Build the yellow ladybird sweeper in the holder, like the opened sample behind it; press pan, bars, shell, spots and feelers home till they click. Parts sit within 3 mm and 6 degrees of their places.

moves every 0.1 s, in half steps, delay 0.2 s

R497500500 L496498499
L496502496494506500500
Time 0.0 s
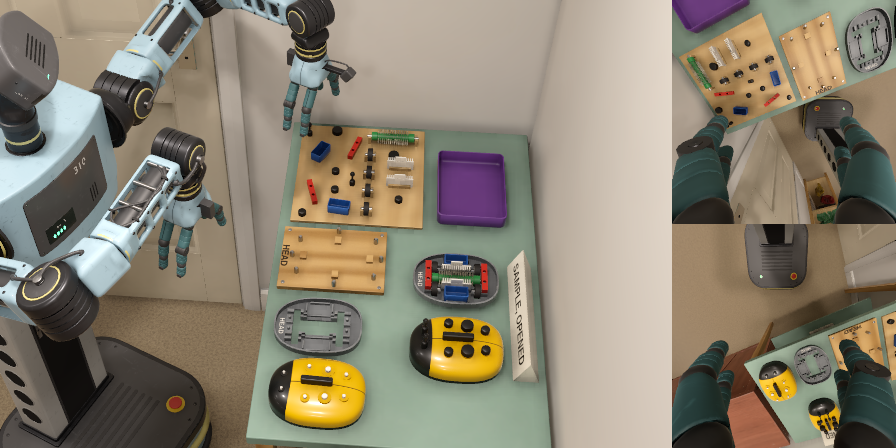C549 R439821525500600500548500588112t519434631i519566631m481566631r481434631e399778460 L491813604500600500453500412112t519566631i519434631m481434631r481566631e435778653

L497506492487514499500
L499516483474526498500
L506528476462538498500
L510540466450550495500
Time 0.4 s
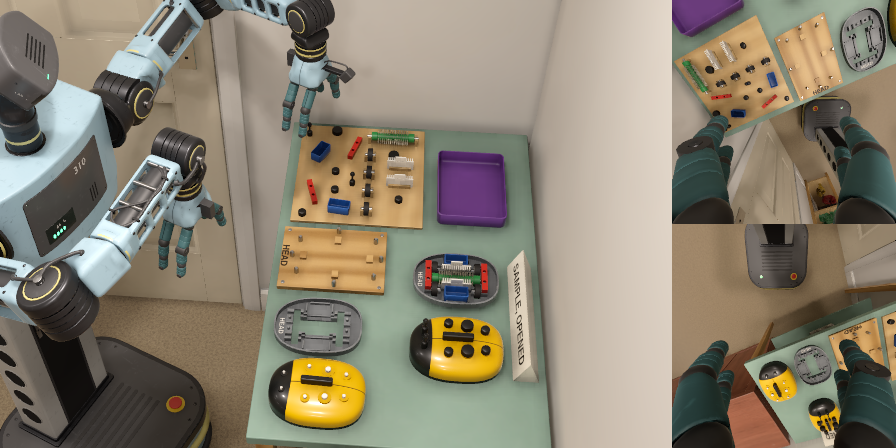C549 R439821525500600500548500588112t519434631i519566631m481566631r481434631e399778460 L491814603500600496449496414112t519566631i519434631m481434631r481566631e436780653

L512550454440558492500
R497498497 L512556446433562488500e522676488
L511560440426562484500
L509566446421556477500
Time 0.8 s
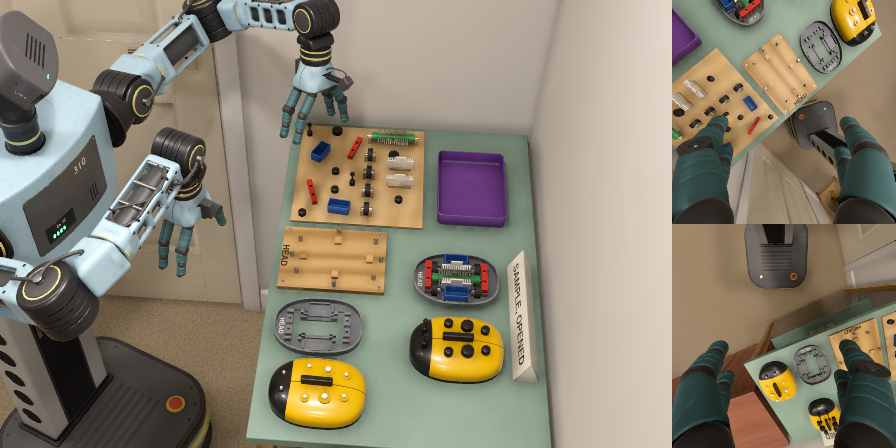C549 R439821525500600500548500588112t519434631i519566631m481566631r481434631e399778460 L493820597497595469427477435112t519566631i519434631m481434631r481566631e438797656

L505572456415546471500
L501586463415536466500
L496600466418530463500
L491610462446536456500
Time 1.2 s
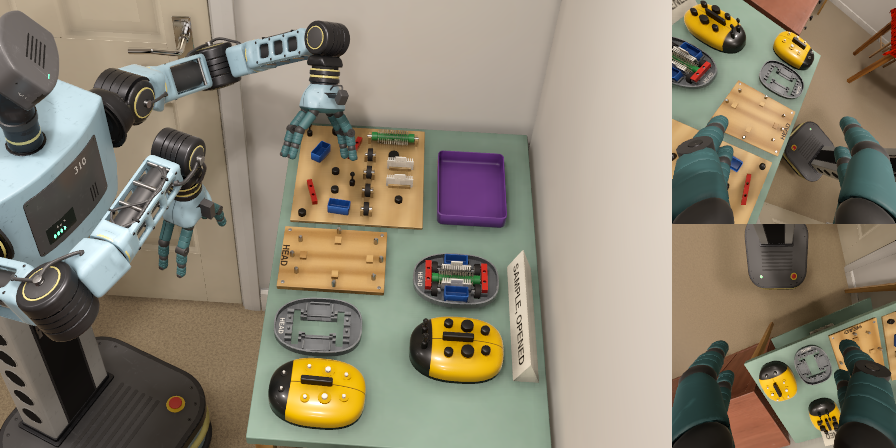C549 R439821524500600500548500588112t519434631i519566631m481566631r481434631e399778460 L495831587492573432409467475112t519566631i519434631m481434631r481566631e439826650

L488612454485546448500
L486608450517556440500
L486606453535564435500
L485600462538570434500
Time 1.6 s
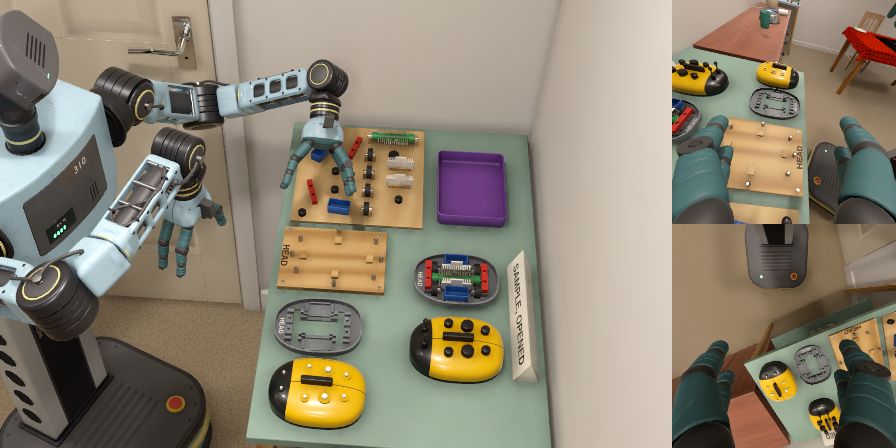C549 R439821525500600500548500588112t519434631i519566631m481566631r481434631e399778460 L494848581490554416401487503112t519566631i519434631m481434631r481566631e429847641

L485596472538574437500
L483590480535576440500
L484584482536578443500
L494590492539560454500
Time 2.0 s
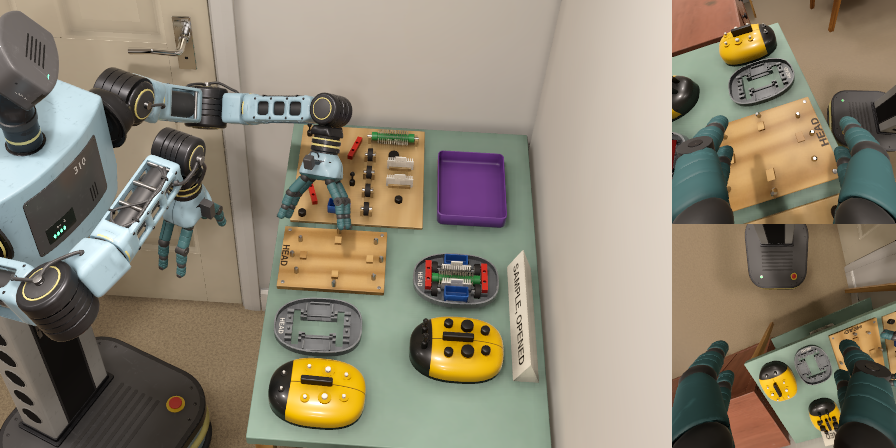C549 R439821525500600500548500588112t519434631i519566631m481566631r481434631e399778460 L492865575484574434411517542112t519566631i519434631m481434631r481566631e432846640

L507606504545528468500
L522618512552490482500
L527622511552460490500
R503502503 L521632516545450498500
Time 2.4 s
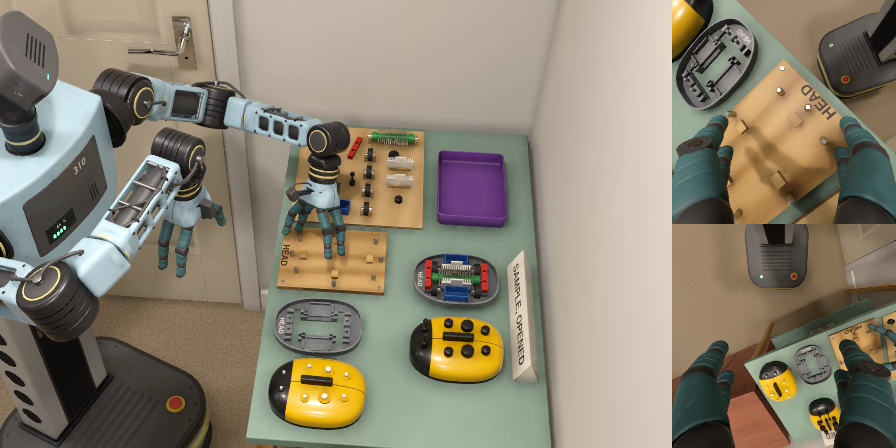C549 R438821524500600500548500588112t519434631i519566631m481566631r481434631e399778460 L491880574487589457432524570112t519566631i519434631m481434631r481567630e435845640

L509502502494500500500
Lr500498501
R500498506
Lr500496502
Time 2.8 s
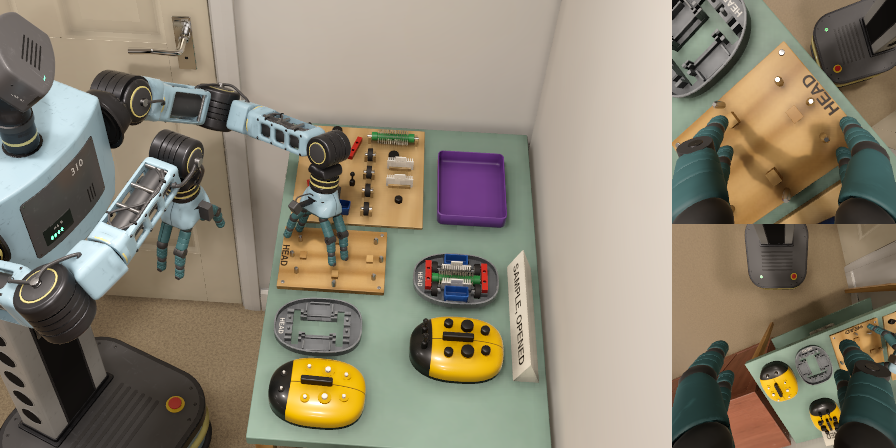C549 R438821524500600500548500588112t519434631i519566631m481566631r481434631e399778460 L493883574487594468429514569112t519566631i519434631m481434631r481568630e439844637

Lr500495502
L496498496
R499496499 Lr500494503
R499490499e500490500 L497490497e494492503
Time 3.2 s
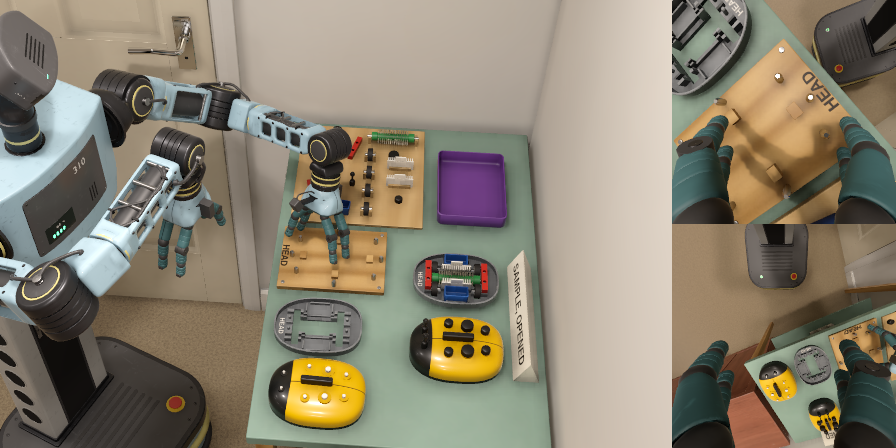C549 R438821525500600500547500588112t519434631i519566631m481566631r481434631e399778461 L493882575488593467430516569112t519566631i519434631m481434631r481569630e439844638

R499478499e500478500 L497478497r500493503e496480502
R496464499e500464500 L497464497r500493503e496464502
R496452499e501454501 L496450499r500499500e497454500
R496440499e501446501 L496438499r500502499e500446500
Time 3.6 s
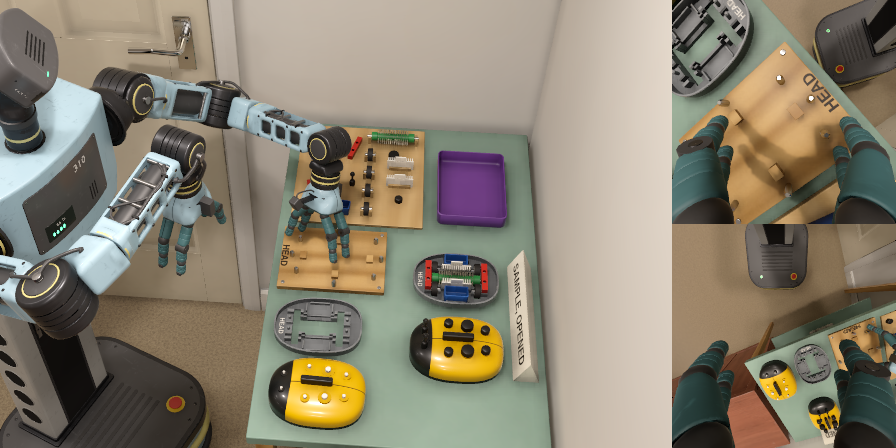C549 R439819525500600500547500588112t519434631i519566631m481566631r481434631e399777460 L493881575488593466430517569112t519566631i519434631m481434631r481564632e438842638

R497434500e500442503 L496432499r500503498e501442499
R497434500e500440503 L499432499e503442500
R497442500e501444501 L499440499e501444499
R496442499e501444501 L497440500r500501500e501444499
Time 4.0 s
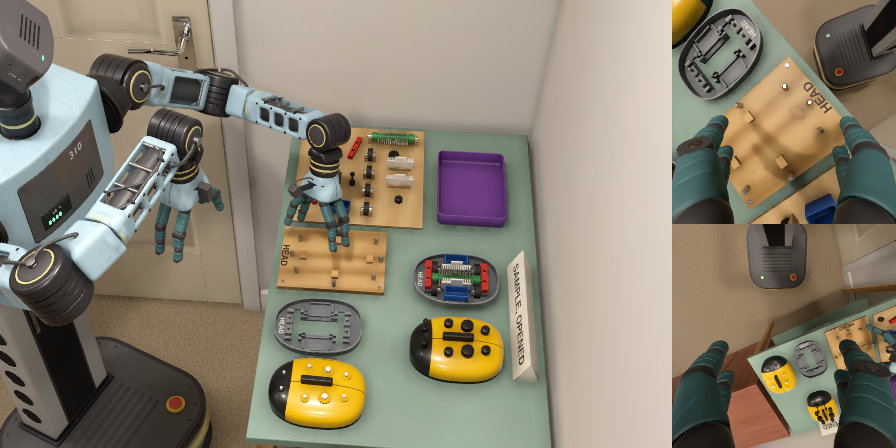C549 R439809525500600500548500588112t519434631i519566631m481566631r481434631e399769460 L493871574489593465430517569112t519566631i519434631m481434631r481565631e438834638

R496446499e501446501 L497444500e501444499
R497444497e501446501 L497442500e501444499
R497444497e501446501 L497442500e501444499
R497444497e501446501 L497444500e501446499
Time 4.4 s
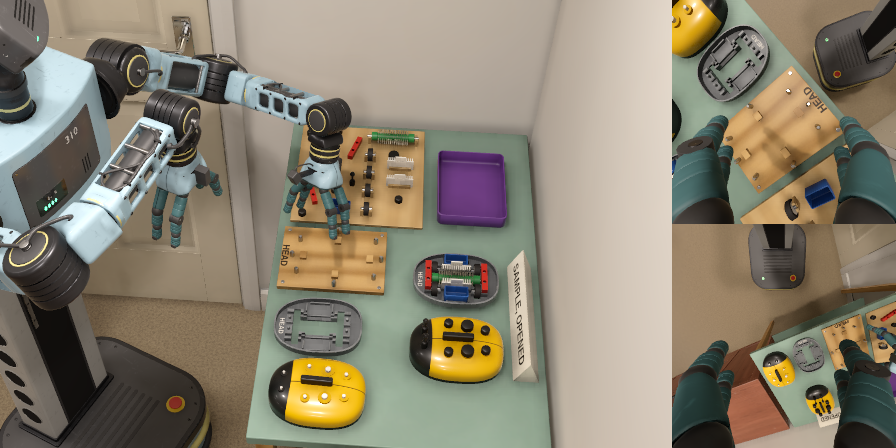C549 R439800525500600500547500588112t519434631i519566631m481566631r481434631e399759461 L493861575489593465429517569112t519566631i519434631m481434631r481566631e438825638

R496444499e501446501 L497444500e501446499
R497444500e501446501 L497446500e501446499
R497444500e501446501 L499444499e501446499
R497446500e501446501 L497446497e501446499
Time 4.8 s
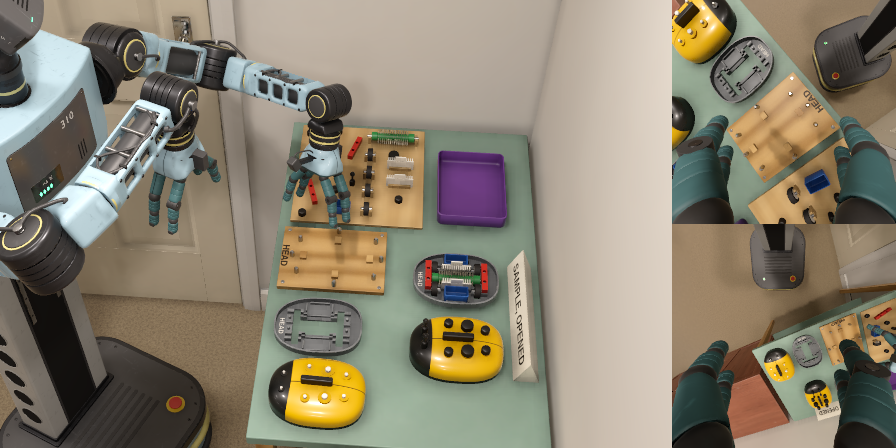C549 R439791524500600500548500588112t519434631i519566631m481566631r481434631e399750461 L493852575489593465429517569112t519566631i519434631m481434631r481566631e438816638

R496446499e501446501 L497444497e501446499
R496446499e501446501 L496444499e500446497
R496444499e501446501 L497442500e500444497
R496444499e501444501 L497444500e500444497
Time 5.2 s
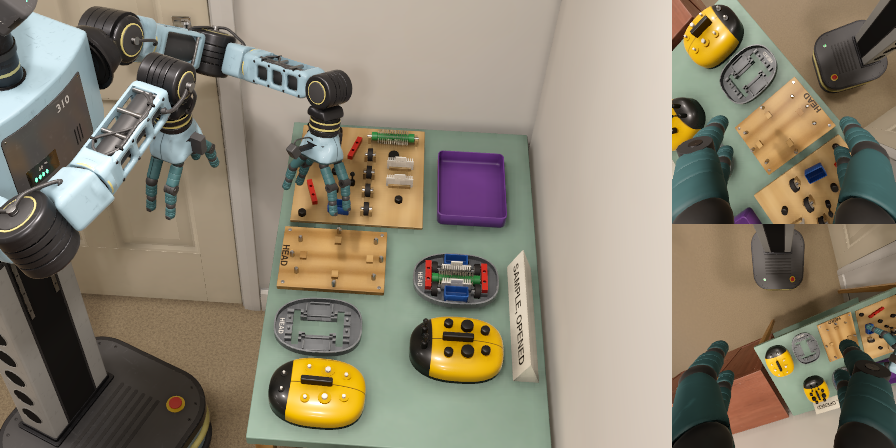C549 R439782525500600500547500588112t519434631i519566631m481566631r481434631e399741461 L493844574489593465429517569112t519566631i519434631m481434631r481566631e438807638

R496450499e501446499 L497450500e499444499
R496460499e501452499 L497460500e499452499
R497474497e501468499 L496472499e499466499
hold
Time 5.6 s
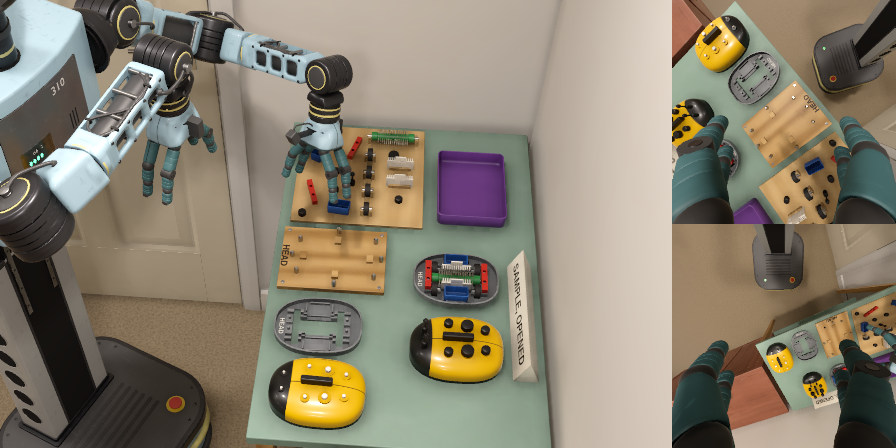C549 R439774525500600500548500588112t519434631i519566631m481566631r481434631e399732461 L493835575489593465429517569112t519566631i519434631m481434631r481566631e438798638

hold
R497496500 L499496499
hold
hold
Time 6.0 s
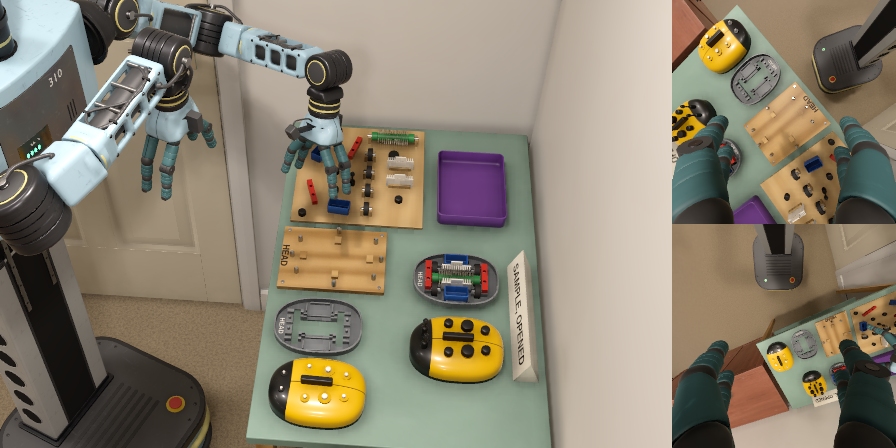C549 R439772524500600500548500588112t519434631i519566631m481566631r481434631e399728460 L493833575488593465429517569112t519566631i519434631m481434631r481566631e438794638

hold
hold
B505501505
B514503515
B524506528
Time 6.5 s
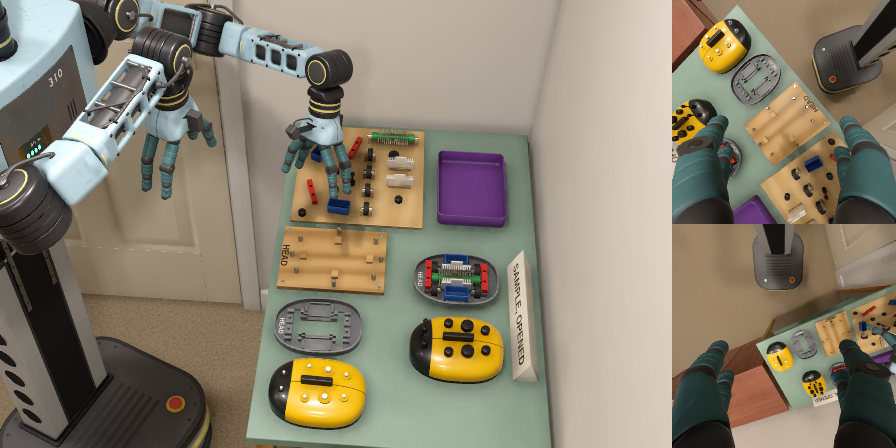C549 R439771525500600500547500588112t519434631i519566631m481566631r481434631e399728460 L493833575489593465429517569112t519566631i519434631m481434631r481566631e438794638

B534509539
B542511548
B548513555
B550514560
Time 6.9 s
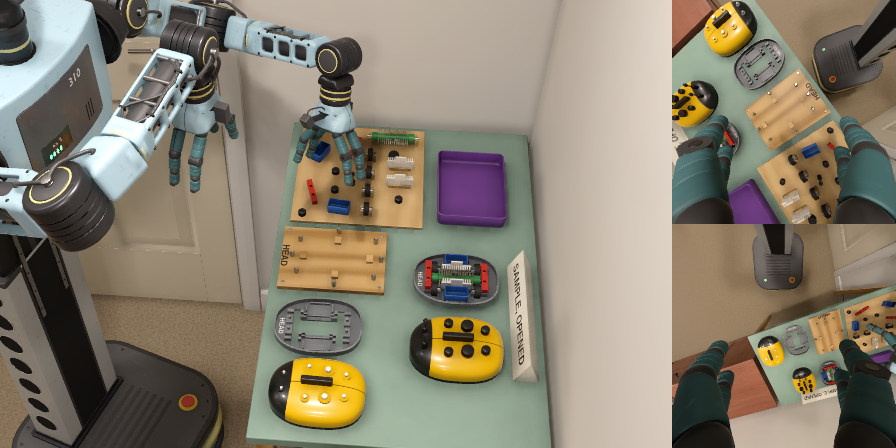C549 R451771529500600500539500592112t519434631i519566631m481566631r481434631e415728461 L501832584492593464424518562112t519566631i519434631m481434631r481566631e441794641

B551515561
B550514559
B547513555
B541511548
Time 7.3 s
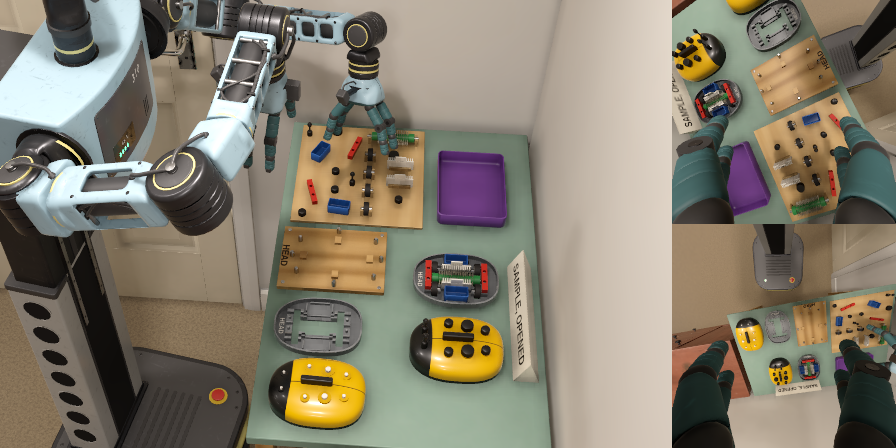C549 R477771542500600500523500597112t519434631i519566631m481566631r481434631e451728469 L517833604498593463414517548112t519566631i519434631m481434631r481566631e446794650

B533509539
B524506528
B514503516
hold
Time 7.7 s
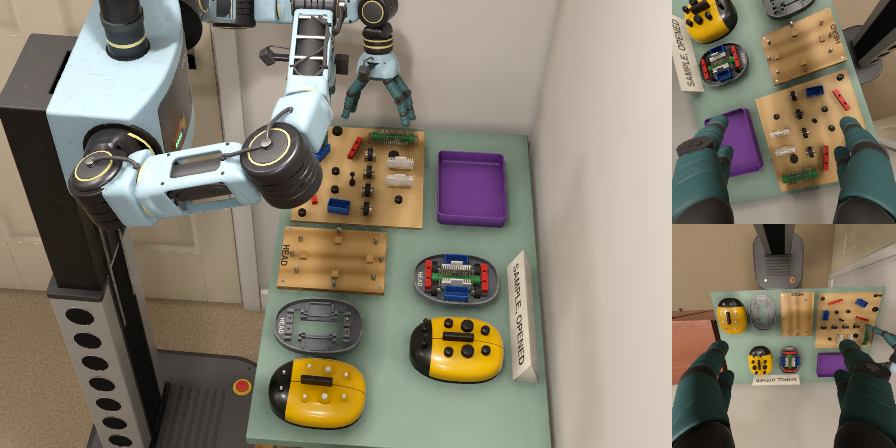C549 R495772555500600500510500600112t519434631i519566631m481566631r481434631e480728479 L526833622503593463408517536112t519566631i519434631m481434631r481566631e449794659

hold
hold
hold
hold
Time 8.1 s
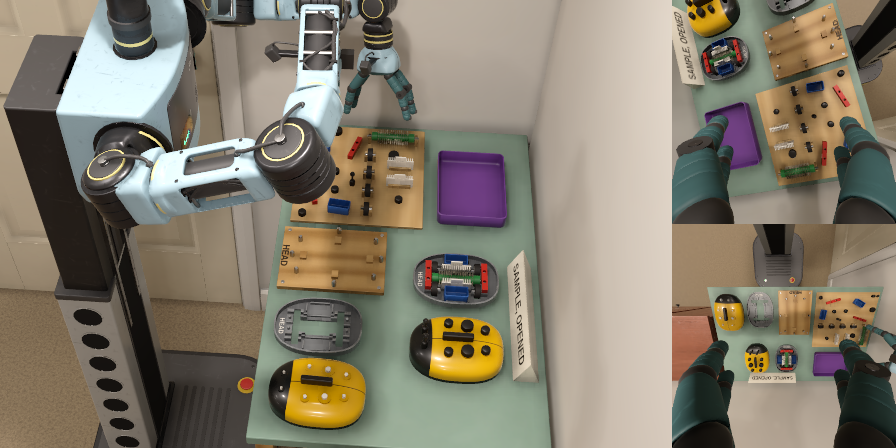C549 R496771556500600500508500600112t519434631i519566631m481566631r481434631e486728481 L525832624504593463408518535112t519566631i519434631m481434631r481566631e449794660

hold
Rt500496498i500504498m500504498r500496498
Rt500486493i500514493m500514493r500486493
Rt500478487i500523487m500523487r500477487
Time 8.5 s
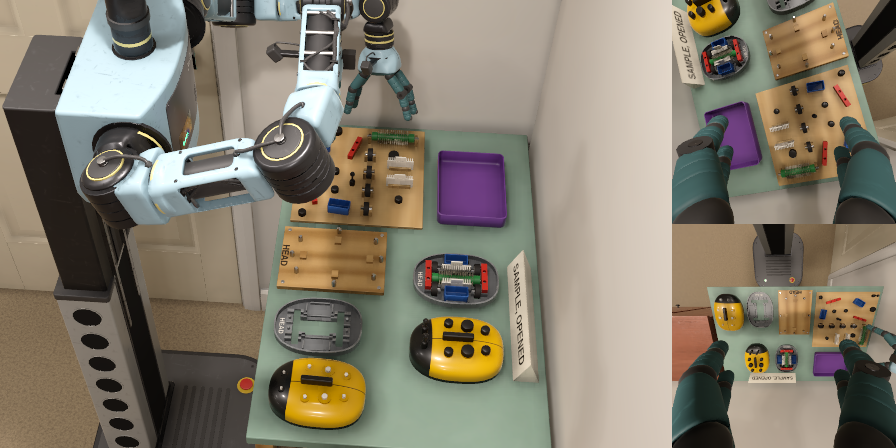C549 R497771557500600500508500600112t519434631i519566631m481566631r481434631e486728482 L526833624504593463408517534112t519566631i519434631m481434631r481566631e450794660

Rt500477484i500524484m500524484r500476484
Ri500517487m500517487r500483487
hold
hold
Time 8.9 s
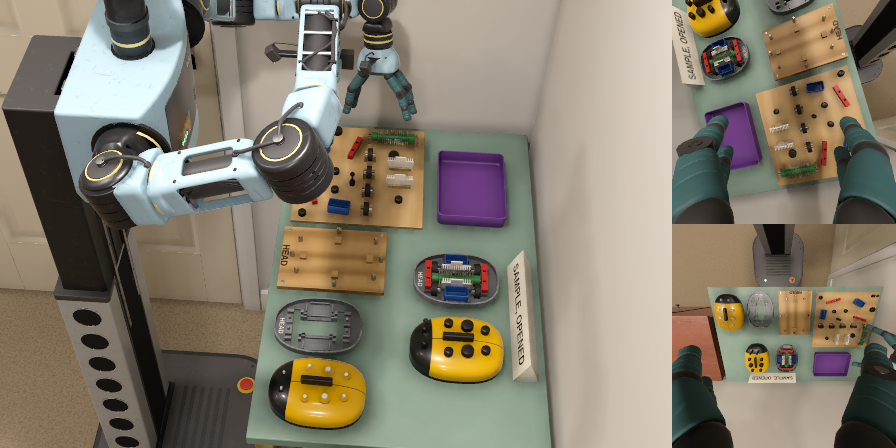C549 R496771556500600500508500600112t519410617i519589618m481589618r481411618e486728482 L526833624504593463408517534112t519566631i519434631m481434631r481566631e450794660

Rt500498498
Rt500504503i500495503m500495503r500505503 L496498499501500501500t500495500i500505500m500505500r500495500
R495500493t500513508i500487508m500487508r500513508 L497496503506496517500t500488500i500512500m500512500r500488500
R495506487t500513508 L500496508510492533500t500488500i500512500m500512500e556484489
R496538478t500511507i500488507m500488507r500512507 L498522523506486535500t500489500i500511500m500511500r500489500e545478498
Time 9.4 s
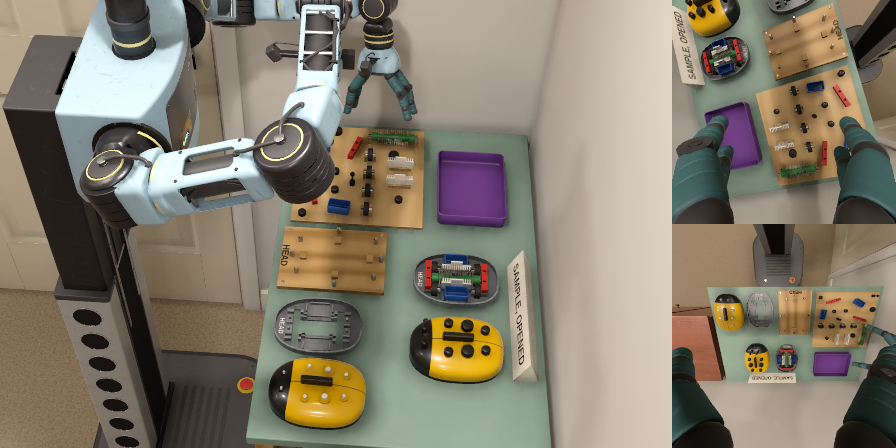C549 R496771556500600500508500600112t519409615i519593614m481593614r481407614e486728482 L526833624504593463408517535112t519565631i519435631m481435631r481565631e450794660

R497576468t500504503i500495503m500495503r500505503 L495556538500480524500t500489500i500511500m500511500r500489500
R495616458t500503502i500495503m500495503r500505503 L488592552492472512500t500489500i500511500m500511500r500489500
R491640454t500503501i500496502m500496502r500504502 L483612557490470505500t500489500i500511500m500511500r500489500
R489656450t500510504i500486506m500486506r500514506e502570450 L483614555490472502500t500489500i500511500m500511500r500490500
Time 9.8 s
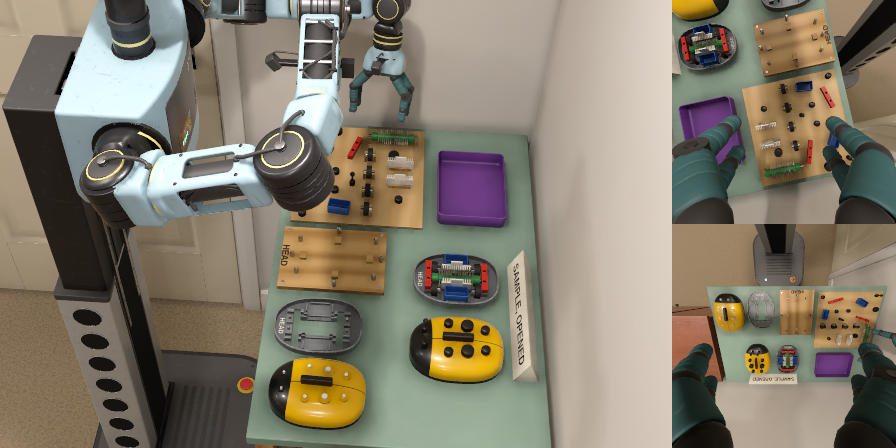C549 R496774555500600500508500600112t519422624i519580622m481580622r481420622e486731479 L526834626491594466405502530087t519551631i519448631m481448631r481553632e456791659

R490662448500498500500t500502502i500497502m500497502r500503502e499574453 L485606546493476499500t500489500i500511500m500511500r500489500
R492666447t500507503i500489505m500489505r500511505e495572455 L490588529496482499500t500488500i500511500m500511500r500489500
R492666447t500495498i500505498m500505498r500495498e494574462 L492568515t500488500i500512500m500512500r500489500
R492666447i500505498m500505498r500495498e490572467 L496542504t500487500i500512500m500512500r500488500
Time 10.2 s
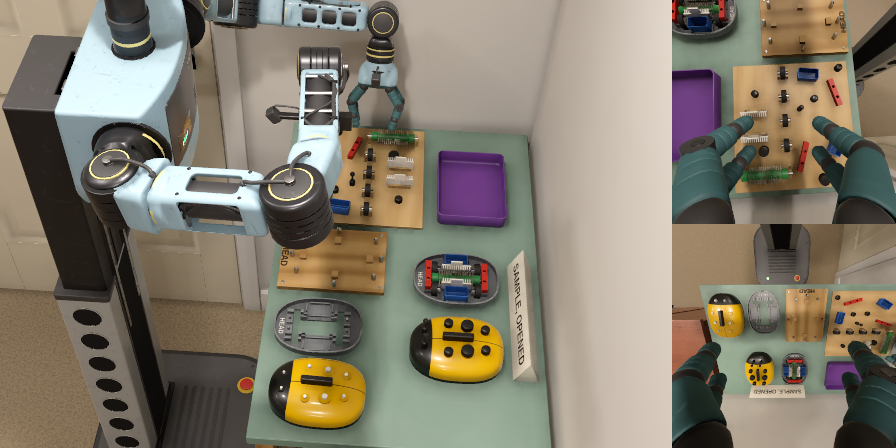C549 R495800547500600500508500600112t519429627i519571627m481571627r481429627e487742471 L524854636494591459401500514057t519535631i519462632m481462632r481539632e451794659

R490666448e489572474 L496520502t500494499i500512499m500512499r500487499
R490666448 L497506500t500495499i500506499m500506499r500494499
R491666451 Lt500498500i500505500m500505500r500494500
R492662452 Lt500493498i500509497m500509497r500491497
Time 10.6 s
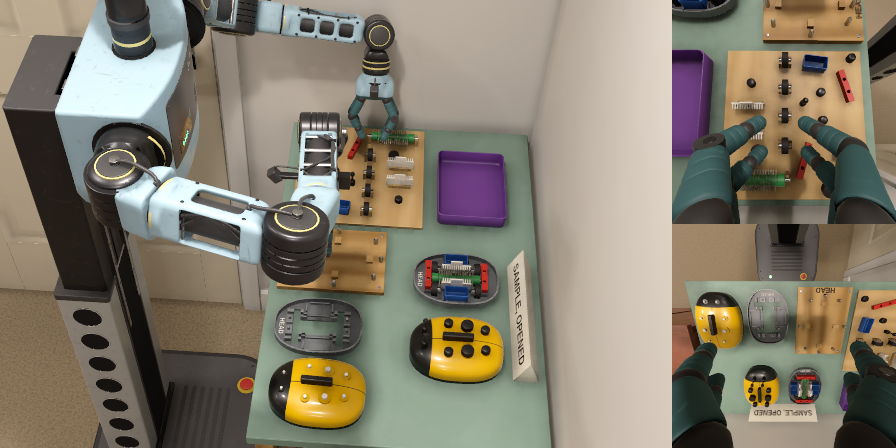C549 R495828538500600500507500600112t519424626i519575626m481575626r481425626e486754465 L523863638496590458400500509029t519521631i519475632m481475632r481525632e450797657

R492658452501498499500 Lt500499500i500503500m500503500r500497500
R494642456
R495622463e486556506 Li500498501m500498501
R496596475
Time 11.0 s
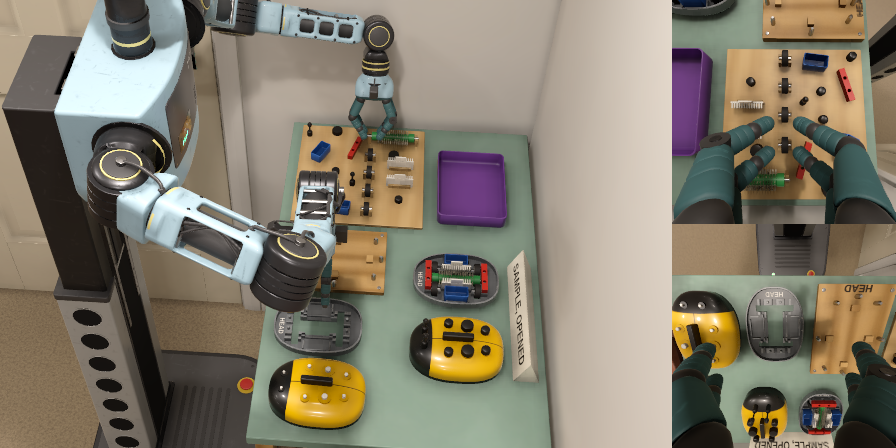C549 R494851532499600500507500600112t519424625i519576625m481576625r481424625e483767463 L523863638496591458400500509018t519517630i519482630m481482630r481518630e450797657

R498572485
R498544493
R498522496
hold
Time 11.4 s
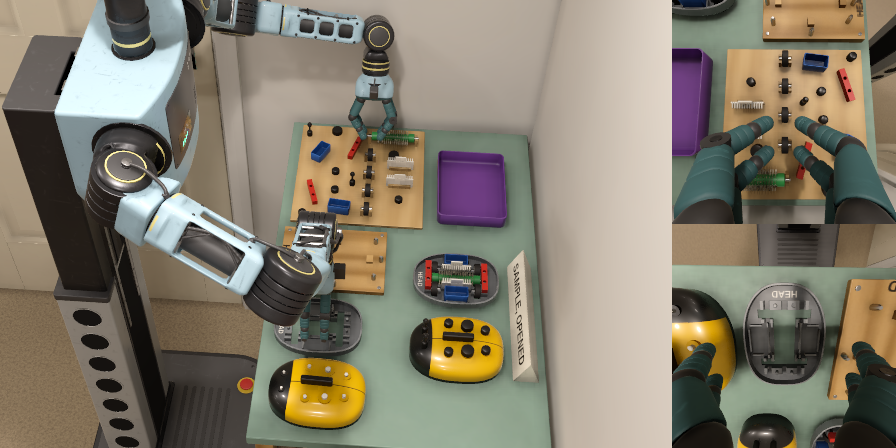C549 R493873526499600500506500600112t519424625i519576625m481576625r481424625e481775464 L523863638496591458400500509021t519518631i519481631m481481631r481519631e450797657

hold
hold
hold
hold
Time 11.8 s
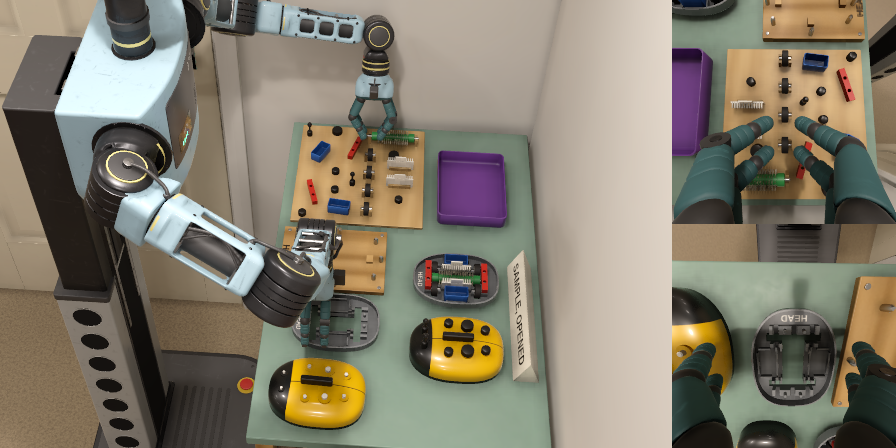C549 R493875526500600500506500600112t519424625i519576625m481576625r481424625e480776464 L523863638496591458400500509021t519518631i519481631m481481631r481519631e450797657

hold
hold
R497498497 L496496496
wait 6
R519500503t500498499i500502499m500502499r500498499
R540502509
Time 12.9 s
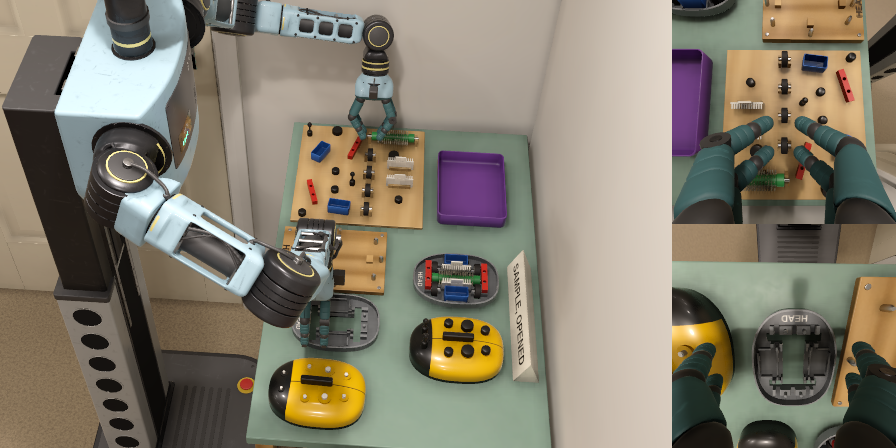C549 R493875526500600500506500600112t519424625i519576625m481576625r481424625e480776464 L523863638496591458400500509021t519518631i519481631m481481631r481519631e450797657

R552504515t500499499
R550502513
R533502508
hold
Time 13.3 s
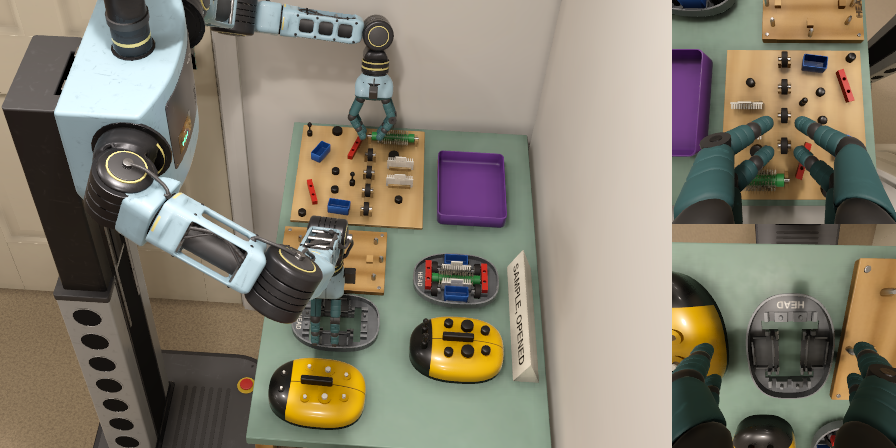C549 R499876527500600500506500600112t519422624i519577625m481577625r481423625e481777467 L523863638496591458400500509021t519518631i519481631m481481631r481519631e450797657

hold
hold
hold
hold
hold
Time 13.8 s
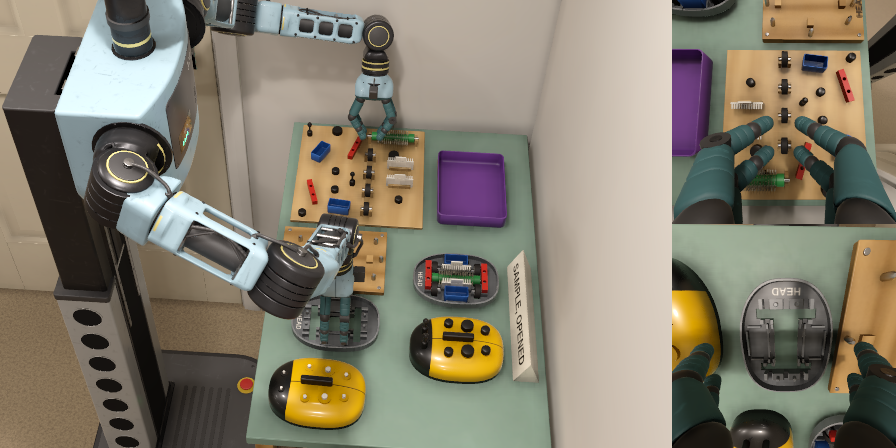C549 R502876528500600500506500600112t519423624i519577624m481577624r481423624e482777469 L523863638496591458400500509021t519518631i519481631m481481631r481519631e450797657

R497514500t500501501i500499501m500499501r500501501
R497530500500498500500
R496546502
R497552500i500499500m500499500r500501500
R497546500
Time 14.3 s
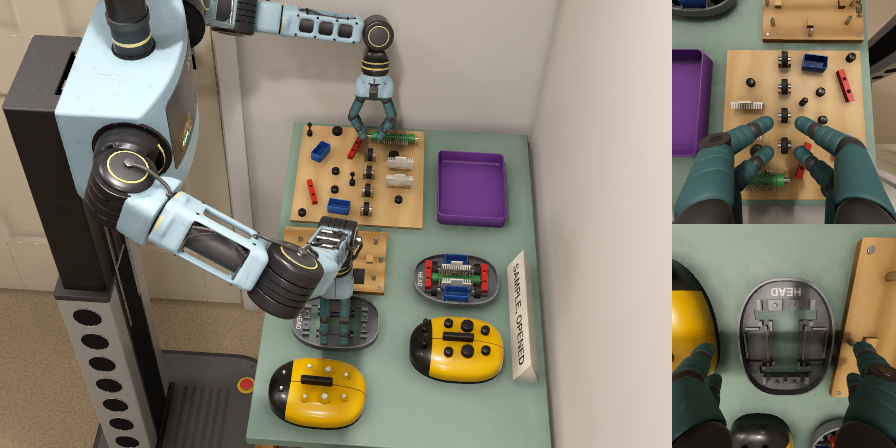C549 R502879528500600500506500600112t519423625i519577625m481577625r481423625e482778469 L523863638496591458400500509021t519518631i519481631m481481631r481519631e450797657

R499536499
R498522496e501508514
R497514494e502504510
R497506494
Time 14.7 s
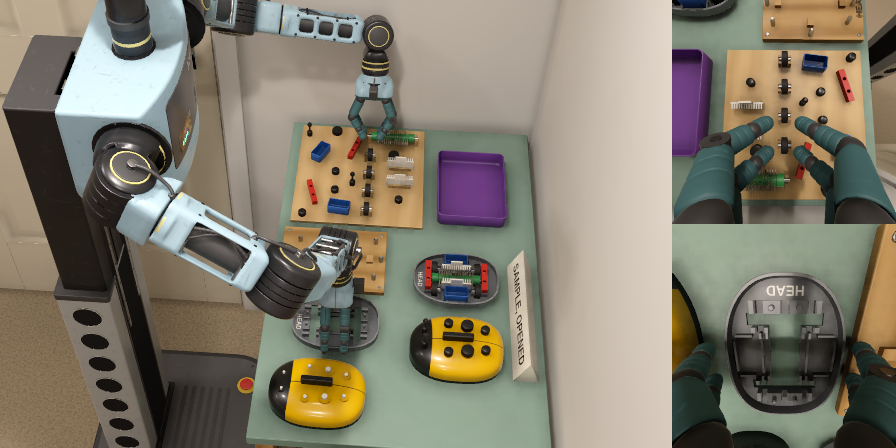C549 R502886529499600500506500600112t519424625i519576625m481576625r481424625e480783473 L523863638496591458400500509021t519518631i519481631m481481631r481519631e450797657

R497502494
R498500493
R497500492
R497502492
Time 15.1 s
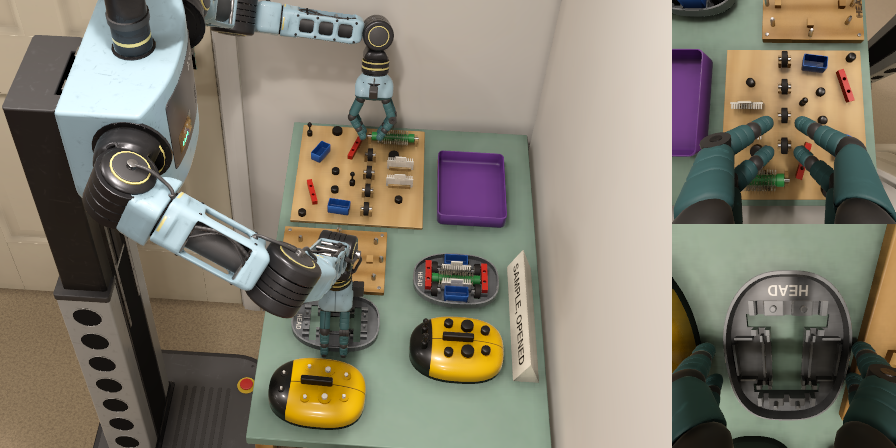C549 R502888528500600500506500600112t519424625i519576625m481576625r481424625e481783473 L523863638496591458400500509021t519518631i519481631m481481631r481519631e450797657

R497502492
R498504493
R497506494
R498508496
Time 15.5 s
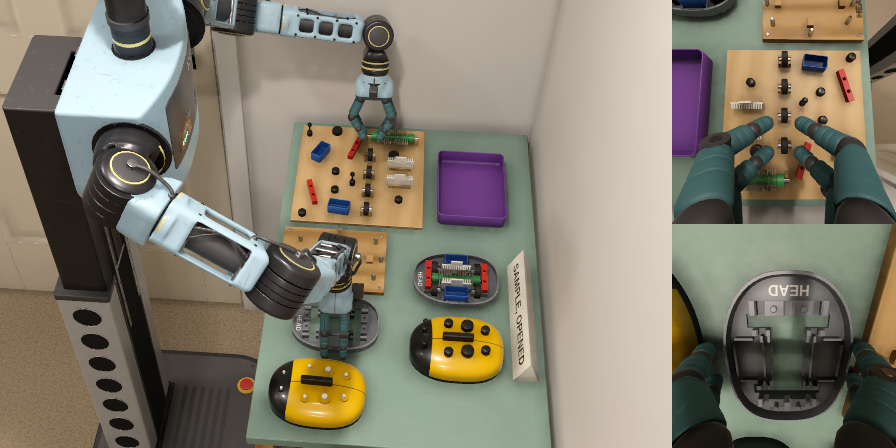C549 R502888527500600500506500600112t519424625i519576625m481576625r481424625e480783473 L523863638496591458400500509021t519518631i519481631m481481631r481519631e450797657

R497508497
hold
R497504497
hold
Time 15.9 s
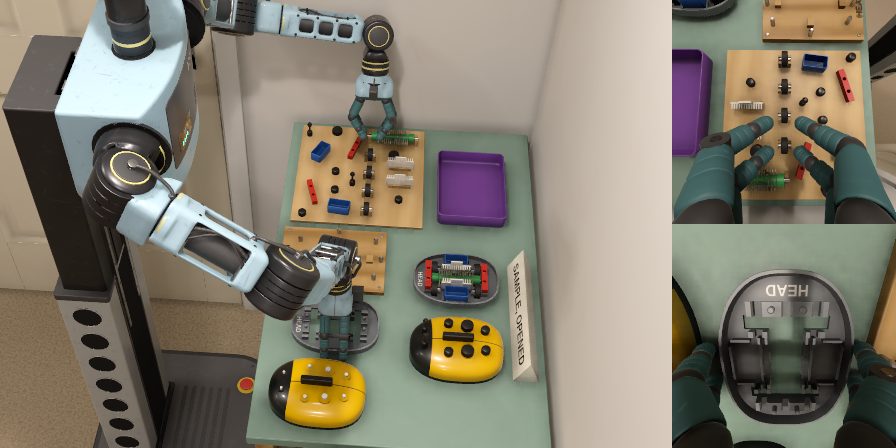C549 R502889527500600500506500600112t519424625i519576625m481576625r481424625e480784473 L523863638496591458400500509021t519518631i519481631m481481631r481519631e450797657

hold
hold
Rt500506504i500496503m500496503r500504503
hold
Rt500507504i500495503m500495503r500505503
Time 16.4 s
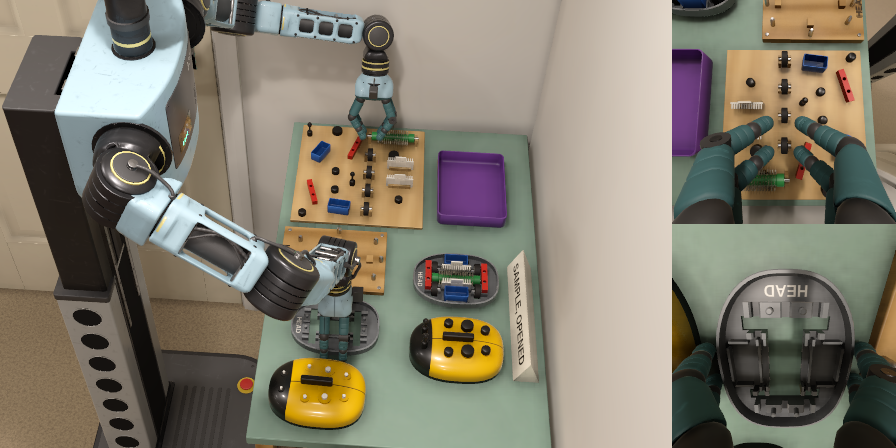C549 R502890527500600500506500600112t519424625i519576625m481576625r481424625e480784473 L523863638496591458400500509021t519518631i519481631m481481631r481519631e450797657

Ri500494502m500494502r500505502
Rt500511504i500484506m500484506r500515505
Rt500517505i500474508m500474508r500525507
Rt500518505i500472508m500472508r500526507
Rt500517505r500525507
Ri500471508m500471508
hold
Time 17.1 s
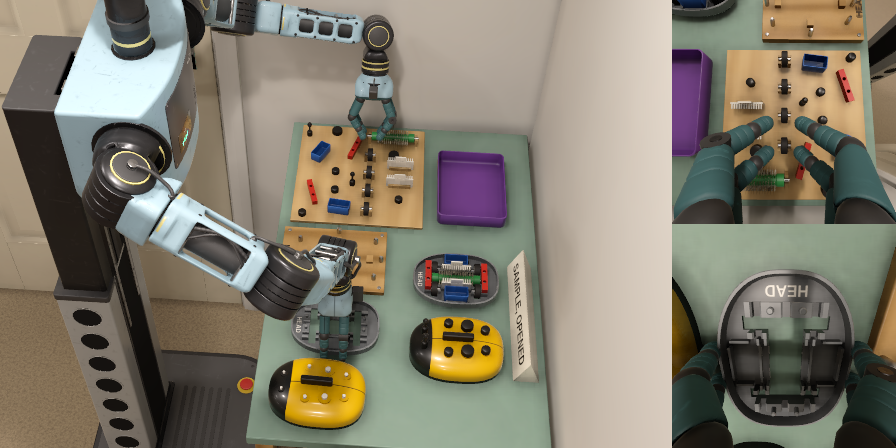C549 R502889527500600500506500600112t519430628i519574626m481574626r481429627e480784473 L523863638496591458400500509021t519518631i519481631m481481631r481519631e450797657

hold
R499484499i500472508m500473508
R499466501
R499450518
R499446540m500472508
R501452574
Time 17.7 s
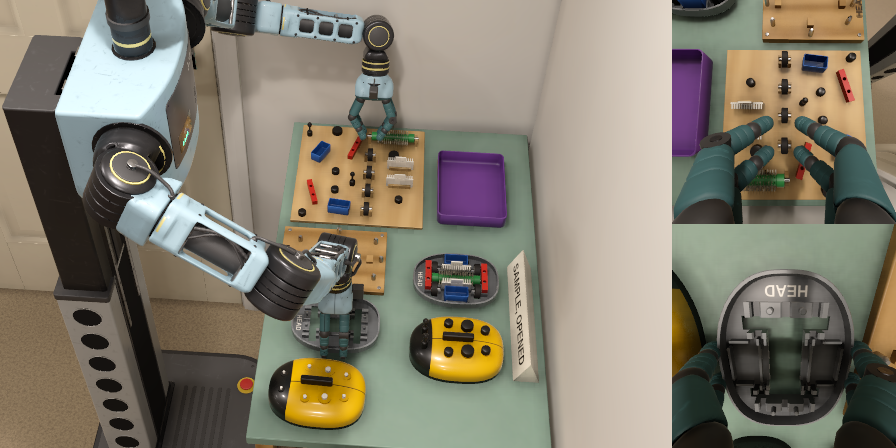C549 R502886527500600500506500600112t519429628i519573626m481574626r481429627e480783472 L523863638496591458400500509021t519518631i519481631m481481631r481519631e450797657

R501464600500502500500
R500474622e515508600
R501482633
R499490629
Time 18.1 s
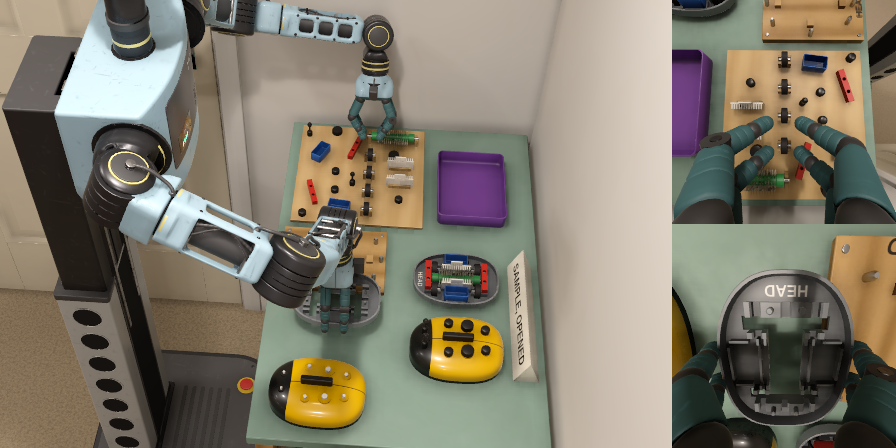C549 R503879539500600500506500600112t519429628i519573627m481574626r481429627e482781477 L523863638496591458400500509021t519518631i519481631m481481631r481519631e450797657

R500496619
R499502599
R498506579
R498514552
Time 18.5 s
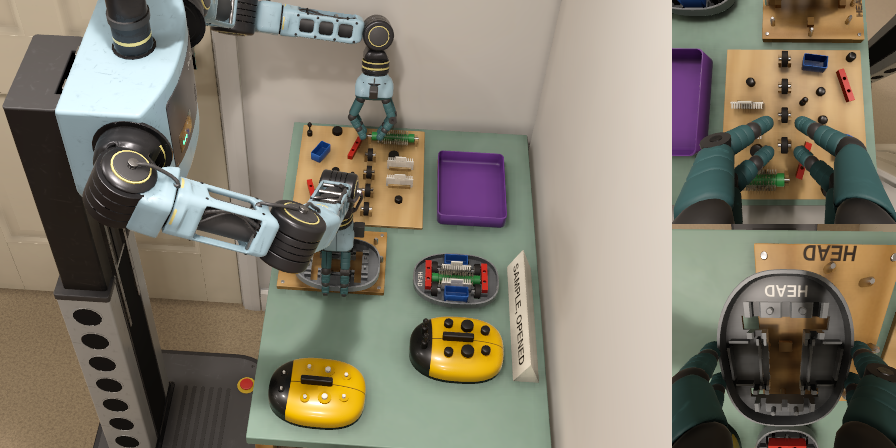C549 R503878559499600500507501600112t519429628i519573627m481574626r481429627e483784495 L523863638496591458400500509021t519518631i519481631m481481631r481519631e450797657

R500518530
R499516513
hold
hold
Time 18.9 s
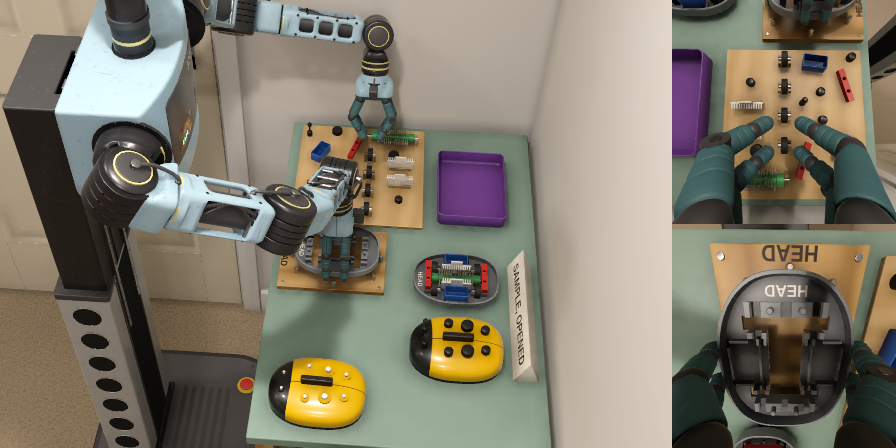C549 R503881568499600500507500600112t519429628i519573627m481574626r481429627e479787506 L523863638496591458400500509021t519518631i519481631m481481631r481519631e450797657

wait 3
Ri500471508m500471508r500523507
hold
hold
R497500497499502499500
R496502499
R494504497500502500500
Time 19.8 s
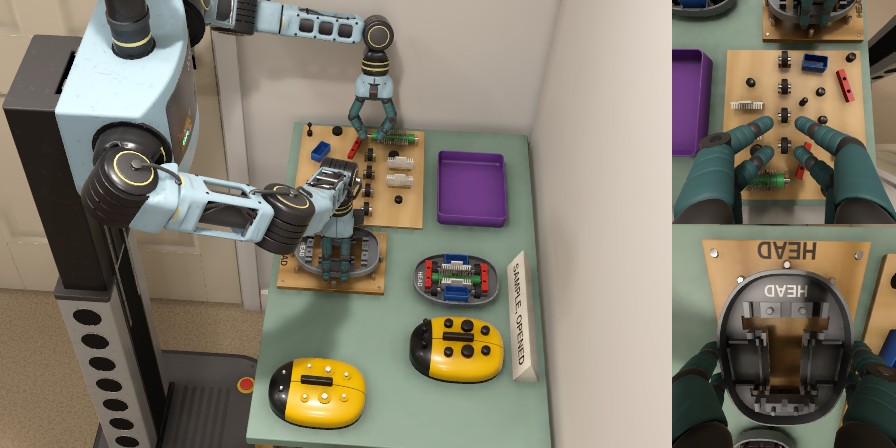C549 R503881569500600500507500600112t519429628i519573627m481573626r481428627e478787507 L523863638496591458400500509021t519518631i519481631m481481631r481519631e450797657

R496508499
R497510497
R497512497
R497512497
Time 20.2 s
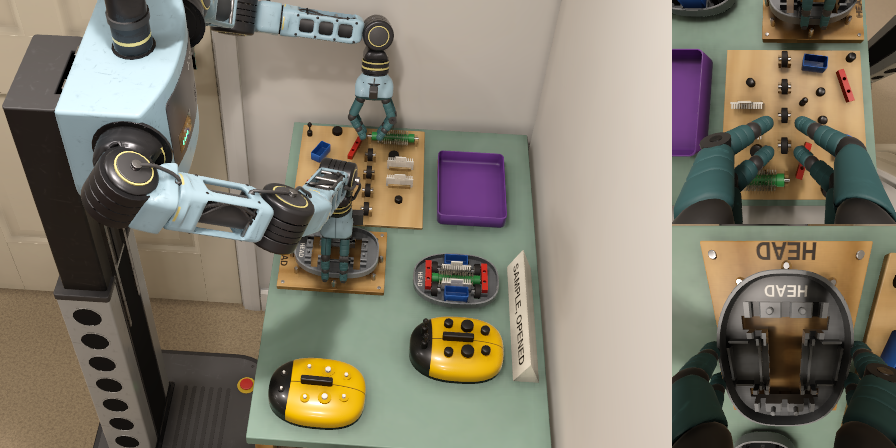C549 R503882569500600500508500600112t519429628i519573627m481573626r481428627e478788508 L523863638496591458400500509021t519518631i519481631m481481631r481519631e450797657

hold
hold
hold
hold
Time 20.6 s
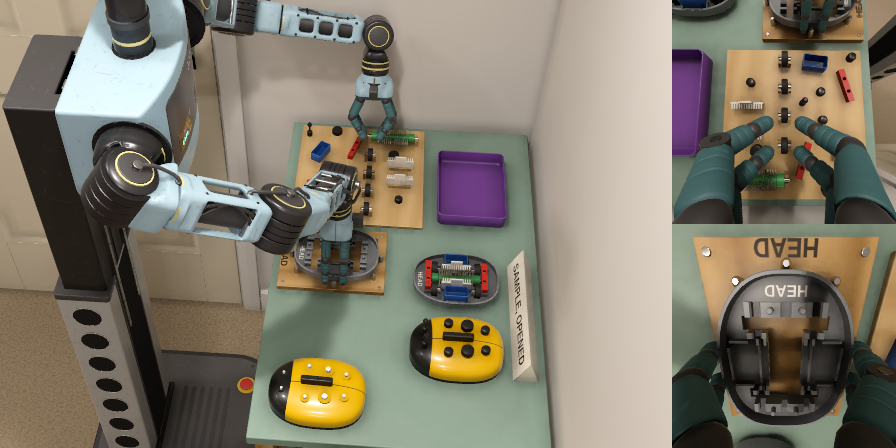C549 R503884569500600500508500600112t519429628i519573627m481573626r481428627e477789509 L523863638496591458400500509021t519518631i519481631m481481631r481519631e450797657

R497510497
R497518497
R497524497
R498528496t500518506i500473508m500473508r500526508
R498530496
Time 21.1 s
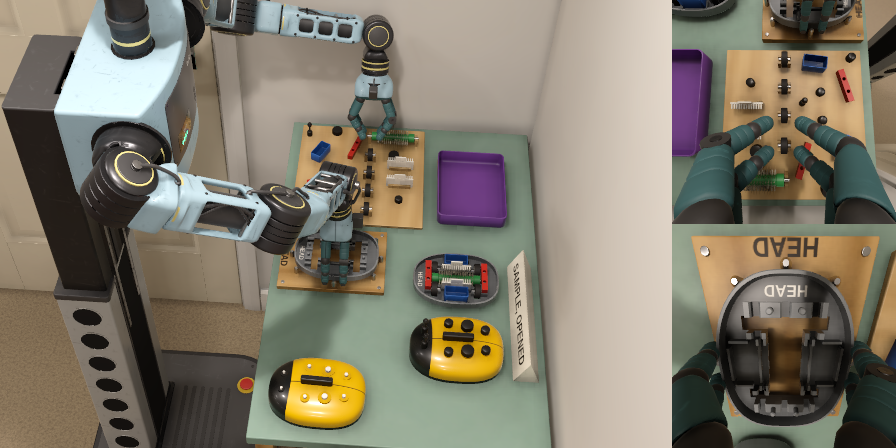C549 R503885569500600500508500600112t519429628i519573627m481573626r481428627e477789509 L523863638496591458400500509021t519518631i519481631m481481631r481519631e450797657

R498532496
hold
R498530496
R498522496
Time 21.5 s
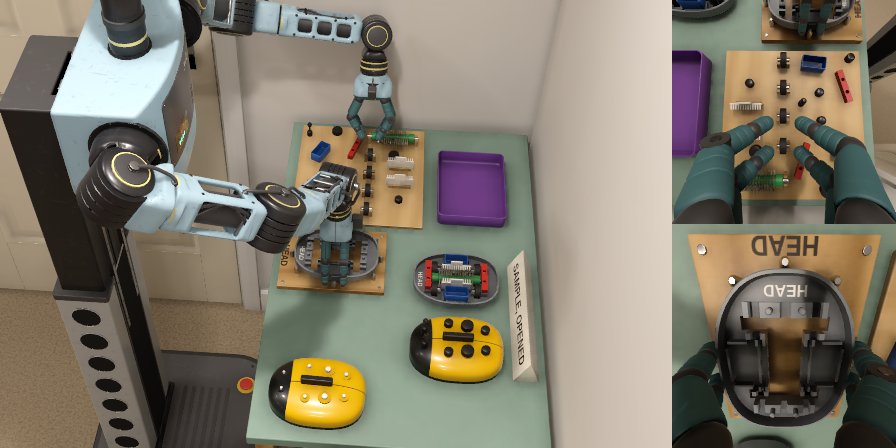C549 R503885569500600500508500600112t519428627i519573626m481573626r481427627e476790510 L522862638496591458400500509021t519518631i519481631m481481631r481519631e450797657

R497512494
R497506494
R498500496e507494498
R498500496
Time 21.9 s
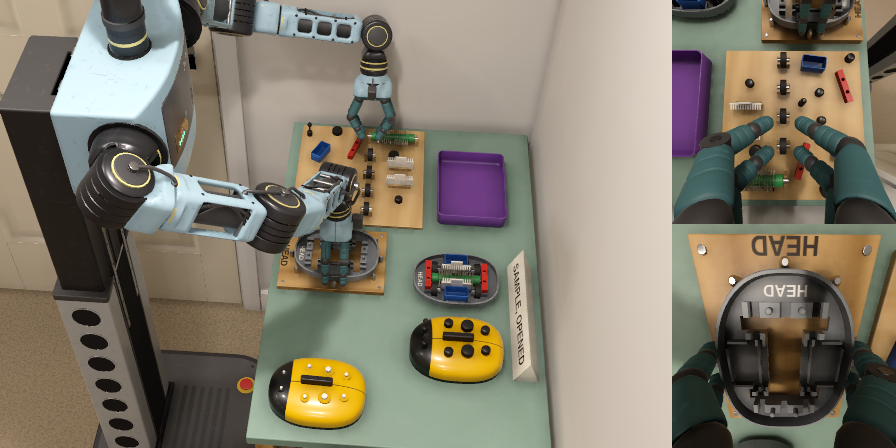C549 R503885569500600500508500600112t519428627i519573627m481573626r481427627e476790510 L522863638496591458400500509021t519518631i519481631m481481631r481519631e450797657

hold
hold
hold
hold
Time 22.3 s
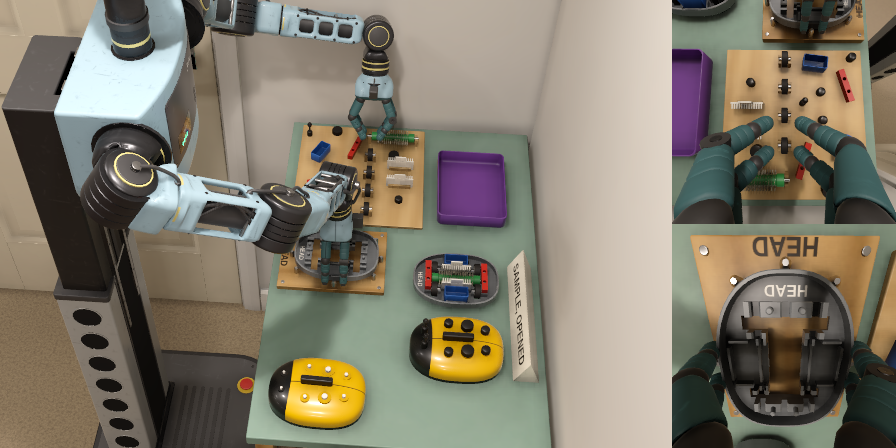C549 R503885569500600500508500600112t519429628i519573627m481573626r481428627e477789509 L523863638496591458400500509021t519518631i519481631m481481631r481519631e450797657

R499498499500500500500
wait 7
Rt500512505i500481507m500481507r500518506
Rt500503501i500495502m500495502r500505502
Rt500499499i500501499m500501499r500499499
Rt500497498i500503498m500503498r500497498
Rt500497498i500503498m500503498r500497498
hold
Rt500498499i500501500m500501500r500498499
Rt500498499
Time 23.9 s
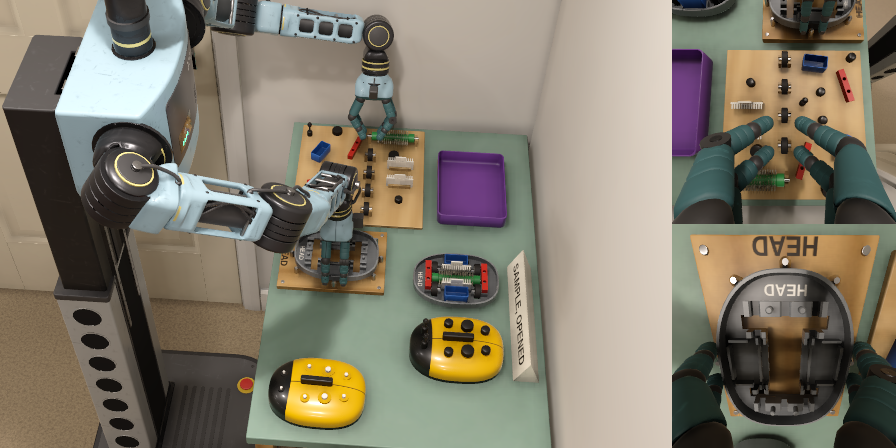C549 R503884569500600500508500600112t519425626i519577624m481577624r481425625e477789509 L523863638496591458400500509021t519518631i519481631m481481631r481519631e450797657

Rt500498499i500501500r500498499
Rm500500499
Rt499499499
Rm500501499
Rt500498499i500501499r500499499
R495488493t500494496i500505496m500506496r500494496 L497508500
R495474485 L499524501
R494462462i500504497 L500540503
R490458434500502500500m500502499 L500552503
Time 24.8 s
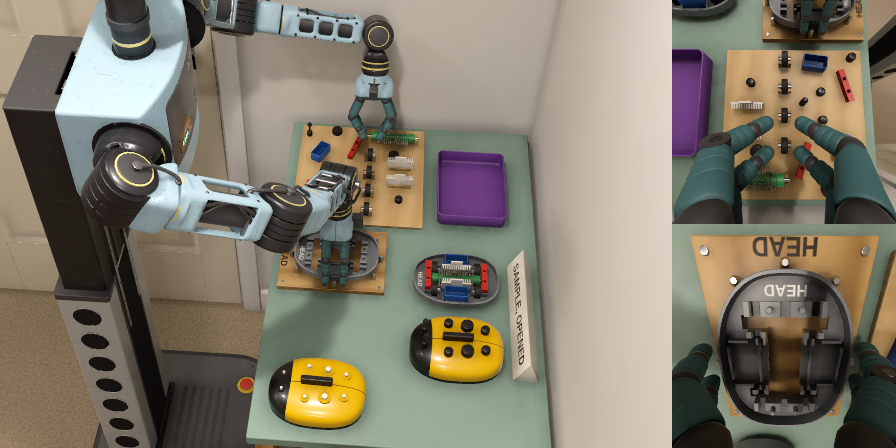C549 R503884569500600500508500600112t519421623i519579623m481579623r481421623e477789509 L523863638496591458400500509021t519518631i519481631m481481631r481519631e450797657

R485460400 L500552503
R483464373e527458373 L499544504
R479466354499502501500e516454363 L499528501
R477468344499504501500e502452358
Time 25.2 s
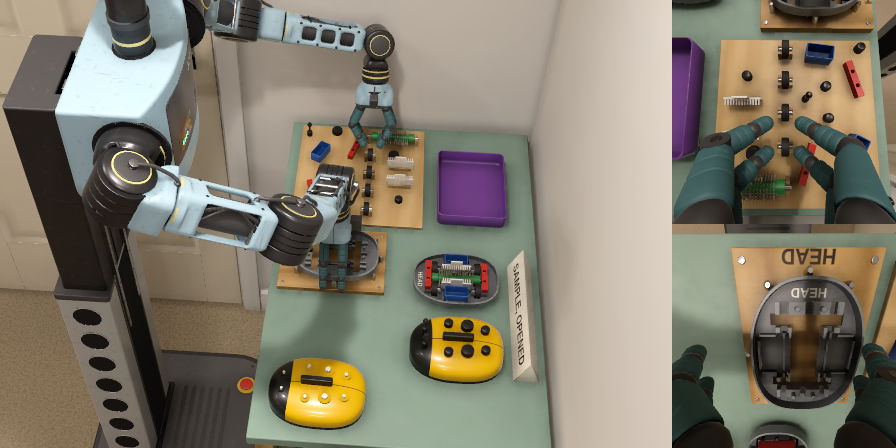C549 R502878560501600500508500600112t519418621i519583620m481582621r481417620e482784497 L523871639496590457400500509021t519519631i519481631m481481631r481519631e452799654

R477472338e486456358
R477476338e472454361
R478478337499502501500e460454366
R477480335499502501500e446456372
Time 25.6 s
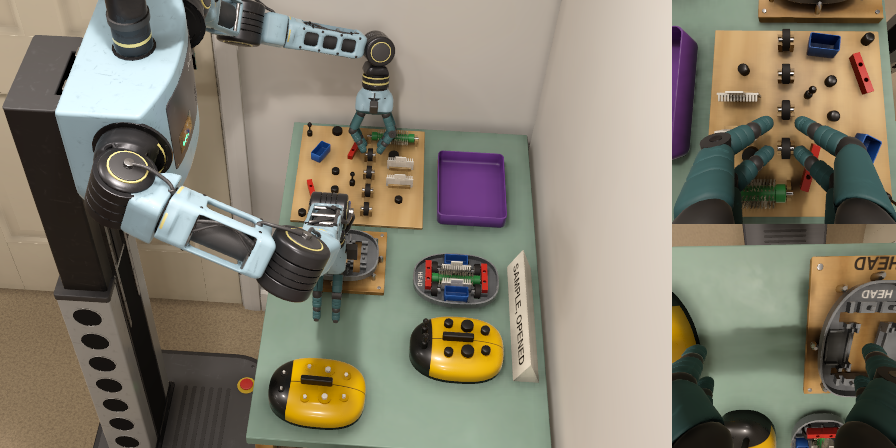C549 R499873537501600500510500600112t519418621i519583620m481583620r481417620e484777474 L524874639496591458400500509021t519519631i519481631m481481631r481519631e453800653

R478484340e436456380 L499500499
R477488347499502501500e427462390
R479492362499502501500e419480405
R482498381499504501500
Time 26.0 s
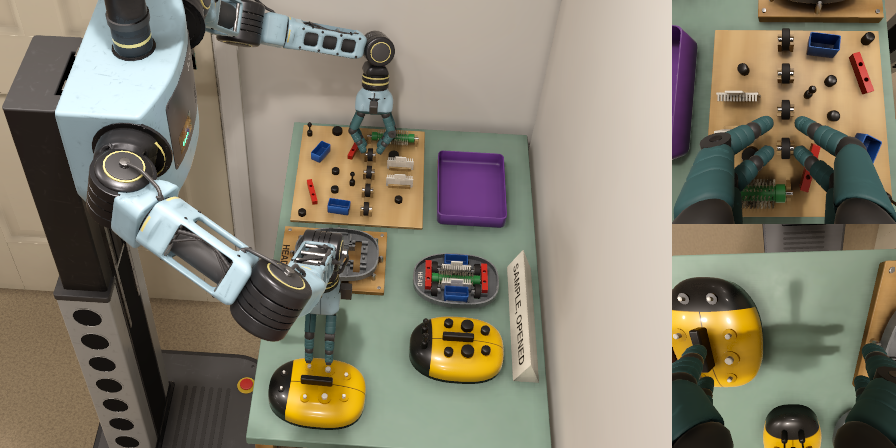C549 R496870511501600500511500599112t519418621i519583620m481583620r481417620e476769452 L524874639496591458400500509021t519519631i519481631m481481631r481519631e453800653

R486510409
R490524442
R496526472
R498518490
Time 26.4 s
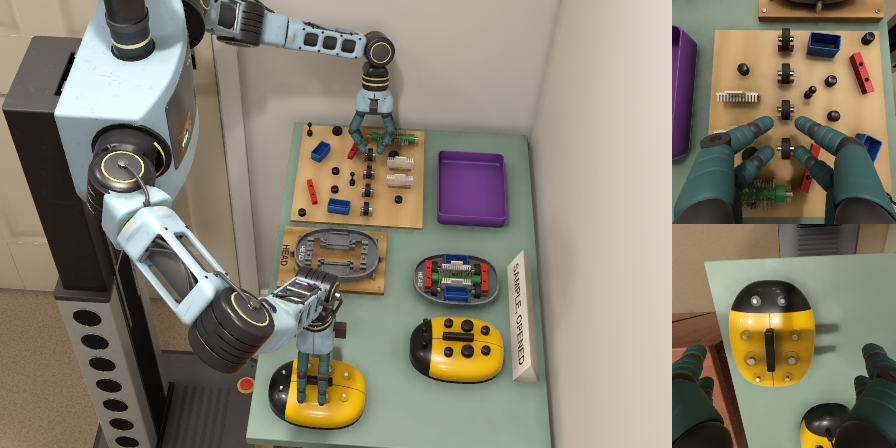C549 R493869491500600501512499599112t519418621i519583620m481583620r481417620e463766438 L524874639496591458400500509021t519519631i519481631m481481631r481519631e454800653

hold
hold
hold
hold
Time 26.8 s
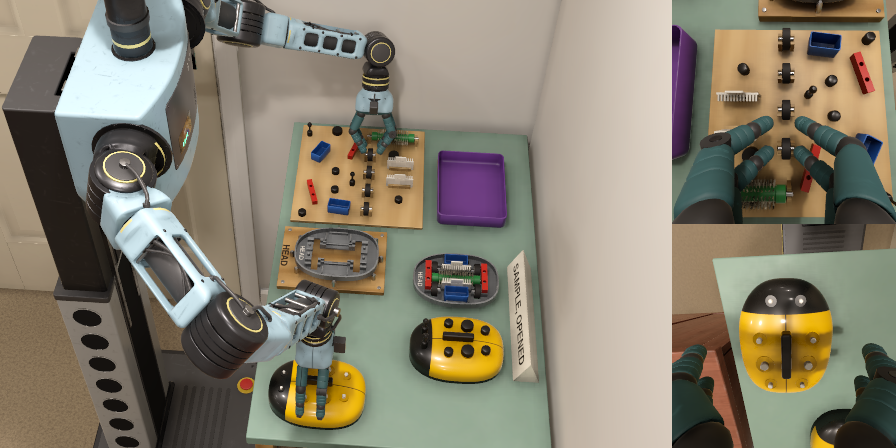C549 R493872487500600500512500599112t519418621i519583620m481583620r481417620e462767438 L524875639496591458400500509021t519519631i519481631m481481631r481519631e454800653

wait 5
L499498501
hold
hold
hold
hold
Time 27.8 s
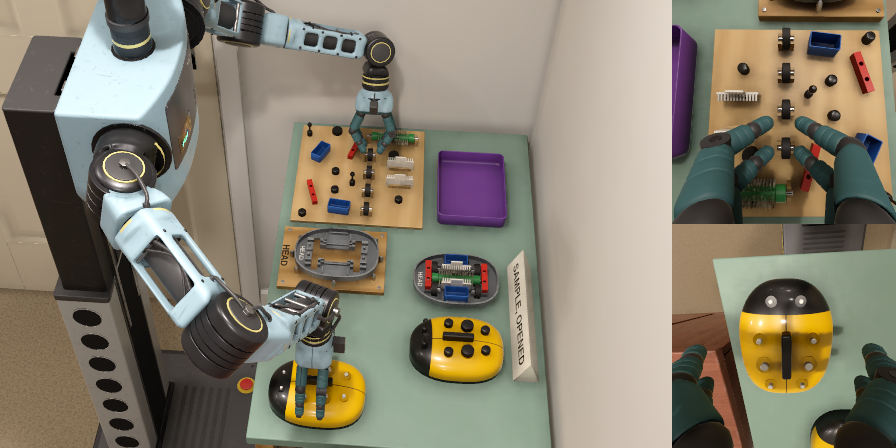C549 R493872487500600500512500599112t519418621i519583620m481583620r481417620e462768438 L524874639496591458400500509021t519519631i519481631m481481631r481519631e454800653

L494512500
L493524502
L493530502
L496528502
L497518500
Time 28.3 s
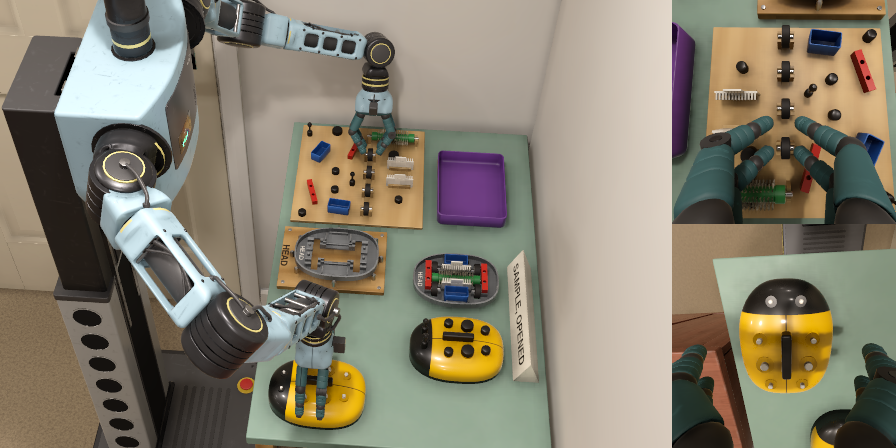C549 R493872487500600500512500599112t519418621i519583620m481583620r481417620e462768438 L523876640496591458400500509021t519519631i519481631m481481631r481519631e454800652

hold
hold
hold
Lt500498500i500502500m500508500r500492500
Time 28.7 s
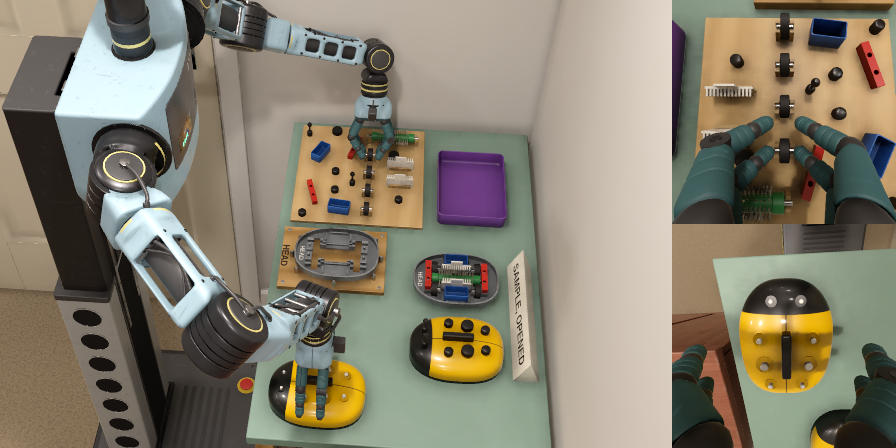C549 R493872487500600500512500599112t519418621i519583620m481583620r481417620e462768438 L523880640496591458400500509021t519519631i519481631m481481631r481519631e455801651

hold
Lm500508500r500492500
Lm500508499r500492499
Lm500509498r500490498
Lm500510498r500489497
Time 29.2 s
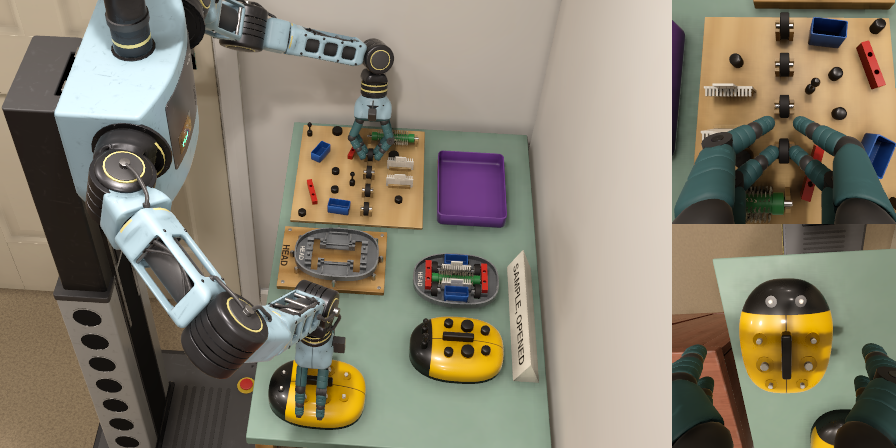C549 R493872487500600500512500599112t519418621i519583620m481583620r481417620e462768438 L523880640496591458400500509018t519517631i519483631m481487631r481513631e455801651

Lm500511497
Lm500513495
Lm500514494
hold
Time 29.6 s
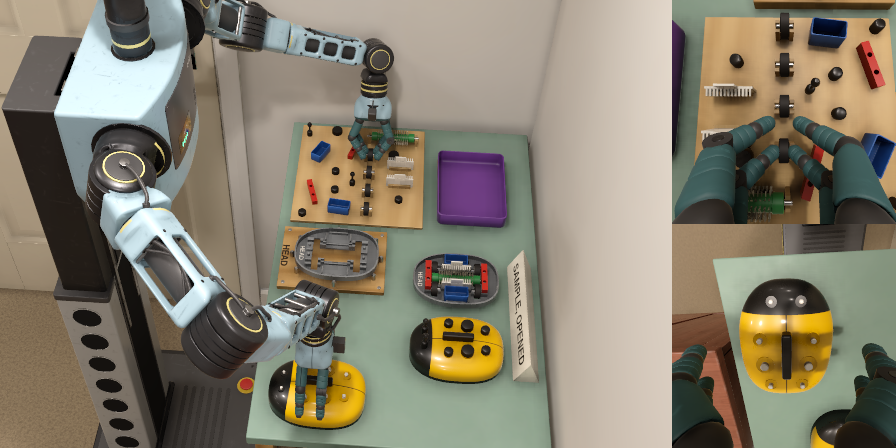C549 R493872487500600500512500599112t519418621i519583620m481583620r481417620e462768438 L523880640496591458400500509017t519517631i519483631m481489632r481512632e455801651

hold
L499482499
L497462494
L495444476
L492436452
L488440418
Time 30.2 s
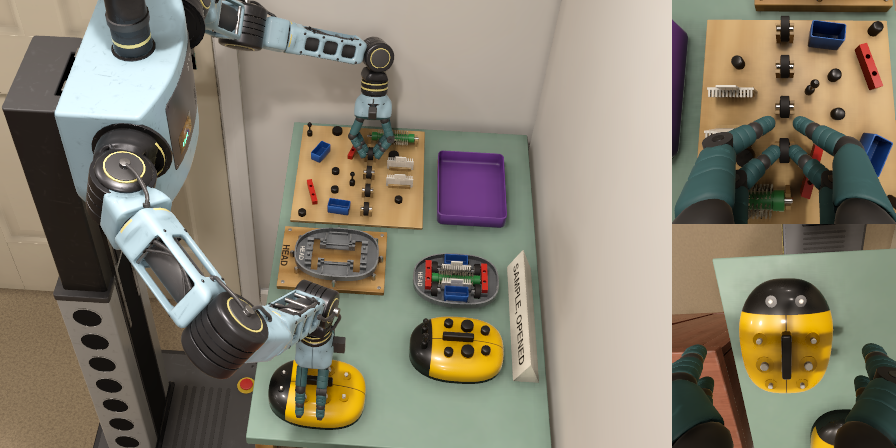C549 R493873487500600500512500599112t519418621i519583620m481583620r481417620e462768438 L523878640496591458400500509017t519517631i519483631m481489632r481512633e454801652

L485448392
L481460369
L480468352
L477478341
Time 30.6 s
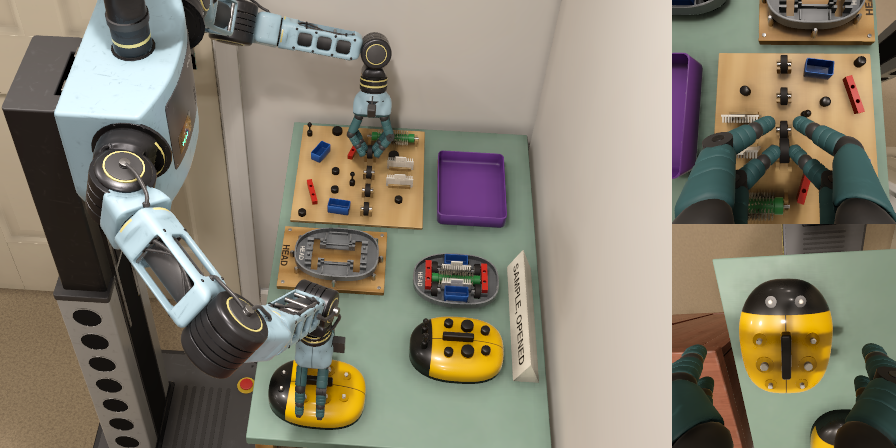C549 R493872487500600500512500599112t519418621i519583620m481583620r481417620e462768438 L522868629496591459400500509017t519517631i519483631m481489632r481513633e449800654

L477484338
L478492340
L478498345
L479504357
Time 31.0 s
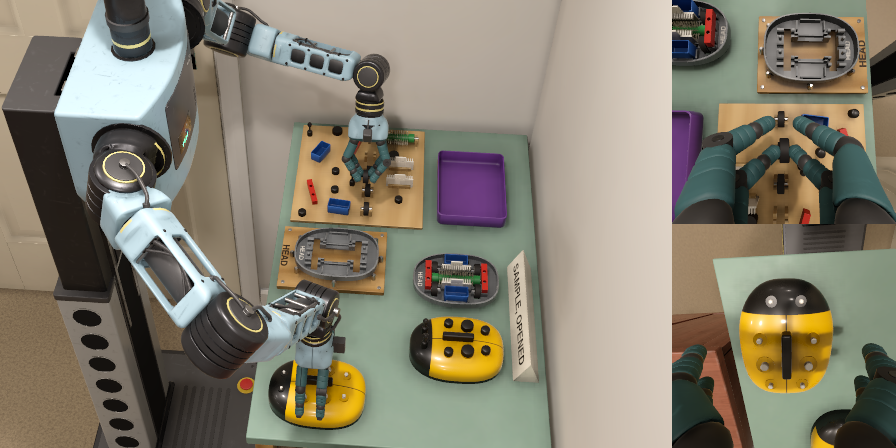C549 R493872487500600500512500599112t519418621i519583620m481583620r481417620e462768438 L519864605496591459400500509017t519517631i519483631m481489632r481513633e448805650

L481512372
L485522400
L488532427
L492538458
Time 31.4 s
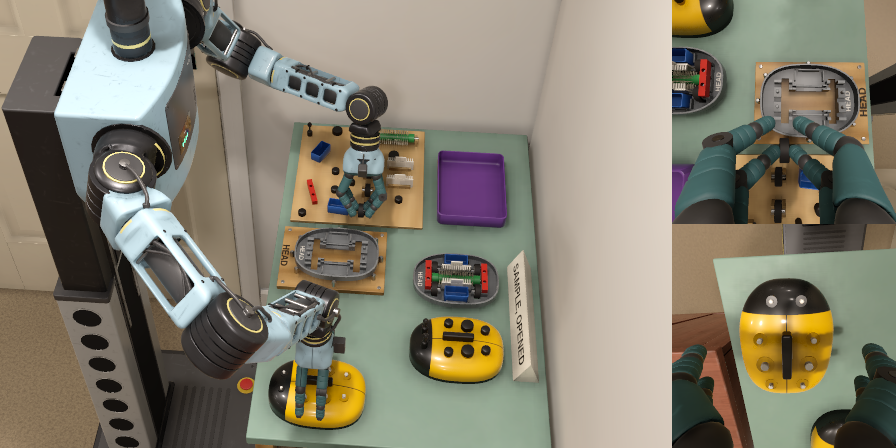C549 R493873487500600500512500599112t519418621i519583620m481583620r481417620e462768438 L516865581496591458400500509017t519517631i519483631m481489632r481513633e450810640

L496540480
L495530493
hold
hold
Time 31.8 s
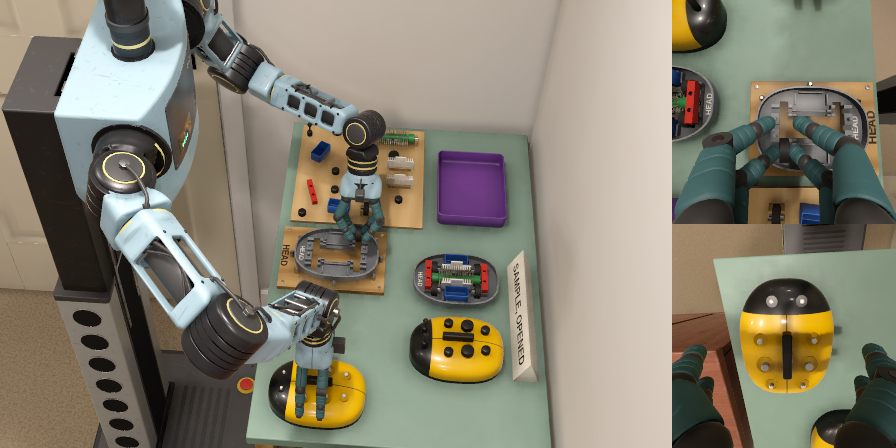C549 R493873487500600500512500599112t519418621i519583620m481583620r481417620e462768438 L514871571496591458400500509017t519517631i519483631m481489632r481513633e451813634

hold
L499500501
hold
hold
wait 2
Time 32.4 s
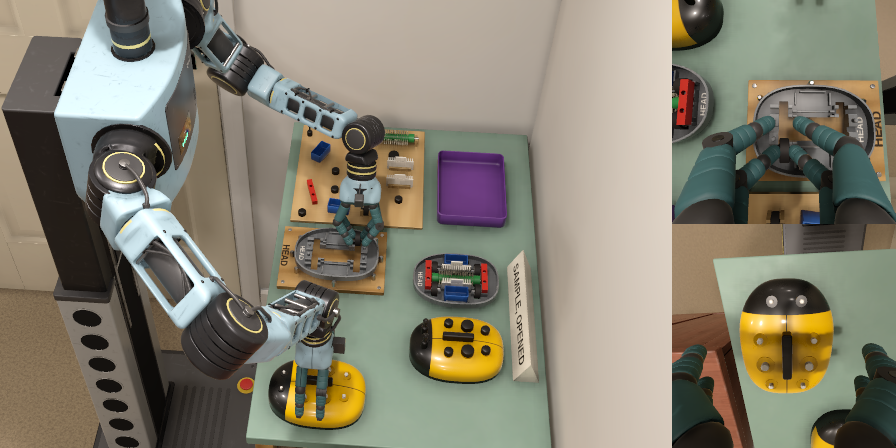C549 R493873487500600500512500599112t519418621i519583620m481583620r481417620e462768438 L514873571496591458400500509017t519517631i519483631m481489632r481513633e451813633

L499500501
L500502503
L502506504
L500510503
L499512501
L499514501
L499498501
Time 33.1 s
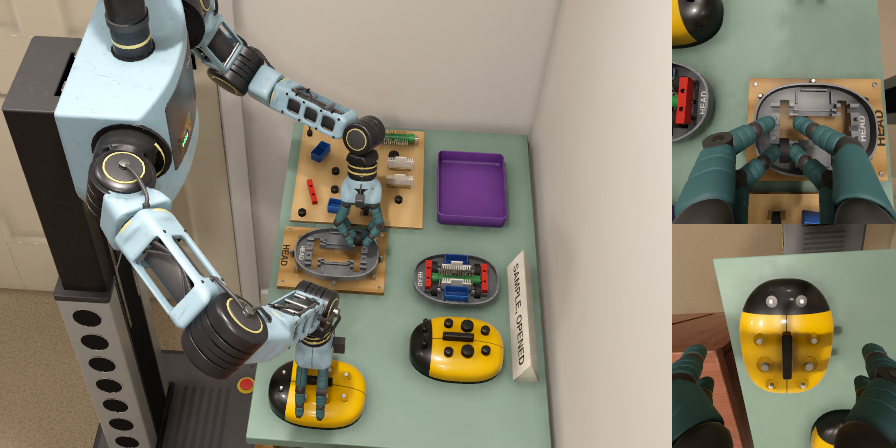C549 R493873487500600500512500599112t519418621i519583620m481583620r481417620e462768438 L515874571496591458400500509017t519517631i519483631m481489632r481513633e451813633

hold
hold
hold
L497498500
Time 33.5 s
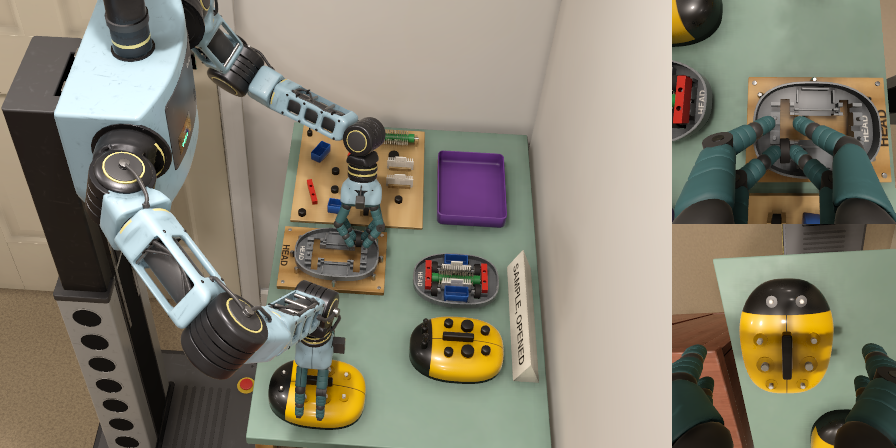C549 R493873487500600500512500599112t519418621i519583620m481583620r481417620e462768438 L515875571496591458400500509017t519517631i519483631m481490632r481513633e451813633

hold
L497500500
L497498500
L497494500
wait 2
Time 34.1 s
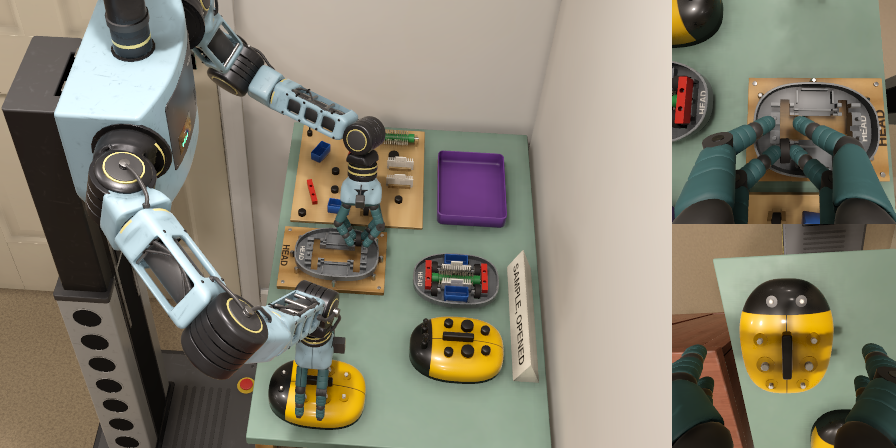C549 R493873487500600500512500599112t519418621i519583620m481583620r481417620e462768438 L515874571496591458400500509017t519517631i519483631m481490632r481513633e451813633

hold
L499498501
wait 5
L500500500
L500504500
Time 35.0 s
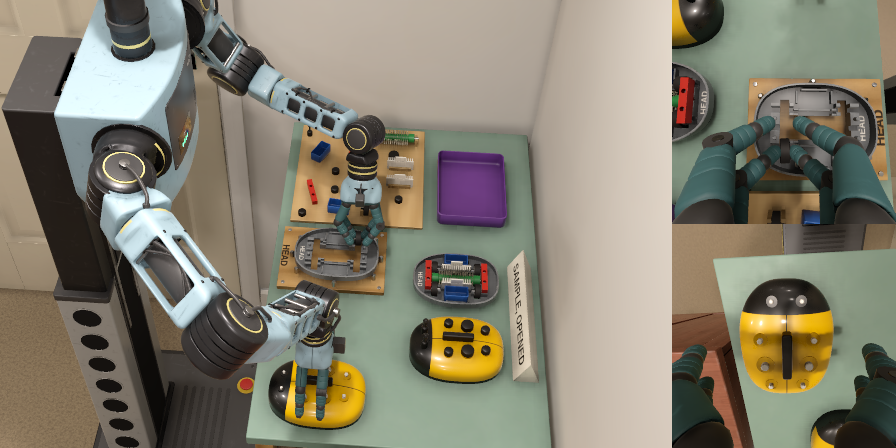C549 R493873487500600500512500599112t519418621i519583620m481583620r481417620e462768438 L515873571496591458400500509017t519517631i519483631m481490632r481513633e451813633

L499510499
L497514500
L496514502
L497498503
hold
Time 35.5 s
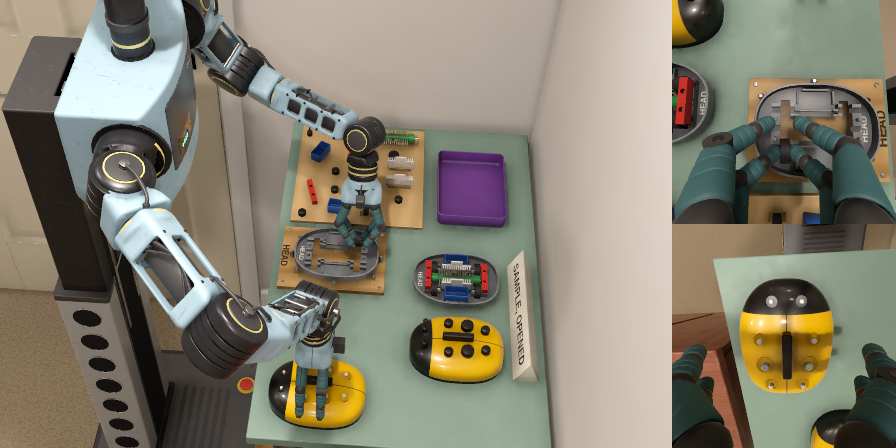C549 R493872487500600500512500599112t519418621i519583620m481583620r481417620e462768438 L515874571496591458400500509017t519517631i519483631m481490632r481513633e451813633

Lm500510496
hold
L497498500
hold
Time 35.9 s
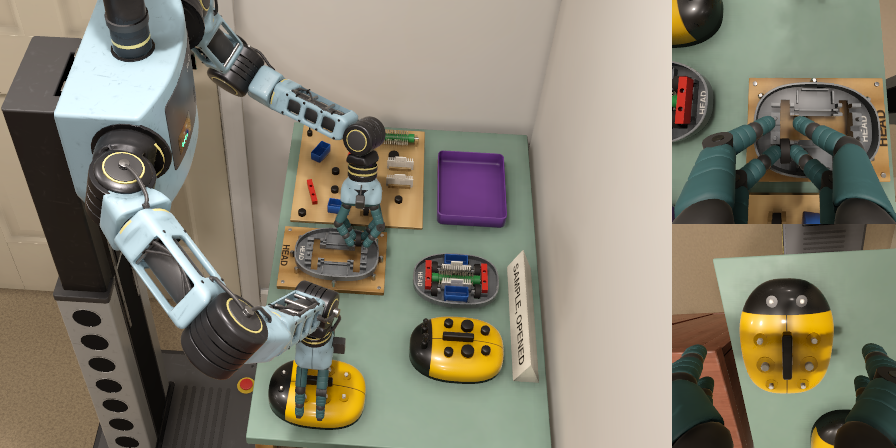C549 R493873487500600500512500599112t519418621i519583620m481583620r481417620e462768438 L515874571496591458400500509017t519517631i519483631m481490631r481513633e451813633

hold
L499496501
L499494501
hold
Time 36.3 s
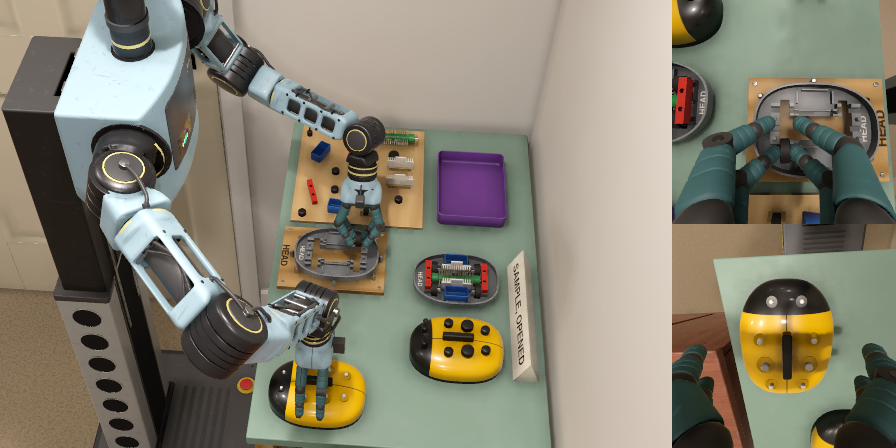C549 R493873487500600500512500599112t519418621i519583620m481583620r481417620e462768438 L515874571496591458400500509017t519517631i519483631m481490632r481513633e451813633

hold
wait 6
L499498499500502500500
L499500499
L500504500
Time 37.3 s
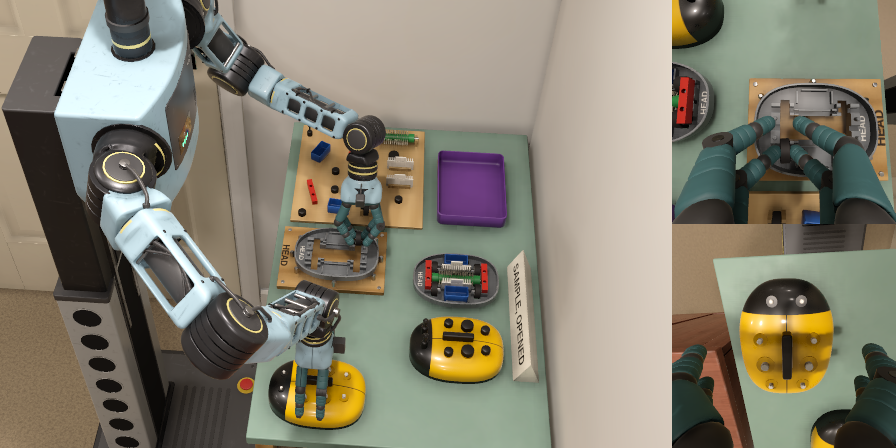C549 R493873487500600500512500599112t519418621i519583620m481583620r481417620e462768438 L515874571496591458400500509017t519517631i519483631m481490632r481513633e451813633

L499510501
L499512501
L497514500
L499498501
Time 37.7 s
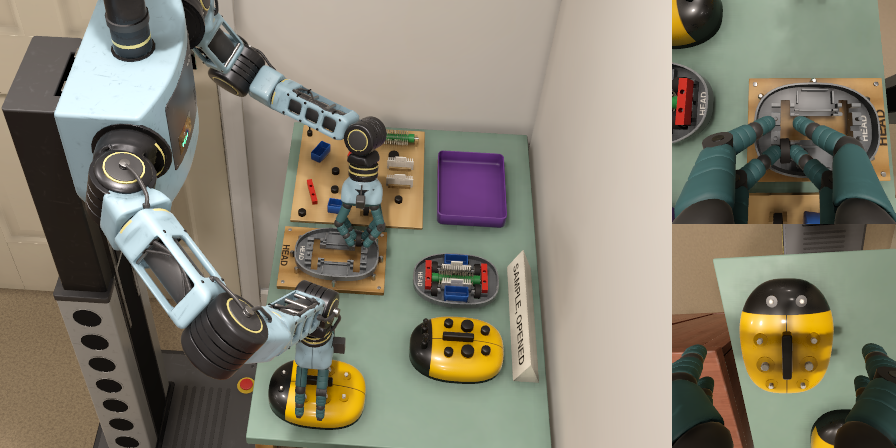C549 R493873487500600500512500599112t519418621i519583620m481583620r481417620e462768438 L515874571496591458400500510017t519517631i519483631m481490632r481513633e452813633

hold
L499498501m500509497
hold
hold
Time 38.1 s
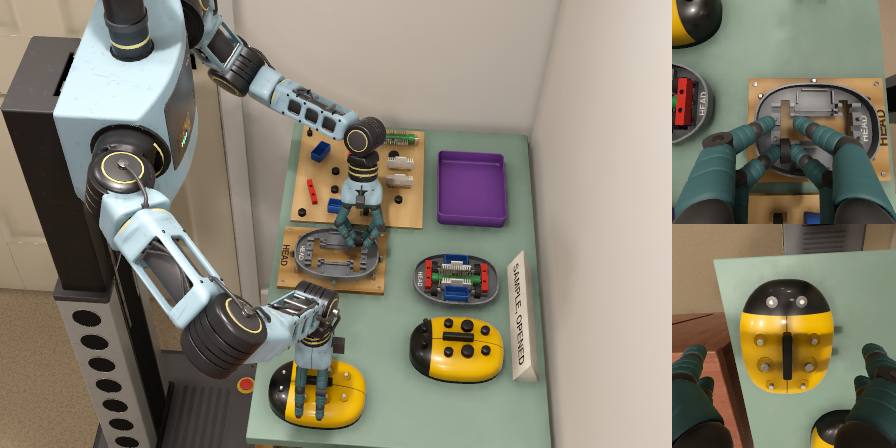C549 R493873487500600500512500599112t519418621i519583620m481583620r481417620e462768438 L515874571496591458400500510017t519517631i519483631m481490631r481513633e452813633

hold
L497498500
L499494501
hold
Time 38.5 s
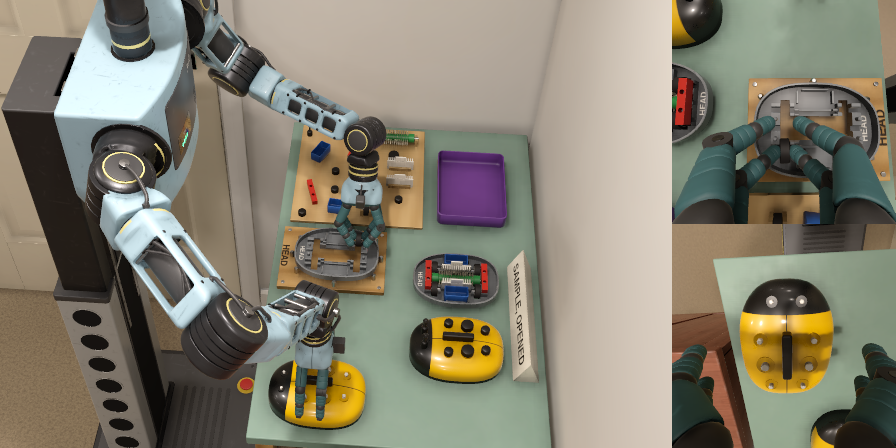C549 R493872487500600500512500599112t519418621i519583620m481583620r481417620e462768438 L515874571496591458400500510017t519517631i519483631m481489632r481513633e452813633

hold
hold
hold
hold
hold
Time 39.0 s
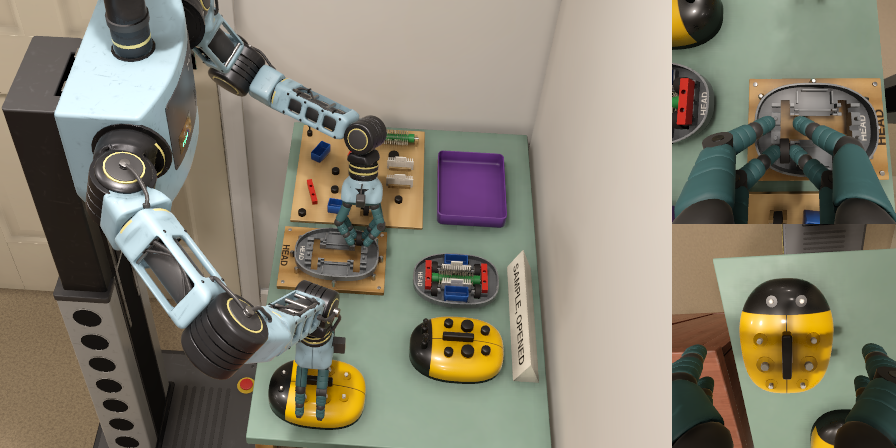C549 R493873487500600500512500599112t519418621i519583620m481583620r481417620e462768438 L515874571496591458400500510017t519517631i519483631m481489632r481513633e452813633

hold
L497498500
L494498500
L493502499
L494506500
L497512500
L497514500
L497514500
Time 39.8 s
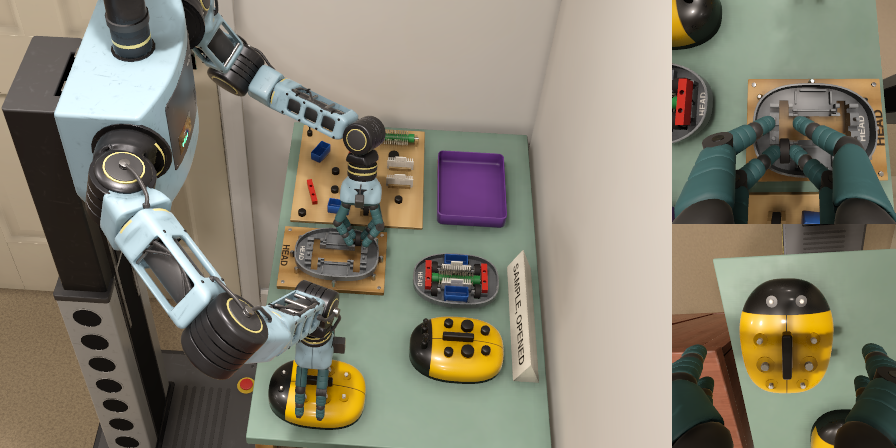C549 R493873487500600500512500599112t519418621i519583620m481583620r481417620e462768438 L514874571496591458400500510017t519517631i519483631m481489632r481513633e451813633

L499514501
L499514501
L499512501500498500500
hold
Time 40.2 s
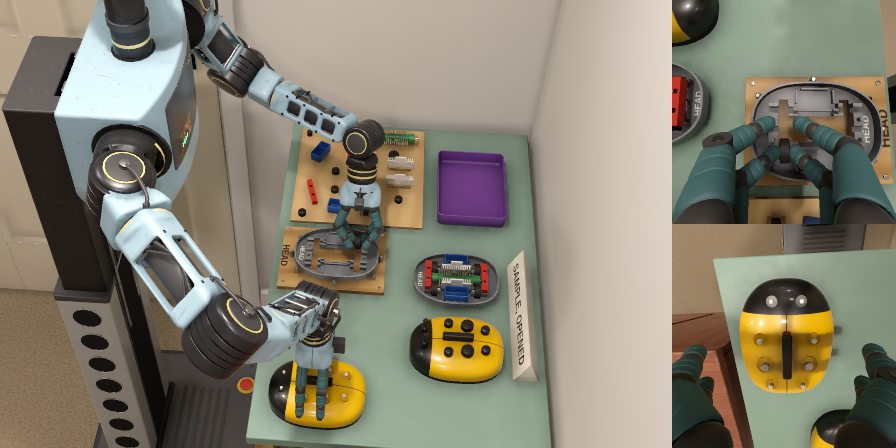C549 R493873487500600500512500599112t519418621i519583620m481583620r481417620e462768438 L514876571496591458400500510017t519517631i519483631m481489632r481513633e451813632

L496504502
hold
hold
L499502501m500502499r500497499
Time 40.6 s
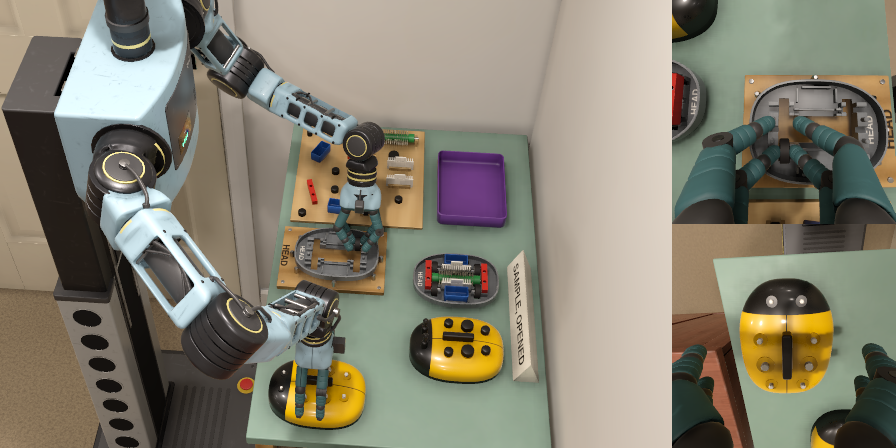C549 R493873487500600500512500599112t519418621i519583620m481583620r481417620e462768438 L514878571496591458400500509017t519517631i519483631m481489632r481513633e451813632

Lm500492500r500506500
Lm500493499r500508500
Lm500494498r500509500
Lm500498500r500510501
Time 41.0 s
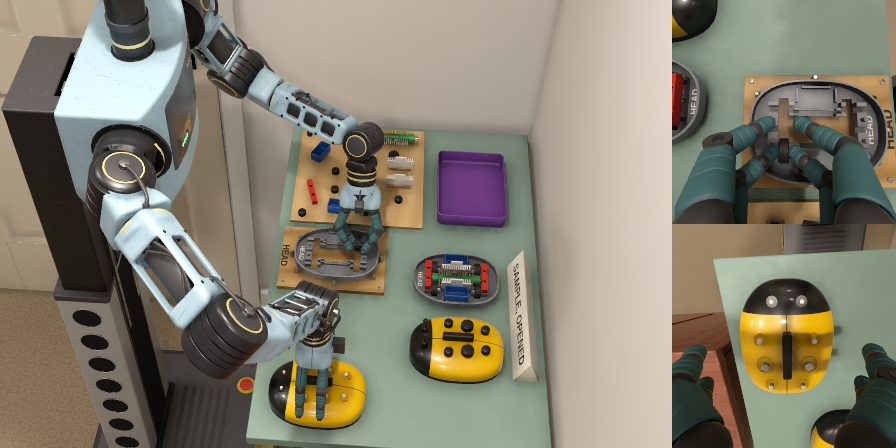C549 R493873487500600500512500599112t519418621i519583620m481583620r481417620e462768438 L514878571496591458400500509017t519517631i519483631m481487632r481513632e451813632

Lm500501500r500509502
Lm500503501r500504502
Lm500502500r500499501
Lr500495499
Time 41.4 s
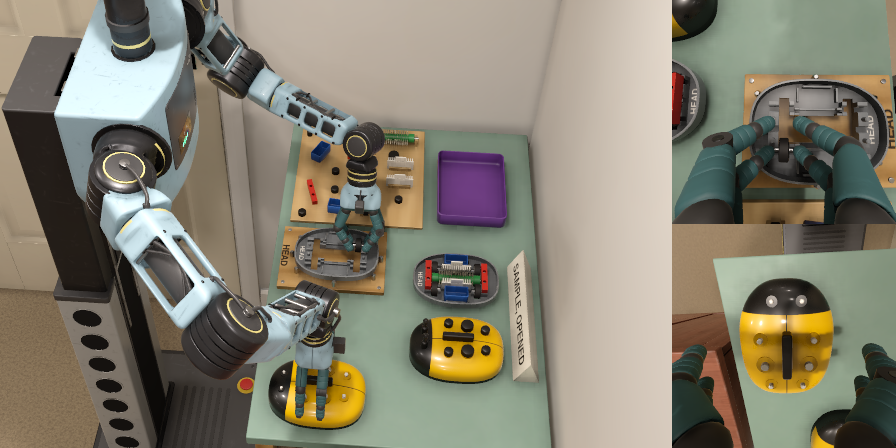C549 R493873487500600500512500599112t519418621i519583620m481583620r481417620e462768438 L514878571496591458400500509017t519517631i519483631m481482631r481521632e451813632

Lr500495498
hold
hold
L497478503t500503501i500498501m500497500r500501499
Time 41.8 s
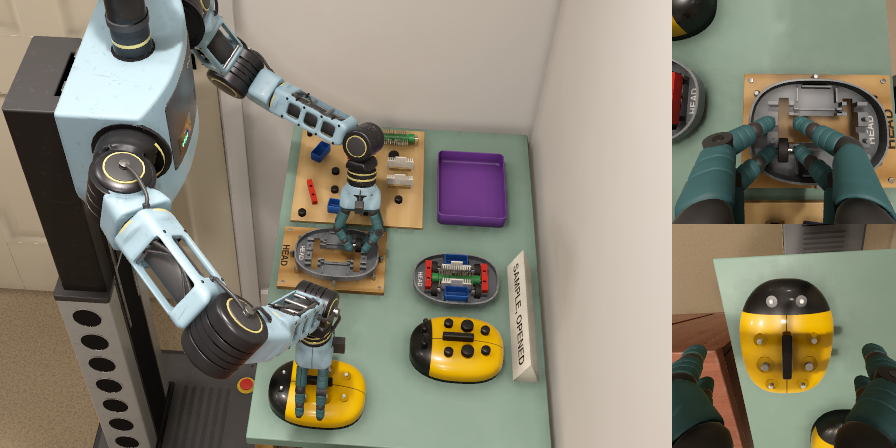C549 R493873487500600500512500599112t519418621i519583620m481583620r481417620e462768438 L514878571496591458400500509017t519517631i519483631m481484632r481518632e451813632

L499458510
L504444534t500502500i500498500
L511446562
L519460595
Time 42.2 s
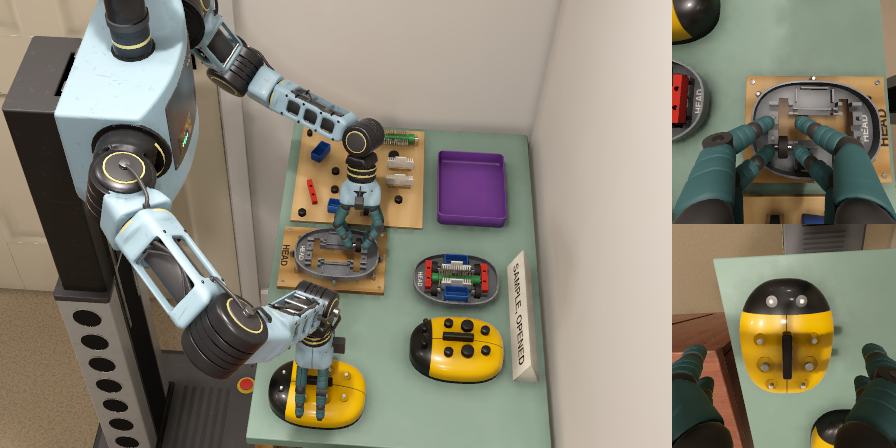C549 R493873487500600500512500599112t519418621i519583620m481583620r481417620e462768438 L514874572496591458400500509021t519519632i519482631m481482632r481519631e451813633

L521480614
L521500614
L517516600
L510530569
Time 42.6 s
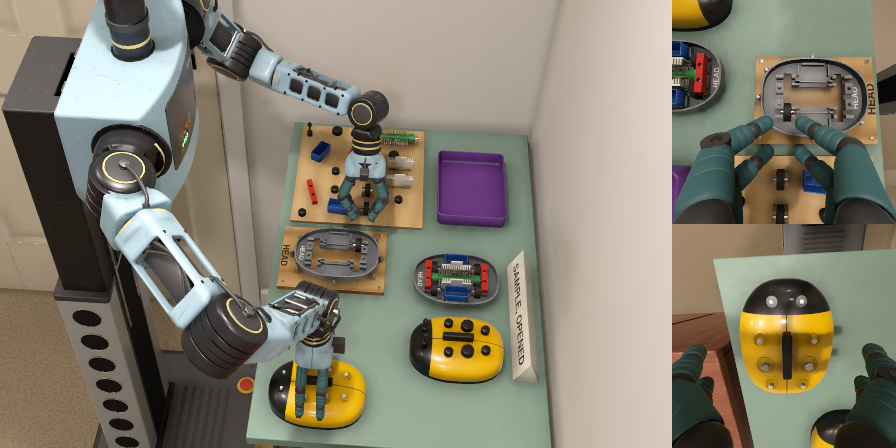C549 R493873487500600500512500599112t519418621i519583620m481583620r481417620e462768438 L517869587496591458400500509022t519519631i519481631m481481632r481519631e450810641

L506536538
L499528516
L499516504
hold
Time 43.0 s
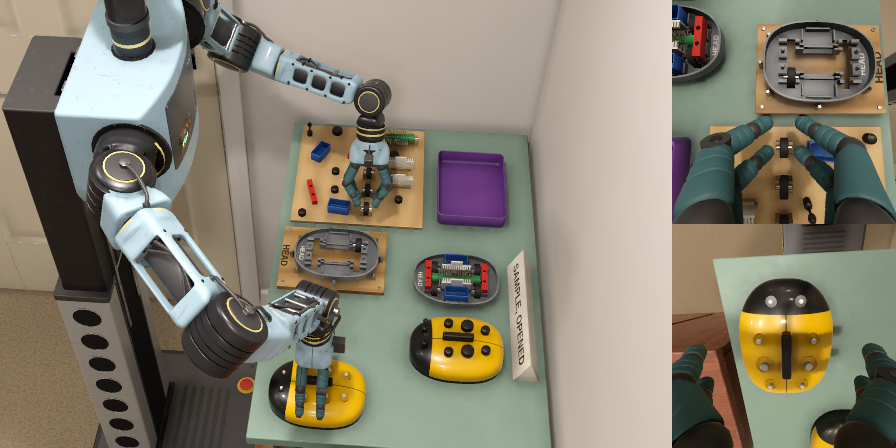C549 R493872487500600500512500599112t519418621i519583620m481583620r481417620e462768438 L520873598496590458400500509022t519519631i519481631m481481632r481519631e450808644

hold
hold
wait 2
L497510500
L497522500
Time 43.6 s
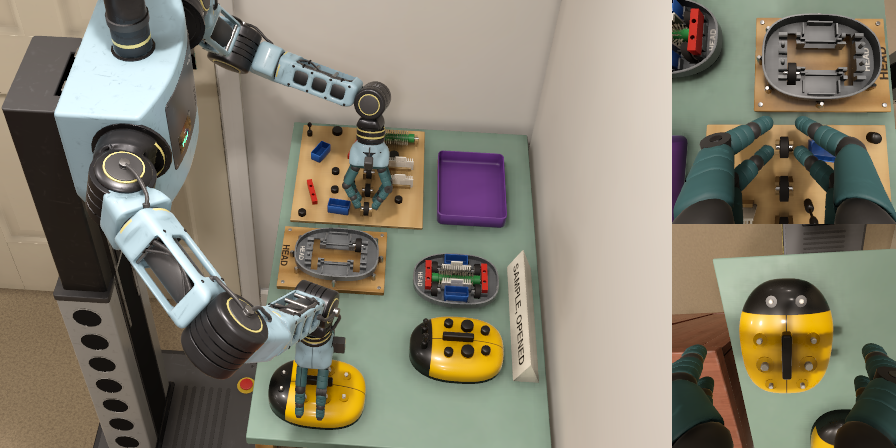C549 R493873487500600500512500599112t519418621i519583620m481583620r481417620e462768438 L520875598496591458400500509022t519519631i519481631m481481632r481519631e450808644

L497530500
L497530500
hold
hold
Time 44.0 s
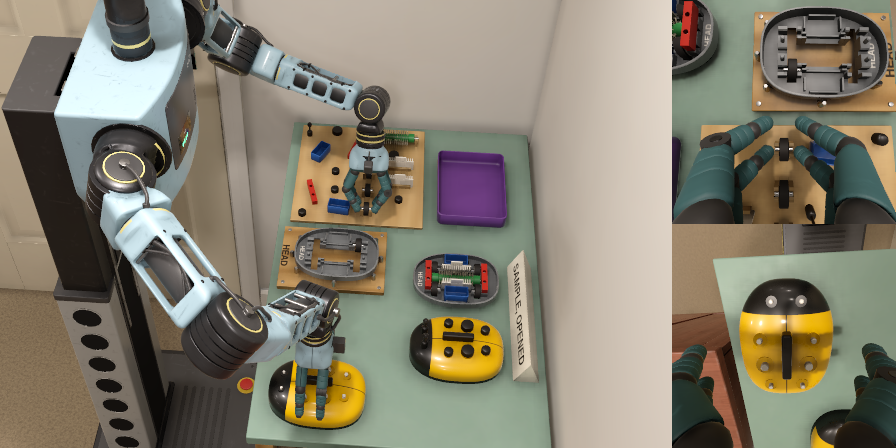C549 R493872487500600500512500599112t519418621i519583620m481583620r481417620e462768438 L519878598496591458400500509022t519519631i519481631m481481632r481519631e451808643

hold
hold
Lt500498500i500502500m500508500r500492500
Lm500509499
Lm500509499r500491499
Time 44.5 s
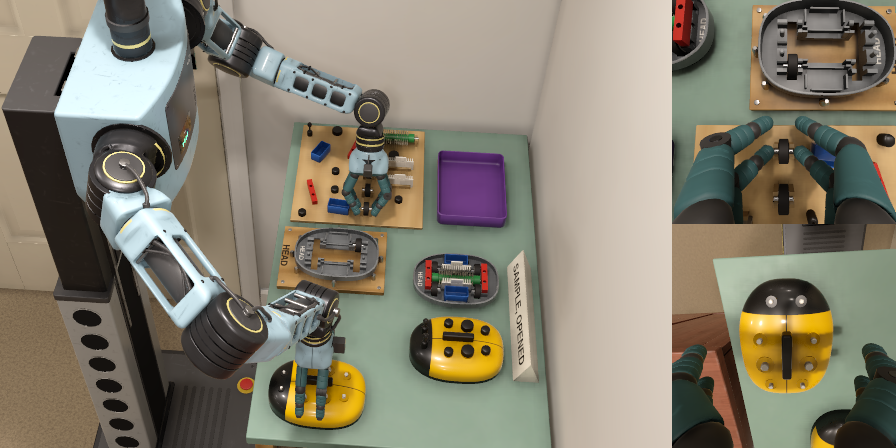C549 R493872487500600500512500599112t519418621i519583620m481583620r481417620e462768438 L519880598496591458400500509022t519519631i519481631m481481632r481519631e451809642

Lm500508499r500492499
Lm500510498r500490498
Lm500511497r500490497
Lr500490497
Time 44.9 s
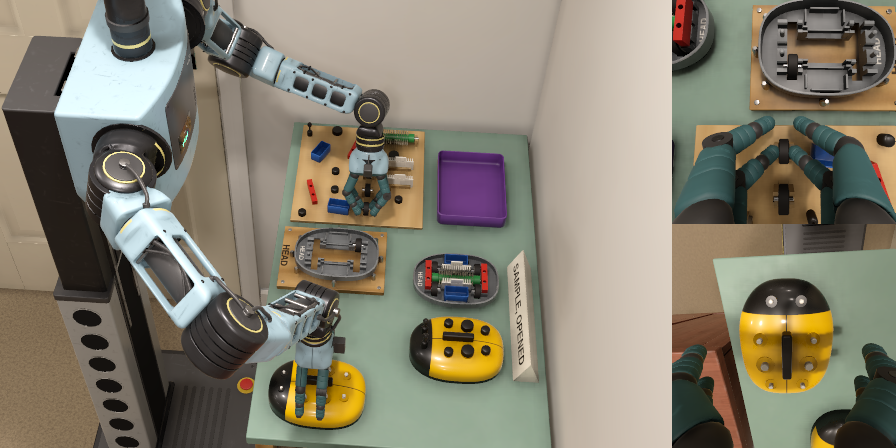C549 R493873487500600500512500599112t519418621i519583620m481583620r481417620e462768438 L519880598496591458400500509018t519517631i519483631m481488632r481512632e451809642

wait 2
L499482499
L498462496
L496444480
L491436462
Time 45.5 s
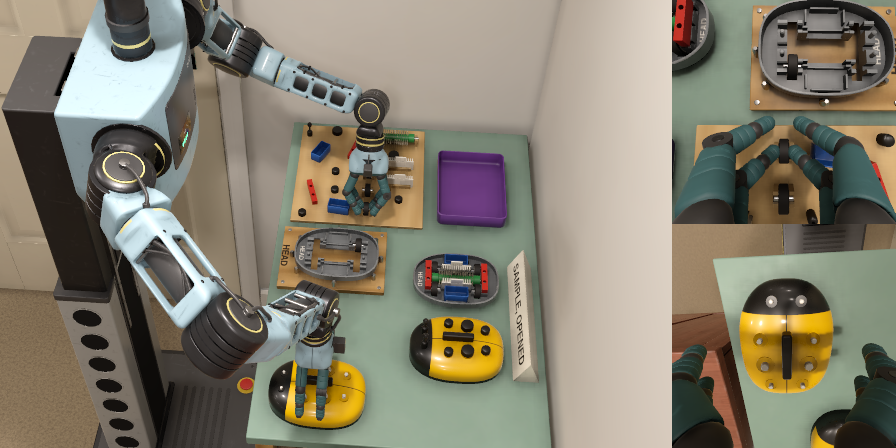C549 R493873487500600500512500599112t519418621i519583620m481583620r481417620e462768438 L519879598496591458400500509018t519517631i519483631m481488632r481512632e451809642

L487440431
L483448403
L480464379
L478478367
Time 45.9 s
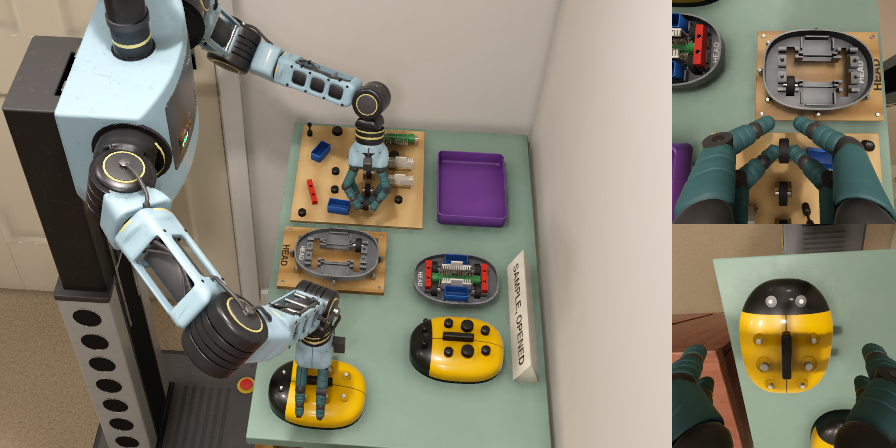C549 R493872487500600500512500599112t519418621i519583620m481583620r481417620e462768438 L519870593496591458400500509018t519517631i519483631m481488632r481512633e450808643

L480492368
L480504379
L483516403
L485526427
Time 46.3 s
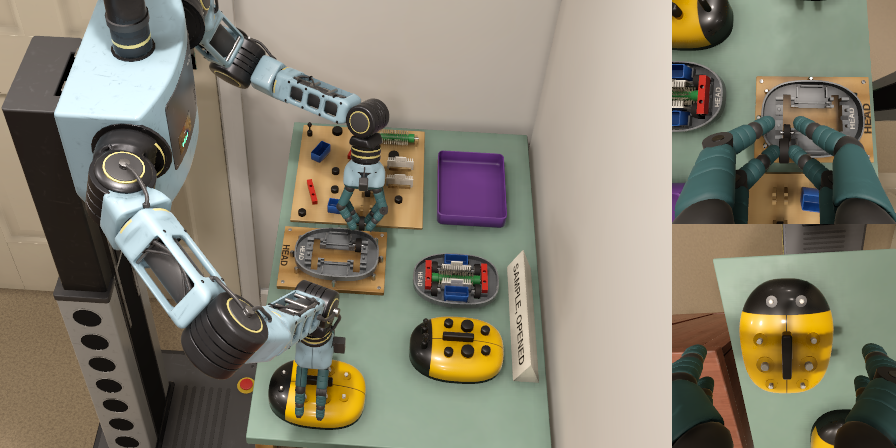C549 R493873487500600500512500599112t519418621i519583620m481583620r481417620e462768438 L516866572496591458400500509018t519517631i519483631m481488632r481512633e452812635

L491534457
L493536480
L497528494
hold
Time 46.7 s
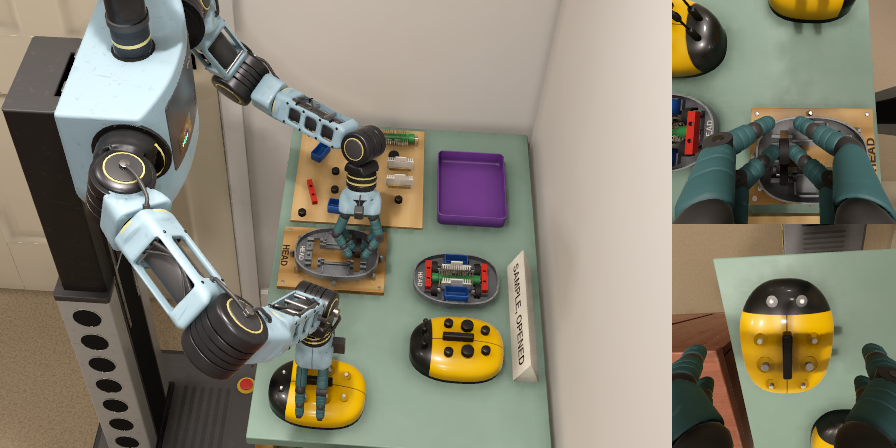C549 R493873487500600500512500599112t519418621i519583620m481583620r481417620e462768438 L513870559496591458400499509018t519517631i519483631m481488632r481512633e454814627

hold
hold
hold
hold
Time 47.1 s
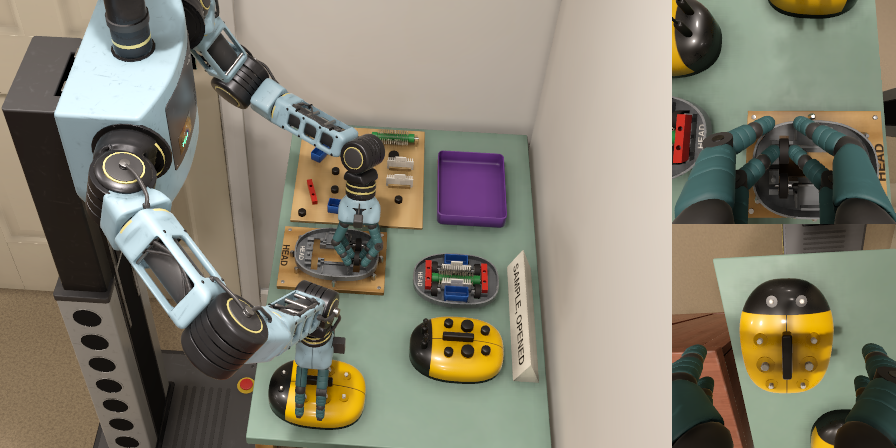C549 R493873487500600500512500599112t519418621i519583620m481583620r481417620e462768438 L513873558496591458400500509018t519517631i519483631m481488632r481512633e454815626

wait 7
L499500501
L499502501
L499506501
L499510501
L497512503
L497514503
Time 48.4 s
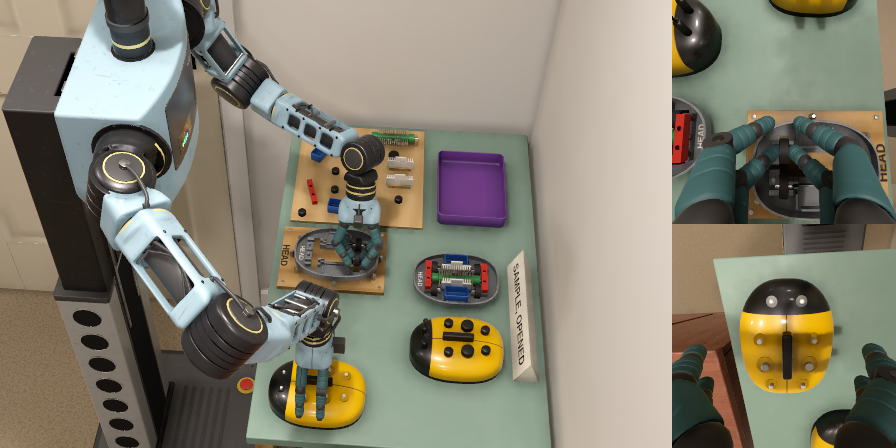C549 R493873487500600500512500599112t519418621i519583620m481583620r481417620e462768438 L513874558496591458400500509018t519517631i519483631m481488632r481512633e454815626

L497514503
L499514501
L499514501
L499512501
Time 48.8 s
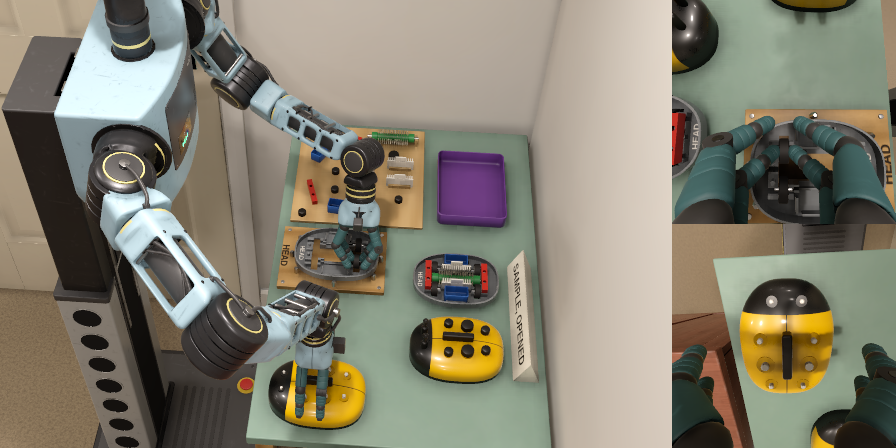C549 R493873487500600500512500599112t519418621i519583620m481583620r481417620e462768438 L513876558496591458400500509018t519517631i519483631m481488632r481512633e454815625

hold
hold
hold
Lm500495500r500505500
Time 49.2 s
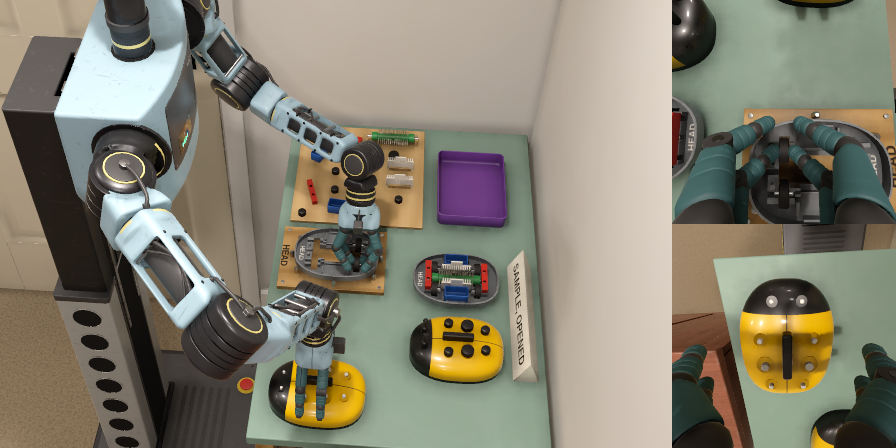C549 R493873487500600500512500599112t519418621i519583620m481583620r481417620e462768438 L513878558496591458400500509018t519517631i519483631m481488633r481512632e454815625

Lm500493500r500508500
Lm500492500
L497500500m500496500r500510501
Lm500501500r500510502
Lm500504500r500507503
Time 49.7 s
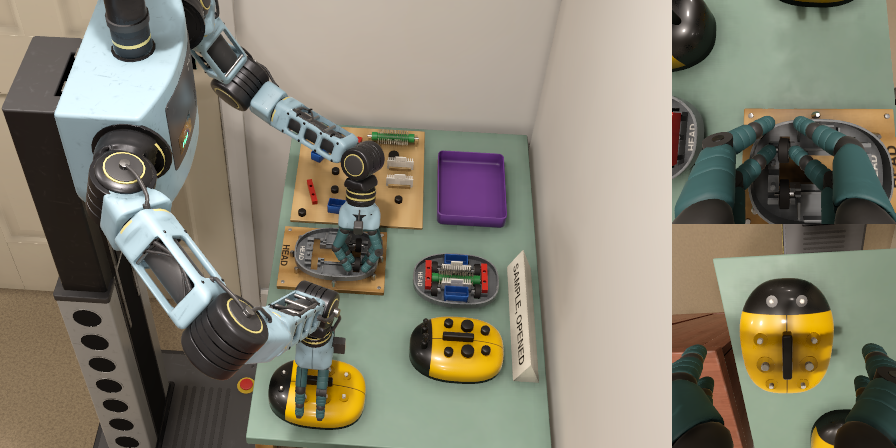C549 R493873487500600500512500599112t519418621i519583620m481583620r481417620e462768438 L513878558496591458400500509018t519517631i519483631m481482633r481514631e454815625

Lr500501502
Lr500496501
Lr500494501
Lm500501500r500493501
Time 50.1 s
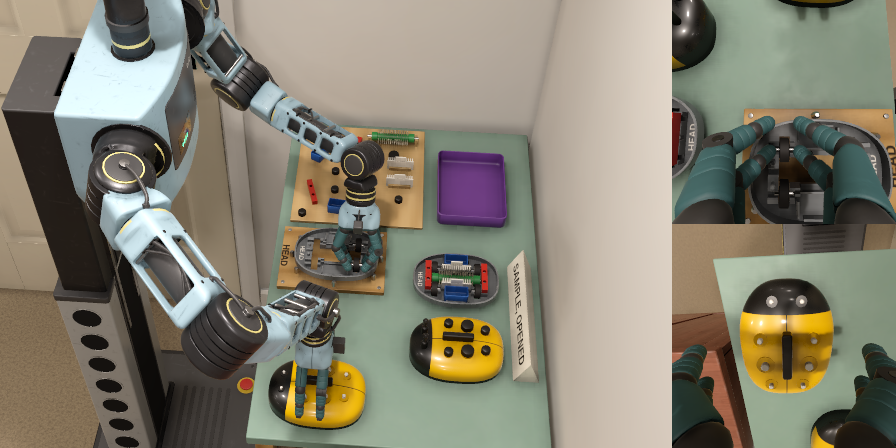C549 R493873487500600500512500599112t519418621i519583620m481583620r481417620e462768438 L513878558496591458400500509018t519517631i519483631m481484633r481518633e454815625

Lr500492500
Lr500491498
Lr500492497
Lr500496497
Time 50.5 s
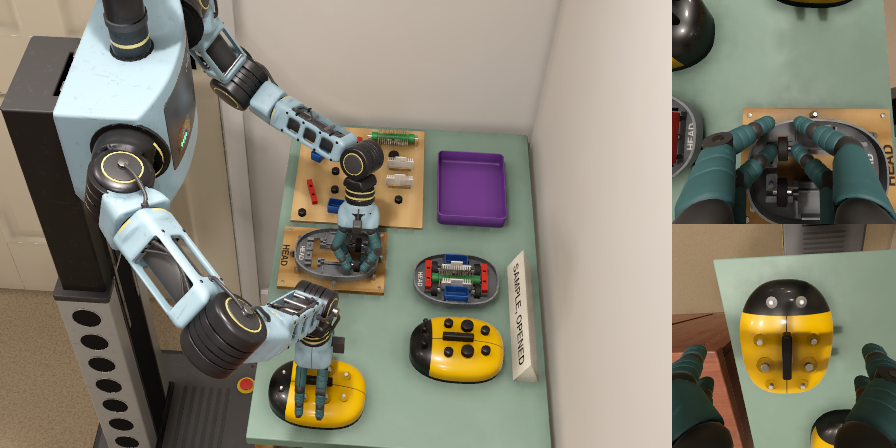C549 R492872487500600500512500599112t519418621i519583620m481583620r481417620e462768438 L513877558495591458400499509018t519517631i519483631m481485633r481516634e454815625

L501498501t500502500i500498500m500496498r500507497
L499478504m500495498r500509497
L501458514m500496499
L502446542r500503500
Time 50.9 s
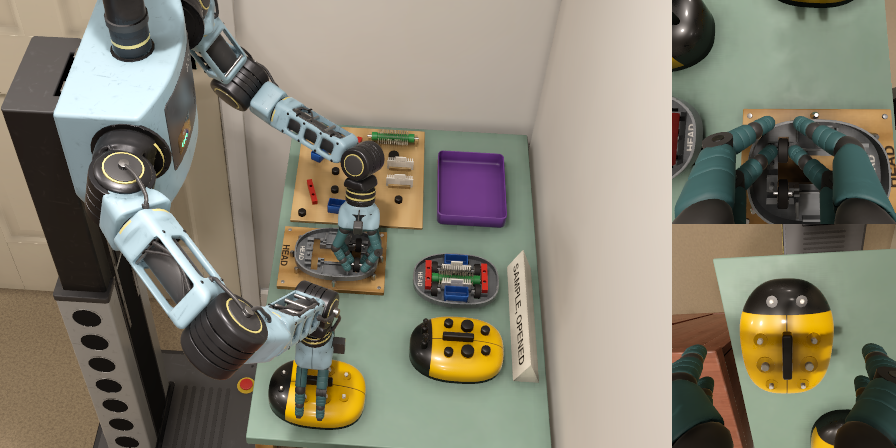C549 R493873487500600500512500599112t519418621i519583620m481583620r481417620e462768438 L513878558495591458400499509018t519517631i519483631m481485632r481513632e454815625

L508450575r500500501
L512462611
L518474635
L520486653
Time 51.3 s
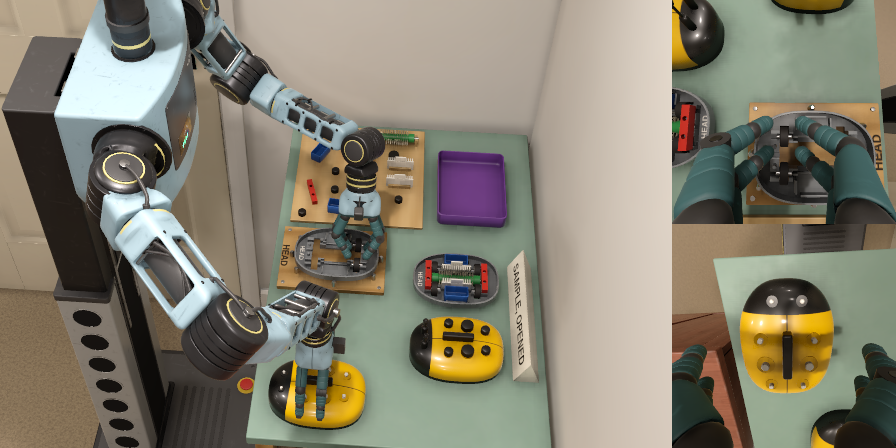C549 R493873487500600500512500599112t519418621i519583620m481583620r481417620e462768438 L514871563496591458400500509022t519519631i519481631m481481631r481520631e453814630

L520494656
L520502653
L517510642
L514516624
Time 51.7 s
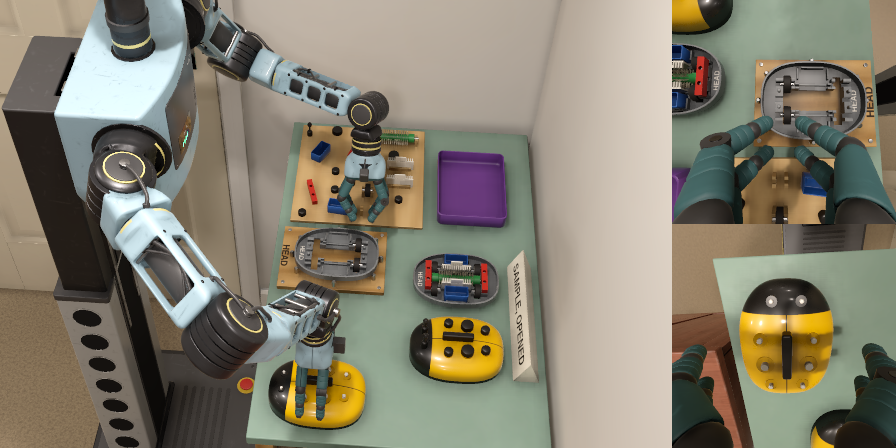C549 R493873487500600500512500599112t519418621i519583620m481583620r481417620e462768438 L517868586496591458400500509022t519519631i519481631m481481631r481519631e450809642

L512520600
L507528563
L503532535
L499524513
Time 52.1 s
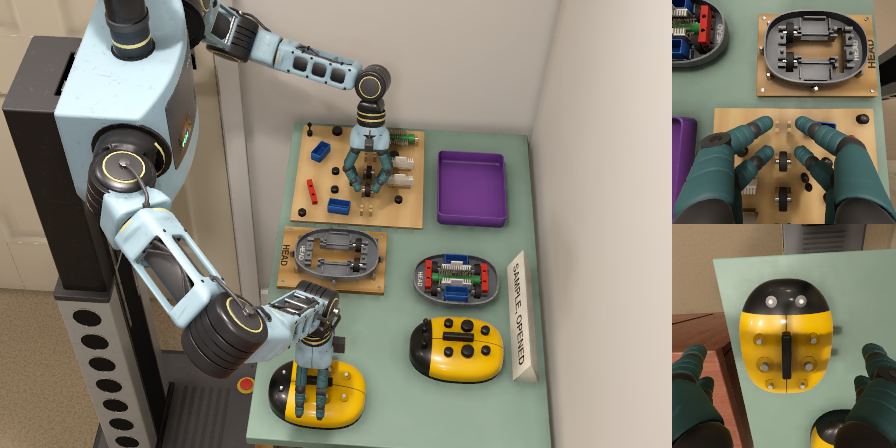C549 R493872487500600500512500599112t519418621i519583620m481583620r481417620e462768438 L520870607496590457400500509022t519519631i519481631m481481631r481519631e449805649

hold
L497504500
hold
hold
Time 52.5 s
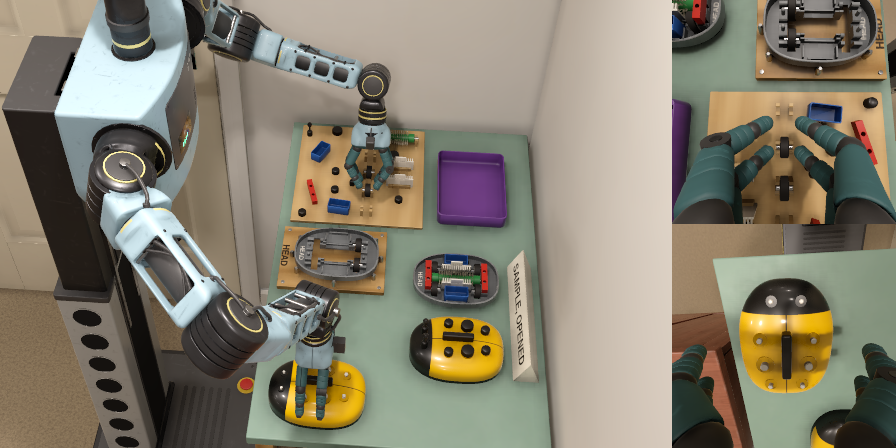C549 R493872487500600500512500599112t519418621i519583620m481583620r481417620e462768438 L521874612496590458400500509022t519519631i519481631m481481631r481519631e450805648

hold
hold
L499512499
L497522500
L497530500
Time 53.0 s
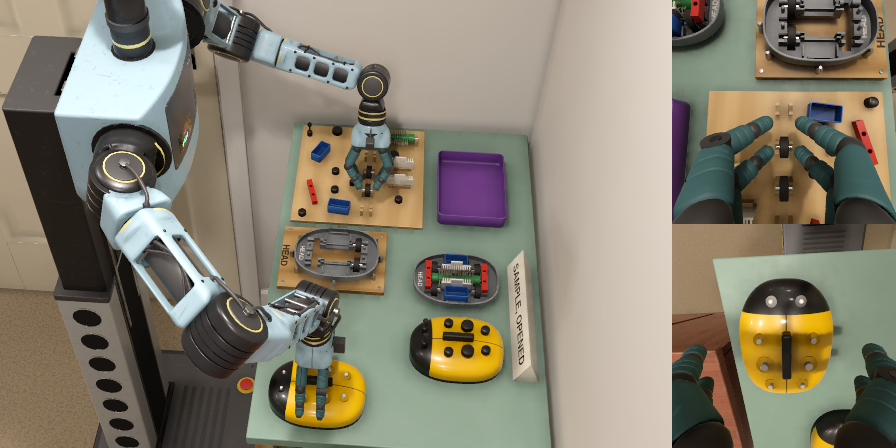C549 R493872487500600500512500599112t519418621i519583620m481583620r481417620e462768438 L521875612496591458400500509022t519519631i519481631m481481631r481519631e450805648

L497528500
L499520499
hold
L497502500
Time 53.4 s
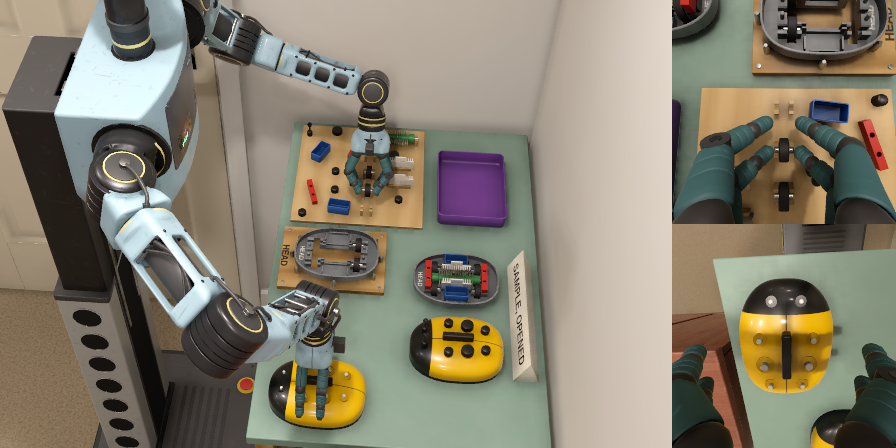C549 R493872487500600500512500599112t519418621i519583620m481583620r481417620e462768438 L521879612496591458400500509022t519519631i519481631m481481631r481519631e451806647

hold
L497498500
hold
Lt500498500i500502500m500508500r500492500
hold
Lm500509499r500491499
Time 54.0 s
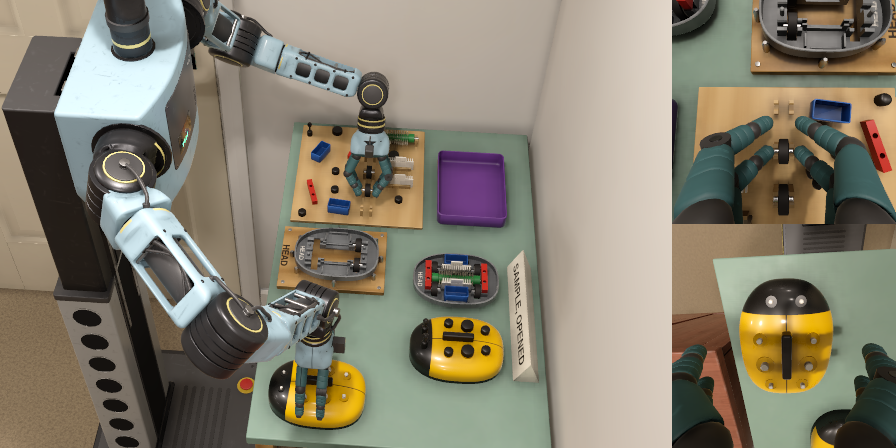C549 R493872487500600500512500599112t519418621i519583620m481583620r481417620e462768438 L520880612496591458400500509022t519519631i519481631m481481631r481519631e451806646

Lm500508499r500492499
Lm500510498r500490498
Lm500510497r500490498
Lm500510497r500489497
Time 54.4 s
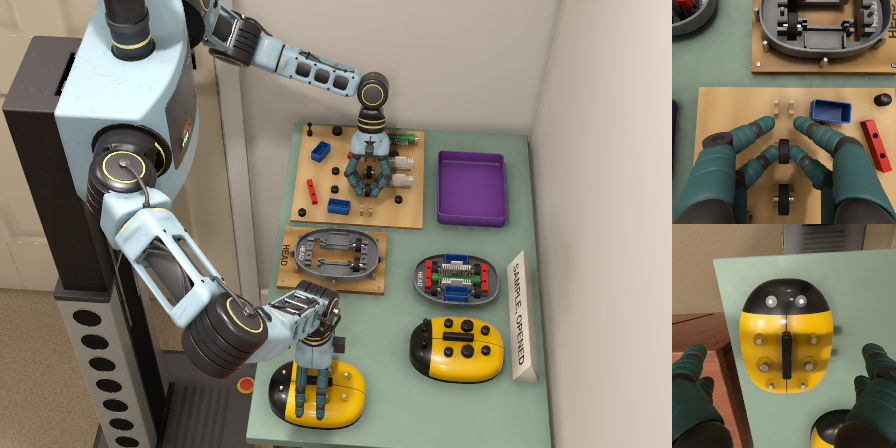C549 R493872487500600500512500599112t519418621i519583620m481583620r481417620e462768438 L521880612496591458400500509018t519517631i519483631m481488632r481512632e451806646

hold
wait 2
L499480499
L494460495
L482444475
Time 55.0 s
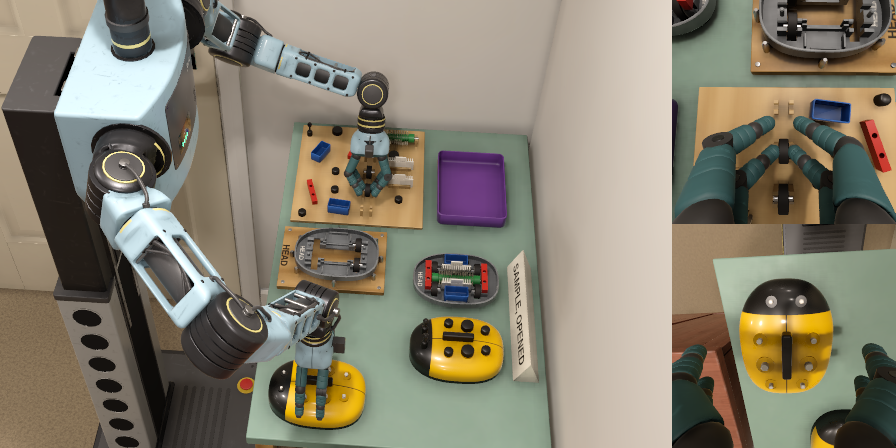C549 R493872487500600500512500599112t519418621i519583620m481583620r481417620e462768438 L520880612496591458400500509018t519517631i519483631m481488632r481512633e451806646

L464442454
L444448425
L426458403
L415470385
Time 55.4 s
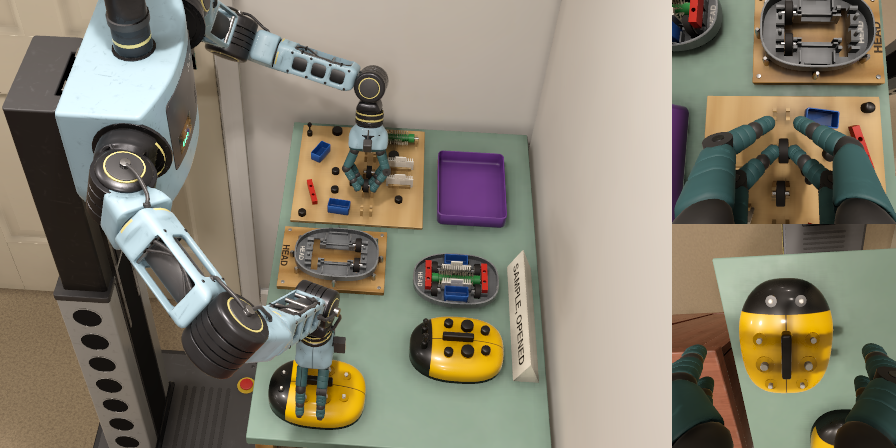C549 R493873487500600500512500599112t519418621i519583620m481583620r481417620e462768438 L519873609496591458400500509018t519517631i519483631m481488633r481512633e448805649

L409480377
L412490380
L418498388
L432508408
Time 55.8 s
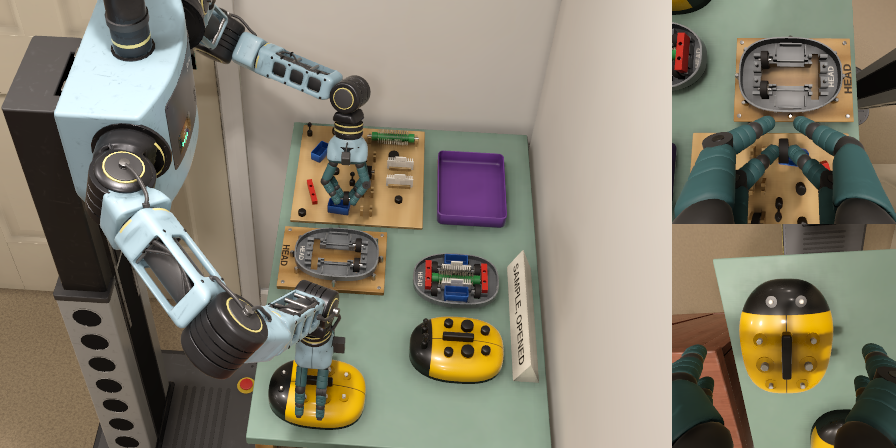C549 R493872487500600500512500599112t519418621i519583620m481583620r481417620e462768438 L506867592496591459400500509018t519517631i519483631m481488633r481512633e441807649

L446518429
L467530456
L482536478
L493530493
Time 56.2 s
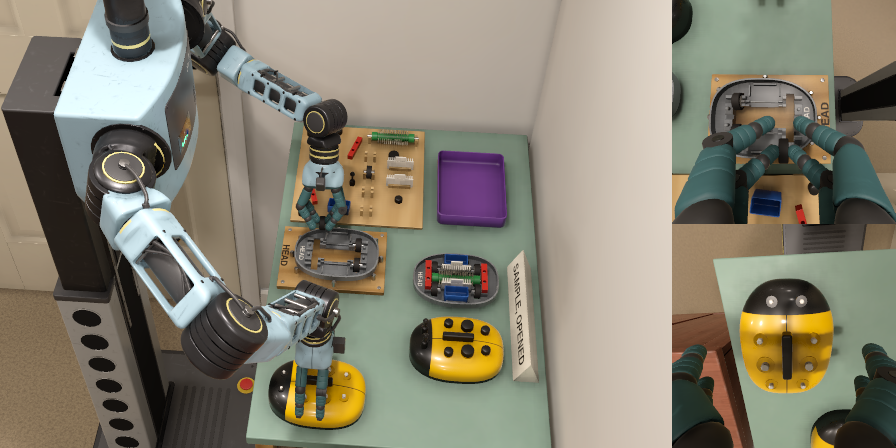C549 R493873487500600500512500599112t519418621i519583620m481583620r481417620e462768438 L494868576496591458400500509018t519517631i519483631m481488633r481512633e436810645

hold
hold
hold
hold
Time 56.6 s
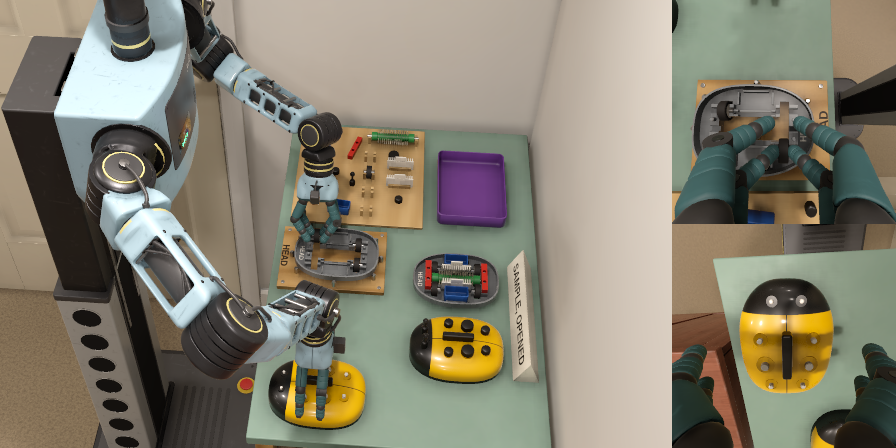C549 R493873487500600500512500599112t519418621i519583620m481583620r481417620e462768438 L492873573496591458400500509018t519517631i519483631m481488633r481512633e435812643

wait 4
L497500500
L496502502
L496506502
L497510503
L499512501
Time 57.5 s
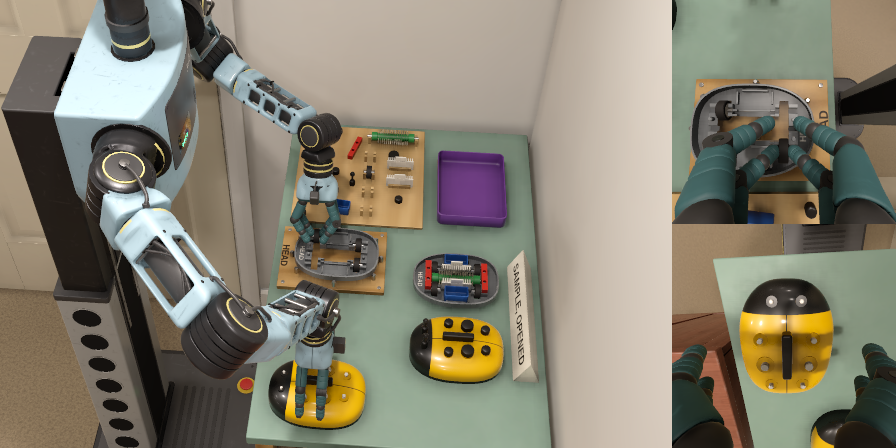C549 R493873487500600500512500599112t519418621i519583620m481583620r481417620e462768438 L492873573496591458400500509018t519517631i519483631m481488633r481512633e435812643

L499514501
L500514500
L497514500
L497514500
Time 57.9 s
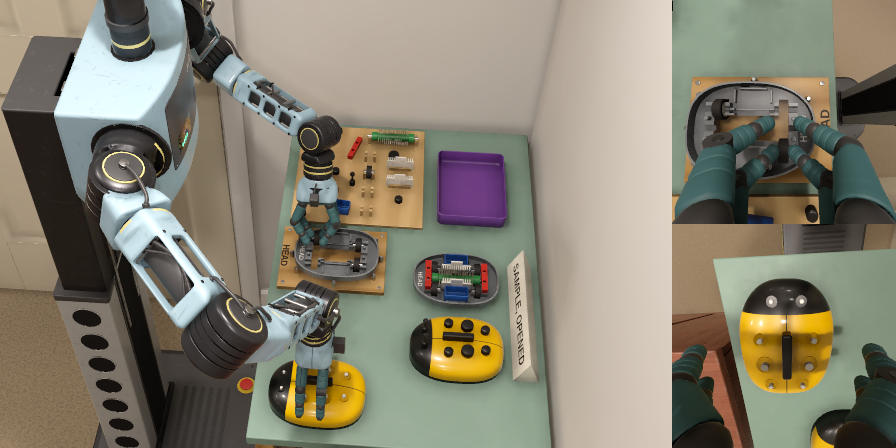C549 R493873487500600500512500599112t519418621i519583620m481583620r481417620e462768438 L492876573496591458400500509018t519517631i519483631m481488633r481512633e435812642

L497512500
hold
hold
hold
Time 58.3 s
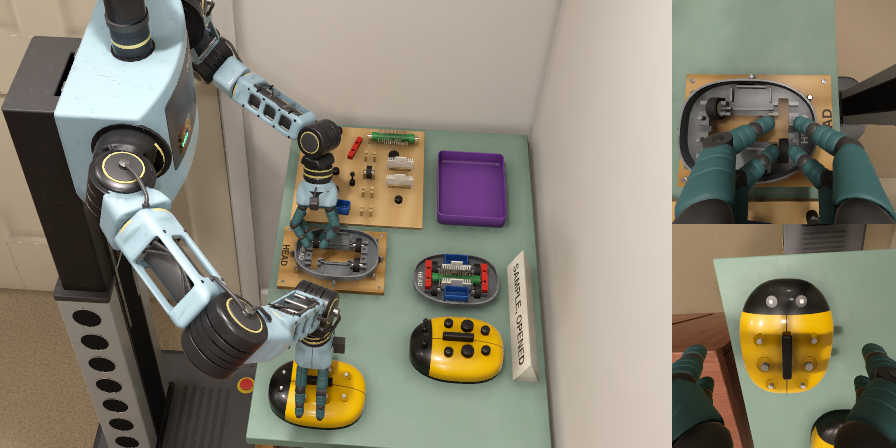C549 R493873487500600500512500599112t519418621i519583620m481583620r481417620e462768438 L492878573496591458400500509018t519517631i519483631m481488633r481512633e435812642

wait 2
Lm500495500r500505500
Lm500492500r500507500
Lr500508500
Lm500490501r500504500
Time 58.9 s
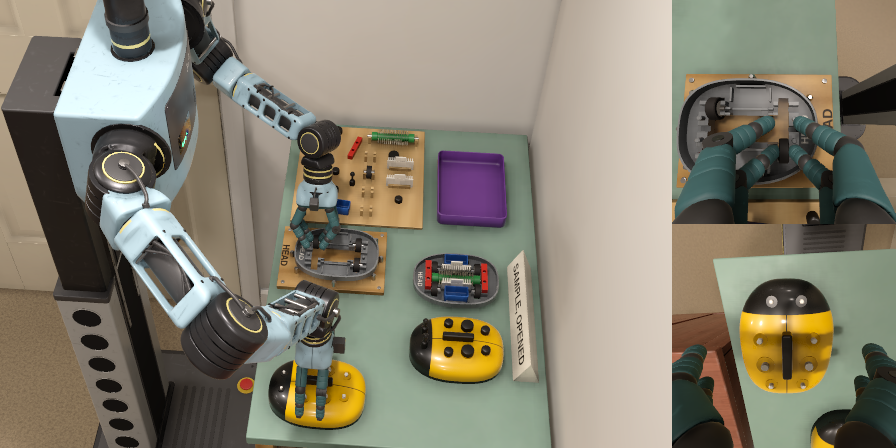C549 R493873487500600500512500599112t519418621i519583620m481583620r481417620e462768438 L492878573496591458400500509018t519517631i519483631m481488632r481514633e435812642

Lm500490502r500499500
Lm500494502r500496500
Lm500500502
Lm500504501
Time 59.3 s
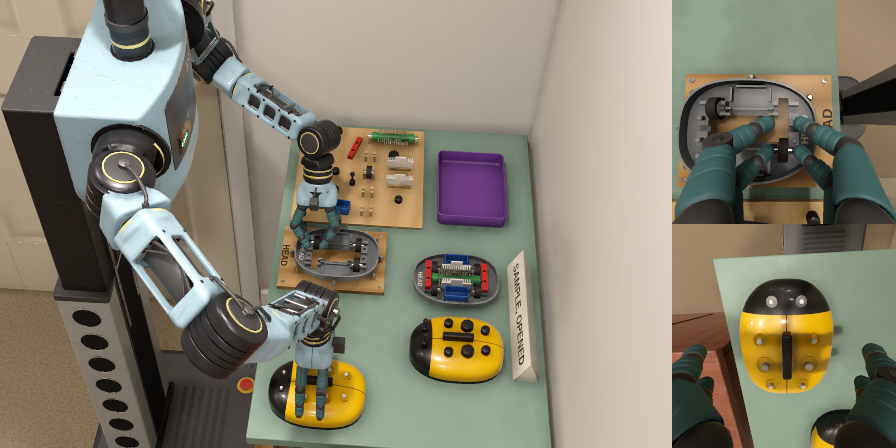C549 R493873487500600500512500599112t519418621i519583620m481583620r481417620e462768438 L492878573496591458400500509018t519517631i519483631m481481632r481518633e435812642

Lm500505499r500500499
Lm500504498
Lm500502498
Lm500502498
Lm500503498
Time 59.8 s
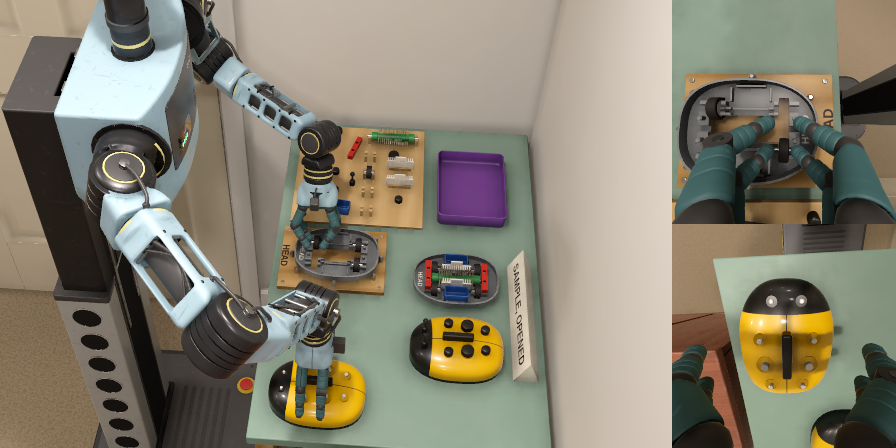C549 R493873487500600500512500599112t519418621i519583620m481583620r481417620e462768438 L492878573496591458400500509018t519517631i519483631m481481633r481516632e435812642

Lm500505497
L499488501t500502500i500498500m500500498r500503499
L499466504
L508444521
L525430547m500499500
L543436580
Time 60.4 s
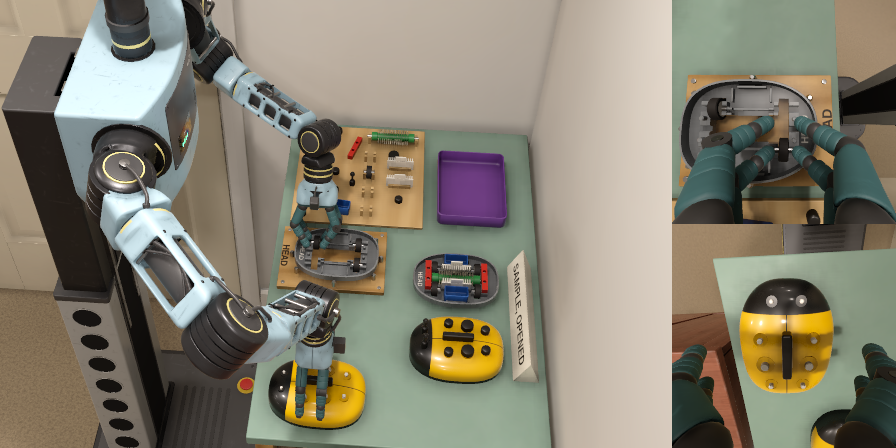C549 R493873487500600500512500599112t519418621i519583620m481583620r481417620e462768438 L492876573496591458400500509020t519518631i519482631m481482631r481518631e435812642

L563450612
L576470637500500500500
L584488649
L584504652
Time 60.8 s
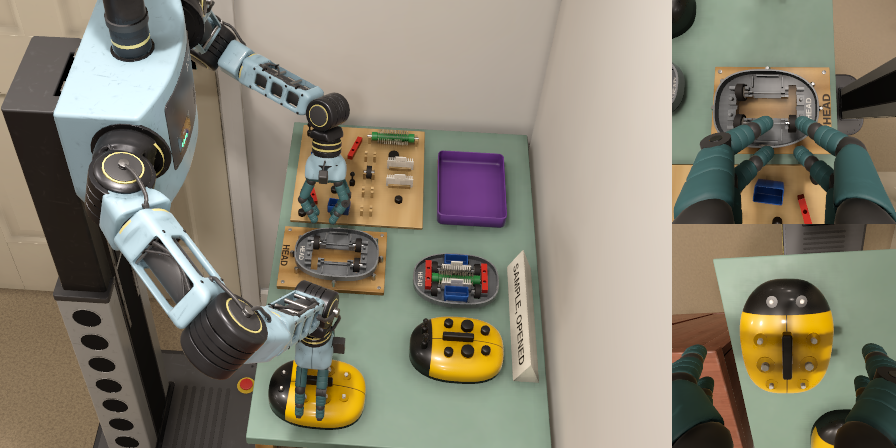C549 R493873487500600500512500599112t519418621i519583620m481583620r481417620e462768438 L497867581496591458400500509022t519519631i519481631m481481631r481519631e437807649

L581514649
L573522637
L565528619
L548534590
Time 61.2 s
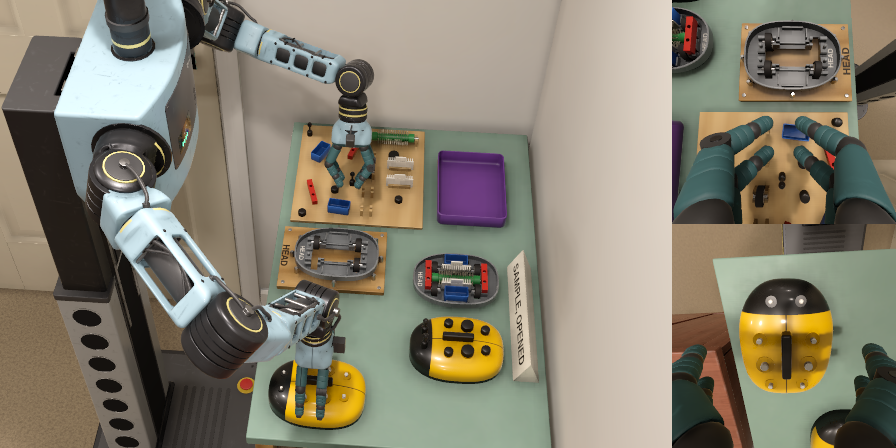C549 R493872487500600500512500599112t519418621i519583620m481583620r481417620e462768438 L512866608496590458400500509022t519519631i519481631m481481631r481519631e442802654

L530540557
L513536528
L503524511
hold
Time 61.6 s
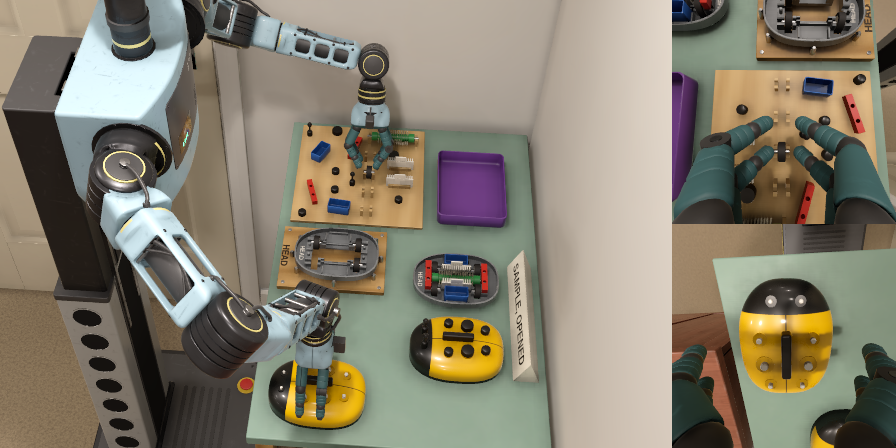C549 R493872487500600500512500599112t519418621i519583620m481583620r481417620e462768438 L521871624496590457400500509022t519519631i519481631m481481631r481519631e450801653

hold
L499500499
hold
hold
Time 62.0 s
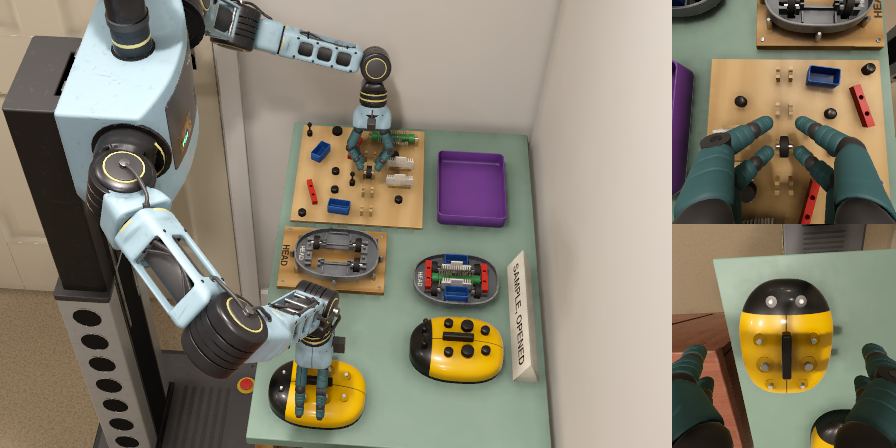C549 R493872487500600500512500599112t519418621i519583620m481583620r481417620e462768438 L522874626496591458400500509022t519519631i519481631m481481631r481519631e451802652

hold
L499512499
L497524497
L497530497
L496528499
L497518500
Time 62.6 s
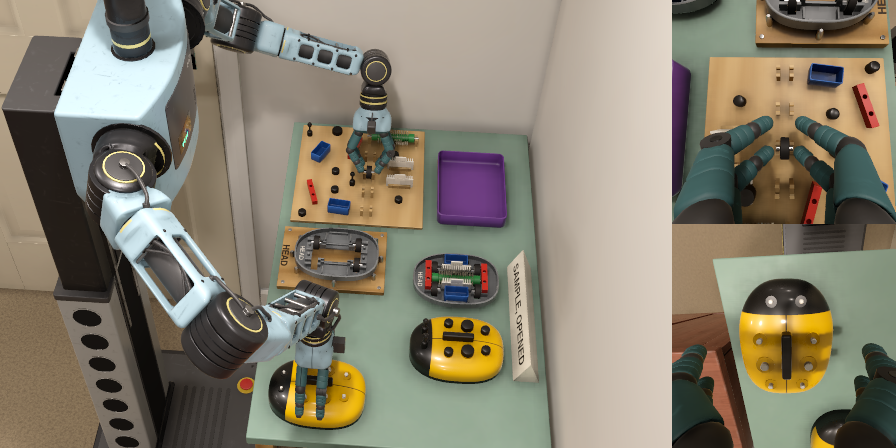C549 R493872487500600500512500599112t519418621i519583620m481583620r481417620e462768438 L522877626496591458400500509022t519519631i519481631m481481631r481519631e451802651

hold
hold
L497500500
hold
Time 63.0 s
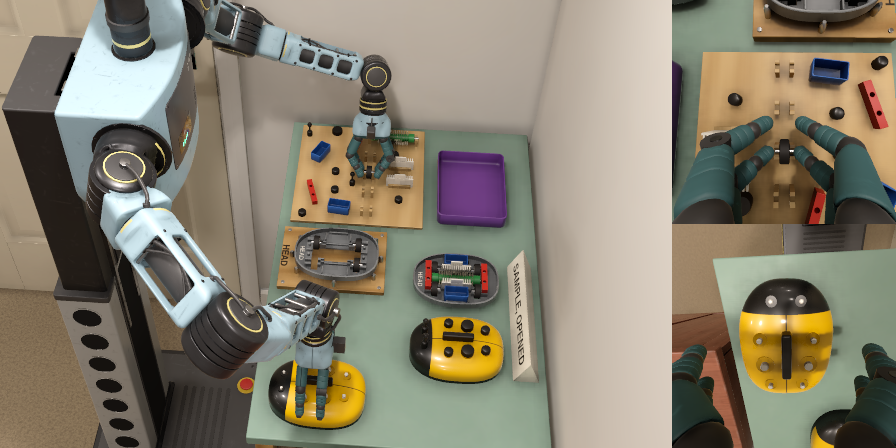C549 R493872487500600500512500599112t519418621i519583620m481583620r481417620e462768438 L522880626496591458400500509022t519519631i519481631m481481631r481519631e452803650

hold
Lt500498500i500502500m500507501r500492500
hold
Lm500508500r500492500
Lm500508499r500492499
Lm500510497r500490498
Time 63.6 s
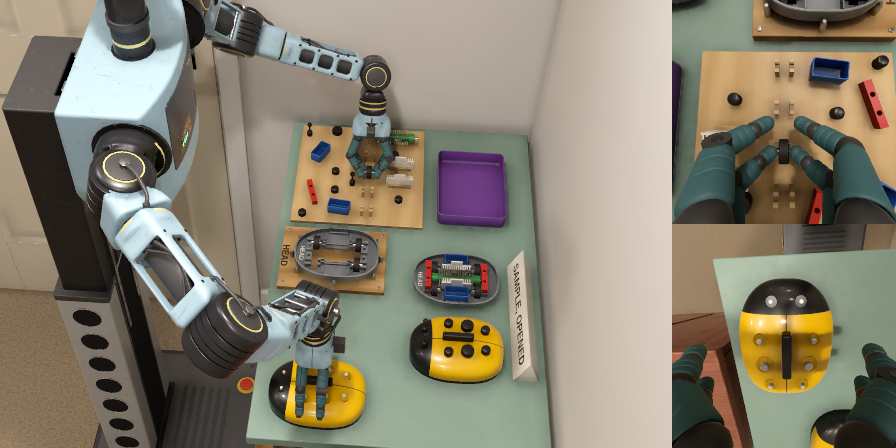C549 R493872487500600500512500599112t519418621i519583620m481583620r481417620e462768438 L522880626496591458400500509019t519517631i519482631m481486631r481513631e452803650

Lm500510497r500490497
Lm500510497r500488496
Lr500487495
Lr500486494
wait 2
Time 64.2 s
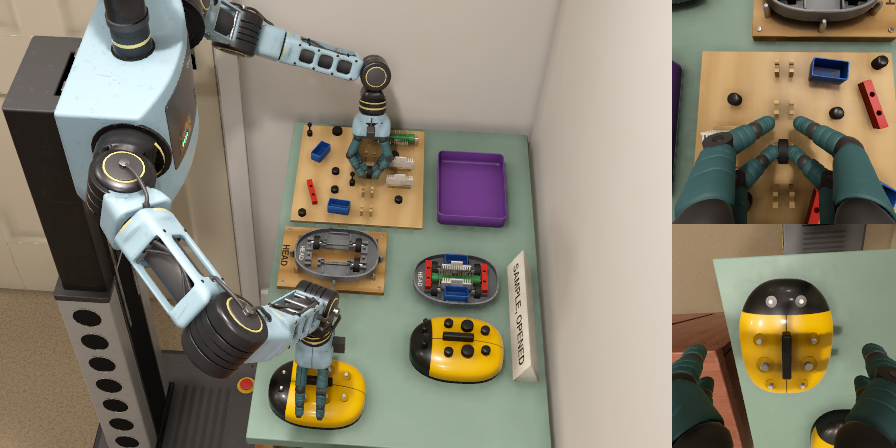C549 R493872487500600500512500599112t519418621i519583620m481583620r481417620e462768438 L522880626496591458400500509018t519517631i519483631m481487632r481511632e452803650

L499480499
L495462493
L487450472
L473448446
L459454417
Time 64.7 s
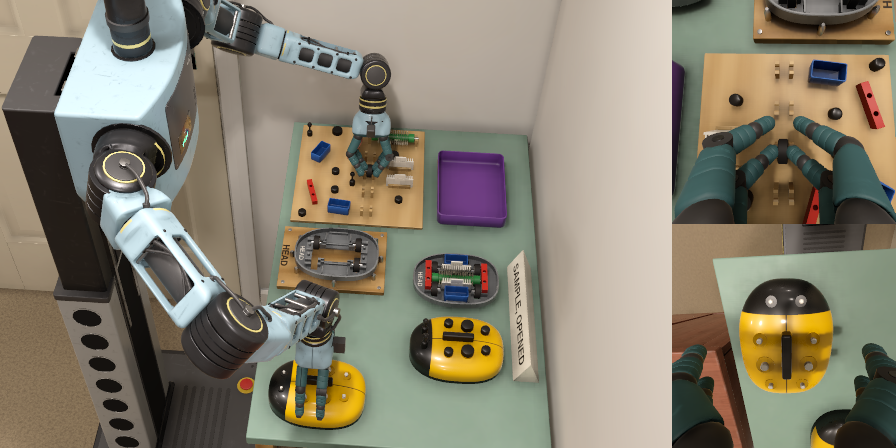C549 R493873487500600500512500599112t519418621i519583620m481583620r481417620e462768438 L522878625496591458400500509018t519517631i519483631m481487633r481510632e451803651

L448462393
L439470374
L434476362
L431482353
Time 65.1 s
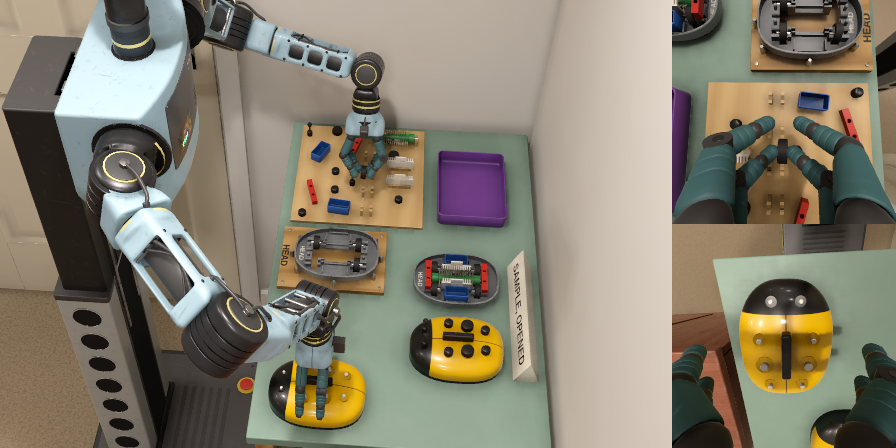C549 R493872487500600500512500599112t519418621i519583620m481583620r481417620e462768438 L517870615496591459400500509018t519517631i519483631m481487633r481510632e446802653

L429488352
L429492352
L432494357
L437498367
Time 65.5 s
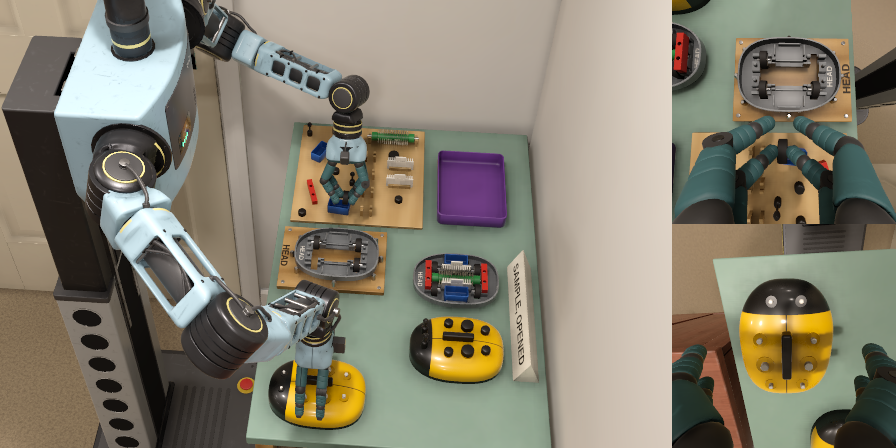C549 R493872487500600500512500599112t519418621i519583620m481583620r481417620e462768438 L506867592496591459400500509018t519517631i519483631m481487633r481510632e441806650

L443502384
L454510404
L464518427
L477530454
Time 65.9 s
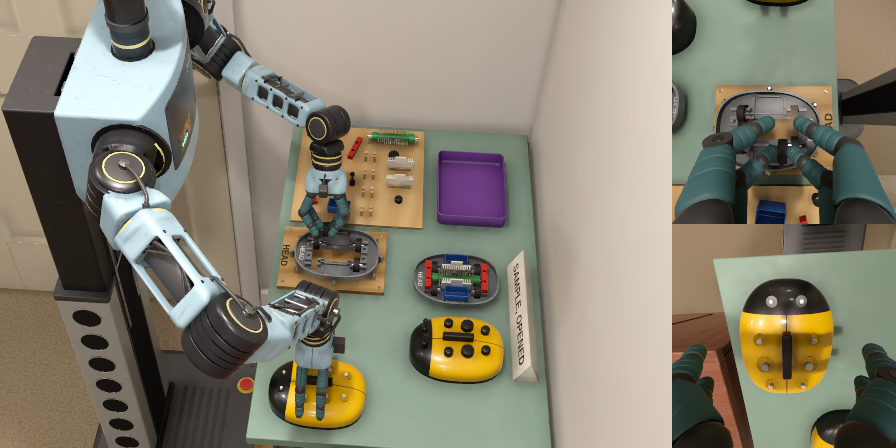C549 R493873487500600500512500599112t519418621i519583620m481583620r481417620e462768438 L496867570496591459400500509018t519517631i519483631m481487633r481510632e439812641

L486536477
L494528495
hold
hold
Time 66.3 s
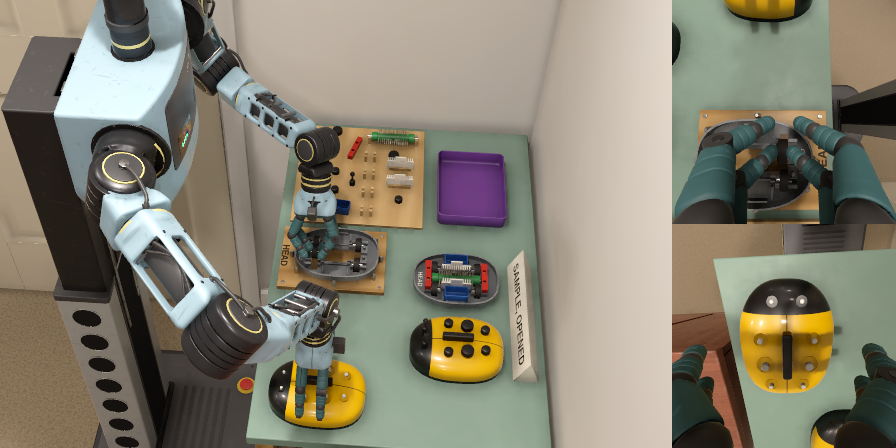C549 R493873487500600500512500599112t519418621i519583620m481583620r481417620e462768438 L491871560496591458400500509018t519517631i519483631m481487633r481510632e438815636

hold
L497500500
hold
hold
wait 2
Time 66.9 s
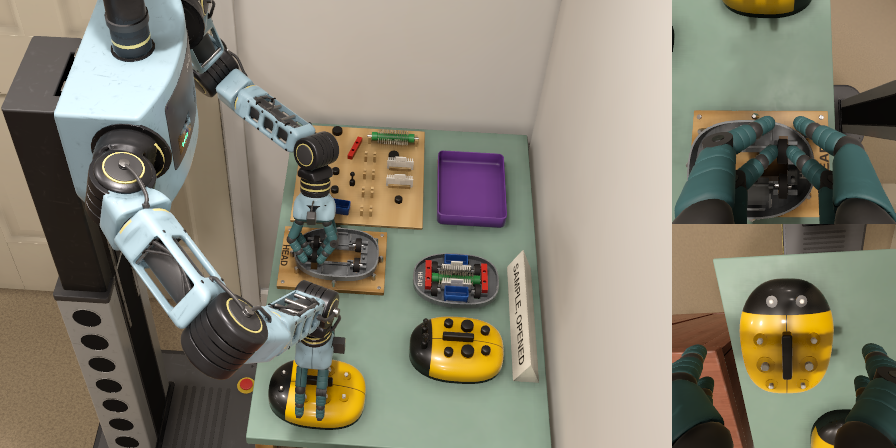C549 R493873487500600500512500599112t519418621i519583620m481583620r481417620e462768438 L491873560496591458400500509018t519517631i519483631m481487633r481510632e438815635

L499500501
L499502501
L497506500
L497510500
L497514500
L499514501
L499514501
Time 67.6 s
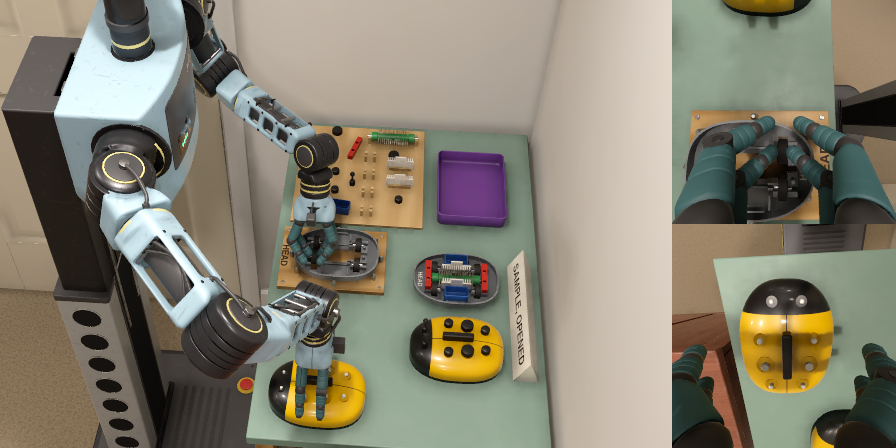C549 R493873487500600500512500599112t519418621i519583620m481583620r481417620e462768438 L491874560496591458400500509018t519517631i519483631m481487633r481510632e438815635

L499514501
L499514501
L499512501
hold
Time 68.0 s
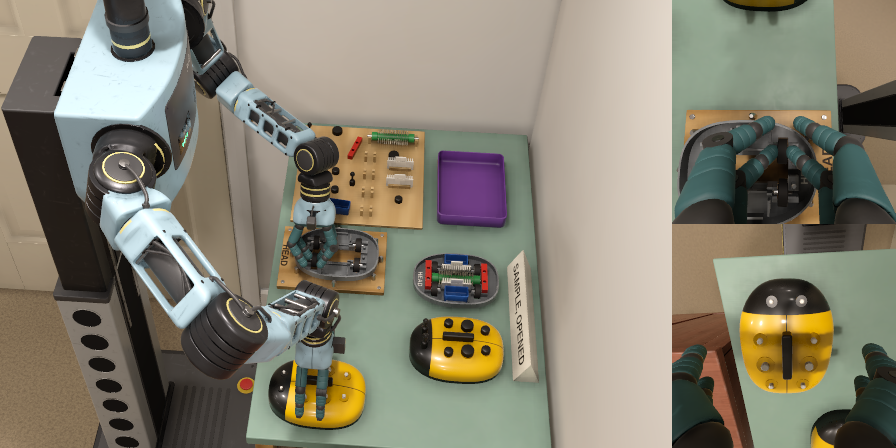C549 R493873487500600500512500599112t519418621i519583620m481583620r481417620e462768438 L491877560496591458400500509018t519517631i519483631m481487633r481510632e438815635

hold
L497500500
hold
hold
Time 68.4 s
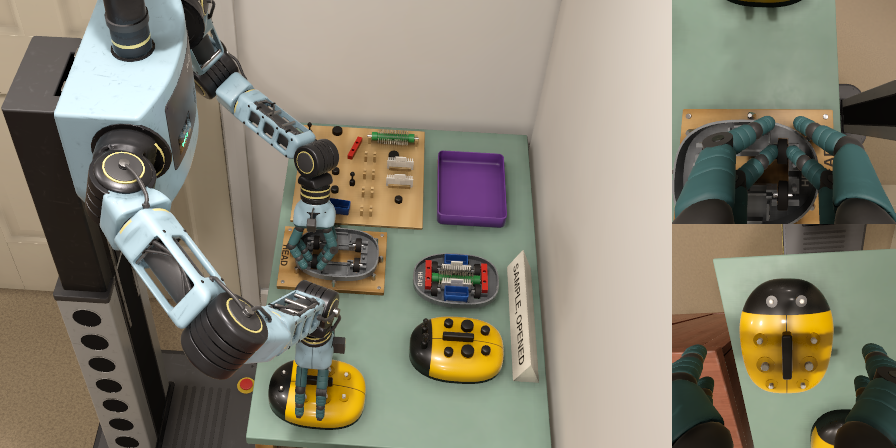C549 R493873487500600500512500599112t519418621i519583620m481583620r481417620e462768438 L491878560496591458400500509018t519517631i519483631m481487633r481510632e438815634

Lm500497500r500508500
Lm500496500r500506499
Lm500495500r500506499
Lm500498500r500505500
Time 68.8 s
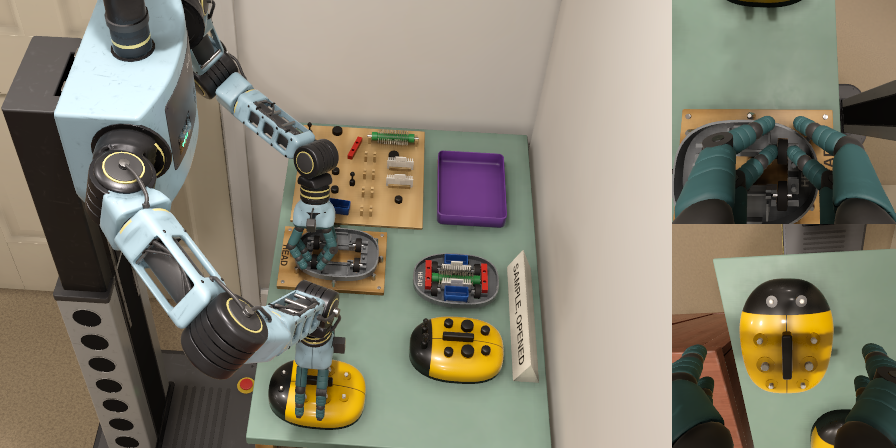C549 R493873487500600500512500599112t519418621i519583620m481583620r481417620e462768438 L491878560496591458400500509018t519517631i519483631m481486633r481513631e438815634

Lm500500499r500502500
hold
hold
Lm500500499
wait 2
L499476504t500511500i500489500m500488500r500511500
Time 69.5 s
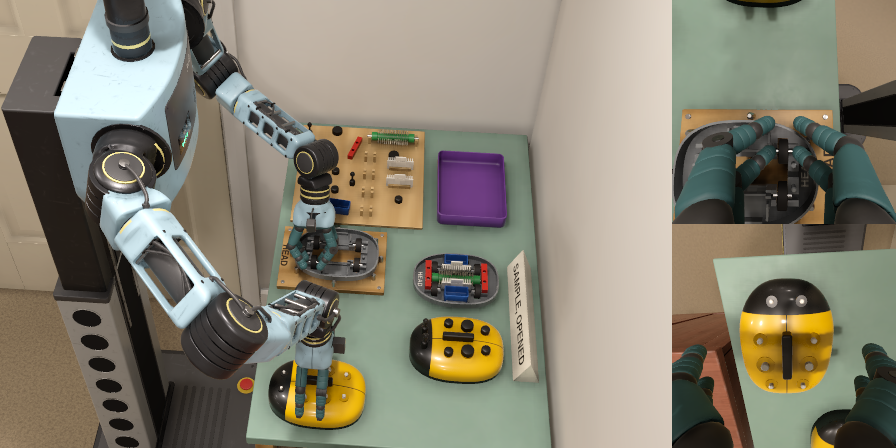C549 R493873487500600500512500599112t519418621i519583620m481583620r481417620e462768438 L491878560496591458400500509018t519517631i519483631m481483631r481517631e438815634

L503454511501496499500
L516434536506484500500
L531428564508470500500
L550438602513452501500
L566452633517438502500
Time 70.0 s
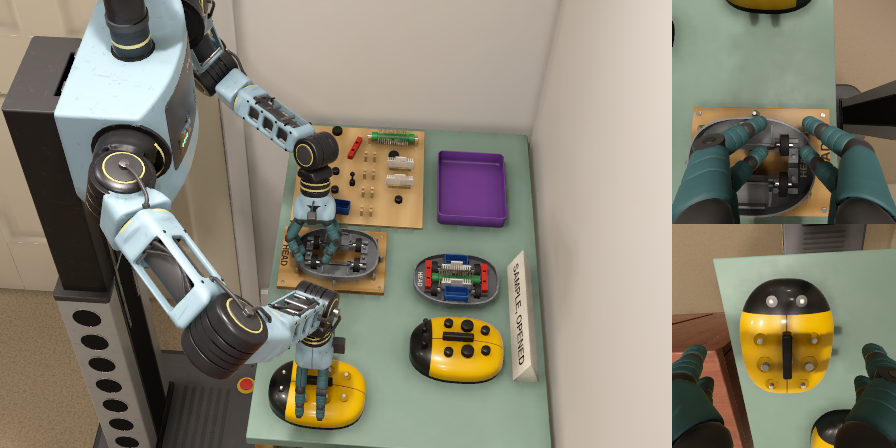C549 R493873487500600500512500599112t519418621i519583620m481583620r481417620e462768438 L492872561498591459400500506037t519527631i519474631m481473631r481527631e437815636

L575470655520428505500
L580484665522424506500
L582496669520422508500
L580506670520422510500
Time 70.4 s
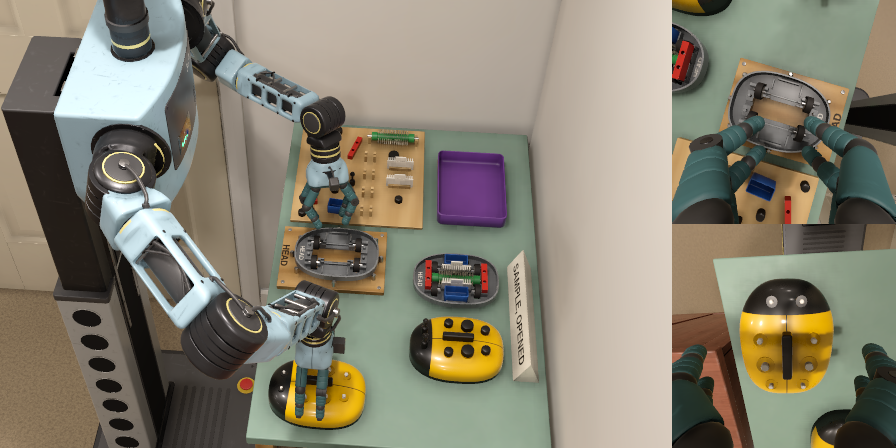C549 R493873487500600500512500599112t519418621i519583620m481583620r481417620e462768438 L502864580508594467403500476040t519528631i519472631m481472631r481528631e436811644

L579512672519422512500
L577516670518420513500
L576520669516420515500
L573524666515420516500
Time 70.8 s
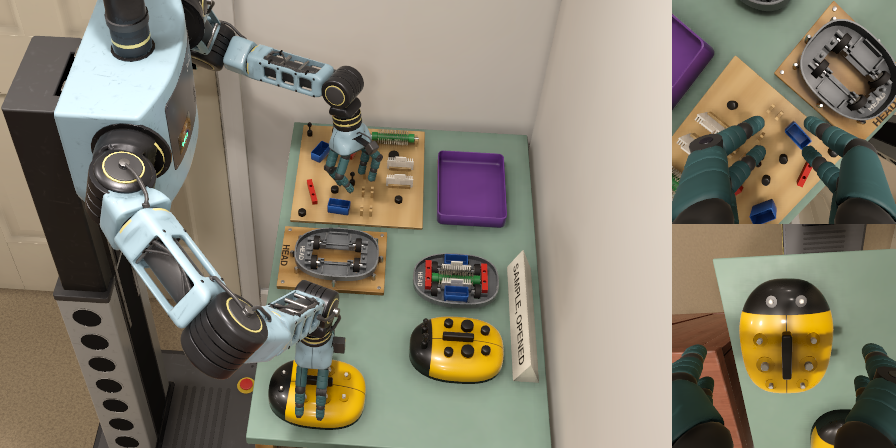C549 R493872487500600500512500599112t519418621i519583620m481583620r481417620e462768438 L515864607513598482421499438040t519528631i519472631m481472631r481528631e437809647

L570528664514424518500
L567530655511426518500
L559530637508434515500
L548530614506444514500
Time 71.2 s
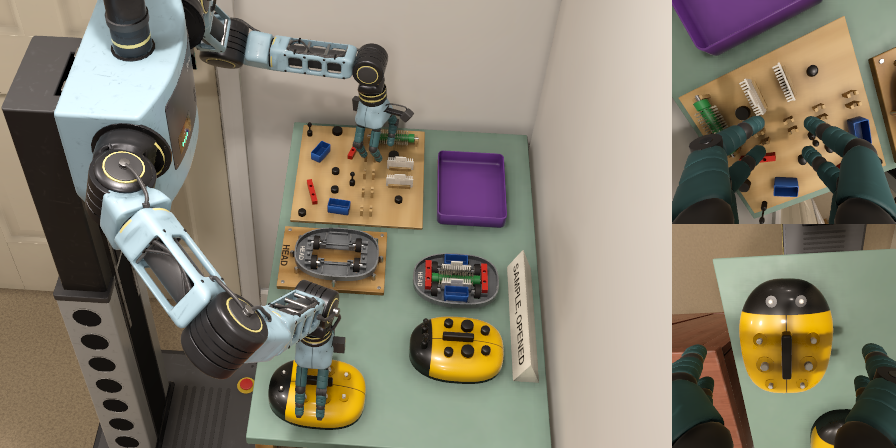C549 R493872487500600500512500599112t519418621i519583620m481583620r481417620e462768438 L527868635509599495455499411040t519528631i519472631m481472631r481528631e447807646

L531534579505462510500
L516536547503478506500
L505528521
hold
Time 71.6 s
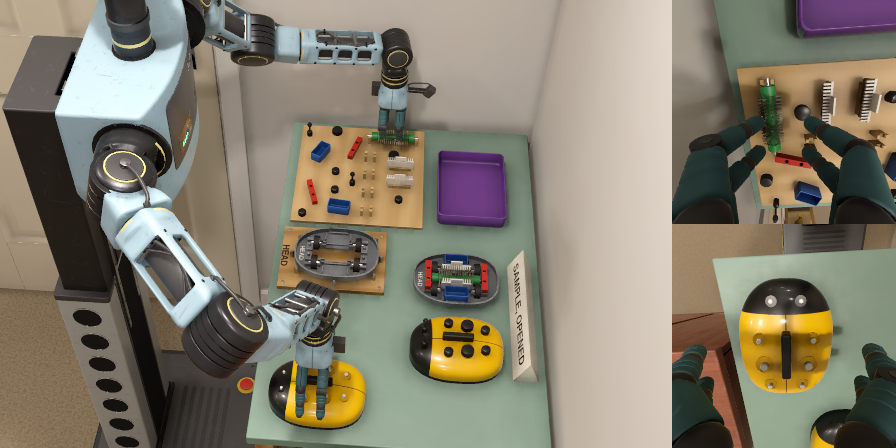C549 R493872487500600500512500599112t519418621i519583620m481583620r481417620e462768438 L536874655501600499487499401040t519528631i519472631m481472631r481528631e461803643

L497506500501498499500
hold
hold
hold
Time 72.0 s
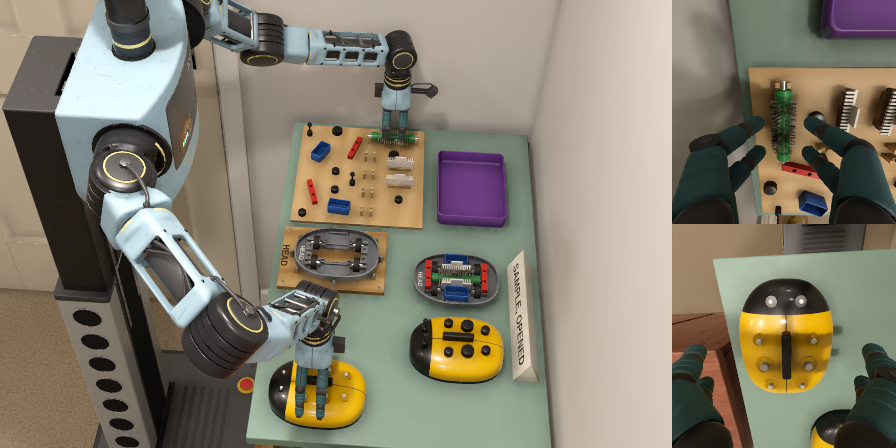C549 R493872487500600500512500599112t519418621i519583620m481583620r481417620e462768438 L537877657500600500491500400040t519528631i519472631m481472631r481528631e465802642

hold
L499512501
L499524501
L499530501
L497526500
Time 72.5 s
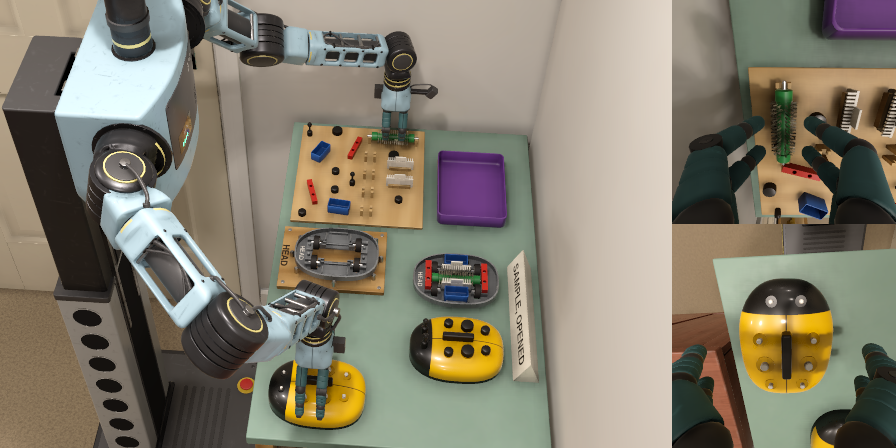C549 R493872487500600500512500599112t519418621i519583620m481583620r481417620e462768438 L537878657500600500491500400040t519528631i519472631m481472631r481528631e465802642

L497518500
hold
hold
hold
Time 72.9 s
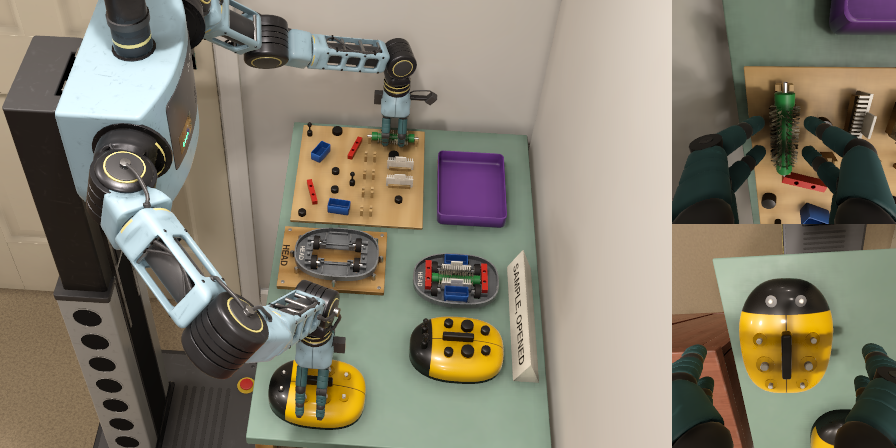C549 R493873487500600500512500599112t519418621i519583620m481583620r481417620e462768438 L537883658500600500491500400040t519528631i519472631m481472631r481528631e467802640

hold
Lt500495500i500505500m500506500r500495500
hold
Lt500495500i500505500m500506500r500495500
Lt500495500i500505500m500506500r500495500
Li500505500r500495500
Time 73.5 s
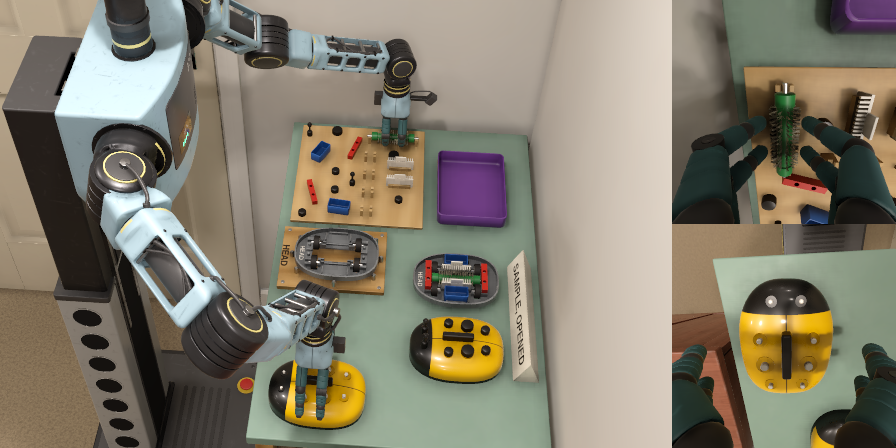C549 R493872487500600500512500599112t519418621i519583620m481583620r481417620e462768438 L537883658500600500491500400033t519525631i519475631m481475631r481525631e467802640

Lt500498499i500504499m500505498r500496499
Lt500495498i500509497m500510496r500491497
Lt500494498m500511496
Lm500509497r500491497
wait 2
L497478497
L495456493
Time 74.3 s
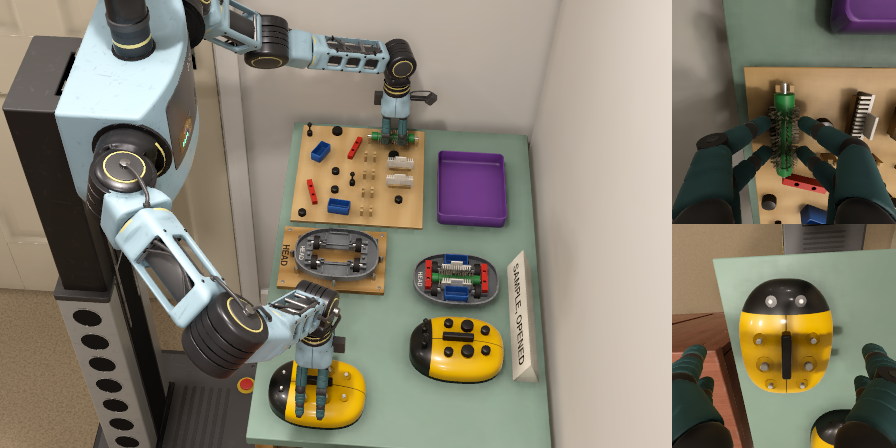C549 R493872487500600500512500599112t519418621i519583620m481583620r481417620e462768438 L537883658500600500491500400027t519522631i519479631m481479631r481522631e467802640

L487438472
L476432446
L463438410
L452448381
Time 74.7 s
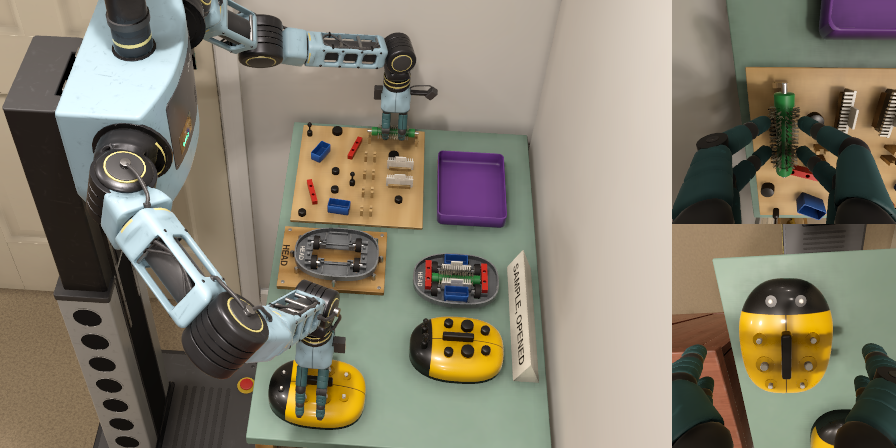C549 R493873487500600500512500599112t519418621i519583620m481583620r481417620e462768438 L537876655500600500491500400027t519522631i519479631m481479631r481522631e464803642

L442464356
L437474343499502501500
L434486335e457534461
L434492332e464532454
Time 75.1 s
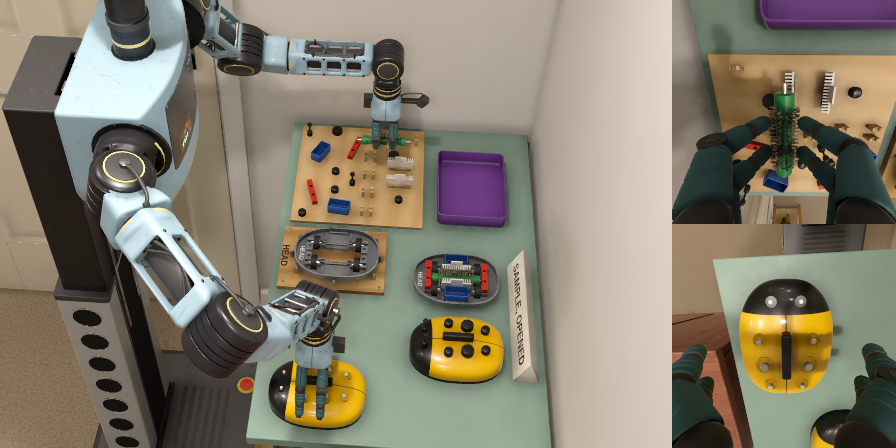C549 R493872487500600500512500599112t519418621i519583620m481583620r481417620e462768438 L529868637501600501491501400027t519522631i519479631m481479631r481522631e454808641

L432500330e471532446
L432504330e476530437
L434508332
L436510336
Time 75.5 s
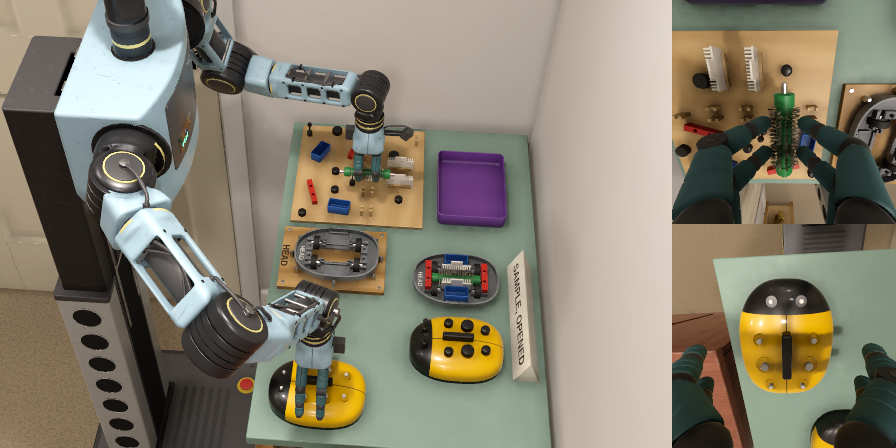C549 R493873487500600500512500599112t519418621i519583620m481583620r481417620e462768438 L519867610501600501490501400027t519522631i519479631m481479631r481522631e446814635

L440514349
L445516361
L455520386
L463526410
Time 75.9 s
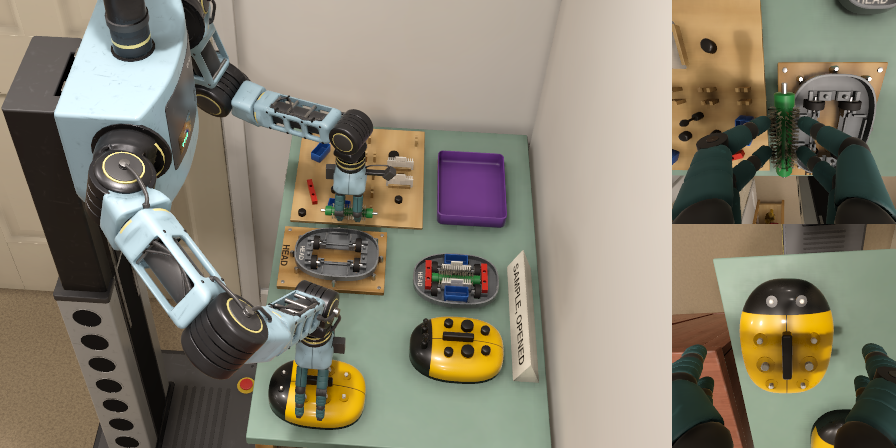C549 R493873487500600500512500599112t519418621i519583620m481583620r481417620e462768438 L509869584500600501490501400027t519522631i519479631m481479631r481522631e443818623

L476534443
L486540474
L494530492
hold
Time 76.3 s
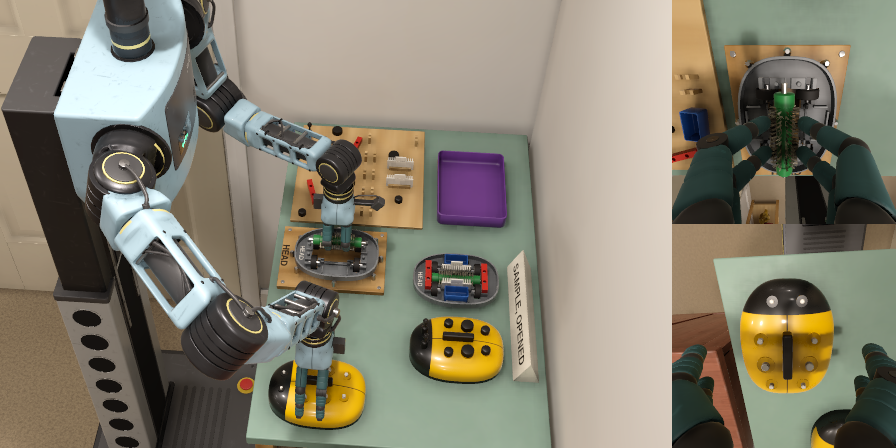C549 R493873487500600500512500599112t519418621i519583620m481583620r481417620e462768438 L504874570500600500490500400027t519522631i519479631m481479631r481522631e441820614

hold
hold
hold
hold
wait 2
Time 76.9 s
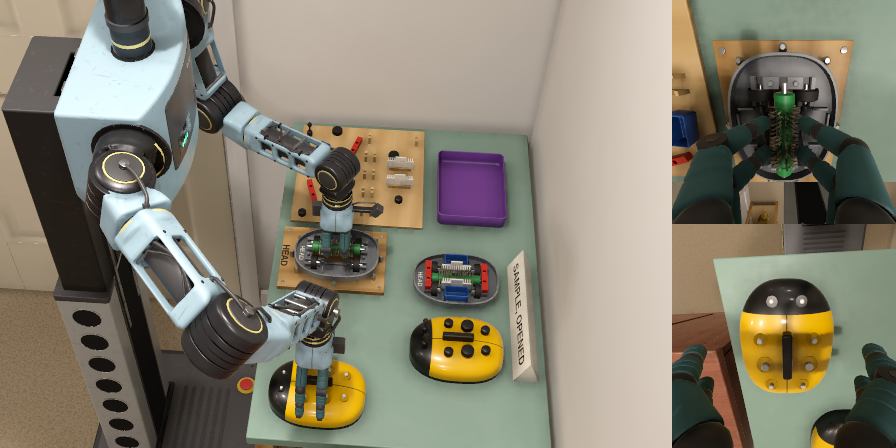C549 R493873487500600500512500599112t519418621i519583620m481583620r481417620e462768438 L503877569500600500490500400027t519522631i519479631m481479631r481522631e441820613

hold
hold
hold
L497500503
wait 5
L500500503
L500502503500502500500
L499506504e507498507
L497510503
L497512503
L499514501
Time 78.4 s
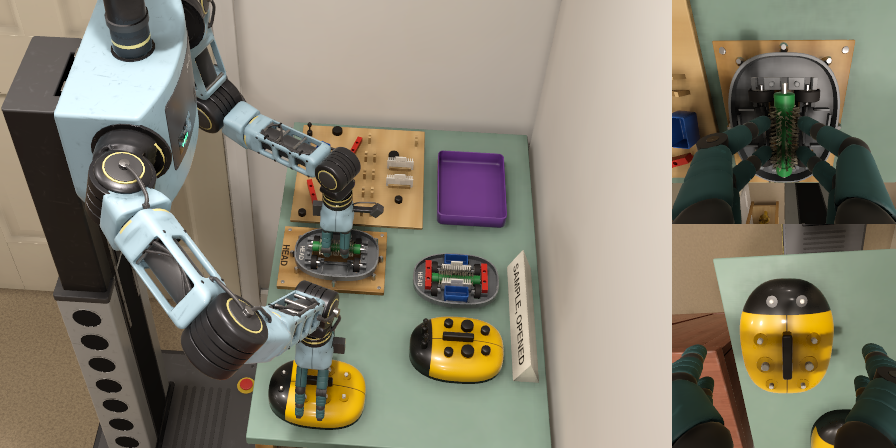C549 R493873487500600500512500599112t519418621i519583620m481583620r481417620e462767438 L503878569500600500490500401027t519522631i519479631m481479631r481522631e441820614

L499514501
L499512501
L499508501
hold
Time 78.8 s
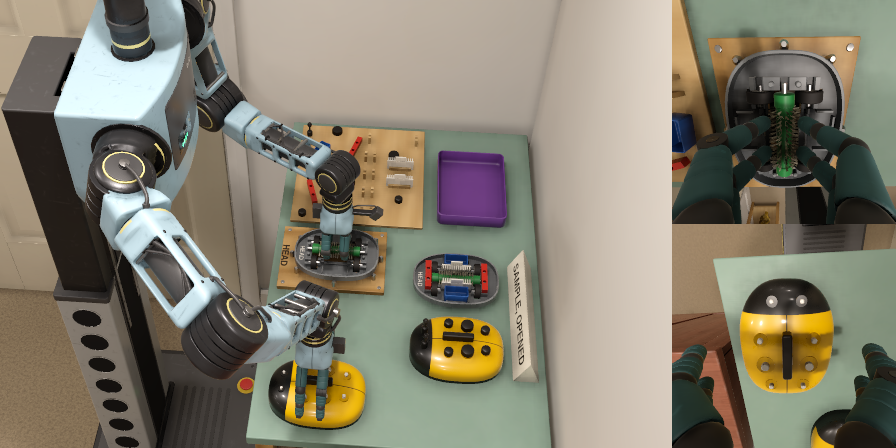C549 R493873487500600500512500599112t519418621i519583620m481583620r481417620e462767438 L503880570500600500489500401027t519522631i519479631m481479631r481522631e441820614

hold
hold
Lt500497499i500505499m500506499r500494499
Lt500499500i500501500m500501500r500499500
Lt500502500i500498500m500498500r500502500
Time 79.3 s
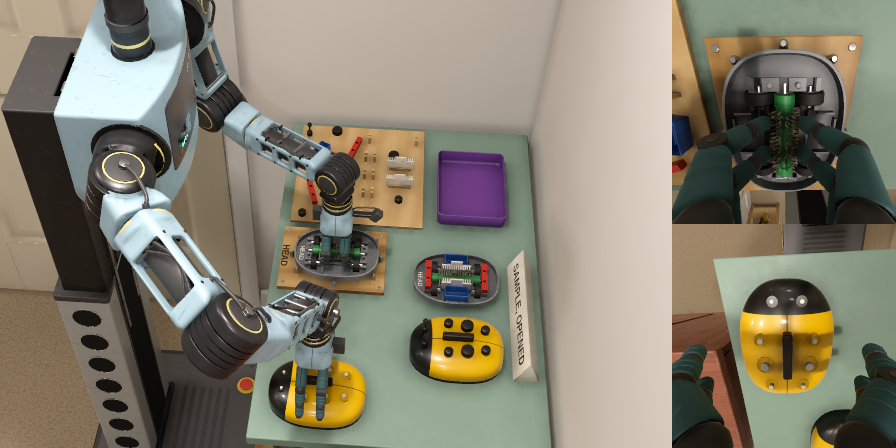C549 R493873487500600500512500599112t519418621i519583620m481583620r481417620e462767438 L503881569500600500489500401027t519522631i519479631m481479631r481522631e441820614

Lt500502500i500497500m500498500r500502500
hold
Li500498500
hold
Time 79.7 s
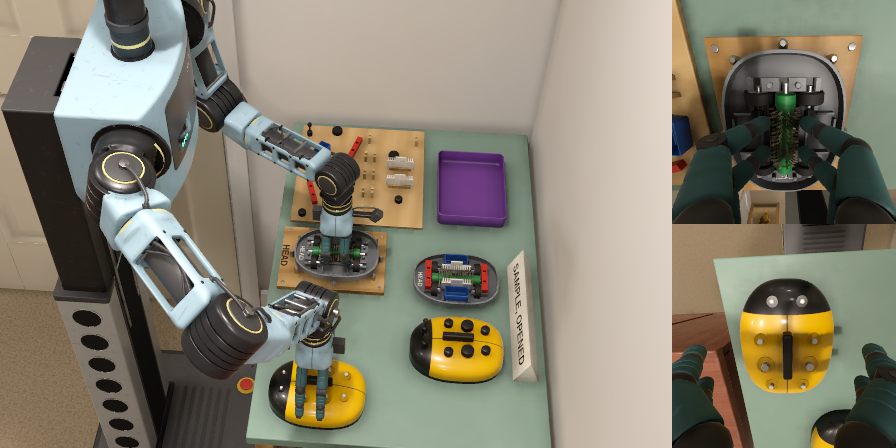C549 R493873487500600500512500599112t519418621i519583620m481583620r481417620e462767438 L503881569500600500489500401029t519524631i519478630m481477631r481524631e441820614

Li500497501
Li500496501
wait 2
L499498504i500495501
L499496504
Li500494501
hold
L499498501
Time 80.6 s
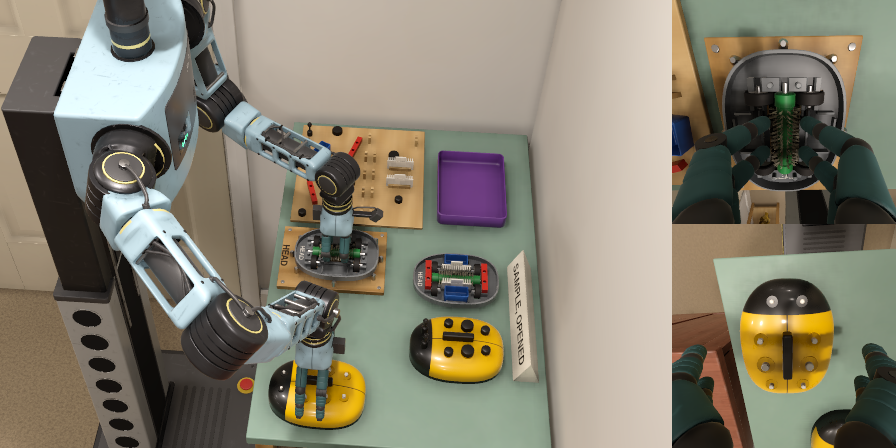C549 R493873487500600500512500599112t519418621i519583620m481583620r481417620e462767438 L503881569500600500489500401030t519524631i519478630m481477631r481524631e441820614

Li500494501
hold
hold
hold
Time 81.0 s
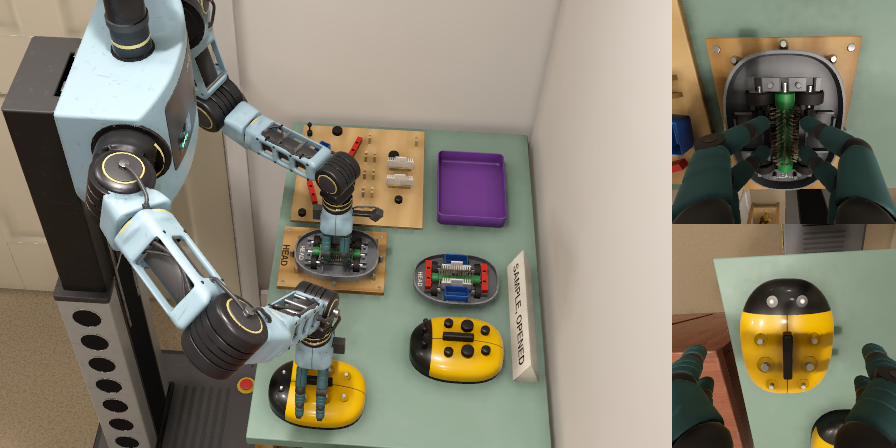C549 R493873487500600500512500599112t519418621i519583620m481583620r481417620e462767438 L503880569500600500489500401031t519524631i519477630m481477631r481524631e441820614

L497480503i500501500m500499500
L496458510500496500500
L494440533500488500500i500503500
L492436560500476500500t500501500m500499500
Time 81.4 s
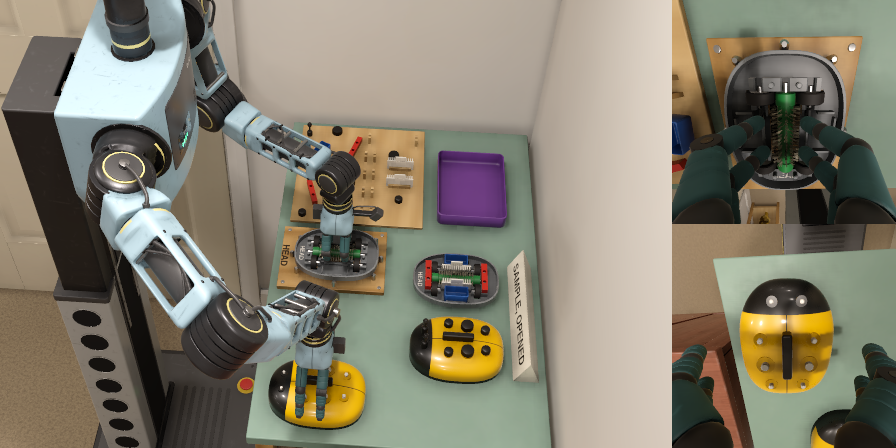C549 R493873487500600500512500599112t519418621i519583620m481583620r481417620e462767438 L503880570500600500489500401036t519524631i519472631m481477631r481524631e441820614

L488442597500462500500i500501500
L483454625500448500500r500501500e454496553
L482470648501440501500
L481482658501436501500
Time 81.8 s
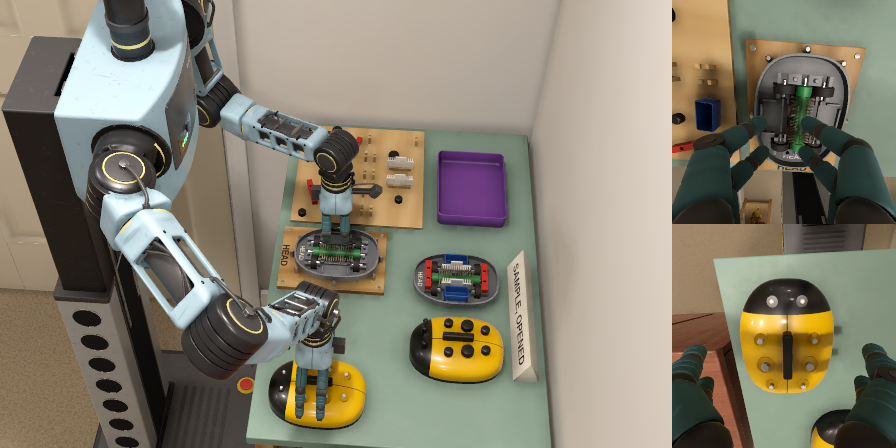C549 R493873487500600500512500599112t519418621i519583620m481583620r481417620e462767438 L503870577500600500500500400034t519525631i519475631m481476631r481524631e437820618

L481494664501434501500
L481502664501434501500
L480508665503432500500e452484532
L478516664503434500500e462486527
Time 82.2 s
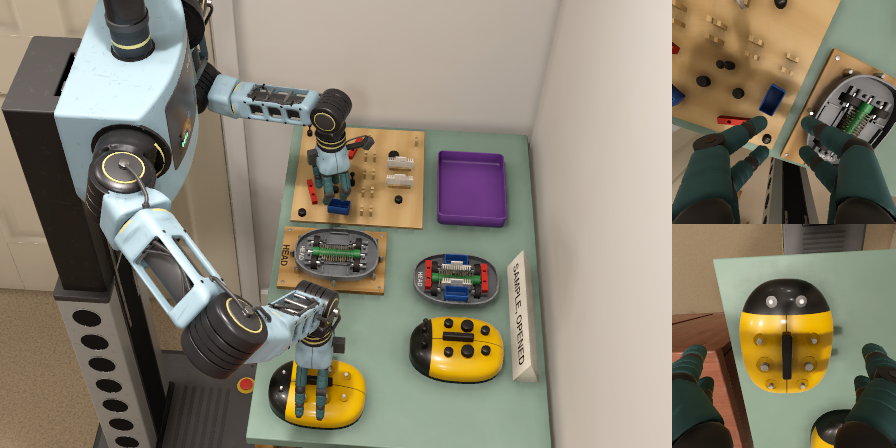C549 R493872487500600500512500599112t519418621i519583620m481583620r481417620e462768438 L500867601500600499534499406034t519525631i519475631m481475631r481525631e428818627

L479522657503436500500e470488521
L480528647503440500500e481492515
L483532628503448500500e491494510
L487538604503456500500e499496507
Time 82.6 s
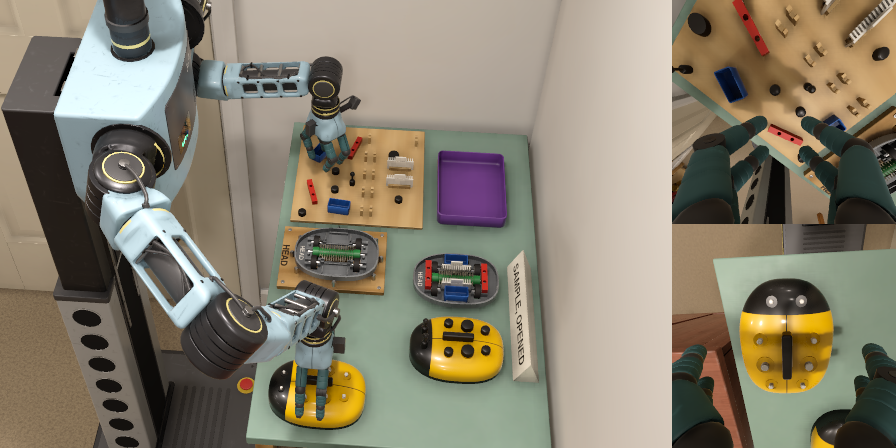C549 R493873487500600500512500599112t519418621i519583620m481583620r481417620e462768438 L497869627500600499565500424034t519525631i519475631m481475631r481525631e421816631

L489542568501472499500
L493542537501484499500
L495532514
hold
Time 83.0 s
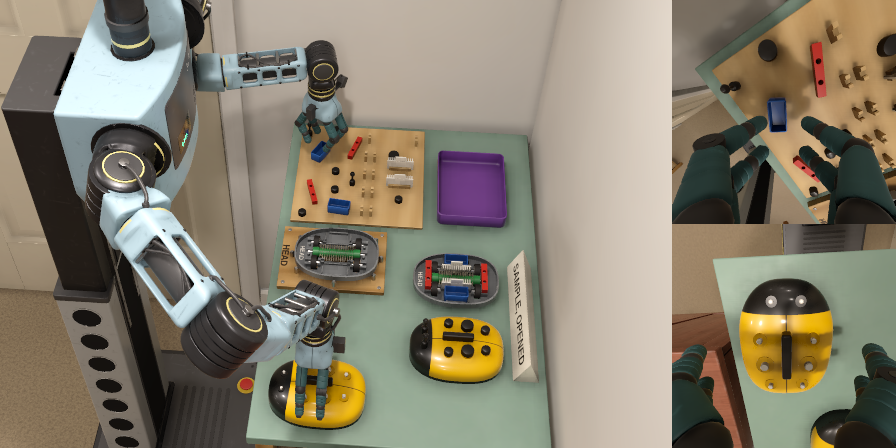C549 R493872487500600500512500599112t519418621i519583620m481583620r481417620e462768438 L495874645500600500583500444034t519525631i519475631m481475631r481525631e420815633

hold
hold
hold
hold
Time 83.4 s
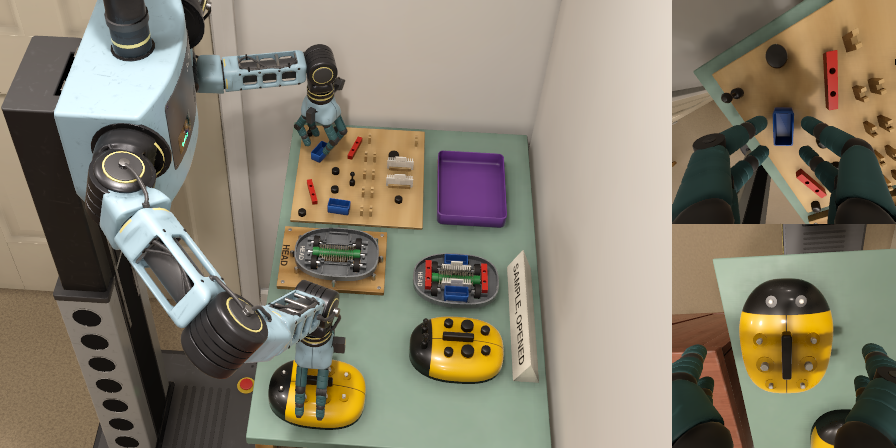C549 R493873487500600500512500599112t519418621i519583620m481583620r481417620e462768438 L495878647500600500584500446034t519525631i519475631m481475631r481525631e420815632

hold
L499512501t500501500i500498500m500498500r500501500
L497524503
L497530503i500499500
L499528501500502500500r500501500
L497518500
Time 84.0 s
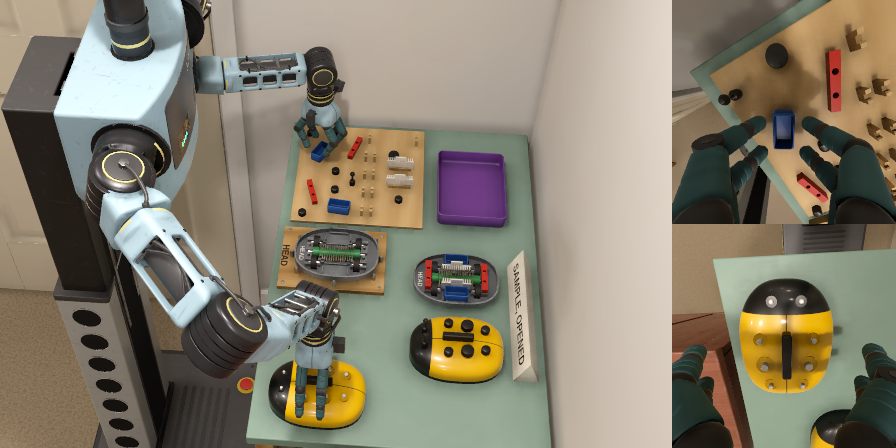C549 R493872487500600500512500599112t519418621i519583620m481583620r481417620e462768438 L495881648500600500584500446036t519526631i519474631m481474631r481526631e420815632

hold
L497504500500500500500
hold
hold
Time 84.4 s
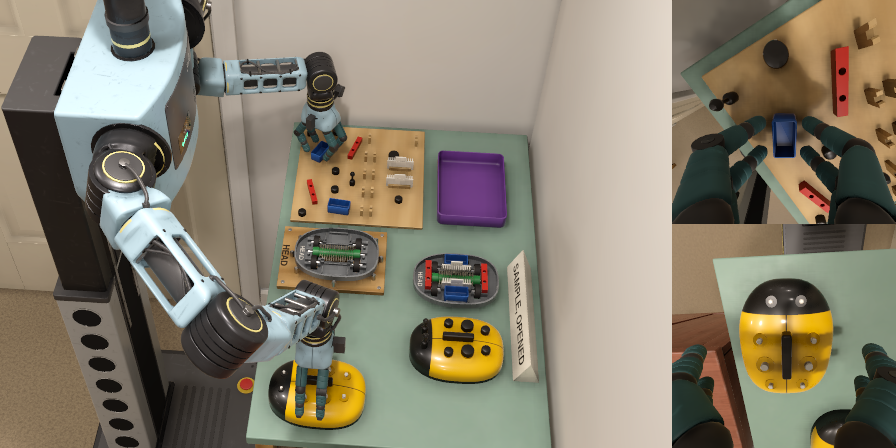C549 R493872487500600500512500599112t519418621i519583620m481583620r481417620e462768438 L495884648500600500584500445036t519526631i519474631m481474631r481526631e421816632

hold
Lt500495500i500505500m500505500r500495500
hold
L499498499i500505500m500505500r500495500
Lt500496500i500505500m500505500r500495500
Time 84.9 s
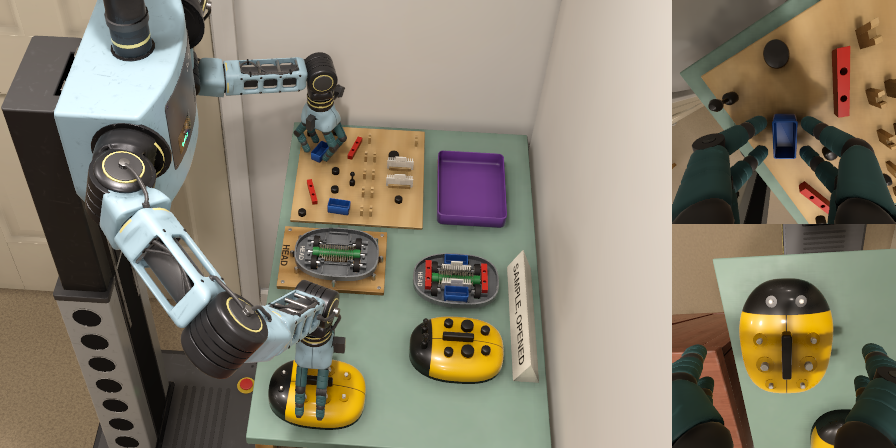C549 R493873487500600500512500599112t519418621i519583620m481583620r481417620e462768438 L495884648500600500584500445032t519524631i519476631m481475631r481524631e421816632

Lt500496500i500505500m500505500r500495500
Li500505499m500505499r500495499
Lt500495498i500509497m500509497r500491497
Lt500495498i500510497m500510497r500491497
Li500509497m500509497r500491497
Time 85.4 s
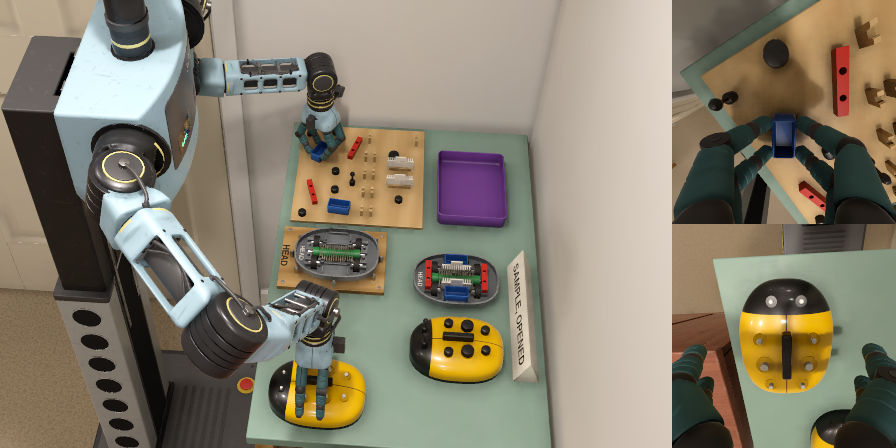C549 R493872487500600500512500599112t519418621i519583620m481583620r481417620e462768438 L495884648500600500584500445023t519519631i519480631m481480631r481520631e421816632

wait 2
L500482494500502500500
L499468483500506500500
L502458459500514500500
L505460432500522500500
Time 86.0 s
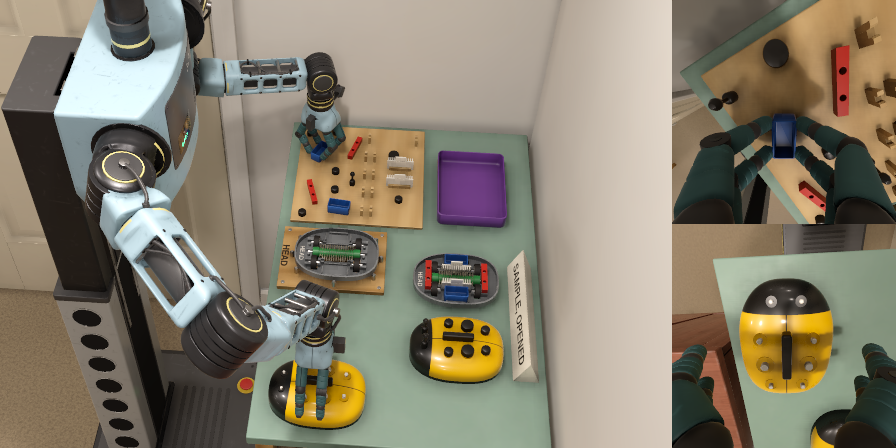C549 R493872487500600500512500599112t519418621i519583620m481583620r481417620e462768438 L495883647500600500584500445022t519519631i519481631m481481631r481519631e421816632

L508464405500532500500e500504492
L510468382500540500500e505506488
L512472365500546500500e513508485
L513476349497552500500e523510478
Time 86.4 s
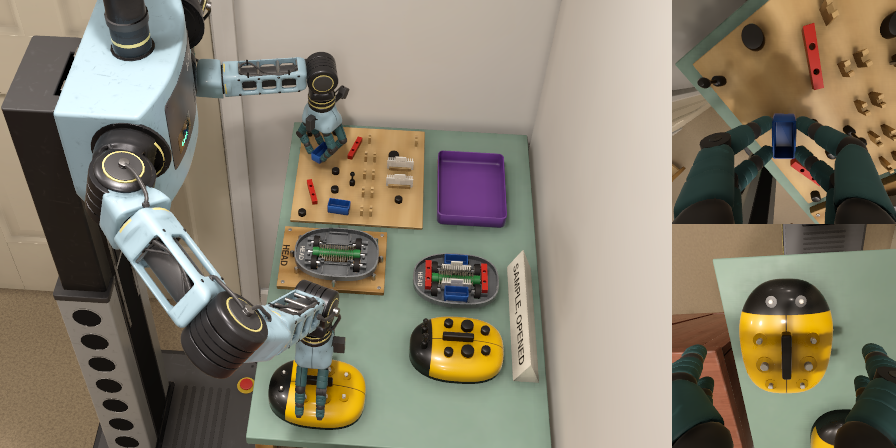C549 R493872487500600500512500599112t519418621i519583620m481583620r481417620e462768438 L496877638500600501578500437022t519519631i519481631m481481631r481519631e420816630

L514480342497554500500e534512471
L515484338497556500500e542514465
L513486337499556501500e550514459
L513488337499556501500
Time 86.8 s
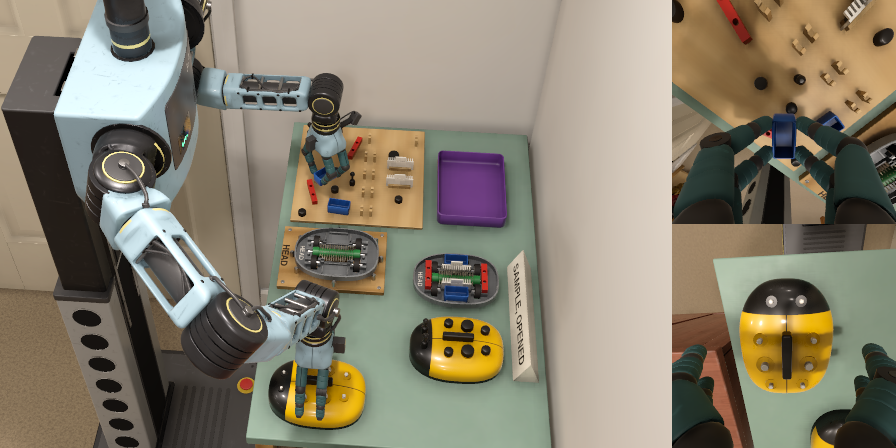C549 R493872487500600500512500599112t519418621i519583620m481583620r481417620e462768438 L498873615500600501557501418022t519519631i519481631m481481631r481519631e422817627

L515492338497556500500
L515494341499554499500
L514496351499550499500
L512498365499546499500
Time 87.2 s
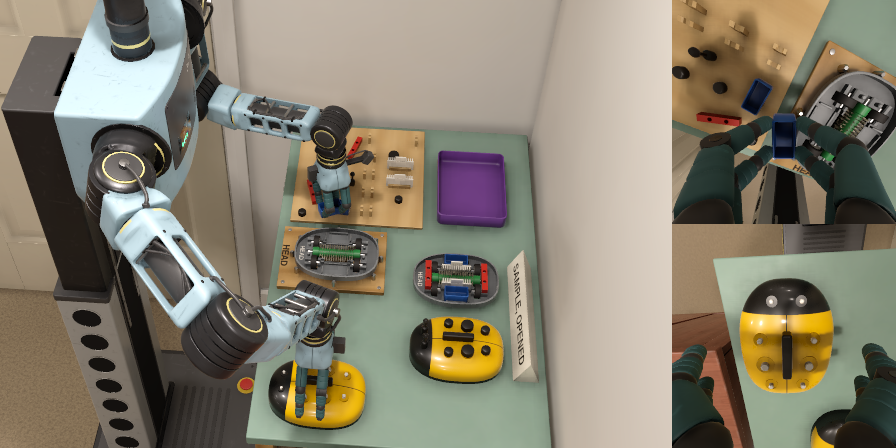C549 R493873487500600500512500599112t519418621i519583620m481583620r481417620e462768438 L500871589499600501529501404022t519519631i519481631m481481631r481519631e431820620

L511502383497540500500e554496446
L510506403497534500500
L507514433497524500500
L502522459499516499500
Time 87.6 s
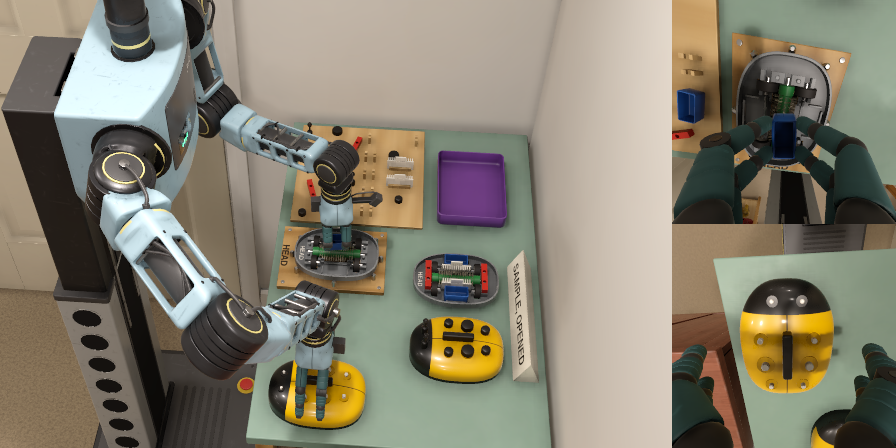C549 R493873487500600500512500599112t519418621i519583620m481583620r481417620e462768438 L503871566500600501503501400022t519519631i519481631m481481631r481519631e440820609

L498524485499508499500
L494522500
L495518509
L493512510
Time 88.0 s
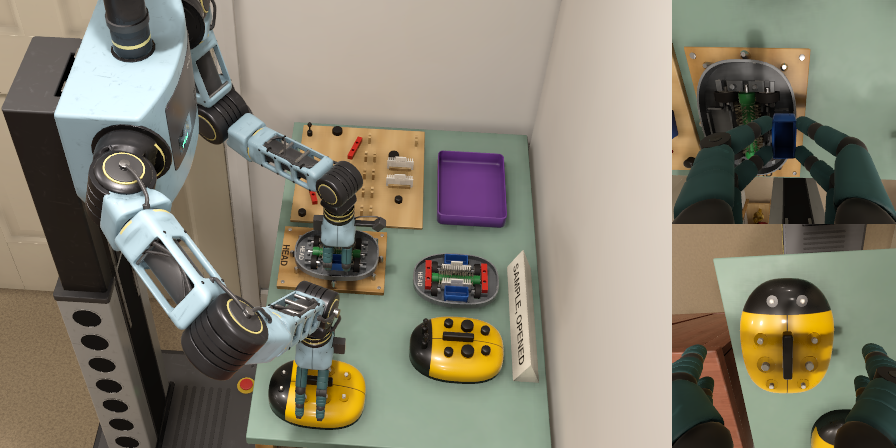C549 R493873487500600500512500599112t519418621i519583620m481583620r481417620e462768438 L504874557500600501492501400022t519519631i519481631m481481631r481519631e444819605

L495508509
hold
hold
hold
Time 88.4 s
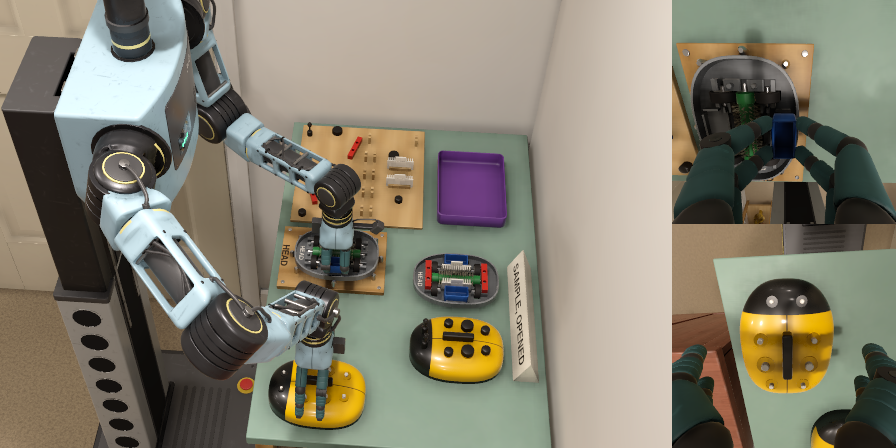C549 R493873487500600500512500599112t519418621i519583620m481583620r481417620e462768438 L503877558500600500491500400022t519519631i519481631m481481631r481519631e443820606

L499498501
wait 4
L499500501
L497502506
L497506506
L496506507
L497506506
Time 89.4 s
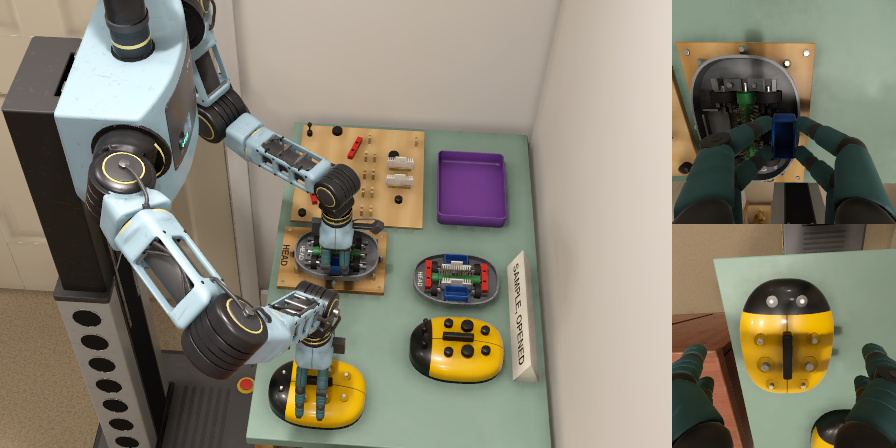C549 R493873487500600500512500599112t519418621i519583620m481583620r481417620e462768438 L503877558500600500491500400022t519519631i519481631m481481631r481519631e443820606

L497504506
L496504504
L497504503
L497506503
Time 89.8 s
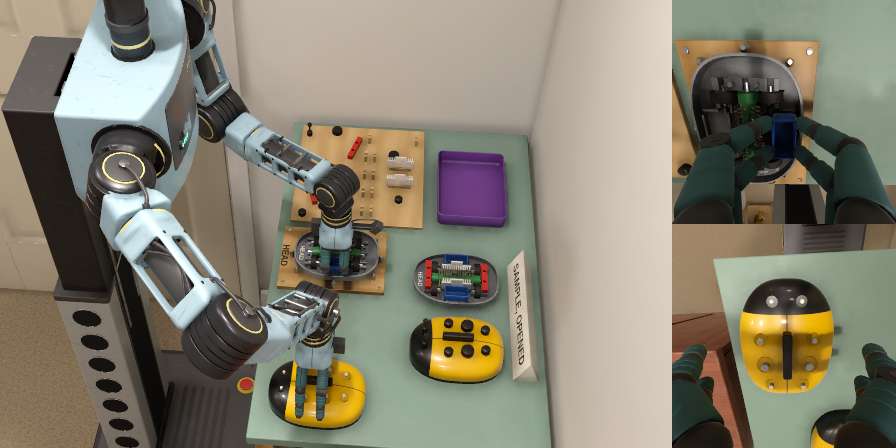C549 R493873487500600500512500599112t519418621i519583620m481583620r481417620e462768438 L503878559500600500491500400022t519519631i519481631m481481631r481519631e443820607

L499508501
L499508501
hold
hold
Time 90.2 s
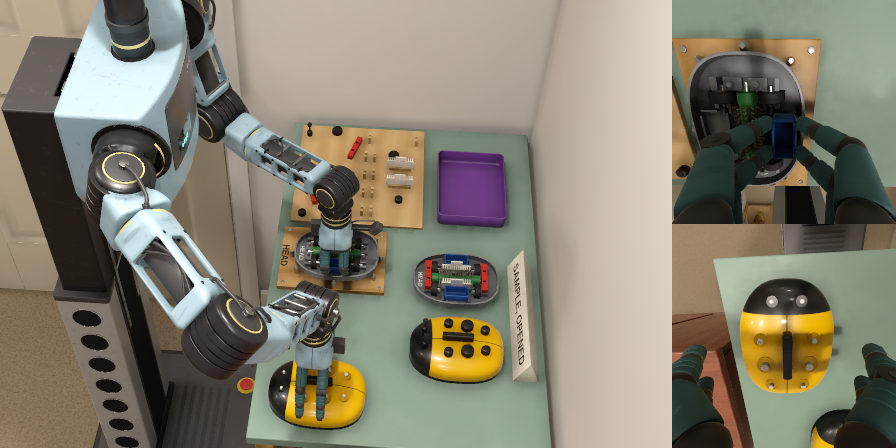C549 R493873487500600500512500599112t519418621i519583620m481583620r481417620e462768438 L503879559500600500491500400022t519519631i519481631m481481631r481519631e443820607

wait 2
Lt500498500i500504499m500504499r500496499
Lt500501500i500501500m500501500r500501500
Lt500502500i500498500m500498500r500502500
Lt500504500i500496500m500496500r500504500
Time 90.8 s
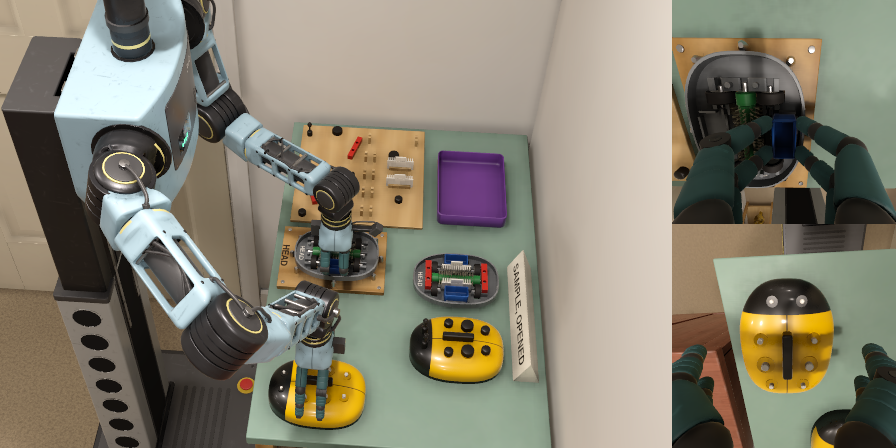C549 R493873487500600500512500599112t519418621i519583620m481583620r481417620e462768438 L503880559500600500491500400022t519520631i519481631m481481631r481519631e443820606

hold
Lt500502500i500497500m500497500r500503500
Li500498500m500498500
hold
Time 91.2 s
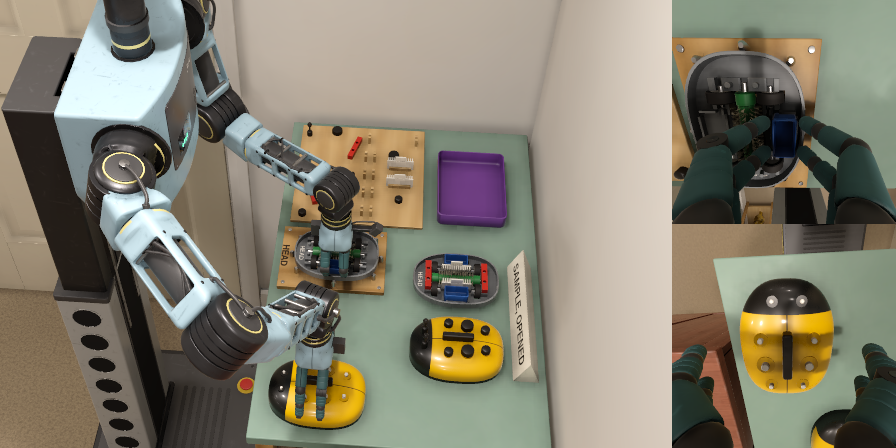C549 R493873487500600500512500599112t519418621i519583620m481583620r481417620e462768438 L503880559500600500491500400030t519523631i519478631m481477631r481523631e443820607

hold
hold
L497478506i500498500m500499500
L498456514m500498500
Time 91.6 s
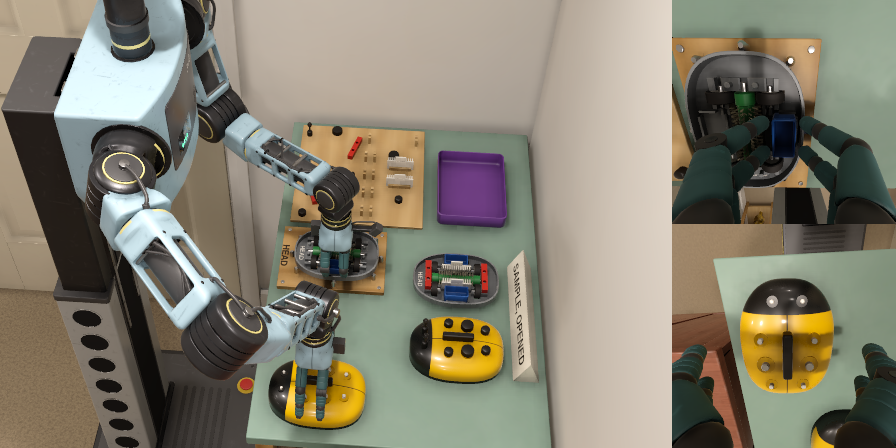C549 R493873487500600500512500599112t519418621i519583620m481583620r481417620e462768438 L503880559500600500491500400031t519524631i519477631m481477631r481524631e443820606

L499442543500504500500i500499500m500499500
L502444578500506500500e493500556
L504460617500510500500t500501500e487496583
L506478646500512500500
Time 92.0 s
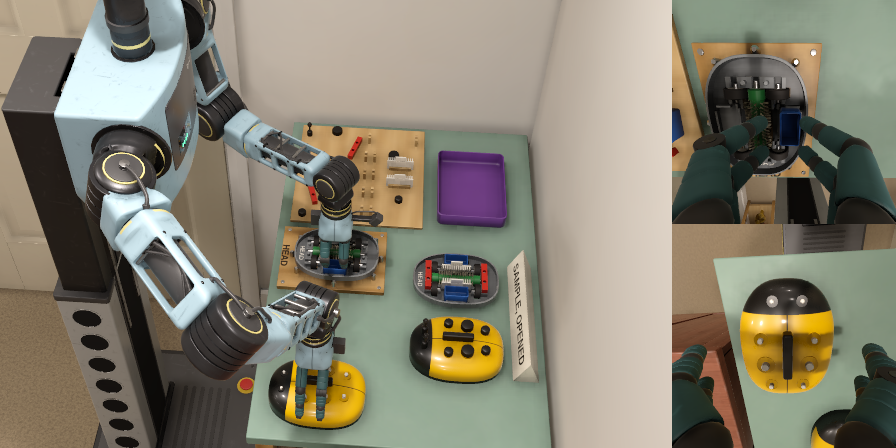C549 R493873487500600500512500599112t519418621i519583620m481583620r481417620e462768438 L503873562500600500490500400032t519524631i519475631m481475631r481524631e442820608

L505498661500514500500
L506512660501512501500
L505524643501512501500
L504530620501510501500
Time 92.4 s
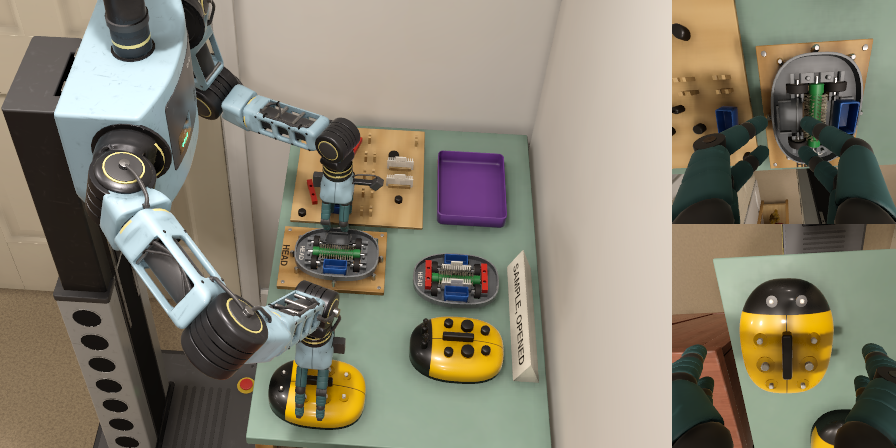C549 R493873487500600500512500599112t519418621i519583620m481583620r481417620e462768438 L504870585500600500484500401033t519525631i519475631m481475631r481524631e439819622

L504536582
L501540547
L500530521
hold
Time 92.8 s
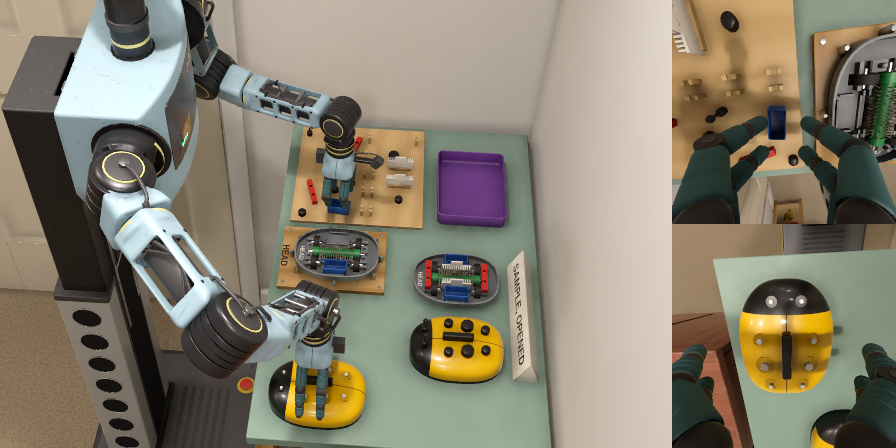C549 R493872487500600500512500599112t519418621i519583620m481583620r481417620e462768438 L505875603499600500479500402033t519525631i519475631m481475631r481524631e435816634

L497506503
hold
hold
hold
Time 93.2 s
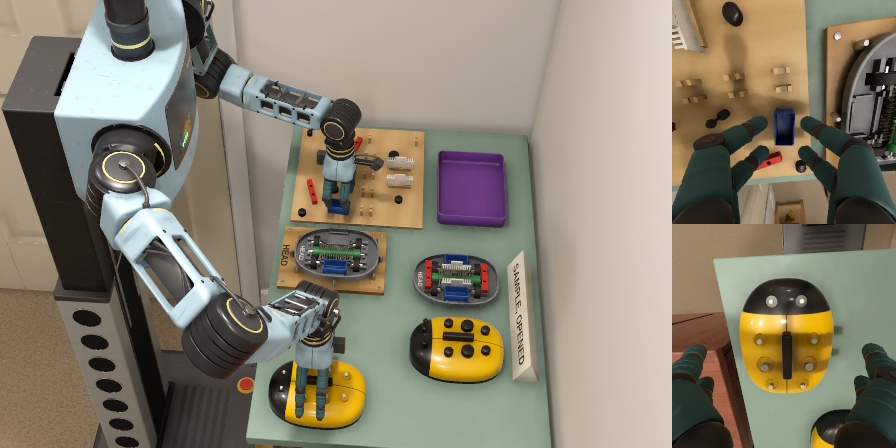C549 R493873487500600500512500599112t519418621i519583620m481583620r481417620e462768438 L505878605500600500479500402033t519525631i519475631m481475631r481524631e435816634

hold
L499512499t500502500i500498500m500498500r500502500
L499524499500498500500
L500530500
L500528500
L500518500
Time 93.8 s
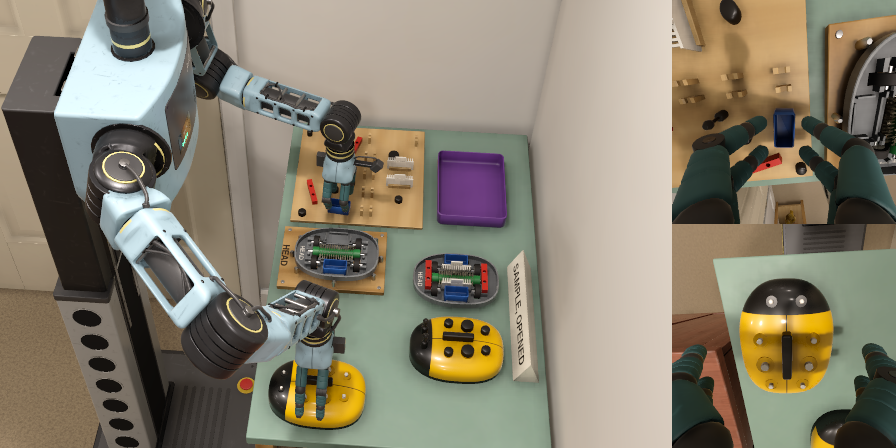C549 R493873487500600500512500599112t519418621i519583620m481583620r481417620e462768438 L505880604499600500479500402035t519526631i519474631m481474631r481525631e435816634

hold
hold
L497500500
hold
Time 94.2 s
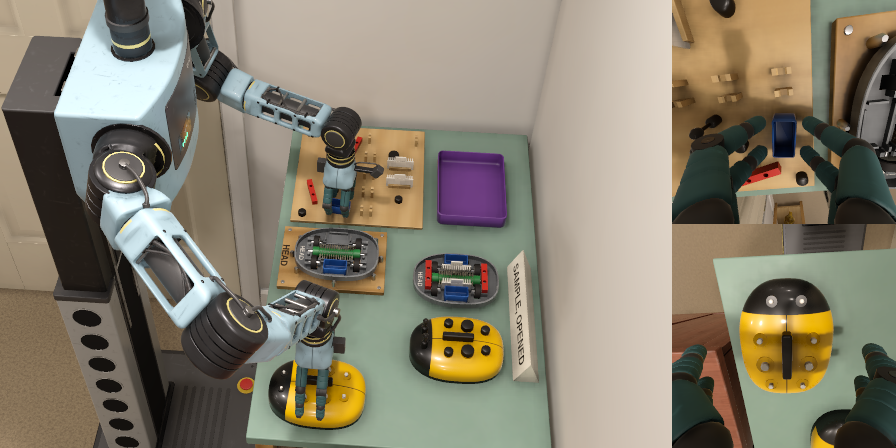C549 R493873487500600500512500599112t519418621i519583620m481583620r481417620e462768438 L505884604499600500480500402037t519526631i519473631m481474631r481526631e435816633

hold
Lt500495500i500505500m500505500r500495500
hold
Lt500495500i500505500m500505500r500495500
Lt500495500i500505500m500505500r500495500
Lt500495500i500505500m500505500r500495500
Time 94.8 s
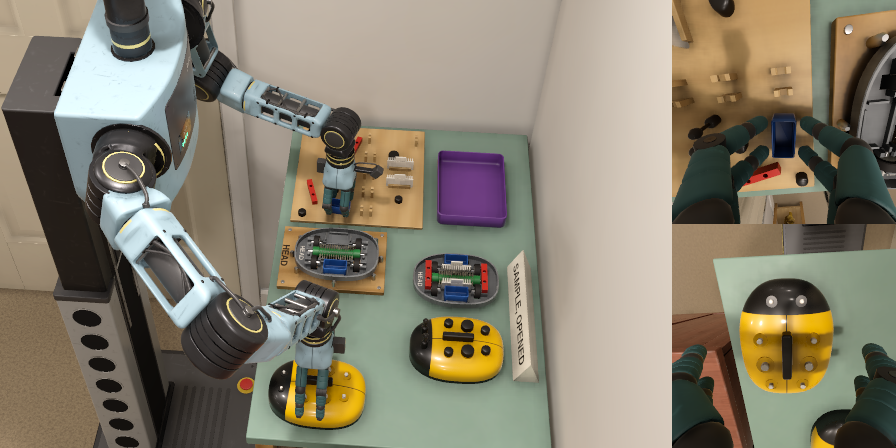C549 R493873487500600500512500599112t519418621i519583620m481583620r481417620e462768438 L505884604499600500480500402030t519523631i519477631m481477631r481523631e435816633

Lt500498499i500504499m500504499r500496499
Lt500496498i500509497m500509497r500491497
Lt500495498i500510497m500510497r500490497
Li500509497m500509497r500491497
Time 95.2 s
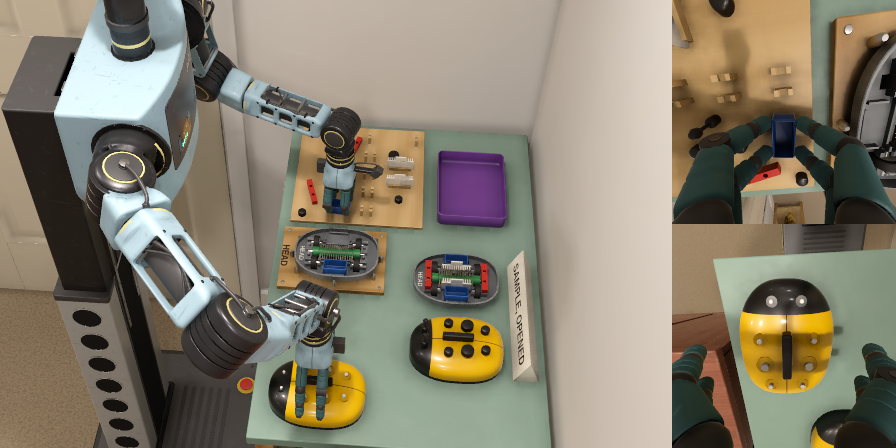C549 R493873487500600500512500599112t519418621i519583620m481583620r481417620e462768438 L505884604499600500480500402023t519519631i519480631m481480631r481520631e435816633

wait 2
L500484494e503498506
L499470486499498499500e504498504
L501458466499494499500
L500454446500492500500
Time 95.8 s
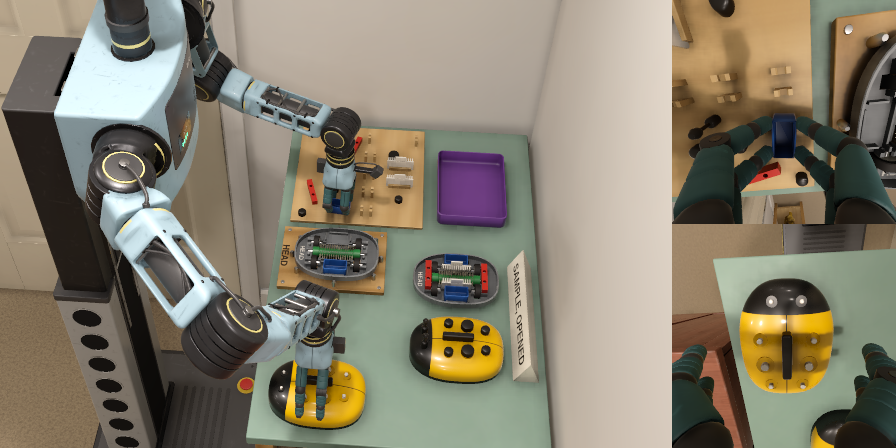C549 R493873487500600500512500599112t519418621i519583620m481583620r481417620e462768438 L505883604499600500480500402022t519519630i519481631m481481631r481519631e435816633

L502454426500488500500
L502456415500488500500
L500464414500486500500
L501474422500488500500
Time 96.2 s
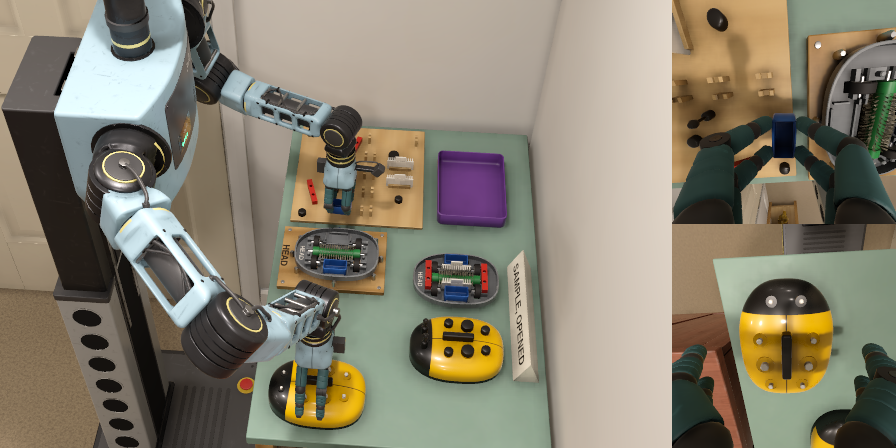C549 R493872487500600500512500599112t519418621i519583620m481583620r481417620e462768438 L505877597500600500483500401022t519519630i519481631m481481631r481519631e437817630

L500496443
L500514465500496500500
L496522480
L494522489
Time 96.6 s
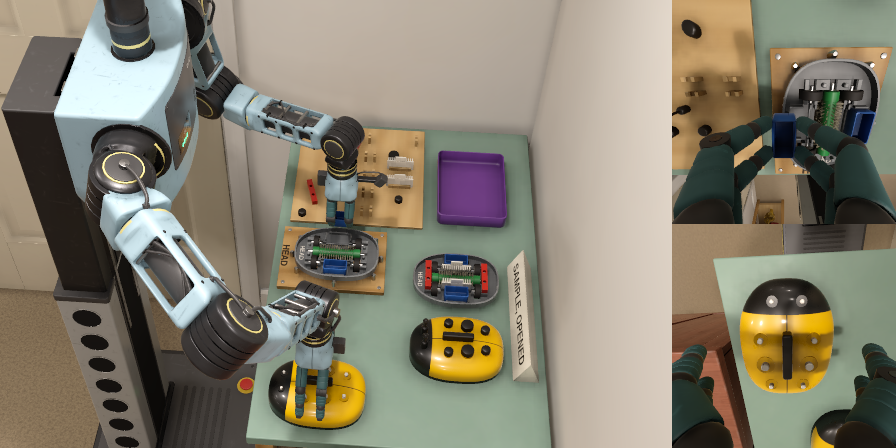C549 R493873487500600500512500599112t519418621i519583620m481583620r481417620e462768438 L506872584500600500490500400022t519519630i519481631m481481631r481519631e439819622

L491516492
L491512492
hold
L496504499
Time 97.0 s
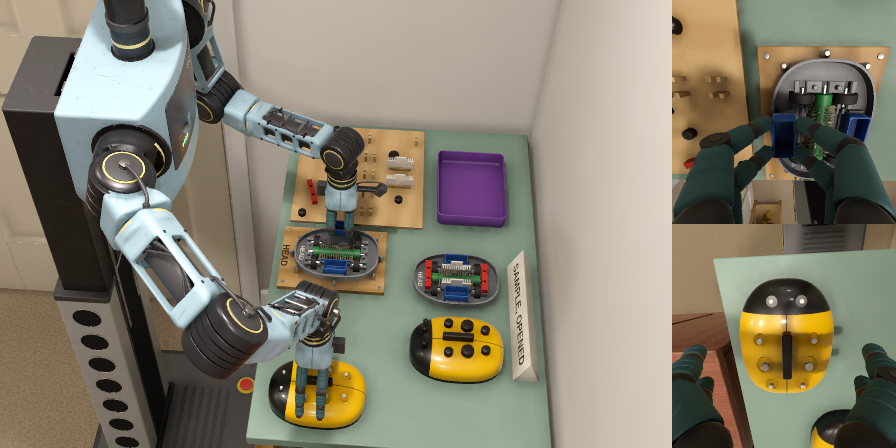C549 R493873487500600500512500599112t519418621i519583620m481583620r481417620e462768438 L505876581500600500491500400022t519519630i519481631m481481631r481519631e439819620

hold
hold
hold
hold
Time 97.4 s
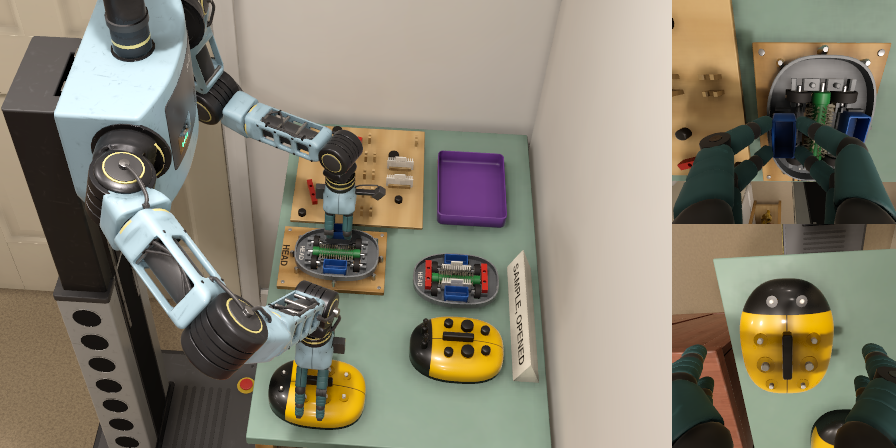C549 R493873487500600500512500599112t519418621i519583620m481583620r481417620e462768438 L505877580500600500491500400022t519519630i519481631m481481631r481519631e439819619

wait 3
L497500500500498500500
L497504500
L496506499
L497506497
L497506497
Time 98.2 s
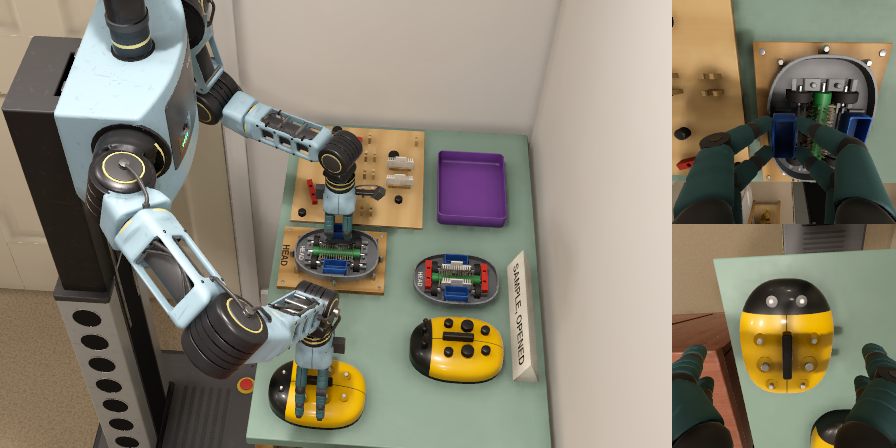C549 R493873487500600500512500599112t519418621i519583620m481583620r481417620e462768438 L505877580500600500492500400022t519519630i519481631m481481631r481519631e439819619

hold
L497504500
L497504500
L497506500
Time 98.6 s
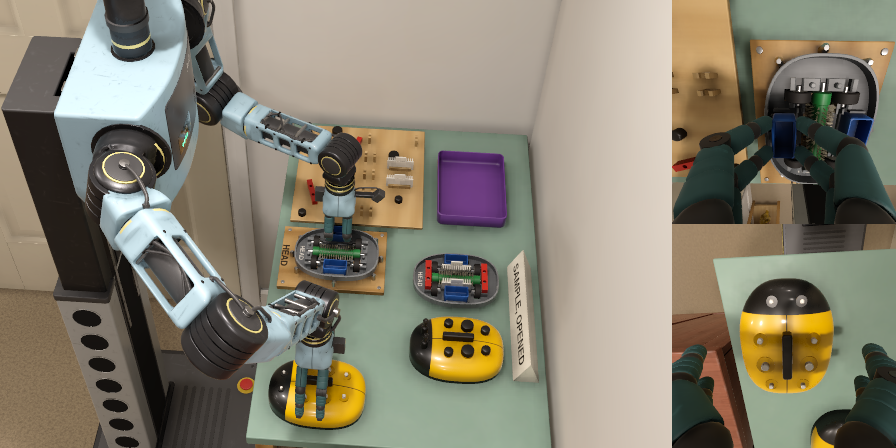C549 R493873487500600500512500599112t519418621i519583620m481583620r481417620e462768438 L504878580500600500492500400022t519519630i519481631m481481631r481519631e439819619

L499508501
L499508501
hold
hold
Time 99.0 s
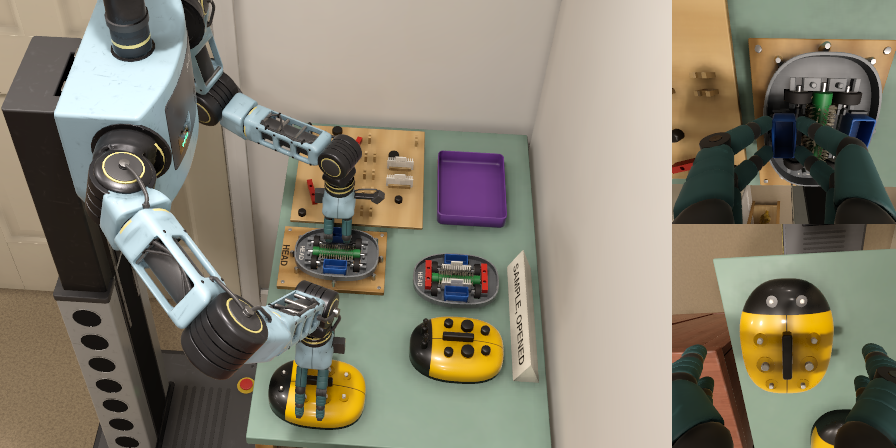C549 R493873487500600500512500599112t519418621i519583620m481583620r481417620e462768438 L504879580500600500492500400022t519519630i519481631m481481631r481519631e439819619

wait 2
Lt500498500i500504499m500504499r500495499
Lt500501500i500501500m500501500r500501500
Lt500502500i500498500m500498500r500502500
Lt500504500i500496500m500496500r500504500
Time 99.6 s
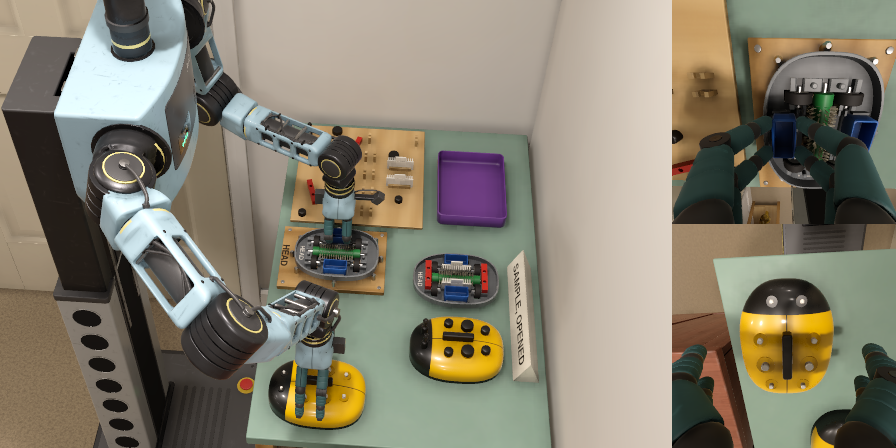C549 R493873487500600500512500599112t519418621i519583620m481583620r481417620e462768438 L504880580500600500492500400022t519519631i519481631m481481631r481519631e439819619

hold
Lt500501500
hold
hold
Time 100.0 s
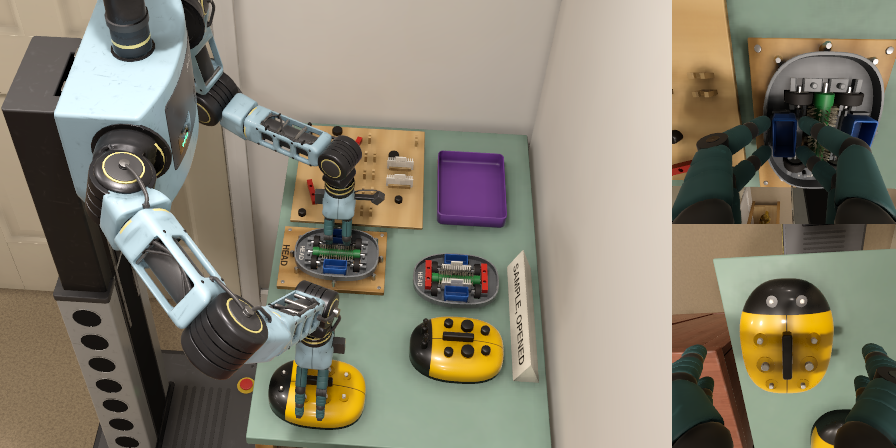C549 R493873487500600500512500599112t519418621i519583620m481583620r481417620e462768438 L504880580500600500492500400029t519523631i519478631m481478631r481522631e439819619

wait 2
L500478503r500502500
L505458510499500499500
L523444529498500496500m500499500r500502500e514496523
L545442552500500492500t500501500i500499500
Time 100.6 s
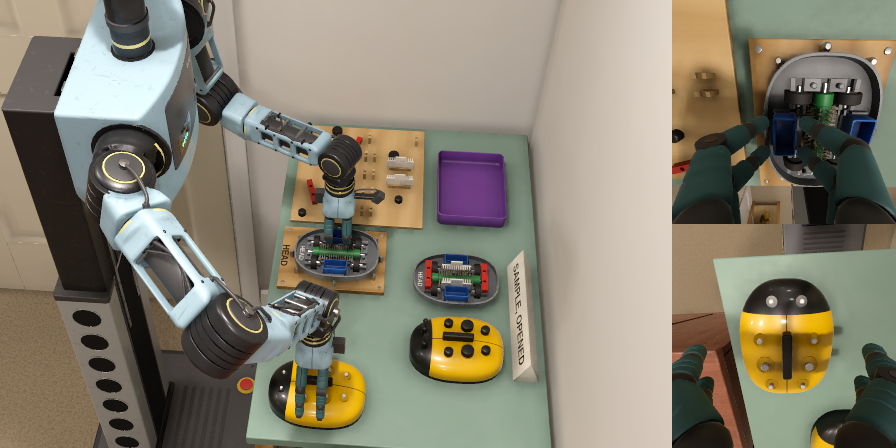C549 R493873487500600500512500599112t519418621i519583620m481583620r481417620e462768438 L504878580500600500492500400030t519523631i519477631m481477631r481523631e439819619

L570450580499500489500
L591462602499500486500
L605476617499500483500t500501500
L611486622499500483500
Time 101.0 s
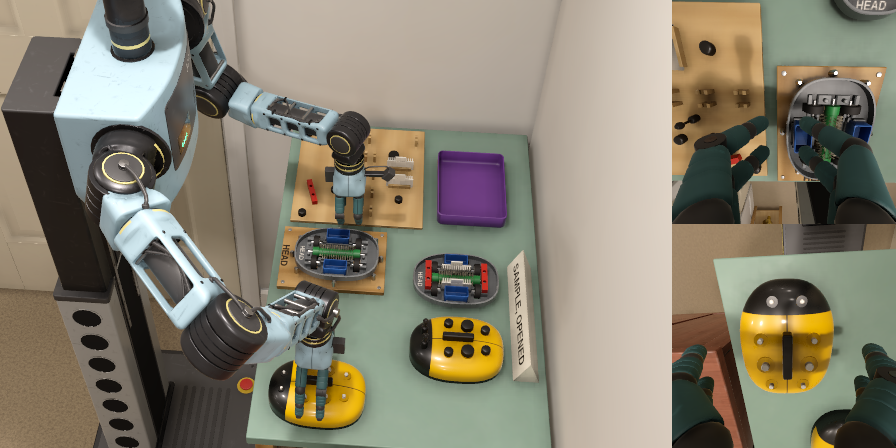C549 R493873487500600500512500599112t519418621i519583620m481583620r481417620e462768438 L512870588504600500492500400031t519524631i519476631m481476631r481525631e441819623

L609496624499500483500
L603504618499500483500
L590510603499500483500
L573516586501500484500
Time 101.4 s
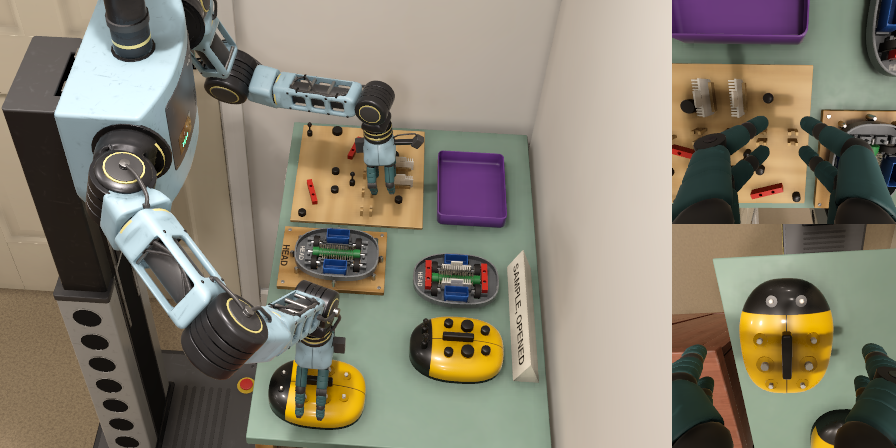C549 R493873487500600500512500599112t519418621i519583620m481583620r481417620e462768438 L531868608513599499492500400032t519524631i519476631m481476631r481525631e449815629

L548526557
L527534533501500493500
L509528514
L502516504
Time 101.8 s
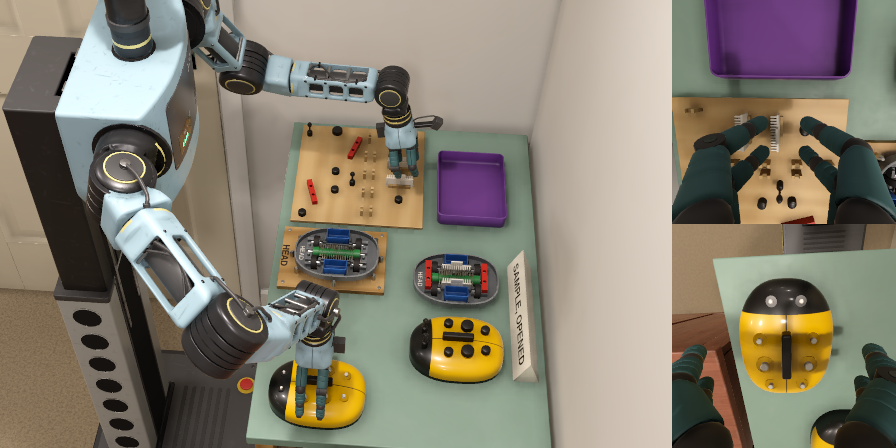C549 R493872487500600500512500599112t519418621i519583620m481583620r481417620e462768437 L542871621519598498492500400032t519524631i519476631m481476631r481525631e455812632

hold
hold
hold
hold
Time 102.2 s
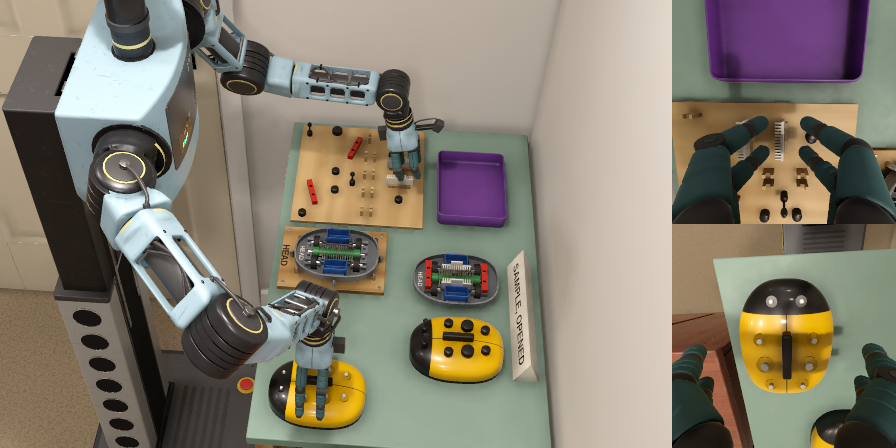C549 R493873487500600500512500599112t519418621i519583620m481583620r481417620e462768437 L543874622521598498492500400032t519524631i519476631m481476631r481525631e456812632

hold
L500506503t500496500i500505500m500505500r500495500e506494505
L500512506
L499524507t500496500i500505500m500505500r500495500
L499532504i500501500m500501500r500498500
L499528501t500495499i500508498m500509498r500491498
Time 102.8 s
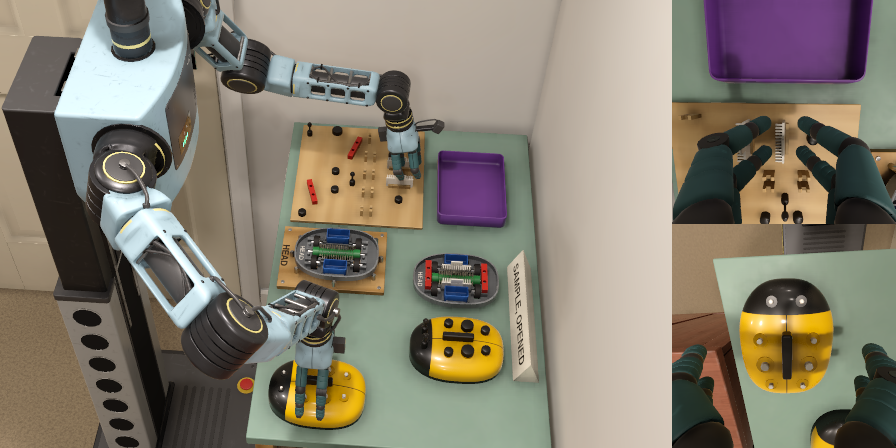C549 R493873487500600500512500599112t519418621i519583620m481583620r481417620e462768438 L544875622521598499492500400025t519521631i519480631m481480631r481521631e457811632

L497516500t500498500i500502500m500502500r500498500
Lt500493498i500512496m500512496r500488496
Lt500501500i500499500m500499500r500501500
Lt500501501i500497501m500497501r500503501
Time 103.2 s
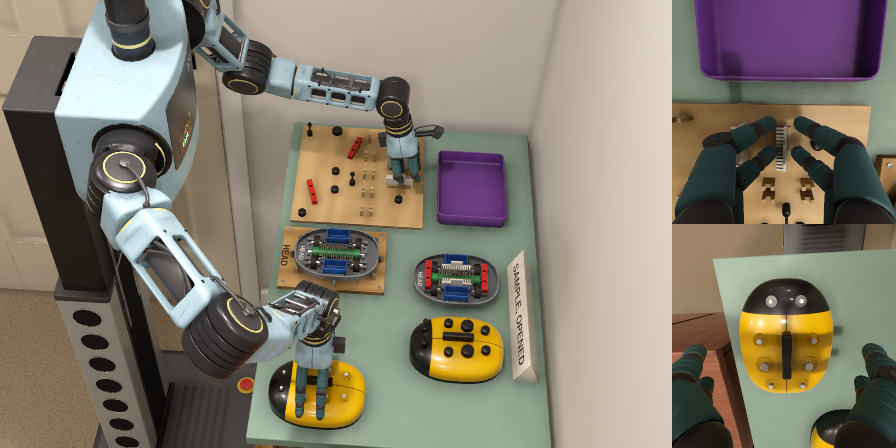C549 R493873487500600500512500599112t519418621i519583620m481583620r481417620e462768438 L544879622521598498492500400017t519517630i519484630m481485630r481516630e457811632

hold
Lt500499501i500499502m500505501r500495501
Lm500506500r500494500
Li500501500m500507500r500493500
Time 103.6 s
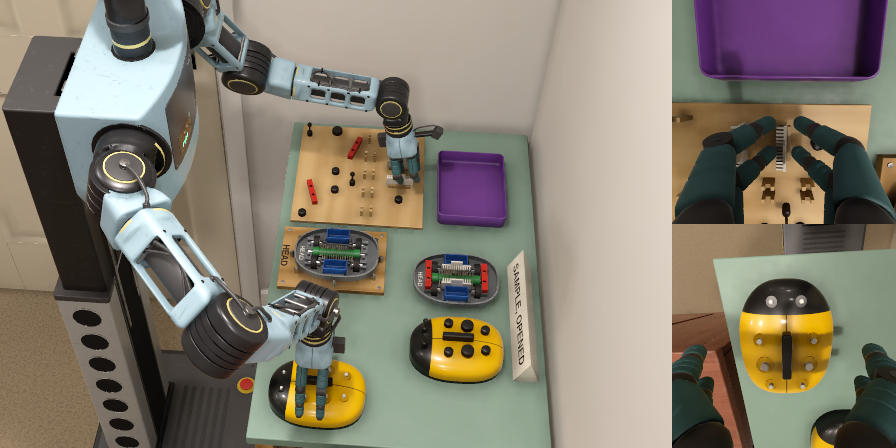C549 R493873487500600500512500599112t519418621i519583620m481583620r481417620e462768438 L544879622521598499492500400017t519517631i519484631m481484631r481516631e457811632

Lt500499500m500506499r500494499
hold
hold
Lm500504499r500495499
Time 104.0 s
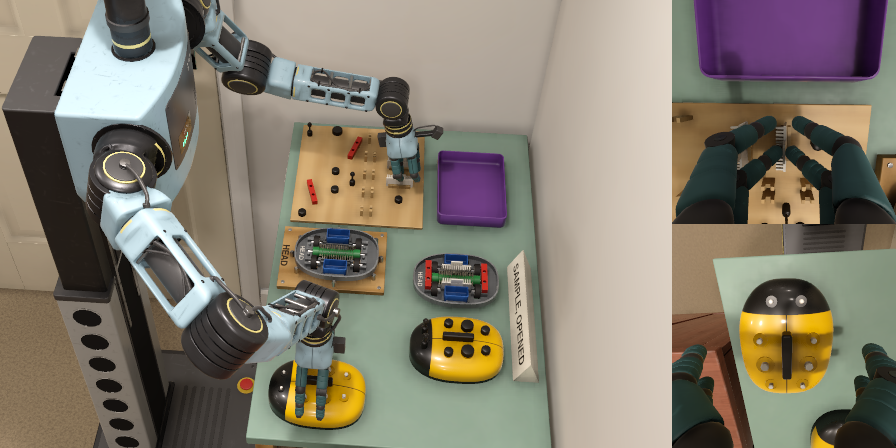C549 R493873487500600500512500599112t519418621i519583620m481583620r481417620e462768438 L544879622521598499492500400015t519516631i519485631m481491631r481509631e457811632

Lm500506498r500493498
Lm500507498r500492498
Lm500509497r500491497
Lm500510496r500490496
Lm500511495
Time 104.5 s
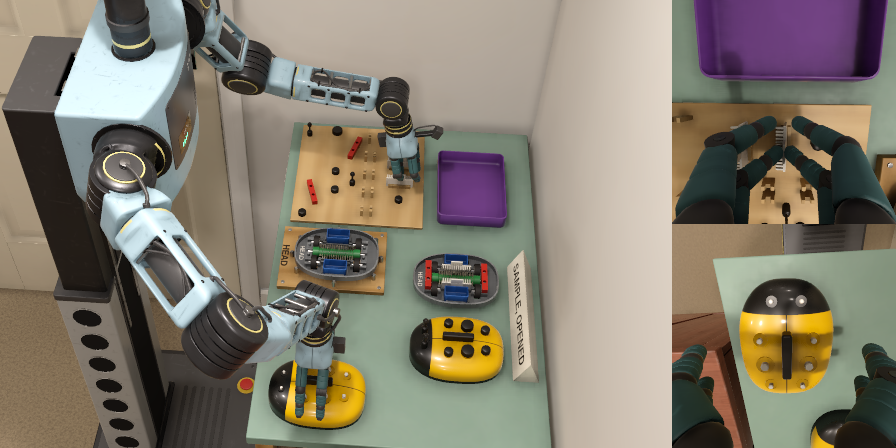C549 R493873487500600500512500599112t519418621i519583620m481583620r481417620e462768438 L544879622521598498492500400014t519515631i519485631m481492631r481507631e457811632

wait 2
L499478499
L494456495
L483438477
L467432453
L447436422
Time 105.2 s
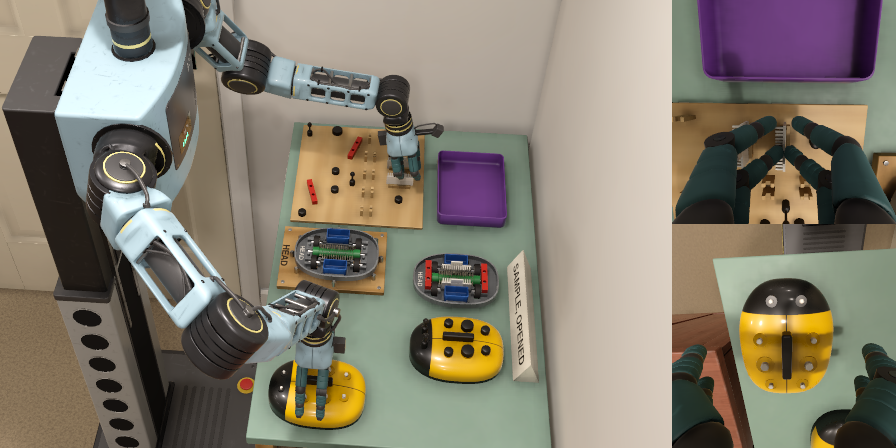C549 R493873487500600500512500599112t519418621i519583620m481583620r481417620e462768438 L544877622521598499492500400014t519515631i519485631m481493631r481507631e457811632

L431442397
L419454375
L410464361
L405476354e458524454
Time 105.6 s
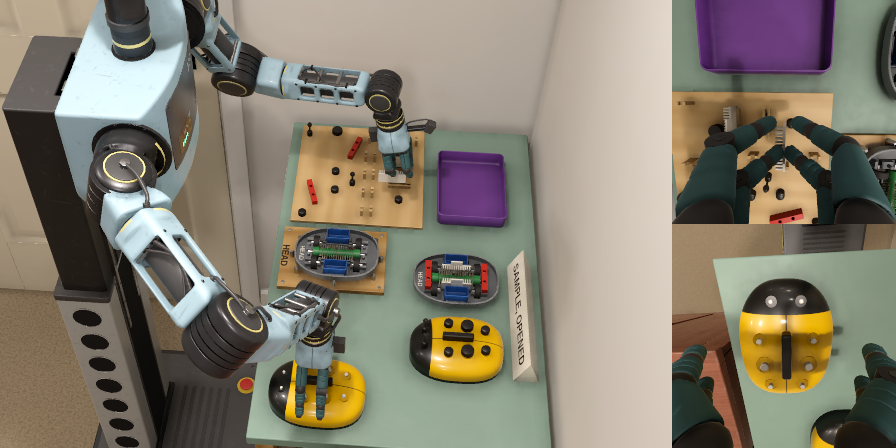C549 R493872487500600500512500599112t519418621i519583620m481583620r481417620e462768438 L537866612521598499492500400014t519515631i519485631m481493631r481507631e451814632

L404484353e461520451
L408496360
L415506371
L427518390
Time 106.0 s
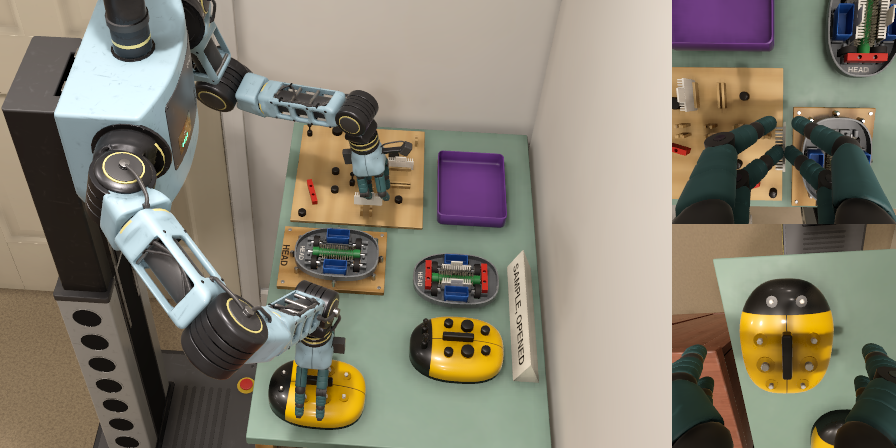C549 R493873487500600500512500599112t519418621i519583620m481583620r481417620e462768438 L522862590521598499492501400014t519515631i519485631m481493631r481507631e443818625

L442526412
L459538441
L477542466
L488538484
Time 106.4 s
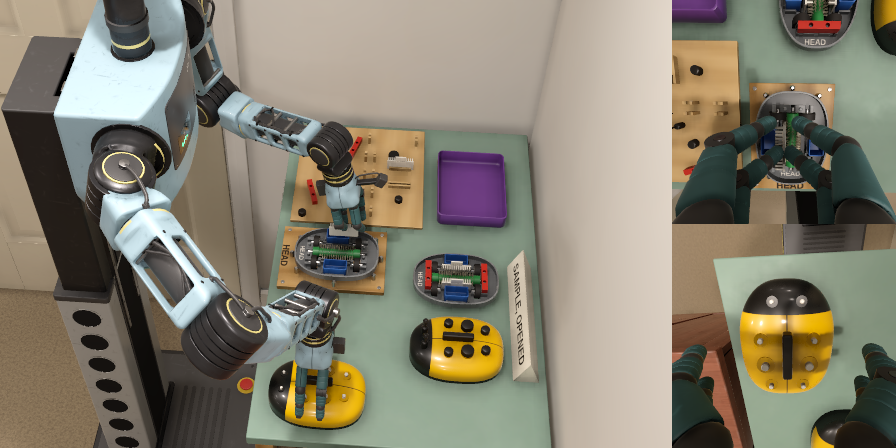C549 R493873487500600500512500599112t519418621i519583620m481583620r481417620e462768438 L510864571521598499492501400014t519515631i519485631m481493631r481507631e438820617

L494528489
L497520492
L497512492
hold
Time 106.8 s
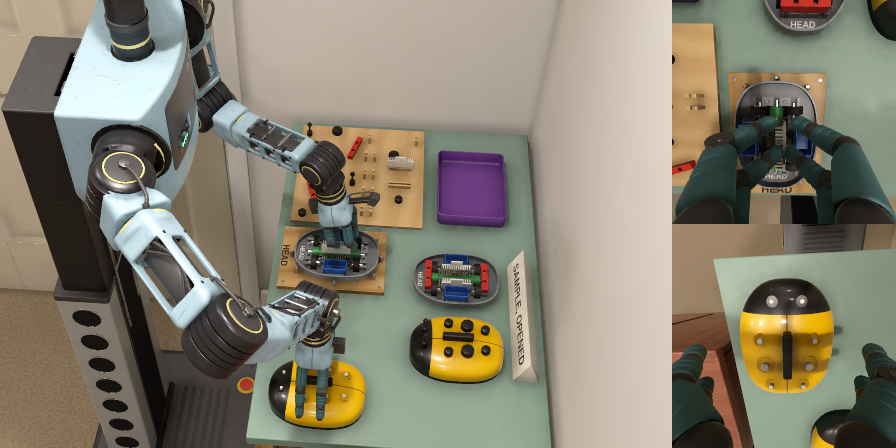C549 R493873487500600500512500599112t519418621i519583620m481583620r481417620e462768438 L507870566521598499492501400014t519515631i519485631m481493631r481507631e436820614

hold
L499500501
hold
hold
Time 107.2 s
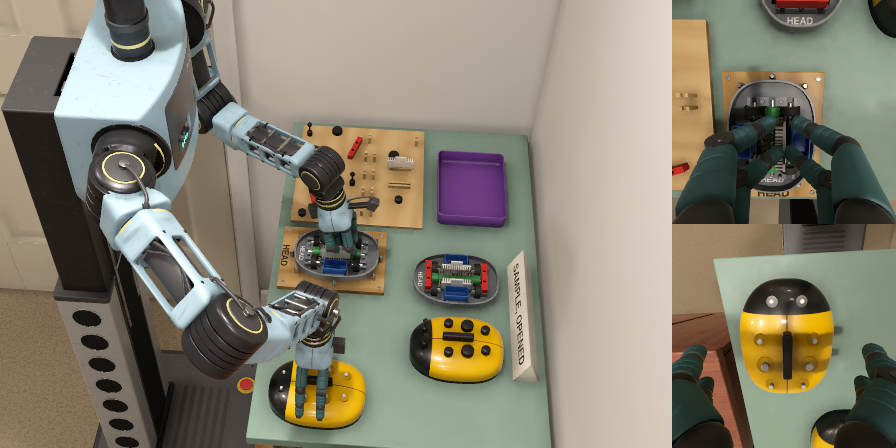C549 R493873487500600500512500599112t519418621i519583620m481583620r481417620e462768438 L507872564521598499492500400014t519515631i519485631m481493631r481507631e436820613

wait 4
L496502499500502500500
L496504496
L497506494
hold
L499504499
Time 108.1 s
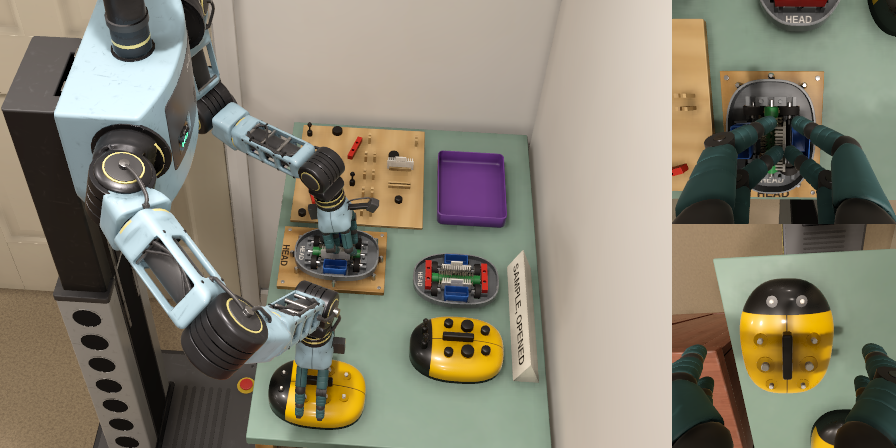C549 R493873487500600500512500599112t519418621i519583620m481583620r481417620e462768438 L507872564521598499491500400014t519515631i519485631m481493631r481507631e436820613

hold
L497504500
L497504500
hold
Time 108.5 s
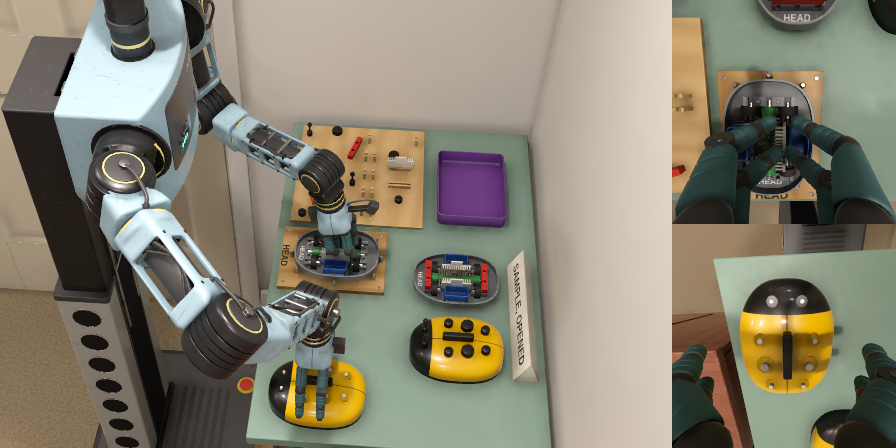C549 R493873487500600500512500599112t519418621i519583620m481583620r481417620e462768438 L507873564521598499491500400014t519515631i519485631m481493631r481507631e436820613

L499502501
hold
hold
hold
L499502501
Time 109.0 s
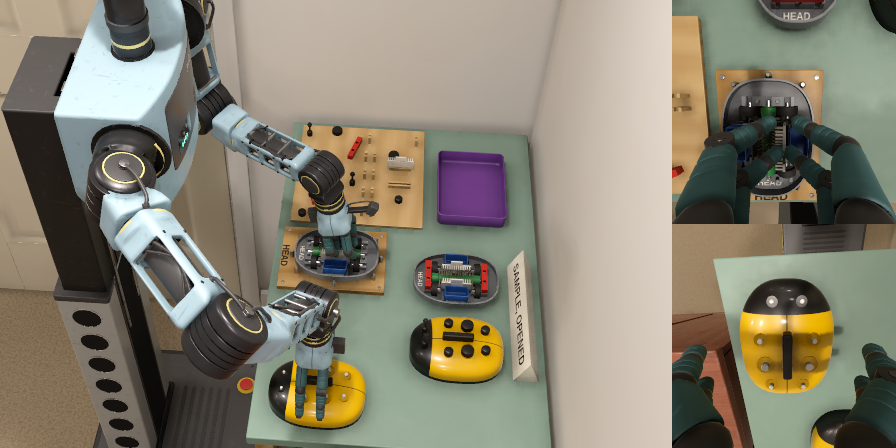C549 R493873487500600500512500599112t519418621i519583620m481583620r481417620e462768438 L507874563521598498491500400014t519515631i519485631m481493631r481507631e436820613

L499506501
L499510501
L499512501e506500505
hold
hold
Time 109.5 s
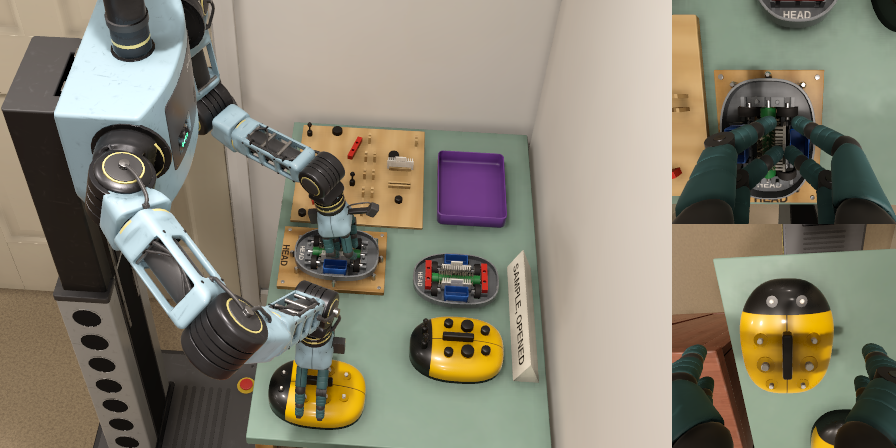C549 R493873487500600500512500599112t519418621i519583620m481583620r481417620e462768438 L507875563521598498491500400014t519515631i519485631m481493631r481507631e436820613

hold
L499500501m500499500r500501500
Lm500495499r500505499
hold
Lm500495499r500505499
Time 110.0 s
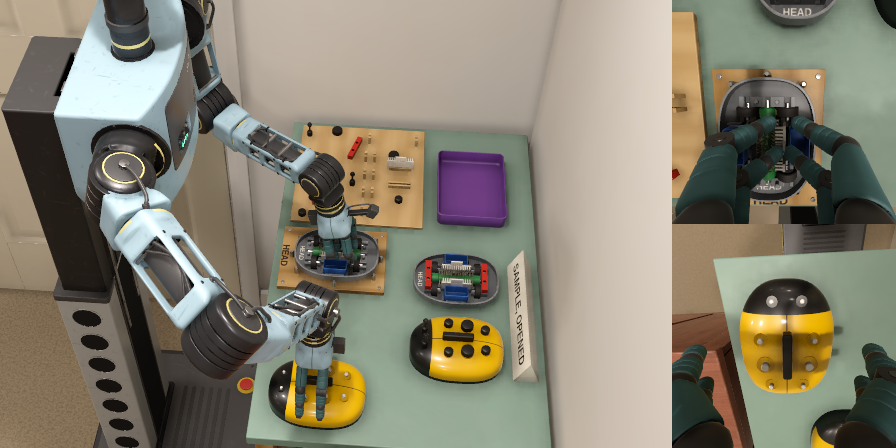C549 R493873487500600500512500599112t519418621i519583620m481583620r481417620e462768438 L507875563521598498491500400014t519515631i519485631m481492631r481508631e437820614

Lm500493500r500507500
Lm500495501r500505501
hold
hold
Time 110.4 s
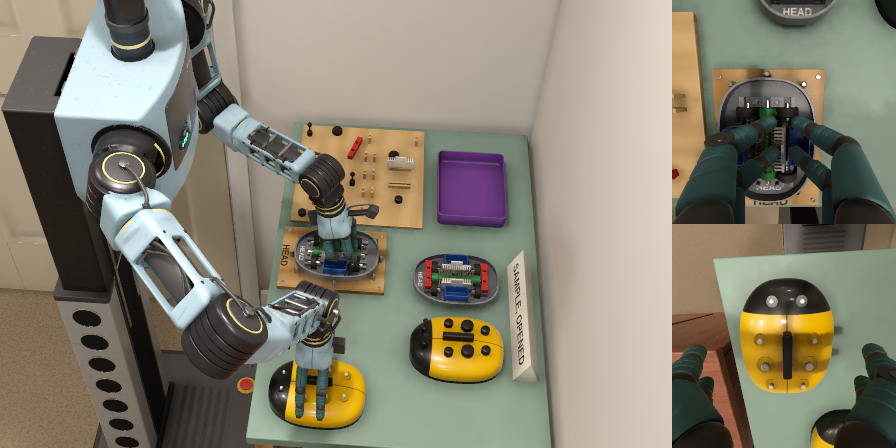C549 R493873487500600500512500599112t519418621i519583620m481583620r481417620e462768438 L507876563521598498491500400014t519515631i519485631m481486630r481514630e437820613

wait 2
L500478503t500502500i500498500m500499500r500501500
L502456510
L514436532
L528430558
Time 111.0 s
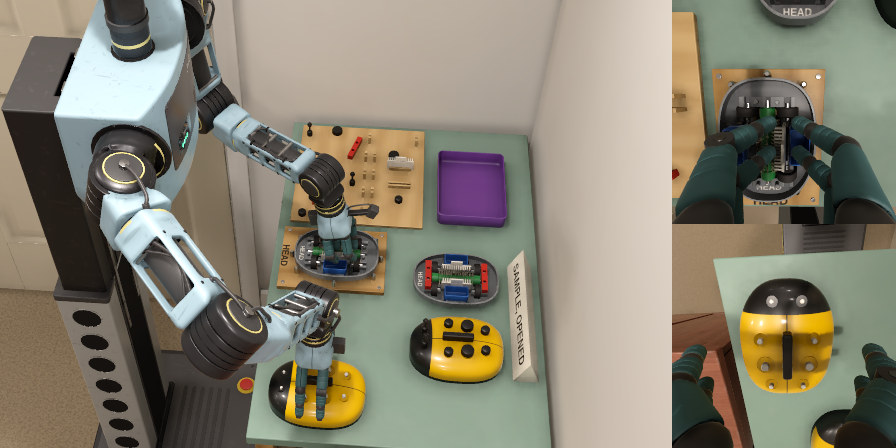C549 R493873487500600500512500599112t519418621i519583620m481583620r481417620e462768438 L507875563521598498491500400015t519516631i519484631m481483631r481517631e437820614

L545434593
L559444619e528488558
L569460638e531484566
L574472648e534480566
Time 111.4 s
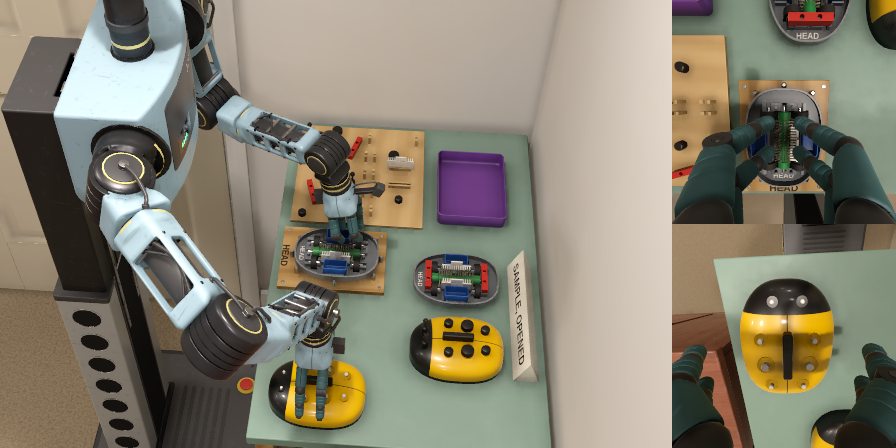C549 R493873487500600500512500599112t519418621i519583620m481583620r481417620e462768438 L511865571521598498491500400018t519517631i519483631m481483631r481518631e438820617

L577484651e534476564
L578492652
L578502652
L577512651
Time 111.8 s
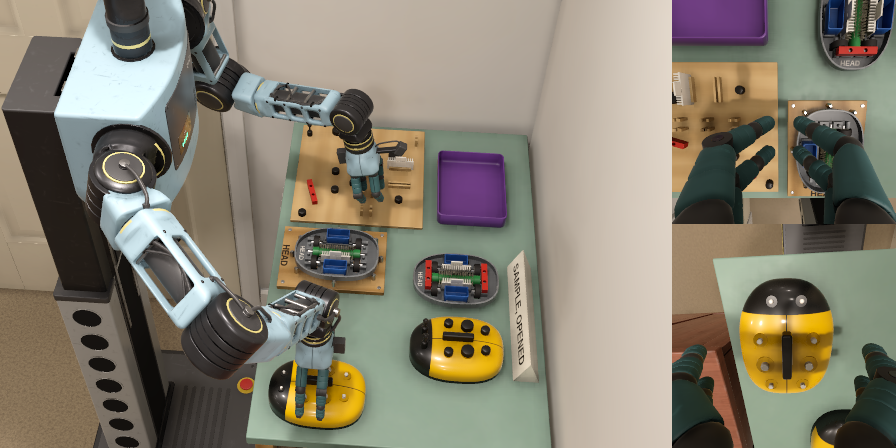C549 R493873487500600500512500599112t519418621i519583620m481583620r481417620e462768438 L523859594520598498491500400018t519517631i519483631m481482631r481518631e443817628

L572522647
L567532637
L555544615
L543554590
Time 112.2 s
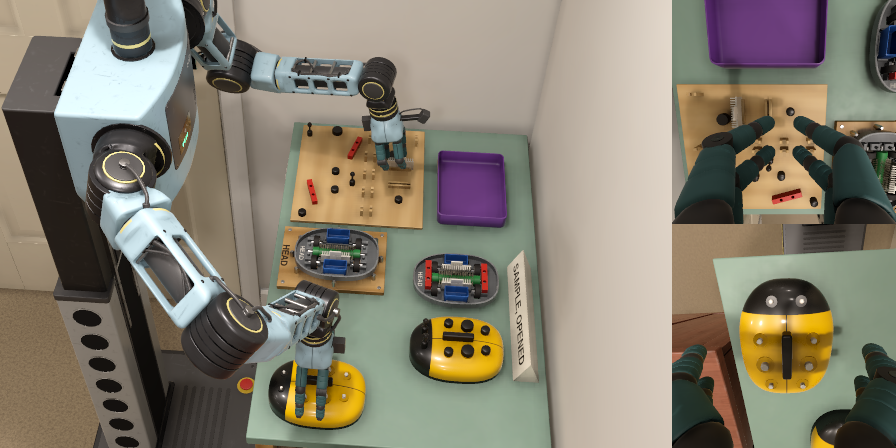C549 R493873487500600500512500599112t519418621i519583620m481583620r481417620e462767438 L536861618520598498491500400018t519517631i519483631m481482631r481518631e450812635

L525556555501498499500
L513552528
L502538507
L497520500
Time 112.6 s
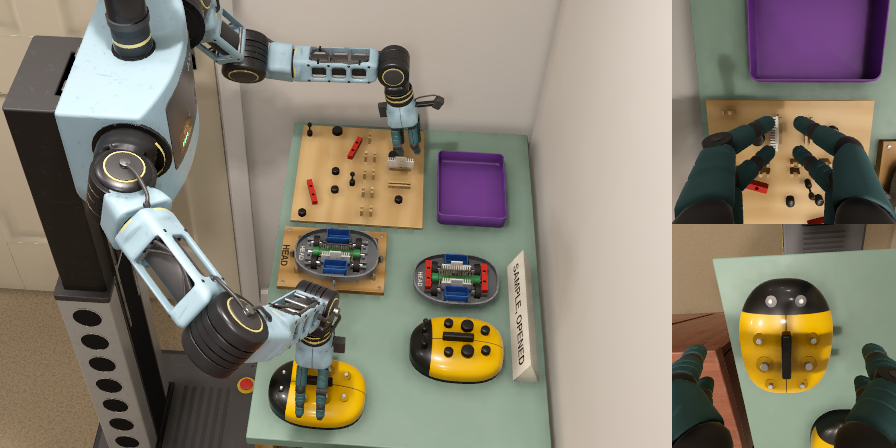C549 R493872487500600500512500599112t519418621i519583620m481583620r481417620e462767438 L544869634520598498491499400018t519517631i519483631m481482631r481518631e456809637

hold
hold
hold
hold
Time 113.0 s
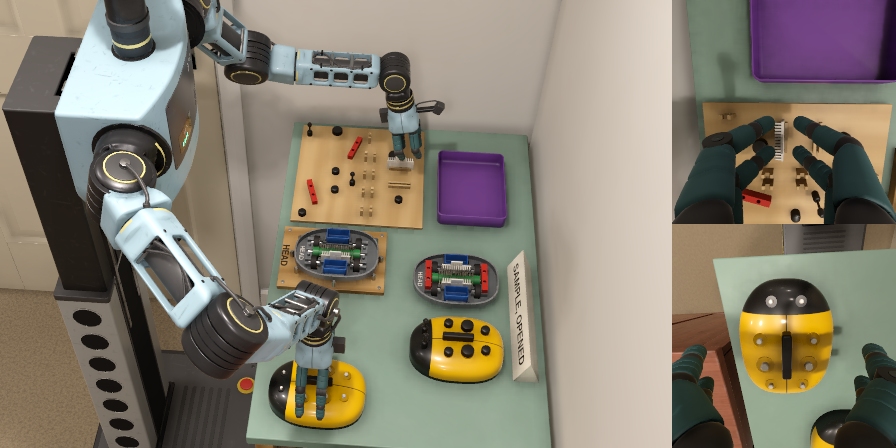C549 R493873487500600500512500599112t519418621i519583620m481583620r481417620e462767438 L545874635520598498491500400018t519517631i519483631m481482631r481518631e457809636

hold
hold
hold
L499498499
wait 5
L497512503
L497522506
L497530506
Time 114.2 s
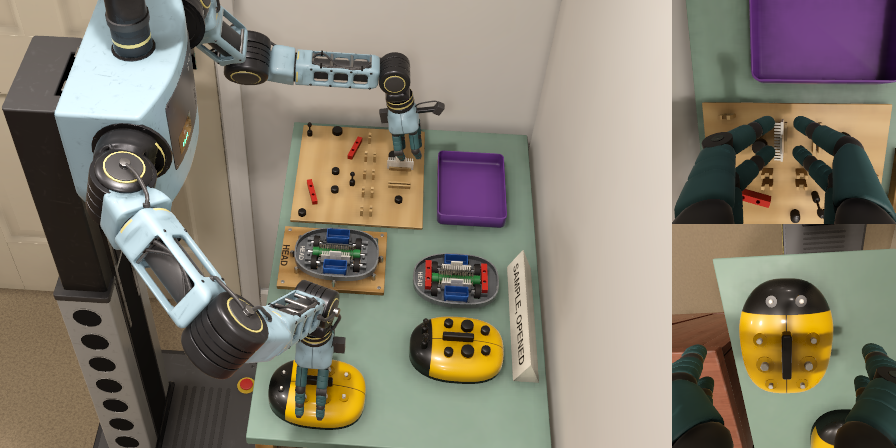C549 R493873487500600500512500599112t519418621i519583620m481583620r481417620e462767438 L545874635521598498491500400018t519517631i519483631m481482631r481518631e457809636

L497528503
L497520500
hold
hold
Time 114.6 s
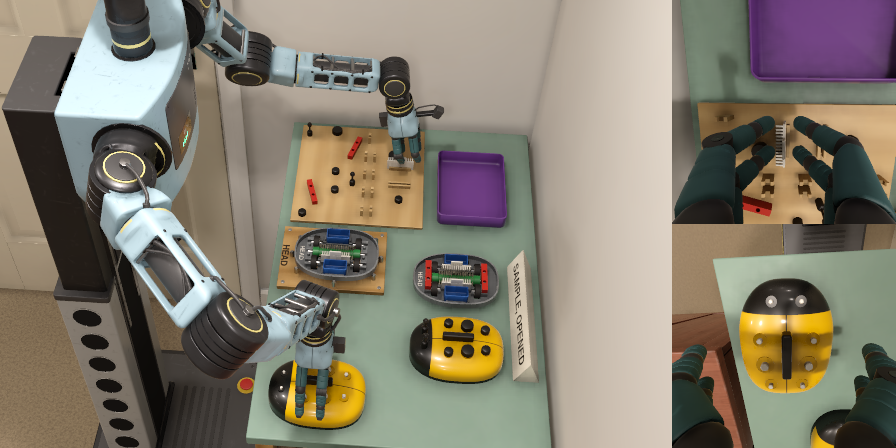C549 R493872487500600500512500599112t519418621i519583620m481583620r481417620e462767438 L545878636520598498491500400018t519517631i519483631m481482631r481518631e458809635

L497500500
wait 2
Lt500498500i500502500m500506500r500493500
hold
Lm500506500r500493499
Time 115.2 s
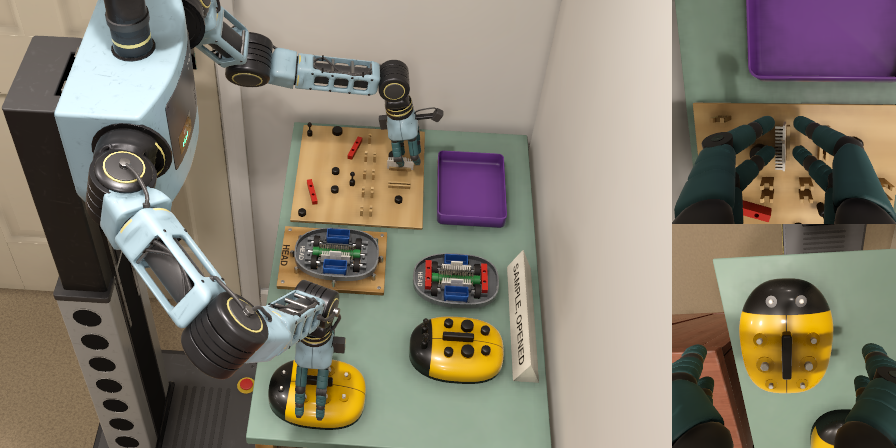C549 R493873487500600500512500599112t519418621i519583620m481583620r481417620e462767438 L545879636521598498491500400018t519517631i519483631m481482631r481518631e458809635

Lm500507499r500493499
Lm500506499
hold
Lm500504499r500497499
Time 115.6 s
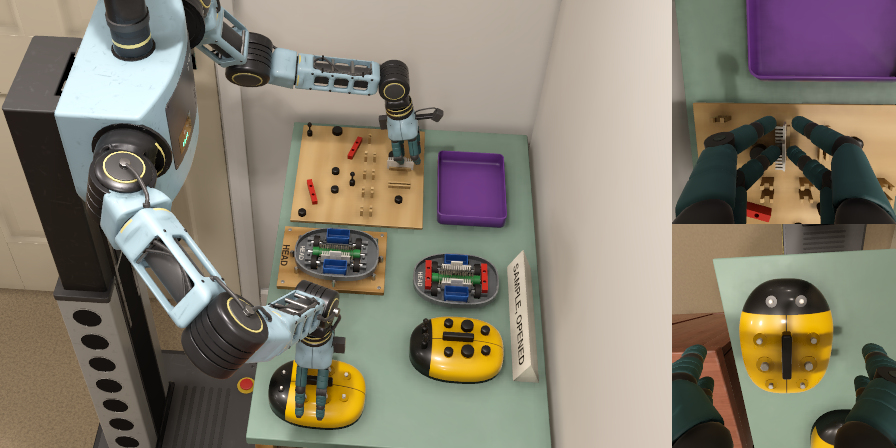C549 R493873487500600500512500599112t519418621i519583620m481583620r481417620e462767438 L545879636521598498491500400015t519515631i519484631m481489631r481510631e458809635

Lm500506499r500495498
Lm500507498r500493497
Lm500509497r500492497
Lm500509496r500490496
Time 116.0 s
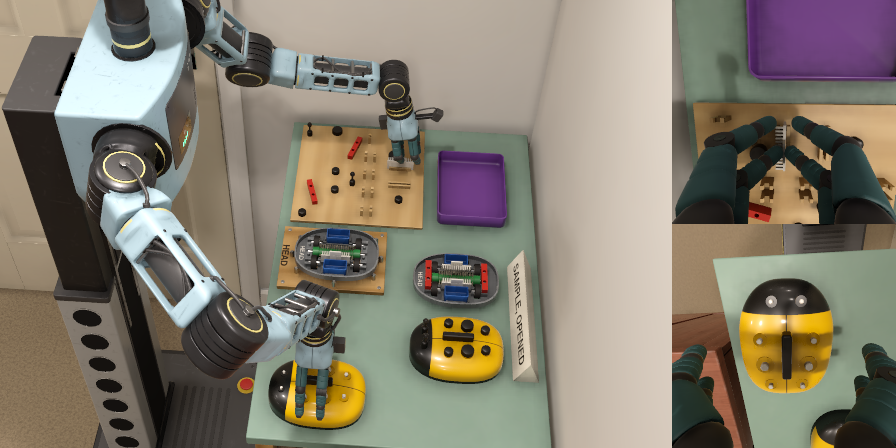C549 R493873487500600500512500599112t519418621i519583620m481583620r481417620e462767438 L545879636521598498491500400015t519515631i519485631m481492631r481508631e458809635

Lm500510495r500489495
hold
hold
L499478499500502500500
L495458493500506500500
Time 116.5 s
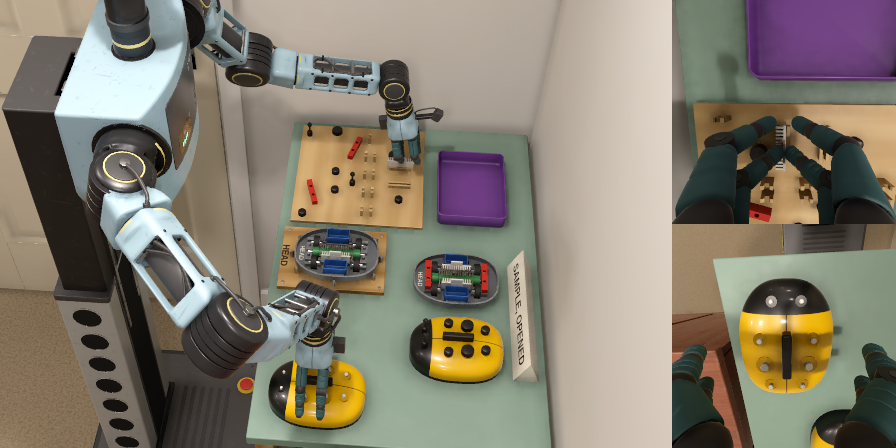C549 R493873487500600500512500599112t519418621i519583620m481583620r481417620e462767438 L545879636521598498491500400015t519515631i519485631m481493631r481508631e458809635

L488442478500526500500
L475438459500550500500e479494529
L464444438500576500500e476492535
L455452421500594500500
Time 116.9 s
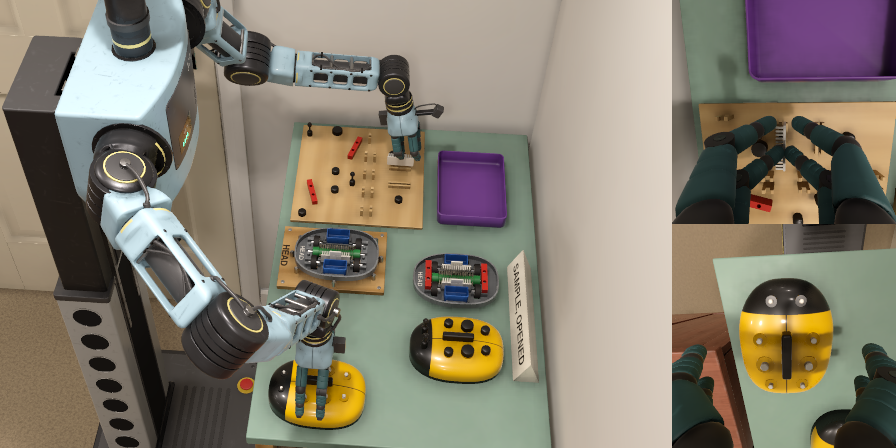C549 R493873487500600500512500599112t519418621i519583620m481583620r481417620e462767438 L544874635521598498487500401015t519515631i519485631m481493631r481508631e457809636

L446460411499610501500
L439464404499618501500
L433470401499624501500
L432474400499628501500
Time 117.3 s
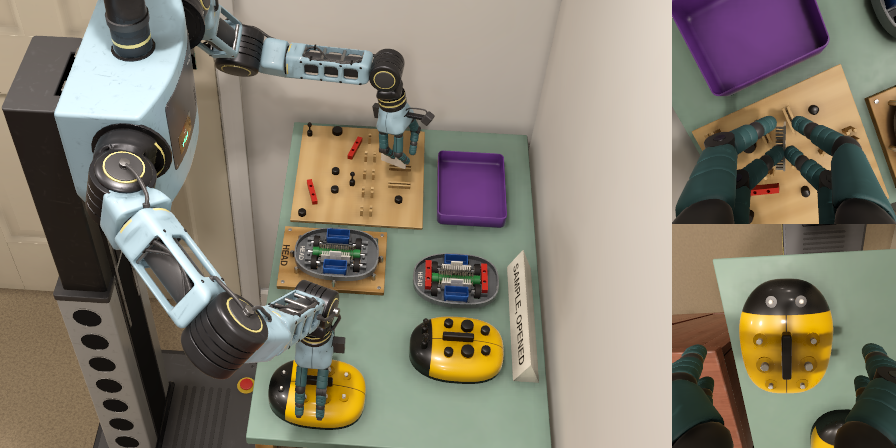C549 R493872487500600500512500599112t519418621i519583620m481583620r481417620e462768438 L538866623518598489444501417014t519515631i519485631m481493631r481508631e453808642

L430478404499628501500
L430482407499628501500
L429486411497628503500
L431490413497628503500
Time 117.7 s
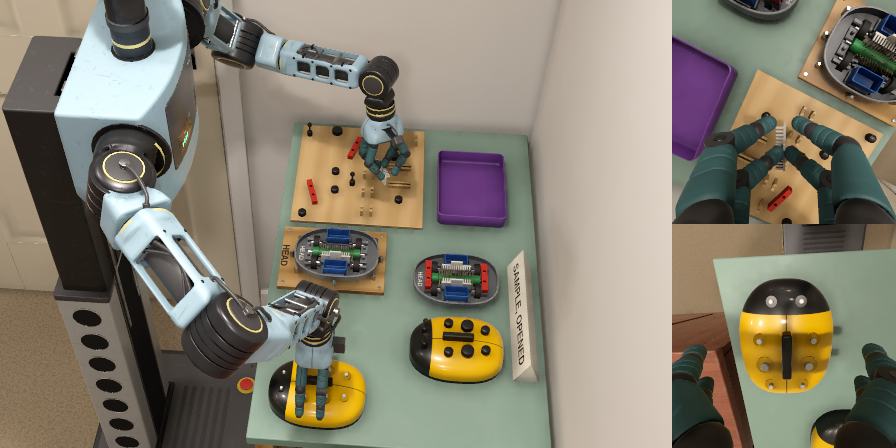C549 R493872487500600500512500599112t519418621i519583620m481583620r481417620e462768438 L527861607507598481404501472014t519515631i519485631m481493631r481508631e452806645

L431494416499630501500
L432496417499628501500
L434500421499628501500
L437504424499624501500
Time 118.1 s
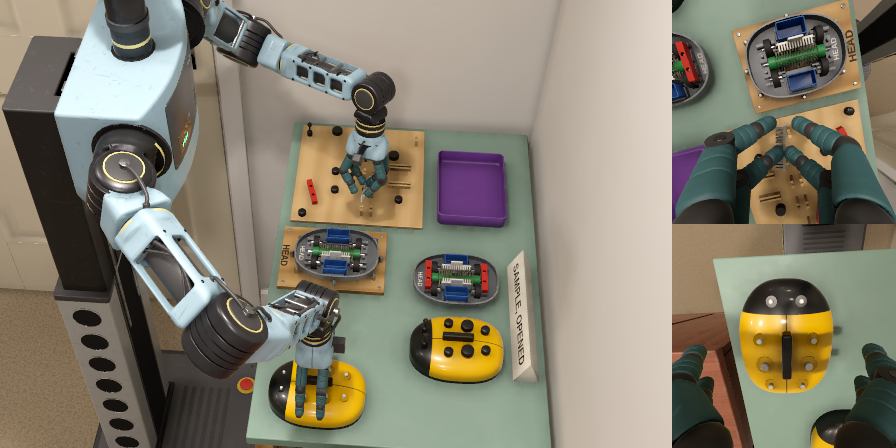C549 R493873487500600500512500599112t519418621i519583620m481583620r481417620e462768438 L516860593492598482409500542014t519515631i519485631m481493631r481508631e456805645

L443510432500618500500
L450516439500606500500
L458524448501592501500
L465532458500576503500
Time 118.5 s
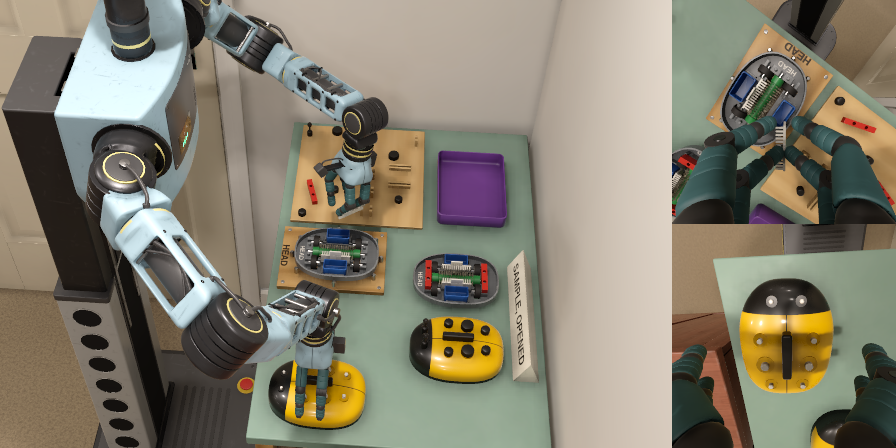C549 R493873487500600500512500599112t519418621i519583620m481583620r481417620e462768438 L506860581482598491458500591014t519515631i519485631m481493631r481508631e462805640

L477540471500552500500
L485542484499530501500
L491538498499514499500
L495528506
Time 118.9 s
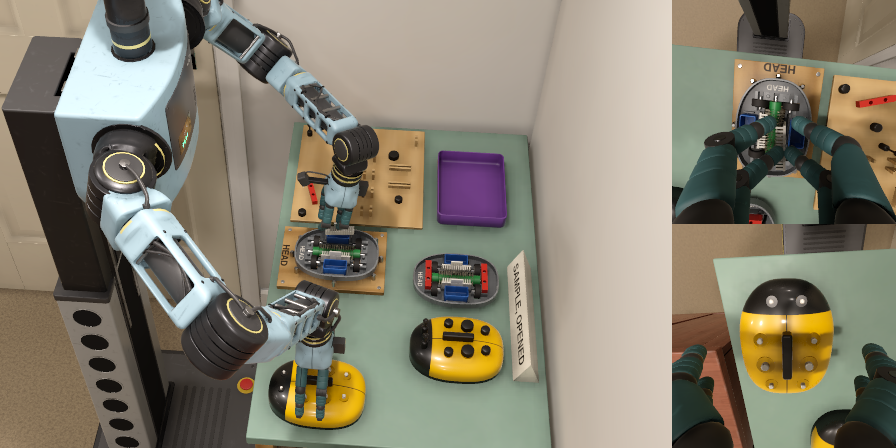C549 R493873487500600500512500599112t519418621i519583620m481583620r481417620e462768438 L500865573479598501503499600014t519515631i519485631m481493631r481508631e466806634

L499520510
L499512510500500500500
hold
L499502504
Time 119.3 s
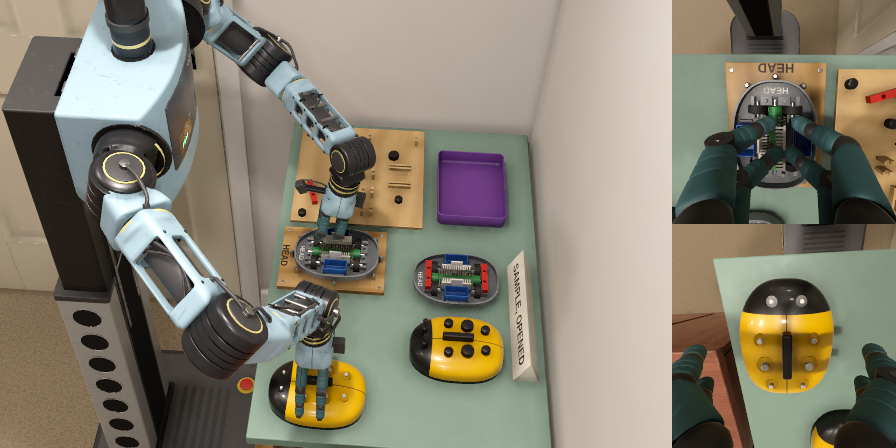C549 R493873487500600500512500599112t519418621i519583620m481583620r481417620e462768438 L499871573480598502509500600014t519515631i519485631m481493631r481508631e465806633

hold
L499500501
hold
hold
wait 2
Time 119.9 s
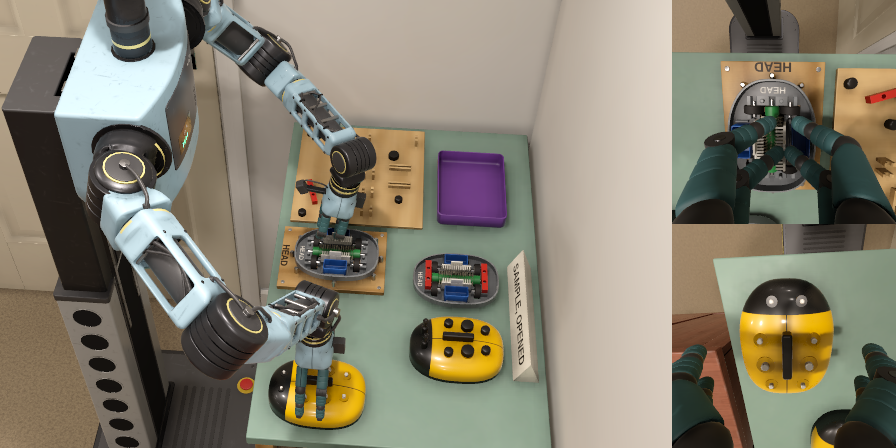C549 R493873487500600500512500599112t519418621i519583620m481583620r481417620e462768438 L499872574479598502509500600014t519515631i519485631m481493631r481508631e465806634

hold
L499502504
L497504506
L498506509
hold
L499504504
hold
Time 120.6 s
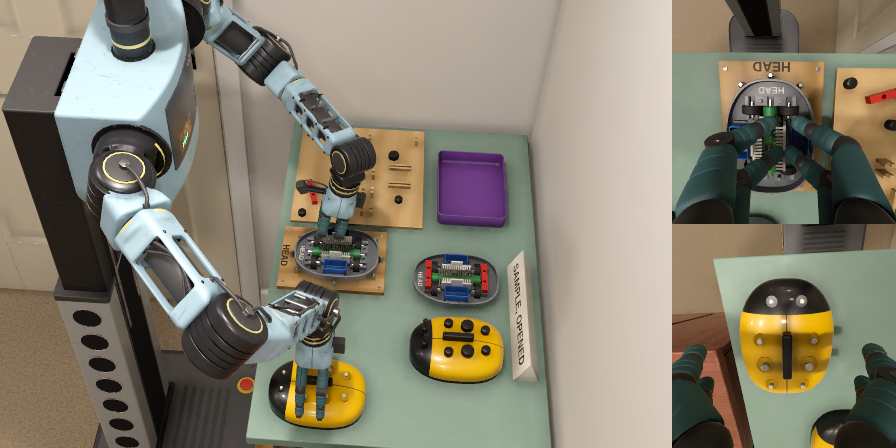C549 R493873487500600500512500599112t519418621i519583620m481583620r481417620e462768438 L499872575479598502509500600014t519515631i519485631m481493631r481508631e465806634

L499504501
L499504501
hold
L497502500
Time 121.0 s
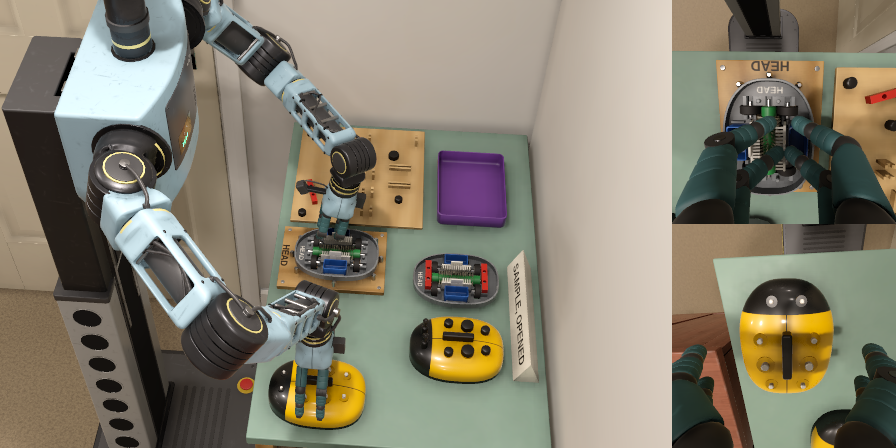C549 R493873487500600500512500599112t519418621i519583620m481583620r481417620e462768438 L499873575479598502509500600014t519515631i519485631m481493631r481508631e465806634

hold
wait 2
L499502501
L499506501
L499510501
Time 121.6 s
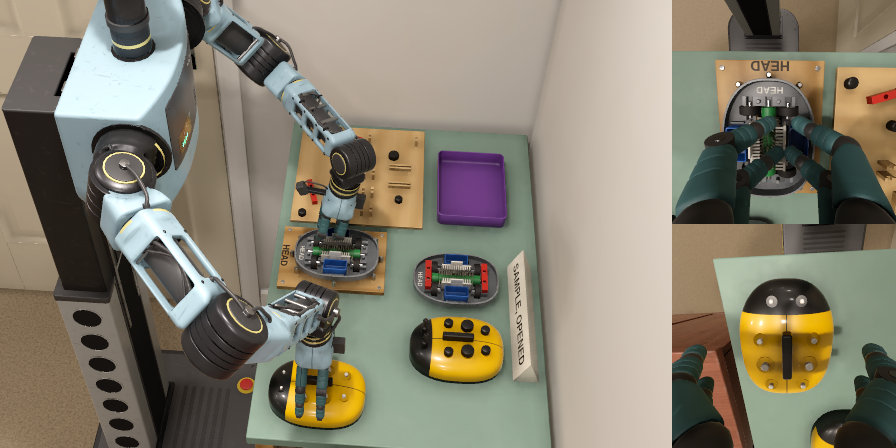C549 R493873487500600500512500599112t519418621i519583620m481583620r481417620e462768438 L499874575479598502509500600014t519515631i519485631m481493631r481508631e465807634

L497512503
hold
hold
hold
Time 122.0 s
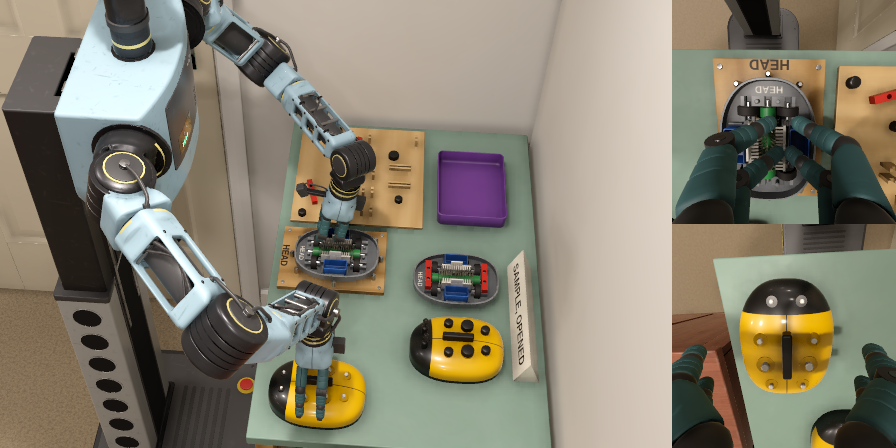C549 R493873487500600500512500599112t519418621i519583620m481583620r481417620e462768438 L499875575479598502509500600014t519515631i519485631m481493631r481508631e464807634

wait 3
L499502501
hold
hold
Lm500499500r500501500
Lm500495499r500505499
Lm500495499
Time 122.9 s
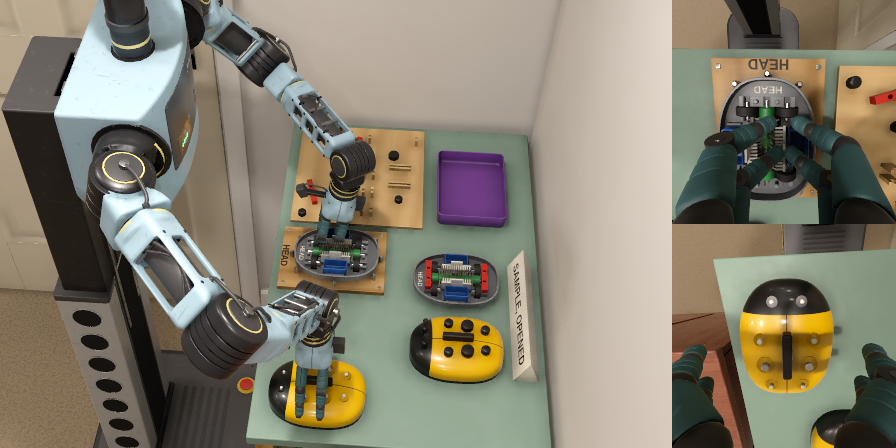C549 R493873487500600500512500599112t519418621i519583620m481583620r481417620e462768438 L499876575479598502509500600014t519515631i519485631m481493630r481508631e464807634

Lm500495499r500505499
Lm500493500r500507500
Lm500495501r500505501
hold
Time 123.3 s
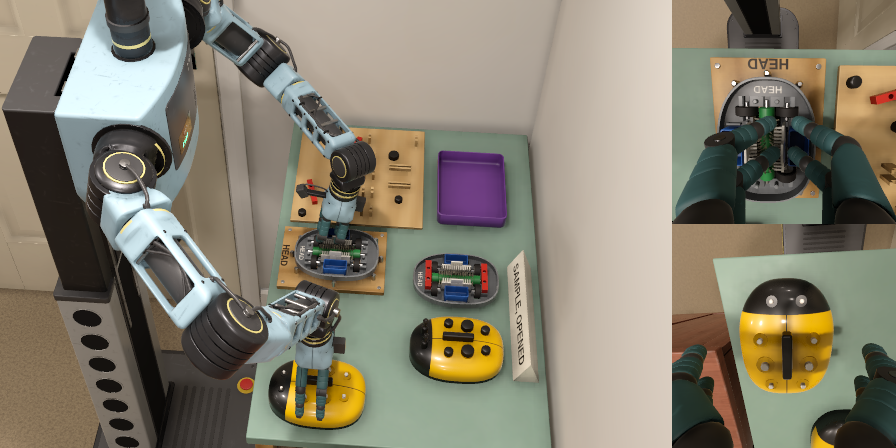C549 R493873487500600500512500599112t519418621i519583620m481583620r481417620e462768438 L499876575479598502509500600014t519515631i519485631m481488630r481513630e464807634

Lr500501501
Lm500499501
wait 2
L497476503500496500500t500513500i500487500m500489500r500511500
L496454504500488500500t500525500i500476500m500477500r500523500
L494442513500464503500t500528500i500471500m500472500r500528500
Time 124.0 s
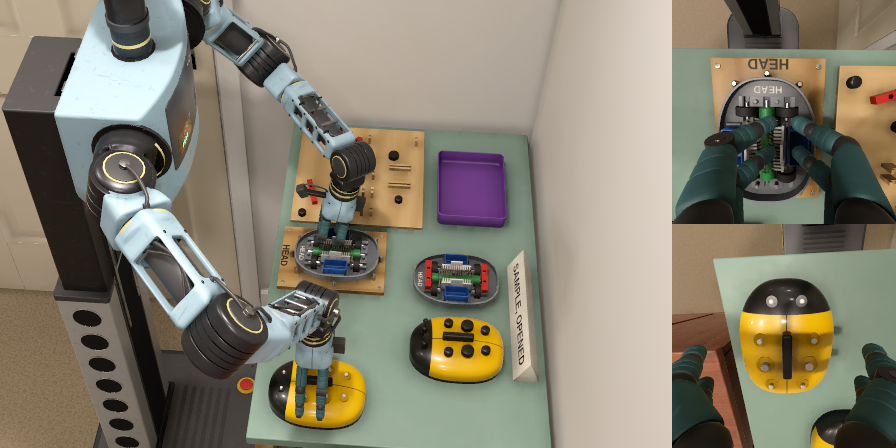C549 R493873487500600500512500599112t519418621i519583620m481583620r481417620e462768438 L499876575479598502509500600015t519516631i519484631m481483631r481517631e464807634

L491446519499436504500
L487458529497408506500
L489470536496390507500
L489482542496378507500
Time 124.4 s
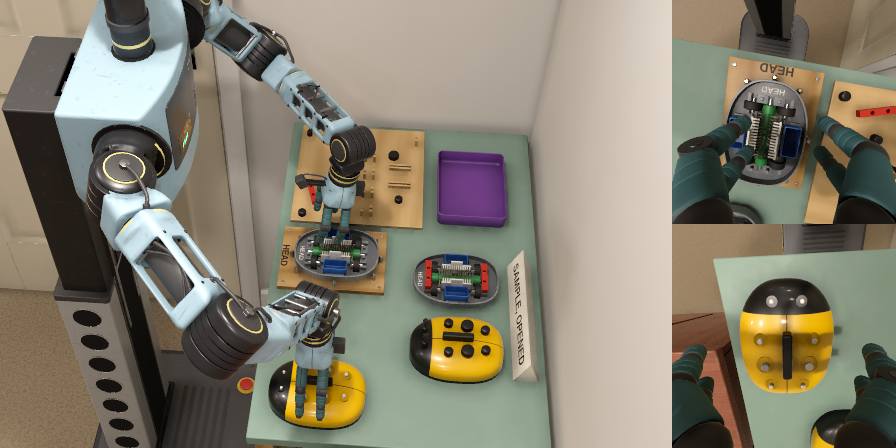C549 R493873487500600500512500599112t519418621i519583620m481583620r481417620e462768438 L498867577478598497486500599072t519544631i519457631m481456632r481544631e463806637

L492492544495374509500t500501500
L492498547493372507500
L494502548493372505500
L494506551492370503500
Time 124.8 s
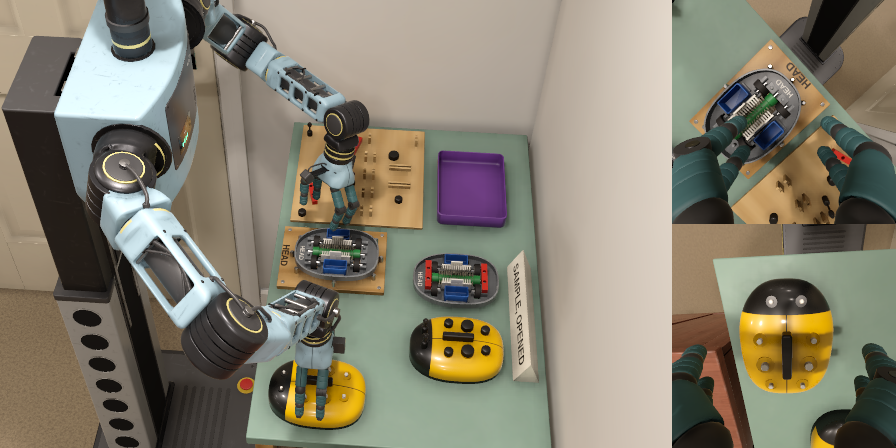C549 R493873487500600500512500599112t519418621i519583620m481583620r481417620e462768438 L497864583482596481428500569076t519546631i519454631m481454631r481546631e453806645

L495510553493370502500
L496512555492370500500e392492518
L496514558491372498500e388496504
L493516561491372498500e383500486
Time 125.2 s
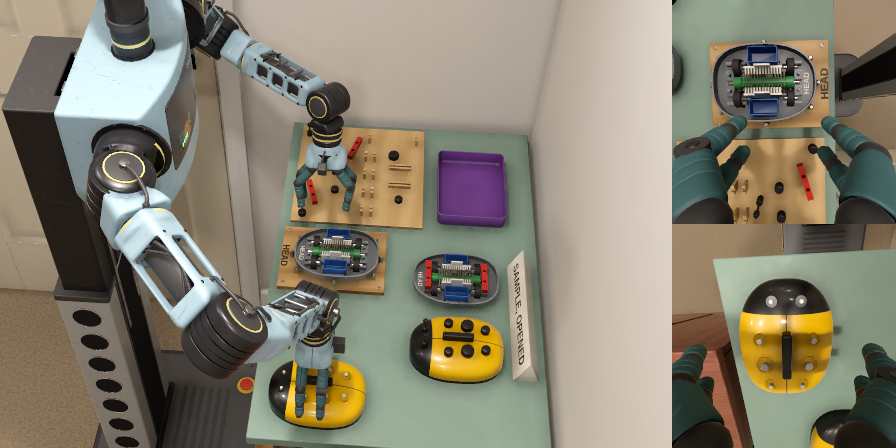C549 R493872487500600500512500599112t519418621i519583620m481583620r481417620e462768438 L497865591499595469400500503077t519546631i519454631m481453631r481546631e438805652

L490518564493372496500
L489522566494370495500
L486524566497370492500
L485526564497372492500
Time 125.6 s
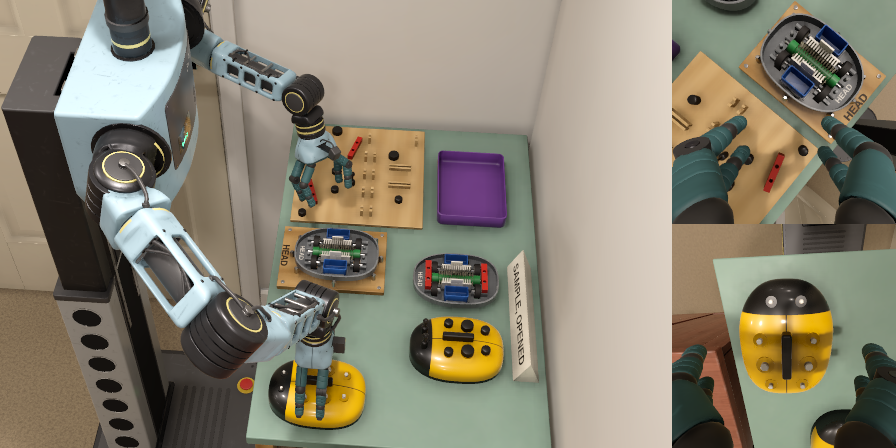C549 R493872487500600500512500599112t519418621i519583620m481583620r481417620e462768438 L497868601522593472423499436077t519547631i519454631m481453631r481547631e420805651

L483526563500378492500
L481526556501392493500
L482528546503408494500
L487534532501436496500
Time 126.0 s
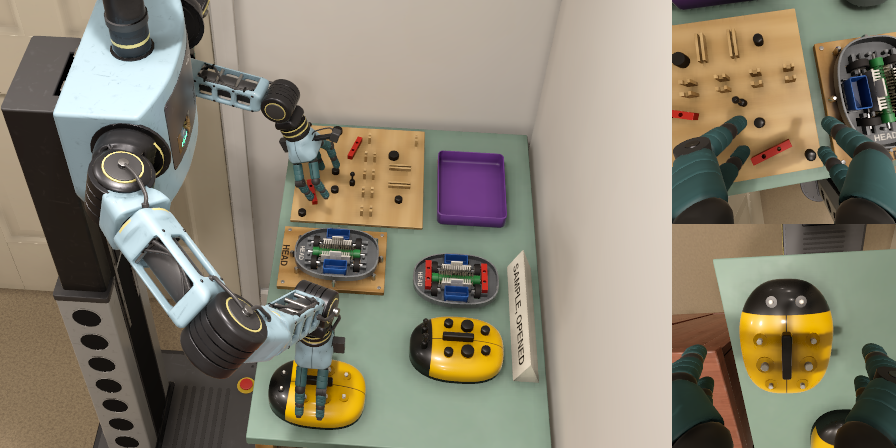C549 R492872487500600500512500599112t519418621i519583620m481583620r481417620e462768438 L496872612539592492482499402077t519547631i519454631m481453631r481547631e402808637

L492538517503462497500
L496530507501482499500
hold
hold
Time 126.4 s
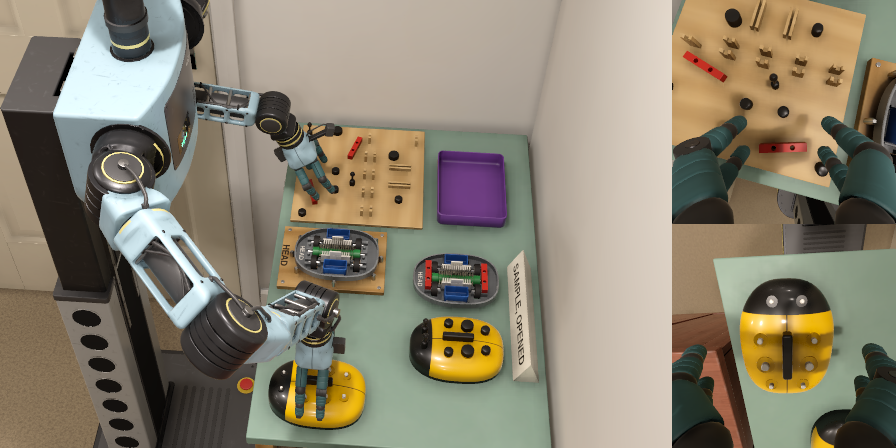C549 R493873487500600500512500599112t519418621i519583620m481583620r481417620e462768438 L494877618542591507518500402077t519547631i519454631m481453631r481547631e397810621

hold
hold
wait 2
L497512500
L497524500e506504503
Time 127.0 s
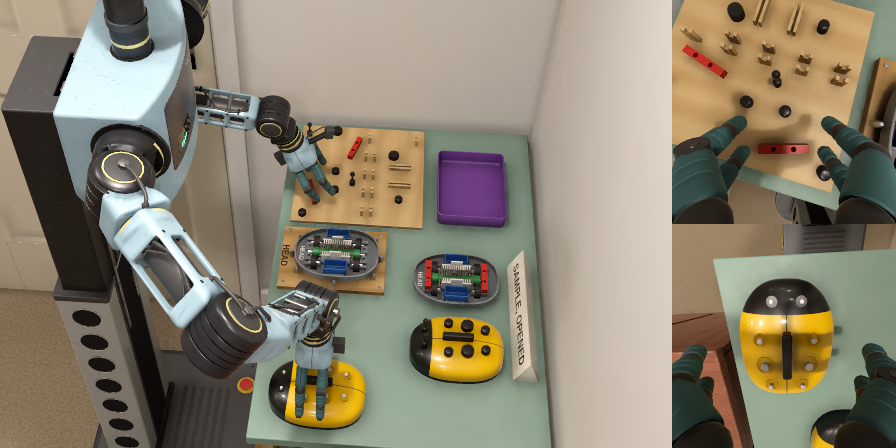C549 R493873487500600500512500599112t519418621i519583620m481583620r481417620e462768438 L494879618541591508519500402077t519547631i519454631m481453631r481547631e397810619

L497532500e509504502
L499530501e509504502
Le506502500
hold
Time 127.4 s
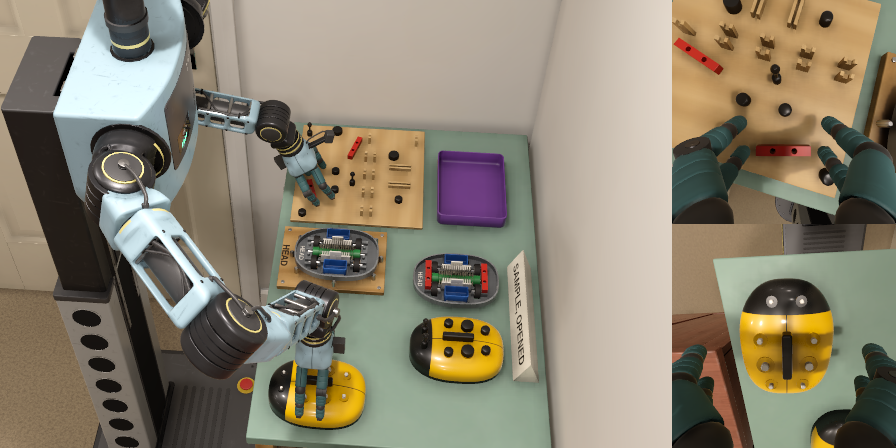C549 R493873487500600500512500599112t519418621i519583620m481583620r481417620e462768438 L494882618541591508520500402077t519547631i519454631m481453631r481547631e397811619

hold
hold
L497500500t500498500i500502500m500508500r500492500
Lm500514500r500486500
hold
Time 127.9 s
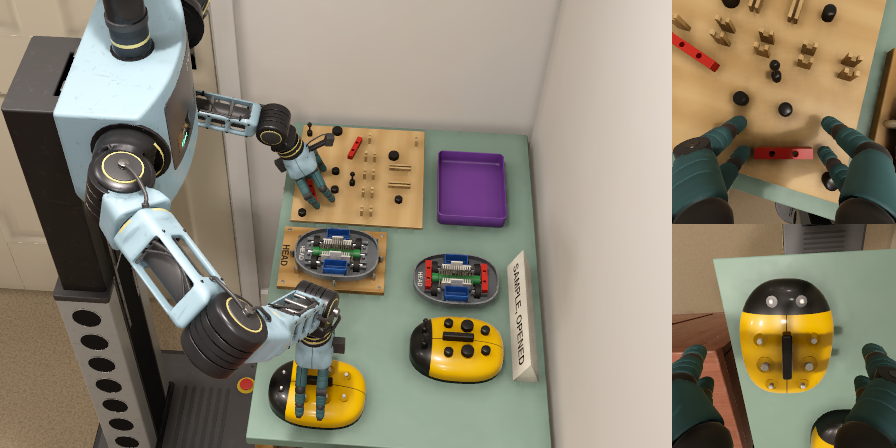C549 R493873487500600500512500599112t519418621i519583620m481583620r481417620e462768438 L494884618542591508519500402077t519547631i519454631m481454631r481546631e398811619

Lm500510500r500489500
Lm500516498r500484499
Lr500483499
hold
Lm500516498
hold
Lr500484498
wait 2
L501484496
L505466488500502500500
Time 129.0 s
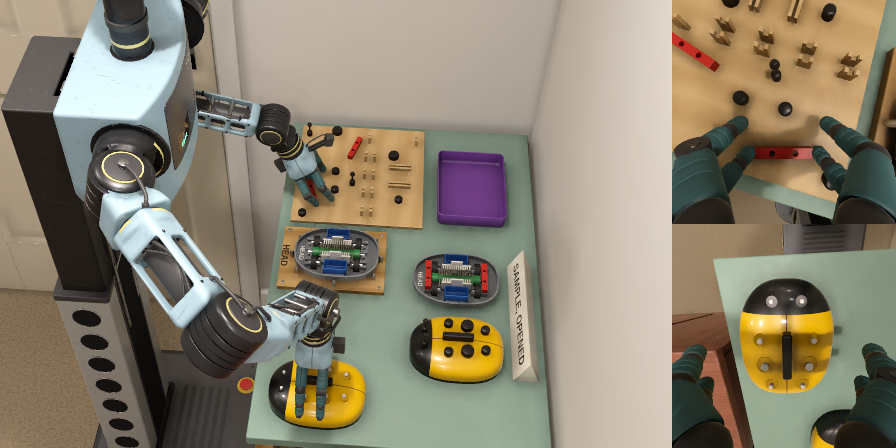C549 R493873487500600500512500599112t519418621i519583620m481583620r481417620e462768438 L494884618541591508519500402073t519545631i519455631m481460631r481539632e398811619

L516452471500504500500
L526448451500508500500
L540448426500512500500e533520481
L552450407500516500500
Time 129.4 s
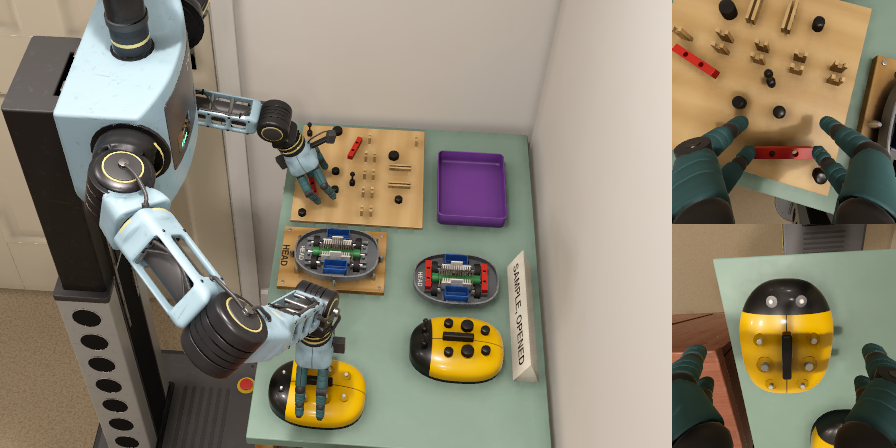C549 R493872487500600500512500599112t519418621i519583620m481583620r481417620e462768438 L495879615541591508518500402073t519545631i519455631m481460631r481539632e398811619

L563454389500520500500
L569460376500522500500
L572468368500522500500
L572474368499522499500e588526448
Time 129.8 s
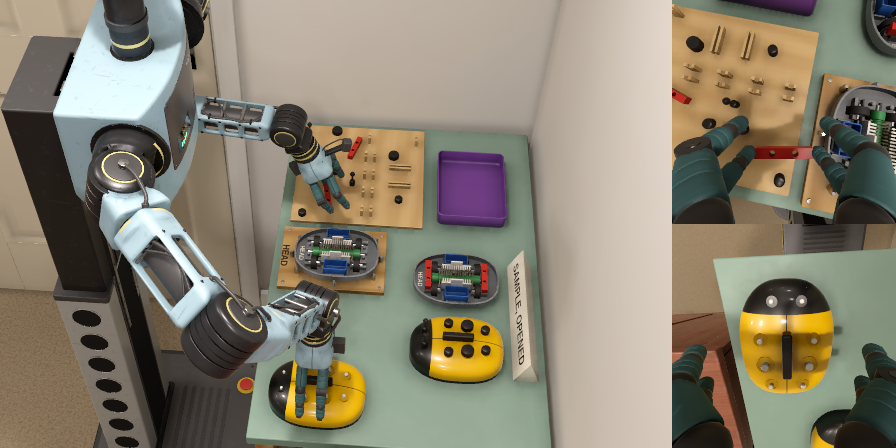C549 R493873487500600500512500599112t519418621i519583620m481583620r481417620e462768438 L504871599542591504509500400073t519545631i519455631m481460631r481539632e405815614

L566482376499522499500
L559492391499520499500
L545508414499516499500
L532524438499512499500
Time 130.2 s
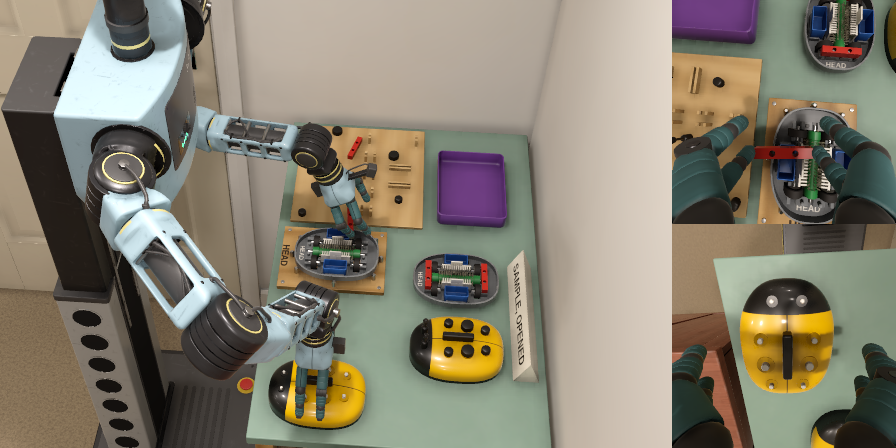C549 R493873487500600500512500599112t519418621i519583620m481583620r481417620e462768438 L515868578542591499497501400073t519545631i519455631m481460631r481539632e418819605

L518536462
L508540483
L501530496
hold
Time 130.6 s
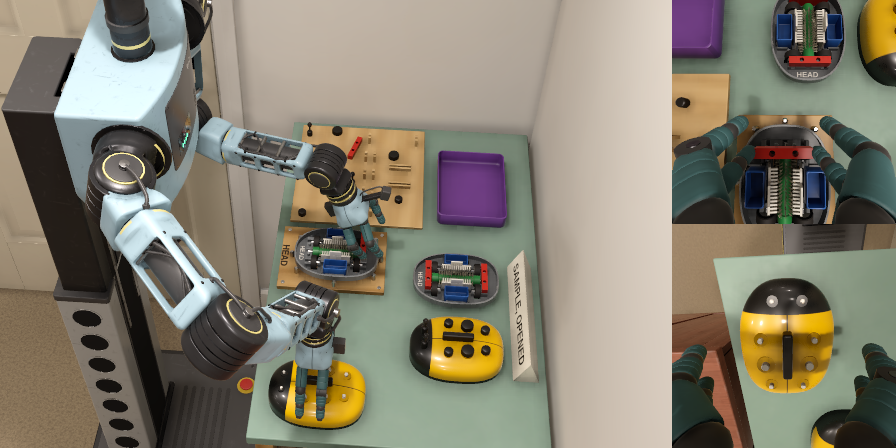C549 R493873487500600500512500599112t519418621i519583620m481583620r481417620e462768438 L521872568542591497491501400073t519545631i519455631m481460631r481539632e427820600

hold
hold
hold
hold
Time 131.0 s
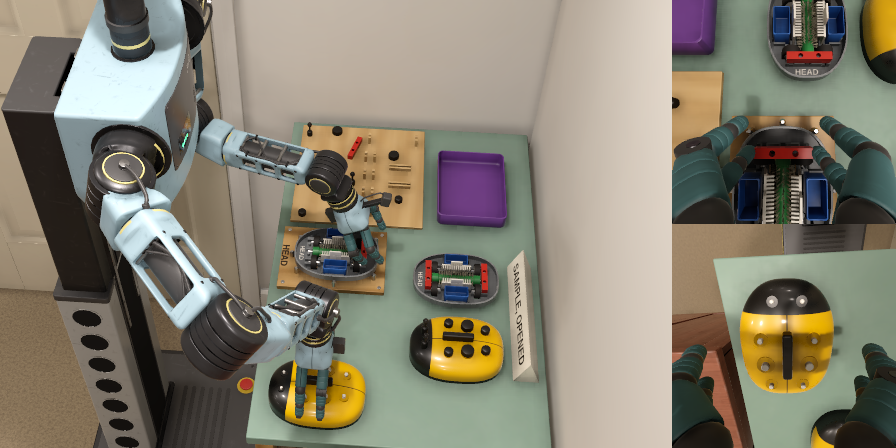C549 R493873487500600500512500599112t519418621i519583620m481583620r481417620e462768438 L521875567542591496491500400073t519545631i519455631m481460631r481539632e428820600

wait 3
L497500503
L497502503
L497506503500502500500
L499510501
L499512501
L499514501
L499514501
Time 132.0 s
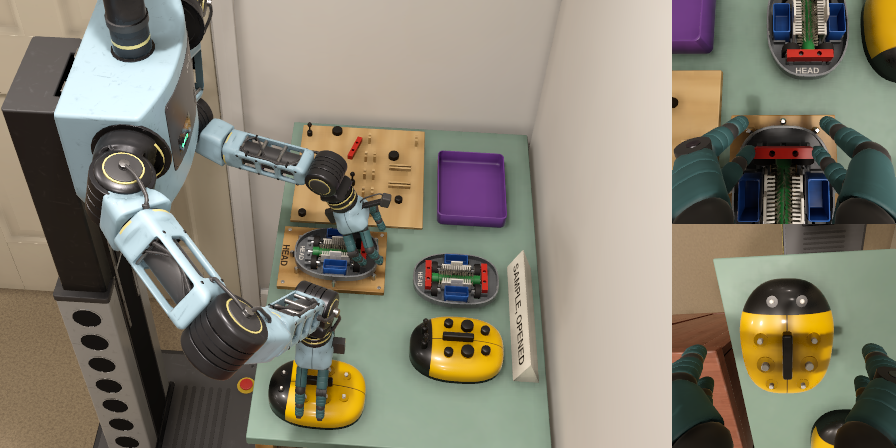C549 R493873487500600500512500599112t519418621i519583620m481583620r481417620e462768438 L521875568542591496490500401073t519545631i519455631m481460631r481539632e427820600

hold
hold
hold
L497506503
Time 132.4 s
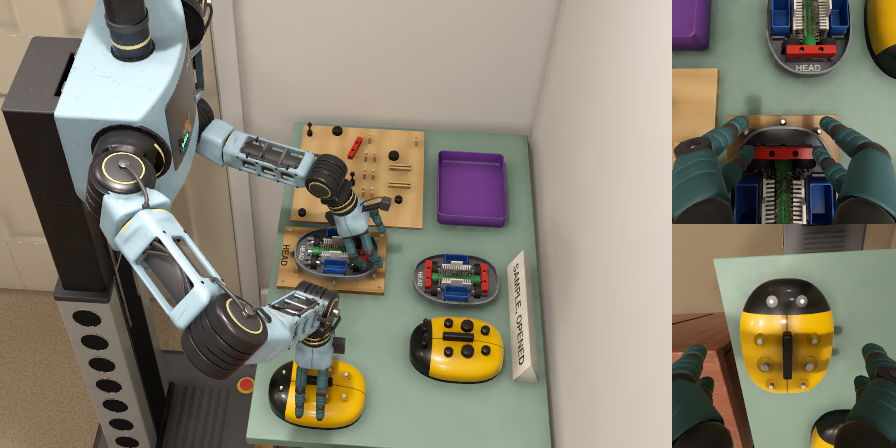C549 R493873487500600500512500599112t519418621i519583620m481583620r481417620e462768438 L521878568542591496490500401073t519545631i519455631m481460631r481539632e428820600

L497512503
L497514503
L499516501
hold
L499510501
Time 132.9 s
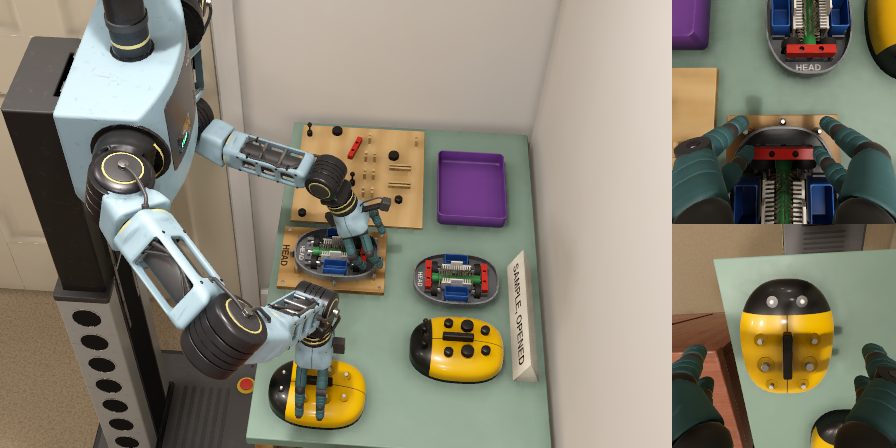C549 R492873487500600500512500599112t519418621i519583620m481583620r481417620e462768438 L521878568542590496490500401073t519545631i519455631m481460631r481539631e428820600

L499498501
L497490503
L499490504
hold
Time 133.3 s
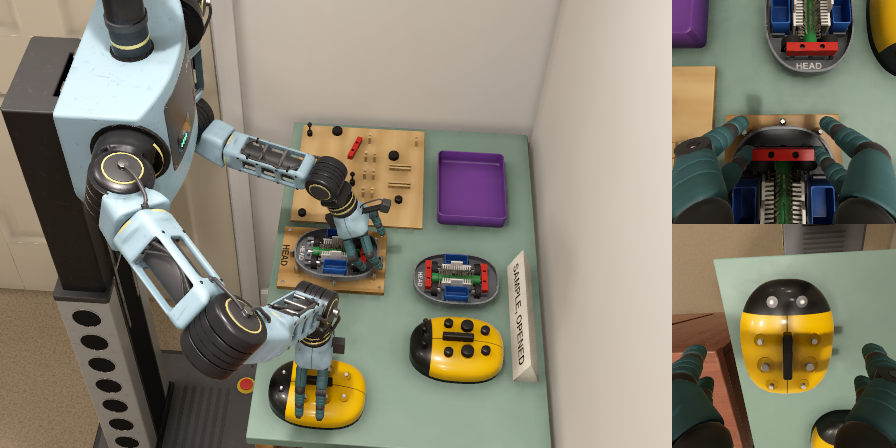C549 R492873487500600500512500599112t519418621i519583620m481583620r481417620e462768438 L521879567542591496490500401073t519545631i519455631m481460631r481539631e428820600

L497494503
hold
hold
hold
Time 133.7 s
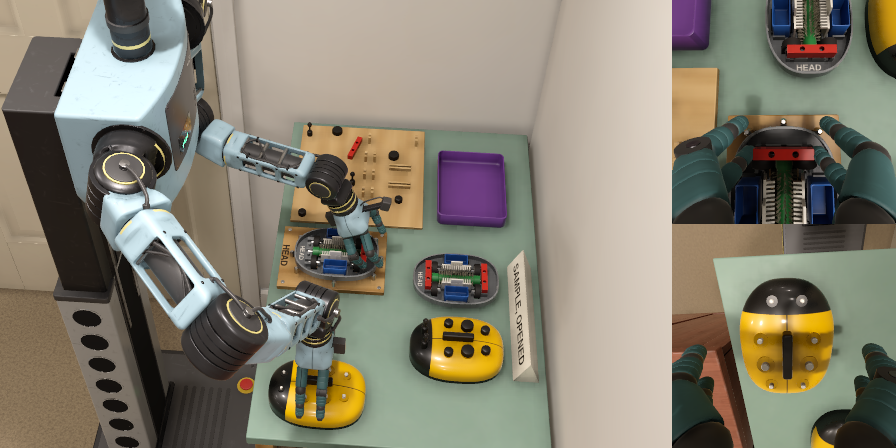C549 R493873487500600500512500599112t519418621i519583620m481583620r481417620e462768438 L521878568542591496490500401073t519545631i519455631m481460631r481539631e428820600

Lm500513500r500489500
Lr500488499
hold
hold
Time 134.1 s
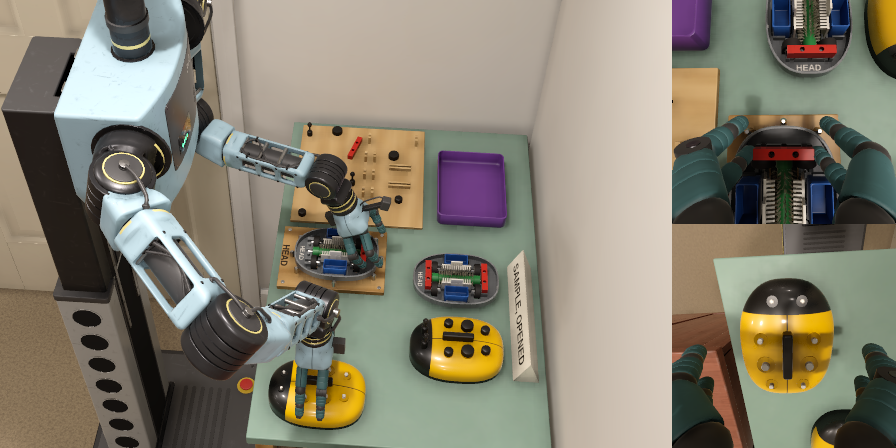C549 R493873487500600500512500599112t519418621i519583620m481583620r481417620e462768438 L521878568542591496490500401073t519545631i519455631m481460631r481539631e428820600

hold
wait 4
L499508501
L499516501
L499520501
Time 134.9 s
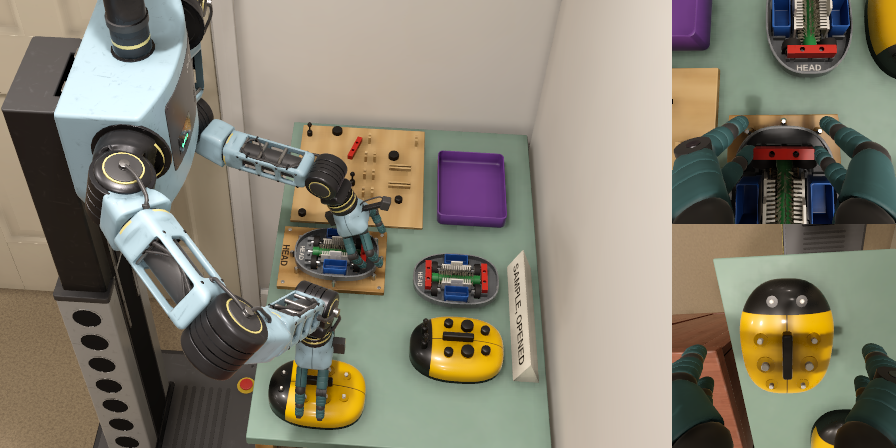C549 R493873487500600500512500599112t519418621i519583620m481583620r481417620e462768438 L521878568542591496490500401073t519545631i519455631m481460632r481540632e428820600

L499518501
L499516501
L499510501e506500505
L499498501e503500506
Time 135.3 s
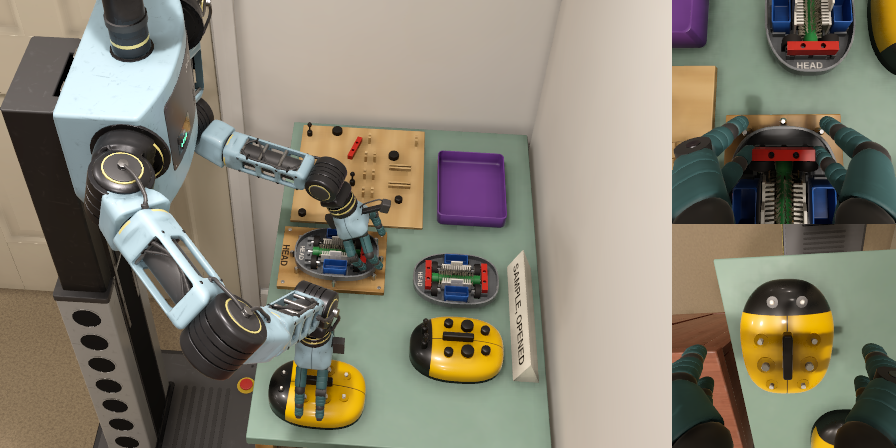C549 R492872487500600500512500599112t519418621i519583620m481583620r481417620e462768438 L521880568542590496490500401073t519545631i519455631m481460632r481539631e428820600

L499486501e500500506
L499484501
hold
hold
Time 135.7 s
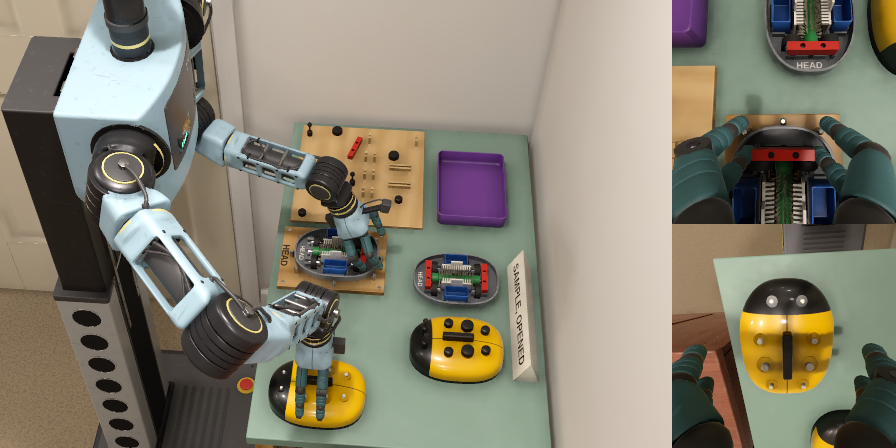C549 R493873487500600500512500599112t519418621i519583620m481583620r481417620e462768438 L521879568542591496490500401073t519545631i519455631m481460632r481539631e428820601

hold
Lr500488499
hold
Lt500496500i500505500m500499499r500501500
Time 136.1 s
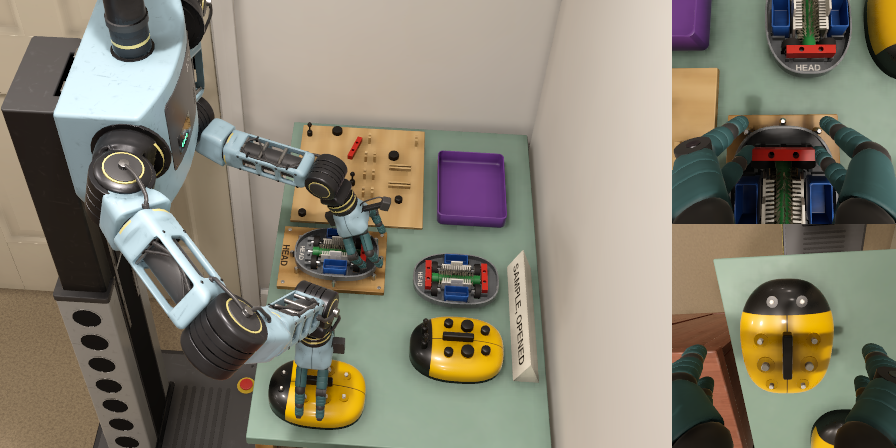C549 R492873487500600500512500599112t519418621i519583620m481583620r481417620e462767438 L521878568542591496490500401073t519545631i519455631m481460632r481539631e428820601

Lr500500499
Lt500496500i500505500r500499500
Lt500496500i500505500r500499500
Lt500495500i500505500
Lt500495500i500505500
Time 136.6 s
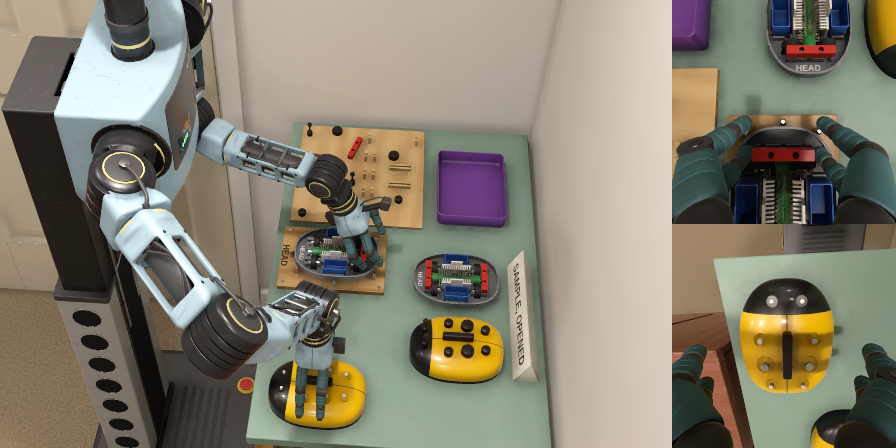C549 R493873487500600500512500599112t519418621i519583620m481583620r481417620e462767438 L521878568542591496490500401065t519541631i519459631m481458631r481541631e428820601

Lt500495500i500505500
Lt500495500i500505500
Lt500495500i500505500
Lt500495500i500505500
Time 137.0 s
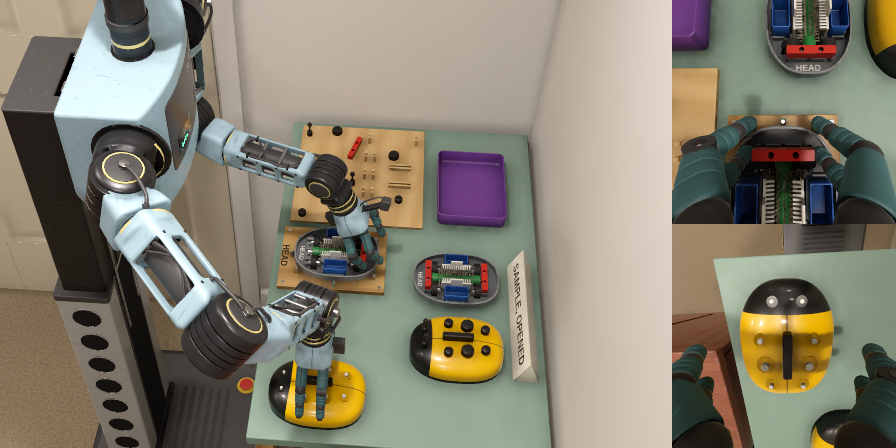C549 R493873487500600500512500599112t519418621i519583620m481583620r481417620e462767438 L521878568542591496490500401054t519535631i519465631m481458631r481541631e428820601

Lt500495500i500505500
Lt500495500i500505500
Lt500494500i500505500
Lt500494500i500505500
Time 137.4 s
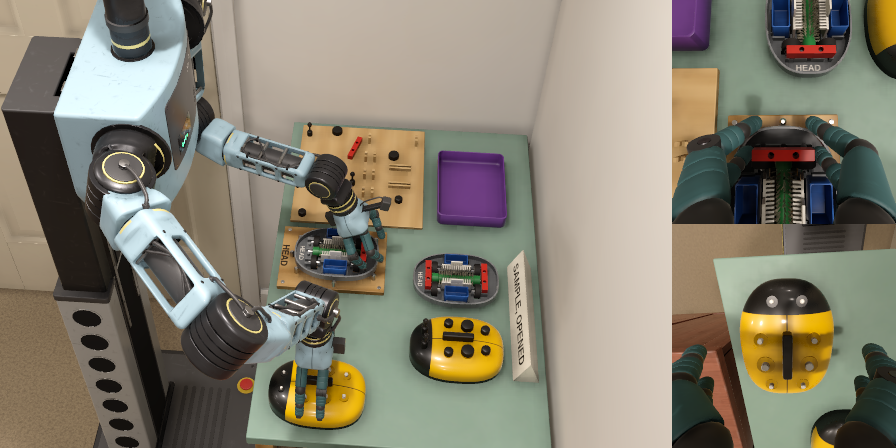C549 R493873487500600500512500599112t519418621i519583620m481583620r481417620e462767438 L521878568542591496490500401043t519529631i519470631m481458631r481541631e428820601

Lt500494500i500505500
Lt500494500i500505500
Lt500494500i500505500
Lt500494500i500505500
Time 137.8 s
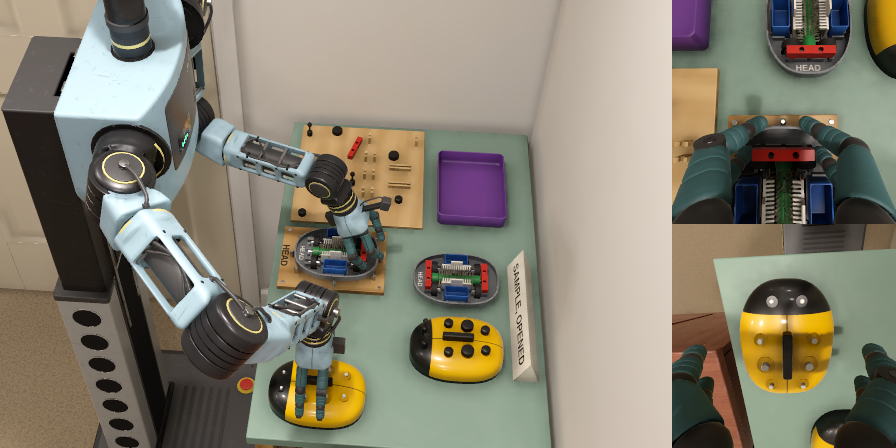C549 R493873487500600500512500599112t519418621i519583620m481583620r481417620e462767438 L521878568542591496490500401030t519522631i519476631m481458631r481541631e428820601

Lt500494500i500505500
Lt500494500i500505500
Lt500494500i500505500
Lt500494500i500505500
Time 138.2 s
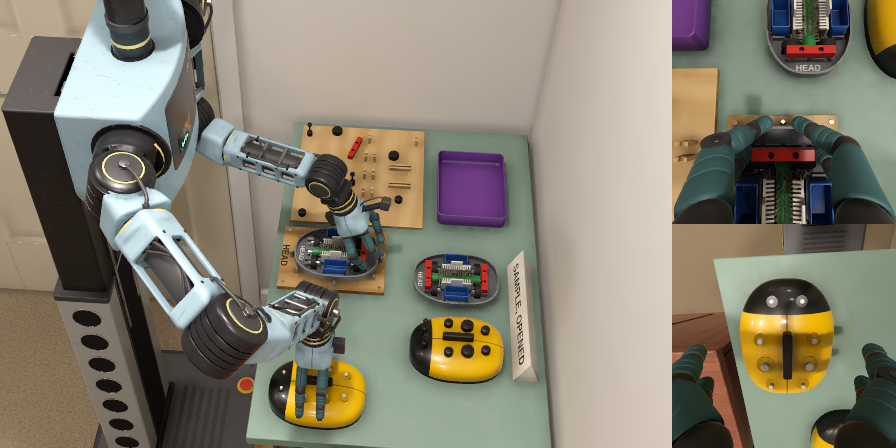C549 R493873487500600500512500599112t519418621i519583620m481583620r481417620e462768438 L521878568542591496490500401017t519515631i519482631m481458631r481541631e428820601

Lt500494500i500505500
Lt500495500i500505500
Li500505500
Li500505500
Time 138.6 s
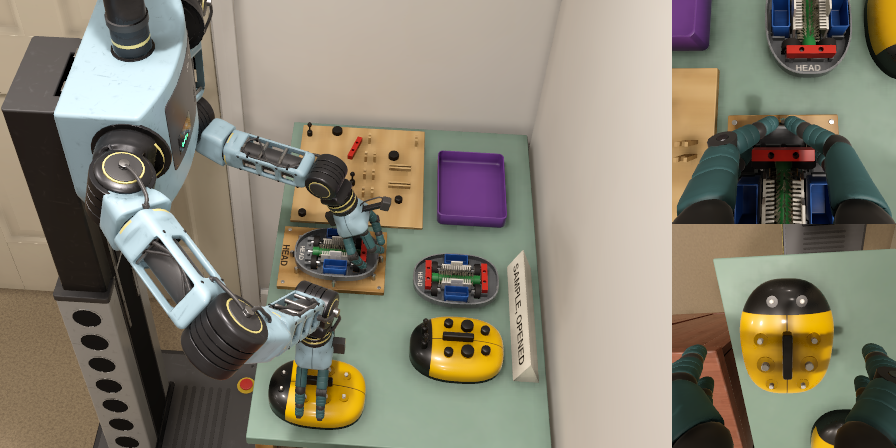C549 R493873487500600500512500599112t519418621i519583620m481583620r481417620e462768438 L521878568542591496490500401005t519508632i519487631m481458631r481541631e428820601

Li500505500
Lt500494497i500507497m500508500r500492500
Lt500489495i500514493m500517499r500484499
Lt500495498i500504497m500506500r500494500
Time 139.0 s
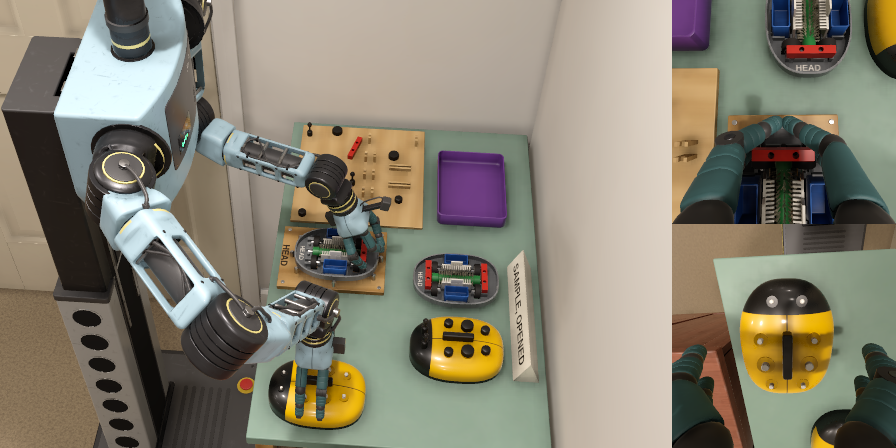C549 R493873487500600500512500599112t519418621i519583620m481583620r481417620e462768438 L521878568542591496490500401000t519504631i519492631m481459631r481540631e428820601

Li500504498r500495500
Lt500497499i500504498
hold
Lt500498498
Li500504498
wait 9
Lt500498499i500503498
hold
hold
hold
hold
hold
hold
hold
L499510501
L497520503
L497526503
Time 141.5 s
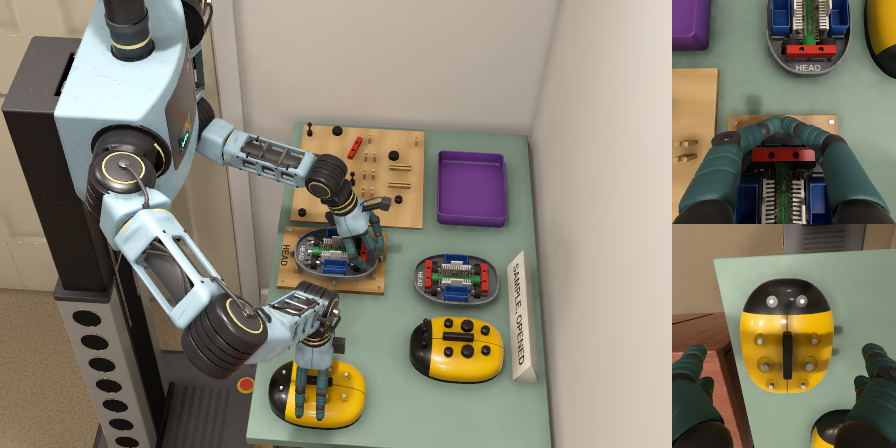C549 R493873487500600500512500599112t519418621i519583620m481583620r481417620e462768438 L521878568542591496490500401000t519504630i519491630m481459631r481540631e428820601

L499522501
L497518503
L497514503
L500496503
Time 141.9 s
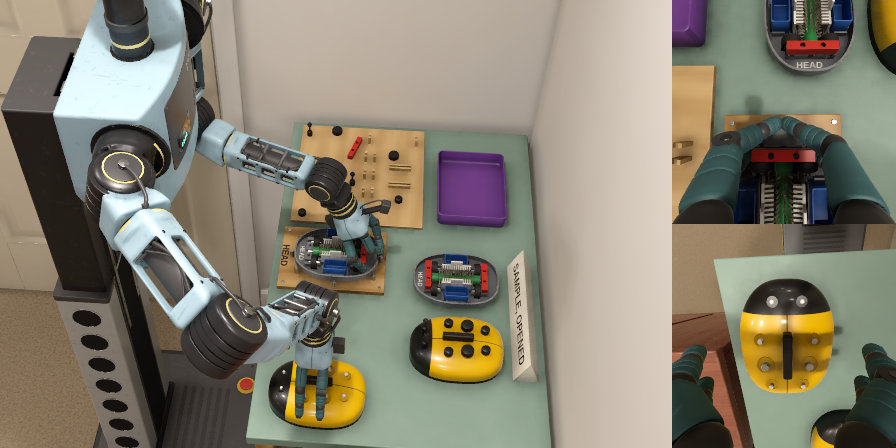C549 R492872487500600500512500599112t519418621i519583620m481583620r481417620e462767438 L521880567542590496490500401000t519504630i519491630m481459631r481540631e428820601

L500476503
L500474503
hold
hold
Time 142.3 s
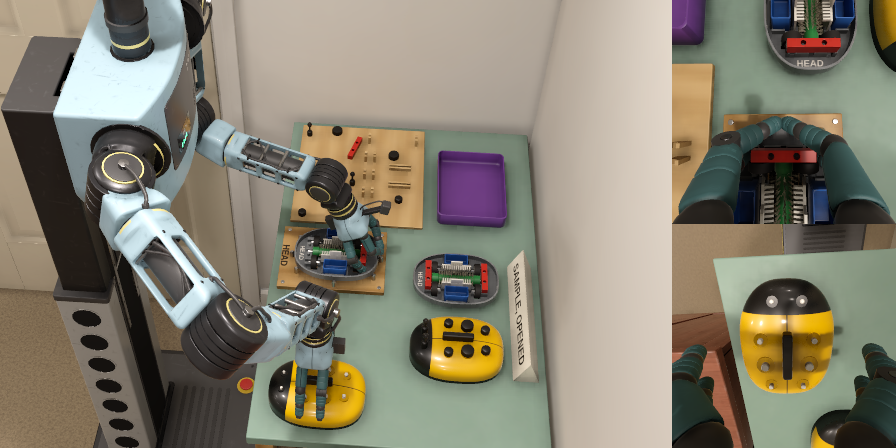C549 R493873487500600500512500599112t519418621i519583620m481583620r481417620e462768438 L521880568542591496490500401000t519504630i519491630m481458631r481542631e428820601

hold
hold
hold
hold
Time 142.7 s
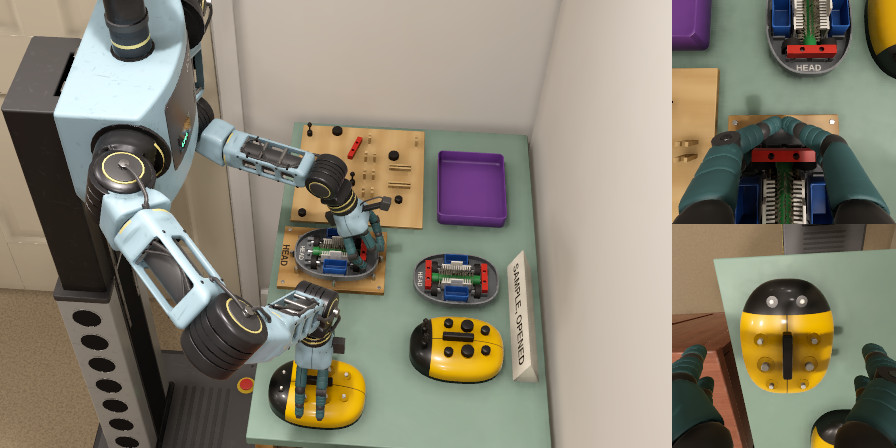C549 R492872487500600500512500599112t519418621i519583620m481583620r481417620e462767438 L521878568542591496490500401000t519504630i519491630m481459631r481540631e428820600

hold
hold
hold
hold
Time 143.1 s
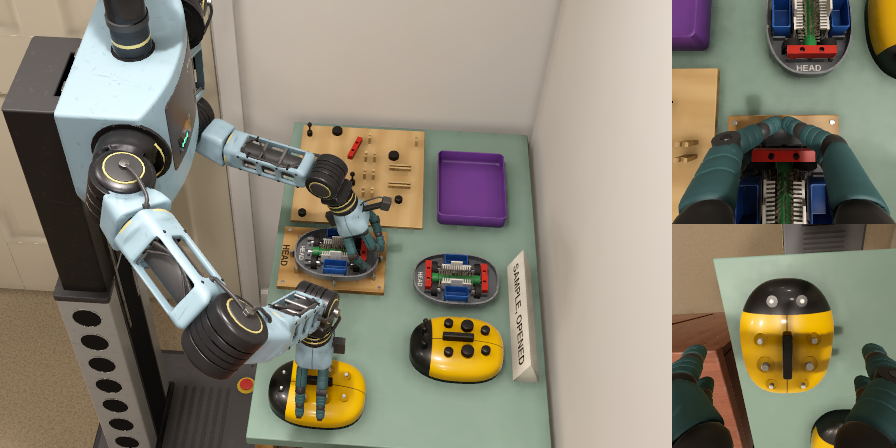C549 R493873487500600500512500599112t519418621i519583620m481583620r481417620e462767438 L521878568542591496490500401000t519504630i519491630m481459631r481540631e428820600

hold
hold
hold
hold
hold
hold
hold
Li500503499
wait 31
L497500500500498500500
L497502500
L497506500
L499506501
hold
hold
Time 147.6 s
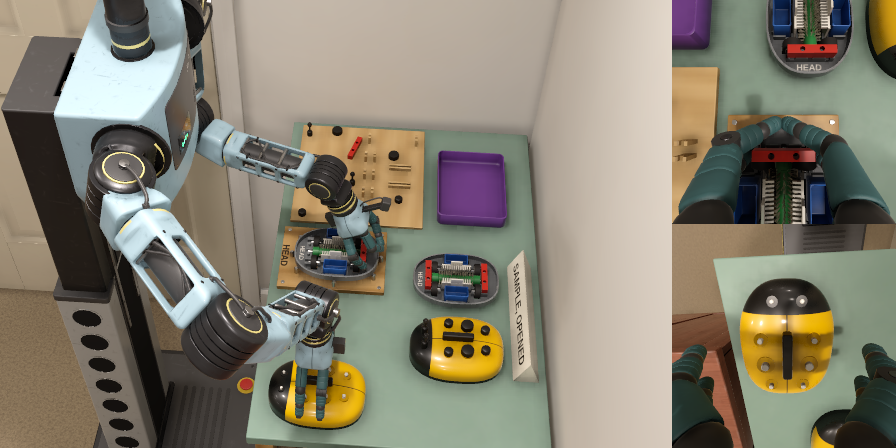C549 R493873487500600500512500599112t519418621i519583620m481583620r481417620e462768438 L521878568542591496490500400000t519504630i519491630m481459631r481540631e428820600

hold
L499500501i500504499
hold
hold
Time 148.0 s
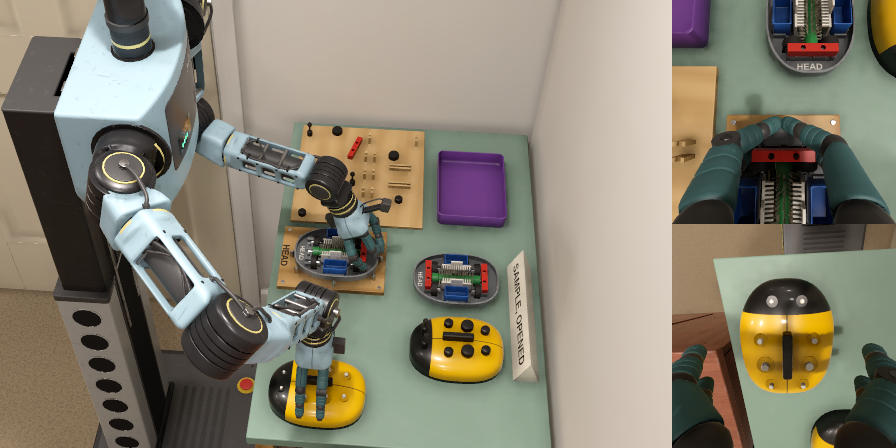C549 R493873487500600500512500599112t519418621i519583620m481583620r481417620e462768438 L521879568542591496491500400000t519504630i519491630m481459631r481540631e428820600

Lm500494500r500506500
Lm500488500r500512500
Lm500484499r500516499
Lt500497499i500504498m500494499r500507499
Lm500494499r500508498
Lt500496499i500505498r500509498
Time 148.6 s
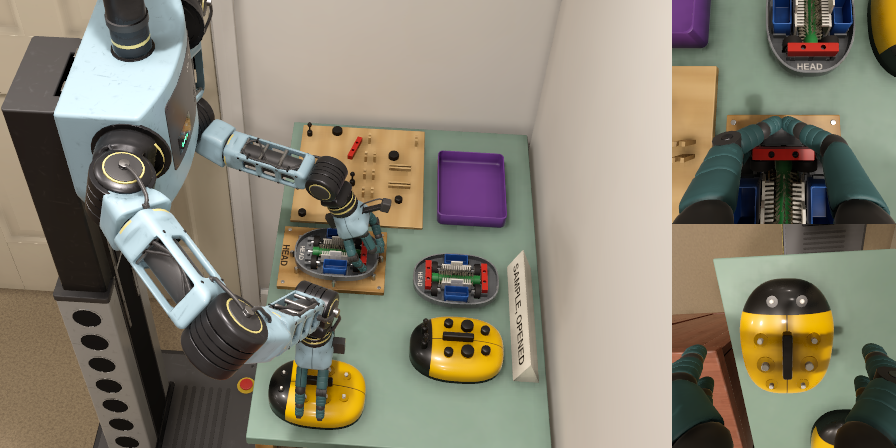C549 R493873487500600500512500599112t519418621i519583620m481583620r481417620e462767438 L521879568542591496491500400000t519504630i519491631m481454631r481545632e428820600

Lm500496499
hold
Lt500497499m500497500r500508500
Lm500498500r500507500
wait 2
L500496500
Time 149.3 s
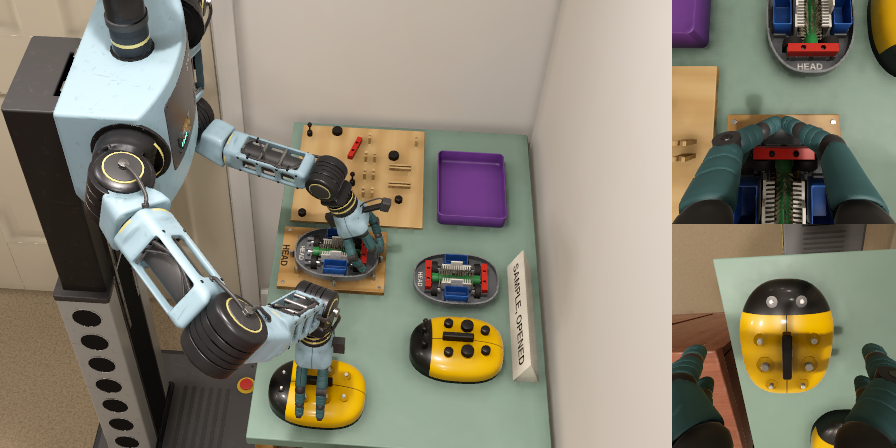C549 R492873487500600500512500599112t519418621i519583620m481583620r481417620e462768438 L521879568542591496490500400000t519503631i519491631m481453631r481547631e428820600

L500490500
L497484500m500501500r500499500
L494478500r500496500
L493476502m500501500r500496500
L494480503r500499500
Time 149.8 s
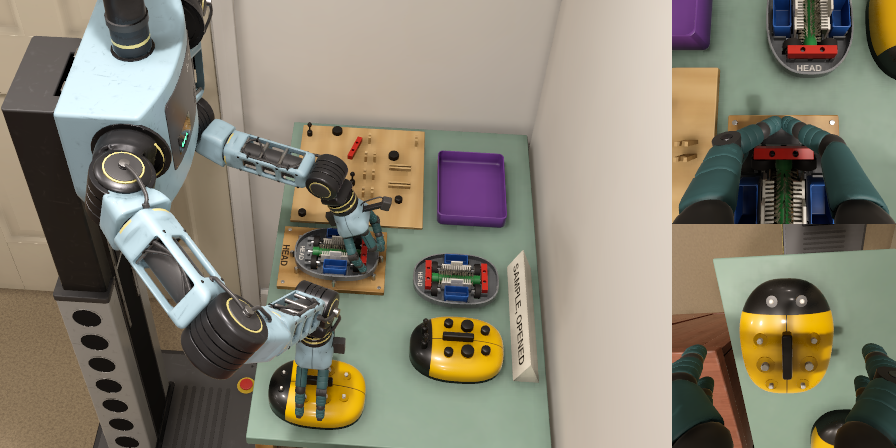C549 R493873487500600500512500599112t519418621i519583620m481583620r481417620e462768438 L521877568542591496490500400000t519503631i519491631m481452631r481550631e428820600

L496488502
hold
hold
Lm500503500r500498500
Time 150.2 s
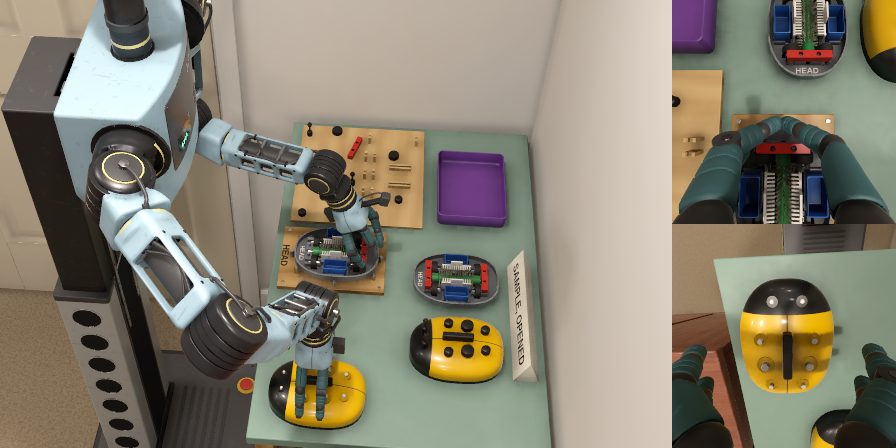C549 R493873487500600500512500599112t519418621i519583620m481583620r481417620e462767438 L521874568542591496491500400000t519503631i519491631m481453631r481546631e427820600

Lm500520501r500480500
Lm500518502r500480502
Lm500518501r500481501
Lm500517500r500482500
Lm500518499r500482498
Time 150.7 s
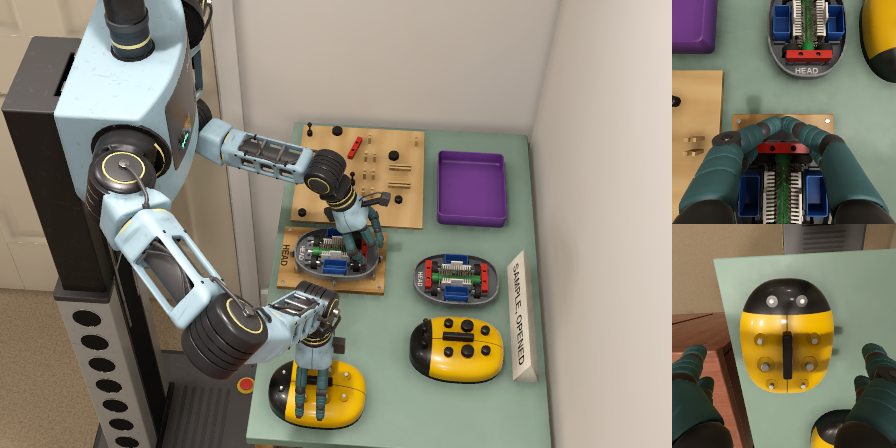C549 R493873487500600500512500599112t519418621i519583620m481583620r481417620e462768438 L521874567542591496491500400000t519503631i519491631m481462632r481537632e427820600

Lm500518498r500482497
Lm500514498r500488498
hold
Lm500504499
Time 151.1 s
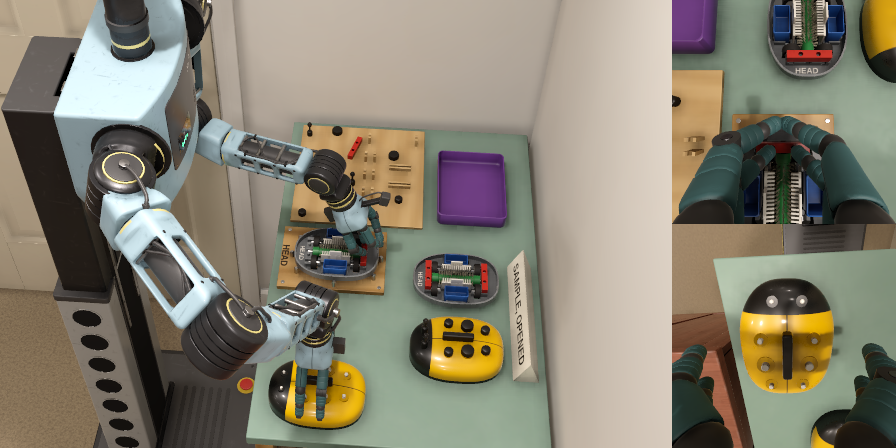C549 R493873487500600500512500599112t519418621i519583620m481583620r481417620e462768438 L521874567542591496491500400000t519503631i519491631m481486632r481513631e427820600

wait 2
L499506501
L499512501
L497516503
L497516503
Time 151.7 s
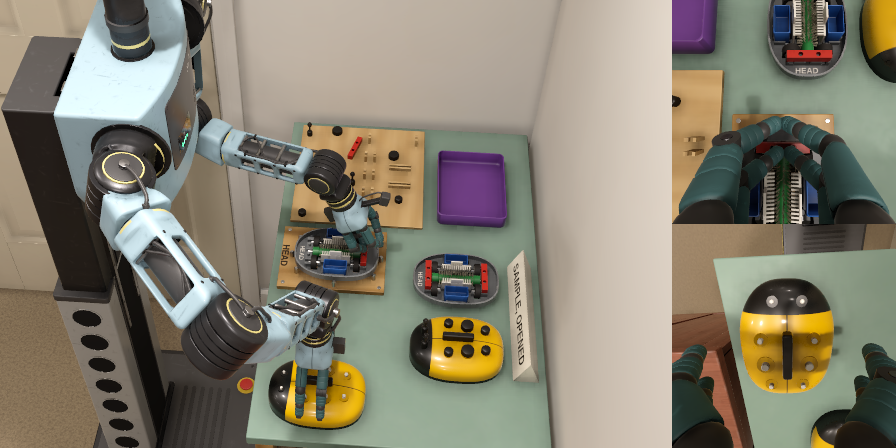C549 R493873487500600500512500599112t519418621i519583620m481583620r481417620e462768438 L521874567542591496491500400000t519503631i519491631m481493630r481507631e427820600

L497516503m500502500r500498500
Lr500497499
L499506504m500503500
L499500504m500504500r500497500
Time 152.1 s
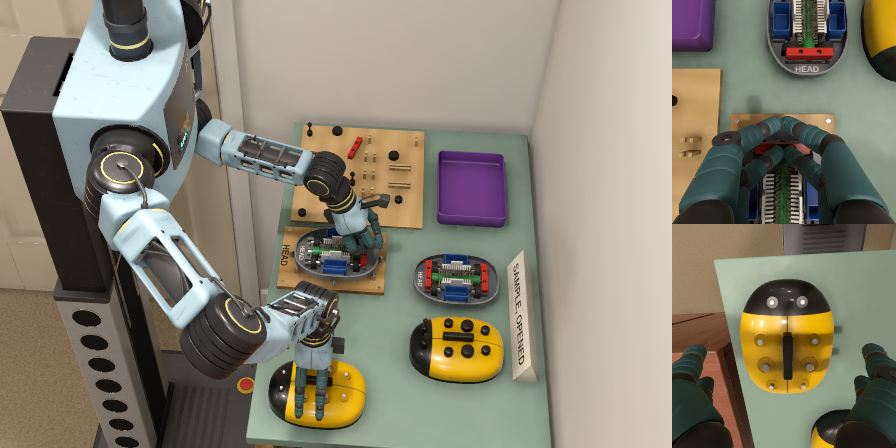C549 R492872487500600500512500599112t519418621i519583620m481583620r481417620e462767438 L520875567542591496491500400000t519503631i519491631m481493630r481507630e427820600

L499494504m500505500r500496500
L499490501m500505499r500495499
L499490501
Lm500500499r500499499
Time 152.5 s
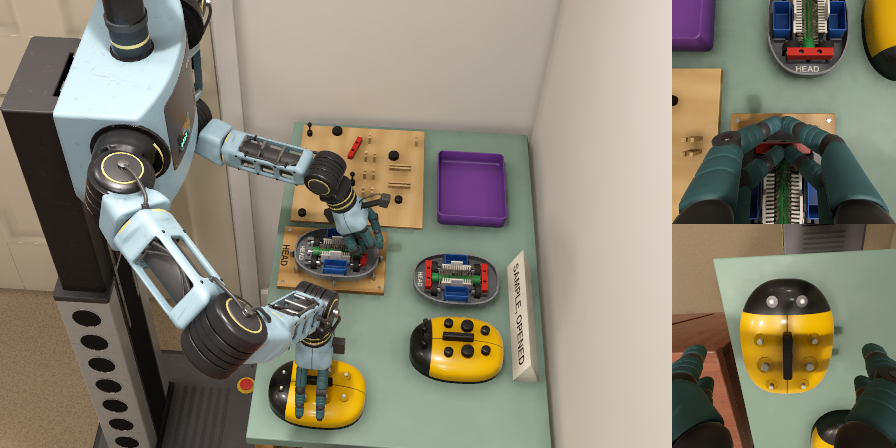C549 R493873487500600500512500599112t519418621i519583620m481583620r481417620e462768438 L520875568542591496491500400000t519503631i519491631m481494631r481507631e427820600

hold
Lm500500499
Lr500499499
hold
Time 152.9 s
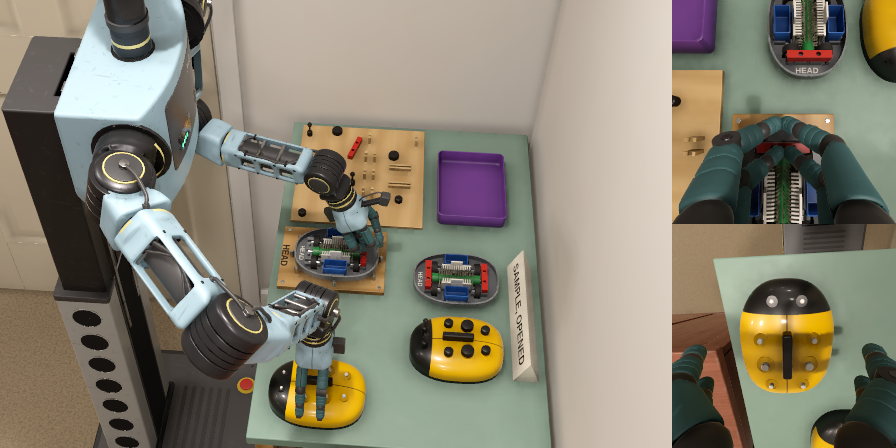C549 R493873487500600500512500599112t519418621i519583620m481583620r481417620e462767438 L520874568542591496491500400000t519503631i519491631m481493631r481507631e427820599

L499492507t500515500i500491500m500489500r500511500
L498478517500502500500t500527500i500479500m500477500r500523500
L498472538500504500500t500536501i500468501m500467501r500533501
L496474570500506500500t500530500i500470500m500469500r500531500
L495482601500510500500e485502567
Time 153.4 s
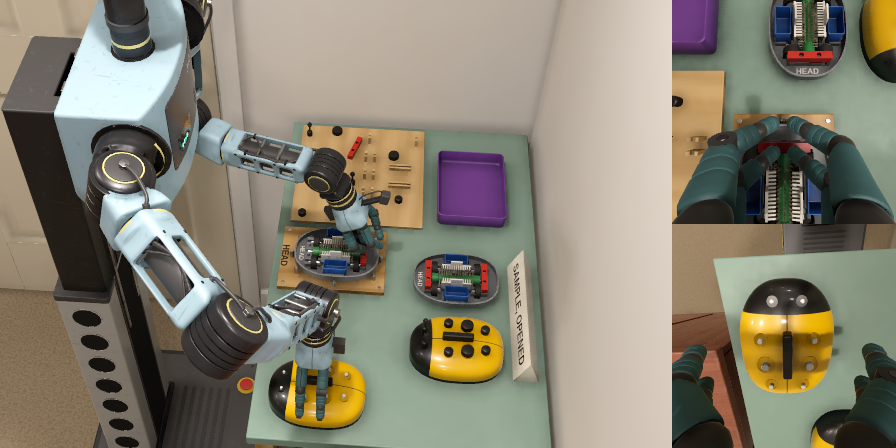C549 R493873487500600500512500599112t519418621i519583620m481583620r481417620e462767438 L520873568542591496490500400016t519516631i519484631m481484631r481516631e426820600

L495490630500512500500
L494494646500516500500
L495496657500516500500i500498500
L495498660500516500500
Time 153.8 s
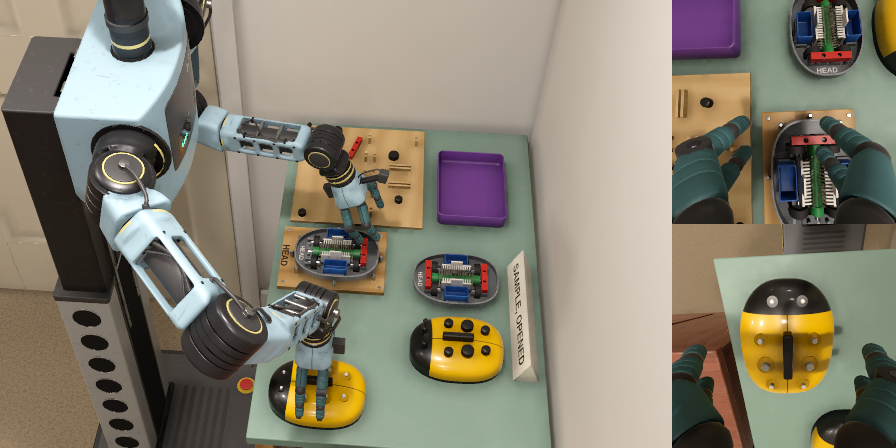C549 R493873487500600500512500599112t519418621i519583620m481583620r481417620e462767438 L520870582542591494486500401074t519545631i519456631m481455631r481545631e424820609

L495500663500516500500e488476603
L495502663500516500500e492470601
L494506662500516500500e496466596
L495508657501516499500
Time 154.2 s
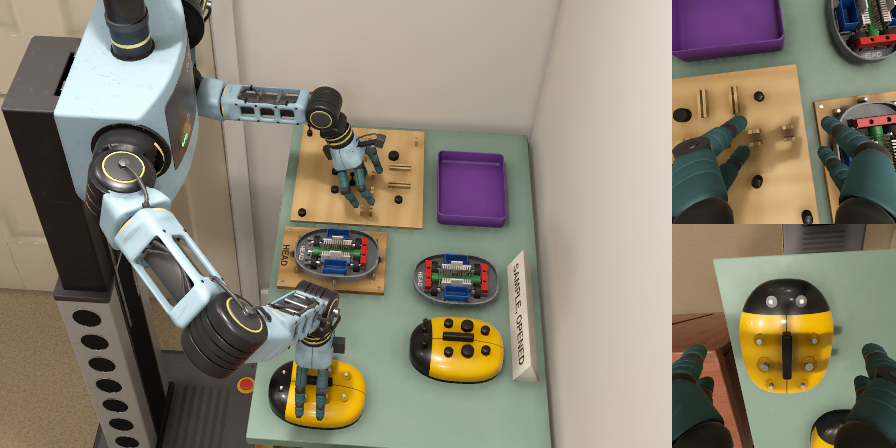C549 R493873487500600500512500599112t519418621i519583620m481583620r481417620e462767438 L519870607541591490477500403076t519546631i519454631m481453631r481547631e421818625

L494512652501516499500
L494516638501514499500
L496522618500510500500
L496530588500508500500
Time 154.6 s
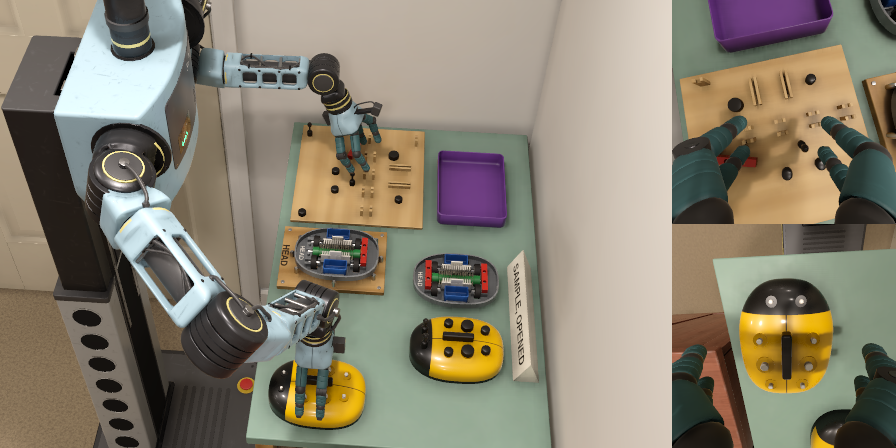C549 R493872487500600500512500599112t519418621i519583620m481583620r481417620e462767438 L519871633540591486467500405076t519546631i519454631m481453631r481547631e421812639

L497536554
L497534524
hold
L497510500
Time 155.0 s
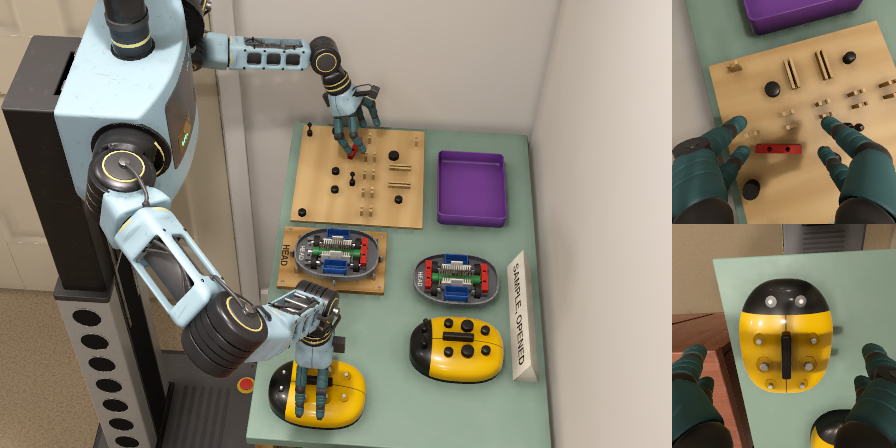C549 R493872487500600500512500599112t519418621i519583620m481583620r481417620e462767438 L518876649539591483462499407076t519546631i519454631m481453631r481547631e423809645

hold
hold
hold
hold
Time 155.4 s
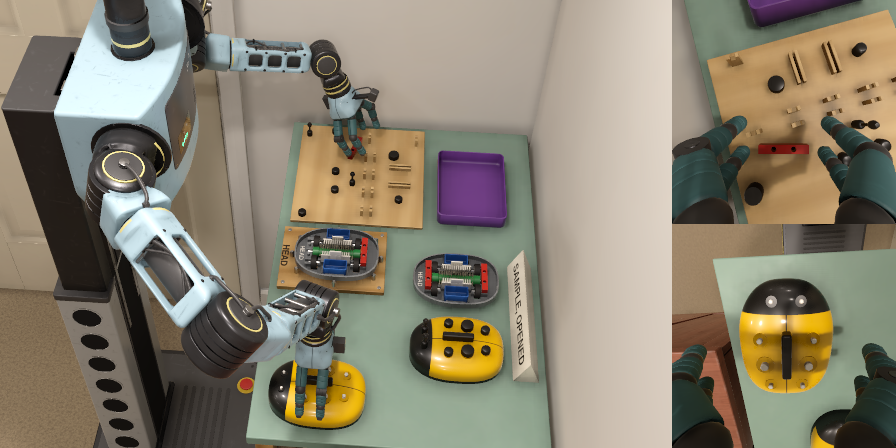C549 R493872487500600500512500599112t519418621i519583620m481583620r481417620e462767438 L518879650539591484462500407076t519546631i519454631m481453631r481547631e424810645

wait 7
L499498499
hold
hold
hold
hold
hold
L497512500
L497524500
L497530500
L500528500
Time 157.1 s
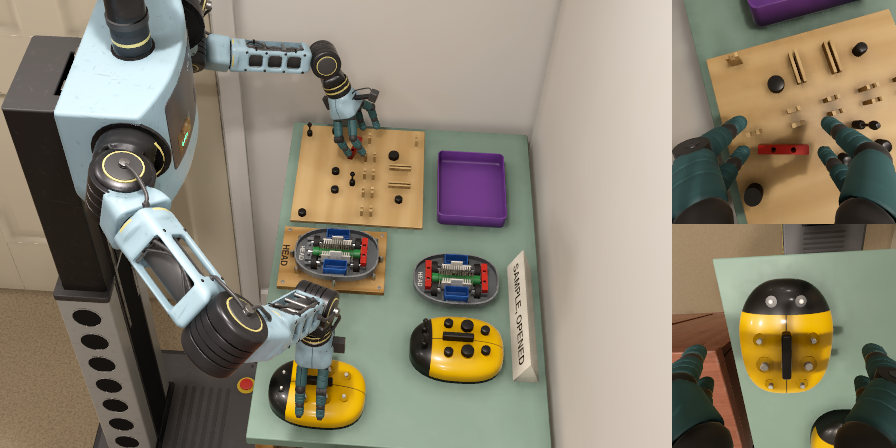C549 R493872487500600500512500599112t519418621i519583620m481583620r481417620e462767438 L518880650539591484462500407076t519546631i519454631m481453631r481547631e424810645

L499518499
hold
hold
L497500500
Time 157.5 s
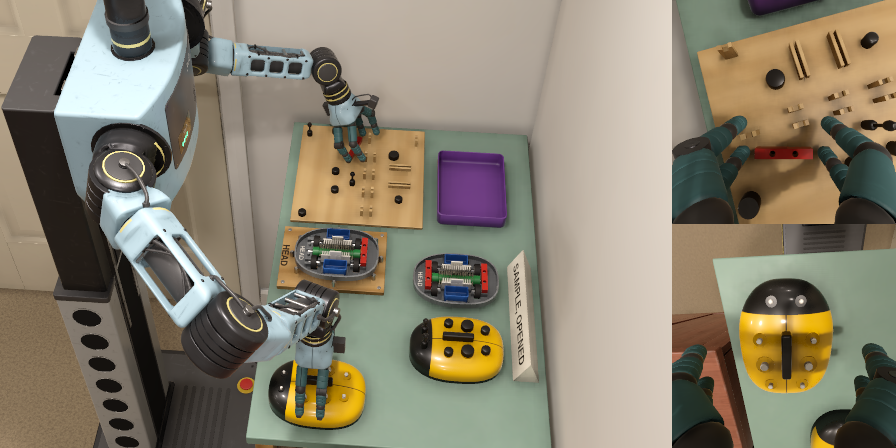C549 R493872487500600500512500599112t519418621i519583620m481583620r481417620e462767438 L518884650539591484462500407076t519546631i519454631m481453631r481547631e425810644

hold
hold
Lt500498500i500502500m500514500r500486500
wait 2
Lm500513499r500488499
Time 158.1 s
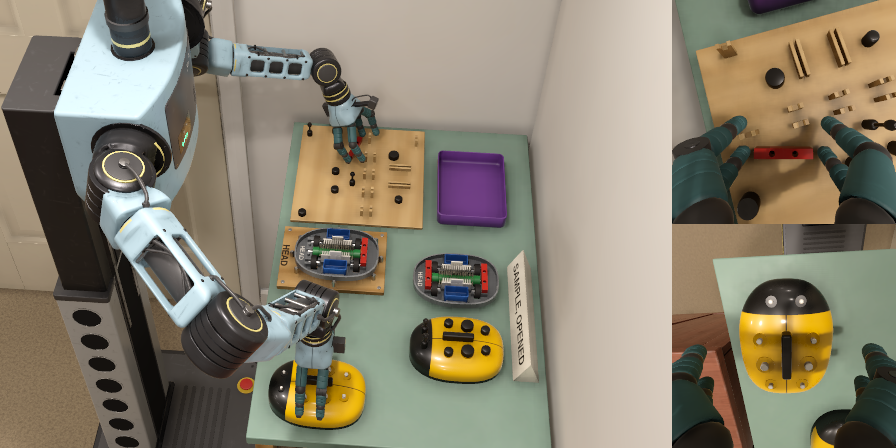C549 R493872487500600500512500599112t519418621i519583620m481583620r481417620e462767438 L518884650539591484462500407076t519546631i519454631m481456631r481544631e425811644

Lm500516499r500484499
hold
Lr500484499
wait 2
L497480492
L492464479501498499500
L484452453501494499500
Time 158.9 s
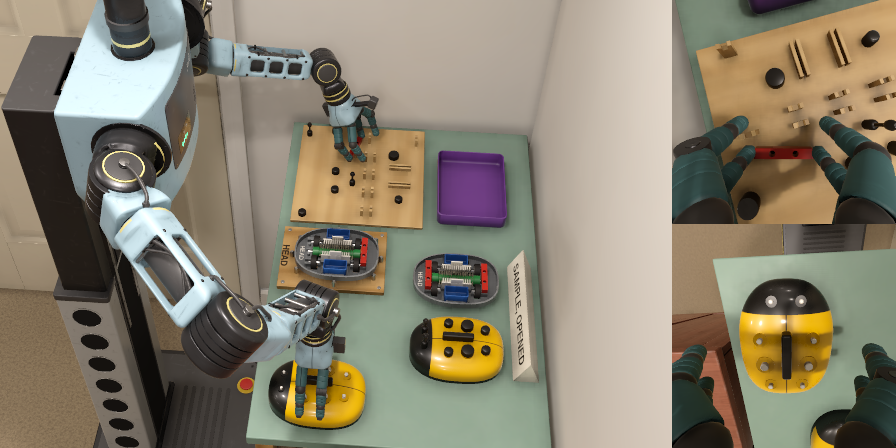C549 R493872487500600500512500599112t519418621i519583620m481583620r481417620e462767438 L518884650539591484462500407073t519544631i519455631m481460631r481539631e425811644

L474454425500492500500
L465458395500488500500
L457462372500486500500
L452466351500484500500
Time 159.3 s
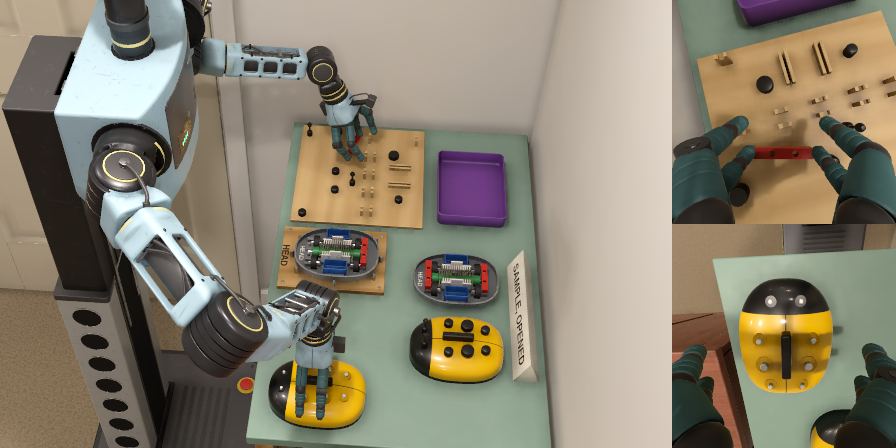C549 R493872487500600500512500599112t519418621i519583620m481583620r481417620e462767438 L516878644540591485464500407073t519544631i519455631m481460631r481539631e420811642

L448470340499482499500
L445474334499482499500
L447478333499482499500e451508399
L447482333500482500500e457502396
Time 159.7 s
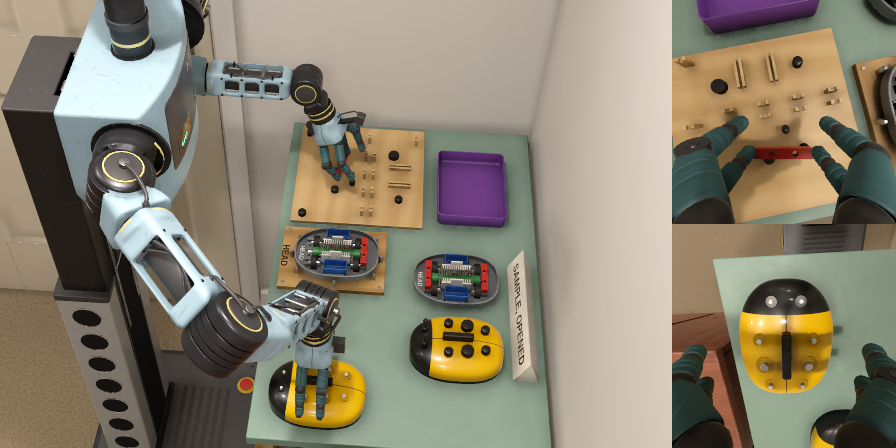C549 R493872487500600500512500599112t519418621i519583620m481583620r481417620e462767438 L509873622541591489472501404073t519544631i519455631m481460631r481539631e411813632

L447486335500482500500
L450488347499484501500
L455494359497486500500
L462500381497488500500e481488432
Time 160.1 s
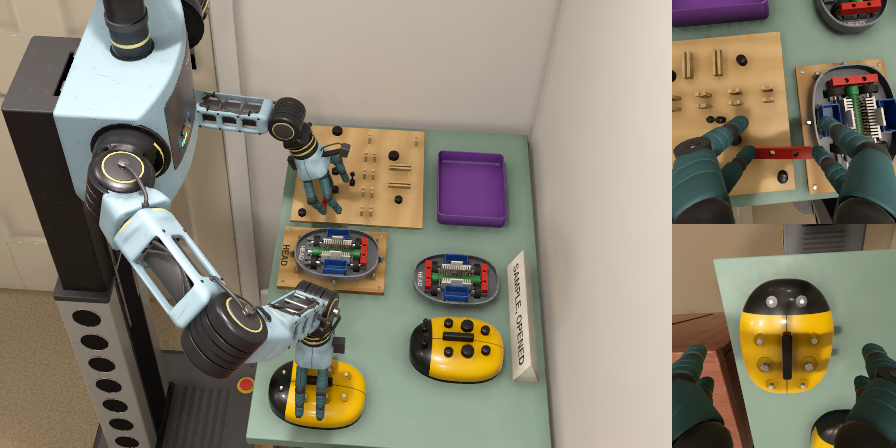C549 R493873487500600500512500599112t519418621i519583620m481583620r481417620e462767438 L500870595542591493482501402073t519544631i519455631m481460631r481539631e403814614

L470510405499490499500e494496465
L479524440e504502493
L487536472e507504504
L494530492e507504507
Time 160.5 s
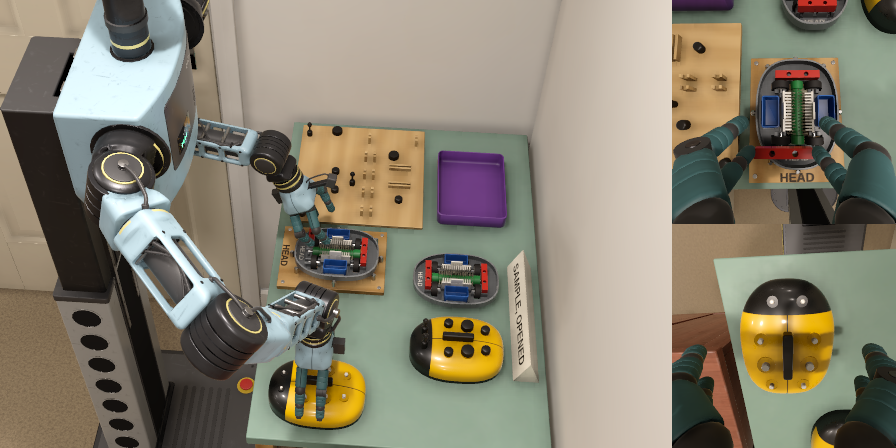C549 R493873487500600500512500599112t519418621i519583620m481583620r481417620e462768438 L494870574542591496490500400073t519544631i519455631m481460631r481539631e399812601

L497518500
hold
hold
hold
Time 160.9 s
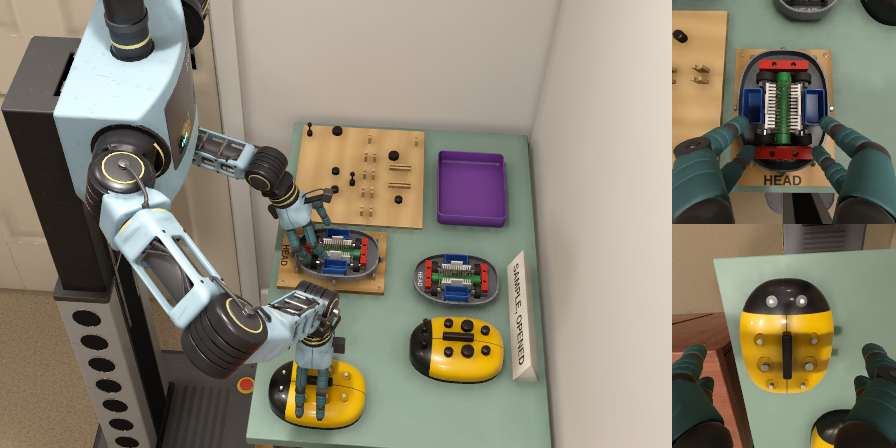C549 R493873487500600500512500599112t519418621i519583620m481583620r481417620e462768438 L493874570543590497491500400073t519544631i519455631m481460631r481539631e400813602

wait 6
L499500504
hold
hold
hold
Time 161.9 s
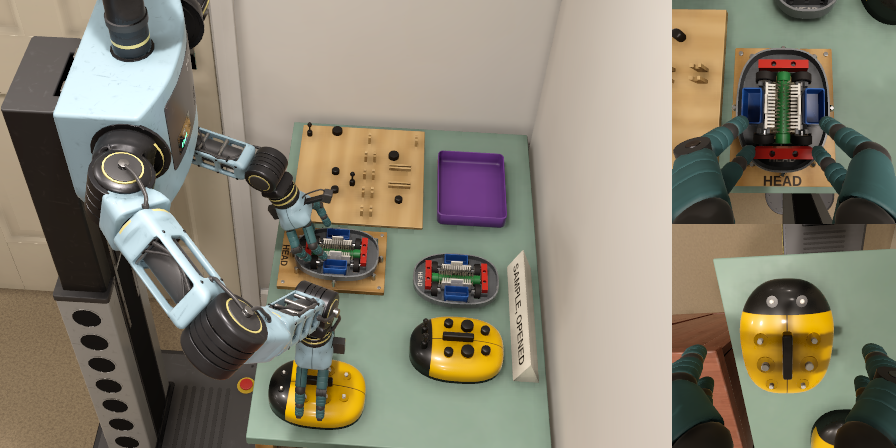C549 R493873487500600500512500599112t519418621i519583620m481583620r481417620e462768438 L493875570542590496491500400073t519544631i519455631m481460631r481539631e400813602

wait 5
L499502501
L497506503
L497510503
L497514503
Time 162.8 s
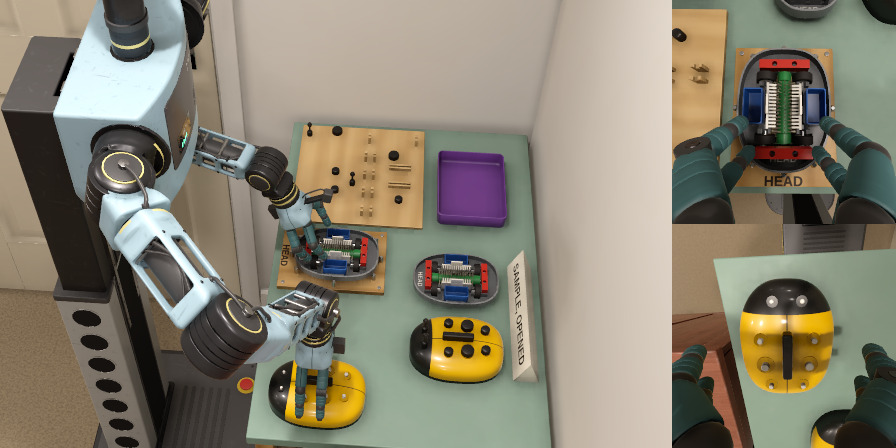C549 R493873487500600500512500599112t519418621i519583620m481583620r481417620e462768438 L493875570542590496491500400073t519544631i519455631m481460631r481539631e400813602

L499514501
L499512501
hold
hold
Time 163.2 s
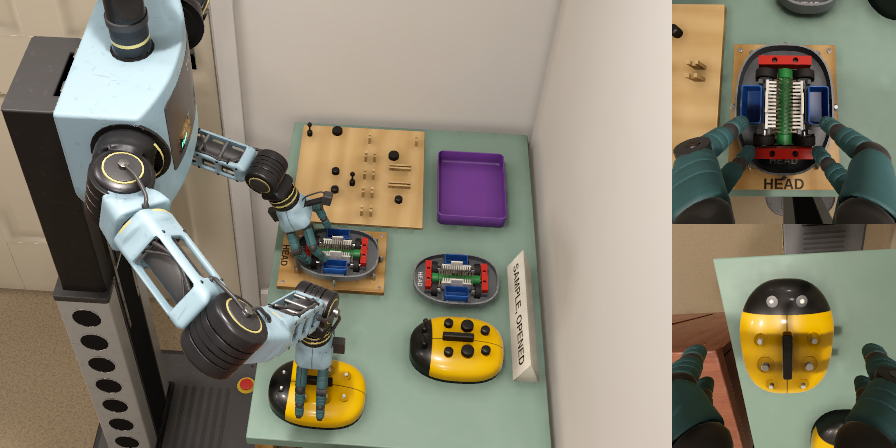C549 R493873487500600500512500599112t519418621i519583620m481583620r481417620e462768438 L493877570542590496491500400073t519544631i519455631m481460631r481539631e400813603

hold
Lm500491500r500508500
Lm500486499r500514499
Lm500482498r500518498
L499500501m500493499r500508499
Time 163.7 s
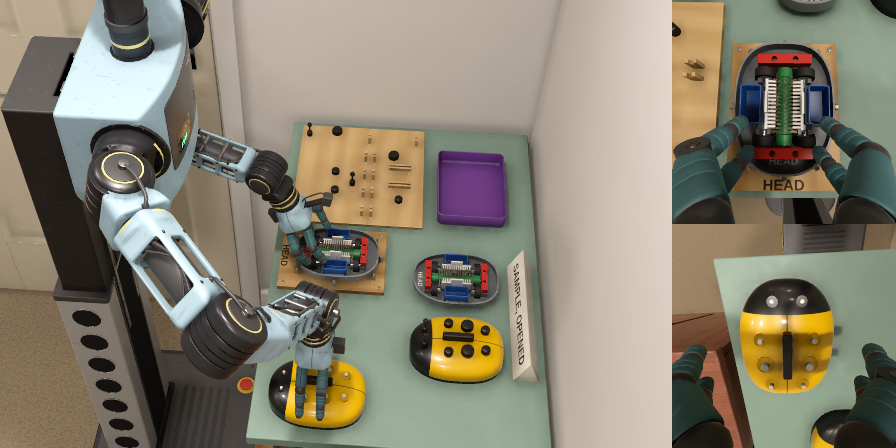C549 R493873487500600500512500599112t519418621i519583620m481583620r481417620e462768438 L493878570542591496491500400073t519544631i519455631m481457632r481542632e400813602

Lm500503500r500498500
Lm500508501r500493501
Lr500493501
Lm500504500r500496500
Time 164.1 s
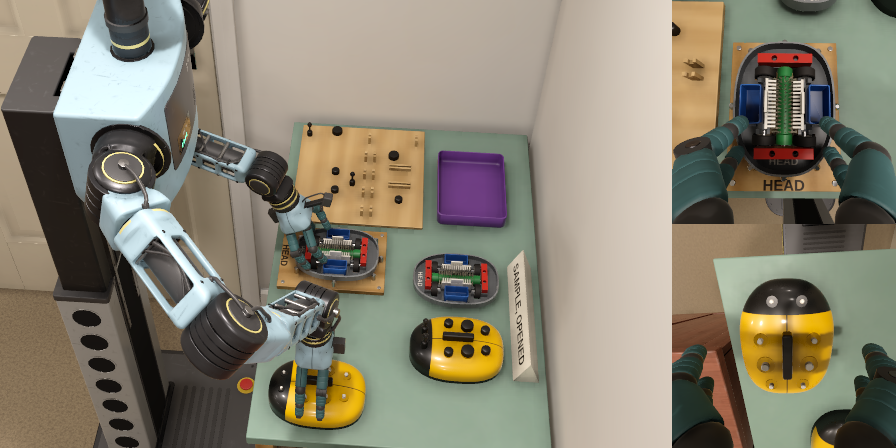C549 R493873487500600500512500599112t519418621i519583620m481583620r481417620e462768438 L493878570542590496491500400073t519544631i519455631m481449631r481551631e400813602

hold
Lr500499500
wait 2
L499494501
L499488501
L496482502
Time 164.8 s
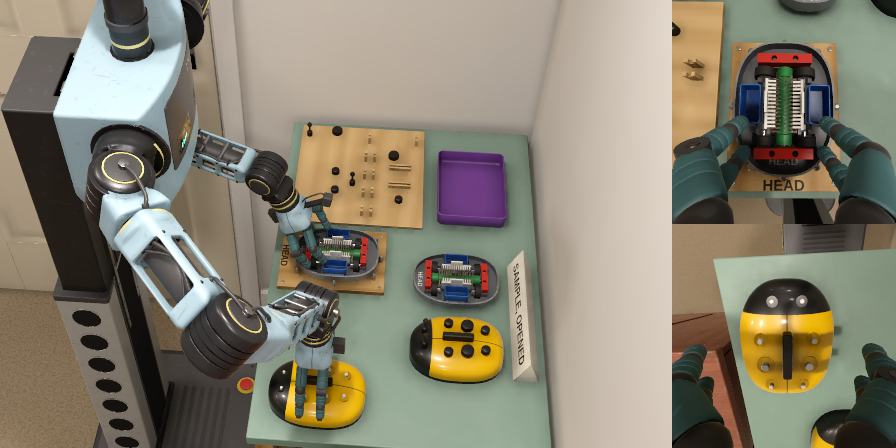C549 R493873487500600500512500599112t519418621i519583620m481583620r481417620e462768438 L493878570542590496491500400073t519544631i519455631m481454631r481546631e400813602

L496480502
L496482502
L496488502
L496494502
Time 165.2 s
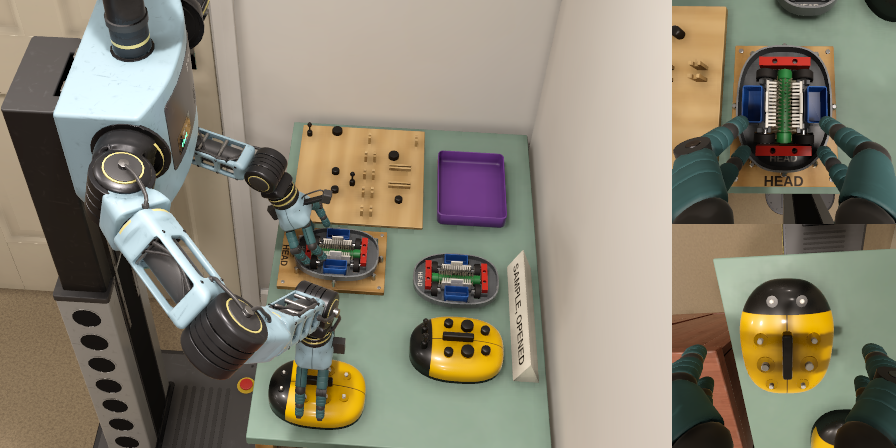C549 R493873487500600500512500599112t519418621i519583620m481583620r481417620e462768438 L492875570542590496491500400073t519544631i519455631m481454631r481546631e400812602

hold
hold
hold
Lm500516500r500484500
Lm500520501r500479501
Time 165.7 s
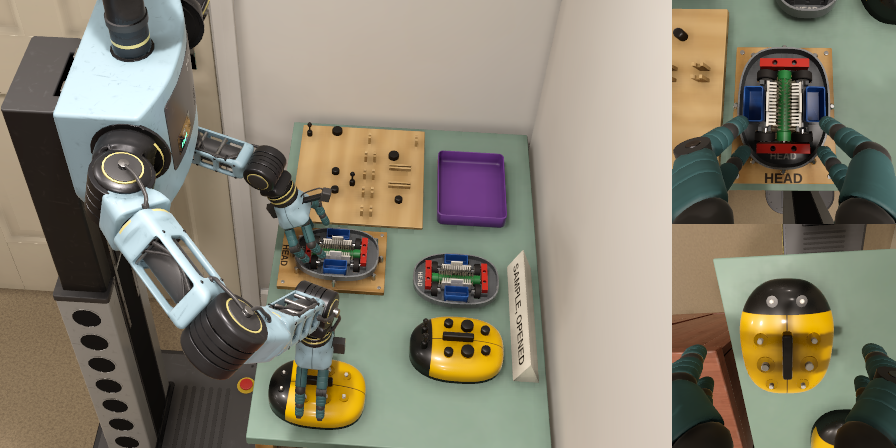C549 R493873487500600500512500599112t519418621i519583620m481583620r481417620e462768438 L492874570542590496491500400073t519544631i519455631m481454631r481546631e399812602

Lm500519501r500481501
Lm500517500r500482500
Lm500517499r500483499
Lm500517498r500482498
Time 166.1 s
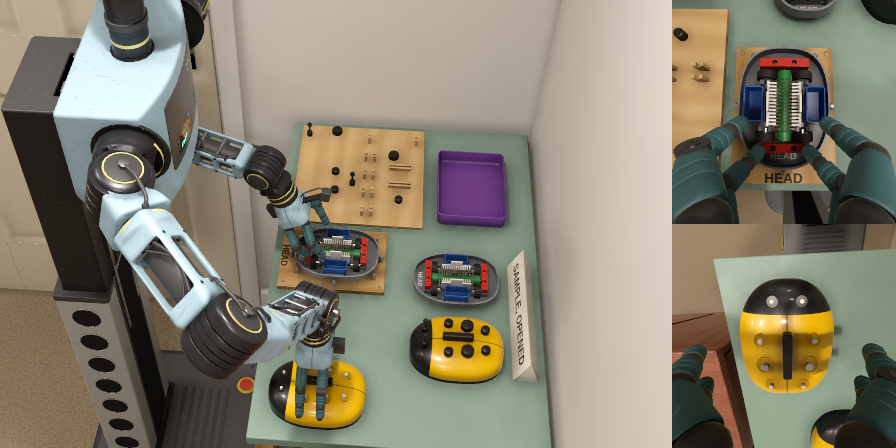C549 R493873487500600500512500599112t519418621i519583620m481583620r481417620e462768438 L492874570542590496491500400073t519544631i519455631m481473632r481527632e399812602

Lm500514498r500487498
hold
hold
hold
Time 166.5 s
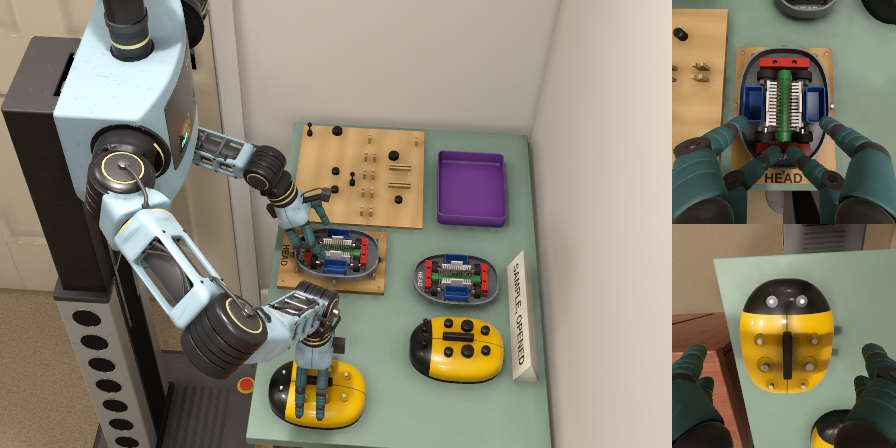C549 R493873487500600500512500599112t519418621i519583620m481583620r481417620e462768438 L492874570542590496491500400073t519544631i519455631m481491630r481509631e399812602

L499506501
L499514501
L499518501
L499516501
Lm500502500r500498500
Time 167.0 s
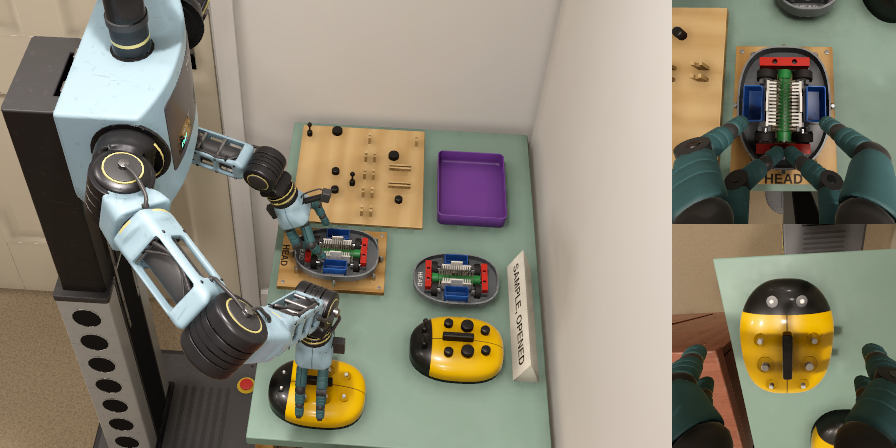C549 R493873487500600500512500599112t519418621i519583620m481583620r481417620e462768438 L492875570542591496491500400073t519544631i519455631m481493630r481508630e399812602

Lr500497500
L497508503m500503500r500496500
L497502503m500505500
L497496503r500495500
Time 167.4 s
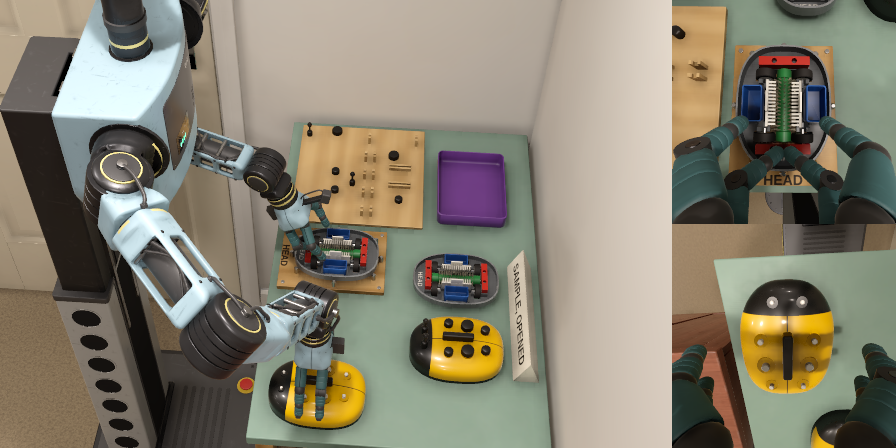C549 R492873487500600500512500599112t519418621i519583620m481583620r481417620e462768438 L492875570543590496491500400073t519544631i519455631m481493630r481507630e400812602

L497492503m500506499
L499492501
Lm500500499r500500498
L499496501r500500498
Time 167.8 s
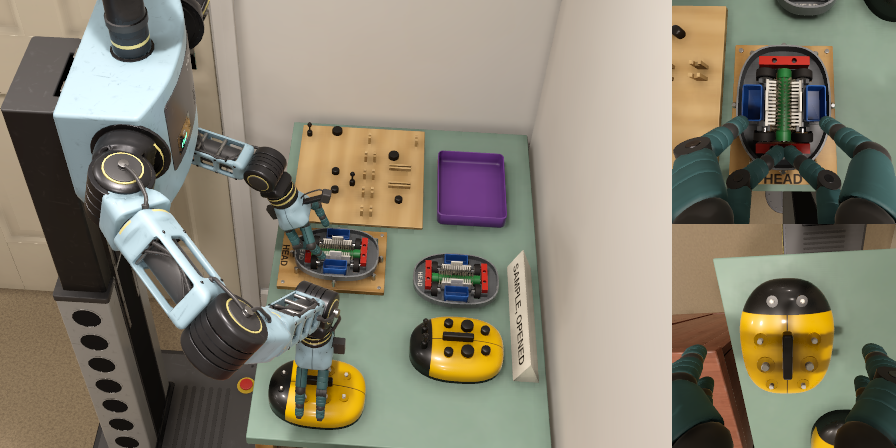C549 R493873487500600500512500599112t519418621i519583620m481583620r481417620e462768438 L492875570542591496491500400073t519544631i519455631m481494631r481507632e399812602

hold
hold
hold
R500518503 L503484511500502500500
R502540504 L513472525
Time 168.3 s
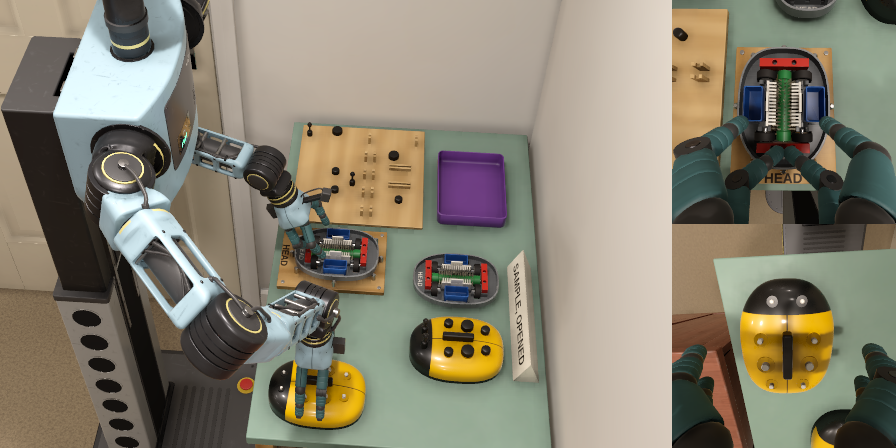C549 R493873487500600500512500599112t519418621i519583620m481583620r481417620e462768438 L492874570542590496491500400073t519544631i519455631m481493631r481507630e399812602

R502562504 L531468550500506503500e524514530
R500570506 L550472575500508506500e543522542
R499564504 L570478604502510507500e562530557
R500552503 L582482624500512508500e577530564
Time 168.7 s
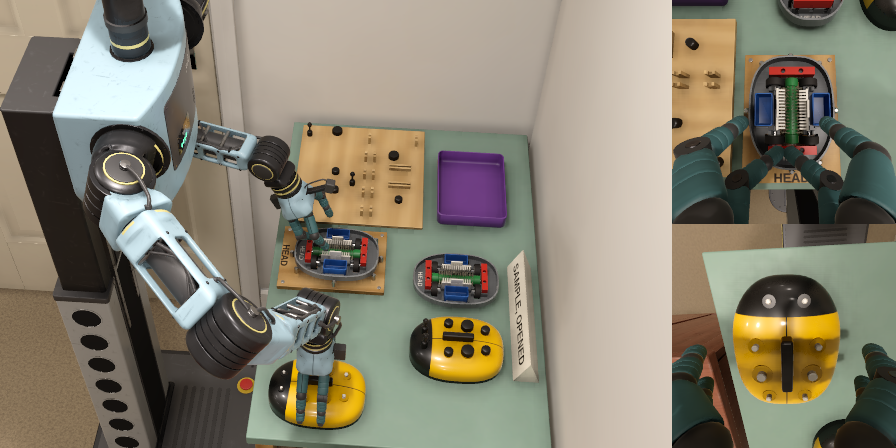C549 R493879487500600500512500599112t519418621i519583620m481583620r481417620e464770440 L495870575542591496489500401073t519544631i519455631m481493631r481508630e400813604

R499532501 L589484635500512508500e587526571
L592484640500514508500
L593484641502514507500
L593486641502514507500
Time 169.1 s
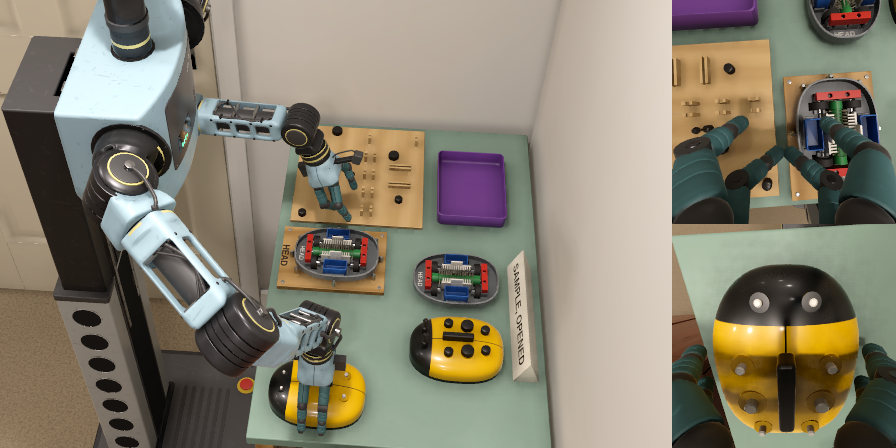C549 R493887487500600500512500599112t519418621i519583620m481583620r481417620e466776444 L508868594537593493483500402073t519544631i519455631m481493631r481508630e411817613

L593488641502514507500
L594490640502514507500
L591492637503512506500
L588494632503512506500
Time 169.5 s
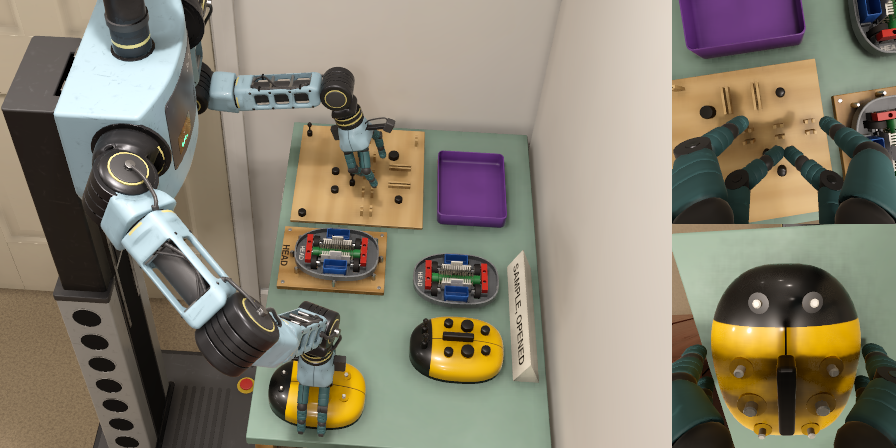C549 R493888487500600500512500599112t519418621i519583620m481583620r481417620e466776444 L523866616532594491474499403073t519544631i519455631m481493631r481508630e427819625

L576498618503510506500
L563504598503508506500
L541516567503506503500
L522526539
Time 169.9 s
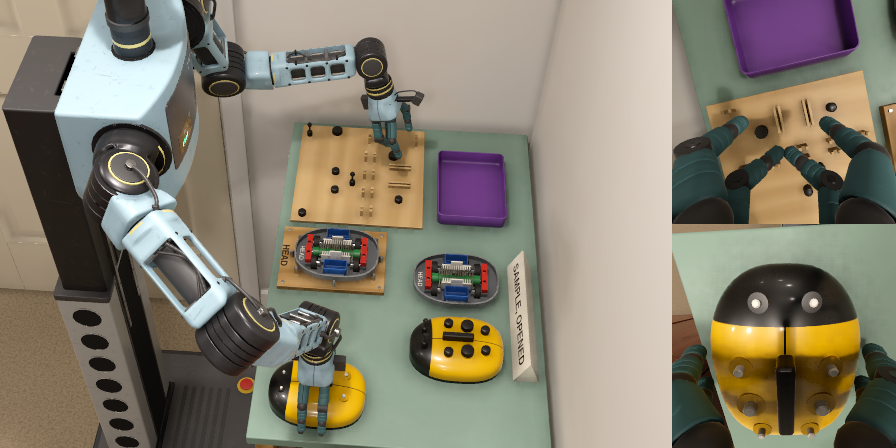C549 R493888487500600500512500599112t519418621i519583620m481583620r481417620e466776444 L538866637527596490468499405073t519544631i519455631m481493631r481508630e444815634

L508524515
hold
hold
hold
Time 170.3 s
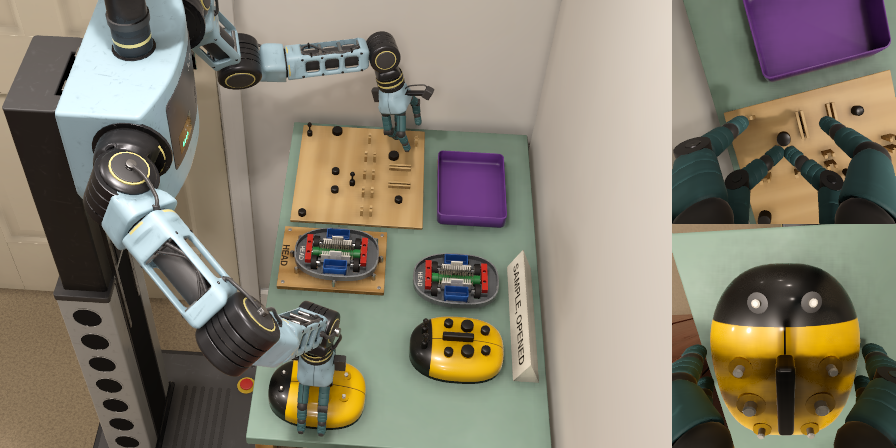C549 R493888487500600500512500599112t519418621i519583620m481583620r481417620e466776444 L542869644526596490466499406073t519544631i519455631m481493631r481508630e452811636

hold
hold
hold
R499500501
L497498497
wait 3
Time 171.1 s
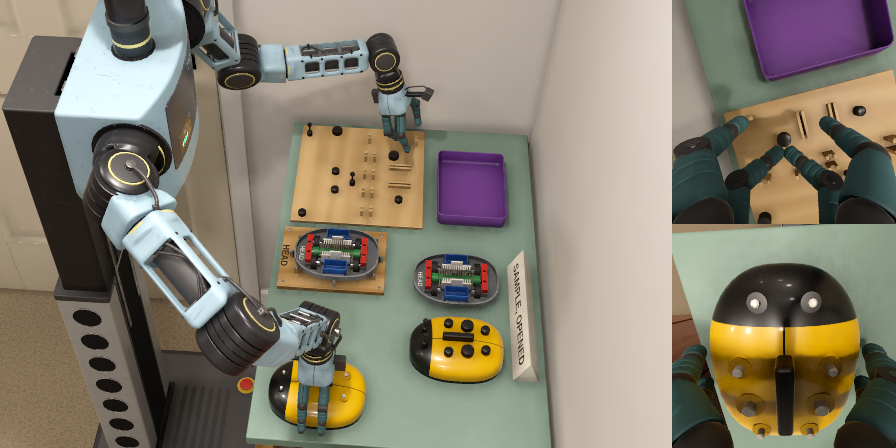C549 R493888488500600500512500599112t519418621i519583620m481583620r481417620e466776444 L542870644526596491466500406073t519544631i519455631m481493631r481508630e452811636

Rt500506504i500494504m500494504r500505503
hold
Rr500505503
Rt500505504i500495504m500495504r500505504
Rt500499500i500495503m500499500r500505503
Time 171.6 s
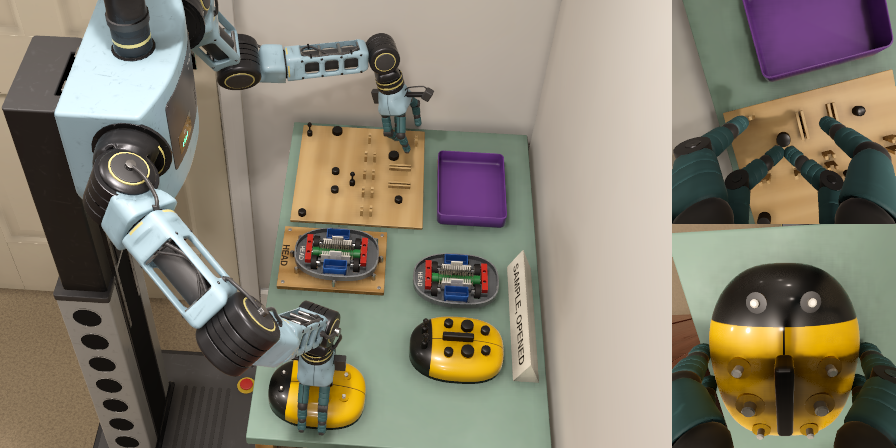C549 R493888488500600500512500599112t519422624i519579623m481579623r481420623e466776444 L542870644526596491466500406073t519544631i519455631m481493631r481508630e452812636

Ri500500499r500505503
Rt500506502i500493503m500493503r500505502
Rt500508504i500490505m500489505r500509504
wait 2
Rm500491505
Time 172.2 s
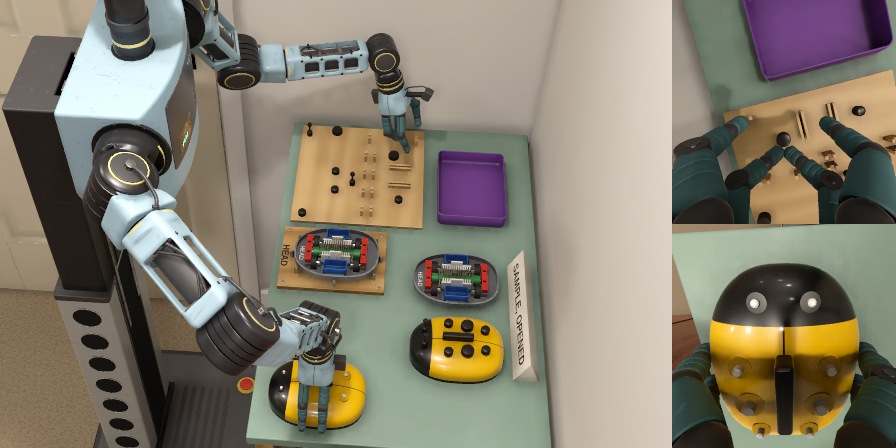C549 R493888488500600500512500599112t519424625i519577624m481577624r481424625e466776444 L542870644526596491466500406073t519544631i519455631m481493631r481508630e452812636

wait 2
Lt500501500i500499501m500498501r500502501
Lt500507501i500494501m500484505r500516505
Lt500514501i500486501m500462505r500537506
Lt500518500i500482500m500449501r500551501
Lt500514499i500484499m500455496r500544496
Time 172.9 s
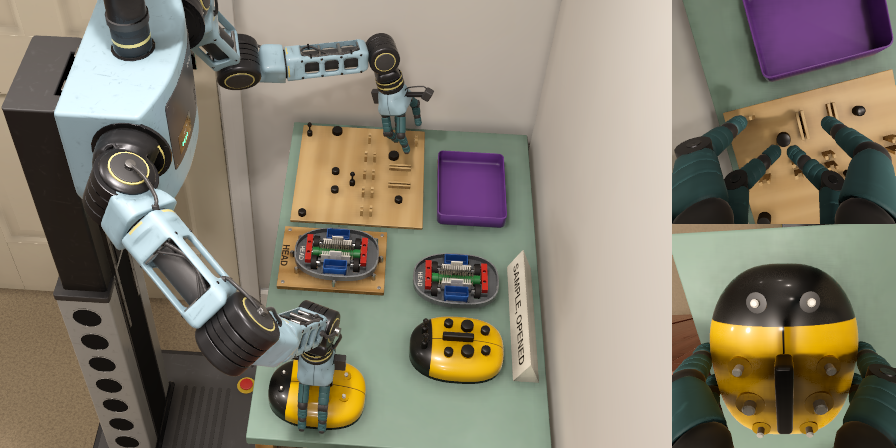C549 R493887488500600500512500599112t519424625i519576625m481577625r481424625e466776444 L542870644526596491466500406080t519549632i519452632m481485634r481515633e452812636

Lt500508499
Lm500487496r500513496
hold
Rm500492504r500509504
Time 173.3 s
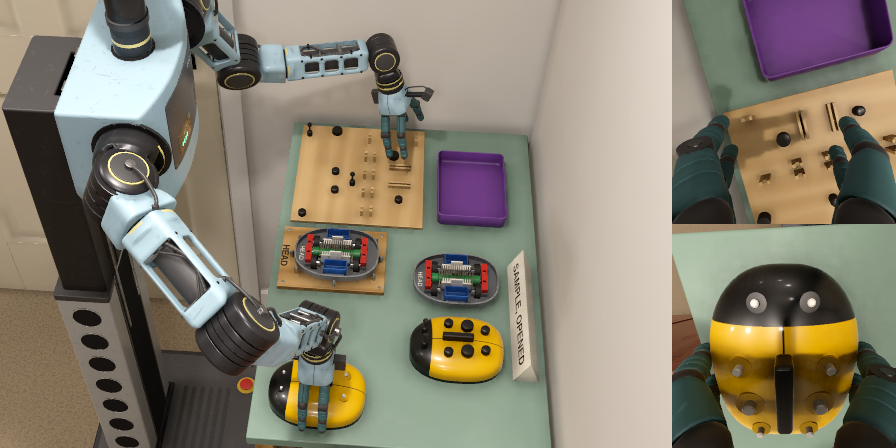C549 R493887488500600500512500599112t519424625i519576625m481577625r481424625e466776444 L542870644526596491466500406112t519566631i519434631m481437632r481563632e452812636

R499492499 Lt500488500i500512500m500511500r500489500
R499474499
R499454510 Lt500489499i500511499m500510499r500489499
R503440530 Lt500490499i500511499m500509499r500490499
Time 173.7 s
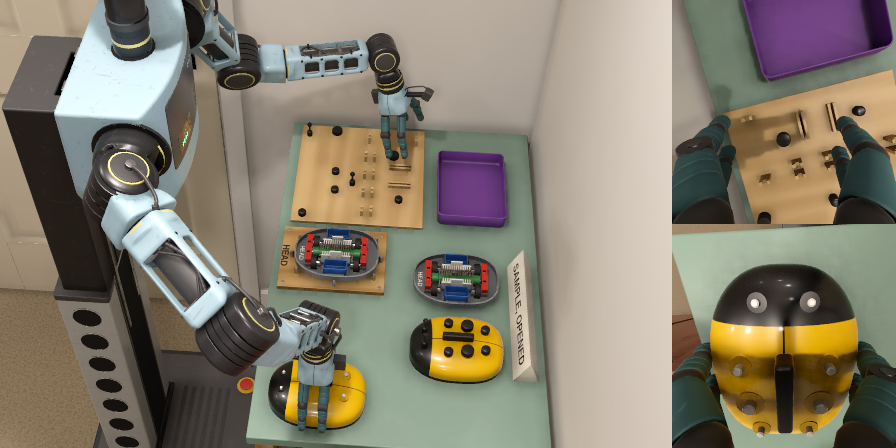C549 R493887488500600500512500599112t519424626i519576625m481577625r481424625e466776444 L542870644526596491466500406104t519559632i519439632m481440632r481560632e452812636

R504438558 Lt500489497i500512499m500510499r500490499
R510440587 Lt500488491i500513493m500511496r500488494
R511446616500498500500e554496554 Lt500483484i500514487m500512489r500487488
R516452637 Lt500485484i500516483m500517483r500483483
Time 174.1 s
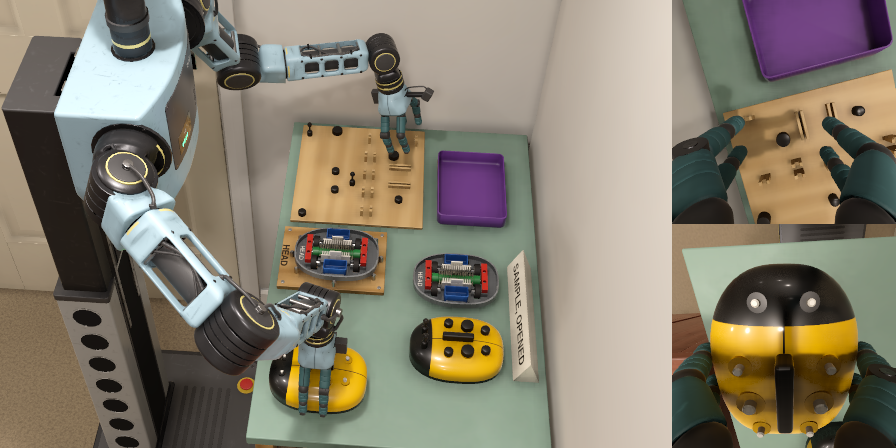C549 R494878493500600500512500599112t519424626i519576625m481577625r481424625e466773442 L542870644526596491466500406075t519545629i519453630m481452631r481547631e452812636

R516458652 Lt500489488i500513486m500515484r500486485
R517462659500498500500 Lt500491493i500510490m500511488r500490489
R516468663e558518620 Lt500493496i500508494m500508492r500492493
R516474666t500505502i500492504r500510505e549520631 Lt500497498i500506496m500507495r500494496
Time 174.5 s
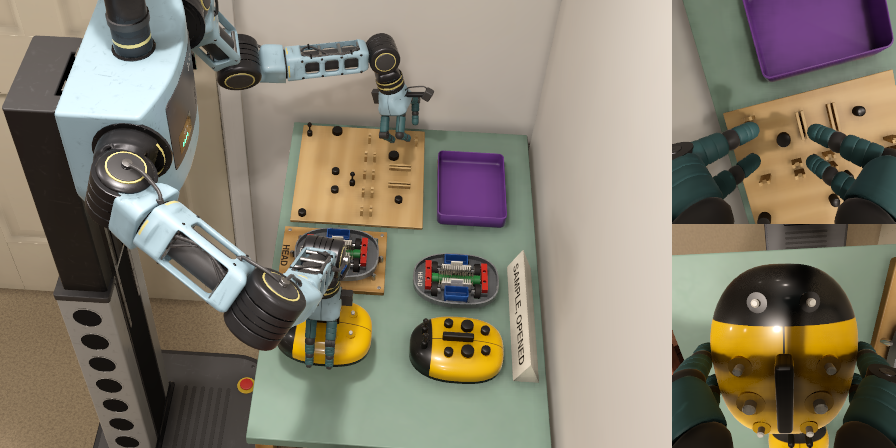C549 R497871515500600499512501599112t519424626i519576625m481577625r481424625e475773453 L542870644526596491466500406040t519527612i519471614m481470615r481529614e452812636

R515480665503498500500e539520638 Lt500498499i500502498m500502498r500498498
R516488661 Li500502499m500503499r500498499
R516496649501498499500 Lt500498499i500503498m500502499r500497498
R513504634501498499500 L499498499t500500501i500501500m500501500r500499500
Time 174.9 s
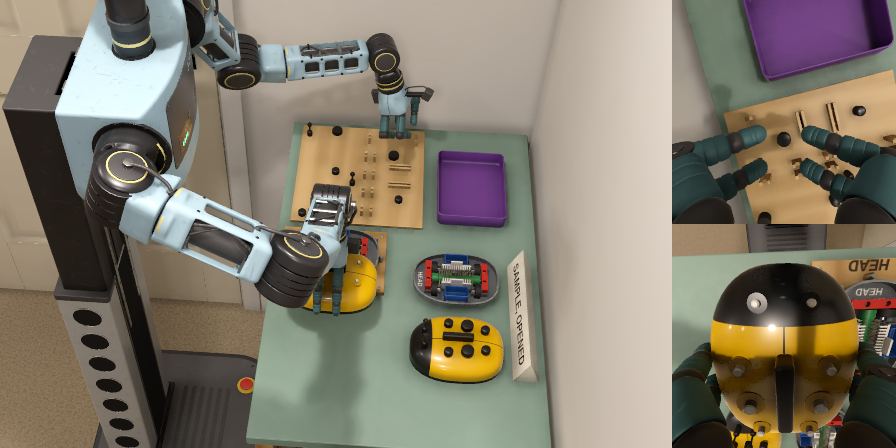C549 R500867541500600499511501599112t519425626i519577625m481577625r481425626e484776473 L542870644526596491466500406029t519522609i519477609m481477609r481523609e452811636

R510514611 Lt500500501m500501500r500499500
R507526587
R507534558
R504536531
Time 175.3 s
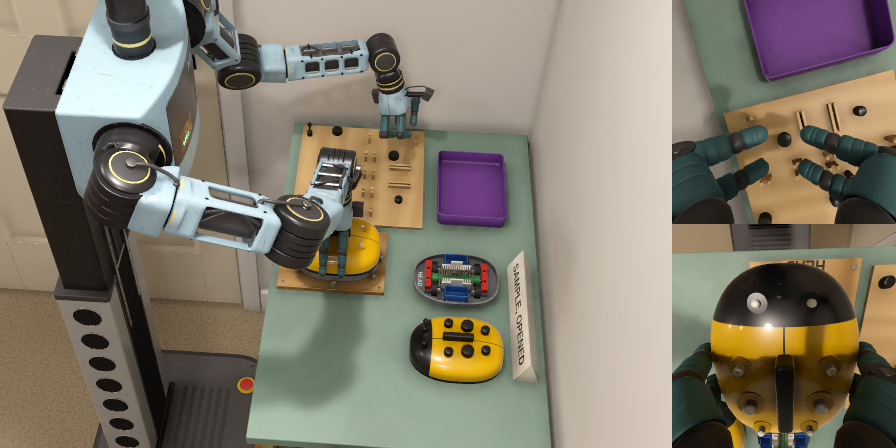C549 R503868563499600499510501599112t519425626i519577625m481577625r481425626e484780495 L542870644526596491466500406027t519522609i519478609m481478609r481522609e452812636

R502530510
R500520500
hold
hold
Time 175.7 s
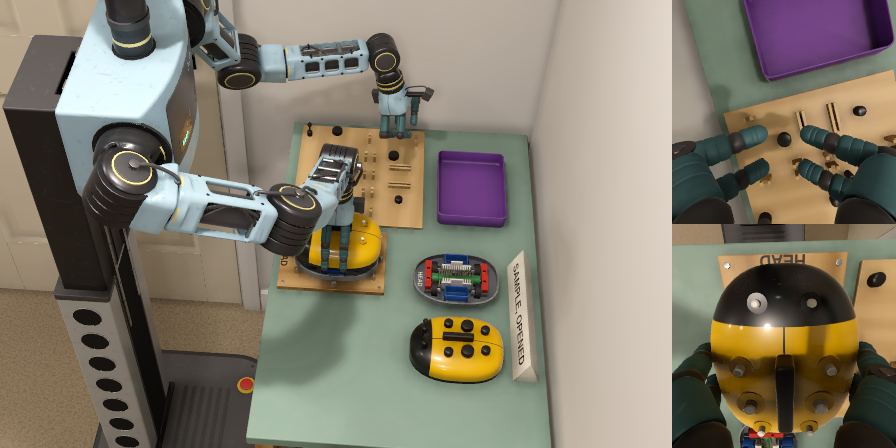C549 R503873569500600499510501600112t519425626i519577625m481577625r481425626e481784504 L542870644526596491466500406027t519521610i519478609m481478609r481521609e452812636

hold
hold
hold
hold
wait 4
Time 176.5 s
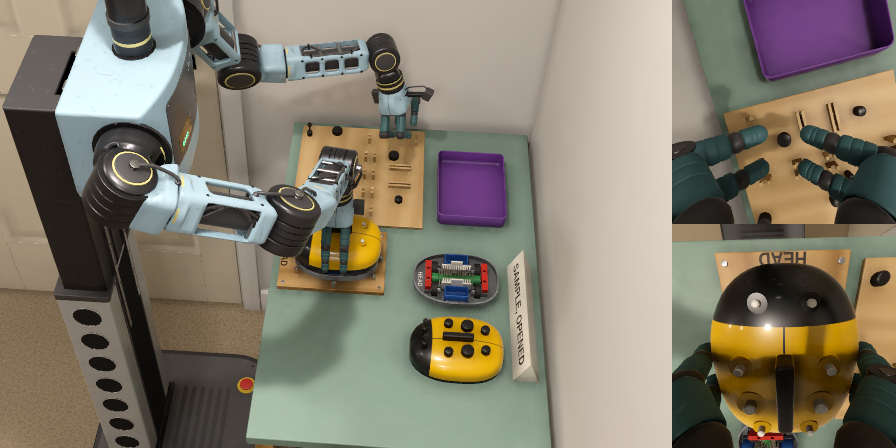C549 R503874569500600500510500600112t519425626i519577625m481577625r481425626e481785504 L542870644526596490466500406027t519521610i519478609m481478609r481521609e452812636

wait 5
R497498497
R497500494
R497504494
R497508497
R497512497
R497512500
R497514497
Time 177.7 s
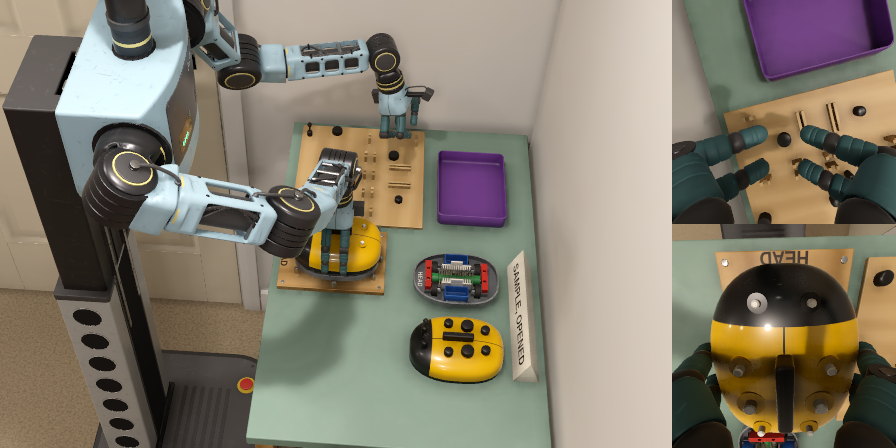C549 R503875569500600500510500600112t519425626i519577625m481577625r481425626e481785504 L542870644526596490466500406027t519521610i519478609m481478609r481521609e452812636

R497512497
R498514496
R499512499
R499512499
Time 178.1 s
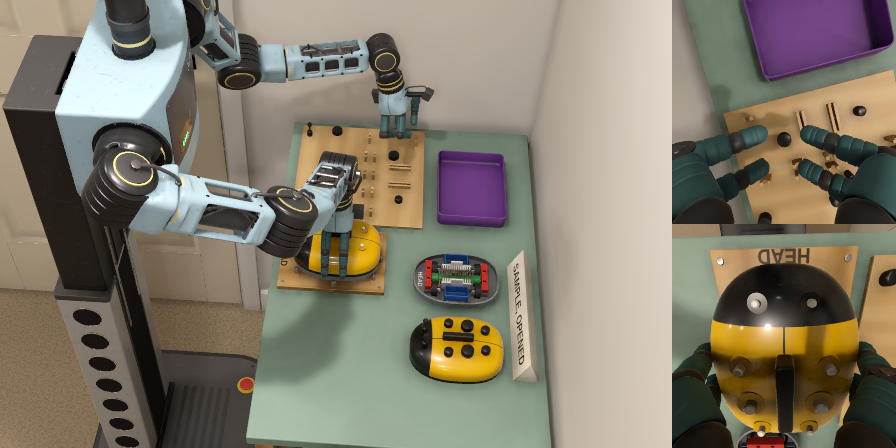C549 R503878569500600500510501600112t519425626i519577625m481577625r481425626e480787505 L542870644526596490466500406027t519521610i519478609m481478609r481521609e452812636

hold
Rt500503502i500490505
Ri500490504
hold
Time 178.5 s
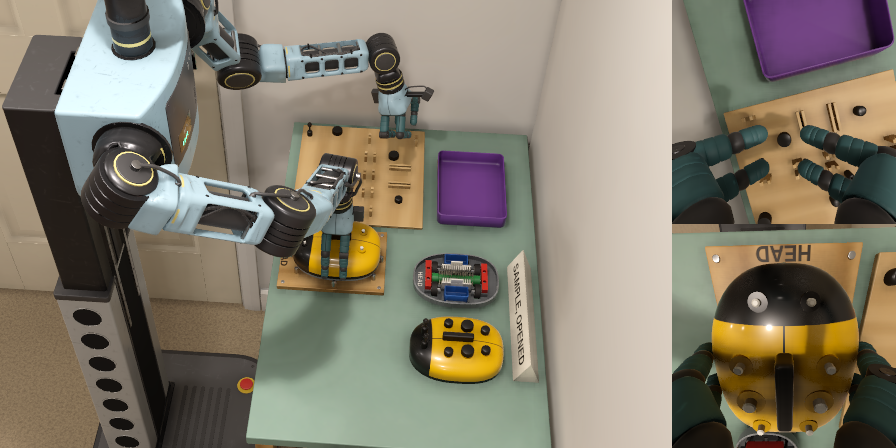C549 R503879569500600499510501600112t519425626i519577625m481577625r481425626e479788506 L542870644526596490466500406027t519521610i519478609m481478609r481521609e452812636

Ri500491504
hold
R498508496
R498514496
R498520496
R498524496
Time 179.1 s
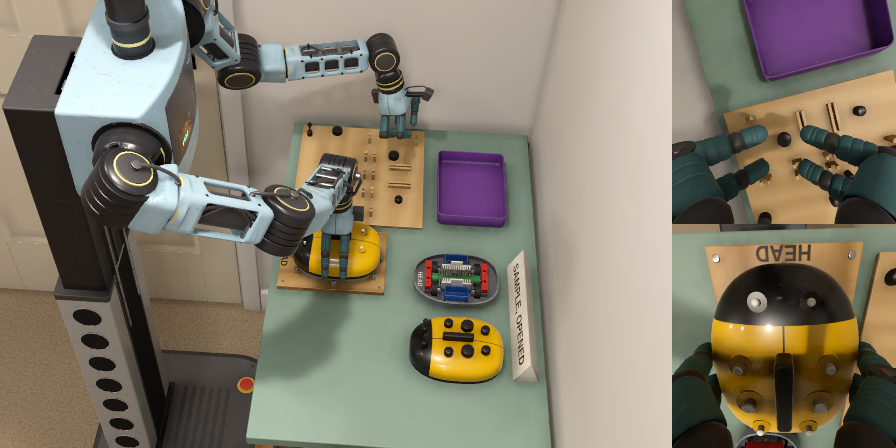C549 R503880569500600499510501600112t519425626i519576625m481577625r481425626e479788507 L542870644526596490466500406027t519521610i519478609m481478609r481521609e452812636

R498526496t500506502m500491504r500507503
R498528496
hold
hold
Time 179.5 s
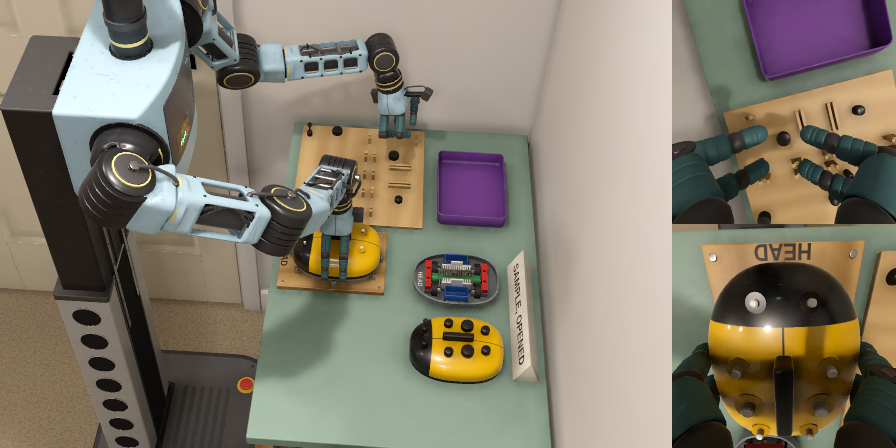C549 R503880569500600500510500600112t519424625i519577624m481577624r481423625e478788507 L542870644526596491466500406027t519521610i519478609m481478609r481521609e452811636

R497514494
R497504494e504496498
R497496494e507492495
R497492494
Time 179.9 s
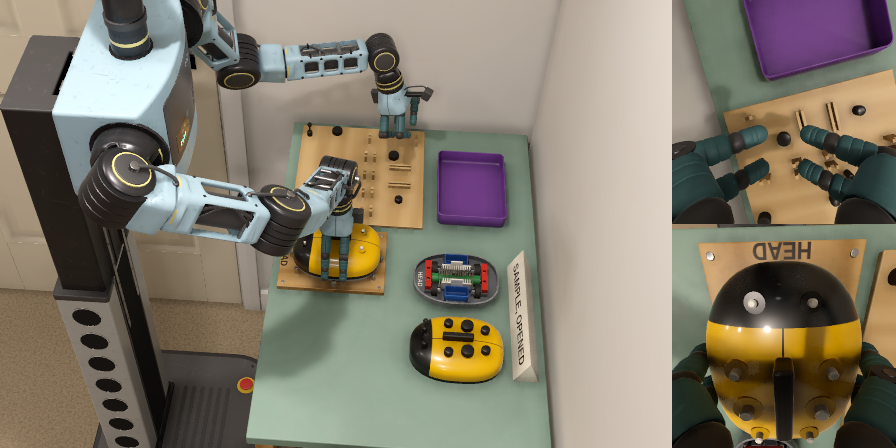C549 R503881569500600500510500600112t519423624i519578624m481578624r481422624e477789508 L542870644526596490466500406027t519521610i519478609m481478609r481521609e452811636

R497490494
hold
hold
hold
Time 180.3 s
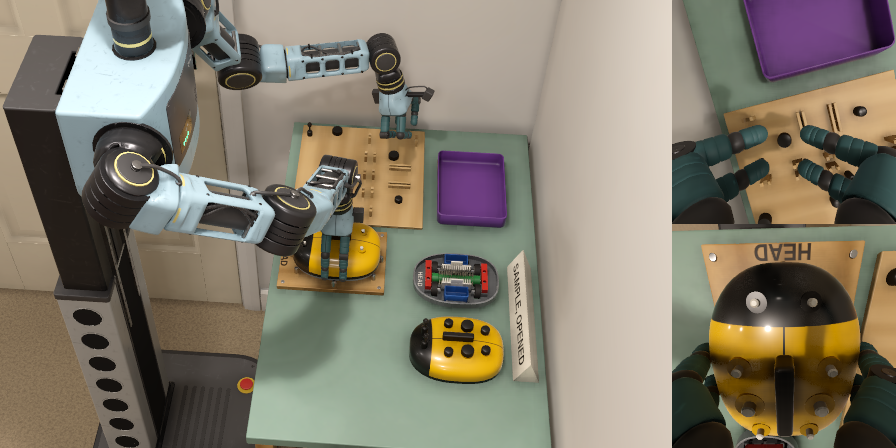C549 R503880569500600500510500600112t519425625i519577624m481577624r481424625e479788507 L542870644526596490466500406027t519521610i519478609m481478609r481521609e452812636

Rt500504502r500505502
Rt500502501i500496502m500496502r500502501
Rt500499500i500501500m500501500r500499500
Rt500497498i500503498m500503498r500497498
Rt500496497i500504497m500504497r500496497
hold
Rr500497498
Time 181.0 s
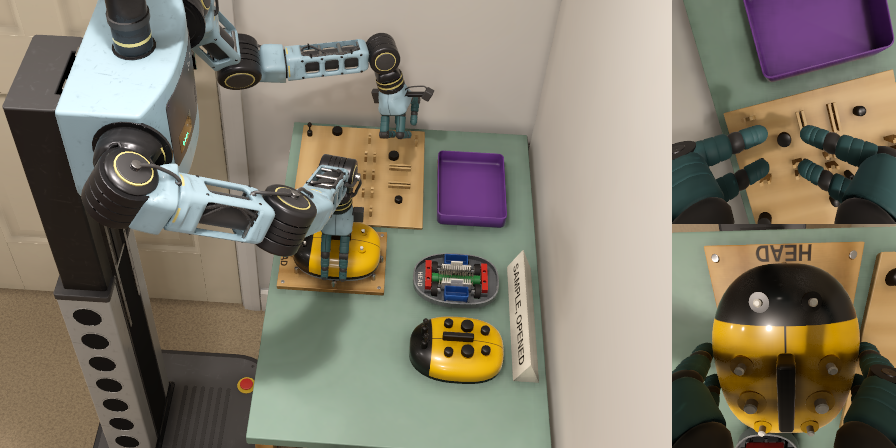C549 R503880569500600499510501600112t519423624i519579623m481580623r481423624e479787506 L542870644526596490466500406027t519521610i519478609m481478609r481521609e452812636

Rt500498499r500498498
Rt500498499r500498499
Rt500498499
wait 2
R499468499t500499500 L497514497
R497440494 L497530497
R496422475 L497546497
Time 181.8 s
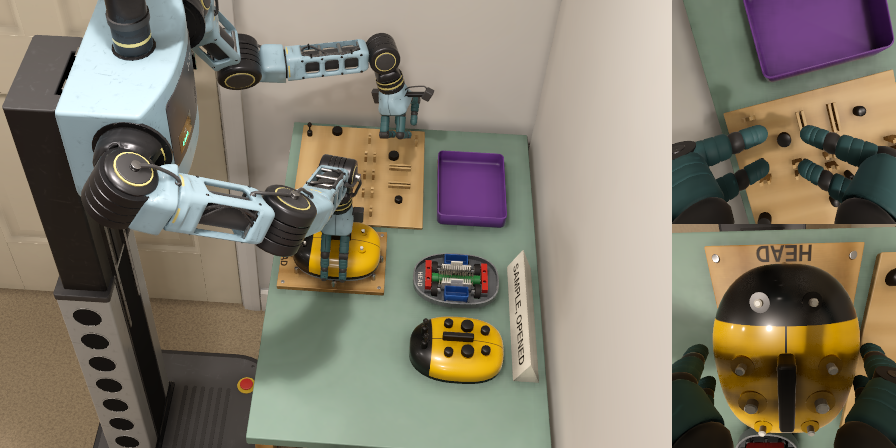C549 R503880569500600500510500600112t519419621i519582621m481582621r481418621e479787506 L542870644526596490466500406027t519521610i519478609m481478609r481521609e452812636

R490424445 L497550497
R484438402e530454387 L497546497
R478454364e519454360 L497536497
R474466338e503454346 L497522497
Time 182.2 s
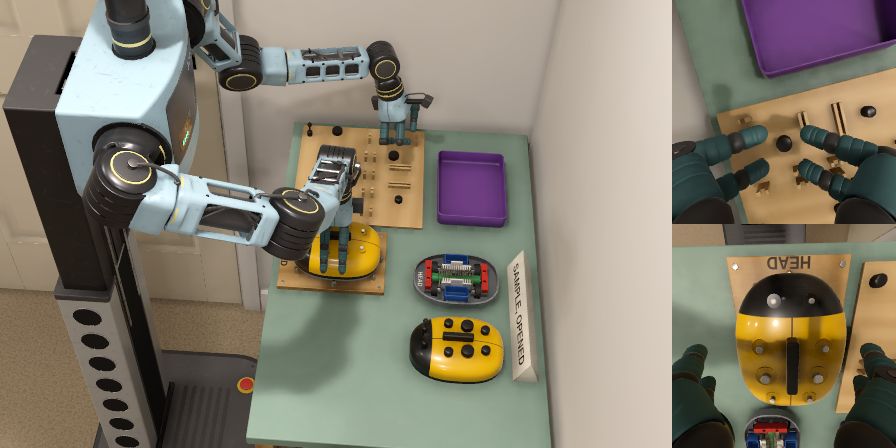C549 R503870566501600500510500600112t519418621i519582621m481582621r481418621e483782499 L542876644526596490466500406027t519521610i519478609m481478609r481521609e453812635

R471474330e484458342
R469478326e467458346
R469482326e452458351 L497498500
R469484332e439456358
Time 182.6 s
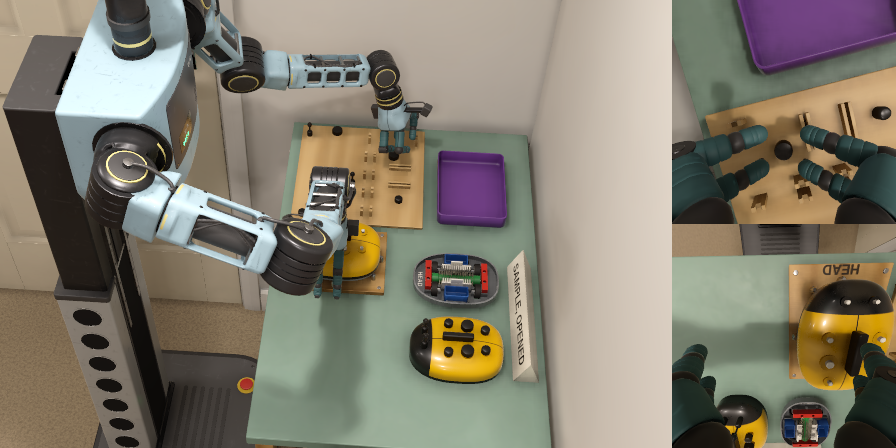C549 R500863543501600500510500600112t519418621i519582621m481582621r481418621e485775475 L542881644526596490466500406027t519521610i519478609m481478609r481521609e454812634

R471488341
R473492360
R479496381
R484502410
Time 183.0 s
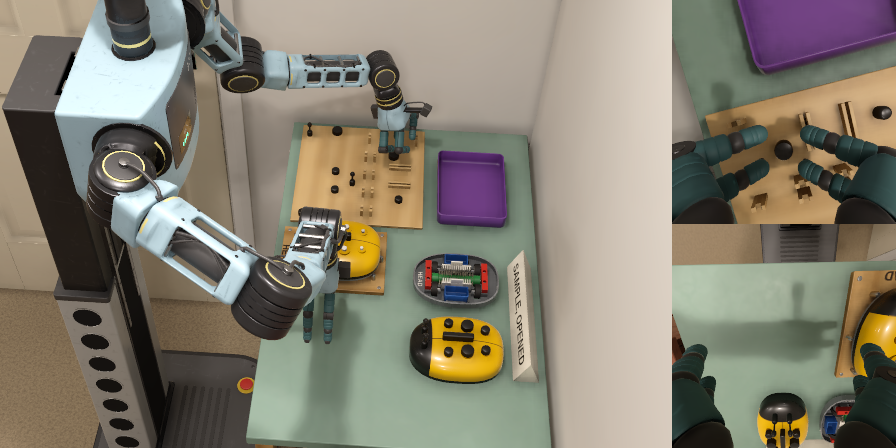C549 R495860516501600500510500600112t519418621i519582621m481582621r481418621e476768452 L542881644526596490466500406027t519521610i519478609m481478609r481521609e454812634

R488506435
R493506464
hold
hold
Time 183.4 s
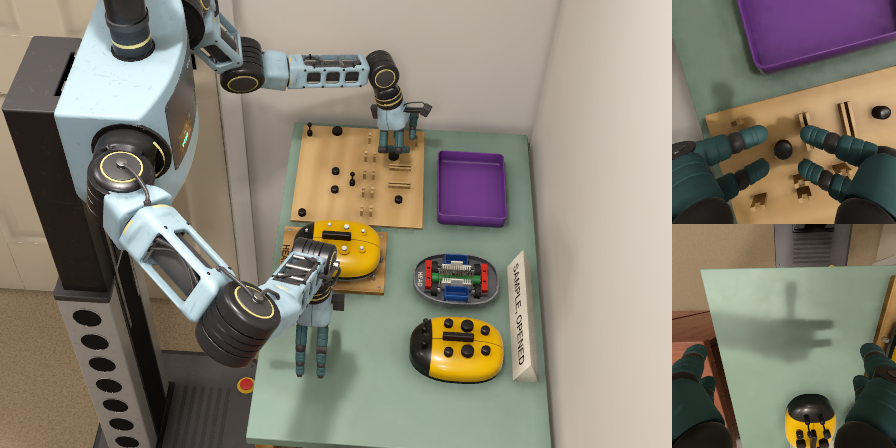C549 R492860499500600500510500600112t519418621i519582621m481582621r481418621e466765440 L542881644526596491466500406027t519521610i519478609m481478609r481521609e454812634

hold
hold
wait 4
L497516500
L499534501
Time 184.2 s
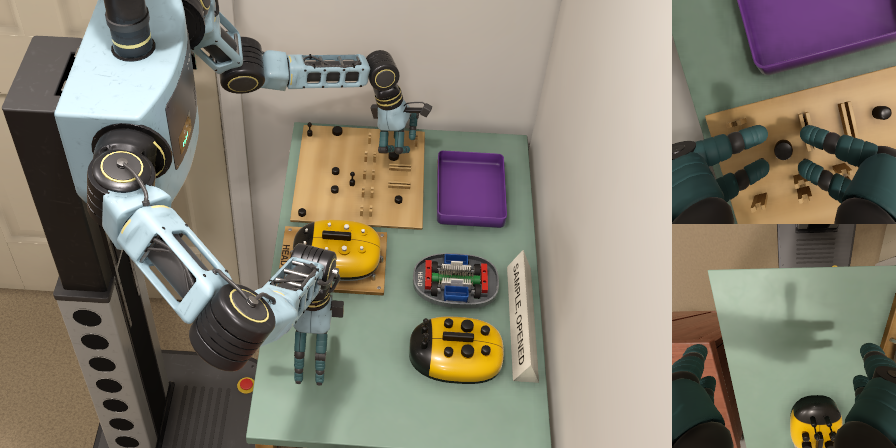C549 R492861497500600500510500600112t519418621i519582621m481582621r481418621e465765439 L542881644526596491466500406027t519521610i519478609m481478609r481521609e454812634

L497544500
L497542500
L499528499
hold
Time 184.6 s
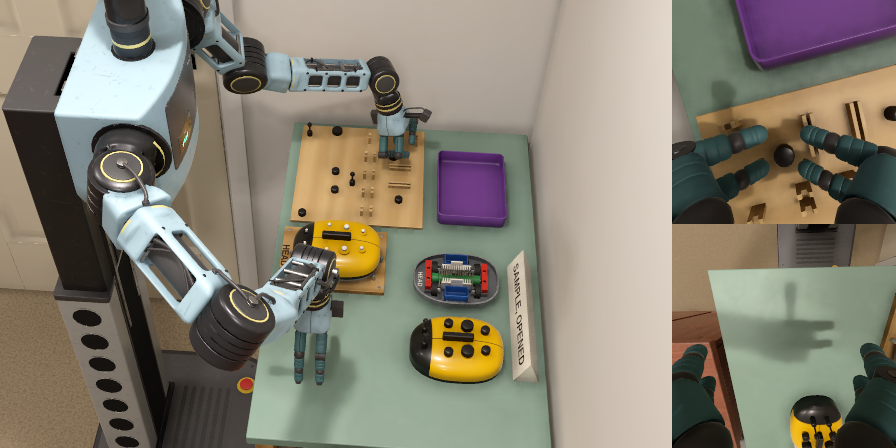C549 R492861497500600500510500600112t519418621i519582621m481582621r481418621e465765439 L542886644526596490466500406027t519521610i519478609m481478609r481521609e456812633

L497504500
hold
hold
hold
Lt500495499i500505500m500505500r500495500
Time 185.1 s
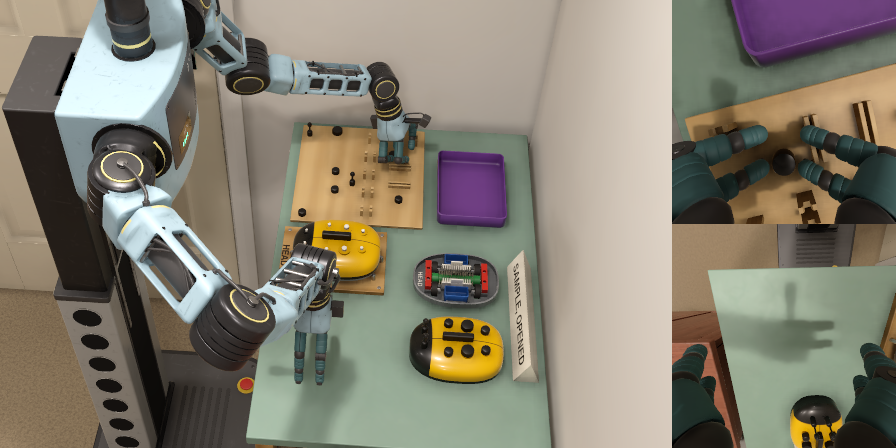C549 R492861497500600500510500600112t519418621i519582621m481582621r481418621e465765439 L542889644526596490466500406027t519521610i519478609m481478609r481521609e457811632

hold
Lt500495500i500505500m500505500r500495500
Lt500495500i500505500m500505500r500495500
Lt500495500i500505500m500505500r500495500
Lt500495500i500505500m500500501r500500501
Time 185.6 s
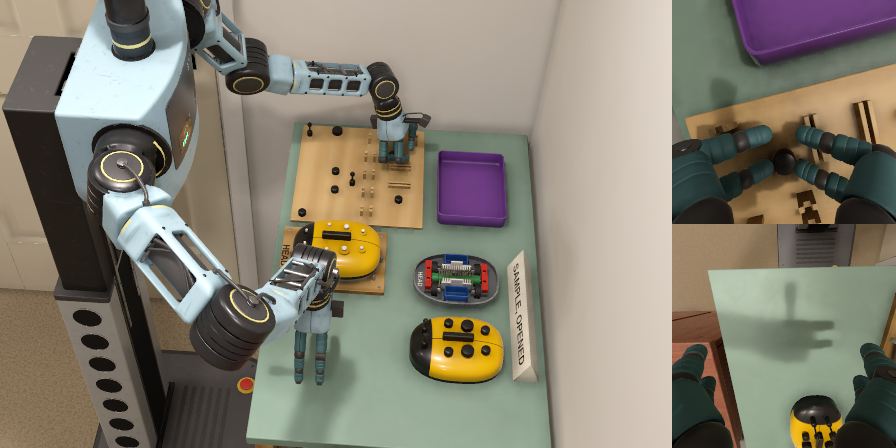C549 R492861497500600500510500600112t519418621i519582621m481582621r481418621e465765439 L542889644526596491466500406018t519517609i519483609m481483609r481517609e457811632

Lt500495500i500505500m500499500r500501500
Lt500495500i500505500
Lt500495500i500505500
Lt500495500i500505500
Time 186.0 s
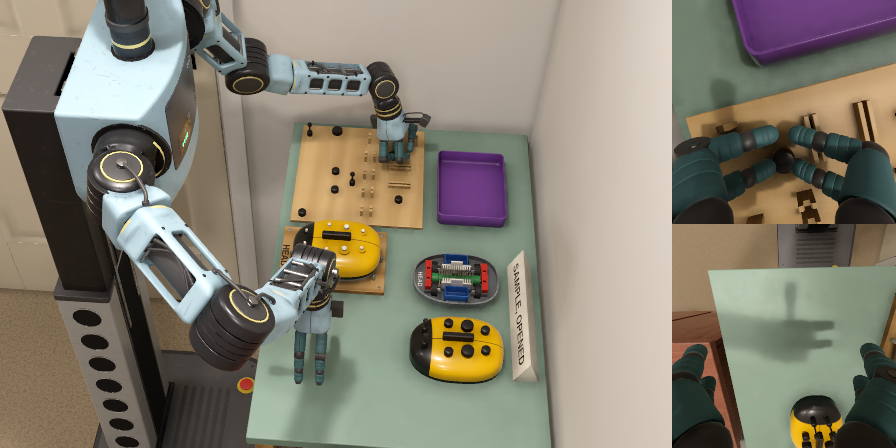C549 R492861497500600500510500600112t519418621i519582621m481582621r481418621e465765439 L542889644526596491466500406006t519511609i519488609m481484609r481515609e457811632

Li500505500
Lt500500499i500501498m500503499r500497499
Li500501498
Lt500498499i500502498m500504499r500496499
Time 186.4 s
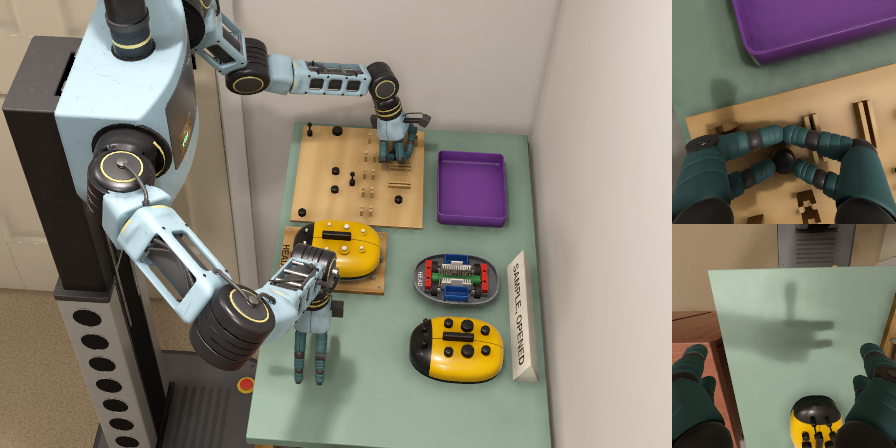C549 R492861497500600500510500600112t519418621i519582621m481582621r481418621e465765439 L542889644526596491466500406000t519506609i519493609m481485609r481515609e457811632

Lt500498499
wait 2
L498480496
L494460489500502500500
L487440469500508500500
L479432446500514500500
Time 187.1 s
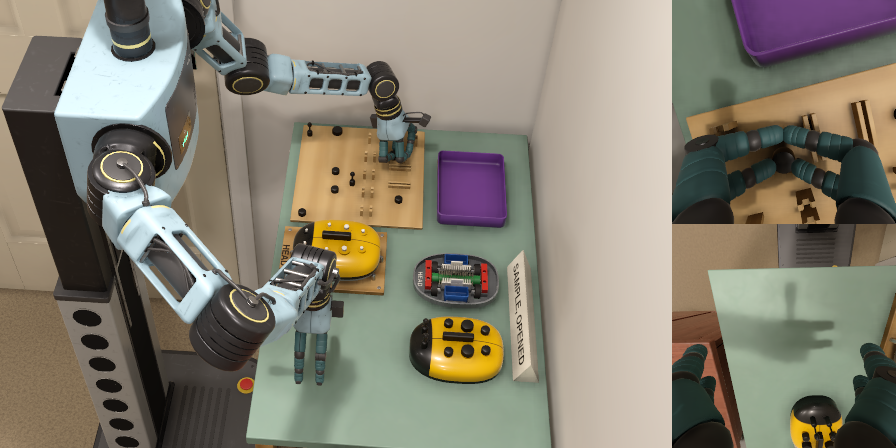C549 R492861497500600500510500600112t519418621i519582621m481582621r481418621e465765439 L542888644526596491466500406000t519506609i519493609m481485610r481515609e457811632

L468432414500522500500e453514501
L458436389500530500500
L448442364499536501500
L443446348499540501500
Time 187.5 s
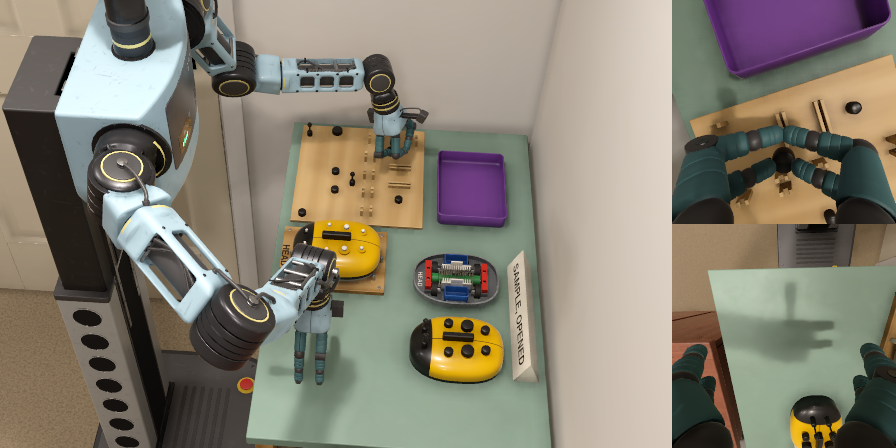C549 R492861497500600500510500600112t519418621i519582621m481582621r481418621e465765439 L539877634526596489458501409000t519506609i519493609m481485610r481515610e450814633

L440452340499542501500
L437458335499542501500
L435466333499544501500t500499499
L435470333497544500500
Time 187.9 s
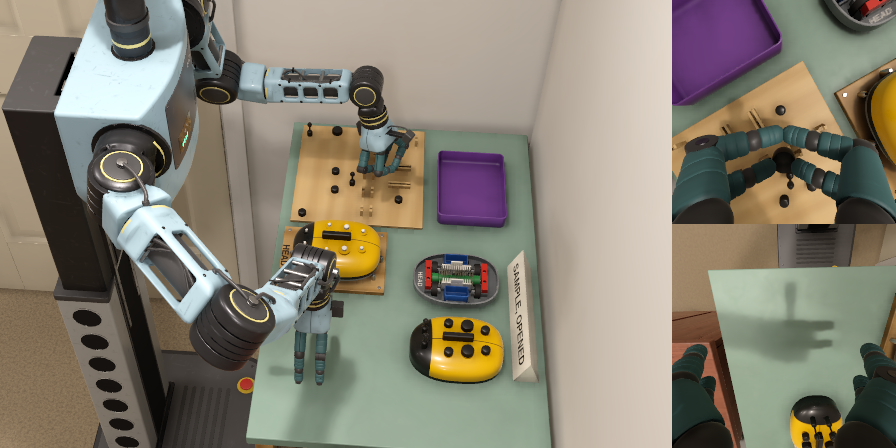C549 R492861497500600500510500600112t519418621i519582621m481582621r481418621e465765439 L530869611522596484440501420000t519506609i519493609m481485610r481515610e442816630

L436476336497544500500
L437478337497542500500
L440484349499540501500
L447490362499536501500
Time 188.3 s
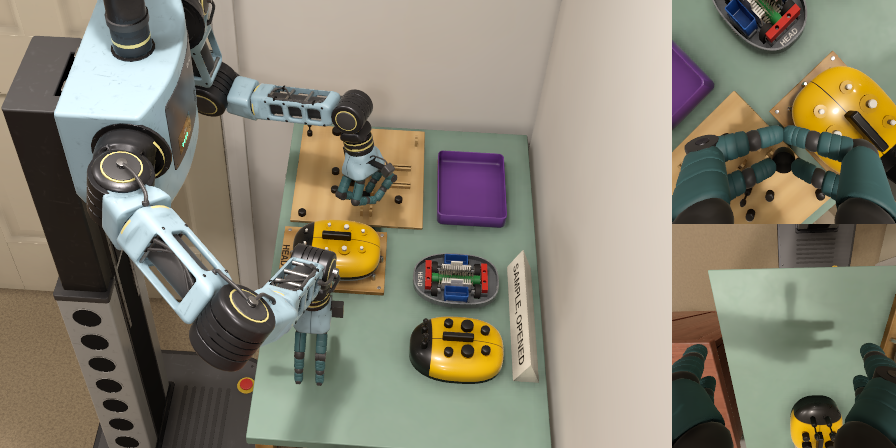C549 R492861497500600500510500600112t519418621i519582621m481582621r481418621e465765439 L520864584518596479423501437000t519506609i519493609m481485610r481515610e439818624

L455498386499532501500
L463508410499526501500
L475522445
L487532472
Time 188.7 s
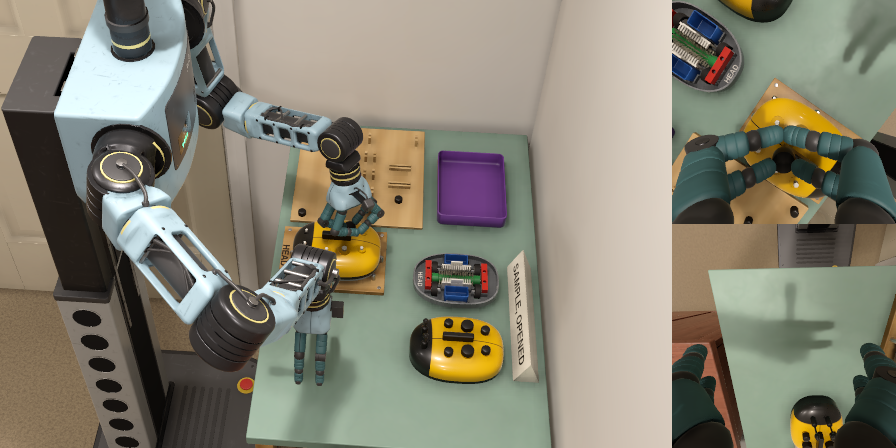C549 R492861497500600500510500600112t519418621i519582621m481582621r481418621e465765439 L511863562513596477412501453000t519506609i519493609m481485610r481515610e439820617

L494528492
Lt500500499
hold
hold
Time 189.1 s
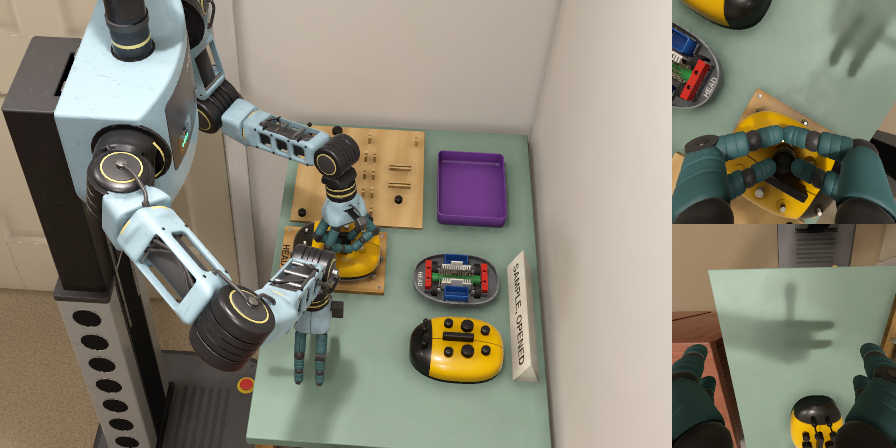C549 R492861497500600500510500600112t519418621i519582621m481582621r481418621e465765439 L509868557511596476409500458000t519506609i519493609m481485610r481515610e440820614

Li500501499
hold
hold
hold
Lt500499500
hold
Li500502499
Lt500498499
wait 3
Lt500499499
L500500503
hold
hold
Li500501499
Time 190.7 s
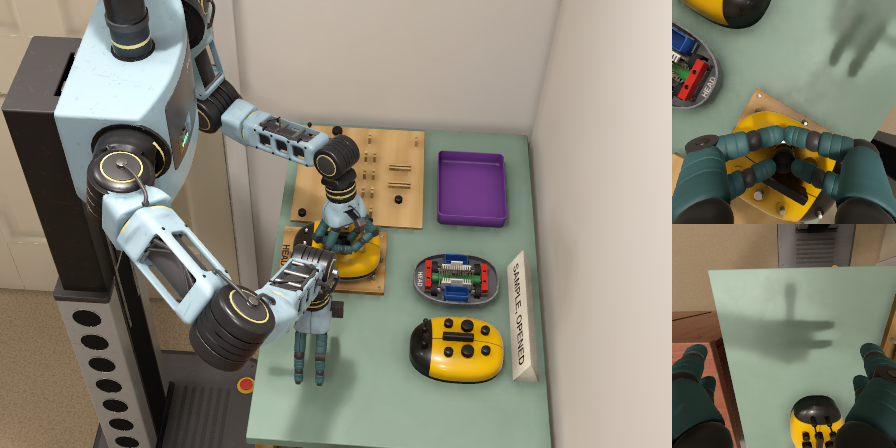C549 R492861497500600500510500600112t519418621i519582621m481582621r481418621e465765439 L509868557511596475409500458000t519506609i519493609m481485610r481515610e439820614

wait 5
L497500500
L496502502
L496506502
L496510502
L497512500
L497514500
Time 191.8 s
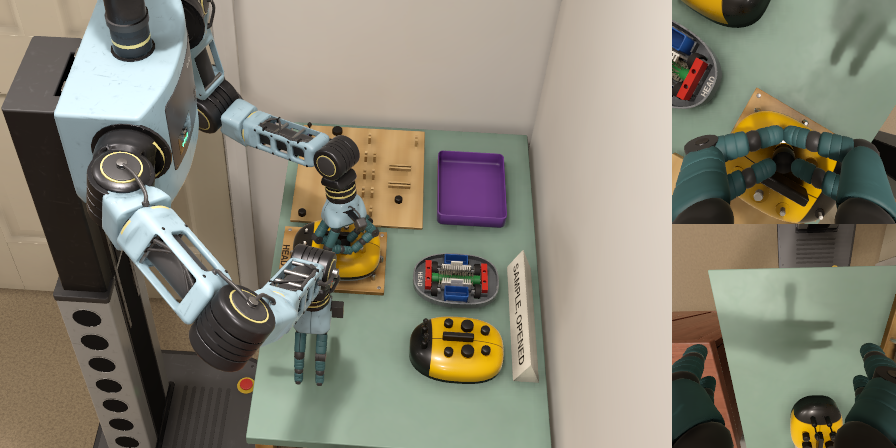C549 R492861497500600500510500600112t519418621i519582621m481582621r481418621e465765439 L509869557511596475409500458000t519506608i519493609m481485610r481515610e439820614

Li500502499
hold
hold
L499506501
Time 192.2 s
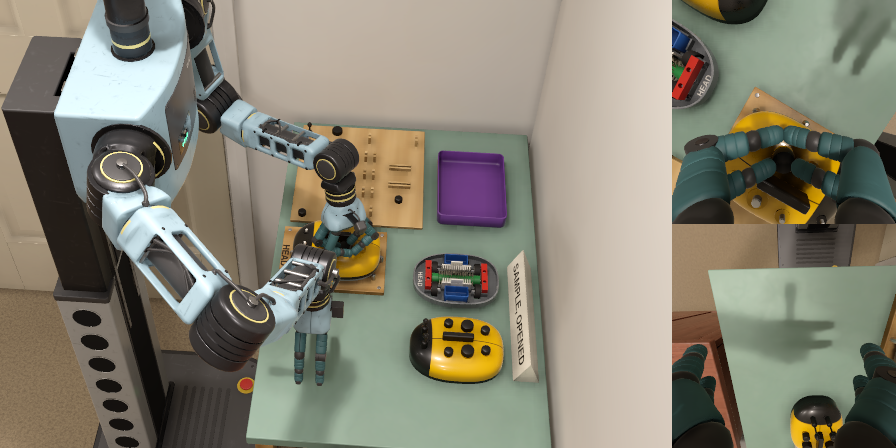C549 R492861497500600500510500600112t519418621i519582621m481582621r481418621e465765439 L509871557511596475409500458000t519506608i519493609m481485610r481515610e439820614

L499510501
L499514501
L499514501
hold
L499510501
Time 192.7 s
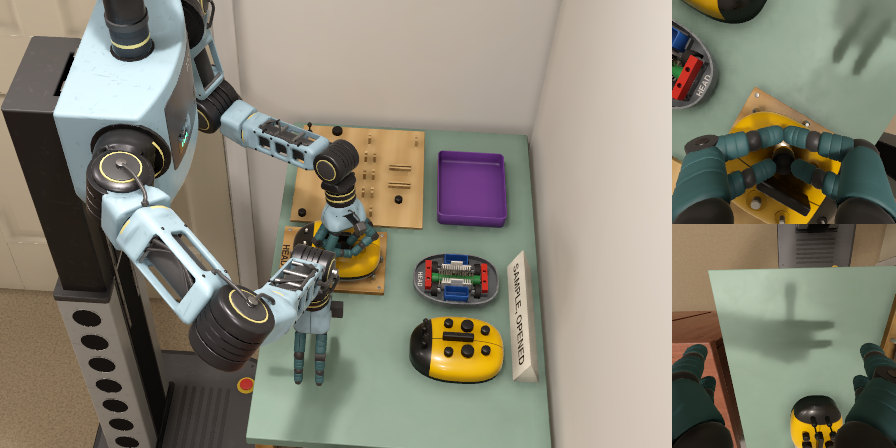C549 R492861497500600500510500600112t519418621i519582621m481582621r481418621e465765439 L509871557511596476409500458000t519506608i519493609m481485609r481515609e439820613

L499502501
L497496500
L497494500
hold
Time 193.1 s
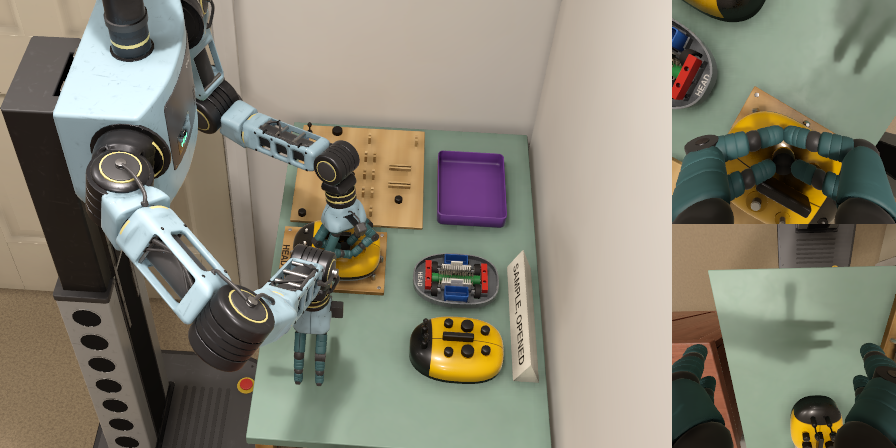C549 R492861497500600500510500600112t519418621i519582621m481582621r481418621e465765439 L509872557511596476409500458000t519506608i519493609m481485608r481515608e439820613

R497498500
L499496501499500499500
hold
L499498501
Lt500501500i500500499m500503498r500498498
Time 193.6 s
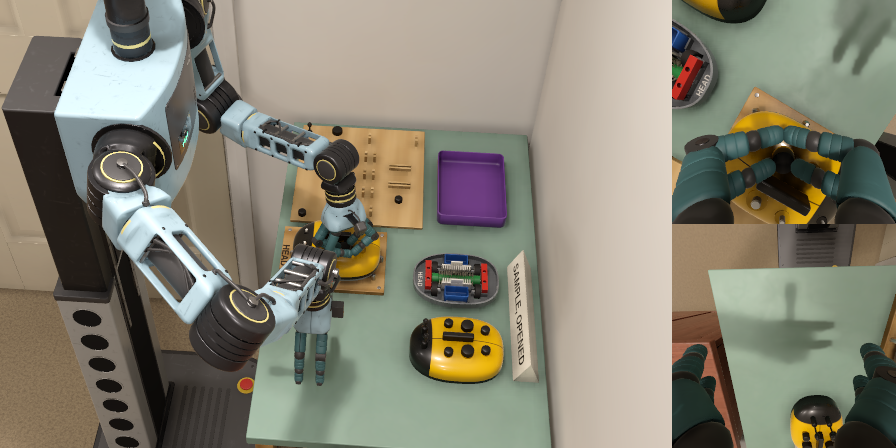C549 R492861497500600500510500600112t519418621i519582621m481582621r481418621e465765439 L509871557511596475409500458000t519506608i519493609m481484610r481514609e439820614

Lt500507501i500494500m500500499r500501499
Lt500513500i500488500m500497499r500504499
Lt500513500i500488500m500495499r500505499
Li500491500r500504500
Lt500503500i500496500
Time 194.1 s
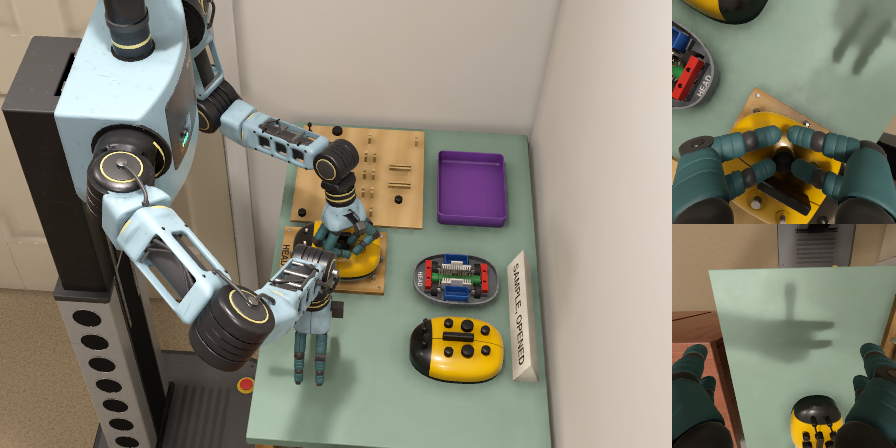C549 R492861497500600500510500600112t519418621i519582621m481582621r481418621e465765439 L509871557512596475409500458008t519512609i519488609m481484609r481516609e439820614

Lm500499500
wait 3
L497478503t500501500i500499500m500498500r500502500
L498458511
L498444538501500501500
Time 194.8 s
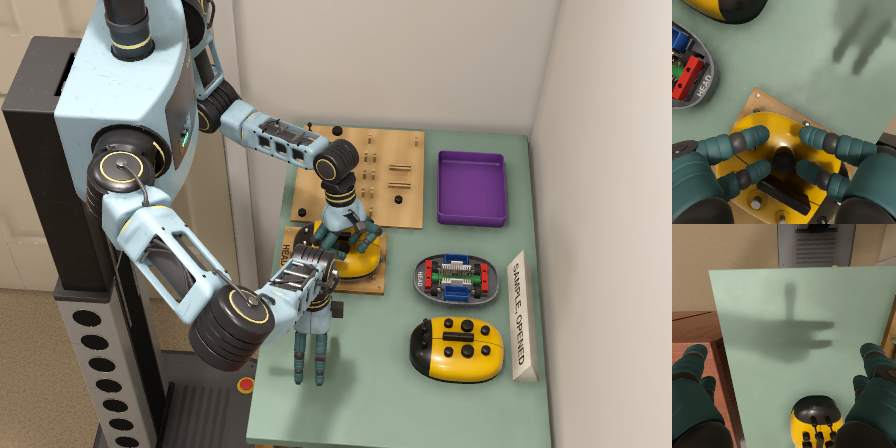C549 R492861497500600500510500600112t519418621i519582621m481582621r481418621e465765439 L509871557512596475409500458024t519520609i519480609m481480609r481519609e439820614

L496444570504500501500e502494542
L495454606507500504500
L495466633509500505500
L496478653510500507500
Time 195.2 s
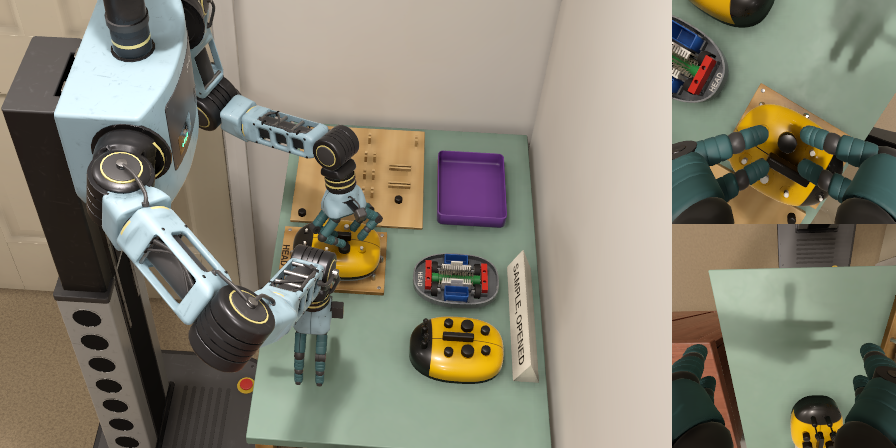C549 R492861497500600500510500600112t519418621i519582621m481582621r481418621e465765439 L509864562512596476409500457026t519521609i519479609m481478609r481521609e439820617

L496490662512500505500
L497500664512500505500
L495508666512500505500
L495514666512500505500
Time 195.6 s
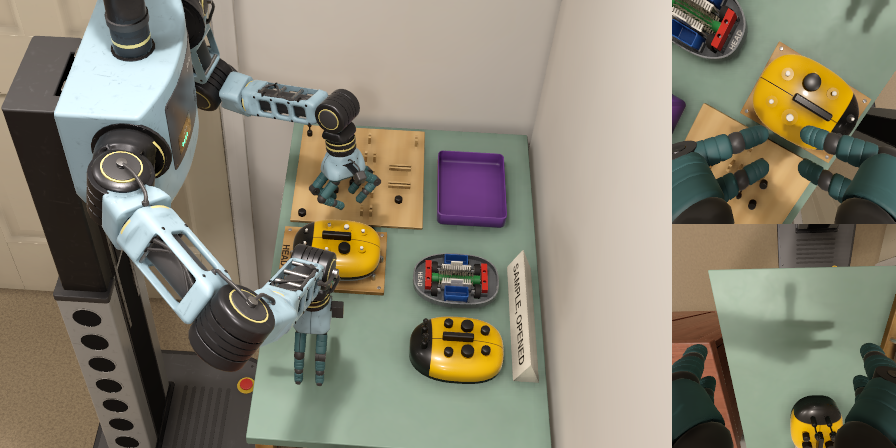C549 R492861497500600500510500600112t519418621i519582621m481582621r481418621e465765439 L508859584509598480409500458026t519521609i519479609m481478609r481521609e436817629

L495518666512500505500
L495522666512500505500
L494526665513500506500
L494532662513500504500
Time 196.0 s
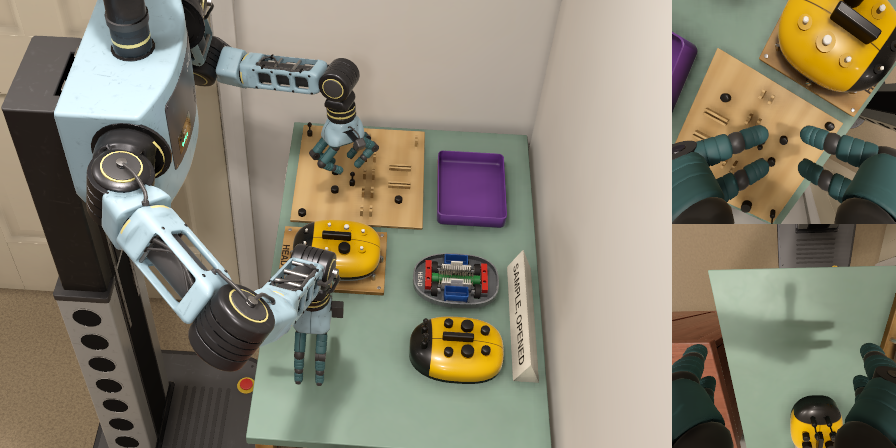C549 R492861497500600500510500600112t519418621i519582621m481582621r481418621e465765439 L508861611506599486409500458026t519521609i519479609m481478609r481521609e431812641

L495538657513500504500
L494546652513500504500
L495550642512500505500
L494556619510500504500
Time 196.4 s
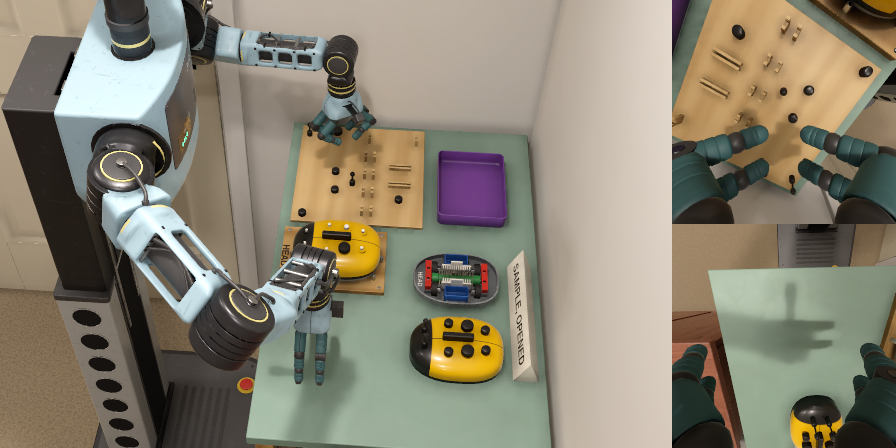C549 R492861497500600500510500600112t519418621i519582621m481582621r481418621e465765439 L507866637503600492409500458026t519521609i519479609m481478609r481521609e429807650

L497558592
L497558557
L497552527
L496536507503500500500
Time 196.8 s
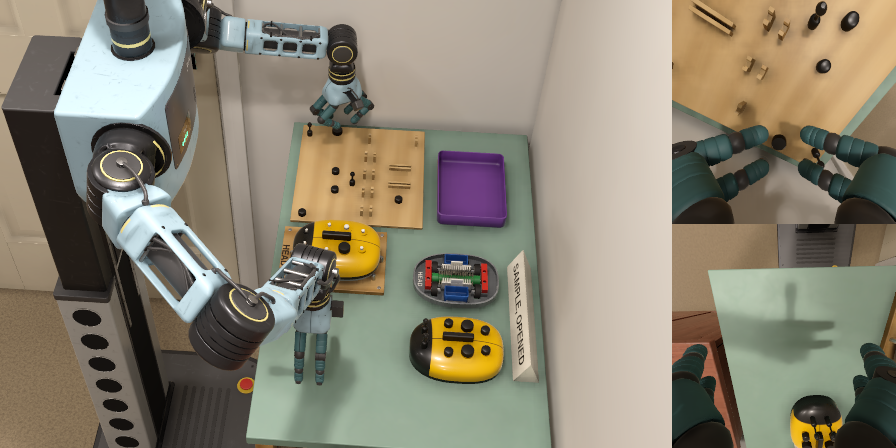C549 R492861497500600500510500600112t519418621i519582621m481582621r481418621e465765439 L507875658501600497409499458026t519521609i519479609m481478609r481521609e432804653

L497518500
hold
hold
hold
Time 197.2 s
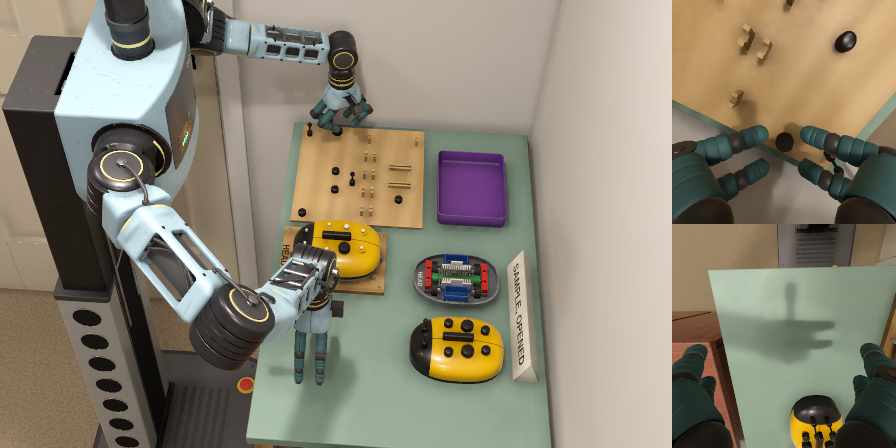C549 R492861497500600500510500600112t519418621i519582621m481582621r481418621e465765439 L507882662501600498409500458026t519521609i519479609m481478609r481521609e434805652

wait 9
L497516497
L497534497
L497546497
L499542499
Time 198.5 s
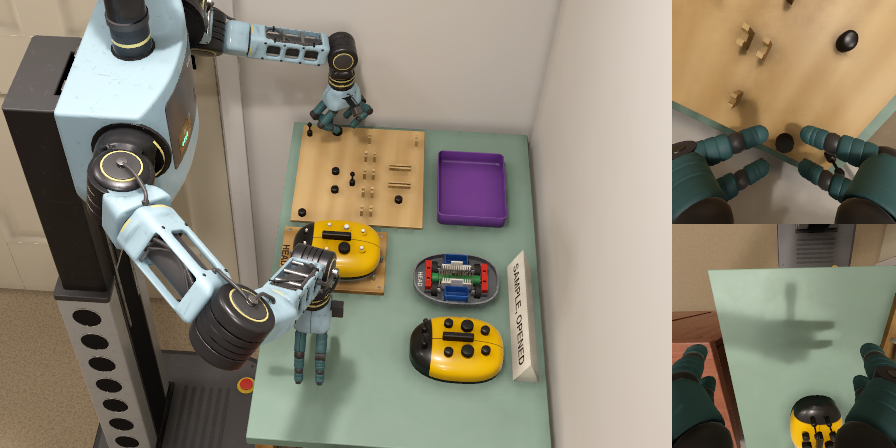C549 R492861497500600500510500600112t519418621i519582621m481582621r481418621e465765439 L507883662501600498409500458026t519521609i519479609m481478609r481521609e434805652

L499528499
L497514500
hold
hold
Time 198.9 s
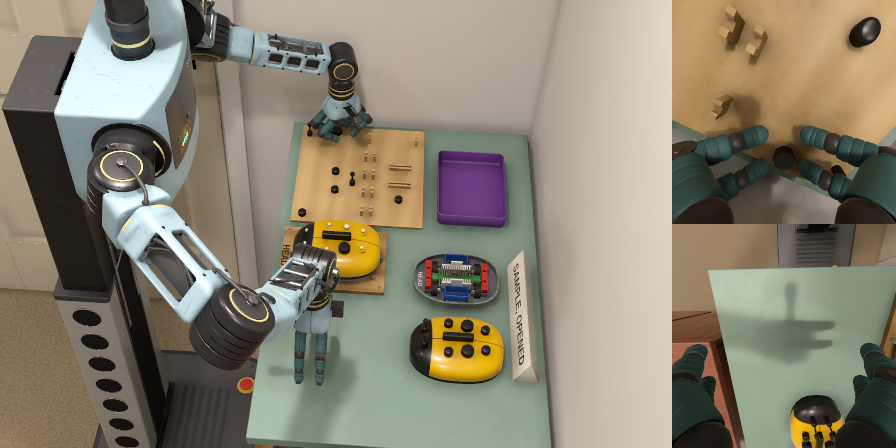C549 R492861497500600500510500600112t519418621i519582621m481582621r481418621e465765439 L507890662500600498409500458026t519521609i519479609m481478609r481521609e436807650

hold
hold
Lt500495500i500505500m500505500r500495500
hold
Lt500495500i500505500m500505500r500495500
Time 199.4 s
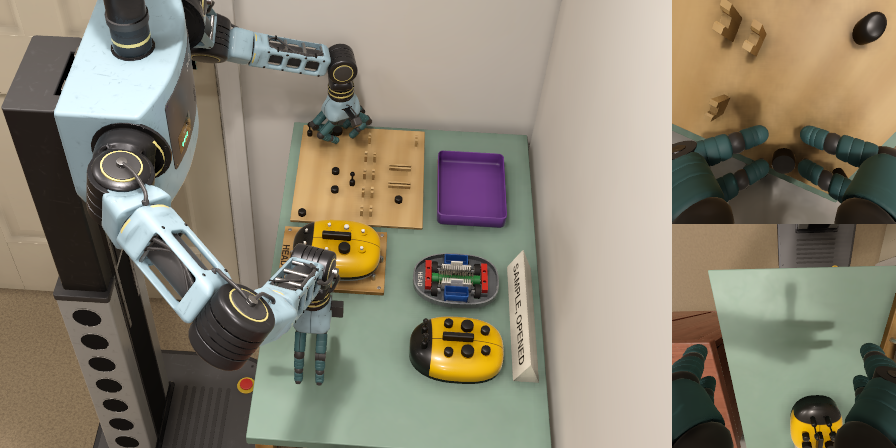C549 R492861497500600500510500600112t519418621i519582621m481582621r481418621e465765439 L507890662501600498409500458026t519521609i519479609m481478609r481521609e436807649

Lt500495500i500505500m500505500r500495500
Lt500495500i500505500m500505500r500495500
Lt500495500i500505500m500505500r500495500
Lt500495500i500505500m500499500r500501500
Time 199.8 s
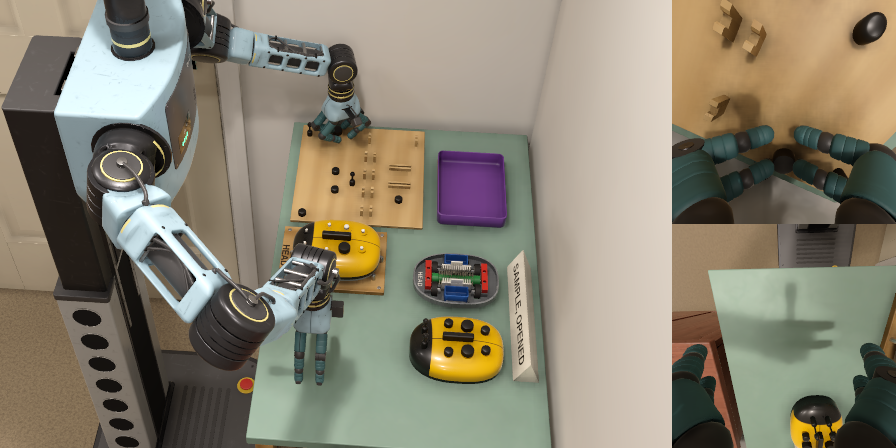C549 R492861497500600500510500600112t519418621i519582621m481582621r481418621e465765439 L507890662501600498409500458014t519515609i519484609m481484609r481516609e436807649

Lt500495500i500505500
Lt500495500i500505500r500501499
Lt500495500i500505500
Lt500500499i500500499m500501500r500499500
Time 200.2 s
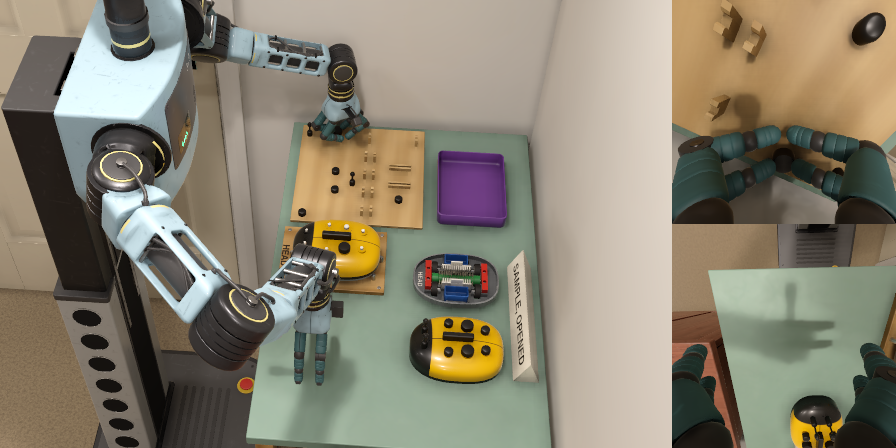C549 R492861497500600500510500600112t519418621i519582621m481582621r481418621e465765439 L507890662501600498409500458002t519509609i519490609m481484609r481515609e436807650

Lt500500499i500501499m500503499r500497499
Li500501498
Lt500498499i500503498m500504498r500496498
Lt500497498i500504497m500505497r500495497
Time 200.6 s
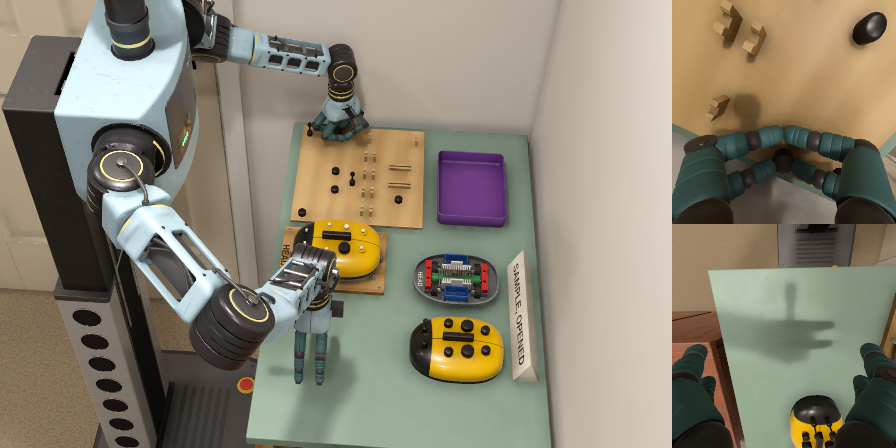C549 R492861497500600500510500600112t519418621i519582621m481582621r481418621e465765439 L507890662501600498409500458000t519507609i519492609m481485609r481515609e436807649

Lt500498499i500502499m500504498r500496498
Lt500499500m500503499r500497499
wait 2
L497488489500510500500
L496476475500522500500
L495468455500542500500
L490466437500560500500
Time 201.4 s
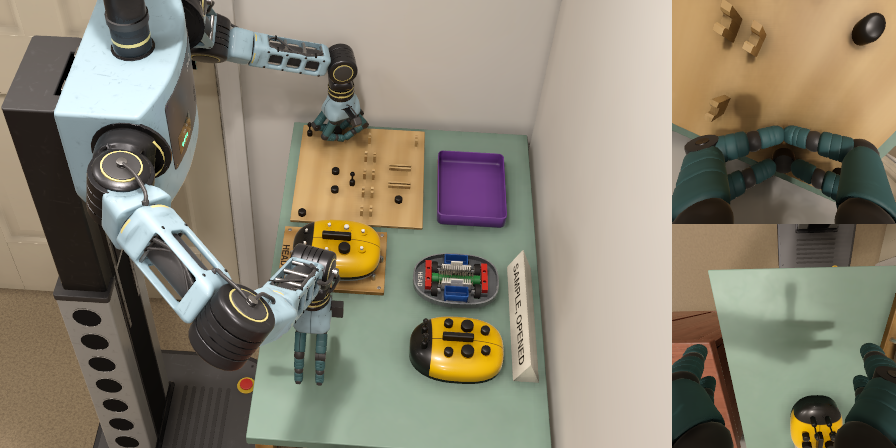C549 R492861497500600500510500600112t519418621i519582621m481582621r481418621e465765439 L507890662501600498409500459000t519506609i519493608m481485609r481515609e436807650

L489466417500580500500
L487464404500596500500
L486464393500608500500
L485464386499618501500
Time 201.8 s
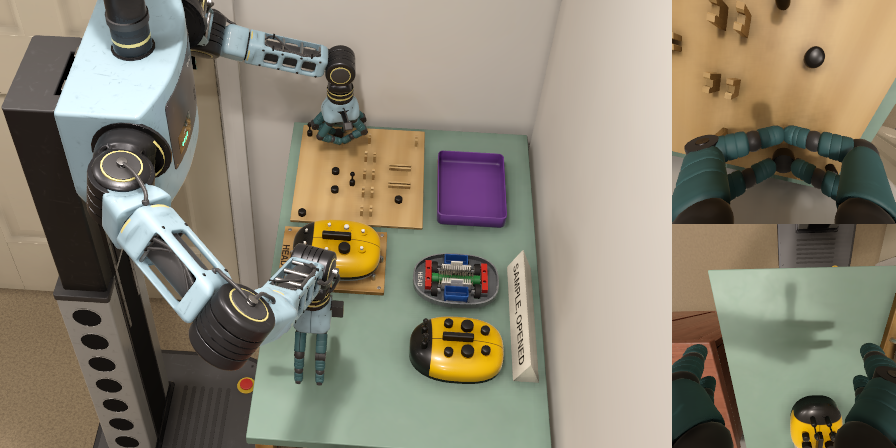C549 R492861497500600500510500600112t519418621i519582621m481582621r481418621e465765439 L506885653500600498401500487000t519506609i519493608m481485609r481515609e433805652

L485464386499624501500
L486462387499626501500
L488464389499626501500
L492464390499626501500
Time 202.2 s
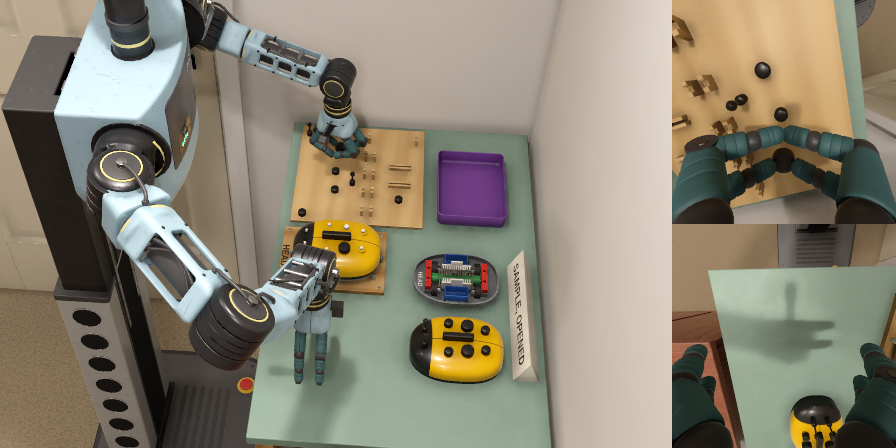C549 R492861497500600500510500600112t519418621i519582621m481582621r481418621e465765439 L504879635499600499412500548000t519506609i519493608m481485609r481515609e433802655

L495464393499626501500
L499466394499626501500
L502466394499626501500
L506468395497626500500
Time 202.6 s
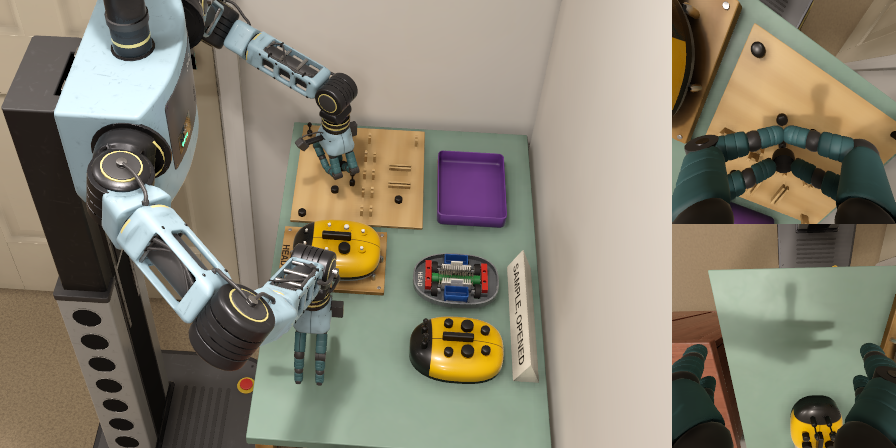C549 R492861497500600500510500600112t519418621i519582621m481582621r481418621e465765439 L502873617498600500464499593000t519506609i519493608m481485609r481515609e439801656

L509468395497626500500
L511472399500622500500
L512476403500612500500t500500499i500501499
L513480412500602500500
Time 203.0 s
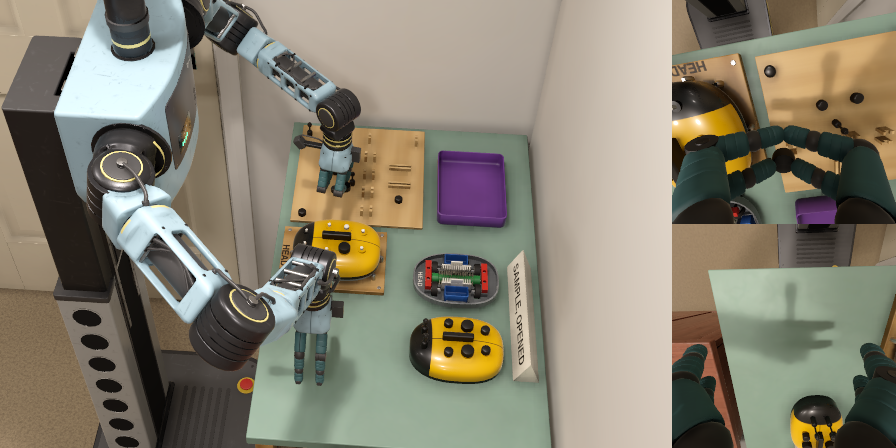C549 R492861497500600500510500600112t519418621i519582621m481582621r481418621e465765439 L503868600498600501534500594000t519506609i519493608m481485609r481515609e449802652

L512488424500584500500
L510498441499568499500t500499499
L505516464499542499500
L502528483497522500500
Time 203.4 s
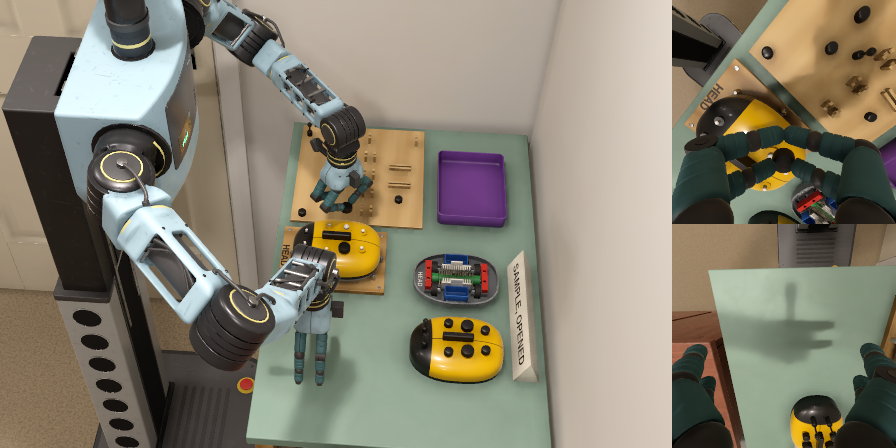C549 R492861497500600500510500600112t519418621i519582621m481582621r481418621e465765439 L505865585499600502581500559000t519507608i519493608m481485609r481515609e459804644

L498526493t500499500
L499516499500502500500
hold
hold
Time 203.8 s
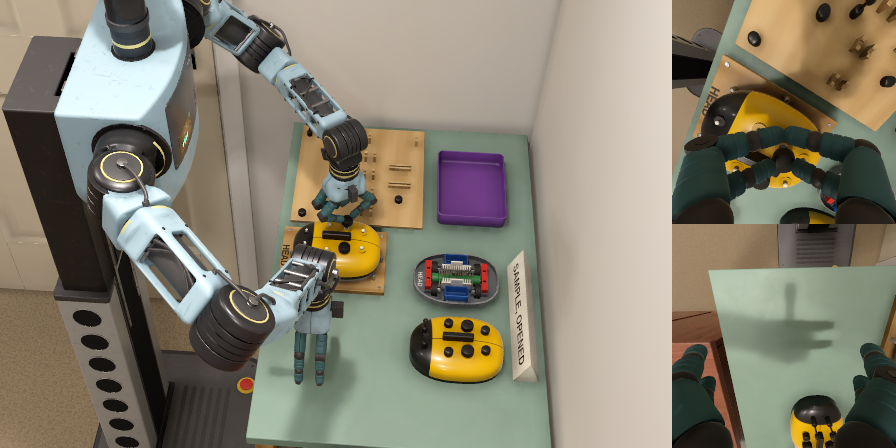C549 R492861497500600500510500600112t519418621i519582621m481582621r481418621e465765439 L506868581499600502591500542000t519506608i519493608m481485609r481515609e462804641

hold
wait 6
L497500503
hold
hold
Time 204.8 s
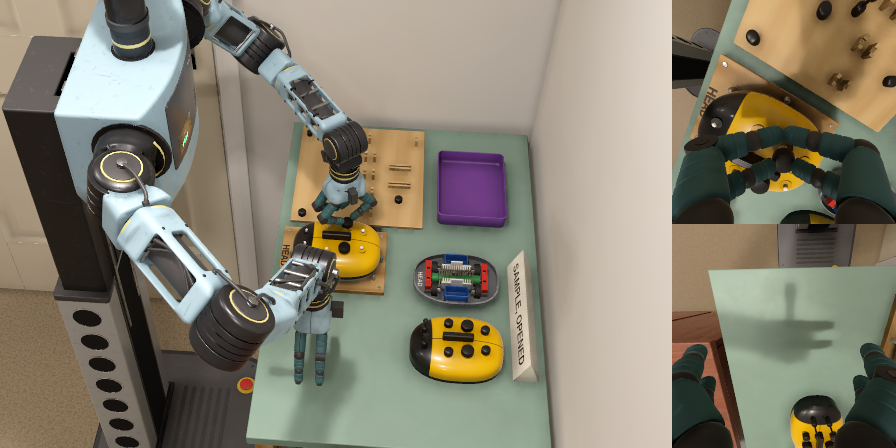C549 R492861497500600500510500600112t519418621i519582621m481582621r481418621e465765439 L506869580499600502591500542000t519506609i519493608m481485609r481515609e462805641

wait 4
L497500500
L497502500
L499506499
L499510499
L497512500
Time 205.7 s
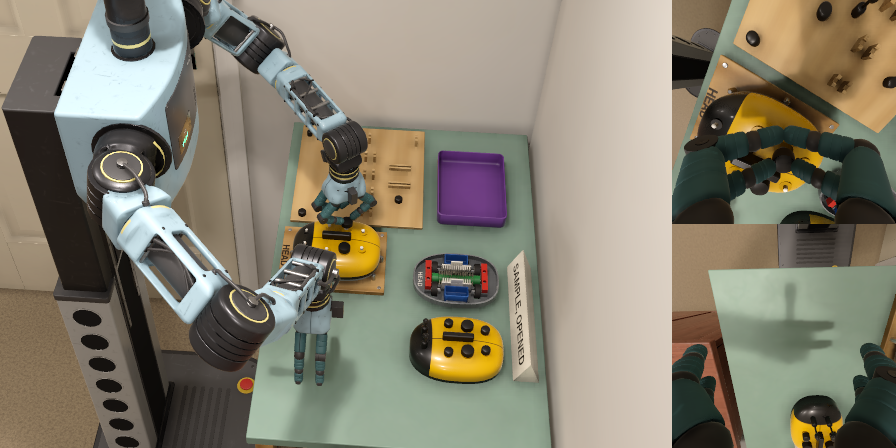C549 R492861497500600500510500600112t519418621i519582621m481582621r481418621e465765439 L506870581499600502591500542000t519506609i519493608m481485609r481515609e461805641

L497514500
L497510500
hold
hold
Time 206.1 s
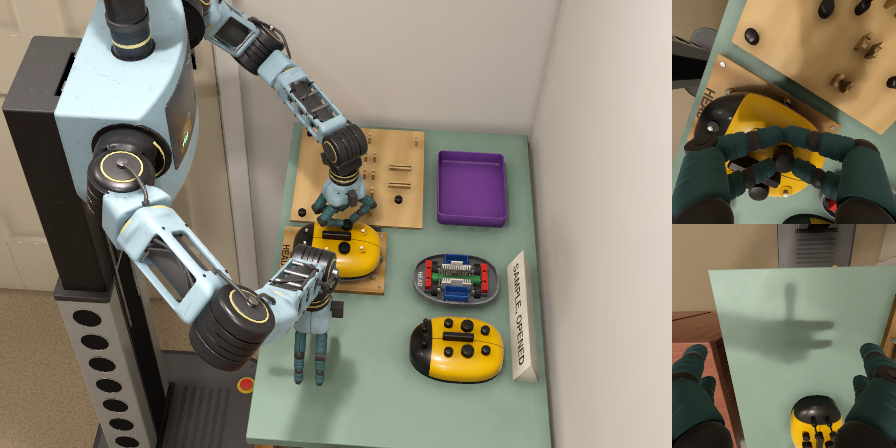C549 R492861497500600500510500600112t519418621i519582621m481582621r481418621e465765439 L506871581499600502591500542000t519506609i519493608m481485609r481515609e461805640

L497506500
L499510501
L499514501
L499514501
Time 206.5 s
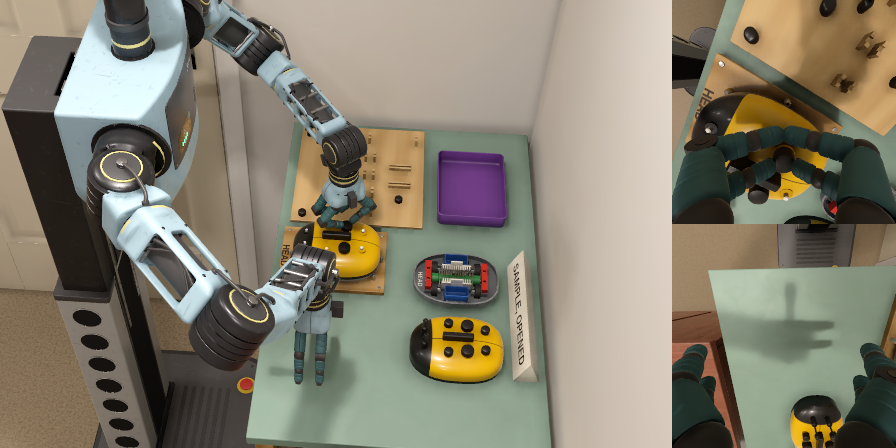C549 R492861497500600500510500600112t519418621i519582621m481582621r481418621e465765439 L506872581499600502591500542000t519506609i519493608m481485609r481515609e461805640

hold
hold
L499502499
L497496500
L497494500
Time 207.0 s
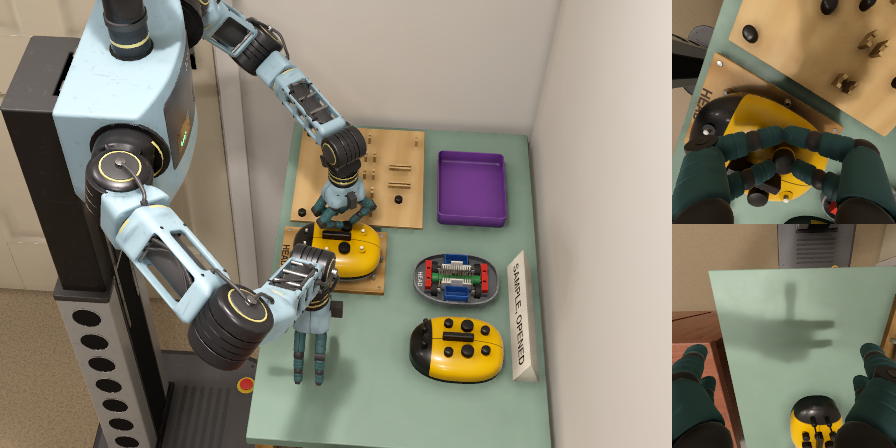C549 R492861497500600500510500600112t519418621i519582621m481582621r481418621e465765439 L506873581500600501591500542000t519506609i519493608m481485608r481515608e461805640

hold
hold
hold
hold
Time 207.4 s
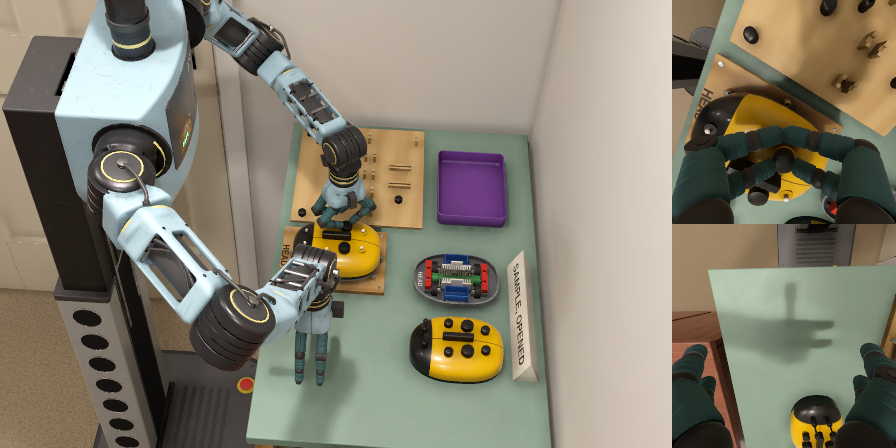C549 R492861497500600500510500600112t519418621i519582621m481582621r481418621e465765439 L506872581499600502591500542000t519506609i519493608m481485609r481515609e461805640

hold
L500498500t500500499i500500499m500502498r500498498
Lt500506500i500495500m500499499r500501499
Lt500512501i500489501m500496500r500504500
Lt500512501i500488501m500495500r500505500
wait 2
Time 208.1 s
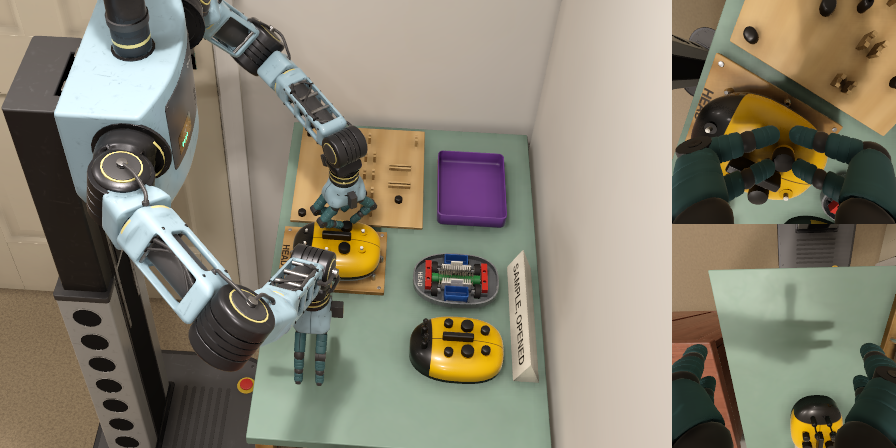C549 R492861497500600500510500600112t519418621i519582621m481582621r481418621e465765439 L506872581499600502591500542012t519514609i519486609m481483609r481517609e461805640

hold
Lr500501500
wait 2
L497476503t500499499i500502499m500502499r500498499e497500503
L495454509500494500500t500497498i500505497m500505497r500495497
L489442536501472501500t500499499i500502499m500502499r500498499
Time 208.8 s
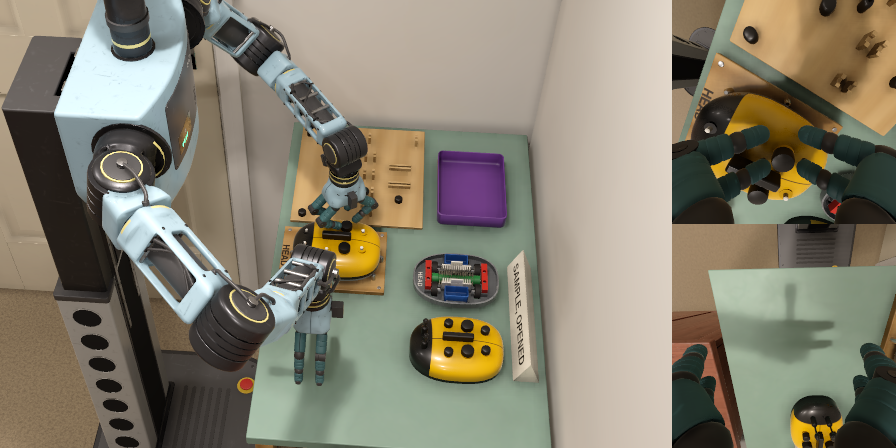C549 R492861497500600500510500600112t519418621i519582621m481582621r481418621e465765439 L506872581499600502591500542024t519520609i519480609m481480609r481520609e461805640

L481448569504448504500t500497499i500504498m500504498r500496498
L474478606507420507500t500500501i500499501m500499501r500501501
L468510630509402508500i500499502r500501502
L468542639509394511500
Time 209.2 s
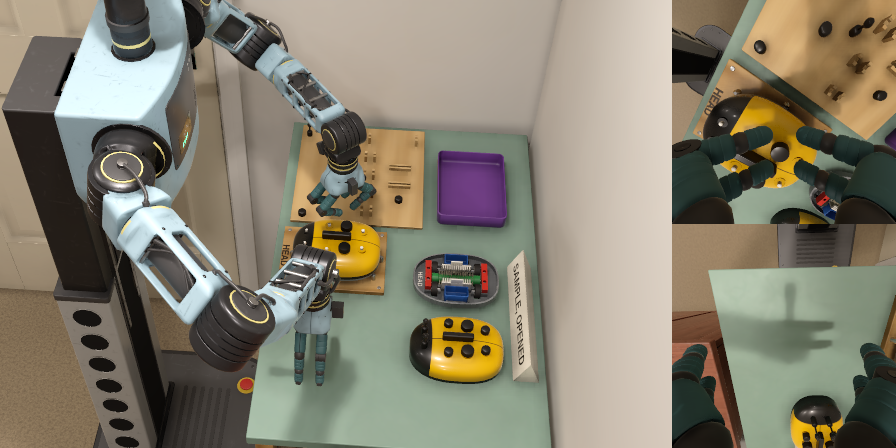C549 R492861497500600500510500600112t519418621i519582621m481582621r481418621e465765439 L505865585499600502585500553018t519518608i519483607m481483608r481517607e459804644

L471560636508396512500m500499501r500501501
L476566619506408511500
L480566596503424508500
L486560563503450506500
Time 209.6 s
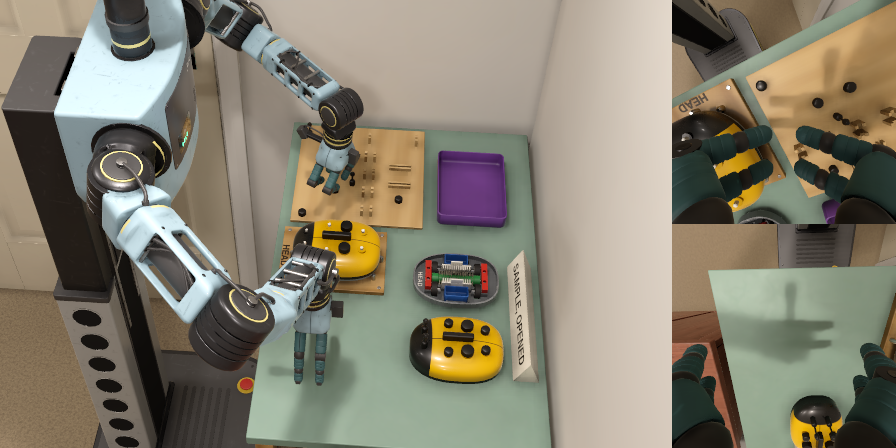C549 R492861497500600500510500600112t519418621i519582621m481582621r481418621e465765439 L500869606491600503544501590019t519518609i519482609m481482608r481518609e449800654

L492554536503472503500
L495536514503488500500
hold
hold
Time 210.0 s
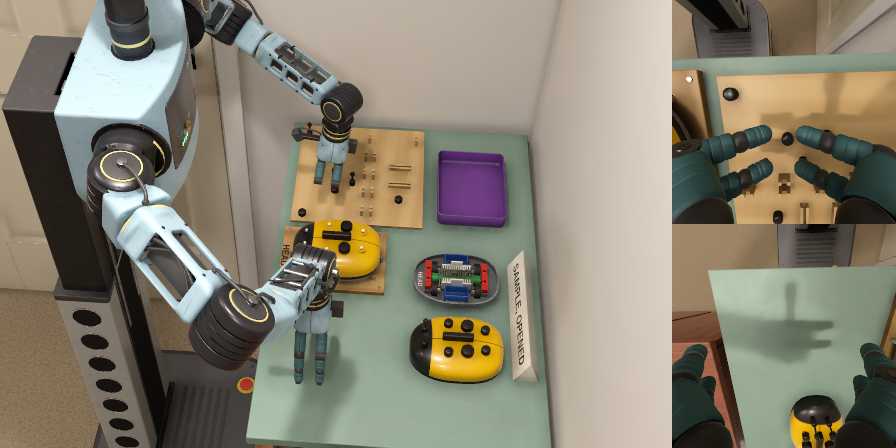C549 R492861497500600500510500600112t519418621i519582621m481582621r481418621e465765439 L498879619486599501511501599019t519518609i519482609m481482609r481518609e445799657

hold
hold
hold
hold
L497518500
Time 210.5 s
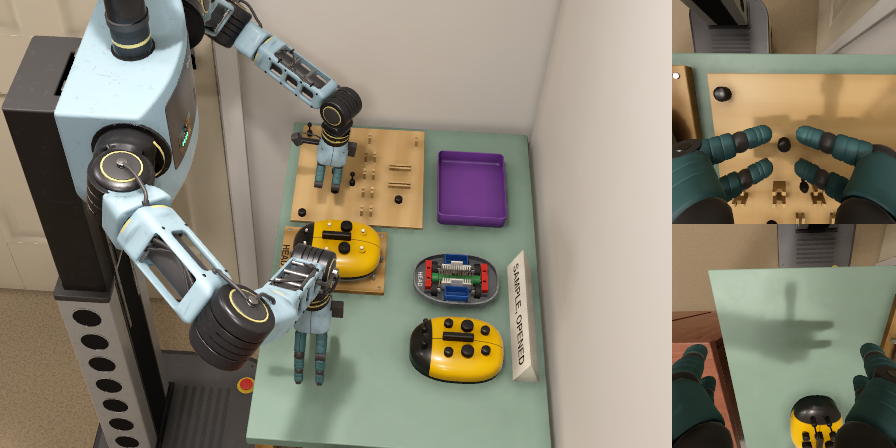C549 R492861497500600500510500600112t519418621i519582621m481582621r481418621e465765439 L498882619486599502509500600019t519518609i519482609m481482609r481518609e444800656

L496534502
L494544500
L497542500
L497528500
hold
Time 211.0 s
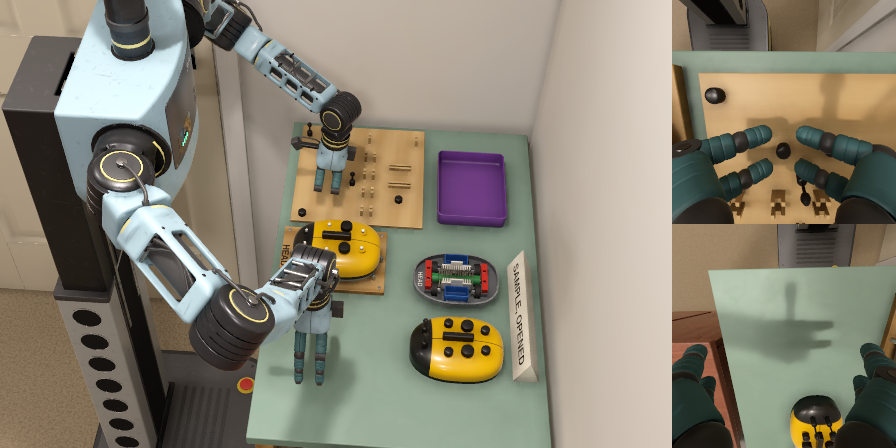C549 R492861497500600500510500600112t519418621i519582621m481582621r481418621e465765439 L498886619486599502509500600019t519518609i519482609m481482609r481518609e445801654

L497504500
hold
hold
hold
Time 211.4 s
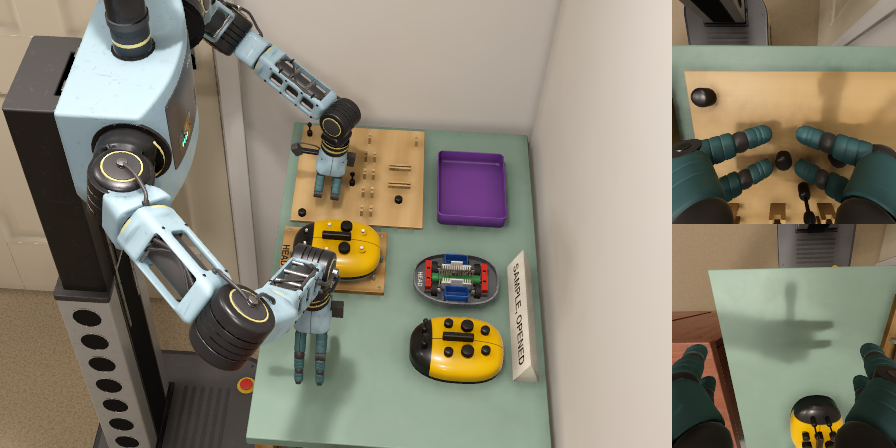C549 R492861497500600500510500600112t519418621i519582621m481582621r481418621e465765439 L497890619486599502509500600019t519518609i519482609m481482609r481518609e445803653

Lt500495500i500505500m500505500r500495500
hold
Lt500495500i500505500m500505500r500495500
Lt500495500i500505500m500505500r500495500
Lt500495500i500505500m500505500r500495500
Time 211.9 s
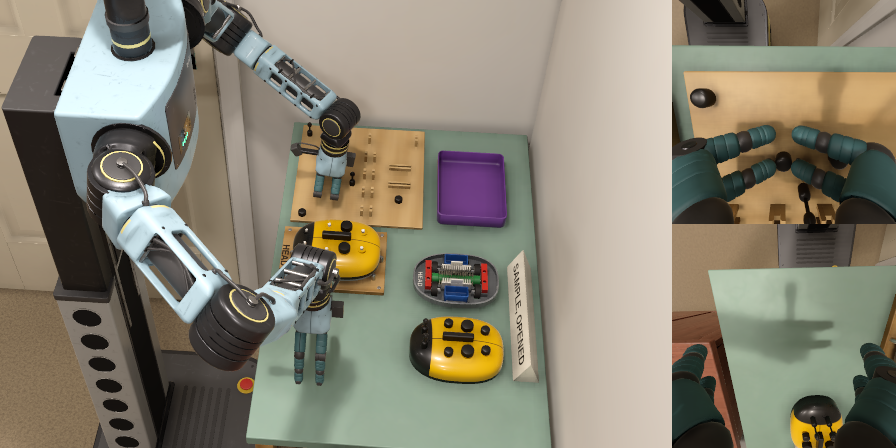C549 R492861497500600500510500600112t519418621i519582621m481582621r481418621e465765439 L497890620486599502509500600011t519513609i519486609m481486609r481514609e445803653

Lt500495500i500505500m500505500r500495500
L499500499t500495500i500505500m500499500r500500499
Lt500496500i500505500m500500499r500500499
Lt500500499i500501499m500503498r500497498
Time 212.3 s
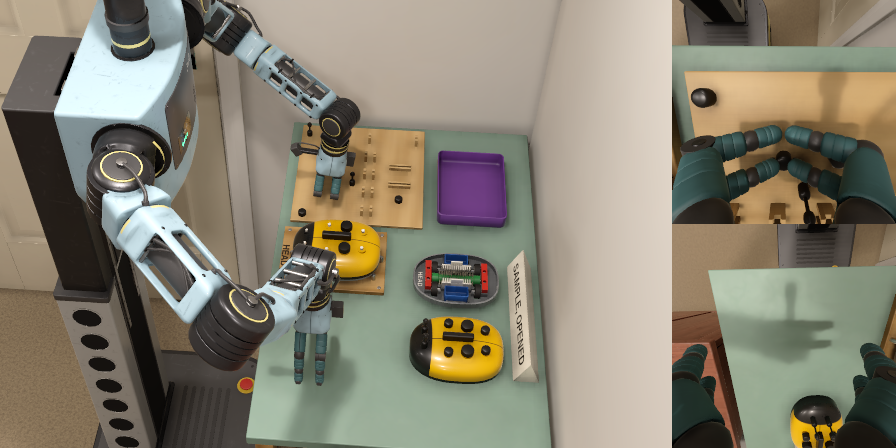C549 R492861497500600500510500600112t519418621i519582621m481582621r481418621e465765439 L497889619486599502509500600000t519508609i519491609m481488610r481512610e445803653

Li500501498m500504498r500496498
hold
Lt500499499i500502497m500505497r500495497
Lt500498499i500503498m500506497r500494497
Li500503497m500506496r500493496
L499496499t500499500i500500499m500504498r500496498
L500482497500496500500t500501500
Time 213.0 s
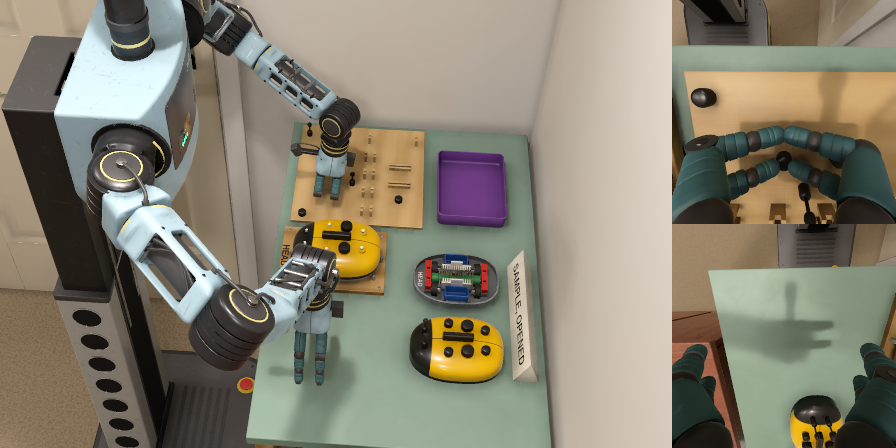C549 R492861497500600500510500600112t519418621i519582621m481582621r481418621e465765439 L497890619486599502509500600000t519506608i519493608m481488609r481512610e445803653

L501462493500490500500t500501500
L502444477500474500500t500500499i500501500
L506434457500454500500t500498499i500503498m500506496r500493496
L513432439500430500500t500496498i500506496m500509494r500490494
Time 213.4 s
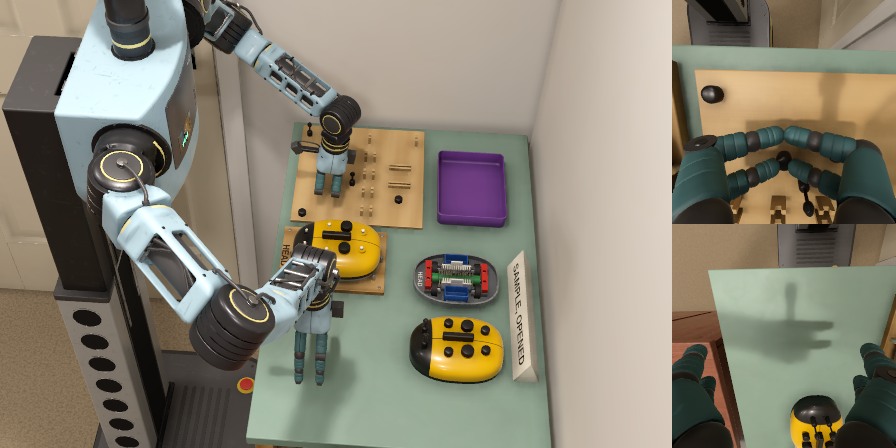C549 R492861497500600500510500600112t519418621i519582621m481582621r481418621e465765439 L498886619486599501506500600000t519507608i519493608m481488610r481512610e445802654

L519438420499412501500t500496498i500506496e500532462
L524444408499396501500t500499500i500501500m500505497r500495497e500544443
L529452400500386500500t500501501i500499501m500504498r500496498
L532458397500380500500r500496497
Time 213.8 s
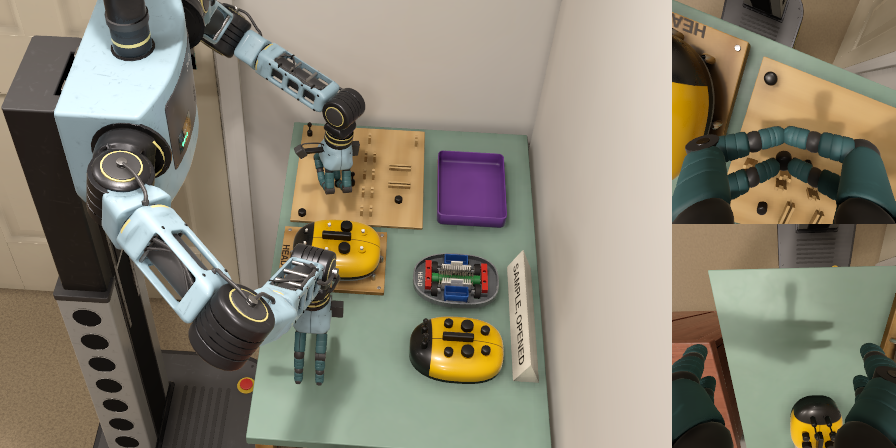C549 R492861497500600500510500600112t519418621i519582621m481582621r481418621e465765439 L500876608487599496468500595000t519506607i519494607m481488610r481512610e444804652

L533464395500376500500
L536468398499376499500i500501499
L536472401499376499500t500498498i500503497m500507495r500493495
L539476403499376499500t500496497i500506495m500510493r500490493
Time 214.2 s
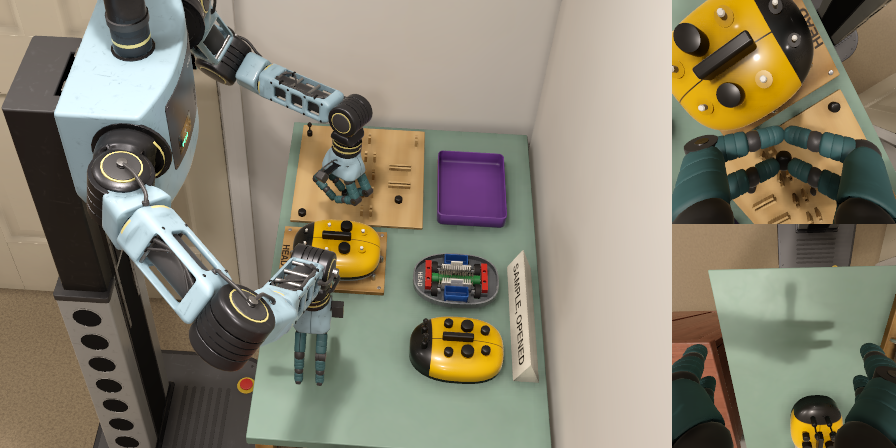C549 R492861497500600500510500600112t519418621i519582621m481582621r481418621e465765439 L506869592492599489416499554000t519507608i519493608m481488610r481512610e445812640

L538478408500376500500i500506496
L538482410500378500500t500499500i500501500m500505497r500495497
L536484416501382499500t500501501i500499501m500504498r500496498
L533490425500390497500
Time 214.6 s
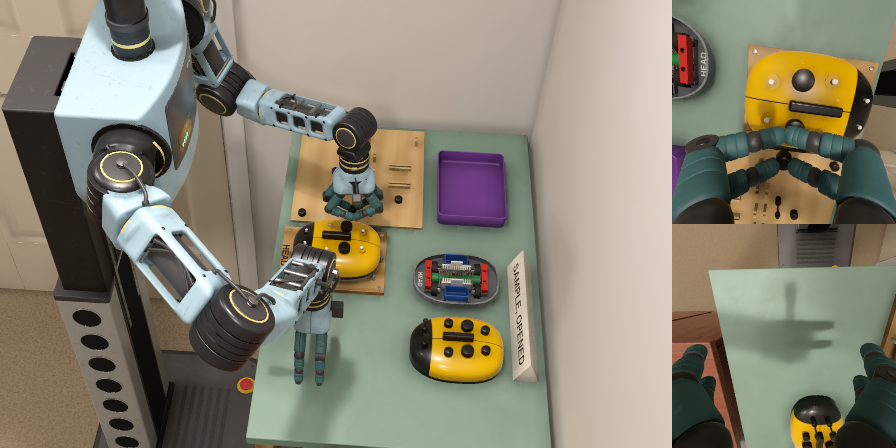C549 R492861497500600500510500600112t519418621i519582621m481582621r481418621e465765439 L512866576501599486401499488000t519506607i519494607m481488610r481511610e445818623

L528494434500402497500
L522502447500418497500m500504497
L515510460501436499500t500498498i500503497m500507495r500493495
L510524477500460500500t500496497i500506496m500510493r500490493
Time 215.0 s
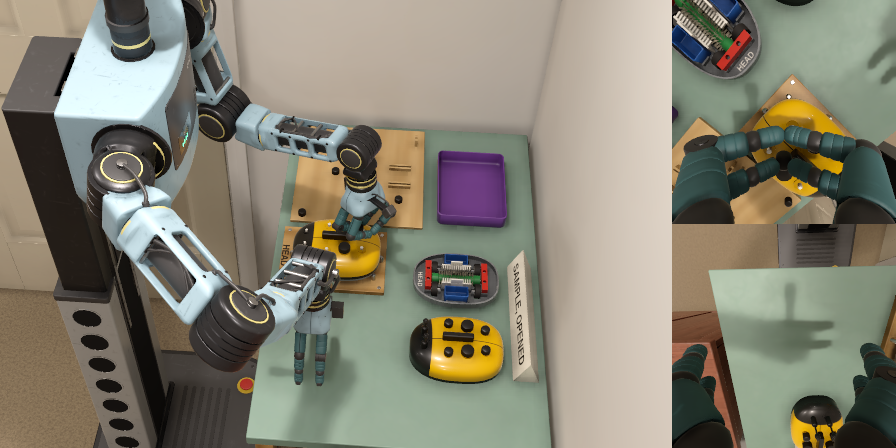C549 R492861497500600500510500600112t519418621i519582621m481582621r481418621e465765439 L518864564509599490425500433000t519507608i519493608m481488610r481511610e446819607

L504532490i500506496
L501528499t500499500i500501500m500505496r500495496
Lt500501501i500499501m500504498r500496498
Lm500504497r500496497
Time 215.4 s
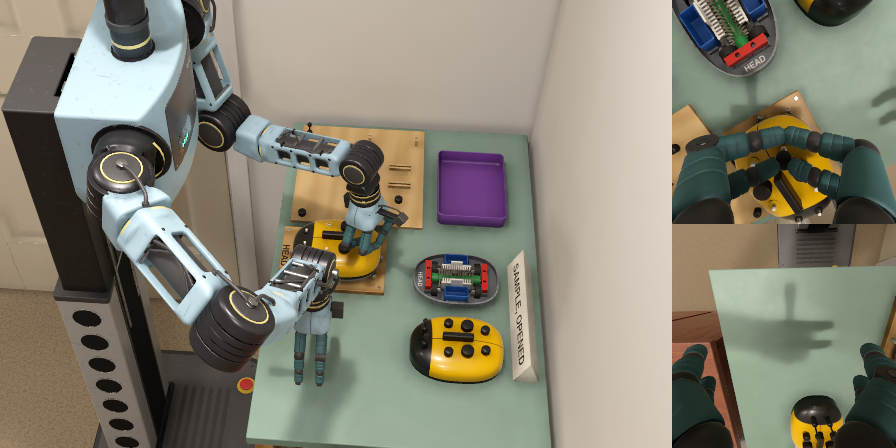C549 R492861497500600500510500600112t519418621i519582621m481582621r481418621e465765439 L520868559511599492442500418000t519506607i519494607m481488610r481511610e446818599

hold
L496500502
Lt500498498i500503498m500507495r500493495
Lt500496497i500506496m500510493r500490493
hold
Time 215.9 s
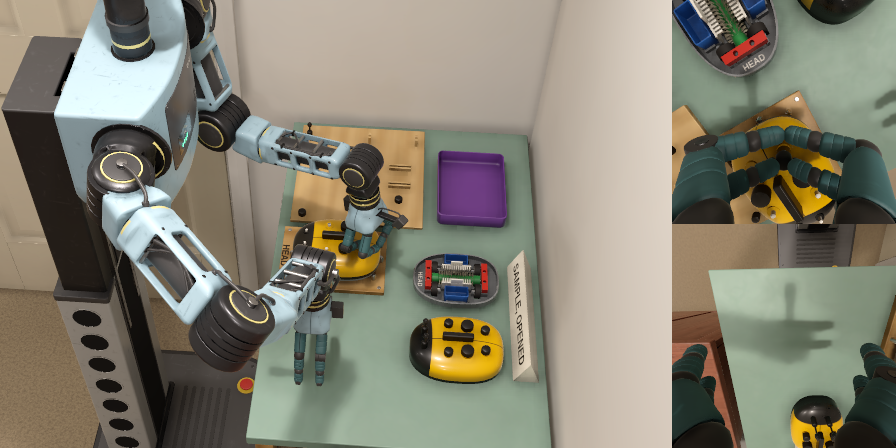C549 R492861497500600500510500600112t519418621i519582621m481582621r481418621e465765439 L520869559511599492443500418000t519507609i519493608m481488610r481511610e446818599

Lt500499500i500501500m500505497r500495497
Lt500500501i500499500m500504497r500496497
Lt500501500i500499500
hold
Lt500500499
Lt500498499i500503498m500507496r500493496
Lt500496497i500506496m500510493r500491493
Lr500490493
Lt500499500i500501500m500505497r500495497
Lt500500501i500499501m500504498r500496498
Lt500501501
hold
Lm500504497r500496497
Lt500498498i500503497m500507495r500493495
Lt500496497i500506496m500510493r500491493
L499502501t500496497i500506496r500490493
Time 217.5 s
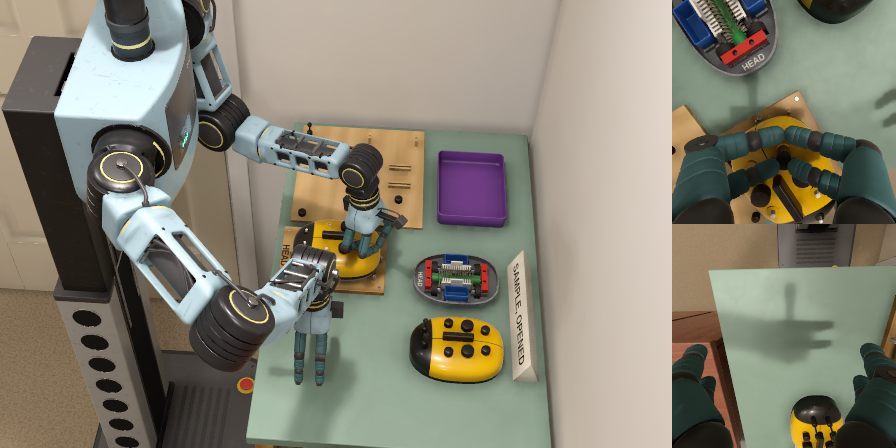C549 R492861497500600500510500600112t519418621i519582621m481582621r481418621e465765439 L520869559511599492443500418000t519507608i519494607m481488610r481511610e446818599

L497504503t500499500i500501500m500505497r500495497
L497508503t500500501i500499501m500504498r500496498
L497510503t500501500m500504497r500496497
L499514501
L499512501t500500499
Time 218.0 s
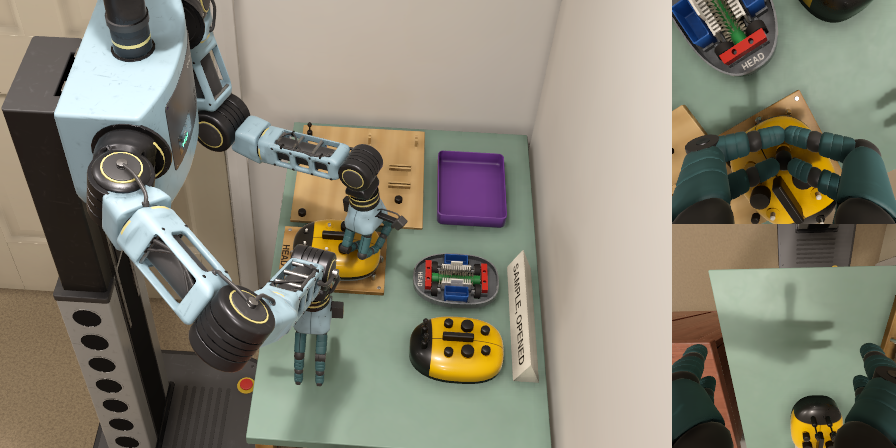C549 R492861497500600500510500600112t519418621i519582621m481582621r481418621e465765439 L520870559511599492443500418000t519507608i519493608m481488610r481511610e446818599

L499508501t500498499i500502498m500506496r500494496
Lt500496498i500505496m500509494r500491494
Lt500496497i500506496m500510493r500490493
Lt500498499i500502498m500507495r500493495
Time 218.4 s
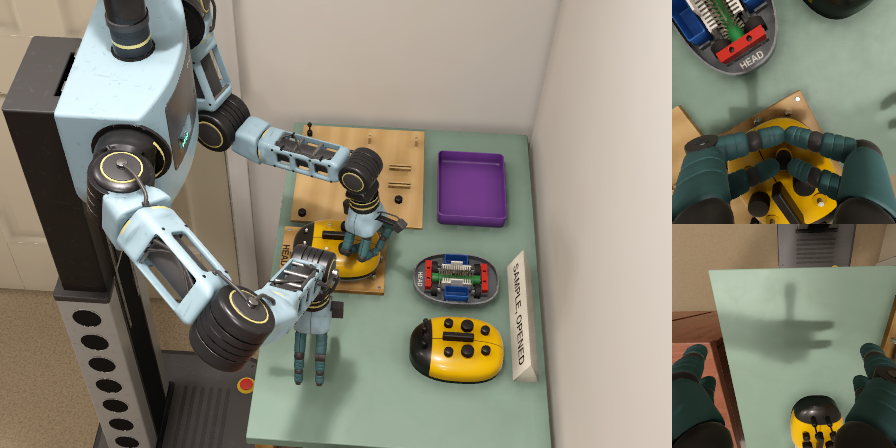C549 R492861497500600500510500600112t519418621i519582621m481582621r481418621e465765439 L520872559511599492443500418000t519507608i519493608m481488610r481511610e446818599

Lt500501501i500499501m500504498r500496498
hold
L499504501r500496497
L499508501t500499499i500501499m500504497
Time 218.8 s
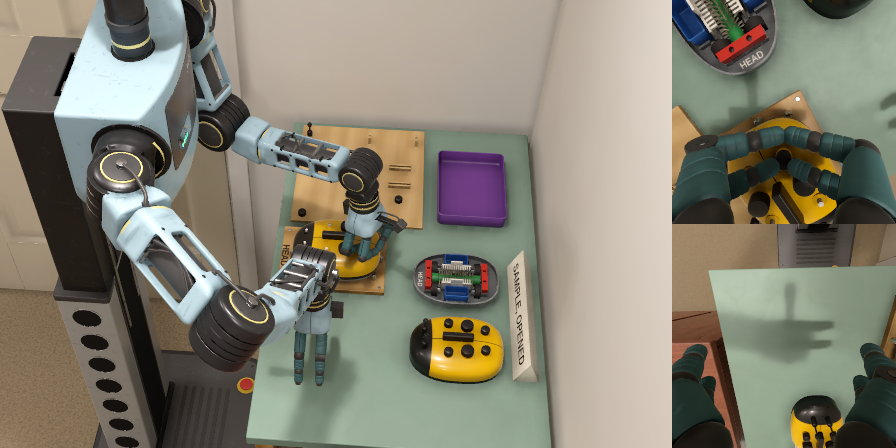C549 R492861497500600500510500600112t519418621i519582621m481582621r481418621e465765439 L520872559511599492443500418000t519507608i519493608m481488610r481511610e446818599

L499512501t500497498i500504497m500507495r500493495
L499514501t500496497i500506495m500510493r500490493
Lt500498499i500503498m500507496r500493496
Lt500500501i500500501m500504499r500496499
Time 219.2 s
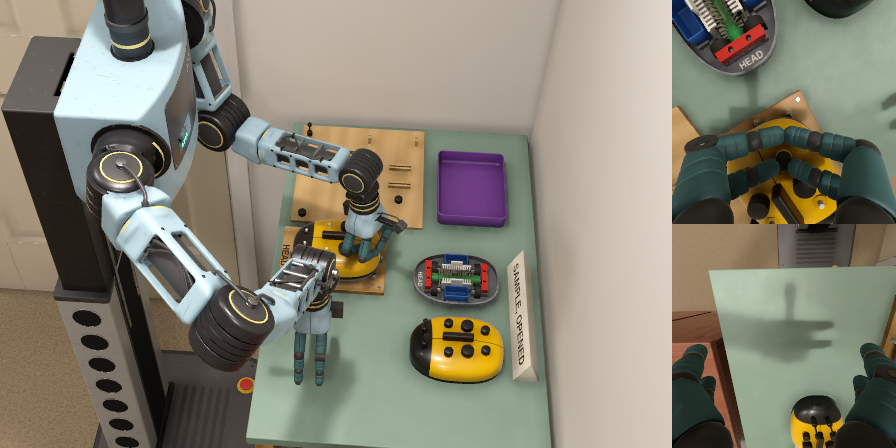C549 R492861497500600500510500600112t519418621i519582621m481582621r481418621e465765439 L520873559511599492442500418000t519506608i519494607m481488609r481512609e446818599

L497506503m500504499r500496499
L497498503
L497494503t500500499
hold
hold
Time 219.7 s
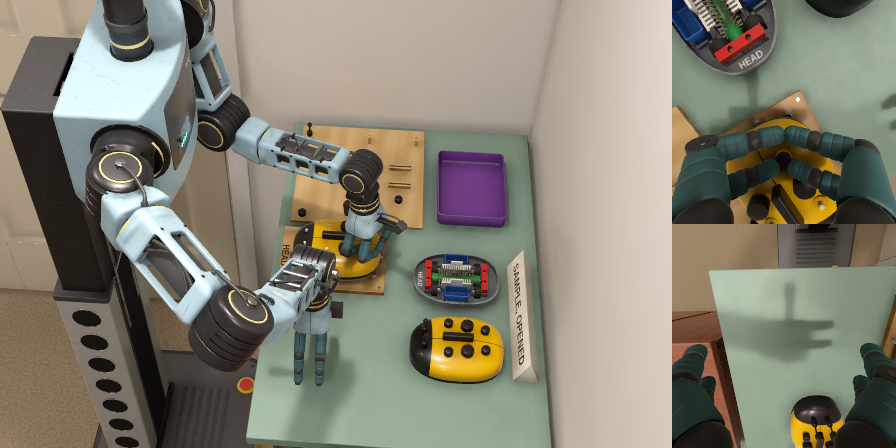C549 R492861497500600500510500600112t519418621i519582621m481582621r481418621e465765439 L520873559511599492442500418000t519507609i519493608m481488609r481512609e446818599

Li500501499
Lt500497498i500504497m500507495r500493495
Lt500496497i500506495m500510493r500490493
Lm500509493r500491493
Lt500501499i500500498m500505495r500495495
Lt500507501i500493501m500499498r500501498
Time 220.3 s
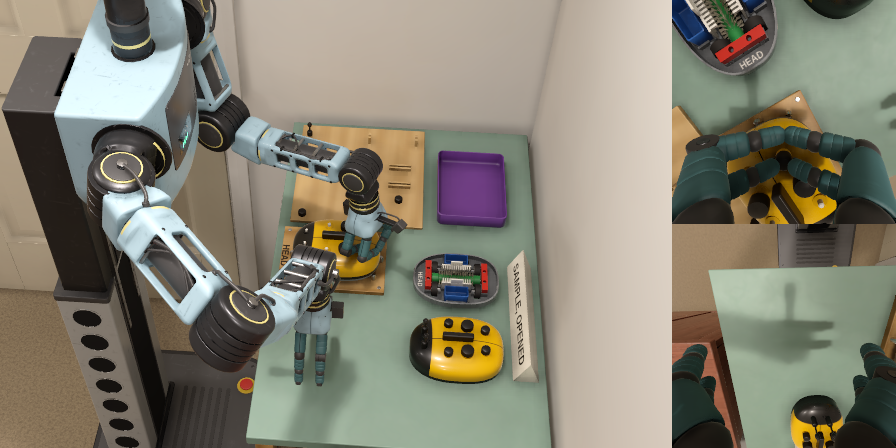C549 R492861497500600500510500600112t519418621i519582621m481582621r481418621e465765439 L520872559511599492442500418000t519506607i519494607m481488610r481512610e445818599

Lt500511502i500489502m500495499r500505499
hold
Lt500504500
Lt500501500
hold
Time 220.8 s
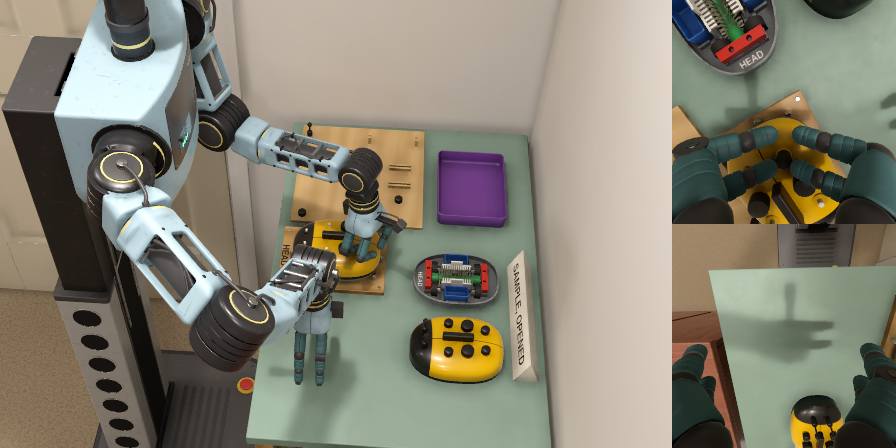C549 R492861497500600500510500600112t519418621i519582621m481582621r481418621e465765439 L520872560511599492443500418014t519516609i519486609m481485609r481515609e445818599

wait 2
L497476503t500501500i500499500m500499500r500502500
L495456512500500497500
L491442540t500501500i500499500m500499500r500501500
L485446576498500496500m500499500
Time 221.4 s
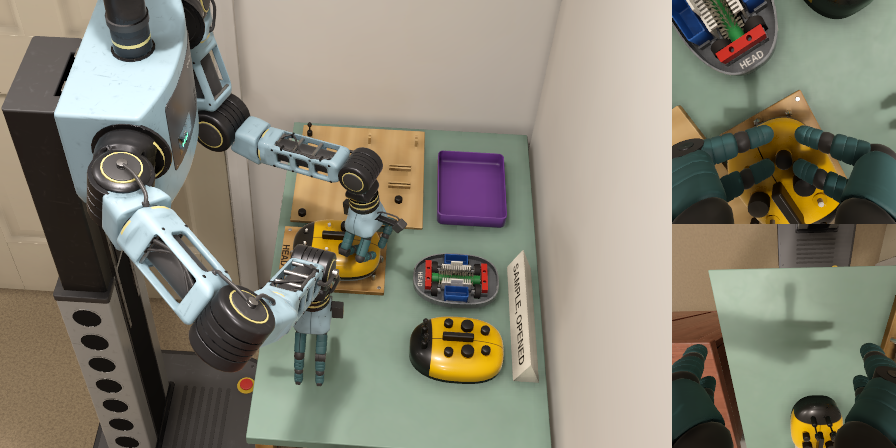C549 R492861497500600500510500600112t519418621i519582621m481582621r481418621e465765439 L520872560511599492443500418017t519517609i519483609m481483609r481517609e445818599

L479464616497500494500
L473484646494500495500
L468506663495500493500
L467520670495500493500e431496597
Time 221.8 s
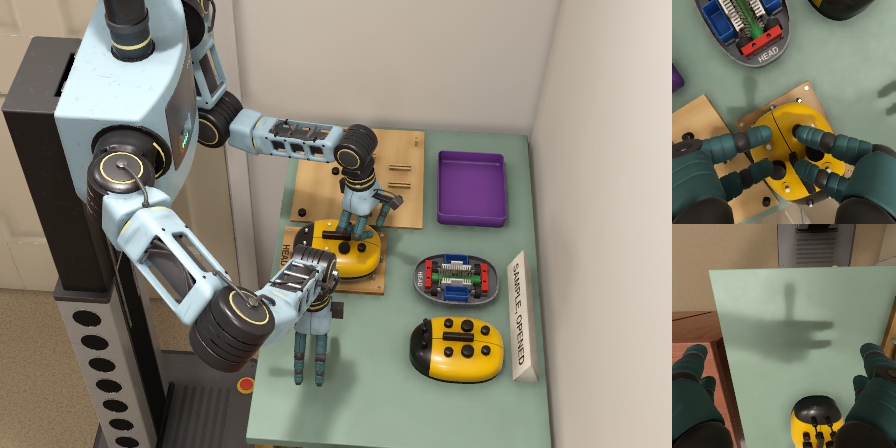C549 R492861497500600500510500600112t519418621i519582621m481582621r481418621e465765439 L518863569513599491443500418019t519518609i519482609m481482609r481518609e441820604

L467532670495500493500
L470540667495500493500
L469546661497500492500
L472548653497500492500
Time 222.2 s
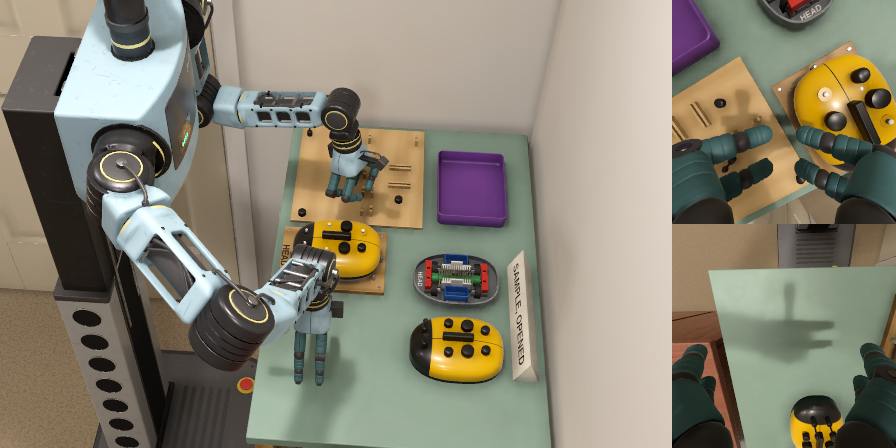C549 R492861497500600500510500600112t519418621i519582621m481582621r481418621e465765439 L514865595517598487442499418019t519518609i519482609m481482609r481518609e430820619

L472548634498500493500
L477546612497498494500
L485546576
L489544544
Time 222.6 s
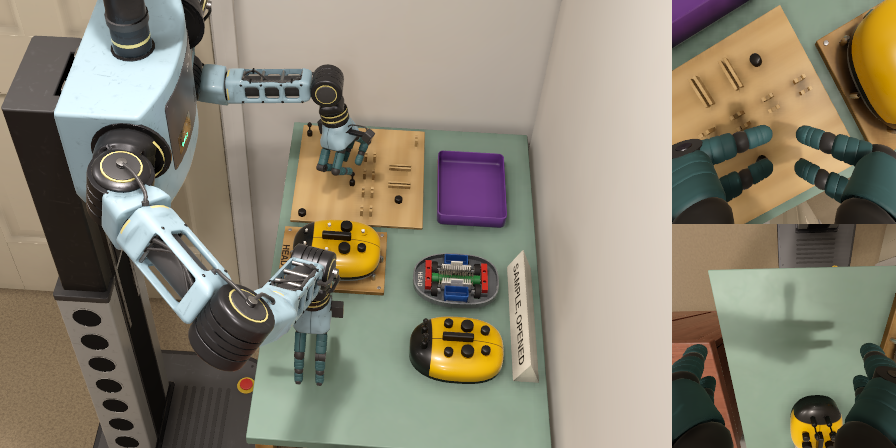C549 R492861497500600500510500600112t519418621i519582621m481582621r481418621e465765439 L509873620521597485442499418019t519518609i519482609m481482609r481518609e421816630

L494532519501500499500
hold
hold
hold
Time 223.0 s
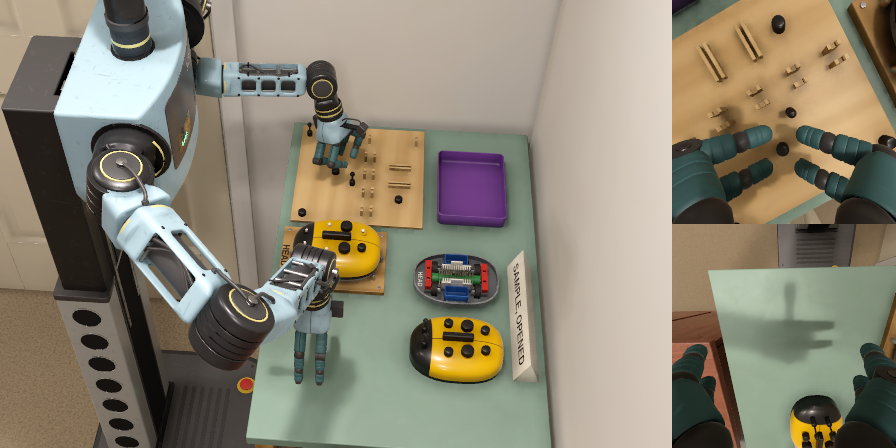C549 R492861497500600500510500600112t519418621i519582621m481582621r481418621e465765439 L508880630522596484443499418019t519518609i519482609m481482609r481518609e420815633

L499500499
hold
hold
hold
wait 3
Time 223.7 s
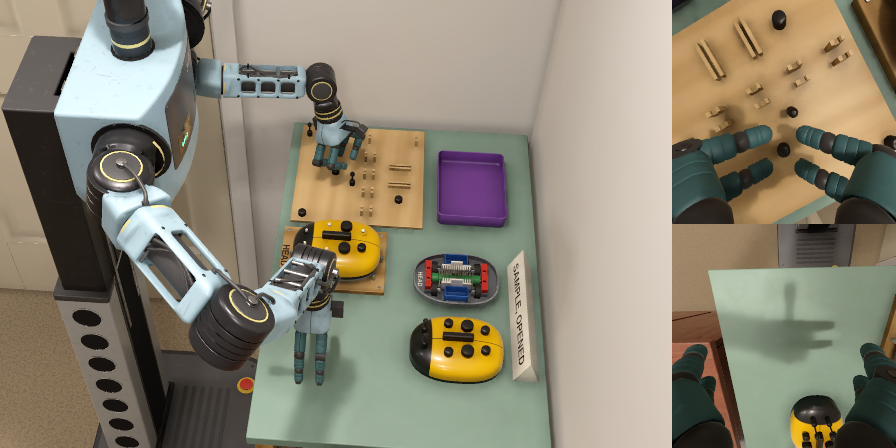C549 R492861497500600500510500600112t519418621i519582621m481582621r481418621e465765439 L508881630523596484443500418019t519518609i519482609m481482609r481518609e420815633

L499516501
L499534501
L499544501
L497542500
L497528500
hold
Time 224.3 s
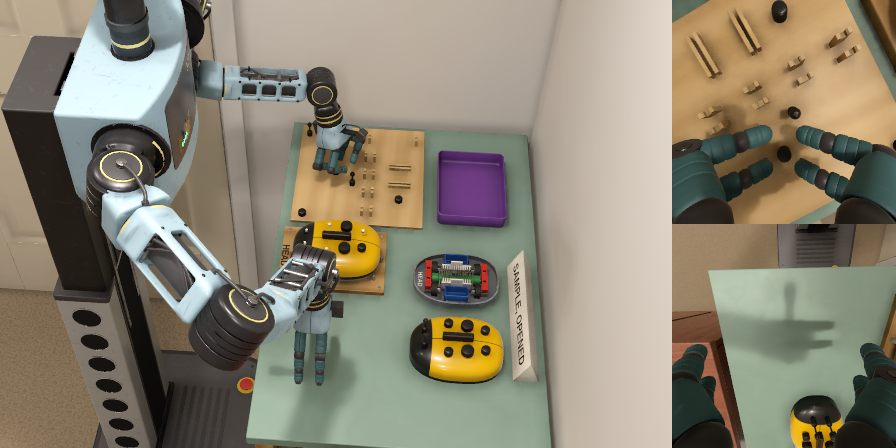C549 R492861497500600500510500600112t519418621i519582621m481582621r481418621e465765439 L508885630523596484443500418019t519518609i519482609m481482609r481518609e421816632

hold
hold
hold
Lt500495500i500505500m500505500r500495500
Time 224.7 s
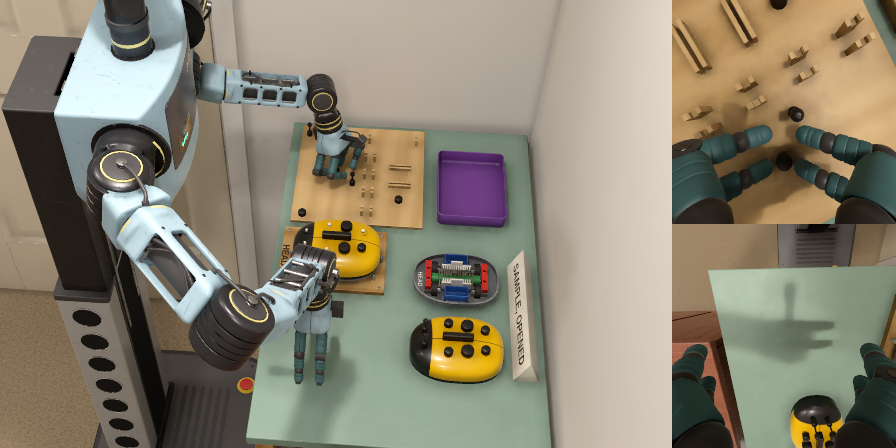C549 R492861497500600500510500600112t519418621i519582621m481582621r481418621e465765439 L508889630523596484443500418019t519518609i519482609m481482609r481518609e421816631

hold
Lt500495500i500505500m500505500r500495500
Lt500495500i500505500m500505500r500495500
Lt500495500i500505500m500505500r500495500
Lt500495500i500505500m500505500r500495500
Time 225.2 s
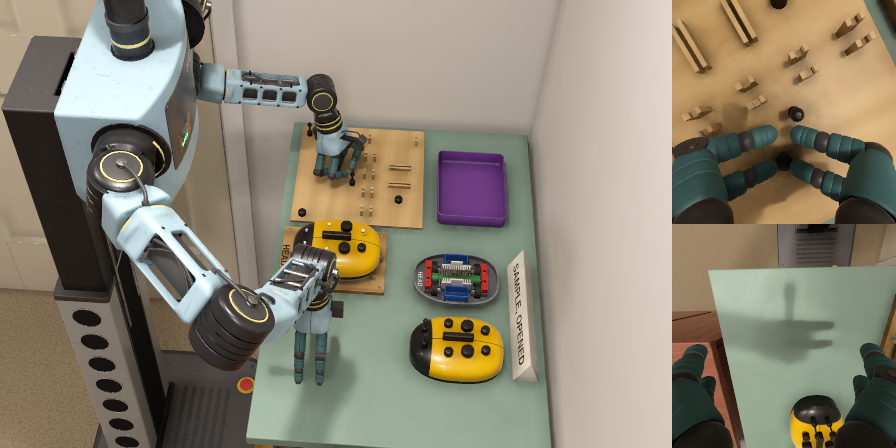C549 R492861497500600500510500600112t519418621i519582621m481582621r481418621e465765439 L508889630523596484443500418009t519512609i519487609m481487609r481513609e421816631

Lt500495500i500505500m500500499r500500499
Lt500496500i500505500m500500499r500500499
L500502500t500500499i500501498m500504497r500496497
Li500501498
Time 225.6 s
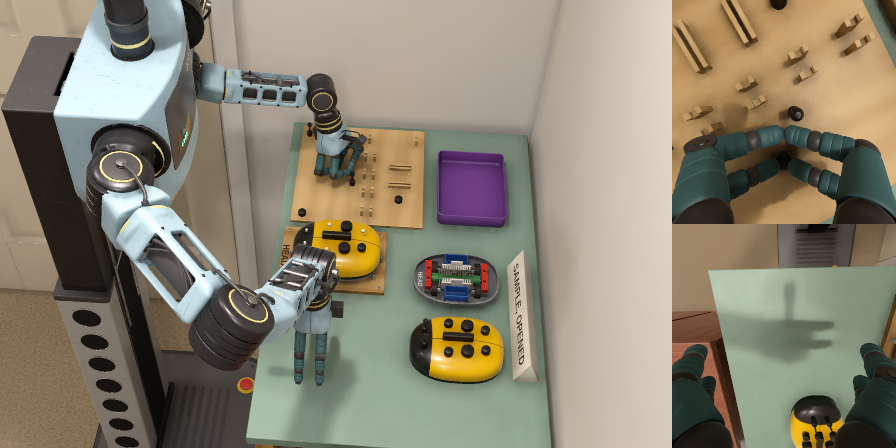C549 R492861497500600500510500600112t519418621i519582621m481582621r481418621e465765439 L507889630523596484443500418000t519506609i519493609m481488610r481512610e421816631

hold
Lt500499499i500502498m500505497r500495497
Lt500497498i500504497m500507496r500493496
Li500504497m500508495r500492495
L499496499t500500499i500500499m500504498r500496498
L499480499t500501500
L500458494
L503432481500498500500i500501500
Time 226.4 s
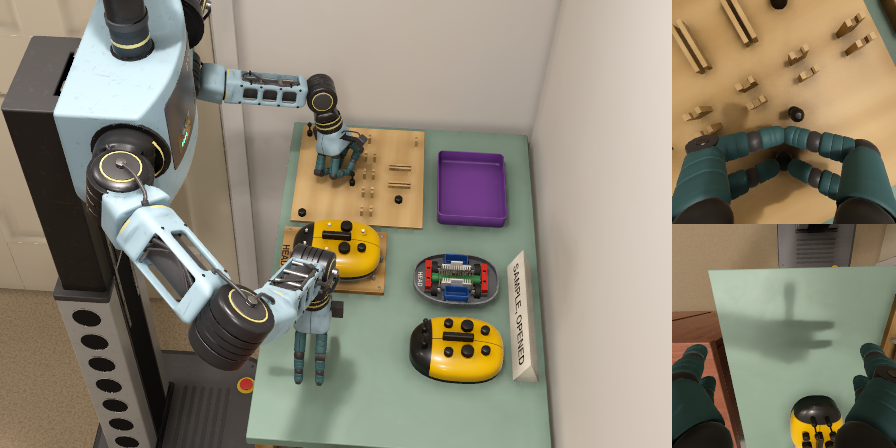C549 R492861497500600500510500600112t519418621i519582621m481582621r481418621e465765439 L508889630523596484443500418000t519506608i519494608m481488609r481512609e422816631

L507418460500494500500t500498499i500503498m500507496r500493496
L515412430500490500500t500496498i500506497m500510494r500490494
L522414401500488500500i500506496
L529424373500484500500t500499500i500501500m500505497r500495497
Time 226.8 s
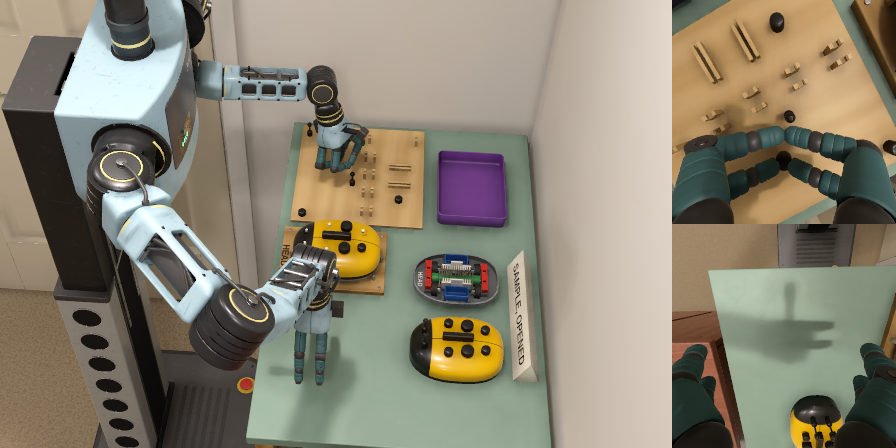C549 R492861497500600500510500600112t519418621i519582621m481582621r481418621e465765439 L508880628523596485444500417000t519507608i519493608m481488610r481512610e420816631

L534436353500482500500t500501500i500499500m500504497r500496497
L536450341500480500500t500501500i500499500
L539462338499480499500
L535474345499480499500t500499500i500502499m500505497r500495497e553510415
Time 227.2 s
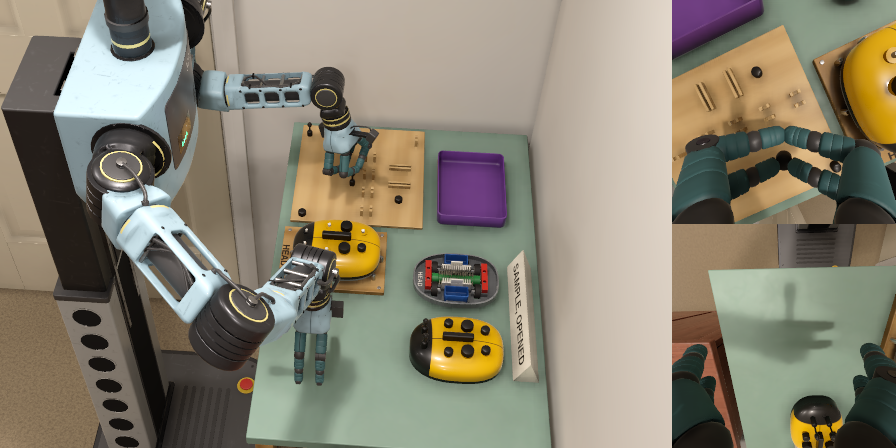C549 R492861497500600500510500600112t519418621i519582621m481582621r481418621e465765439 L512869613524596486449500414000t519506608i519494608m481488610r481512610e423818623

L533486360499482499500t500497498i500505497m500508494r500492494
L526498383499484499500t500496497i500506496m500510493r500490493
L520510407499488499500t500497499i500503498m500508495r500492495
L511526440t500500501i500499501m500504498r500496498
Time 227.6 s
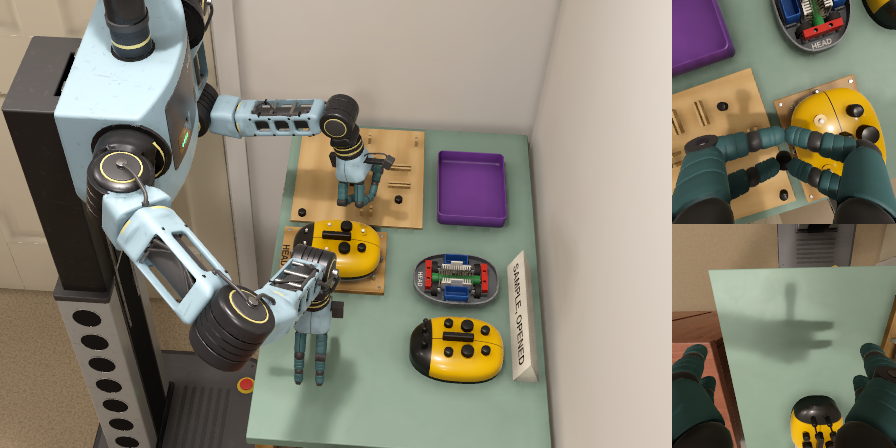C549 R492861497500600500510500600112t519418621i519582621m481582621r481418621e465765439 L519863584525596490461501408000t519507608i519494607m481488610r481512610e431821610

L504536471
L500530492t500501500i500499500r500496497
Lt500500499i500501499m500504497
Lt500499499i500502499m500505497r500495497
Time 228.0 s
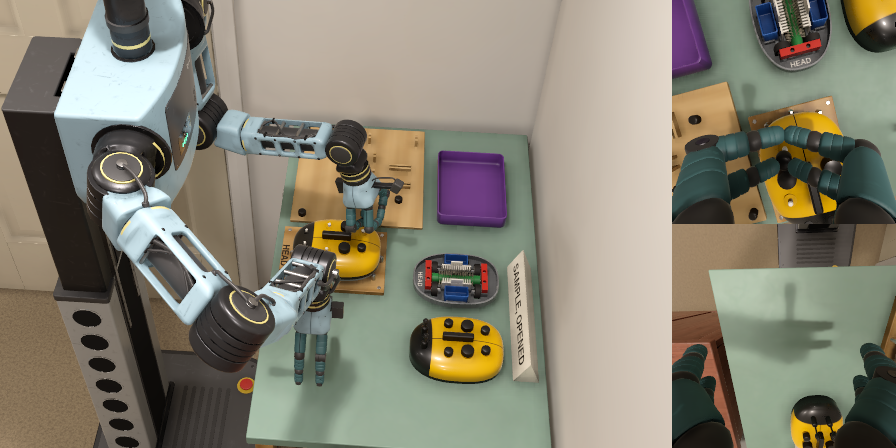C549 R492861497500600500510500600112t519418621i519582621m481582621r481418621e465765439 L522866572526596491466500406000t519507609i519493608m481488610r481512610e435820602

Lt500497497i500505496m500508494r500492494
L499500501t500496497i500506496m500510493r500490493
Lt500499499i500501499m500505496r500495496
Lt500500501i500499501m500504498r500496498
hold
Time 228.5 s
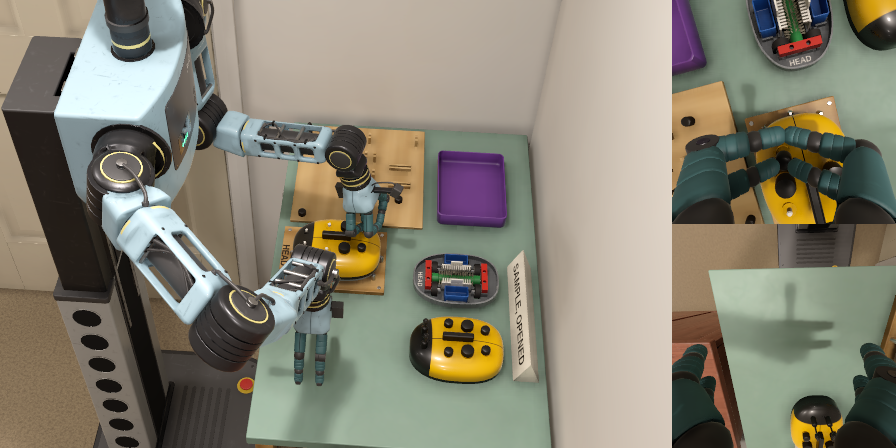C549 R492861497500600500510500600112t519418621i519582621m481582621r481418621e465765439 L522869572526596491466500406000t519506607i519494607m481488610r481512610e435820602

Lm500504497
Lr500496497
Lt500499499i500502498m500505496r500495496
Lt500497497i500505496m500508494r500492494
Lt500496497i500506496m500510493r500490493
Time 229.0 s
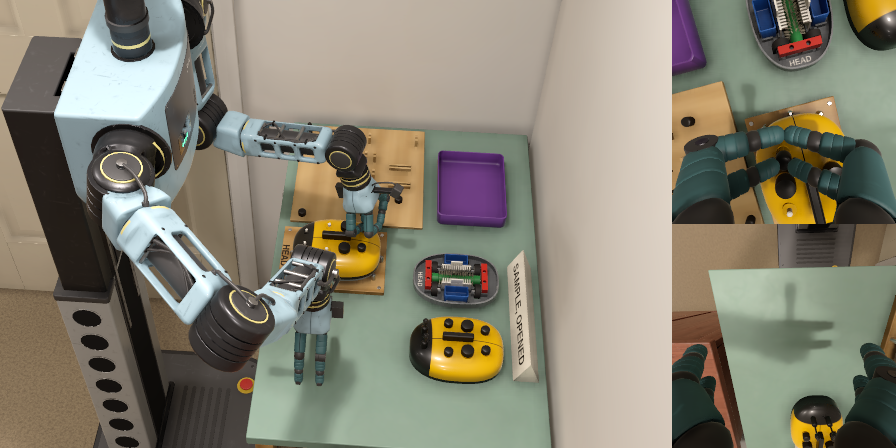C549 R492861497500600500510500600112t519418621i519582621m481582621r481418621e465765439 L522869572526596491466500406000t519507608i519493608m481488610r481512610e435820602

Lt500499500i500501500m500505497r500495497
Lt500501501i500499501m500504498r500496498
Lm500504497
hold
Lt500499499i500502499m500505497r500495497
Lt500497497i500505496m500508494r500492494
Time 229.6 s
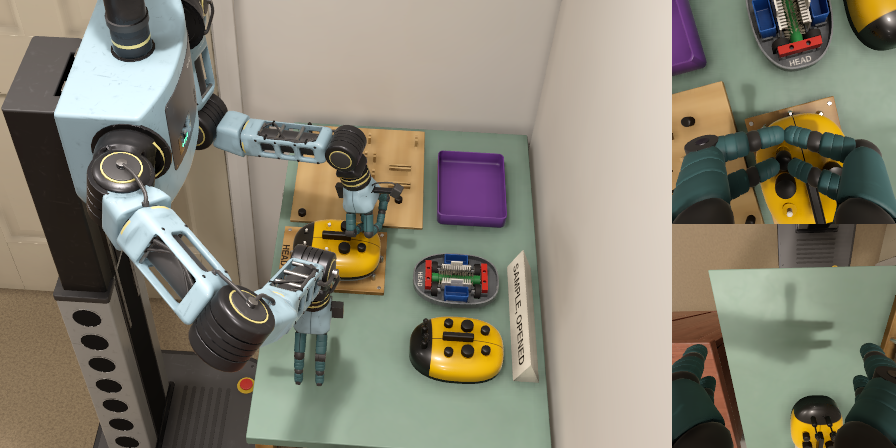C549 R492861497500600500510500600112t519418621i519582621m481582621r481418621e465765439 L522869572526596491466500406000t519507608i519493608m481488610r481512610e435820602

Lt500496497i500506495m500510493r500490493
Lt500497499i500503498m500508495r500492495
Lt500500501i500499501m500504498r500496498
Lr500496498
L497502503r500496497
L497504503m500504497
L497508503
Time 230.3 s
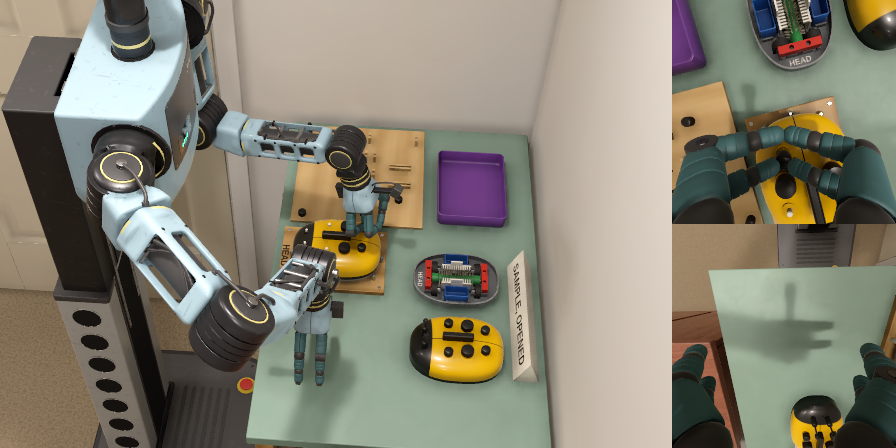C549 R492861497500600500510500600112t519418621i519582621m481582621r481418621e465765439 L522869572526596491466500406000t519507608i519493608m481488610r481512610e435820602

L499512501
L497514500
L497512500
L497508500
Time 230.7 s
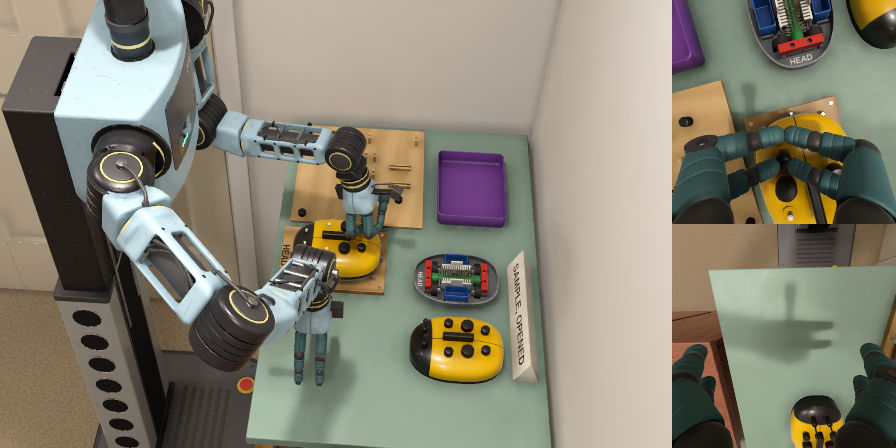C549 R492861497500600500510500600112t519418621i519582621m481582621r481418621e465765439 L522870572526596491466500406000t519507608i519493608m481488610r481512610e435820602

hold
hold
L497506503
L497510503
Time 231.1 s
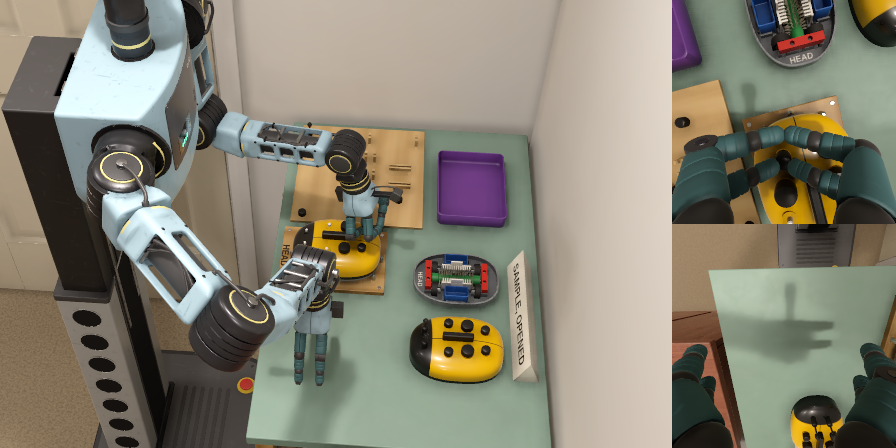C549 R492861497500600500510500600112t519418621i519582621m481582621r481418621e465765439 L522871572526596491466500406000t519507608i519493608m481488610r481511610e435820602

L497514503
L499514501
hold
hold
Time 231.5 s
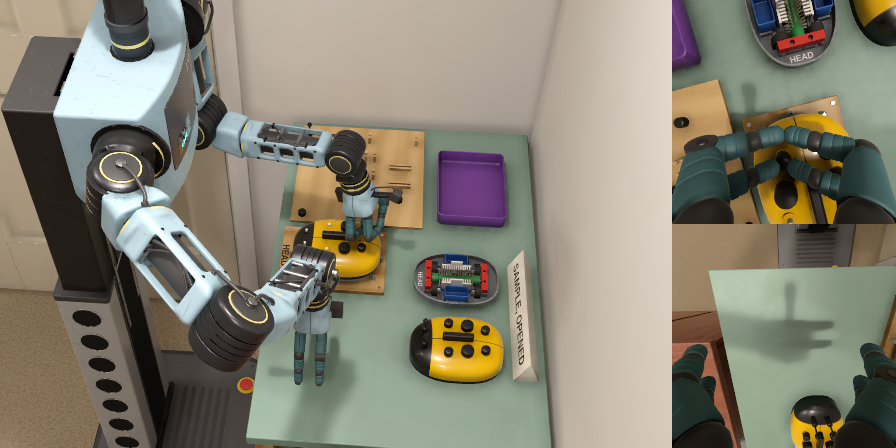C549 R492861497500600500510500600112t519418621i519582621m481582621r481418621e465765439 L522872572526596491466500406000t519507608i519493608m481488609r481511609e435820602

L497502503
L497494503
hold
hold
hold
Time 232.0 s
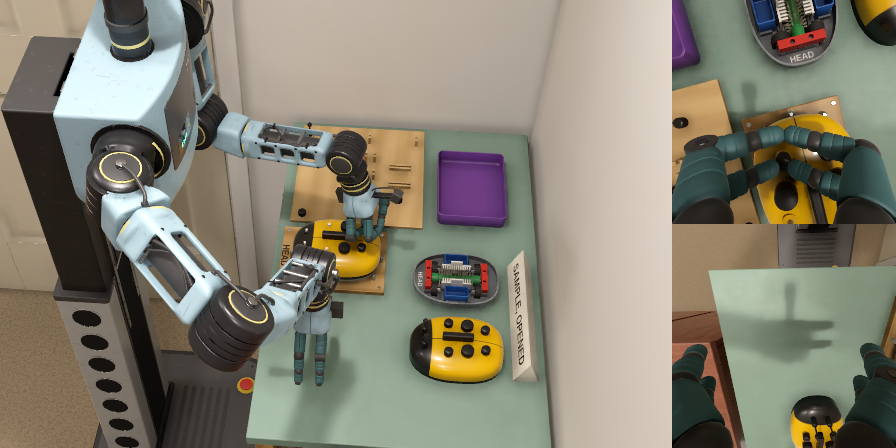C549 R492861497500600500510500600112t519418621i519582621m481582621r481418621e465765439 L522872572526596491466500406000t519507608i519493608m481488609r481512609e435820602

Lm500504498
hold
hold
Lt500501500m500503498r500497498
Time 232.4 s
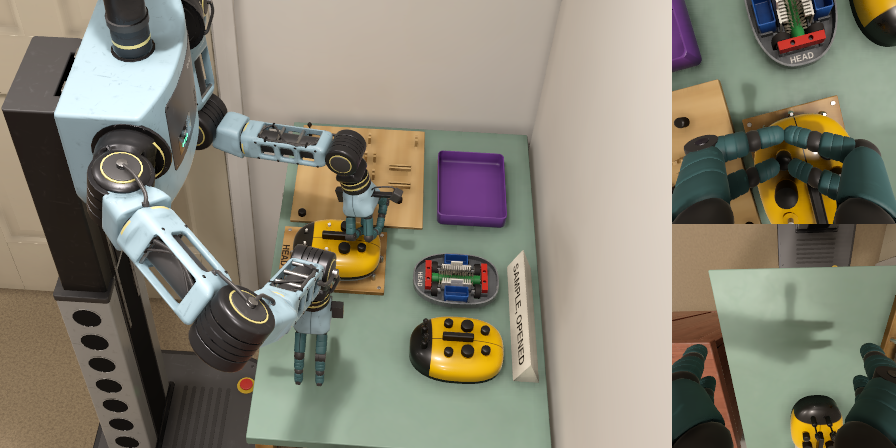C549 R492861497500600500510500600112t519418621i519582621m481582621r481418621e465765439 L522872572526596491466500406000t519507608i519493608m481488610r481512610e435820602

Lt500504500i500496500m500500498r500500498
Lt500508500i500492500m500496499r500504499
Lt500508501i500491501m500495500r500505500
L497498500
Lt500503500r500502500
Lm500499500
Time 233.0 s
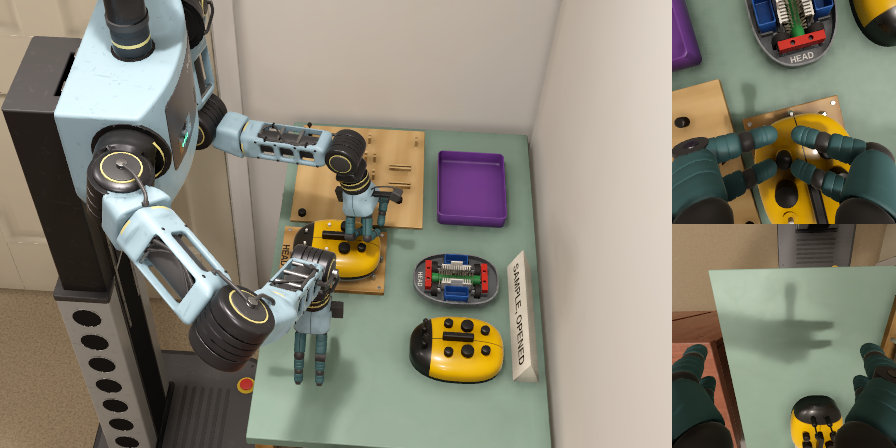C549 R492861497500600500510500600112t519418621i519582621m481582621r481418621e465765439 L522872572526596491466500406013t519515609i519486609m481485609r481515609e434820602

hold
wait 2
L496478504t500501500i500498500m500498500r500502500
L489458509500504500500
L467452527500514500500t500501500i500499500m500499500
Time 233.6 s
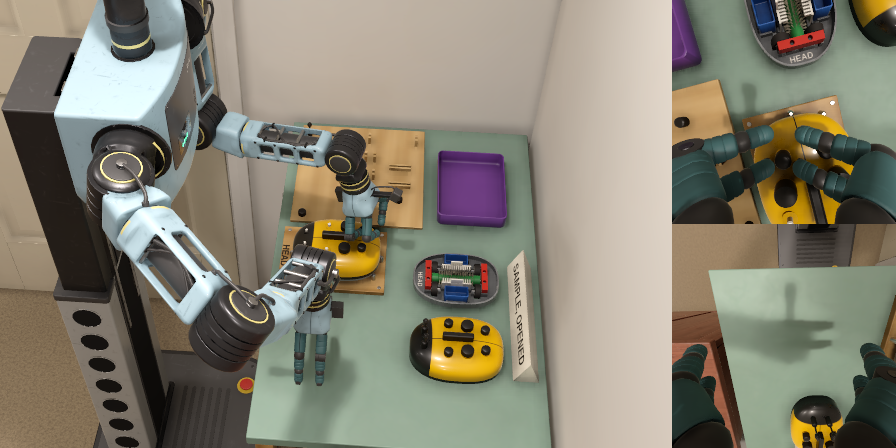C549 R492861497500600500510500600112t519418621i519582621m481582621r481418621e465765439 L521871572526596491466500406017t519517609i519483609m481483609r481516609e434820602

L437462548500528500500e452502556
L409490571500540500500e423496584
L388516587499550501500
L381540592499554501500
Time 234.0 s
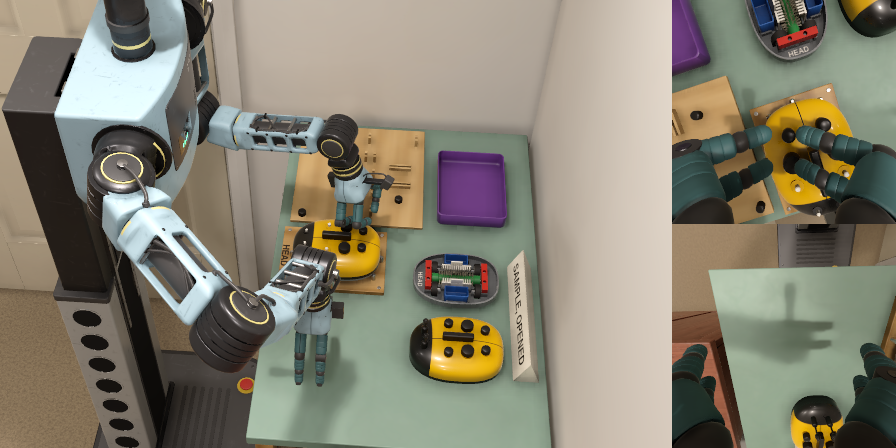C549 R492861497500600500510500600112t519418621i519582621m481582621r481418621e465765439 L516865576526596488458500409020t519518609i519482609m481482609r481518609e431821605

L384552589499552501500
L396558579501546501500
L415558564501538501500
L444554544501526501500
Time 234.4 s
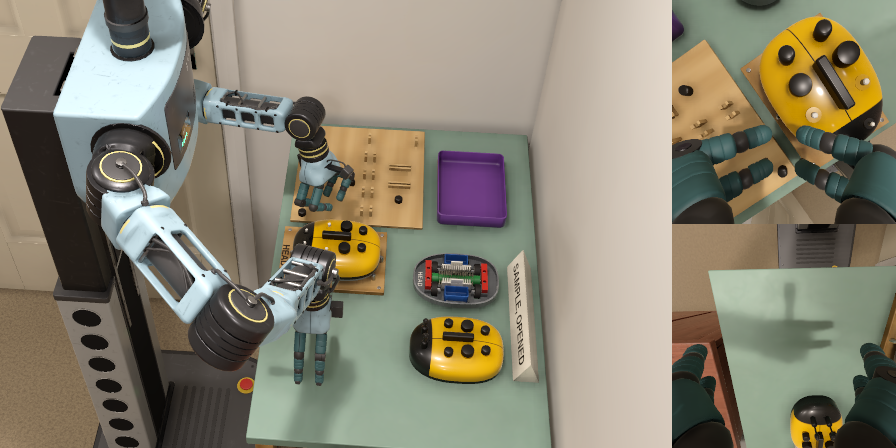C549 R492861497500600500510500600112t519418621i519582621m481582621r481418621e465765439 L497871591521596481434500425020t519518609i519482609m481482609r481518609e415817622

L467550524500514500500
L485534511
L493518505
hold
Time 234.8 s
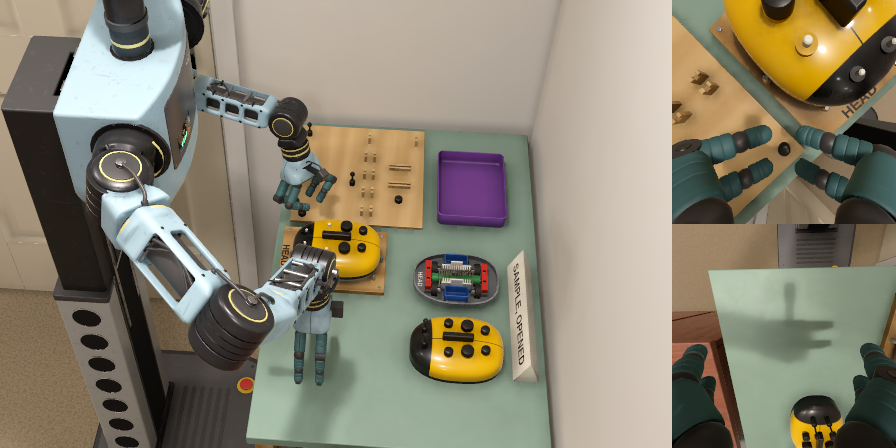C549 R492861497500600500510500600112t519418621i519582621m481582621r481418621e465765439 L488880597518596479424500435020t519518609i519482609m481482609r481518609e407812631

hold
hold
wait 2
L499518501
L499534501
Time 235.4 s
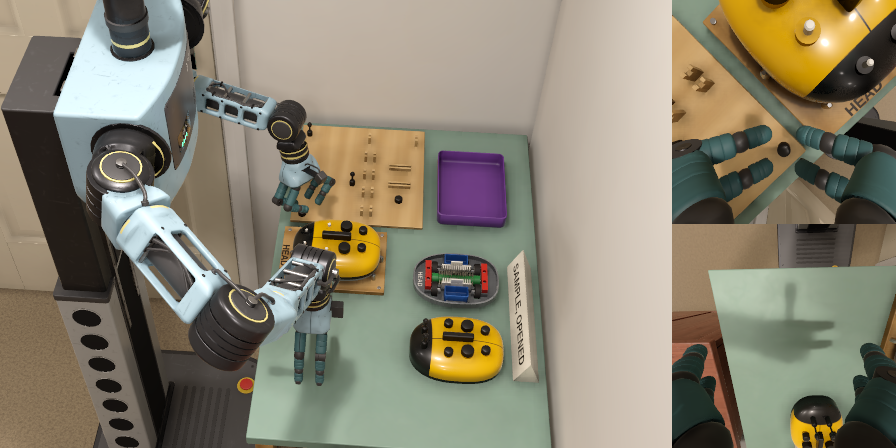C549 R492861497500600500510500600112t519418621i519582621m481582621r481418621e465765439 L488881598518596479423500436020t519518609i519482609m481482609r481518609e407812631

L499544501
L497542500
L499528499
L497516500
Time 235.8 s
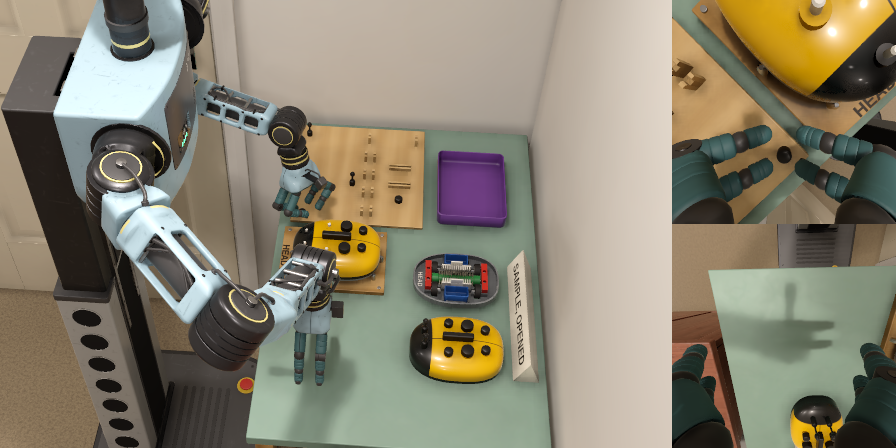C549 R492861497500600500510500600112t519418621i519582621m481582621r481418621e465765439 L488886598518596479424500436020t519518609i519482609m481482609r481518609e407812631

hold
hold
hold
Lt500495500i500505500m500505500r500495500
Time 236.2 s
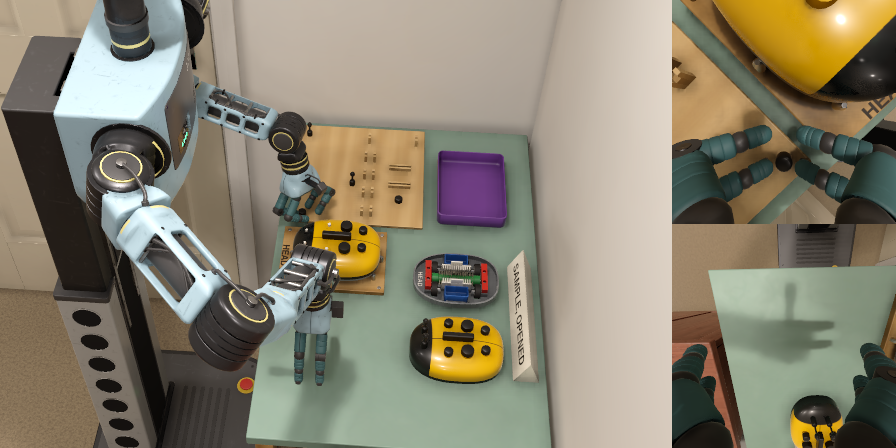C549 R492861497500600500510500600112t519418621i519582621m481582621r481418621e465765439 L488889598518596479424500436020t519518609i519482609m481482609r481518609e408813630

hold
Lt500495500i500505500m500505500r500495500
Lt500495500i500505500m500505500r500495500
Lt500495500i500505500m500505500r500495500
Lt500495500i500505500m500500499r500500499
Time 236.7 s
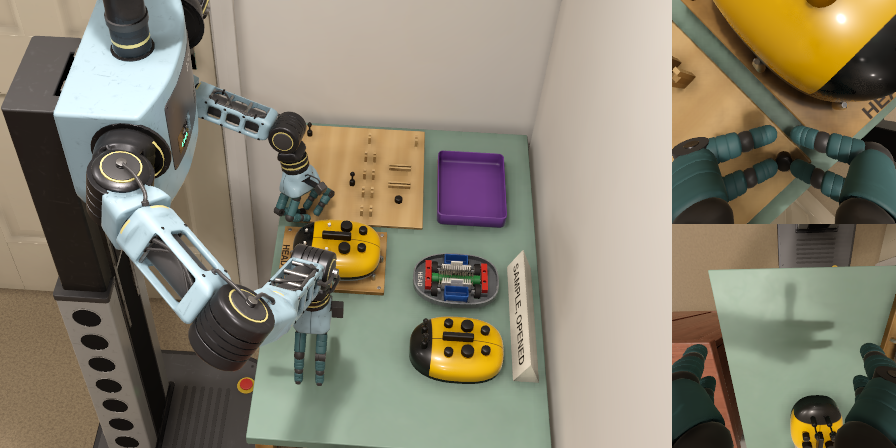C549 R492861497500600500510500600112t519418621i519582621m481582621r481418621e465765439 L488889598518596479424500436009t519513609i519487609m481487609r481513609e408813630

Lt500495500i500505500m500499500r500501500
Lt500496500i500505500
Lt500500499i500501499m500503499r500497499
Li500501498
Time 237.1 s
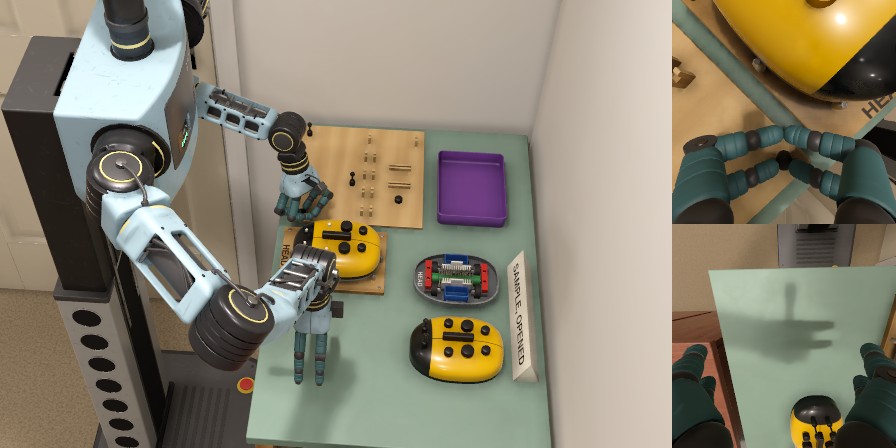C549 R492861497500600500510500600112t519418621i519582621m481582621r481418621e465765439 L488889598518596479424500436000t519506609i519492609m481488609r481513609e408813630

hold
Lt500499499i500502498m500504498r500496498
Lt500498498i500503497m500506496r500494496
Lt500497498i500504497
Lt500500501i500500499m500503498r500497498
L500488500t500500501
L499468499
L502444491500502500500
L505424480500504500500t500498498i500503498m500506496r500494496
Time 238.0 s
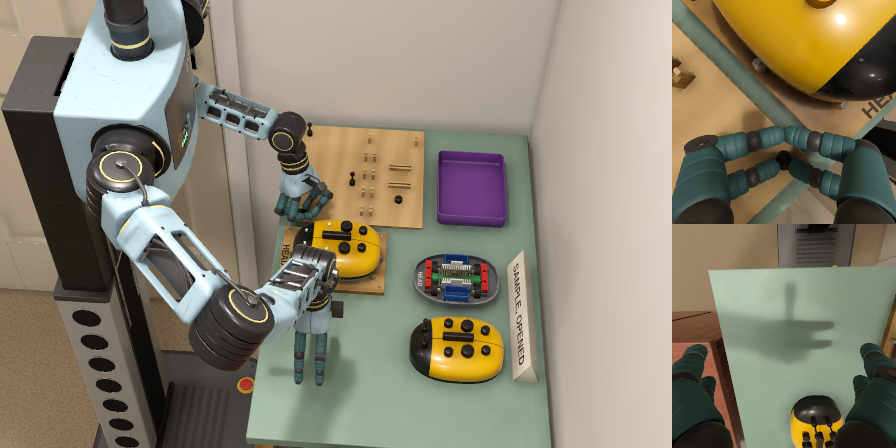C549 R492861497500600500510500600112t519418621i519582621m481582621r481418621e465765439 L488889598518596479424500436000t519507608i519493608m481488609r481512609e408813630

L512410457500508500500t500496497i500506496m500509494r500491494
L519404431500512500500i500506496
L528410401500518500500t500500499i500501499m500504497r500496497
L537422376500524500500t500501500i500500501m500503498r500497498
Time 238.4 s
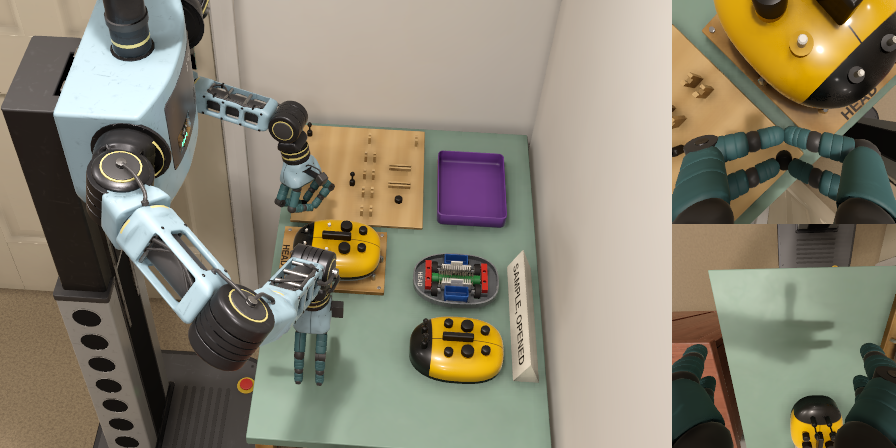C549 R492861497500600500510500600112t519418621i519582621m481582621r481418621e465765439 L489878595518596479422500437000t519506608i519493607m481488609r481512609e407812630

L540440364499526501500i500499500
L540458364499526501500t500501500
L535480378500524500500t500500501
L529498400499520499500t500498499i500503498m500506496r500494496
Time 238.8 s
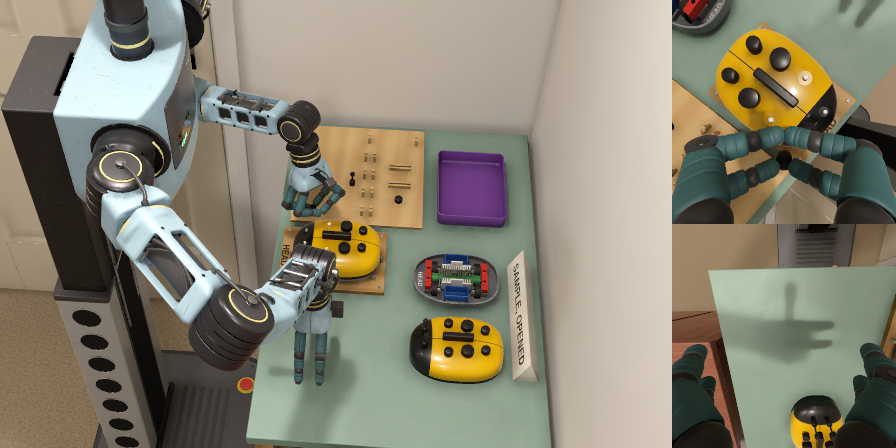C549 R492861497500600500510500600112t519418621i519582621m481582621r481418621e465765439 L494865577515596477416500446000t519507608i519493608m481488609r481512609e417817623

L518516430499514499500t500496497i500506496m500509494r500491494
L509532460
L502534486t500499500i500501500m500504497r500496497
L500524497t500501501i500499501m500503498r500497498
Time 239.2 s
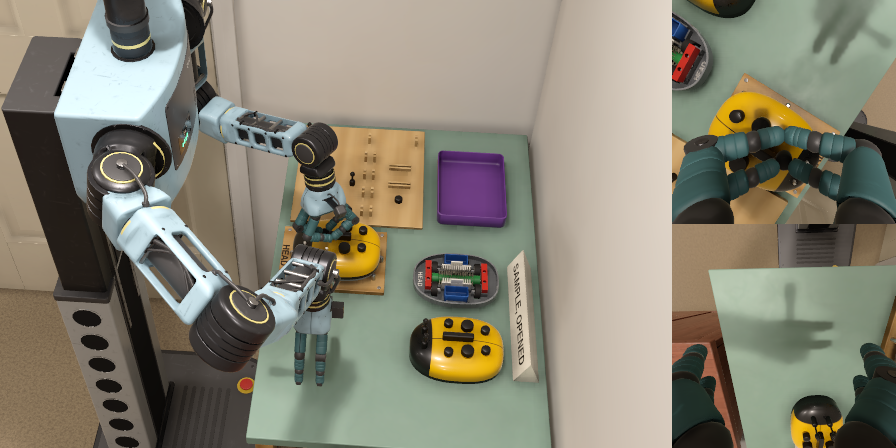C549 R492861497500600500510500600112t519418621i519582621m481582621r481418621e465765439 L500864559512596476410500457000t519506607i519494607m481488609r481512609e429820614

hold
hold
Lt500499499i500502499m500504497r500496497
Lt500497498i500504497m500507495r500493495
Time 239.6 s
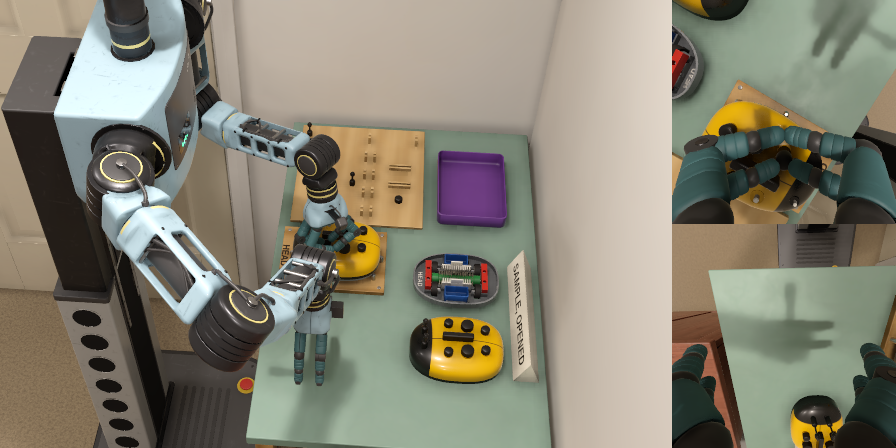C549 R492861497500600500510500600112t519418621i519582621m481582621r481418621e465765439 L500868557512596475409500458000t519507608i519493608m481488609r481512609e430820613

Lt500496497i500506496m500509494r500491494
Lt500498499i500503498m500507496r500493496
Lt500500501i500499501m500503499r500497499
Lm500503498r500497498
Lr500497498
hold
Lt500499499i500502499m500504497r500496497
Lt500497497i500505496m500507495r500493495
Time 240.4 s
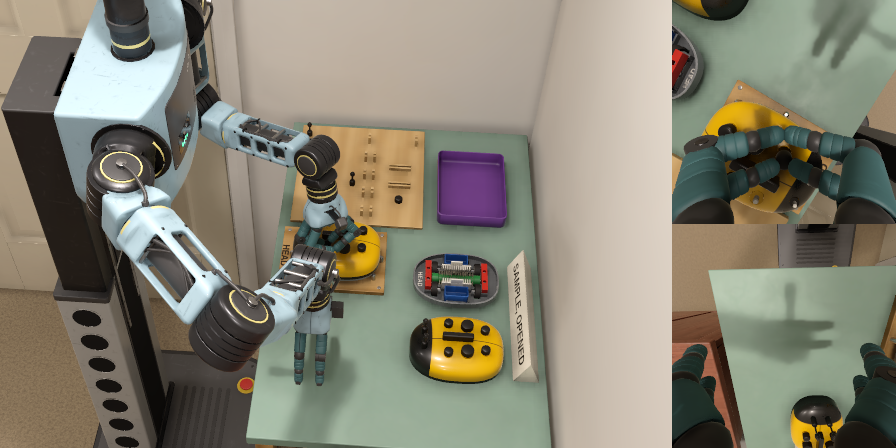C549 R492861497500600500510500600112t519418621i519582621m481582621r481418621e465765439 L500868557512596475409500458000t519507609i519493608m481488609r481512609e429820613

Lt500496497i500506496m500509494r500491494
Lt500499499i500501499m500504497r500496497
Lt500501500i500499500m500503498r500497498
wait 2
Lt500499499i500502499m500504497r500496497
Lt500497498i500505497m500507495r500493495
Lt500496498i500506496m500509494r500491494
Lt500498499i500503498m500507495r500493495
L497500503t500501501i500499501m500503498r500497498
L497504503
L497506503
L499510501
L499512501t500498498i500503497m500506496r500494496
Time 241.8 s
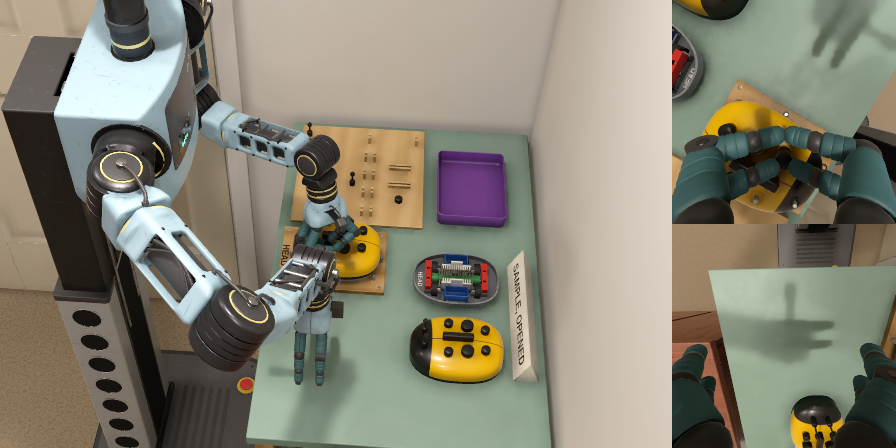C549 R492861497500600500510500600112t519418621i519582621m481582621r481418621e465765439 L500868557512596475409500458000t519507608i519493608m481488609r481512609e429820613

L499514501t500496497i500506496m500509494r500491494
L499512501m500508494r500492494
Lt500500501i500500501m500503498r500497498
Li500499501
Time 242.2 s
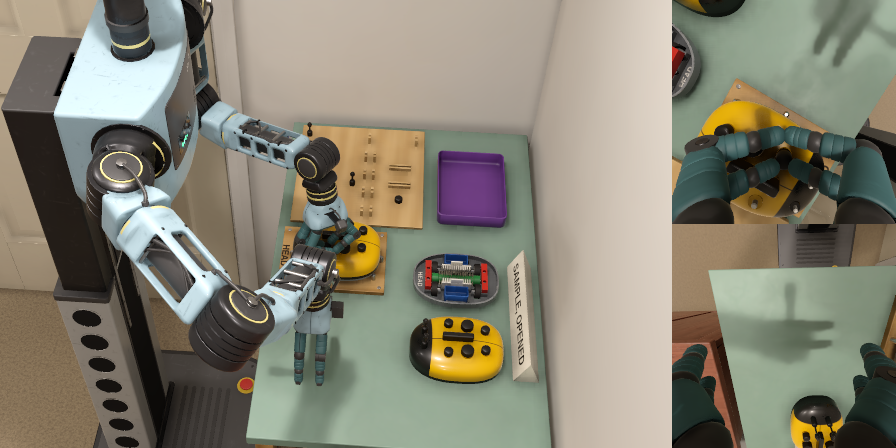C549 R492861497500600500510500600112t519418621i519582621m481582621r481418621e465765439 L500870557512596475409500458000t519506607i519494607m481488609r481512609e429820613

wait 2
L499504501
L499510501t500499499i500502498m500504497r500496497
L499512501t500497497i500505496m500507495r500493495
L499512501t500496497i500506496m500509495r500491495
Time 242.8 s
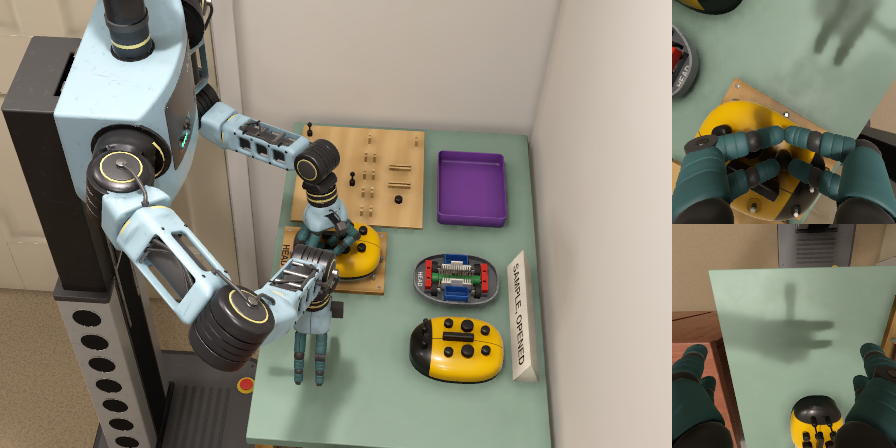C549 R492861497500600500510500600112t519418621i519582621m481582621r481418621e465765439 L500871557512596475409500458000t519507609i519493608m481488609r481512609e429820613

Lt500499499i500501499m500504498r500496498
Lt500501501i500499501m500503500r500497500
L499502501
L499494501r500497500
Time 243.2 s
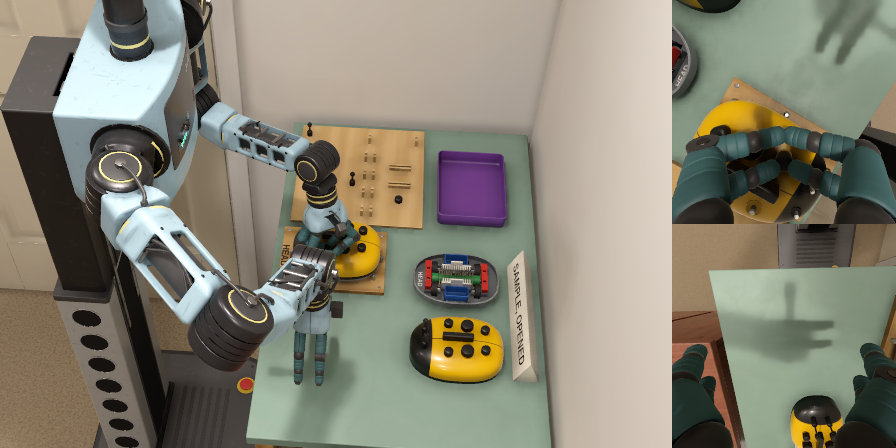C549 R492861497500600500510500600112t519418621i519582621m481582621r481418621e465765439 L500872557512596475409500458000t519506607i519494607m481489608r481512608e429820613

Lt500499499i500502499m500504499r500496499
Lt500498498i500502498m500505497r500495497
Li500503497r500494496
Lt500499499i500501499m500504497r500496497
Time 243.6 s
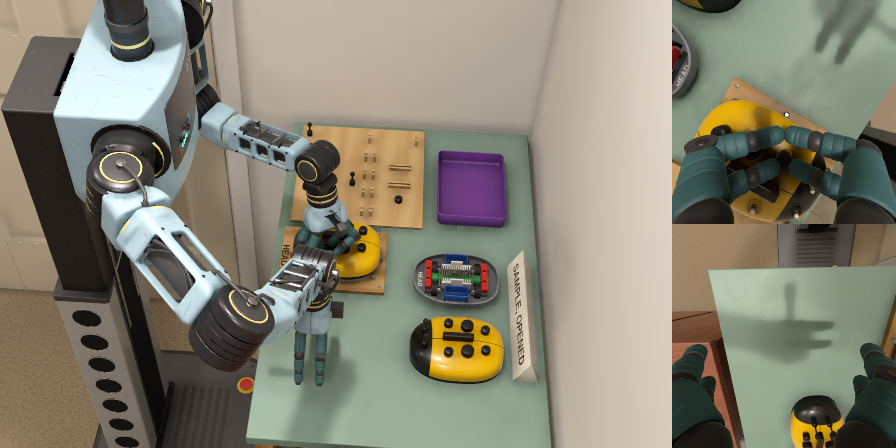C549 R492861497500600500510500600112t519418621i519582621m481582621r481418621e465765439 L500872557512596475409500458000t519507608i519493608m481489609r481512609e429820613

Lt500500501i500500501m500503498r500497498
hold
Lt500501500i500499500m500502498
Lt500504500i500496500m500499499r500500499
Lt500508500i500492500m500496499r500503499
Lt500508501i500491501m500495500r500504500
L499498501i500494501r500504500
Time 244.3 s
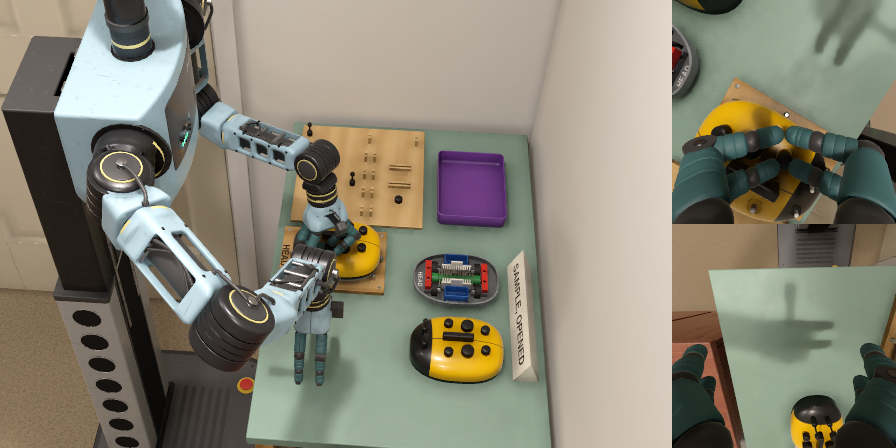C549 R492861497500600500510500600112t519418621i519582621m481582621r481418621e465765439 L500871557512596475409500458002t519509608i519491608m481488609r481512609e429820613

hold
hold
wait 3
L499478504500502500500t500502500i500498500m500498500r500501500
L503458508501508501500
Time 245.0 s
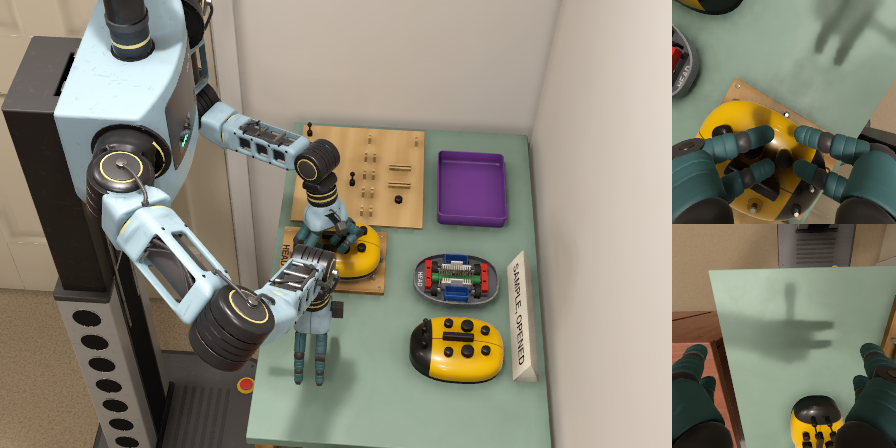C549 R492861497500600500510500600112t519418621i519582621m481582621r481418621e465765439 L500871557512596475409500458016t519516609i519484609m481484609r481517609e429820613

L517444526504528501500m500499500r500501500e542498525
L532446548509554502500r500501500
L550464575511582502500
L564486596514602502500
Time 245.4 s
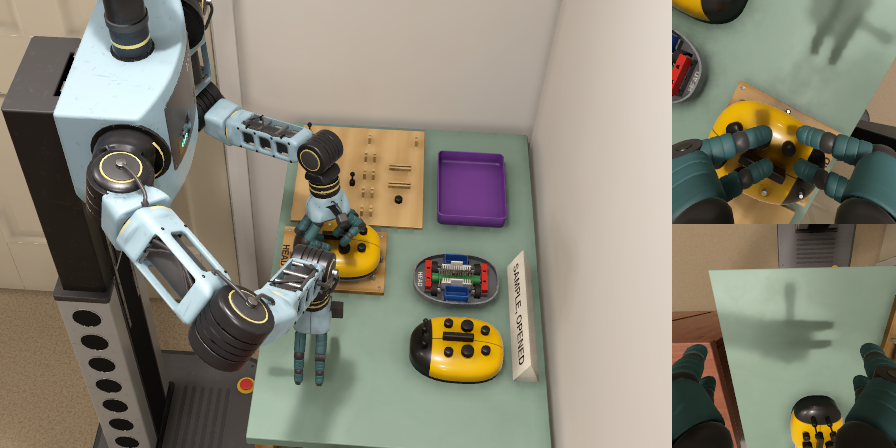C549 R492861497500600500510500600112t519418621i519582621m481582621r481418621e465765439 L501865559510596475406500465020t519518609i519482609m481482609r481517609e431820614

L570508613516616501500
L574524621517622496500
L575534625517624494500
L575542628515624492500
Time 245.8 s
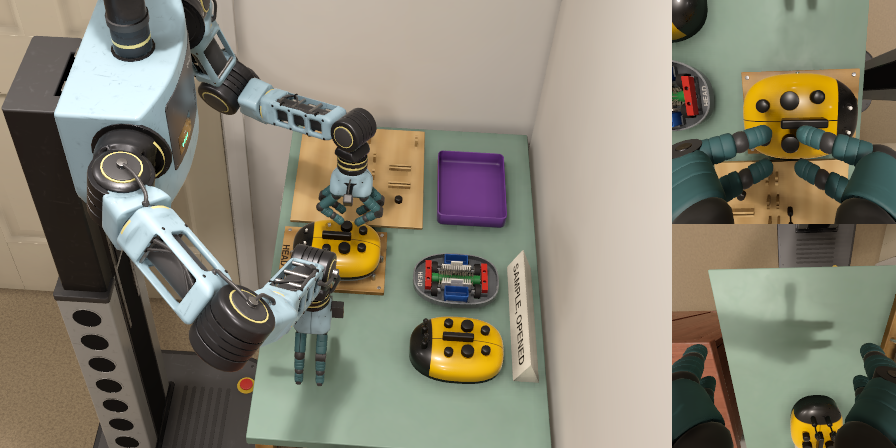C549 R492861497500600500510500600112t519418621i519582621m481582621r481418621e465765439 L511863574497598482402500521020t519518609i519482609m481482609r481518609e447817624

L575548628514620488500
L574552624511616488500
L566552612508602485500
L555550594505586488500
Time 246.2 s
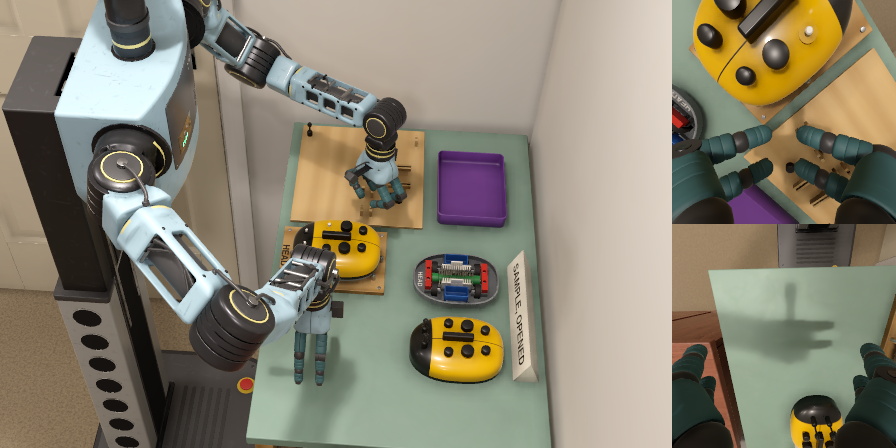C549 R492861497500600500510500600112t519418621i519582621m481582621r481418621e465765439 L524871595493600494438500578020t519518609i519482609m481482609r481518609e460809634

L536550565504558490500
L519546536503534494500
L506532514501516496500
L500516503
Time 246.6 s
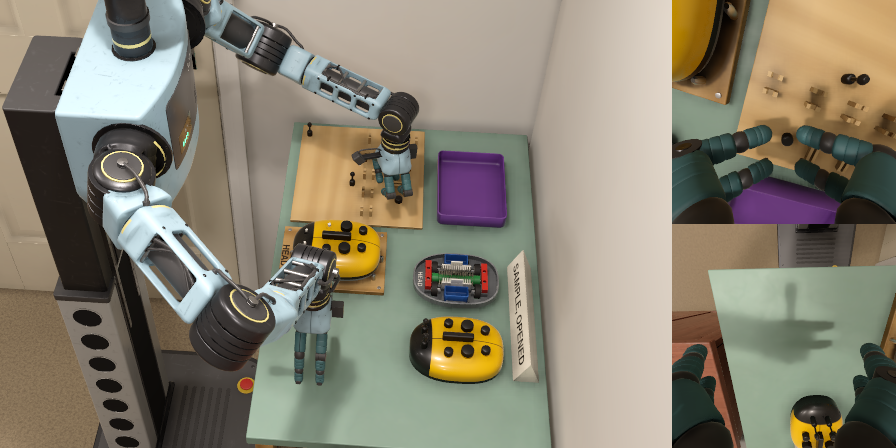C549 R492861497500600500510500600112t519418621i519582621m481582621r481418621e465765439 L533879609497600499478500598020t519518609i519482609m481482609r481518609e466804638

hold
hold
hold
hold
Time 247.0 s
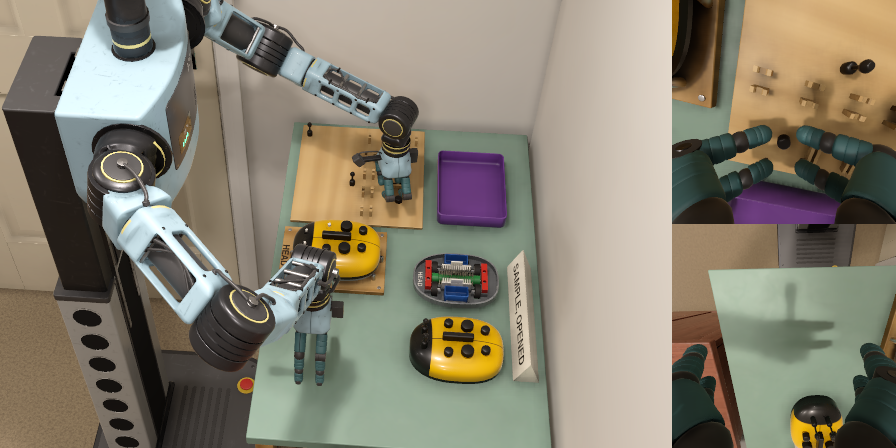C549 R492861497500600500510500600112t519418621i519582621m481582621r481418621e465765439 L533882610498600500483500599020t519518609i519482609m481482609r481518609e466804637

hold
L497518500
L496534499
L496546499
L496542499
L497528500
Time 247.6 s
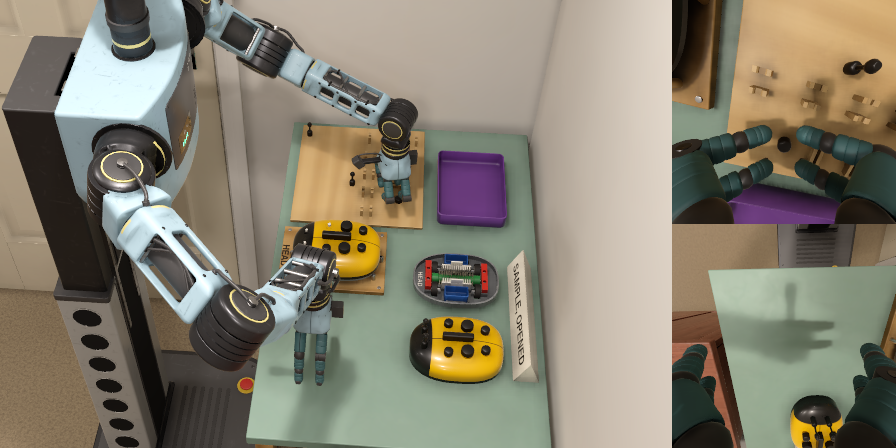C549 R492861497500600500510500600112t519418621i519582621m481582621r481418621e465765439 L533885610498600499483500599020t519518609i519482609m481482609r481518609e466805636

L497514500
hold
hold
hold
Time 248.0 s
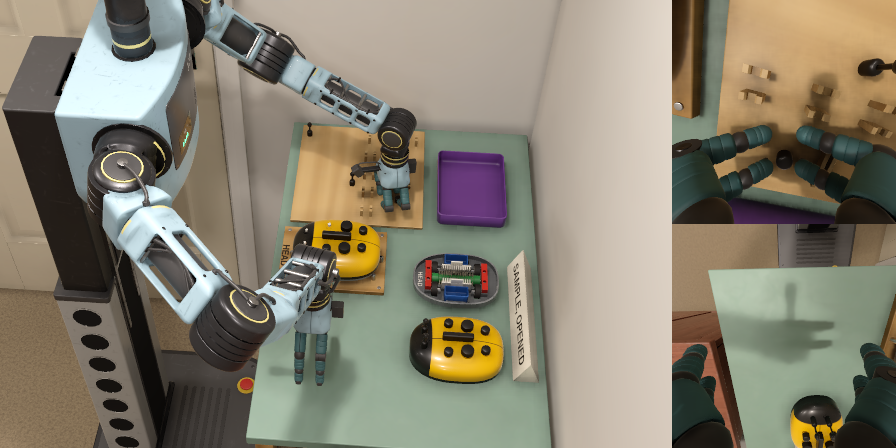C549 R492861497500600500510500600112t519418621i519582621m481582621r481418621e465765439 L533890610498600499483500599020t519518609i519482609m481482609r481518609e467805633

Lt500495500i500505500m500505500r500495500
hold
Lt500495500i500505500m500505500r500495500
Lt500495500i500505500m500505500r500495500
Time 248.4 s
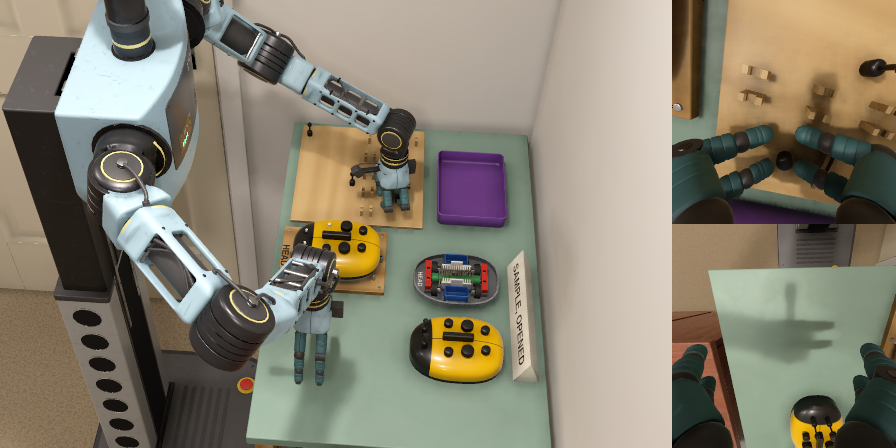C549 R492861497500600500510500600112t519418621i519582621m481582621r481418621e465765439 L533890610498600500483500599015t519516609i519484609m481484609r481516609e467805633

Lt500495500i500505500m500505500r500495500
Lt500495500i500505500m500503500r500497500
Lt500495500i500505500m500500499r500500499
Lt500495500i500505500
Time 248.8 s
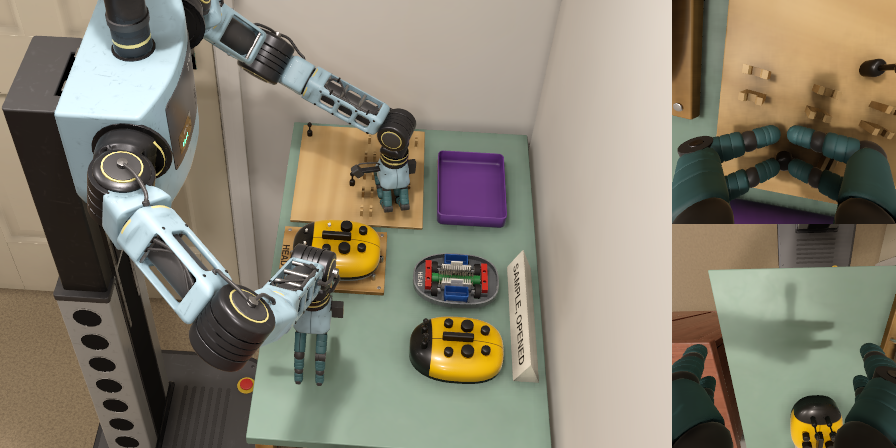C549 R492861497500600500510500600112t519418621i519582621m481582621r481418621e465765439 L533890610498600500483500599003t519509609i519490609m481488610r481512610e467805633

Lt500500499i500501499m500503498r500497498
Lt500500498i500501498m500504498r500496498
hold
Li500502498m500505498r500495498
Li500501499
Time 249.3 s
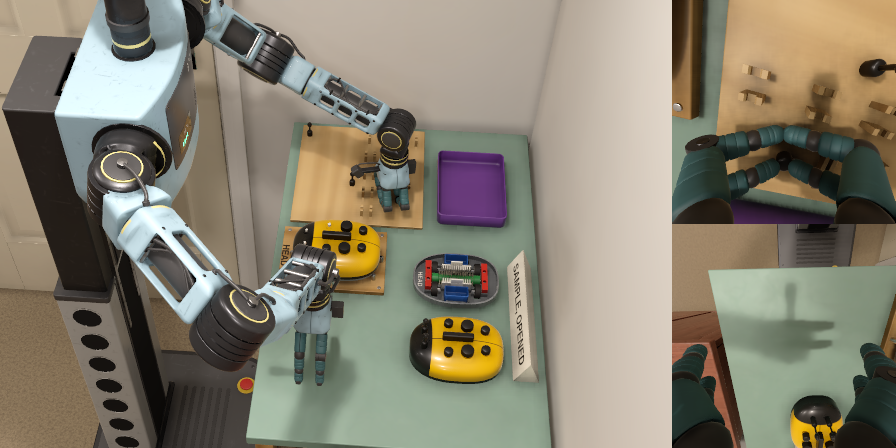C549 R492861497500600500510500600112t519418621i519582621m481582621r481418621e465765439 L533890610498600500483500599000t519507608i519493609m481488609r481512609e467805633

Lm500504498r500496498
hold
L497488500
L496468499500502500500
L487444491500510500500
L469424480500522500500
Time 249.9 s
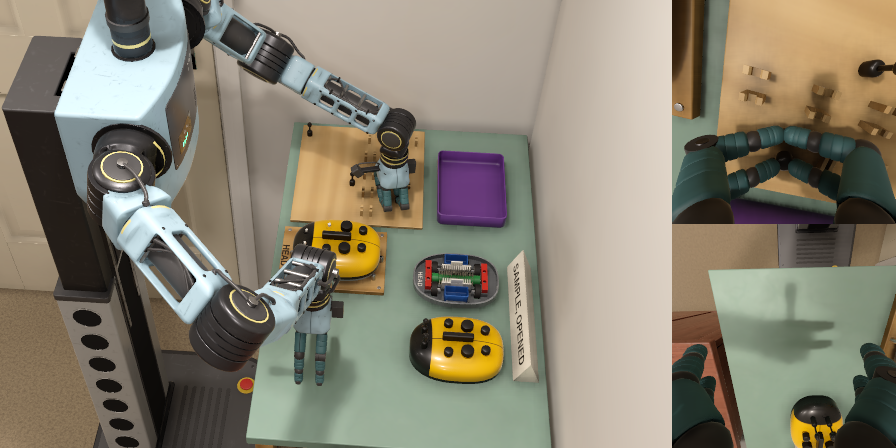C549 R492861497500600500510500600112t519418621i519582621m481582621r481418621e465765439 L533890610498600500483500599000t519507608i519493608m481489610r481512610e467805633

L447414463500540500500
L420414446500560500500
L400420428500576500500
L383430415500590503500
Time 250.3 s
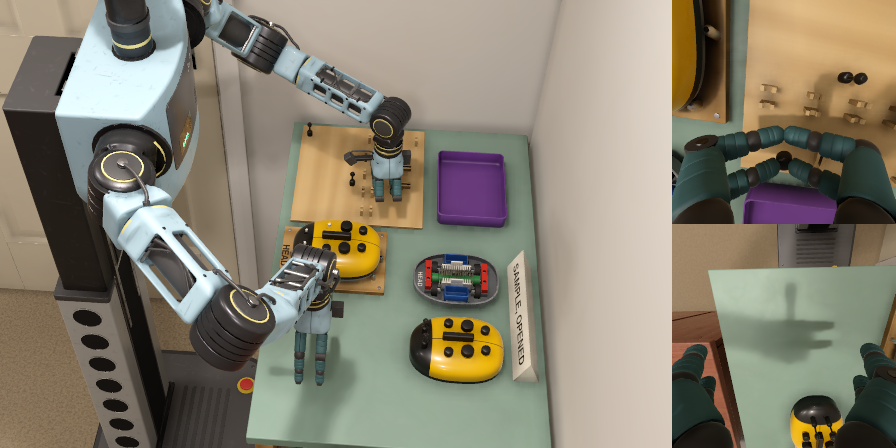C549 R492861497500600500510500600112t519418621i519582621m481582621r481418621e465765439 L528878606499600500497500600000t519507608i519493608m481489610r481512610e463804640

L380442409500596503500
L384456411500594503500
L396474419500584503500
L413490432500572503500
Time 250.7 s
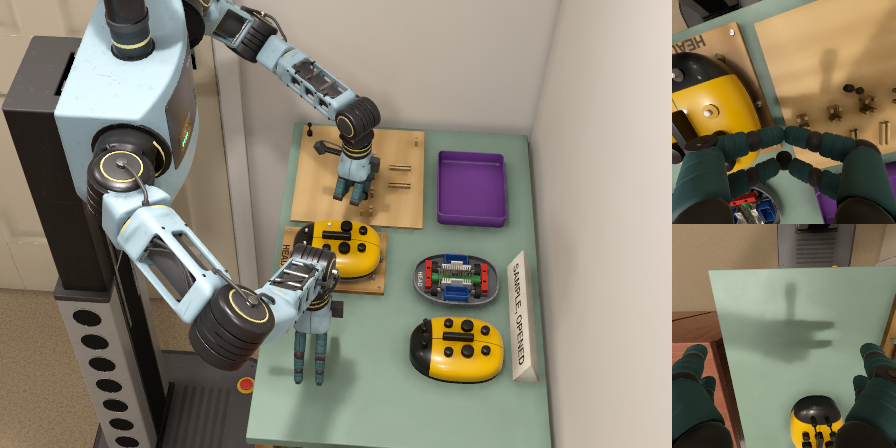C549 R492861497500600500510500600112t519418621i519582621m481582621r481418621e465765439 L511867593500600501544499590000t519507608i519493608m481489610r481512610e458802647

L435510449500554503500
L462528471499532501500
L482532487
L493524496
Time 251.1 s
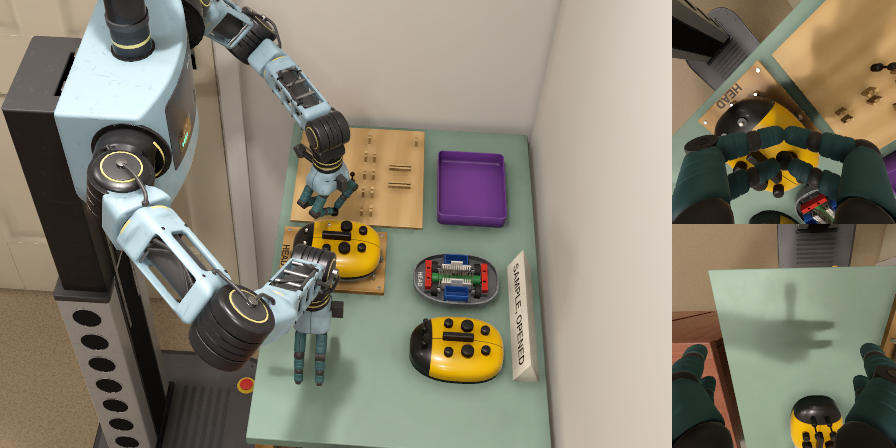C549 R492861497500600500510500600112t519418621i519582621m481582621r481418621e465765439 L497866583499600502574499567000t519507608i519493608m481489610r481512610e457803646

hold
hold
hold
hold
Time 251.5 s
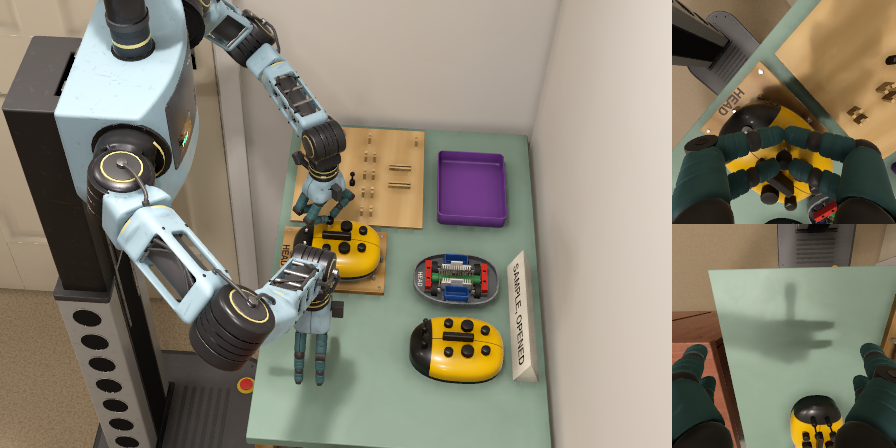C549 R492861497500600500510500600112t519418621i519582621m481582621r481418621e465765439 L496869582499600501577500564000t519507608i519493608m481489610r481512610e457804645

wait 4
L499500501
L499502501
L497506503
L497510503
L499512501
L499514501
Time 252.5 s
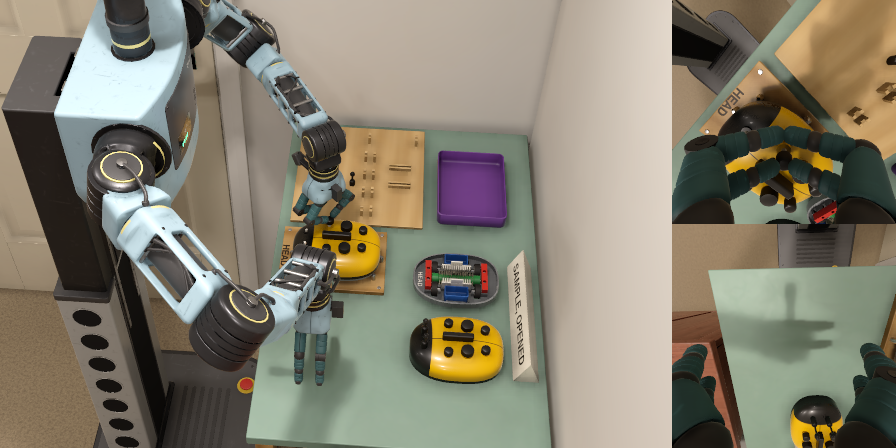C549 R492861497500600500510500600112t519418621i519582621m481582621r481418621e465765439 L496870582499600501577500564000t519507608i519493608m481489610r481512610e457804645

hold
L497506500
hold
hold
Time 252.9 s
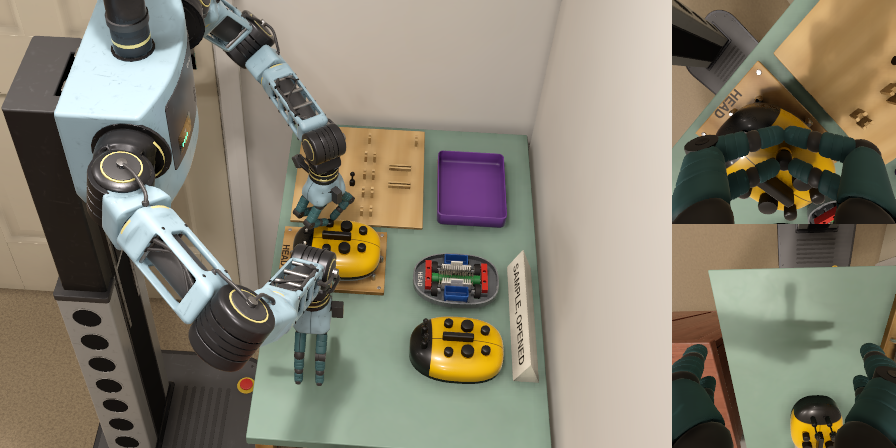C549 R492861497500600500510500600112t519418621i519582621m481582621r481418621e465765439 L496872582499600501577500564000t519507608i519493608m481488610r481512610e456804645

hold
L499504501
L499510501
L499512501
L497514500
hold
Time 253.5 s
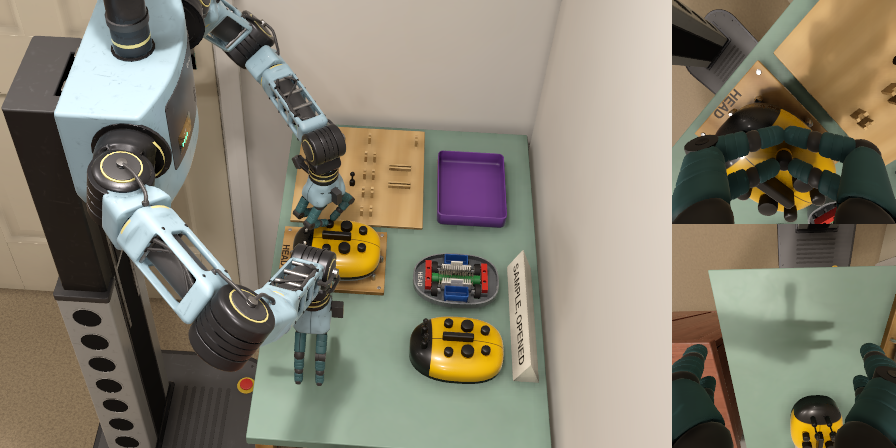C549 R492861497500600500510500600112t519418621i519582621m481582621r481418621e465765439 L496873582499600501577500564000t519507608i519493608m481488609r481512609e456805645

L499510501
L499502501
L499494501
L499492501
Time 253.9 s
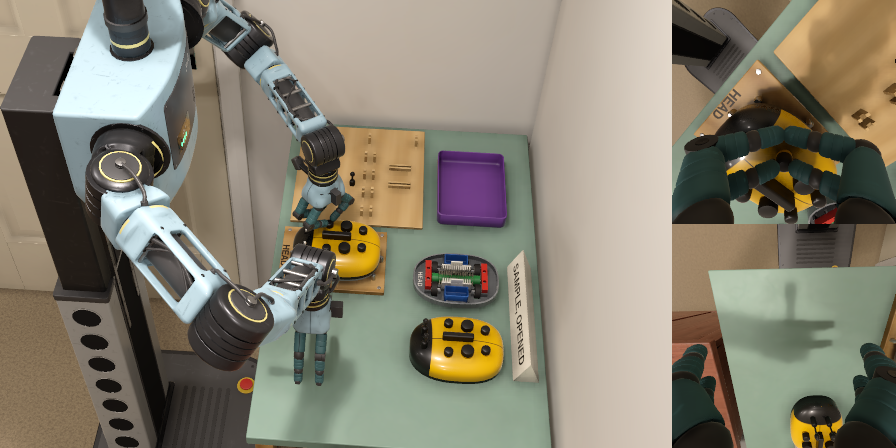C549 R492861497500600500510500600112t519418621i519582621m481582621r481418621e465765439 L496873582500600501577500564000t519507608i519493608m481488608r481512608e456805645

hold
hold
hold
hold
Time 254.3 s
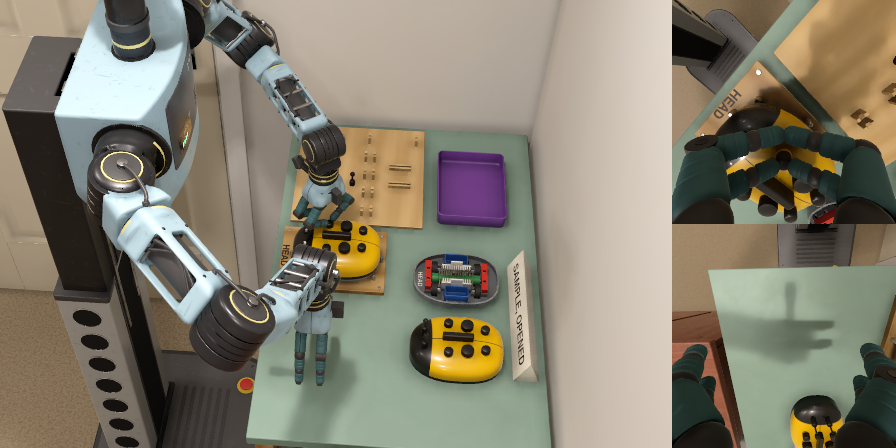C549 R492861497500600500510500600112t519418621i519582621m481582621r481418621e465765439 L496873582499600501577500564000t519507608i519493608m481488610r481512610e456805645

Lt500502500i500498500m500502498r500499498
Lt500507501i500494501m500498499r500502499
Lt500509501i500491501m500496499r500505499
Lm500495500
Lt500504500
Lm500498500
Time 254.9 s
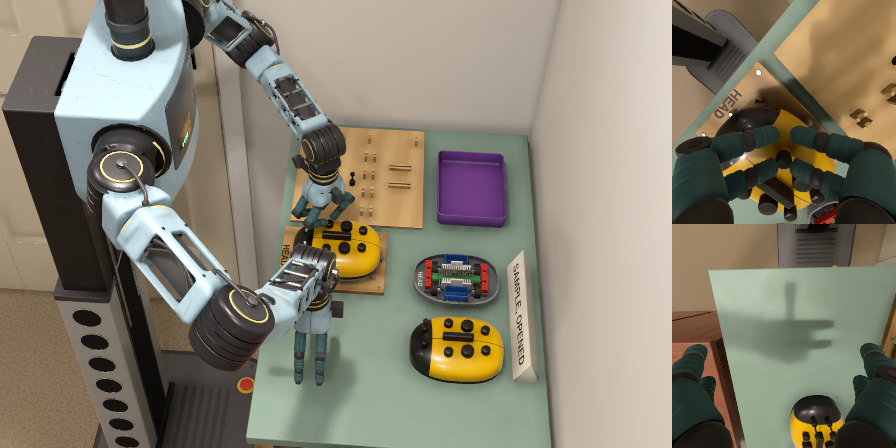C549 R492861497500600500510500600112t519418621i519582621m481582621r481418621e465765439 L496872582499600501577500564011t519514609i519487609m481486609r481514609e456805645

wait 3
L499480501t500501500i500499500m500499500r500501500
L499460507501496501500
L506444527503486503500
L512440552507472507500
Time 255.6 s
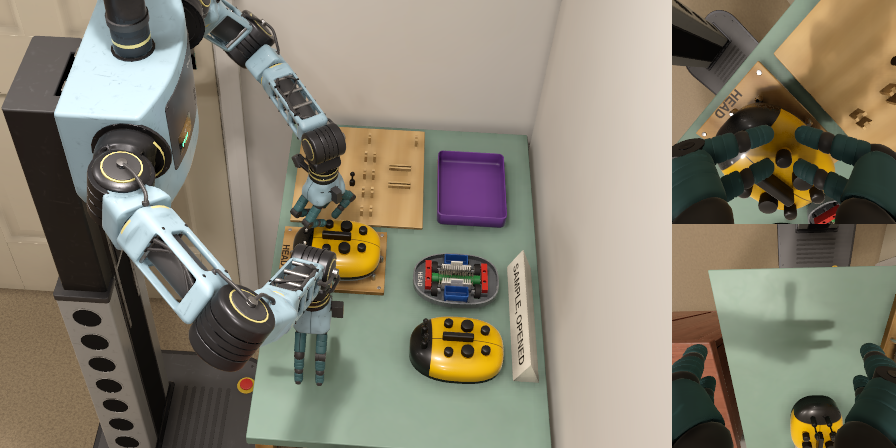C549 R492861497500600500510500600112t519418621i519582621m481582621r481418621e465765439 L496871582499600501577500564017t519517609i519483609m481483609r481517609e456804645

L521450584510456512500
L528466609512442516500
L533486627512432519500
L535504634511428521500
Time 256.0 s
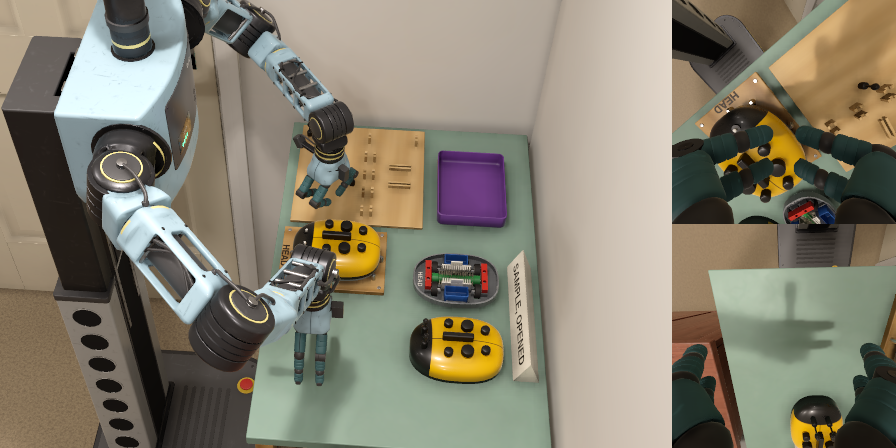C549 R492861497500600500510500600112t519418621i519582621m481582621r481418621e465765439 L498862591494600505565500576018t519517609i519483609m481482609r481517609e457801649

L535520631511430521500
L533532622508436521500
L527544598506448517500
L522552574505462513500
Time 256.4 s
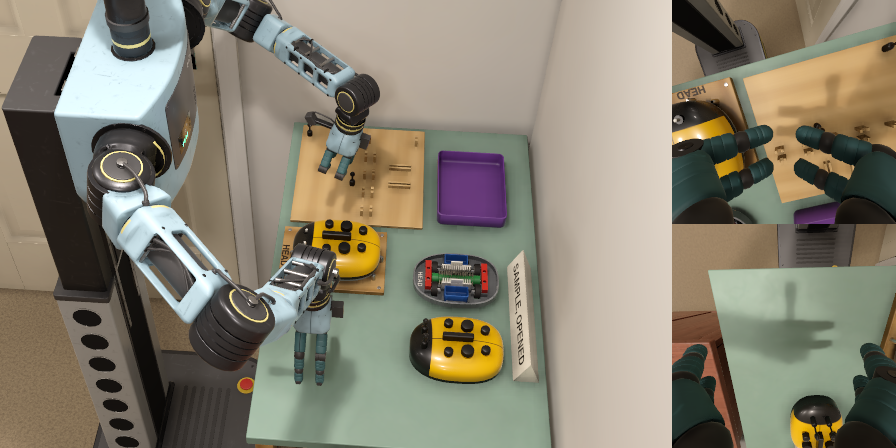C549 R492861497500600500510500600112t519418621i519582621m481582621r481418621e465765439 L504863612480598505531501595018t519518609i519483609m481482609r481517609e455796655

L512554543502476507500
L505548521
L499532507
L497516503501500499500
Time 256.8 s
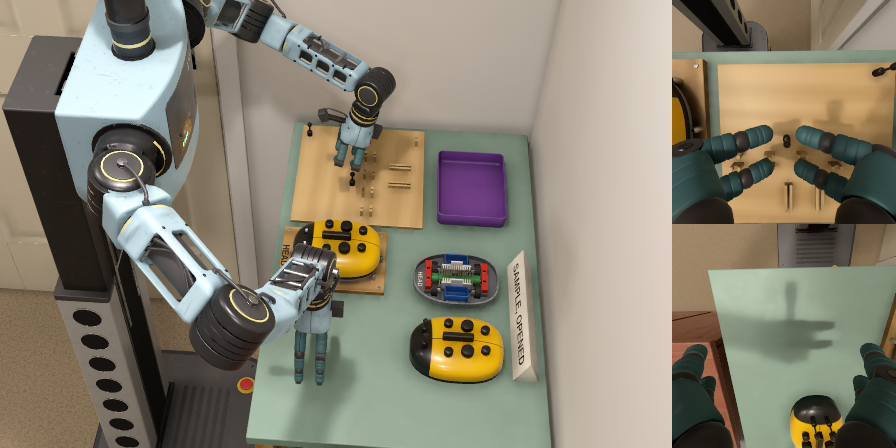C549 R492861497500600500510500600112t519418621i519582621m481582621r481418621e465765439 L508871624472596502509501600018t519518609i519483609m481482609r481517609e456796655

hold
hold
L499500499
hold
hold
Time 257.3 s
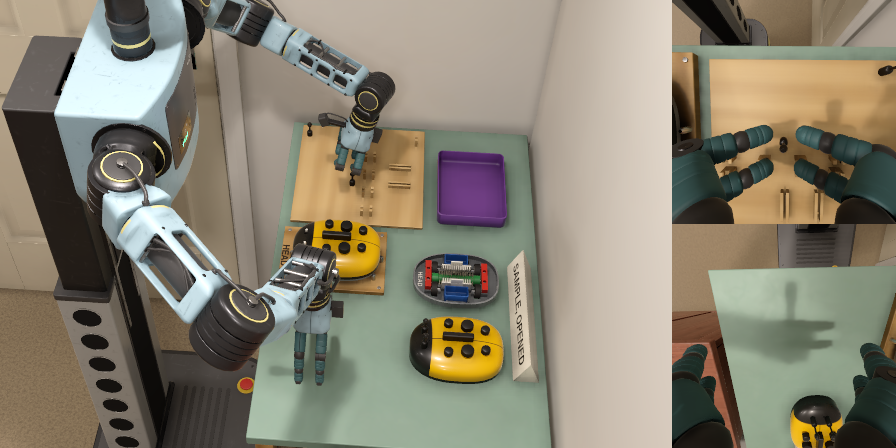C549 R492861497500600500510500600112t519418621i519582621m481582621r481418621e465765439 L508874624472596502509500600018t519518609i519483609m481482609r481517609e456798653

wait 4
L496516499
L496536499
L496556499
L497562500
L497558500
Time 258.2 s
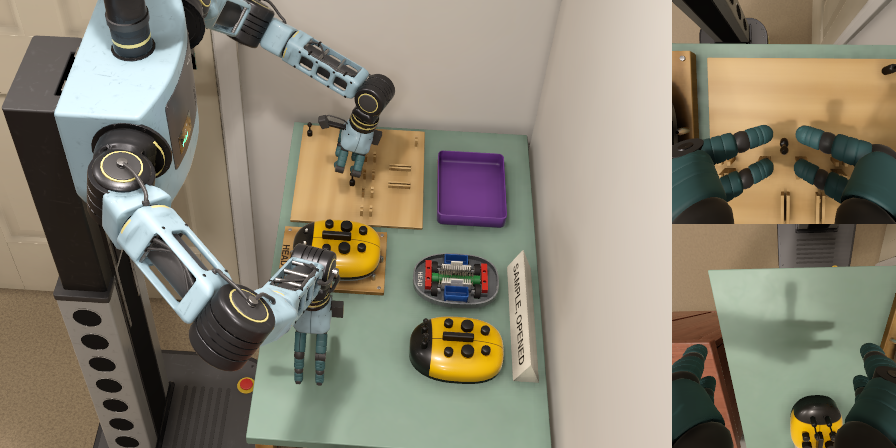C549 R492861497500600500510500600112t519418621i519582621m481582621r481418621e465765439 L508877624472596502509500600018t519518609i519483609m481482609r481517609e457798653

L497548500
L497530500
hold
hold
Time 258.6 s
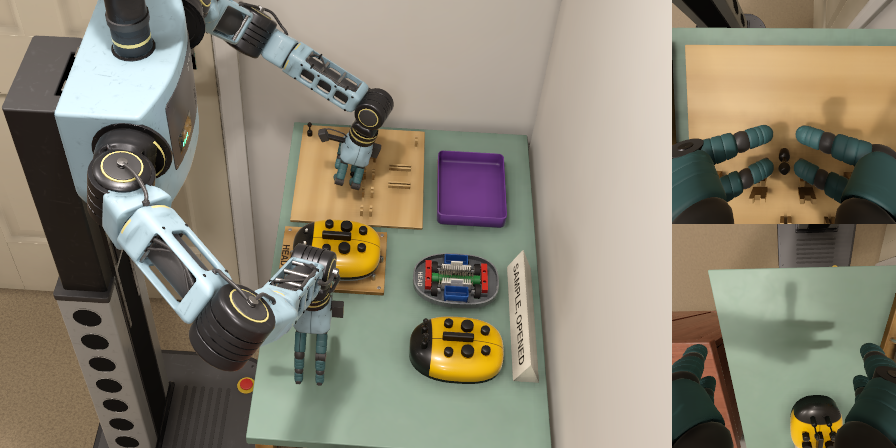C549 R492861497500600500510500600112t519418621i519582621m481582621r481418621e465765439 L507886624472596502509500600018t519518609i519483609m481482609r481517609e458801648

hold
hold
Lt500495500i500505500m500505500r500495500
hold
Lt500495500i500505500m500505500r500495500
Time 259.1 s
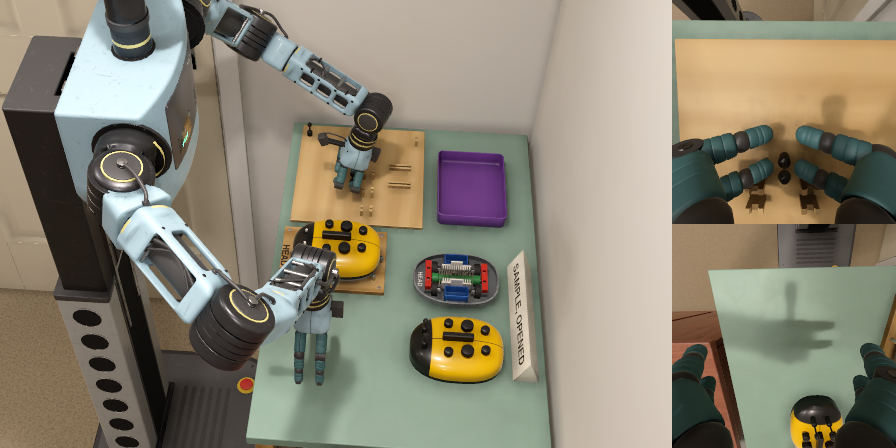C549 R492861497500600500510500600112t519418621i519582621m481582621r481418621e465765439 L507888624472596502509500600018t519517609i519483609m481483609r481517609e458802648

Lt500495500i500505500m500505500r500495500
Lt500495500i500505500m500505500r500495500
Lt500495500i500505500m500505500r500495500
Lt500495500i500505500m500505500r500495500
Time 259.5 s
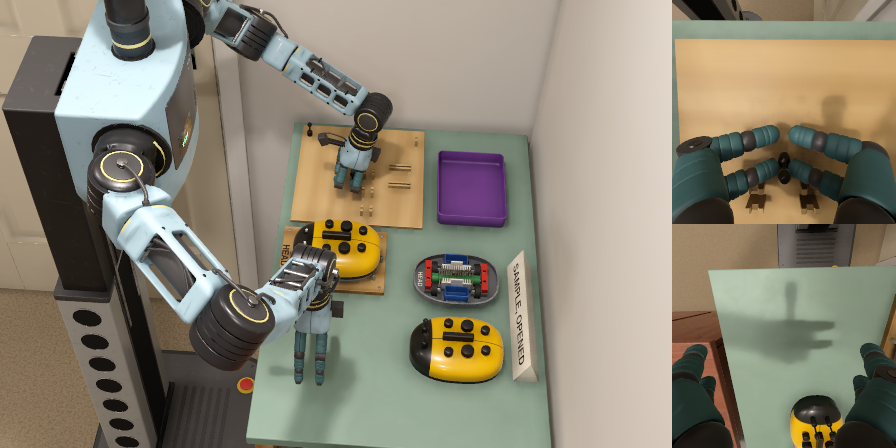C549 R492861497500600500510500600112t519418621i519582621m481582621r481418621e465765439 L507888624472596502509500600005t519510609i519489609m481489609r481511609e458802648

Lt500500499i500501499m500502499r500499499
Lt500500498i500502497m500504496r500496496
Lt500501499i500501498m500503497r500497497
Lt500498499i500503497m500505496r500495496
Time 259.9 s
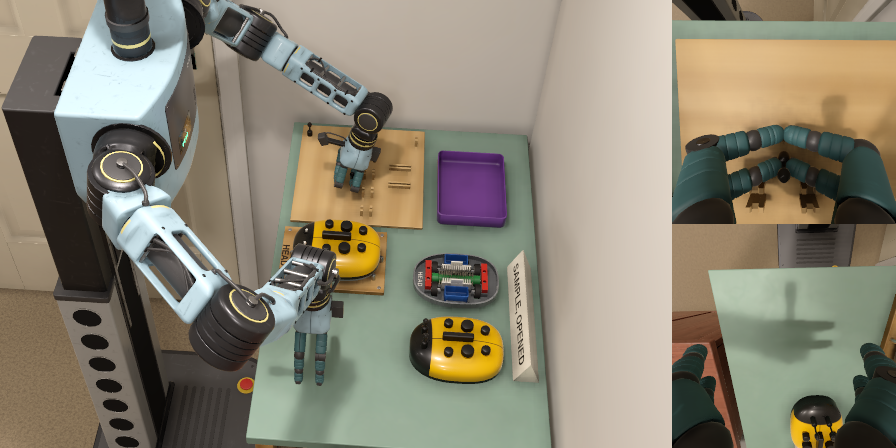C549 R492861497500600500510500600112t519418621i519582621m481582621r481418621e465765439 L507888624472596502509500600000t519507609i519493609m481491610r481510610e458802648

Lt500496498i500506496m500508494r500492494
hold
Lt500500499i500501499m500504497r500496497
L497498497t500501500i500499500m500503498r500497498
L494484489500494500500t500501500
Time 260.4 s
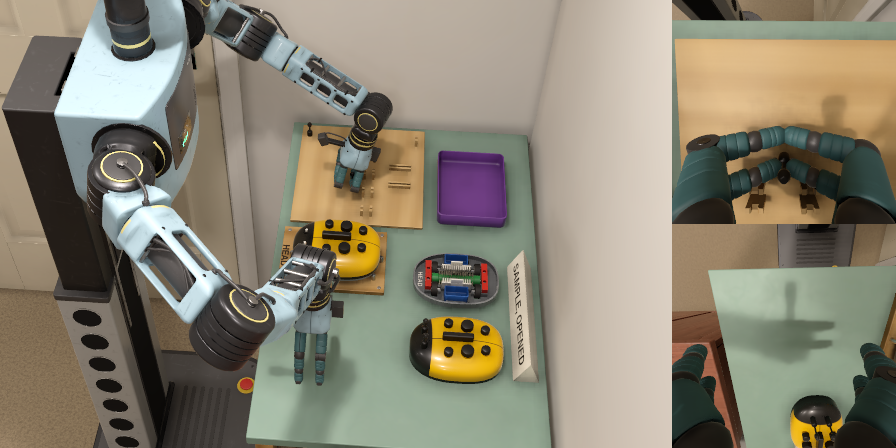C549 R492861497500600500510500600112t519418621i519582621m481582621r481418621e465765439 L507888624472596502509500600000t519506608i519494607m481491610r481510610e458802648

L489470476500488500500
L479456454500476500500t500499500i500502499m500504497r500496497
L470452429500466500500t500497498i500505497m500507495r500493495
L459446403500454500500t500496498i500506496m500508494r500492494
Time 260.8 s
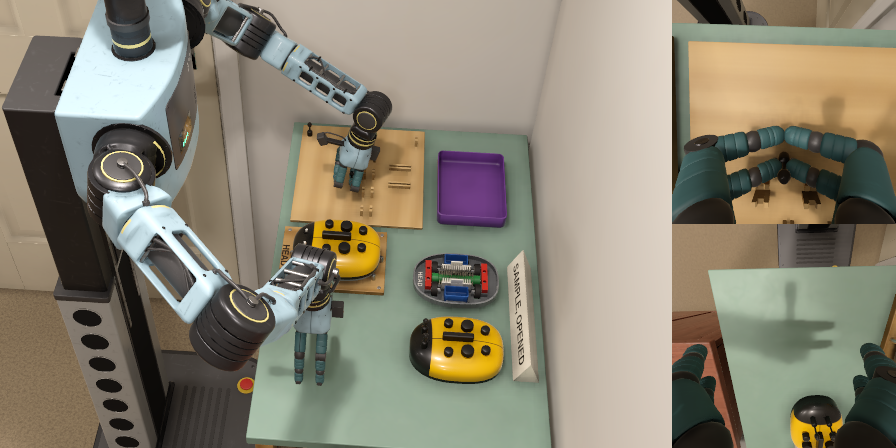C549 R492861497500600500510500600112t519418621i519582621m481582621r481418621e465765439 L507886622472596501505500600000t519508608i519493608m481491610r481510610e457802648

L452442383500444500500t500498499i500503498m500506495r500493495
L444438365499434501500t500501501i500499501m500503498r500497498e466530478
L441436354499428501500
L439438347499424501500
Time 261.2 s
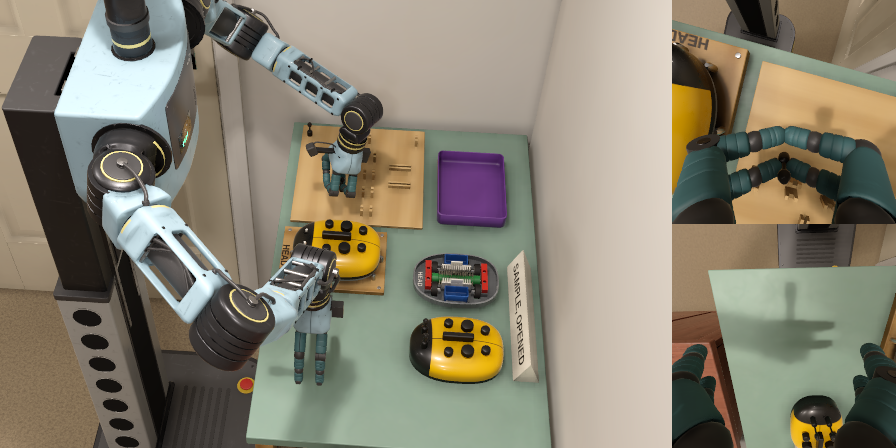C549 R492861497500600500510500600112t519418621i519582621m481582621r481418621e465765439 L500877606474596495479500598000t519507608i519494607m481491610r481510610e453803649

L439440347499424501500
L445450355499428501500t500498498i500503497m500505496r500495496
L450460371499434501500t500496497i500506495m500508494r500492494
L458478392499446501500
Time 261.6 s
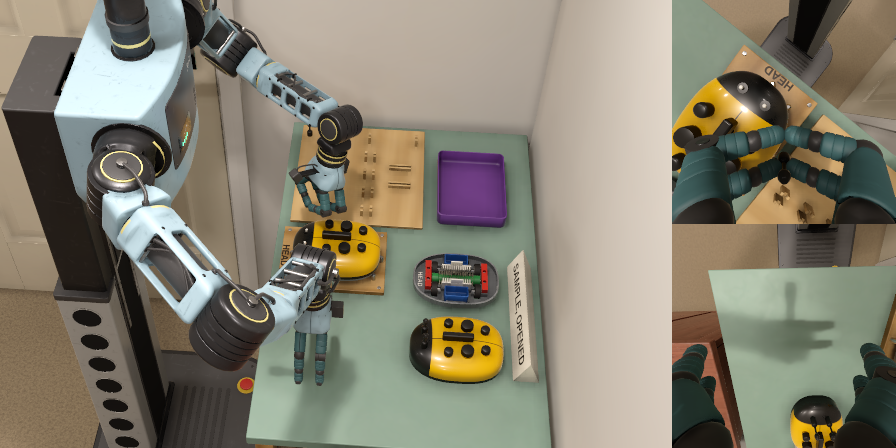C549 R492861497500600500510500600112t519418621i519582621m481582621r481418621e465765439 L491867582478596484442500581000t519508608i519493608m481491610r481510610e447809643

L466498415497458500500t500499500i500501500m500504497r500496497
L479520446499474499500t500501501i500499501m500503498r500497498
L489534474499486499500i500499501
L495528493i500499500
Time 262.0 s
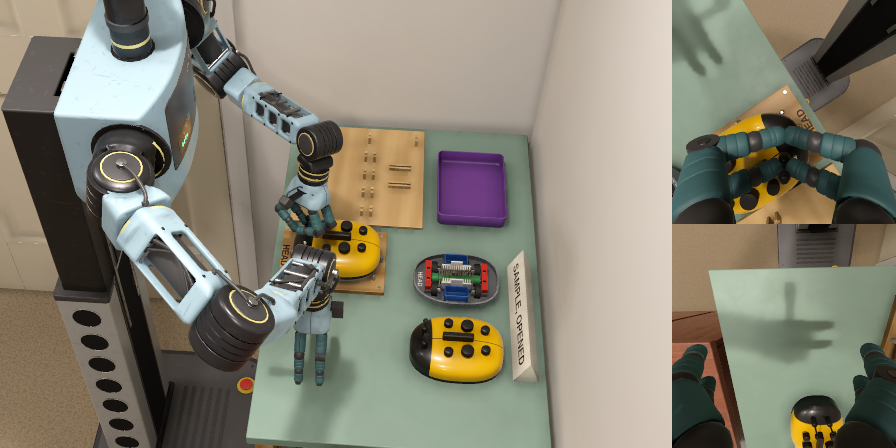C549 R492861497500600500510500600112t519418621i519582621m481582621r481418621e465765439 L485864564483596478420500560000t519507608i519494607m481491610r481510609e443815634

L497516500t500499499i500501499m500504497r500496497
Lt500497498i500505497m500507495r500493495
Lt500496497i500506496m500508494r500492494
Lt500498498i500504497m500506495r500493495
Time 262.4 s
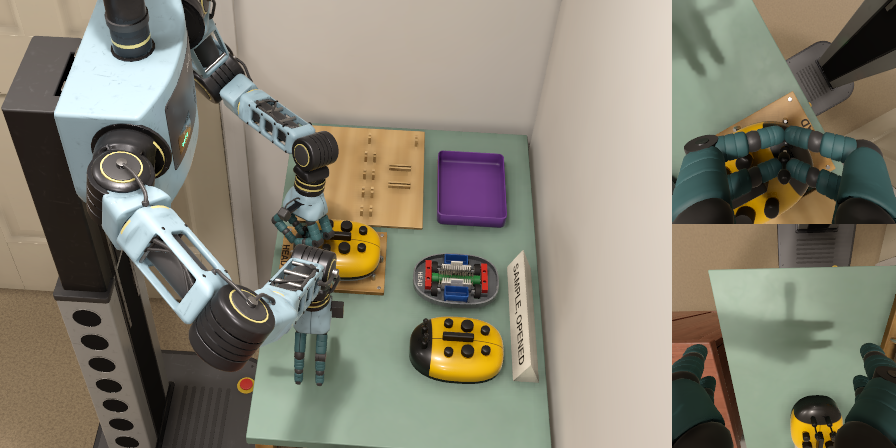C549 R492861497500600500510500600112t519418621i519582621m481582621r481418621e465765439 L484868562485596477418500557000t519507608i519493608m481491610r481510609e441816631

Lt500501500i500499500m500503498r500497498
L499500501t500501501
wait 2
Lt500498499i500503498m500506496r500494496
L496502502t500496497i500506496m500508494r500492494
L496506502
L496510502t500499500i500501500m500504497r500496497
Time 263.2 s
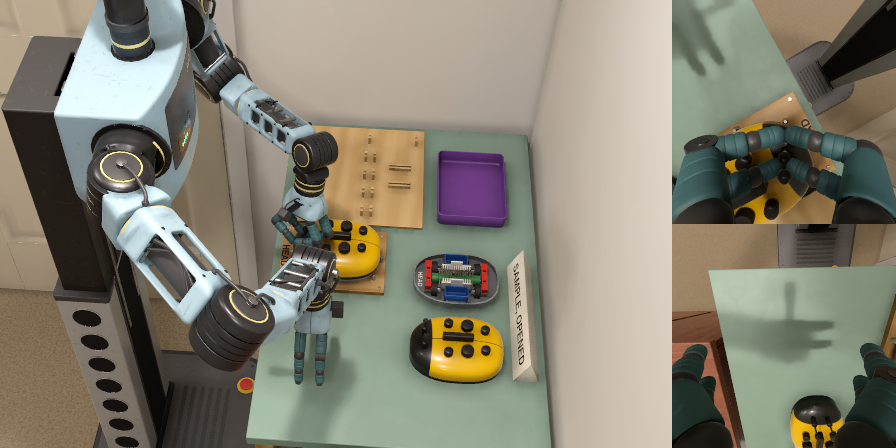C549 R492861497500600500510500600112t519418621i519582621m481582621r481418621e465765439 L484868562485596477418500557000t519507608i519493608m481491609r481510610e441816632

L497514500t500501501i500499501m500503498r500497498
L499514501
L499512501
L499506501
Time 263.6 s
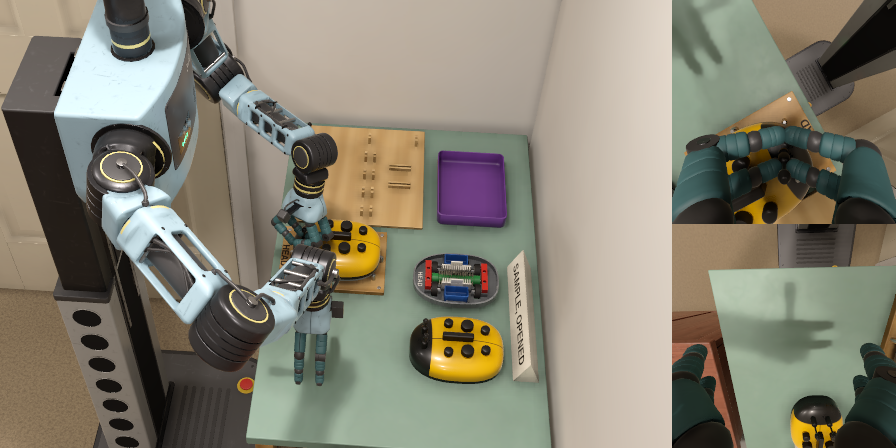C549 R492861497500600500510500600112t519418621i519582621m481582621r481418621e465765439 L484870562485596477418500557000t519507608i519494608m481491609r481510609e441816632

Lt500497498i500503498m500506496r500494496
Lt500496497i500506496m500508494r500492494
Li500505496
Lt500501500i500499500m500503498r500497498
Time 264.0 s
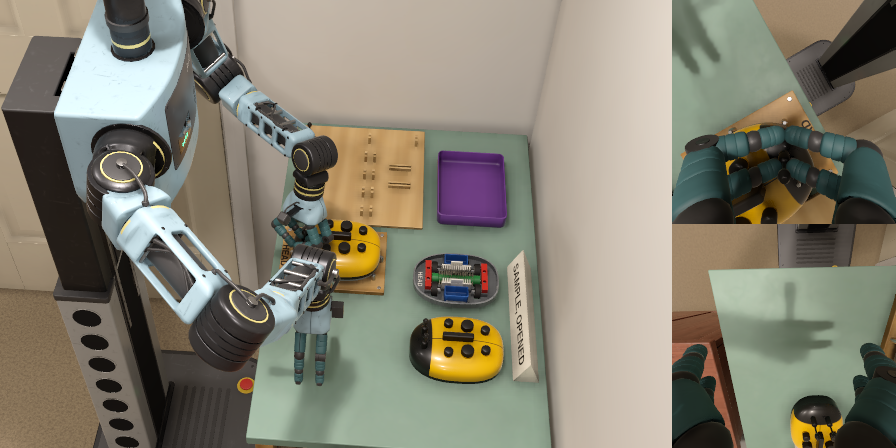C549 R492861497500600500510500600112t519418621i519582621m481582621r481418621e465765439 L484871562485596477418500557000t519507608i519494608m481491609r481510609e441816631

L497500500
L497506500
L497510500
L499512501t500497499i500504498m500506496r500494496
L499512501t500496497i500506496m500508494r500492494
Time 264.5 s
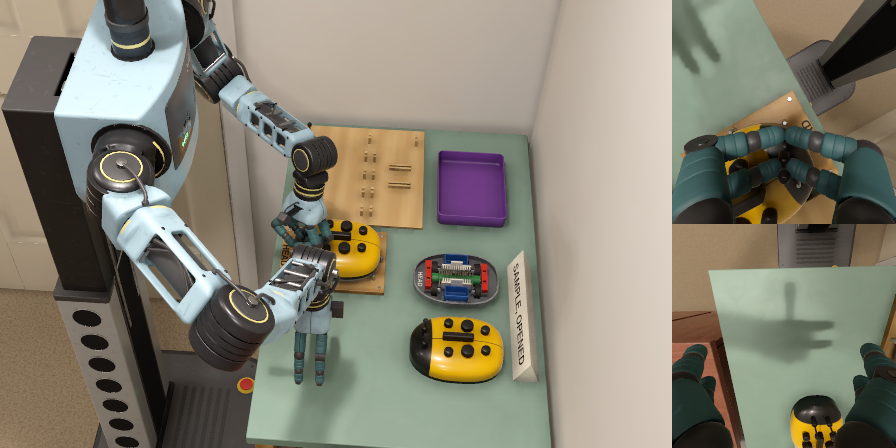C549 R492861497500600500510500600112t519418621i519582621m481582621r481418621e465765439 L484872562485596477418500557000t519508608i519493608m481491609r481510609e441816631

Lt500497498m500508495r500492495
L499508501t500501500i500499500m500503499r500497499
L499500501t500501501
L499494501
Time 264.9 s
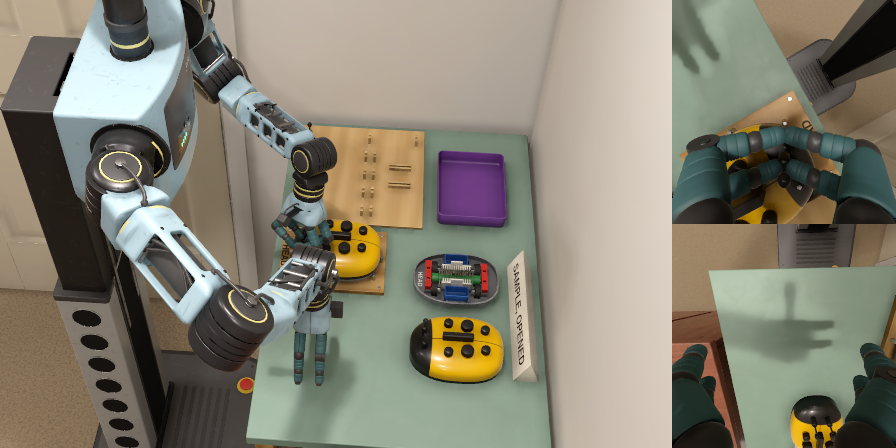C549 R492861497500600500510500600112t519418621i519582621m481582621r481418621e465765439 L484872562485596478418501557000t519506607i519495607m481491608r481510608e441816631

L499494501
Lt500497498i500504498m500506497r500494497
Lt500496497i500506496m500508494r500491494
L497498500m500508495r500492495
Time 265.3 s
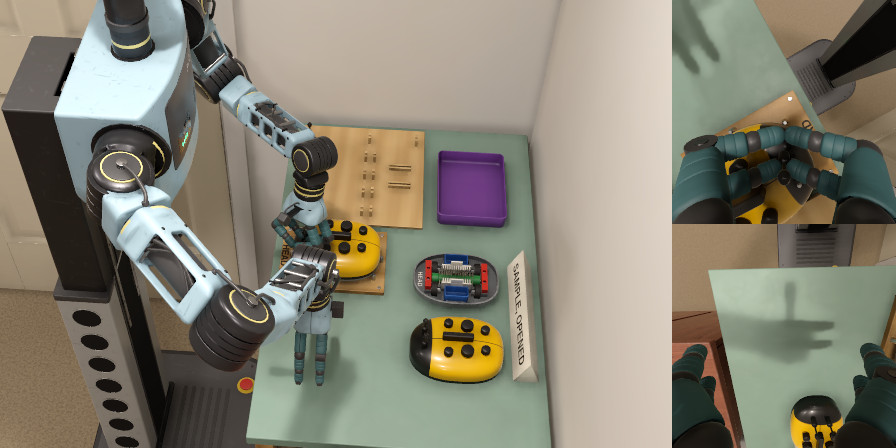C549 R492861497500600500510500600112t519418621i519582621m481582621r481418621e465765439 L484872562485596478418500557000t519508608i519493608m481491609r481510609e441816631

Lt500501500i500499500m500503498r500497498
Lt500501501i500499501
L499502501
L499510501
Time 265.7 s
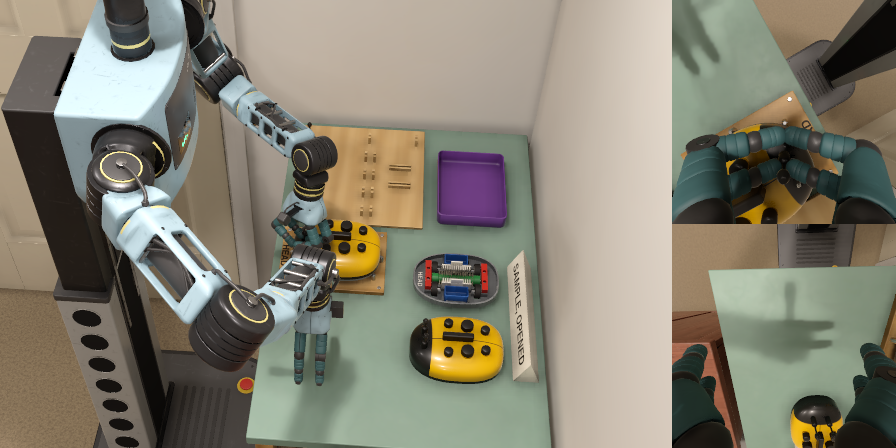C549 R492861497500600500510500600112t519418621i519582621m481582621r481418621e465765439 L484871562485596477418500557000t519507608i519494607m481491609r481510609e441816631

L497514500t500496497i500506496m500508494r500492494
L497518500t500492493i500512490m500514488r500485488
L499518501t500491492i500514488m500517486r500483486
Lt500494496i500509493m500513491r500487491
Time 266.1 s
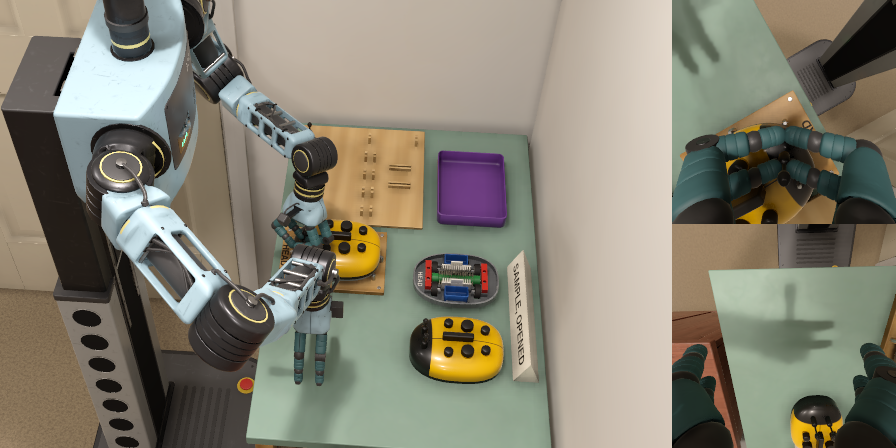C549 R492861497500600500510500600112t519418621i519582621m481582621r481418621e465765439 L484872562485596477418501557000t519507607i519495607m481491608r481510608e441816631

L499510501t500498499i500503497m500509495r500491495
L499498501t500502501i500498501m500504499r500495499
L499492501t500503501i500496501m500502500r500497500
L499490501
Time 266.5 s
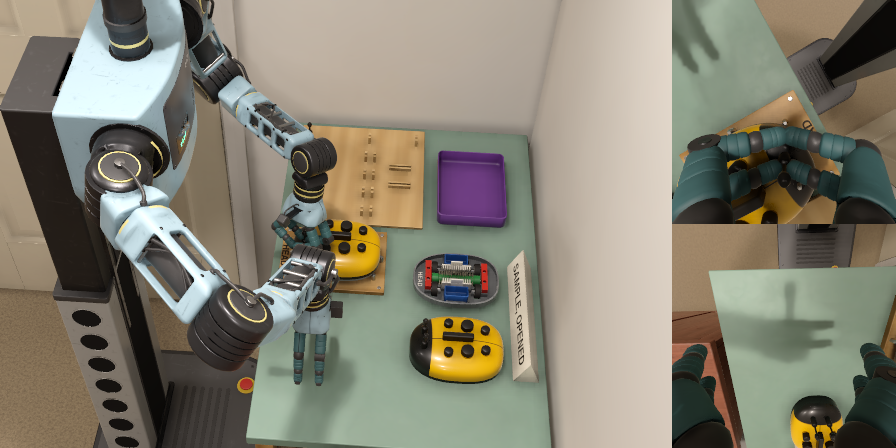C549 R492861497500600500510500600112t519418621i519582621m481582621r481418621e465765439 L484872562485596478418501557000t519506607i519495607m481491608r481510608e441816631

L497492500499500501500t500500499i500500499m500505497r500495497
Lt500494496i500508494m500511492r500488491
Lt500490492i500514487m500517485r500482484
L497498500t500491493i500513488m500518484r500482483
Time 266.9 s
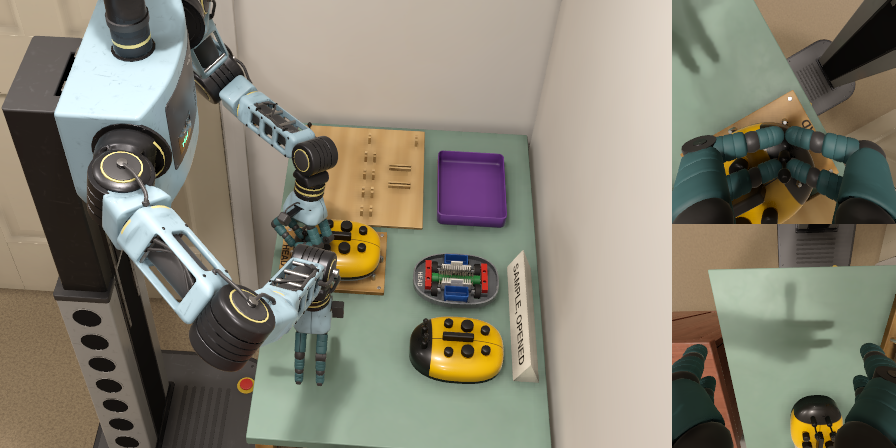C549 R492861497500600500510500600112t519418621i519582621m481582621r481418621e465765439 L484872562484596477418500557000t519508607i519493607m481491609r481510609e441816631

Lt500494495i500510492m500516486r500483485
Lt500498497i500505495m500512489r500487488
Lt500507501i500494501m500502496r500497495
Lt500513503i500486504m500494499r500505499
Lt500512504i500485505m500492500r500507500
Li500490503r500508501
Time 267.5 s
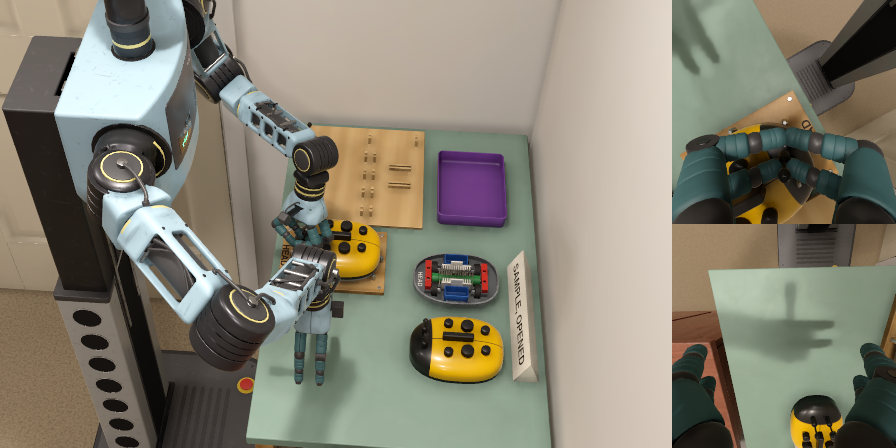C549 R492861497500600500510500600112t519418621i519582621m481582621r481418621e465765439 L484872562484596477418500557000t519508605i519495604m481491609r481510609e441816631

Lt500502501m500496501r500504501
Li500499500
Lt500499500i500501500
Lt500499500
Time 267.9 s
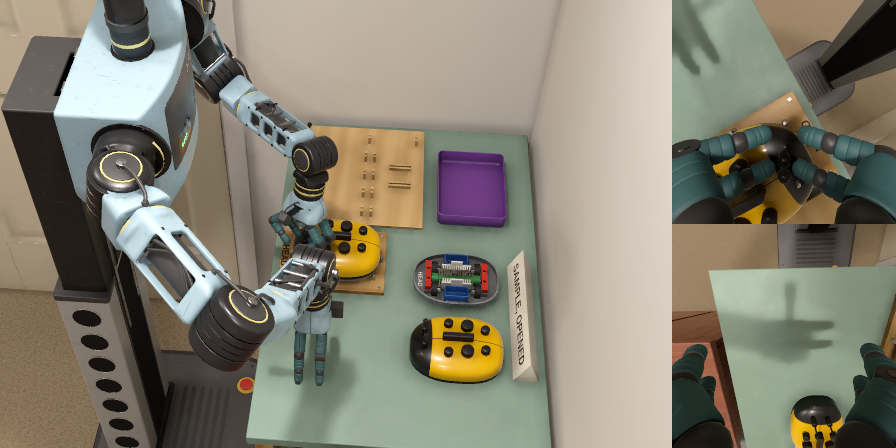C549 R492861497500600500510500600112t519418621i519582621m481582621r481418621e465765439 L484871562484596477418500557021t519519609i519481609m481484609r481517609e441816631

Lt500499500
Lt500499500
hold
L499488501m500499500r500501500
L497466503500498500500
L499442513500492500500
L502422534500478500500
L506416568500458500500e465486544
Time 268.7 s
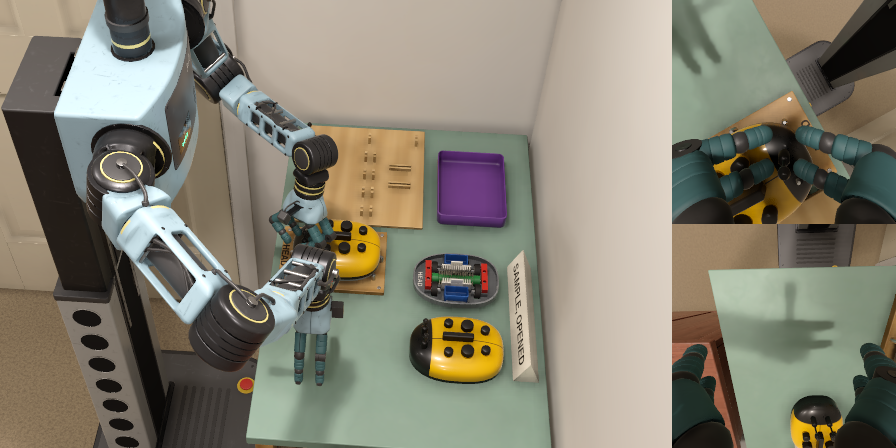C549 R492861497500600500510500600112t519418621i519582621m481582621r481418621e465765439 L484870562484596477418500557019t519517609i519482609m481483609r481517609e441816632

L509426609500434500500e436476564
L511446642500414500500e409464574
L513470664501400501500e392456572
L514490675501394501500e384452557
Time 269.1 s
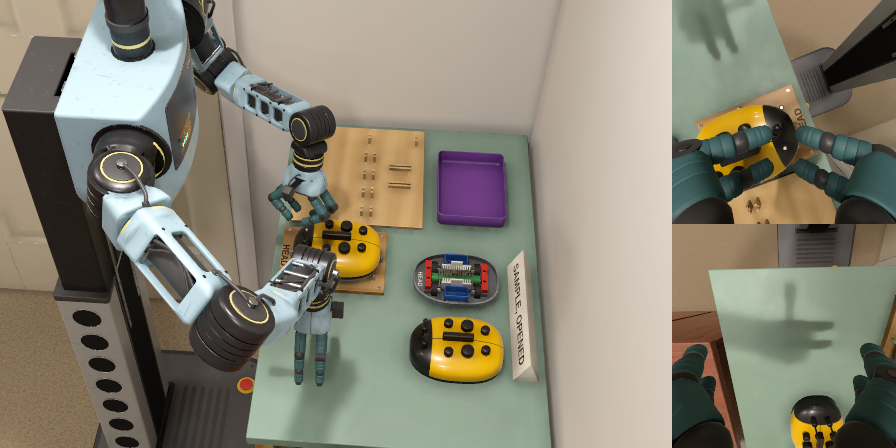C549 R492861497500600500510500600112t519418621i519582621m481582621r481418621e465765439 L485857571489596474408500540019t519517609i519482609m481483609r481518609e436814638

L516508679501392501500e386454534
L516520682503392500500e393462511
L516528685503392500500e406474487
L515536686504392498500
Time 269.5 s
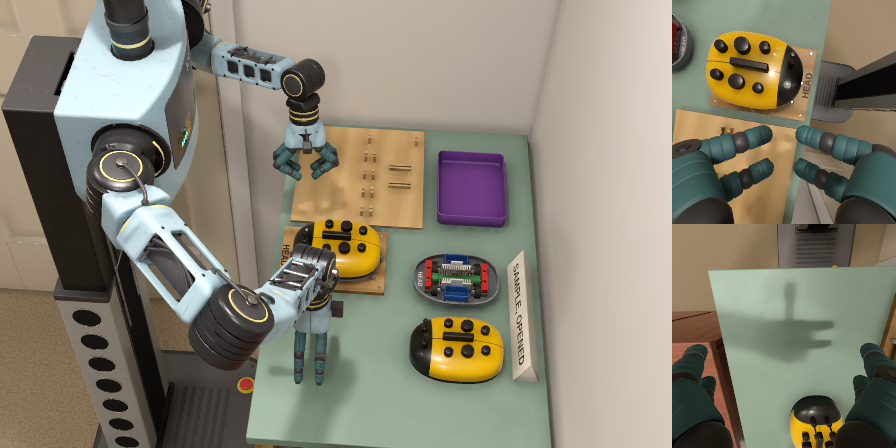C549 R492861497500600500510500600112t519418621i519582621m481582621r481418621e465765439 L488854597504596471401499485019t519517609i519482609m481483609r481518609e418807648

L512542686504392501500
L509548684504394501500
L507550679504396501500
L505552667504404498500
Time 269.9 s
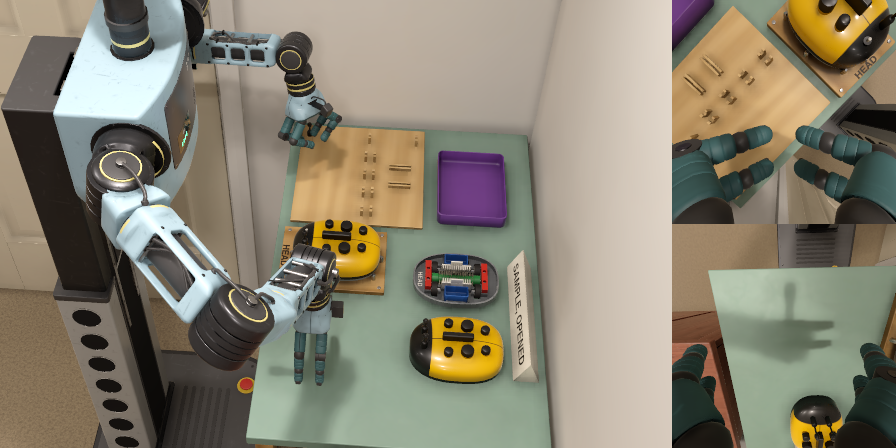C549 R492861497500600500510500600112t519418621i519582621m481582621r481418621e465765439 L492859626519596478427499432019t519517609i519482609m481483609r481518609e405804645

L503550646503416500500
L500548613503434500500
L498548574503456500500
L496542540503476500500
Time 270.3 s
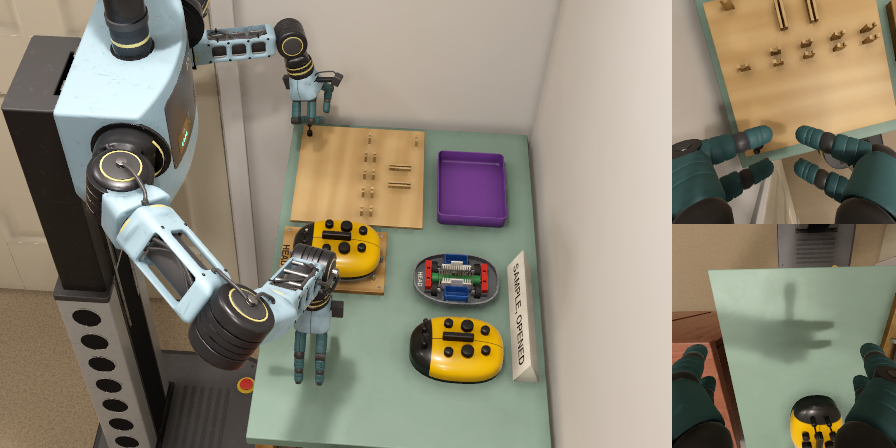C549 R492861497500600500510500600112t519418621i519582621m481582621r481418621e465765439 L493867654526596491472499404019t519517609i519482609m481483609r481518609e405807640

L498528517
hold
hold
hold
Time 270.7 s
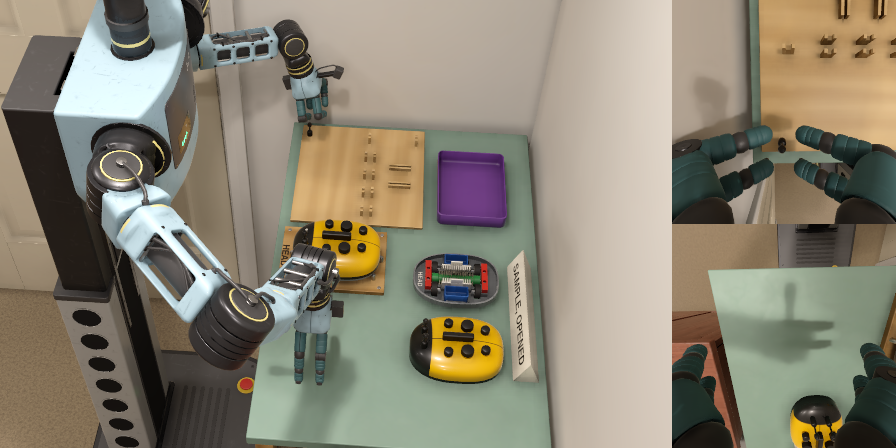C549 R492861497500600500510500600112t519418621i519582621m481582621r481418621e465765439 L494874663527596496490499400019t519517609i519482609m481483609r481518609e408809638

hold
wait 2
L497516500
L497536500
L497556500
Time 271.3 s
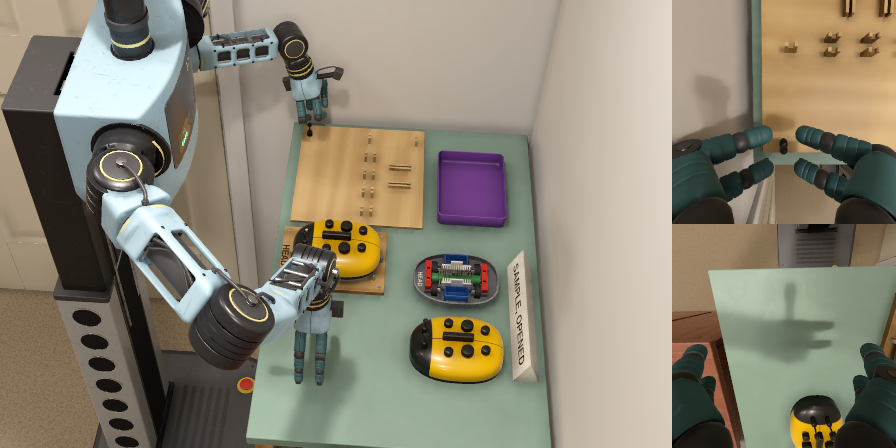C549 R492861497500600500510500600112t519418621i519582621m481582621r481418621e465765439 L494875664527596497491500400019t519517609i519482609m481483609r481518609e408809638

L497564500
L497558500
L497548500
L497530500
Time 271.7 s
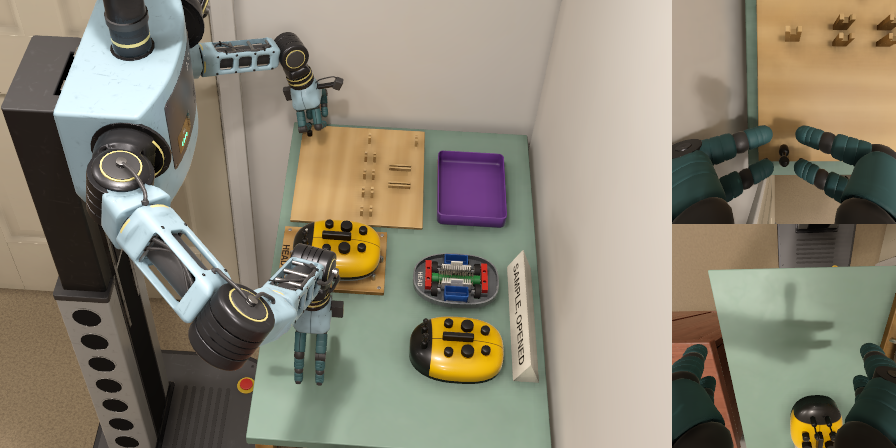C549 R492861497500600500510500600112t519418621i519582621m481582621r481418621e465765439 L493883664527596497491499400019t519517609i519482609m481483609r481518609e410810637

hold
hold
hold
hold
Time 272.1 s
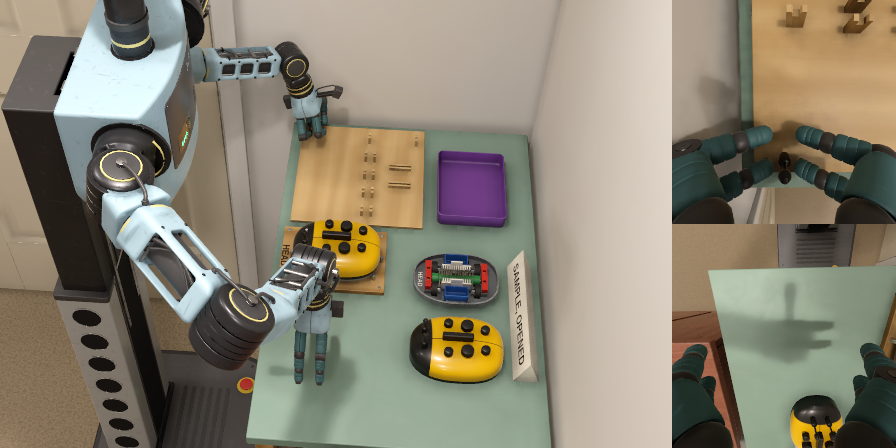C549 R492861497500600500510500600112t519418621i519582621m481582621r481418621e465765439 L493888664527596497491500400019t519517609i519482609m481483609r481518609e412812636

Lt500495500i500504501m500505500r500495500
hold
Lt500495500i500505500m500505500r500495500
Lt500495500i500505500m500505500r500495500
Lt500495500i500505500m500505500r500495500
Lt500495500i500505500m500505500r500495500
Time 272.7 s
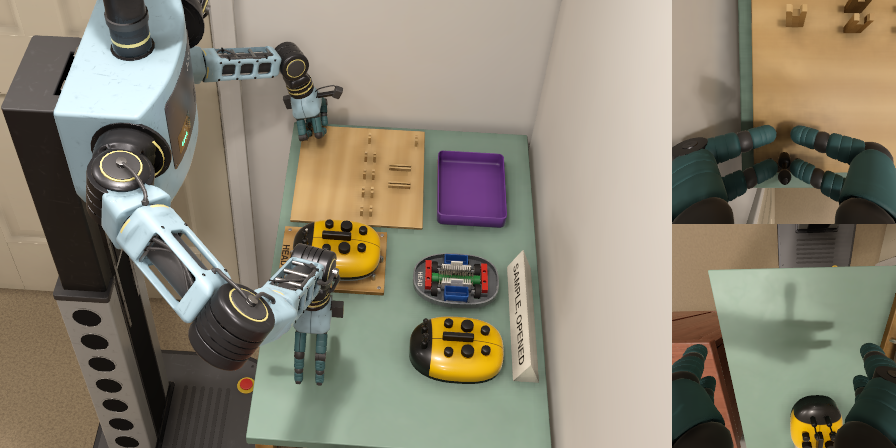C549 R492861497500600500510500600112t519418621i519582621m481582621r481418621e465765439 L493888664527596497491500400010t519513609i519486609m481487609r481513609e412812636

Lt500495500i500505500m500505500r500495500
Lt500496500i500505500m500499500r500500499
Lt500500499i500501499m500502498r500498498
Lt500500499i500501498m500503497r500497497
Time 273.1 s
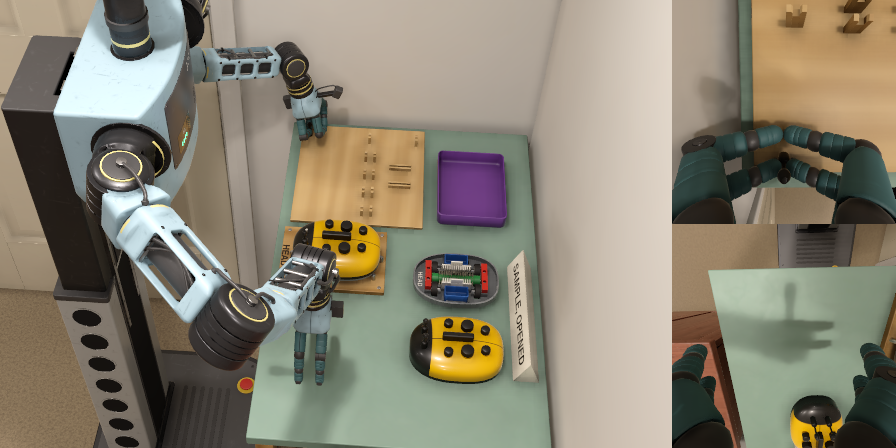C549 R492861497500600500510500600112t519418621i519582621m481582621r481418621e465765439 L493888664527596497491500400000t519507609i519492609m481491610r481510610e412812636

hold
hold
hold
L498488487500496500500
L499474475500492500500
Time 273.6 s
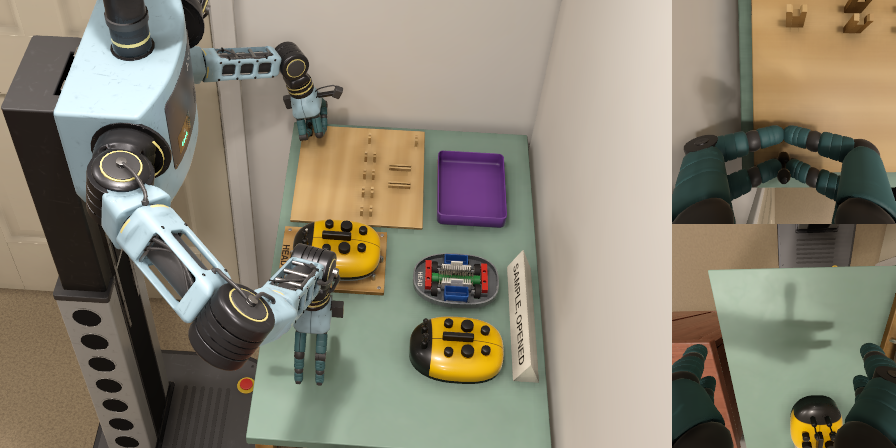C549 R492861497500600500510500600112t519418621i519582621m481582621r481418621e465765439 L493888664527596497491500400000t519506609i519492609m481490609r481509609e412812636

L499464450501486499500
L498462428501482499500
L497462402500476500500e470510443
L496460383500470500500e471512428
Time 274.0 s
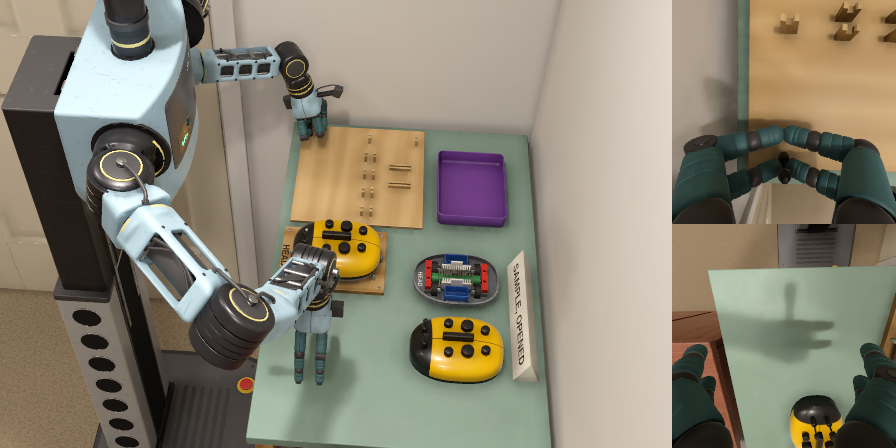C549 R492861497500600500510500600112t519418621i519582621m481582621r481418621e465765439 L493885661527596498494500400000t519506609i519492609m481490609r481509609e410812634

L497458367500464500500e475512412
L497456354500462500500
L497456349500460500500
L495456344499460499500
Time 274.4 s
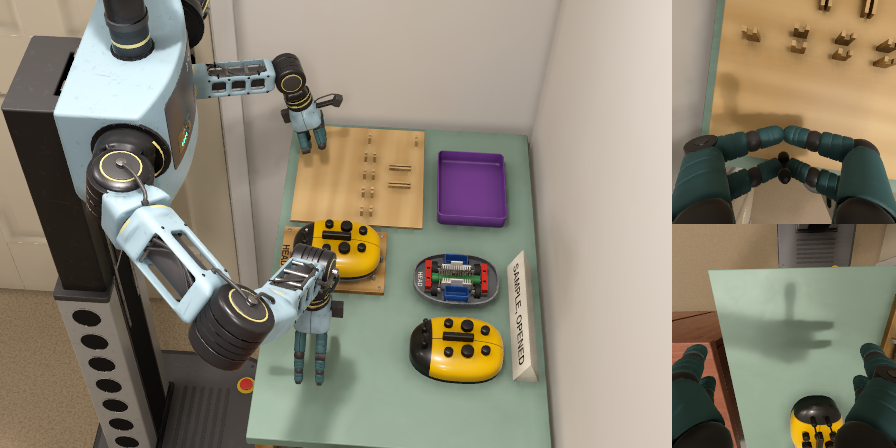C549 R492861497500600500510500600112t519418621i519582621m481582621r481418621e465765439 L493879643527596503510500400000t519506609i519492609m481490609r481509609e405814623

L497456343499458499500e492494401
L497456343499458499500e498494434
L497458346500458500500e507500471
L496462350500460500500e518506484
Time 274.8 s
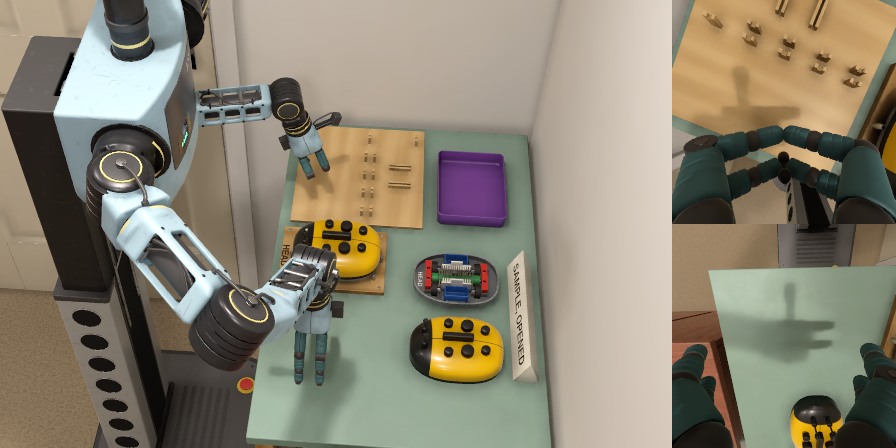C549 R492861497500600500510500600112t519418621i519582621m481582621r481418621e465765439 L492872618526596509532500405000t519506609i519492609m481490609r481509609e402814604

L496468361497464500500e530512497
L494476376497468500500e536514493
L494486397499474501500e536514493
L495500420500478500500e534512493
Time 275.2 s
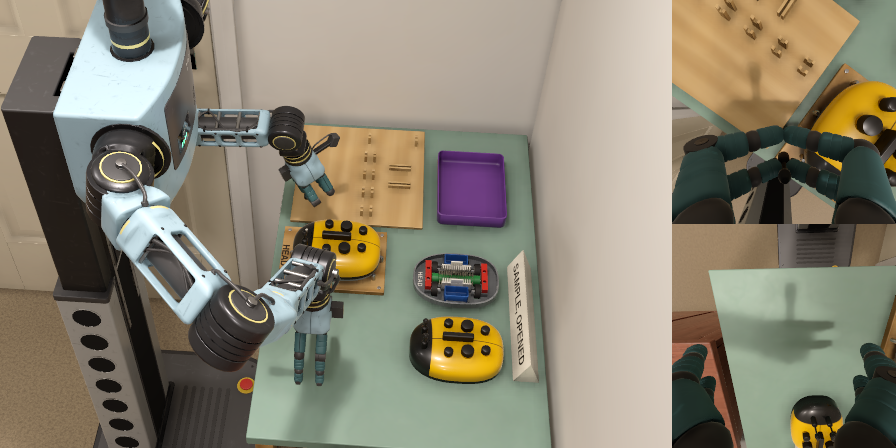C549 R492861497500600500510500600112t519418621i519582621m481582621r481418621e465765439 L492866594524596515553500415000t519506609i519492609m481490609r481509609e404814600

L496518451e525508499
L497530476
L498528493
hold
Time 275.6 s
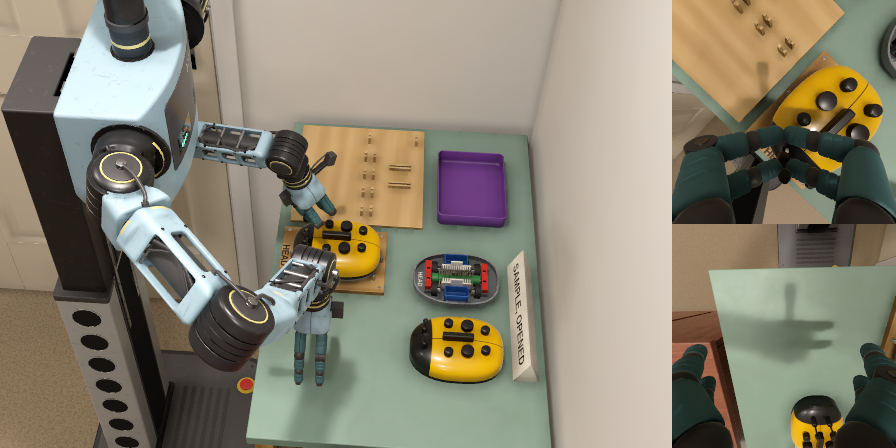C549 R492861497500600500510500600112t519418621i519582621m481582621r481418621e465765439 L491865579522596518564500423000t519506609i519492609m481490609r481509609e409816599

hold
hold
hold
hold
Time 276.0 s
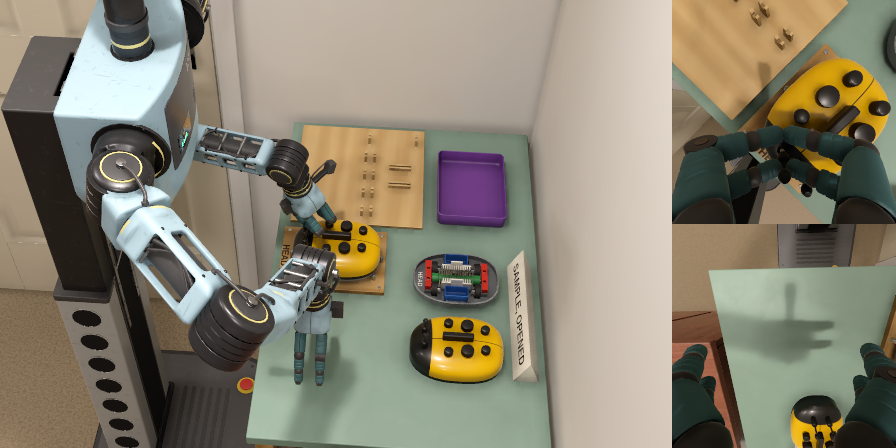C549 R492861497500600500510500600112t519418621i519582621m481582621r481418621e465765439 L491868578521596518564500423000t519506609i519492609m481490609r481509609e410816599

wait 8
L497502503
L497504506
L497508506
L497510506
L497512503
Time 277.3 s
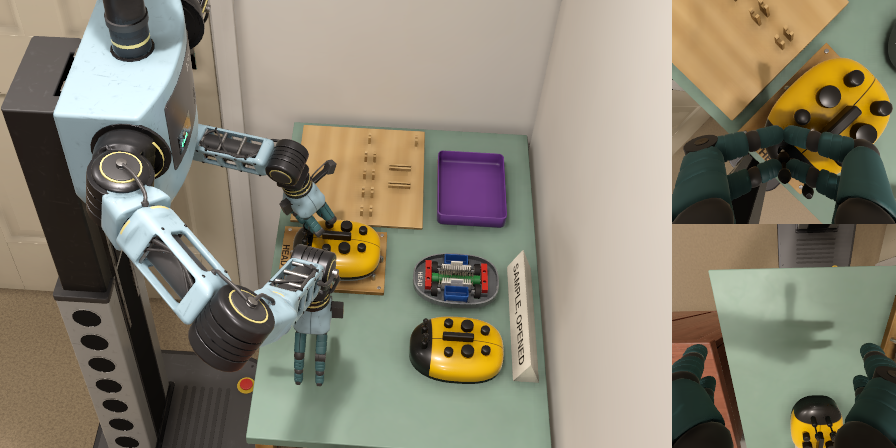C549 R492861497500600500510500600112t519418621i519582621m481582621r481418621e465765439 L491869578521596518564500423000t519506609i519492609m481490609r481509609e409816599

L497514503
hold
hold
hold
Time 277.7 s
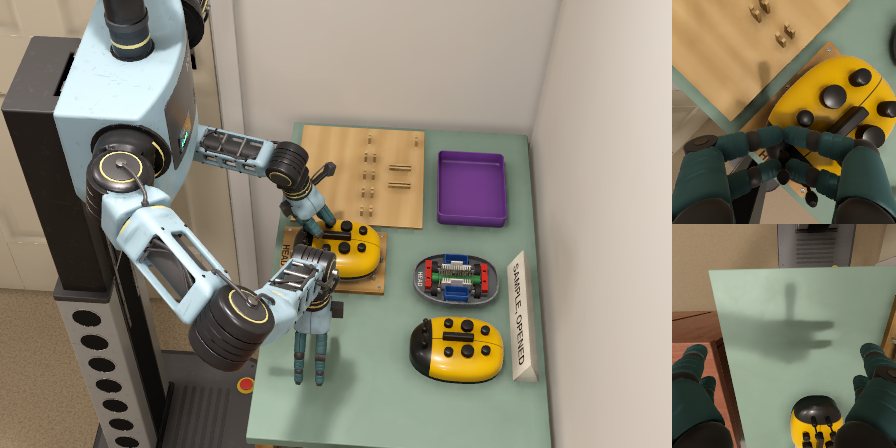C549 R492861497500600500510500600112t519418621i519582621m481582621r481418621e465765439 L491871578521596518564500423000t519506609i519492609m481490609r481510609e409816600

L499502501
L499506501
L499510501
L499512501
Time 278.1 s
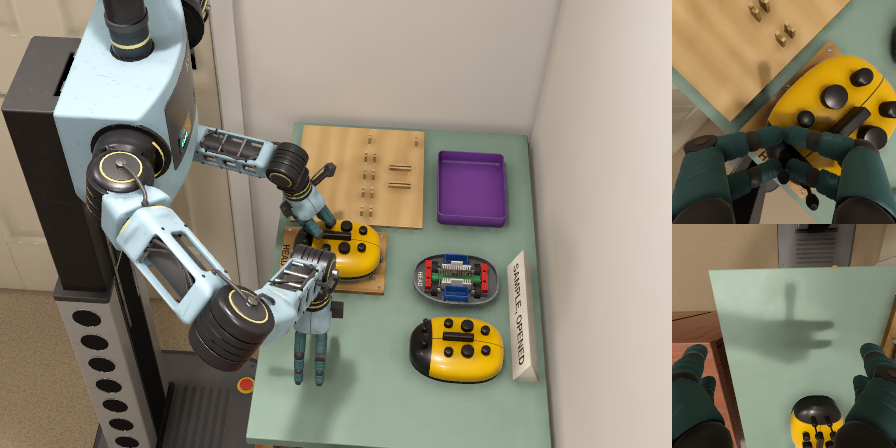C549 R492861497500600500510500600112t519418621i519582621m481582621r481418621e465765439 L491871578521596518564500423000t519506609i519492609m481491609r481510609e409816600

L499512501
L497512503
L497510503
L497500503
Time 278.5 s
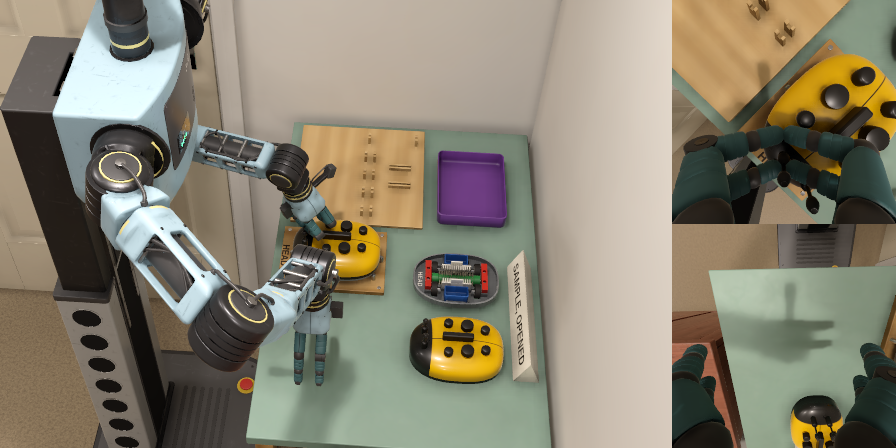C549 R492861497500600500510500600112t519418621i519582621m481582621r481418621e465765439 L491872578521596518564500423000t519506609i519492609m481490608r481510608e410816600

L497494503
L497492503
hold
Lm500503499
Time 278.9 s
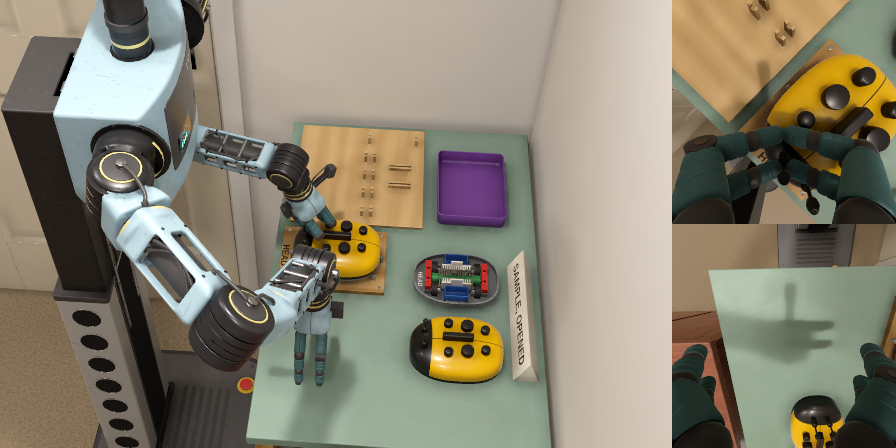C549 R492861497500600500510500600112t519418621i519582621m481582621r481418621e465765439 L491872578521596518564500423000t519506609i519492609m481491608r481510609e410816600

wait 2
Lt500500499i500500499m500502498r500497498
Lt500504500i500497500m500498499r500501499
Lt500509501i500493501m500494500r500505500
Lt500509501i500492501m500493501r500506500
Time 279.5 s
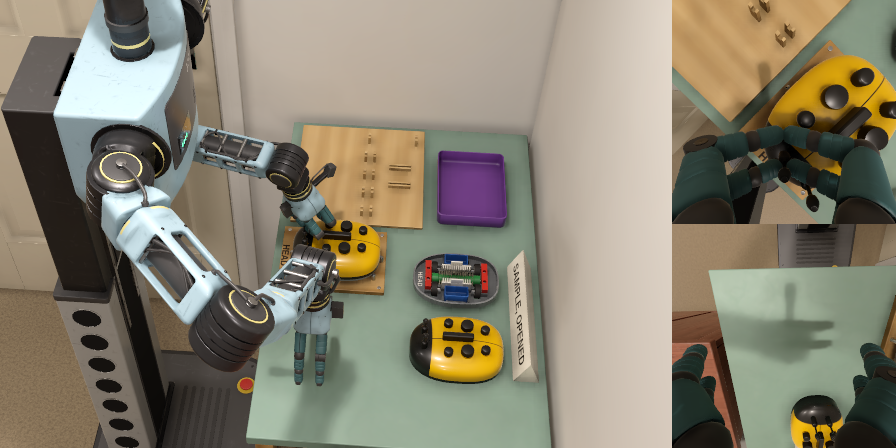C549 R492861497500600500510500600112t519418621i519582621m481582621r481418621e465765439 L491872578521596518564500423000t519507608i519492608m481491609r481510610e409816599

Lm500494500
Lm500497500r500503500
hold
hold
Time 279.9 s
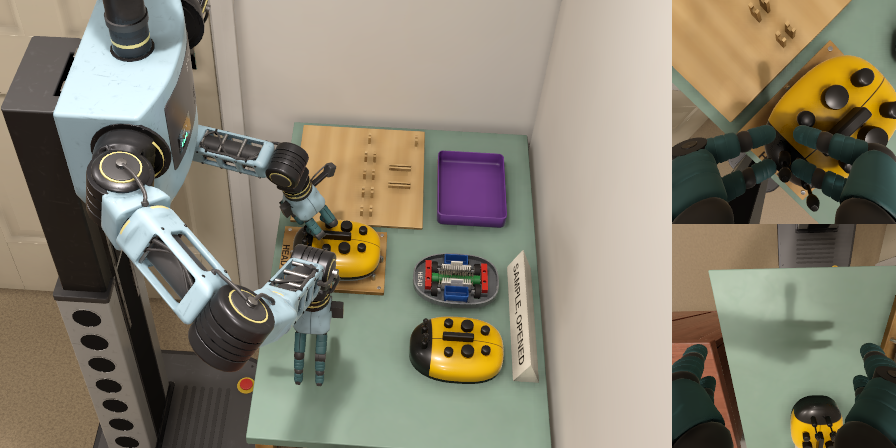C549 R492861497500600500510500600112t519418621i519582621m481582621r481418621e465765439 L491871579521596518564500423015t519516609i519484609m481484609r481516609e409816599

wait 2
L499472501
L503446503e506502497
L522430512e522506493
L548432525e548514492
L587442541e582518490
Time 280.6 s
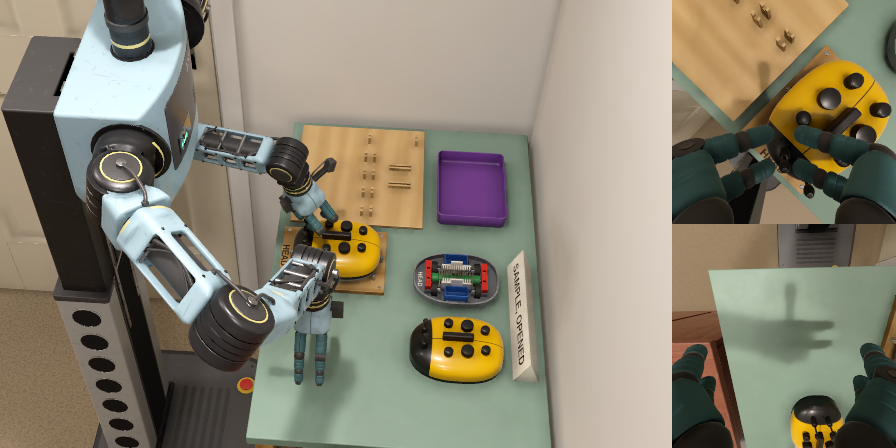C549 R492861497500600500510500600112t519418621i519582621m481582621r481418621e465765439 L492867579522596518564500423016t519516609i519484609m481484609r481516609e409816599

L616450554e610520492
L636458564e630514497
L642464570e637506503
L641468568e635496509
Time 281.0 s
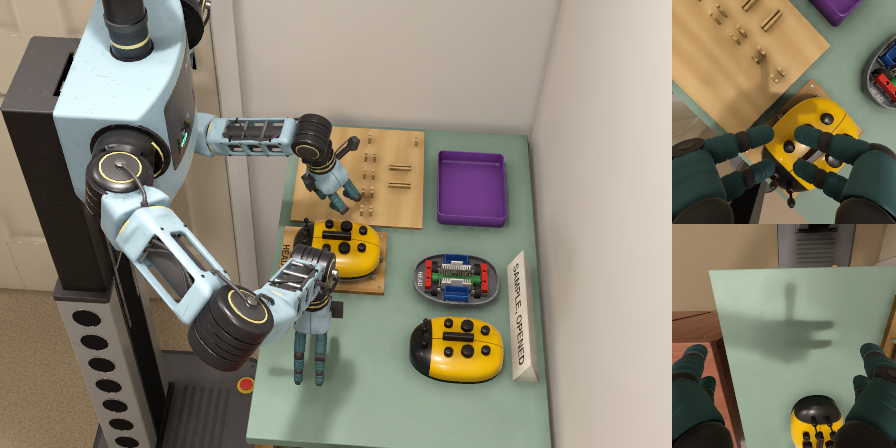C549 R492861497500600500510500600112t519418621i519582621m481582621r481418621e465765439 L506857585521596518564500423016t519516609i519484609m481484609r481516609e420819598

L630472565e628488514
L616478557
L597486548
L573494536
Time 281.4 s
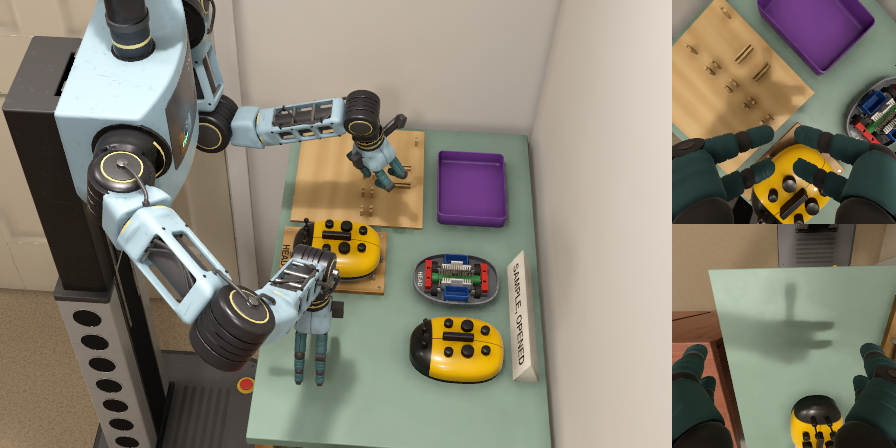C549 R492861497500600500510500600112t519418621i519582621m481582621r481418621e465765439 L528853595520596518564501423016t519516609i519484609m481484609r481516609e442819599

L549502526
L526504516
L512502508
hold
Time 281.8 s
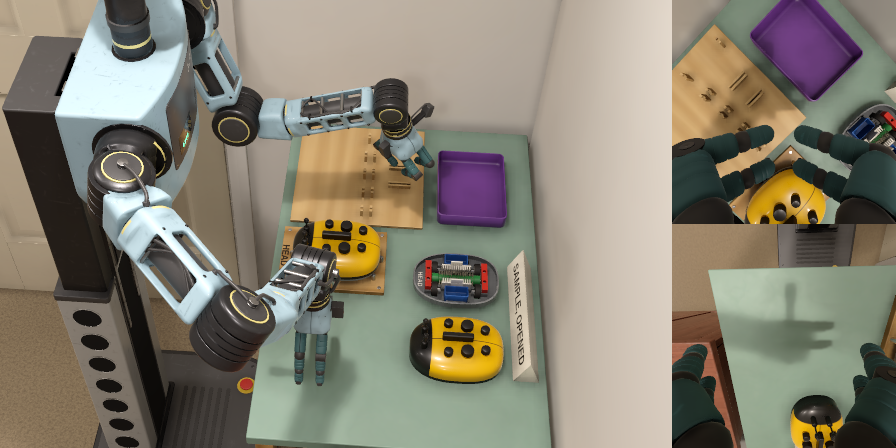C549 R492861497500600500510500600112t519418621i519582621m481582621r481418621e465765439 L541852601521596518564500423016t519516609i519484609m481484609r481516609e454816600

hold
L499500501
hold
hold
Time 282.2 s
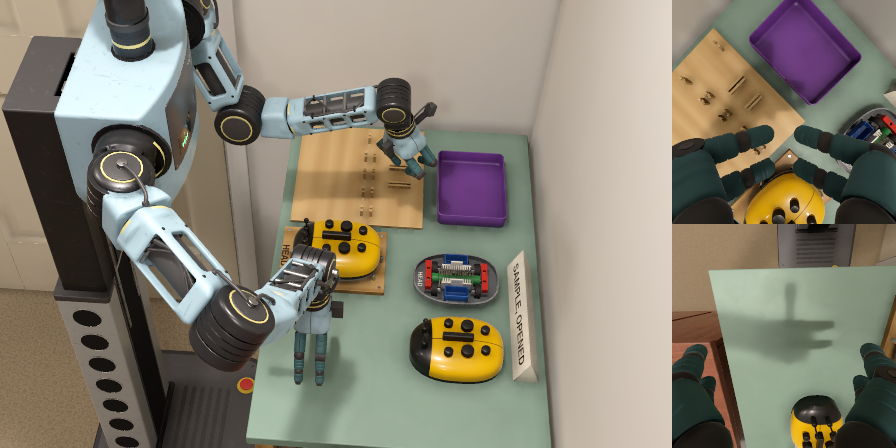C549 R492861497500600500510500600112t519418621i519582621m481582621r481418621e465765439 L542852601521596518564500423016t519516609i519484609m481484609r481516609e455816601

hold
hold
hold
hold
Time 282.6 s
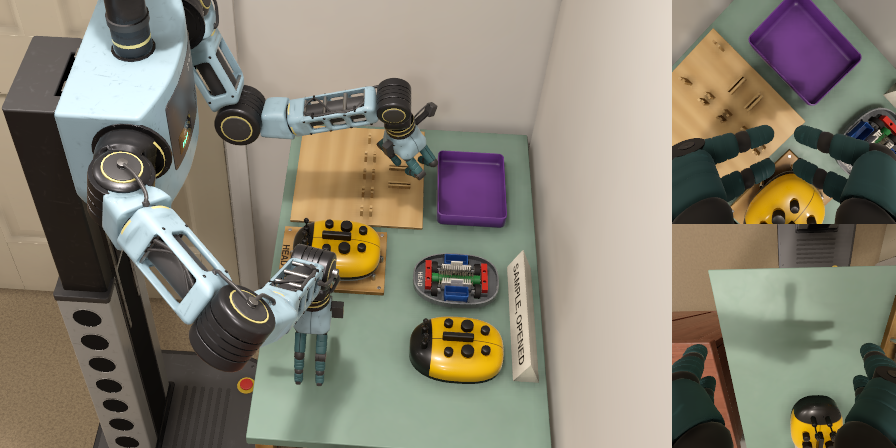C549 R492861497500600500510500600112t519418621i519582621m481582621r481418621e465765439 L542852601521596518564500423016t519516609i519484609m481484609r481516609e455816601

done
